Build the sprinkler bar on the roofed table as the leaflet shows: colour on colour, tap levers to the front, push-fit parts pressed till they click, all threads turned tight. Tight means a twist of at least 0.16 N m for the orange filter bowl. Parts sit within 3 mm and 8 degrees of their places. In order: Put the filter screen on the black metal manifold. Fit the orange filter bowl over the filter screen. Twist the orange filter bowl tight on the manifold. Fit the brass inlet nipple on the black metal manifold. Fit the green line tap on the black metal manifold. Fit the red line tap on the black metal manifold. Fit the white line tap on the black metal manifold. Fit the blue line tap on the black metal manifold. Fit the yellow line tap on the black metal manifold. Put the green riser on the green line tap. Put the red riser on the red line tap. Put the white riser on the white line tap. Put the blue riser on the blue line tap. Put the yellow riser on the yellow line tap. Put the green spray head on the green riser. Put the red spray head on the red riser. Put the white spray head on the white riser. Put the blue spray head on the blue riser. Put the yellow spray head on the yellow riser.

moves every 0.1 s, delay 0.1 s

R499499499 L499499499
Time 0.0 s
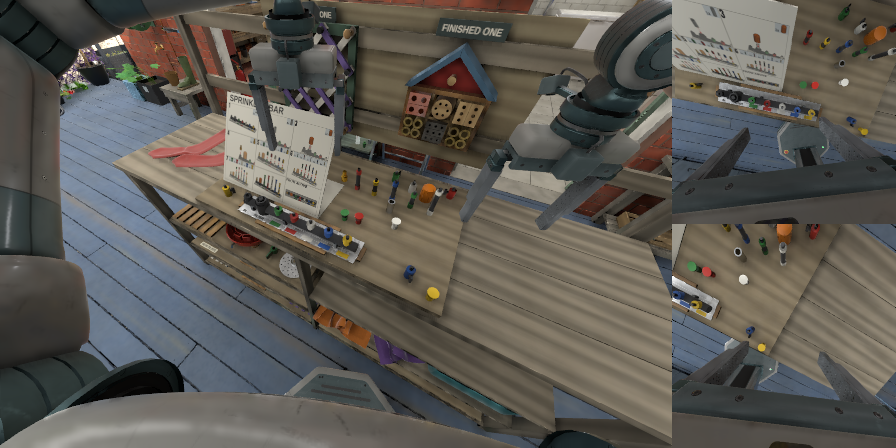C550 R580582319500600500599500486128e652526276 L485567356500600500599500486128e404511334

R499497499 L499497499
R499491499e499493502 L499491499e501493501
R499482499e499484502 L499483499e501484501
R499473499e499475501 L500473498e501476501
R499467498e499471501 L499467498e502472501
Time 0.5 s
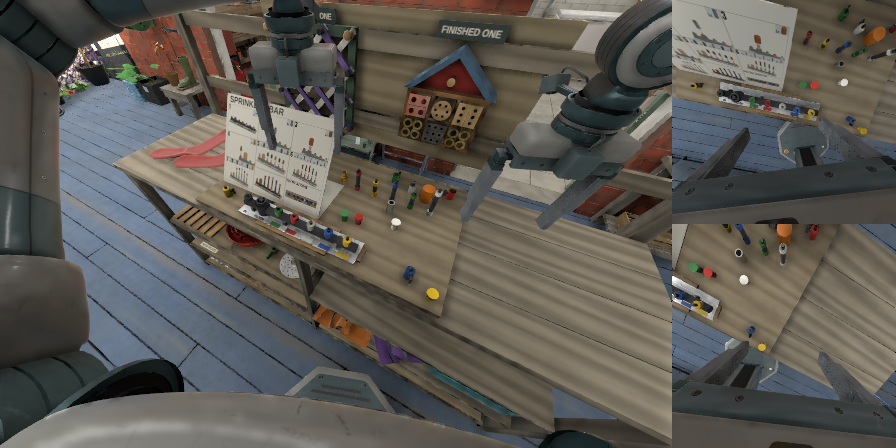C550 R580581319500600500599500486128e652525276 L485566356500600500599500486128e404510333

R499466498e499471501 L499466498e502471501
R499467499e499471502 L499467499e502472501
R499470499e499472502 L499470499e502473501
R499473499e499474502 L499473499e501474501
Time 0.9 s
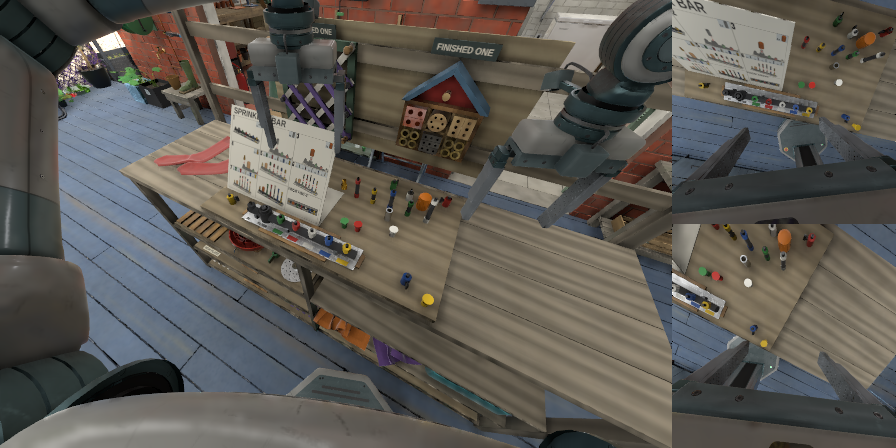C550 R580580319500600500599500486128e652524276 L485565356500600500599500486128e404510333

R499473499e500474502 L499474499e501475501
R499473499e500474502 L499473499e501475501
R500475499e500475501 L499476499e501476502
R500482499e500480501 L499482499e501481502
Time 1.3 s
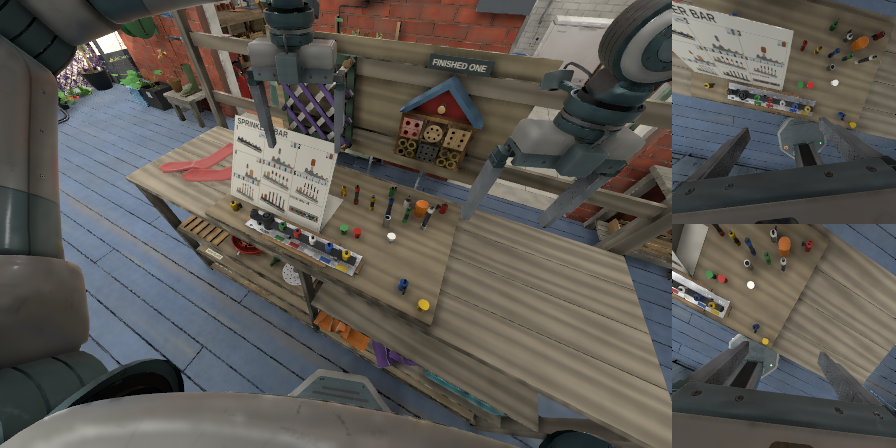C550 R580580319500600500599500486128e652524276 L485565356500600500599500486128e404510333

hold
hold
hold
hold
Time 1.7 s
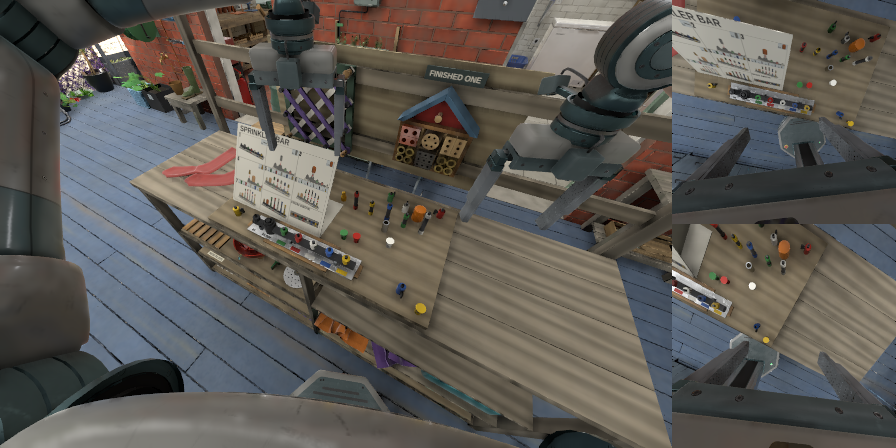C550 R580582319500600500599500486128e652526276 L485567356500600500599500486128e404511334

hold
hold
B500502499
B502508495
B504519489
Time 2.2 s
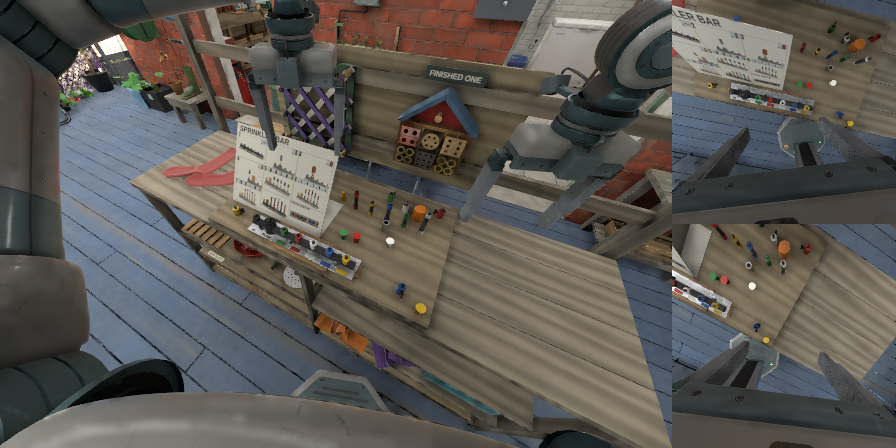C550 R580582319500600500599500486128e651526276 L485566356500600500599500486128e403511334

B507530483
B509540477
R494498500 L494500500 B512548473
B513555468
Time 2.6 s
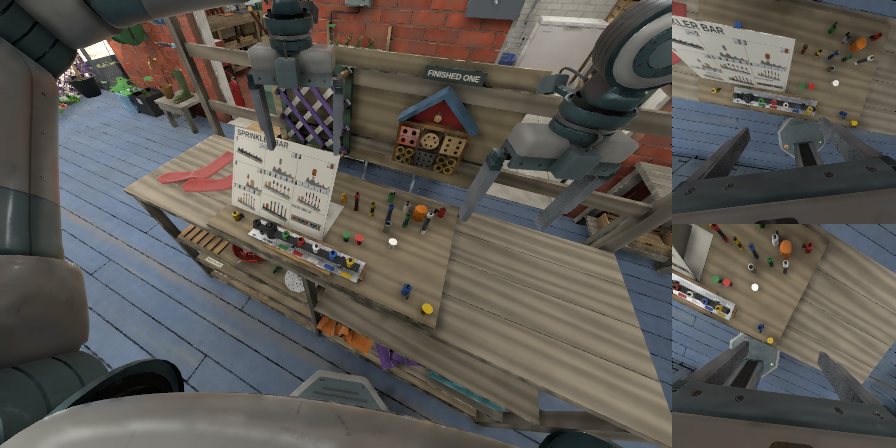C550 R579582319500600500599500486128e649526276 L484566356500600500599500486128e401512336

B515560465
B516564462
B517567461
B517568460
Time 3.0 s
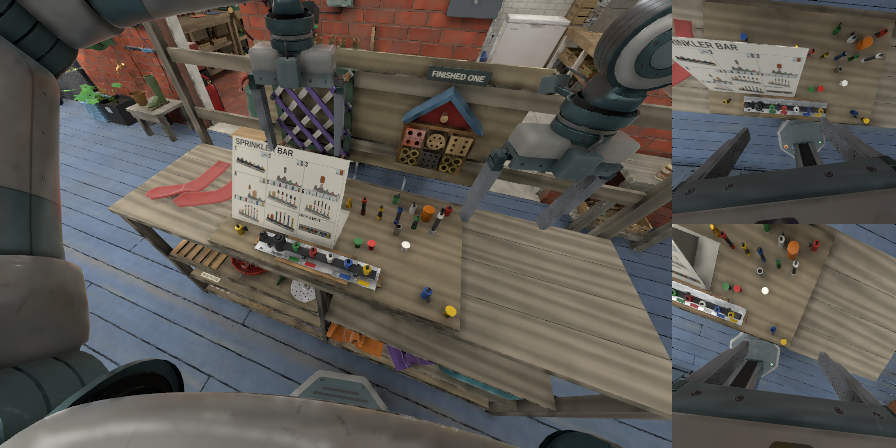C550 R580581319500600500599500486128e649526275 L485566356500600500599500486128e402511337

B517566461
B516563463
B514559466
B513553469
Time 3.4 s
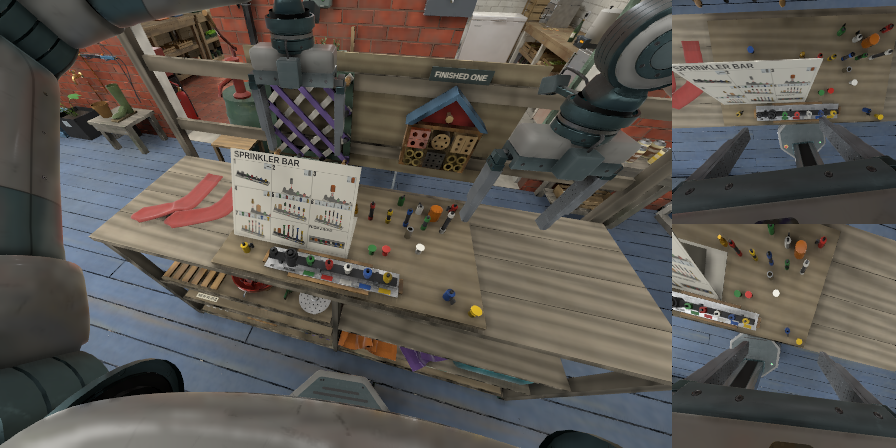C550 R580581319500600500599500486128e651526275 L485567356500600500599500486128e403511336

B511546473
B509537479
B506527484
B503516490
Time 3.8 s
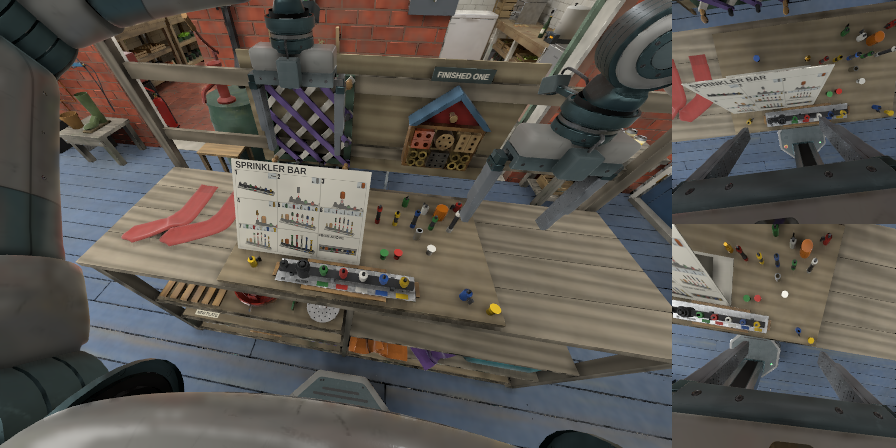C550 R580581319500600500599500486128e653526275 L485567356500600500599500486128e404511334

hold
hold
hold
hold
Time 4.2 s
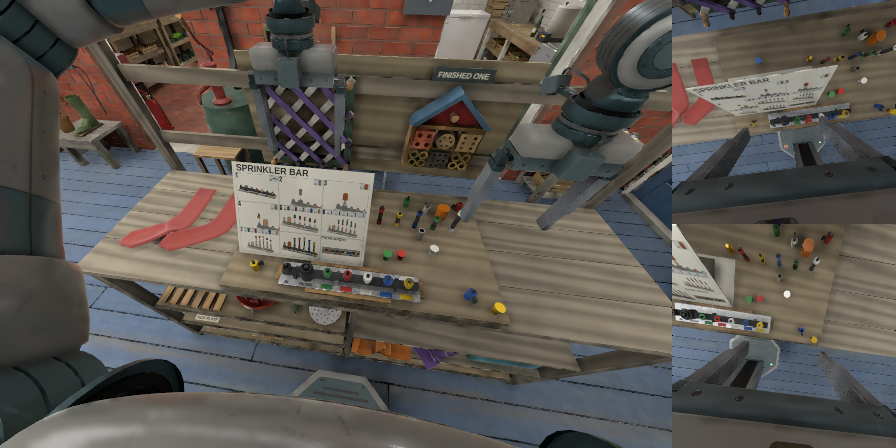C550 R580581319500600500599500486128e652526276 L485566356500600500599500486128e404511333

hold
hold
hold
hold
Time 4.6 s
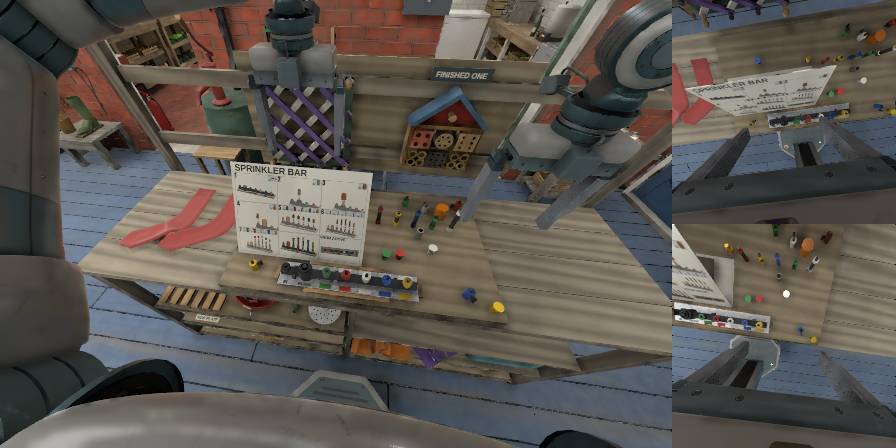C550 R580581319500600500599500486128e652526276 L485567356500600500599500486128e404511333

hold
hold
hold
hold
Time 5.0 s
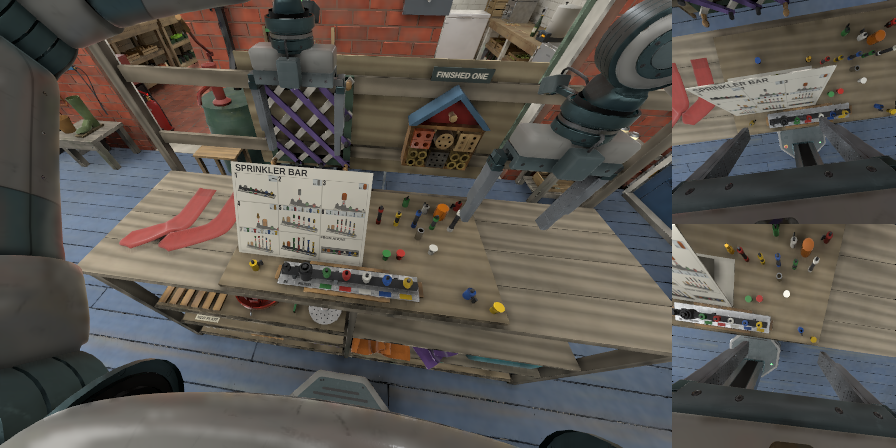C550 R580581319500600500599500486128e652526276 L485566356500600500599500486128e404511334

R499501500500500500460 L497500499
R498509507500500500460 L487505499500498500500
R497519516500500500460 L473510499500496500500
R496533527500500500462 L456518500500493500500
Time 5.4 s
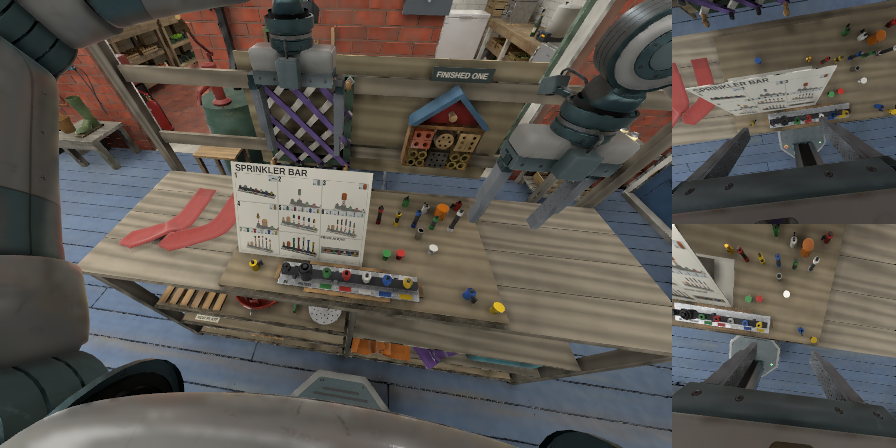C550 R580583320500600500599500486088e652527277 L483567356500600500599500487128e401513333

R495543535 L444523501500491500500
R494549540e488523527 L436526501500489500500e448522478
R494551542e486523528 L434527501500488500500e447522474
R495552542 L434527500500488500500e448523471
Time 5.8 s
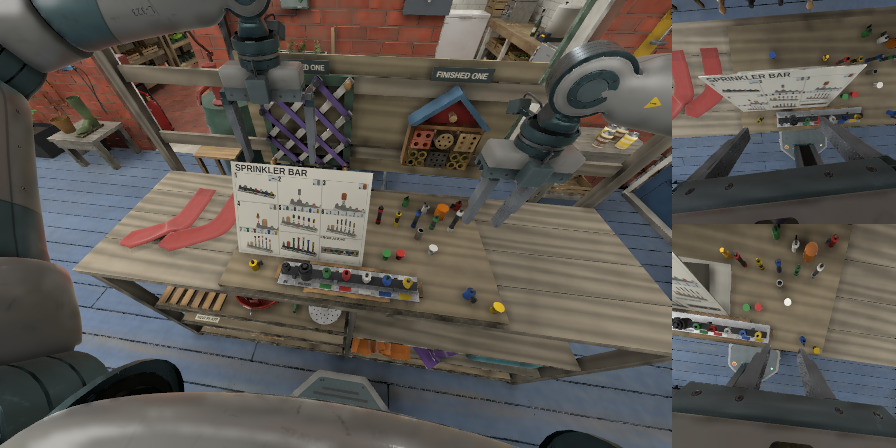C550 R579597332500600499599500486050e649534285 L466575356500600500600500498128e384519326

R496552542 L435527499500488500500e451525470
R496552543 L435527500500488500500e454525468
R496552543 L435527500500488500500
R496552543 L435528500500488501500
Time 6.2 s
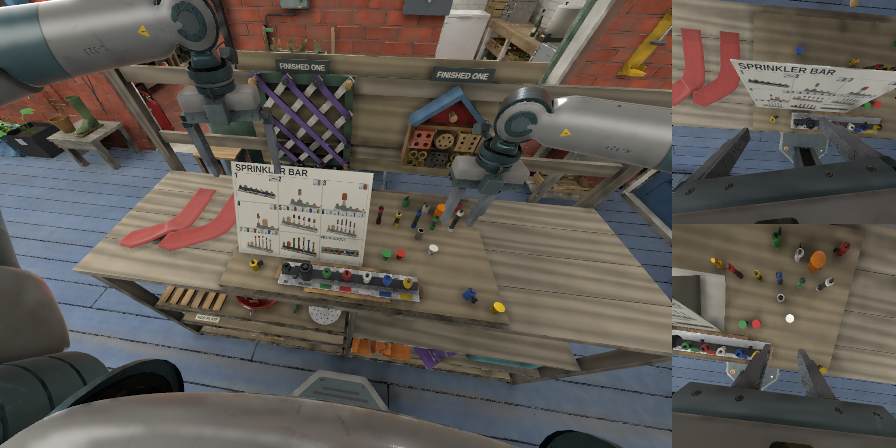C550 R578614346500600499599500486050e643543294 L444584357501600500599499511128e368527315

R496553542 L436527500500488501500
R496553542 L436527500500488501500
R497552540 L435527501500488501500
R497546534 L435527500500488500500e472520464
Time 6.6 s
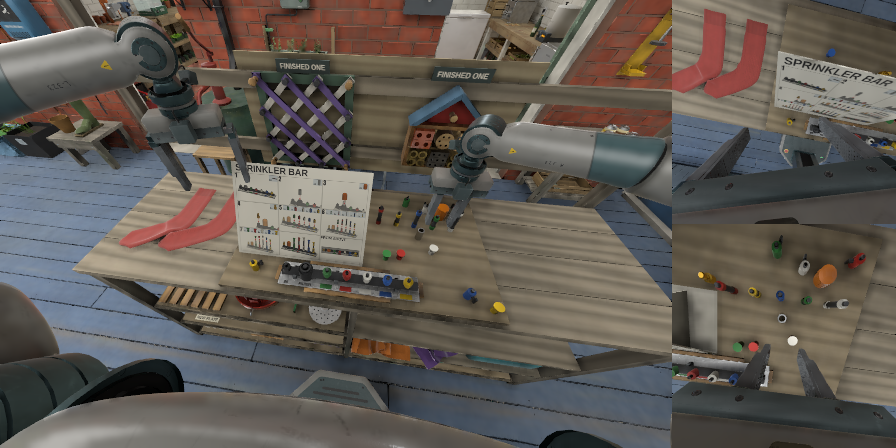C550 R576632360500600499599500486050e636553303 L423593357500600500597500525128e356536303

R498538526 L437526500500488500500e476517466
R499526517 L445523500500491500500
R500517510 L455519499
L469512499501498501500
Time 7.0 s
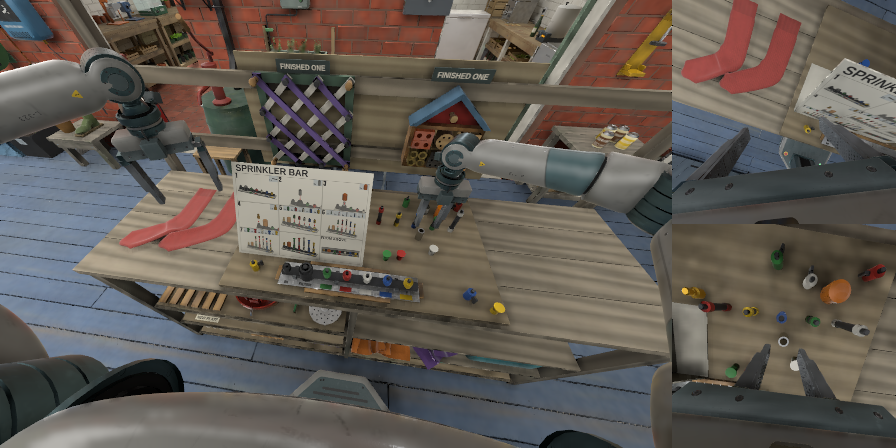C550 R576644368500600499599500486050e631559307 L403602358501600499593499537128e349542291

L481507499
L491503499
hold
L499499499
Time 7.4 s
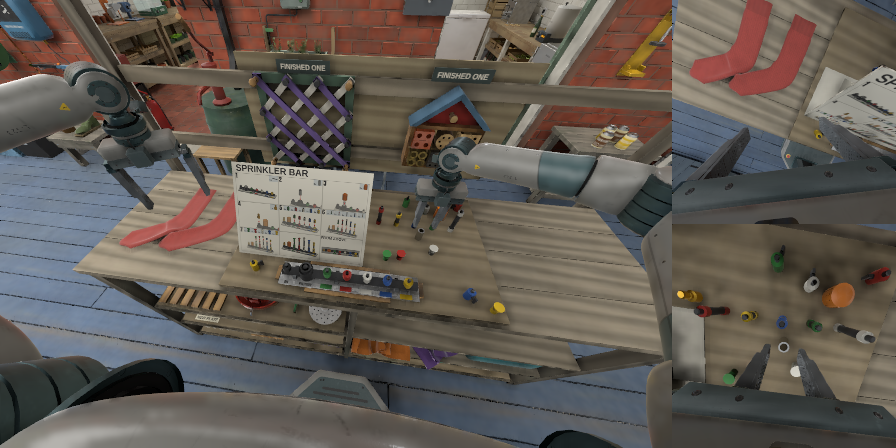C550 R576646369500600500599500486050e631559307 L397605358500600500593500537128e347543289

hold
hold
hold
hold
hold
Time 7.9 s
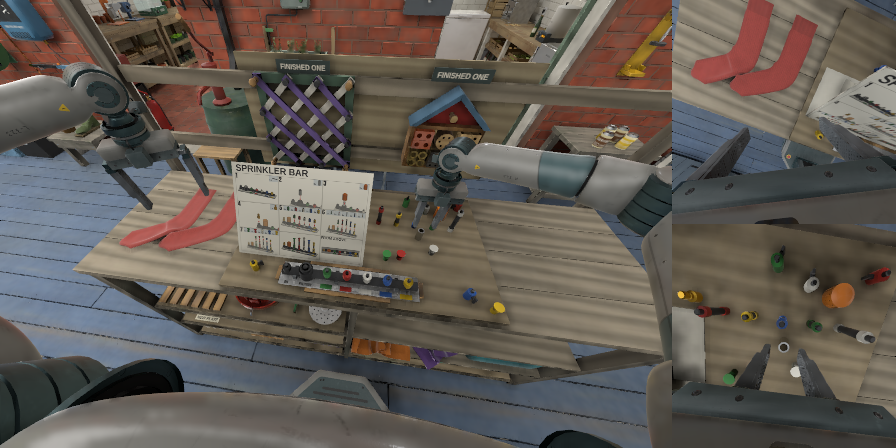C550 R575646369500600500599500486050e631559307 L396605358500600500593500537128e347543288

R501499498 L502498498
L503497498
hold
R501499498
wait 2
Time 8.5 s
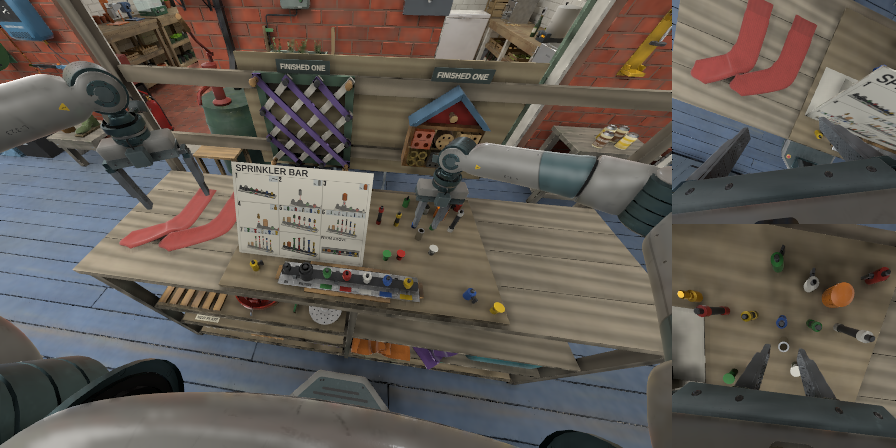C550 R576646369500600500599500486050e631559307 L397605358500600500593500537128e347543289

R501509499500500500490
R501519499
R501530499
R501532499
R500527499
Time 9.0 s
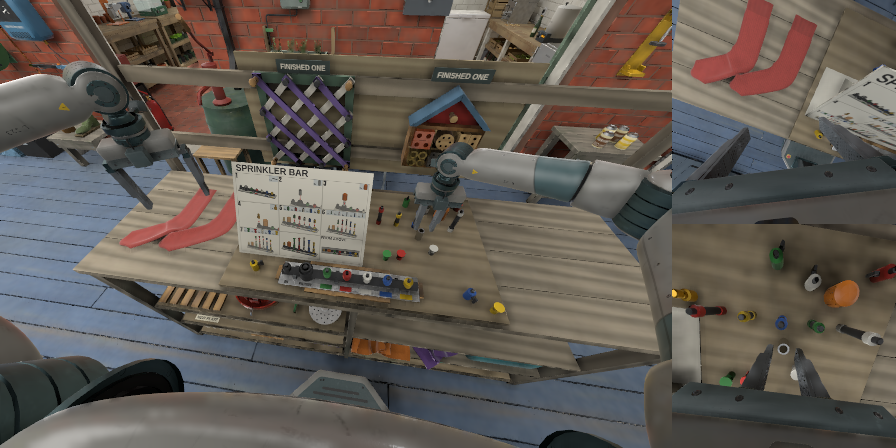C550 R576652369500600499599500486040e630564307 L397605358500600500593500537128e347543289

R500519499501500500500
hold
R501504499
hold
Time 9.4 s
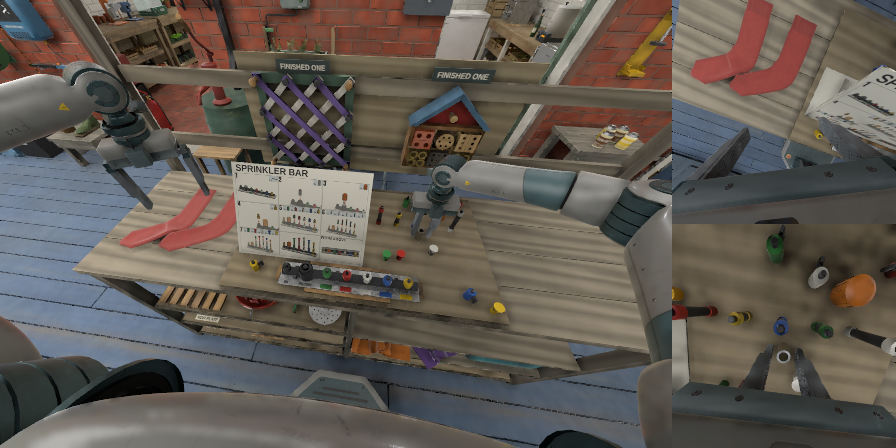C550 R576659369500600500599500486040e629566307 L397605358500600500593500537128e347543289

hold
hold
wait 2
R500499499500500500481
hold
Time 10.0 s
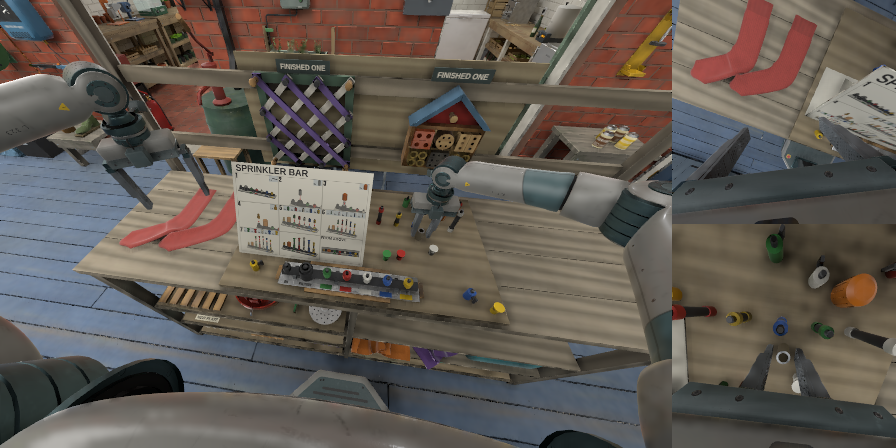C550 R576659369500600500599500486037e629566307 L397605358500600500593500537128e347543289

hold
hold
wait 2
R500492498
R500480498e501488501
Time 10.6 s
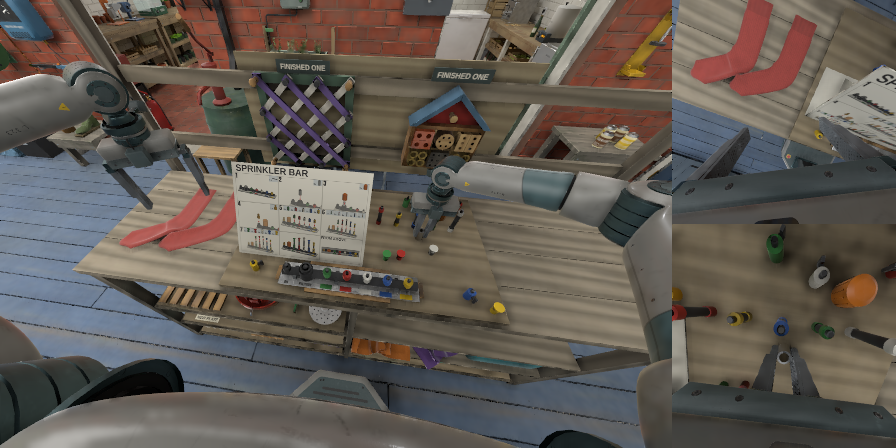C550 R575659369500600500599500486022e629566307 L397605358500600500593500537128e347543289

R494466495e502480501
R484455489e500475503
R471453480e496476506
R460458473e493480508
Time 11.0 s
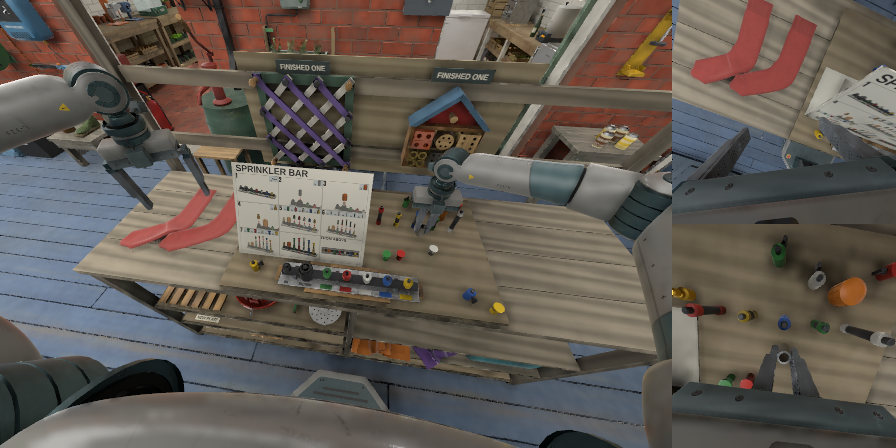C550 R572649367500600500599500486022e630559308 L397605358500600500593500537128e347543289

R451468468e487484512 Le501500502
R446477465
R443483464 L501498499
R442488463
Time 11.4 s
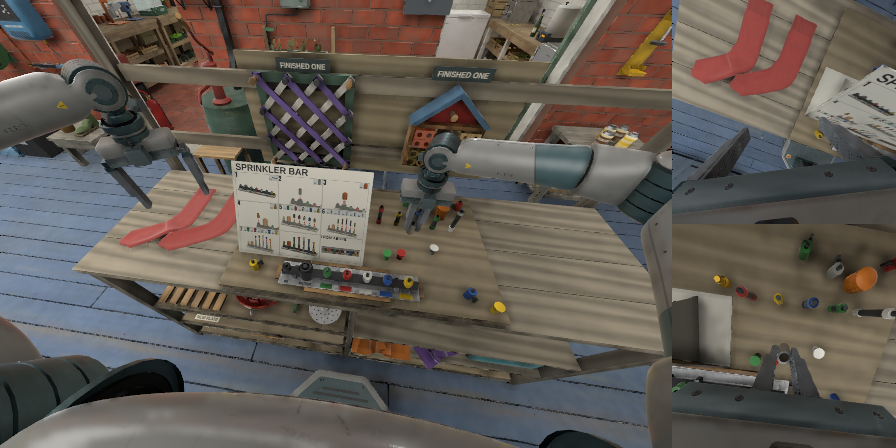C550 R557637358501600501599500486022e625554312 L397605358500600500593500537128e347543289

R441491464
R440492465
R439494467
R437496471
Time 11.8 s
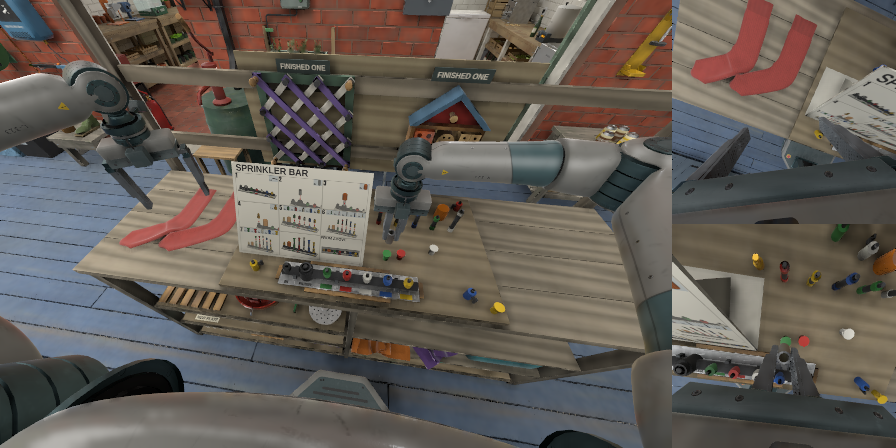C550 R537635346501600500599500486022e614554319 L397605358500600500593500537128e347543289

R435498476e447502525
R434499480e442501524 Le501500502
R433500483
R433501484
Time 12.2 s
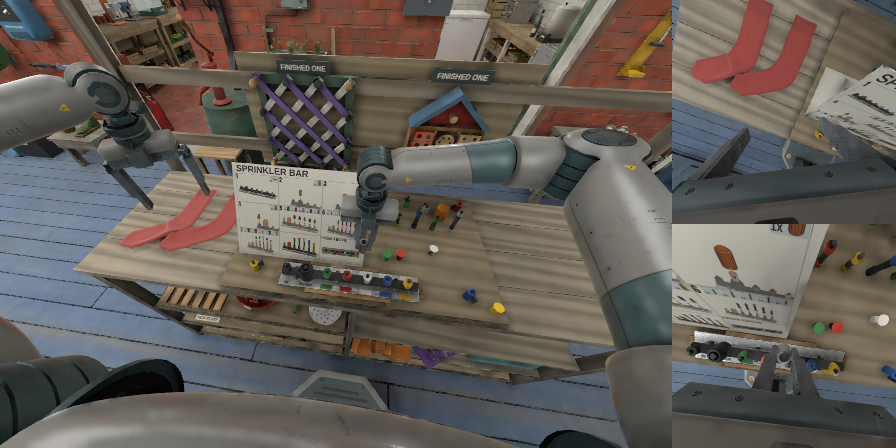C550 R515635339501600500599499486022e596555327 L397605358500600500593500537128e347543289

R432501485
R432502485
R438504486
R447506488
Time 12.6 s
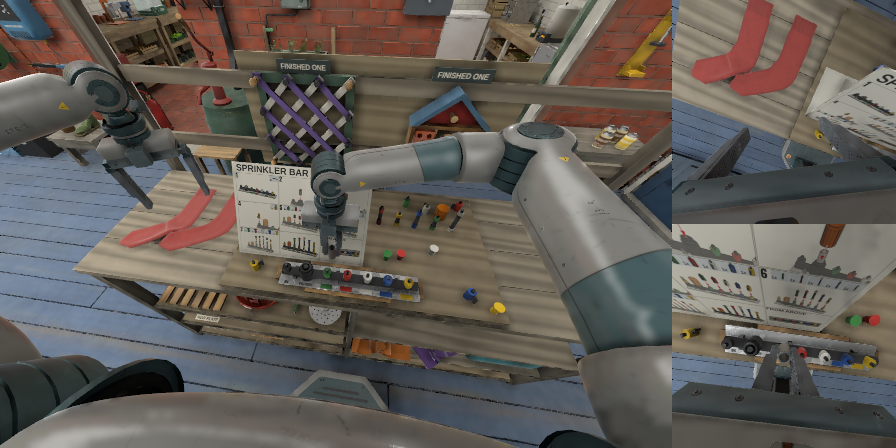C550 R493635334501600500599499486022e574556332 L397605358500600500593500537128e347543289

R461506491
R475505494
R487503496
hold
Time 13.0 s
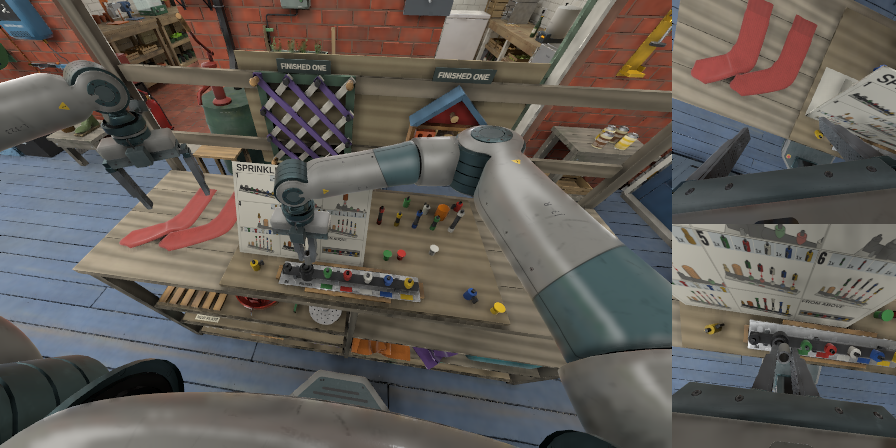C550 R480637332501600500599499486022e564558332 L397605358500600500593500537128e348543289

hold
R500500499
hold
hold
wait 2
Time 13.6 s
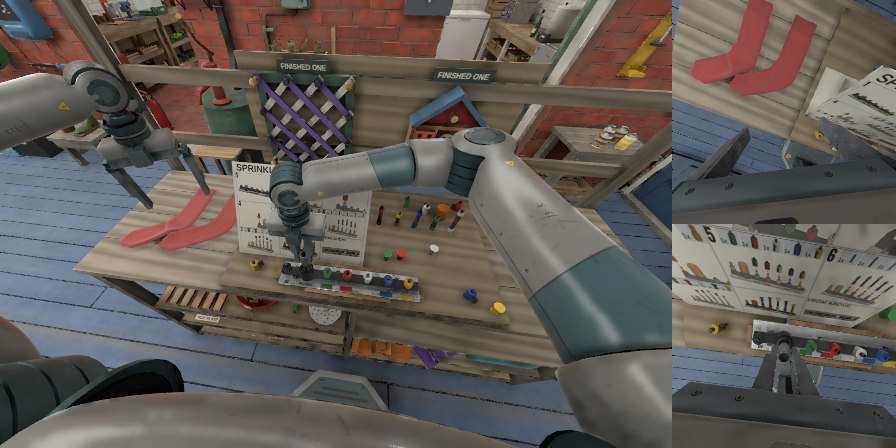C550 R479638332500600500599500486022e564558332 L397605358500600500593500537128e347543289

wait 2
R501500499
R501502499
R501505499
R501506499
R501507498
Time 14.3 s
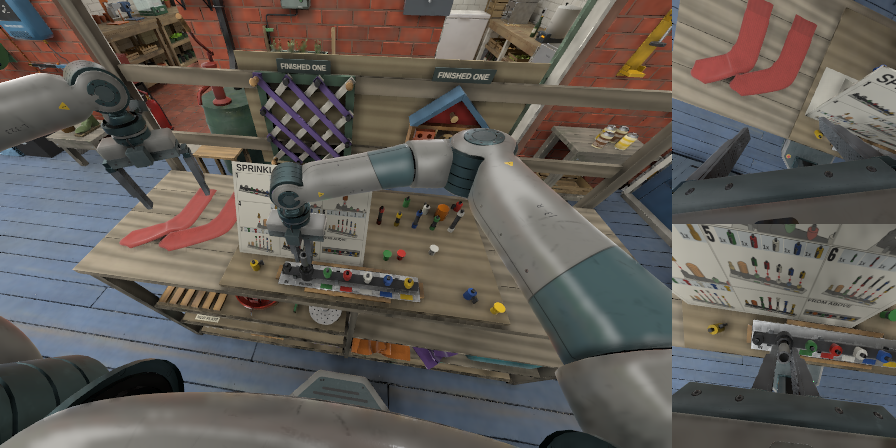C550 R479639332500600500599500486022e564559332 L397605358500600500593500537128e347543289

R501507498
R501507498
R501506499
R501506499
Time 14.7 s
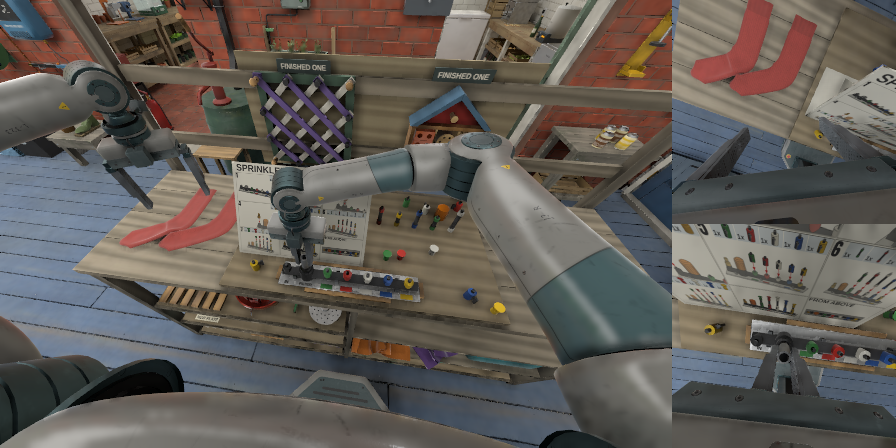C550 R479641331500600500599500486022e563561332 L397605358500600500593500537128e347543289

R501506499
R501507499
R501507499
R501507499
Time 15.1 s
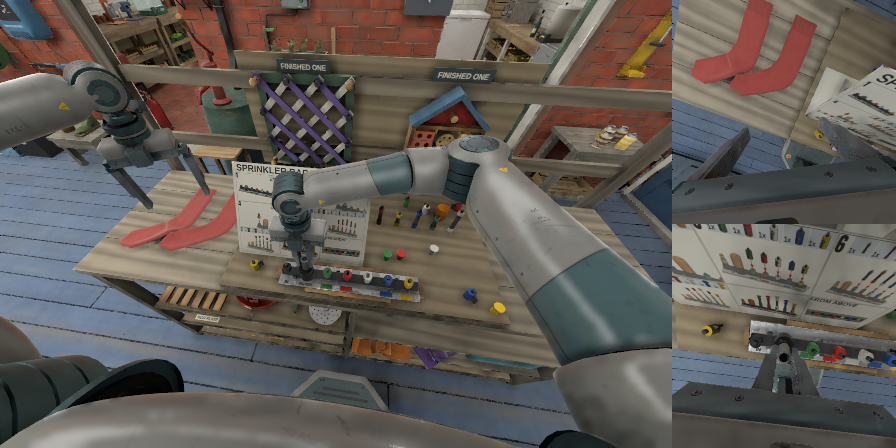C550 R479644332500600500599500486022e563562332 L397605358500600500593500537128e347543289

R501507499
hold
hold
R501500499
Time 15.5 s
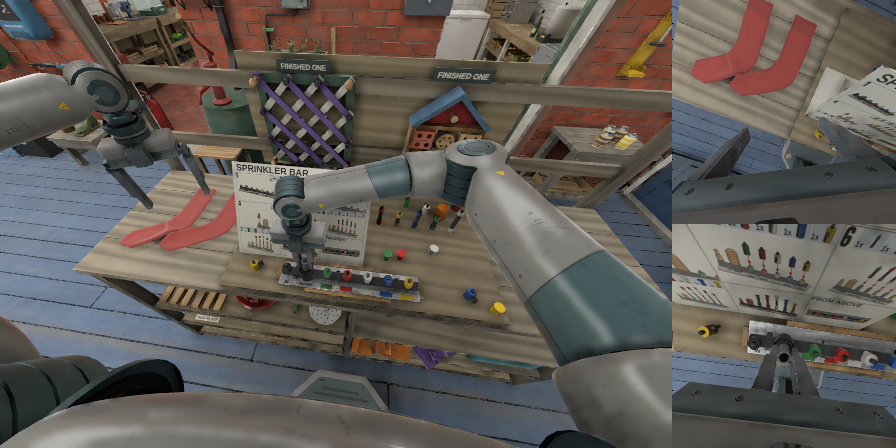C550 R479646332500600500599500486022e563564332 L397605358500600500593500537128e347543289

hold
hold
R501500499500500500538
hold
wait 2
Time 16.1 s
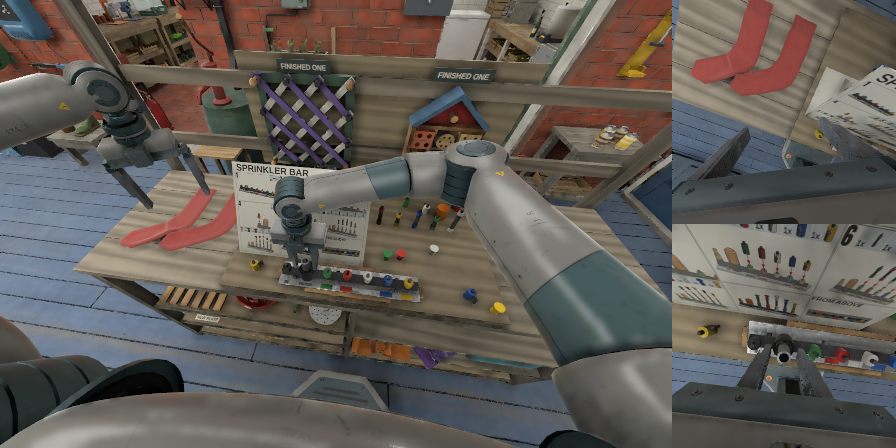C550 R479646332500600500599500486060e563564332 L397605358500600500593500537128e347543289

R501494498
R501482498
R503468499500501500500
R510458501500505500500
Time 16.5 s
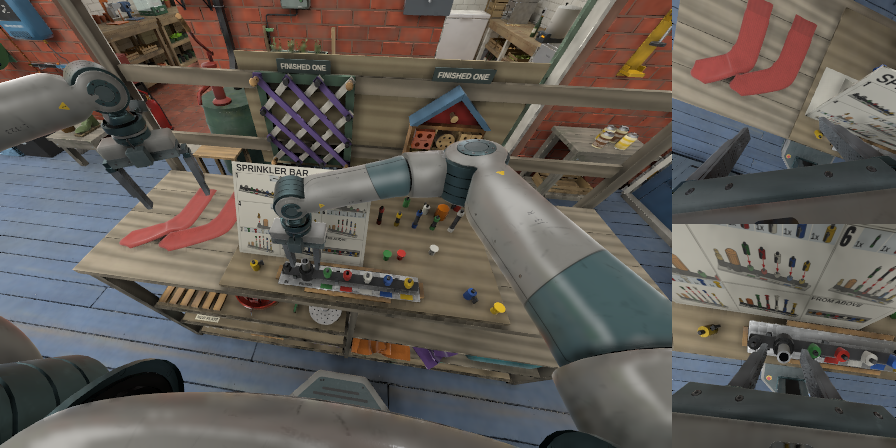C550 R479644332500600500599500486060e564561332 L397605358500600500593500537128e347543289

R522457503500511500500
R540465506500517500500
R555475509500521500500
R565485511500523500500
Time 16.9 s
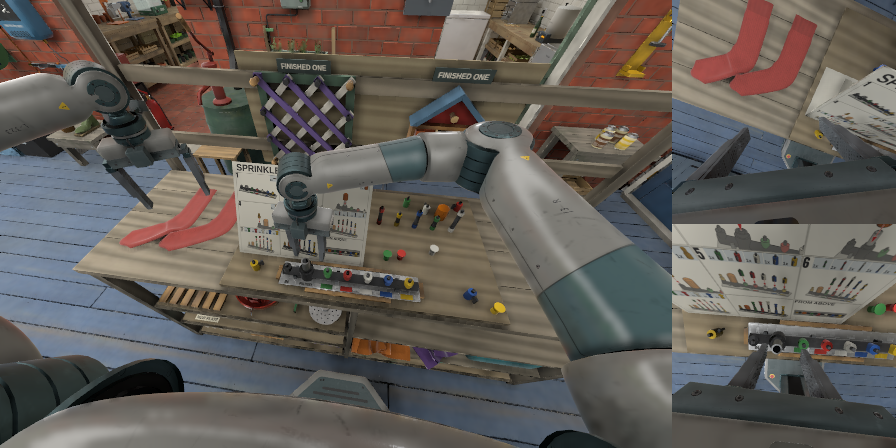C550 R487631333500600500596500474060e575554332 L397605358500600500593500537128e348543289

R570491513500523500500
R571495513500522500500
R571496513500522500500e564496481
R571497513500522500500e561496477
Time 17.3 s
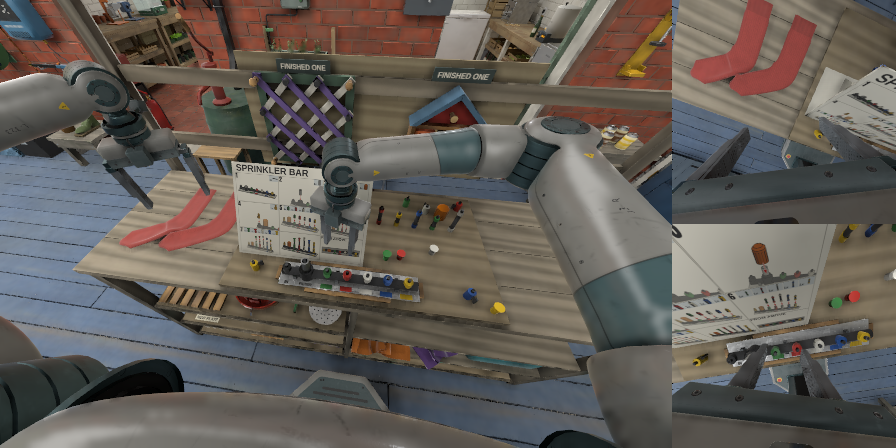C550 R509628338500600500587501450060e597552327 L397605358500600500593500537128e347543289

R571498515500522499500e559497475
R570500518500522499500e554499474
R568501523500523499500e549501474
R565504529500523500500e541502476
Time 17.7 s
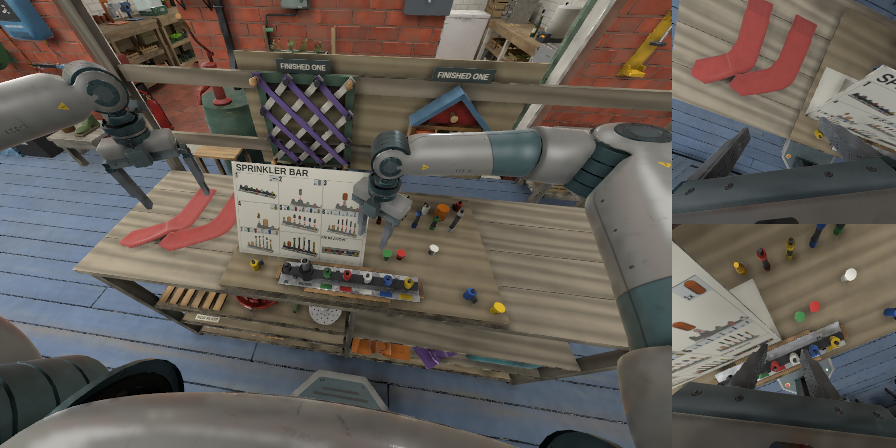C550 R532628343500600500571500430060e616551318 L397605358500600500593500537128e347543289

R562506535500524500500e534503478
R560507539500524500500
R558508541500524500500
R558509542500524500500
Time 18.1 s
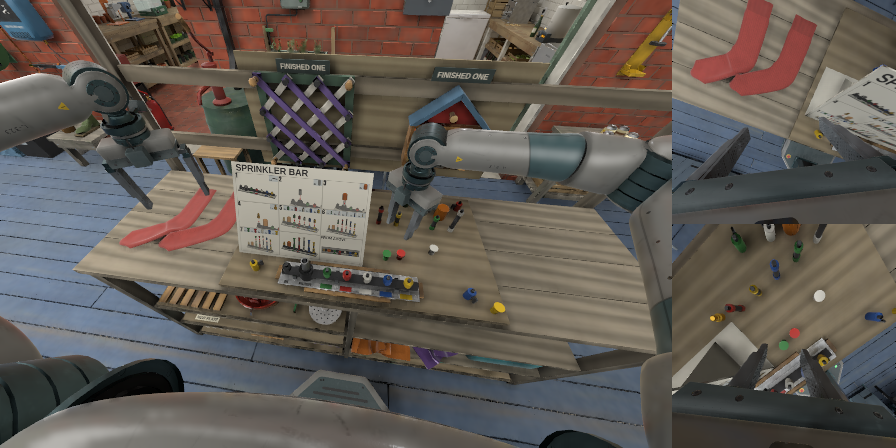C550 R552630355500600500550500413060e626552311 L397605358500600500593500537128e347543289

R557509543501525499500
R557509544501525499500
R557509544501525499500
R557510544501524500500
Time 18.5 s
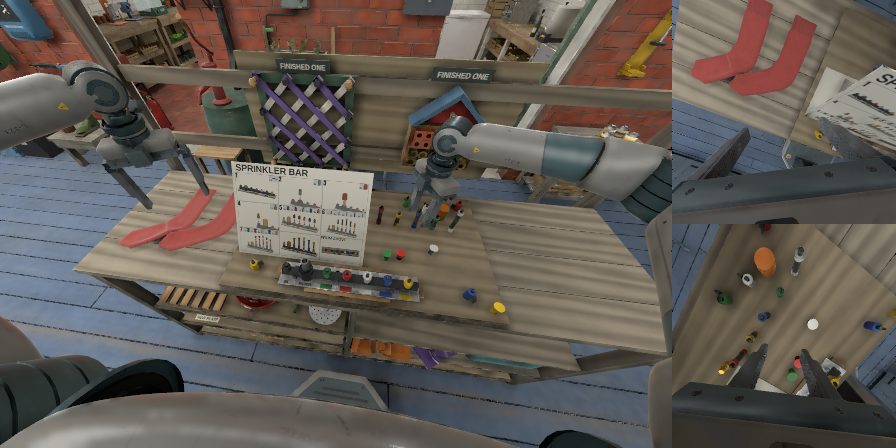C550 R570633370500600499523499403060e629554309 L397605358500600500593500537128e347543289

R556512543501524500500
R555514543501523499500
R553515541501520499500
R546515536501514499500
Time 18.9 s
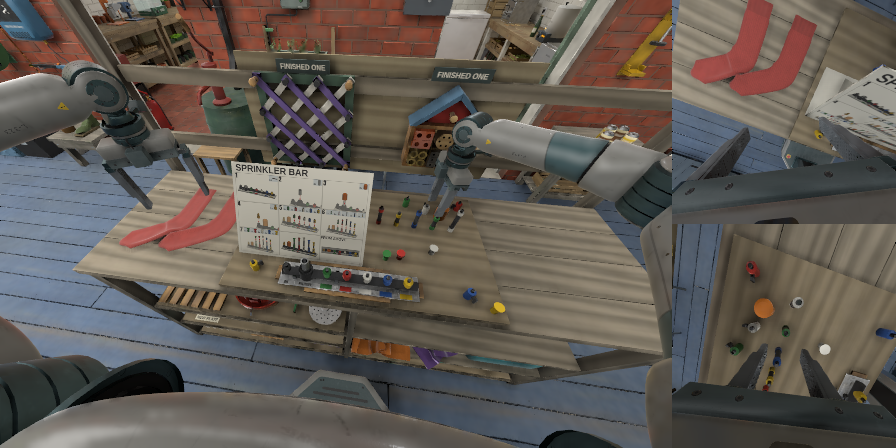C550 R589637384500600499496499400060e627558310 L397605358500600500593500537128e347543289

R537514528501508499500
R525511519
R515507511
R507503505
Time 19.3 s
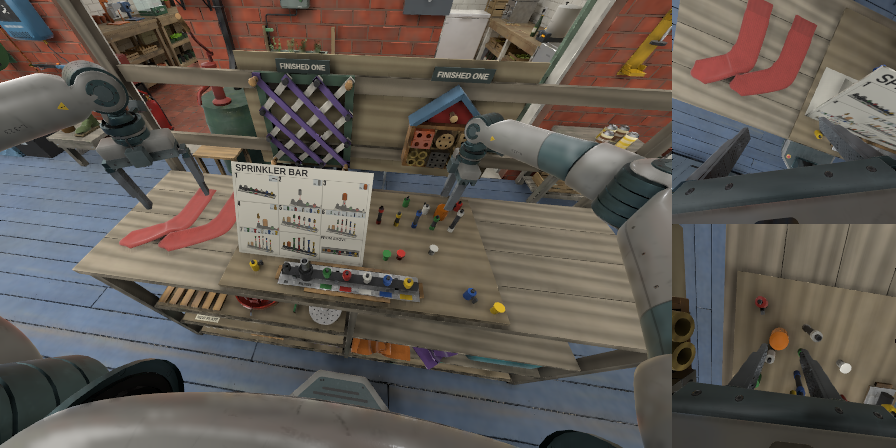C550 R600642393500600499486499401060e623561312 L397605358500600500593500537128e347543288

hold
hold
hold
hold
hold
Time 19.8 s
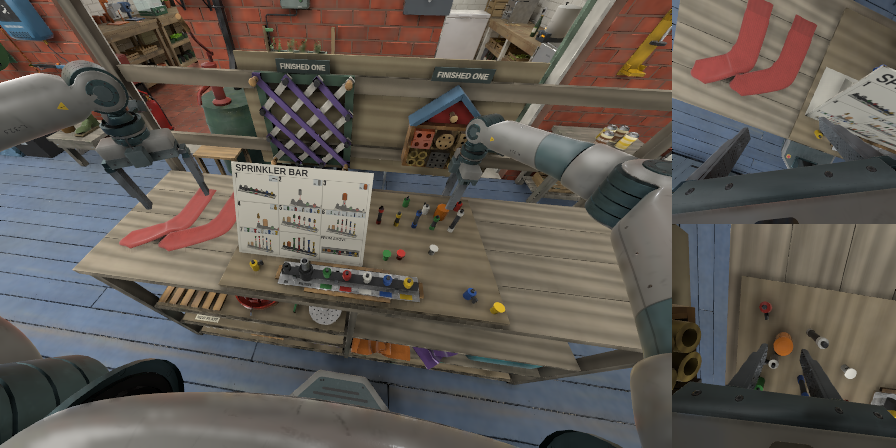C550 R602643395501600500486500401060e623561313 L397605358500600500593500537128e347543288

hold
R501511499
R501523500500500501500
R501535499
R500538500
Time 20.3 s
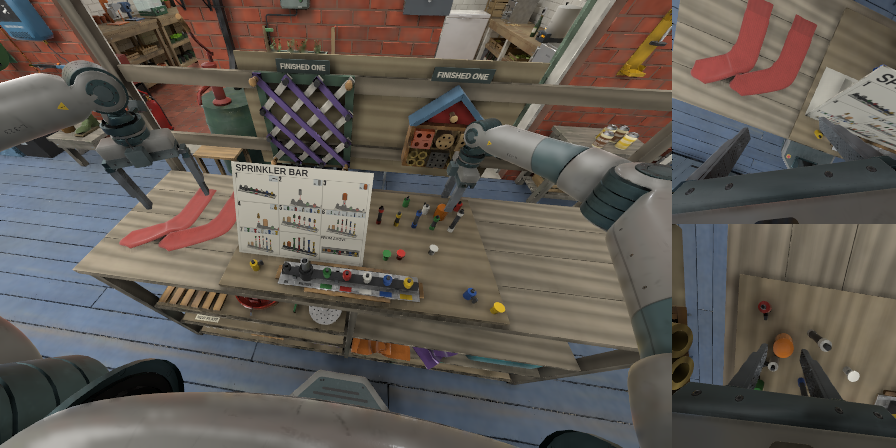C550 R602648395500600500486500401060e622564313 L397605358500600500593500537128e347543289

R500532499
R500522499
R501512498
hold
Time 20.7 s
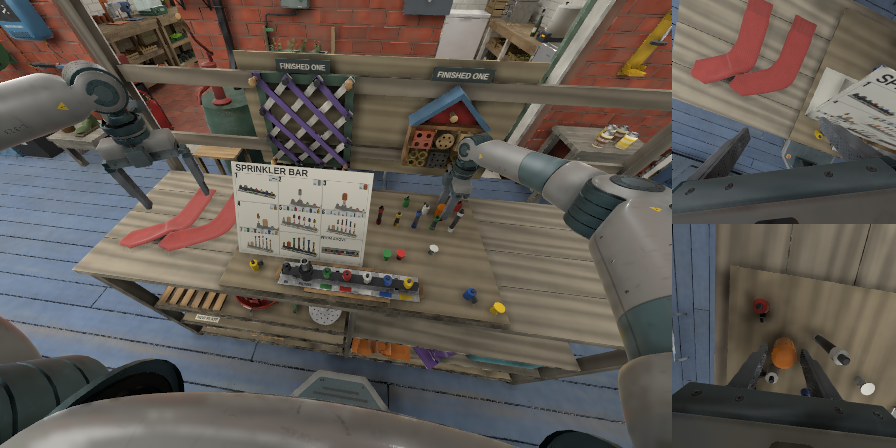C550 R601657395500600499486499401060e620569314 L397605358500600500593500537128e347543288

hold
hold
hold
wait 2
R501499499500500500478
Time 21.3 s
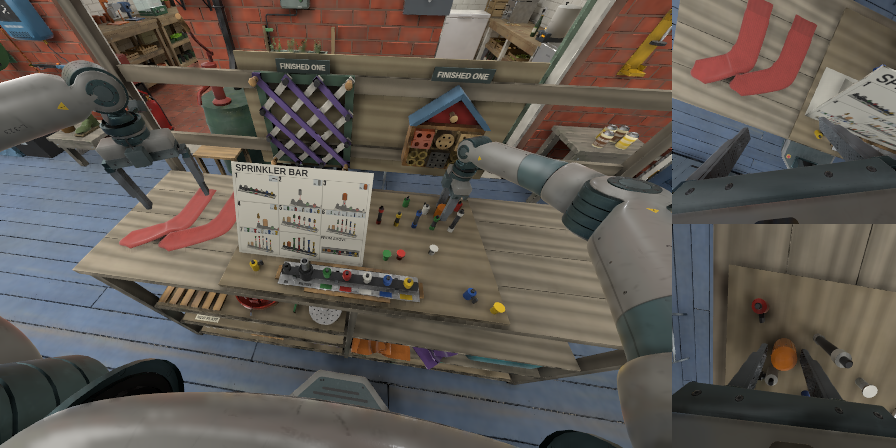C550 R602658395500600500487500401060e620569314 L397605358500600500593500537128e347543288

hold
hold
hold
R500491498
R500478498501499500496
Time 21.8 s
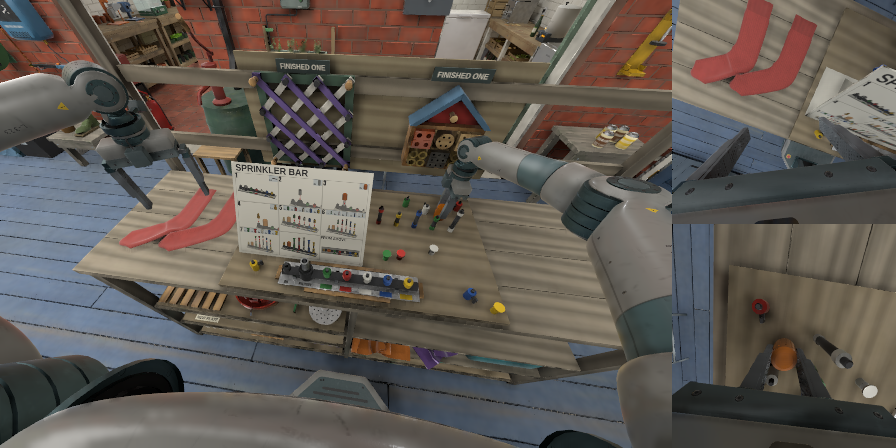C550 R602658395500600500486500401041e619569314 L397605358500600500593500537128e347543288

R497461496501495500500
R491446491500489500500e510469498
R480441484499483501500
R469443477499479501500
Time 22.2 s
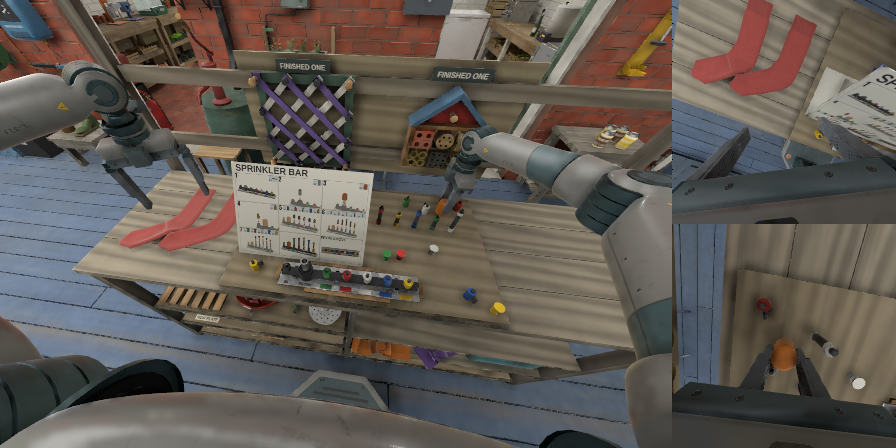C550 R600646394500600501494501400041e624561312 L397605358500600500593500537128e347543288

R460453469499477501500
R453462463500477500500
R449471459500477500500
R445479457499477500500
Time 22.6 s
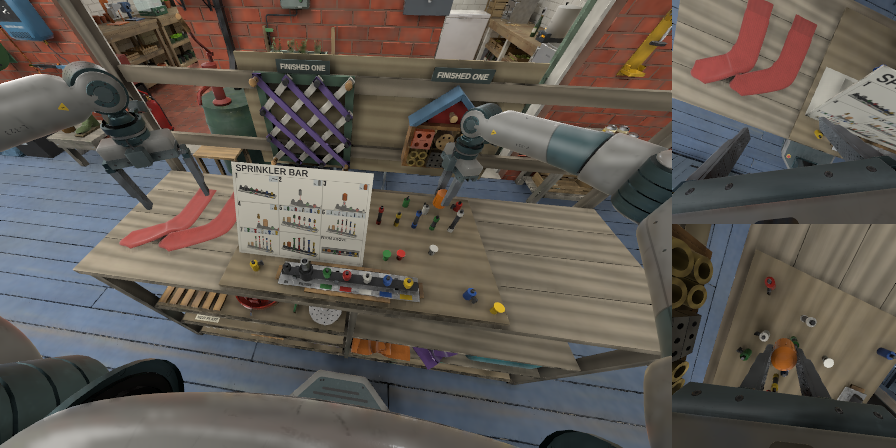C550 R587631384500600501519501402041e629553309 L397605358500600500593500537128e347543288

R443484456499477501500
R441489456499477501500
R441492456499477501500
R440493457499477501500e483494513 Le501500502
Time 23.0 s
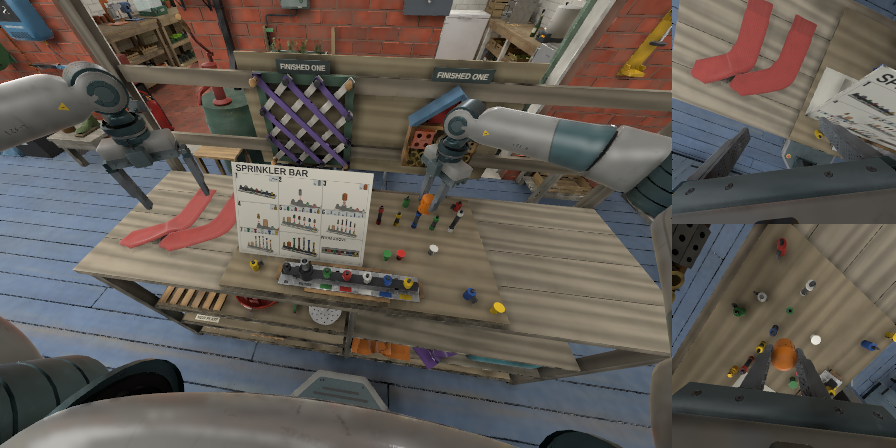C550 R568626371500600501544501410041e628551310 L397605358500600500593500537128e347543289

R440493458499477500500
R439493458499478500500
R439495459499478500500
R439496460499477501500
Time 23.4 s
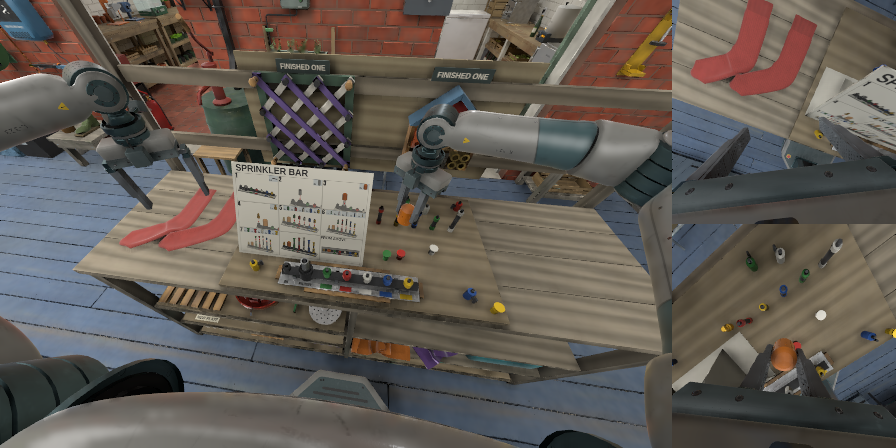C550 R548623357500600500565500424041e620548315 L397605358500600500593500537128e347543289

R438497463499477501500
R436498466500477501500
R434500471500477501500
R433502475500476500500
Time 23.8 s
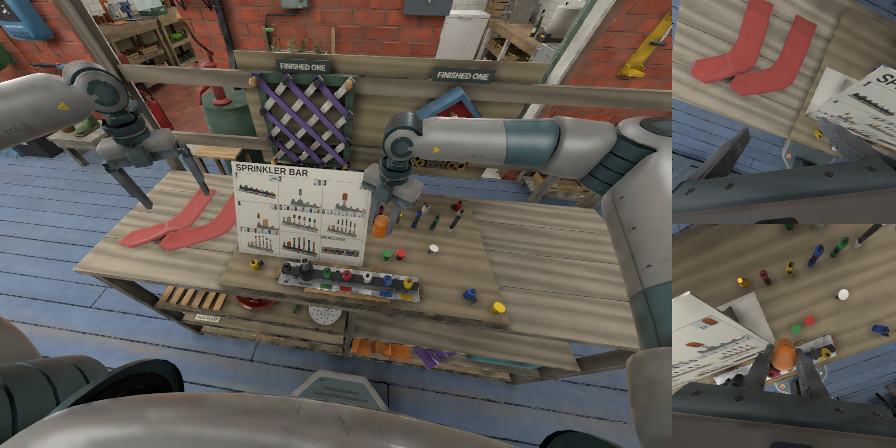C550 R528623346500600500583500444041e607548323 L397605358500600500593500537128e347543289

R432504477500476500500e439503523
R431505478500476500500e436504521
R431506479500477501500e435504517 Le501500502
R432508480500479501500
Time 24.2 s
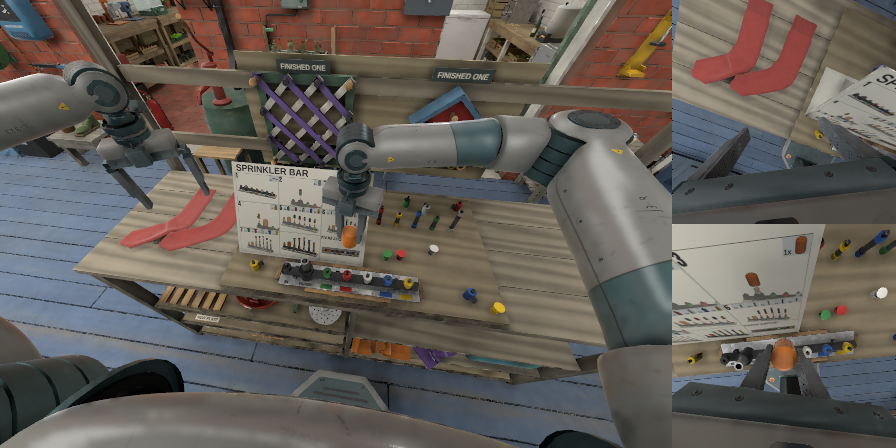C550 R505625339501600499595499468041e586550330 L397606358500600500593500537128e347543289

R437511481500483501500
R445512484
R458512487500495501500
R473510491
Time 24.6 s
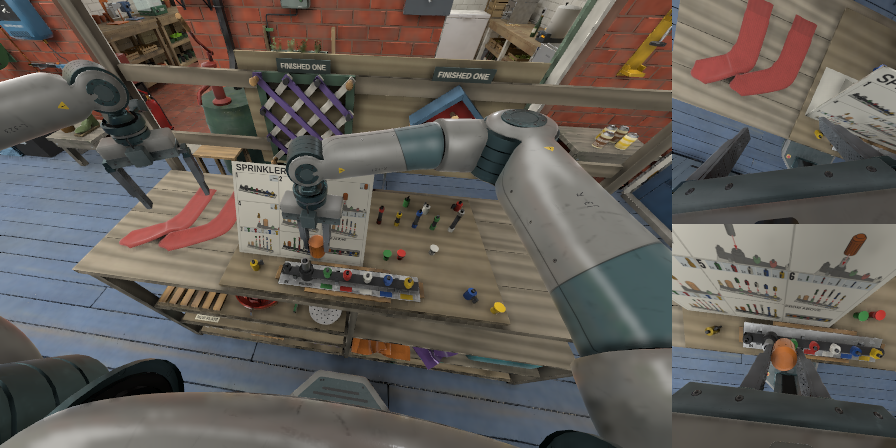C550 R485628333501600499599499486041e568552332 L397605358500600500593500537128e348542289

R486507494
R494503497
hold
hold
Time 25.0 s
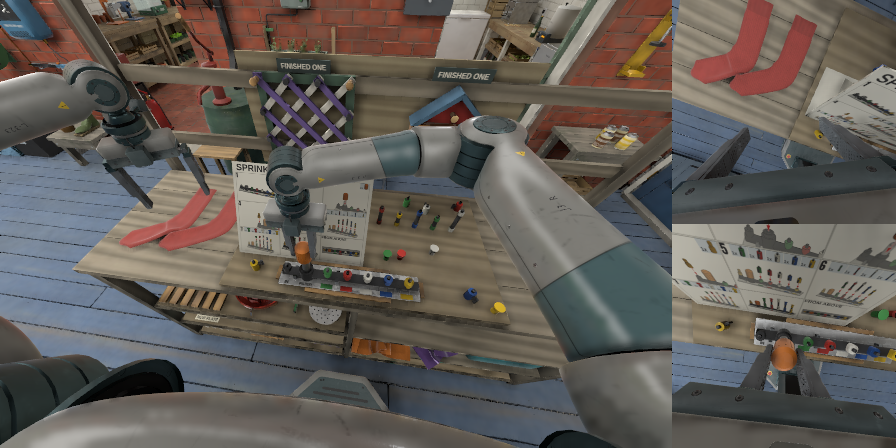C550 R479630331500600499599500487041e564554333 L397605358500600500593500537128e348542289

R501499499
hold
hold
hold
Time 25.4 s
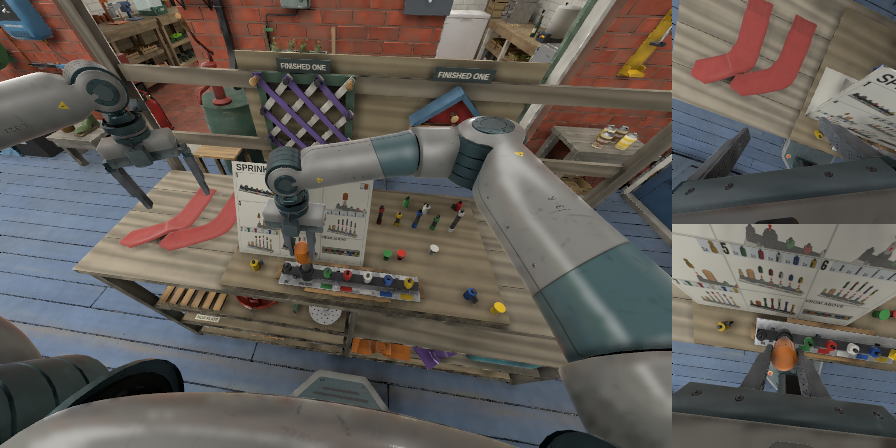C550 R479630332500600499599500487041e564554333 L397605358500600500593500537128e347542289

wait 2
R501507498501500500500
R502515498
R502524498
R501526499
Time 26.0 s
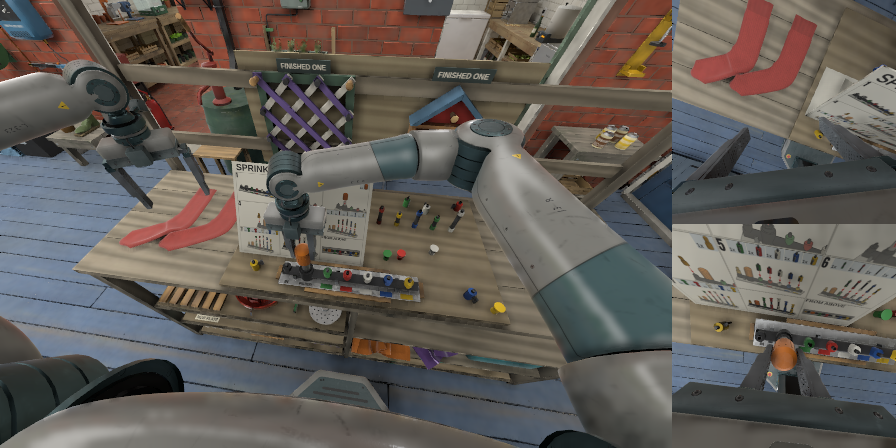C550 R479634331500600500599500487041e564556333 L397605358500600500593500537128e348542289

R501524499
R501519499
R501513499
R501508498
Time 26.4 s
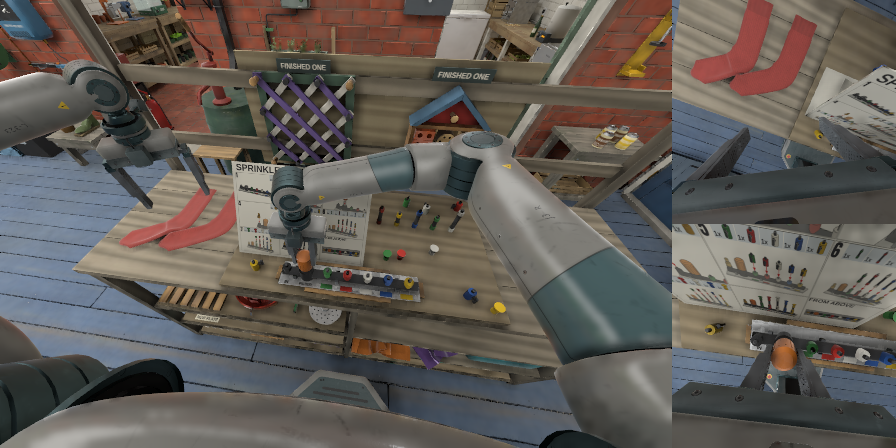C550 R479642331500600500599500487041e564561332 L397605358500600500593500537128e348542289

R501505499
R501504499
hold
hold
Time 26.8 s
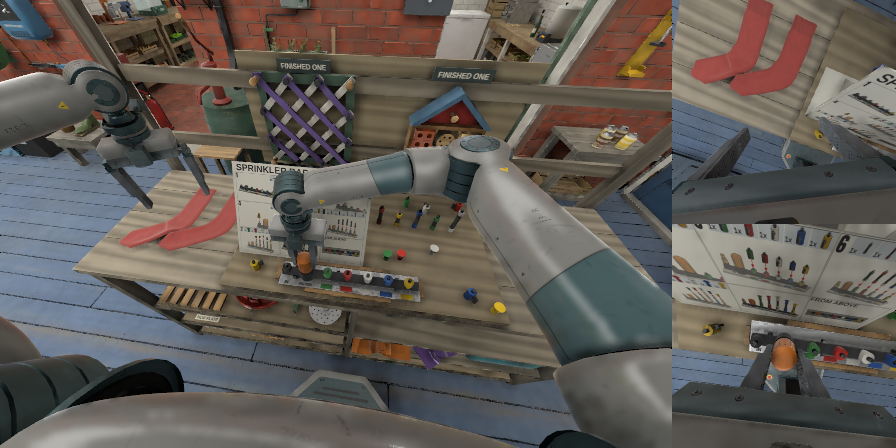C550 R479643332500600500599500487041e564562332 L397605358500600500593500537128e348542289

hold
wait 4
R501501498501502499500
R501501498501507499500
R501501498500525500500
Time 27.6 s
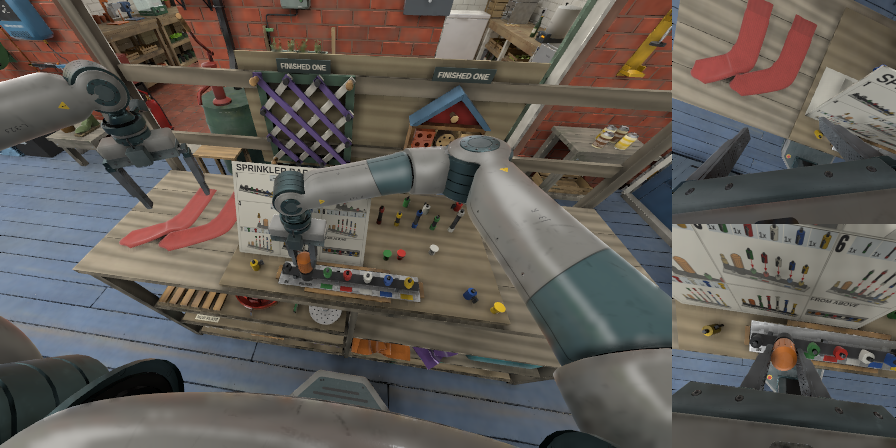C550 R479643332500600500599500484041e563562332 L397605358500600500593500537128e348542289

R501501498500544500500
R501501498500559500500
R501501498500565500500
R501501499500567500500
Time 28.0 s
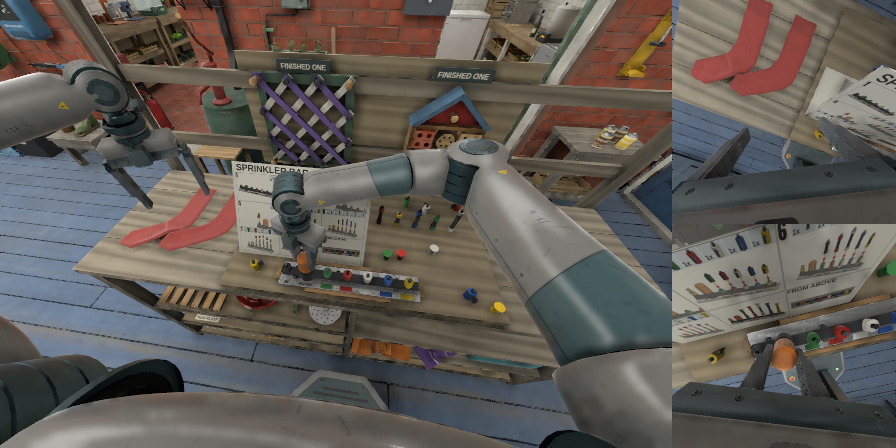C550 R479643332500600500576500435041e564564332 L397605358500600500593500537128e347542289

R501501499500568500500
R501501499500568500500
R501501499500568500500
R501501499500568500500
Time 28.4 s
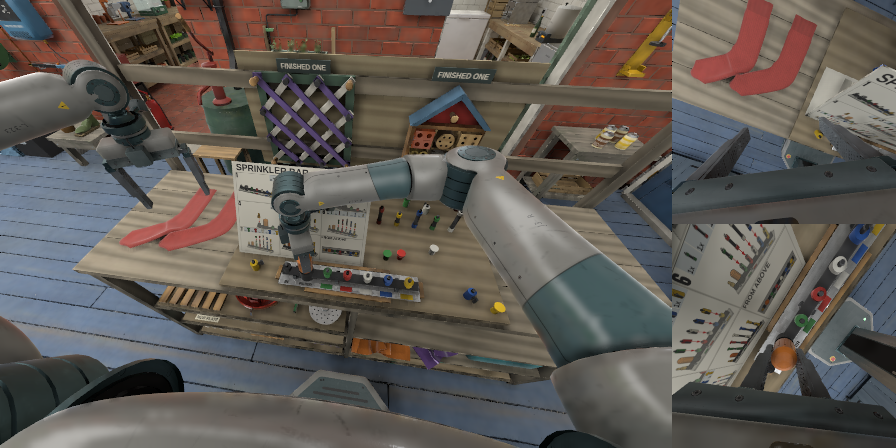C550 R479643332500600500510500400041e564567332 L397605358500600500593500537128e347542289

R501501499500568500500
R501501499500568500500
R501501499500568500500
R501501499500568500500
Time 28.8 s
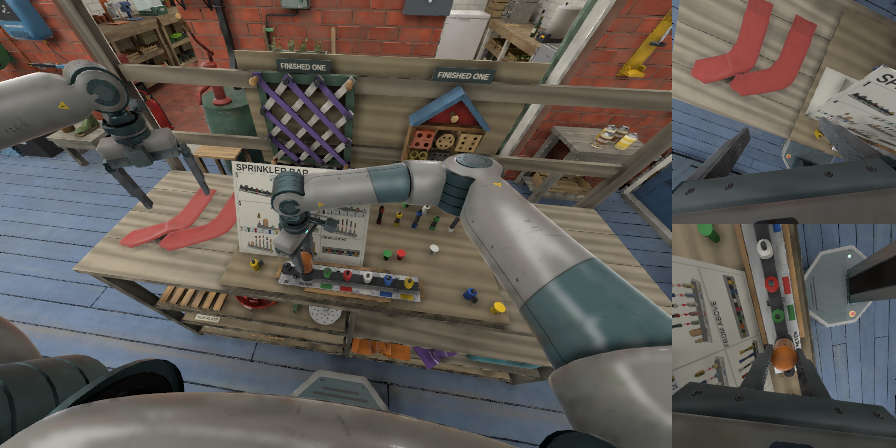C550 R479643332500600500439500421041e564571331 L397605358500600500593500537128e347542289

R501501499500568500500
R502501499500568500500
R502501499500568501500
R502501499500569501500
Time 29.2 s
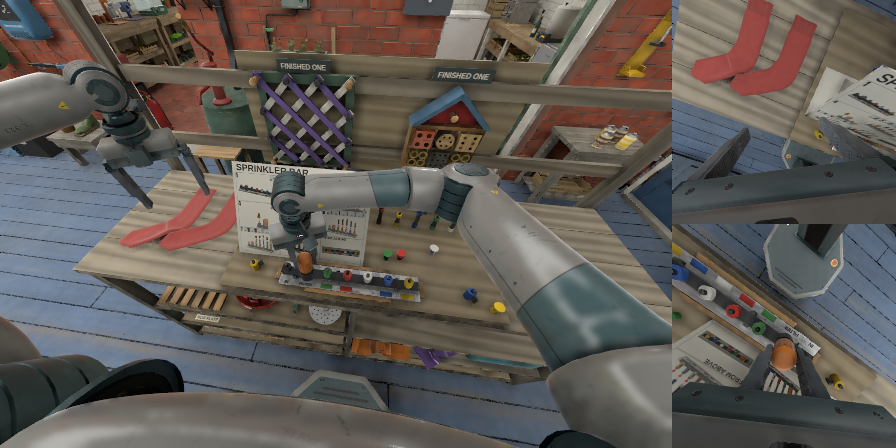C550 R479643332500600500401500485041e564575330 L397605358500600500593500537128e348542289

R502502499500569500500
R502502499500568500500
R501502499500568500500
R501502499500568500500
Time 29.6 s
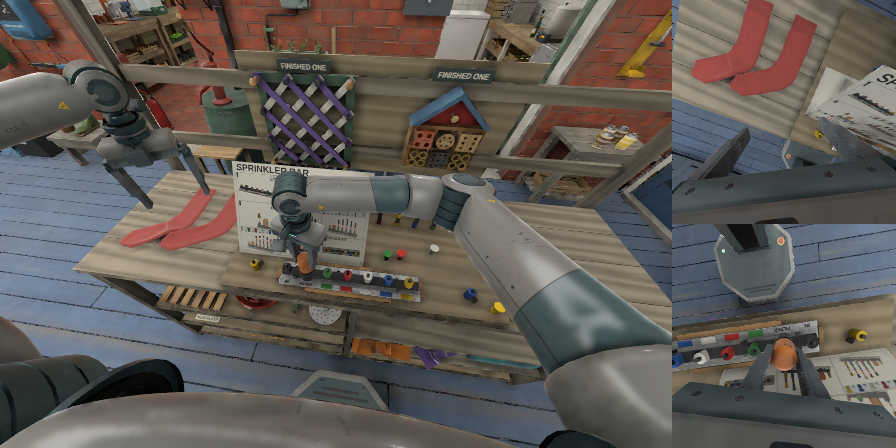C550 R479643332500600500419500558041e564581329 L397605358500600500593500537128e348542289

R502502499500565500500e499516495
R502501499500547500500
hold
R502501499500510500500
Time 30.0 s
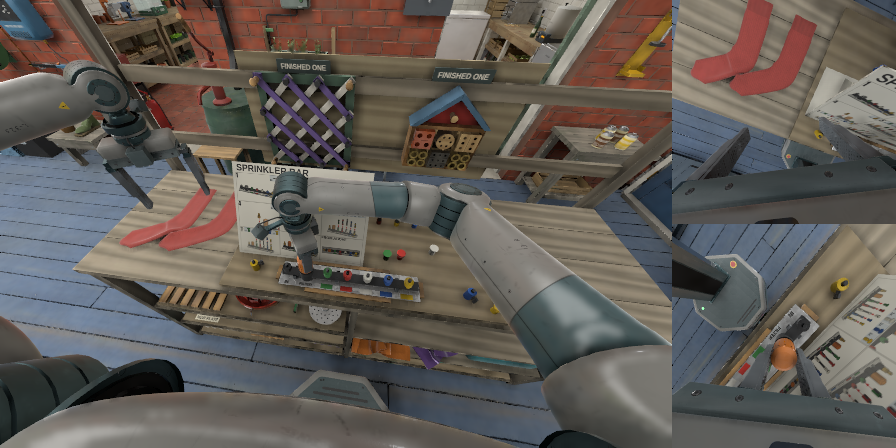C550 R479644332500600500463500593041e564585328 L397605358500600500593500537128e348542289

hold
hold
hold
R501499499
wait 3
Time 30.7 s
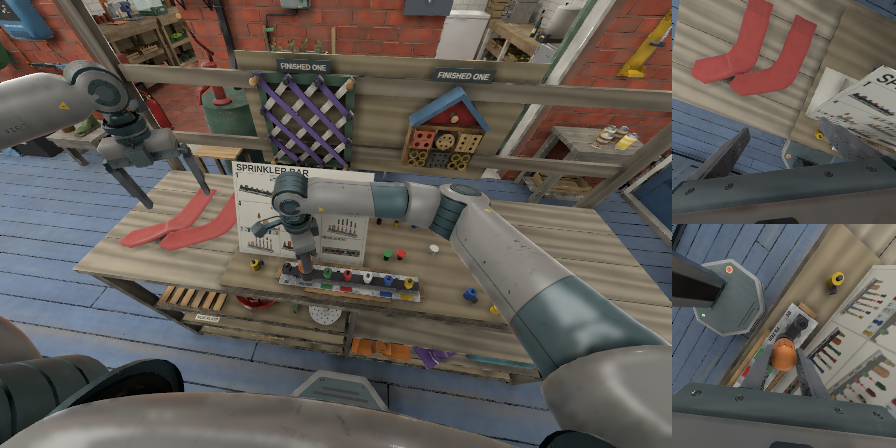C550 R479644332500600500466500594041e564585327 L397605358500600500593500537128e348542289

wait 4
R501500499500498500512
R502501499500493500500
R502501499500475500500
R501500498500455500500
R501499498500440500500
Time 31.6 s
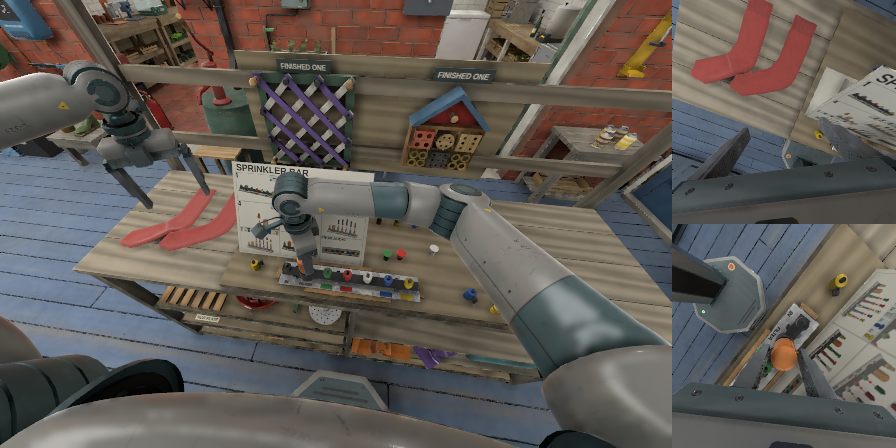C550 R479644332500600500452500588053e564583328 L397605358500600500593500537128e347542289

R500499498500434501500
R501499499500432501500
R501500499500431501500
R501499499500431500500
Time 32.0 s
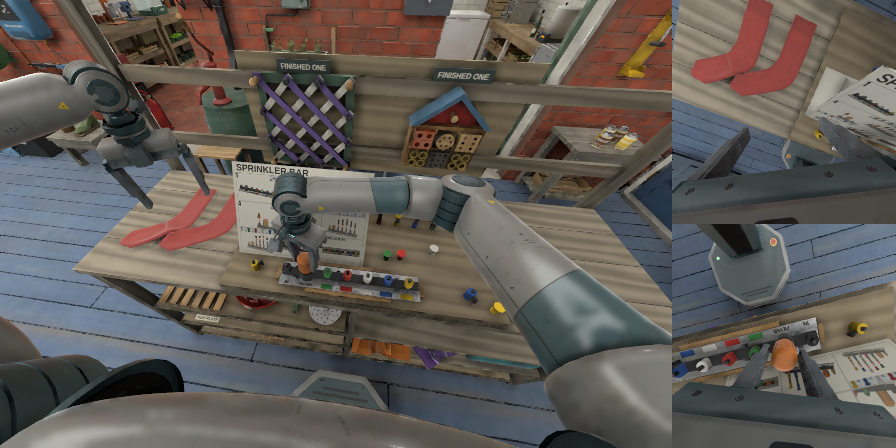C550 R479644332500600500406500533053e565578329 L397605358500600500593500537128e348542289

R501499499500430500500
R501499499500430500500
R501499499500431500500
R501499498500431501500
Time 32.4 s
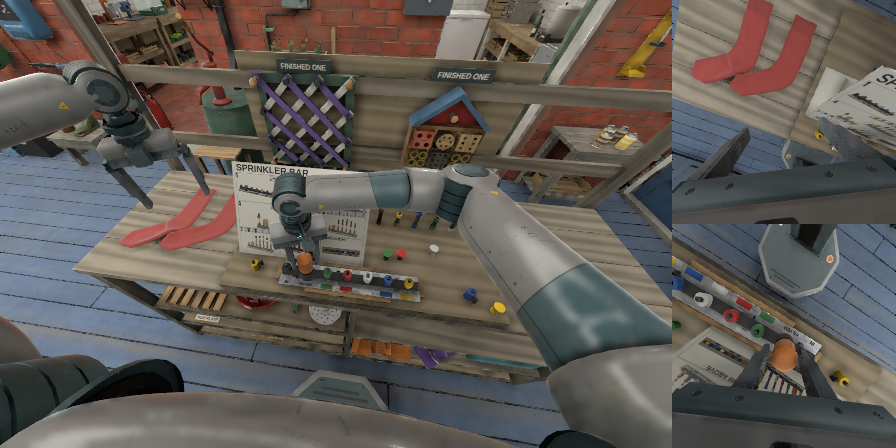C550 R480644332501600500410500456053e564573330 L397605358500600500593500537128e348542289

R501499499500431501500
R501499499500431501500
R501499499500431500500
R501499499500430500500
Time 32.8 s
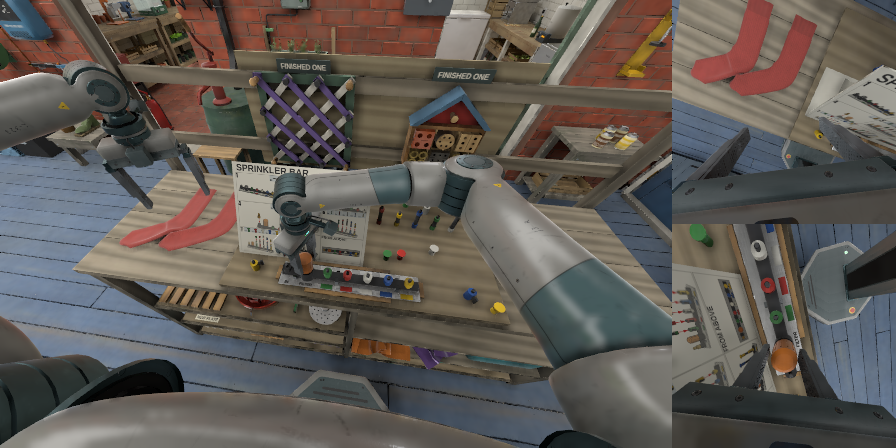C550 R479644332500600500467500405053e564569331 L397605358500600500593500537128e347542289

R501499498500430500500
R500499499500431500500
R501499499500431500500
R501499499500431500500
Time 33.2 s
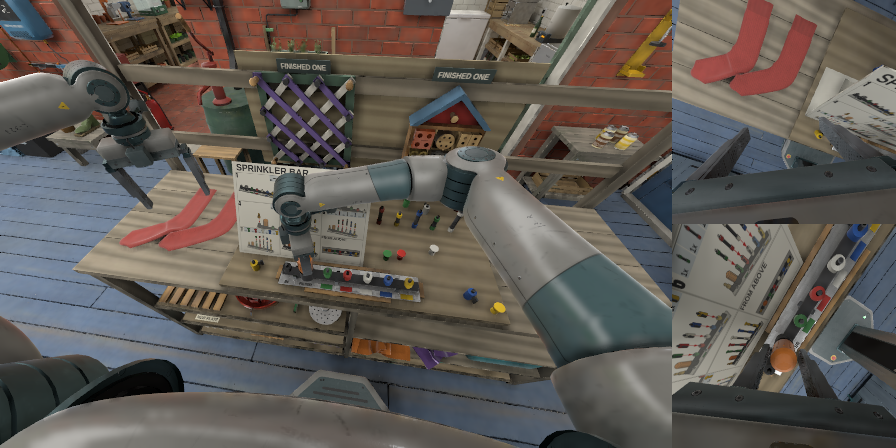C550 R479644332500600500544500410053e564565332 L397605358500600500593500537128e348542289

R501499499500431500500
R501499499500430500500
R501499499500430500500
R501499498500430500500
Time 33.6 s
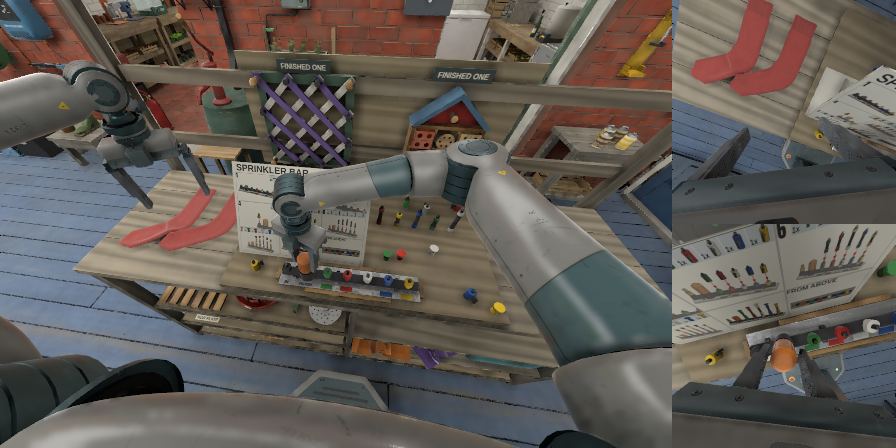C550 R480644332500600500595500468053e563562332 L397605358500600500593500537128e347542289

R501499498500431500500
R501499499500431500500
R501499499500435500500
R500499499500453500500
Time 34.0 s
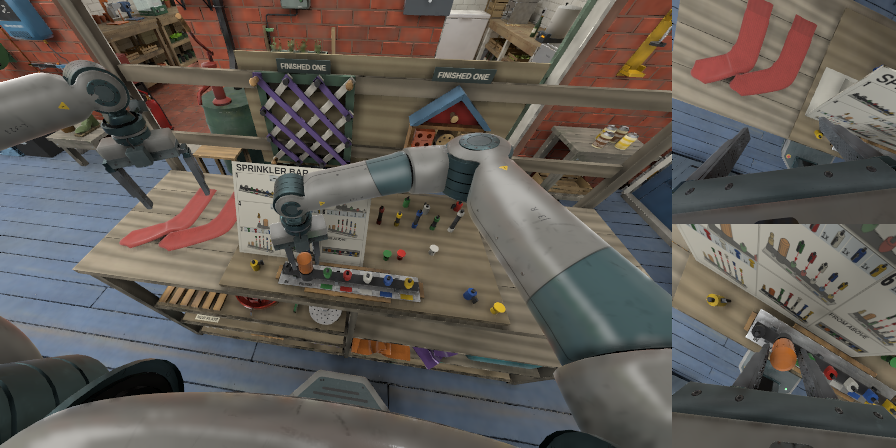C550 R480644332500600500590500544053e563560332 L397605358500600500593500537128e347542289

R501499499500474500500
R501499499500490500500
hold
hold
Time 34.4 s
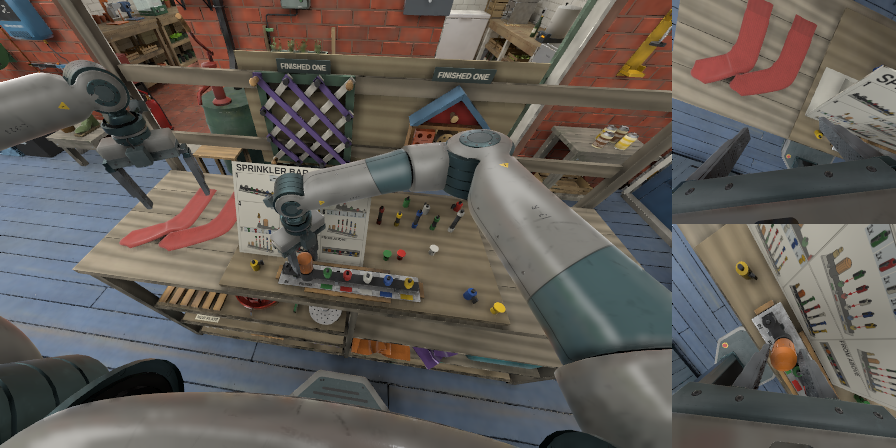C550 R480644332500600500571500571053e563559332 L397605358500600500593500537128e348542289

hold
R501499498500502500485
R501499498500507500500
R501499499500525500500
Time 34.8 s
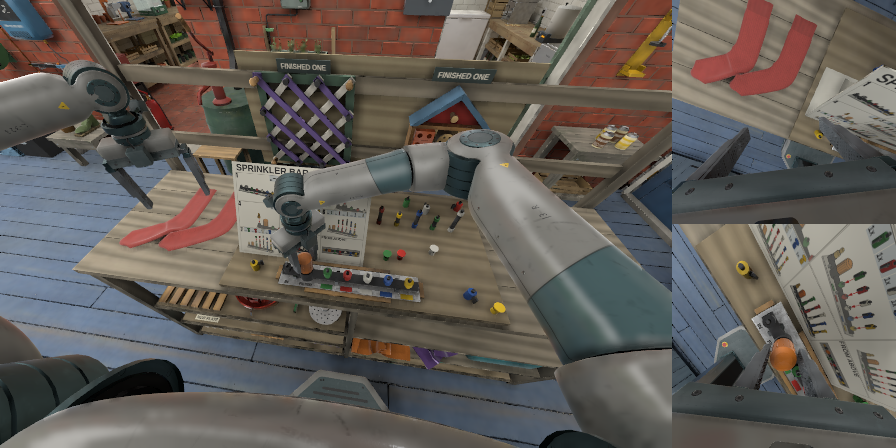C550 R479644332500600500571500570041e563559332 L397605358500600500593500537128e348542289

R501499499500545500500
R501499499500561500500
R501499499500567500500
R502499499500569500500
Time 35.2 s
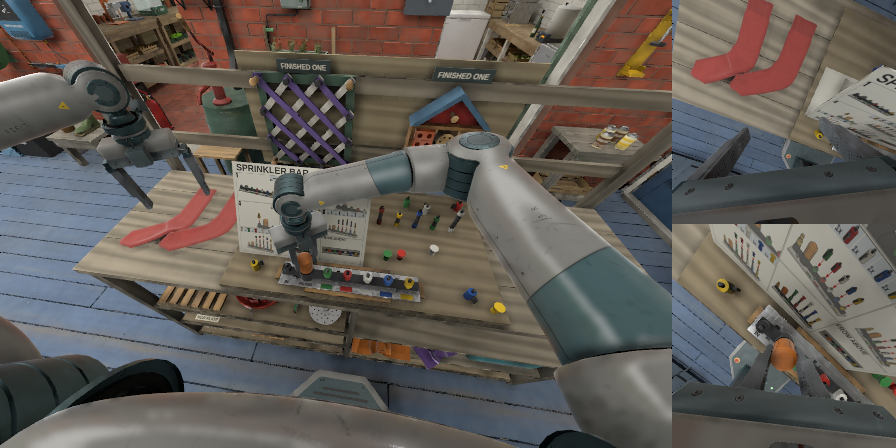C550 R479644331500600500596500528041e563561332 L397605358500600500593500537128e348542289

R502499500500569500500
R502499500500569500500
R502499499500570500500
R502499499500570500500
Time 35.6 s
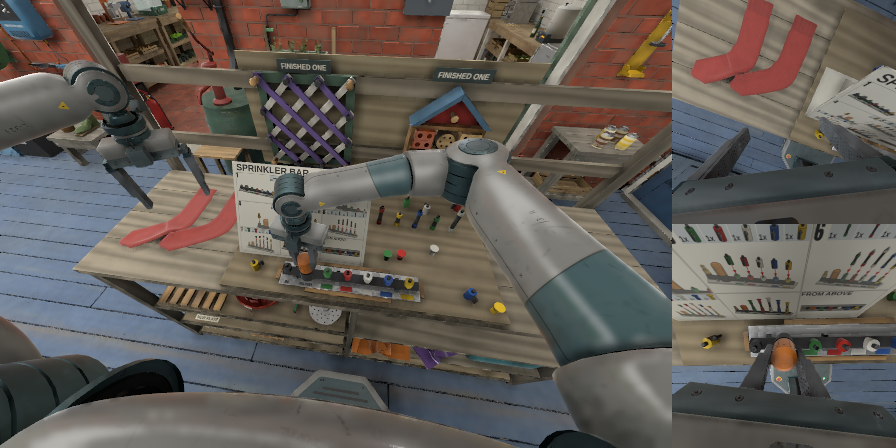C550 R479644332500600500588500452041e564564332 L397605358500600500593500537128e348542289

R502499499500570500500
R502499499500569500500
R503499499500569500500
R503499499500569500500
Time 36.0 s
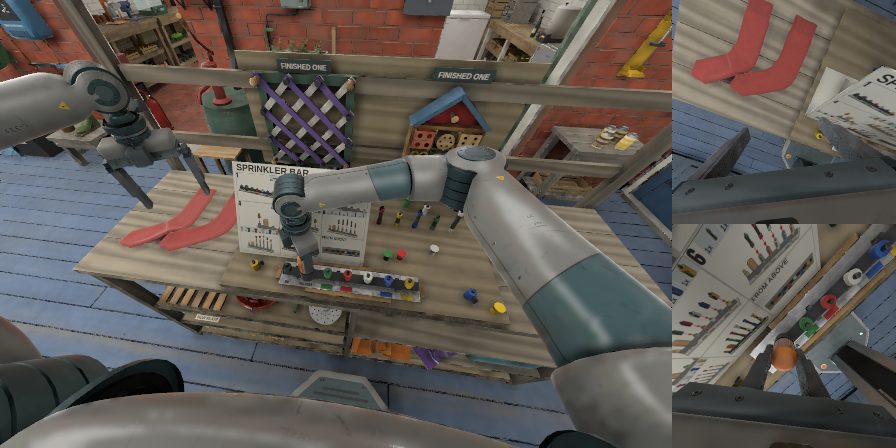C550 R479644332500600500528500404041e564567331 L397605358500600500593500537128e348542289

R503499499500570500500
R503499499500570500500
R503499498500570500500
R503499498500569500500
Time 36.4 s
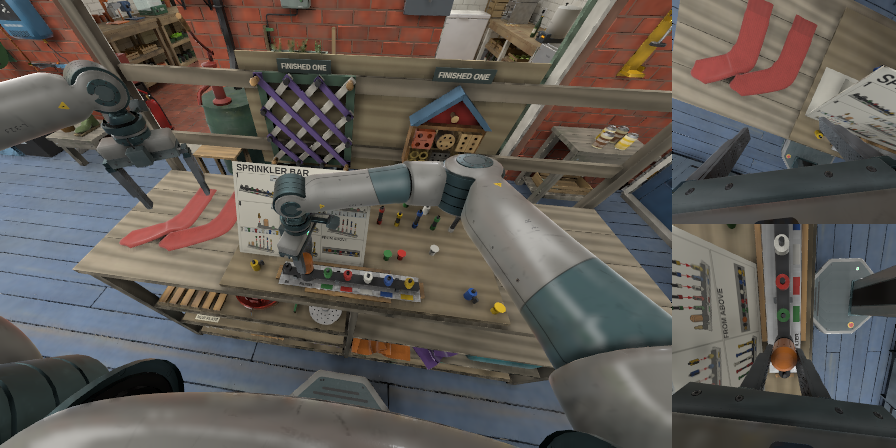C550 R479645332500600500452500412041e565571331 L397605358500600500593500537128e348542289

R502499498500569500500e499511498
R502499498500569500500
R502499498500570500500
R502499498500570500500
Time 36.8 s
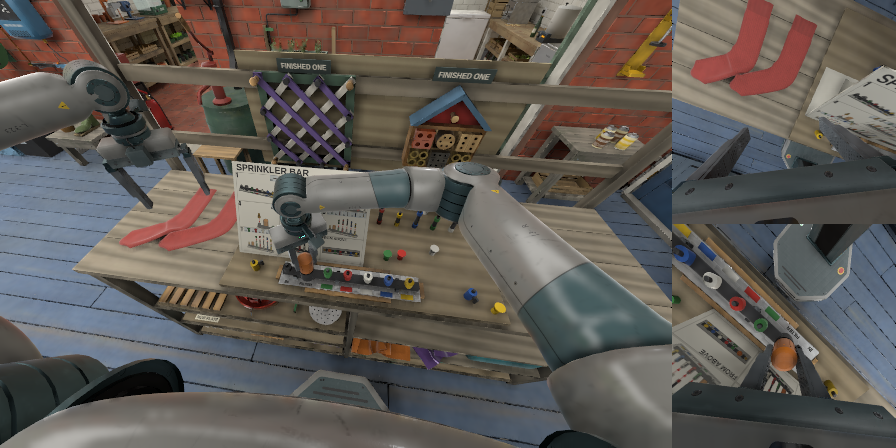C550 R479644332500600500404500472041e565575330 L397605358500600500593500537128e348542289

R502499498500569500500
R502499498500569500500
R502499498500567500500
R502499498500555500500
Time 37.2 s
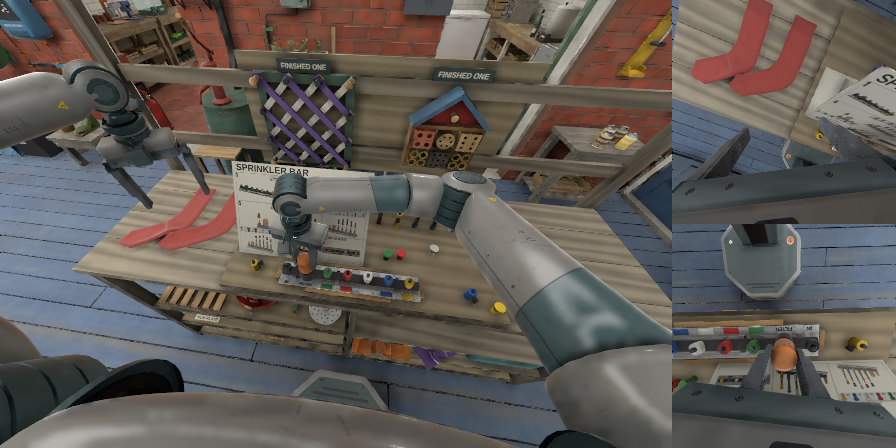C550 R479644332500600500412500548041e565580329 L397604358500600500593500537128e348542289

R501499498500541500500
R501499498500530500500
R501499498500525500500
R501499498500523500500
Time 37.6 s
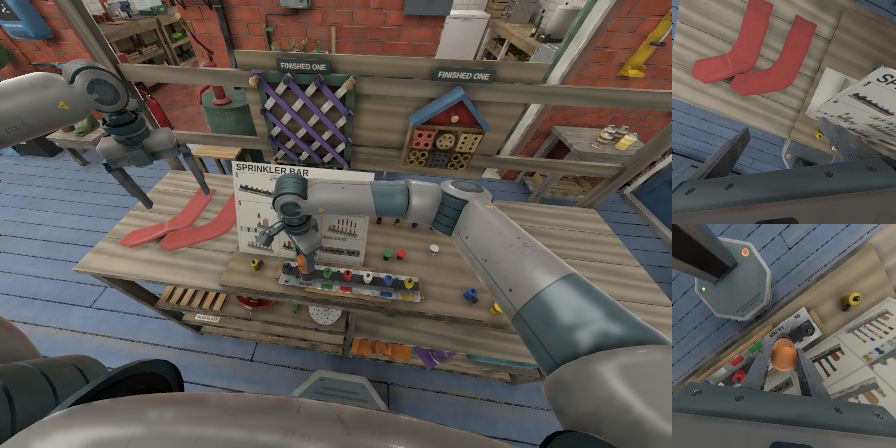C550 R480645332500600500445500584041e565584328 L397605358500600500593500537128e348542289

R501499498500521500500
R501499498500515500500
hold
hold
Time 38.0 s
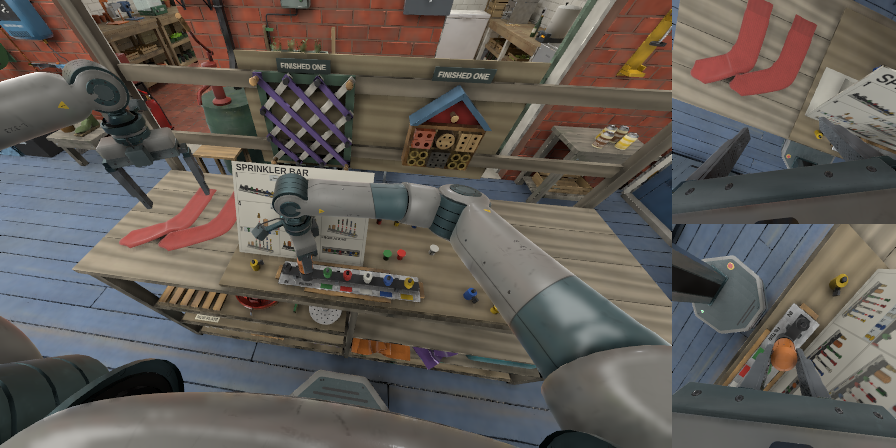C550 R479645332500600500465500594041e564585327 L397605358500600500593500537128e348542289

hold
hold
R501499498500498500512
R501499498500493500500
R501499499500475500500
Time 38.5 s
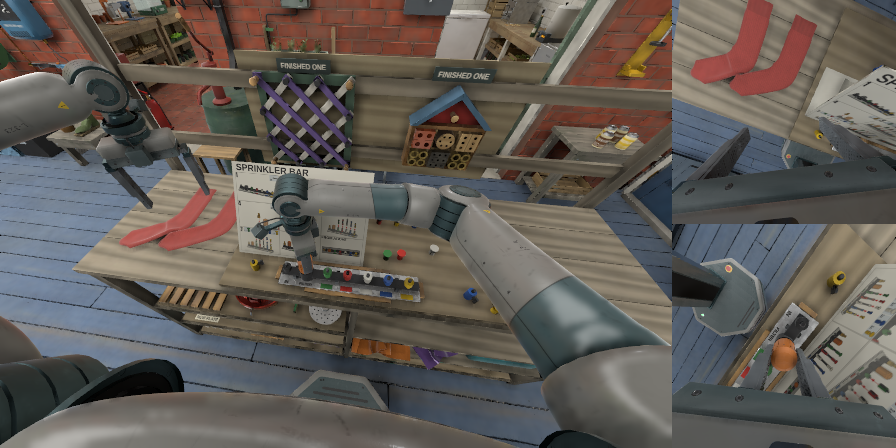C550 R479645331500600500465500594053e564585327 L397605358500600500593500537128e348542289

R501499499500455500500
R501499500500440500500
R501499499500434500500
R501499499500432501500
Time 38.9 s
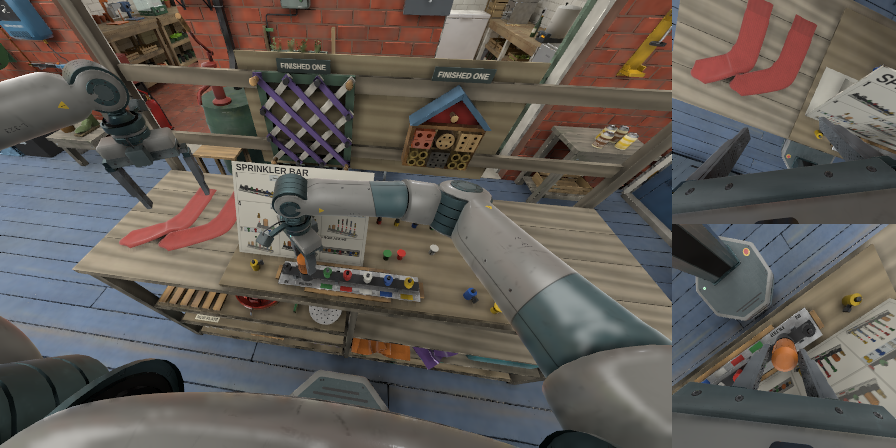C550 R479645332500600500425500566053e564581329 L397605358500600500593500537128e347542289

R501499499500431501500
R501499499500431500500
R501499499500430500500
R501499499500430500500
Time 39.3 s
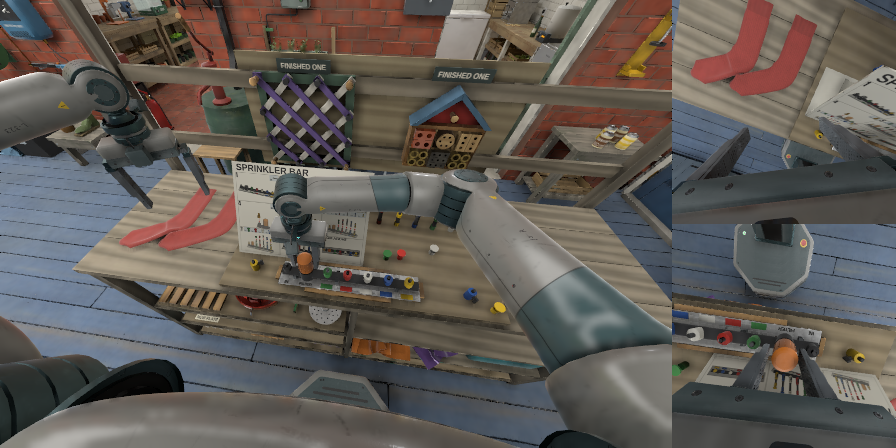C550 R479645332500600500400500494053e564575330 L397605358500600500593500537128e347542289

R501499499500431500500
R501498498500431500500
R501498499500431500500
R501499499500431500500
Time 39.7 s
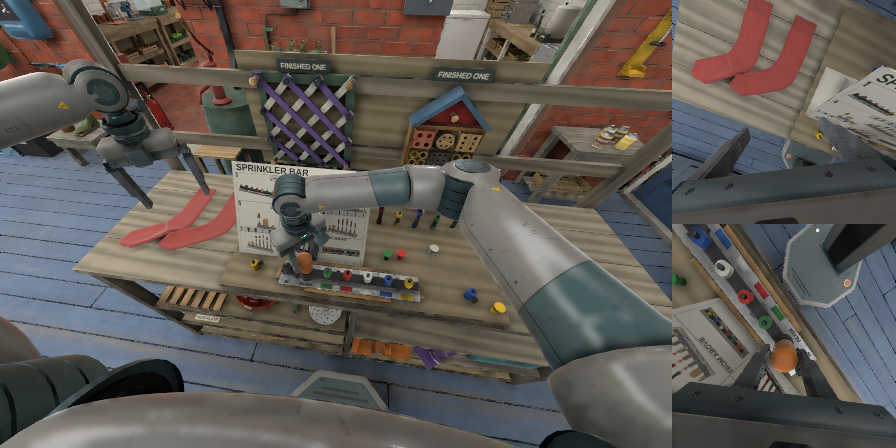C550 R480645332501600500434500425053e564571331 L397605358500600500593500537128e348542289

R501499499500431500500
R501499499500431500500
R501499499499431500500
R500499499499431500500
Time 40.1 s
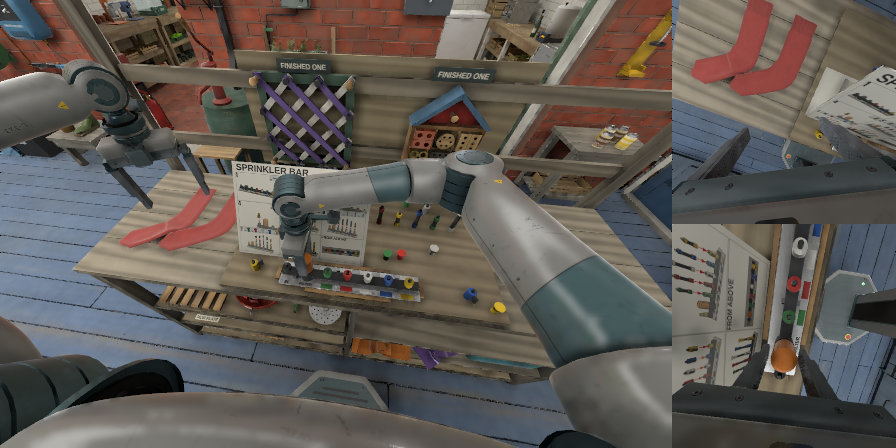C550 R480645332501600500506500400053e564567331 L397605358500600500593500537128e348542289

R501499499500431500500
R501499499500430501500
R501499498500430501500
R501499499500431500500
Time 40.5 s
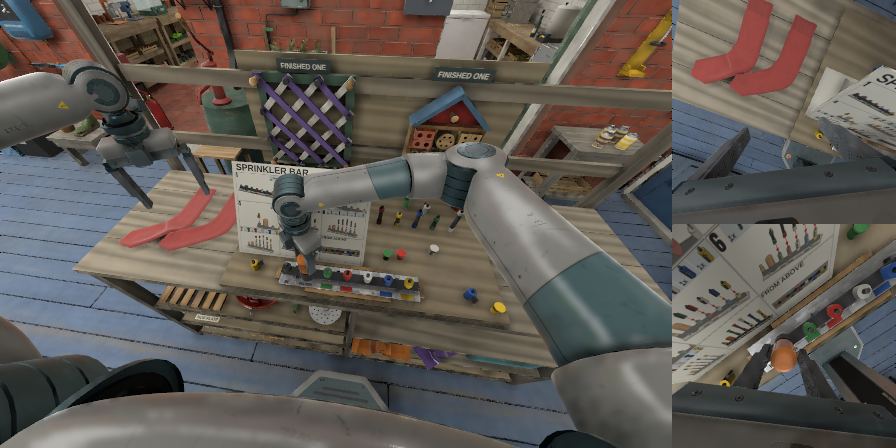C550 R479645332500600500575500434053e564564332 L397605358500600500593500537128e348542289

R501499499500431500500
R500499499500431500500
R501499498500431500500
R501499498500431500500
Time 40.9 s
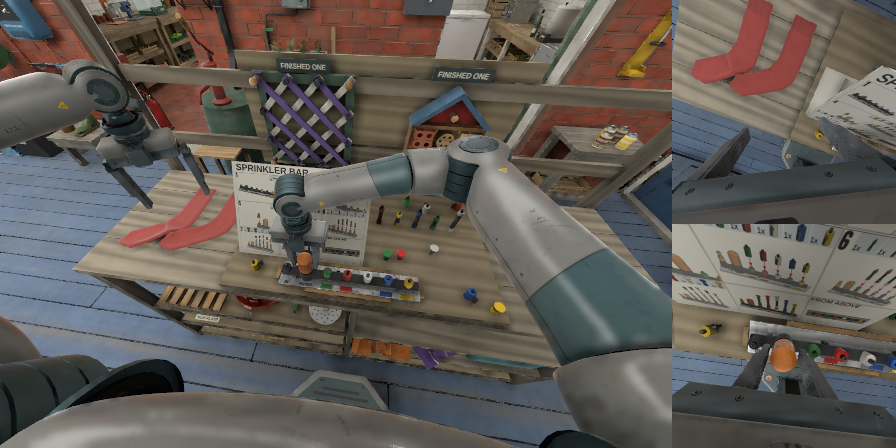C550 R479645332500600500600500507053e563561332 L397605358500600500593500537128e348542289

R501499499500434500500
R501499499500452500500
hold
hold
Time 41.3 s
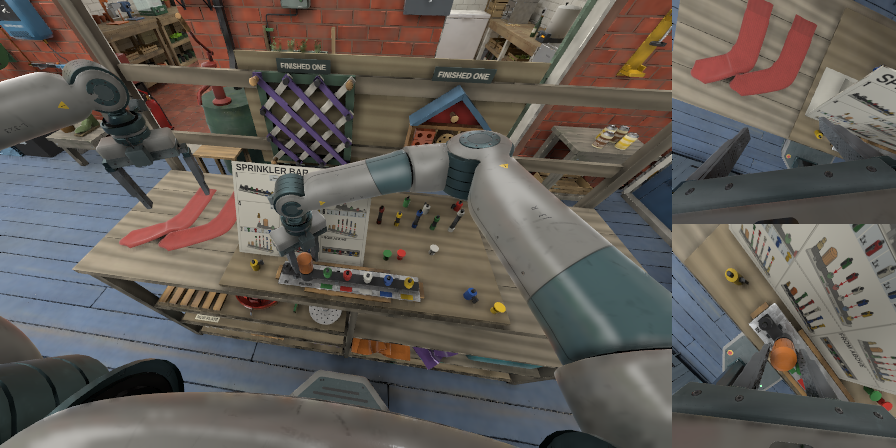C550 R479645332500600500574500567053e563559332 L397605358500600500593500537128e347542289

hold
hold
hold
R501499499500502500485
R501499499500507500500
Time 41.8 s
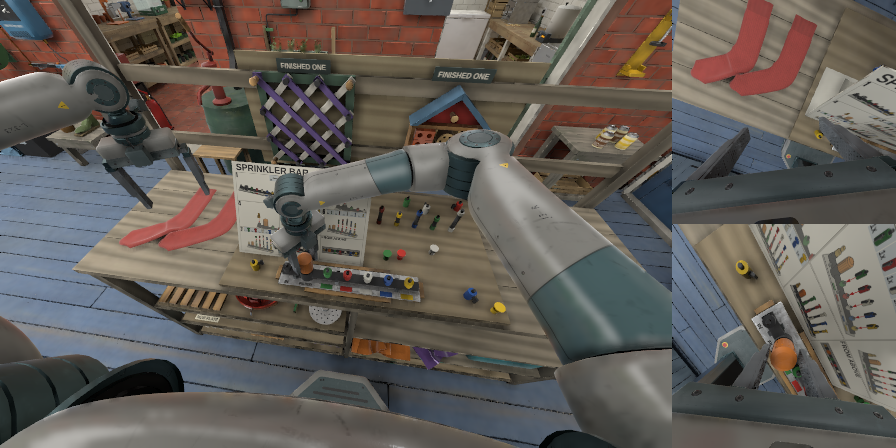C550 R480645332500600500571500570053e563559332 L397605358500600500593500537128e347542289

R501499499500525500500
R501499499501545500500
R501499499501560500500
R501499500500567500500
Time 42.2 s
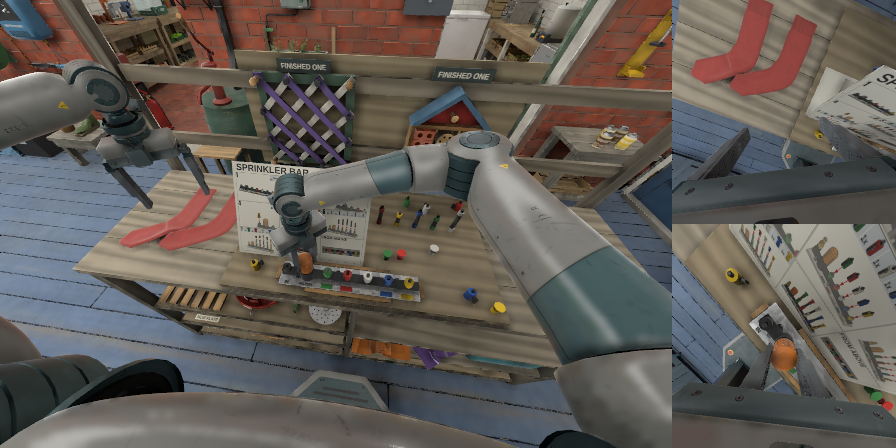C550 R479645332500600500589500545040e563561332 L397605358500600500593500537128e348542289

R502499500500569500500
R502499500500569500500
R502499500500569500500
R502499500500569500500
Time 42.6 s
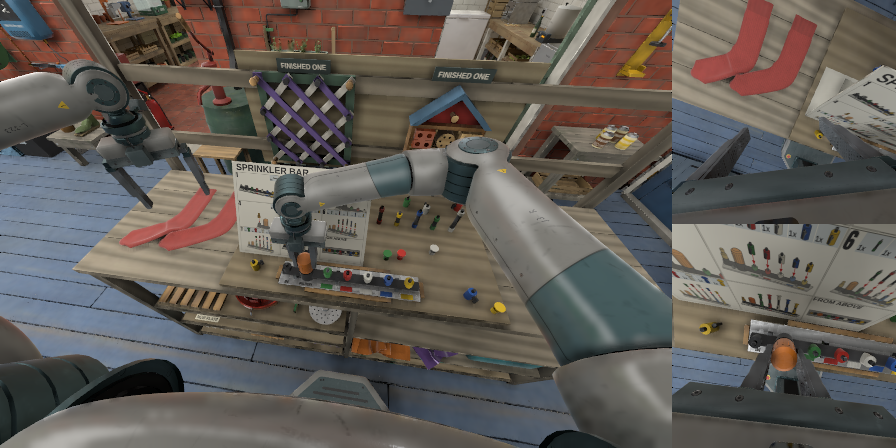C550 R479645332500600500595500470040e564563332 L397605358500600500593500537128e348542289

R502499499500570500500
R502499499500570500500
R502499499500570500500e499507499
R503499499500569500500
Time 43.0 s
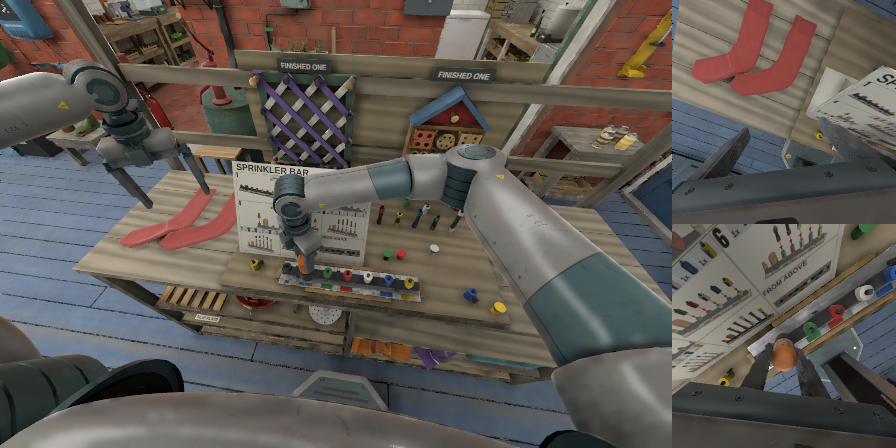C550 R479645332500600500546500411040e564566332 L397605358500600500593500537128e348542289

R503499499500569500500
R503499499500569500500
R503499499500569500500
R503499498500570500500
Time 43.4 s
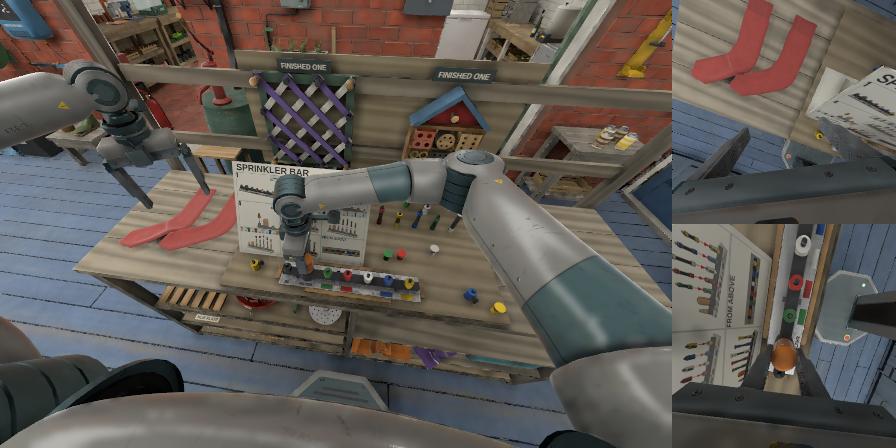C550 R479645332500600500470500405040e565569331 L397605358500600500593500537128e348542289

R503499498500570500500
R503499498500570500500
R502499498500569500500
R502499498500569500500
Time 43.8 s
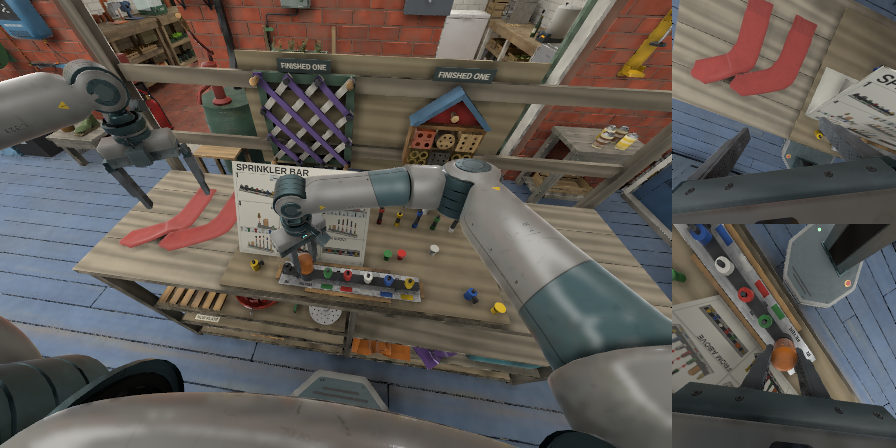C550 R479645332500600500411500454040e565574330 L397605358500600500593500537128e348542289

R502499498500569500500
R502499498500569500500
R502499498500569500500
R502499498500569500500
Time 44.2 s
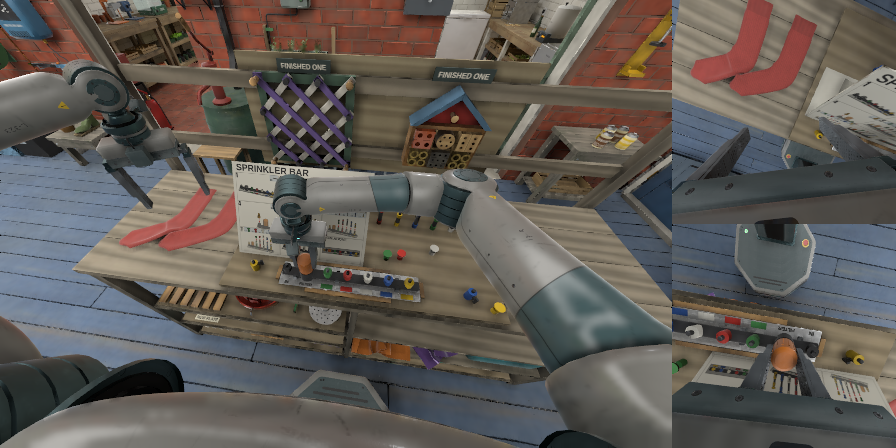C550 R479645332500600500405500530040e565579329 L397605358500600500593500537128e348542289

R501499498500570500500
R501499498500566500500
R501499498500548500500
hold
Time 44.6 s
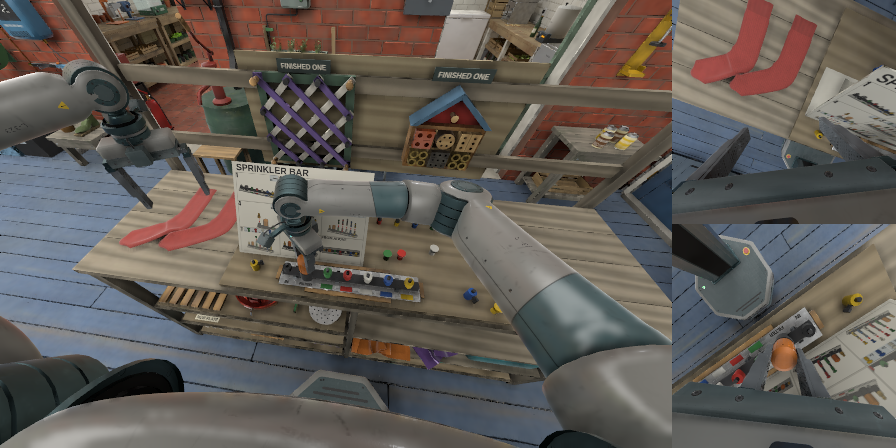C550 R480645332500600500452500588040e564585327 L397605358500600500593500537128e348542289

hold
hold
hold
hold
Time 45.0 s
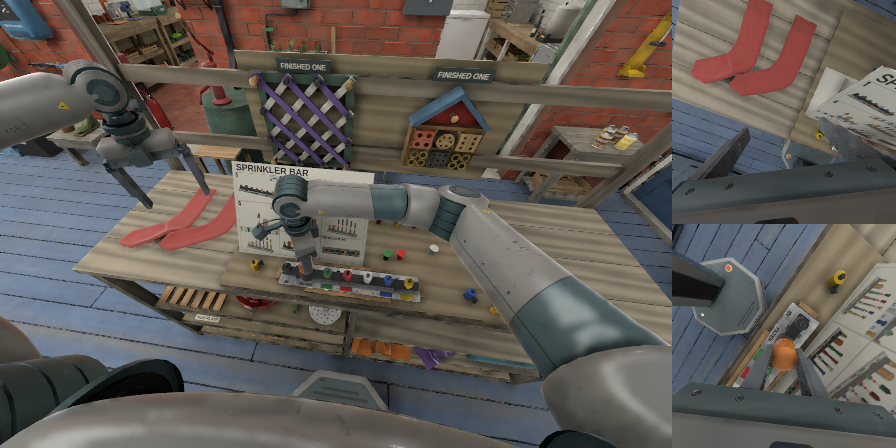C550 R479645332500600500466500594040e564585327 L397605358500600500593500537128e348542289

R501499498500498501512
R501499498500493501500
R501499499500475500500
R501499499500456500500
R501499499500441500500
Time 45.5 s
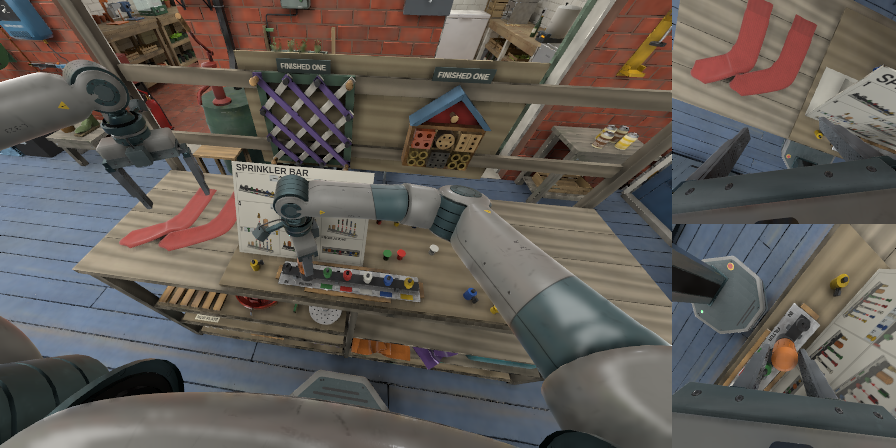C550 R479645332500600500452500588052e564584328 L397605358500600500593500537128e347542289

R500499499500435500500
R501499499500433500500
R501499499500432500500
R501499499500432500500
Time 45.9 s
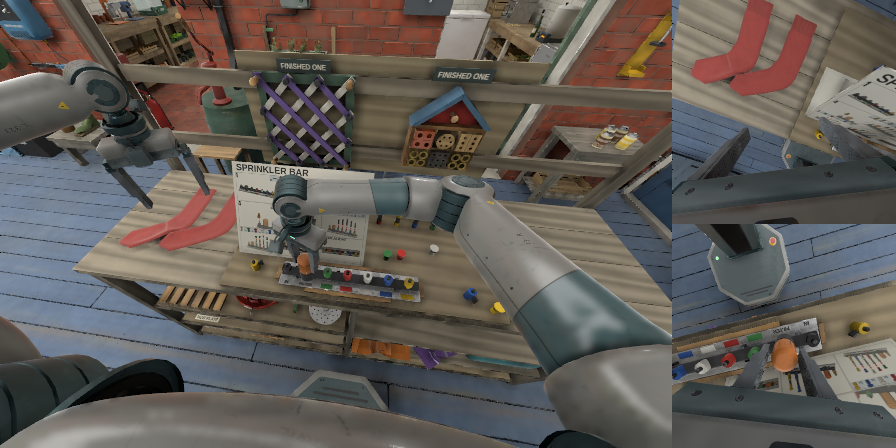C550 R479645332500600500406500534052e564578329 L397605358500600500593500537128e348542289

R501499499500432501500
R501499499500432501500
R501499499500432500500
R501499498500432500500
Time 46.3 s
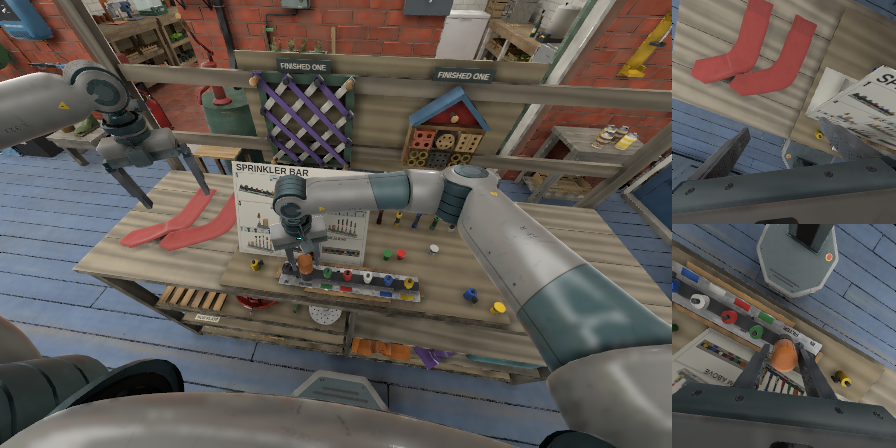C550 R480645332500600500409500458052e565573330 L397605358500600500593500537128e348542289

R501499498500432500500
R501498499500432500500
R501499499500432500500
R501499499500432500500
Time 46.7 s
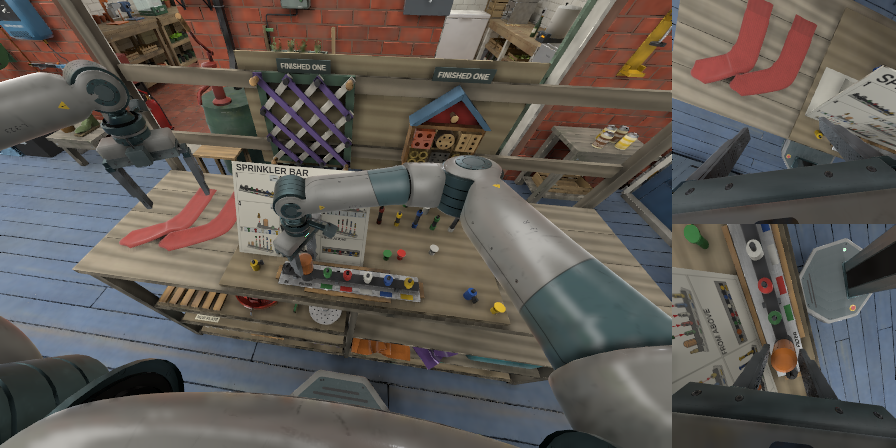C550 R480645332500600500464500407052e564569331 L397605358500600500593500537128e348542289

R501499499500432500500
R501499499500432500500
R501499499500432500500
R500499499500432500500
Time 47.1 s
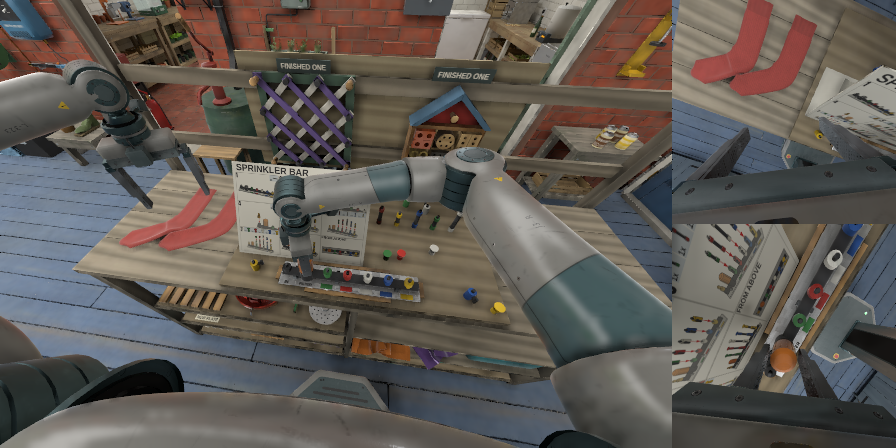C550 R480645332501600501539500408052e564565332 L397605358500600500593500537128e348542289

R501499499499432500500
R501499499500432500500
R501498499500433500500
R501499499500433500500
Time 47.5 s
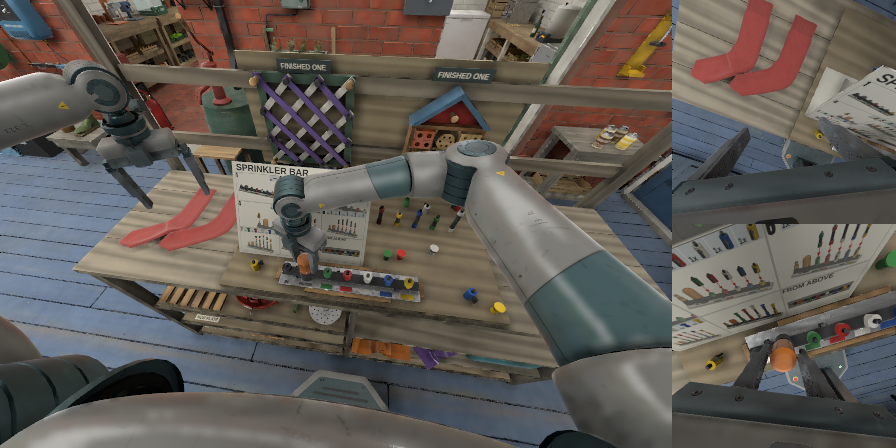C550 R479645332500600500592500461052e563563332 L397605358500600500593500537128e348542289

R501499498500432500500
R501499498500432500500
R500499499500435500500
R501499499500453500500
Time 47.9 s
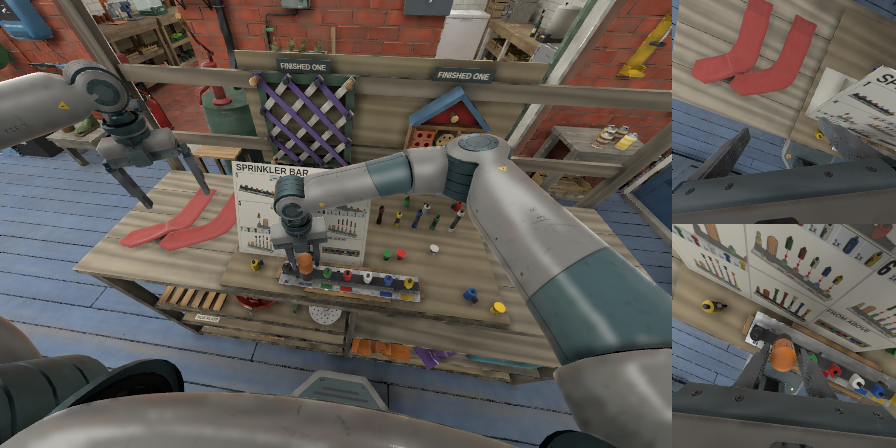C550 R480645332500600500593500536052e563560332 L397605358500600500593500537128e348542289

R501499499
hold
hold
hold
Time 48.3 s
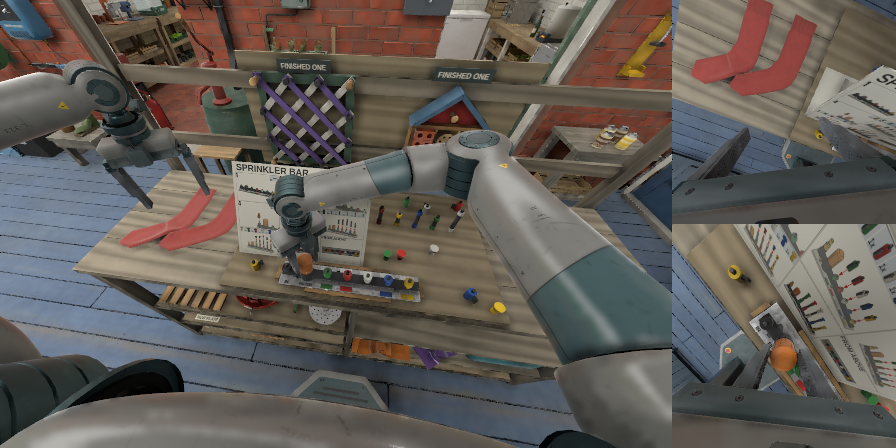C550 R480645332500600500577500564052e563559332 L397605358500600500593500537128e348542289

hold
R501499499500502500485
R501499499500507500500
R501499499500525500500
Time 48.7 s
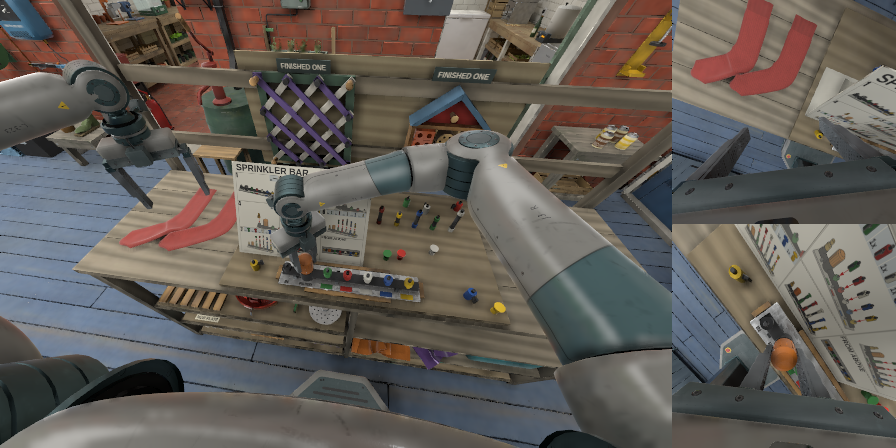C550 R479645332500600500579500562041e563560332 L397605358500600500593500537128e348542289

R501499499500545500500
R501499499500560500500
R501499499500566500500
R502499500500568500500
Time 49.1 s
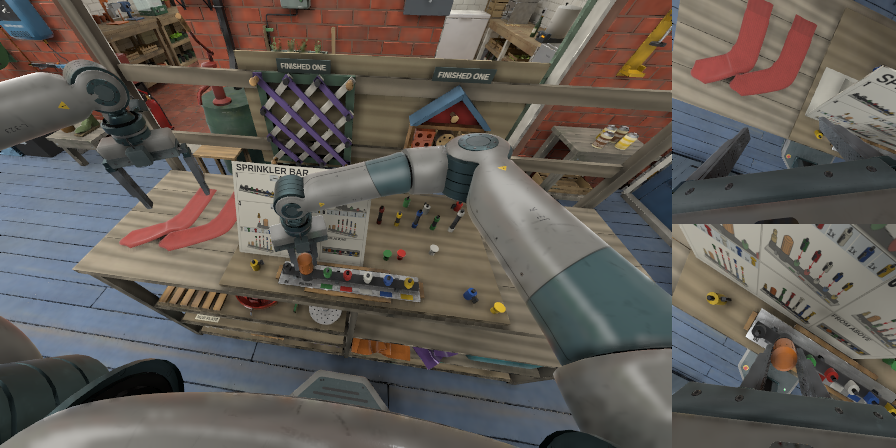C550 R479645331500600500600500510041e563561332 L397605358500600500593500537128e348542289

R502499500500569500500
R502499500500569500500
R502499499500569500500
R502499499500569500500
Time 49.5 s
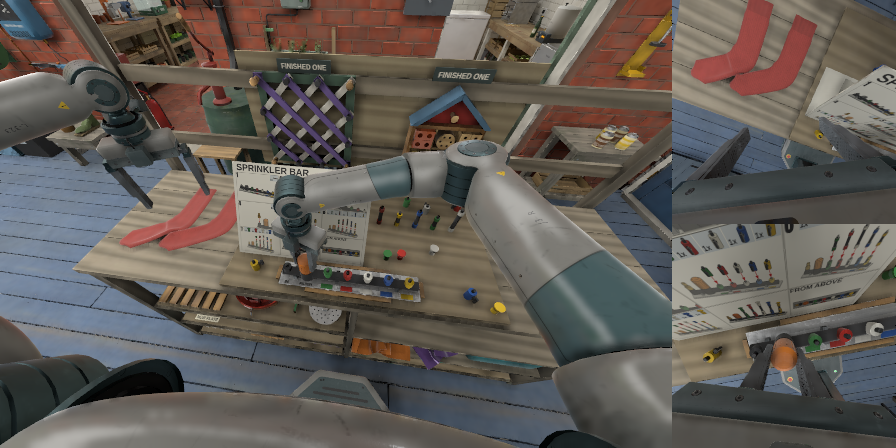C550 R479645332500600500578500437041e564564332 L397605358500600500593500537128e348542289

R502499499500569500500
R502500499500569500500
R503500499500569500500
R503500499500569500500e499508499
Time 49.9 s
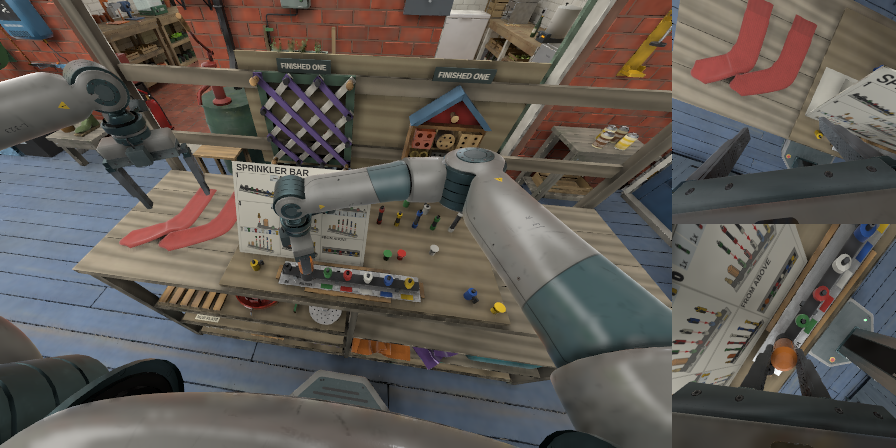C550 R479646332500600500511500401041e564568331 L397605358500600500593500537128e348542289

R503500499500569500500
R503500498500569500500
R503500498500569500500
R503500498500569500500
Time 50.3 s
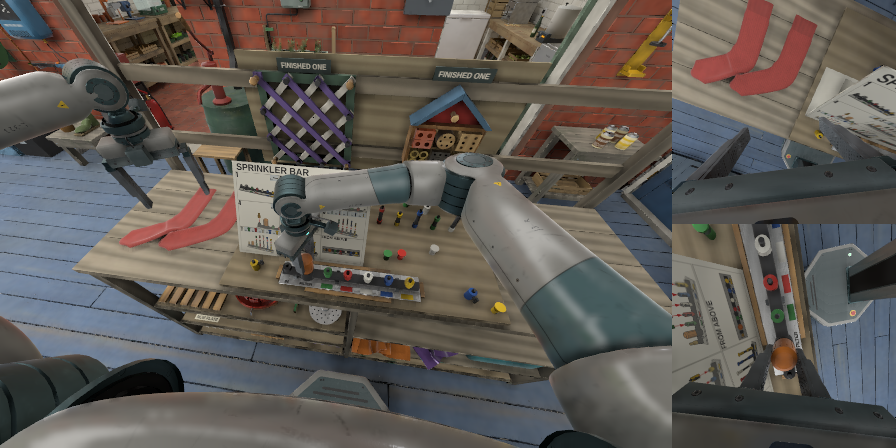C550 R479645332500600500438500422041e565570331 L397604358500600500593500537128e348542289

R502500498500566500500
R502499498500550500500
R502499498500532500500
R502499498500517500500
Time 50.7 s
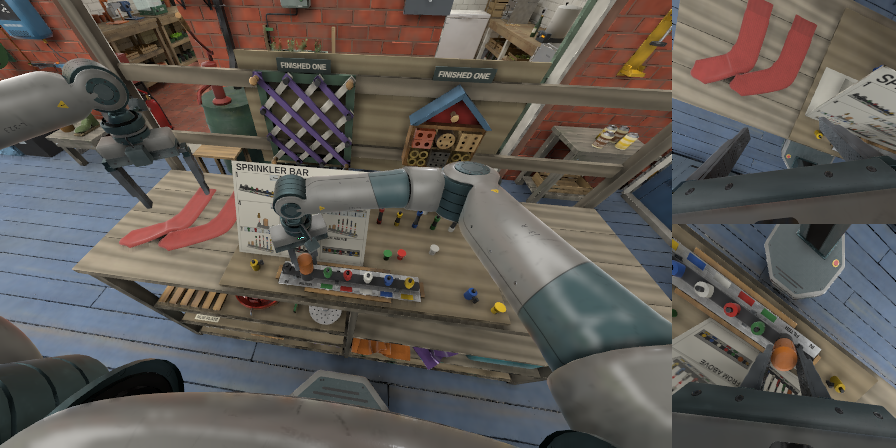C550 R479645332500600500404500472041e565574330 L397604358500600500593500537128e348542289

R502499498500511500500
R502499498500509500500
R502499498500510500500
R502499498500514500500
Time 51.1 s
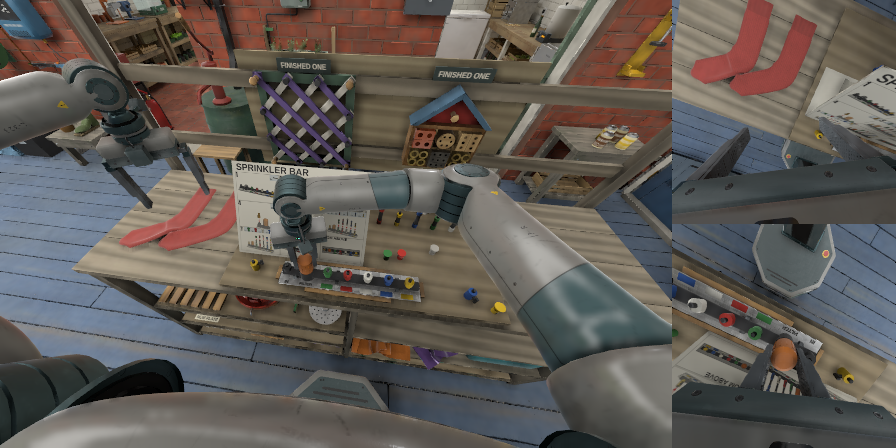C550 R479645332500600500401500485041e565575330 L397604358500600500593500537128e348542289

R502499498500519500500
R502499498500523500500
R502499498500525500500
R502500498500526500500
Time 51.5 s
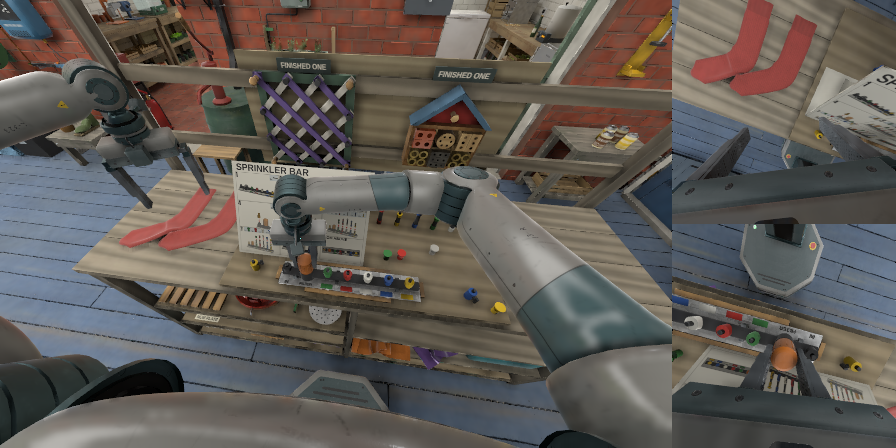C550 R479645332500600500400500509041e565576330 L397604358500600500593500537128e348542289

R502500498500526500500
R502500498500527500500
R501499499500497500500
hold
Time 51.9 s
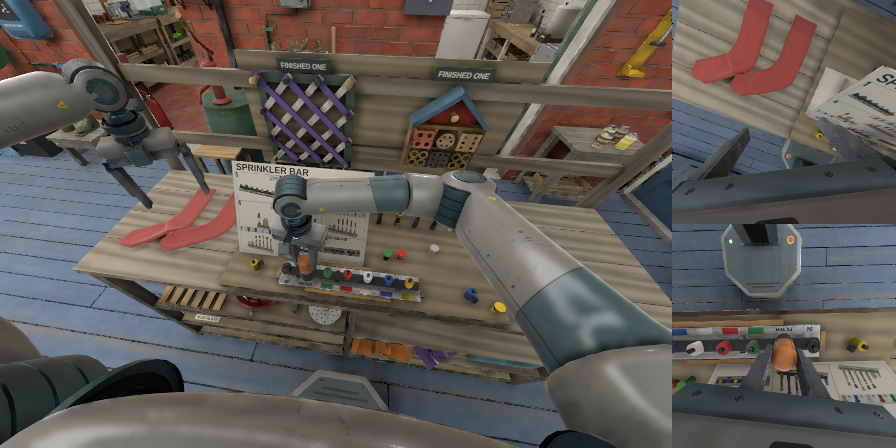C550 R479645332500600500405500532041e565578329 L397604358500600500593500537128e348542289

hold
hold
hold
hold
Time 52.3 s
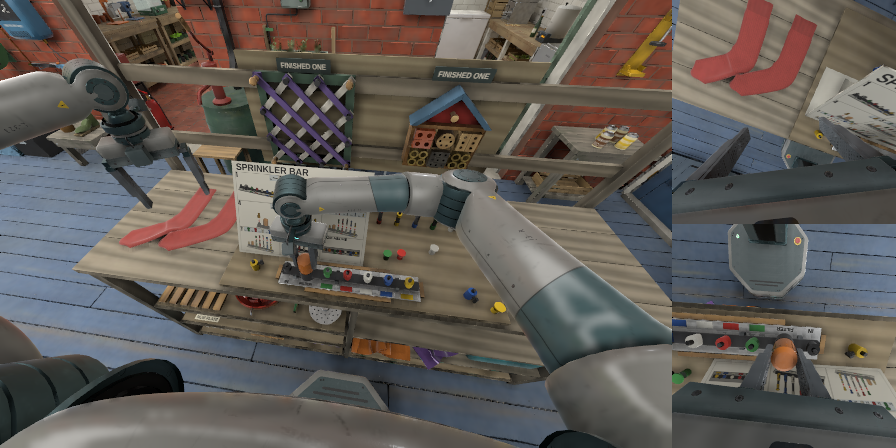C550 R479645332500600500402500521041e565577329 L397604358500600500593500537128e348542289

R501499499500501500500
R501499499500506500500
R501499499500510500500
R501499499500513500500
R501499499500513500500
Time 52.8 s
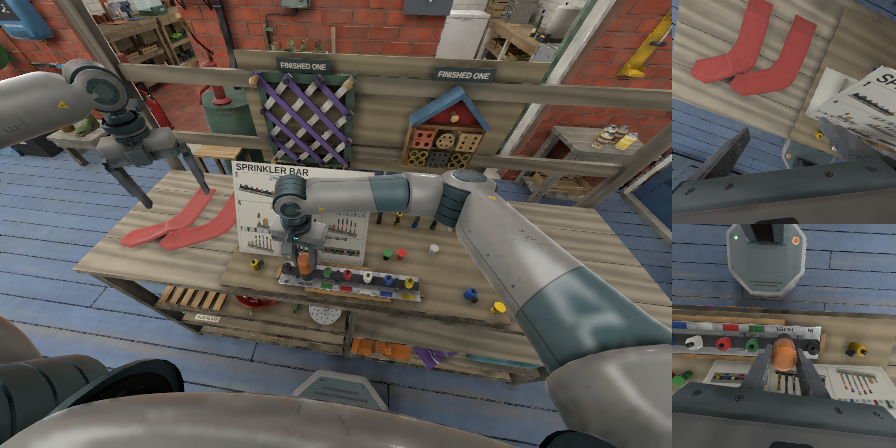C550 R479645332500600500404500527041e564578329 L397604358500600500593500537128e348542289

R501499499500512500500
R501499499500509500500
R501499499500506500500
hold
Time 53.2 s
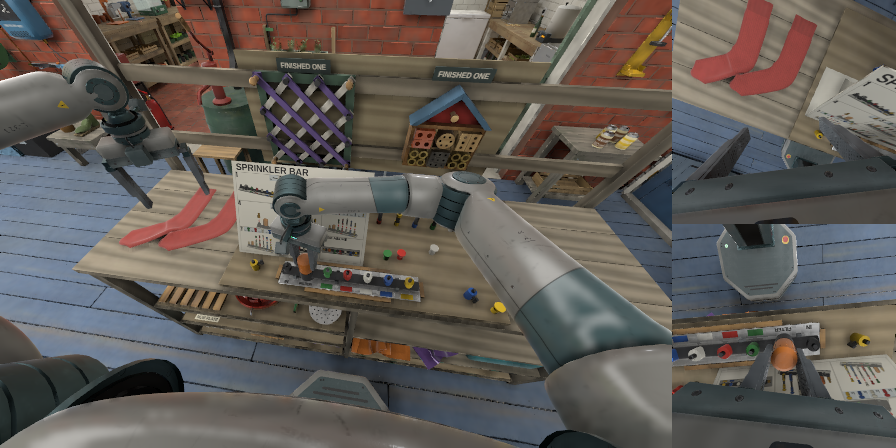C550 R479645332500600500408500538041e564579329 L397604358500600500593500537128e348542289

hold
hold
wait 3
R501499499500501500512
hold
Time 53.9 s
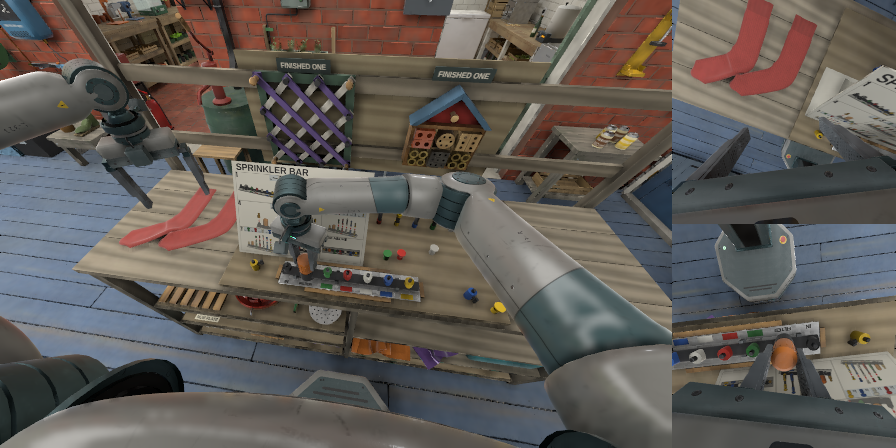C550 R479645332500600500408500539041e564579329 L397604358500600500593500537128e348542289

hold
hold
R501491498
R501477498
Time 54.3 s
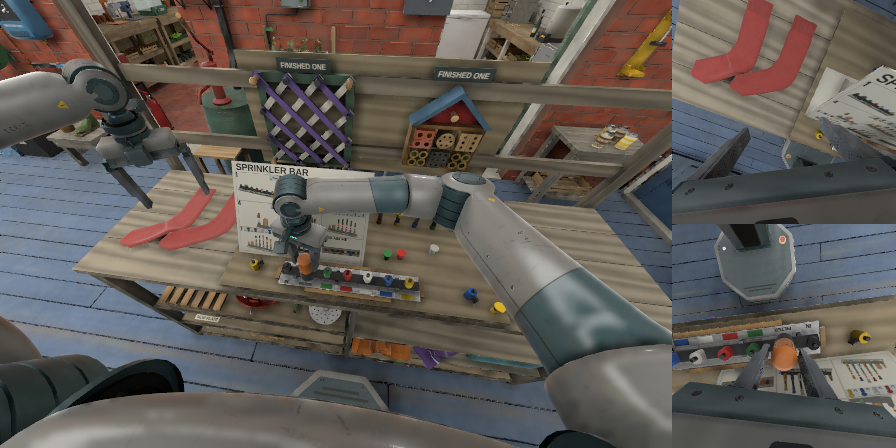C550 R479645332500600500408500540053e564578329 L397604358500600500593500537128e348542289

R502459500501498500500
R504446504501493500500
R508441510501487500500
R513444518501482500500
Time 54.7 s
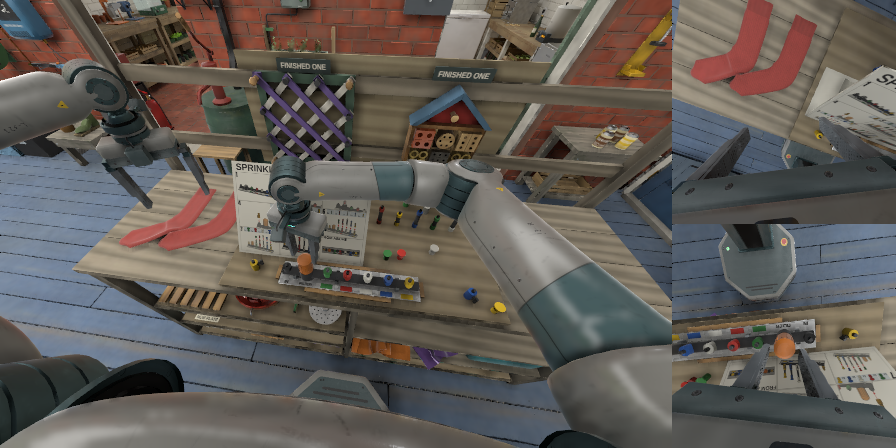C550 R480630333500600501406500534053e565569331 L397604358500600500593500537128e348542289

R517450525502478500500
R520455530502476500500
R523457532502475500500
R523458534502475500500
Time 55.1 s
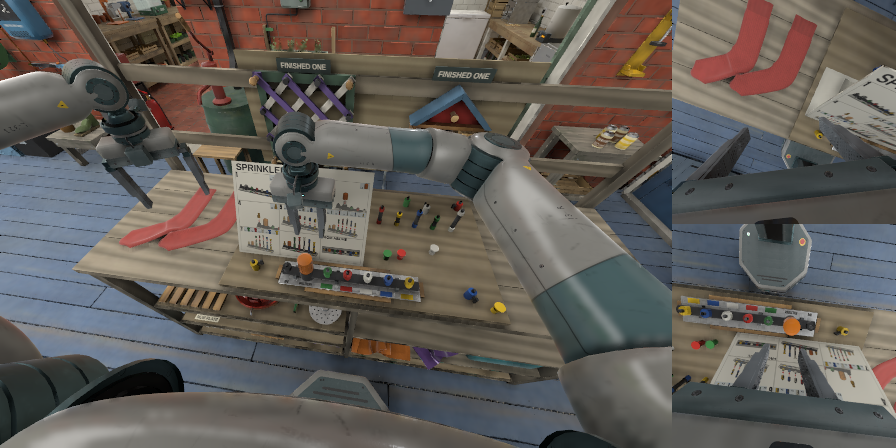C550 R486615342500600503400500509053e570558332 L397604358500600500593500537128e347542289

R524458536503475500500
R524459536503474500500
R525460537503474500500
R525461538502475500500
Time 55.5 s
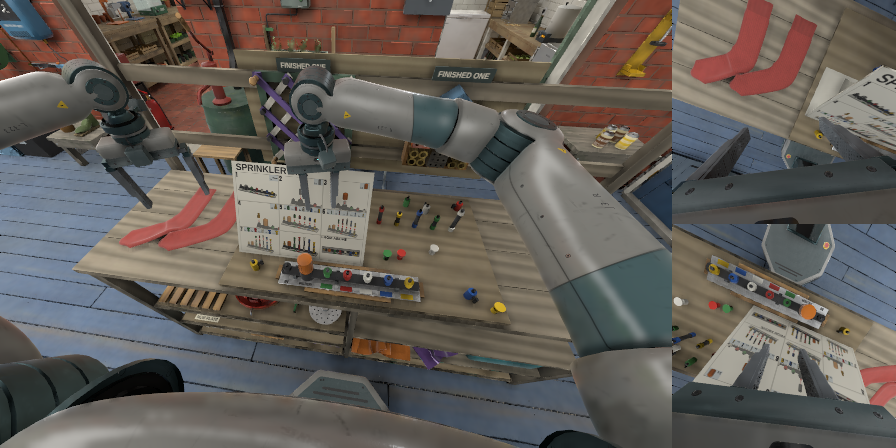C550 R494601355499600505402500480053e576549332 L397604358500600500593500537128e347542289

R525464538502475500500
R525466540502475501500
R525472543502475501500
R525479546503475501500
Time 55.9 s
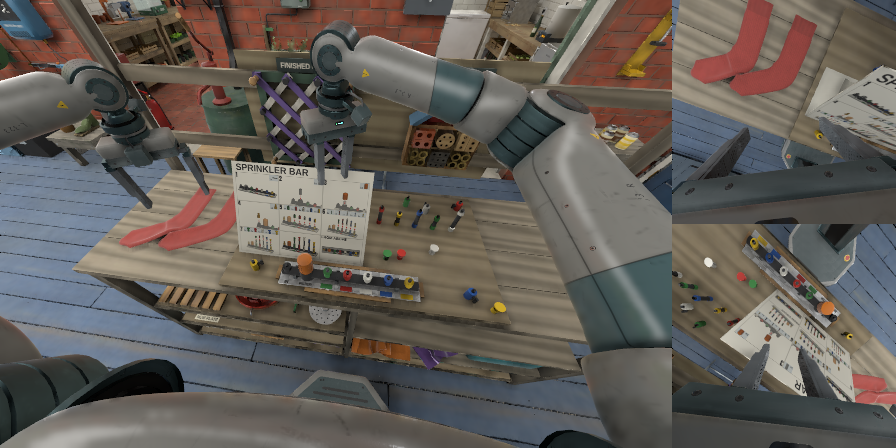C550 R501590368496600506412499453053e580542331 L397604358500600500593500537128e347542289

R526488549503475501500
R526495551503474502500
R526502550502474502500
R525510547502474502500
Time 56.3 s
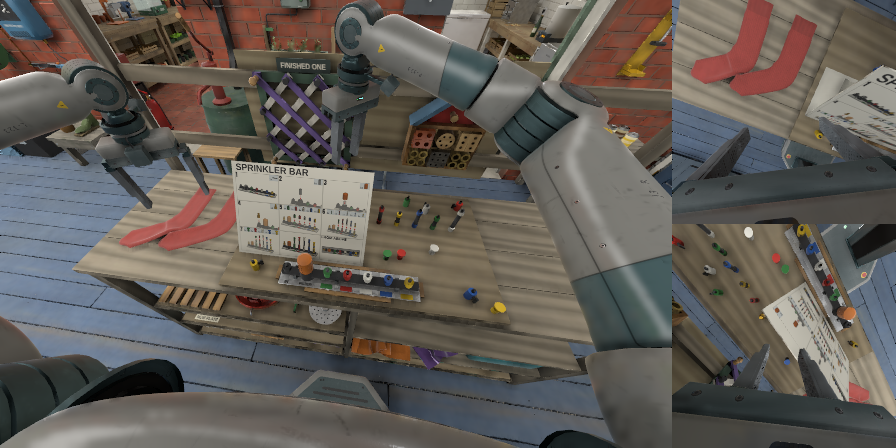C550 R509588385492600506429499430053e581541330 L397604358500600500593500537128e347542289

R525519540502475501500
R523529532503475501500
R522538523503475502500
R520545516502475502500
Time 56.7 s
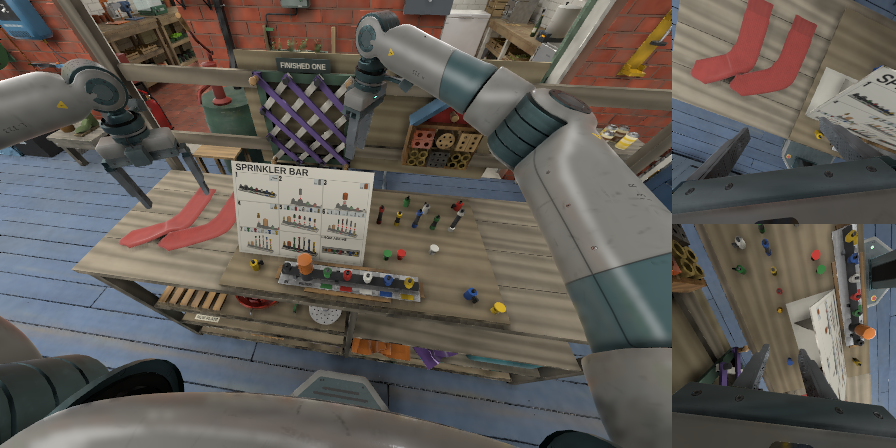C550 R517596397489599505452499412053e580545331 L397604358500600500593500537128e347542288

R520550511502475502500
R519553507501475502500
R518555504501475502500
R517555502501474502500
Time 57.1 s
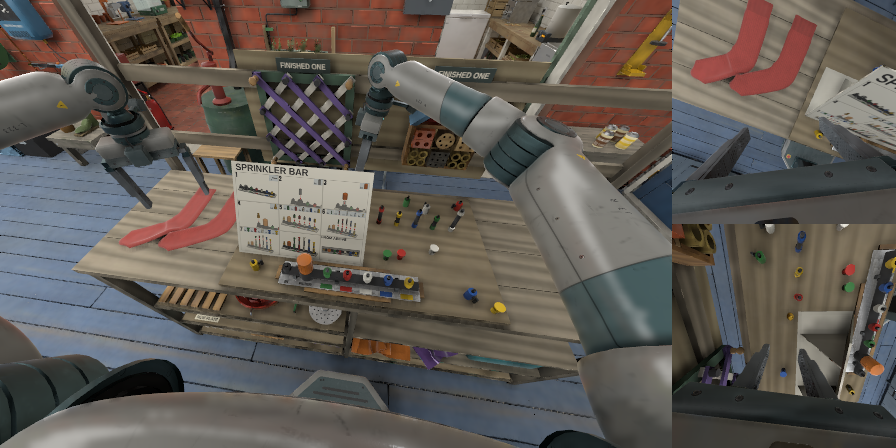C550 R523613401486599502479499402053e583555330 L397604358500600500593500537128e347542288

R516556500501475502500
R514559496500476502500
R511558491500481502500
R506553485500487501500
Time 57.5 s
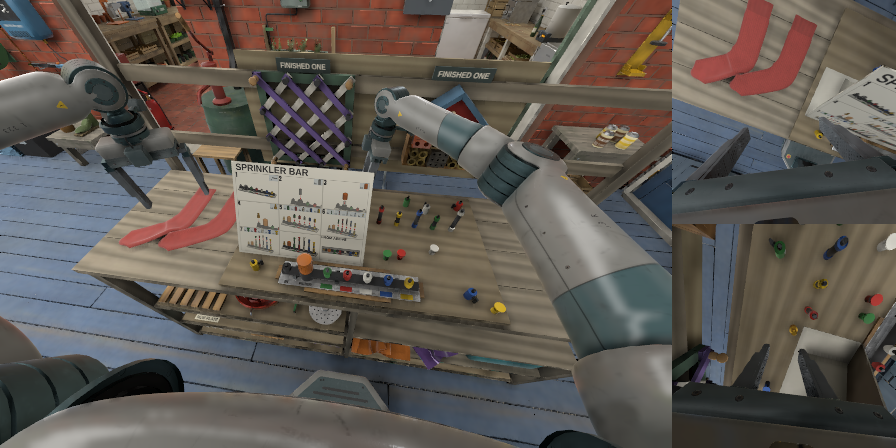C550 R527633400483599498506499400053e584566329 L397604358500600500593500537128e347542288

R502541484
R498528485
R498515489
hold
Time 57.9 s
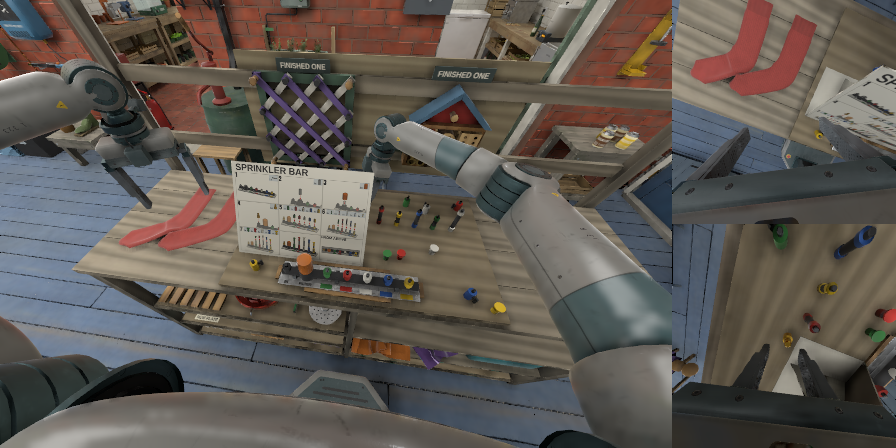C550 R527644396483599497511499401053e587573327 L397604358500600500593500537128e347542288

hold
R501500498
hold
hold
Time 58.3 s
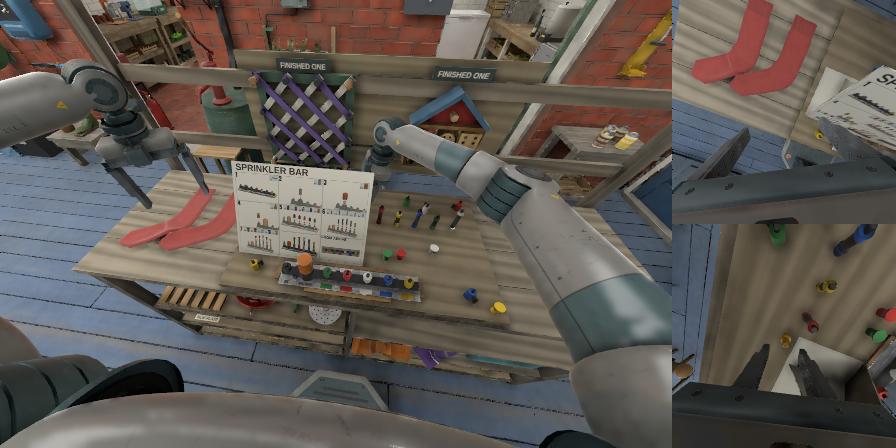C550 R527645395483599497511499401053e588574327 L397604358500600500593500537128e347542288

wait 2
R500508497501499501479
R500517496
R500526495
R499528497
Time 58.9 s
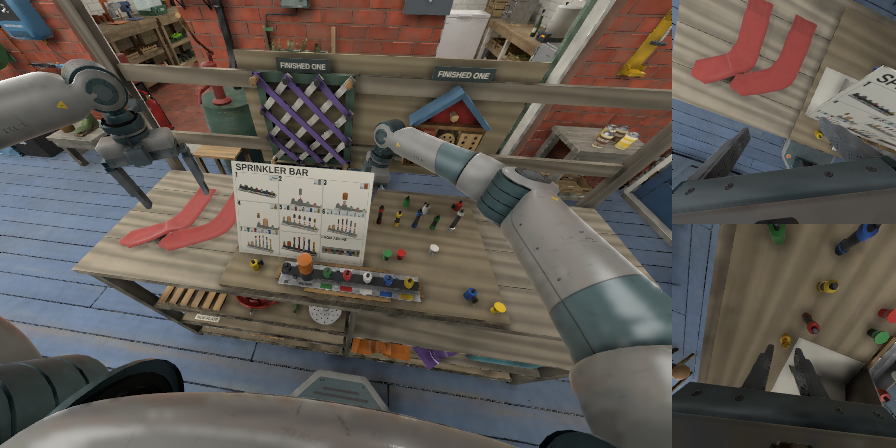C550 R527648395482598498512500401032e588576326 L397604358500600500593500537128e347542288

R498525498
R497520498
R499511498
R500505498
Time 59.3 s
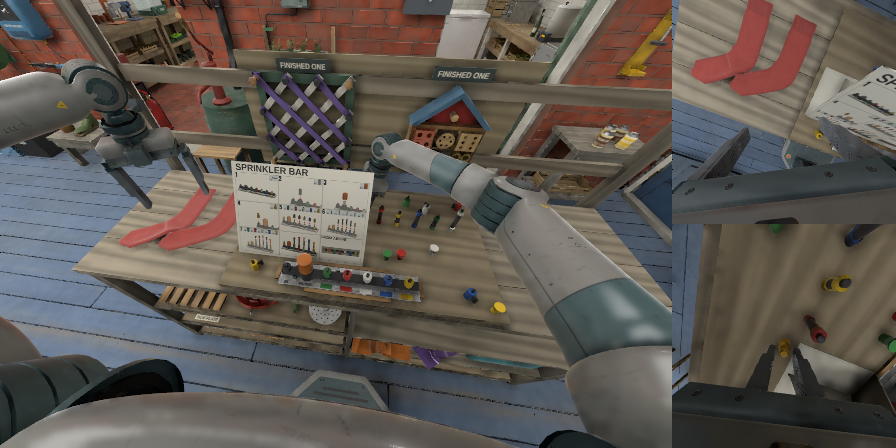C550 R526656395482598498512500401032e586580326 L397604358500600500593500537128e347542288

hold
hold
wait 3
R501499499500500500468
hold
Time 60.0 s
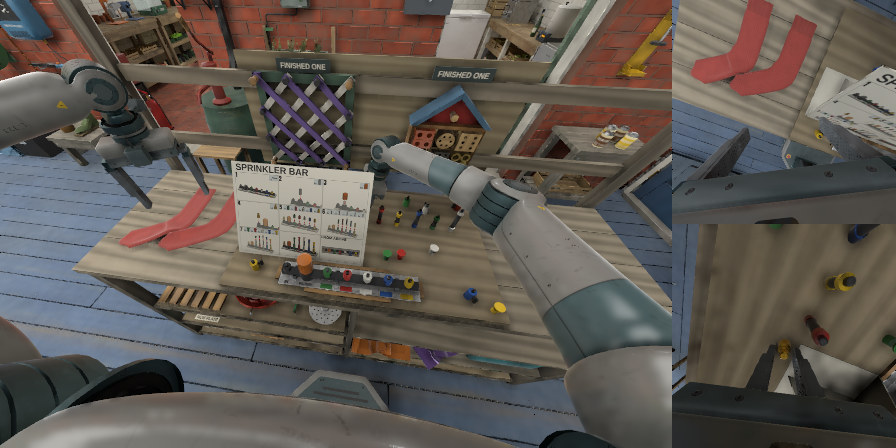C550 R526657395482598498512500401032e586580326 L397604358500600500593500537128e347542288

hold
hold
R501492499
R501480499
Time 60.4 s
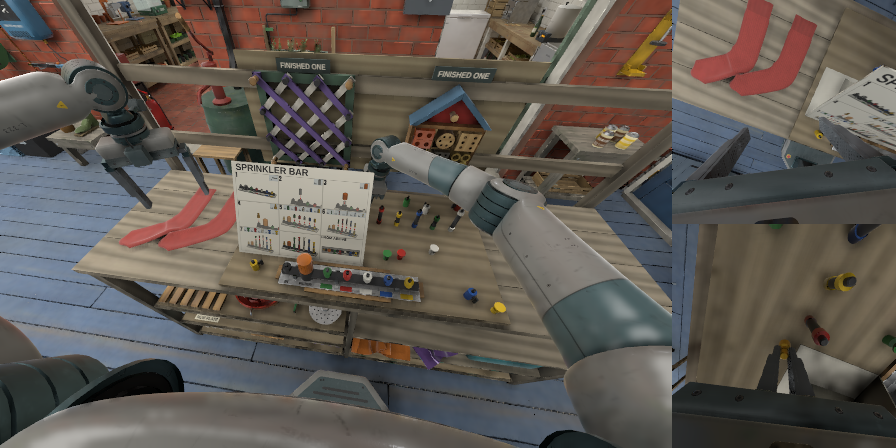C550 R526657395482598498512500401014e586580326 L397604358500600500593500537128e347542288

R506466502
R513453505
R520445502
R521440493
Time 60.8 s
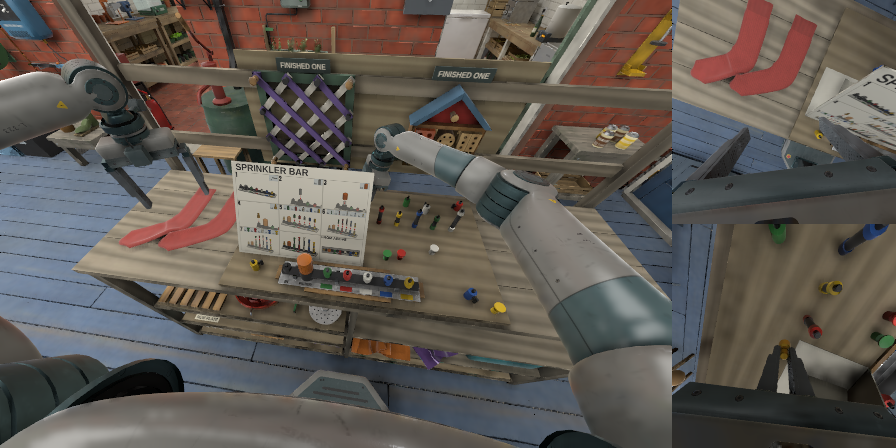C550 R529644396482598498512500401014e589573326 L397604358500600500593500537128e347542288

R521443478
R519451461
R516462446
R513470437e548496479
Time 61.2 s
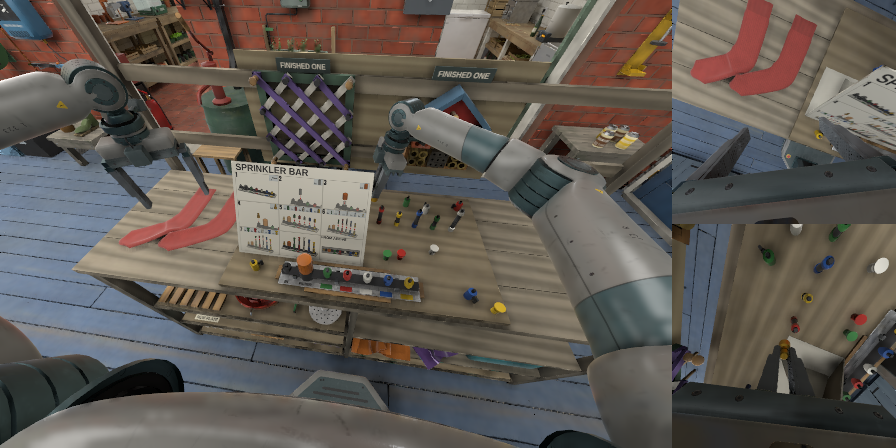C550 R535628386483598499512501401014e604566323 L397604358500600500593500537128e347542288

R510477432e544500478
R507481430
R497484432
R484487435
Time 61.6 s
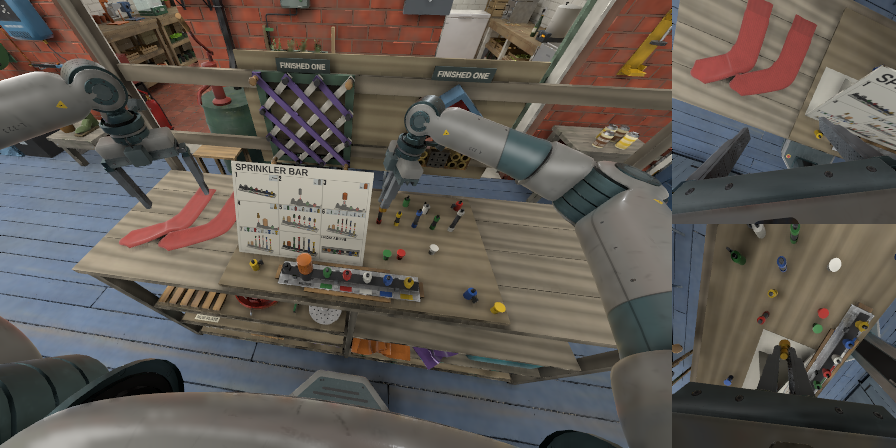C550 R537621365482598499512501401014e617565316 L397604358500600500593500537128e347542289

R467491443
R452497455
R440502469
R434507481
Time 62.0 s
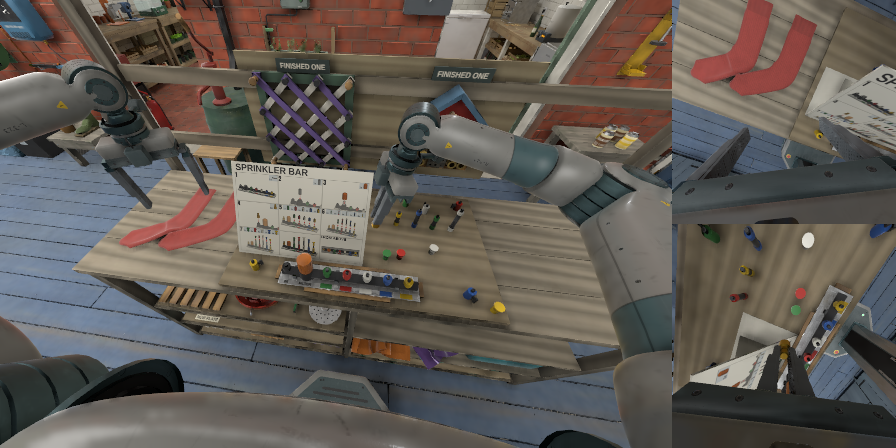C550 R524619350483598498512500401014e613566319 L397604358500600500593500537128e347542289

R432509488
R432511493
R432512495
R432512495
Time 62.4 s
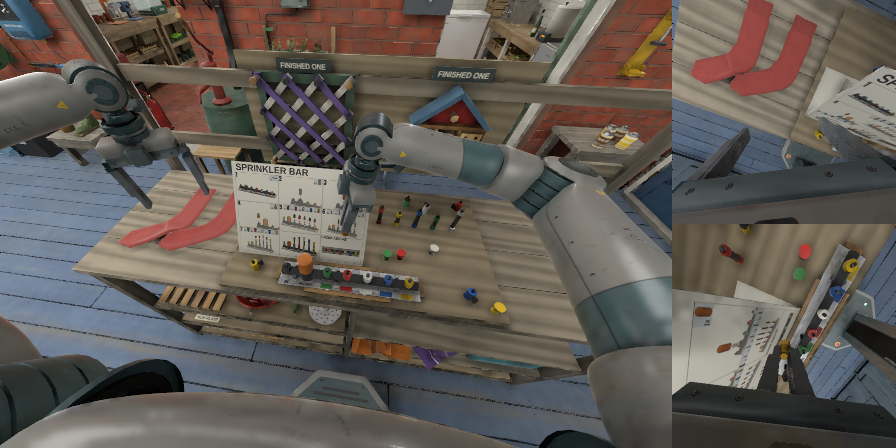C550 R502623347483598497512499401014e595568326 L397604358500600500593500537128e347542289

R432513495
R432514493
R434517489
R438519481
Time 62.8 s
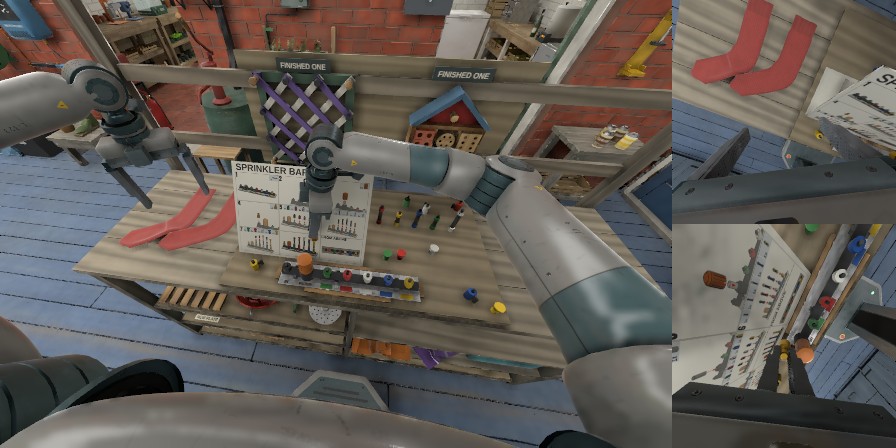C550 R479628345483598497512499401014e574571330 L397604358500600500593500537128e347542289

R449521474
R463521470
R478518472
R489513478
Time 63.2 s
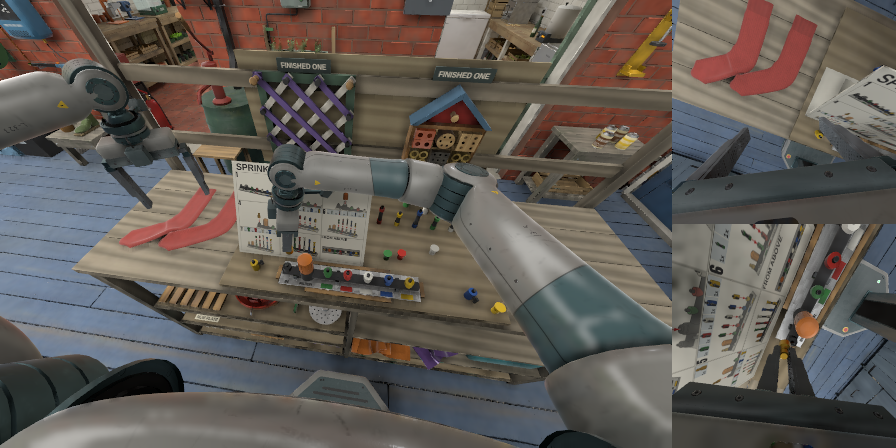C550 R465635337483598498512500401014e561575330 L397604358500600500593500537128e348542289

R495507486
hold
hold
hold
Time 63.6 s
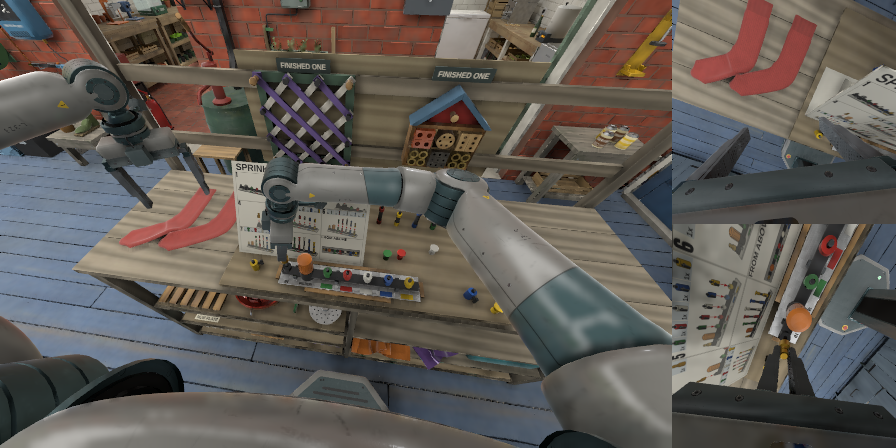C550 R463637334482598498512500401014e560577329 L397604358500600500593500537128e348542289

hold
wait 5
R501506499
R502512499
R502516498
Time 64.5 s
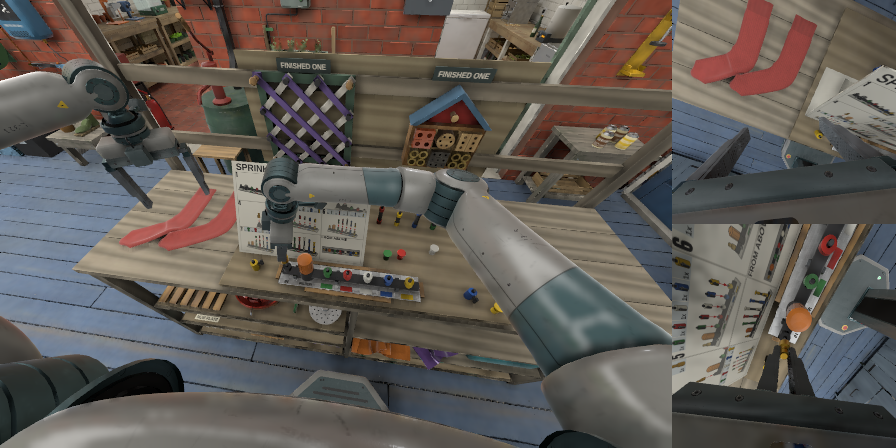C550 R463638334482598498512500401014e560578329 L397604358500600500593500537128e348542289

R502514499501500500500
R501512499
R501511499
R501513498
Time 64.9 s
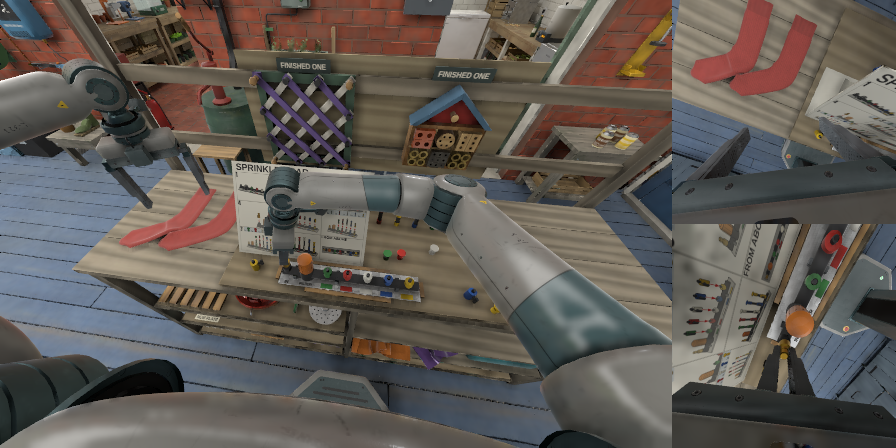C550 R464643334482598498512500401014e560581329 L397604358500600500593500537128e348542289

R501514499
R501515499
R501519499
R501520499
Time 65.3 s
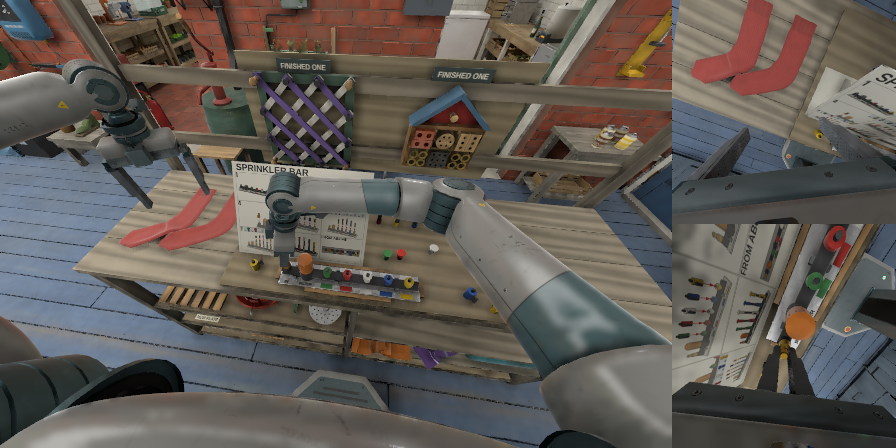C550 R463645334482598499512501401014e560582329 L397604358500600500593500537128e347542290

R501517499
R501511499
R501505499
R501501499
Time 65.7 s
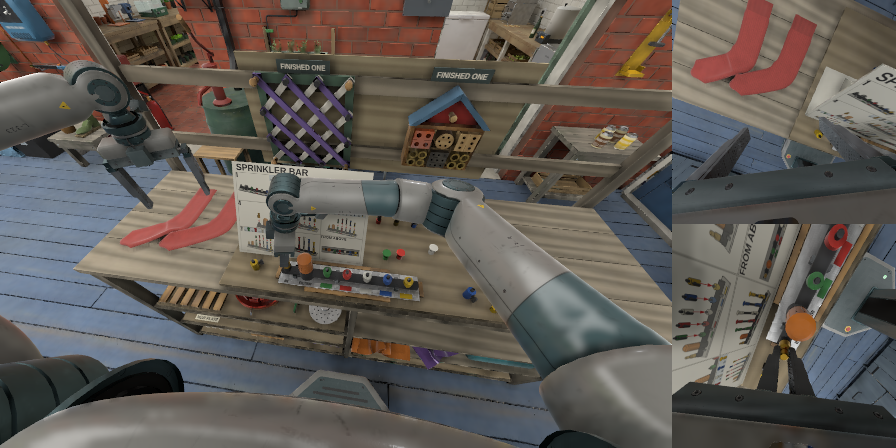C550 R463646335482598498512501401014e560582329 L397604359500600500593500537128e347543290

R501498498
R501497498
hold
hold
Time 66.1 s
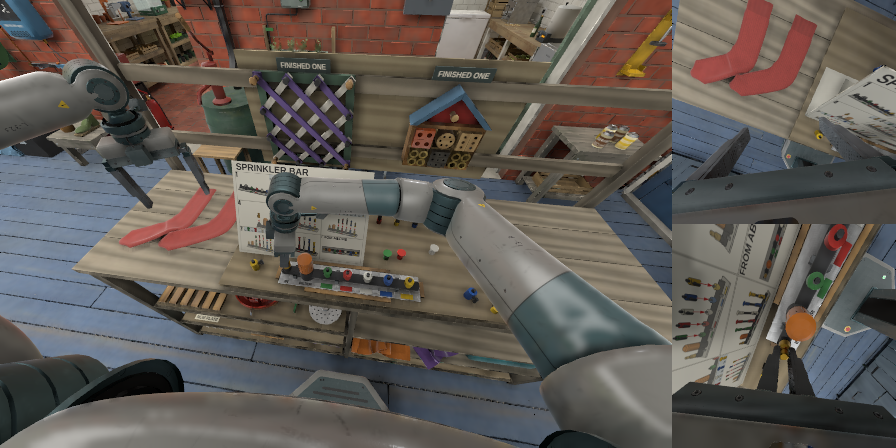C550 R463645334482598498512500401014e561582328 L397604358500600500593500537128e348542289

R501497499500500500536
hold
hold
hold
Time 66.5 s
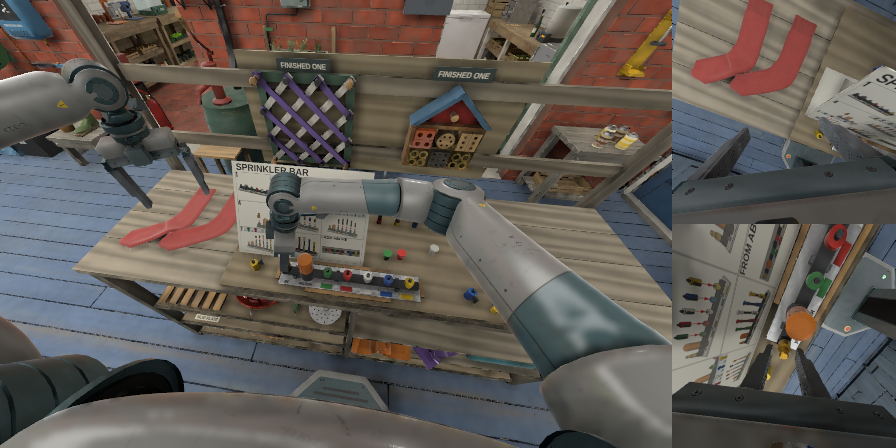C550 R463645334482598498512500401050e561582328 L397604358500600500593500537128e348542289

R501497499
R501485498
R502471498
R511460500501496498500
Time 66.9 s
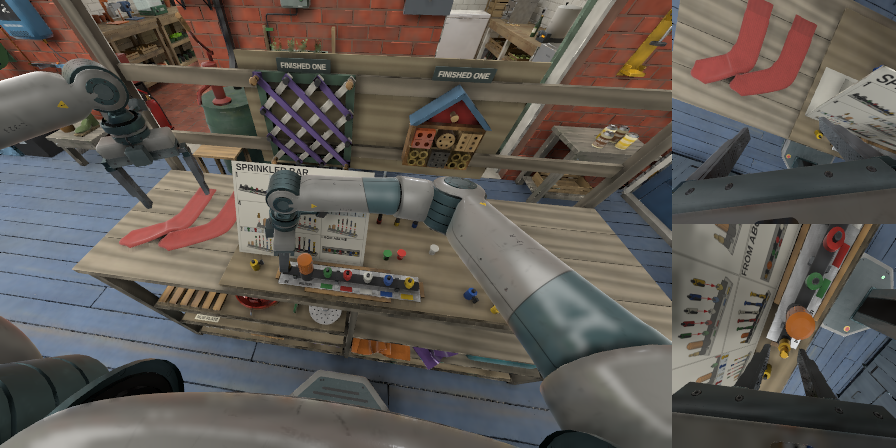C550 R464641333482598498512500401050e561579329 L397604358500600500593500537128e348542289

R524457501501491497500
R543463504501485496500
R558473505501481495500
R569482507501480495500
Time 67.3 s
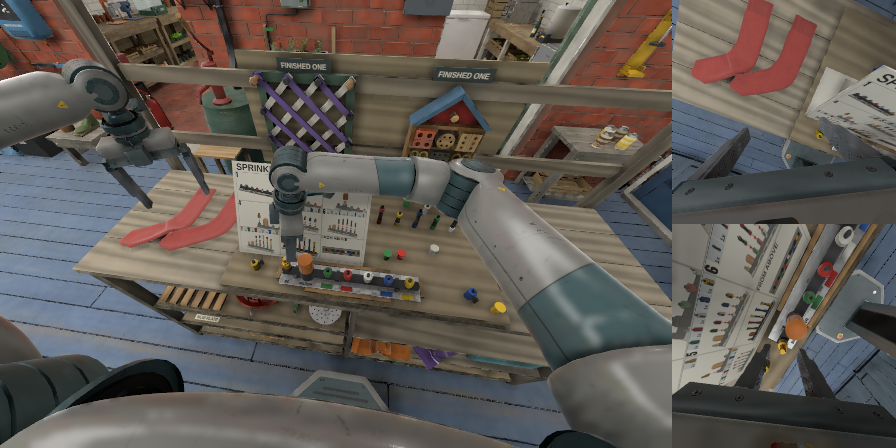C550 R475629335486599498525501403050e569570331 L397604358500600500593500537128e348542289

R573488507501480494500
R574491508501481495500
R574493509502481495500
R574494509502481495500
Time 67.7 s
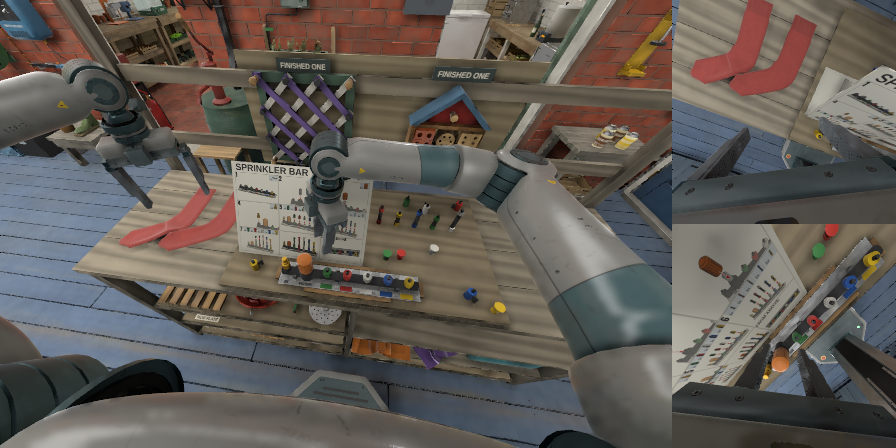C550 R498626338492600497546501411050e588566328 L397604358500600500593500537128e347542289

R574495510503481495500
R574495511503481495500
R573496514503481495500
R570499521503481495500
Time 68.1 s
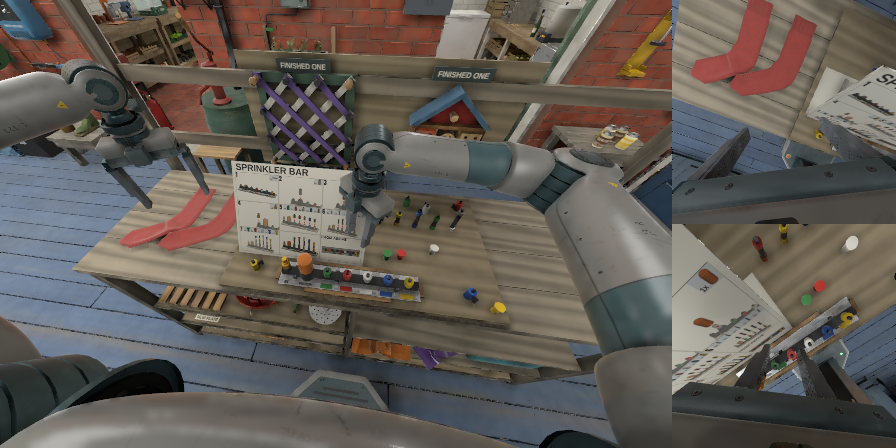C550 R522624342497600499565501424050e606562322 L397604358500600500593500537128e347542289

R566502528504480495500
R558506540504480495500
R550510549504480496500
R543513557505480496500
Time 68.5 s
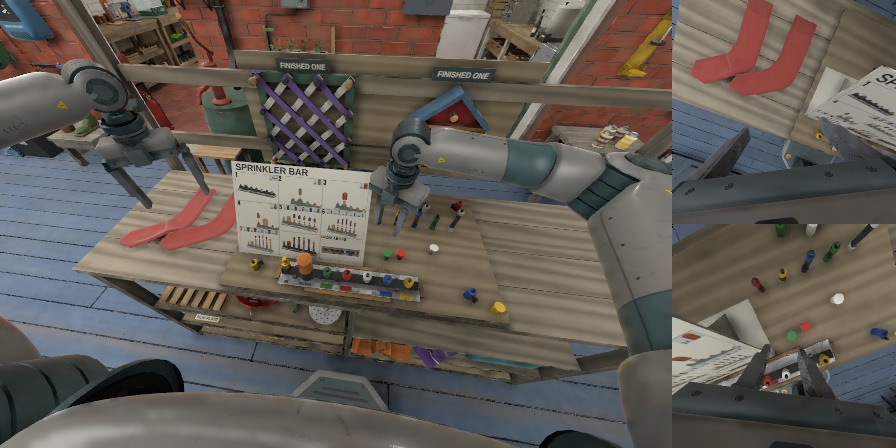C550 R541626354502600503580500440050e618561317 L397604358500600500593500537128e347542289

R538515560505480497500
R535516562506480497500
R534516563506480497500
R533517563506480498500
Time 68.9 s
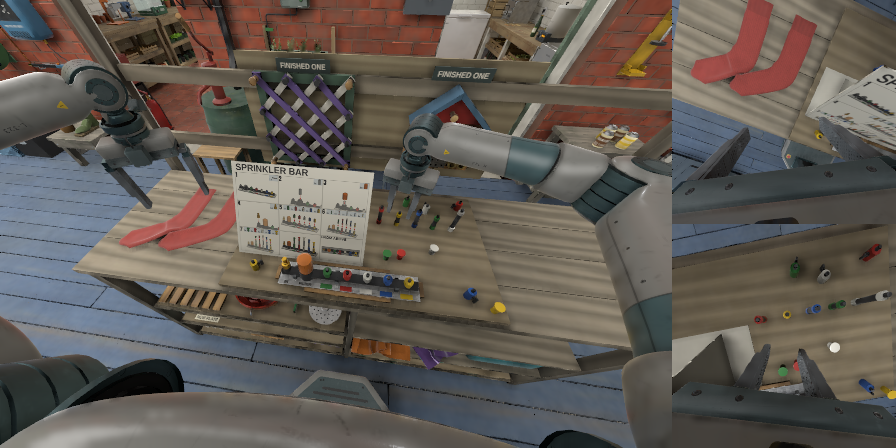C550 R553631374504600509592500460050e619562316 L397604358500600500593500537128e347542289

R533518563506480498500
R533520562506482498500
R533522559506484499500
R530522552505489499500
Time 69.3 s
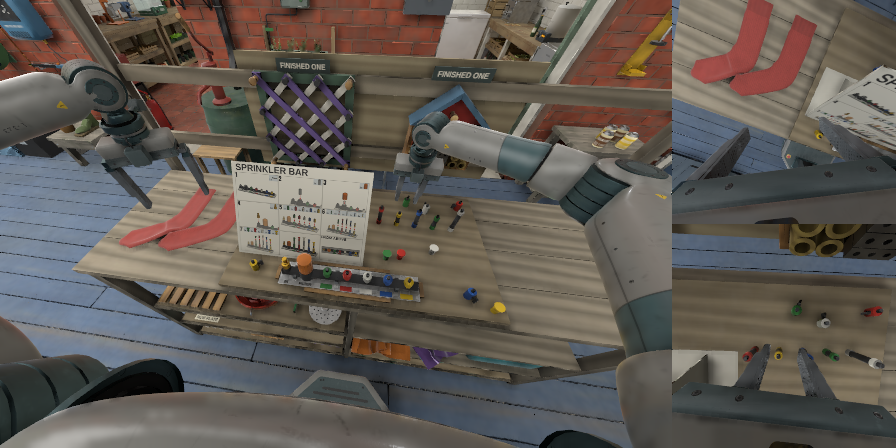C550 R564638395503599514598500480050e615564318 L397604358500600500593500537128e347542288

R525520542
R518514530502497500500
R510509518
R505505509
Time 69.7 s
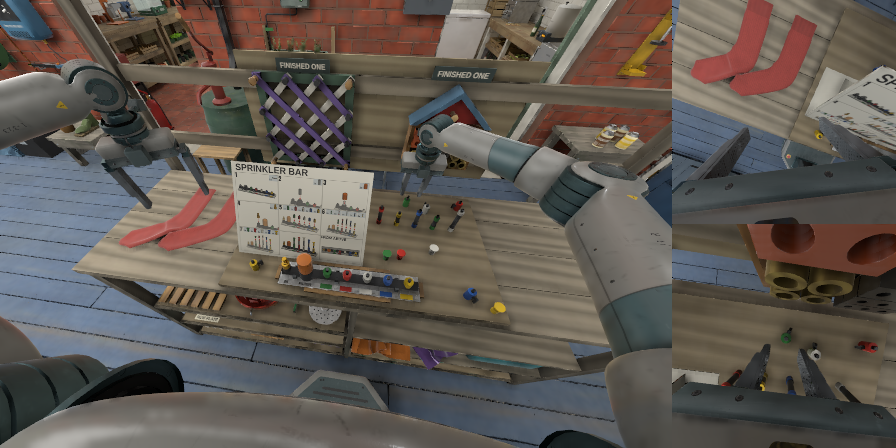C550 R571643407502599516599500486050e610567320 L397604358500600500593500537128e347542288

hold
hold
hold
R500499499501500500500
hold
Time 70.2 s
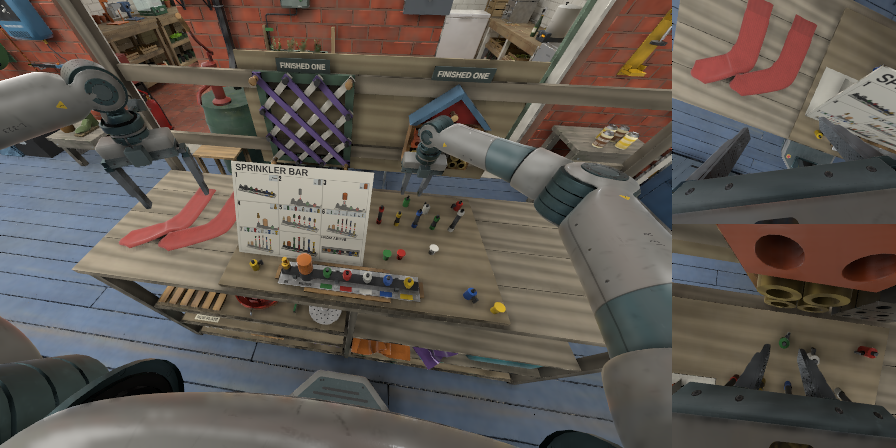C550 R572644408502599517599500486050e609567320 L397604358500600500593500537128e347542288

hold
hold
R502505504500500500474
R503512509
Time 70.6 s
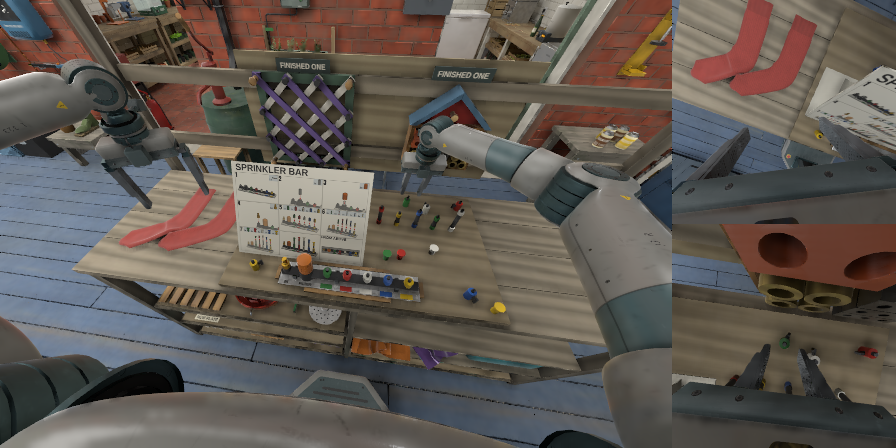C550 R572644408502598518599500486038e609568320 L397604358500600500593500537128e347542288

R502520510
R502523507
R501521503500500499500
R502516501
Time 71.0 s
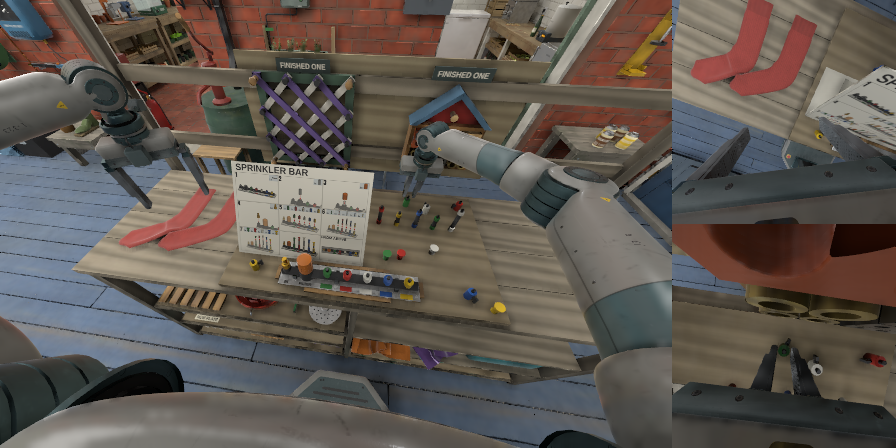C550 R572652411502599517599500486024e604571321 L397604358500600500593500537128e347542288

hold
hold
hold
hold
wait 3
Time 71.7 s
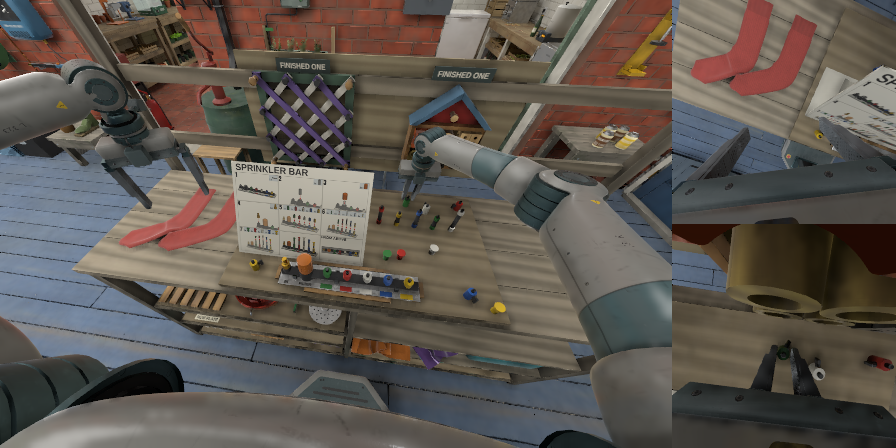C550 R572654411503598517599499486024e603572322 L397604358500600500593500537128e347542288

R500499499500500500476
hold
hold
hold
hold
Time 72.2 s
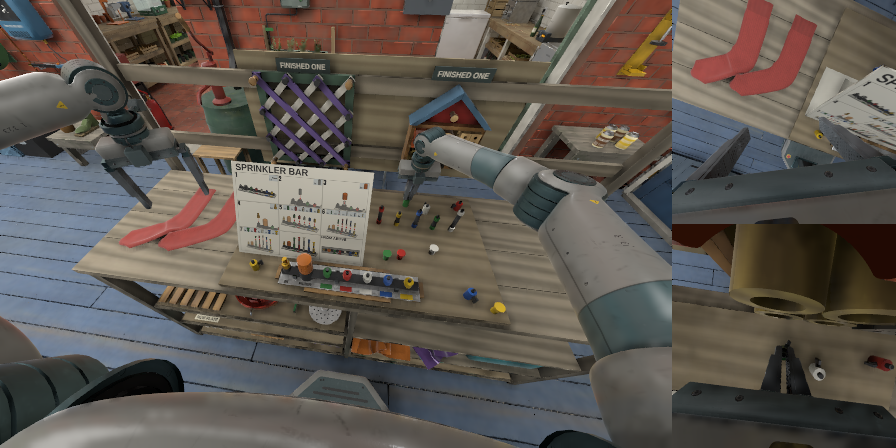C550 R572654412503599517599499486008e603572322 L397604358500600500593500537128e347542288

hold
R501492498
R501479498500501501500
R499467495500506501500
R497463491500513500500
R494466485500520500500
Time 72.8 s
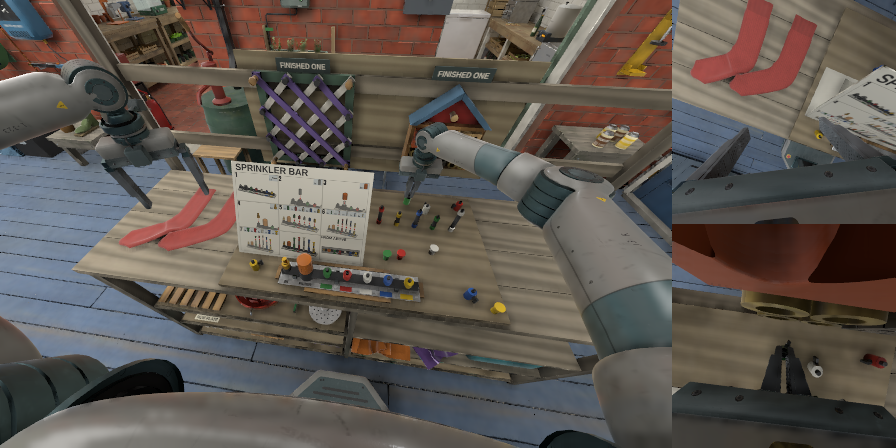C550 R572647411503598517598500483008e605568322 L397604358500600500593500537128e347542288

R493470481500524500500
R491474477500525500500
R489477475500525500500
R487479472500525500500
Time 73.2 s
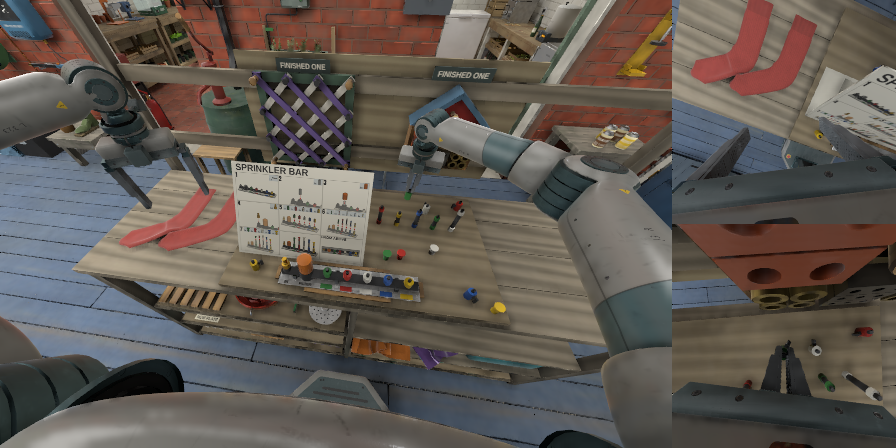C550 R569638405508598516591500458008e608563321 L397604358500600500593500537128e347542288

R487481471499525501500
R487482470499525501500
R486484469499525500500
R485486468500525500500
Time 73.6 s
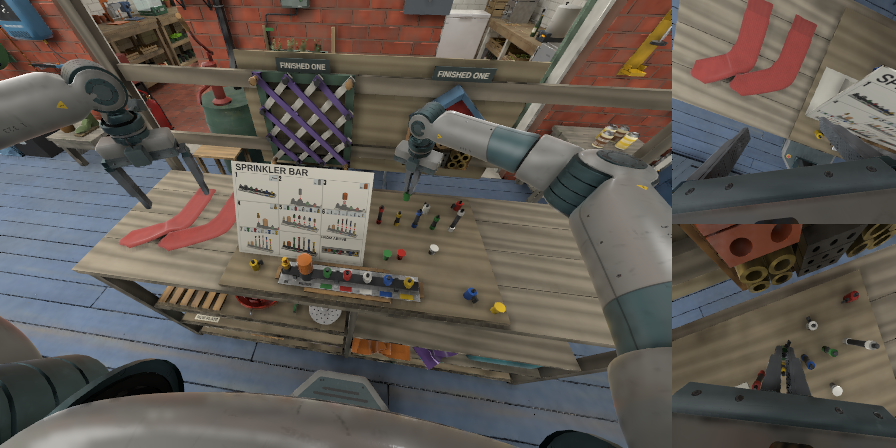C550 R565632396511598513575500434008e610561320 L397604358500600500593500537128e347542288

R484488467500525500500
R484490467500525500500
R484492466499525500500
R483493466499525500500
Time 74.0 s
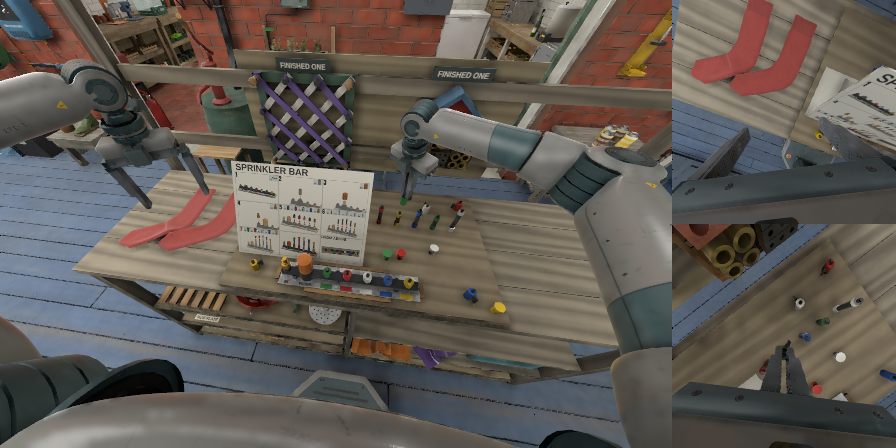C550 R559628386515598510553500415008e611560320 L397604358500600500593500537128e347542288

R483494466499525501500
R482495466500525501500
R482496465500525500500
R482497465500525500500
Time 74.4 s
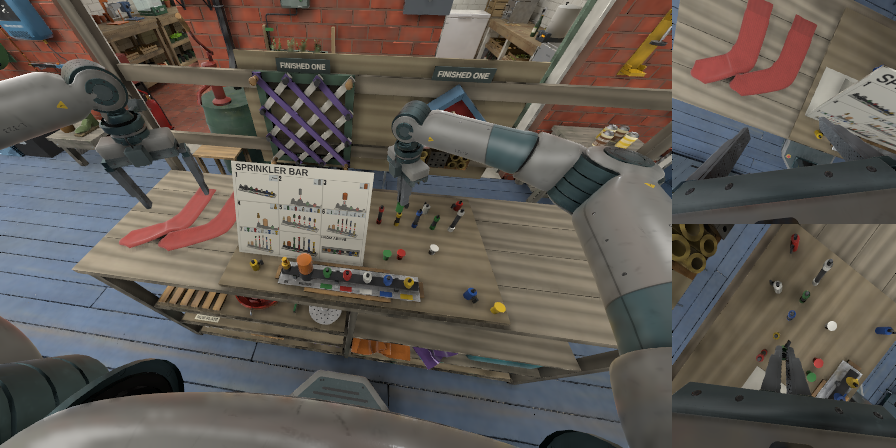C550 R553626375517598505527500404008e610561320 L397604358500600500593500537128e347542288

R482497465500526500500e493496504
R481497466500526500500e493492504
R481496466499525500500e493492504
R480497466499525501500e491491505
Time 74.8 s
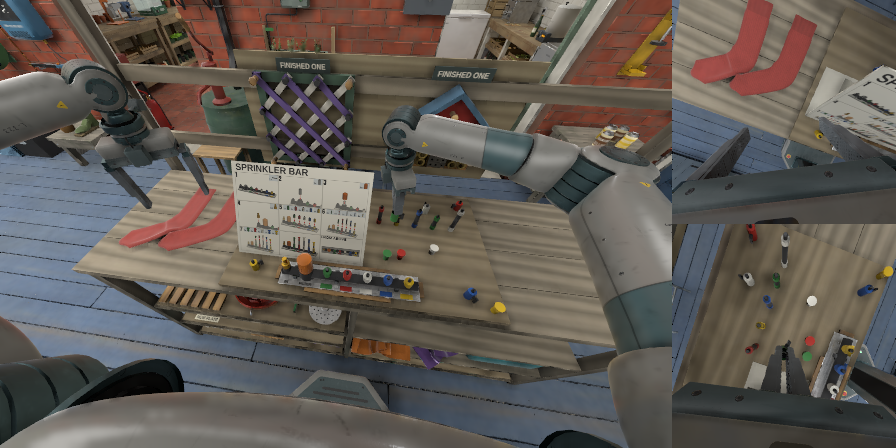C550 R547626364518598500499501400008e609559321 L397604358500600500593500537128e347542289

R479497467499525501500e491489505
R478498468500525500500e491488505
R477498468500525500500
R476499469500525500500
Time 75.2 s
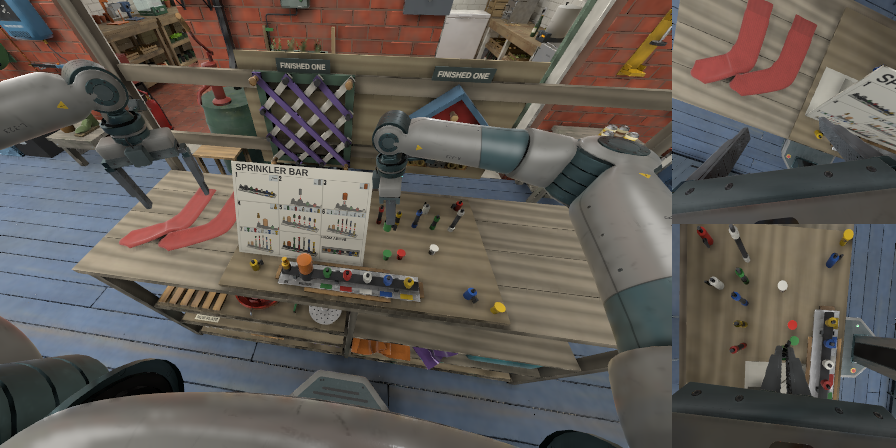C550 R540625354517598495471500404008e606555323 L397604358500600500593500537128e347542289

R475500471500526500500
R474501473499526501500
R472502476500525501500
R471502478500525501500
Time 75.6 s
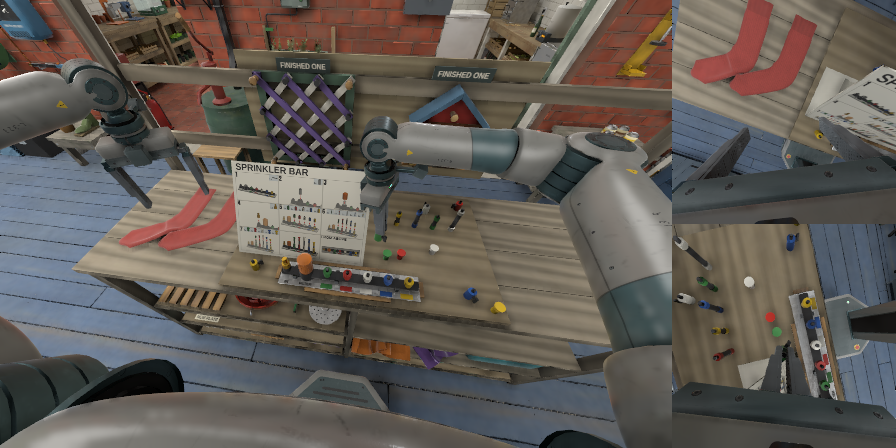C550 R531625345515598490445500417008e602557325 L397604358500600500593500537128e347542289

R470504480500525500500
R468505481500525500500
R468505482499525500500
R467505484500525500500
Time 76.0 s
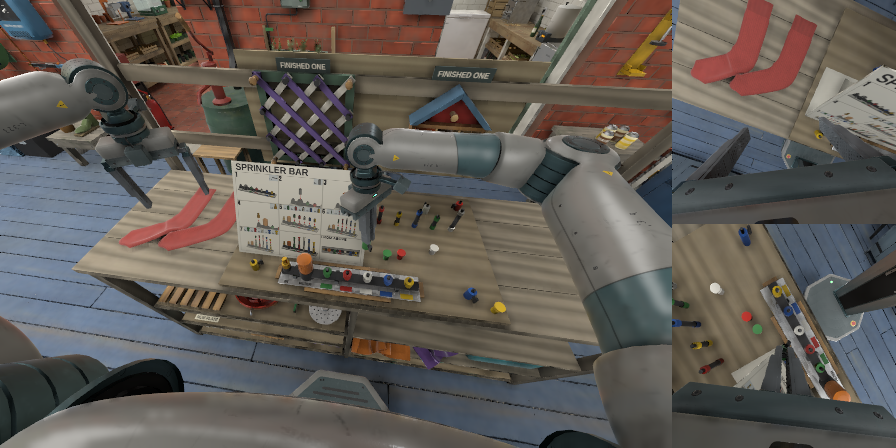C550 R521627339511598487423500436008e595560327 L397604358500600500593500537128e347542289

R467505485500525501500
R467506485500525501500
R465507484500525501500
R464509484500522500500
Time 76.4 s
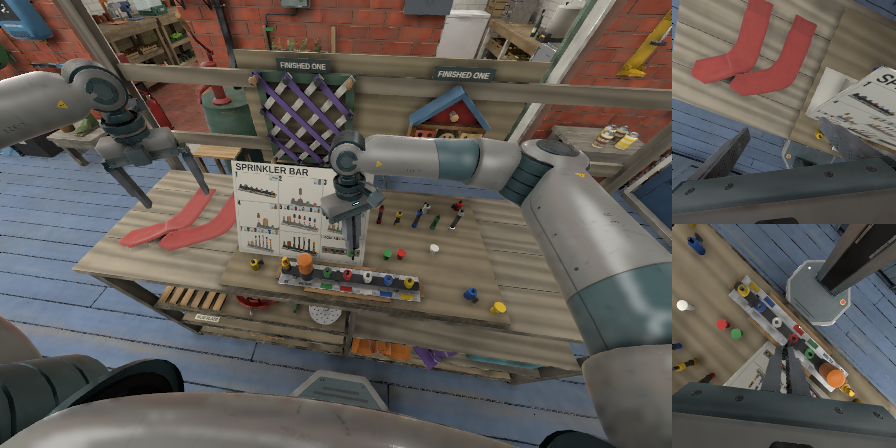C550 R510629334507598484408500460008e588563329 L397604358500600500593500537128e347542289

R462510484500516500500
R467510486500510500500
R475508489
R486505493
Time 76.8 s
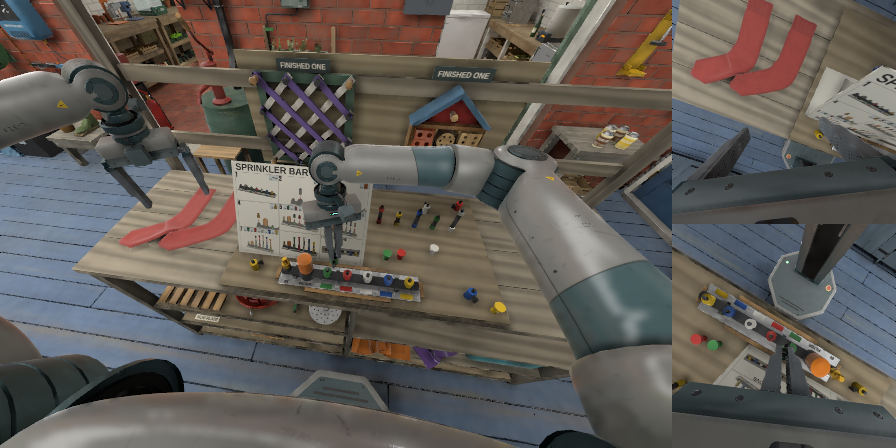C550 R498632329504598482403500477008e579566330 L397604358500600500593500537128e347542289

R494503496
hold
hold
R501499499
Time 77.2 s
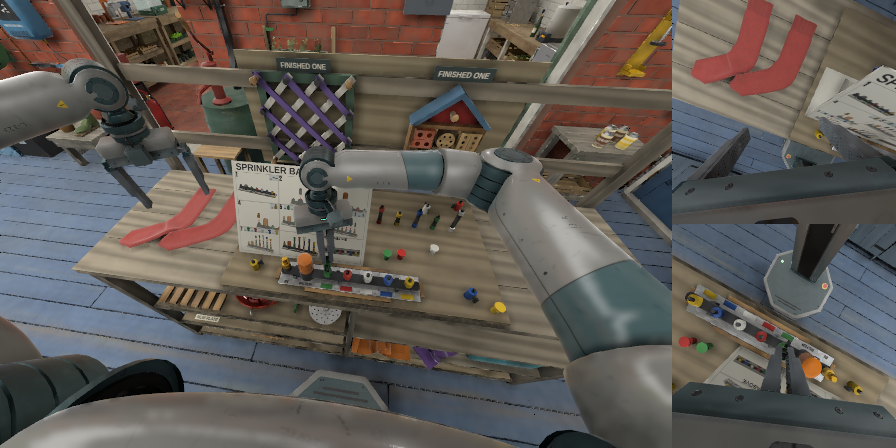C550 R495633328504598483402500478008e577567330 L397604358500600500593500537128e347542289

hold
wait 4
R501505499
R501511499500501501500
R501515499
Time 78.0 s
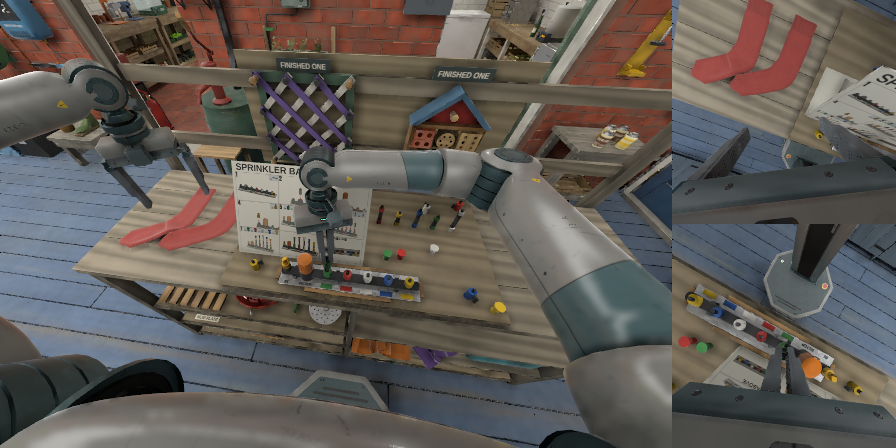C550 R495634328504598483402500478008e578567330 L397604358500600500593500537128e347542289

R502515499
R501513499
R501512499
R501512499
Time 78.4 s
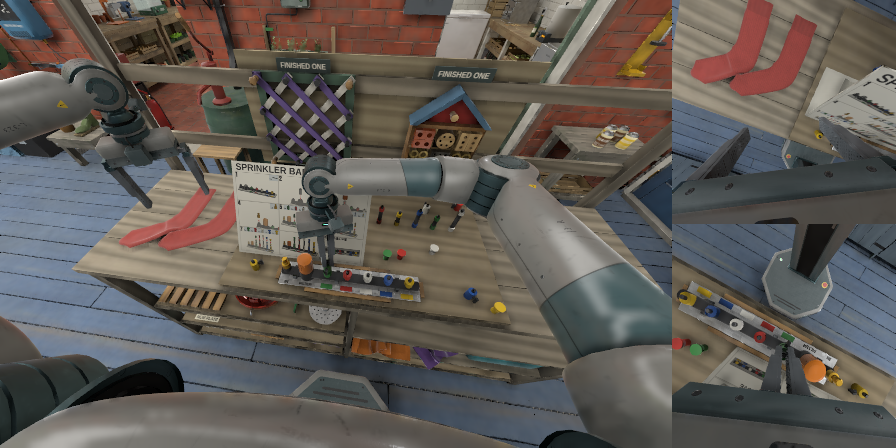C550 R496639328503598482402499479008e578571330 L397604358500600500593500537128e347542289

R501513499
R501513499
R501517499
R501517499
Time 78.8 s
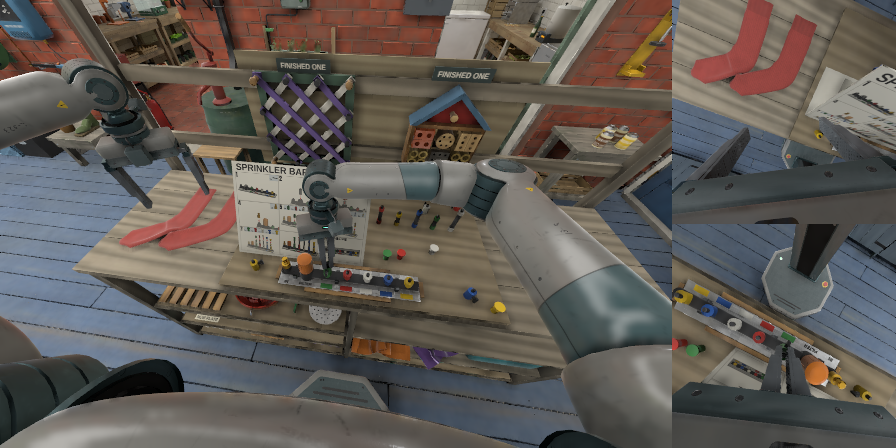C550 R495641329503598482402499479008e578572330 L397604358500600500593500537128e347542290

hold
R501511499
R501506499
R501501499
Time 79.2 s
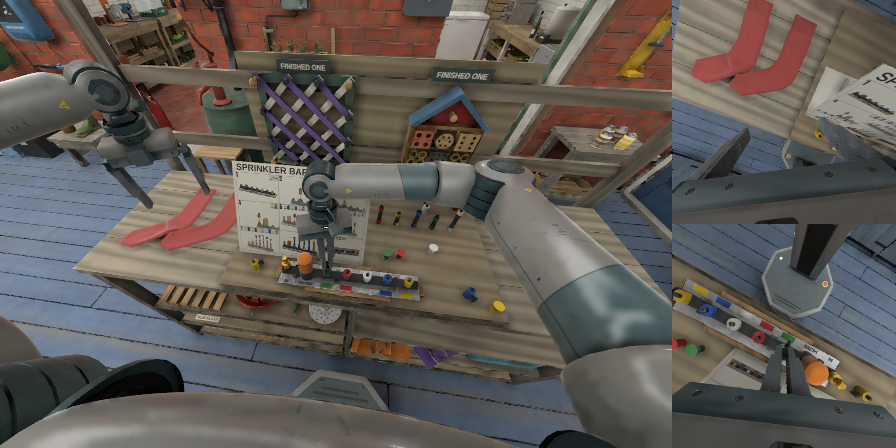C550 R495642330503598482402499479008e578572331 L397604359500600500593500537128e347543290

R501498499
R501497499
hold
hold
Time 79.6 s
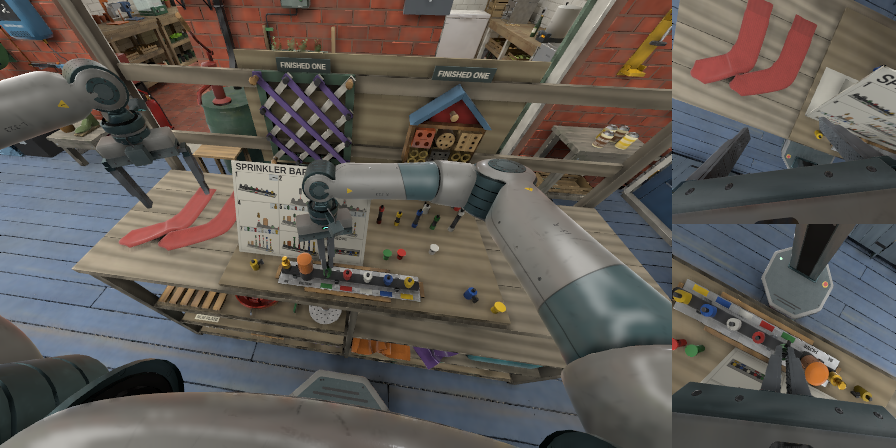C550 R495641328503598482402499479008e578572329 L397604358500600500593500537128e347542289

R501499498
hold
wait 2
R501499498500500500540
R501499498500500500540
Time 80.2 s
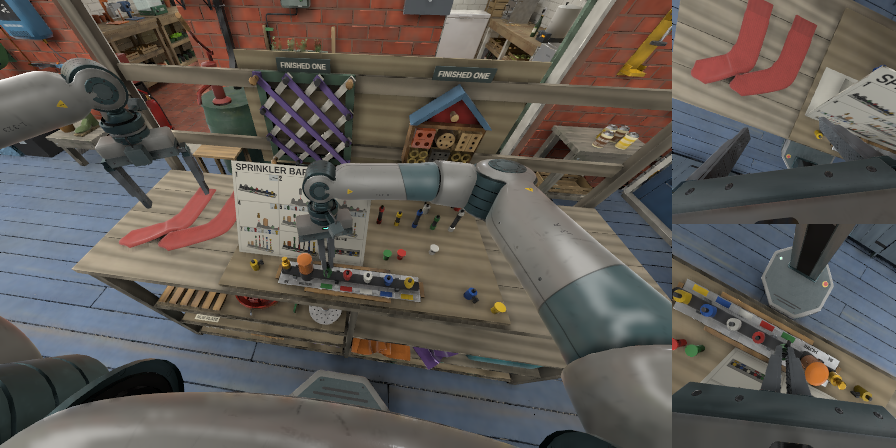C550 R495641328503598483402499479011e578572329 L397604358500600500593500537128e347542289

R501499499500500500524
hold
R501498499
R501487500
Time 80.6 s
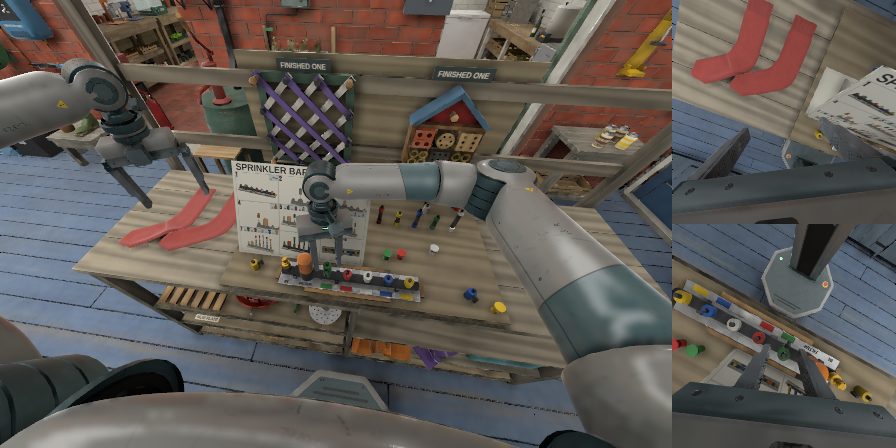C550 R496641328503598482402499479050e578572329 L397604358500600500593500537128e347542289

R502473500500498500500
R510464505500493500500
R521463509499486500500
R533470515499480500500
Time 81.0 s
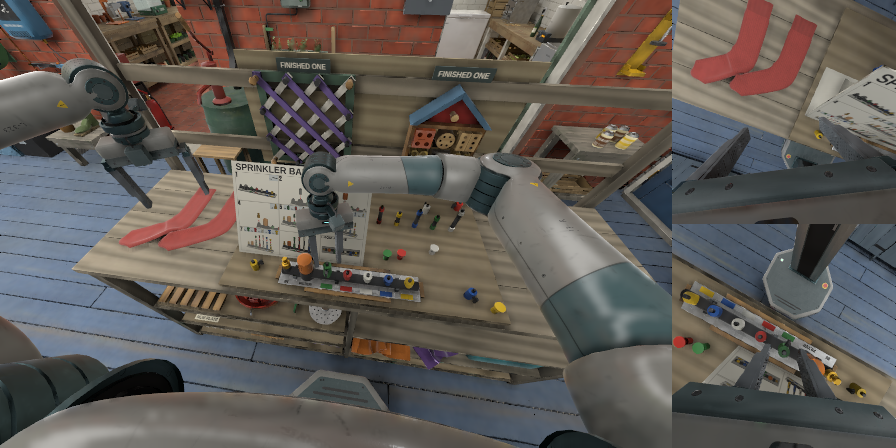C550 R497633329504598483403499475050e580566330 L397604358500600500593500537128e347542289

R543477520498477499500
R549484524498475499500
R553488526498475498500
R554491527498475498500
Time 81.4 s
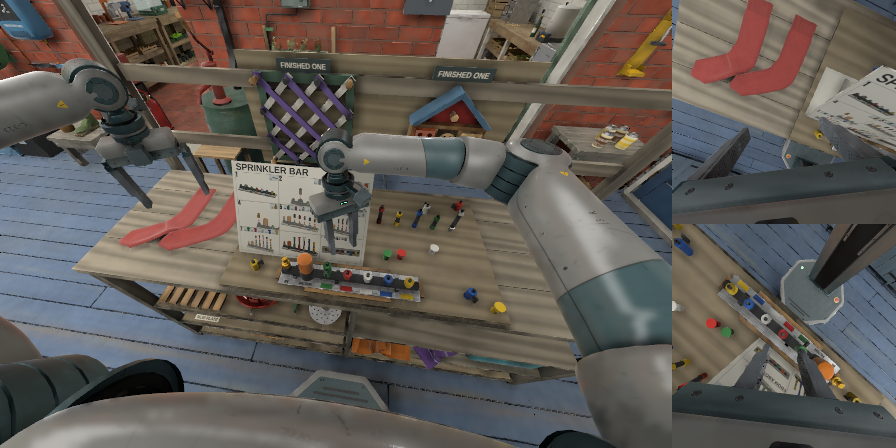C550 R510626336509598482413499451050e589560329 L397604358500600500593500537128e347542289

R555493528499475498500e528480493
R557494529499475498500e529474492
R557494531499475499500
R557494531499475498500
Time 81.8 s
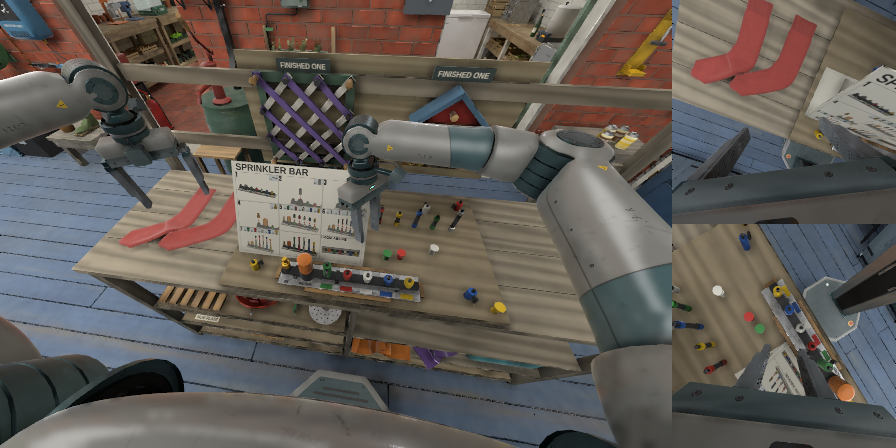C550 R528624346515597484430499428050e599553326 L397604358500600500593500537128e347542289

R557494531499475498500
R557495532499474498500
R557496532499474498500
R556497532500474498500
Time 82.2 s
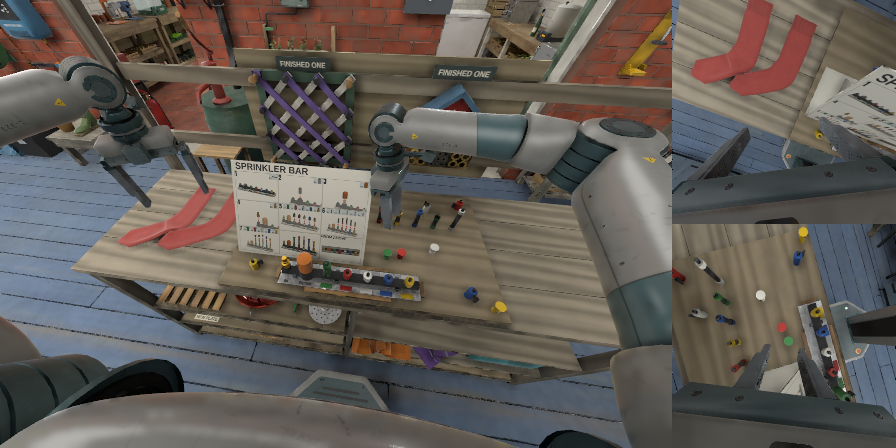C550 R546622357521597488454499411050e607550322 L397603358500600500593500537128e347542289

R556498532500475498500
R555501533500475497500
R554504534500475497500
R552509535501475497500
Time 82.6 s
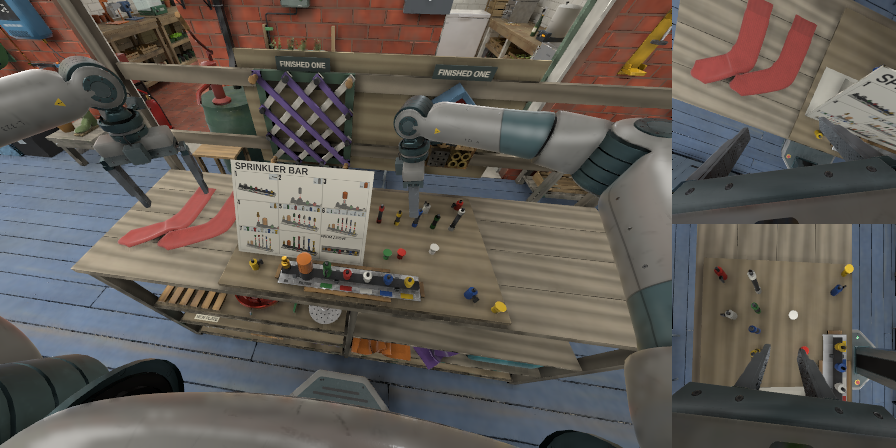C550 R564622368526596494481499402050e614549319 L397603358500600500593500537128e347542289

R551511535501475498500
R550514535501475498500
R550515535501474498500
R549516535501474498500
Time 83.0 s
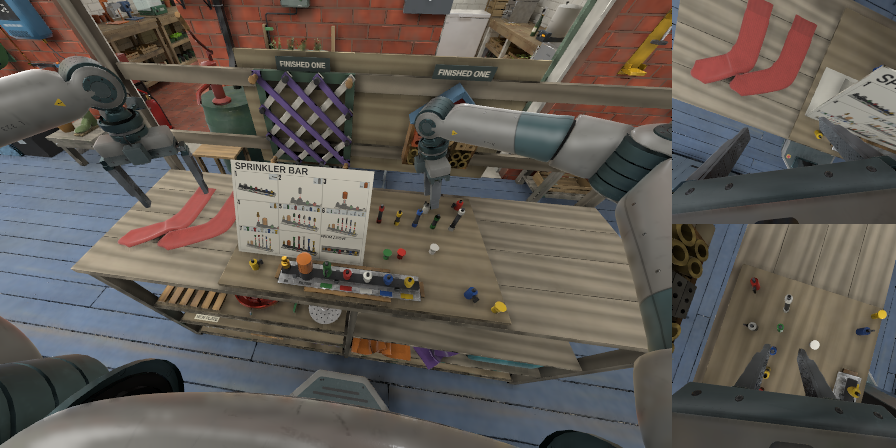C550 R581626380529596502509499400050e619550316 L397603358500600500593500537128e347542289

R549516535501474498500
R549516533502475497500
R550517532502475497500
R552519530502475498500
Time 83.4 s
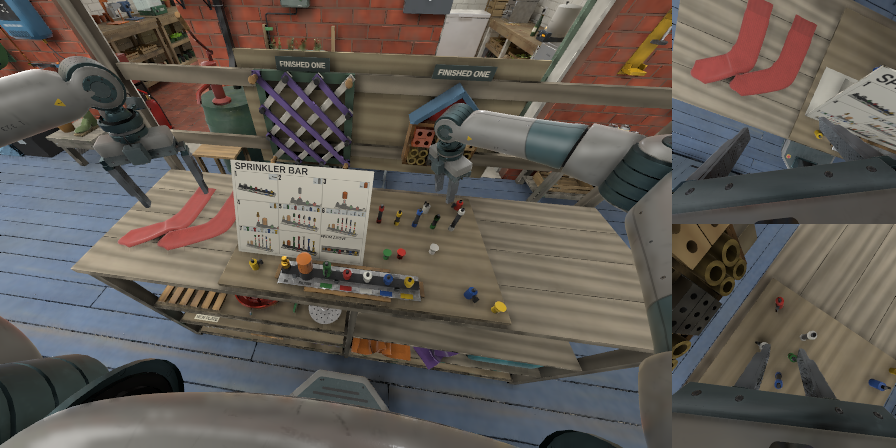C550 R597631392529595511537499407050e623553313 L397603358500600500593500537128e347542288

R555522528502477498500
R552522523502482499500
R547521519502489499500
R536517513
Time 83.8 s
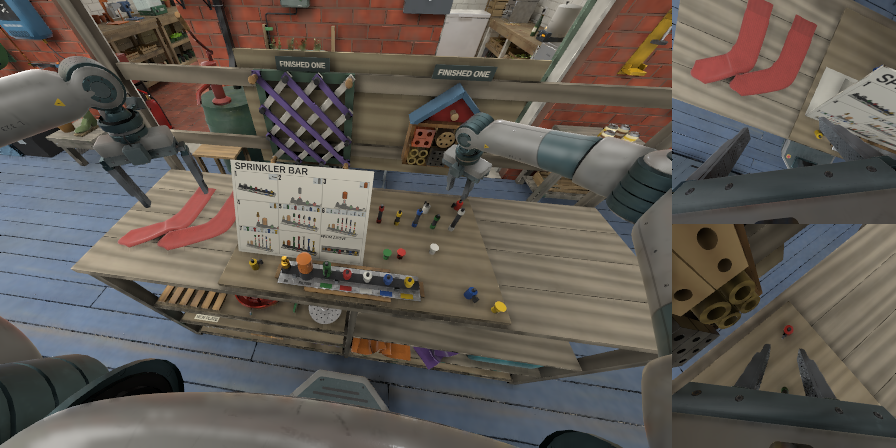C550 R613638401527594519558500419050e627557310 L397603358500600500593500537128e347542288

R524511509
R512506504
hold
hold
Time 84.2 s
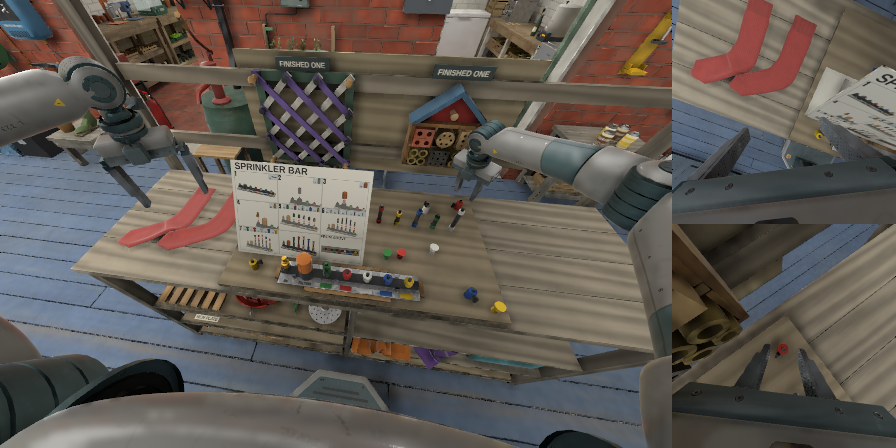C550 R621643404527594520560500420050e627559310 L397603358500600500593500537128e347542288

R501499499500500500500
hold
hold
hold
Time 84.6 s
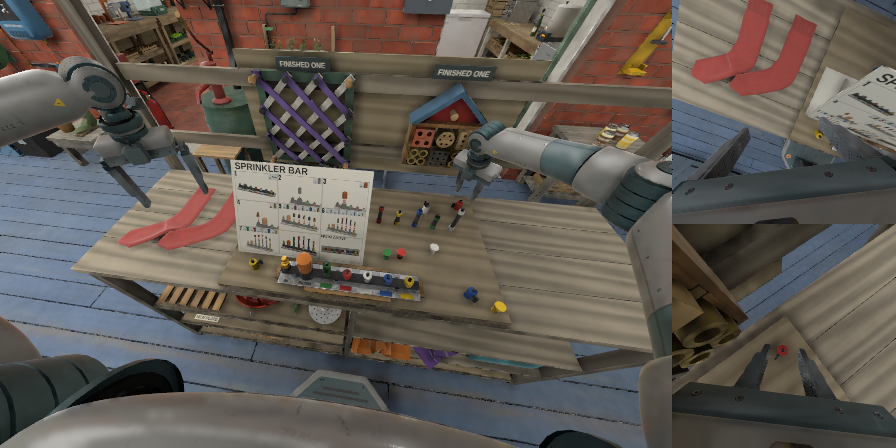C550 R621643404527594520560500420050e626560310 L397603358500600500593500537128e347542288

hold
R501507499500500500474 Le502495504
R502515501
R504522502
R505525502
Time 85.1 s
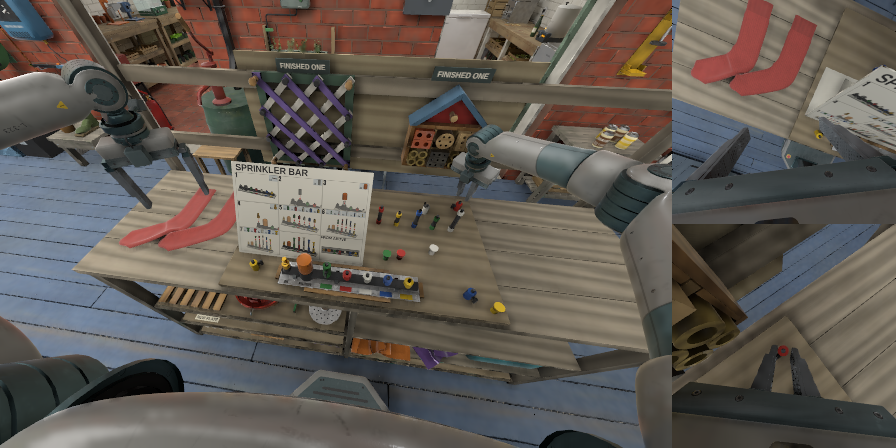C550 R622648405527594520560500420024e625563311 L397605358500600500593500537128e347543289

R505520502
R504513501501500500500
R503507500
R501502499
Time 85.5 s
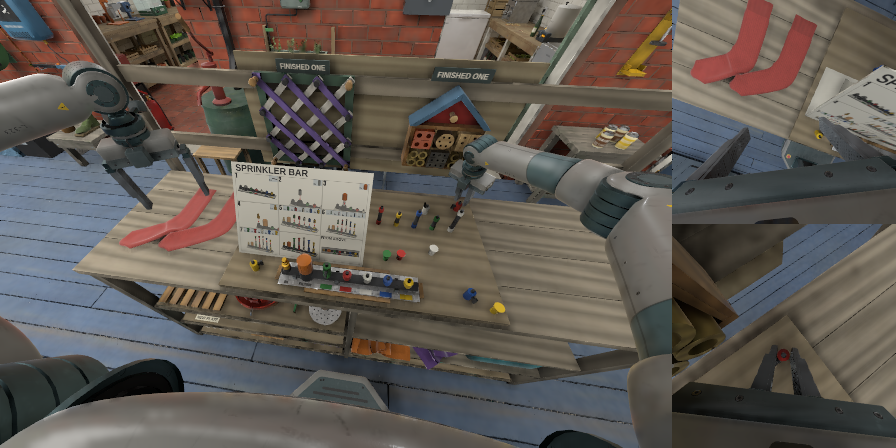C550 R623654406527594520560500420024e623566312 L397605358500600500593500537128e347543288

hold
hold
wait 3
R501499498500500500476
hold
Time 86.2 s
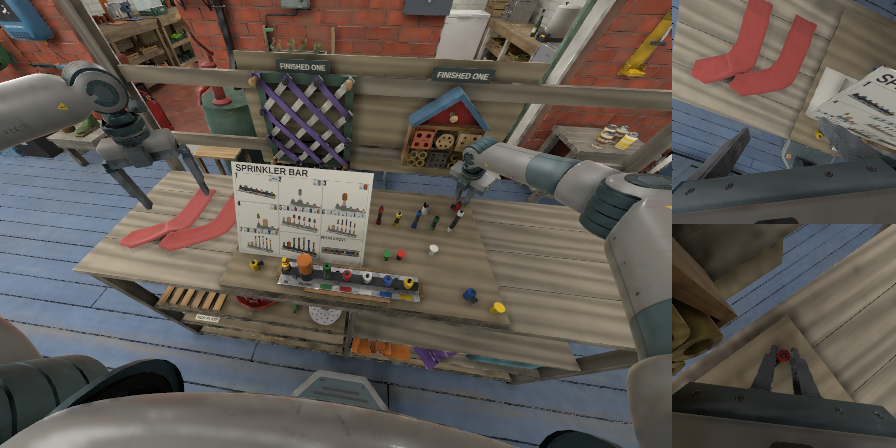C550 R623654406527594521560500420021e623566312 L397605358500600500593500537128e347543288

hold
hold
R500492498
R500478498500499500500
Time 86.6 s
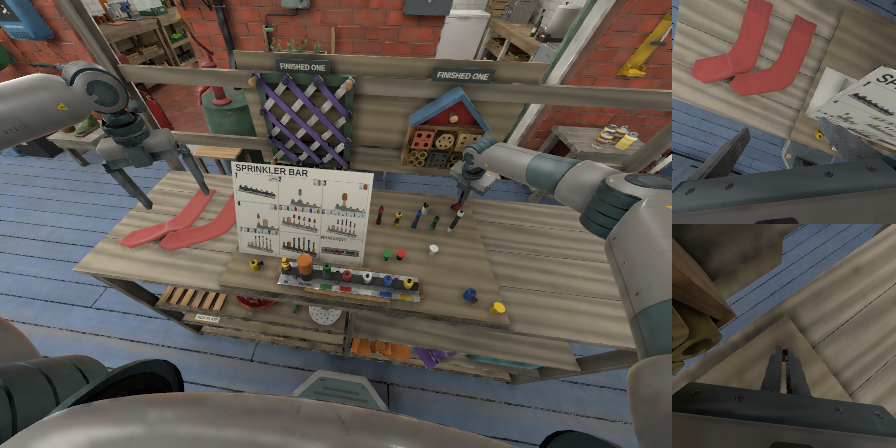C550 R623654406527594520560500420008e624566312 L397605358500600500593500537128e347543288

R493463494500496500500
R482453486500490500500
R468453476500484500500
R458457467500480500500
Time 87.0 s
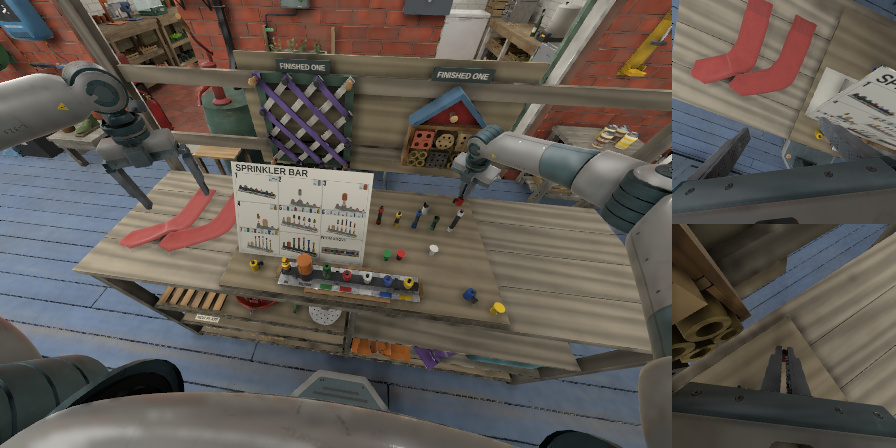C550 R618641403526594523567500426008e629558308 L397605358500600500593500537128e347543288

R450465462500479500500
R445473459499479500500
R443480457499479501500
R441485456499479501500
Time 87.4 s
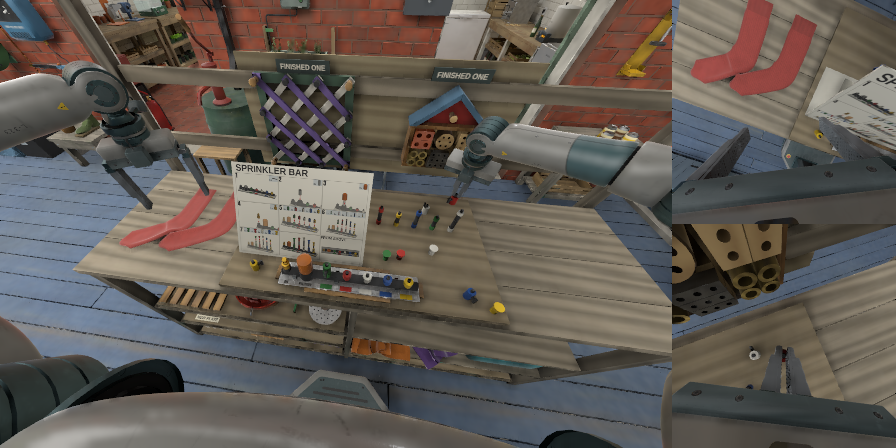C550 R601631391520594529583500444008e636552302 L397605358500600500593500537128e347543289

R441490455499479501500
R439494455499479500500
R439497456499479500500e496497504
R438500457499479501500e493497507
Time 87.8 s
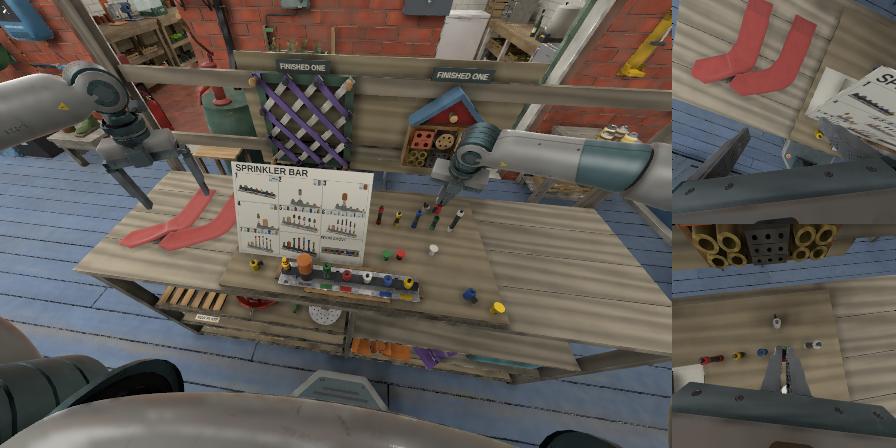C550 R582628376513594533594500465008e638550301 L397605358500600500593500537128e347543289

R437501457499478501500
R437503457499478501500
R437503457499478500500
R438503458500479500500
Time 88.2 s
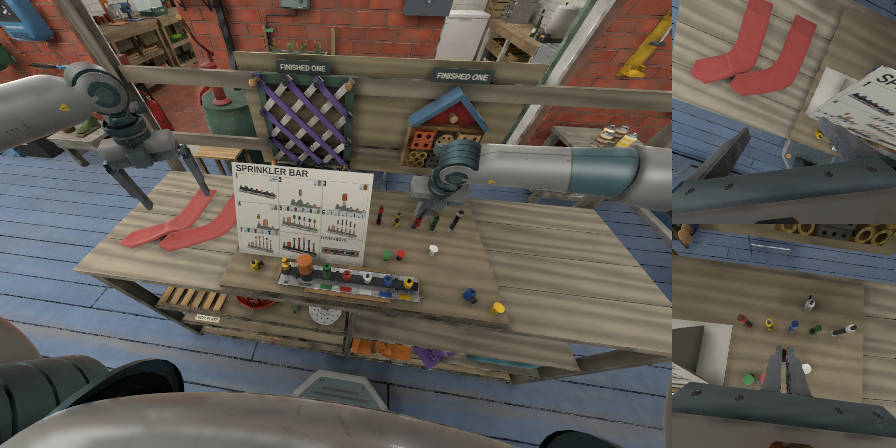C550 R561629363504594534599500489008e634550304 L397605358500600500593500537128e347543289

R437503458500479500500
R437503458500479501500
R438503458499478501500
R438503458499478501500e465503525
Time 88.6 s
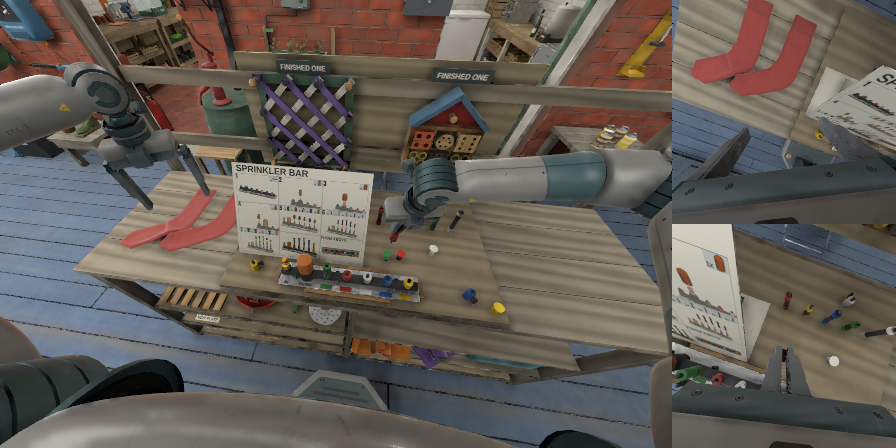C550 R540630350496594534599500513008e625552312 L397605358500600500593500537128e347543289

R438503458499479500500e460504527
R438504458500480500500e454504528
R443505461500483500500
R450506465500488501500
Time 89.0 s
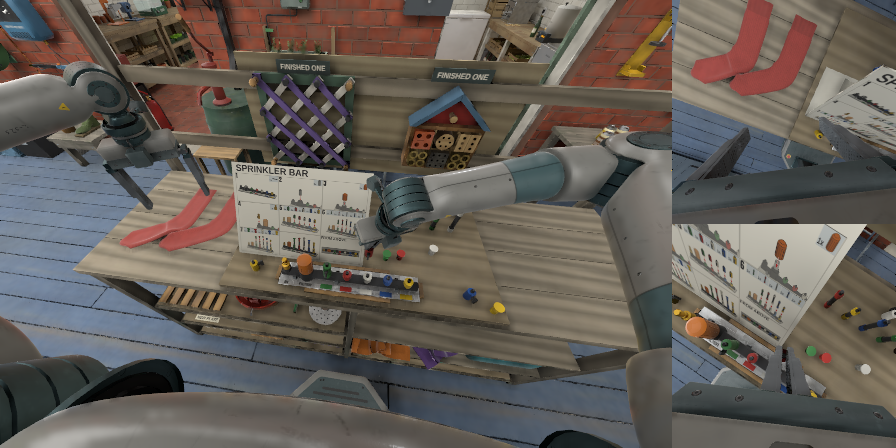C550 R520632336489594532594499535008e611553321 L397605358500600500593500537128e347543289

R463506473
R475505481
R487503489
R494501494
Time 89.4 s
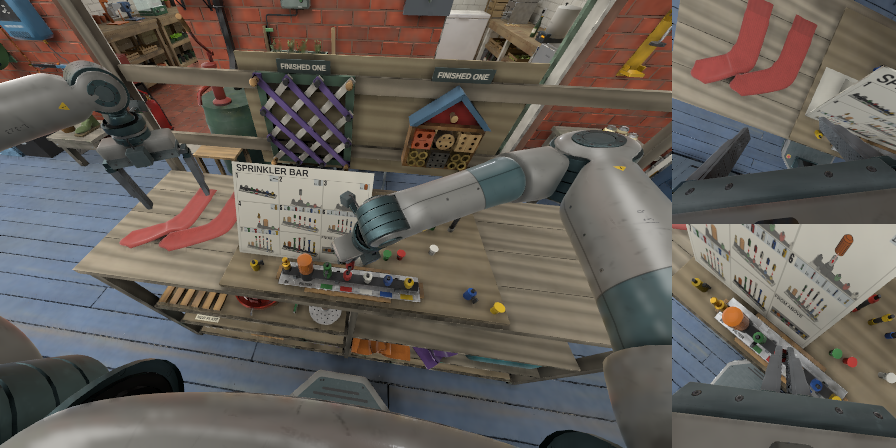C550 R510633329486594531592500540008e601556325 L397605358500600500593500537128e347543289

hold
hold
hold
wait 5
R502506499500499500500
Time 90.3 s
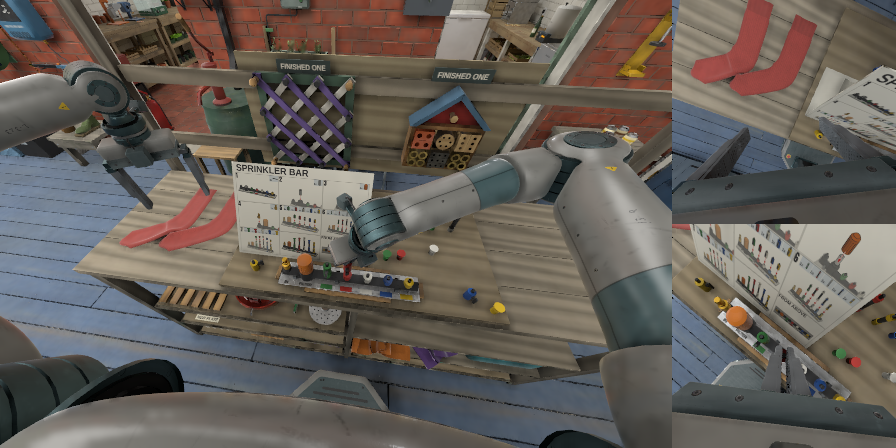C550 R509634329486594531592500540008e600556326 L397605358500600500593500537128e347543289

R503512499
R503515499
R502514499
R501513499
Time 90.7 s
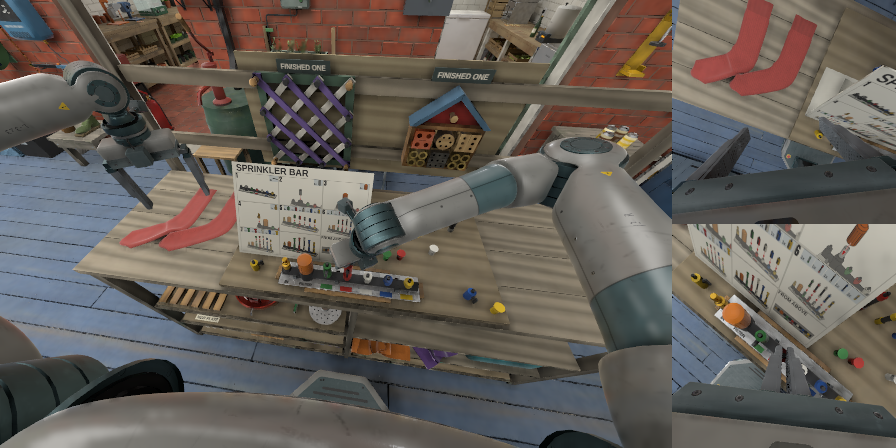C550 R510638329486594531591500541008e601559325 L397605358500600500593500537128e347543289

R500512498
R500513499
R501513499
R501514499
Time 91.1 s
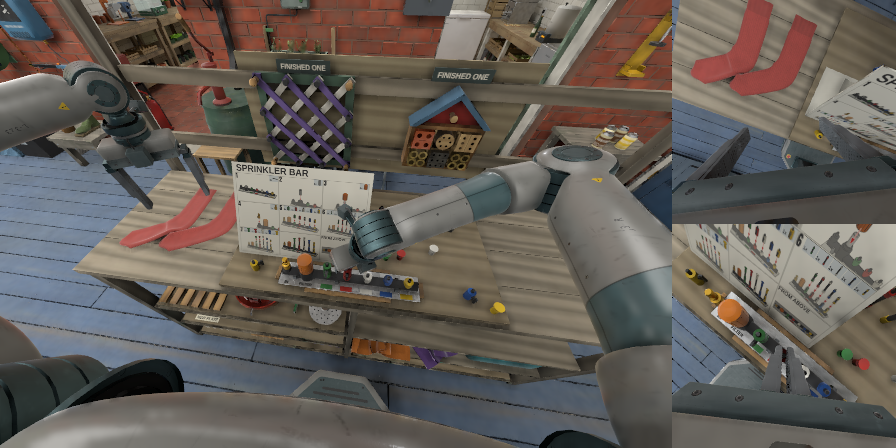C550 R509641329486594531591500541008e601562325 L397605358500600500593500537128e347543289

R502517498
R502518499
R501516499
R501512499498500499500
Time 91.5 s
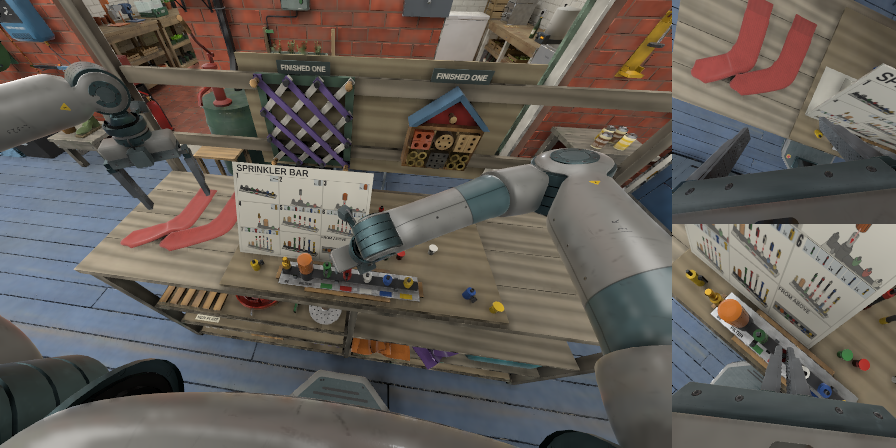C550 R509642330485593533591500541008e601563326 L397605359500600500593500537128e347543290

R501506499
R502502499
R501498499
hold
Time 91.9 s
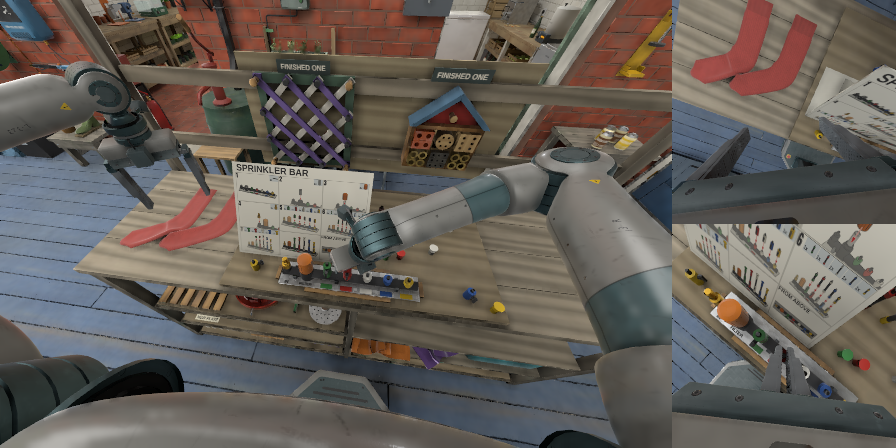C550 R509642329486594531591500541008e601563325 L397605358500600500593500537128e347543289

hold
R501497499
hold
hold
R501499499
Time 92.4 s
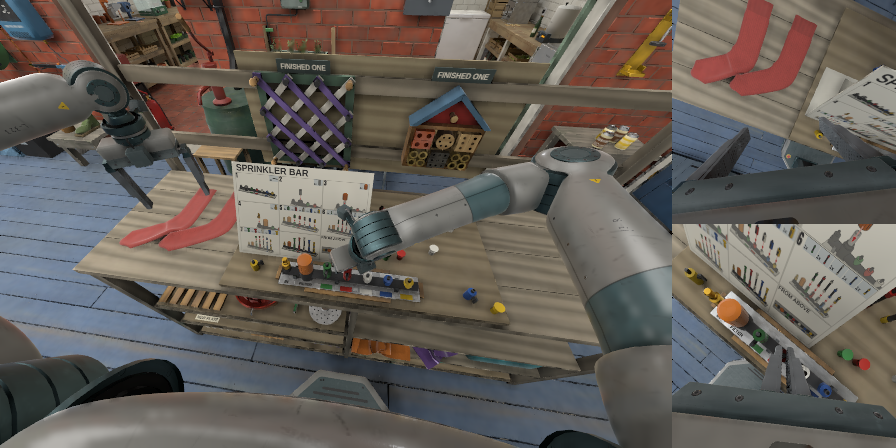C550 R509642329486594531591500541008e600563325 L397605358500600500593500537128e347543289

hold
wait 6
R501499499500500500540
R501499499500500500540
R501500499500500500530
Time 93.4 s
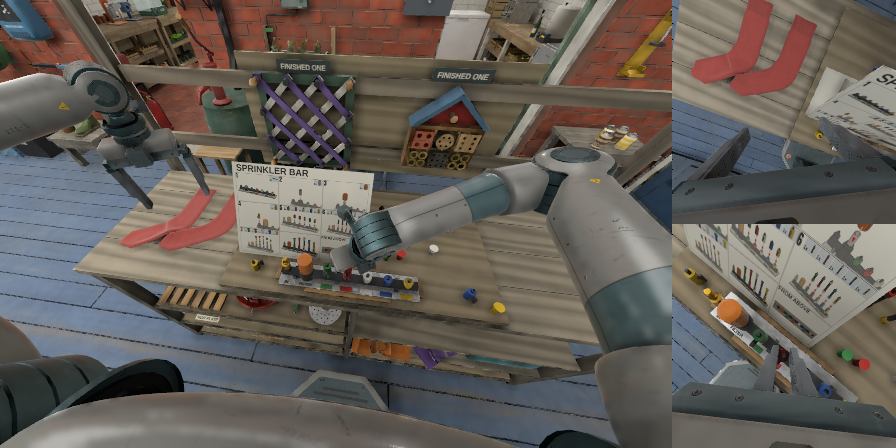C550 R509642329486594531591500541048e600563325 L397605358500600500593500537128e347543289

hold
hold
R501490498
R501477498
R505468500499505500500
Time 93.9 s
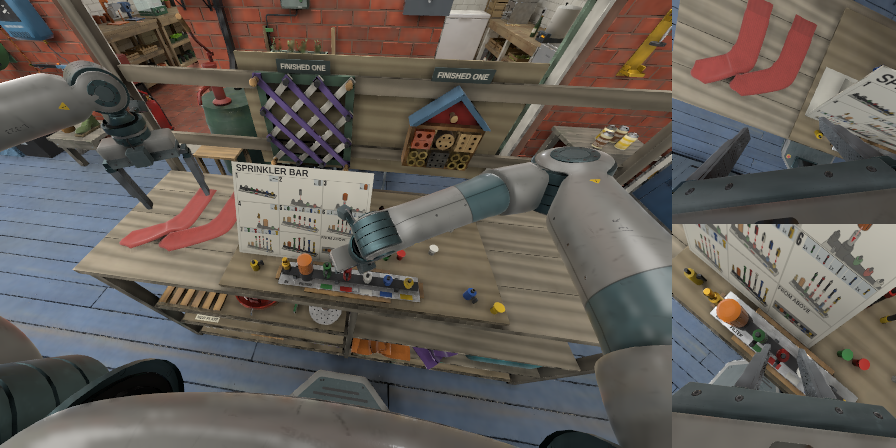C550 R509641329486594531591500541050e600561325 L397605358500600500593500537128e347543289

R510467504498512499500
R516474508497519499500
R521481512497523499500
R525488514497524499500
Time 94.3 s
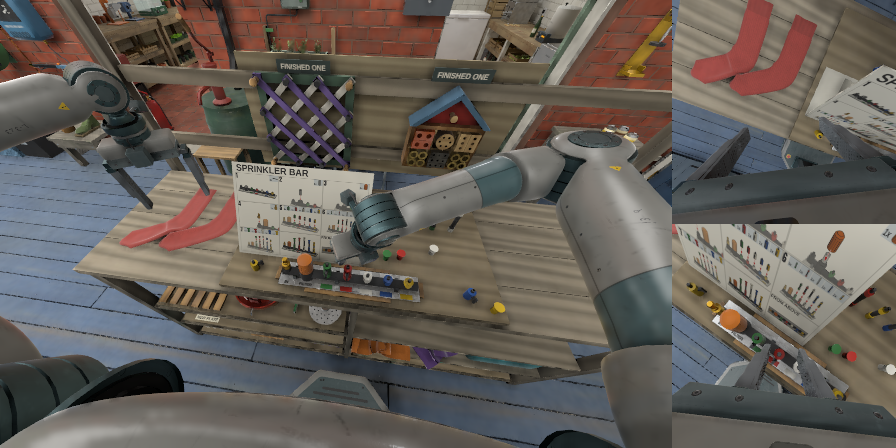C550 R513631331491595531596500528050e602554325 L397605358500600500593500537128e347543289

R528491515497524499500
R531494517497524499500
R532496517497524500500
R532497519497524500500
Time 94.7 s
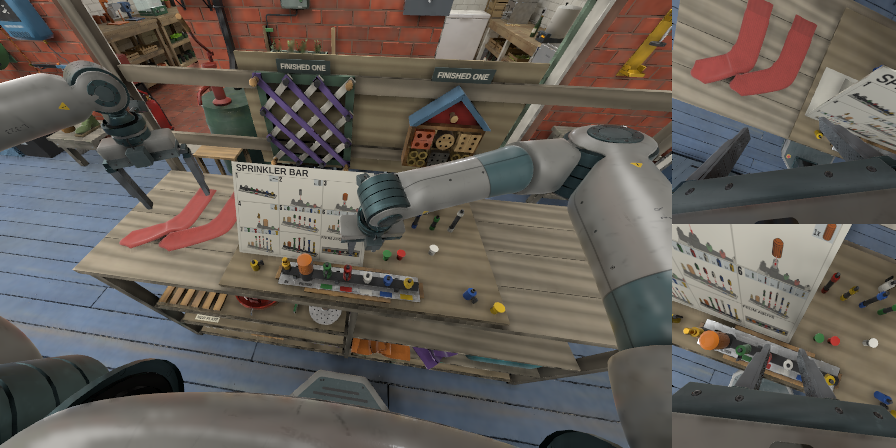C550 R521628336500596528600500501050e606553323 L397605358500600500593500537128e347543289

R533498519497524501500
R533499520497524501500
R533500521497525501500
R532501522497524501500
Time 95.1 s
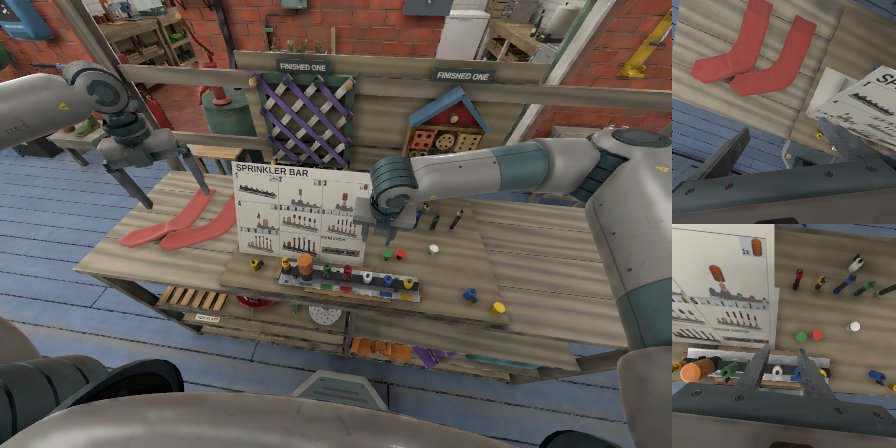C550 R532628343506597524596500474050e613553320 L397605358500600500593500537128e347543289

R531501524497524501500
R531501525497524501500
R531501525497524502500
R531501525497524502500
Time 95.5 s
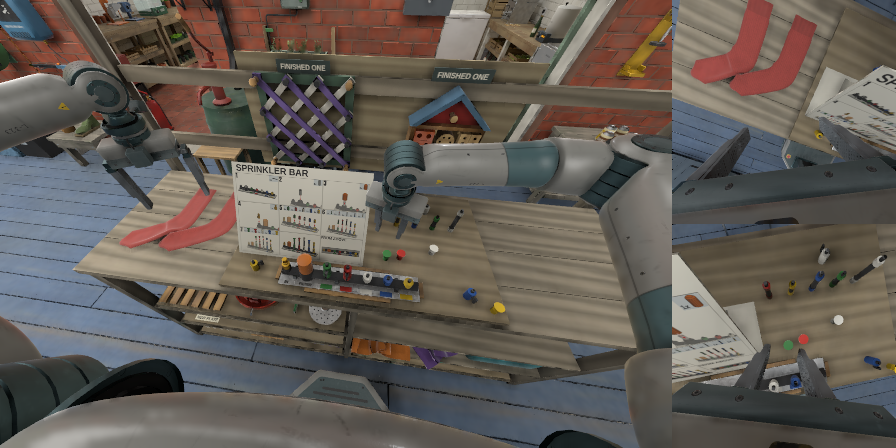C550 R542628351511598517585500448050e617554317 L397605358500600500593500537128e347543289

R531502525498524502500
R531502526498524502500
R530502526498524502500
R529502527499524503500e506501496
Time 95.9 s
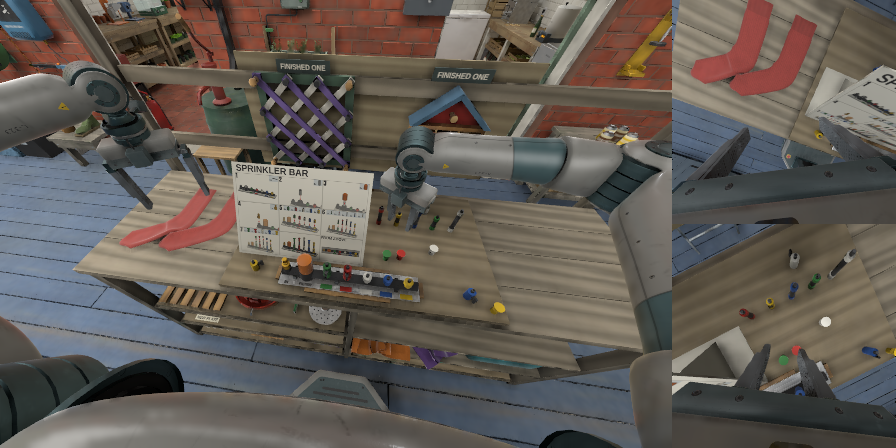C550 R552629360512599511568499427050e620555315 L397605358500600500593500537128e347543289

R529502527499524503500
R530502527499524503500
R530502527499524503500
R529503527499524503500
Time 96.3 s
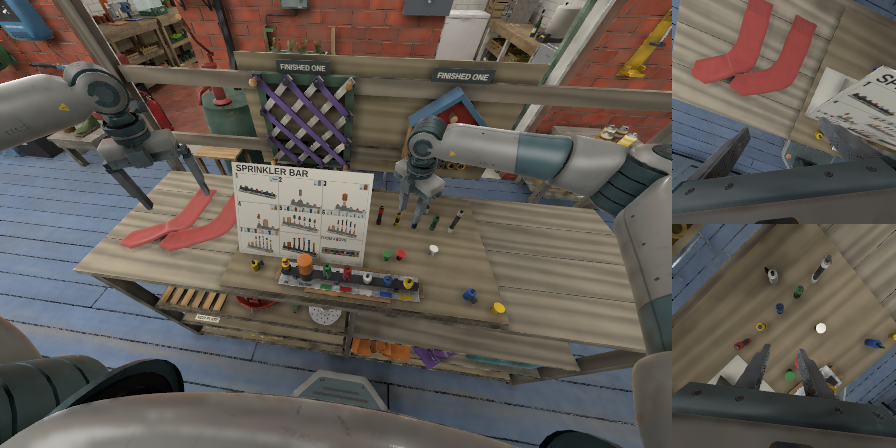C550 R561631369511599505545499411050e622556314 L397605358500600500593500537128e347543289

R528503527500524503500
R528503527500524503500
R528503527500524503500
R528504527500524503500
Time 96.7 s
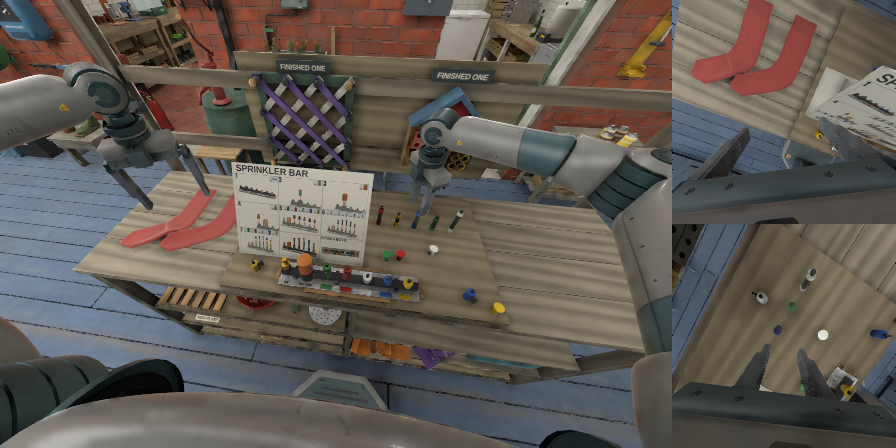C550 R570632379508600501519499402050e621558314 L397605358500600500593500537128e347543288

R527505527501524503500
R526506526501524503500
R526507526501524504500
R525510525501524504500
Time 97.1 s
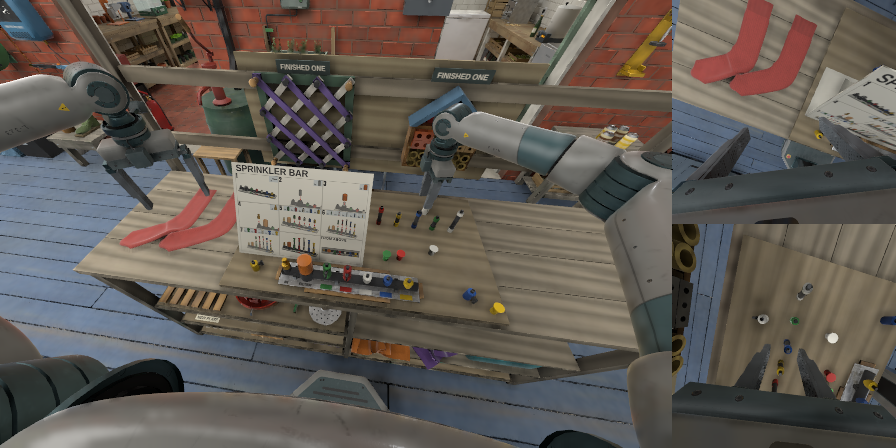C550 R579634388505600499492499400050e619560315 L397605358500600500593500537128e347543288

R523515525502524503500
R521521523502520502500
R519525522502515501500
R516524517501509501500
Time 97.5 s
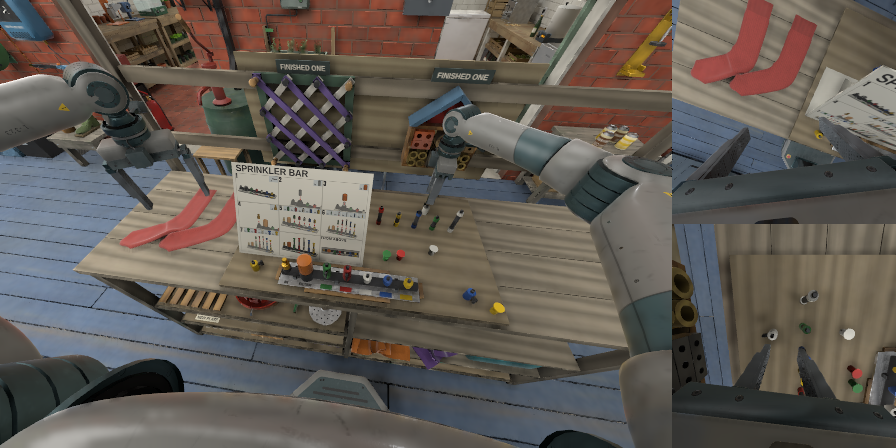C550 R586639396501600499467499406050e615563317 L397605358500600500593500537128e347543288

R511519512
R507511506
hold
hold
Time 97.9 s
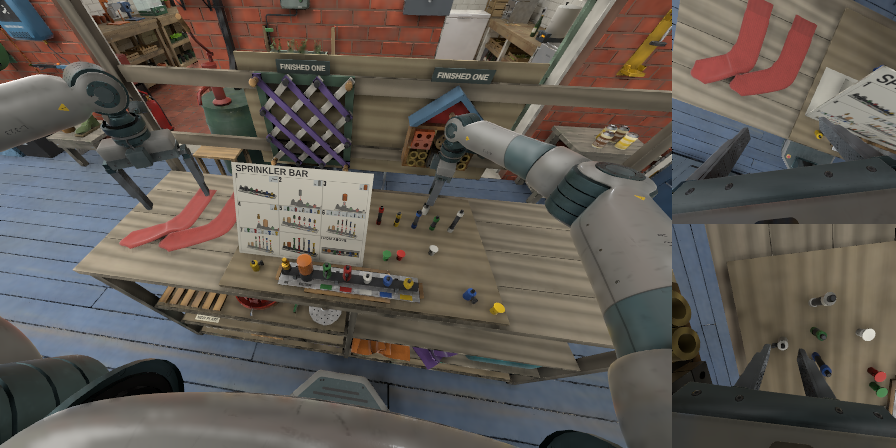C550 R589645400500600499461499408050e612566319 L397605358500600500593500537128e347543288

hold
hold
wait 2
R500507499500500500474
R500515498
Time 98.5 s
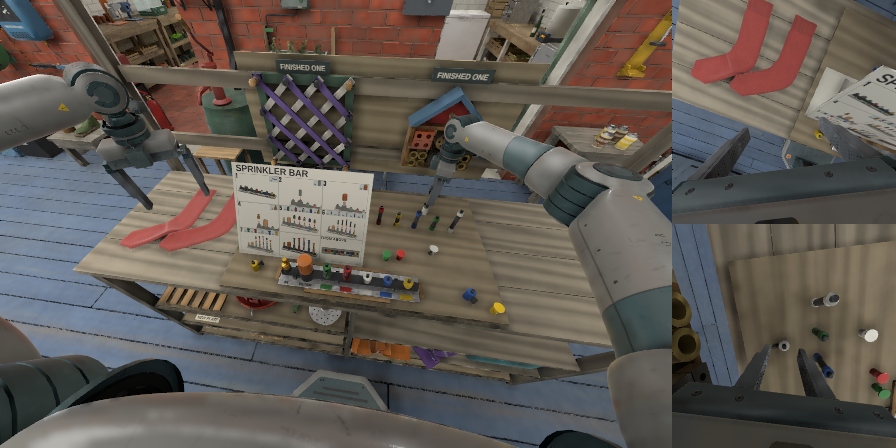C550 R589646401500600500462500408044e612566319 L397605358500600500593500537128e347543288

R499523498
R500524498
R500520499
R501514499
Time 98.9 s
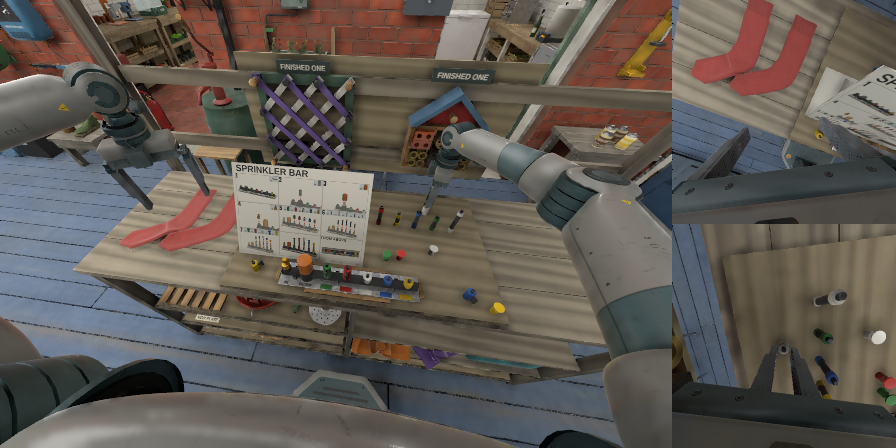C550 R589653401500600499462500408024e610571319 L397605358500600500593500537128e347543288

R500507498
hold
hold
hold
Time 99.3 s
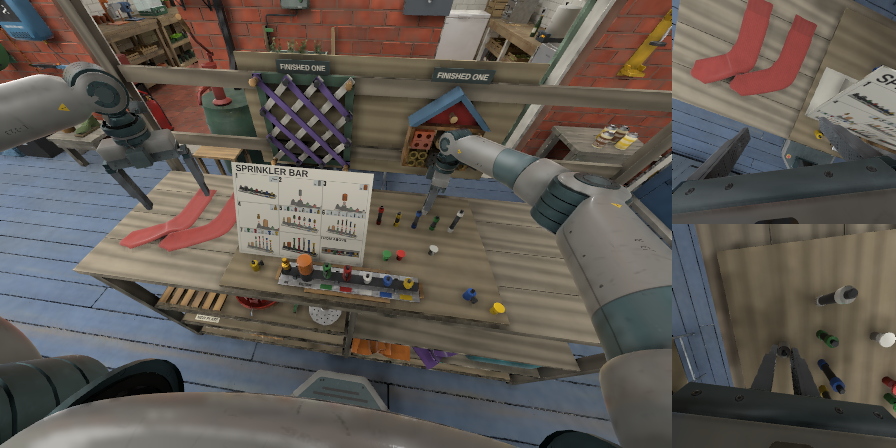C550 R589656401500600500462500408024e610572319 L397605358500600500593500537128e347543288

hold
hold
hold
R501499499501500500476
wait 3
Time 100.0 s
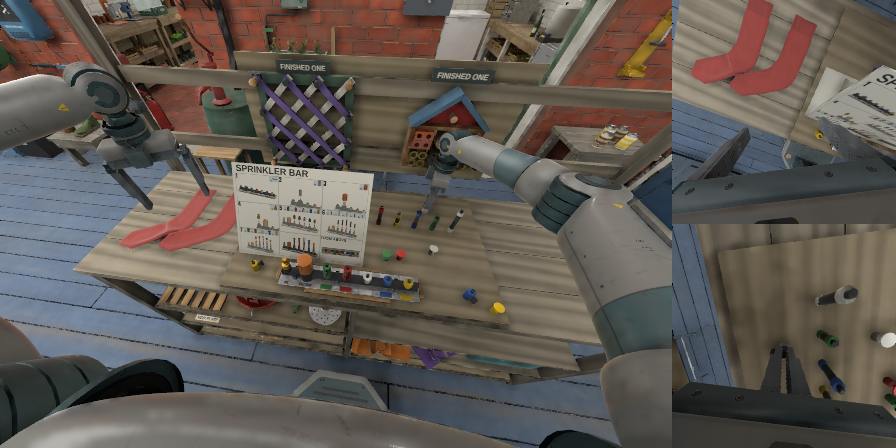C550 R589656401500600500462500408008e610572319 L397605358500600500593500537128e347543288

R500492498
R500479498500499500500
R498469497500494500500
R495466496500487500500
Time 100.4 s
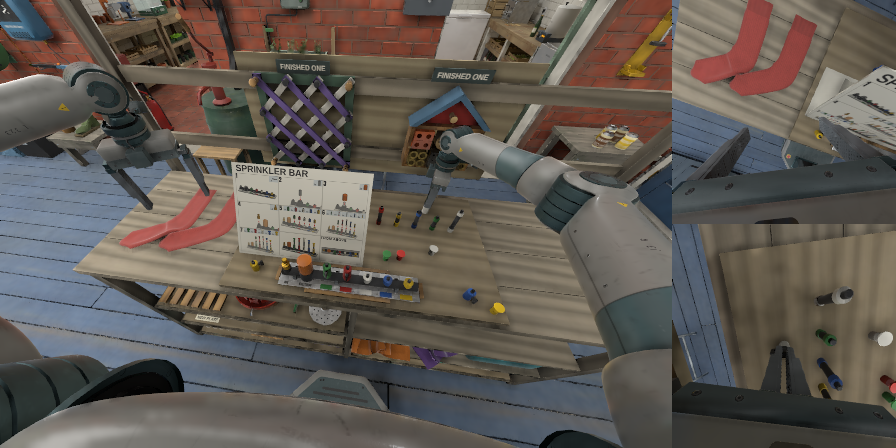C550 R589651401500600501463501407008e611569318 L397605358500600500593500537128e347543288

R491471494499480500500
R487475494499477501500
R484479493499475501500
R481480493500475500500
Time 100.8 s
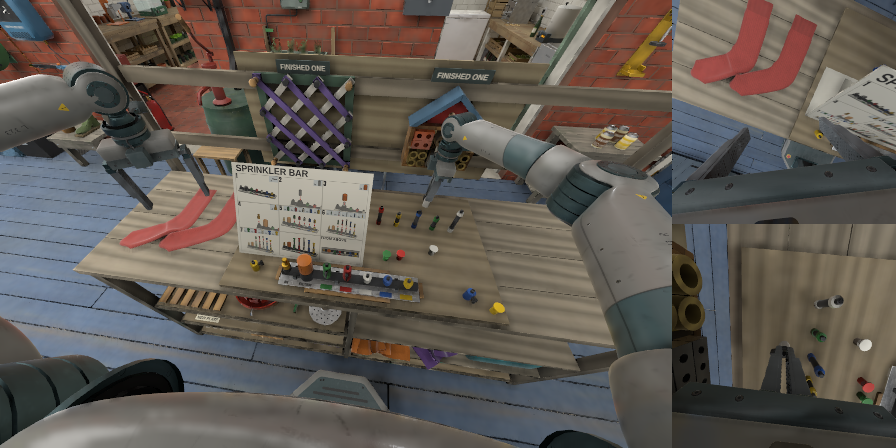C550 R585642399500600500486500401008e613565319 L397605358500600500593500537128e347543288

R480482492500475500500
R479484491500475500500
R478485490500475501500
R478486490500476501500
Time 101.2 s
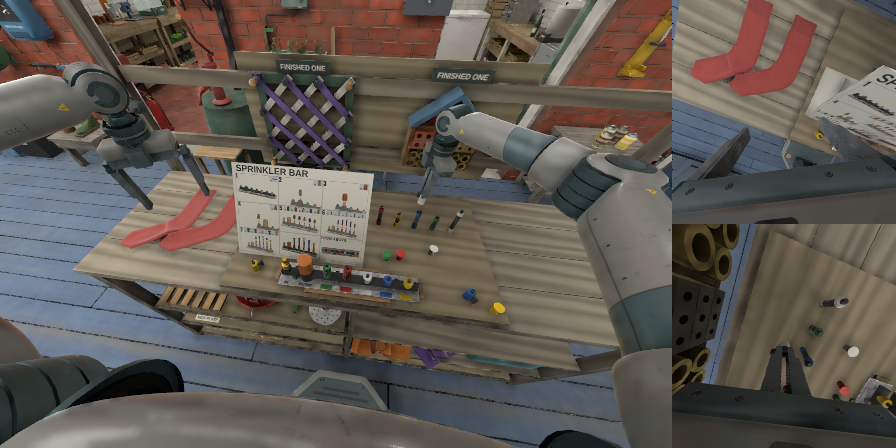C550 R578637397500600500515500401008e613562319 L397605358500600500593500537128e347543288

R478487489500476500500
R478488487500476500500
R478489485500475500500
R480490483500475500500
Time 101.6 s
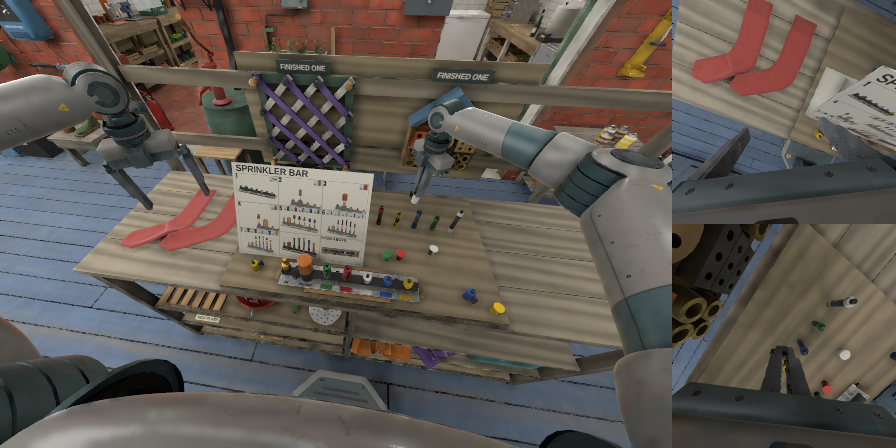C550 R570633393500600500542500409008e613560319 L397605358500600500593500537128e347543288

R481492481499475500500
R482493480499475501500
R483494478499475501500
R484495477500475501500
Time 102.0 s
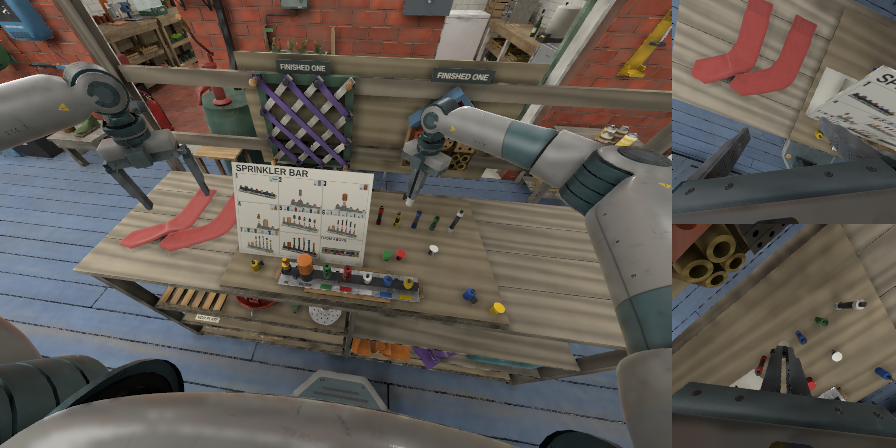C550 R564631388500600500566500425008e615559318 L397605358500600500593500537128e347543288

R485497475500476500500
R486498474500476500500
R485499474500475500500
R485499474500475500500
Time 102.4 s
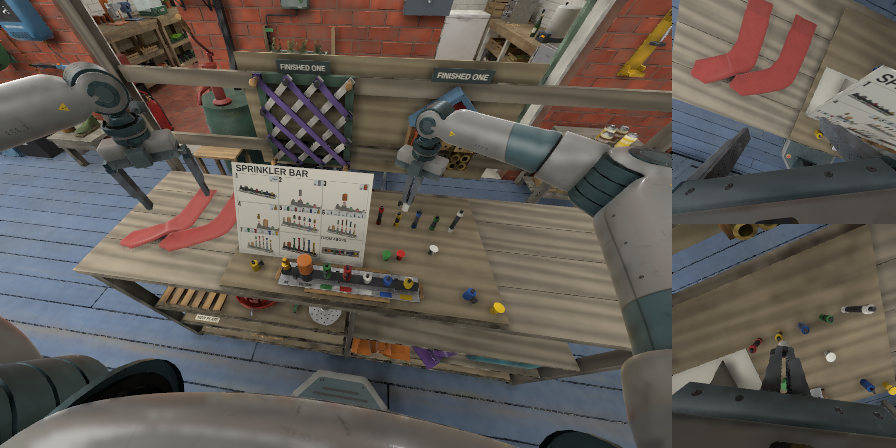C550 R559630380500600500584500446008e617558317 L397605358500600500593500537128e347543288

R486499473499475500500
R486499473499475500500
R486500473499475500500
R486500473500476501500
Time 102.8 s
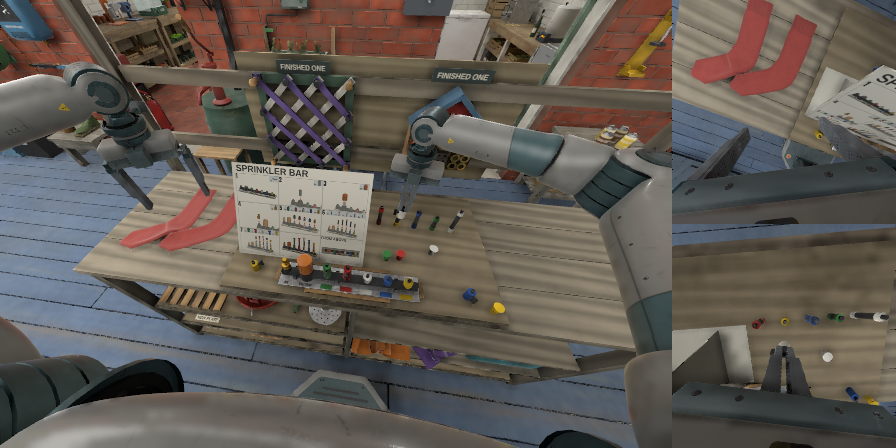C550 R554630371500600500596500472008e619558316 L397605358500600500593500537128e347543288

R486500473500476501500
R485500473500476500500e502498499
R485500473500475500500
R485500473499475500500
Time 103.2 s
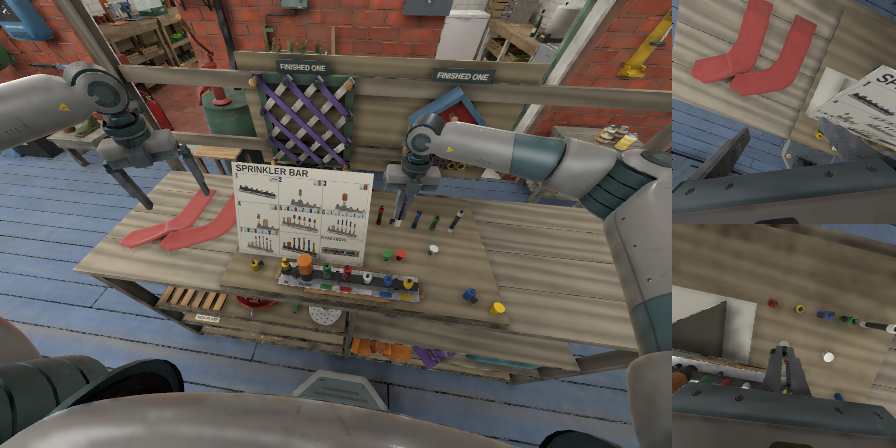C550 R549630363500600500600500500008e620557315 L397605358500600500593500537128e347543289

R484500473499475500500
R484501473499475500500
R484501473500475500500
R485501473500475500500
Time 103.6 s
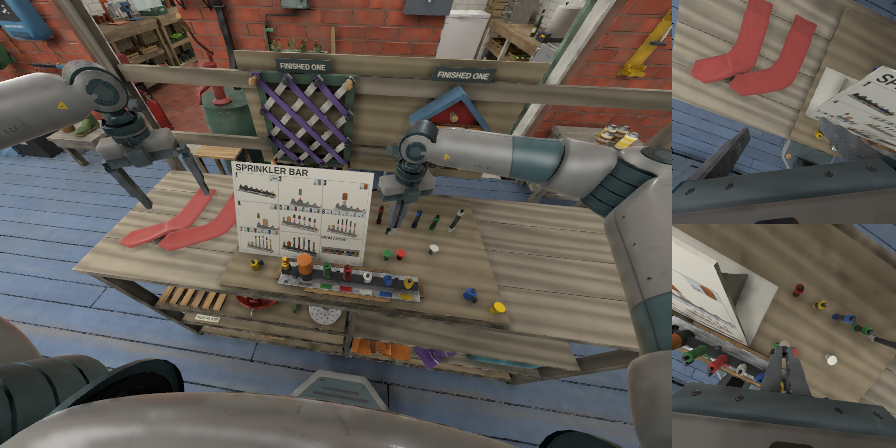C550 R543630355500600500596500528008e619557316 L397605358500600500593500537128e347542289

R485501473500475501500
R485501473500475501500
R484501473500476500500
R484501474500476500500
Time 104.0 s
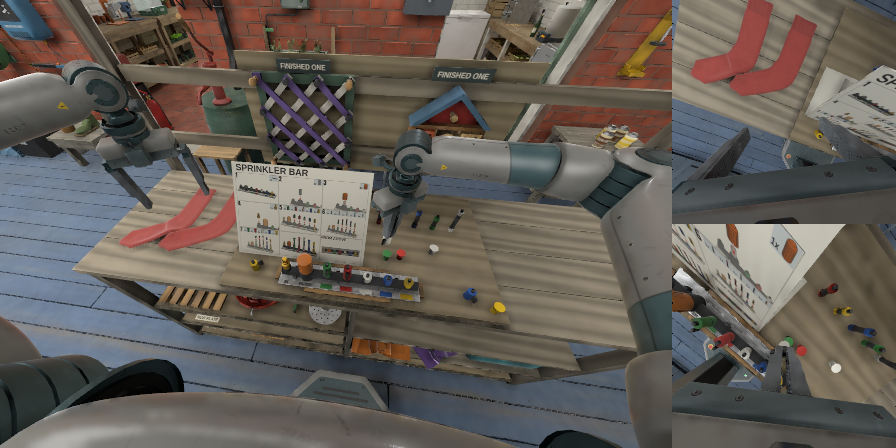C550 R538631346500600500584500554008e618558316 L397605358500600500593500537128e347543289

R485502474499476500500
R485502474499475500500
R485502473499475500500
R484502473500475500500
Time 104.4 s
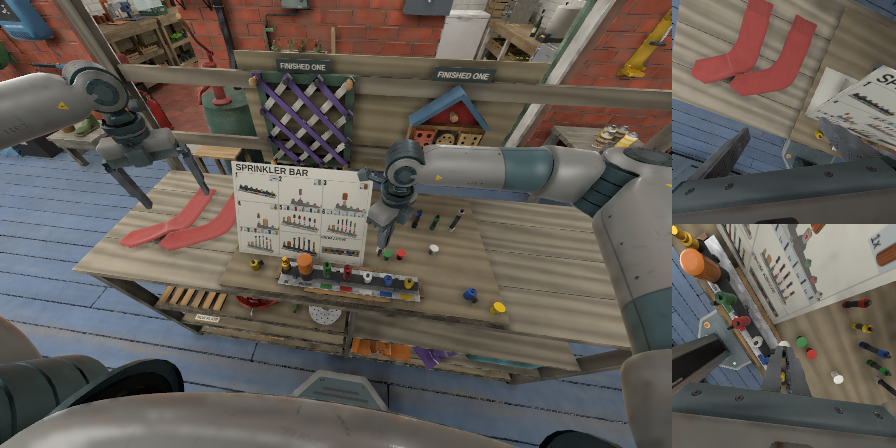C550 R533632338500600500566500575008e615559318 L397605358500600500593500537128e347543289

R483503471500478500500e487501507
R481505469500483501500e486503507
R483506471500489501500
R487506477
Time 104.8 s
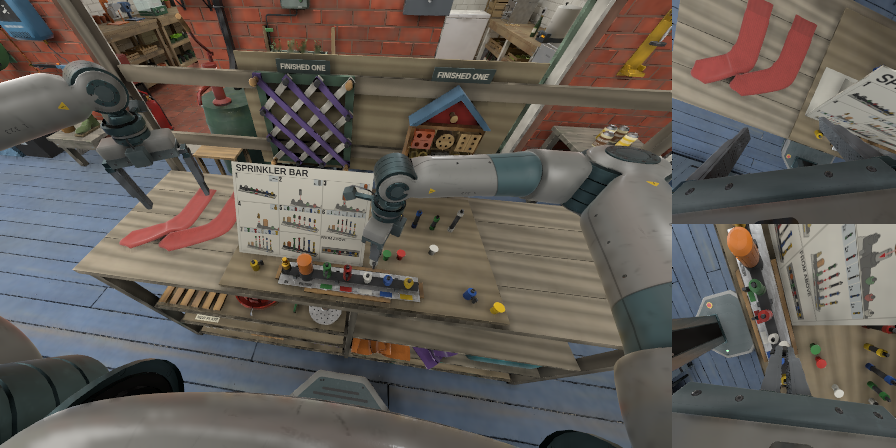C550 R527634329500600500548500588008e611560320 L397605358500600500593500537128e347543289

R493504485
hold
hold
hold
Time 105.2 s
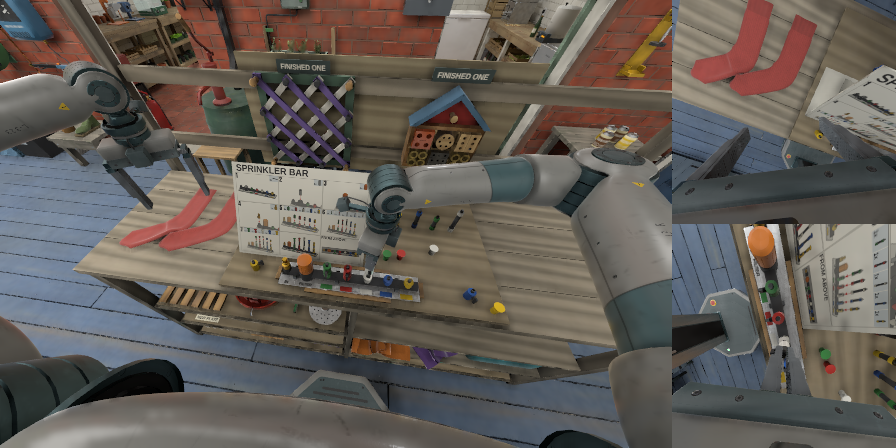C550 R525635325500600500547500588008e610561321 L397605358500600500593500537128e347543289

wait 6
R501505500501500499500
R501511500502501499500
R501515500
R501515499502501500500
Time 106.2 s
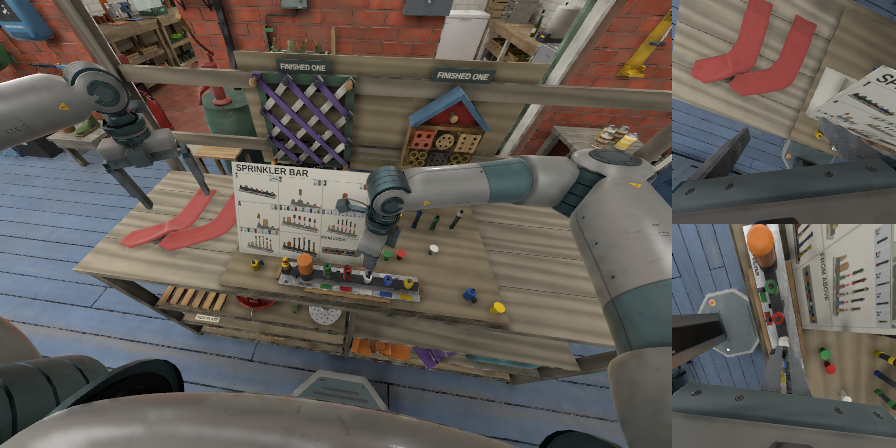C550 R525637326501600501547499588008e609563321 L397605358500600500593500537128e347543289

R501513499
R501512499
R501513499
R501516499
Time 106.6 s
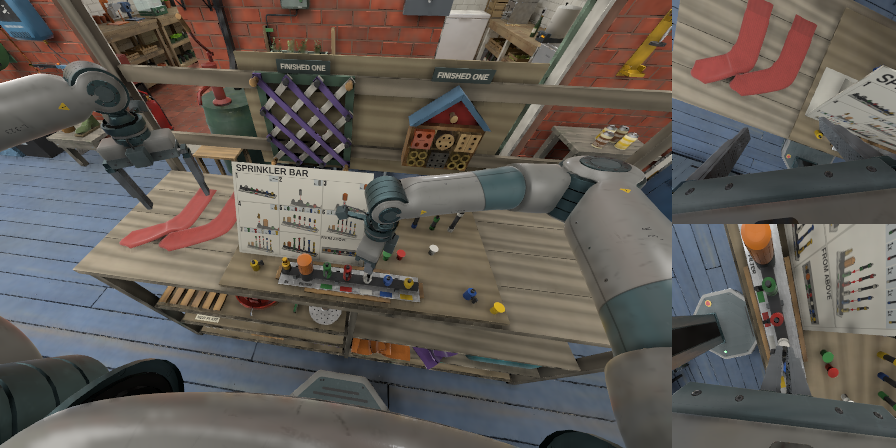C550 R525641326501600502548498588008e609566321 L397605358500600500593500537128e347543289

R501514499
R501516499
R501517499
R501516499
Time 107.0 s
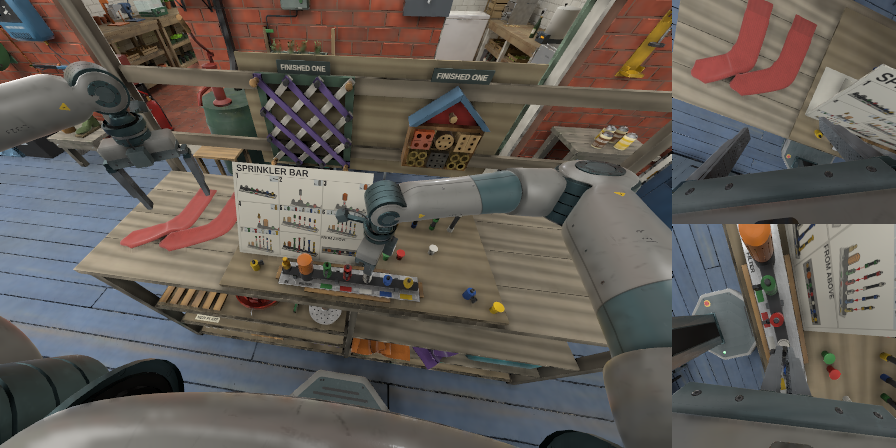C550 R525643327501600502548498588008e609567322 L397605359500600500593500537128e347543290

R501511499
R501506499
R501502499
R501499499
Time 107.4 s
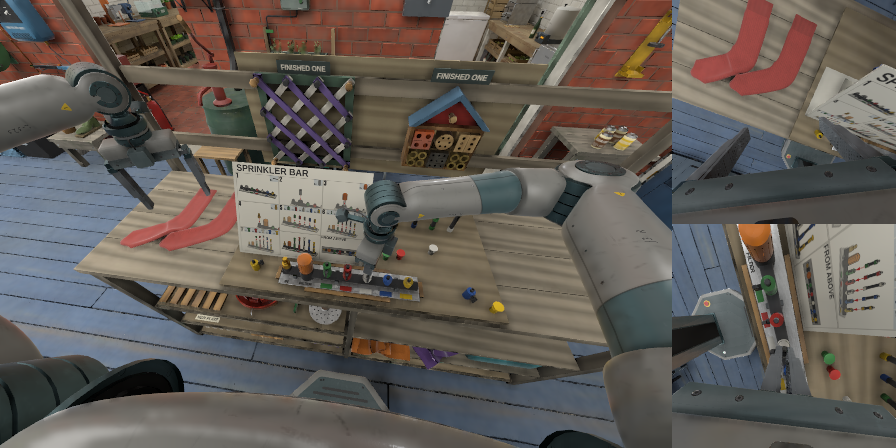C550 R525643326500600502548498588008e609566321 L397605359500600500593500537128e347543290

R501498499
hold
hold
hold
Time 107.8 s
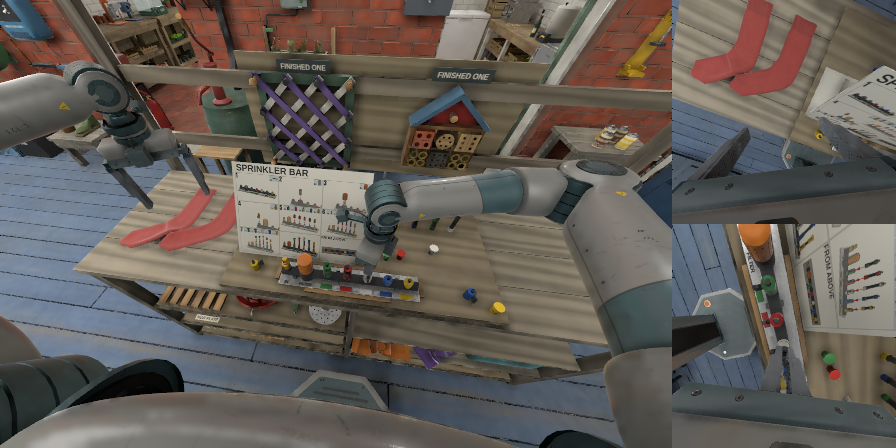C550 R525643326500600502548498588008e609566321 L397605358500600500593500537128e347543289

hold
R501498499500500500540
R501498499500500500540
R501498499500500500524
hold
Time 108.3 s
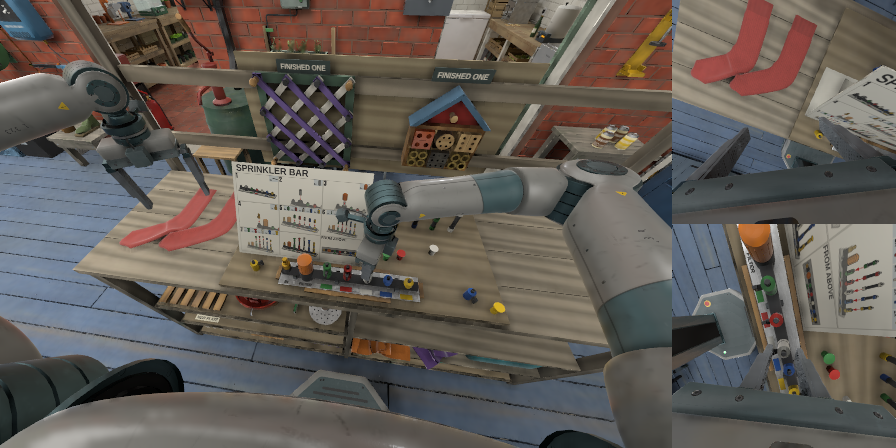C550 R525642326500600502548498588050e609566321 L397605358500600500593500537128e347543289

R501492499
R501479498
R508470497500504500500
R521468496500510500500
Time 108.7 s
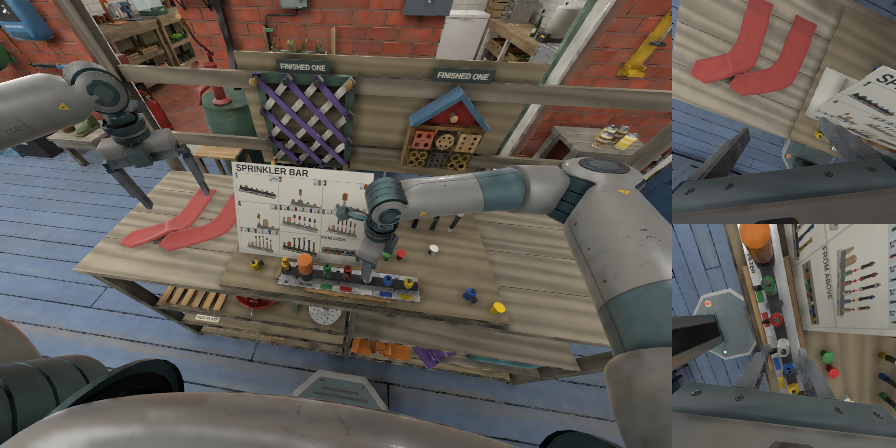C550 R525639325500600502548498588050e610563321 L397605358500600500593500537128e347543289

R539476493500515500500
R556488491499518500500
R567499490499519500500
R573506489499519500500e564500451
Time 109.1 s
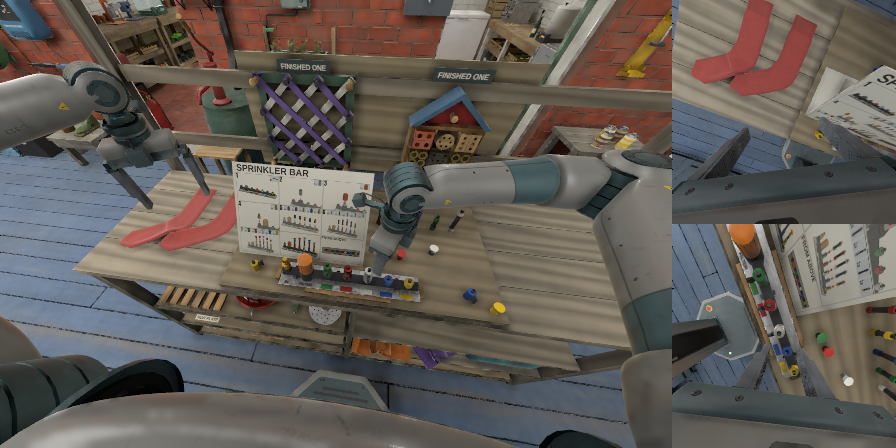C550 R538632324501600502562498579050e625559312 L397605358500600500593500537128e347543289

R573510488500519500500e562500446
R573512488500519500500
R572512489500518500500
R572514489499518500500
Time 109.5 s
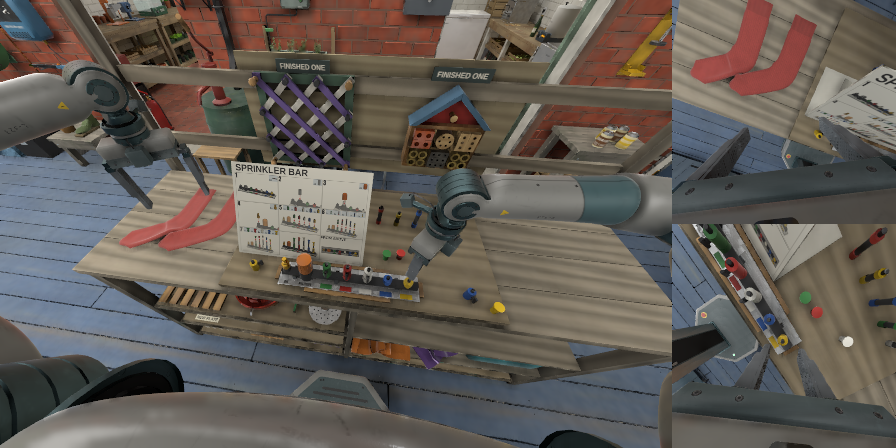C550 R561635321500600501577499564050e644559293 L397605358500600500593500537128e347543289

R572515489499518500500
R573516489499519500500
R568516489500517499500
R558516490500513499500e523498451
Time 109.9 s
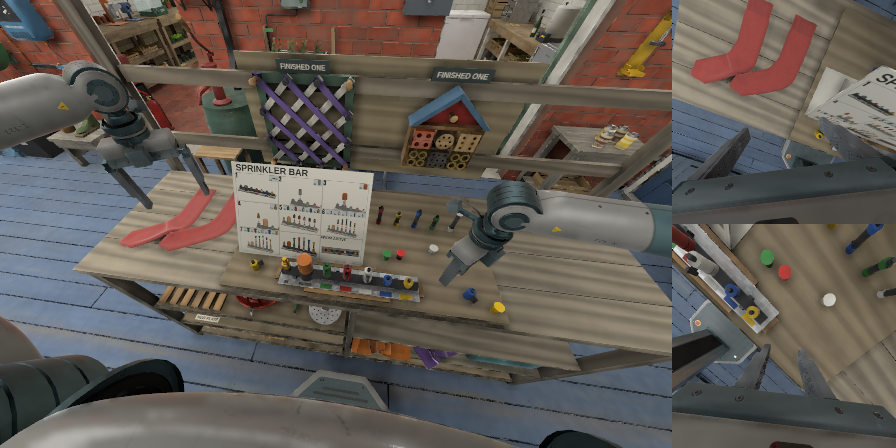C550 R584640318500600500589500546050e658561271 L397605358500600500593500537128e347543289

R544514493500508499500
R528511496
R516507498
hold
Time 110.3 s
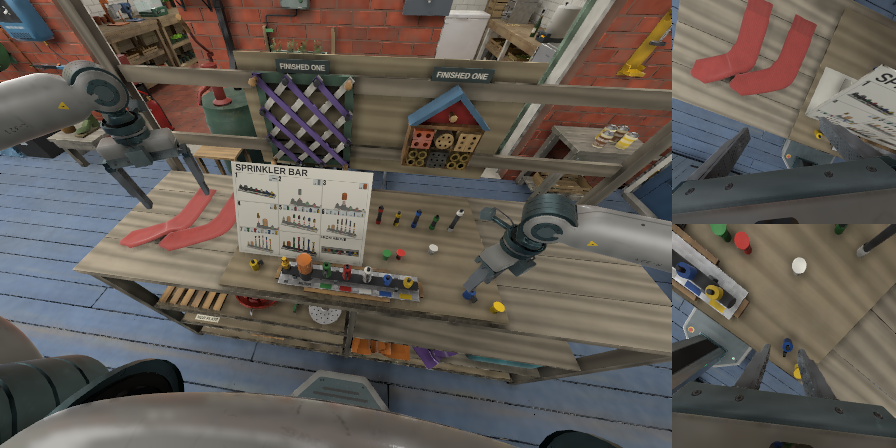C550 R598644316500600500593500538050e662560262 L397604358500600500593500537128e347543289

hold
hold
R500499498
hold
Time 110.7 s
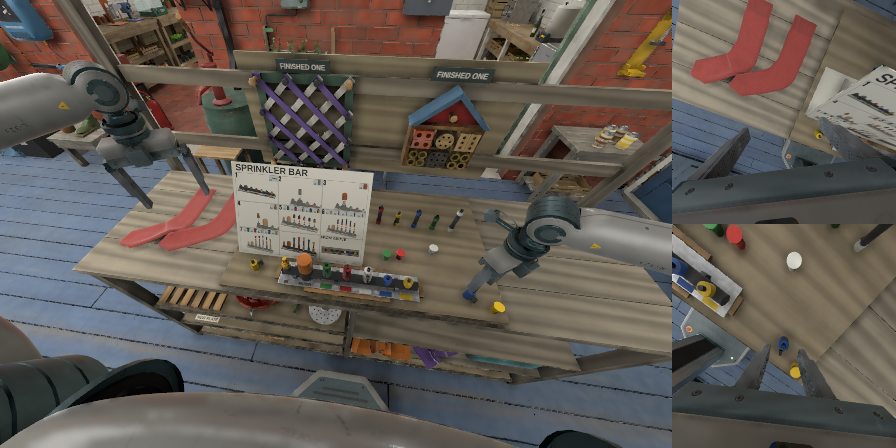C550 R600645316501600500593500538050e662560261 L397605358500600500593500537128e347543289

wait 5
R499500500
hold
hold
hold
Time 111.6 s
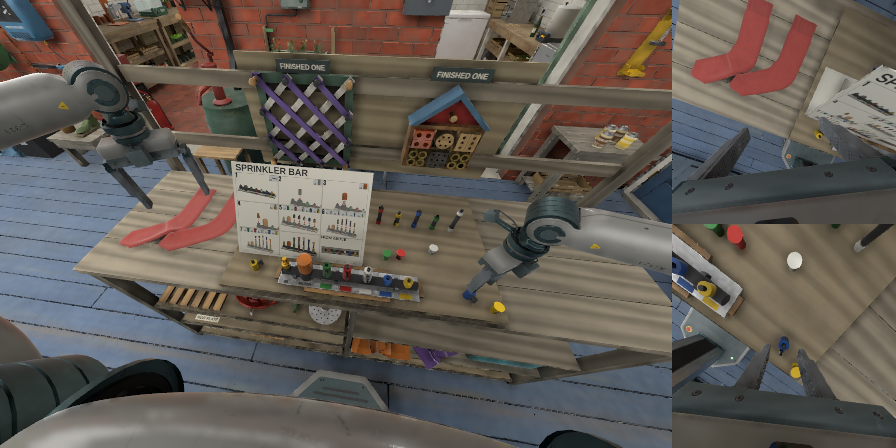C550 R599645316501600500593500538050e662560262 L397605358500600500593500537128e347543289

hold
R500507499500500501474
R500515499
R500522499
R501523499
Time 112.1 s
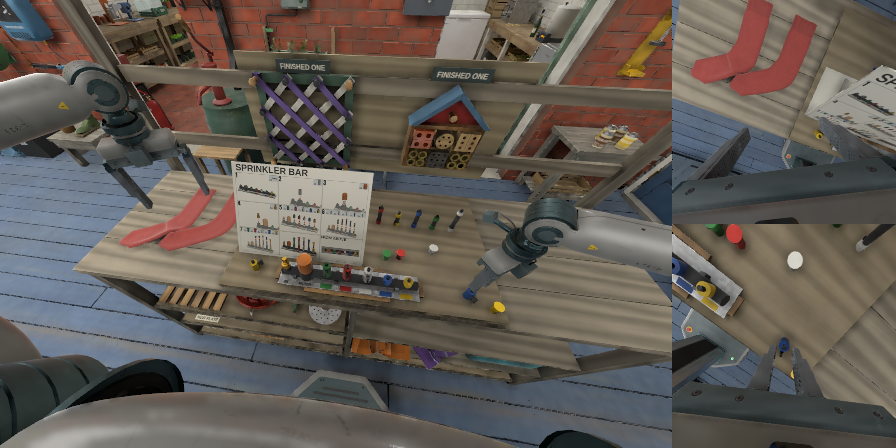C550 R599648316500600499593500538024e662562262 L397605358500600500593500537128e347543289

R500519499
R501514499
hold
hold
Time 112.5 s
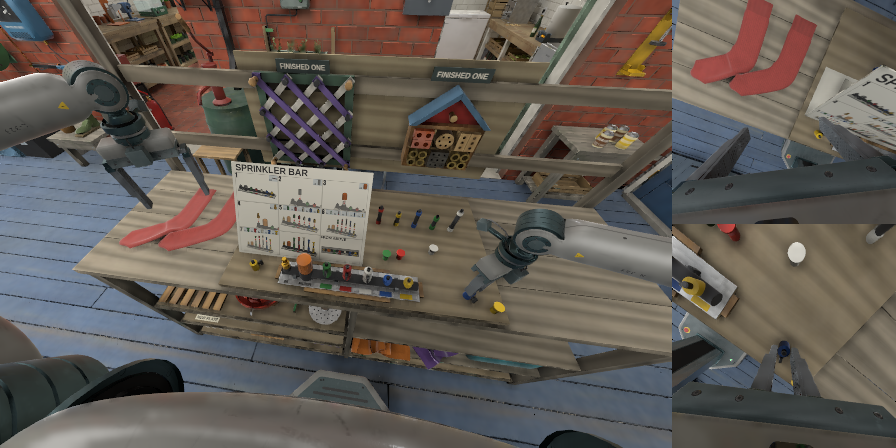C550 R599654316500600499593500538024e661564262 L397605358500600500593500537128e347543289

R500500499
hold
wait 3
R500499499501500500476
hold
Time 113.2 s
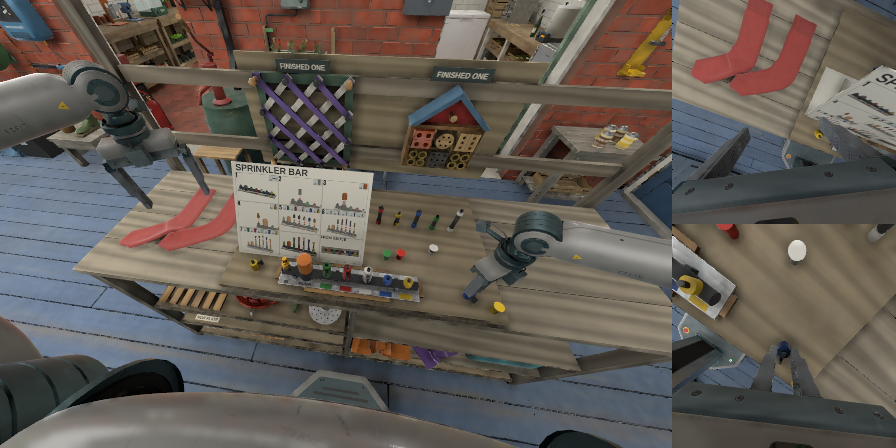C550 R599655316500600500593500538018e662564262 L397605358500600500593500537128e347543289

hold
R500500499500500500500
R500492499
R500480499
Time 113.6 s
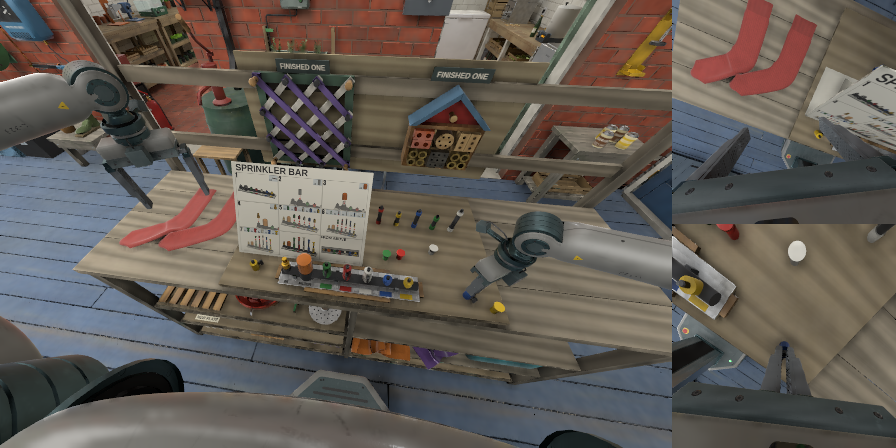C550 R599654316500600500593500538008e662564262 L397605358500600500593500537128e347543289

R493465500500503500500
R481455501500506500500
R465453504500509500500e489486530
R451458505499511500500e482486545
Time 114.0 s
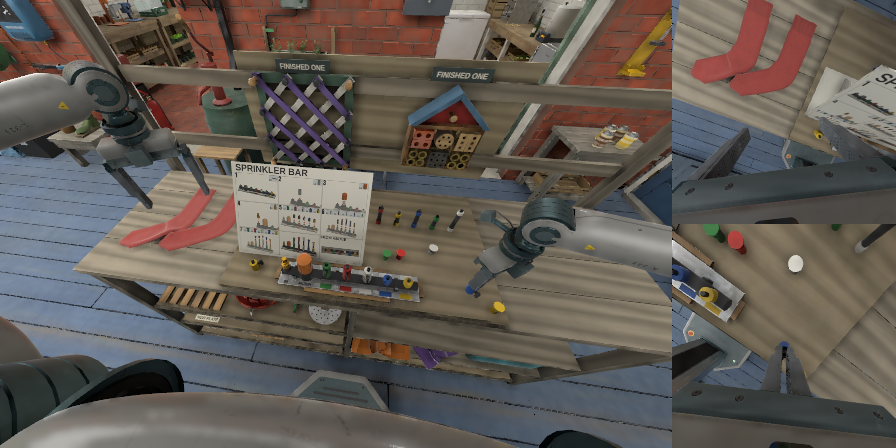C550 R594642317500600501595500533008e661560265 L397604358500600500593500537128e347543289

R440466507499512500500
R435476508499512500500
R431484508500512500500
R430490507500511501500
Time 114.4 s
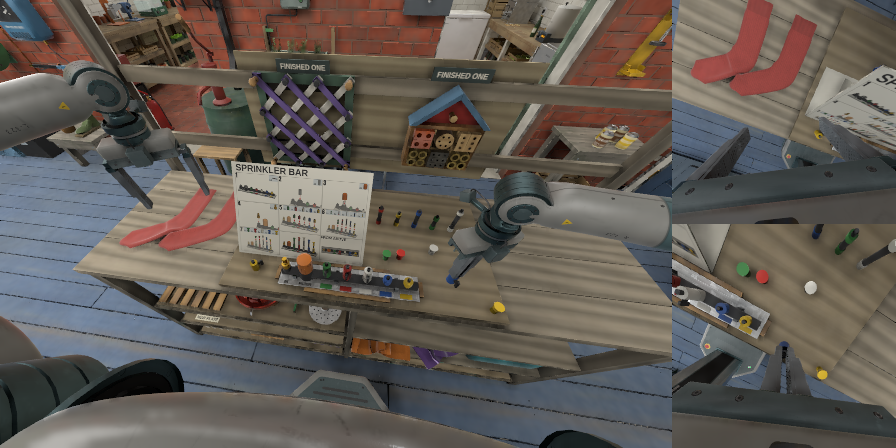C550 R574633319500600500598500520008e651558284 L397605358500600500593500537128e347543289

R429494507500512501500
R429497507500512501500e445503560
R435501507500511501500e447505552
R445505506501509500500
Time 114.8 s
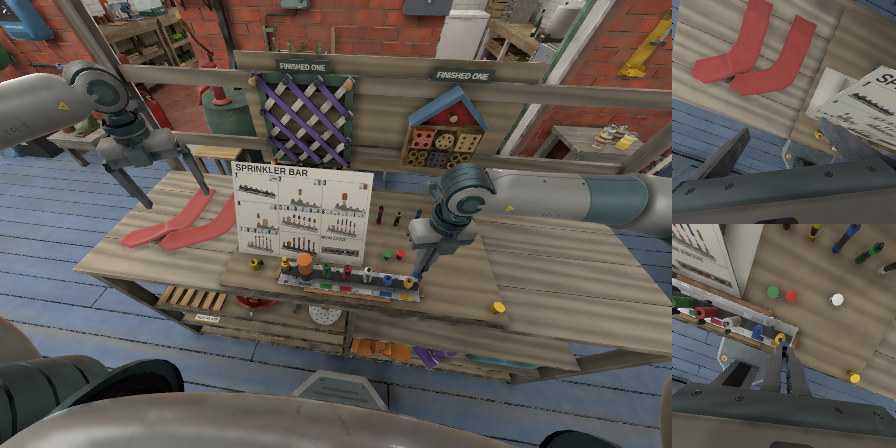C550 R551632322500600500600500506008e634559304 L397605358500600500593500537128e347543289

R459508504
R474508502
R486505501500501501500
R495503500
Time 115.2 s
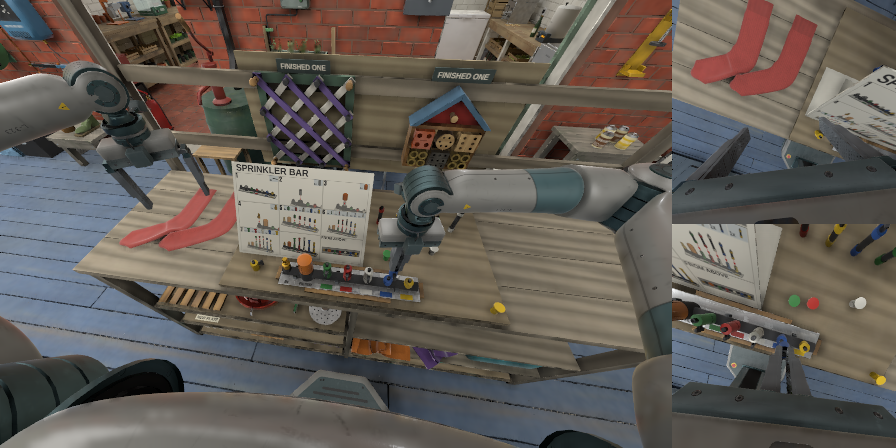C550 R540634323500600500600500502008e624562312 L397605358500600500593500537128e347543289

hold
hold
hold
hold
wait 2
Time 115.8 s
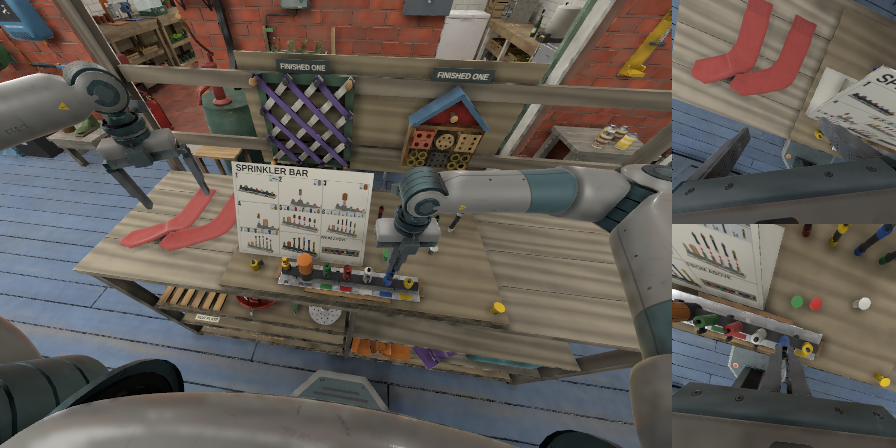C550 R539635324500600500600500501008e624563312 L397605358500600500593500537128e347543289

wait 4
R501499498
hold
hold
hold
R502505499501502500500
R502511499501503501500
R502515498
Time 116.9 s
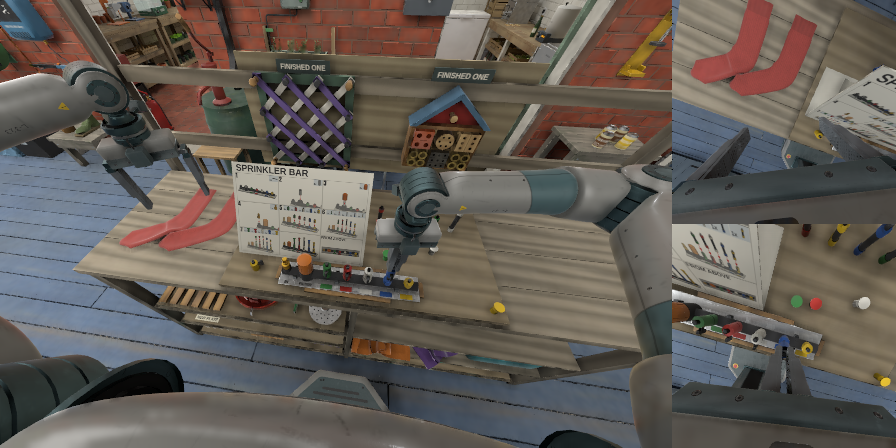C550 R540636324500600500600500500008e624564312 L397605358500600500593500537128e347543289

R501515498
R501513499
R500512499
R501512499
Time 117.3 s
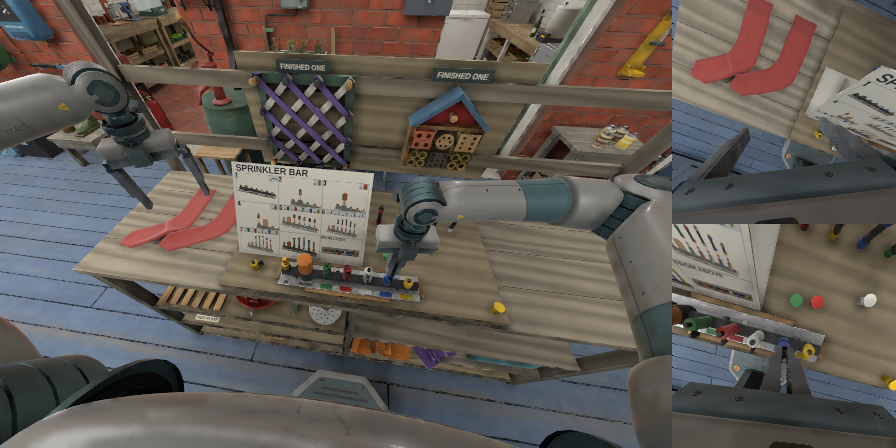C550 R540641324499600501600501499008e624567311 L397605358500600500593500537128e347543289

R501514499
R501514499
R501517499
hold
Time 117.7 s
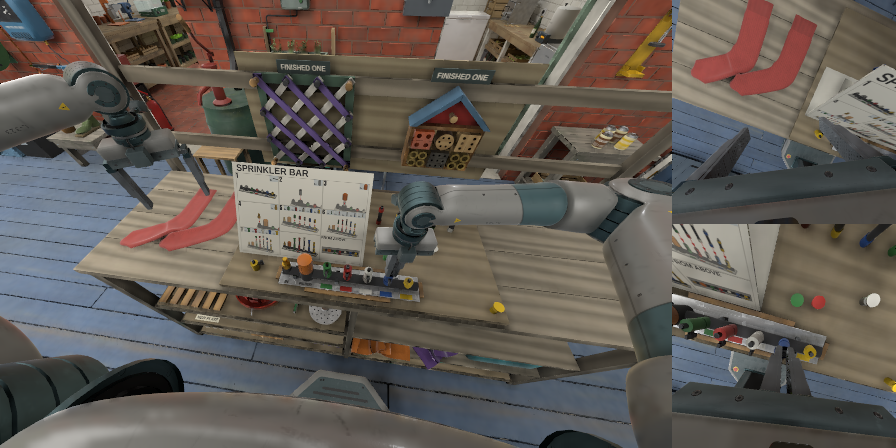C550 R540643324499600501600501499008e624568312 L397605358500600500593500537128e347543290

hold
R502511498
R502505498
R502501498
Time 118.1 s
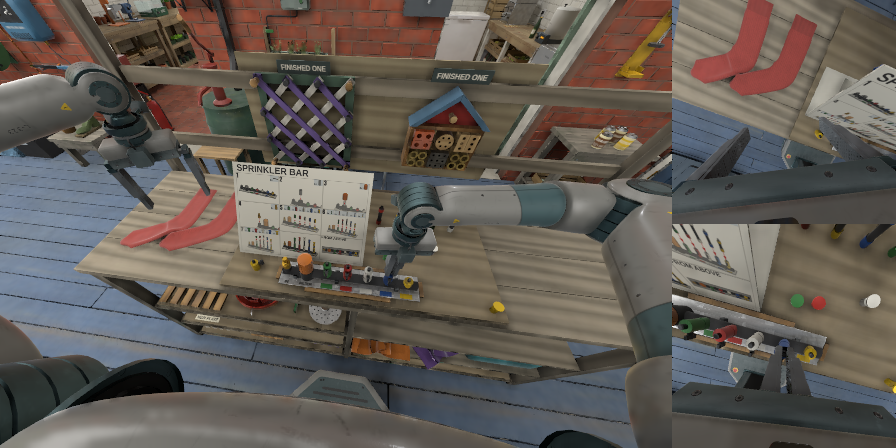C550 R540643324499600501600501499008e624568312 L397605359500600500593500537128e347543290

R502498498
R502497498
hold
hold
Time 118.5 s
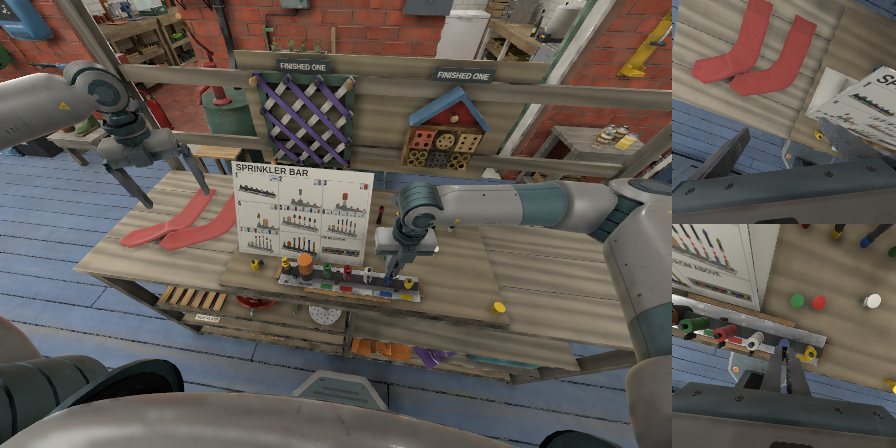C550 R540643323499600501600501499008e624568311 L397605358500600500593500537128e347543289

hold
hold
R501499498500500500500
hold
hold
hold
R501499499
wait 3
R501499499500500500540 L502500498500499500460
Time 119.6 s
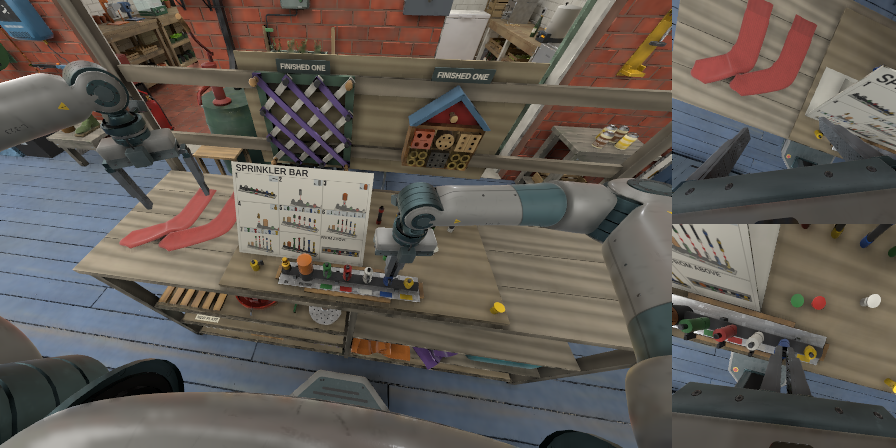C550 R540643324499600501600501499008e624568311 L397605358500600500593500537128e347543289

R501499499500500500540 L509507495500496500460
R501497499500500500524 L518515490500491500460
R501485498 L528524486500486500462
R504471498500501500500 L535530482500481500500
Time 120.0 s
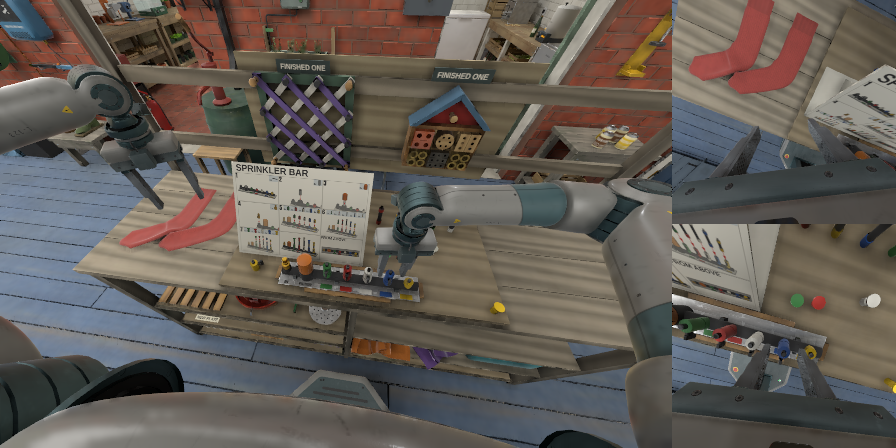C550 R540642324499600501600501499050e624568311 L400608357500600500590500543070e347543290

R516461499500505500500 L539534480500478500500
R530461499499509500500 L540535479500477500500
R548469500499512500500 L541536479500477500500
R561478500499513500500 L541535480500477500500e511507521
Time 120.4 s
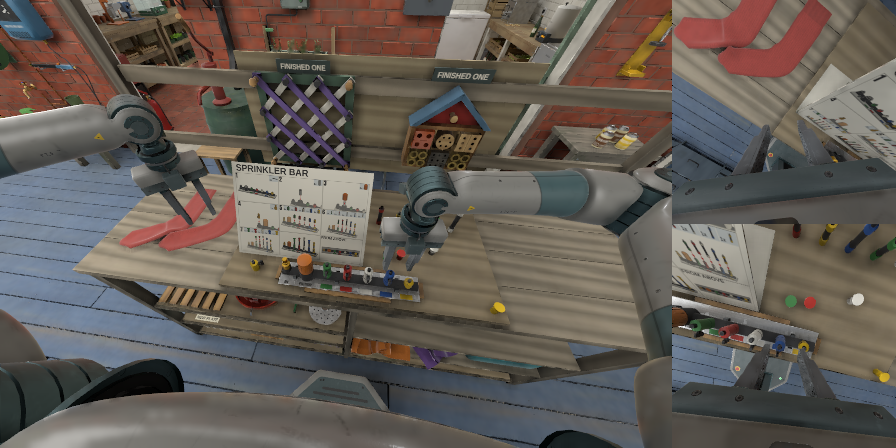C550 R545631324499600501600501493050e632560307 L412619351500600500577500563050e350546294

R569486500500513500500 L540536480500477500500e513507523
R572490500500513500500 L539536480500477499500e515508524
R573492500500512499500 L538537480500477499500
R573493501500512499500 L536536481500477499500
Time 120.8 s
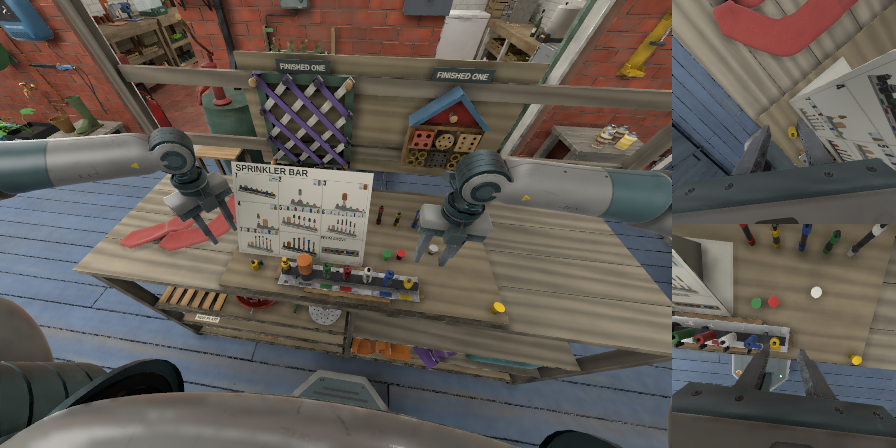C550 R567626324499600500598501478050e648557289 L424631345499600500558500581050e354549302

R572494501499512499500e535492445 L531533484500481500500
R572495501499513499500e530491447 L525529487500486500500
R573494501500513499500 L517522491
R573494501500513499500 L511515494
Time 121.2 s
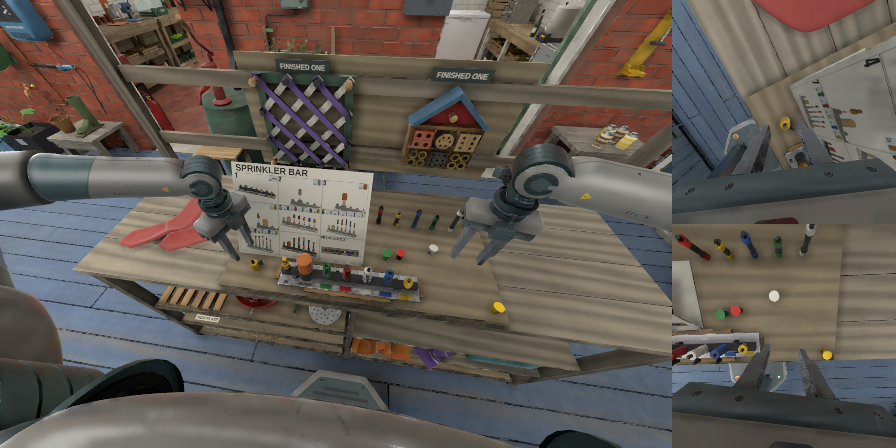C550 R590624325499600500594500465050e659554270 L434642340499600500540501591050e359553309

R572494501500512499500
R570495501500512500500
R563495501500509499500
R553496501500506499500
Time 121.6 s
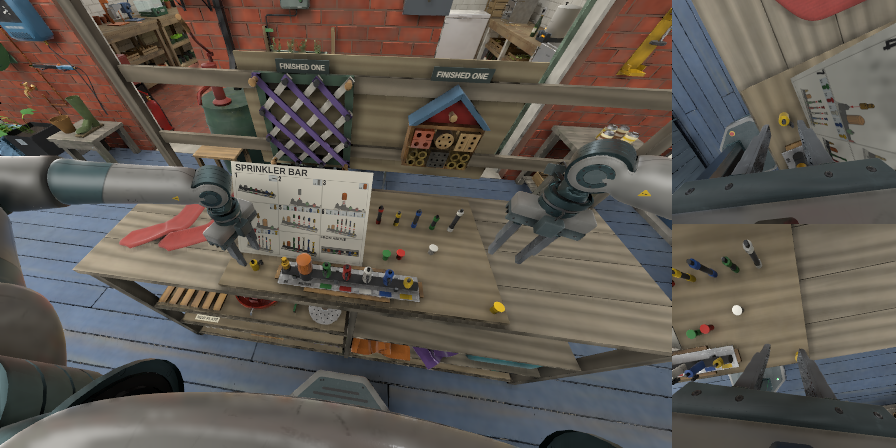C550 R614622326499600499588500452050e664553255 L436645339500600500539501592050e360554311

R537497500 L499500499
R523498500 L499500499
R511498499
hold
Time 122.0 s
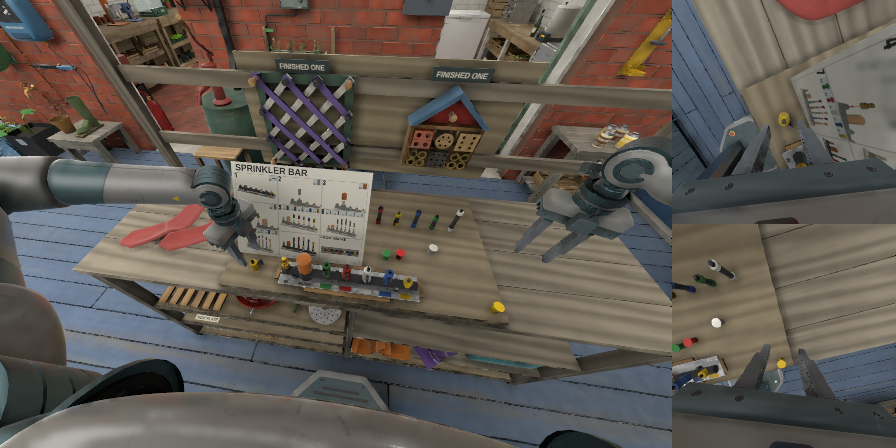C550 R626622327500600499586500449050e665553251 L436645339500600500539501592050e360554311

hold
hold
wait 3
R498499500 L498500499
hold
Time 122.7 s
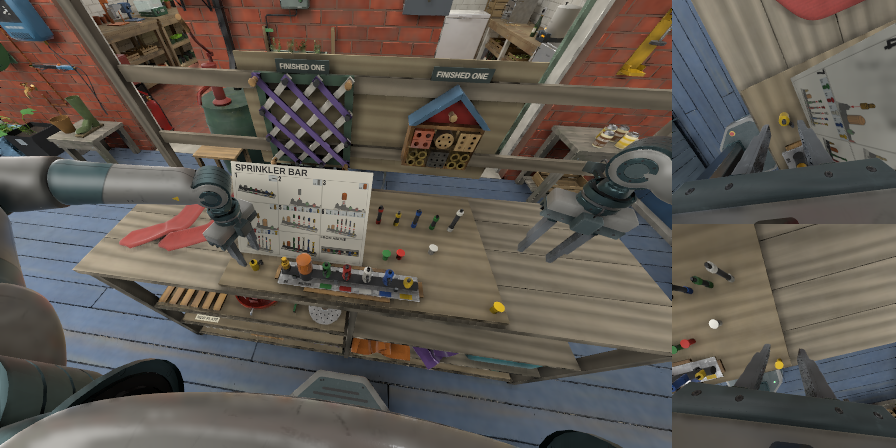C550 R627622326500600499586500449050e665553251 L436645339500600500539501592050e360554310

hold
hold
hold
L499507500501499500474
L499515500
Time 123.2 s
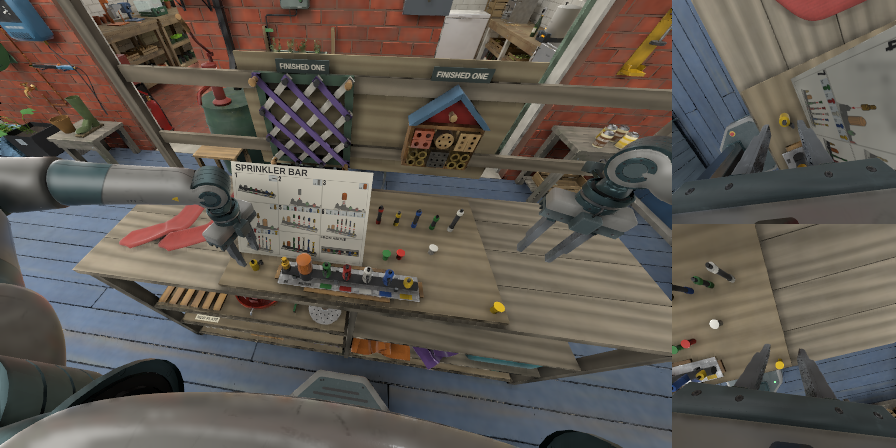C550 R627622327500600499586500449050e665553251 L436645339500600500539500592049e360554310

L499521500500500499500
L500523500
L499519499
L500513499e504504504
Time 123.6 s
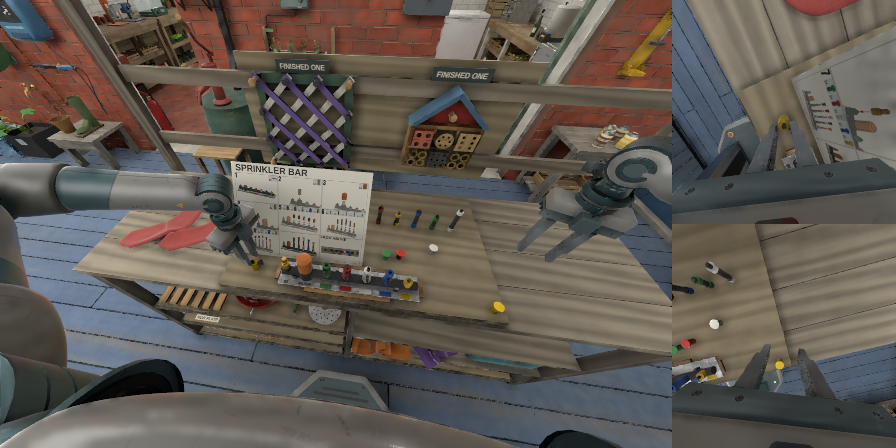C550 R627622327500600499586500449050e665553251 L436652339500600500539500592024e360558311

hold
L500502499
hold
hold
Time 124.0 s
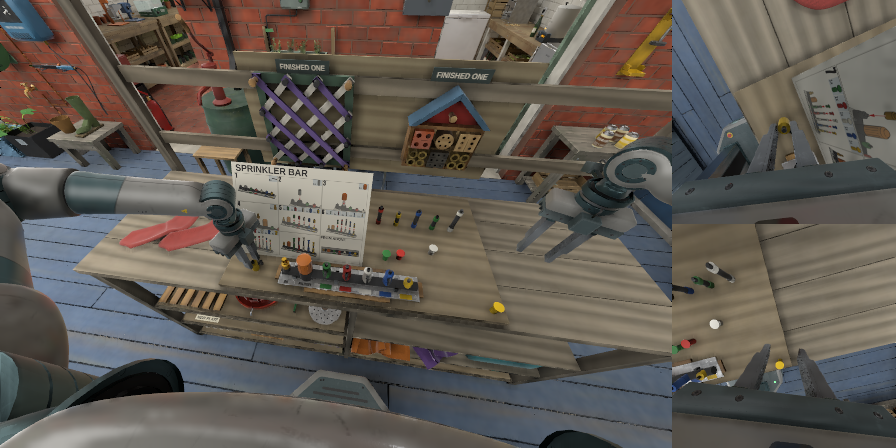C550 R627622327500600499586500449050e665553251 L436655339500600500539500592024e361558311

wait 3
L500499499501500500476
hold
hold
L499499499500500500500
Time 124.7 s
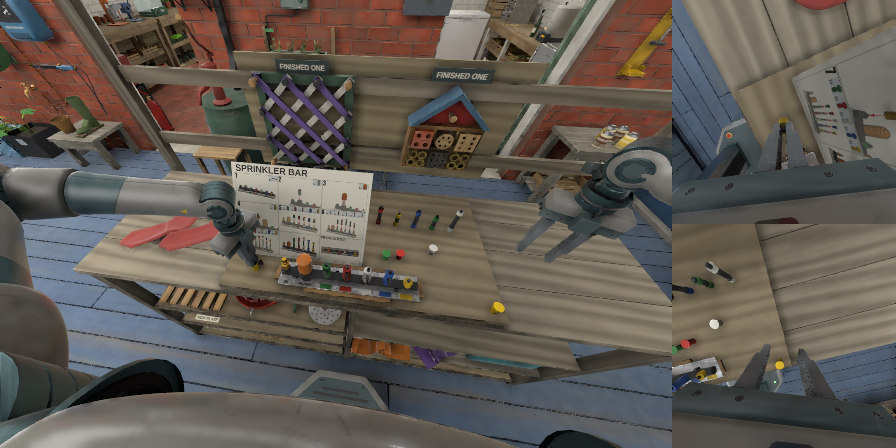C550 R627622327500600499586500449050e665553251 L436655339500600500539499592008e361558311

L499492499
L500479499
L504466499500505500500
L511458498500512500500
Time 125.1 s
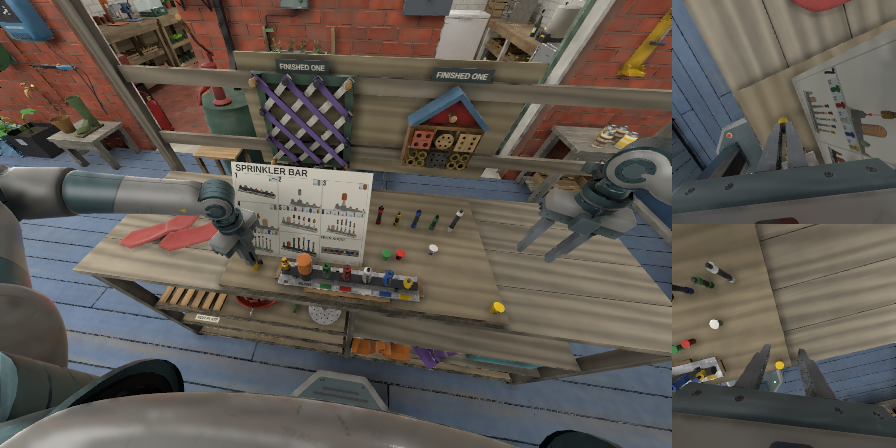C550 R627622327500600499586500449050e665553251 L436652339500600500539499592008e360556310

L519456497500519500500
L527458496500523500500e518478519
L532462496499524501500
L537465496499524501500
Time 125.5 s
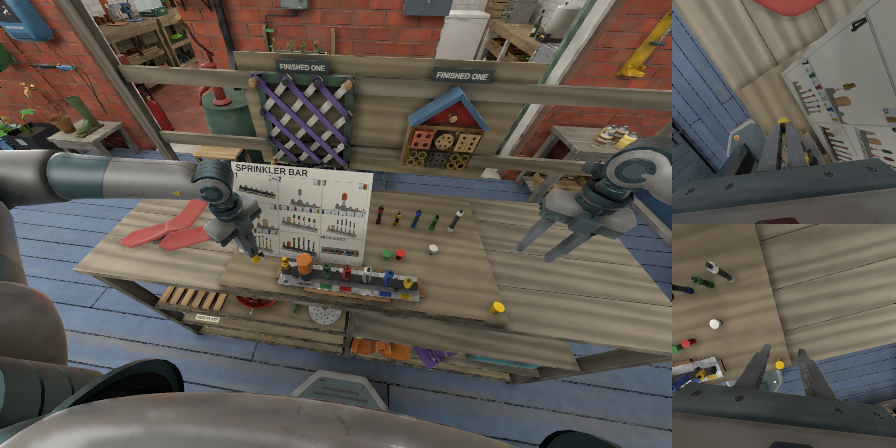C550 R627622327500600499586499449050e666553251 L442638339501600501557499582008e364550315

L540468495500524500500
L542470494500524500500
L544473492500524499500
L546477492500524500500e541484531
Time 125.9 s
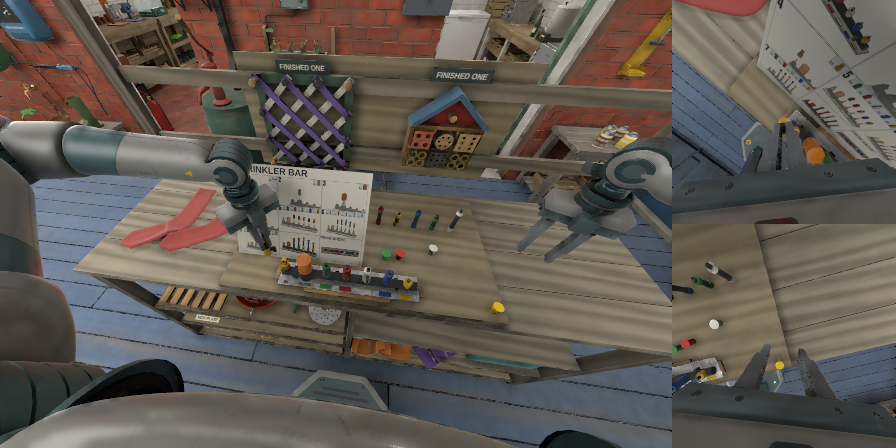C550 R627622327500600499586499449050e665553251 L455628337500600500577500564008e374544325

L548481492500524500500e545485531
L549485492500524500500e547486530
L550488492500525499500
L550492491500525499500
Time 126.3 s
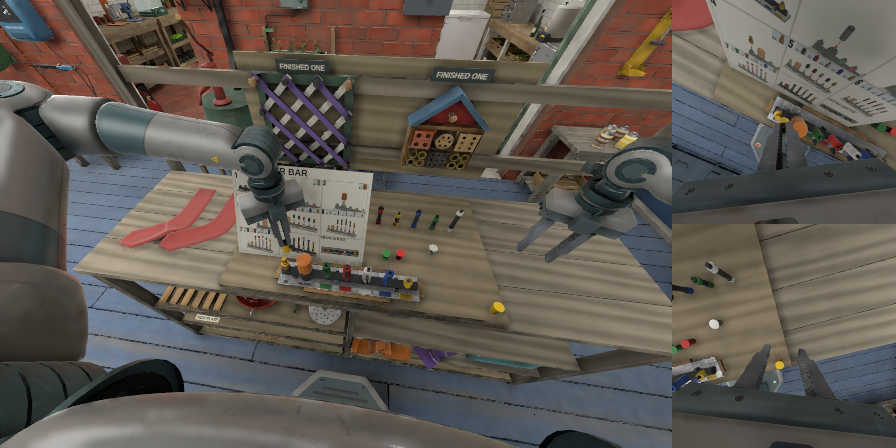C550 R627622327500600499586499449050e665553251 L471621335500600500592500540008e390539335

L549496491500524499500
L549498491500524500500
L549499491500524500500e554498520
L550500491500524500500
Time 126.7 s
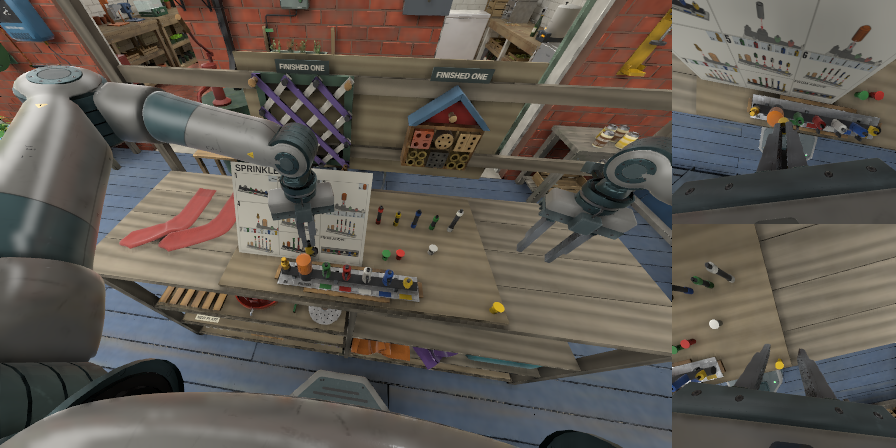C550 R627622326500600499586499449050e665553251 L488620333500600500599500513008e407538342

L550500491500524499500
L550500490500524499500
L549501491500524499500
R498498499 L549501491500525499500
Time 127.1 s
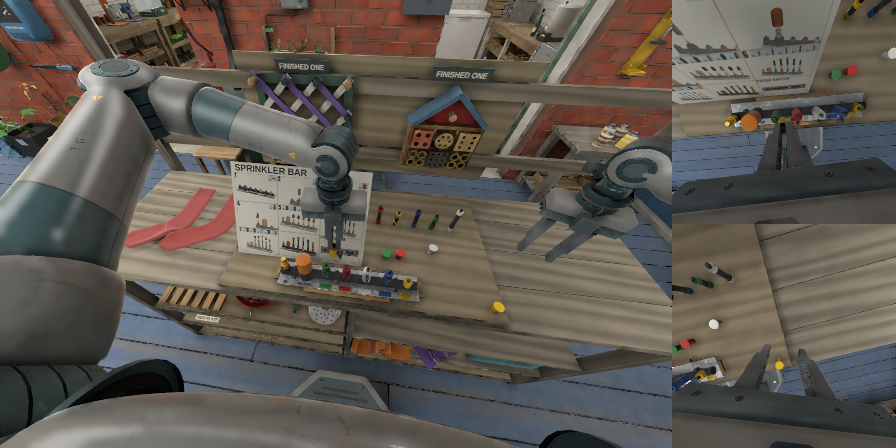C550 R626622326500600499586500449050e665553251 L504620330500600500599500485008e424538347

L549501491500524499500e552504506
L550502491500524499500e552504504
L549502491500524499500e554503501
L549503491500524499500
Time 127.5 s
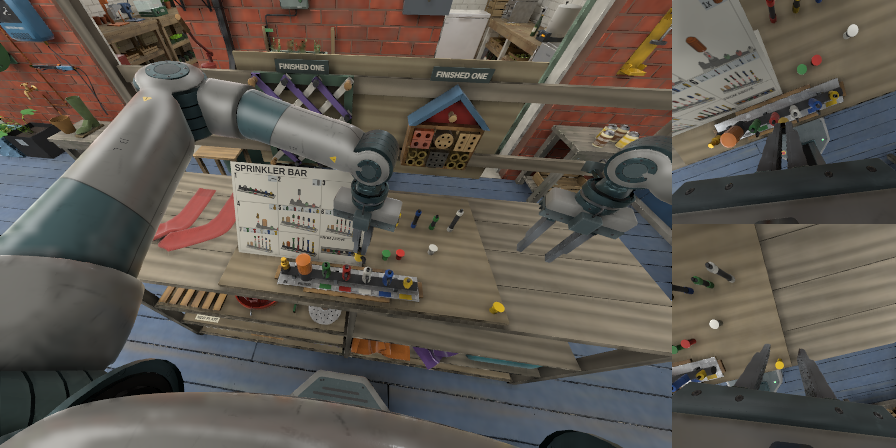C550 R626622326500600499586500449050e665553251 L521621327500600499591500459008e442540348

L548503491501524499500
L547505491501524499500
L546509491501524499500
L545515491500524500500
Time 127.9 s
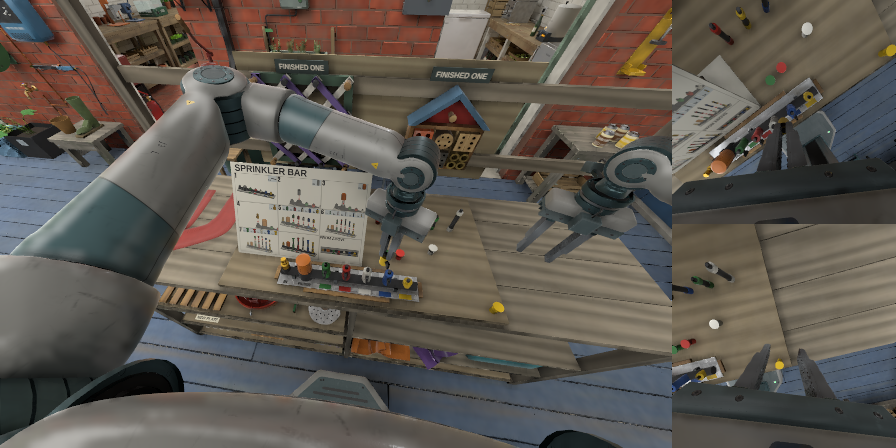C550 R626622326500600499586500449050e665553251 L537623325500600500576500435008e458542348

L541522491500520500500
L534528492500514499500
L525527493
L515521495500503499500
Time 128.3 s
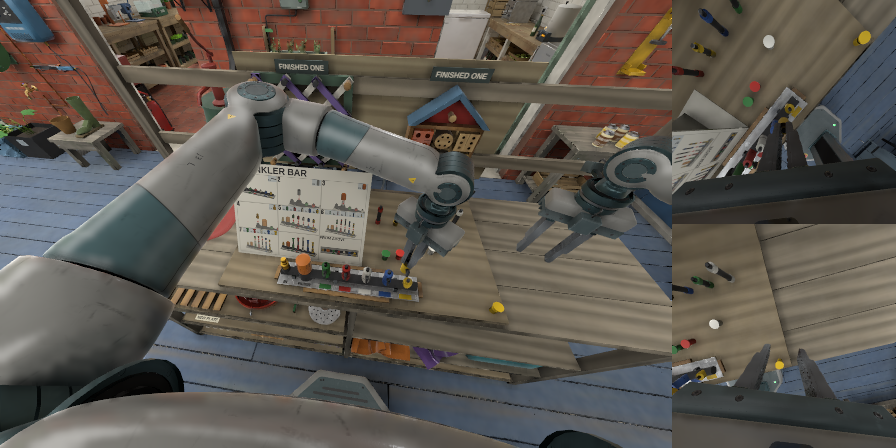C550 R626622326500600499586500449050e664553251 L550630322499600499561500421008e470549345

L507512497
L502506498
hold
hold
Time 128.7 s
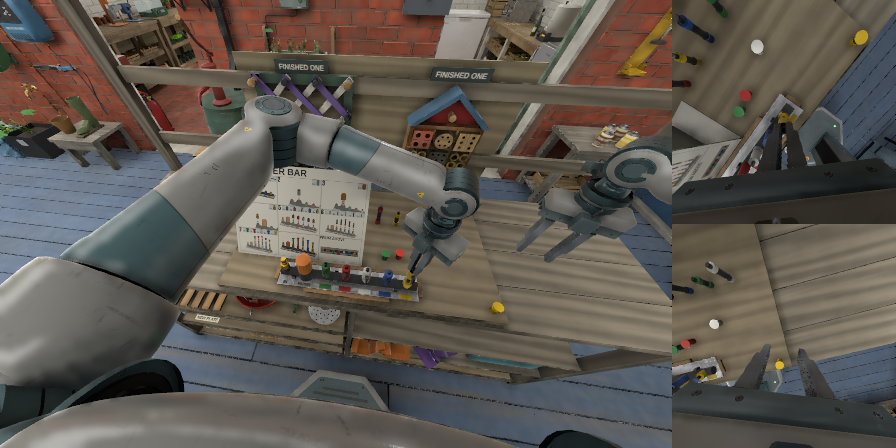C550 R626622326500600499586500449050e665553251 L553635321500600499559499420008e473551345

L499499499
hold
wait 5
L498505500501500500500
L498511500
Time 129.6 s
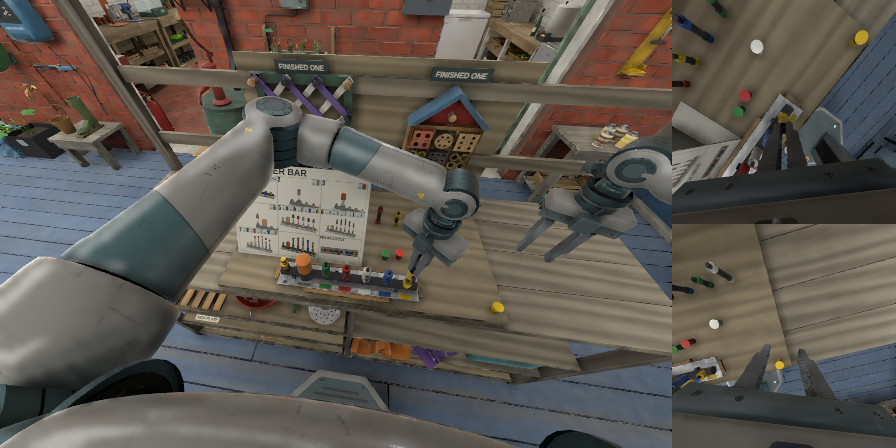C550 R626622326500600499586500449050e665553251 L553635322500600499560500420008e473551345

L498515499
L499514499
L499513499
L499512499
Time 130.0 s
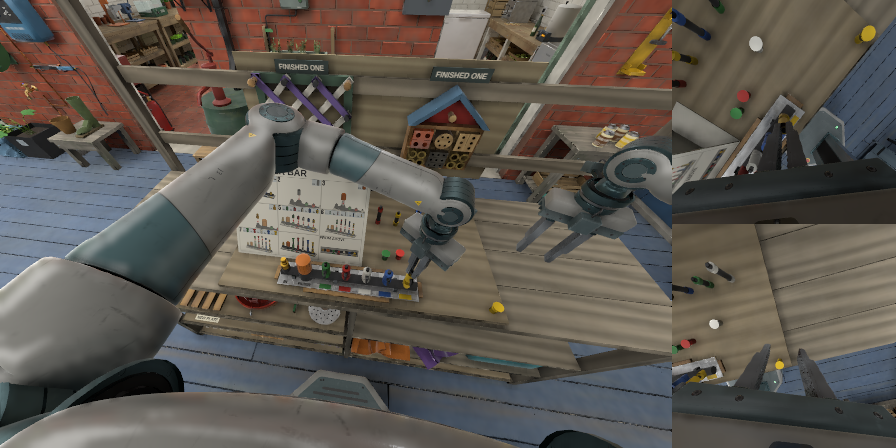C550 R626622326500600499586500449050e665553251 L553640322500600500560500420008e473554344

L499512499
L499513499
L499513499
L499517499
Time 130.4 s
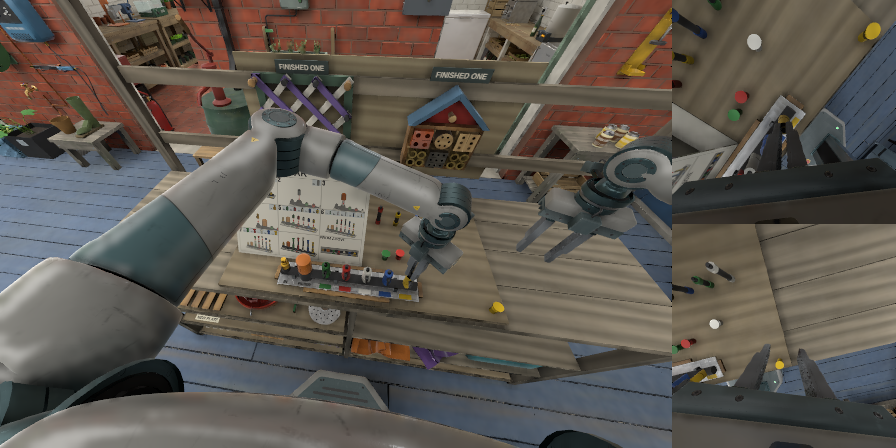C550 R626622327500600500586500449050e665553251 L554642322500600500560500420008e474556345

hold
hold
L498511499
L498506499
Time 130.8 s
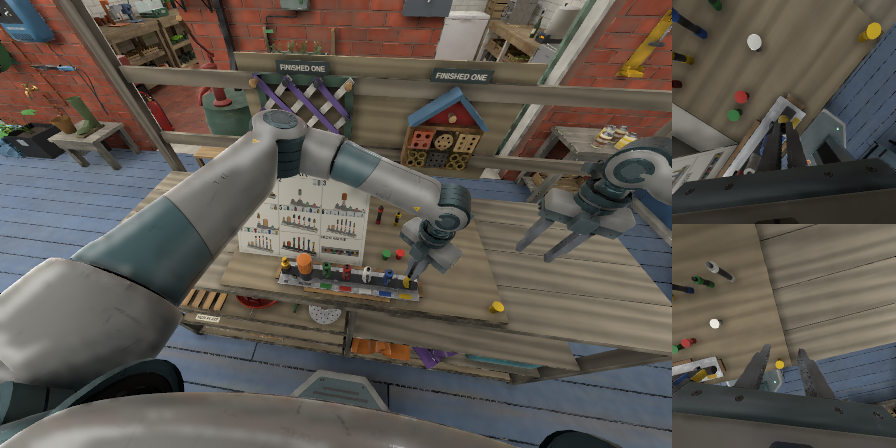C550 R626622327500600500586500449050e665553252 L554643323500600500560500420008e475556345

L498502499
L498498499
hold
hold
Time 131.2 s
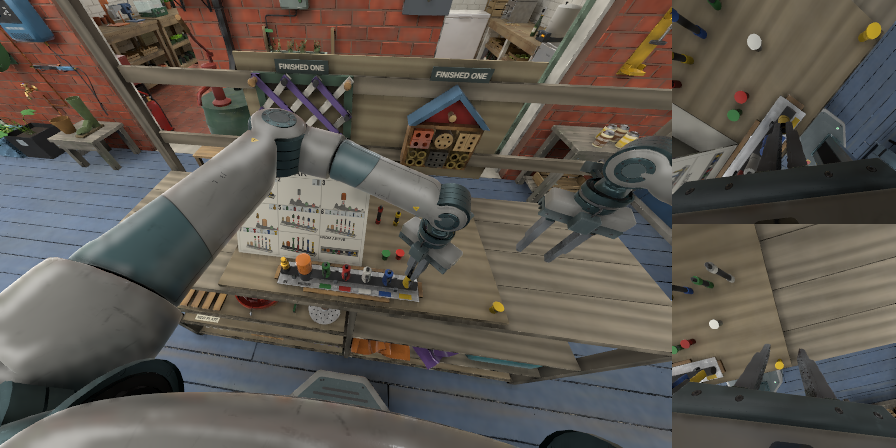C550 R626622327500600499586500449050e665553251 L553642322500600500560500420008e473556344

hold
R491500508500498500500 L499497499500500500540
R482503519500496500500 L499495499500499500540
R470507533500493500500 L498484499500499500536
R462509543500491500500e482503553 L495473500
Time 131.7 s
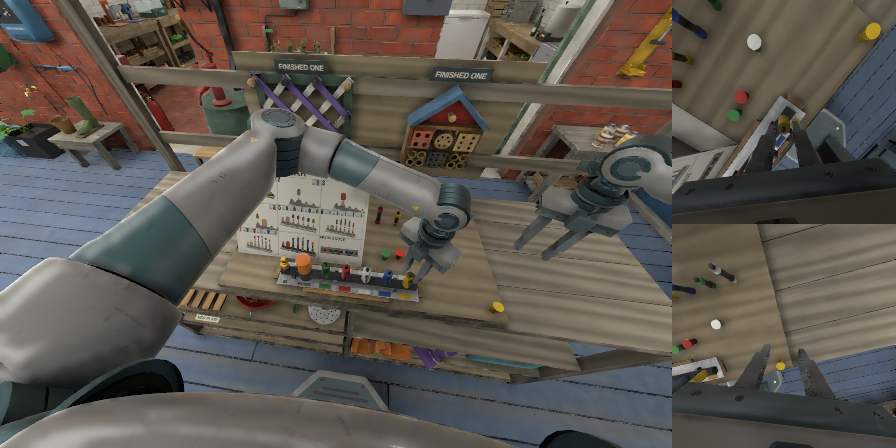C550 R623622330500600499587500451050e663554258 L553642322500600500560500420050e473555345

R458510549501490500500e476502560 L482464503500495500500
R456510551501489500500e472504561 L467463507500491500500
R456510551501489500500 L449471510500487501500
R455511551501488500500 L438480513500486500500e441481510
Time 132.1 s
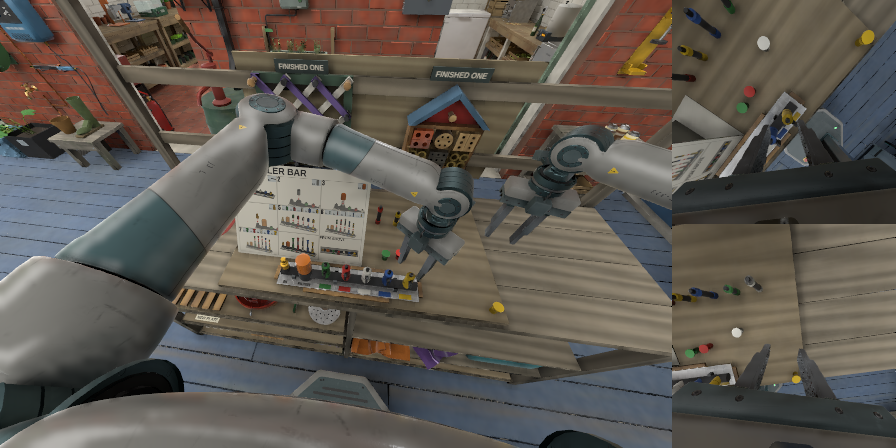C550 R610626346500600499592500461050e654555277 L547631323500600500565500424050e464547347

R456512551501488500500 L431488514500485500500e434487508
R458513552501488500500 L429492515499485500500
R461514553501488500500 L428495515499485501500
R465516552501488500500 L428495515499486501500
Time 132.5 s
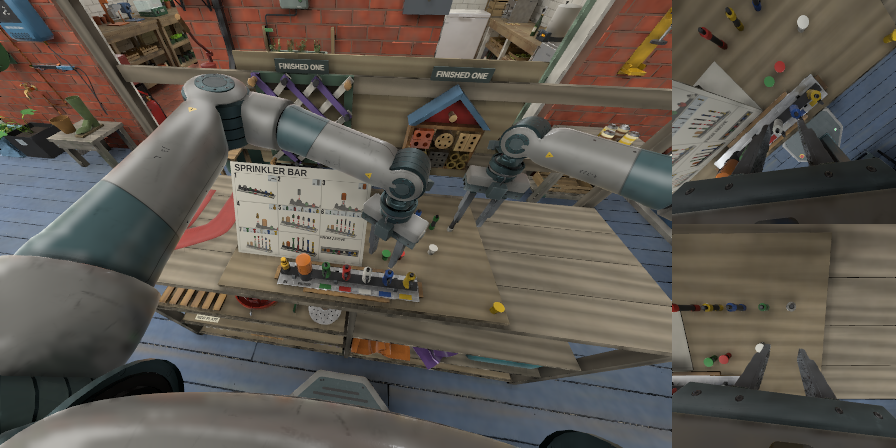C550 R596630363500600499597500474050e642557295 L526627328500600500577500436050e442543349

R476518545501490500500 L428496515500486501500
R488518536501493500500 L427496515500486501500e424498489
R497515523501496499500 L427497515500486501500e425496484
R502511513 L428497515500486500500e426497479
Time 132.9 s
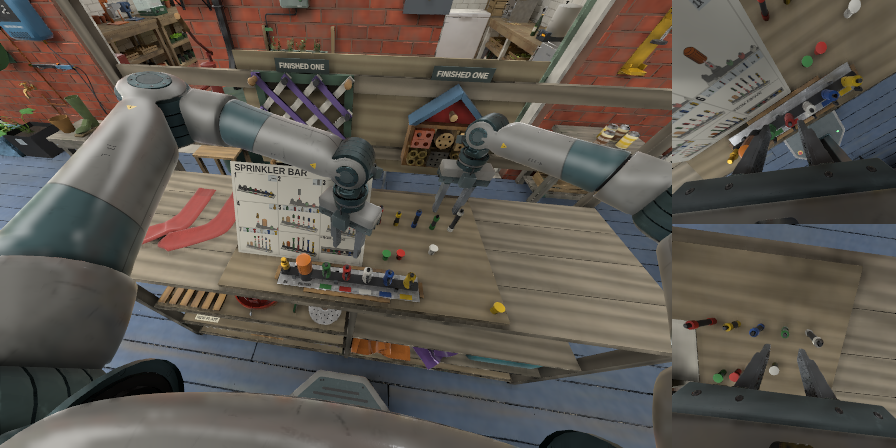C550 R589636377499600499599500485050e632561305 L502626333500600500586500449050e417542345

R502506506 L429497515500486500500e428500475
L429496515500486500500e430501471
R500499500501500500500 L428496515500486501500e432499467
R500499499 L427497515500486501500
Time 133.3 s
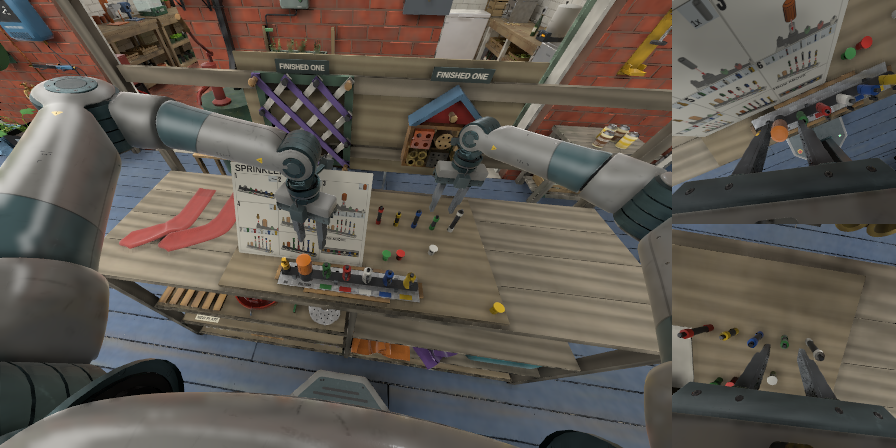C550 R590639380500600499599500486050e631562306 L479626339500600500593500463050e392542336

L428497516500486501500
L429496516500485501500
L429497516500485501500
L428497515500486501500e450504455
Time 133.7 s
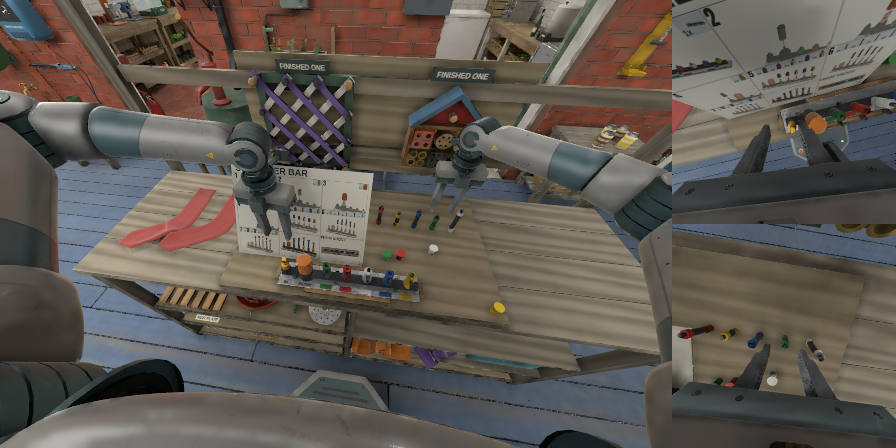C550 R590639380500600500599500486050e631562306 L456624344500600500598500479050e372543322

L428497515500486500500e455502454
L429496515500486500500
L429496515500486500500
L429496515500486501500
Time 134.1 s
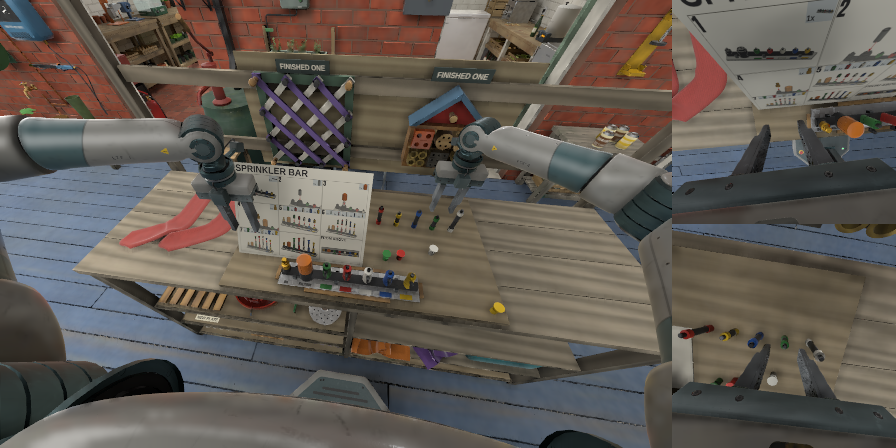C550 R590639380500600500599500486050e631562306 L432623350501600499600499495050e357544306

L429496516500487501500
L430496515500489501500
L438497514501492501500e484503473
L447497511e489501480
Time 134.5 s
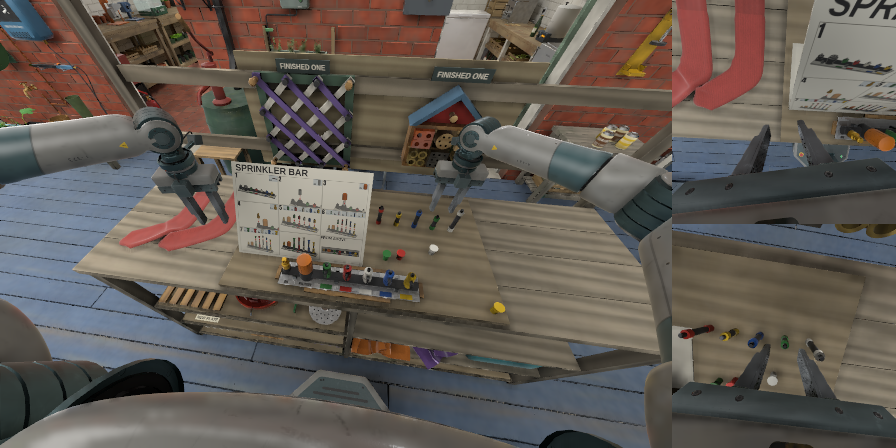C550 R590639381500600500599500486050e632562306 L409622355501600499600499509050e349546293

L462497507
L476498504
L488498502
hold
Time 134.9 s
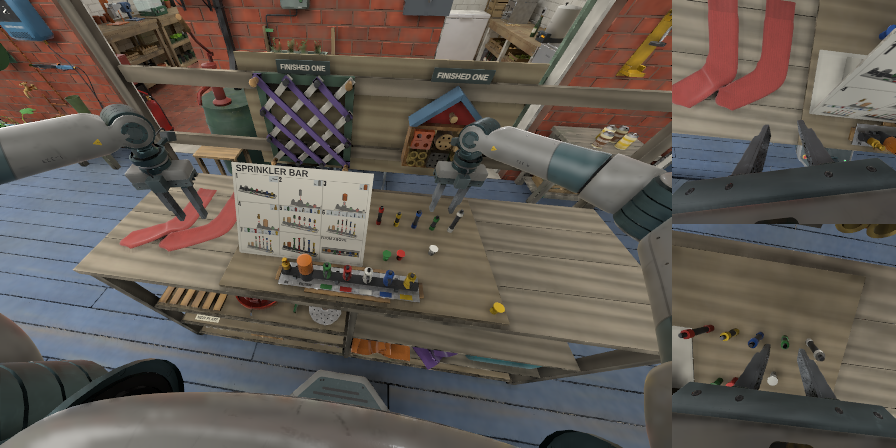C550 R590639381500600500599500486050e632562306 L397622358500600500599500512050e347547289

hold
L501499499
hold
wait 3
R502500498 L502498499
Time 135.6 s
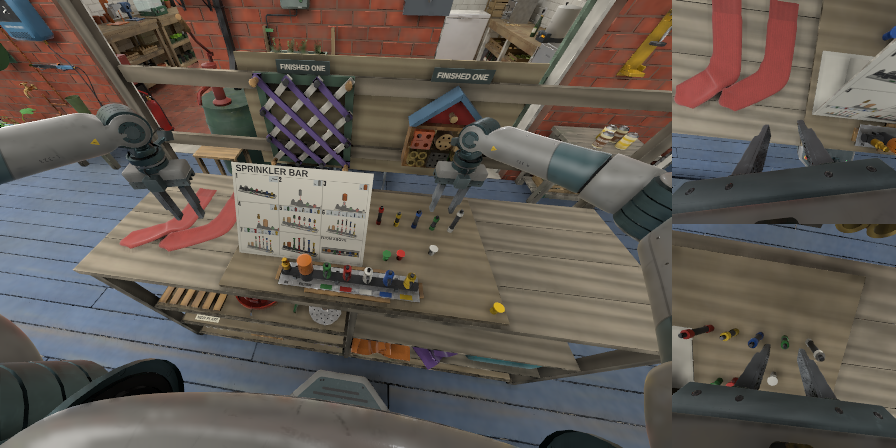C550 R590639381500600500599500486050e631562306 L396622358500600500599500512050e347547289

hold
hold
L502499498
R501499499
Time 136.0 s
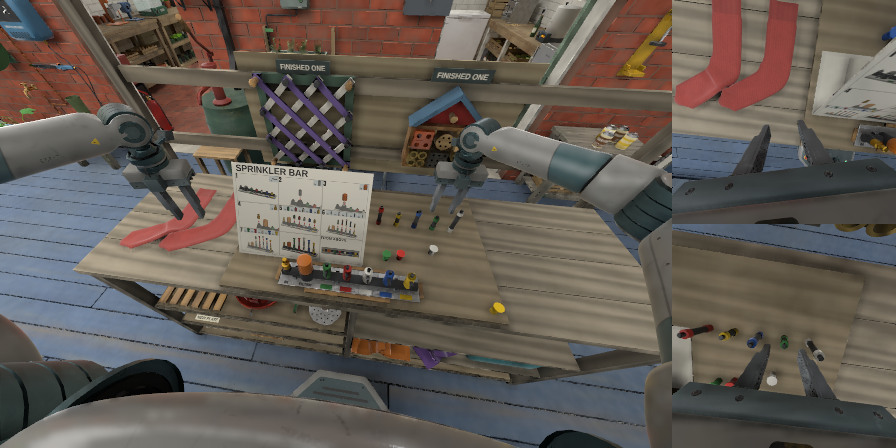C550 R591639380500600500599500486050e632562306 L396622358500600500599500512050e347547289

hold
hold
R501507499500500500474
R501515499
R501522499
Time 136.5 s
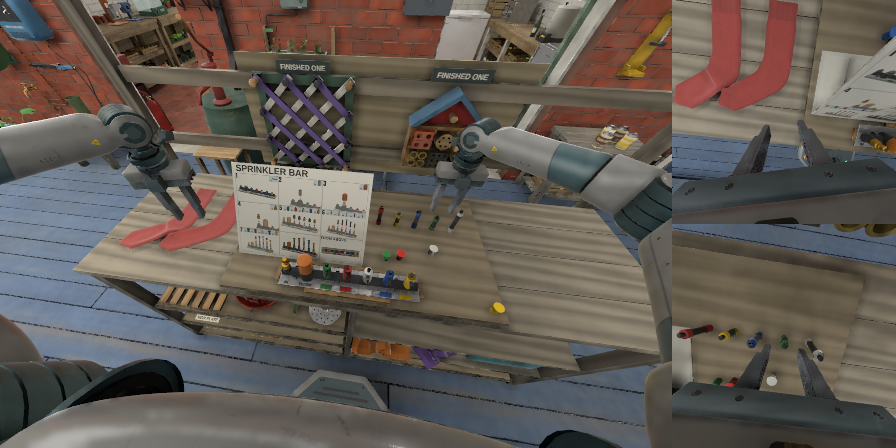C550 R591640381500600500599500486024e631563306 L396622358500600500599500512050e347547289

R501523499
R501519499
R501513499
R501507499
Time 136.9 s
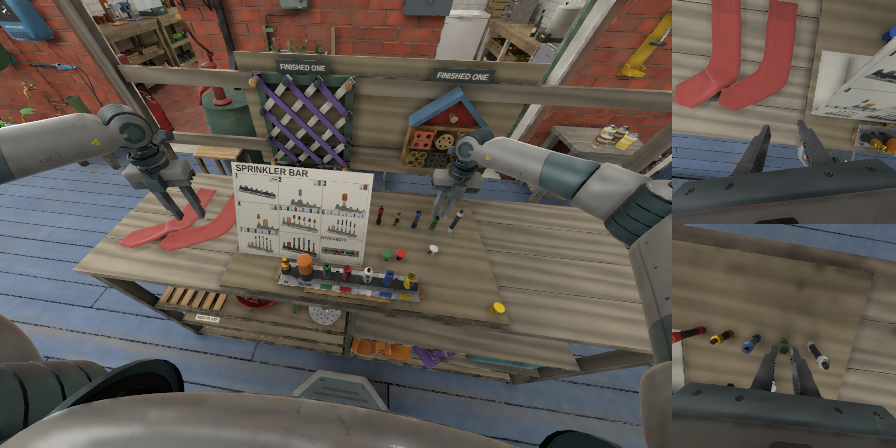C550 R591648380500600500599500486024e631567306 L396622358500600500599500512050e347547289

hold
hold
hold
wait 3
R501499499500500501476
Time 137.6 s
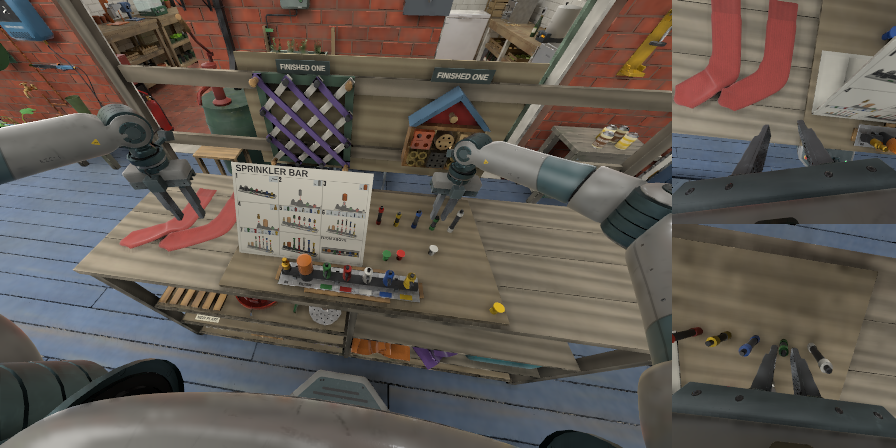C550 R591649381500600500599500486024e630567306 L396622358500600500599500512050e347547289

R500499499
hold
hold
R500492499
R500479498
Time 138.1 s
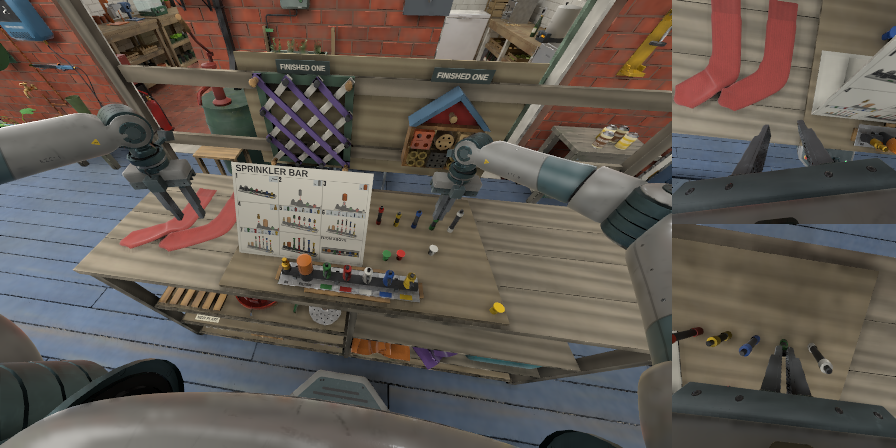C550 R591649381500600500599500486008e631567306 L396622358500600500599500512050e347547289

R494464494
R484453486
R471452477
R458458470
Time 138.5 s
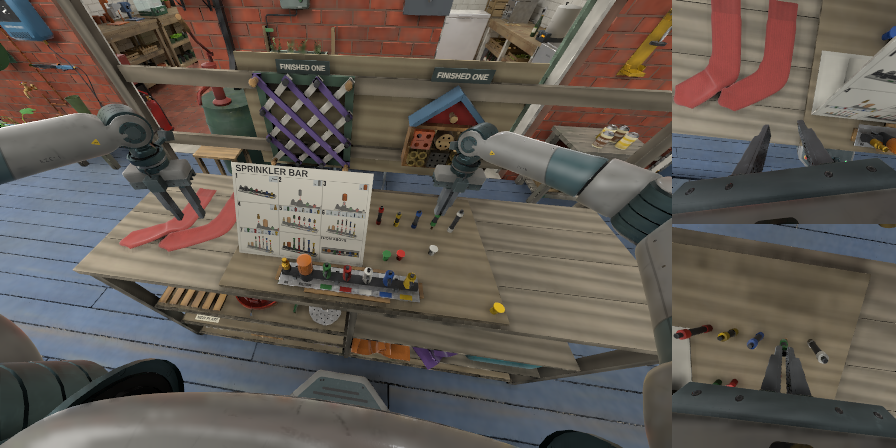C550 R588638379499600500599501486008e632561305 L396622358500600500599500512050e347547289

R449468466
R443477464e489489510
R440483464e484492514
R438486464e480491517
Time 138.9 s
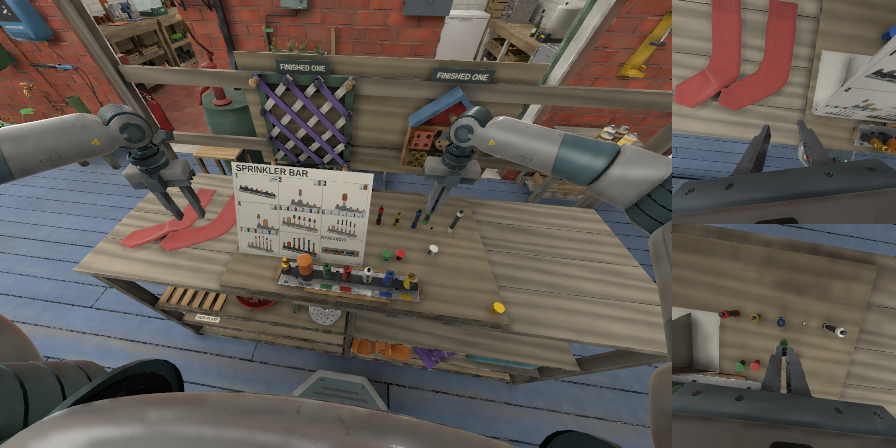C550 R571628368500600500599500486008e631557307 L396623358500600500599500512050e347547289

R438489464e476497519
R438489464e472496521
R438489464
R439490464 L501499499
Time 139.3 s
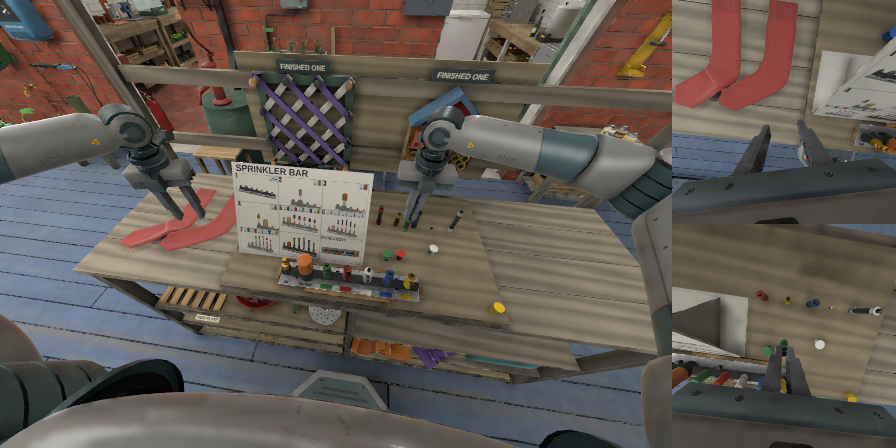C550 R551624357500600500599500486008e623555314 L396622358500600500599500512050e347547289

R438490465
R438490466
R437490467
R437491467
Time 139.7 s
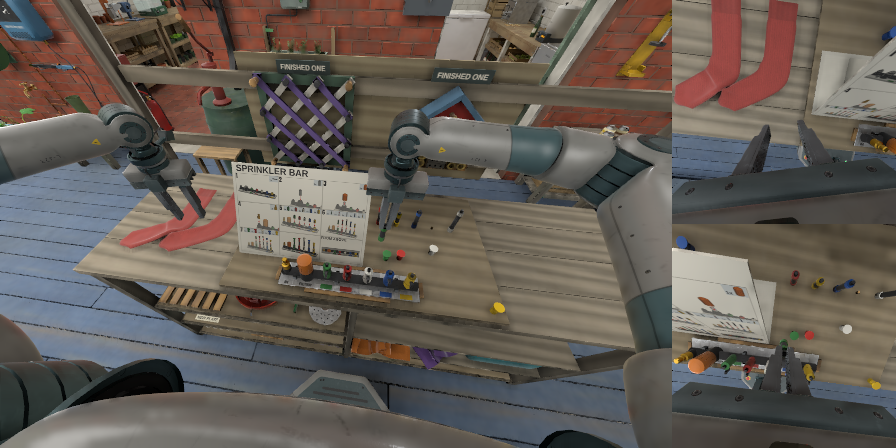C550 R530620346500600500599500486008e610553321 L396622358500600500599500512050e347547289

R436492468
R436494468
R440497471
R448501475
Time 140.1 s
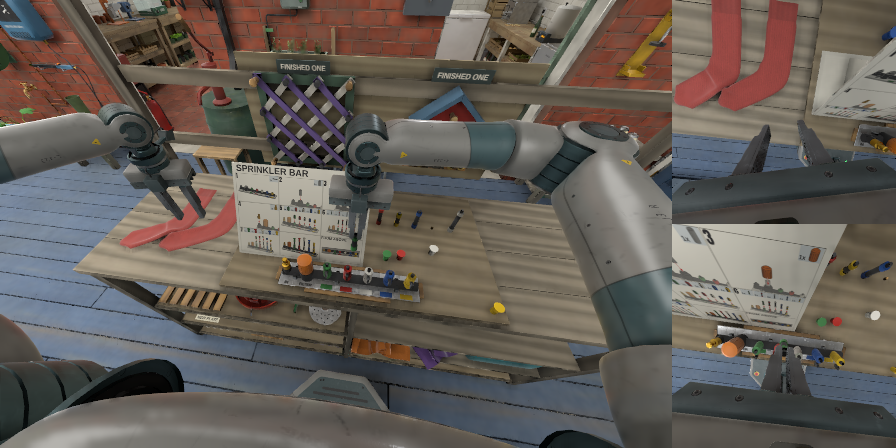C550 R509618336500600500599500486008e591553328 L397622358500600500599500512050e347547289

R461504481
R475505487
R487503492
hold
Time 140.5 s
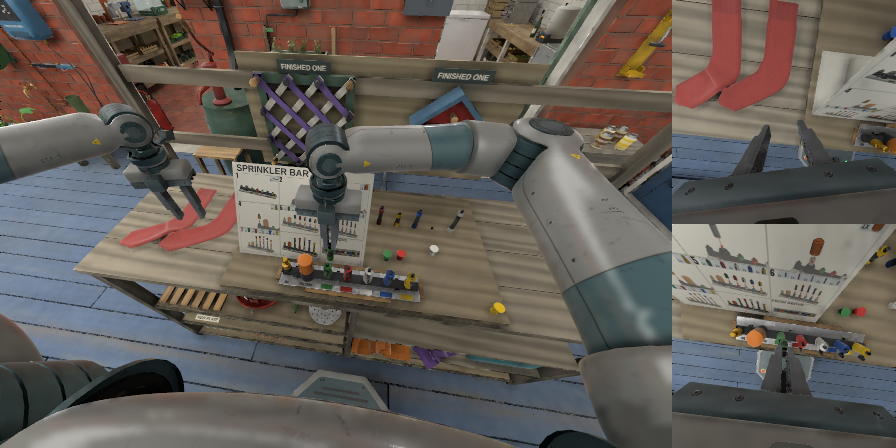C550 R496620330500600500599500486008e582554331 L397622358500600500599500512050e348547289

hold
R500500498
hold
hold
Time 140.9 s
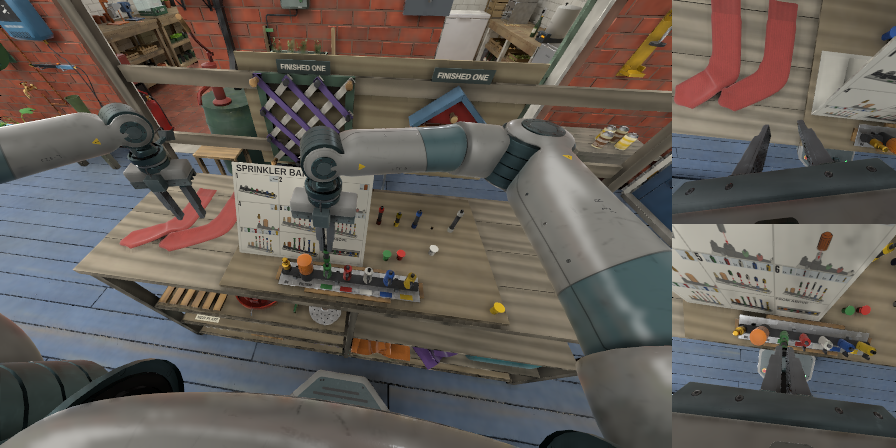C550 R495620329499600500599501486008e581554331 L397622358500600500599500512050e347547289

hold
R501499499
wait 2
R501505499500500499500
R501511499
R501515499
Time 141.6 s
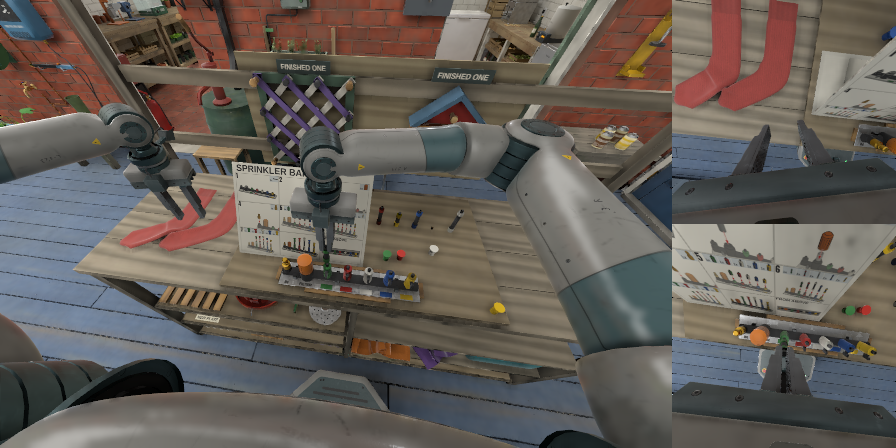C550 R495621330500600500599500486008e580555331 L397622358500600500599500512050e347547289

R501514499
R501513499
R501512499501500500500
R501513499
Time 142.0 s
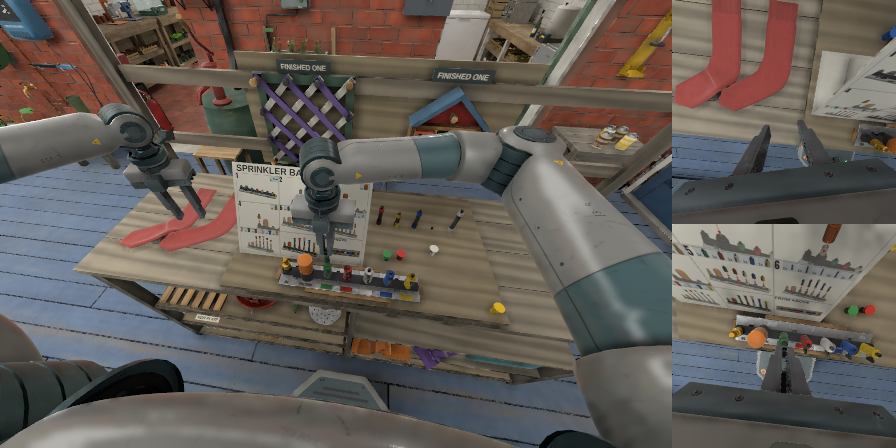C550 R495626330500600500599499486008e580558331 L397622358500600500599500512050e347547289

R501513498
R501513499
R501516499500500500500
hold
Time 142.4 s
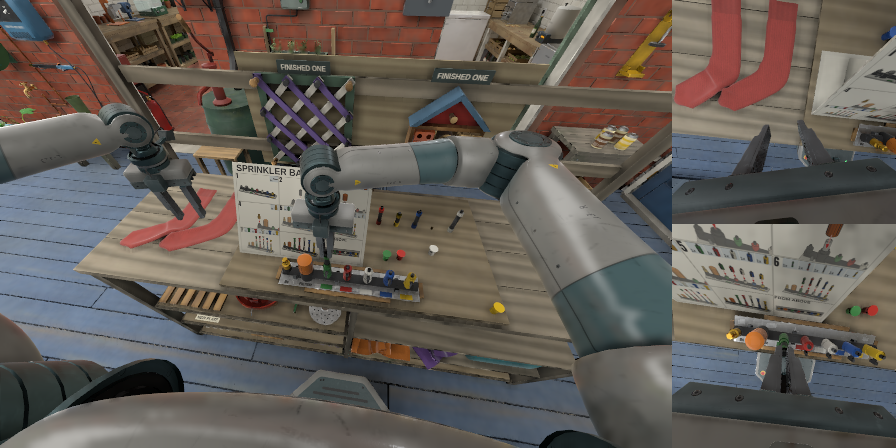C550 R495628330501600501599500486008e580559332 L397622359500600500599500512050e347547290

hold
R502511499
R502506499
R502501499
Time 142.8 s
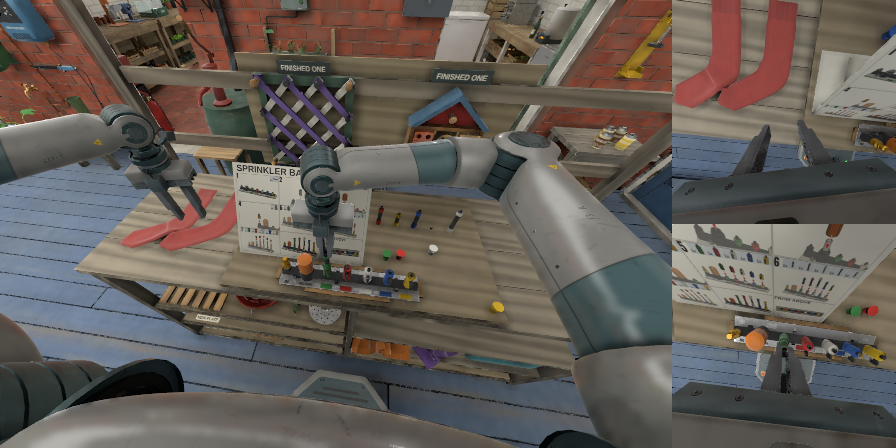C550 R495628331500600501599500486008e580559332 L397623359500600500599500512050e347547291

R501498499
R501497499
hold
hold
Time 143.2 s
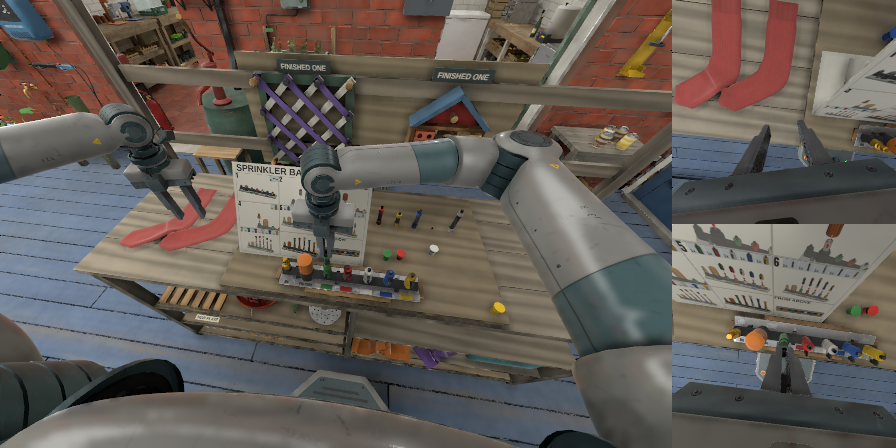C550 R495628330501600500599500486008e580559331 L397622358500600500599500512050e347547289

hold
hold
R501499499
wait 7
R501499499500500500540
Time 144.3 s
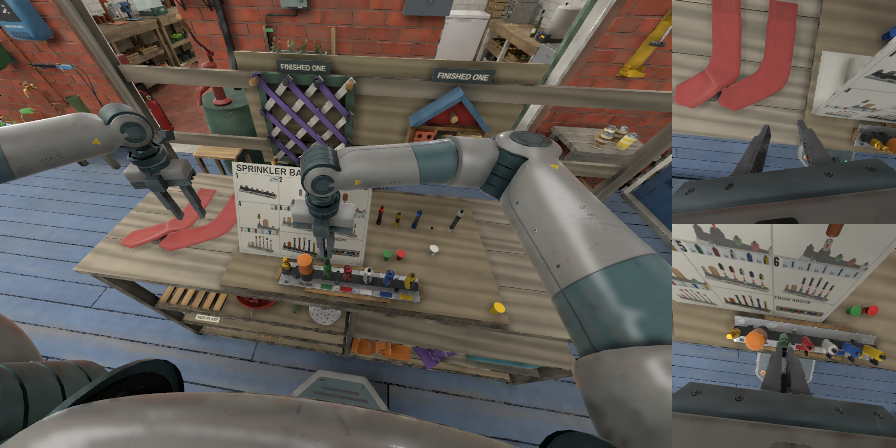C550 R495628330500600500599500486008e580559331 L397622358500600500599500512050e347547290

R501499499500500500540
R501499499500500500524
hold
R501496498
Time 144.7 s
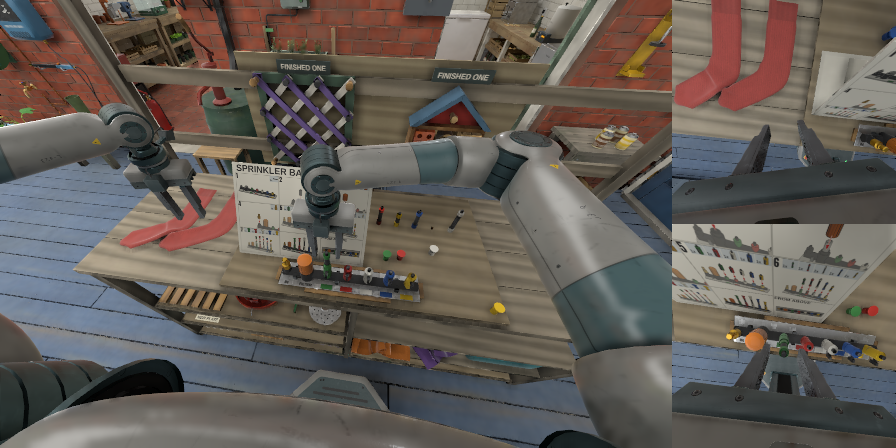C550 R495628330501600500599499486050e580559331 L397622358500600500599500512050e347547289

R501484498
R504472500
R513464505
R526466511
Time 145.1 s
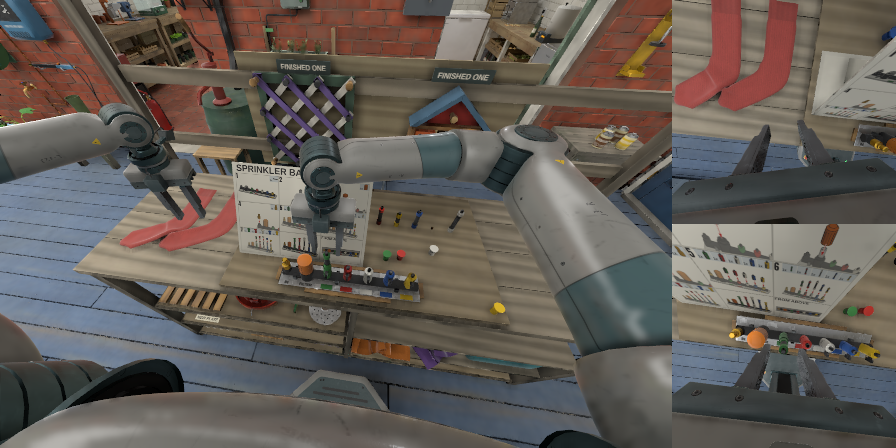C550 R496621330501600500599500486050e581554331 L397622358500600500599500512050e347547289

R541474519
R553484525
R560491529
R562496530
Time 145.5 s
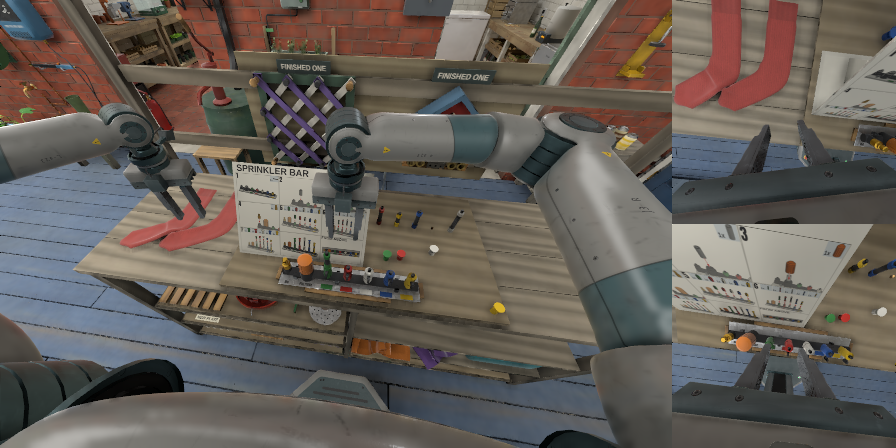C550 R511614338500600500599500486050e595551327 L397622358500600500599500512050e347547289

R562499531
R561501532
R559503536
R556505539
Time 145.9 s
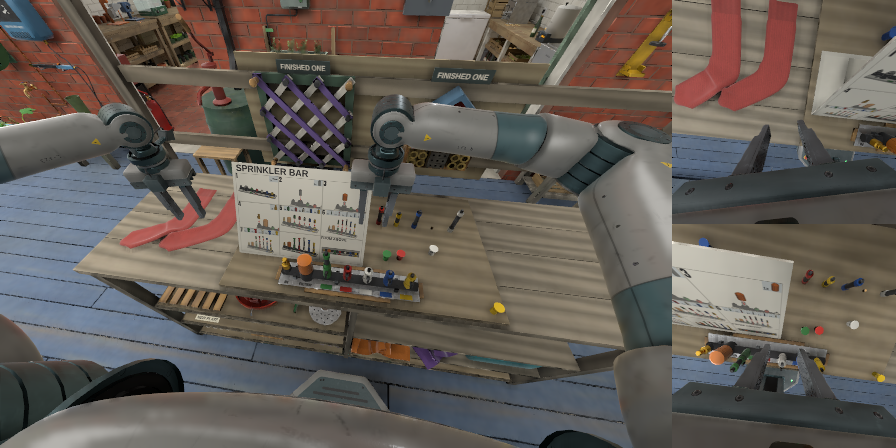C550 R531614349500600500599500486050e611551321 L397622358500600500599500512050e347547289

R549508546
R540511553
R528514559
R518518562
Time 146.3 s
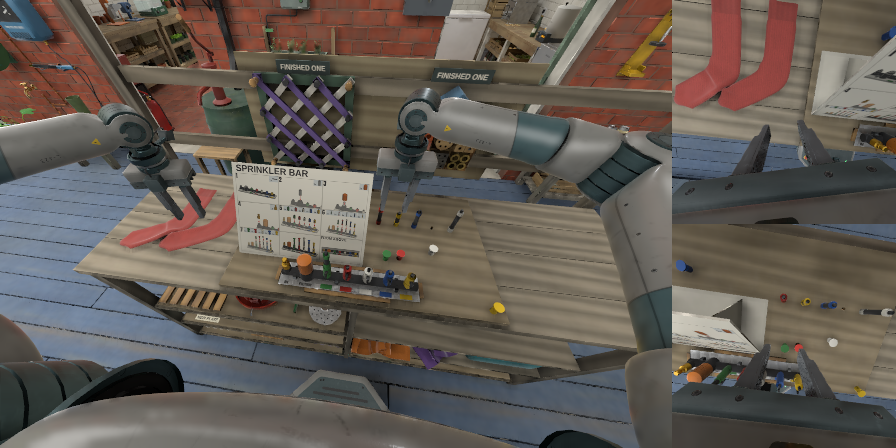C550 R544618366500600499599500486050e615553318 L396622358500600500599500512050e347547289

R507524561
R500530555
R492532540
R488531525
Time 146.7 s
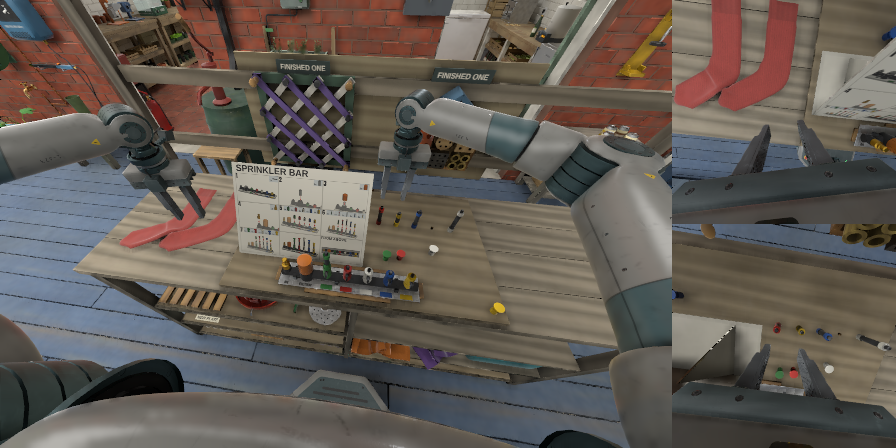C550 R546627384500600499599499486050e605558323 L396622358500600500599500512050e347547289

R487524511
R490516503
R495508500
hold
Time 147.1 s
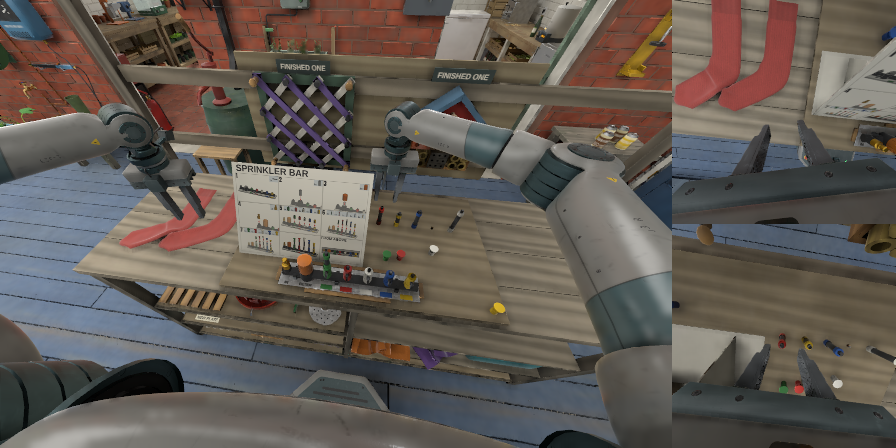C550 R543634387501600500599499486050e601561325 L397622358500600500599500512050e347547289

hold
hold
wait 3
R500507498500500501474
R500515498
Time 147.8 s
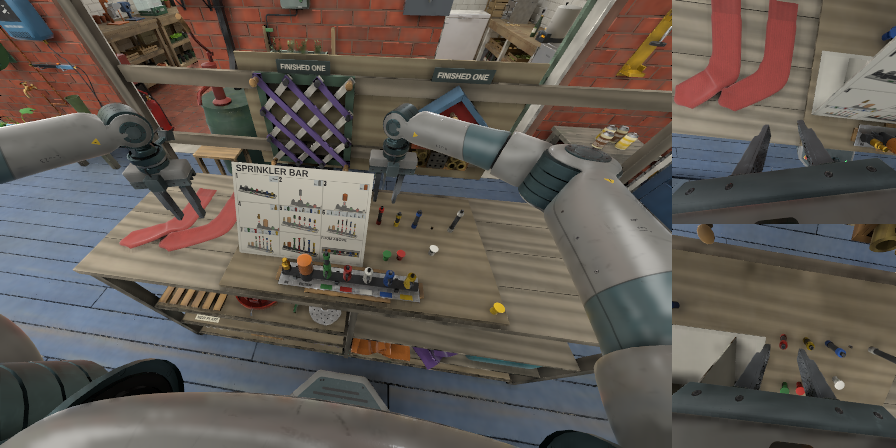C550 R542634387501600500599499486050e600562325 L397622358500600500599500512050e347547289

R500523498
R500524499
R500520499
R501513499
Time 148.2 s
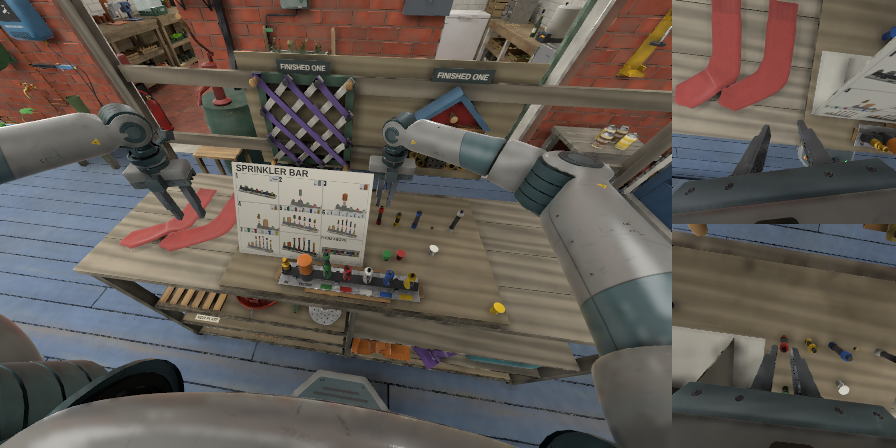C550 R542641387500600500599500486024e600566324 L397622358500600500599500512050e347547289

R501506499
hold
hold
hold
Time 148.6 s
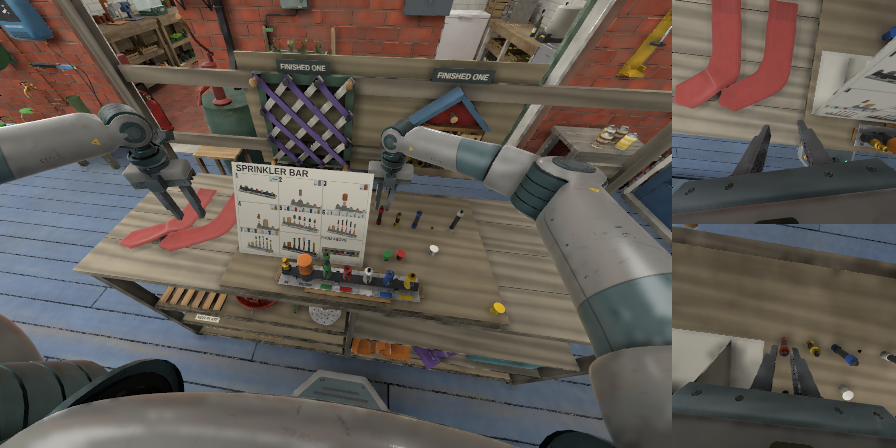C550 R542644387500600500599500486024e600567324 L397622358500600500599500512050e347547289

hold
hold
R501499498
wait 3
R501499499500500500476
hold
hold
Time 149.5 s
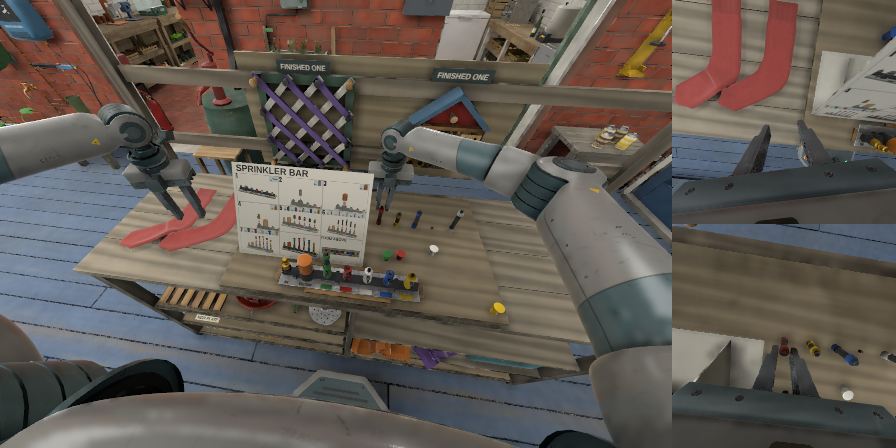C550 R542644387500600500599500486008e600567324 L397622358500600500599500512050e347547289

hold
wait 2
R501493499
R502481499
R504466501
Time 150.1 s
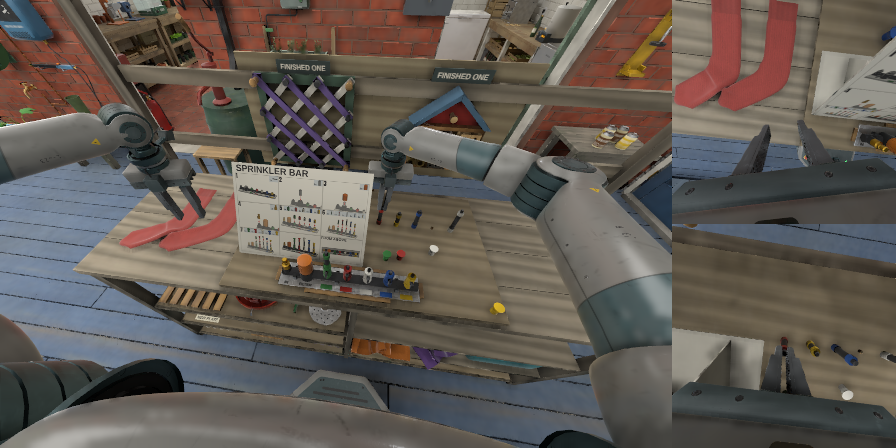C550 R542642387500600500599500486008e600566324 L397622358500600500599500512050e347547289

R507454502
R506450493
R502452476
R497460458
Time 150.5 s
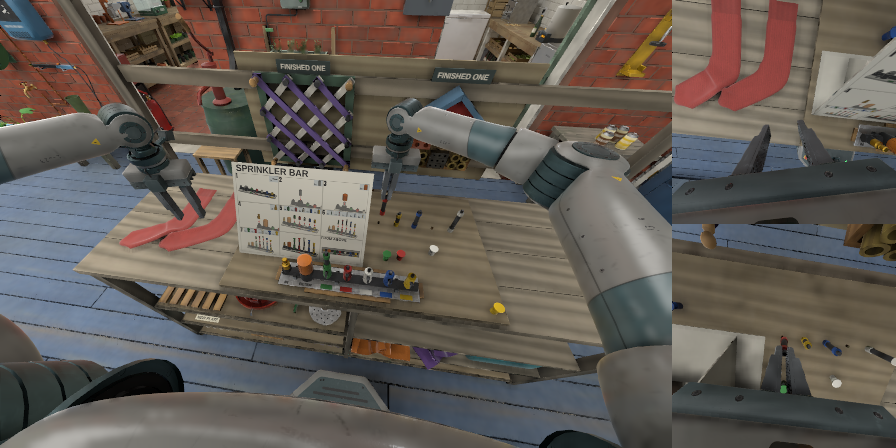C550 R543627386500600500599500486008e603558324 L397622358500600500599500512050e347547289

R493467444
R488474436e522486490
R485478433
R481482433
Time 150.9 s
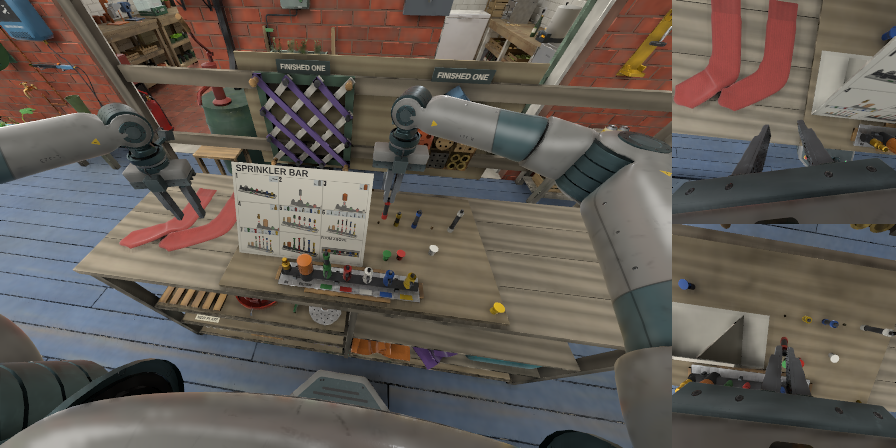C550 R540617367500600501599500486008e612553320 L396622358500600500599500512050e347547289

R476484434
R469486437
R462489441
R456492445
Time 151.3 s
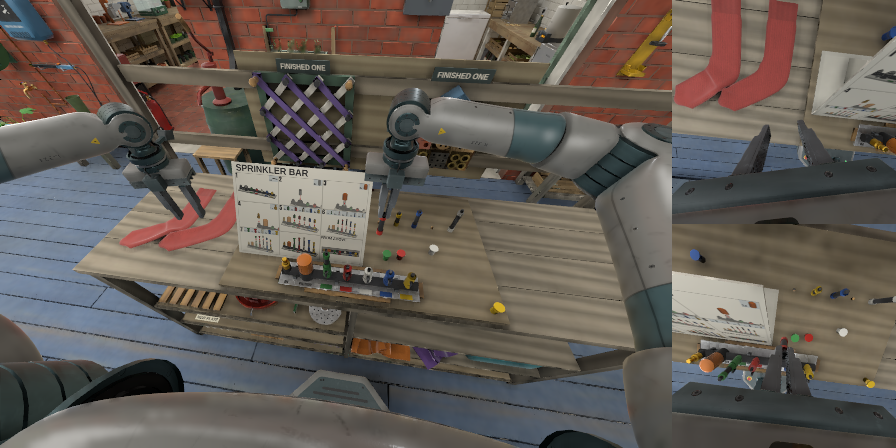C550 R531613347500600501599500486008e611550320 L396622358500600500599500512050e347547289

R451496448
R452500454
R458505462
R469507472499500501500
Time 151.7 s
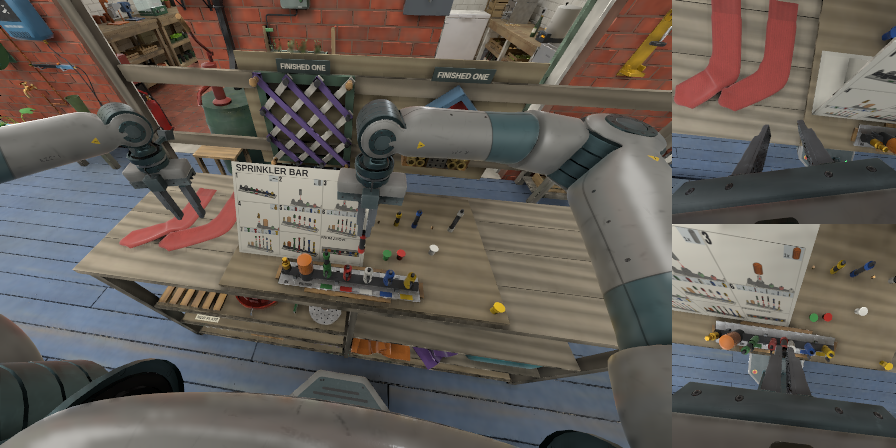C550 R515612332500600500599500486008e600550326 L397622358500600500599500512050e347547289

R481507481
R490505489
hold
R499501497
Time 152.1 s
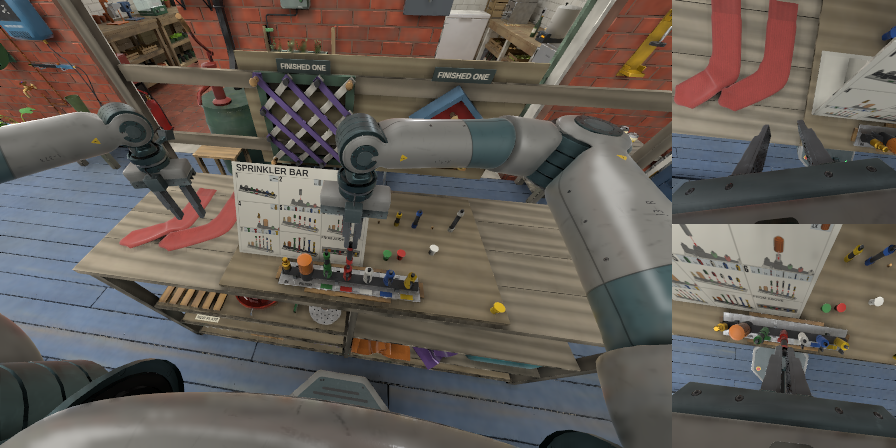C550 R510614328500600500599500486008e595551327 L397622358500600500599500512050e347547289

hold
hold
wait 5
R501505499e499502500
R502511499501500500500e500504500
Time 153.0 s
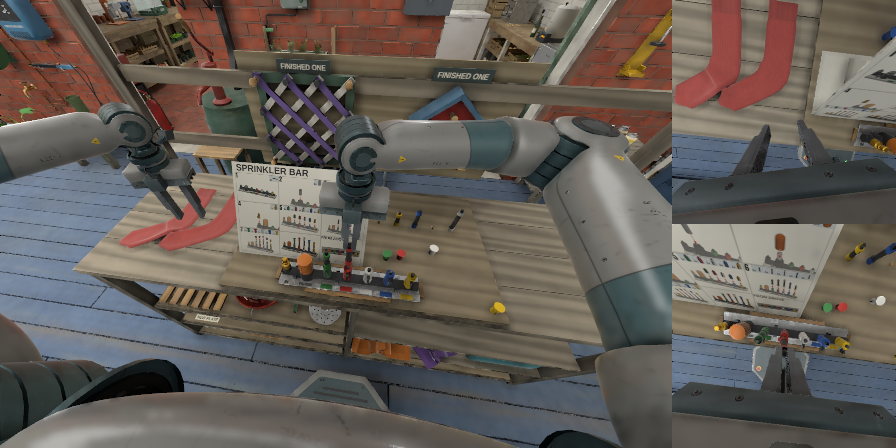C550 R510615327500600500599500486008e595551327 L397622358500600500599500512050e347547289

R502515499
R502514499
R501512499
R501512498
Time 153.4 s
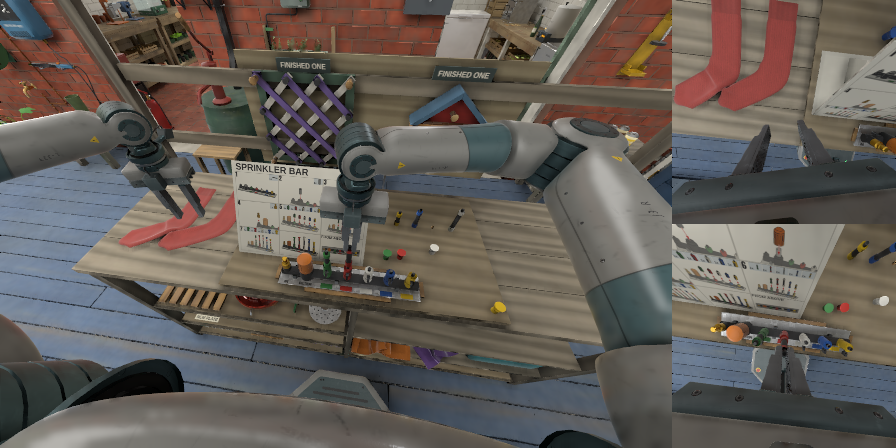C550 R510618328500600500599500486008e595553327 L397621358500600500599500512050e347547289

R501513498
R501513498
R501514499
R501517499
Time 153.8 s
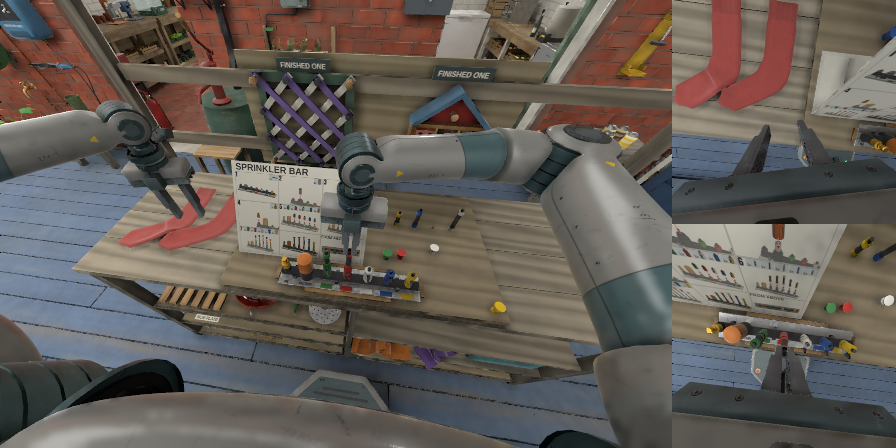C550 R510621328500600501599500486008e595555328 L397621359500600500599500512050e347547290

R501517499
hold
R502511499
R502506499
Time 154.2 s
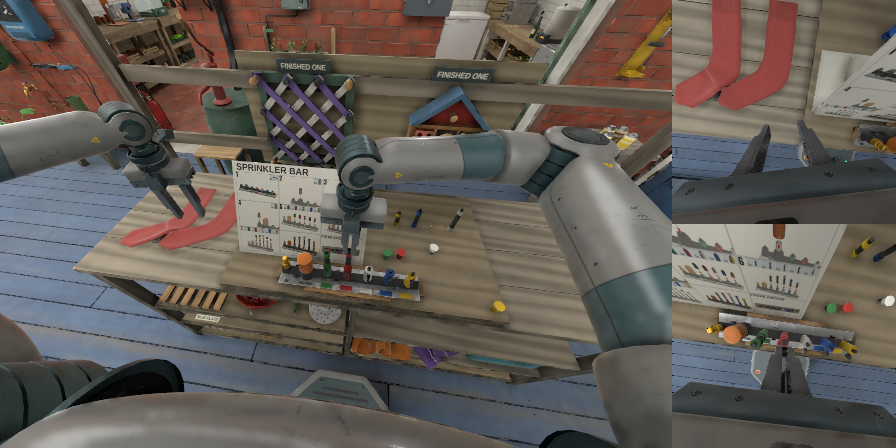C550 R510622329500600501599501486008e595555328 L397621359500600500599500512050e347547291

R502501499
R502498499
R501497498
hold
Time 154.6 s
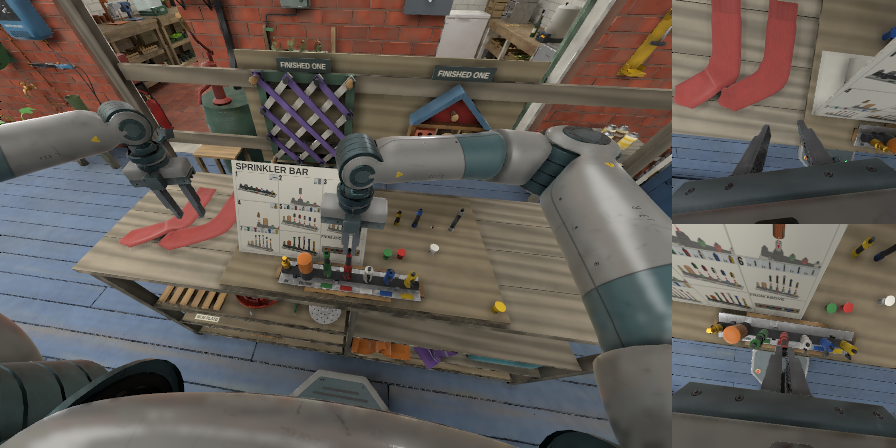C550 R510621328499600500599501486008e596555327 L397621359500600500599500512050e347547290

hold
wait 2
R501499498500500500500
hold
hold
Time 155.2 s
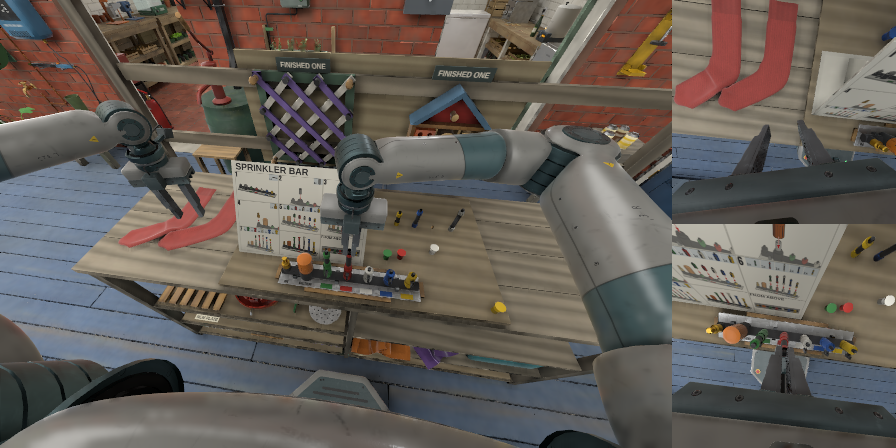C550 R510622327500600501599501486008e595555327 L397621358500600500599500512050e347547289

hold
R501499499500500500500
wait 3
R501499499500500500540
R501499499500500500540
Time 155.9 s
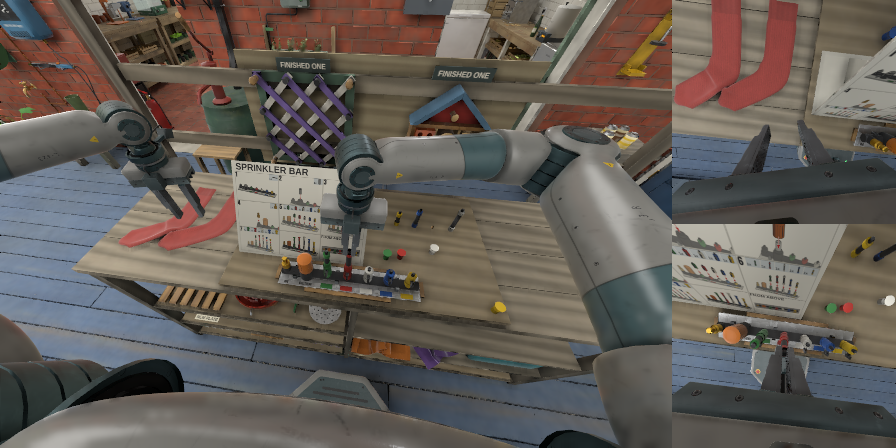C550 R510622327500600501599501486023e595555327 L397621358500600500599500512050e347547289

R501499498500500500527
hold
R501496498
R501483499
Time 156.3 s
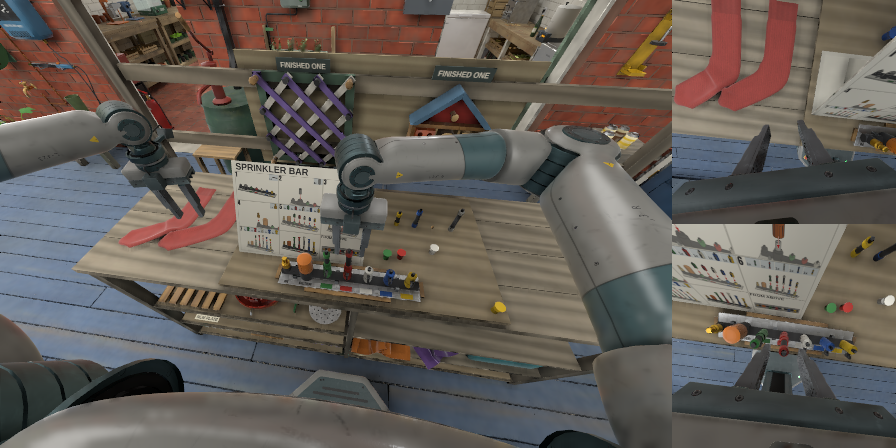C550 R510621327500600501599500486050e595555327 L397621358500600500599500512050e347547289

R504471501
R515465506
R528469513
R544481521
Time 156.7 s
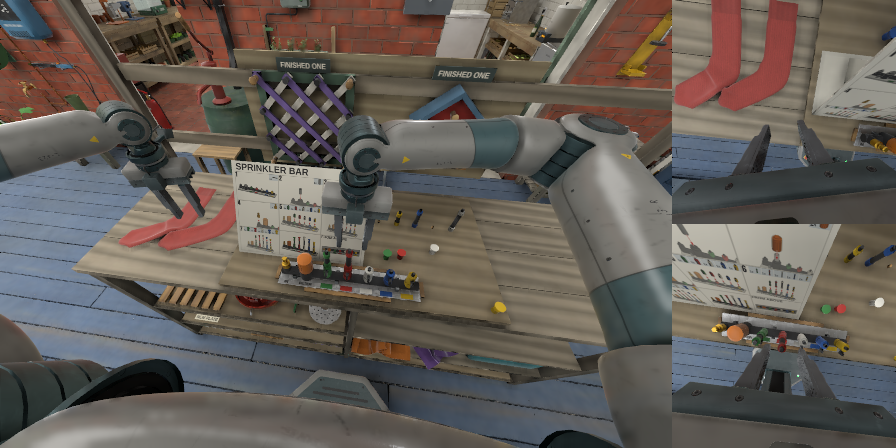C550 R514612329500600501599500486050e599549326 L397621358500600500599500512050e348547289

R556493527499500500500
R563502531
R565507532
R565509531
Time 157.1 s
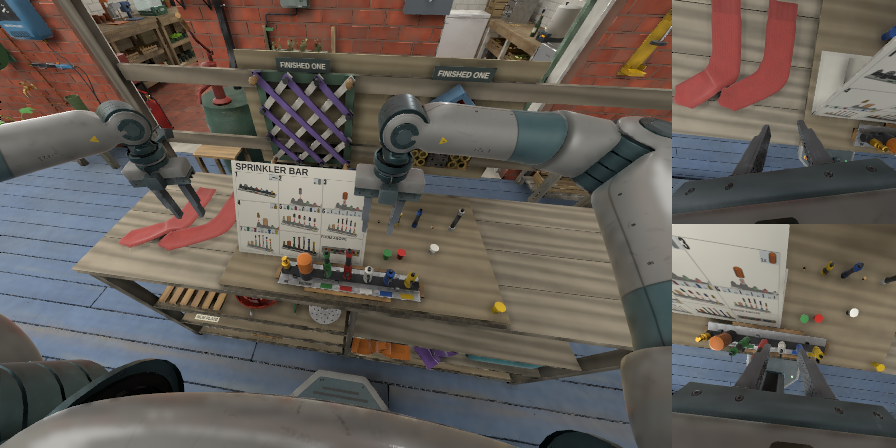C550 R532611339499600500599501486050e615550319 L397621358500600500599500512050e347547289

R564510531
R564511531
R565512532e533505475
R565512532
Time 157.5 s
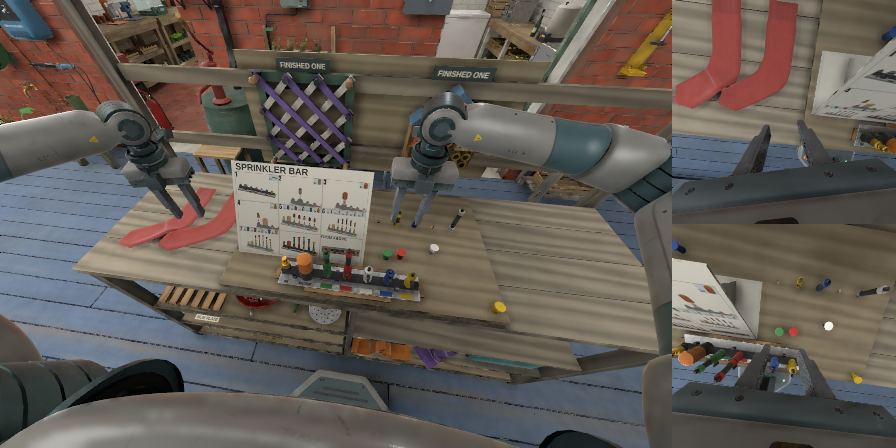C550 R553615350499600499599501486050e628552310 L396621358500600500599500512050e347547289

R565511532
R565511531
R565511531
R565512532
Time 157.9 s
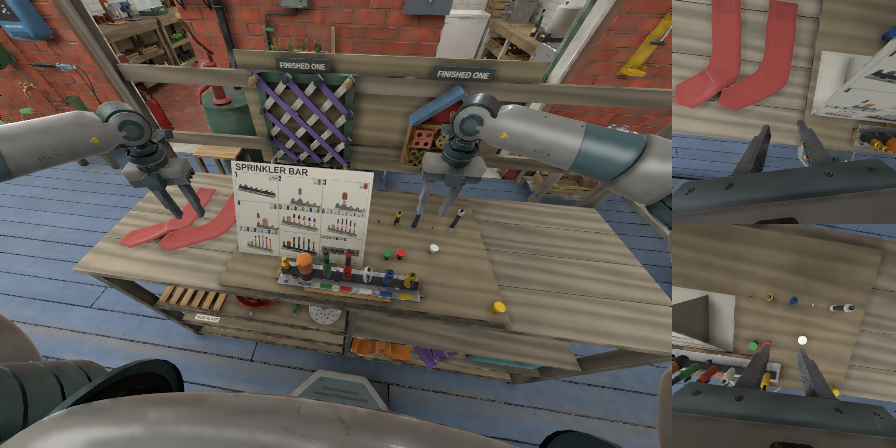C550 R574619361499600499599501486050e636554302 L396621358500600500599500512050e347547289

R564512532
R564513532
R562514530
R555514526
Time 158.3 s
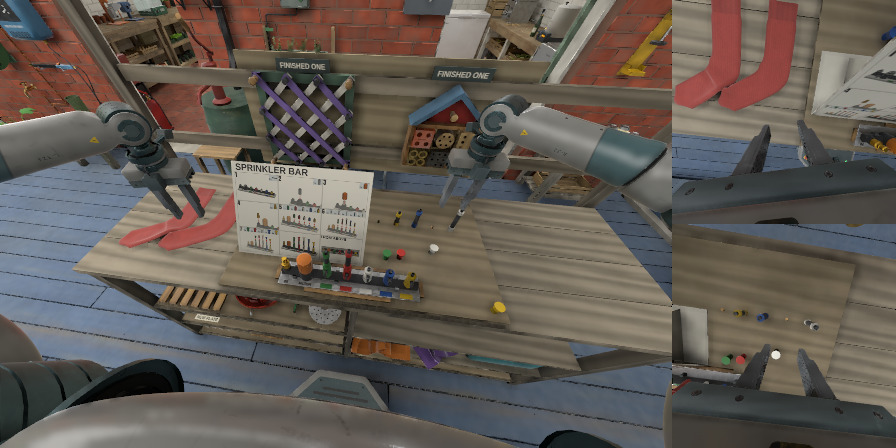C550 R594623372499600499599501486050e639556299 L396621358500600500599500512050e347547289

R545513521
R531509515
R519506509
R509503504
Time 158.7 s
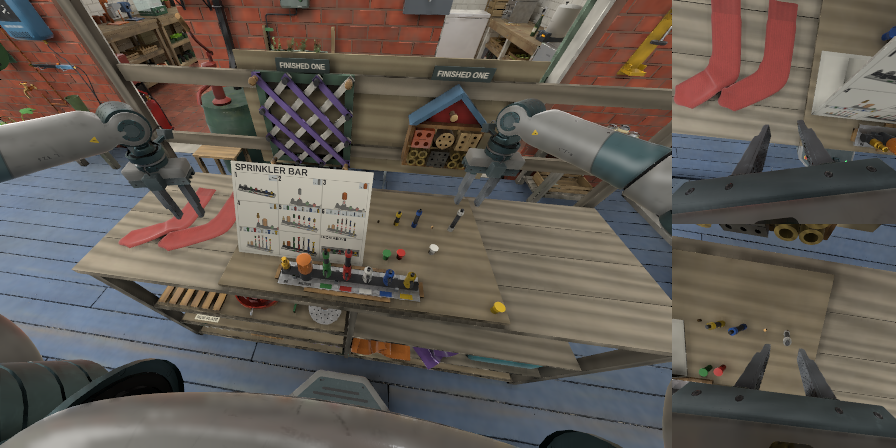C550 R607627378499600499599501486050e639558299 L396621358500600500599500512050e347547289

hold
hold
hold
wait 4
R500500499500500500474
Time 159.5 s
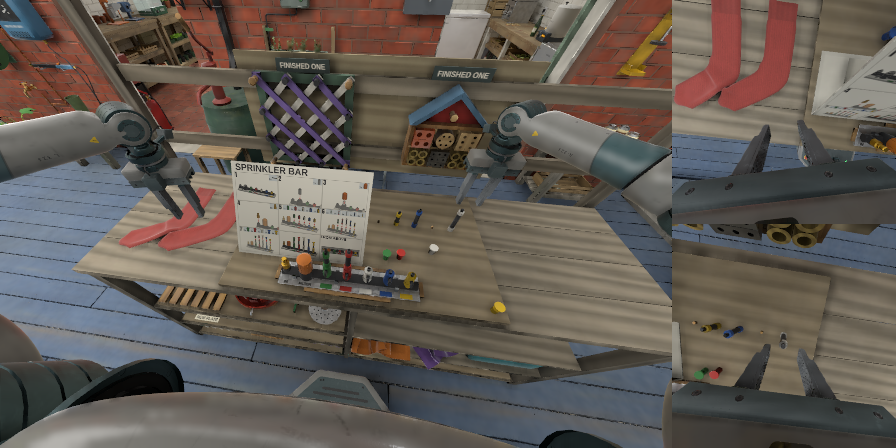C550 R607628378500600500599500486050e639558299 L396621358500600500599500512050e347547289

R500507499
R499515499
R499522499
R499524499
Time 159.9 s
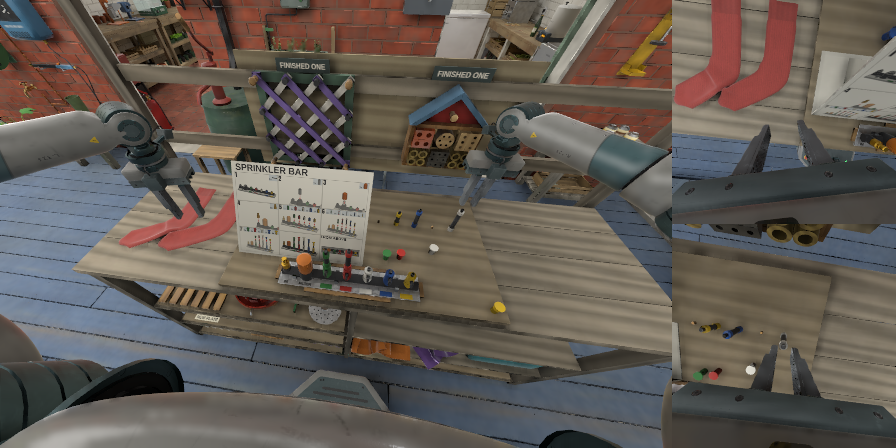C550 R607631378500600500599500486024e639560299 L396621358500600500599500512050e347547289

R500520499
R501514499
R501507498
hold
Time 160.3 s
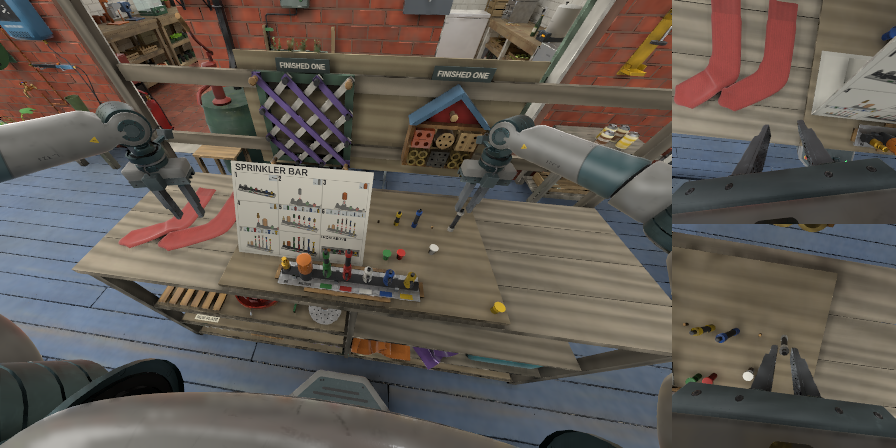C550 R607637378500600500599500486024e639563299 L396621358500600500599500512050e347547289

hold
hold
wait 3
R500499499500500500476
hold
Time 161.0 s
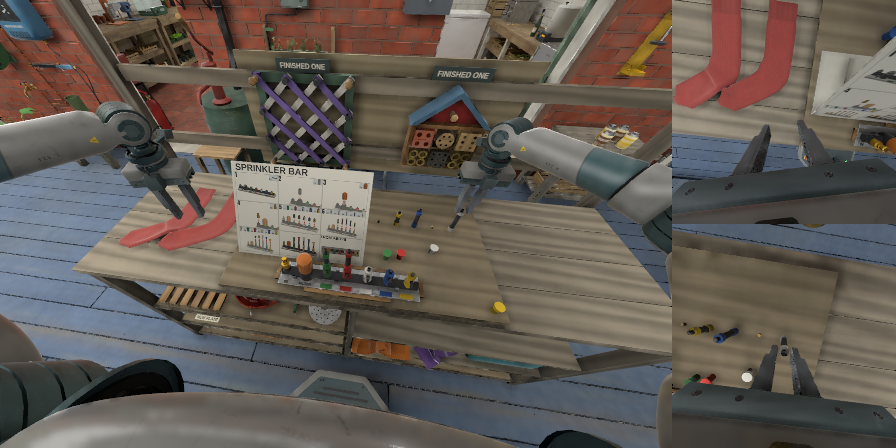C550 R607638378500600500599500486024e639563299 L396621358500600500599500512050e347547289

hold
hold
R501492499
R500479498
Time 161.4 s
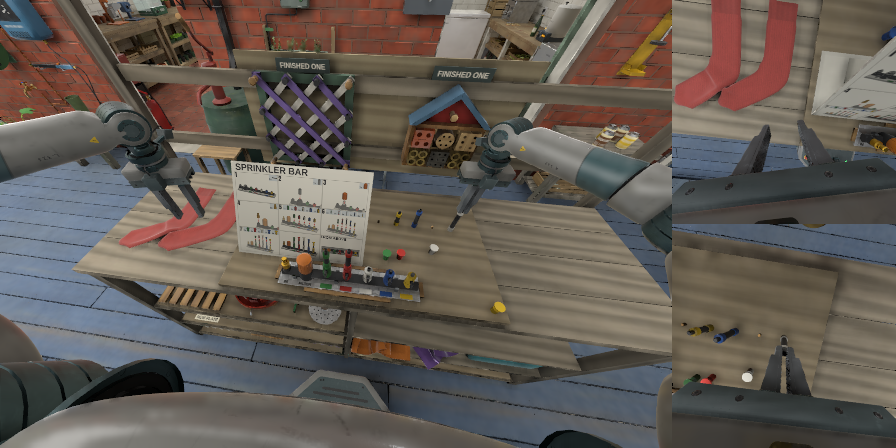C550 R607637378500600500599500486008e639563299 L396621358500600500599500512050e347547289

R494464494
R482453487e503476499
R469453478
R456457471
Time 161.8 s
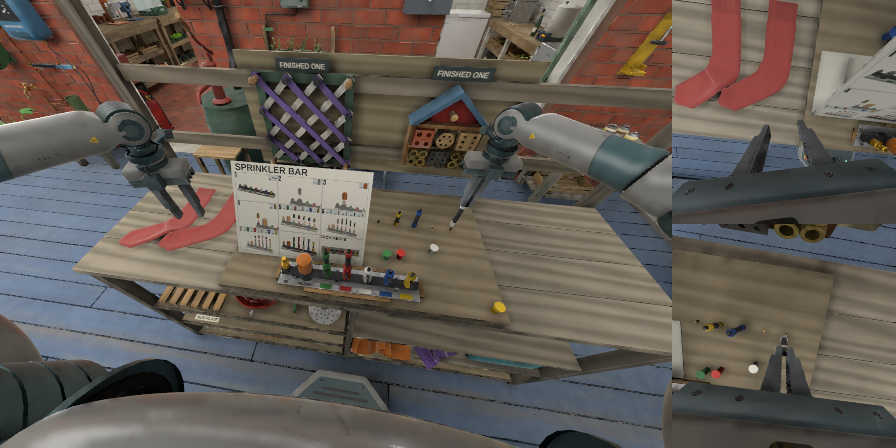C550 R602624375500600500599500486008e640556298 L396621358500600500599500512050e346547289

R449466465
R444474463
R442481461
R440485460
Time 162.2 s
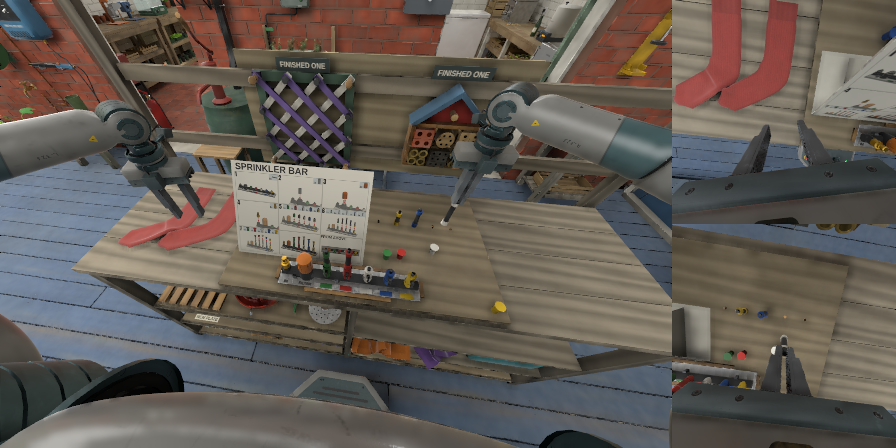C550 R585614364500600501599500486008e640551299 L396621358500600500599500512050e347547289

R439487459
R439488459
R439488460
R439489460e474491523
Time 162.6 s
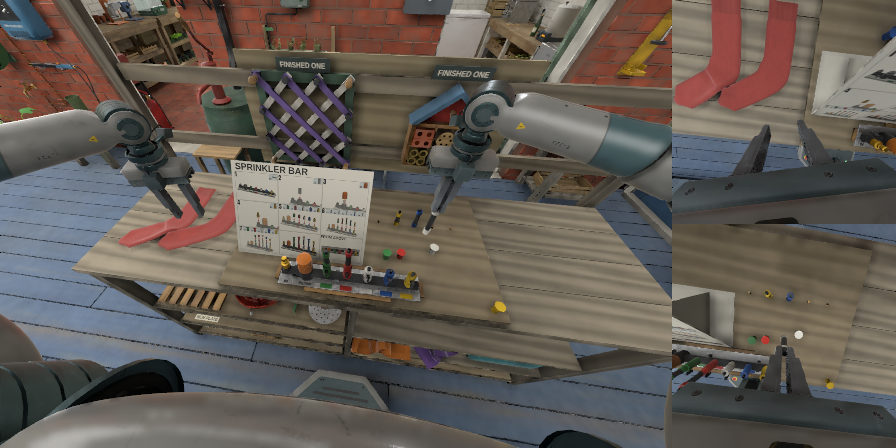C550 R565610352500600500599500486008e635549303 L396621358500600500599500512050e347547289

R439489459
R440490459
R439491459
R439493459
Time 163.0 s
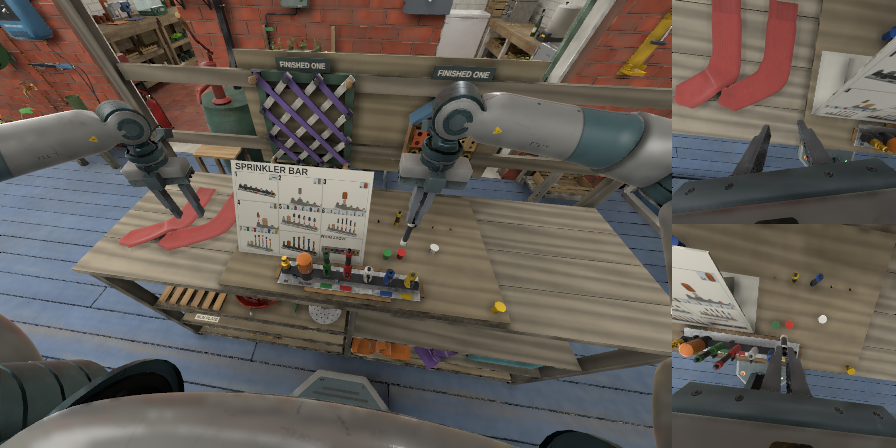C550 R545607339500600500599500486008e625546312 L396621358500600500599500512050e347547289

R444497463
R452501467
R464504474
R476505482
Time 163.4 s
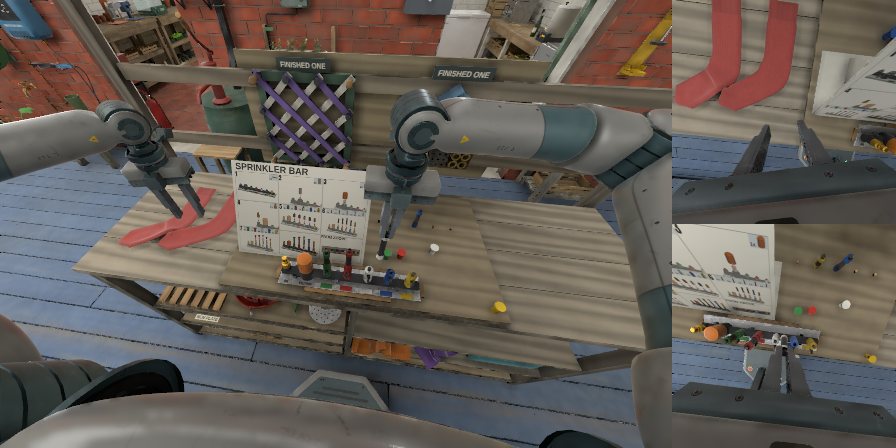C550 R528607328500600500599500486008e613545320 L397621358500600500599500512050e347547289

R487504489
hold
hold
hold
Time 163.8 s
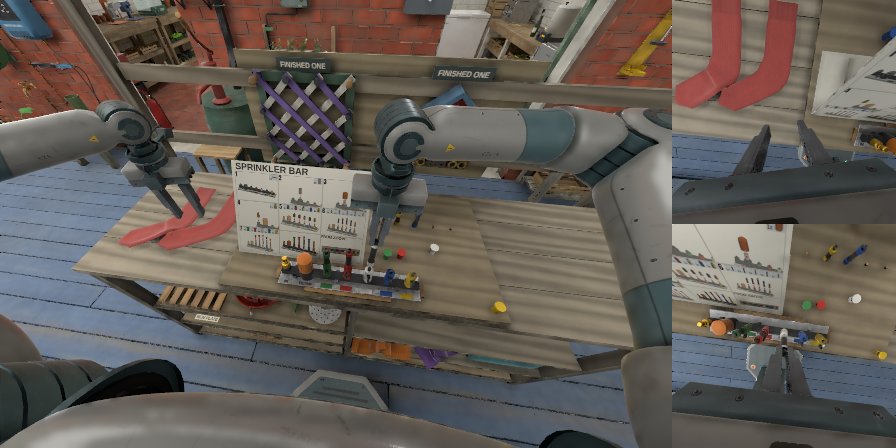C550 R525608326500600500599500486008e609546321 L397621358500600500599500512050e347547289

R501500499
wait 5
R501505498
R502511498
R502515498
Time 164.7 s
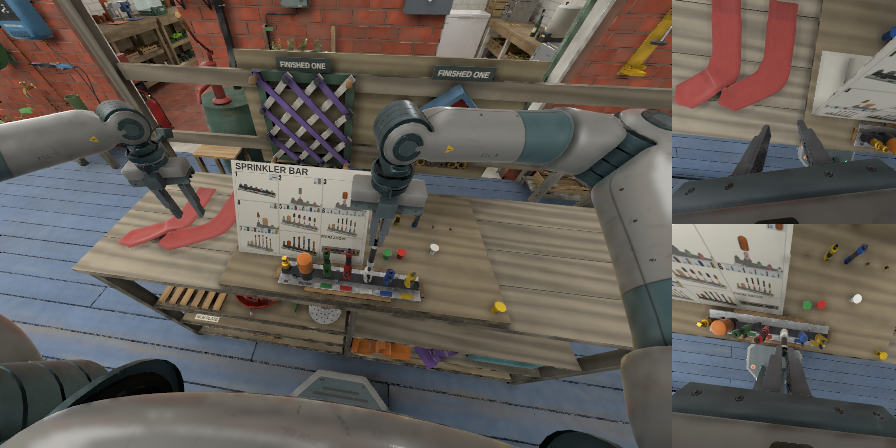C550 R525610325500600500599500486008e610547321 L397621358500600500599500512050e347547289

R502515499
R501513498
R501512498
R500512498
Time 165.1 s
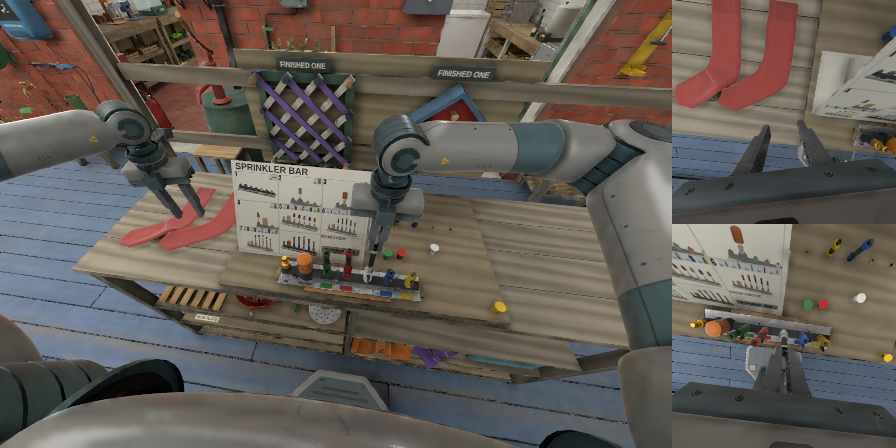C550 R525615325500600500599500486008e610551321 L397621358500600500599500512050e347547289

R500513499
R501513499
R501517499e499508500
R502517499e501509499
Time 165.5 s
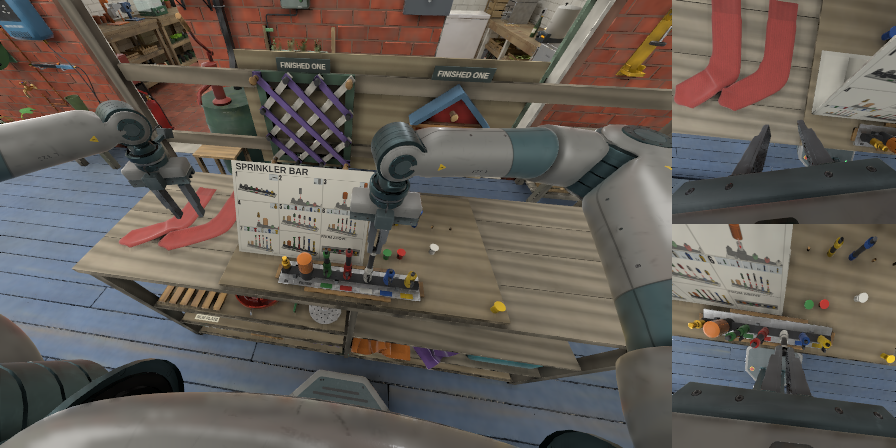C550 R525616326500600500599500486008e610552322 L397621359500600500599500512050e347547290

R502516499 Le501500502
R502511499
R502506498
R502501498
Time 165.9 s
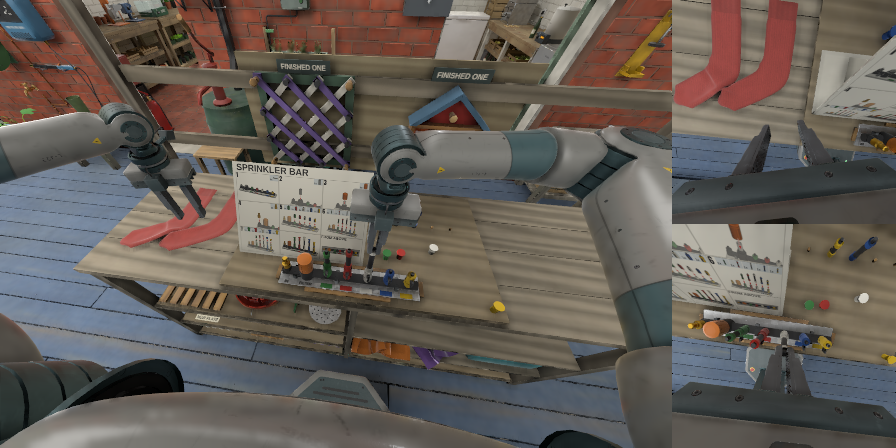C550 R525617326500600500599500486008e610552322 L397622359500600500599500512050e347547291

R502498498
R501497498
hold
hold
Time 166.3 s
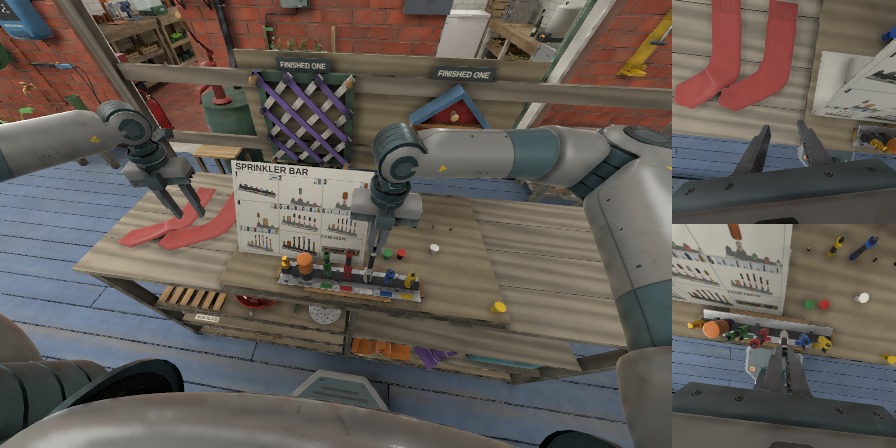C550 R525617325500600500599500486008e610552321 L397621358500600500599500512050e347547289

hold
hold
R501499498500500500500
hold
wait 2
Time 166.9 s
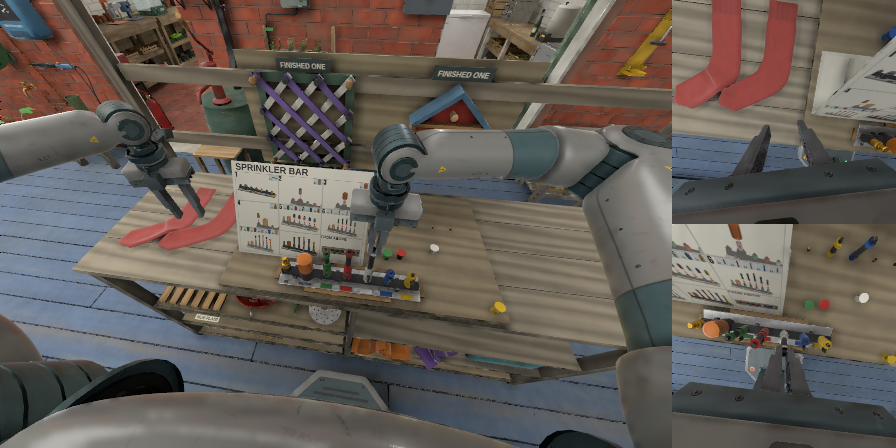C550 R525617325500600500599500486008e610552321 L397621358500600500599500512050e347547289

R501499499500500500500
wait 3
R501499498500500500540
R501499498500500500540
R501499498500500500536
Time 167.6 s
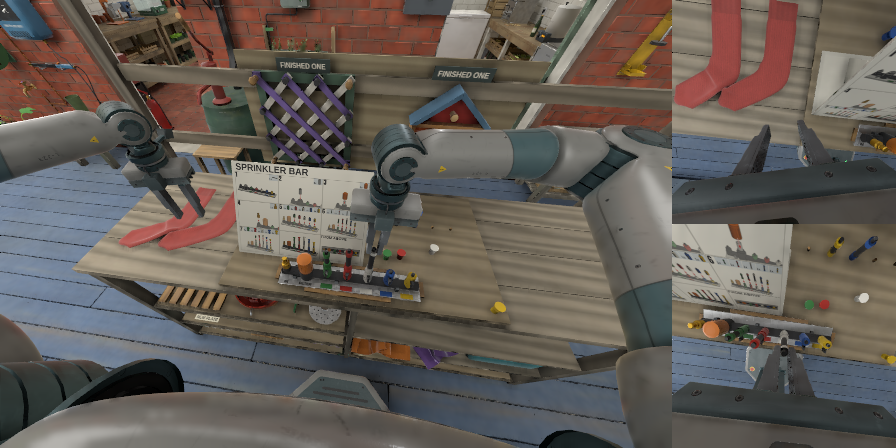C550 R525617325500600500599500486044e610552321 L397621358500600500599500512050e347547289

hold
R501496499
R501485499
R503473501
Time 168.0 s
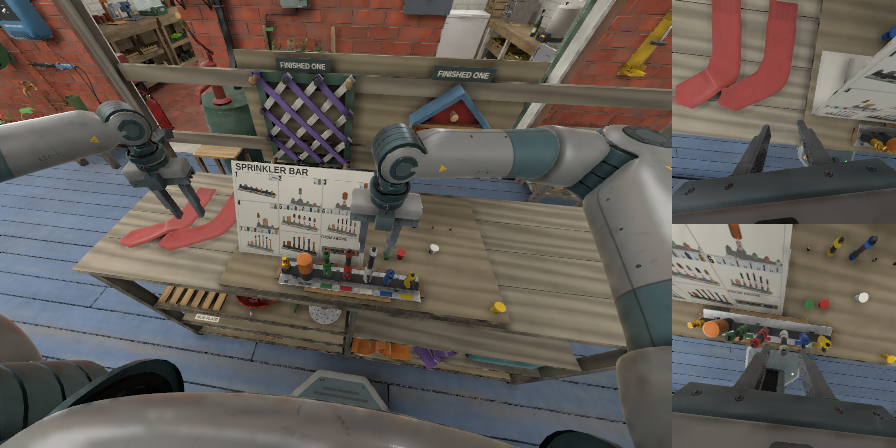C550 R525615325500600500599500486050e610551321 L397621358500600500599500512050e347547289

R508468508
R516473516
R528487529
R537502539
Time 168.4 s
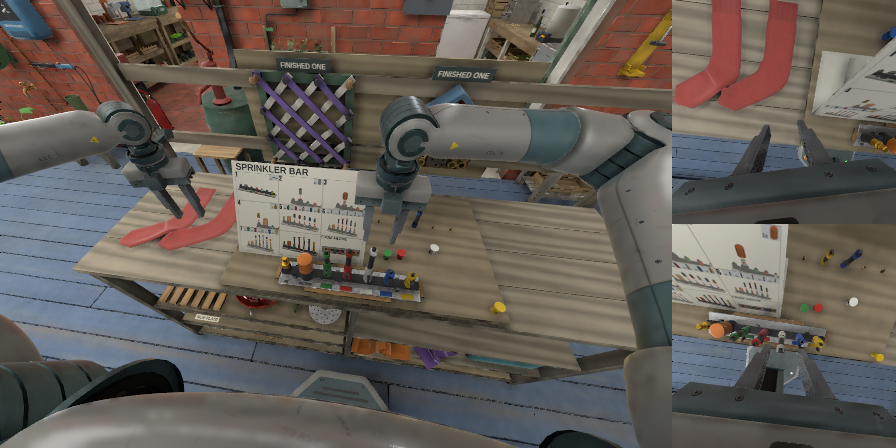C550 R529607330500600500599500486050e613546320 L397621358500600500599500512050e347547289

R543513546
R545518548
R545521549
R544522548
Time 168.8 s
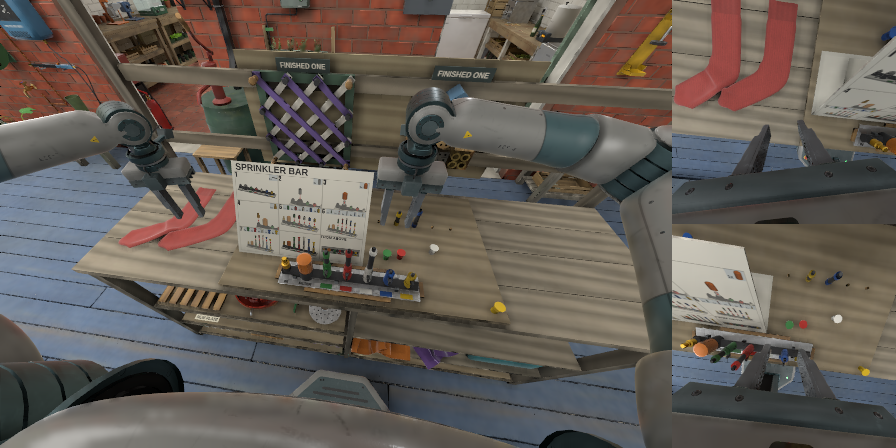C550 R542612346499600499599501486050e622551314 L396621358500600500599500512050e347547289

R544523548e511512492
R544523548e508510494
R544524548501500499500e505510496
R544525547e501511499
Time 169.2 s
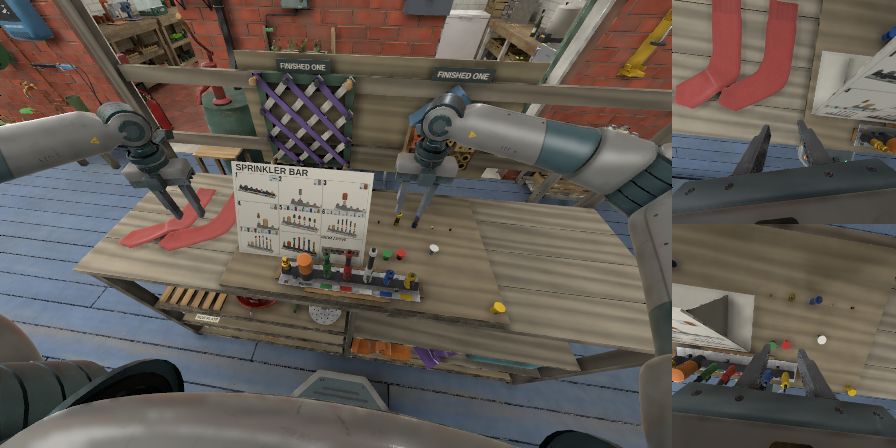C550 R556620362500600499599500486050e625555312 L396622358500600500599500512050e347547289

R543526547
R541525545
R535524539
R528521530
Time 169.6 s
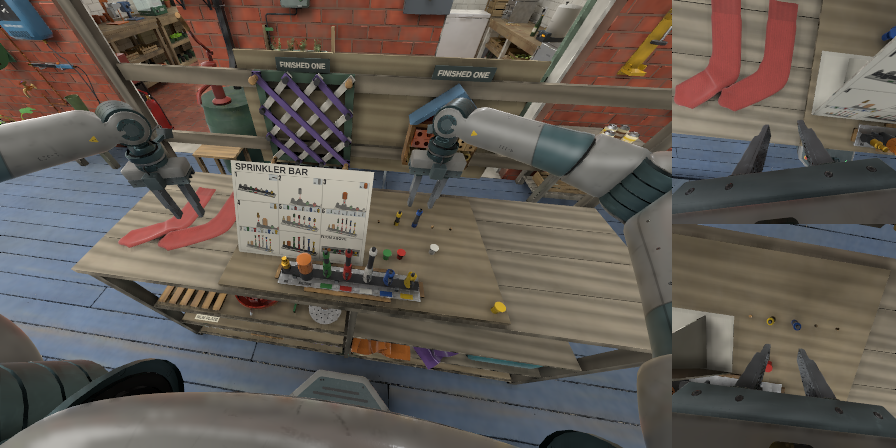C550 R570628377500600499599500486050e625558312 L396621358500600500599500512050e347547289

R519515520
R511510512
hold
R503502501
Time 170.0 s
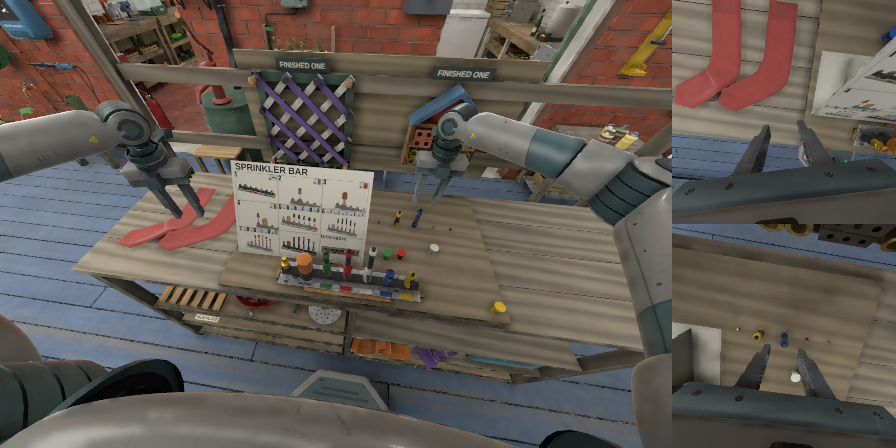C550 R574632383500600499599500486050e623560313 L396621358500600500599500512050e347547289

hold
hold
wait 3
R500507499500500500474
R500515499
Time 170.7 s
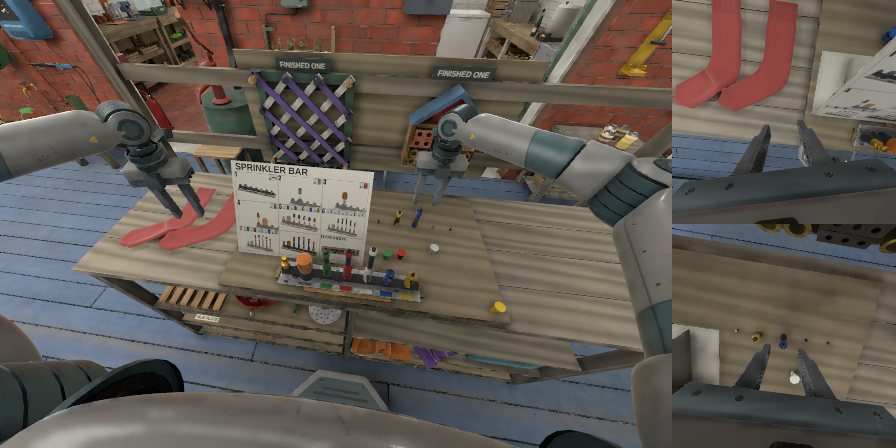C550 R575633383500600500599500486048e623560312 L396621358500600500599500512050e347547289

R500523499
R500524499
R500520499
R500514498
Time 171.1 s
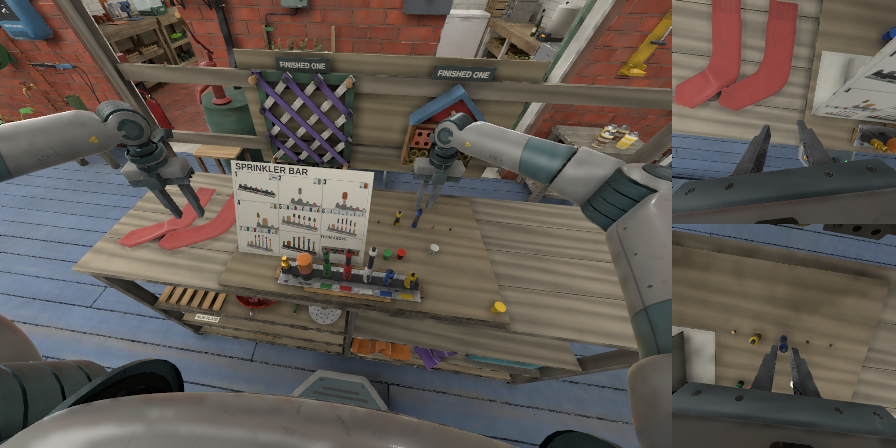C550 R575640383500600499599499486024e622564313 L396621358500600500599500512050e347547289

hold
hold
R501500499
hold
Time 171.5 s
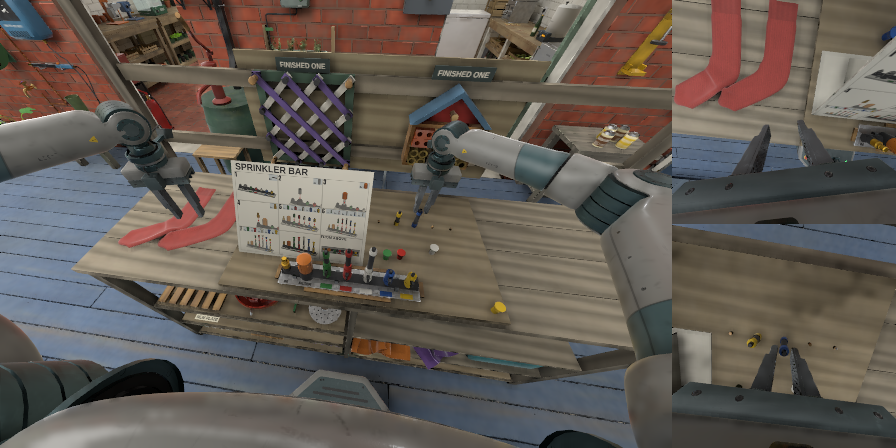C550 R575642383500600500599500486024e622565313 L396621358500600500599500512050e347547289

hold
hold
hold
R501499498500500501476
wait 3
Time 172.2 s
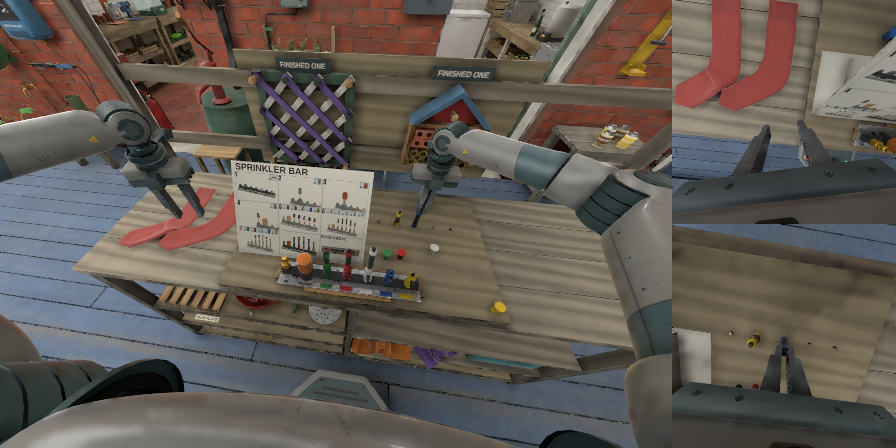C550 R575642383500600500599500486008e623565312 L396621358500600500599500512050e347547289

R500492499
R500479499
R497465493
R491454483
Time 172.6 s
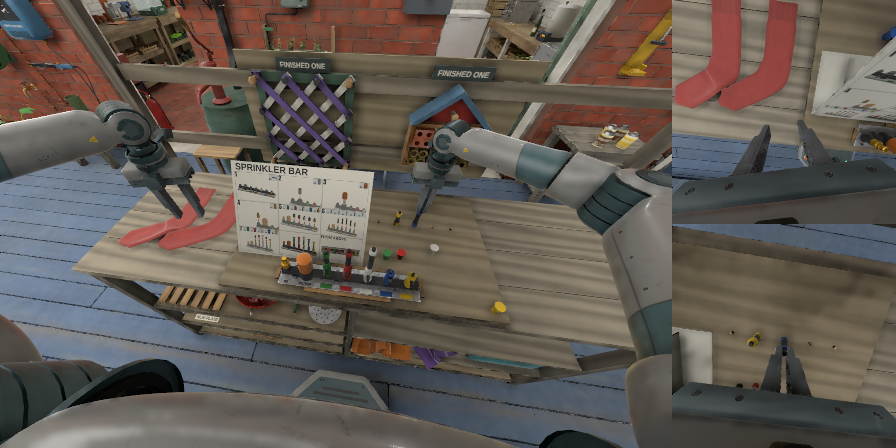C550 R574639383500600500599500486008e623563312 L396621358500600500599500512050e347547289

R484452469
R477456458
R472463449
R469470444
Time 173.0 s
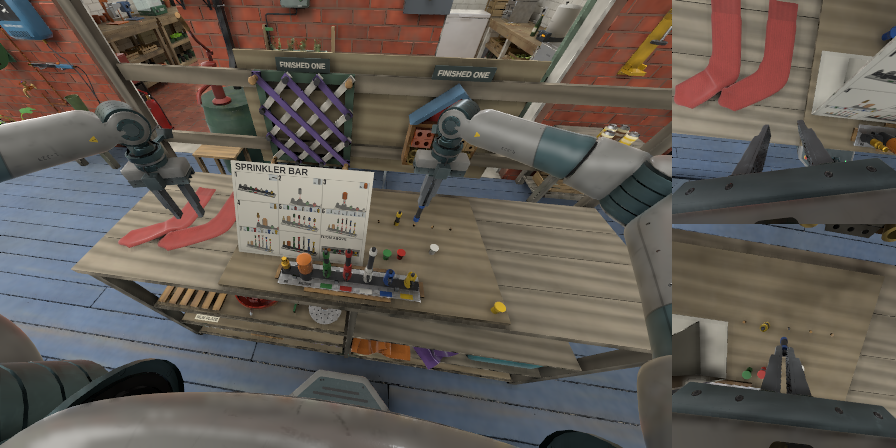C550 R569624373500600501599500486008e628556310 L396621358500600500599500512050e347547289

R467475442
R467479440e503488498
R466481440
R465483439
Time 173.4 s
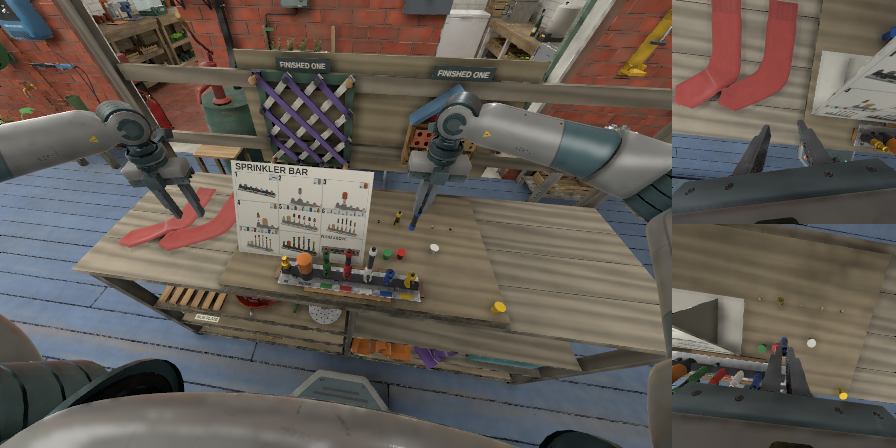C550 R558616355500600501599500486008e630552308 L396621358500600500599500512050e347547289

R465485438
R465488438
R468493443
R473500451
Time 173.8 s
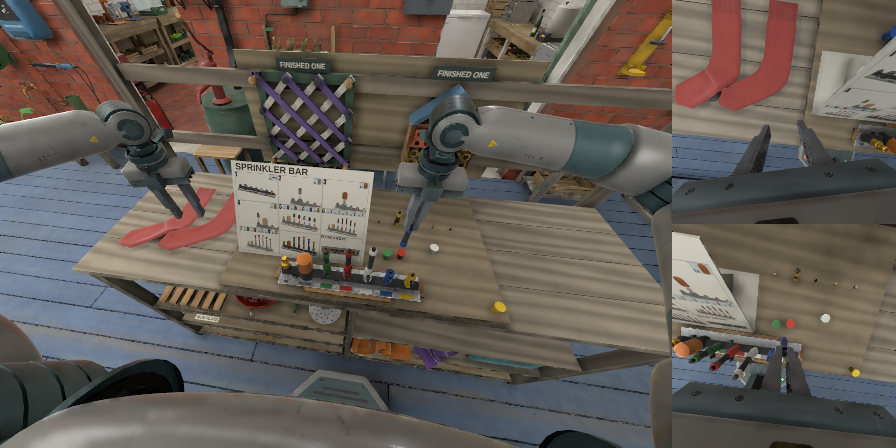C550 R547611336500600501599500486008e627550310 L396621358500600500599500512050e347547289

R480505463
R487507475
R493506486
R497503493
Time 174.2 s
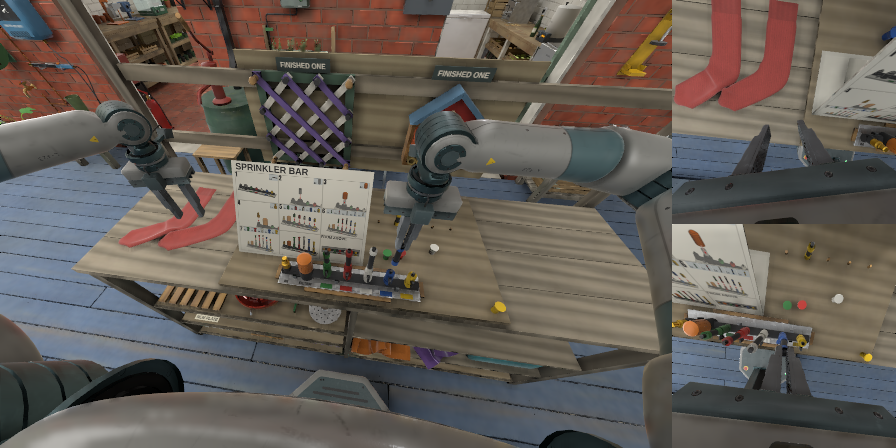C550 R540613324500600500599500486008e624551313 L396621359500600500599500512050e347547289

hold
hold
hold
hold
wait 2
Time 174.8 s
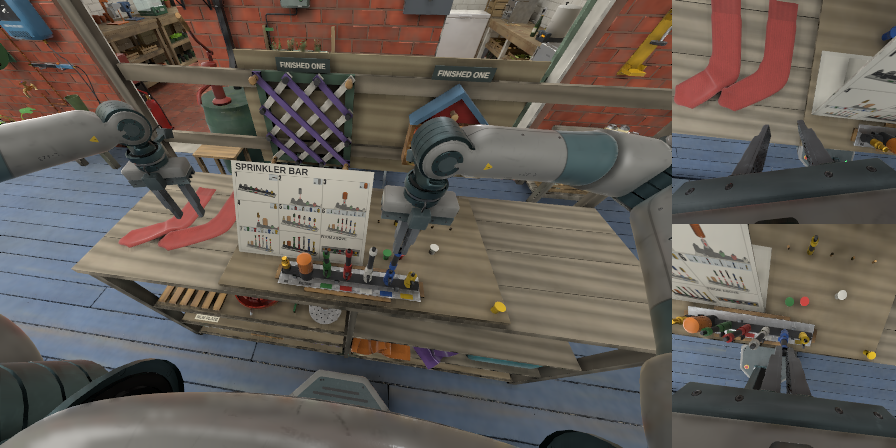C550 R539613323500600500599500486008e624551313 L396621358500600500599500512050e347547289

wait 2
R501506499501500499500
R501512499
R501516498
R501515498e500506500
R501513498e499505500
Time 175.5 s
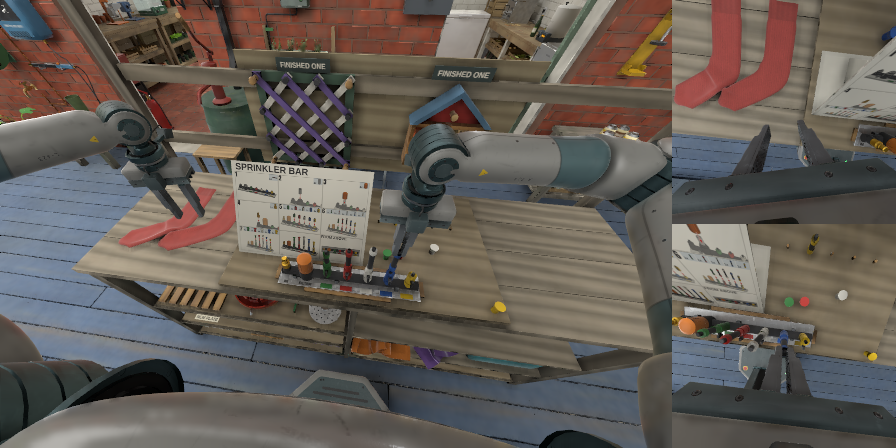C550 R539617324501600500599499486008e623554313 L396621358500600500599500512050e347547289

R501512498e499506500
R501512499
R501514499
R501514499
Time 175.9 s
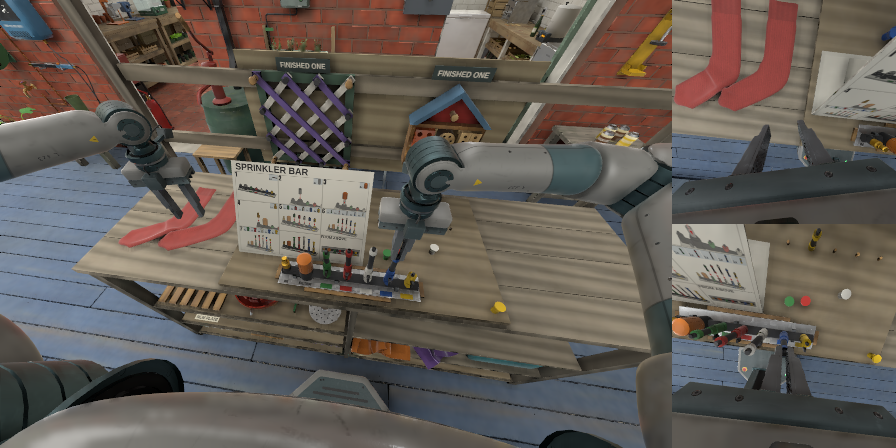C550 R539621323501600500599499486008e623555313 L396621359500600500599500512050e347547289

R501517499
hold
hold
R501511499
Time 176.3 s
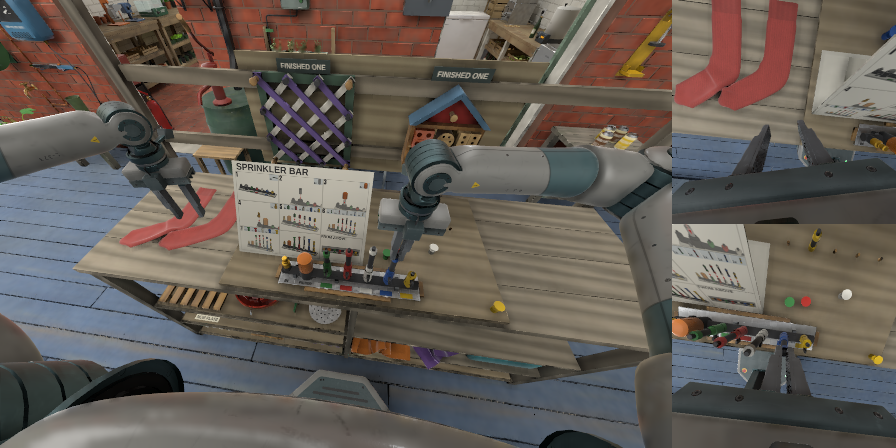C550 R540622325501600501599500486008e624556314 L397621359500600500599500512050e347547291

R501506498
R501502498
R501498498
hold
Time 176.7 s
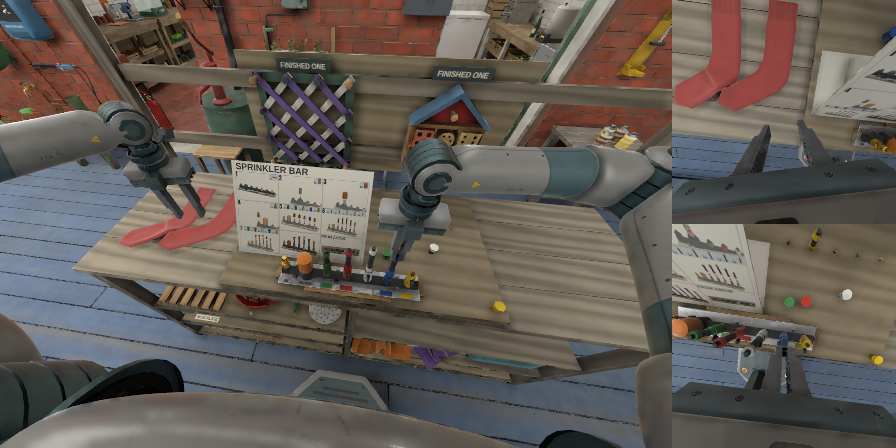C550 R539621324500600501599500486008e624556313 L397621359500600500599500512050e347547290

hold
hold
hold
hold
R501498498499500500540
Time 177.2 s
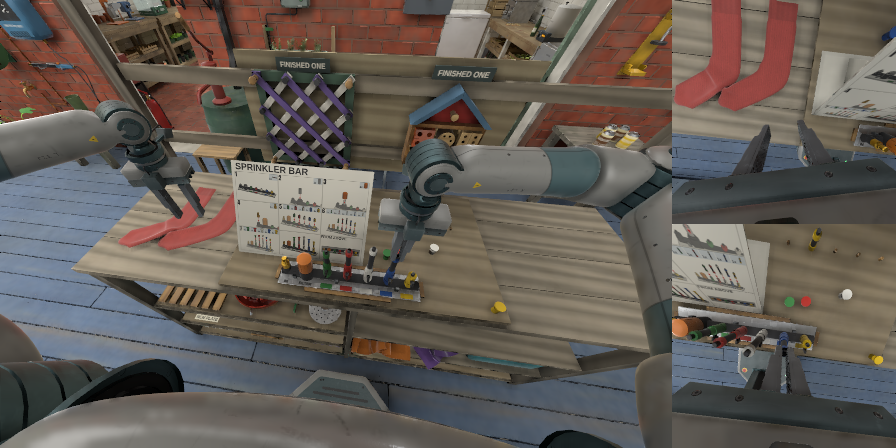C550 R539621323500600501599500486008e623556313 L396621358500600500599500512050e347547289

R501498498499500500540
R501498499499500500527
R501499499
R501497499
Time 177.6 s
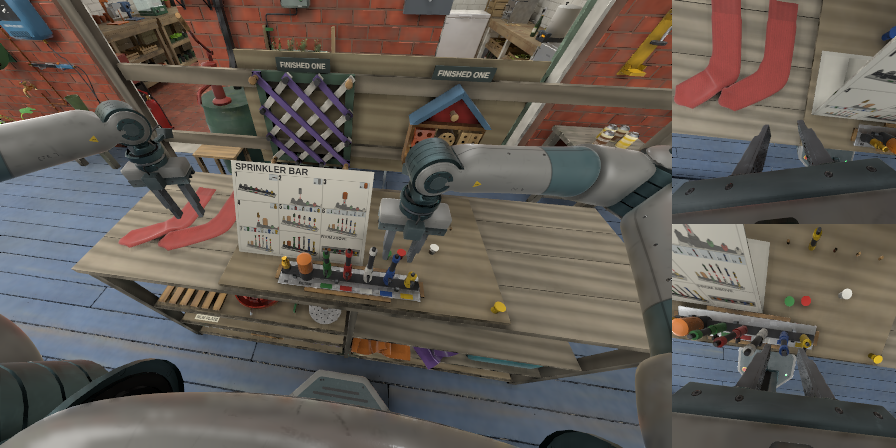C550 R539621323501600500599499486050e624556313 L396621358500600500599500512050e347547289

R501487499
R503475500
R507468507
R513471516
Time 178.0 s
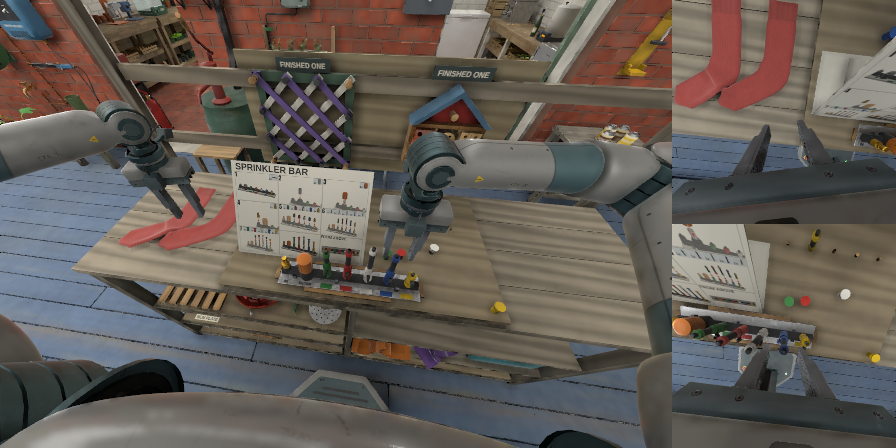C550 R540616324500600500599500486050e624552313 L396621358500600500599500512050e347547289

R518485533
R521501547
R521514557e502507499
R520522561
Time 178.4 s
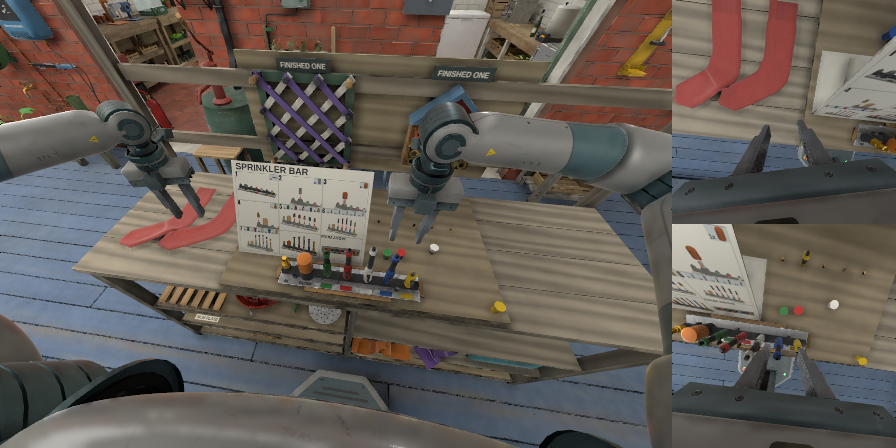C550 R545612335500600499599500486050e626551311 L396621359500600500599500512050e347547290

R518526562
R518528561
R518529561
R517530561
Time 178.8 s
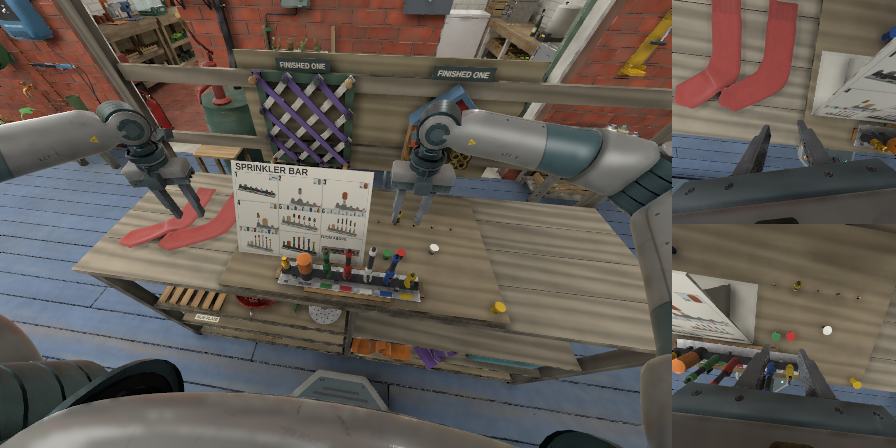C550 R551620355500600498599500486050e623555313 L396621358500600500599500512050e347547289

R517531561
R516532559
R514530550
R511526540
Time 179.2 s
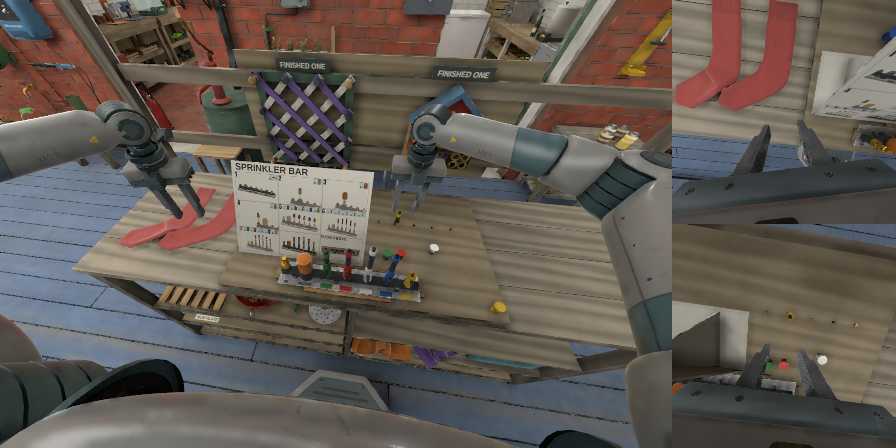C550 R556631375500600498599500486050e616561317 L396621358500600500599500512050e347547289

R508520526
R505513516501499500500
R503507507
hold
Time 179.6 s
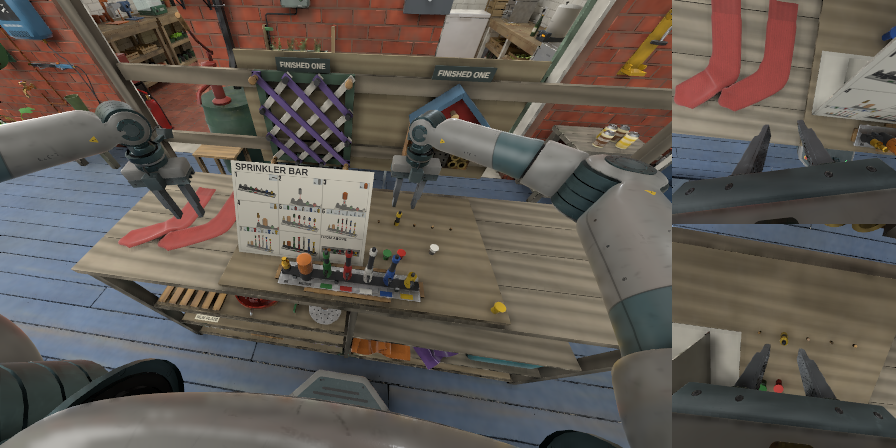C550 R558637384500600499599500487050e612563319 L396621358500600500599500512050e347547289

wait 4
R501499499
hold
hold
R500507499501500500474
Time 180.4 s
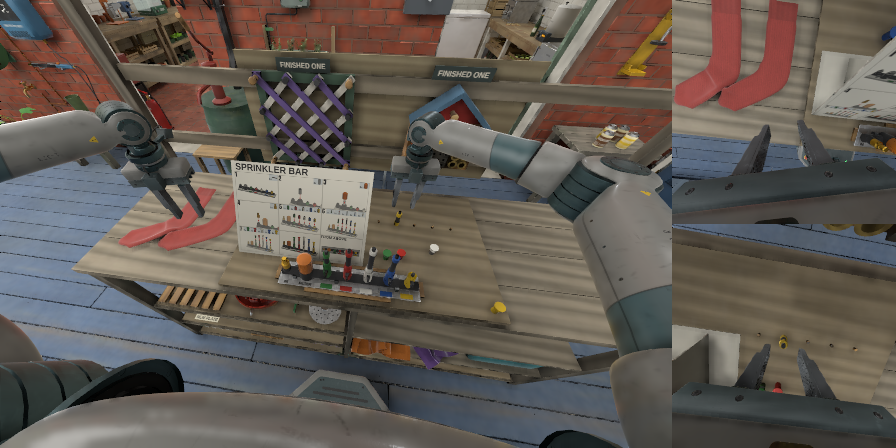C550 R559638385500600499599500487050e612563319 L396621358500600500599500512050e347547289

R500515499
R500522499
R501523499
R501519500
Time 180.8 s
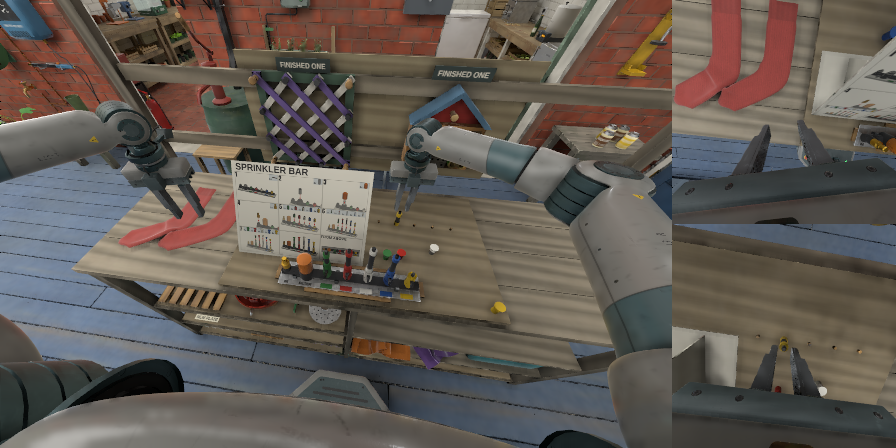C550 R558644385500600500599500487024e612567319 L396621358500600500599500512050e347547289

R501514499
hold
hold
hold
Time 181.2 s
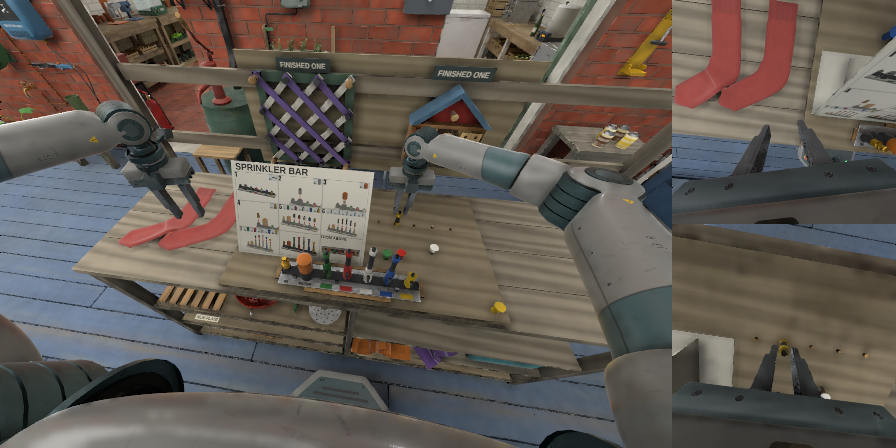C550 R558647385500600500599500487024e611569319 L396621358500600500599500512050e347547289

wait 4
R501499499500500500476
hold
hold
hold
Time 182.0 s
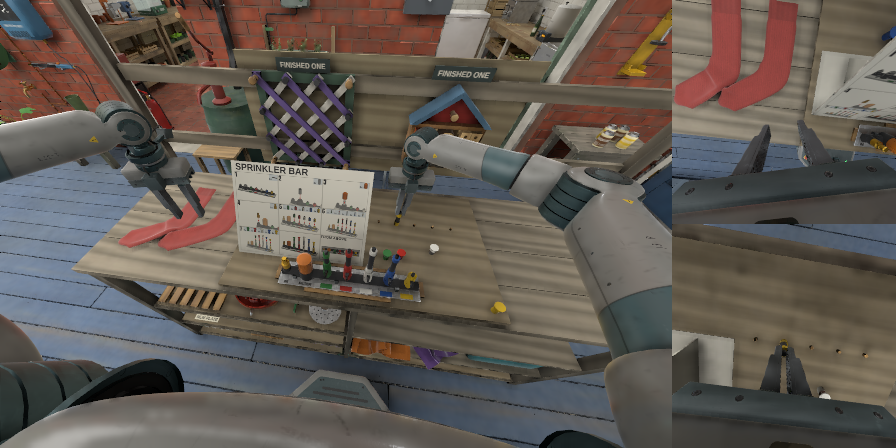C550 R558647385500600500599500487008e611569319 L396621358500600500599500512050e347547289

R500493498
R500481498
R500467493500503501500
R500456483500508501500
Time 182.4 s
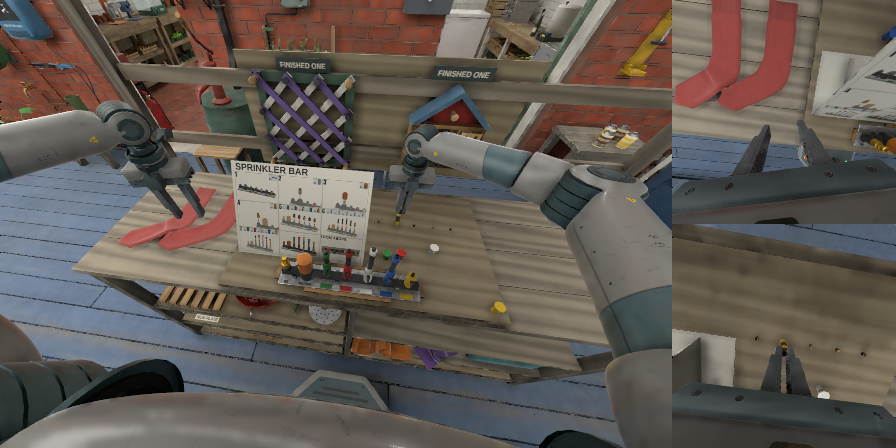C550 R558643385500600500599500486008e612566319 L396621358500600500599500512050e347547289

R499454468500512500500
R498456456500514500500
R498463446499514500500
R498469440499514500500
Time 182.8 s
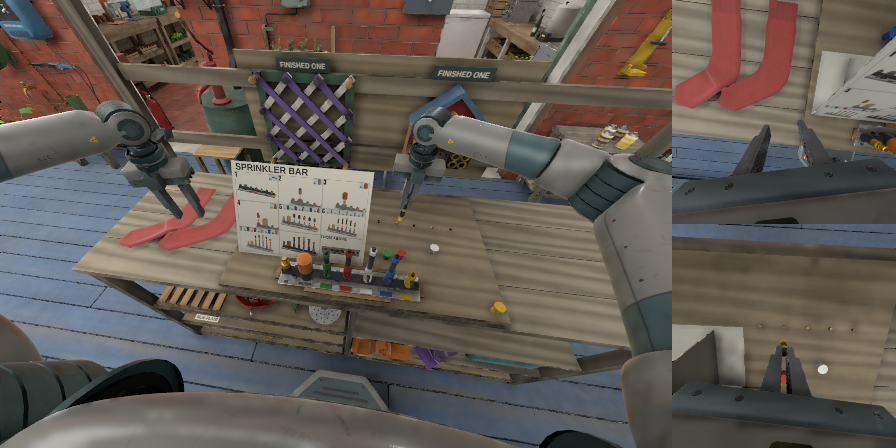C550 R557629373500600501596500472008e621559315 L396621358500600500599500512050e347547289

R497474436499514500500
R497477435499514500500e525489482
R497480434499515501500e522488483
R497482433498515501500
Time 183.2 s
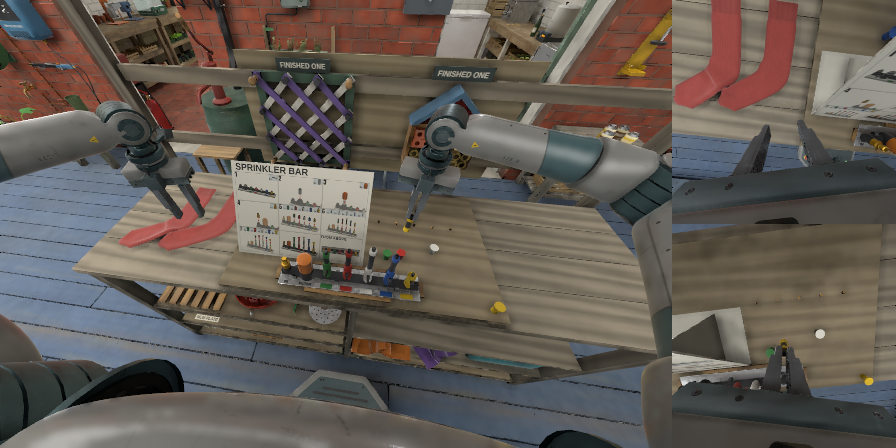C550 R556621353500600501591500457008e629556308 L396621358500600500599500512050e347547289

R497485432498515501500
R497487432499515500500
R497493438499513500500
R498500448499510500500
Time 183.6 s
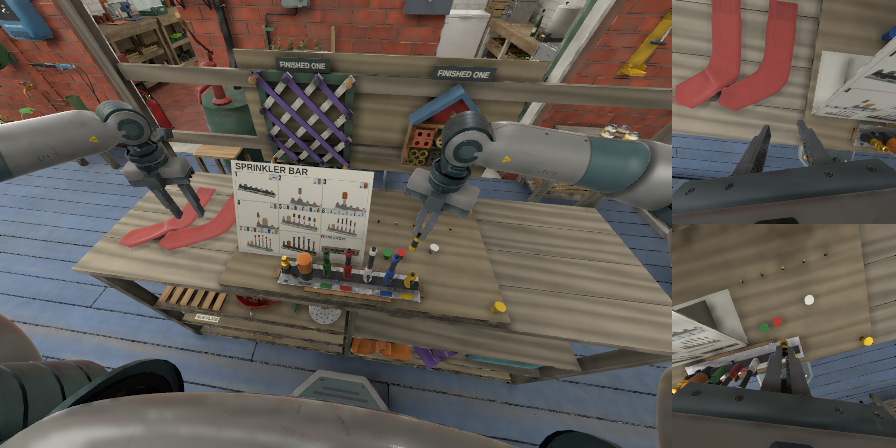C550 R555616332500600501582501443008e635553303 L396621358500600500599500512050e347547289

R498505462498506500500
R499507475
R500506486
hold
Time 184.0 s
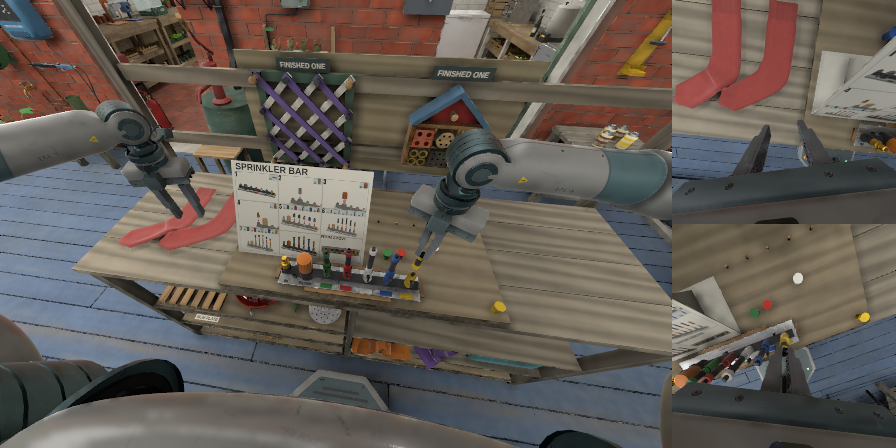C550 R554618322500600500579500439008e637554302 L396621359500600500599500512050e347547289

hold
hold
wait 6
R501505499
R501511499
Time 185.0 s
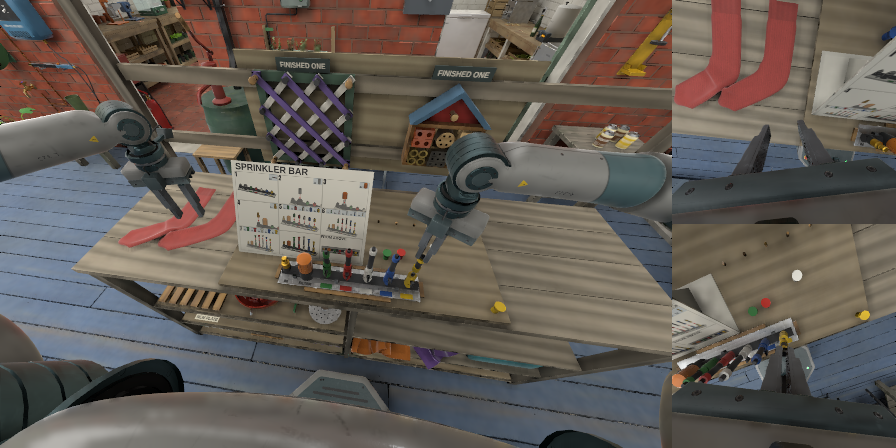C550 R554618322500600500579499439008e637555302 L396621359500600500599500512050e347547289

R501515498
R501515498
R501514498
R500512499
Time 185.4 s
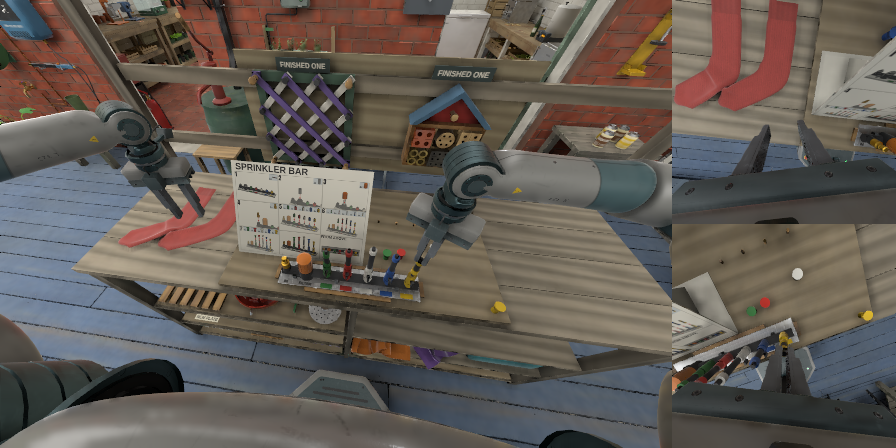C550 R554623321500600499579499439008e637558302 L396621359500600500599500512050e347547289

R500512499
R500513499
R501514499501501500500
R501517499
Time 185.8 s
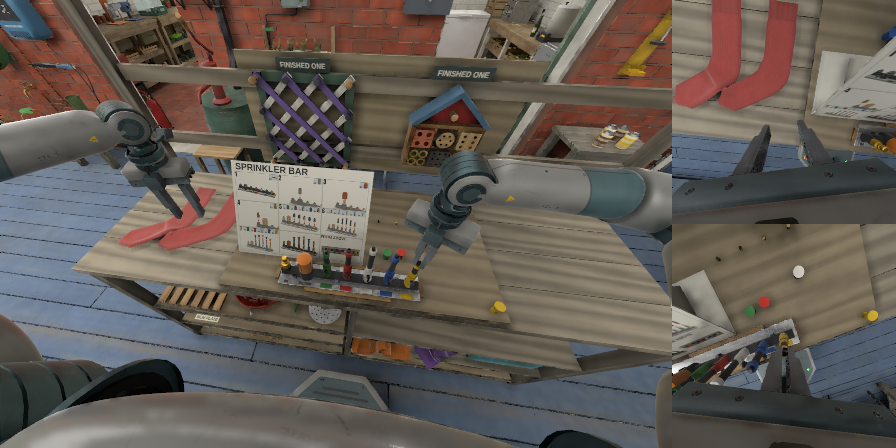C550 R554626322501600500579499439008e637560302 L396621359500600500599500512050e347547290

hold
hold
R501511498e502502499
R501505498e502501499
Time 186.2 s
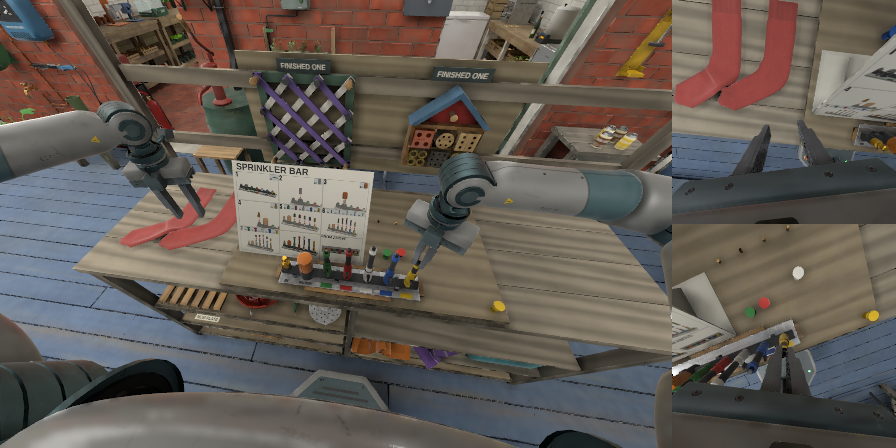C550 R554627323501600501578500438008e637560303 L397621359500600500599500512050e347547291

R501501498e500498500
R501497498
hold
hold
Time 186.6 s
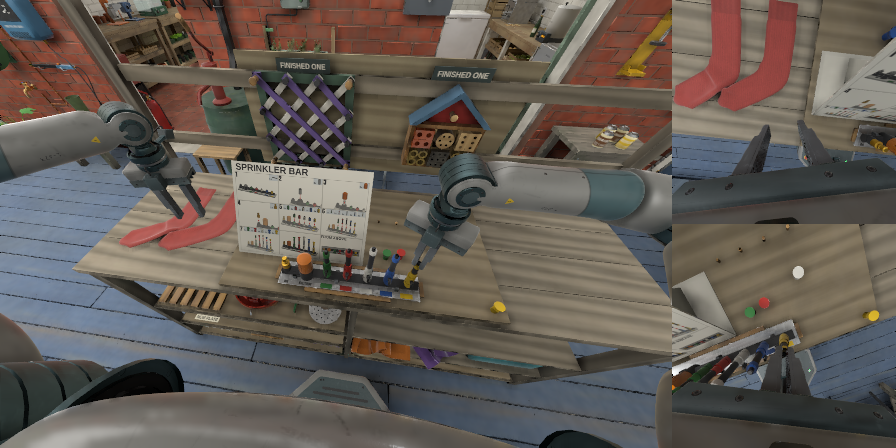C550 R554627322500600501578500438008e637560302 L396622359500600500599500512050e347547290

hold
R501499498500500500500
hold
hold
hold
R501499499500500500500
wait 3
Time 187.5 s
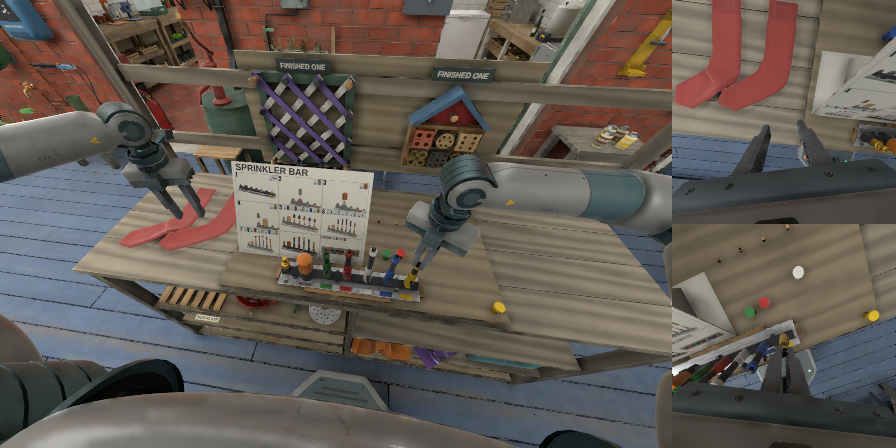C550 R554627322500600501578500438008e637560301 L396622358500600500599500512050e347547289

R501499499500500500540
R501499499500500500540
R501499498500500500540
hold
hold
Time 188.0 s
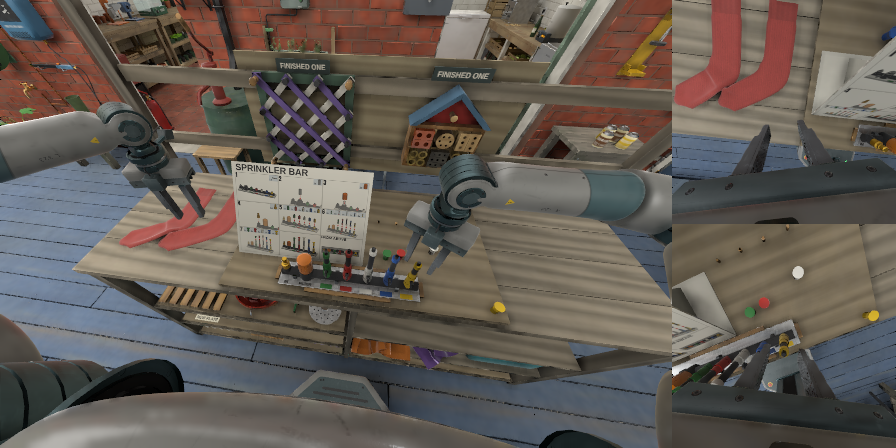C550 R554627322500600501578500438050e637560301 L396622359500600500599500512050e347547289

R501491499
R501478499
R502469505499503500500
R503468514499509500500
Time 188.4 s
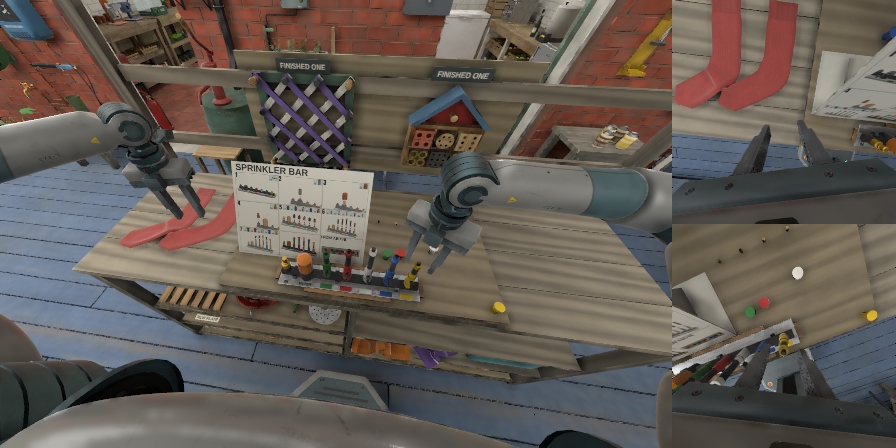C550 R554623322500600501578500438050e637557302 L396622359500600500599500512050e347547289

R500479528500515501500
R495496541500520501500
R488516546500522501500
R483533545500522500500
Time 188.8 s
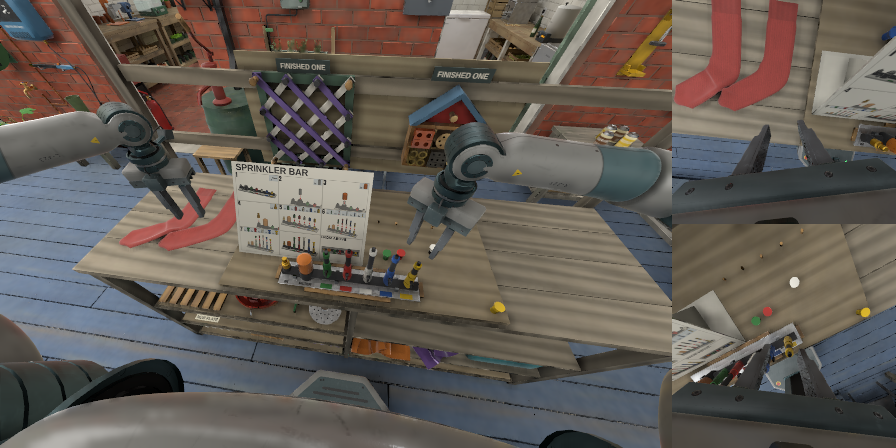C550 R554618331500600500567500426050e633555305 L396622359500600500599500512050e347547290

R480546538500521500500e472526521
R478554531501521500500e471531519
R481553523501518500500e476531514
R484547516501513500500e480529510 L501498498
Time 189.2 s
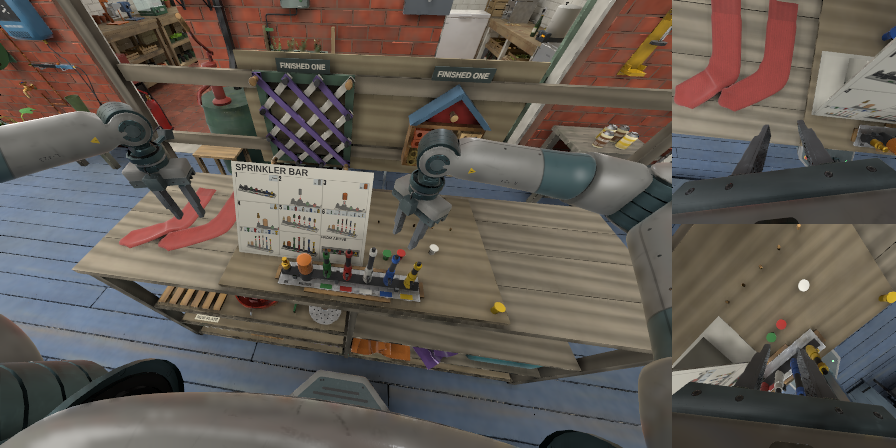C550 R547632344500600499547499412050e625564311 L396622358500600500599500512050e347547289

R490536510501508500500e486522506
R494524505
R497513502
hold
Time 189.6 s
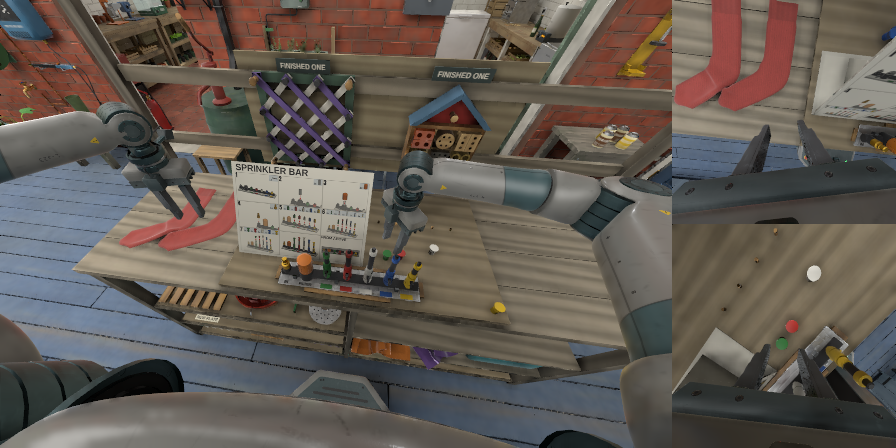C550 R544644348500600499538499408050e621570313 L396622358500600500599500512050e347547289

hold
hold
hold
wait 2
R501510499501500501494
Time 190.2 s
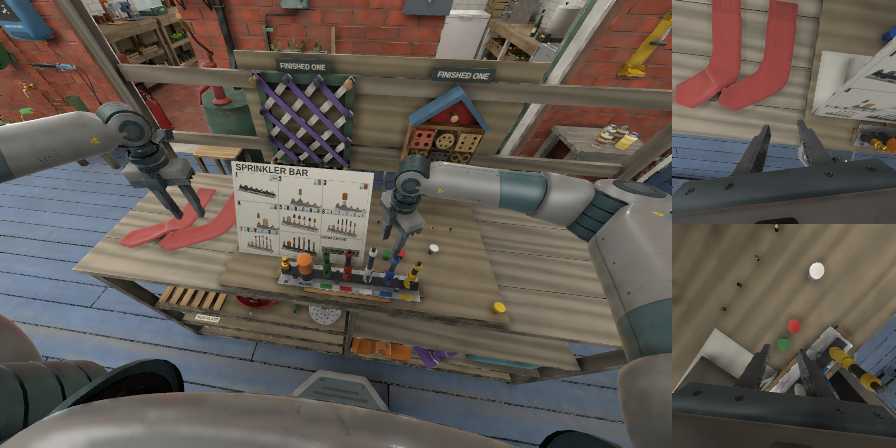C550 R543645348500600499538500408050e621570313 L396622358500600500599500512050e347547289

R501522499
R501533499
R500536500
R500530499
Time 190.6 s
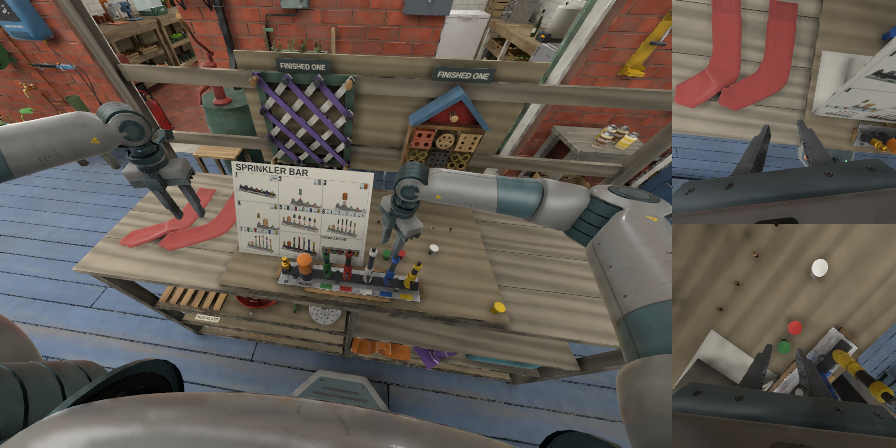C550 R543652348499600500538500408044e620576312 L396622358500600500599500512050e347547289

R501521499
R501511499
hold
hold
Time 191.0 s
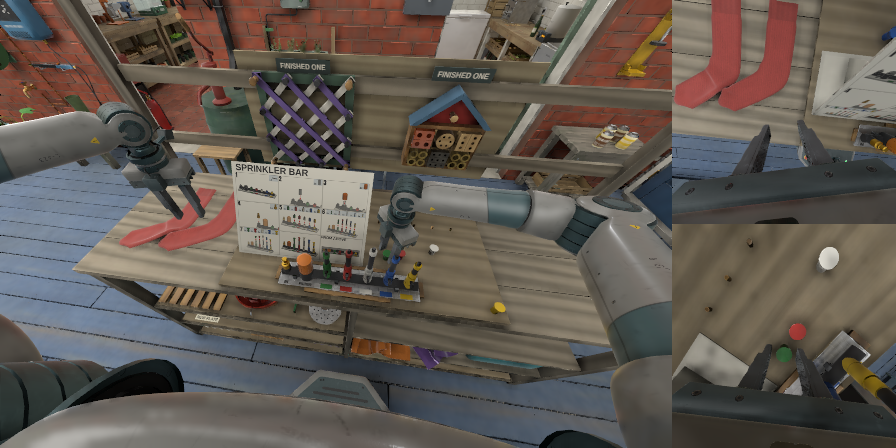C550 R543659348499600500538500408044e620579311 L396622358500600500599500512050e347547289

hold
hold
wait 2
R501499499500500500460
R501499499500500500460
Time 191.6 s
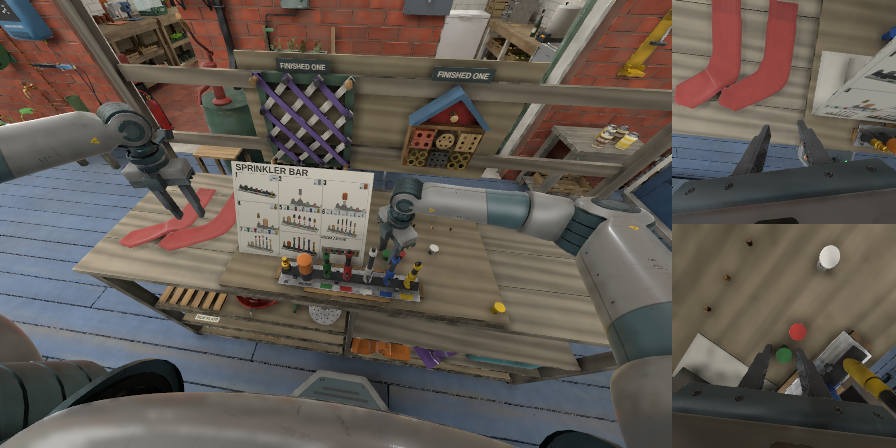C550 R543659348499600500538501408042e620579311 L396622358500600500599500512050e347547289

R501499499500500500460
R500499499500500500490
R500491499500500500490
R500478499500500500490
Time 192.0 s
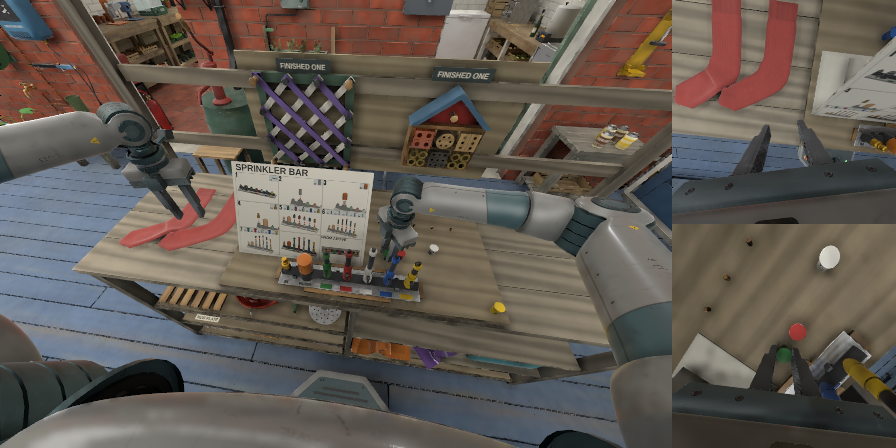C550 R543659348499600500538500408026e620579311 L396622358500600500599500512050e347547289

R495460496500497500500
R487446490500492500500
R476439486500487500500
R466439484500484500500
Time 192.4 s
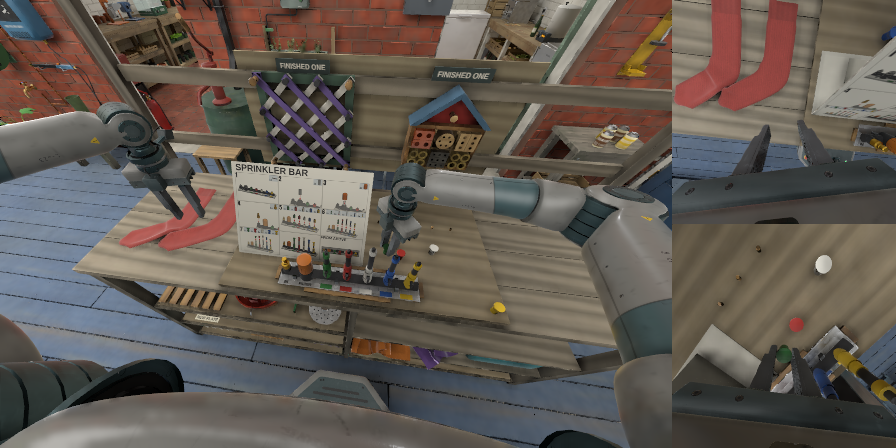C550 R539644346499600500545501410026e619571314 L396622358500600500599500512050e347547289

R457442486500484500500
R451446489499484499500
R446450491499484500500
R443453491500484500500e449470525
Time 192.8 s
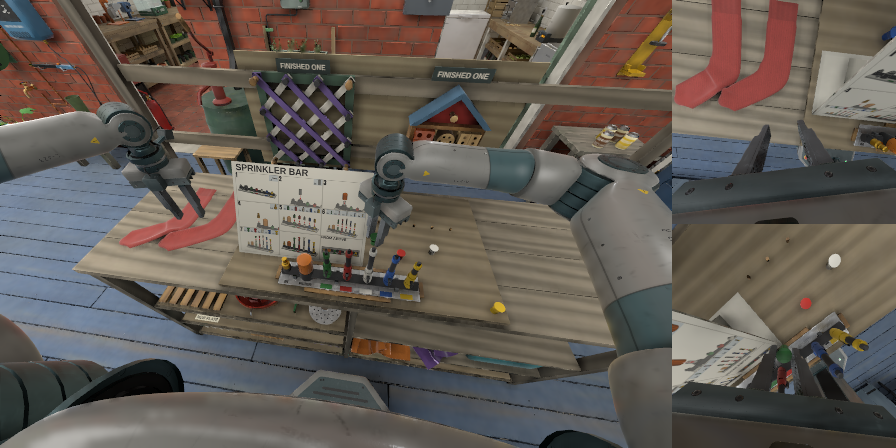C550 R524626343500600500560500420026e607561322 L396622358500600500599500512050e347547289

R441458486500484500500e445472523
R440464479500483500500e445475520
R445477472500485500500
R453490469500487501500
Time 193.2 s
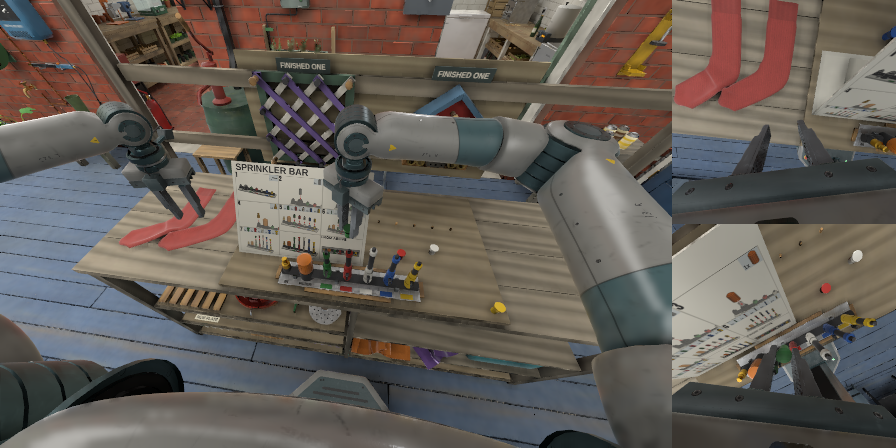C550 R505613337500600500574500433026e589552329 L397621358500600500599500512050e347547289

R466501472500491501500
R479507480
R490506488
hold
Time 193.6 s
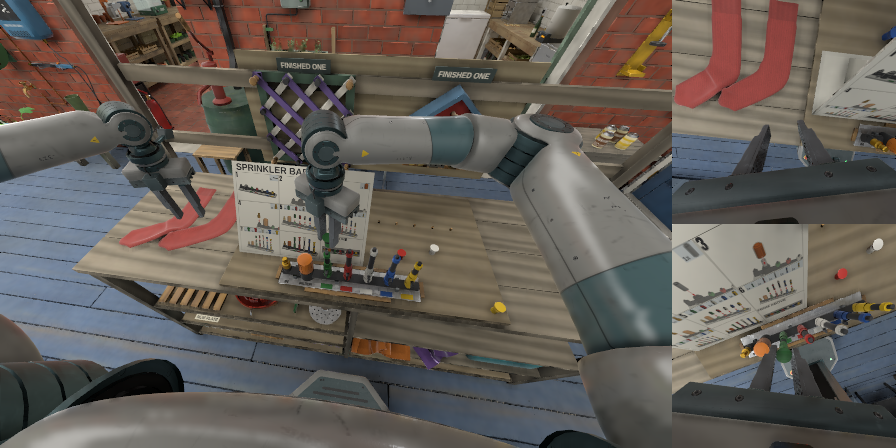C550 R496615330500600500579500439026e581553331 L397621358500600500599500512050e347547289

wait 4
R501500499
hold
hold
hold
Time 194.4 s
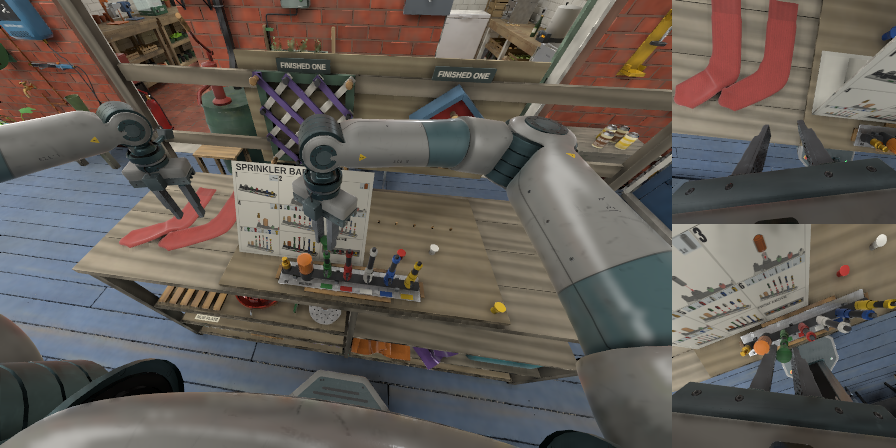C550 R495615330499600500579500439026e581553331 L397621358500600500599500512050e347547289

R501505498
R501511498501500500500
R501515498
R501514499
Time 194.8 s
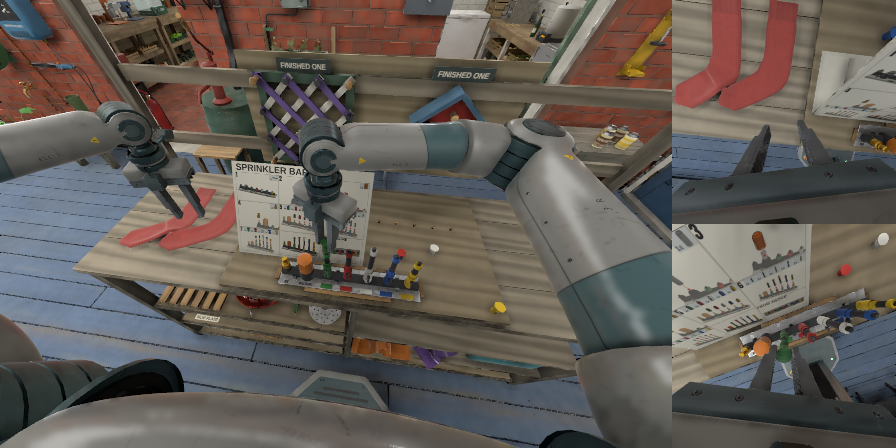C550 R495618329499600500579500439026e581555331 L397621358500600500599500512050e347547289

R501513499
R501512499
R501513499
R501516498
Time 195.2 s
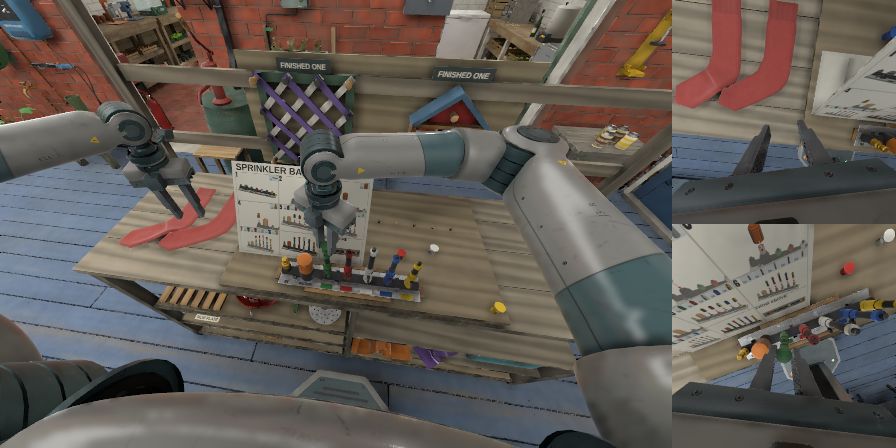C550 R495622330499600500579501439026e581557331 L397621358500600500599500512050e347547290

R501519499
R501522499
R501520499
R502518499
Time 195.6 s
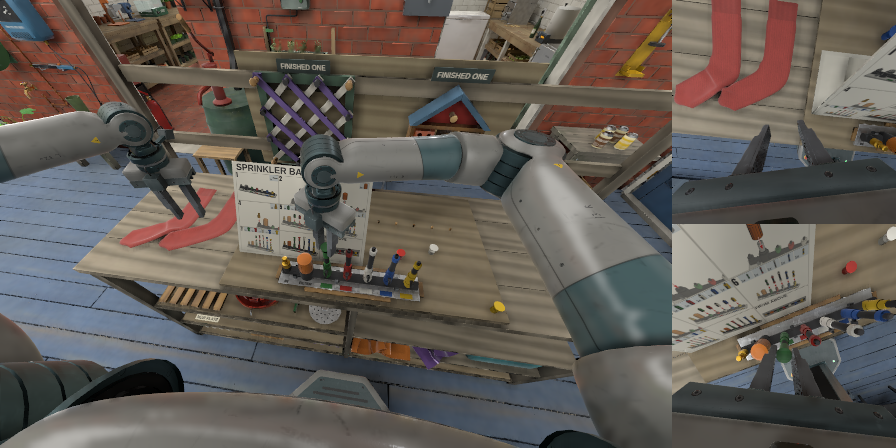C550 R495623331499600501579501439026e580558332 L397621359500600500599500512050e347547291

R502513499
R502507499
R502503499
R502499498
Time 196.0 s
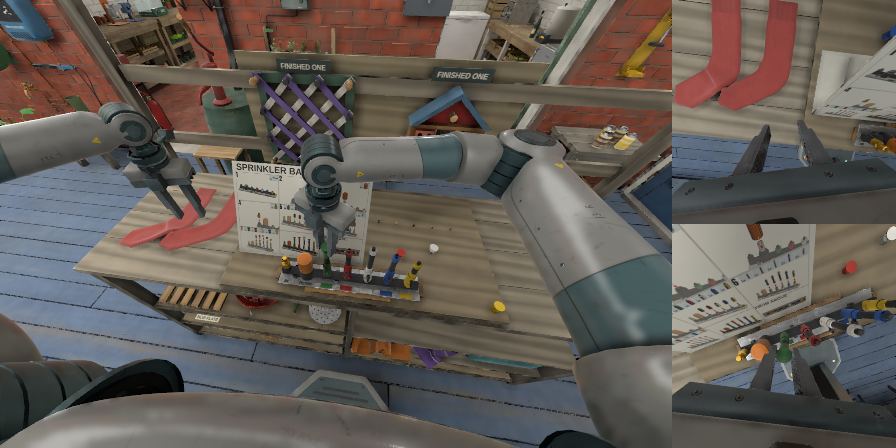C550 R495623330499600500579501439026e581558331 L397622359500600500599500512050e347547290

R501498498
hold
hold
hold
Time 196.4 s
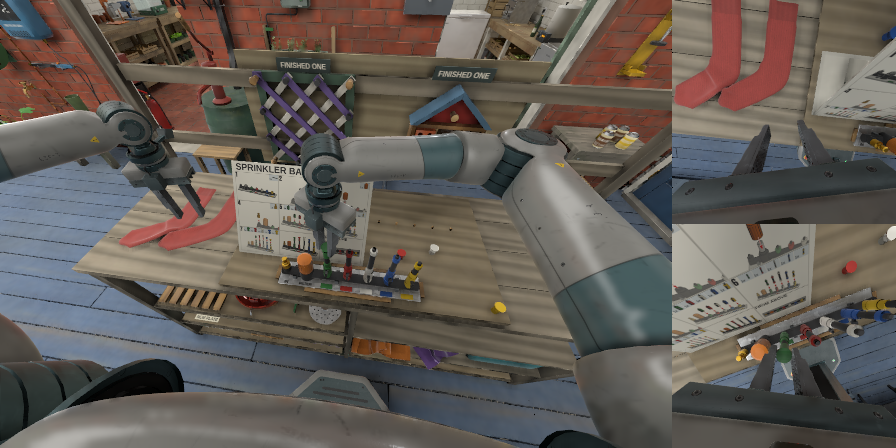C550 R495623329499600500579501439026e581558331 L397621358500600500599500512050e347547289

hold
R501498499500500500524
hold
hold
hold
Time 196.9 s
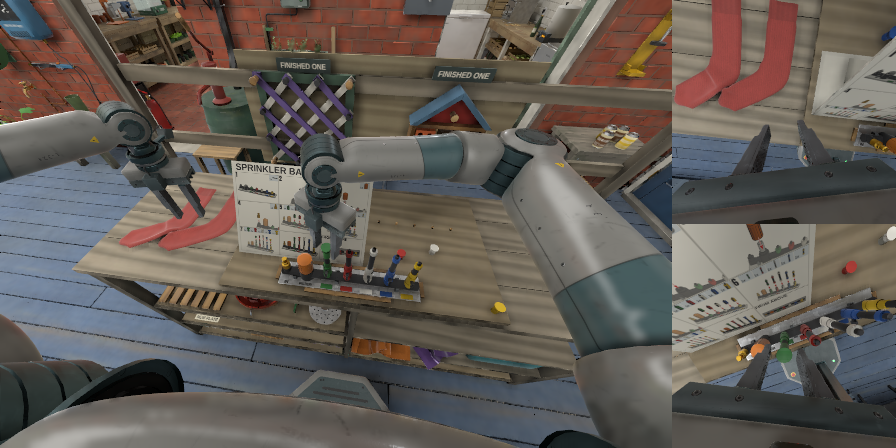C550 R495623330499600500579501439050e581558331 L397621358500600500599500512050e347547289

R501497498
R501485498
R502472499
R508465503500497500500
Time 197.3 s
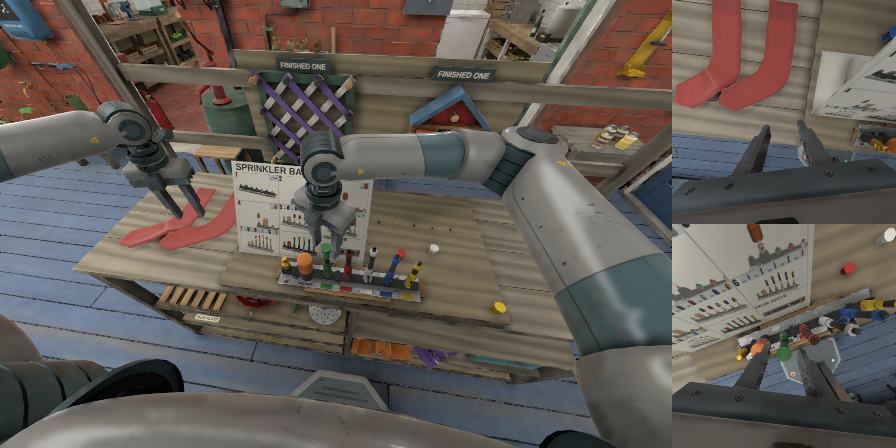C550 R495619329499600500579501439050e581555331 L397621358500600500599500512050e347547289

R517468509500493500500
R533484517500488500500
R547501525500485500500
R557517527500484499500
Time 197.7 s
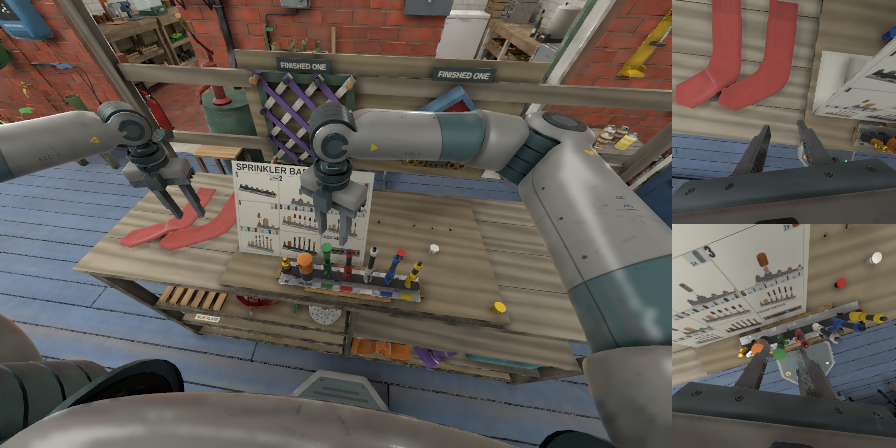C550 R504612334499600500585501448050e589551329 L397621358500600500599500512050e348547289

R561527525500485499500
R562532519500485499500
R562535515500486500500
R562536512500486500500
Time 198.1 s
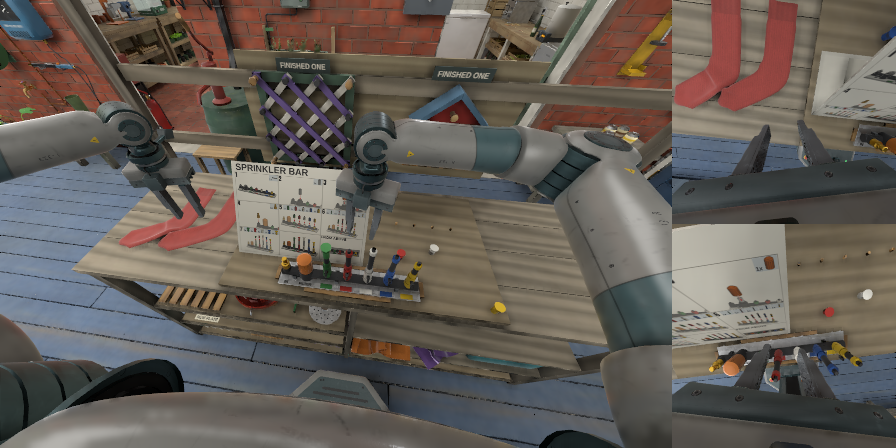C550 R523622342500600500593500463050e606558323 L397621358500600500599500512050e347547289

R562538510500486500500
R562539510501485499500
R560540510501486499500
R552537509501489499500
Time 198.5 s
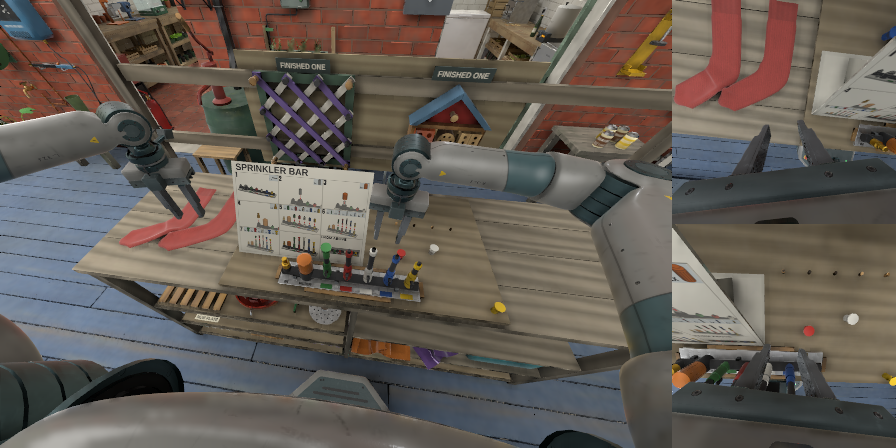C550 R543635346500600500598500479050e622565313 L396621358500600500599500512050e347547289

R542532507500492500500
R529523504
R518515502
R509507501
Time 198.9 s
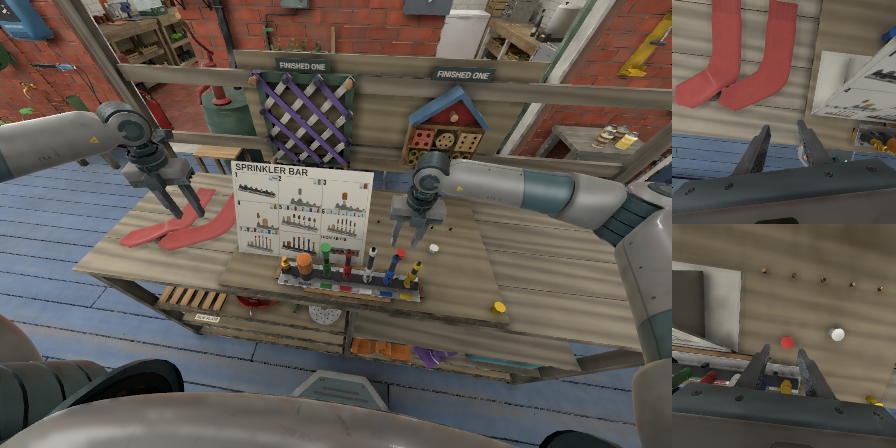C550 R554644348500600500599500486050e629569307 L396621358500600500599500512050e347547289

hold
hold
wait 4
R500510498501500500494
R500521498
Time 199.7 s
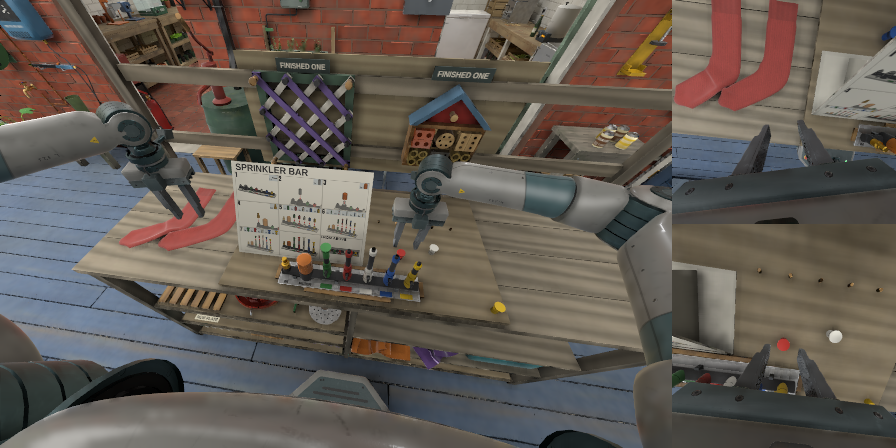C550 R555645349500600500599500486050e629569307 L396621358500600500599500512050e347547289

R500533498e495515500
R500535499
R501530499
R501521499500500500500
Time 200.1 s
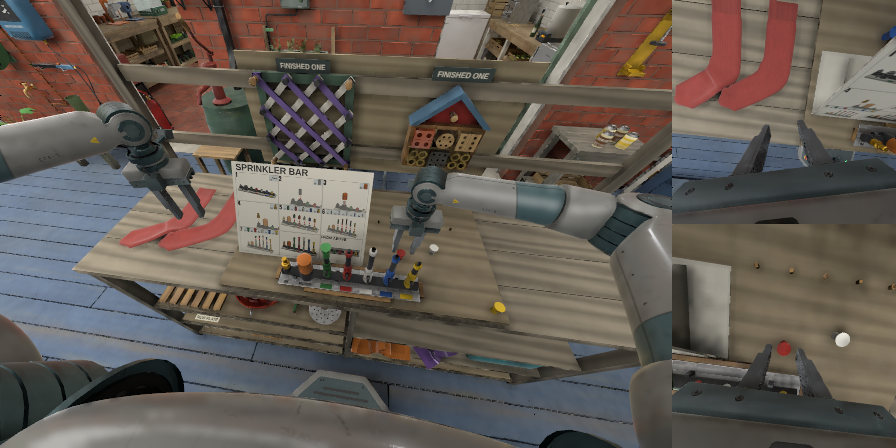C550 R555655348500600500599500486044e628575307 L396622358500600500599500512050e347547289

R501511499
hold
hold
hold
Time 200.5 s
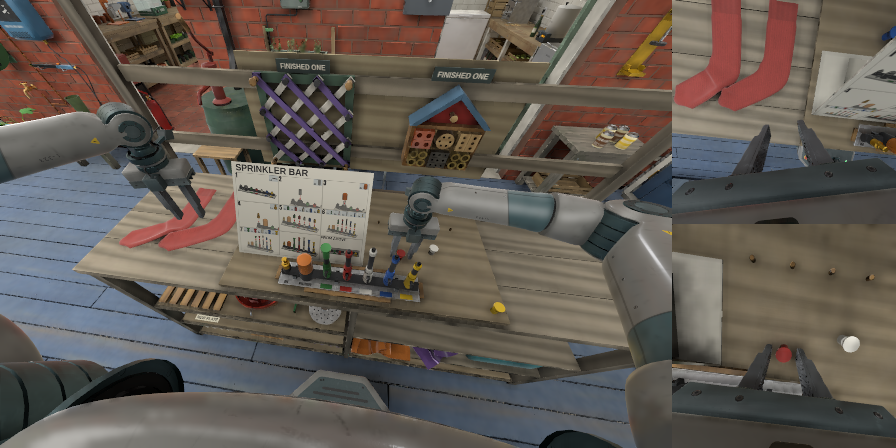C550 R555659348500600500599500486044e627576307 L396622358500600500599500512050e347547289

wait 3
R501499499500500500460
R500499499500500500460
R500500499500500500460
R500500499500500500490
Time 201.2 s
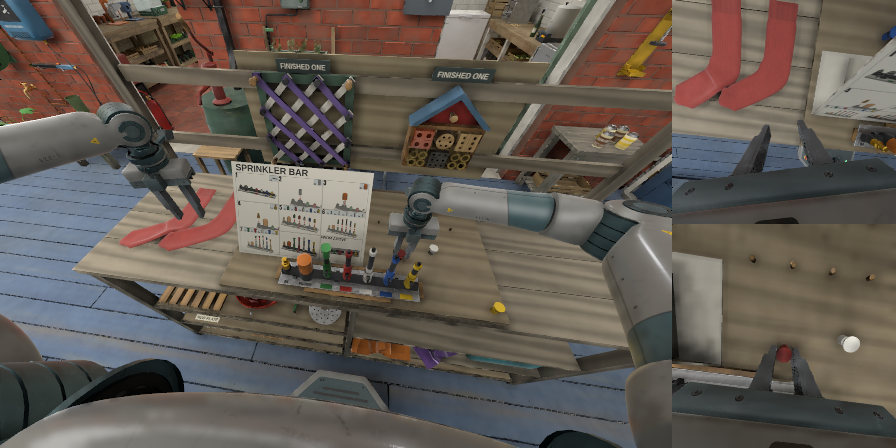C550 R555659348500600500599500486026e627576307 L396622358500600500599500512050e347547289

R501492499500500500490
R500478499500500500490
R494461497
R484447494
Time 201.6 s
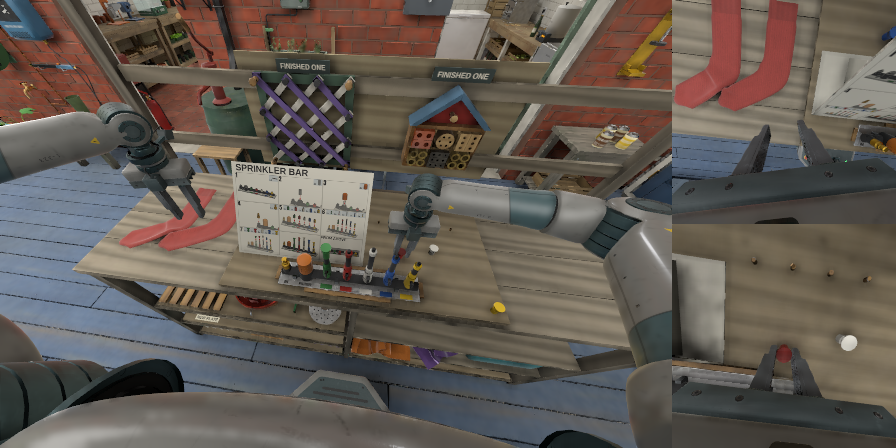C550 R554654348500600500599500486026e628573307 L396622358500600500599500512050e347547289

R472441491
R462440489
R455443487
R452445485
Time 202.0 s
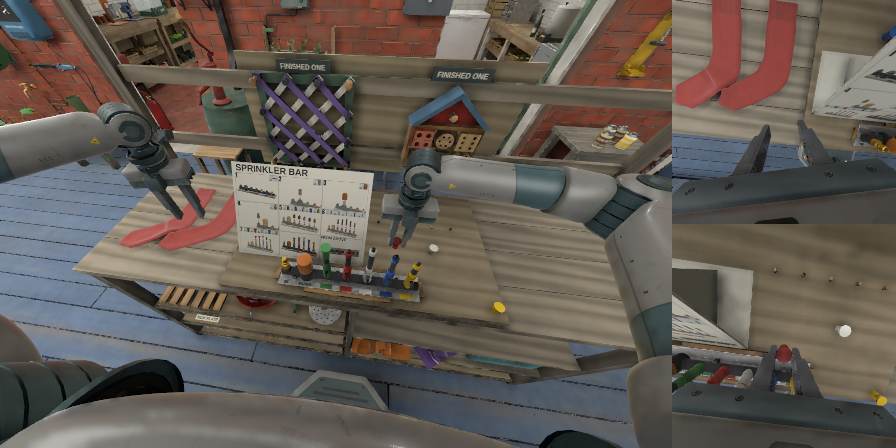C550 R543635346500600500599500486026e622564313 L396622358500600500599500512050e347547289

R451447483
R450448482
R449451478
R448454474
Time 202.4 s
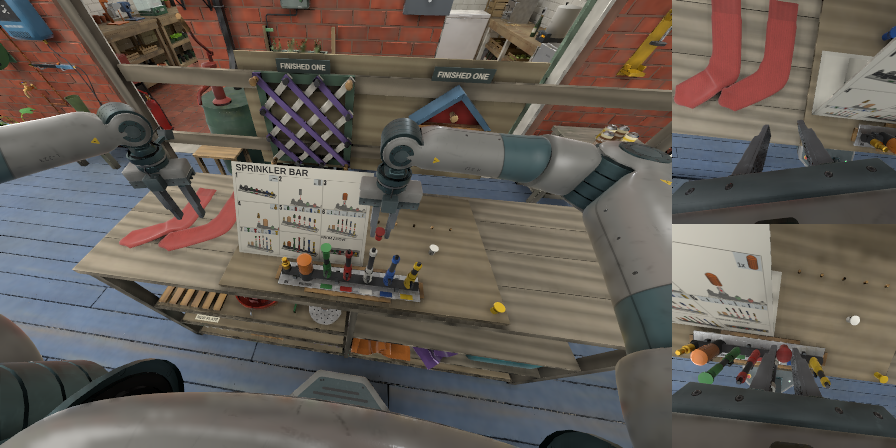C550 R527618340501600500599499486026e609555321 L396622358500600500599500512050e347547289

R453465469e458475518
R460479467
R471493470
R482502478
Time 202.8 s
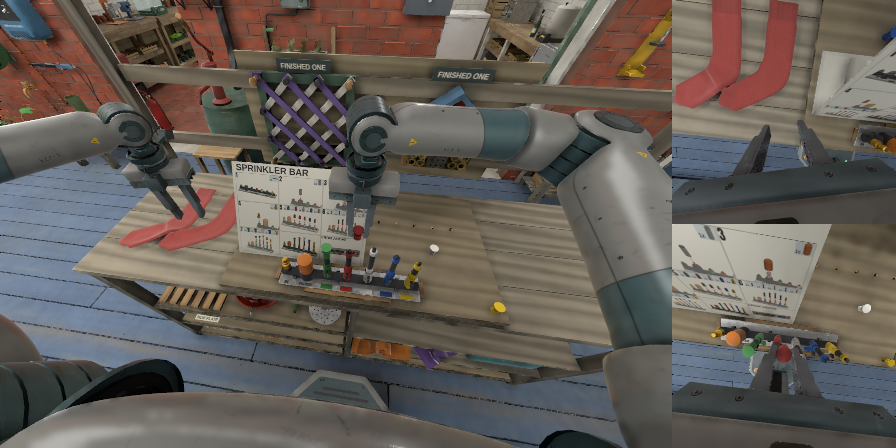C550 R513609331501600500599499486026e597548327 L397622358500600500599500512050e347547289

R491504487
hold
R499501497
hold
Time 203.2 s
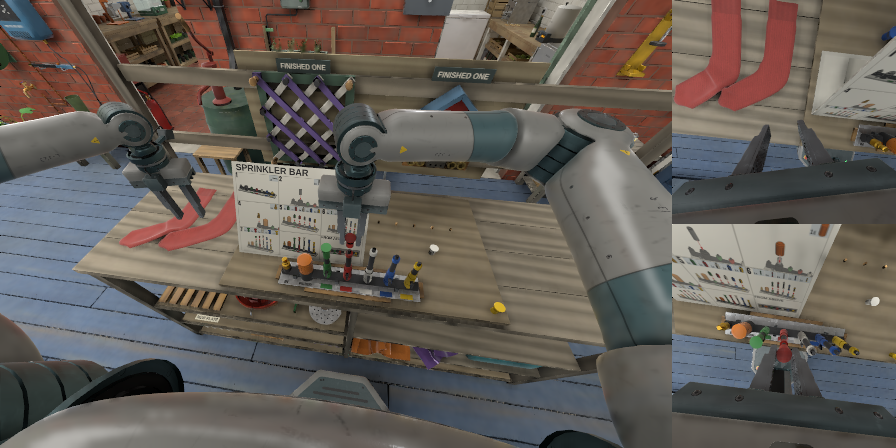C550 R510610328500600500599500486026e594549328 L397622358500600500599500512050e347547289

hold
hold
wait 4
R502505499501500500500
R502511498
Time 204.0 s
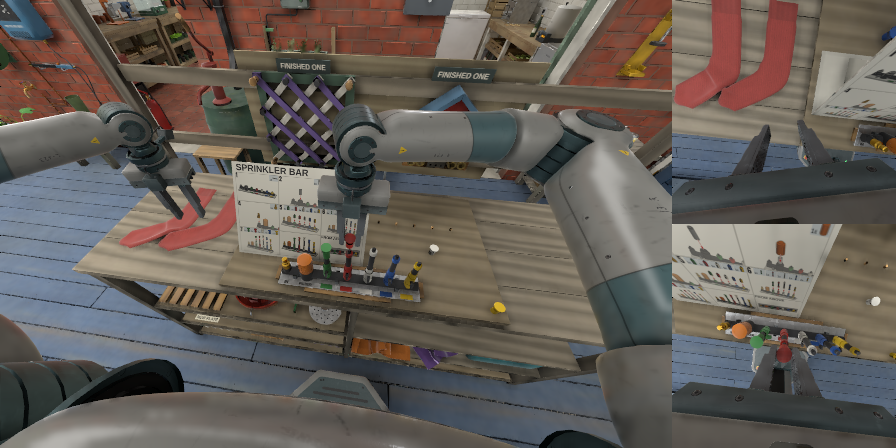C550 R510611327500600500599500486026e594549328 L397622358500600500599500512050e347547289

R502515498
R502515498
R501513499
R501512499
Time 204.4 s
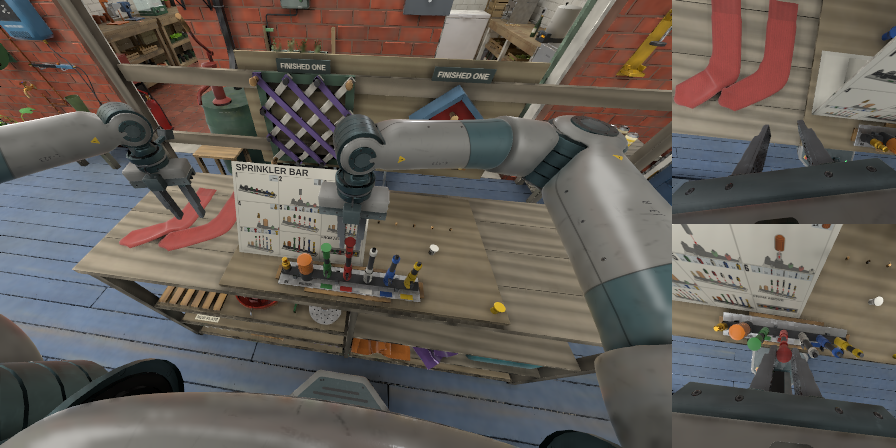C550 R510615327500600500599500486026e595553327 L397622358500600500599500512050e347547289

R501513499
R501516498
R502519499
R502522499
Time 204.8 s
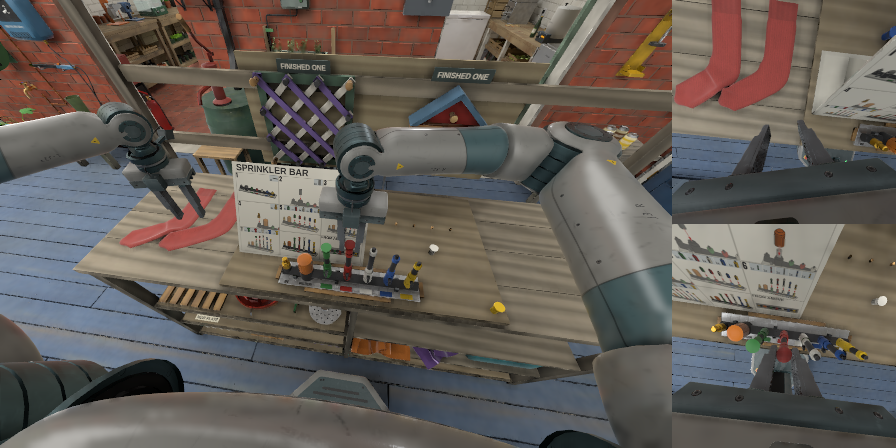C550 R510618328500600501599500486026e595555328 L397622359500600500599500512050e347547290

R502519499
R502518499
R502513499
R502508499
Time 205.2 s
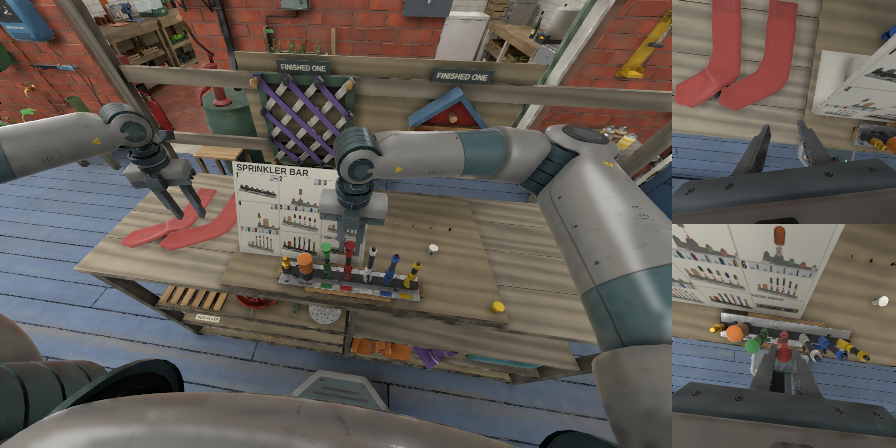C550 R510619329500600501599500486026e595555329 L397622359500600500599500512050e347547291

R502503499
R502499499
hold
hold
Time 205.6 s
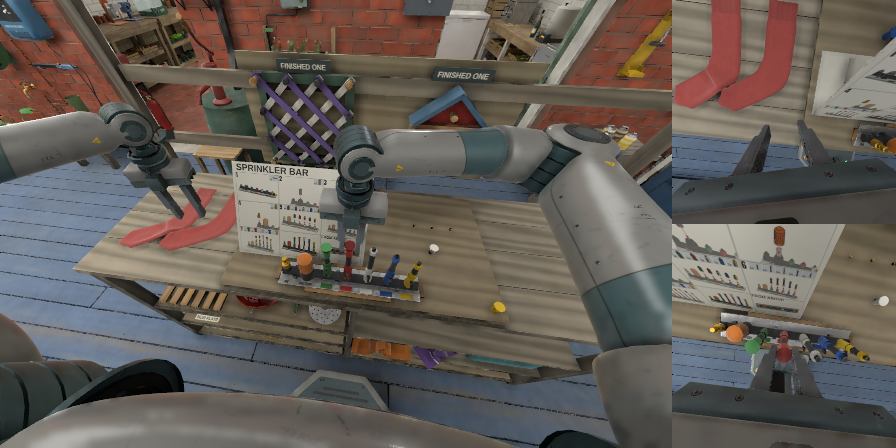C550 R510618328500600501599500486026e595554328 L397622359500600500599500512050e347547290

hold
hold
hold
R501498498500500500524
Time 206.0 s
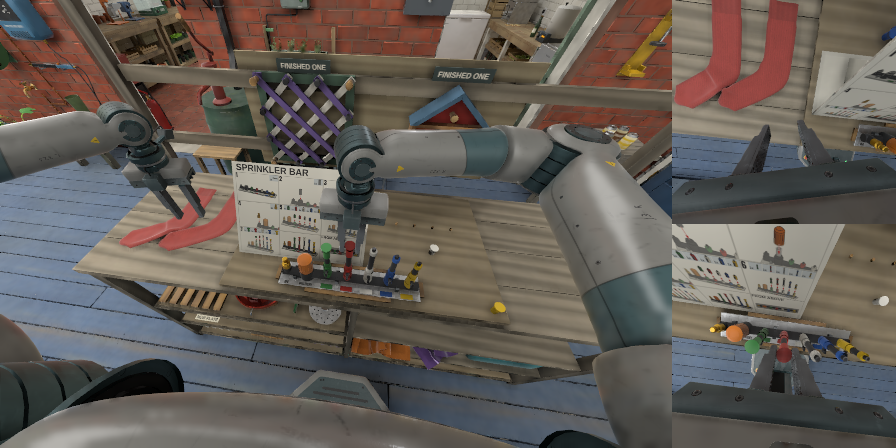C550 R510618328500600501599500486026e595554327 L397622358500600500599500512050e347547289

hold
hold
R501499499
R501497499
R501485499
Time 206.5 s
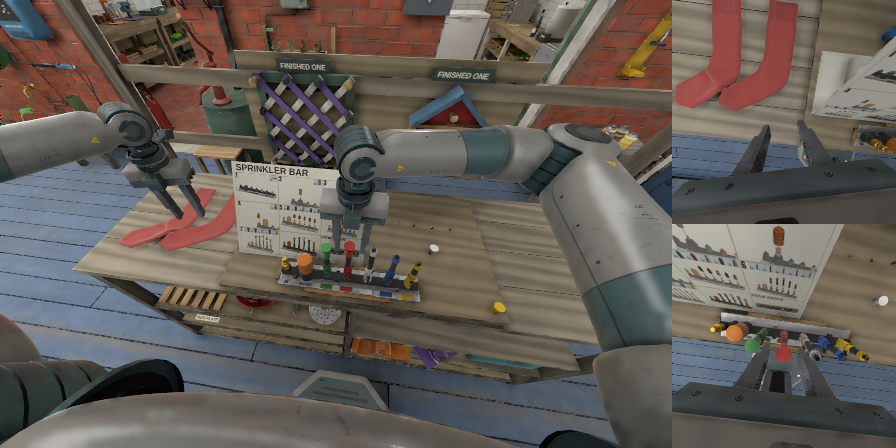C550 R510618327500600501599500486050e595554327 L397622358500600500599500512050e347547289

R502472499
R510465502
R520468506
R537484513
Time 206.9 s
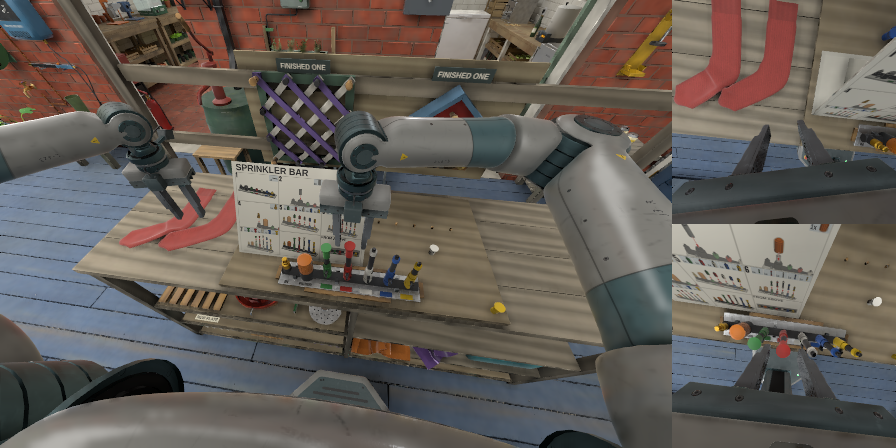C550 R512610328500600501599500486050e597548327 L397622358500600500599500512050e347547289

R552501518
R562518521
R565527522
R565532521
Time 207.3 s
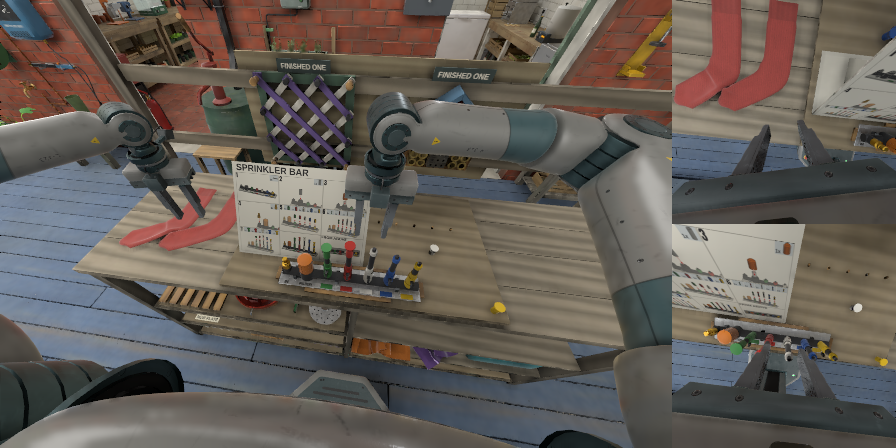C550 R527610334500600500599500486050e614552319 L397622358500600500599500512050e347547289

R563534520e548518469
R563535520e544519468
R563536520e540518468
R563536520
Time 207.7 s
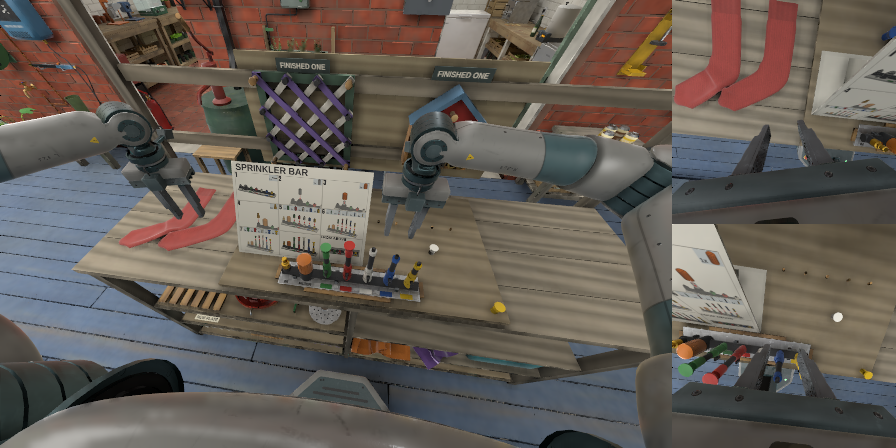C550 R548621341500600500599500486050e629557309 L396621358500600500599500512050e347547289

R563537519
R562537519500500500500
R560537519
R553535516
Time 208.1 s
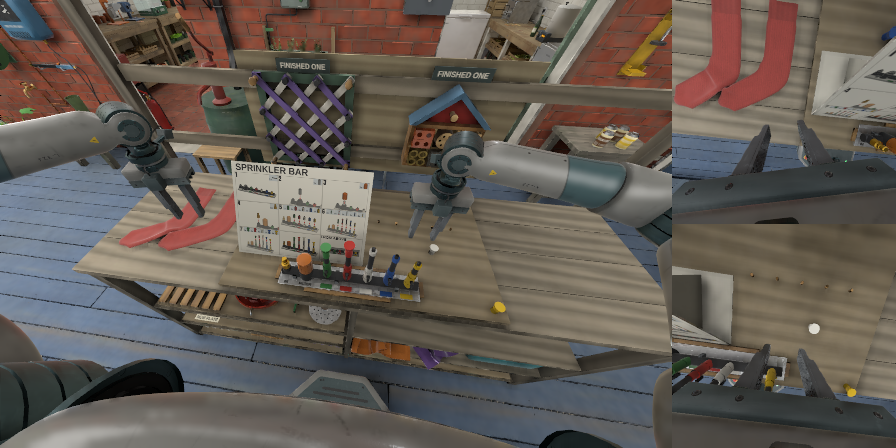C550 R568634348500600500599500486050e639563299 L396621358500600500599500512050e347547289

R545531513
R531523509
R520515505
R509508502
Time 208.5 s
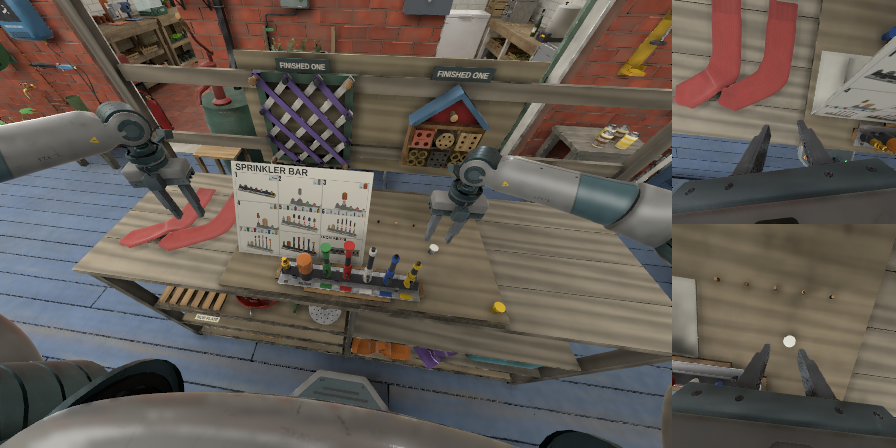C550 R582644353499600500599500486050e643567294 L396621358500600500599500512050e347547289

R504503500
hold
hold
hold
hold
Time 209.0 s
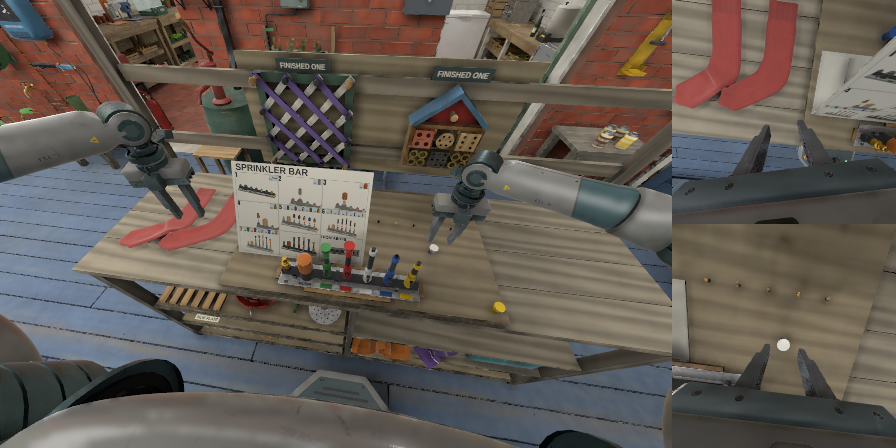C550 R583645353500600500599500486050e643567293 L396621358500600500599500512050e347547289

hold
R500509499500500500494
R499520500
R499532500
R500535500
R501530499
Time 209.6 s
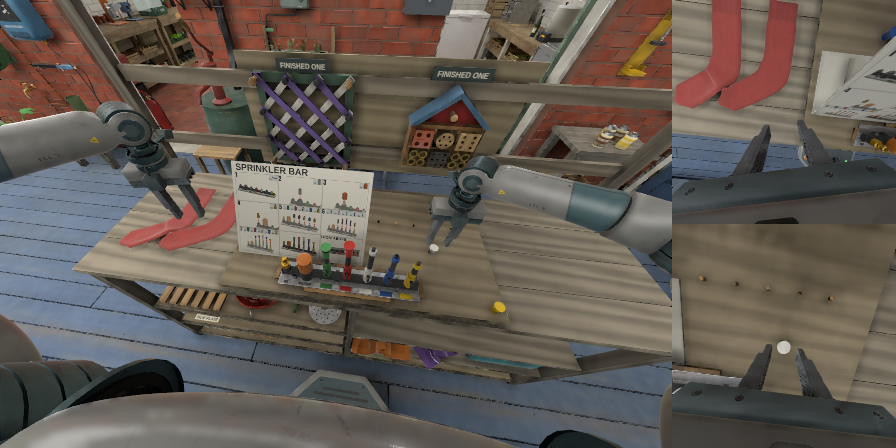C550 R583652354500600500599500486044e642572294 L396621358500600500599500512050e347547289

R501521498
hold
R500504499
hold
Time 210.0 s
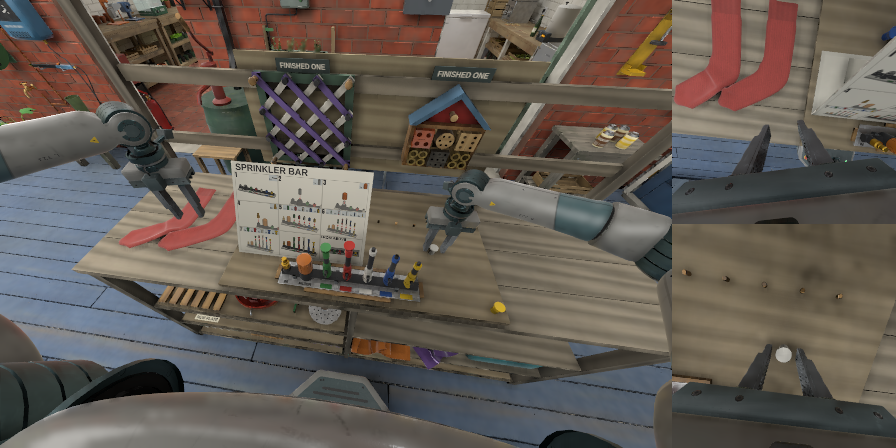C550 R583659353500600500599500486044e641574293 L396621358500600500599500512050e347547289

hold
hold
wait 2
R501499499500500500460
R501499499500500500460
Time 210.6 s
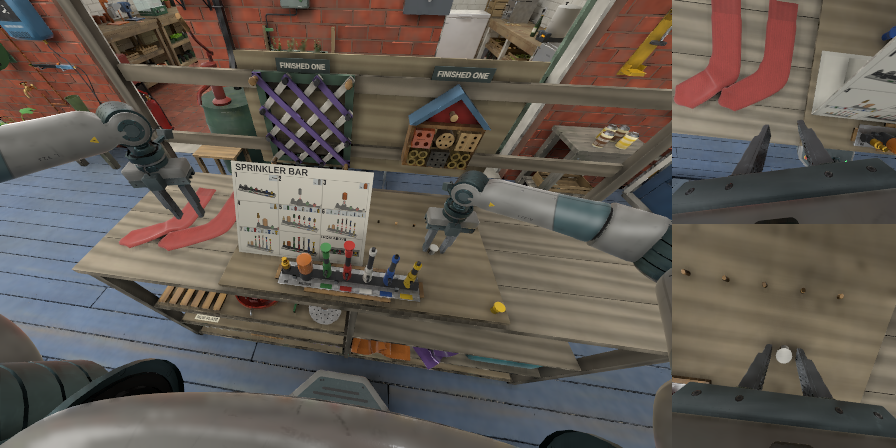C550 R583659354500600500599500486044e641574294 L396621358500600500599500512050e347547289

R501499499500500500468
hold
R500491498
R499477498
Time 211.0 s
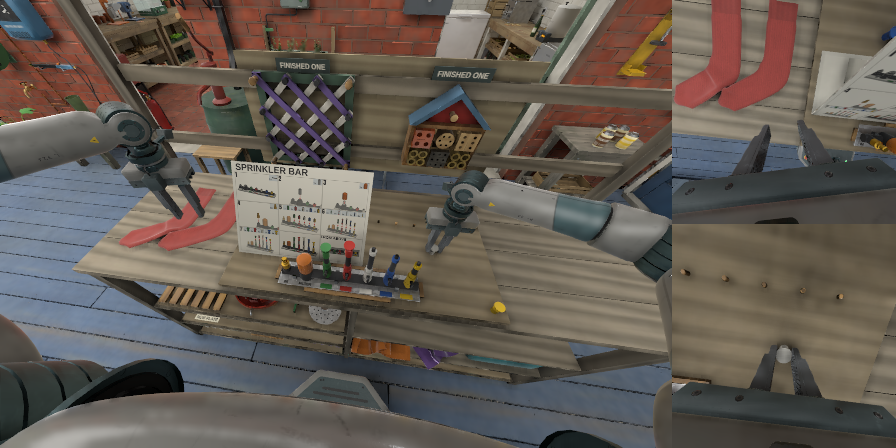C550 R583659354500600500599500486026e641574294 L396621358500600500599500512050e347547289

R493461496e502478504
R483449491e500474507
R470443484
R460444479
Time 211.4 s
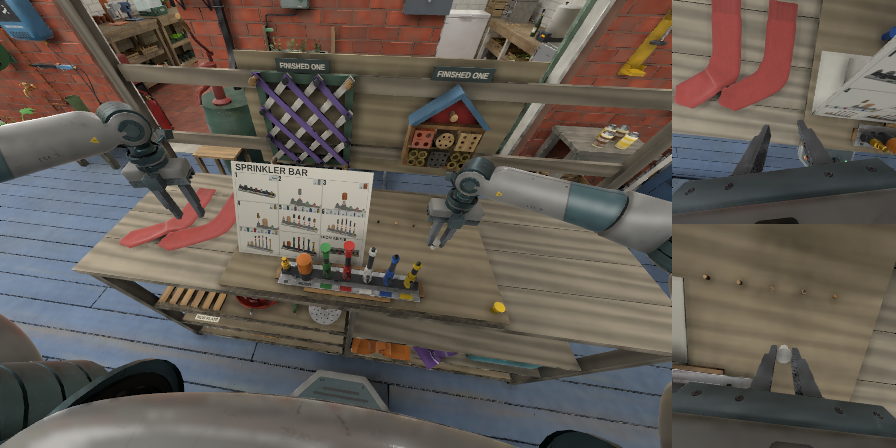C550 R578644352500600500599500486026e642567295 L396621358500600500599500512050e347547289

R454447476
R450450474
R449451474
R448452473
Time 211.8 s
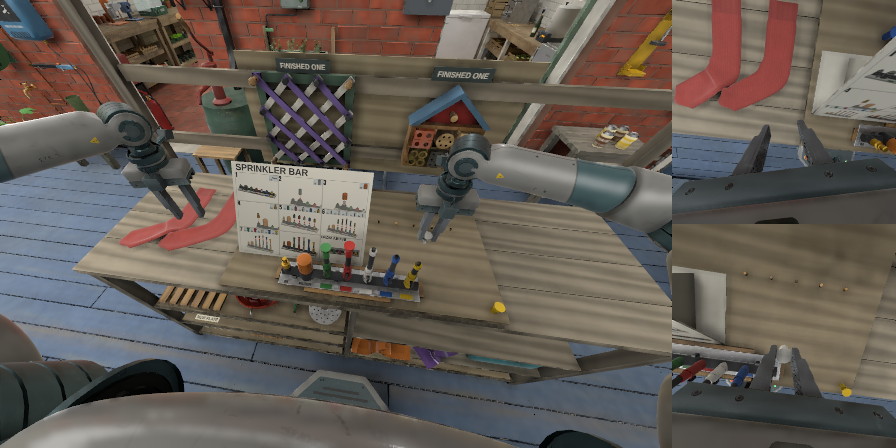C550 R562628344500600500599500486026e637560302 L396622358500600500599500512050e347547289

R448453473
R447454472
R446456472e461472530
R445458472
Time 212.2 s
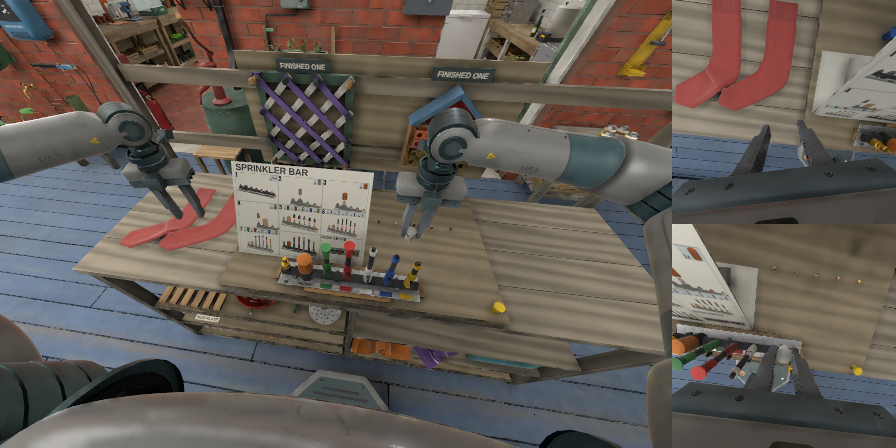C550 R545612335500600500599500486026e626552311 L396622358500600500599500512050e347547289

R447467472
R451479475
R462492479
R475501486
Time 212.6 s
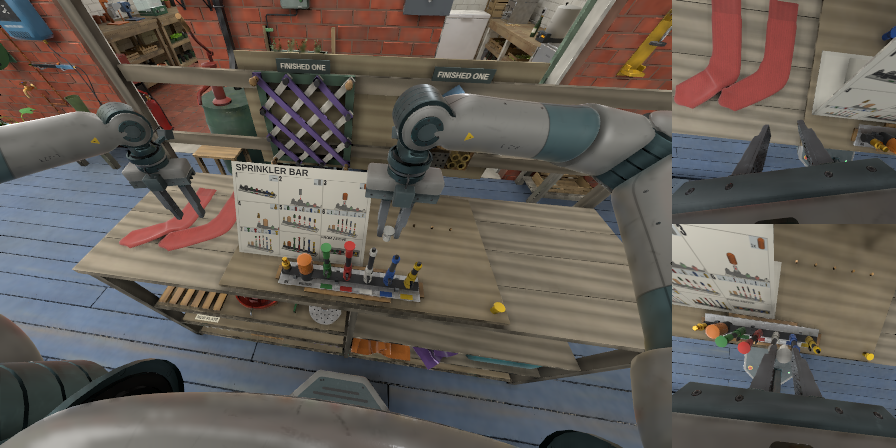C550 R528604327501600500599499486026e612546320 L397622358500600500599500512050e347547289

R487504492
R495503496
hold
R500500498
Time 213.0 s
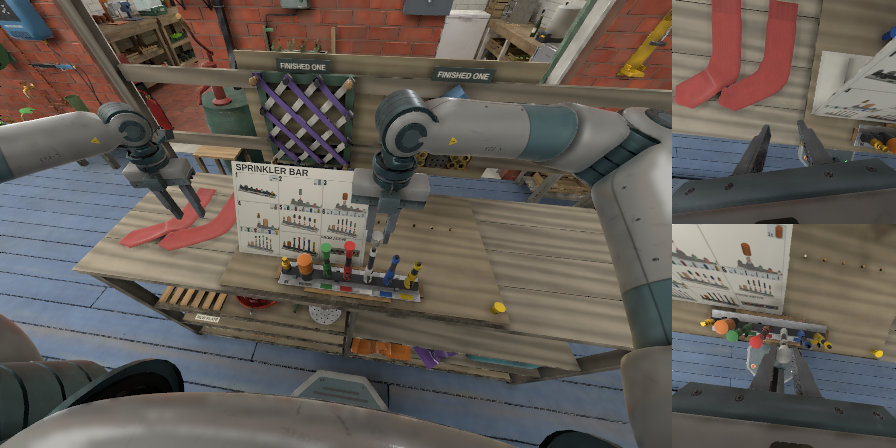C550 R525605326500600500599500486026e609546321 L397622358500600500599500512050e347547289

hold
hold
hold
hold
hold
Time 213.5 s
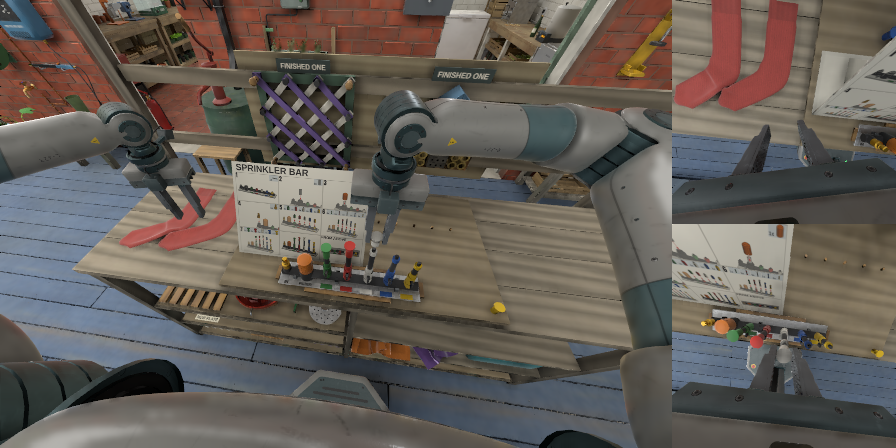C550 R525605326500600500599500486026e609546322 L397622358500600500599500512050e347547289

hold
R502505499
R503511499501500500500
R503515499
R502515499
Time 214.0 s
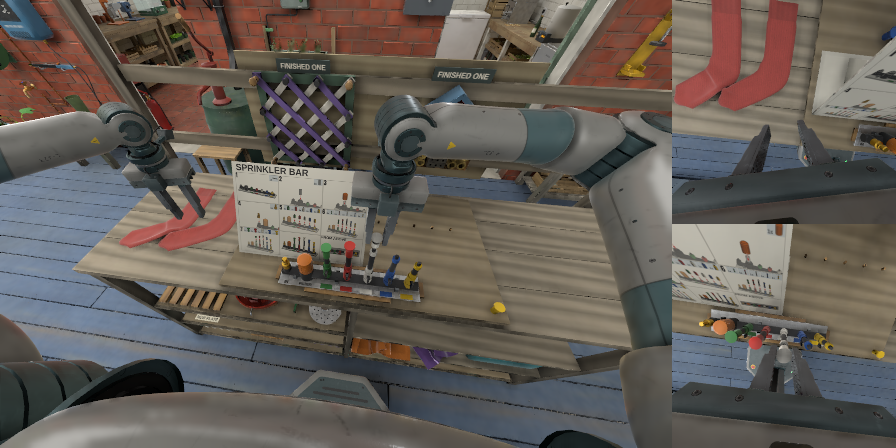C550 R525608326500600500599500486026e610548321 L397622358500600500599500512050e347547289

R501513499
R500512498
R501513498
R501516498
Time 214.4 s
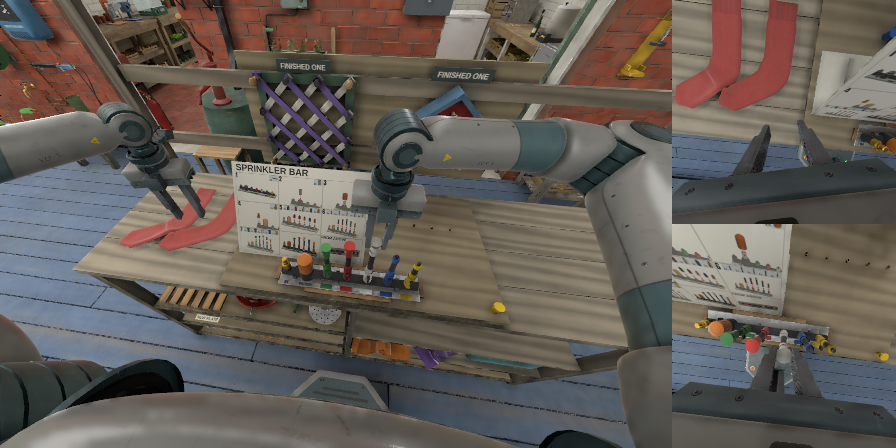C550 R525612326500600501599500486026e610551322 L397622358500600500599500512050e347547289

R502518498
R502520498
R502519499
R502518499
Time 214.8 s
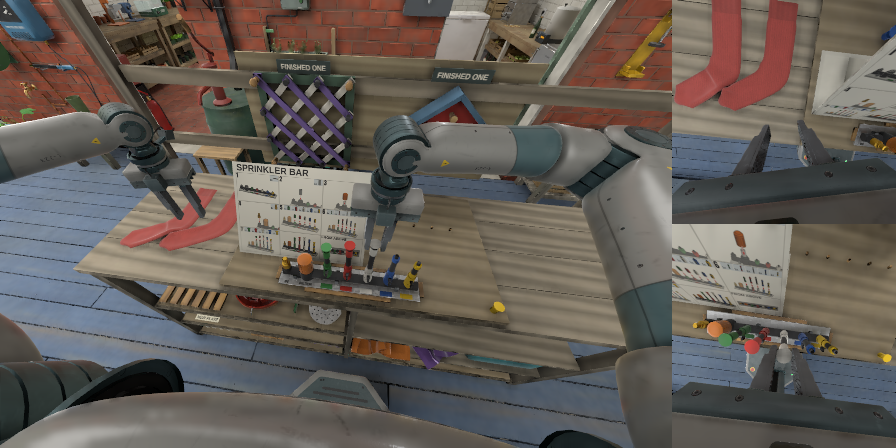C550 R525614327500600502599501486026e610553322 L397622359500600500599500512050e347547291

R502513499
R502507498
R502502498
R502499498
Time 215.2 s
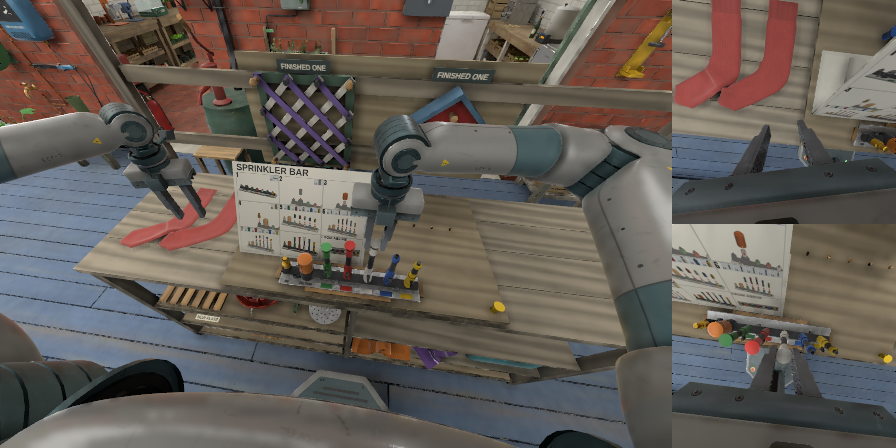C550 R525613326499600501599501486026e610552322 L397622359500600500599500512050e347547290

R502498498
hold
hold
hold
hold
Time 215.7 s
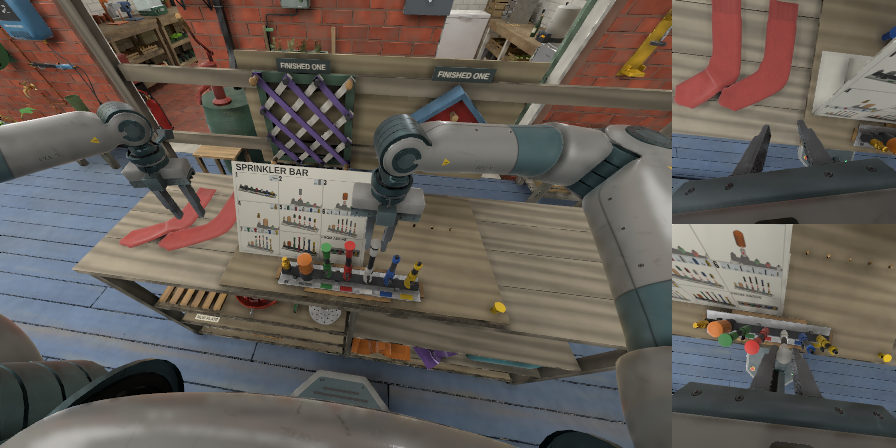C550 R525613326500600501599500486026e610552321 L397622358500600500599500512050e347547289

R502498498500500500524 L504500511499499500500
R502495498 L507501526
R501485499e499487501 L511502544498497500500e514497525
R502474500 L514502556497496500500e534497553
R508465500 L517503563497495500500e541497558
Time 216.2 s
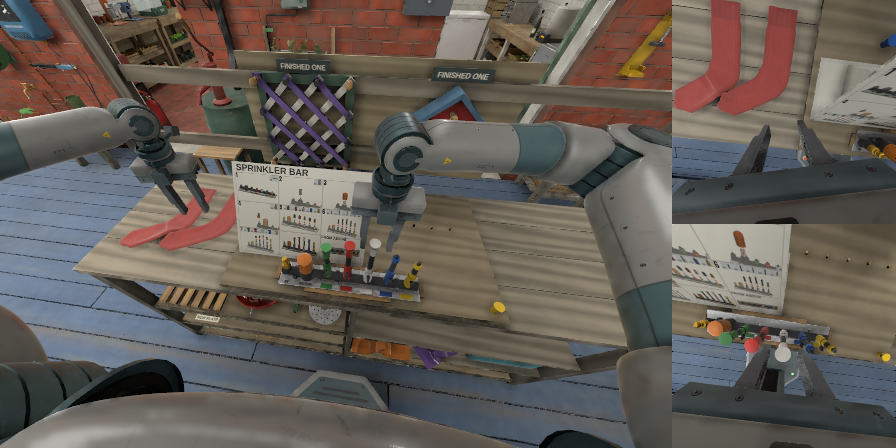C550 R525611326500600501599500486050e610549321 L398622368501600499599500514050e353546300

R518464498 L520504565496495500500e548498561
R537476498 L526506562497494500500e552502559
R554489498 L533507557498494500500e555505556
R565502498 L544510548498494500500e557508552
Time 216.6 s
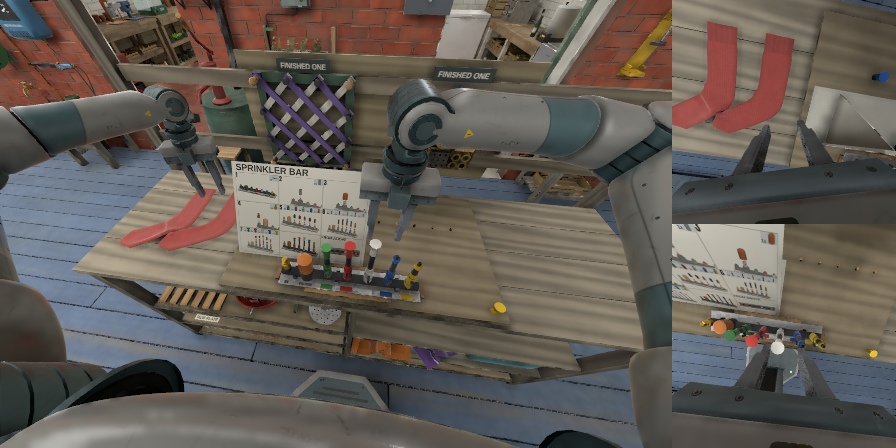C550 R532601325500600501599500486050e619543316 L405624388501600493598500520050e369546319

R569509499 L553512539498494499500e558509548
R569513498 L560514530498495499500
R569515499499500499500 L563515524498495499500
R569515498 L565515519498495499500
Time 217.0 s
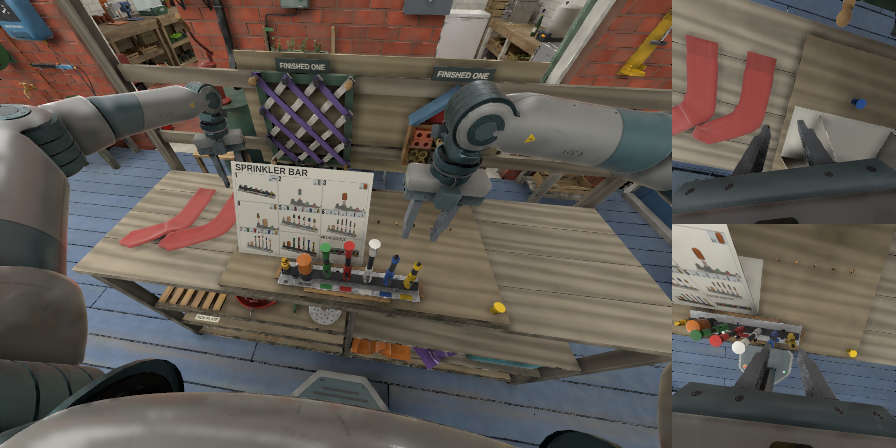C550 R554603326499600501599501486050e637547301 L421628402503599490597500526050e386548333

R569516498 L567515516497494499500
R569516499 L567516514497494499500
R569516499e537508446 L567517513497494499500
R569516499 L567519511498495499500
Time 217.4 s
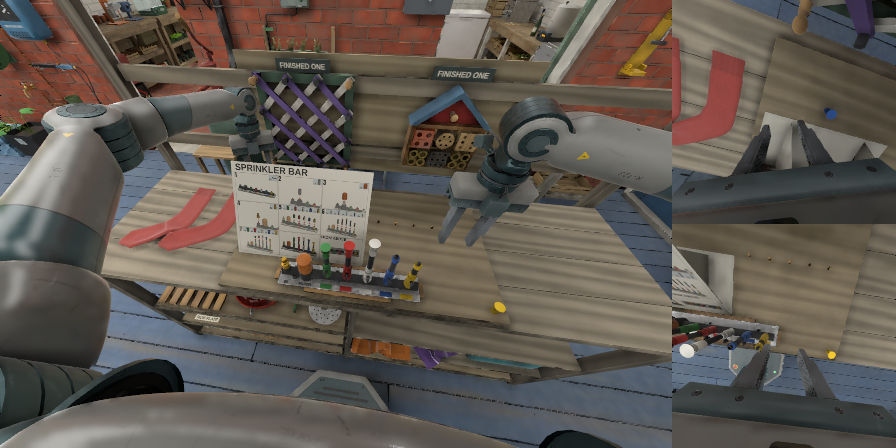C550 R576609326500600500599500486050e652552283 L443634408504599486595500532050e405553342

R568516499 L564521509498495499500
R567516499 L555521505
R568516499 L543521500499498499500
R568515499 L528517497
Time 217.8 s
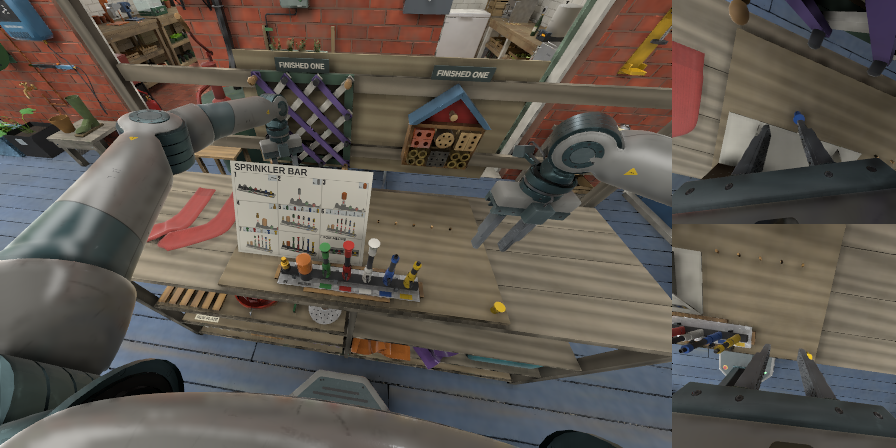C550 R598614326499600500599500486050e660554265 L463640411506598484593501537050e422559347

R566515499 L516512496
R557513499 L506506497
R546511499e507500476 L502502498
R532507499
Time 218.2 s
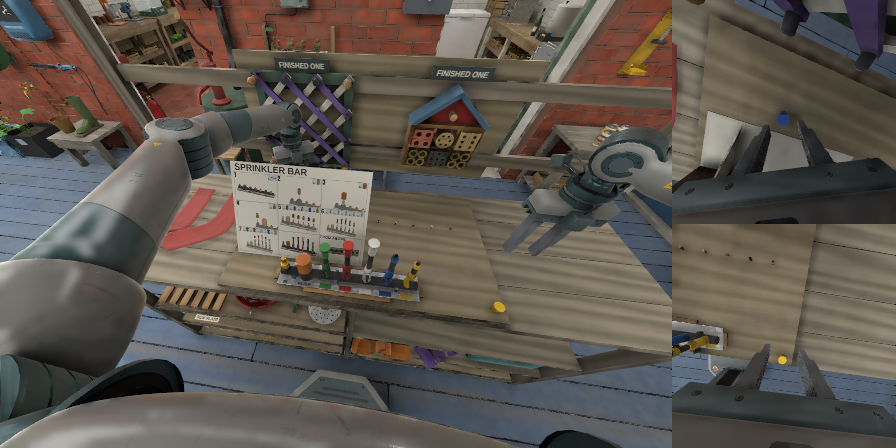C550 R619619326499600499599501486050e664555253 L469644410506598483593500537050e425561347

R521504500
R510502499
R504500499
hold
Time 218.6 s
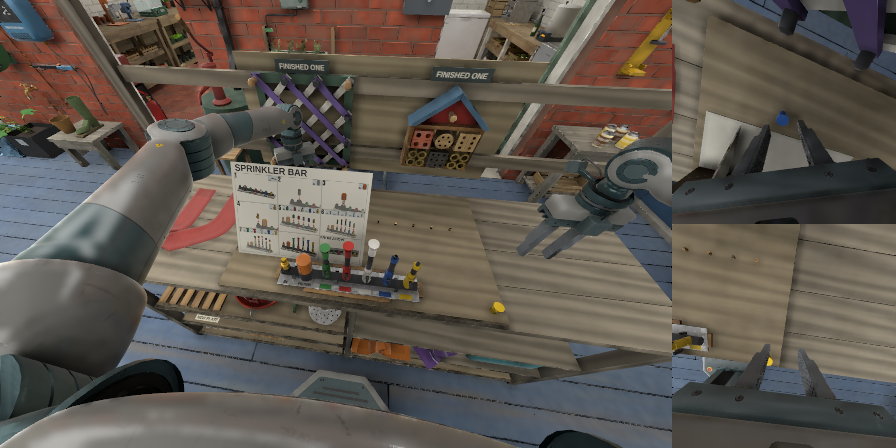C550 R627622326500600500599500486050e665555250 L469645410507598483593500537050e425561347

hold
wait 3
R497498499 L497499498
R496498500 L496499498
hold
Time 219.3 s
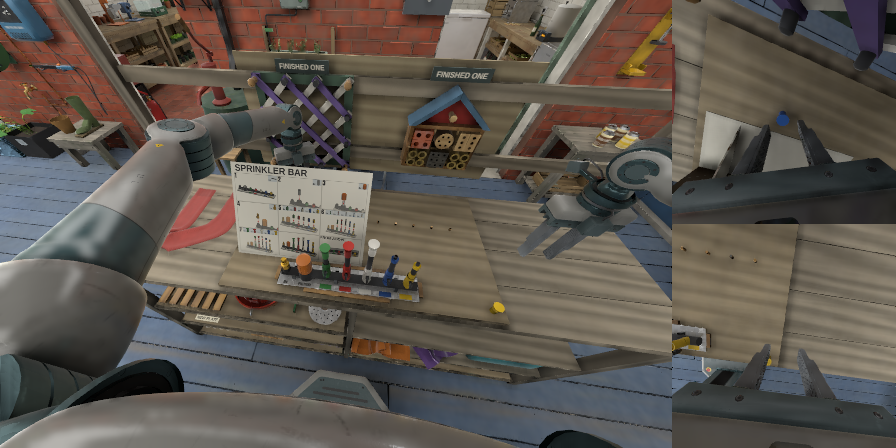C550 R627622326500600500599500486050e665555250 L469645410507598483593500537050e425561347

hold
hold
hold
L500510497500500500494
L500521496
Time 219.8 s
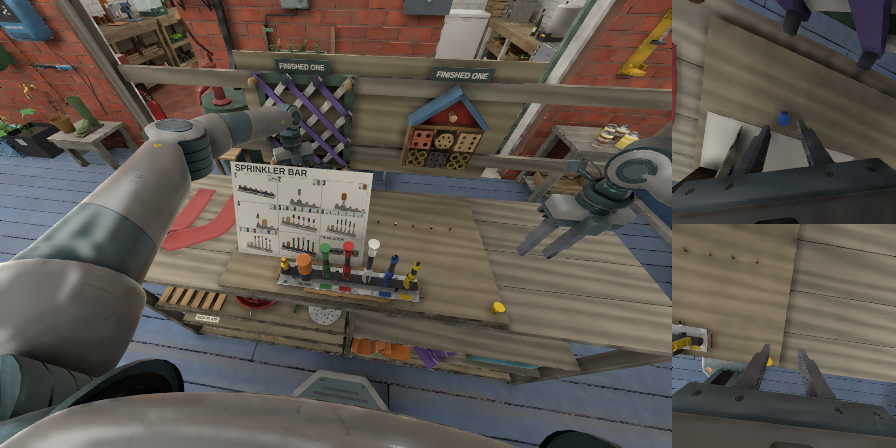C550 R626622326500600500599500486050e665555250 L468645410507598483593500537050e424561347

L501532494
L501534494501500500500
L500528495
L500520496
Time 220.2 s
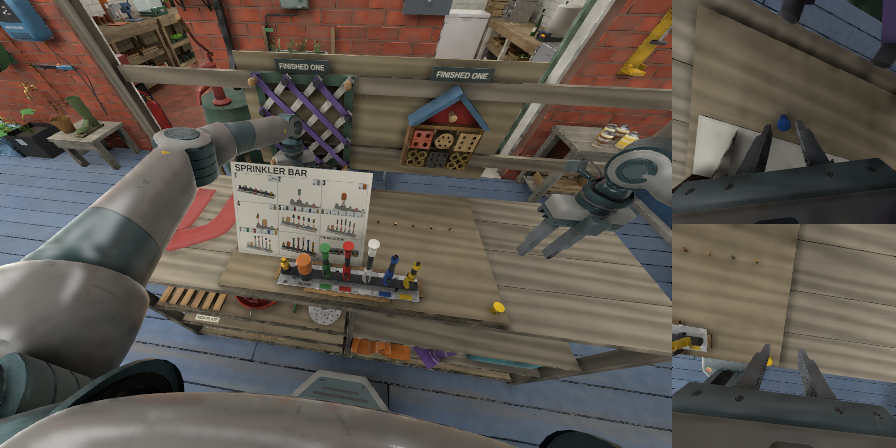C550 R626622326500600500599500486050e665555250 L469655409506598484593500537044e426567346

L499510497
hold
hold
hold
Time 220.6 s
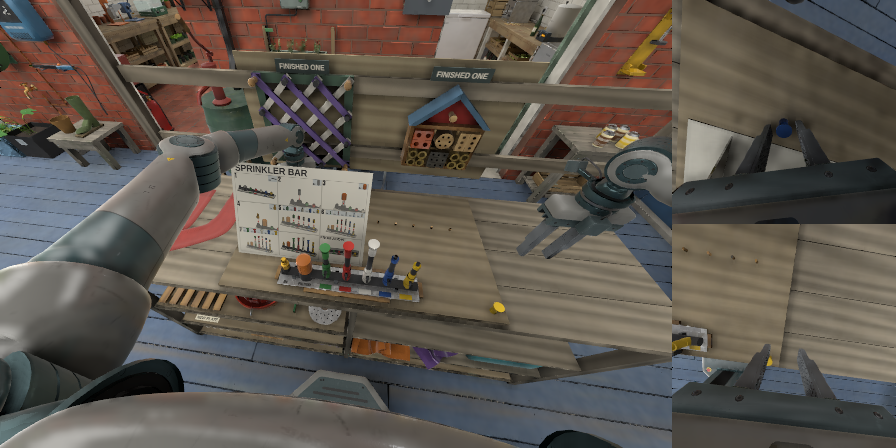C550 R626622326500600500599500486050e665555250 L469659408506599484593500537044e426569346

hold
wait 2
L499499499500500500460
L499499499500500500460
L499499499500500500471
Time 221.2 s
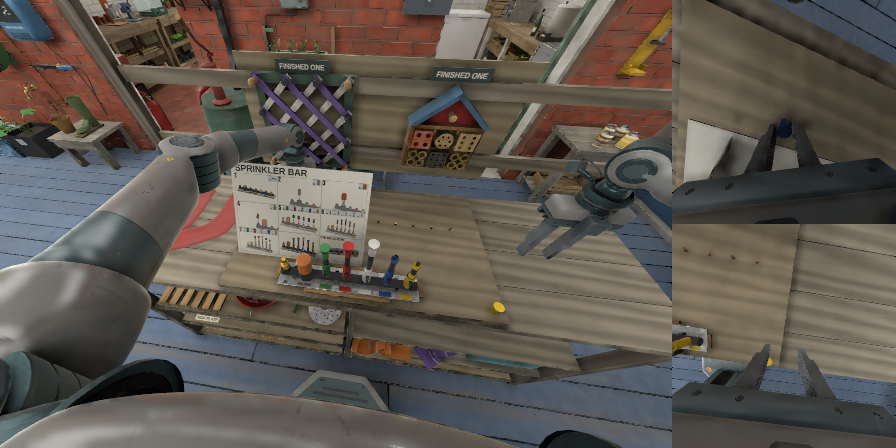C550 R626622326500600500599500486050e665555250 L469659409506599484593500537026e426569346

L499499498
L499492499
L500479500
L503463503500501500500
L508449505500502500500
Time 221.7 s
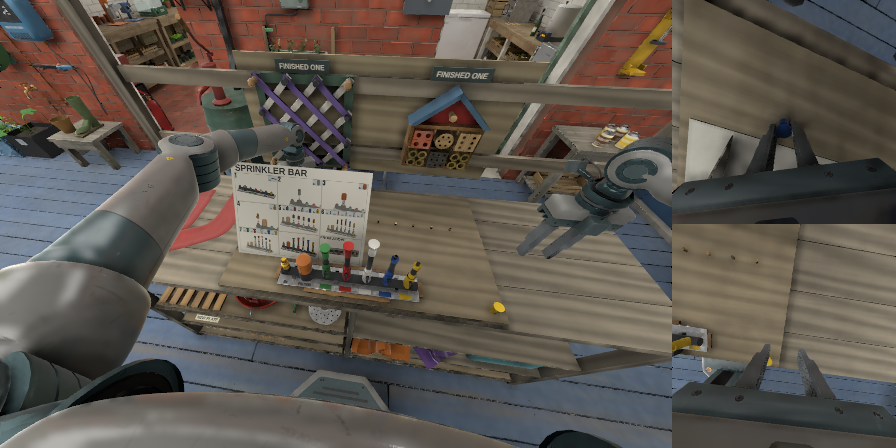C550 R626622326500600500599500486050e665555250 L469656409506599484593500537026e425566346

L515440504500504500500
L523436498500506500500e516464505
L529436491500507500500
L532437484500507500500
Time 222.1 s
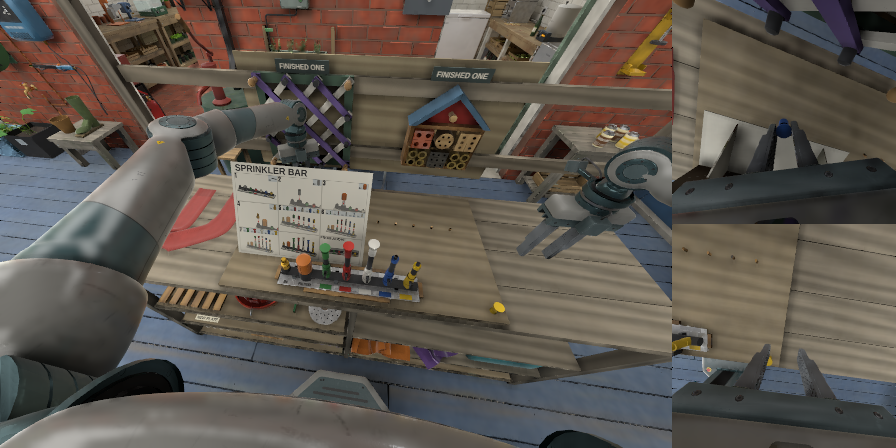C550 R626622326500600500599500486050e665555250 L474637410506599484594500533026e428555348

L533439480499507500500
L533440478499507500500
L534441477499507500500
L535442476500507500500
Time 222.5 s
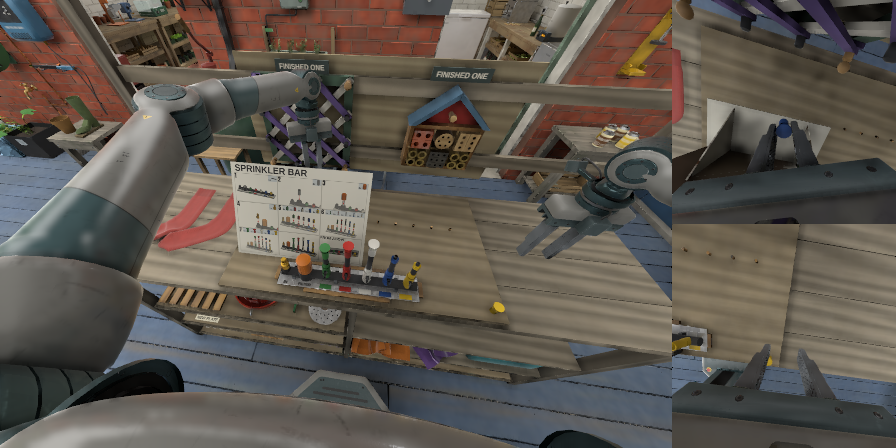C550 R626622326500600500599500486050e665555250 L486617404504599484597501525026e430543348

L535442475500507500500
L535443474500507500500
L535444471499507499500
L535448466499508499500e521470495
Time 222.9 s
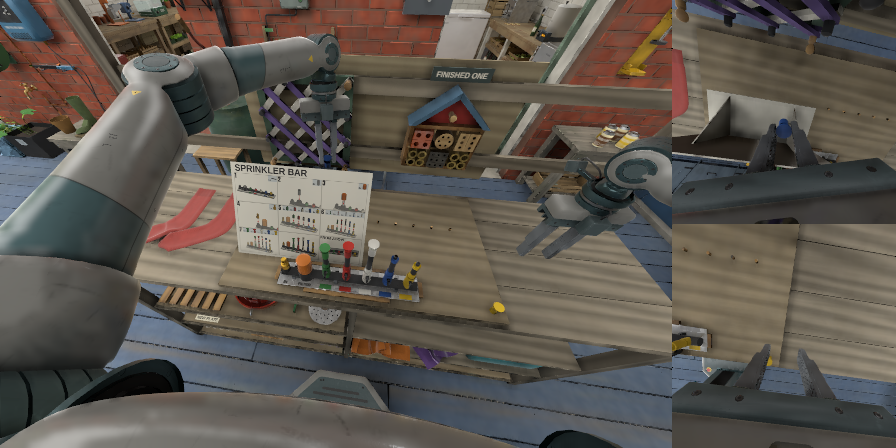C550 R626622326500600500599500486050e665555250 L498598397502599484598501518026e435533347

L534455459499508500500
L533465451500508500500
L533479444500508500500
L531494440500508499500
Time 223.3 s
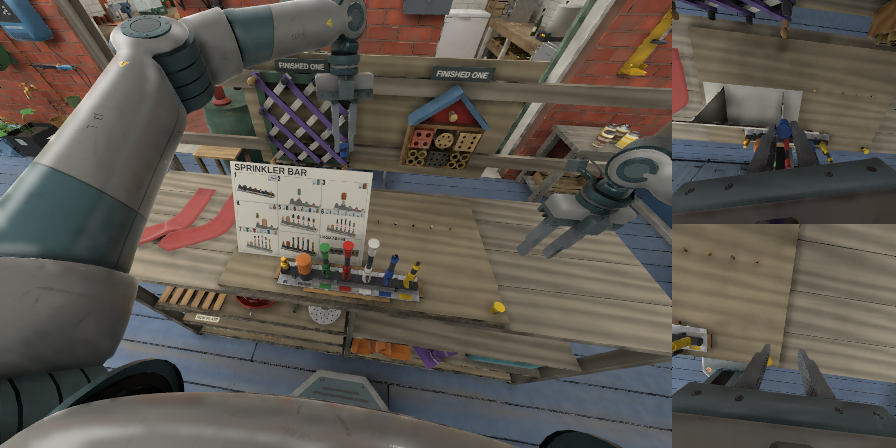C550 R626621326500600500599500486050e665555250 L509584383501599483600501509026e439524345

L530508438499507499500
L529517438499507499500
L529523439499507500500e513507502
L529526440499507500500e518507502
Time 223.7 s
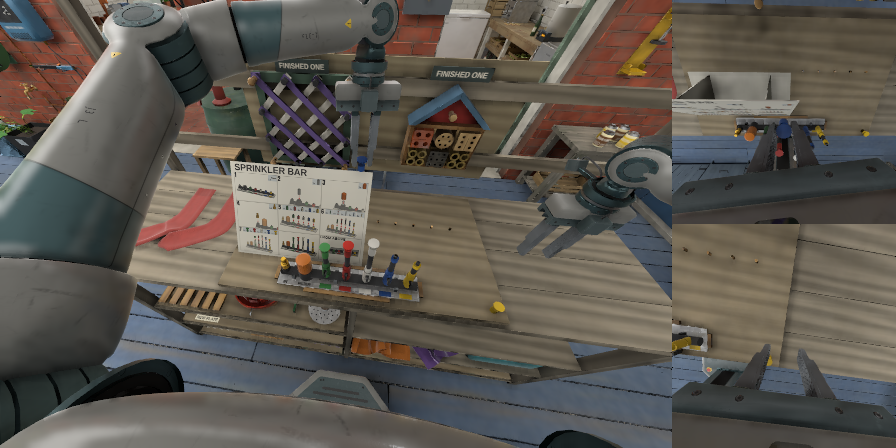C550 R626621327500600500599500486050e665555251 L520586364500599484600500500026e440524345

L529528440499507500500
L528529440499507499500
L527530440499507499500
L525531441499506499500
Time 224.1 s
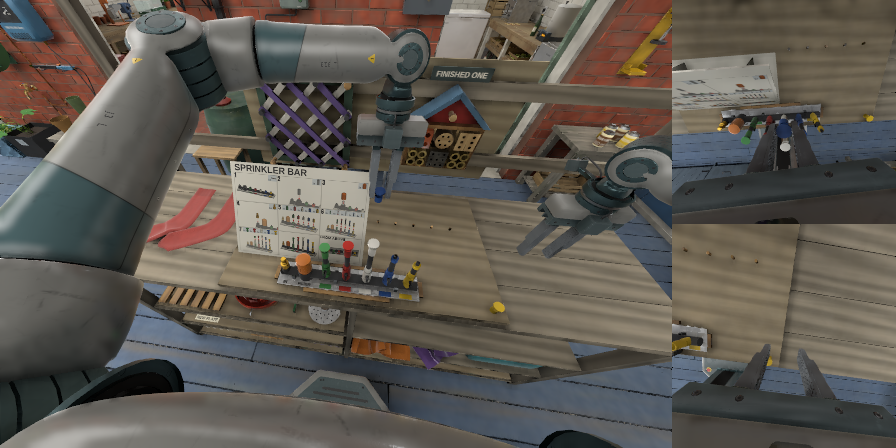C550 R626622327500600500599500486050e665555251 L530596345498599483600501492026e447527346

L522530445500505500500
L517529453
L511524463
L505517476e511507500
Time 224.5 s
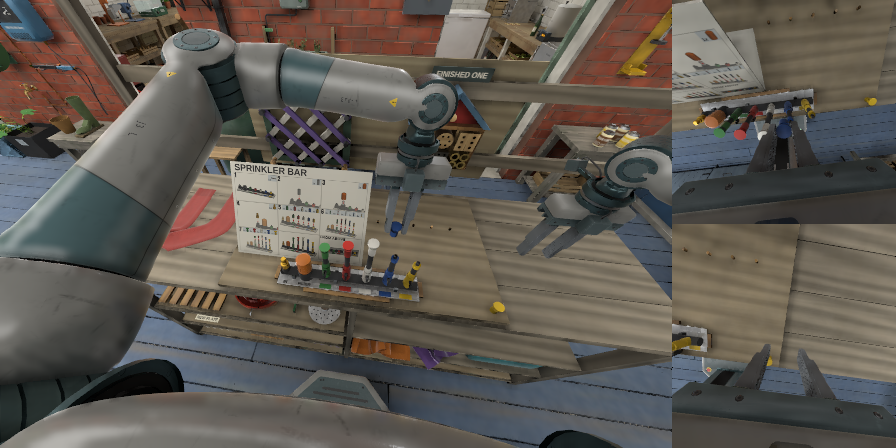C550 R626622327500600500599500486050e665555251 L537606328497599484599501487026e455531346

L501510486499500499500
L500505493
hold
hold
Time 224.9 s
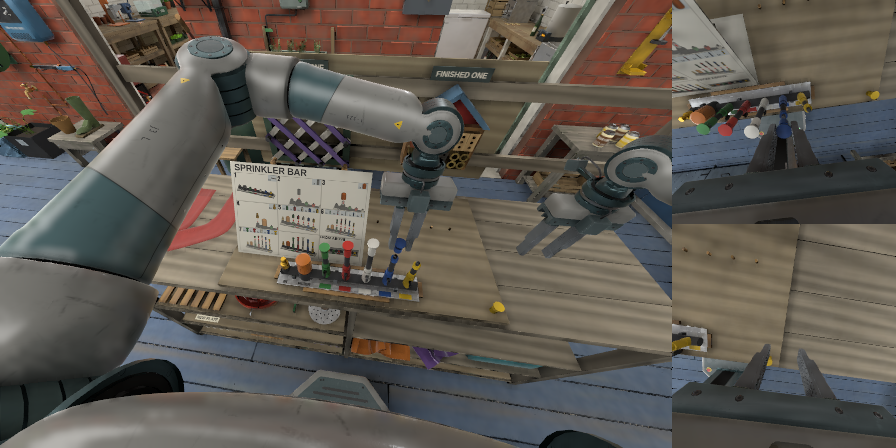C550 R626621327500600500599500486050e665555251 L538610323497598483599500487026e456532346

L499499499
hold
hold
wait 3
L498505500
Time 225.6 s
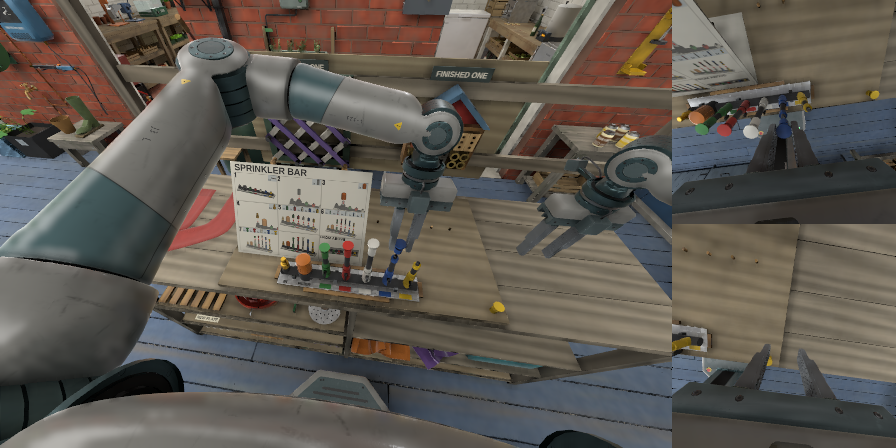C550 R626622327500600500599500486050e665555251 L538610323498598483599500487026e456532346

L498511500
L498515500
L499515499
L499513499
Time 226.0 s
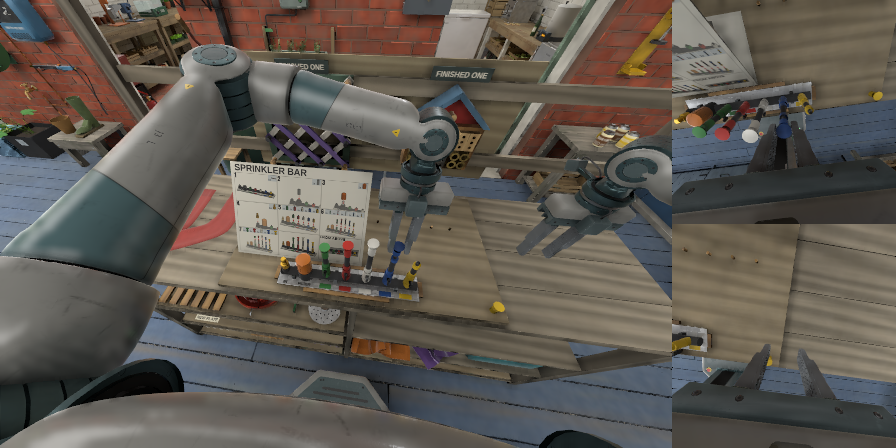C550 R626622327500600500599500486050e665555251 L538614323497598483599500487026e456535347

L499512498
L499513499
L498515499
L498518499
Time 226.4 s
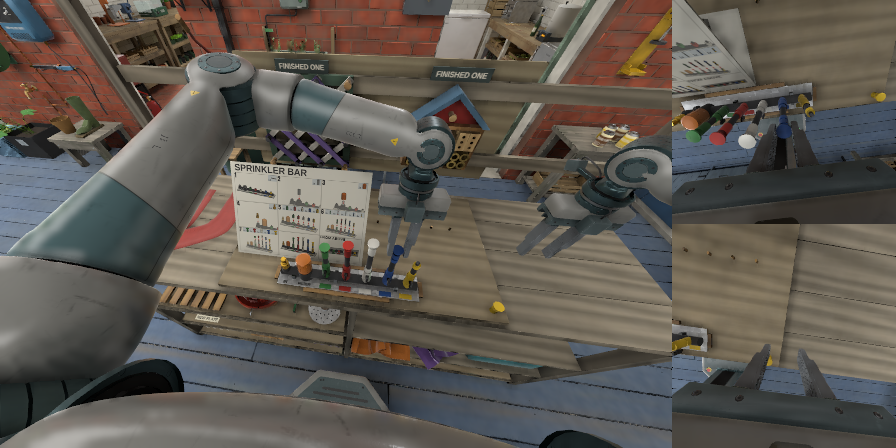C550 R626621327500600500599500486050e665555251 L538617323498598483599500487026e457537348

L498521499
L498518499
hold
L498513499
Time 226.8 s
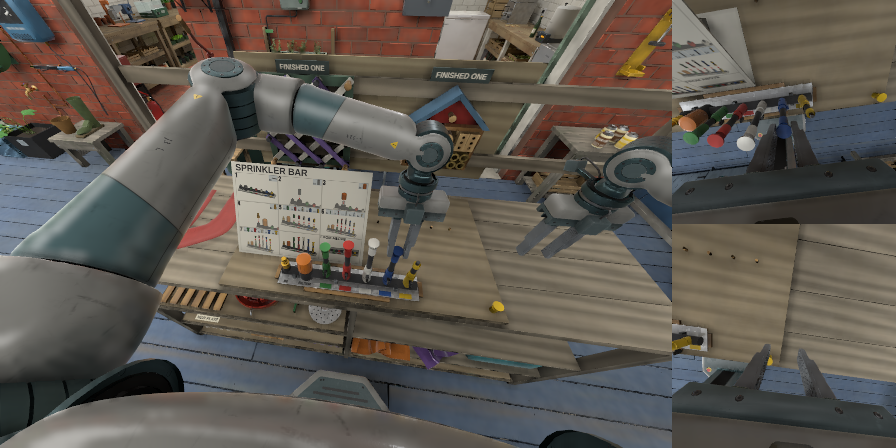C550 R626622327500600500599500486050e665555252 L539618324498599483599499486026e457538348

L498507499
L498502499
L497499499
L497498499501500500500
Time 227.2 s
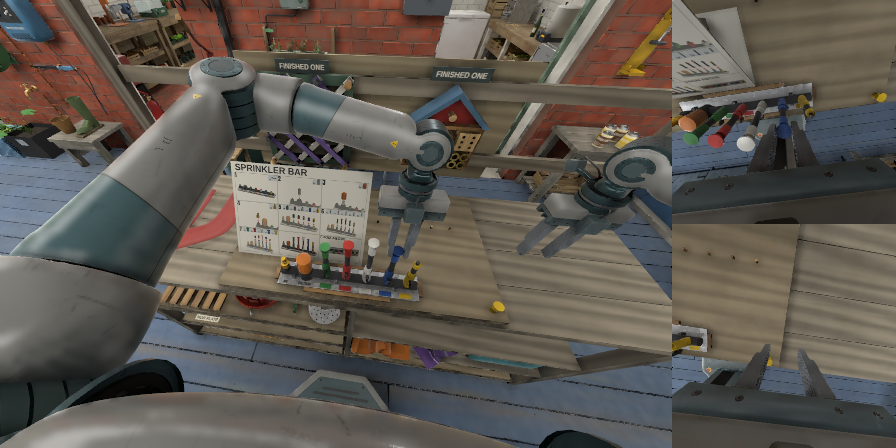C550 R626622327500600500599500486050e665555251 L538618323498598482599500486026e457538347

hold
hold
hold
hold
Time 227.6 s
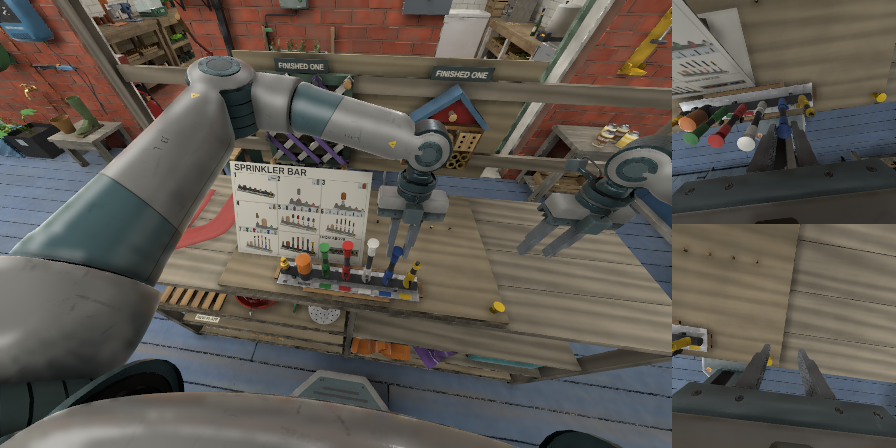C550 R626621327500600500599500486050e665555251 L538618323498599483599499486026e456538347

R494506490 L498498499500500501524
R489515481 L498495499
R482526469 L498482499
R477533462 L498468499e499480497
R475539457 L493454501501500500500e492471496
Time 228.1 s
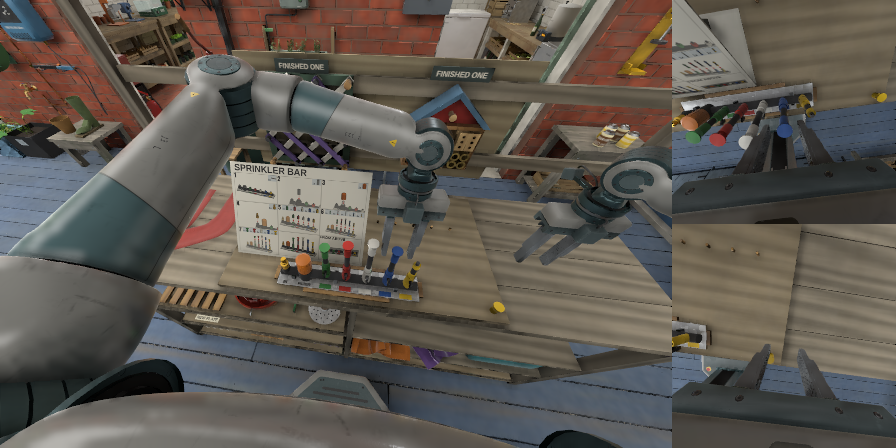C550 R623627320500600500599500486050e666557246 L538615323498598483599500486050e456535347

R475541458 L485449503e485466495
R478537465500499500500 L466458508502500500500e467473497
R483531474 L449474512502500500500
R489522483 L435491516503500500500
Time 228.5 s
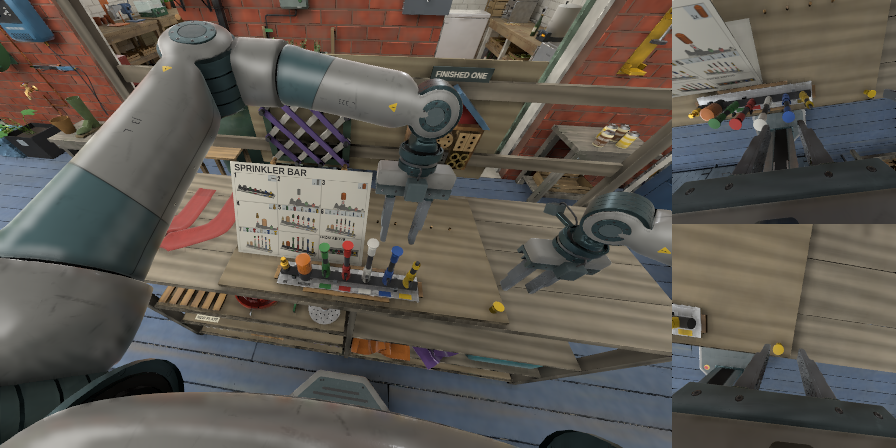C550 R615640308501600500599499487050e666560242 L532600325498599485599500487050e446525346

R493514490 L428501517
R496507495 L427507517503500500500e429506495
L427510516e428508491
L427512516503500500500e429509487
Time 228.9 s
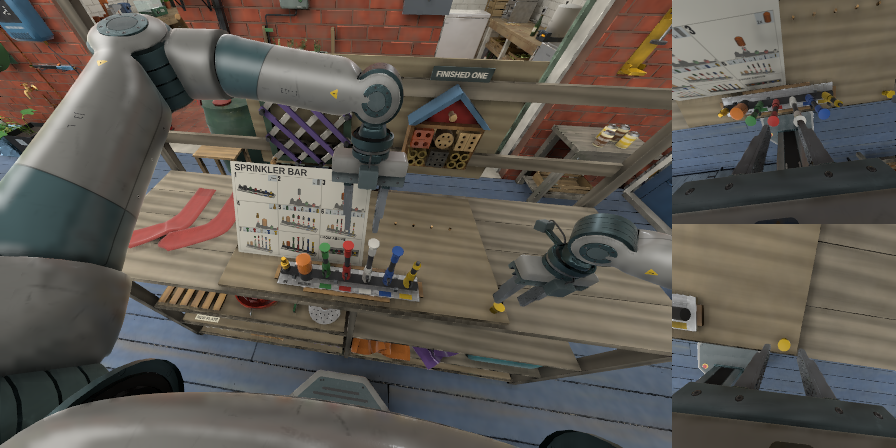C550 R613645305501600500599499487050e667561240 L510600331499599488599500487050e423526344

L427512516e429511483
L427513516503500500500e430513479
L426513516e432514475
L426513516503500500500e434516471
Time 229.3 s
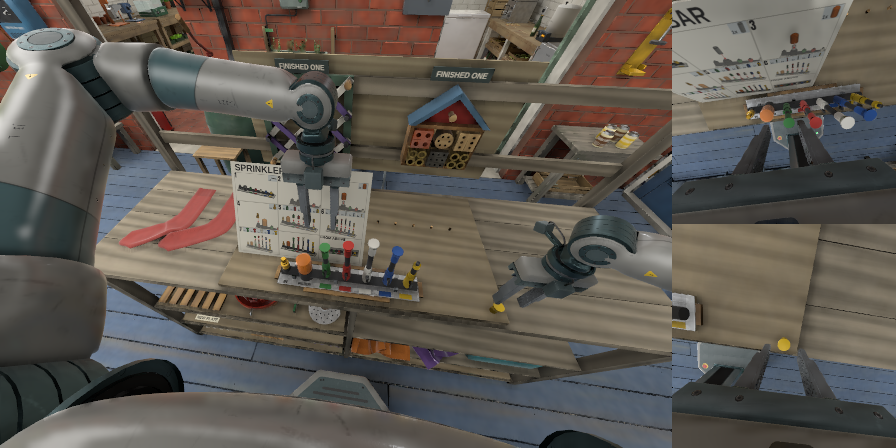C550 R614645305500600500599500487050e667561241 L486605336499600491599500487050e399530338

L427512517e435515467
L427513517503500501500e438515464
L427513516503500501500e441516461
L427512516503500501500e445516459
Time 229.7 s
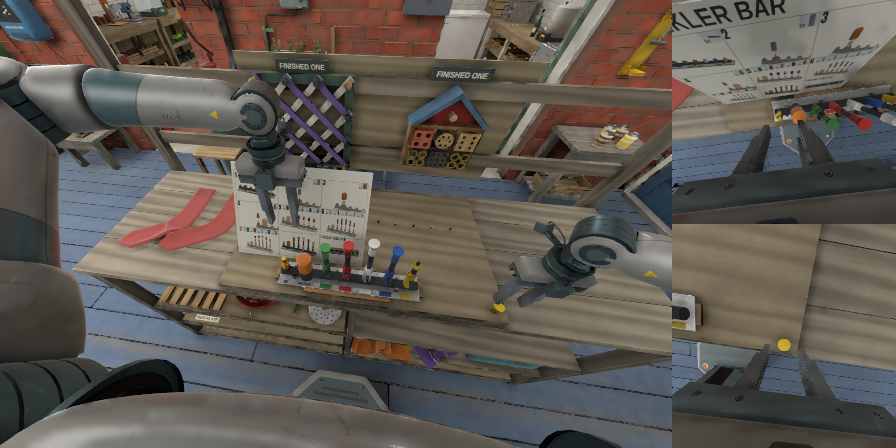C550 R614645305500600500599500487050e667561240 L462609342499600493599500487050e378535326

L427512516503500500500e450515457
L427513517e452515455
L427513517503500500500e457516455
L427513516503500501500e462514456
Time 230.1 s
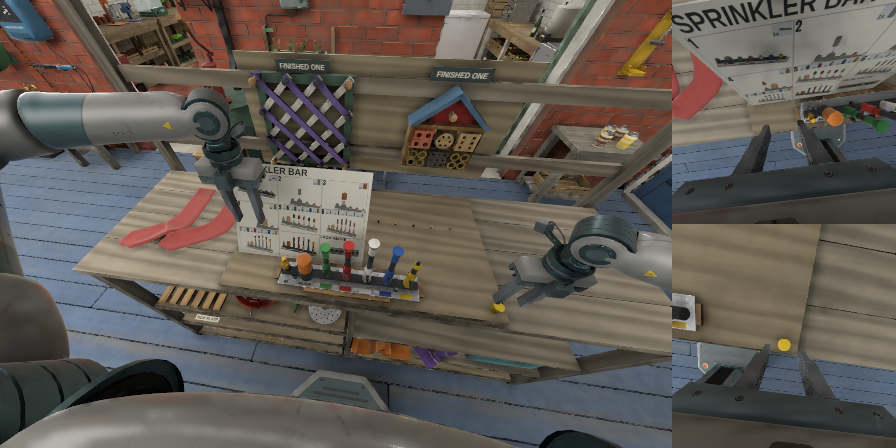C550 R614645305500600500599500487050e667561241 L439613348500600496599499487050e361540311

L427513516503500501500
L427512516503500501500
L429512517
L435511515
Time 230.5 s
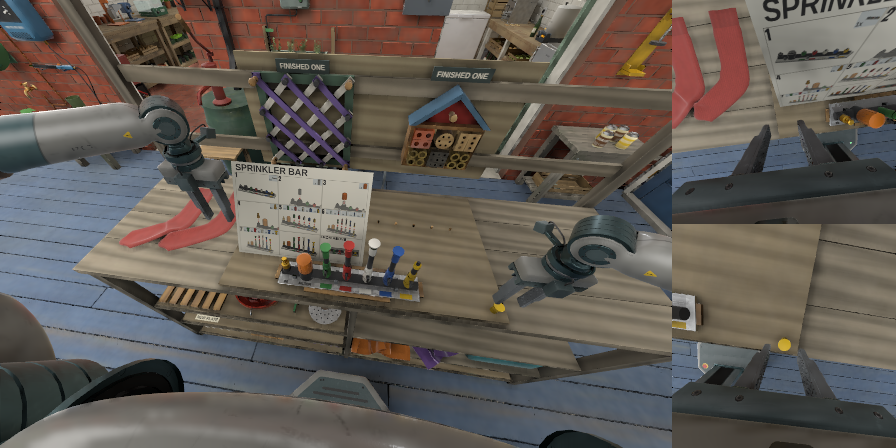C550 R614645305500600500599500487050e667561241 L415618354500600499599500486050e350545297

L445509512
L460506508501500501500
L475503505
L487502502
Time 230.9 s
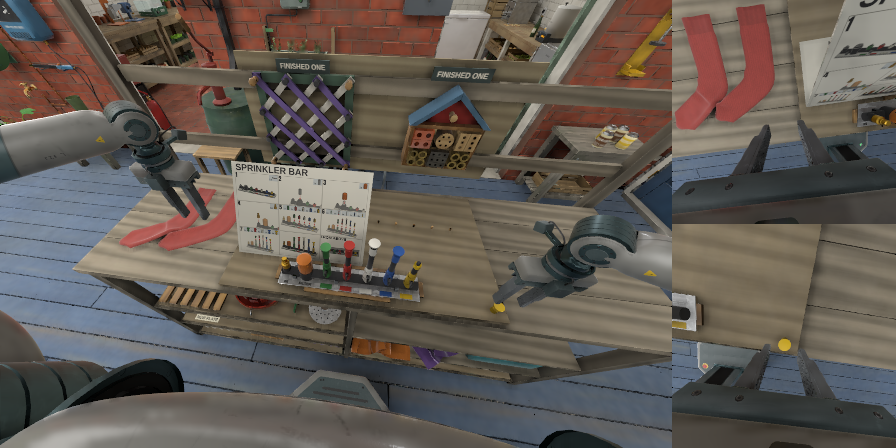C550 R614645305501600500599499487050e667561241 L398621358500600500599500486050e347547290

hold
hold
L500499499
hold
hold
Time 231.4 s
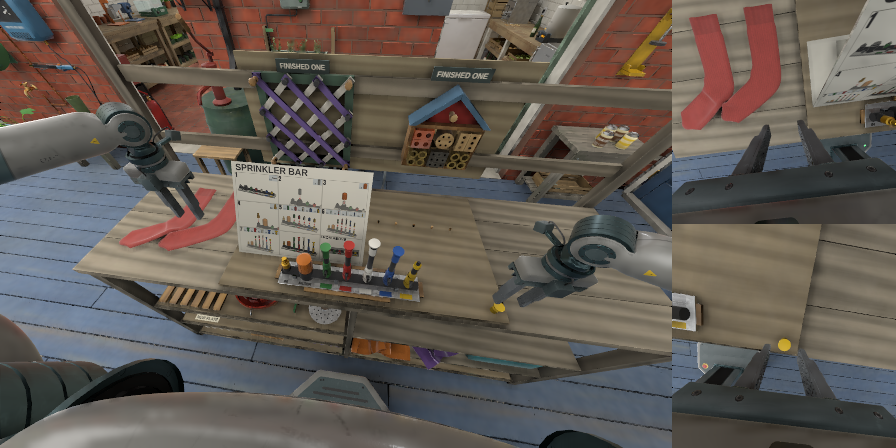C550 R614645305501600500599499487050e667561241 L396621359499600500599501486050e346548290

hold
hold
R501500499 L501499499
L502499500
hold
L501499499
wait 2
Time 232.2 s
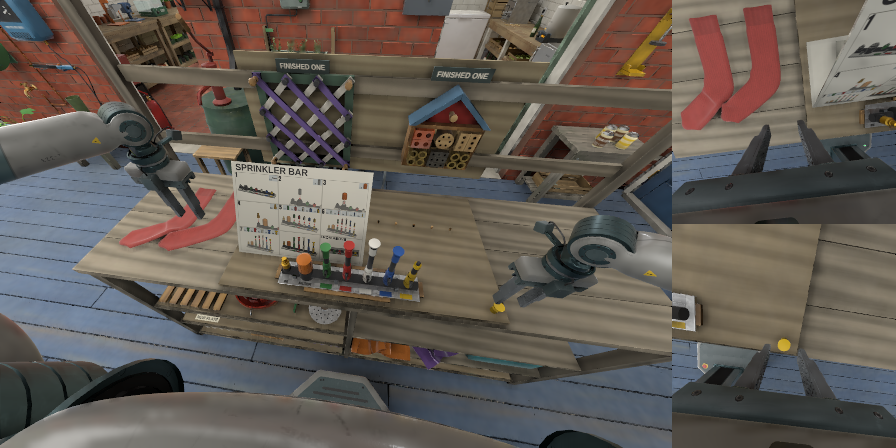C550 R614645305501600500599499487050e667561241 L396621359499600500599501486050e347548290

R501510499500500500494
R501521499
R501531499500500501500
R501534499
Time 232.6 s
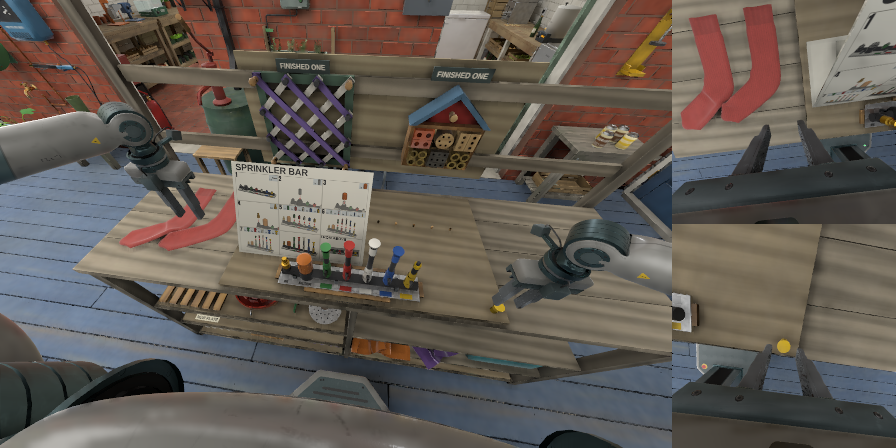C550 R614651305500600499599500487044e667563242 L396621359499600500599501486050e347548290

R501528499
R500520499501500500500
R500510499
hold
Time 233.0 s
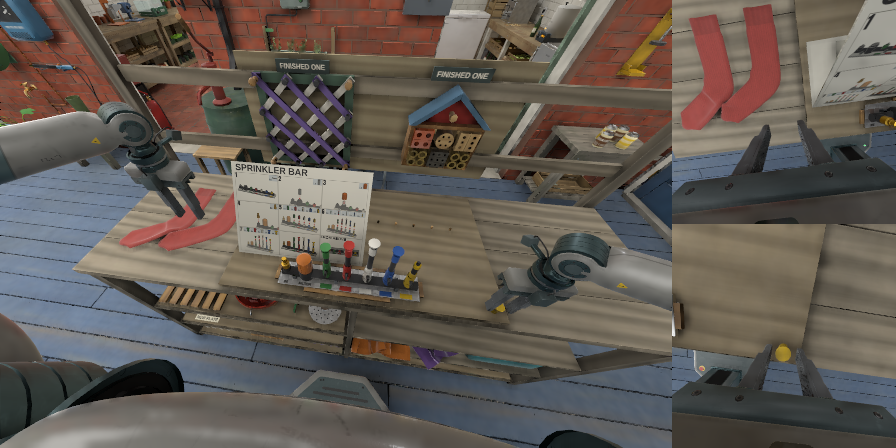C550 R615659305500600500599500487044e666565242 L396621359499600500599501486050e347548290

hold
hold
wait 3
R500500499500500500460
R500500499500500500460
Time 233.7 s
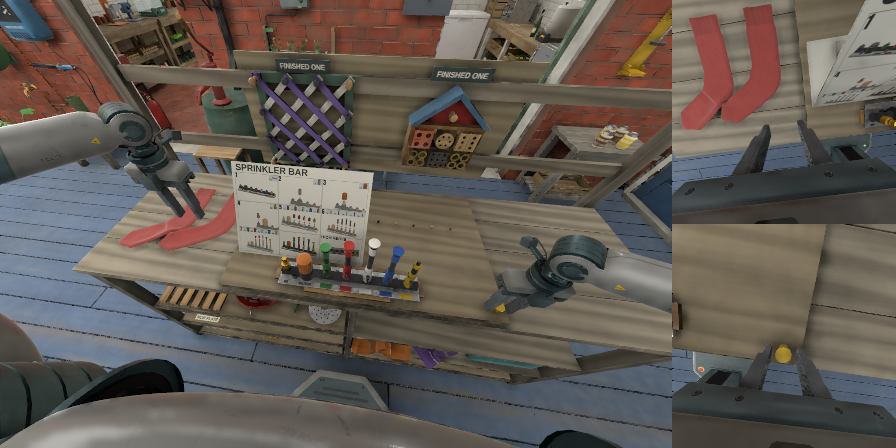C550 R615659305500600500599500487029e667566242 L396621359499600500599501486050e347548290

R499500499500500500471
hold
hold
hold
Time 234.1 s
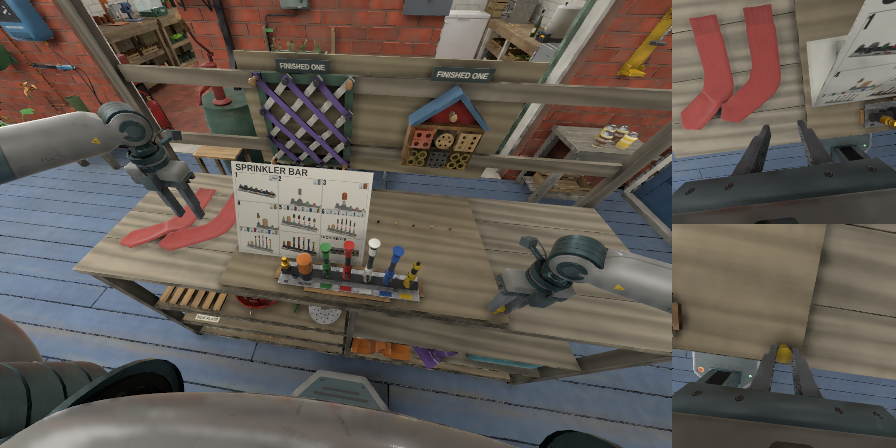C550 R614659305500600500599500487026e666566243 L396621359499600500599501486050e347548290

R499493499
R499480499e501490500
R494465501
R484453504
R470449507
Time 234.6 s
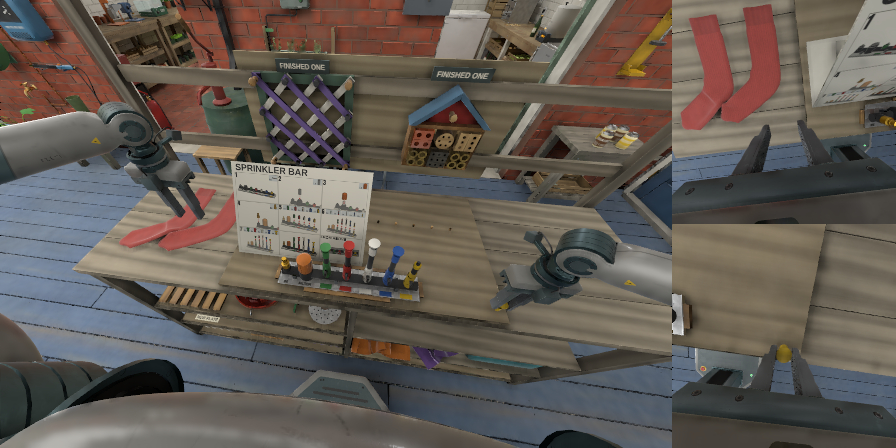C550 R612650305500600501599500487026e667562243 L396621359499600500599501486050e347548290

R459450511
R450454513
R446458514
R444460514
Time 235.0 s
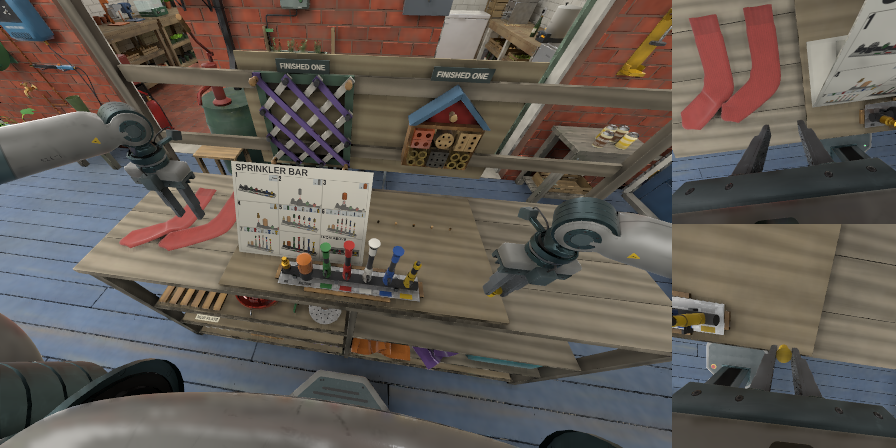C550 R598635310500600500599500487026e664561256 L396621359499600500599501486050e347548290

R444461514e476490564
R443462514
R443463514
R441465515
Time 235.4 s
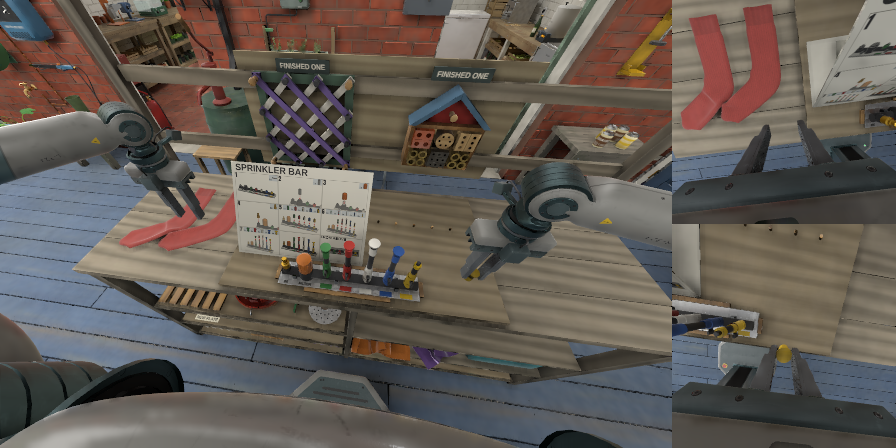C550 R579622315500600500599500487026e655558277 L396621359499600500599501486050e347548290

R440468516
R443476515
R451487512
R463498508
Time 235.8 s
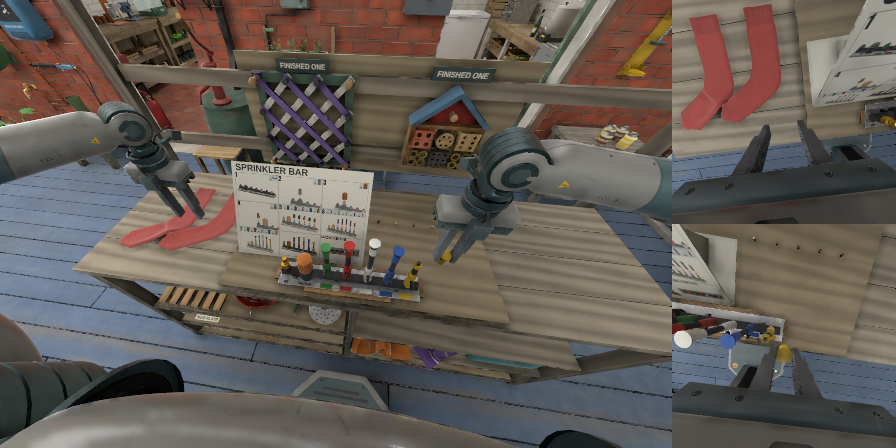C550 R561614320500600500599500487026e642554297 L396621358499600500599501486050e347548289

R477504505
R488505502
hold
R499501499
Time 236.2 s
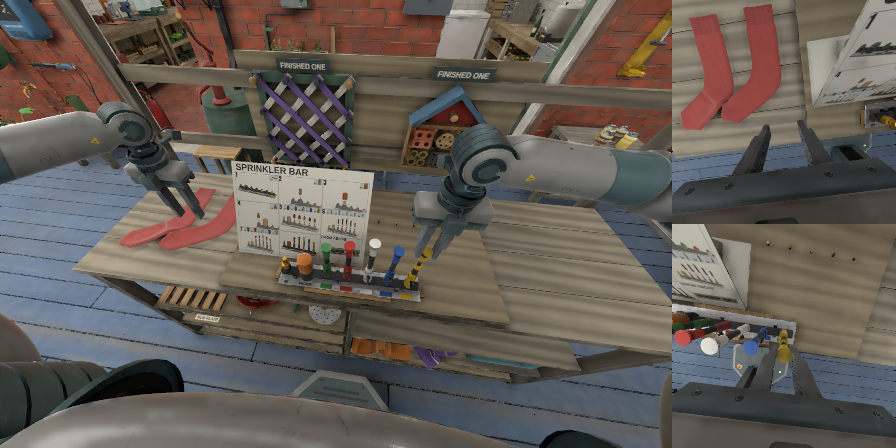C550 R554615321500600500599500487026e637555302 L396621358499600500599501486050e347548289

hold
hold
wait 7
R502500499e501498499
Re501497499
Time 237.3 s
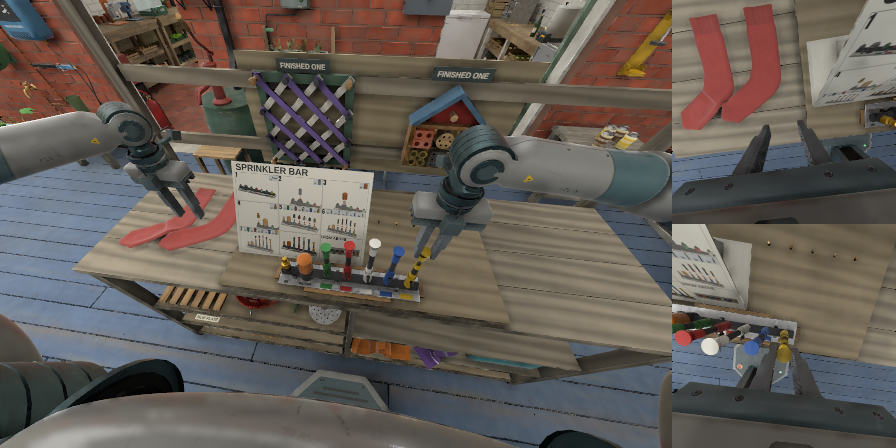C550 R554615321500600500599500487026e637555302 L396621358499600500599501486050e347548289

hold
hold
hold
hold
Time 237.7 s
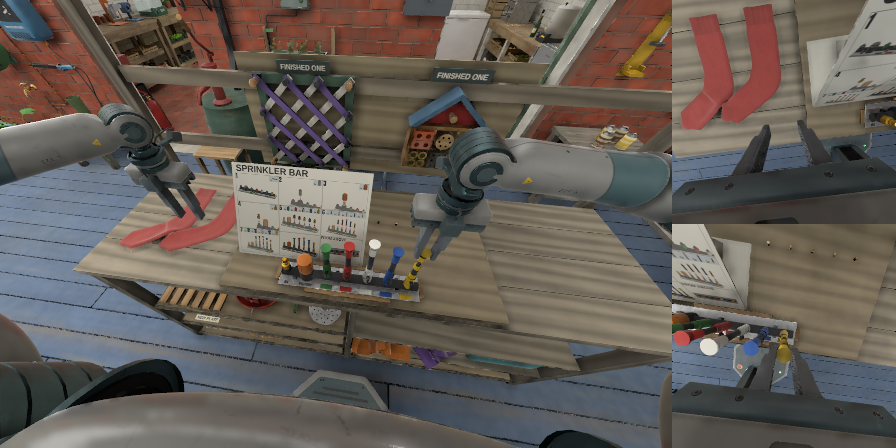C550 R554616322500600500599500487026e637555302 L396622358499600500599501486050e347548289

R501505499
R501510498
R501514498
R501514498
R500513499
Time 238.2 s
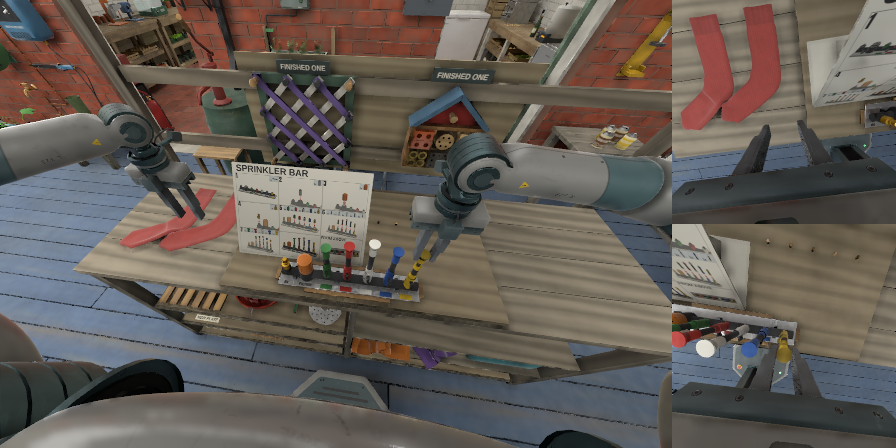C550 R554619321500600500599500487026e637558302 L396622358499600500599501486050e347548289

R500513499
R500514499
R501516499
R501519499500500500500
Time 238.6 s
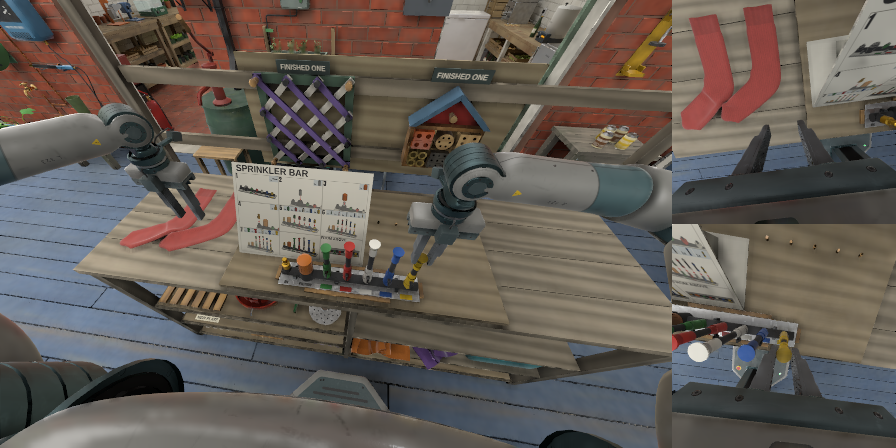C550 R554623322500600500599500487026e637560302 L396622359499600500599501486050e347548290

R501522499
R501521499
R501517498
R502513498
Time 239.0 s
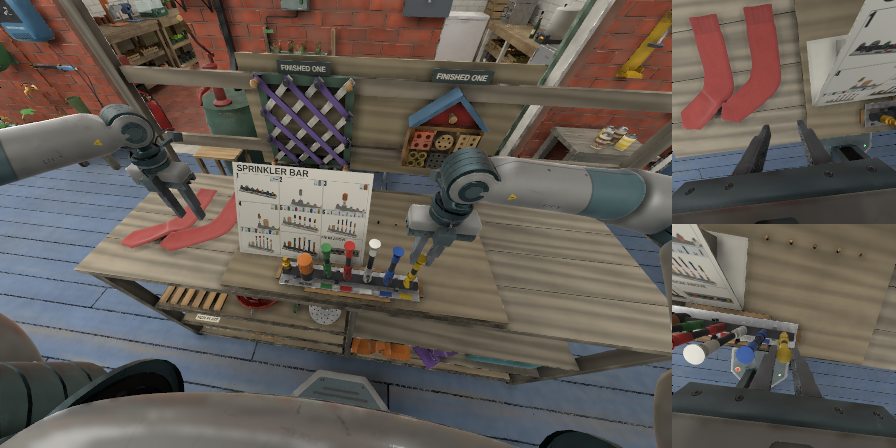C550 R555624323501600501599500487026e637561303 L397622359499600500599501486050e348548291

R502507498
R502502498
R501499498
R501498498
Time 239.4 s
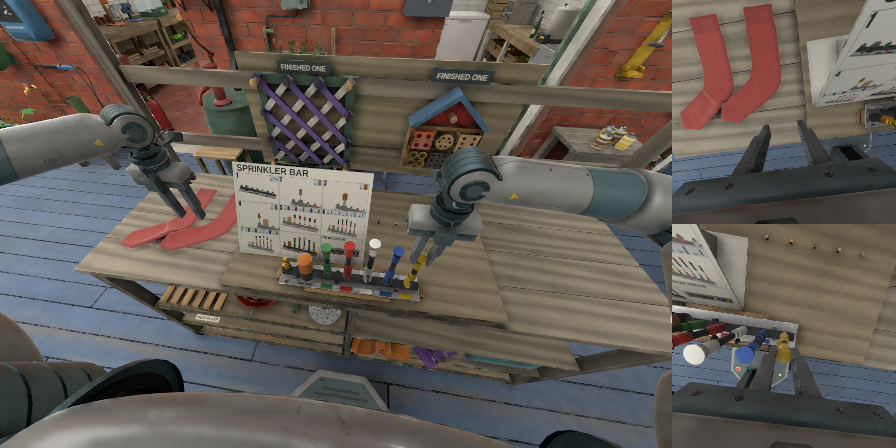C550 R554624322500600500599500487026e637561302 L396622359499600500599501486050e347548290

hold
hold
hold
hold
R501498498500500500524
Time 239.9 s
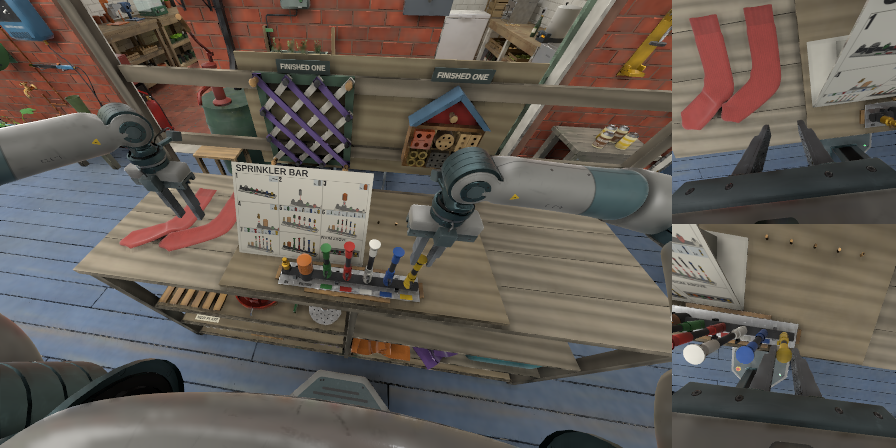C550 R554624321500600501599500487026e637561301 L396622358499600500599501486050e347548289

hold
hold
R501499499
R501493499
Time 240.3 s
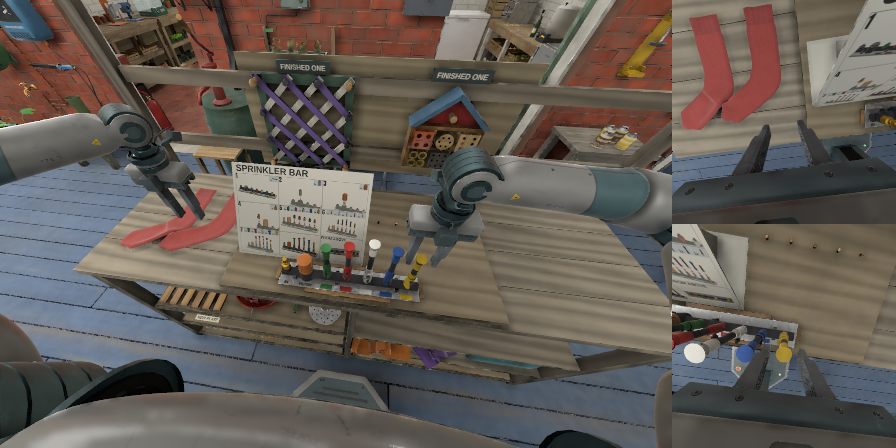C550 R554623321500600501599500487050e637561302 L396622358499600500599501486050e347548289

R501481499
R504468497
R511456495
R523454489e517469483 Le502500503
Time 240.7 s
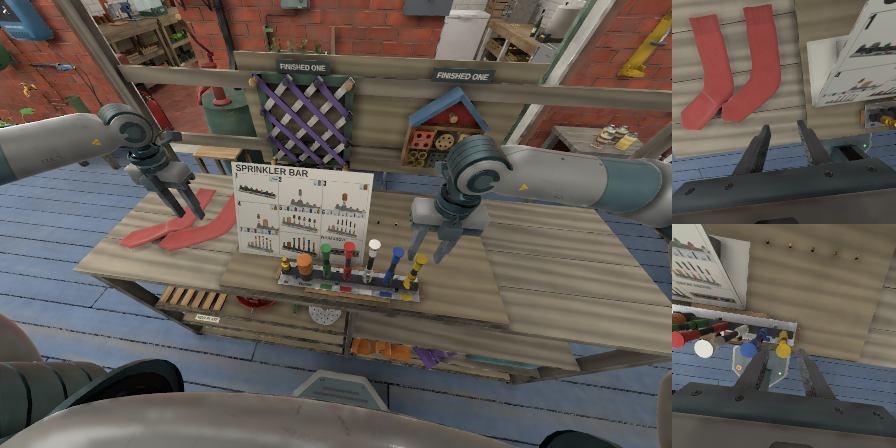C550 R555615321500600501599500487050e638556301 L396622358499600500599501486050e347548289

R535457481
R545464474
R551470469
R554474468
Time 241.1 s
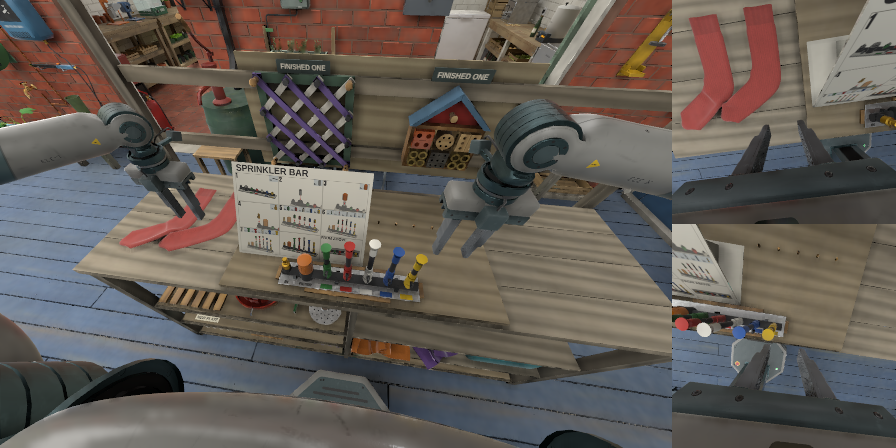C550 R568602314500600501599500487050e648547288 L396622358499600500599501486050e347548289

R554478467
R549481469
R541484474499500499500
R530489481
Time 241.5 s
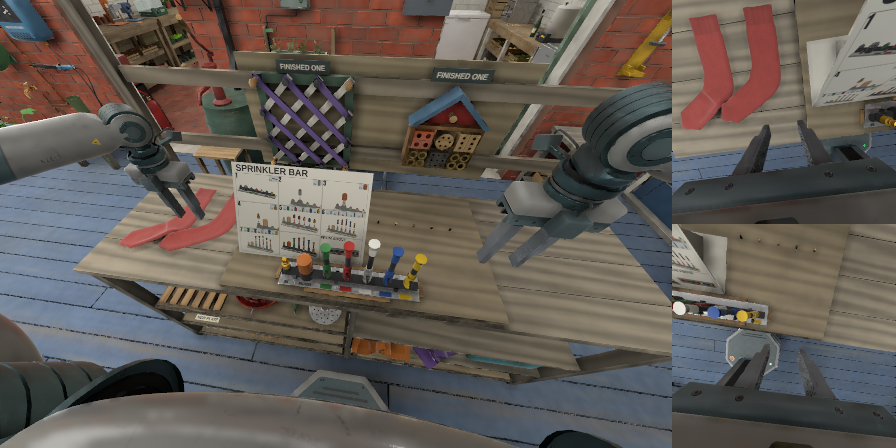C550 R584595305500600501599500487050e659546269 L396622359499600500599501486050e347548290

R520493487
R511496493
hold
hold
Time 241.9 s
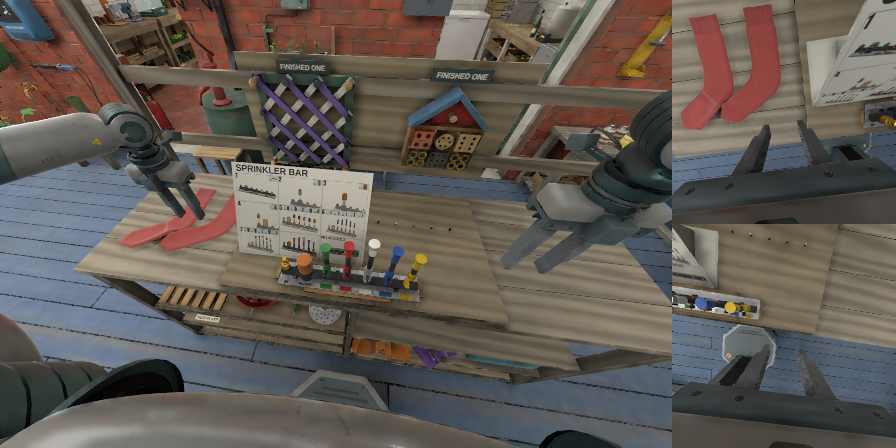C550 R589594302500600500599500487050e662545263 L396622359499600500599501486050e347548290

R501499498
hold
hold
hold
hold
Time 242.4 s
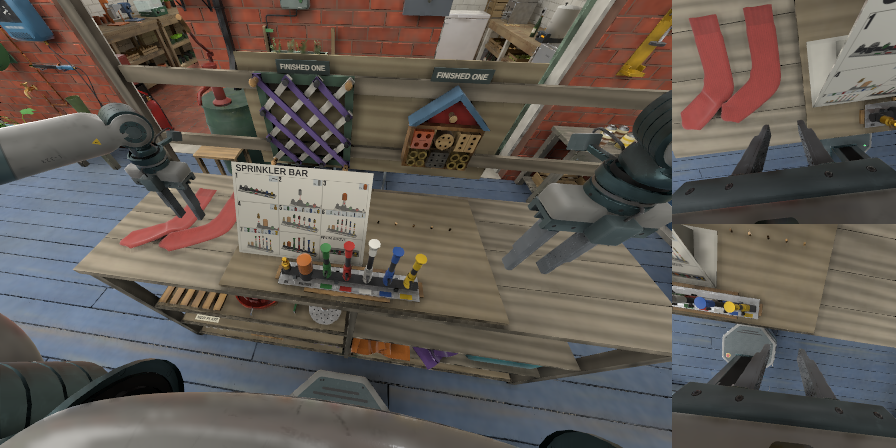C550 R589594302501600500599499487050e662545263 L396622359499600500599501486050e347548290

hold
hold
hold
hold
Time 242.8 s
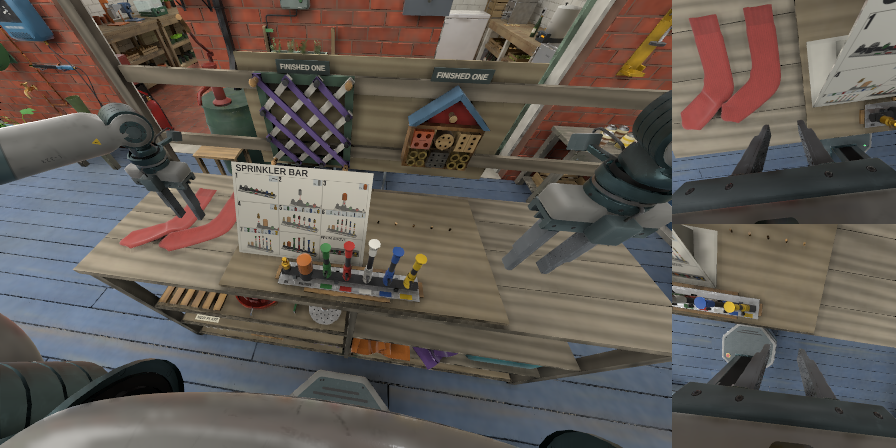C550 R589594302501600500599499487050e662545262 L396622359499600500599501486050e347548290

hold
hold
hold
hold
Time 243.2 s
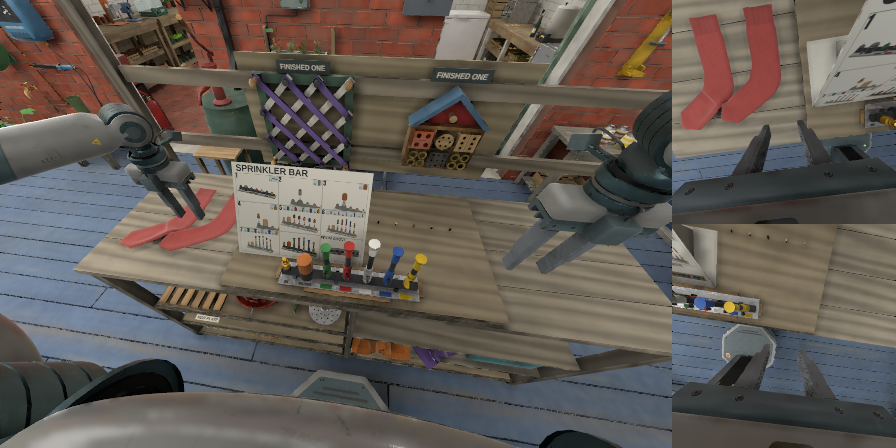C550 R589594302501600500599499487050e662545263 L396622359499600500599501486050e347548290

done
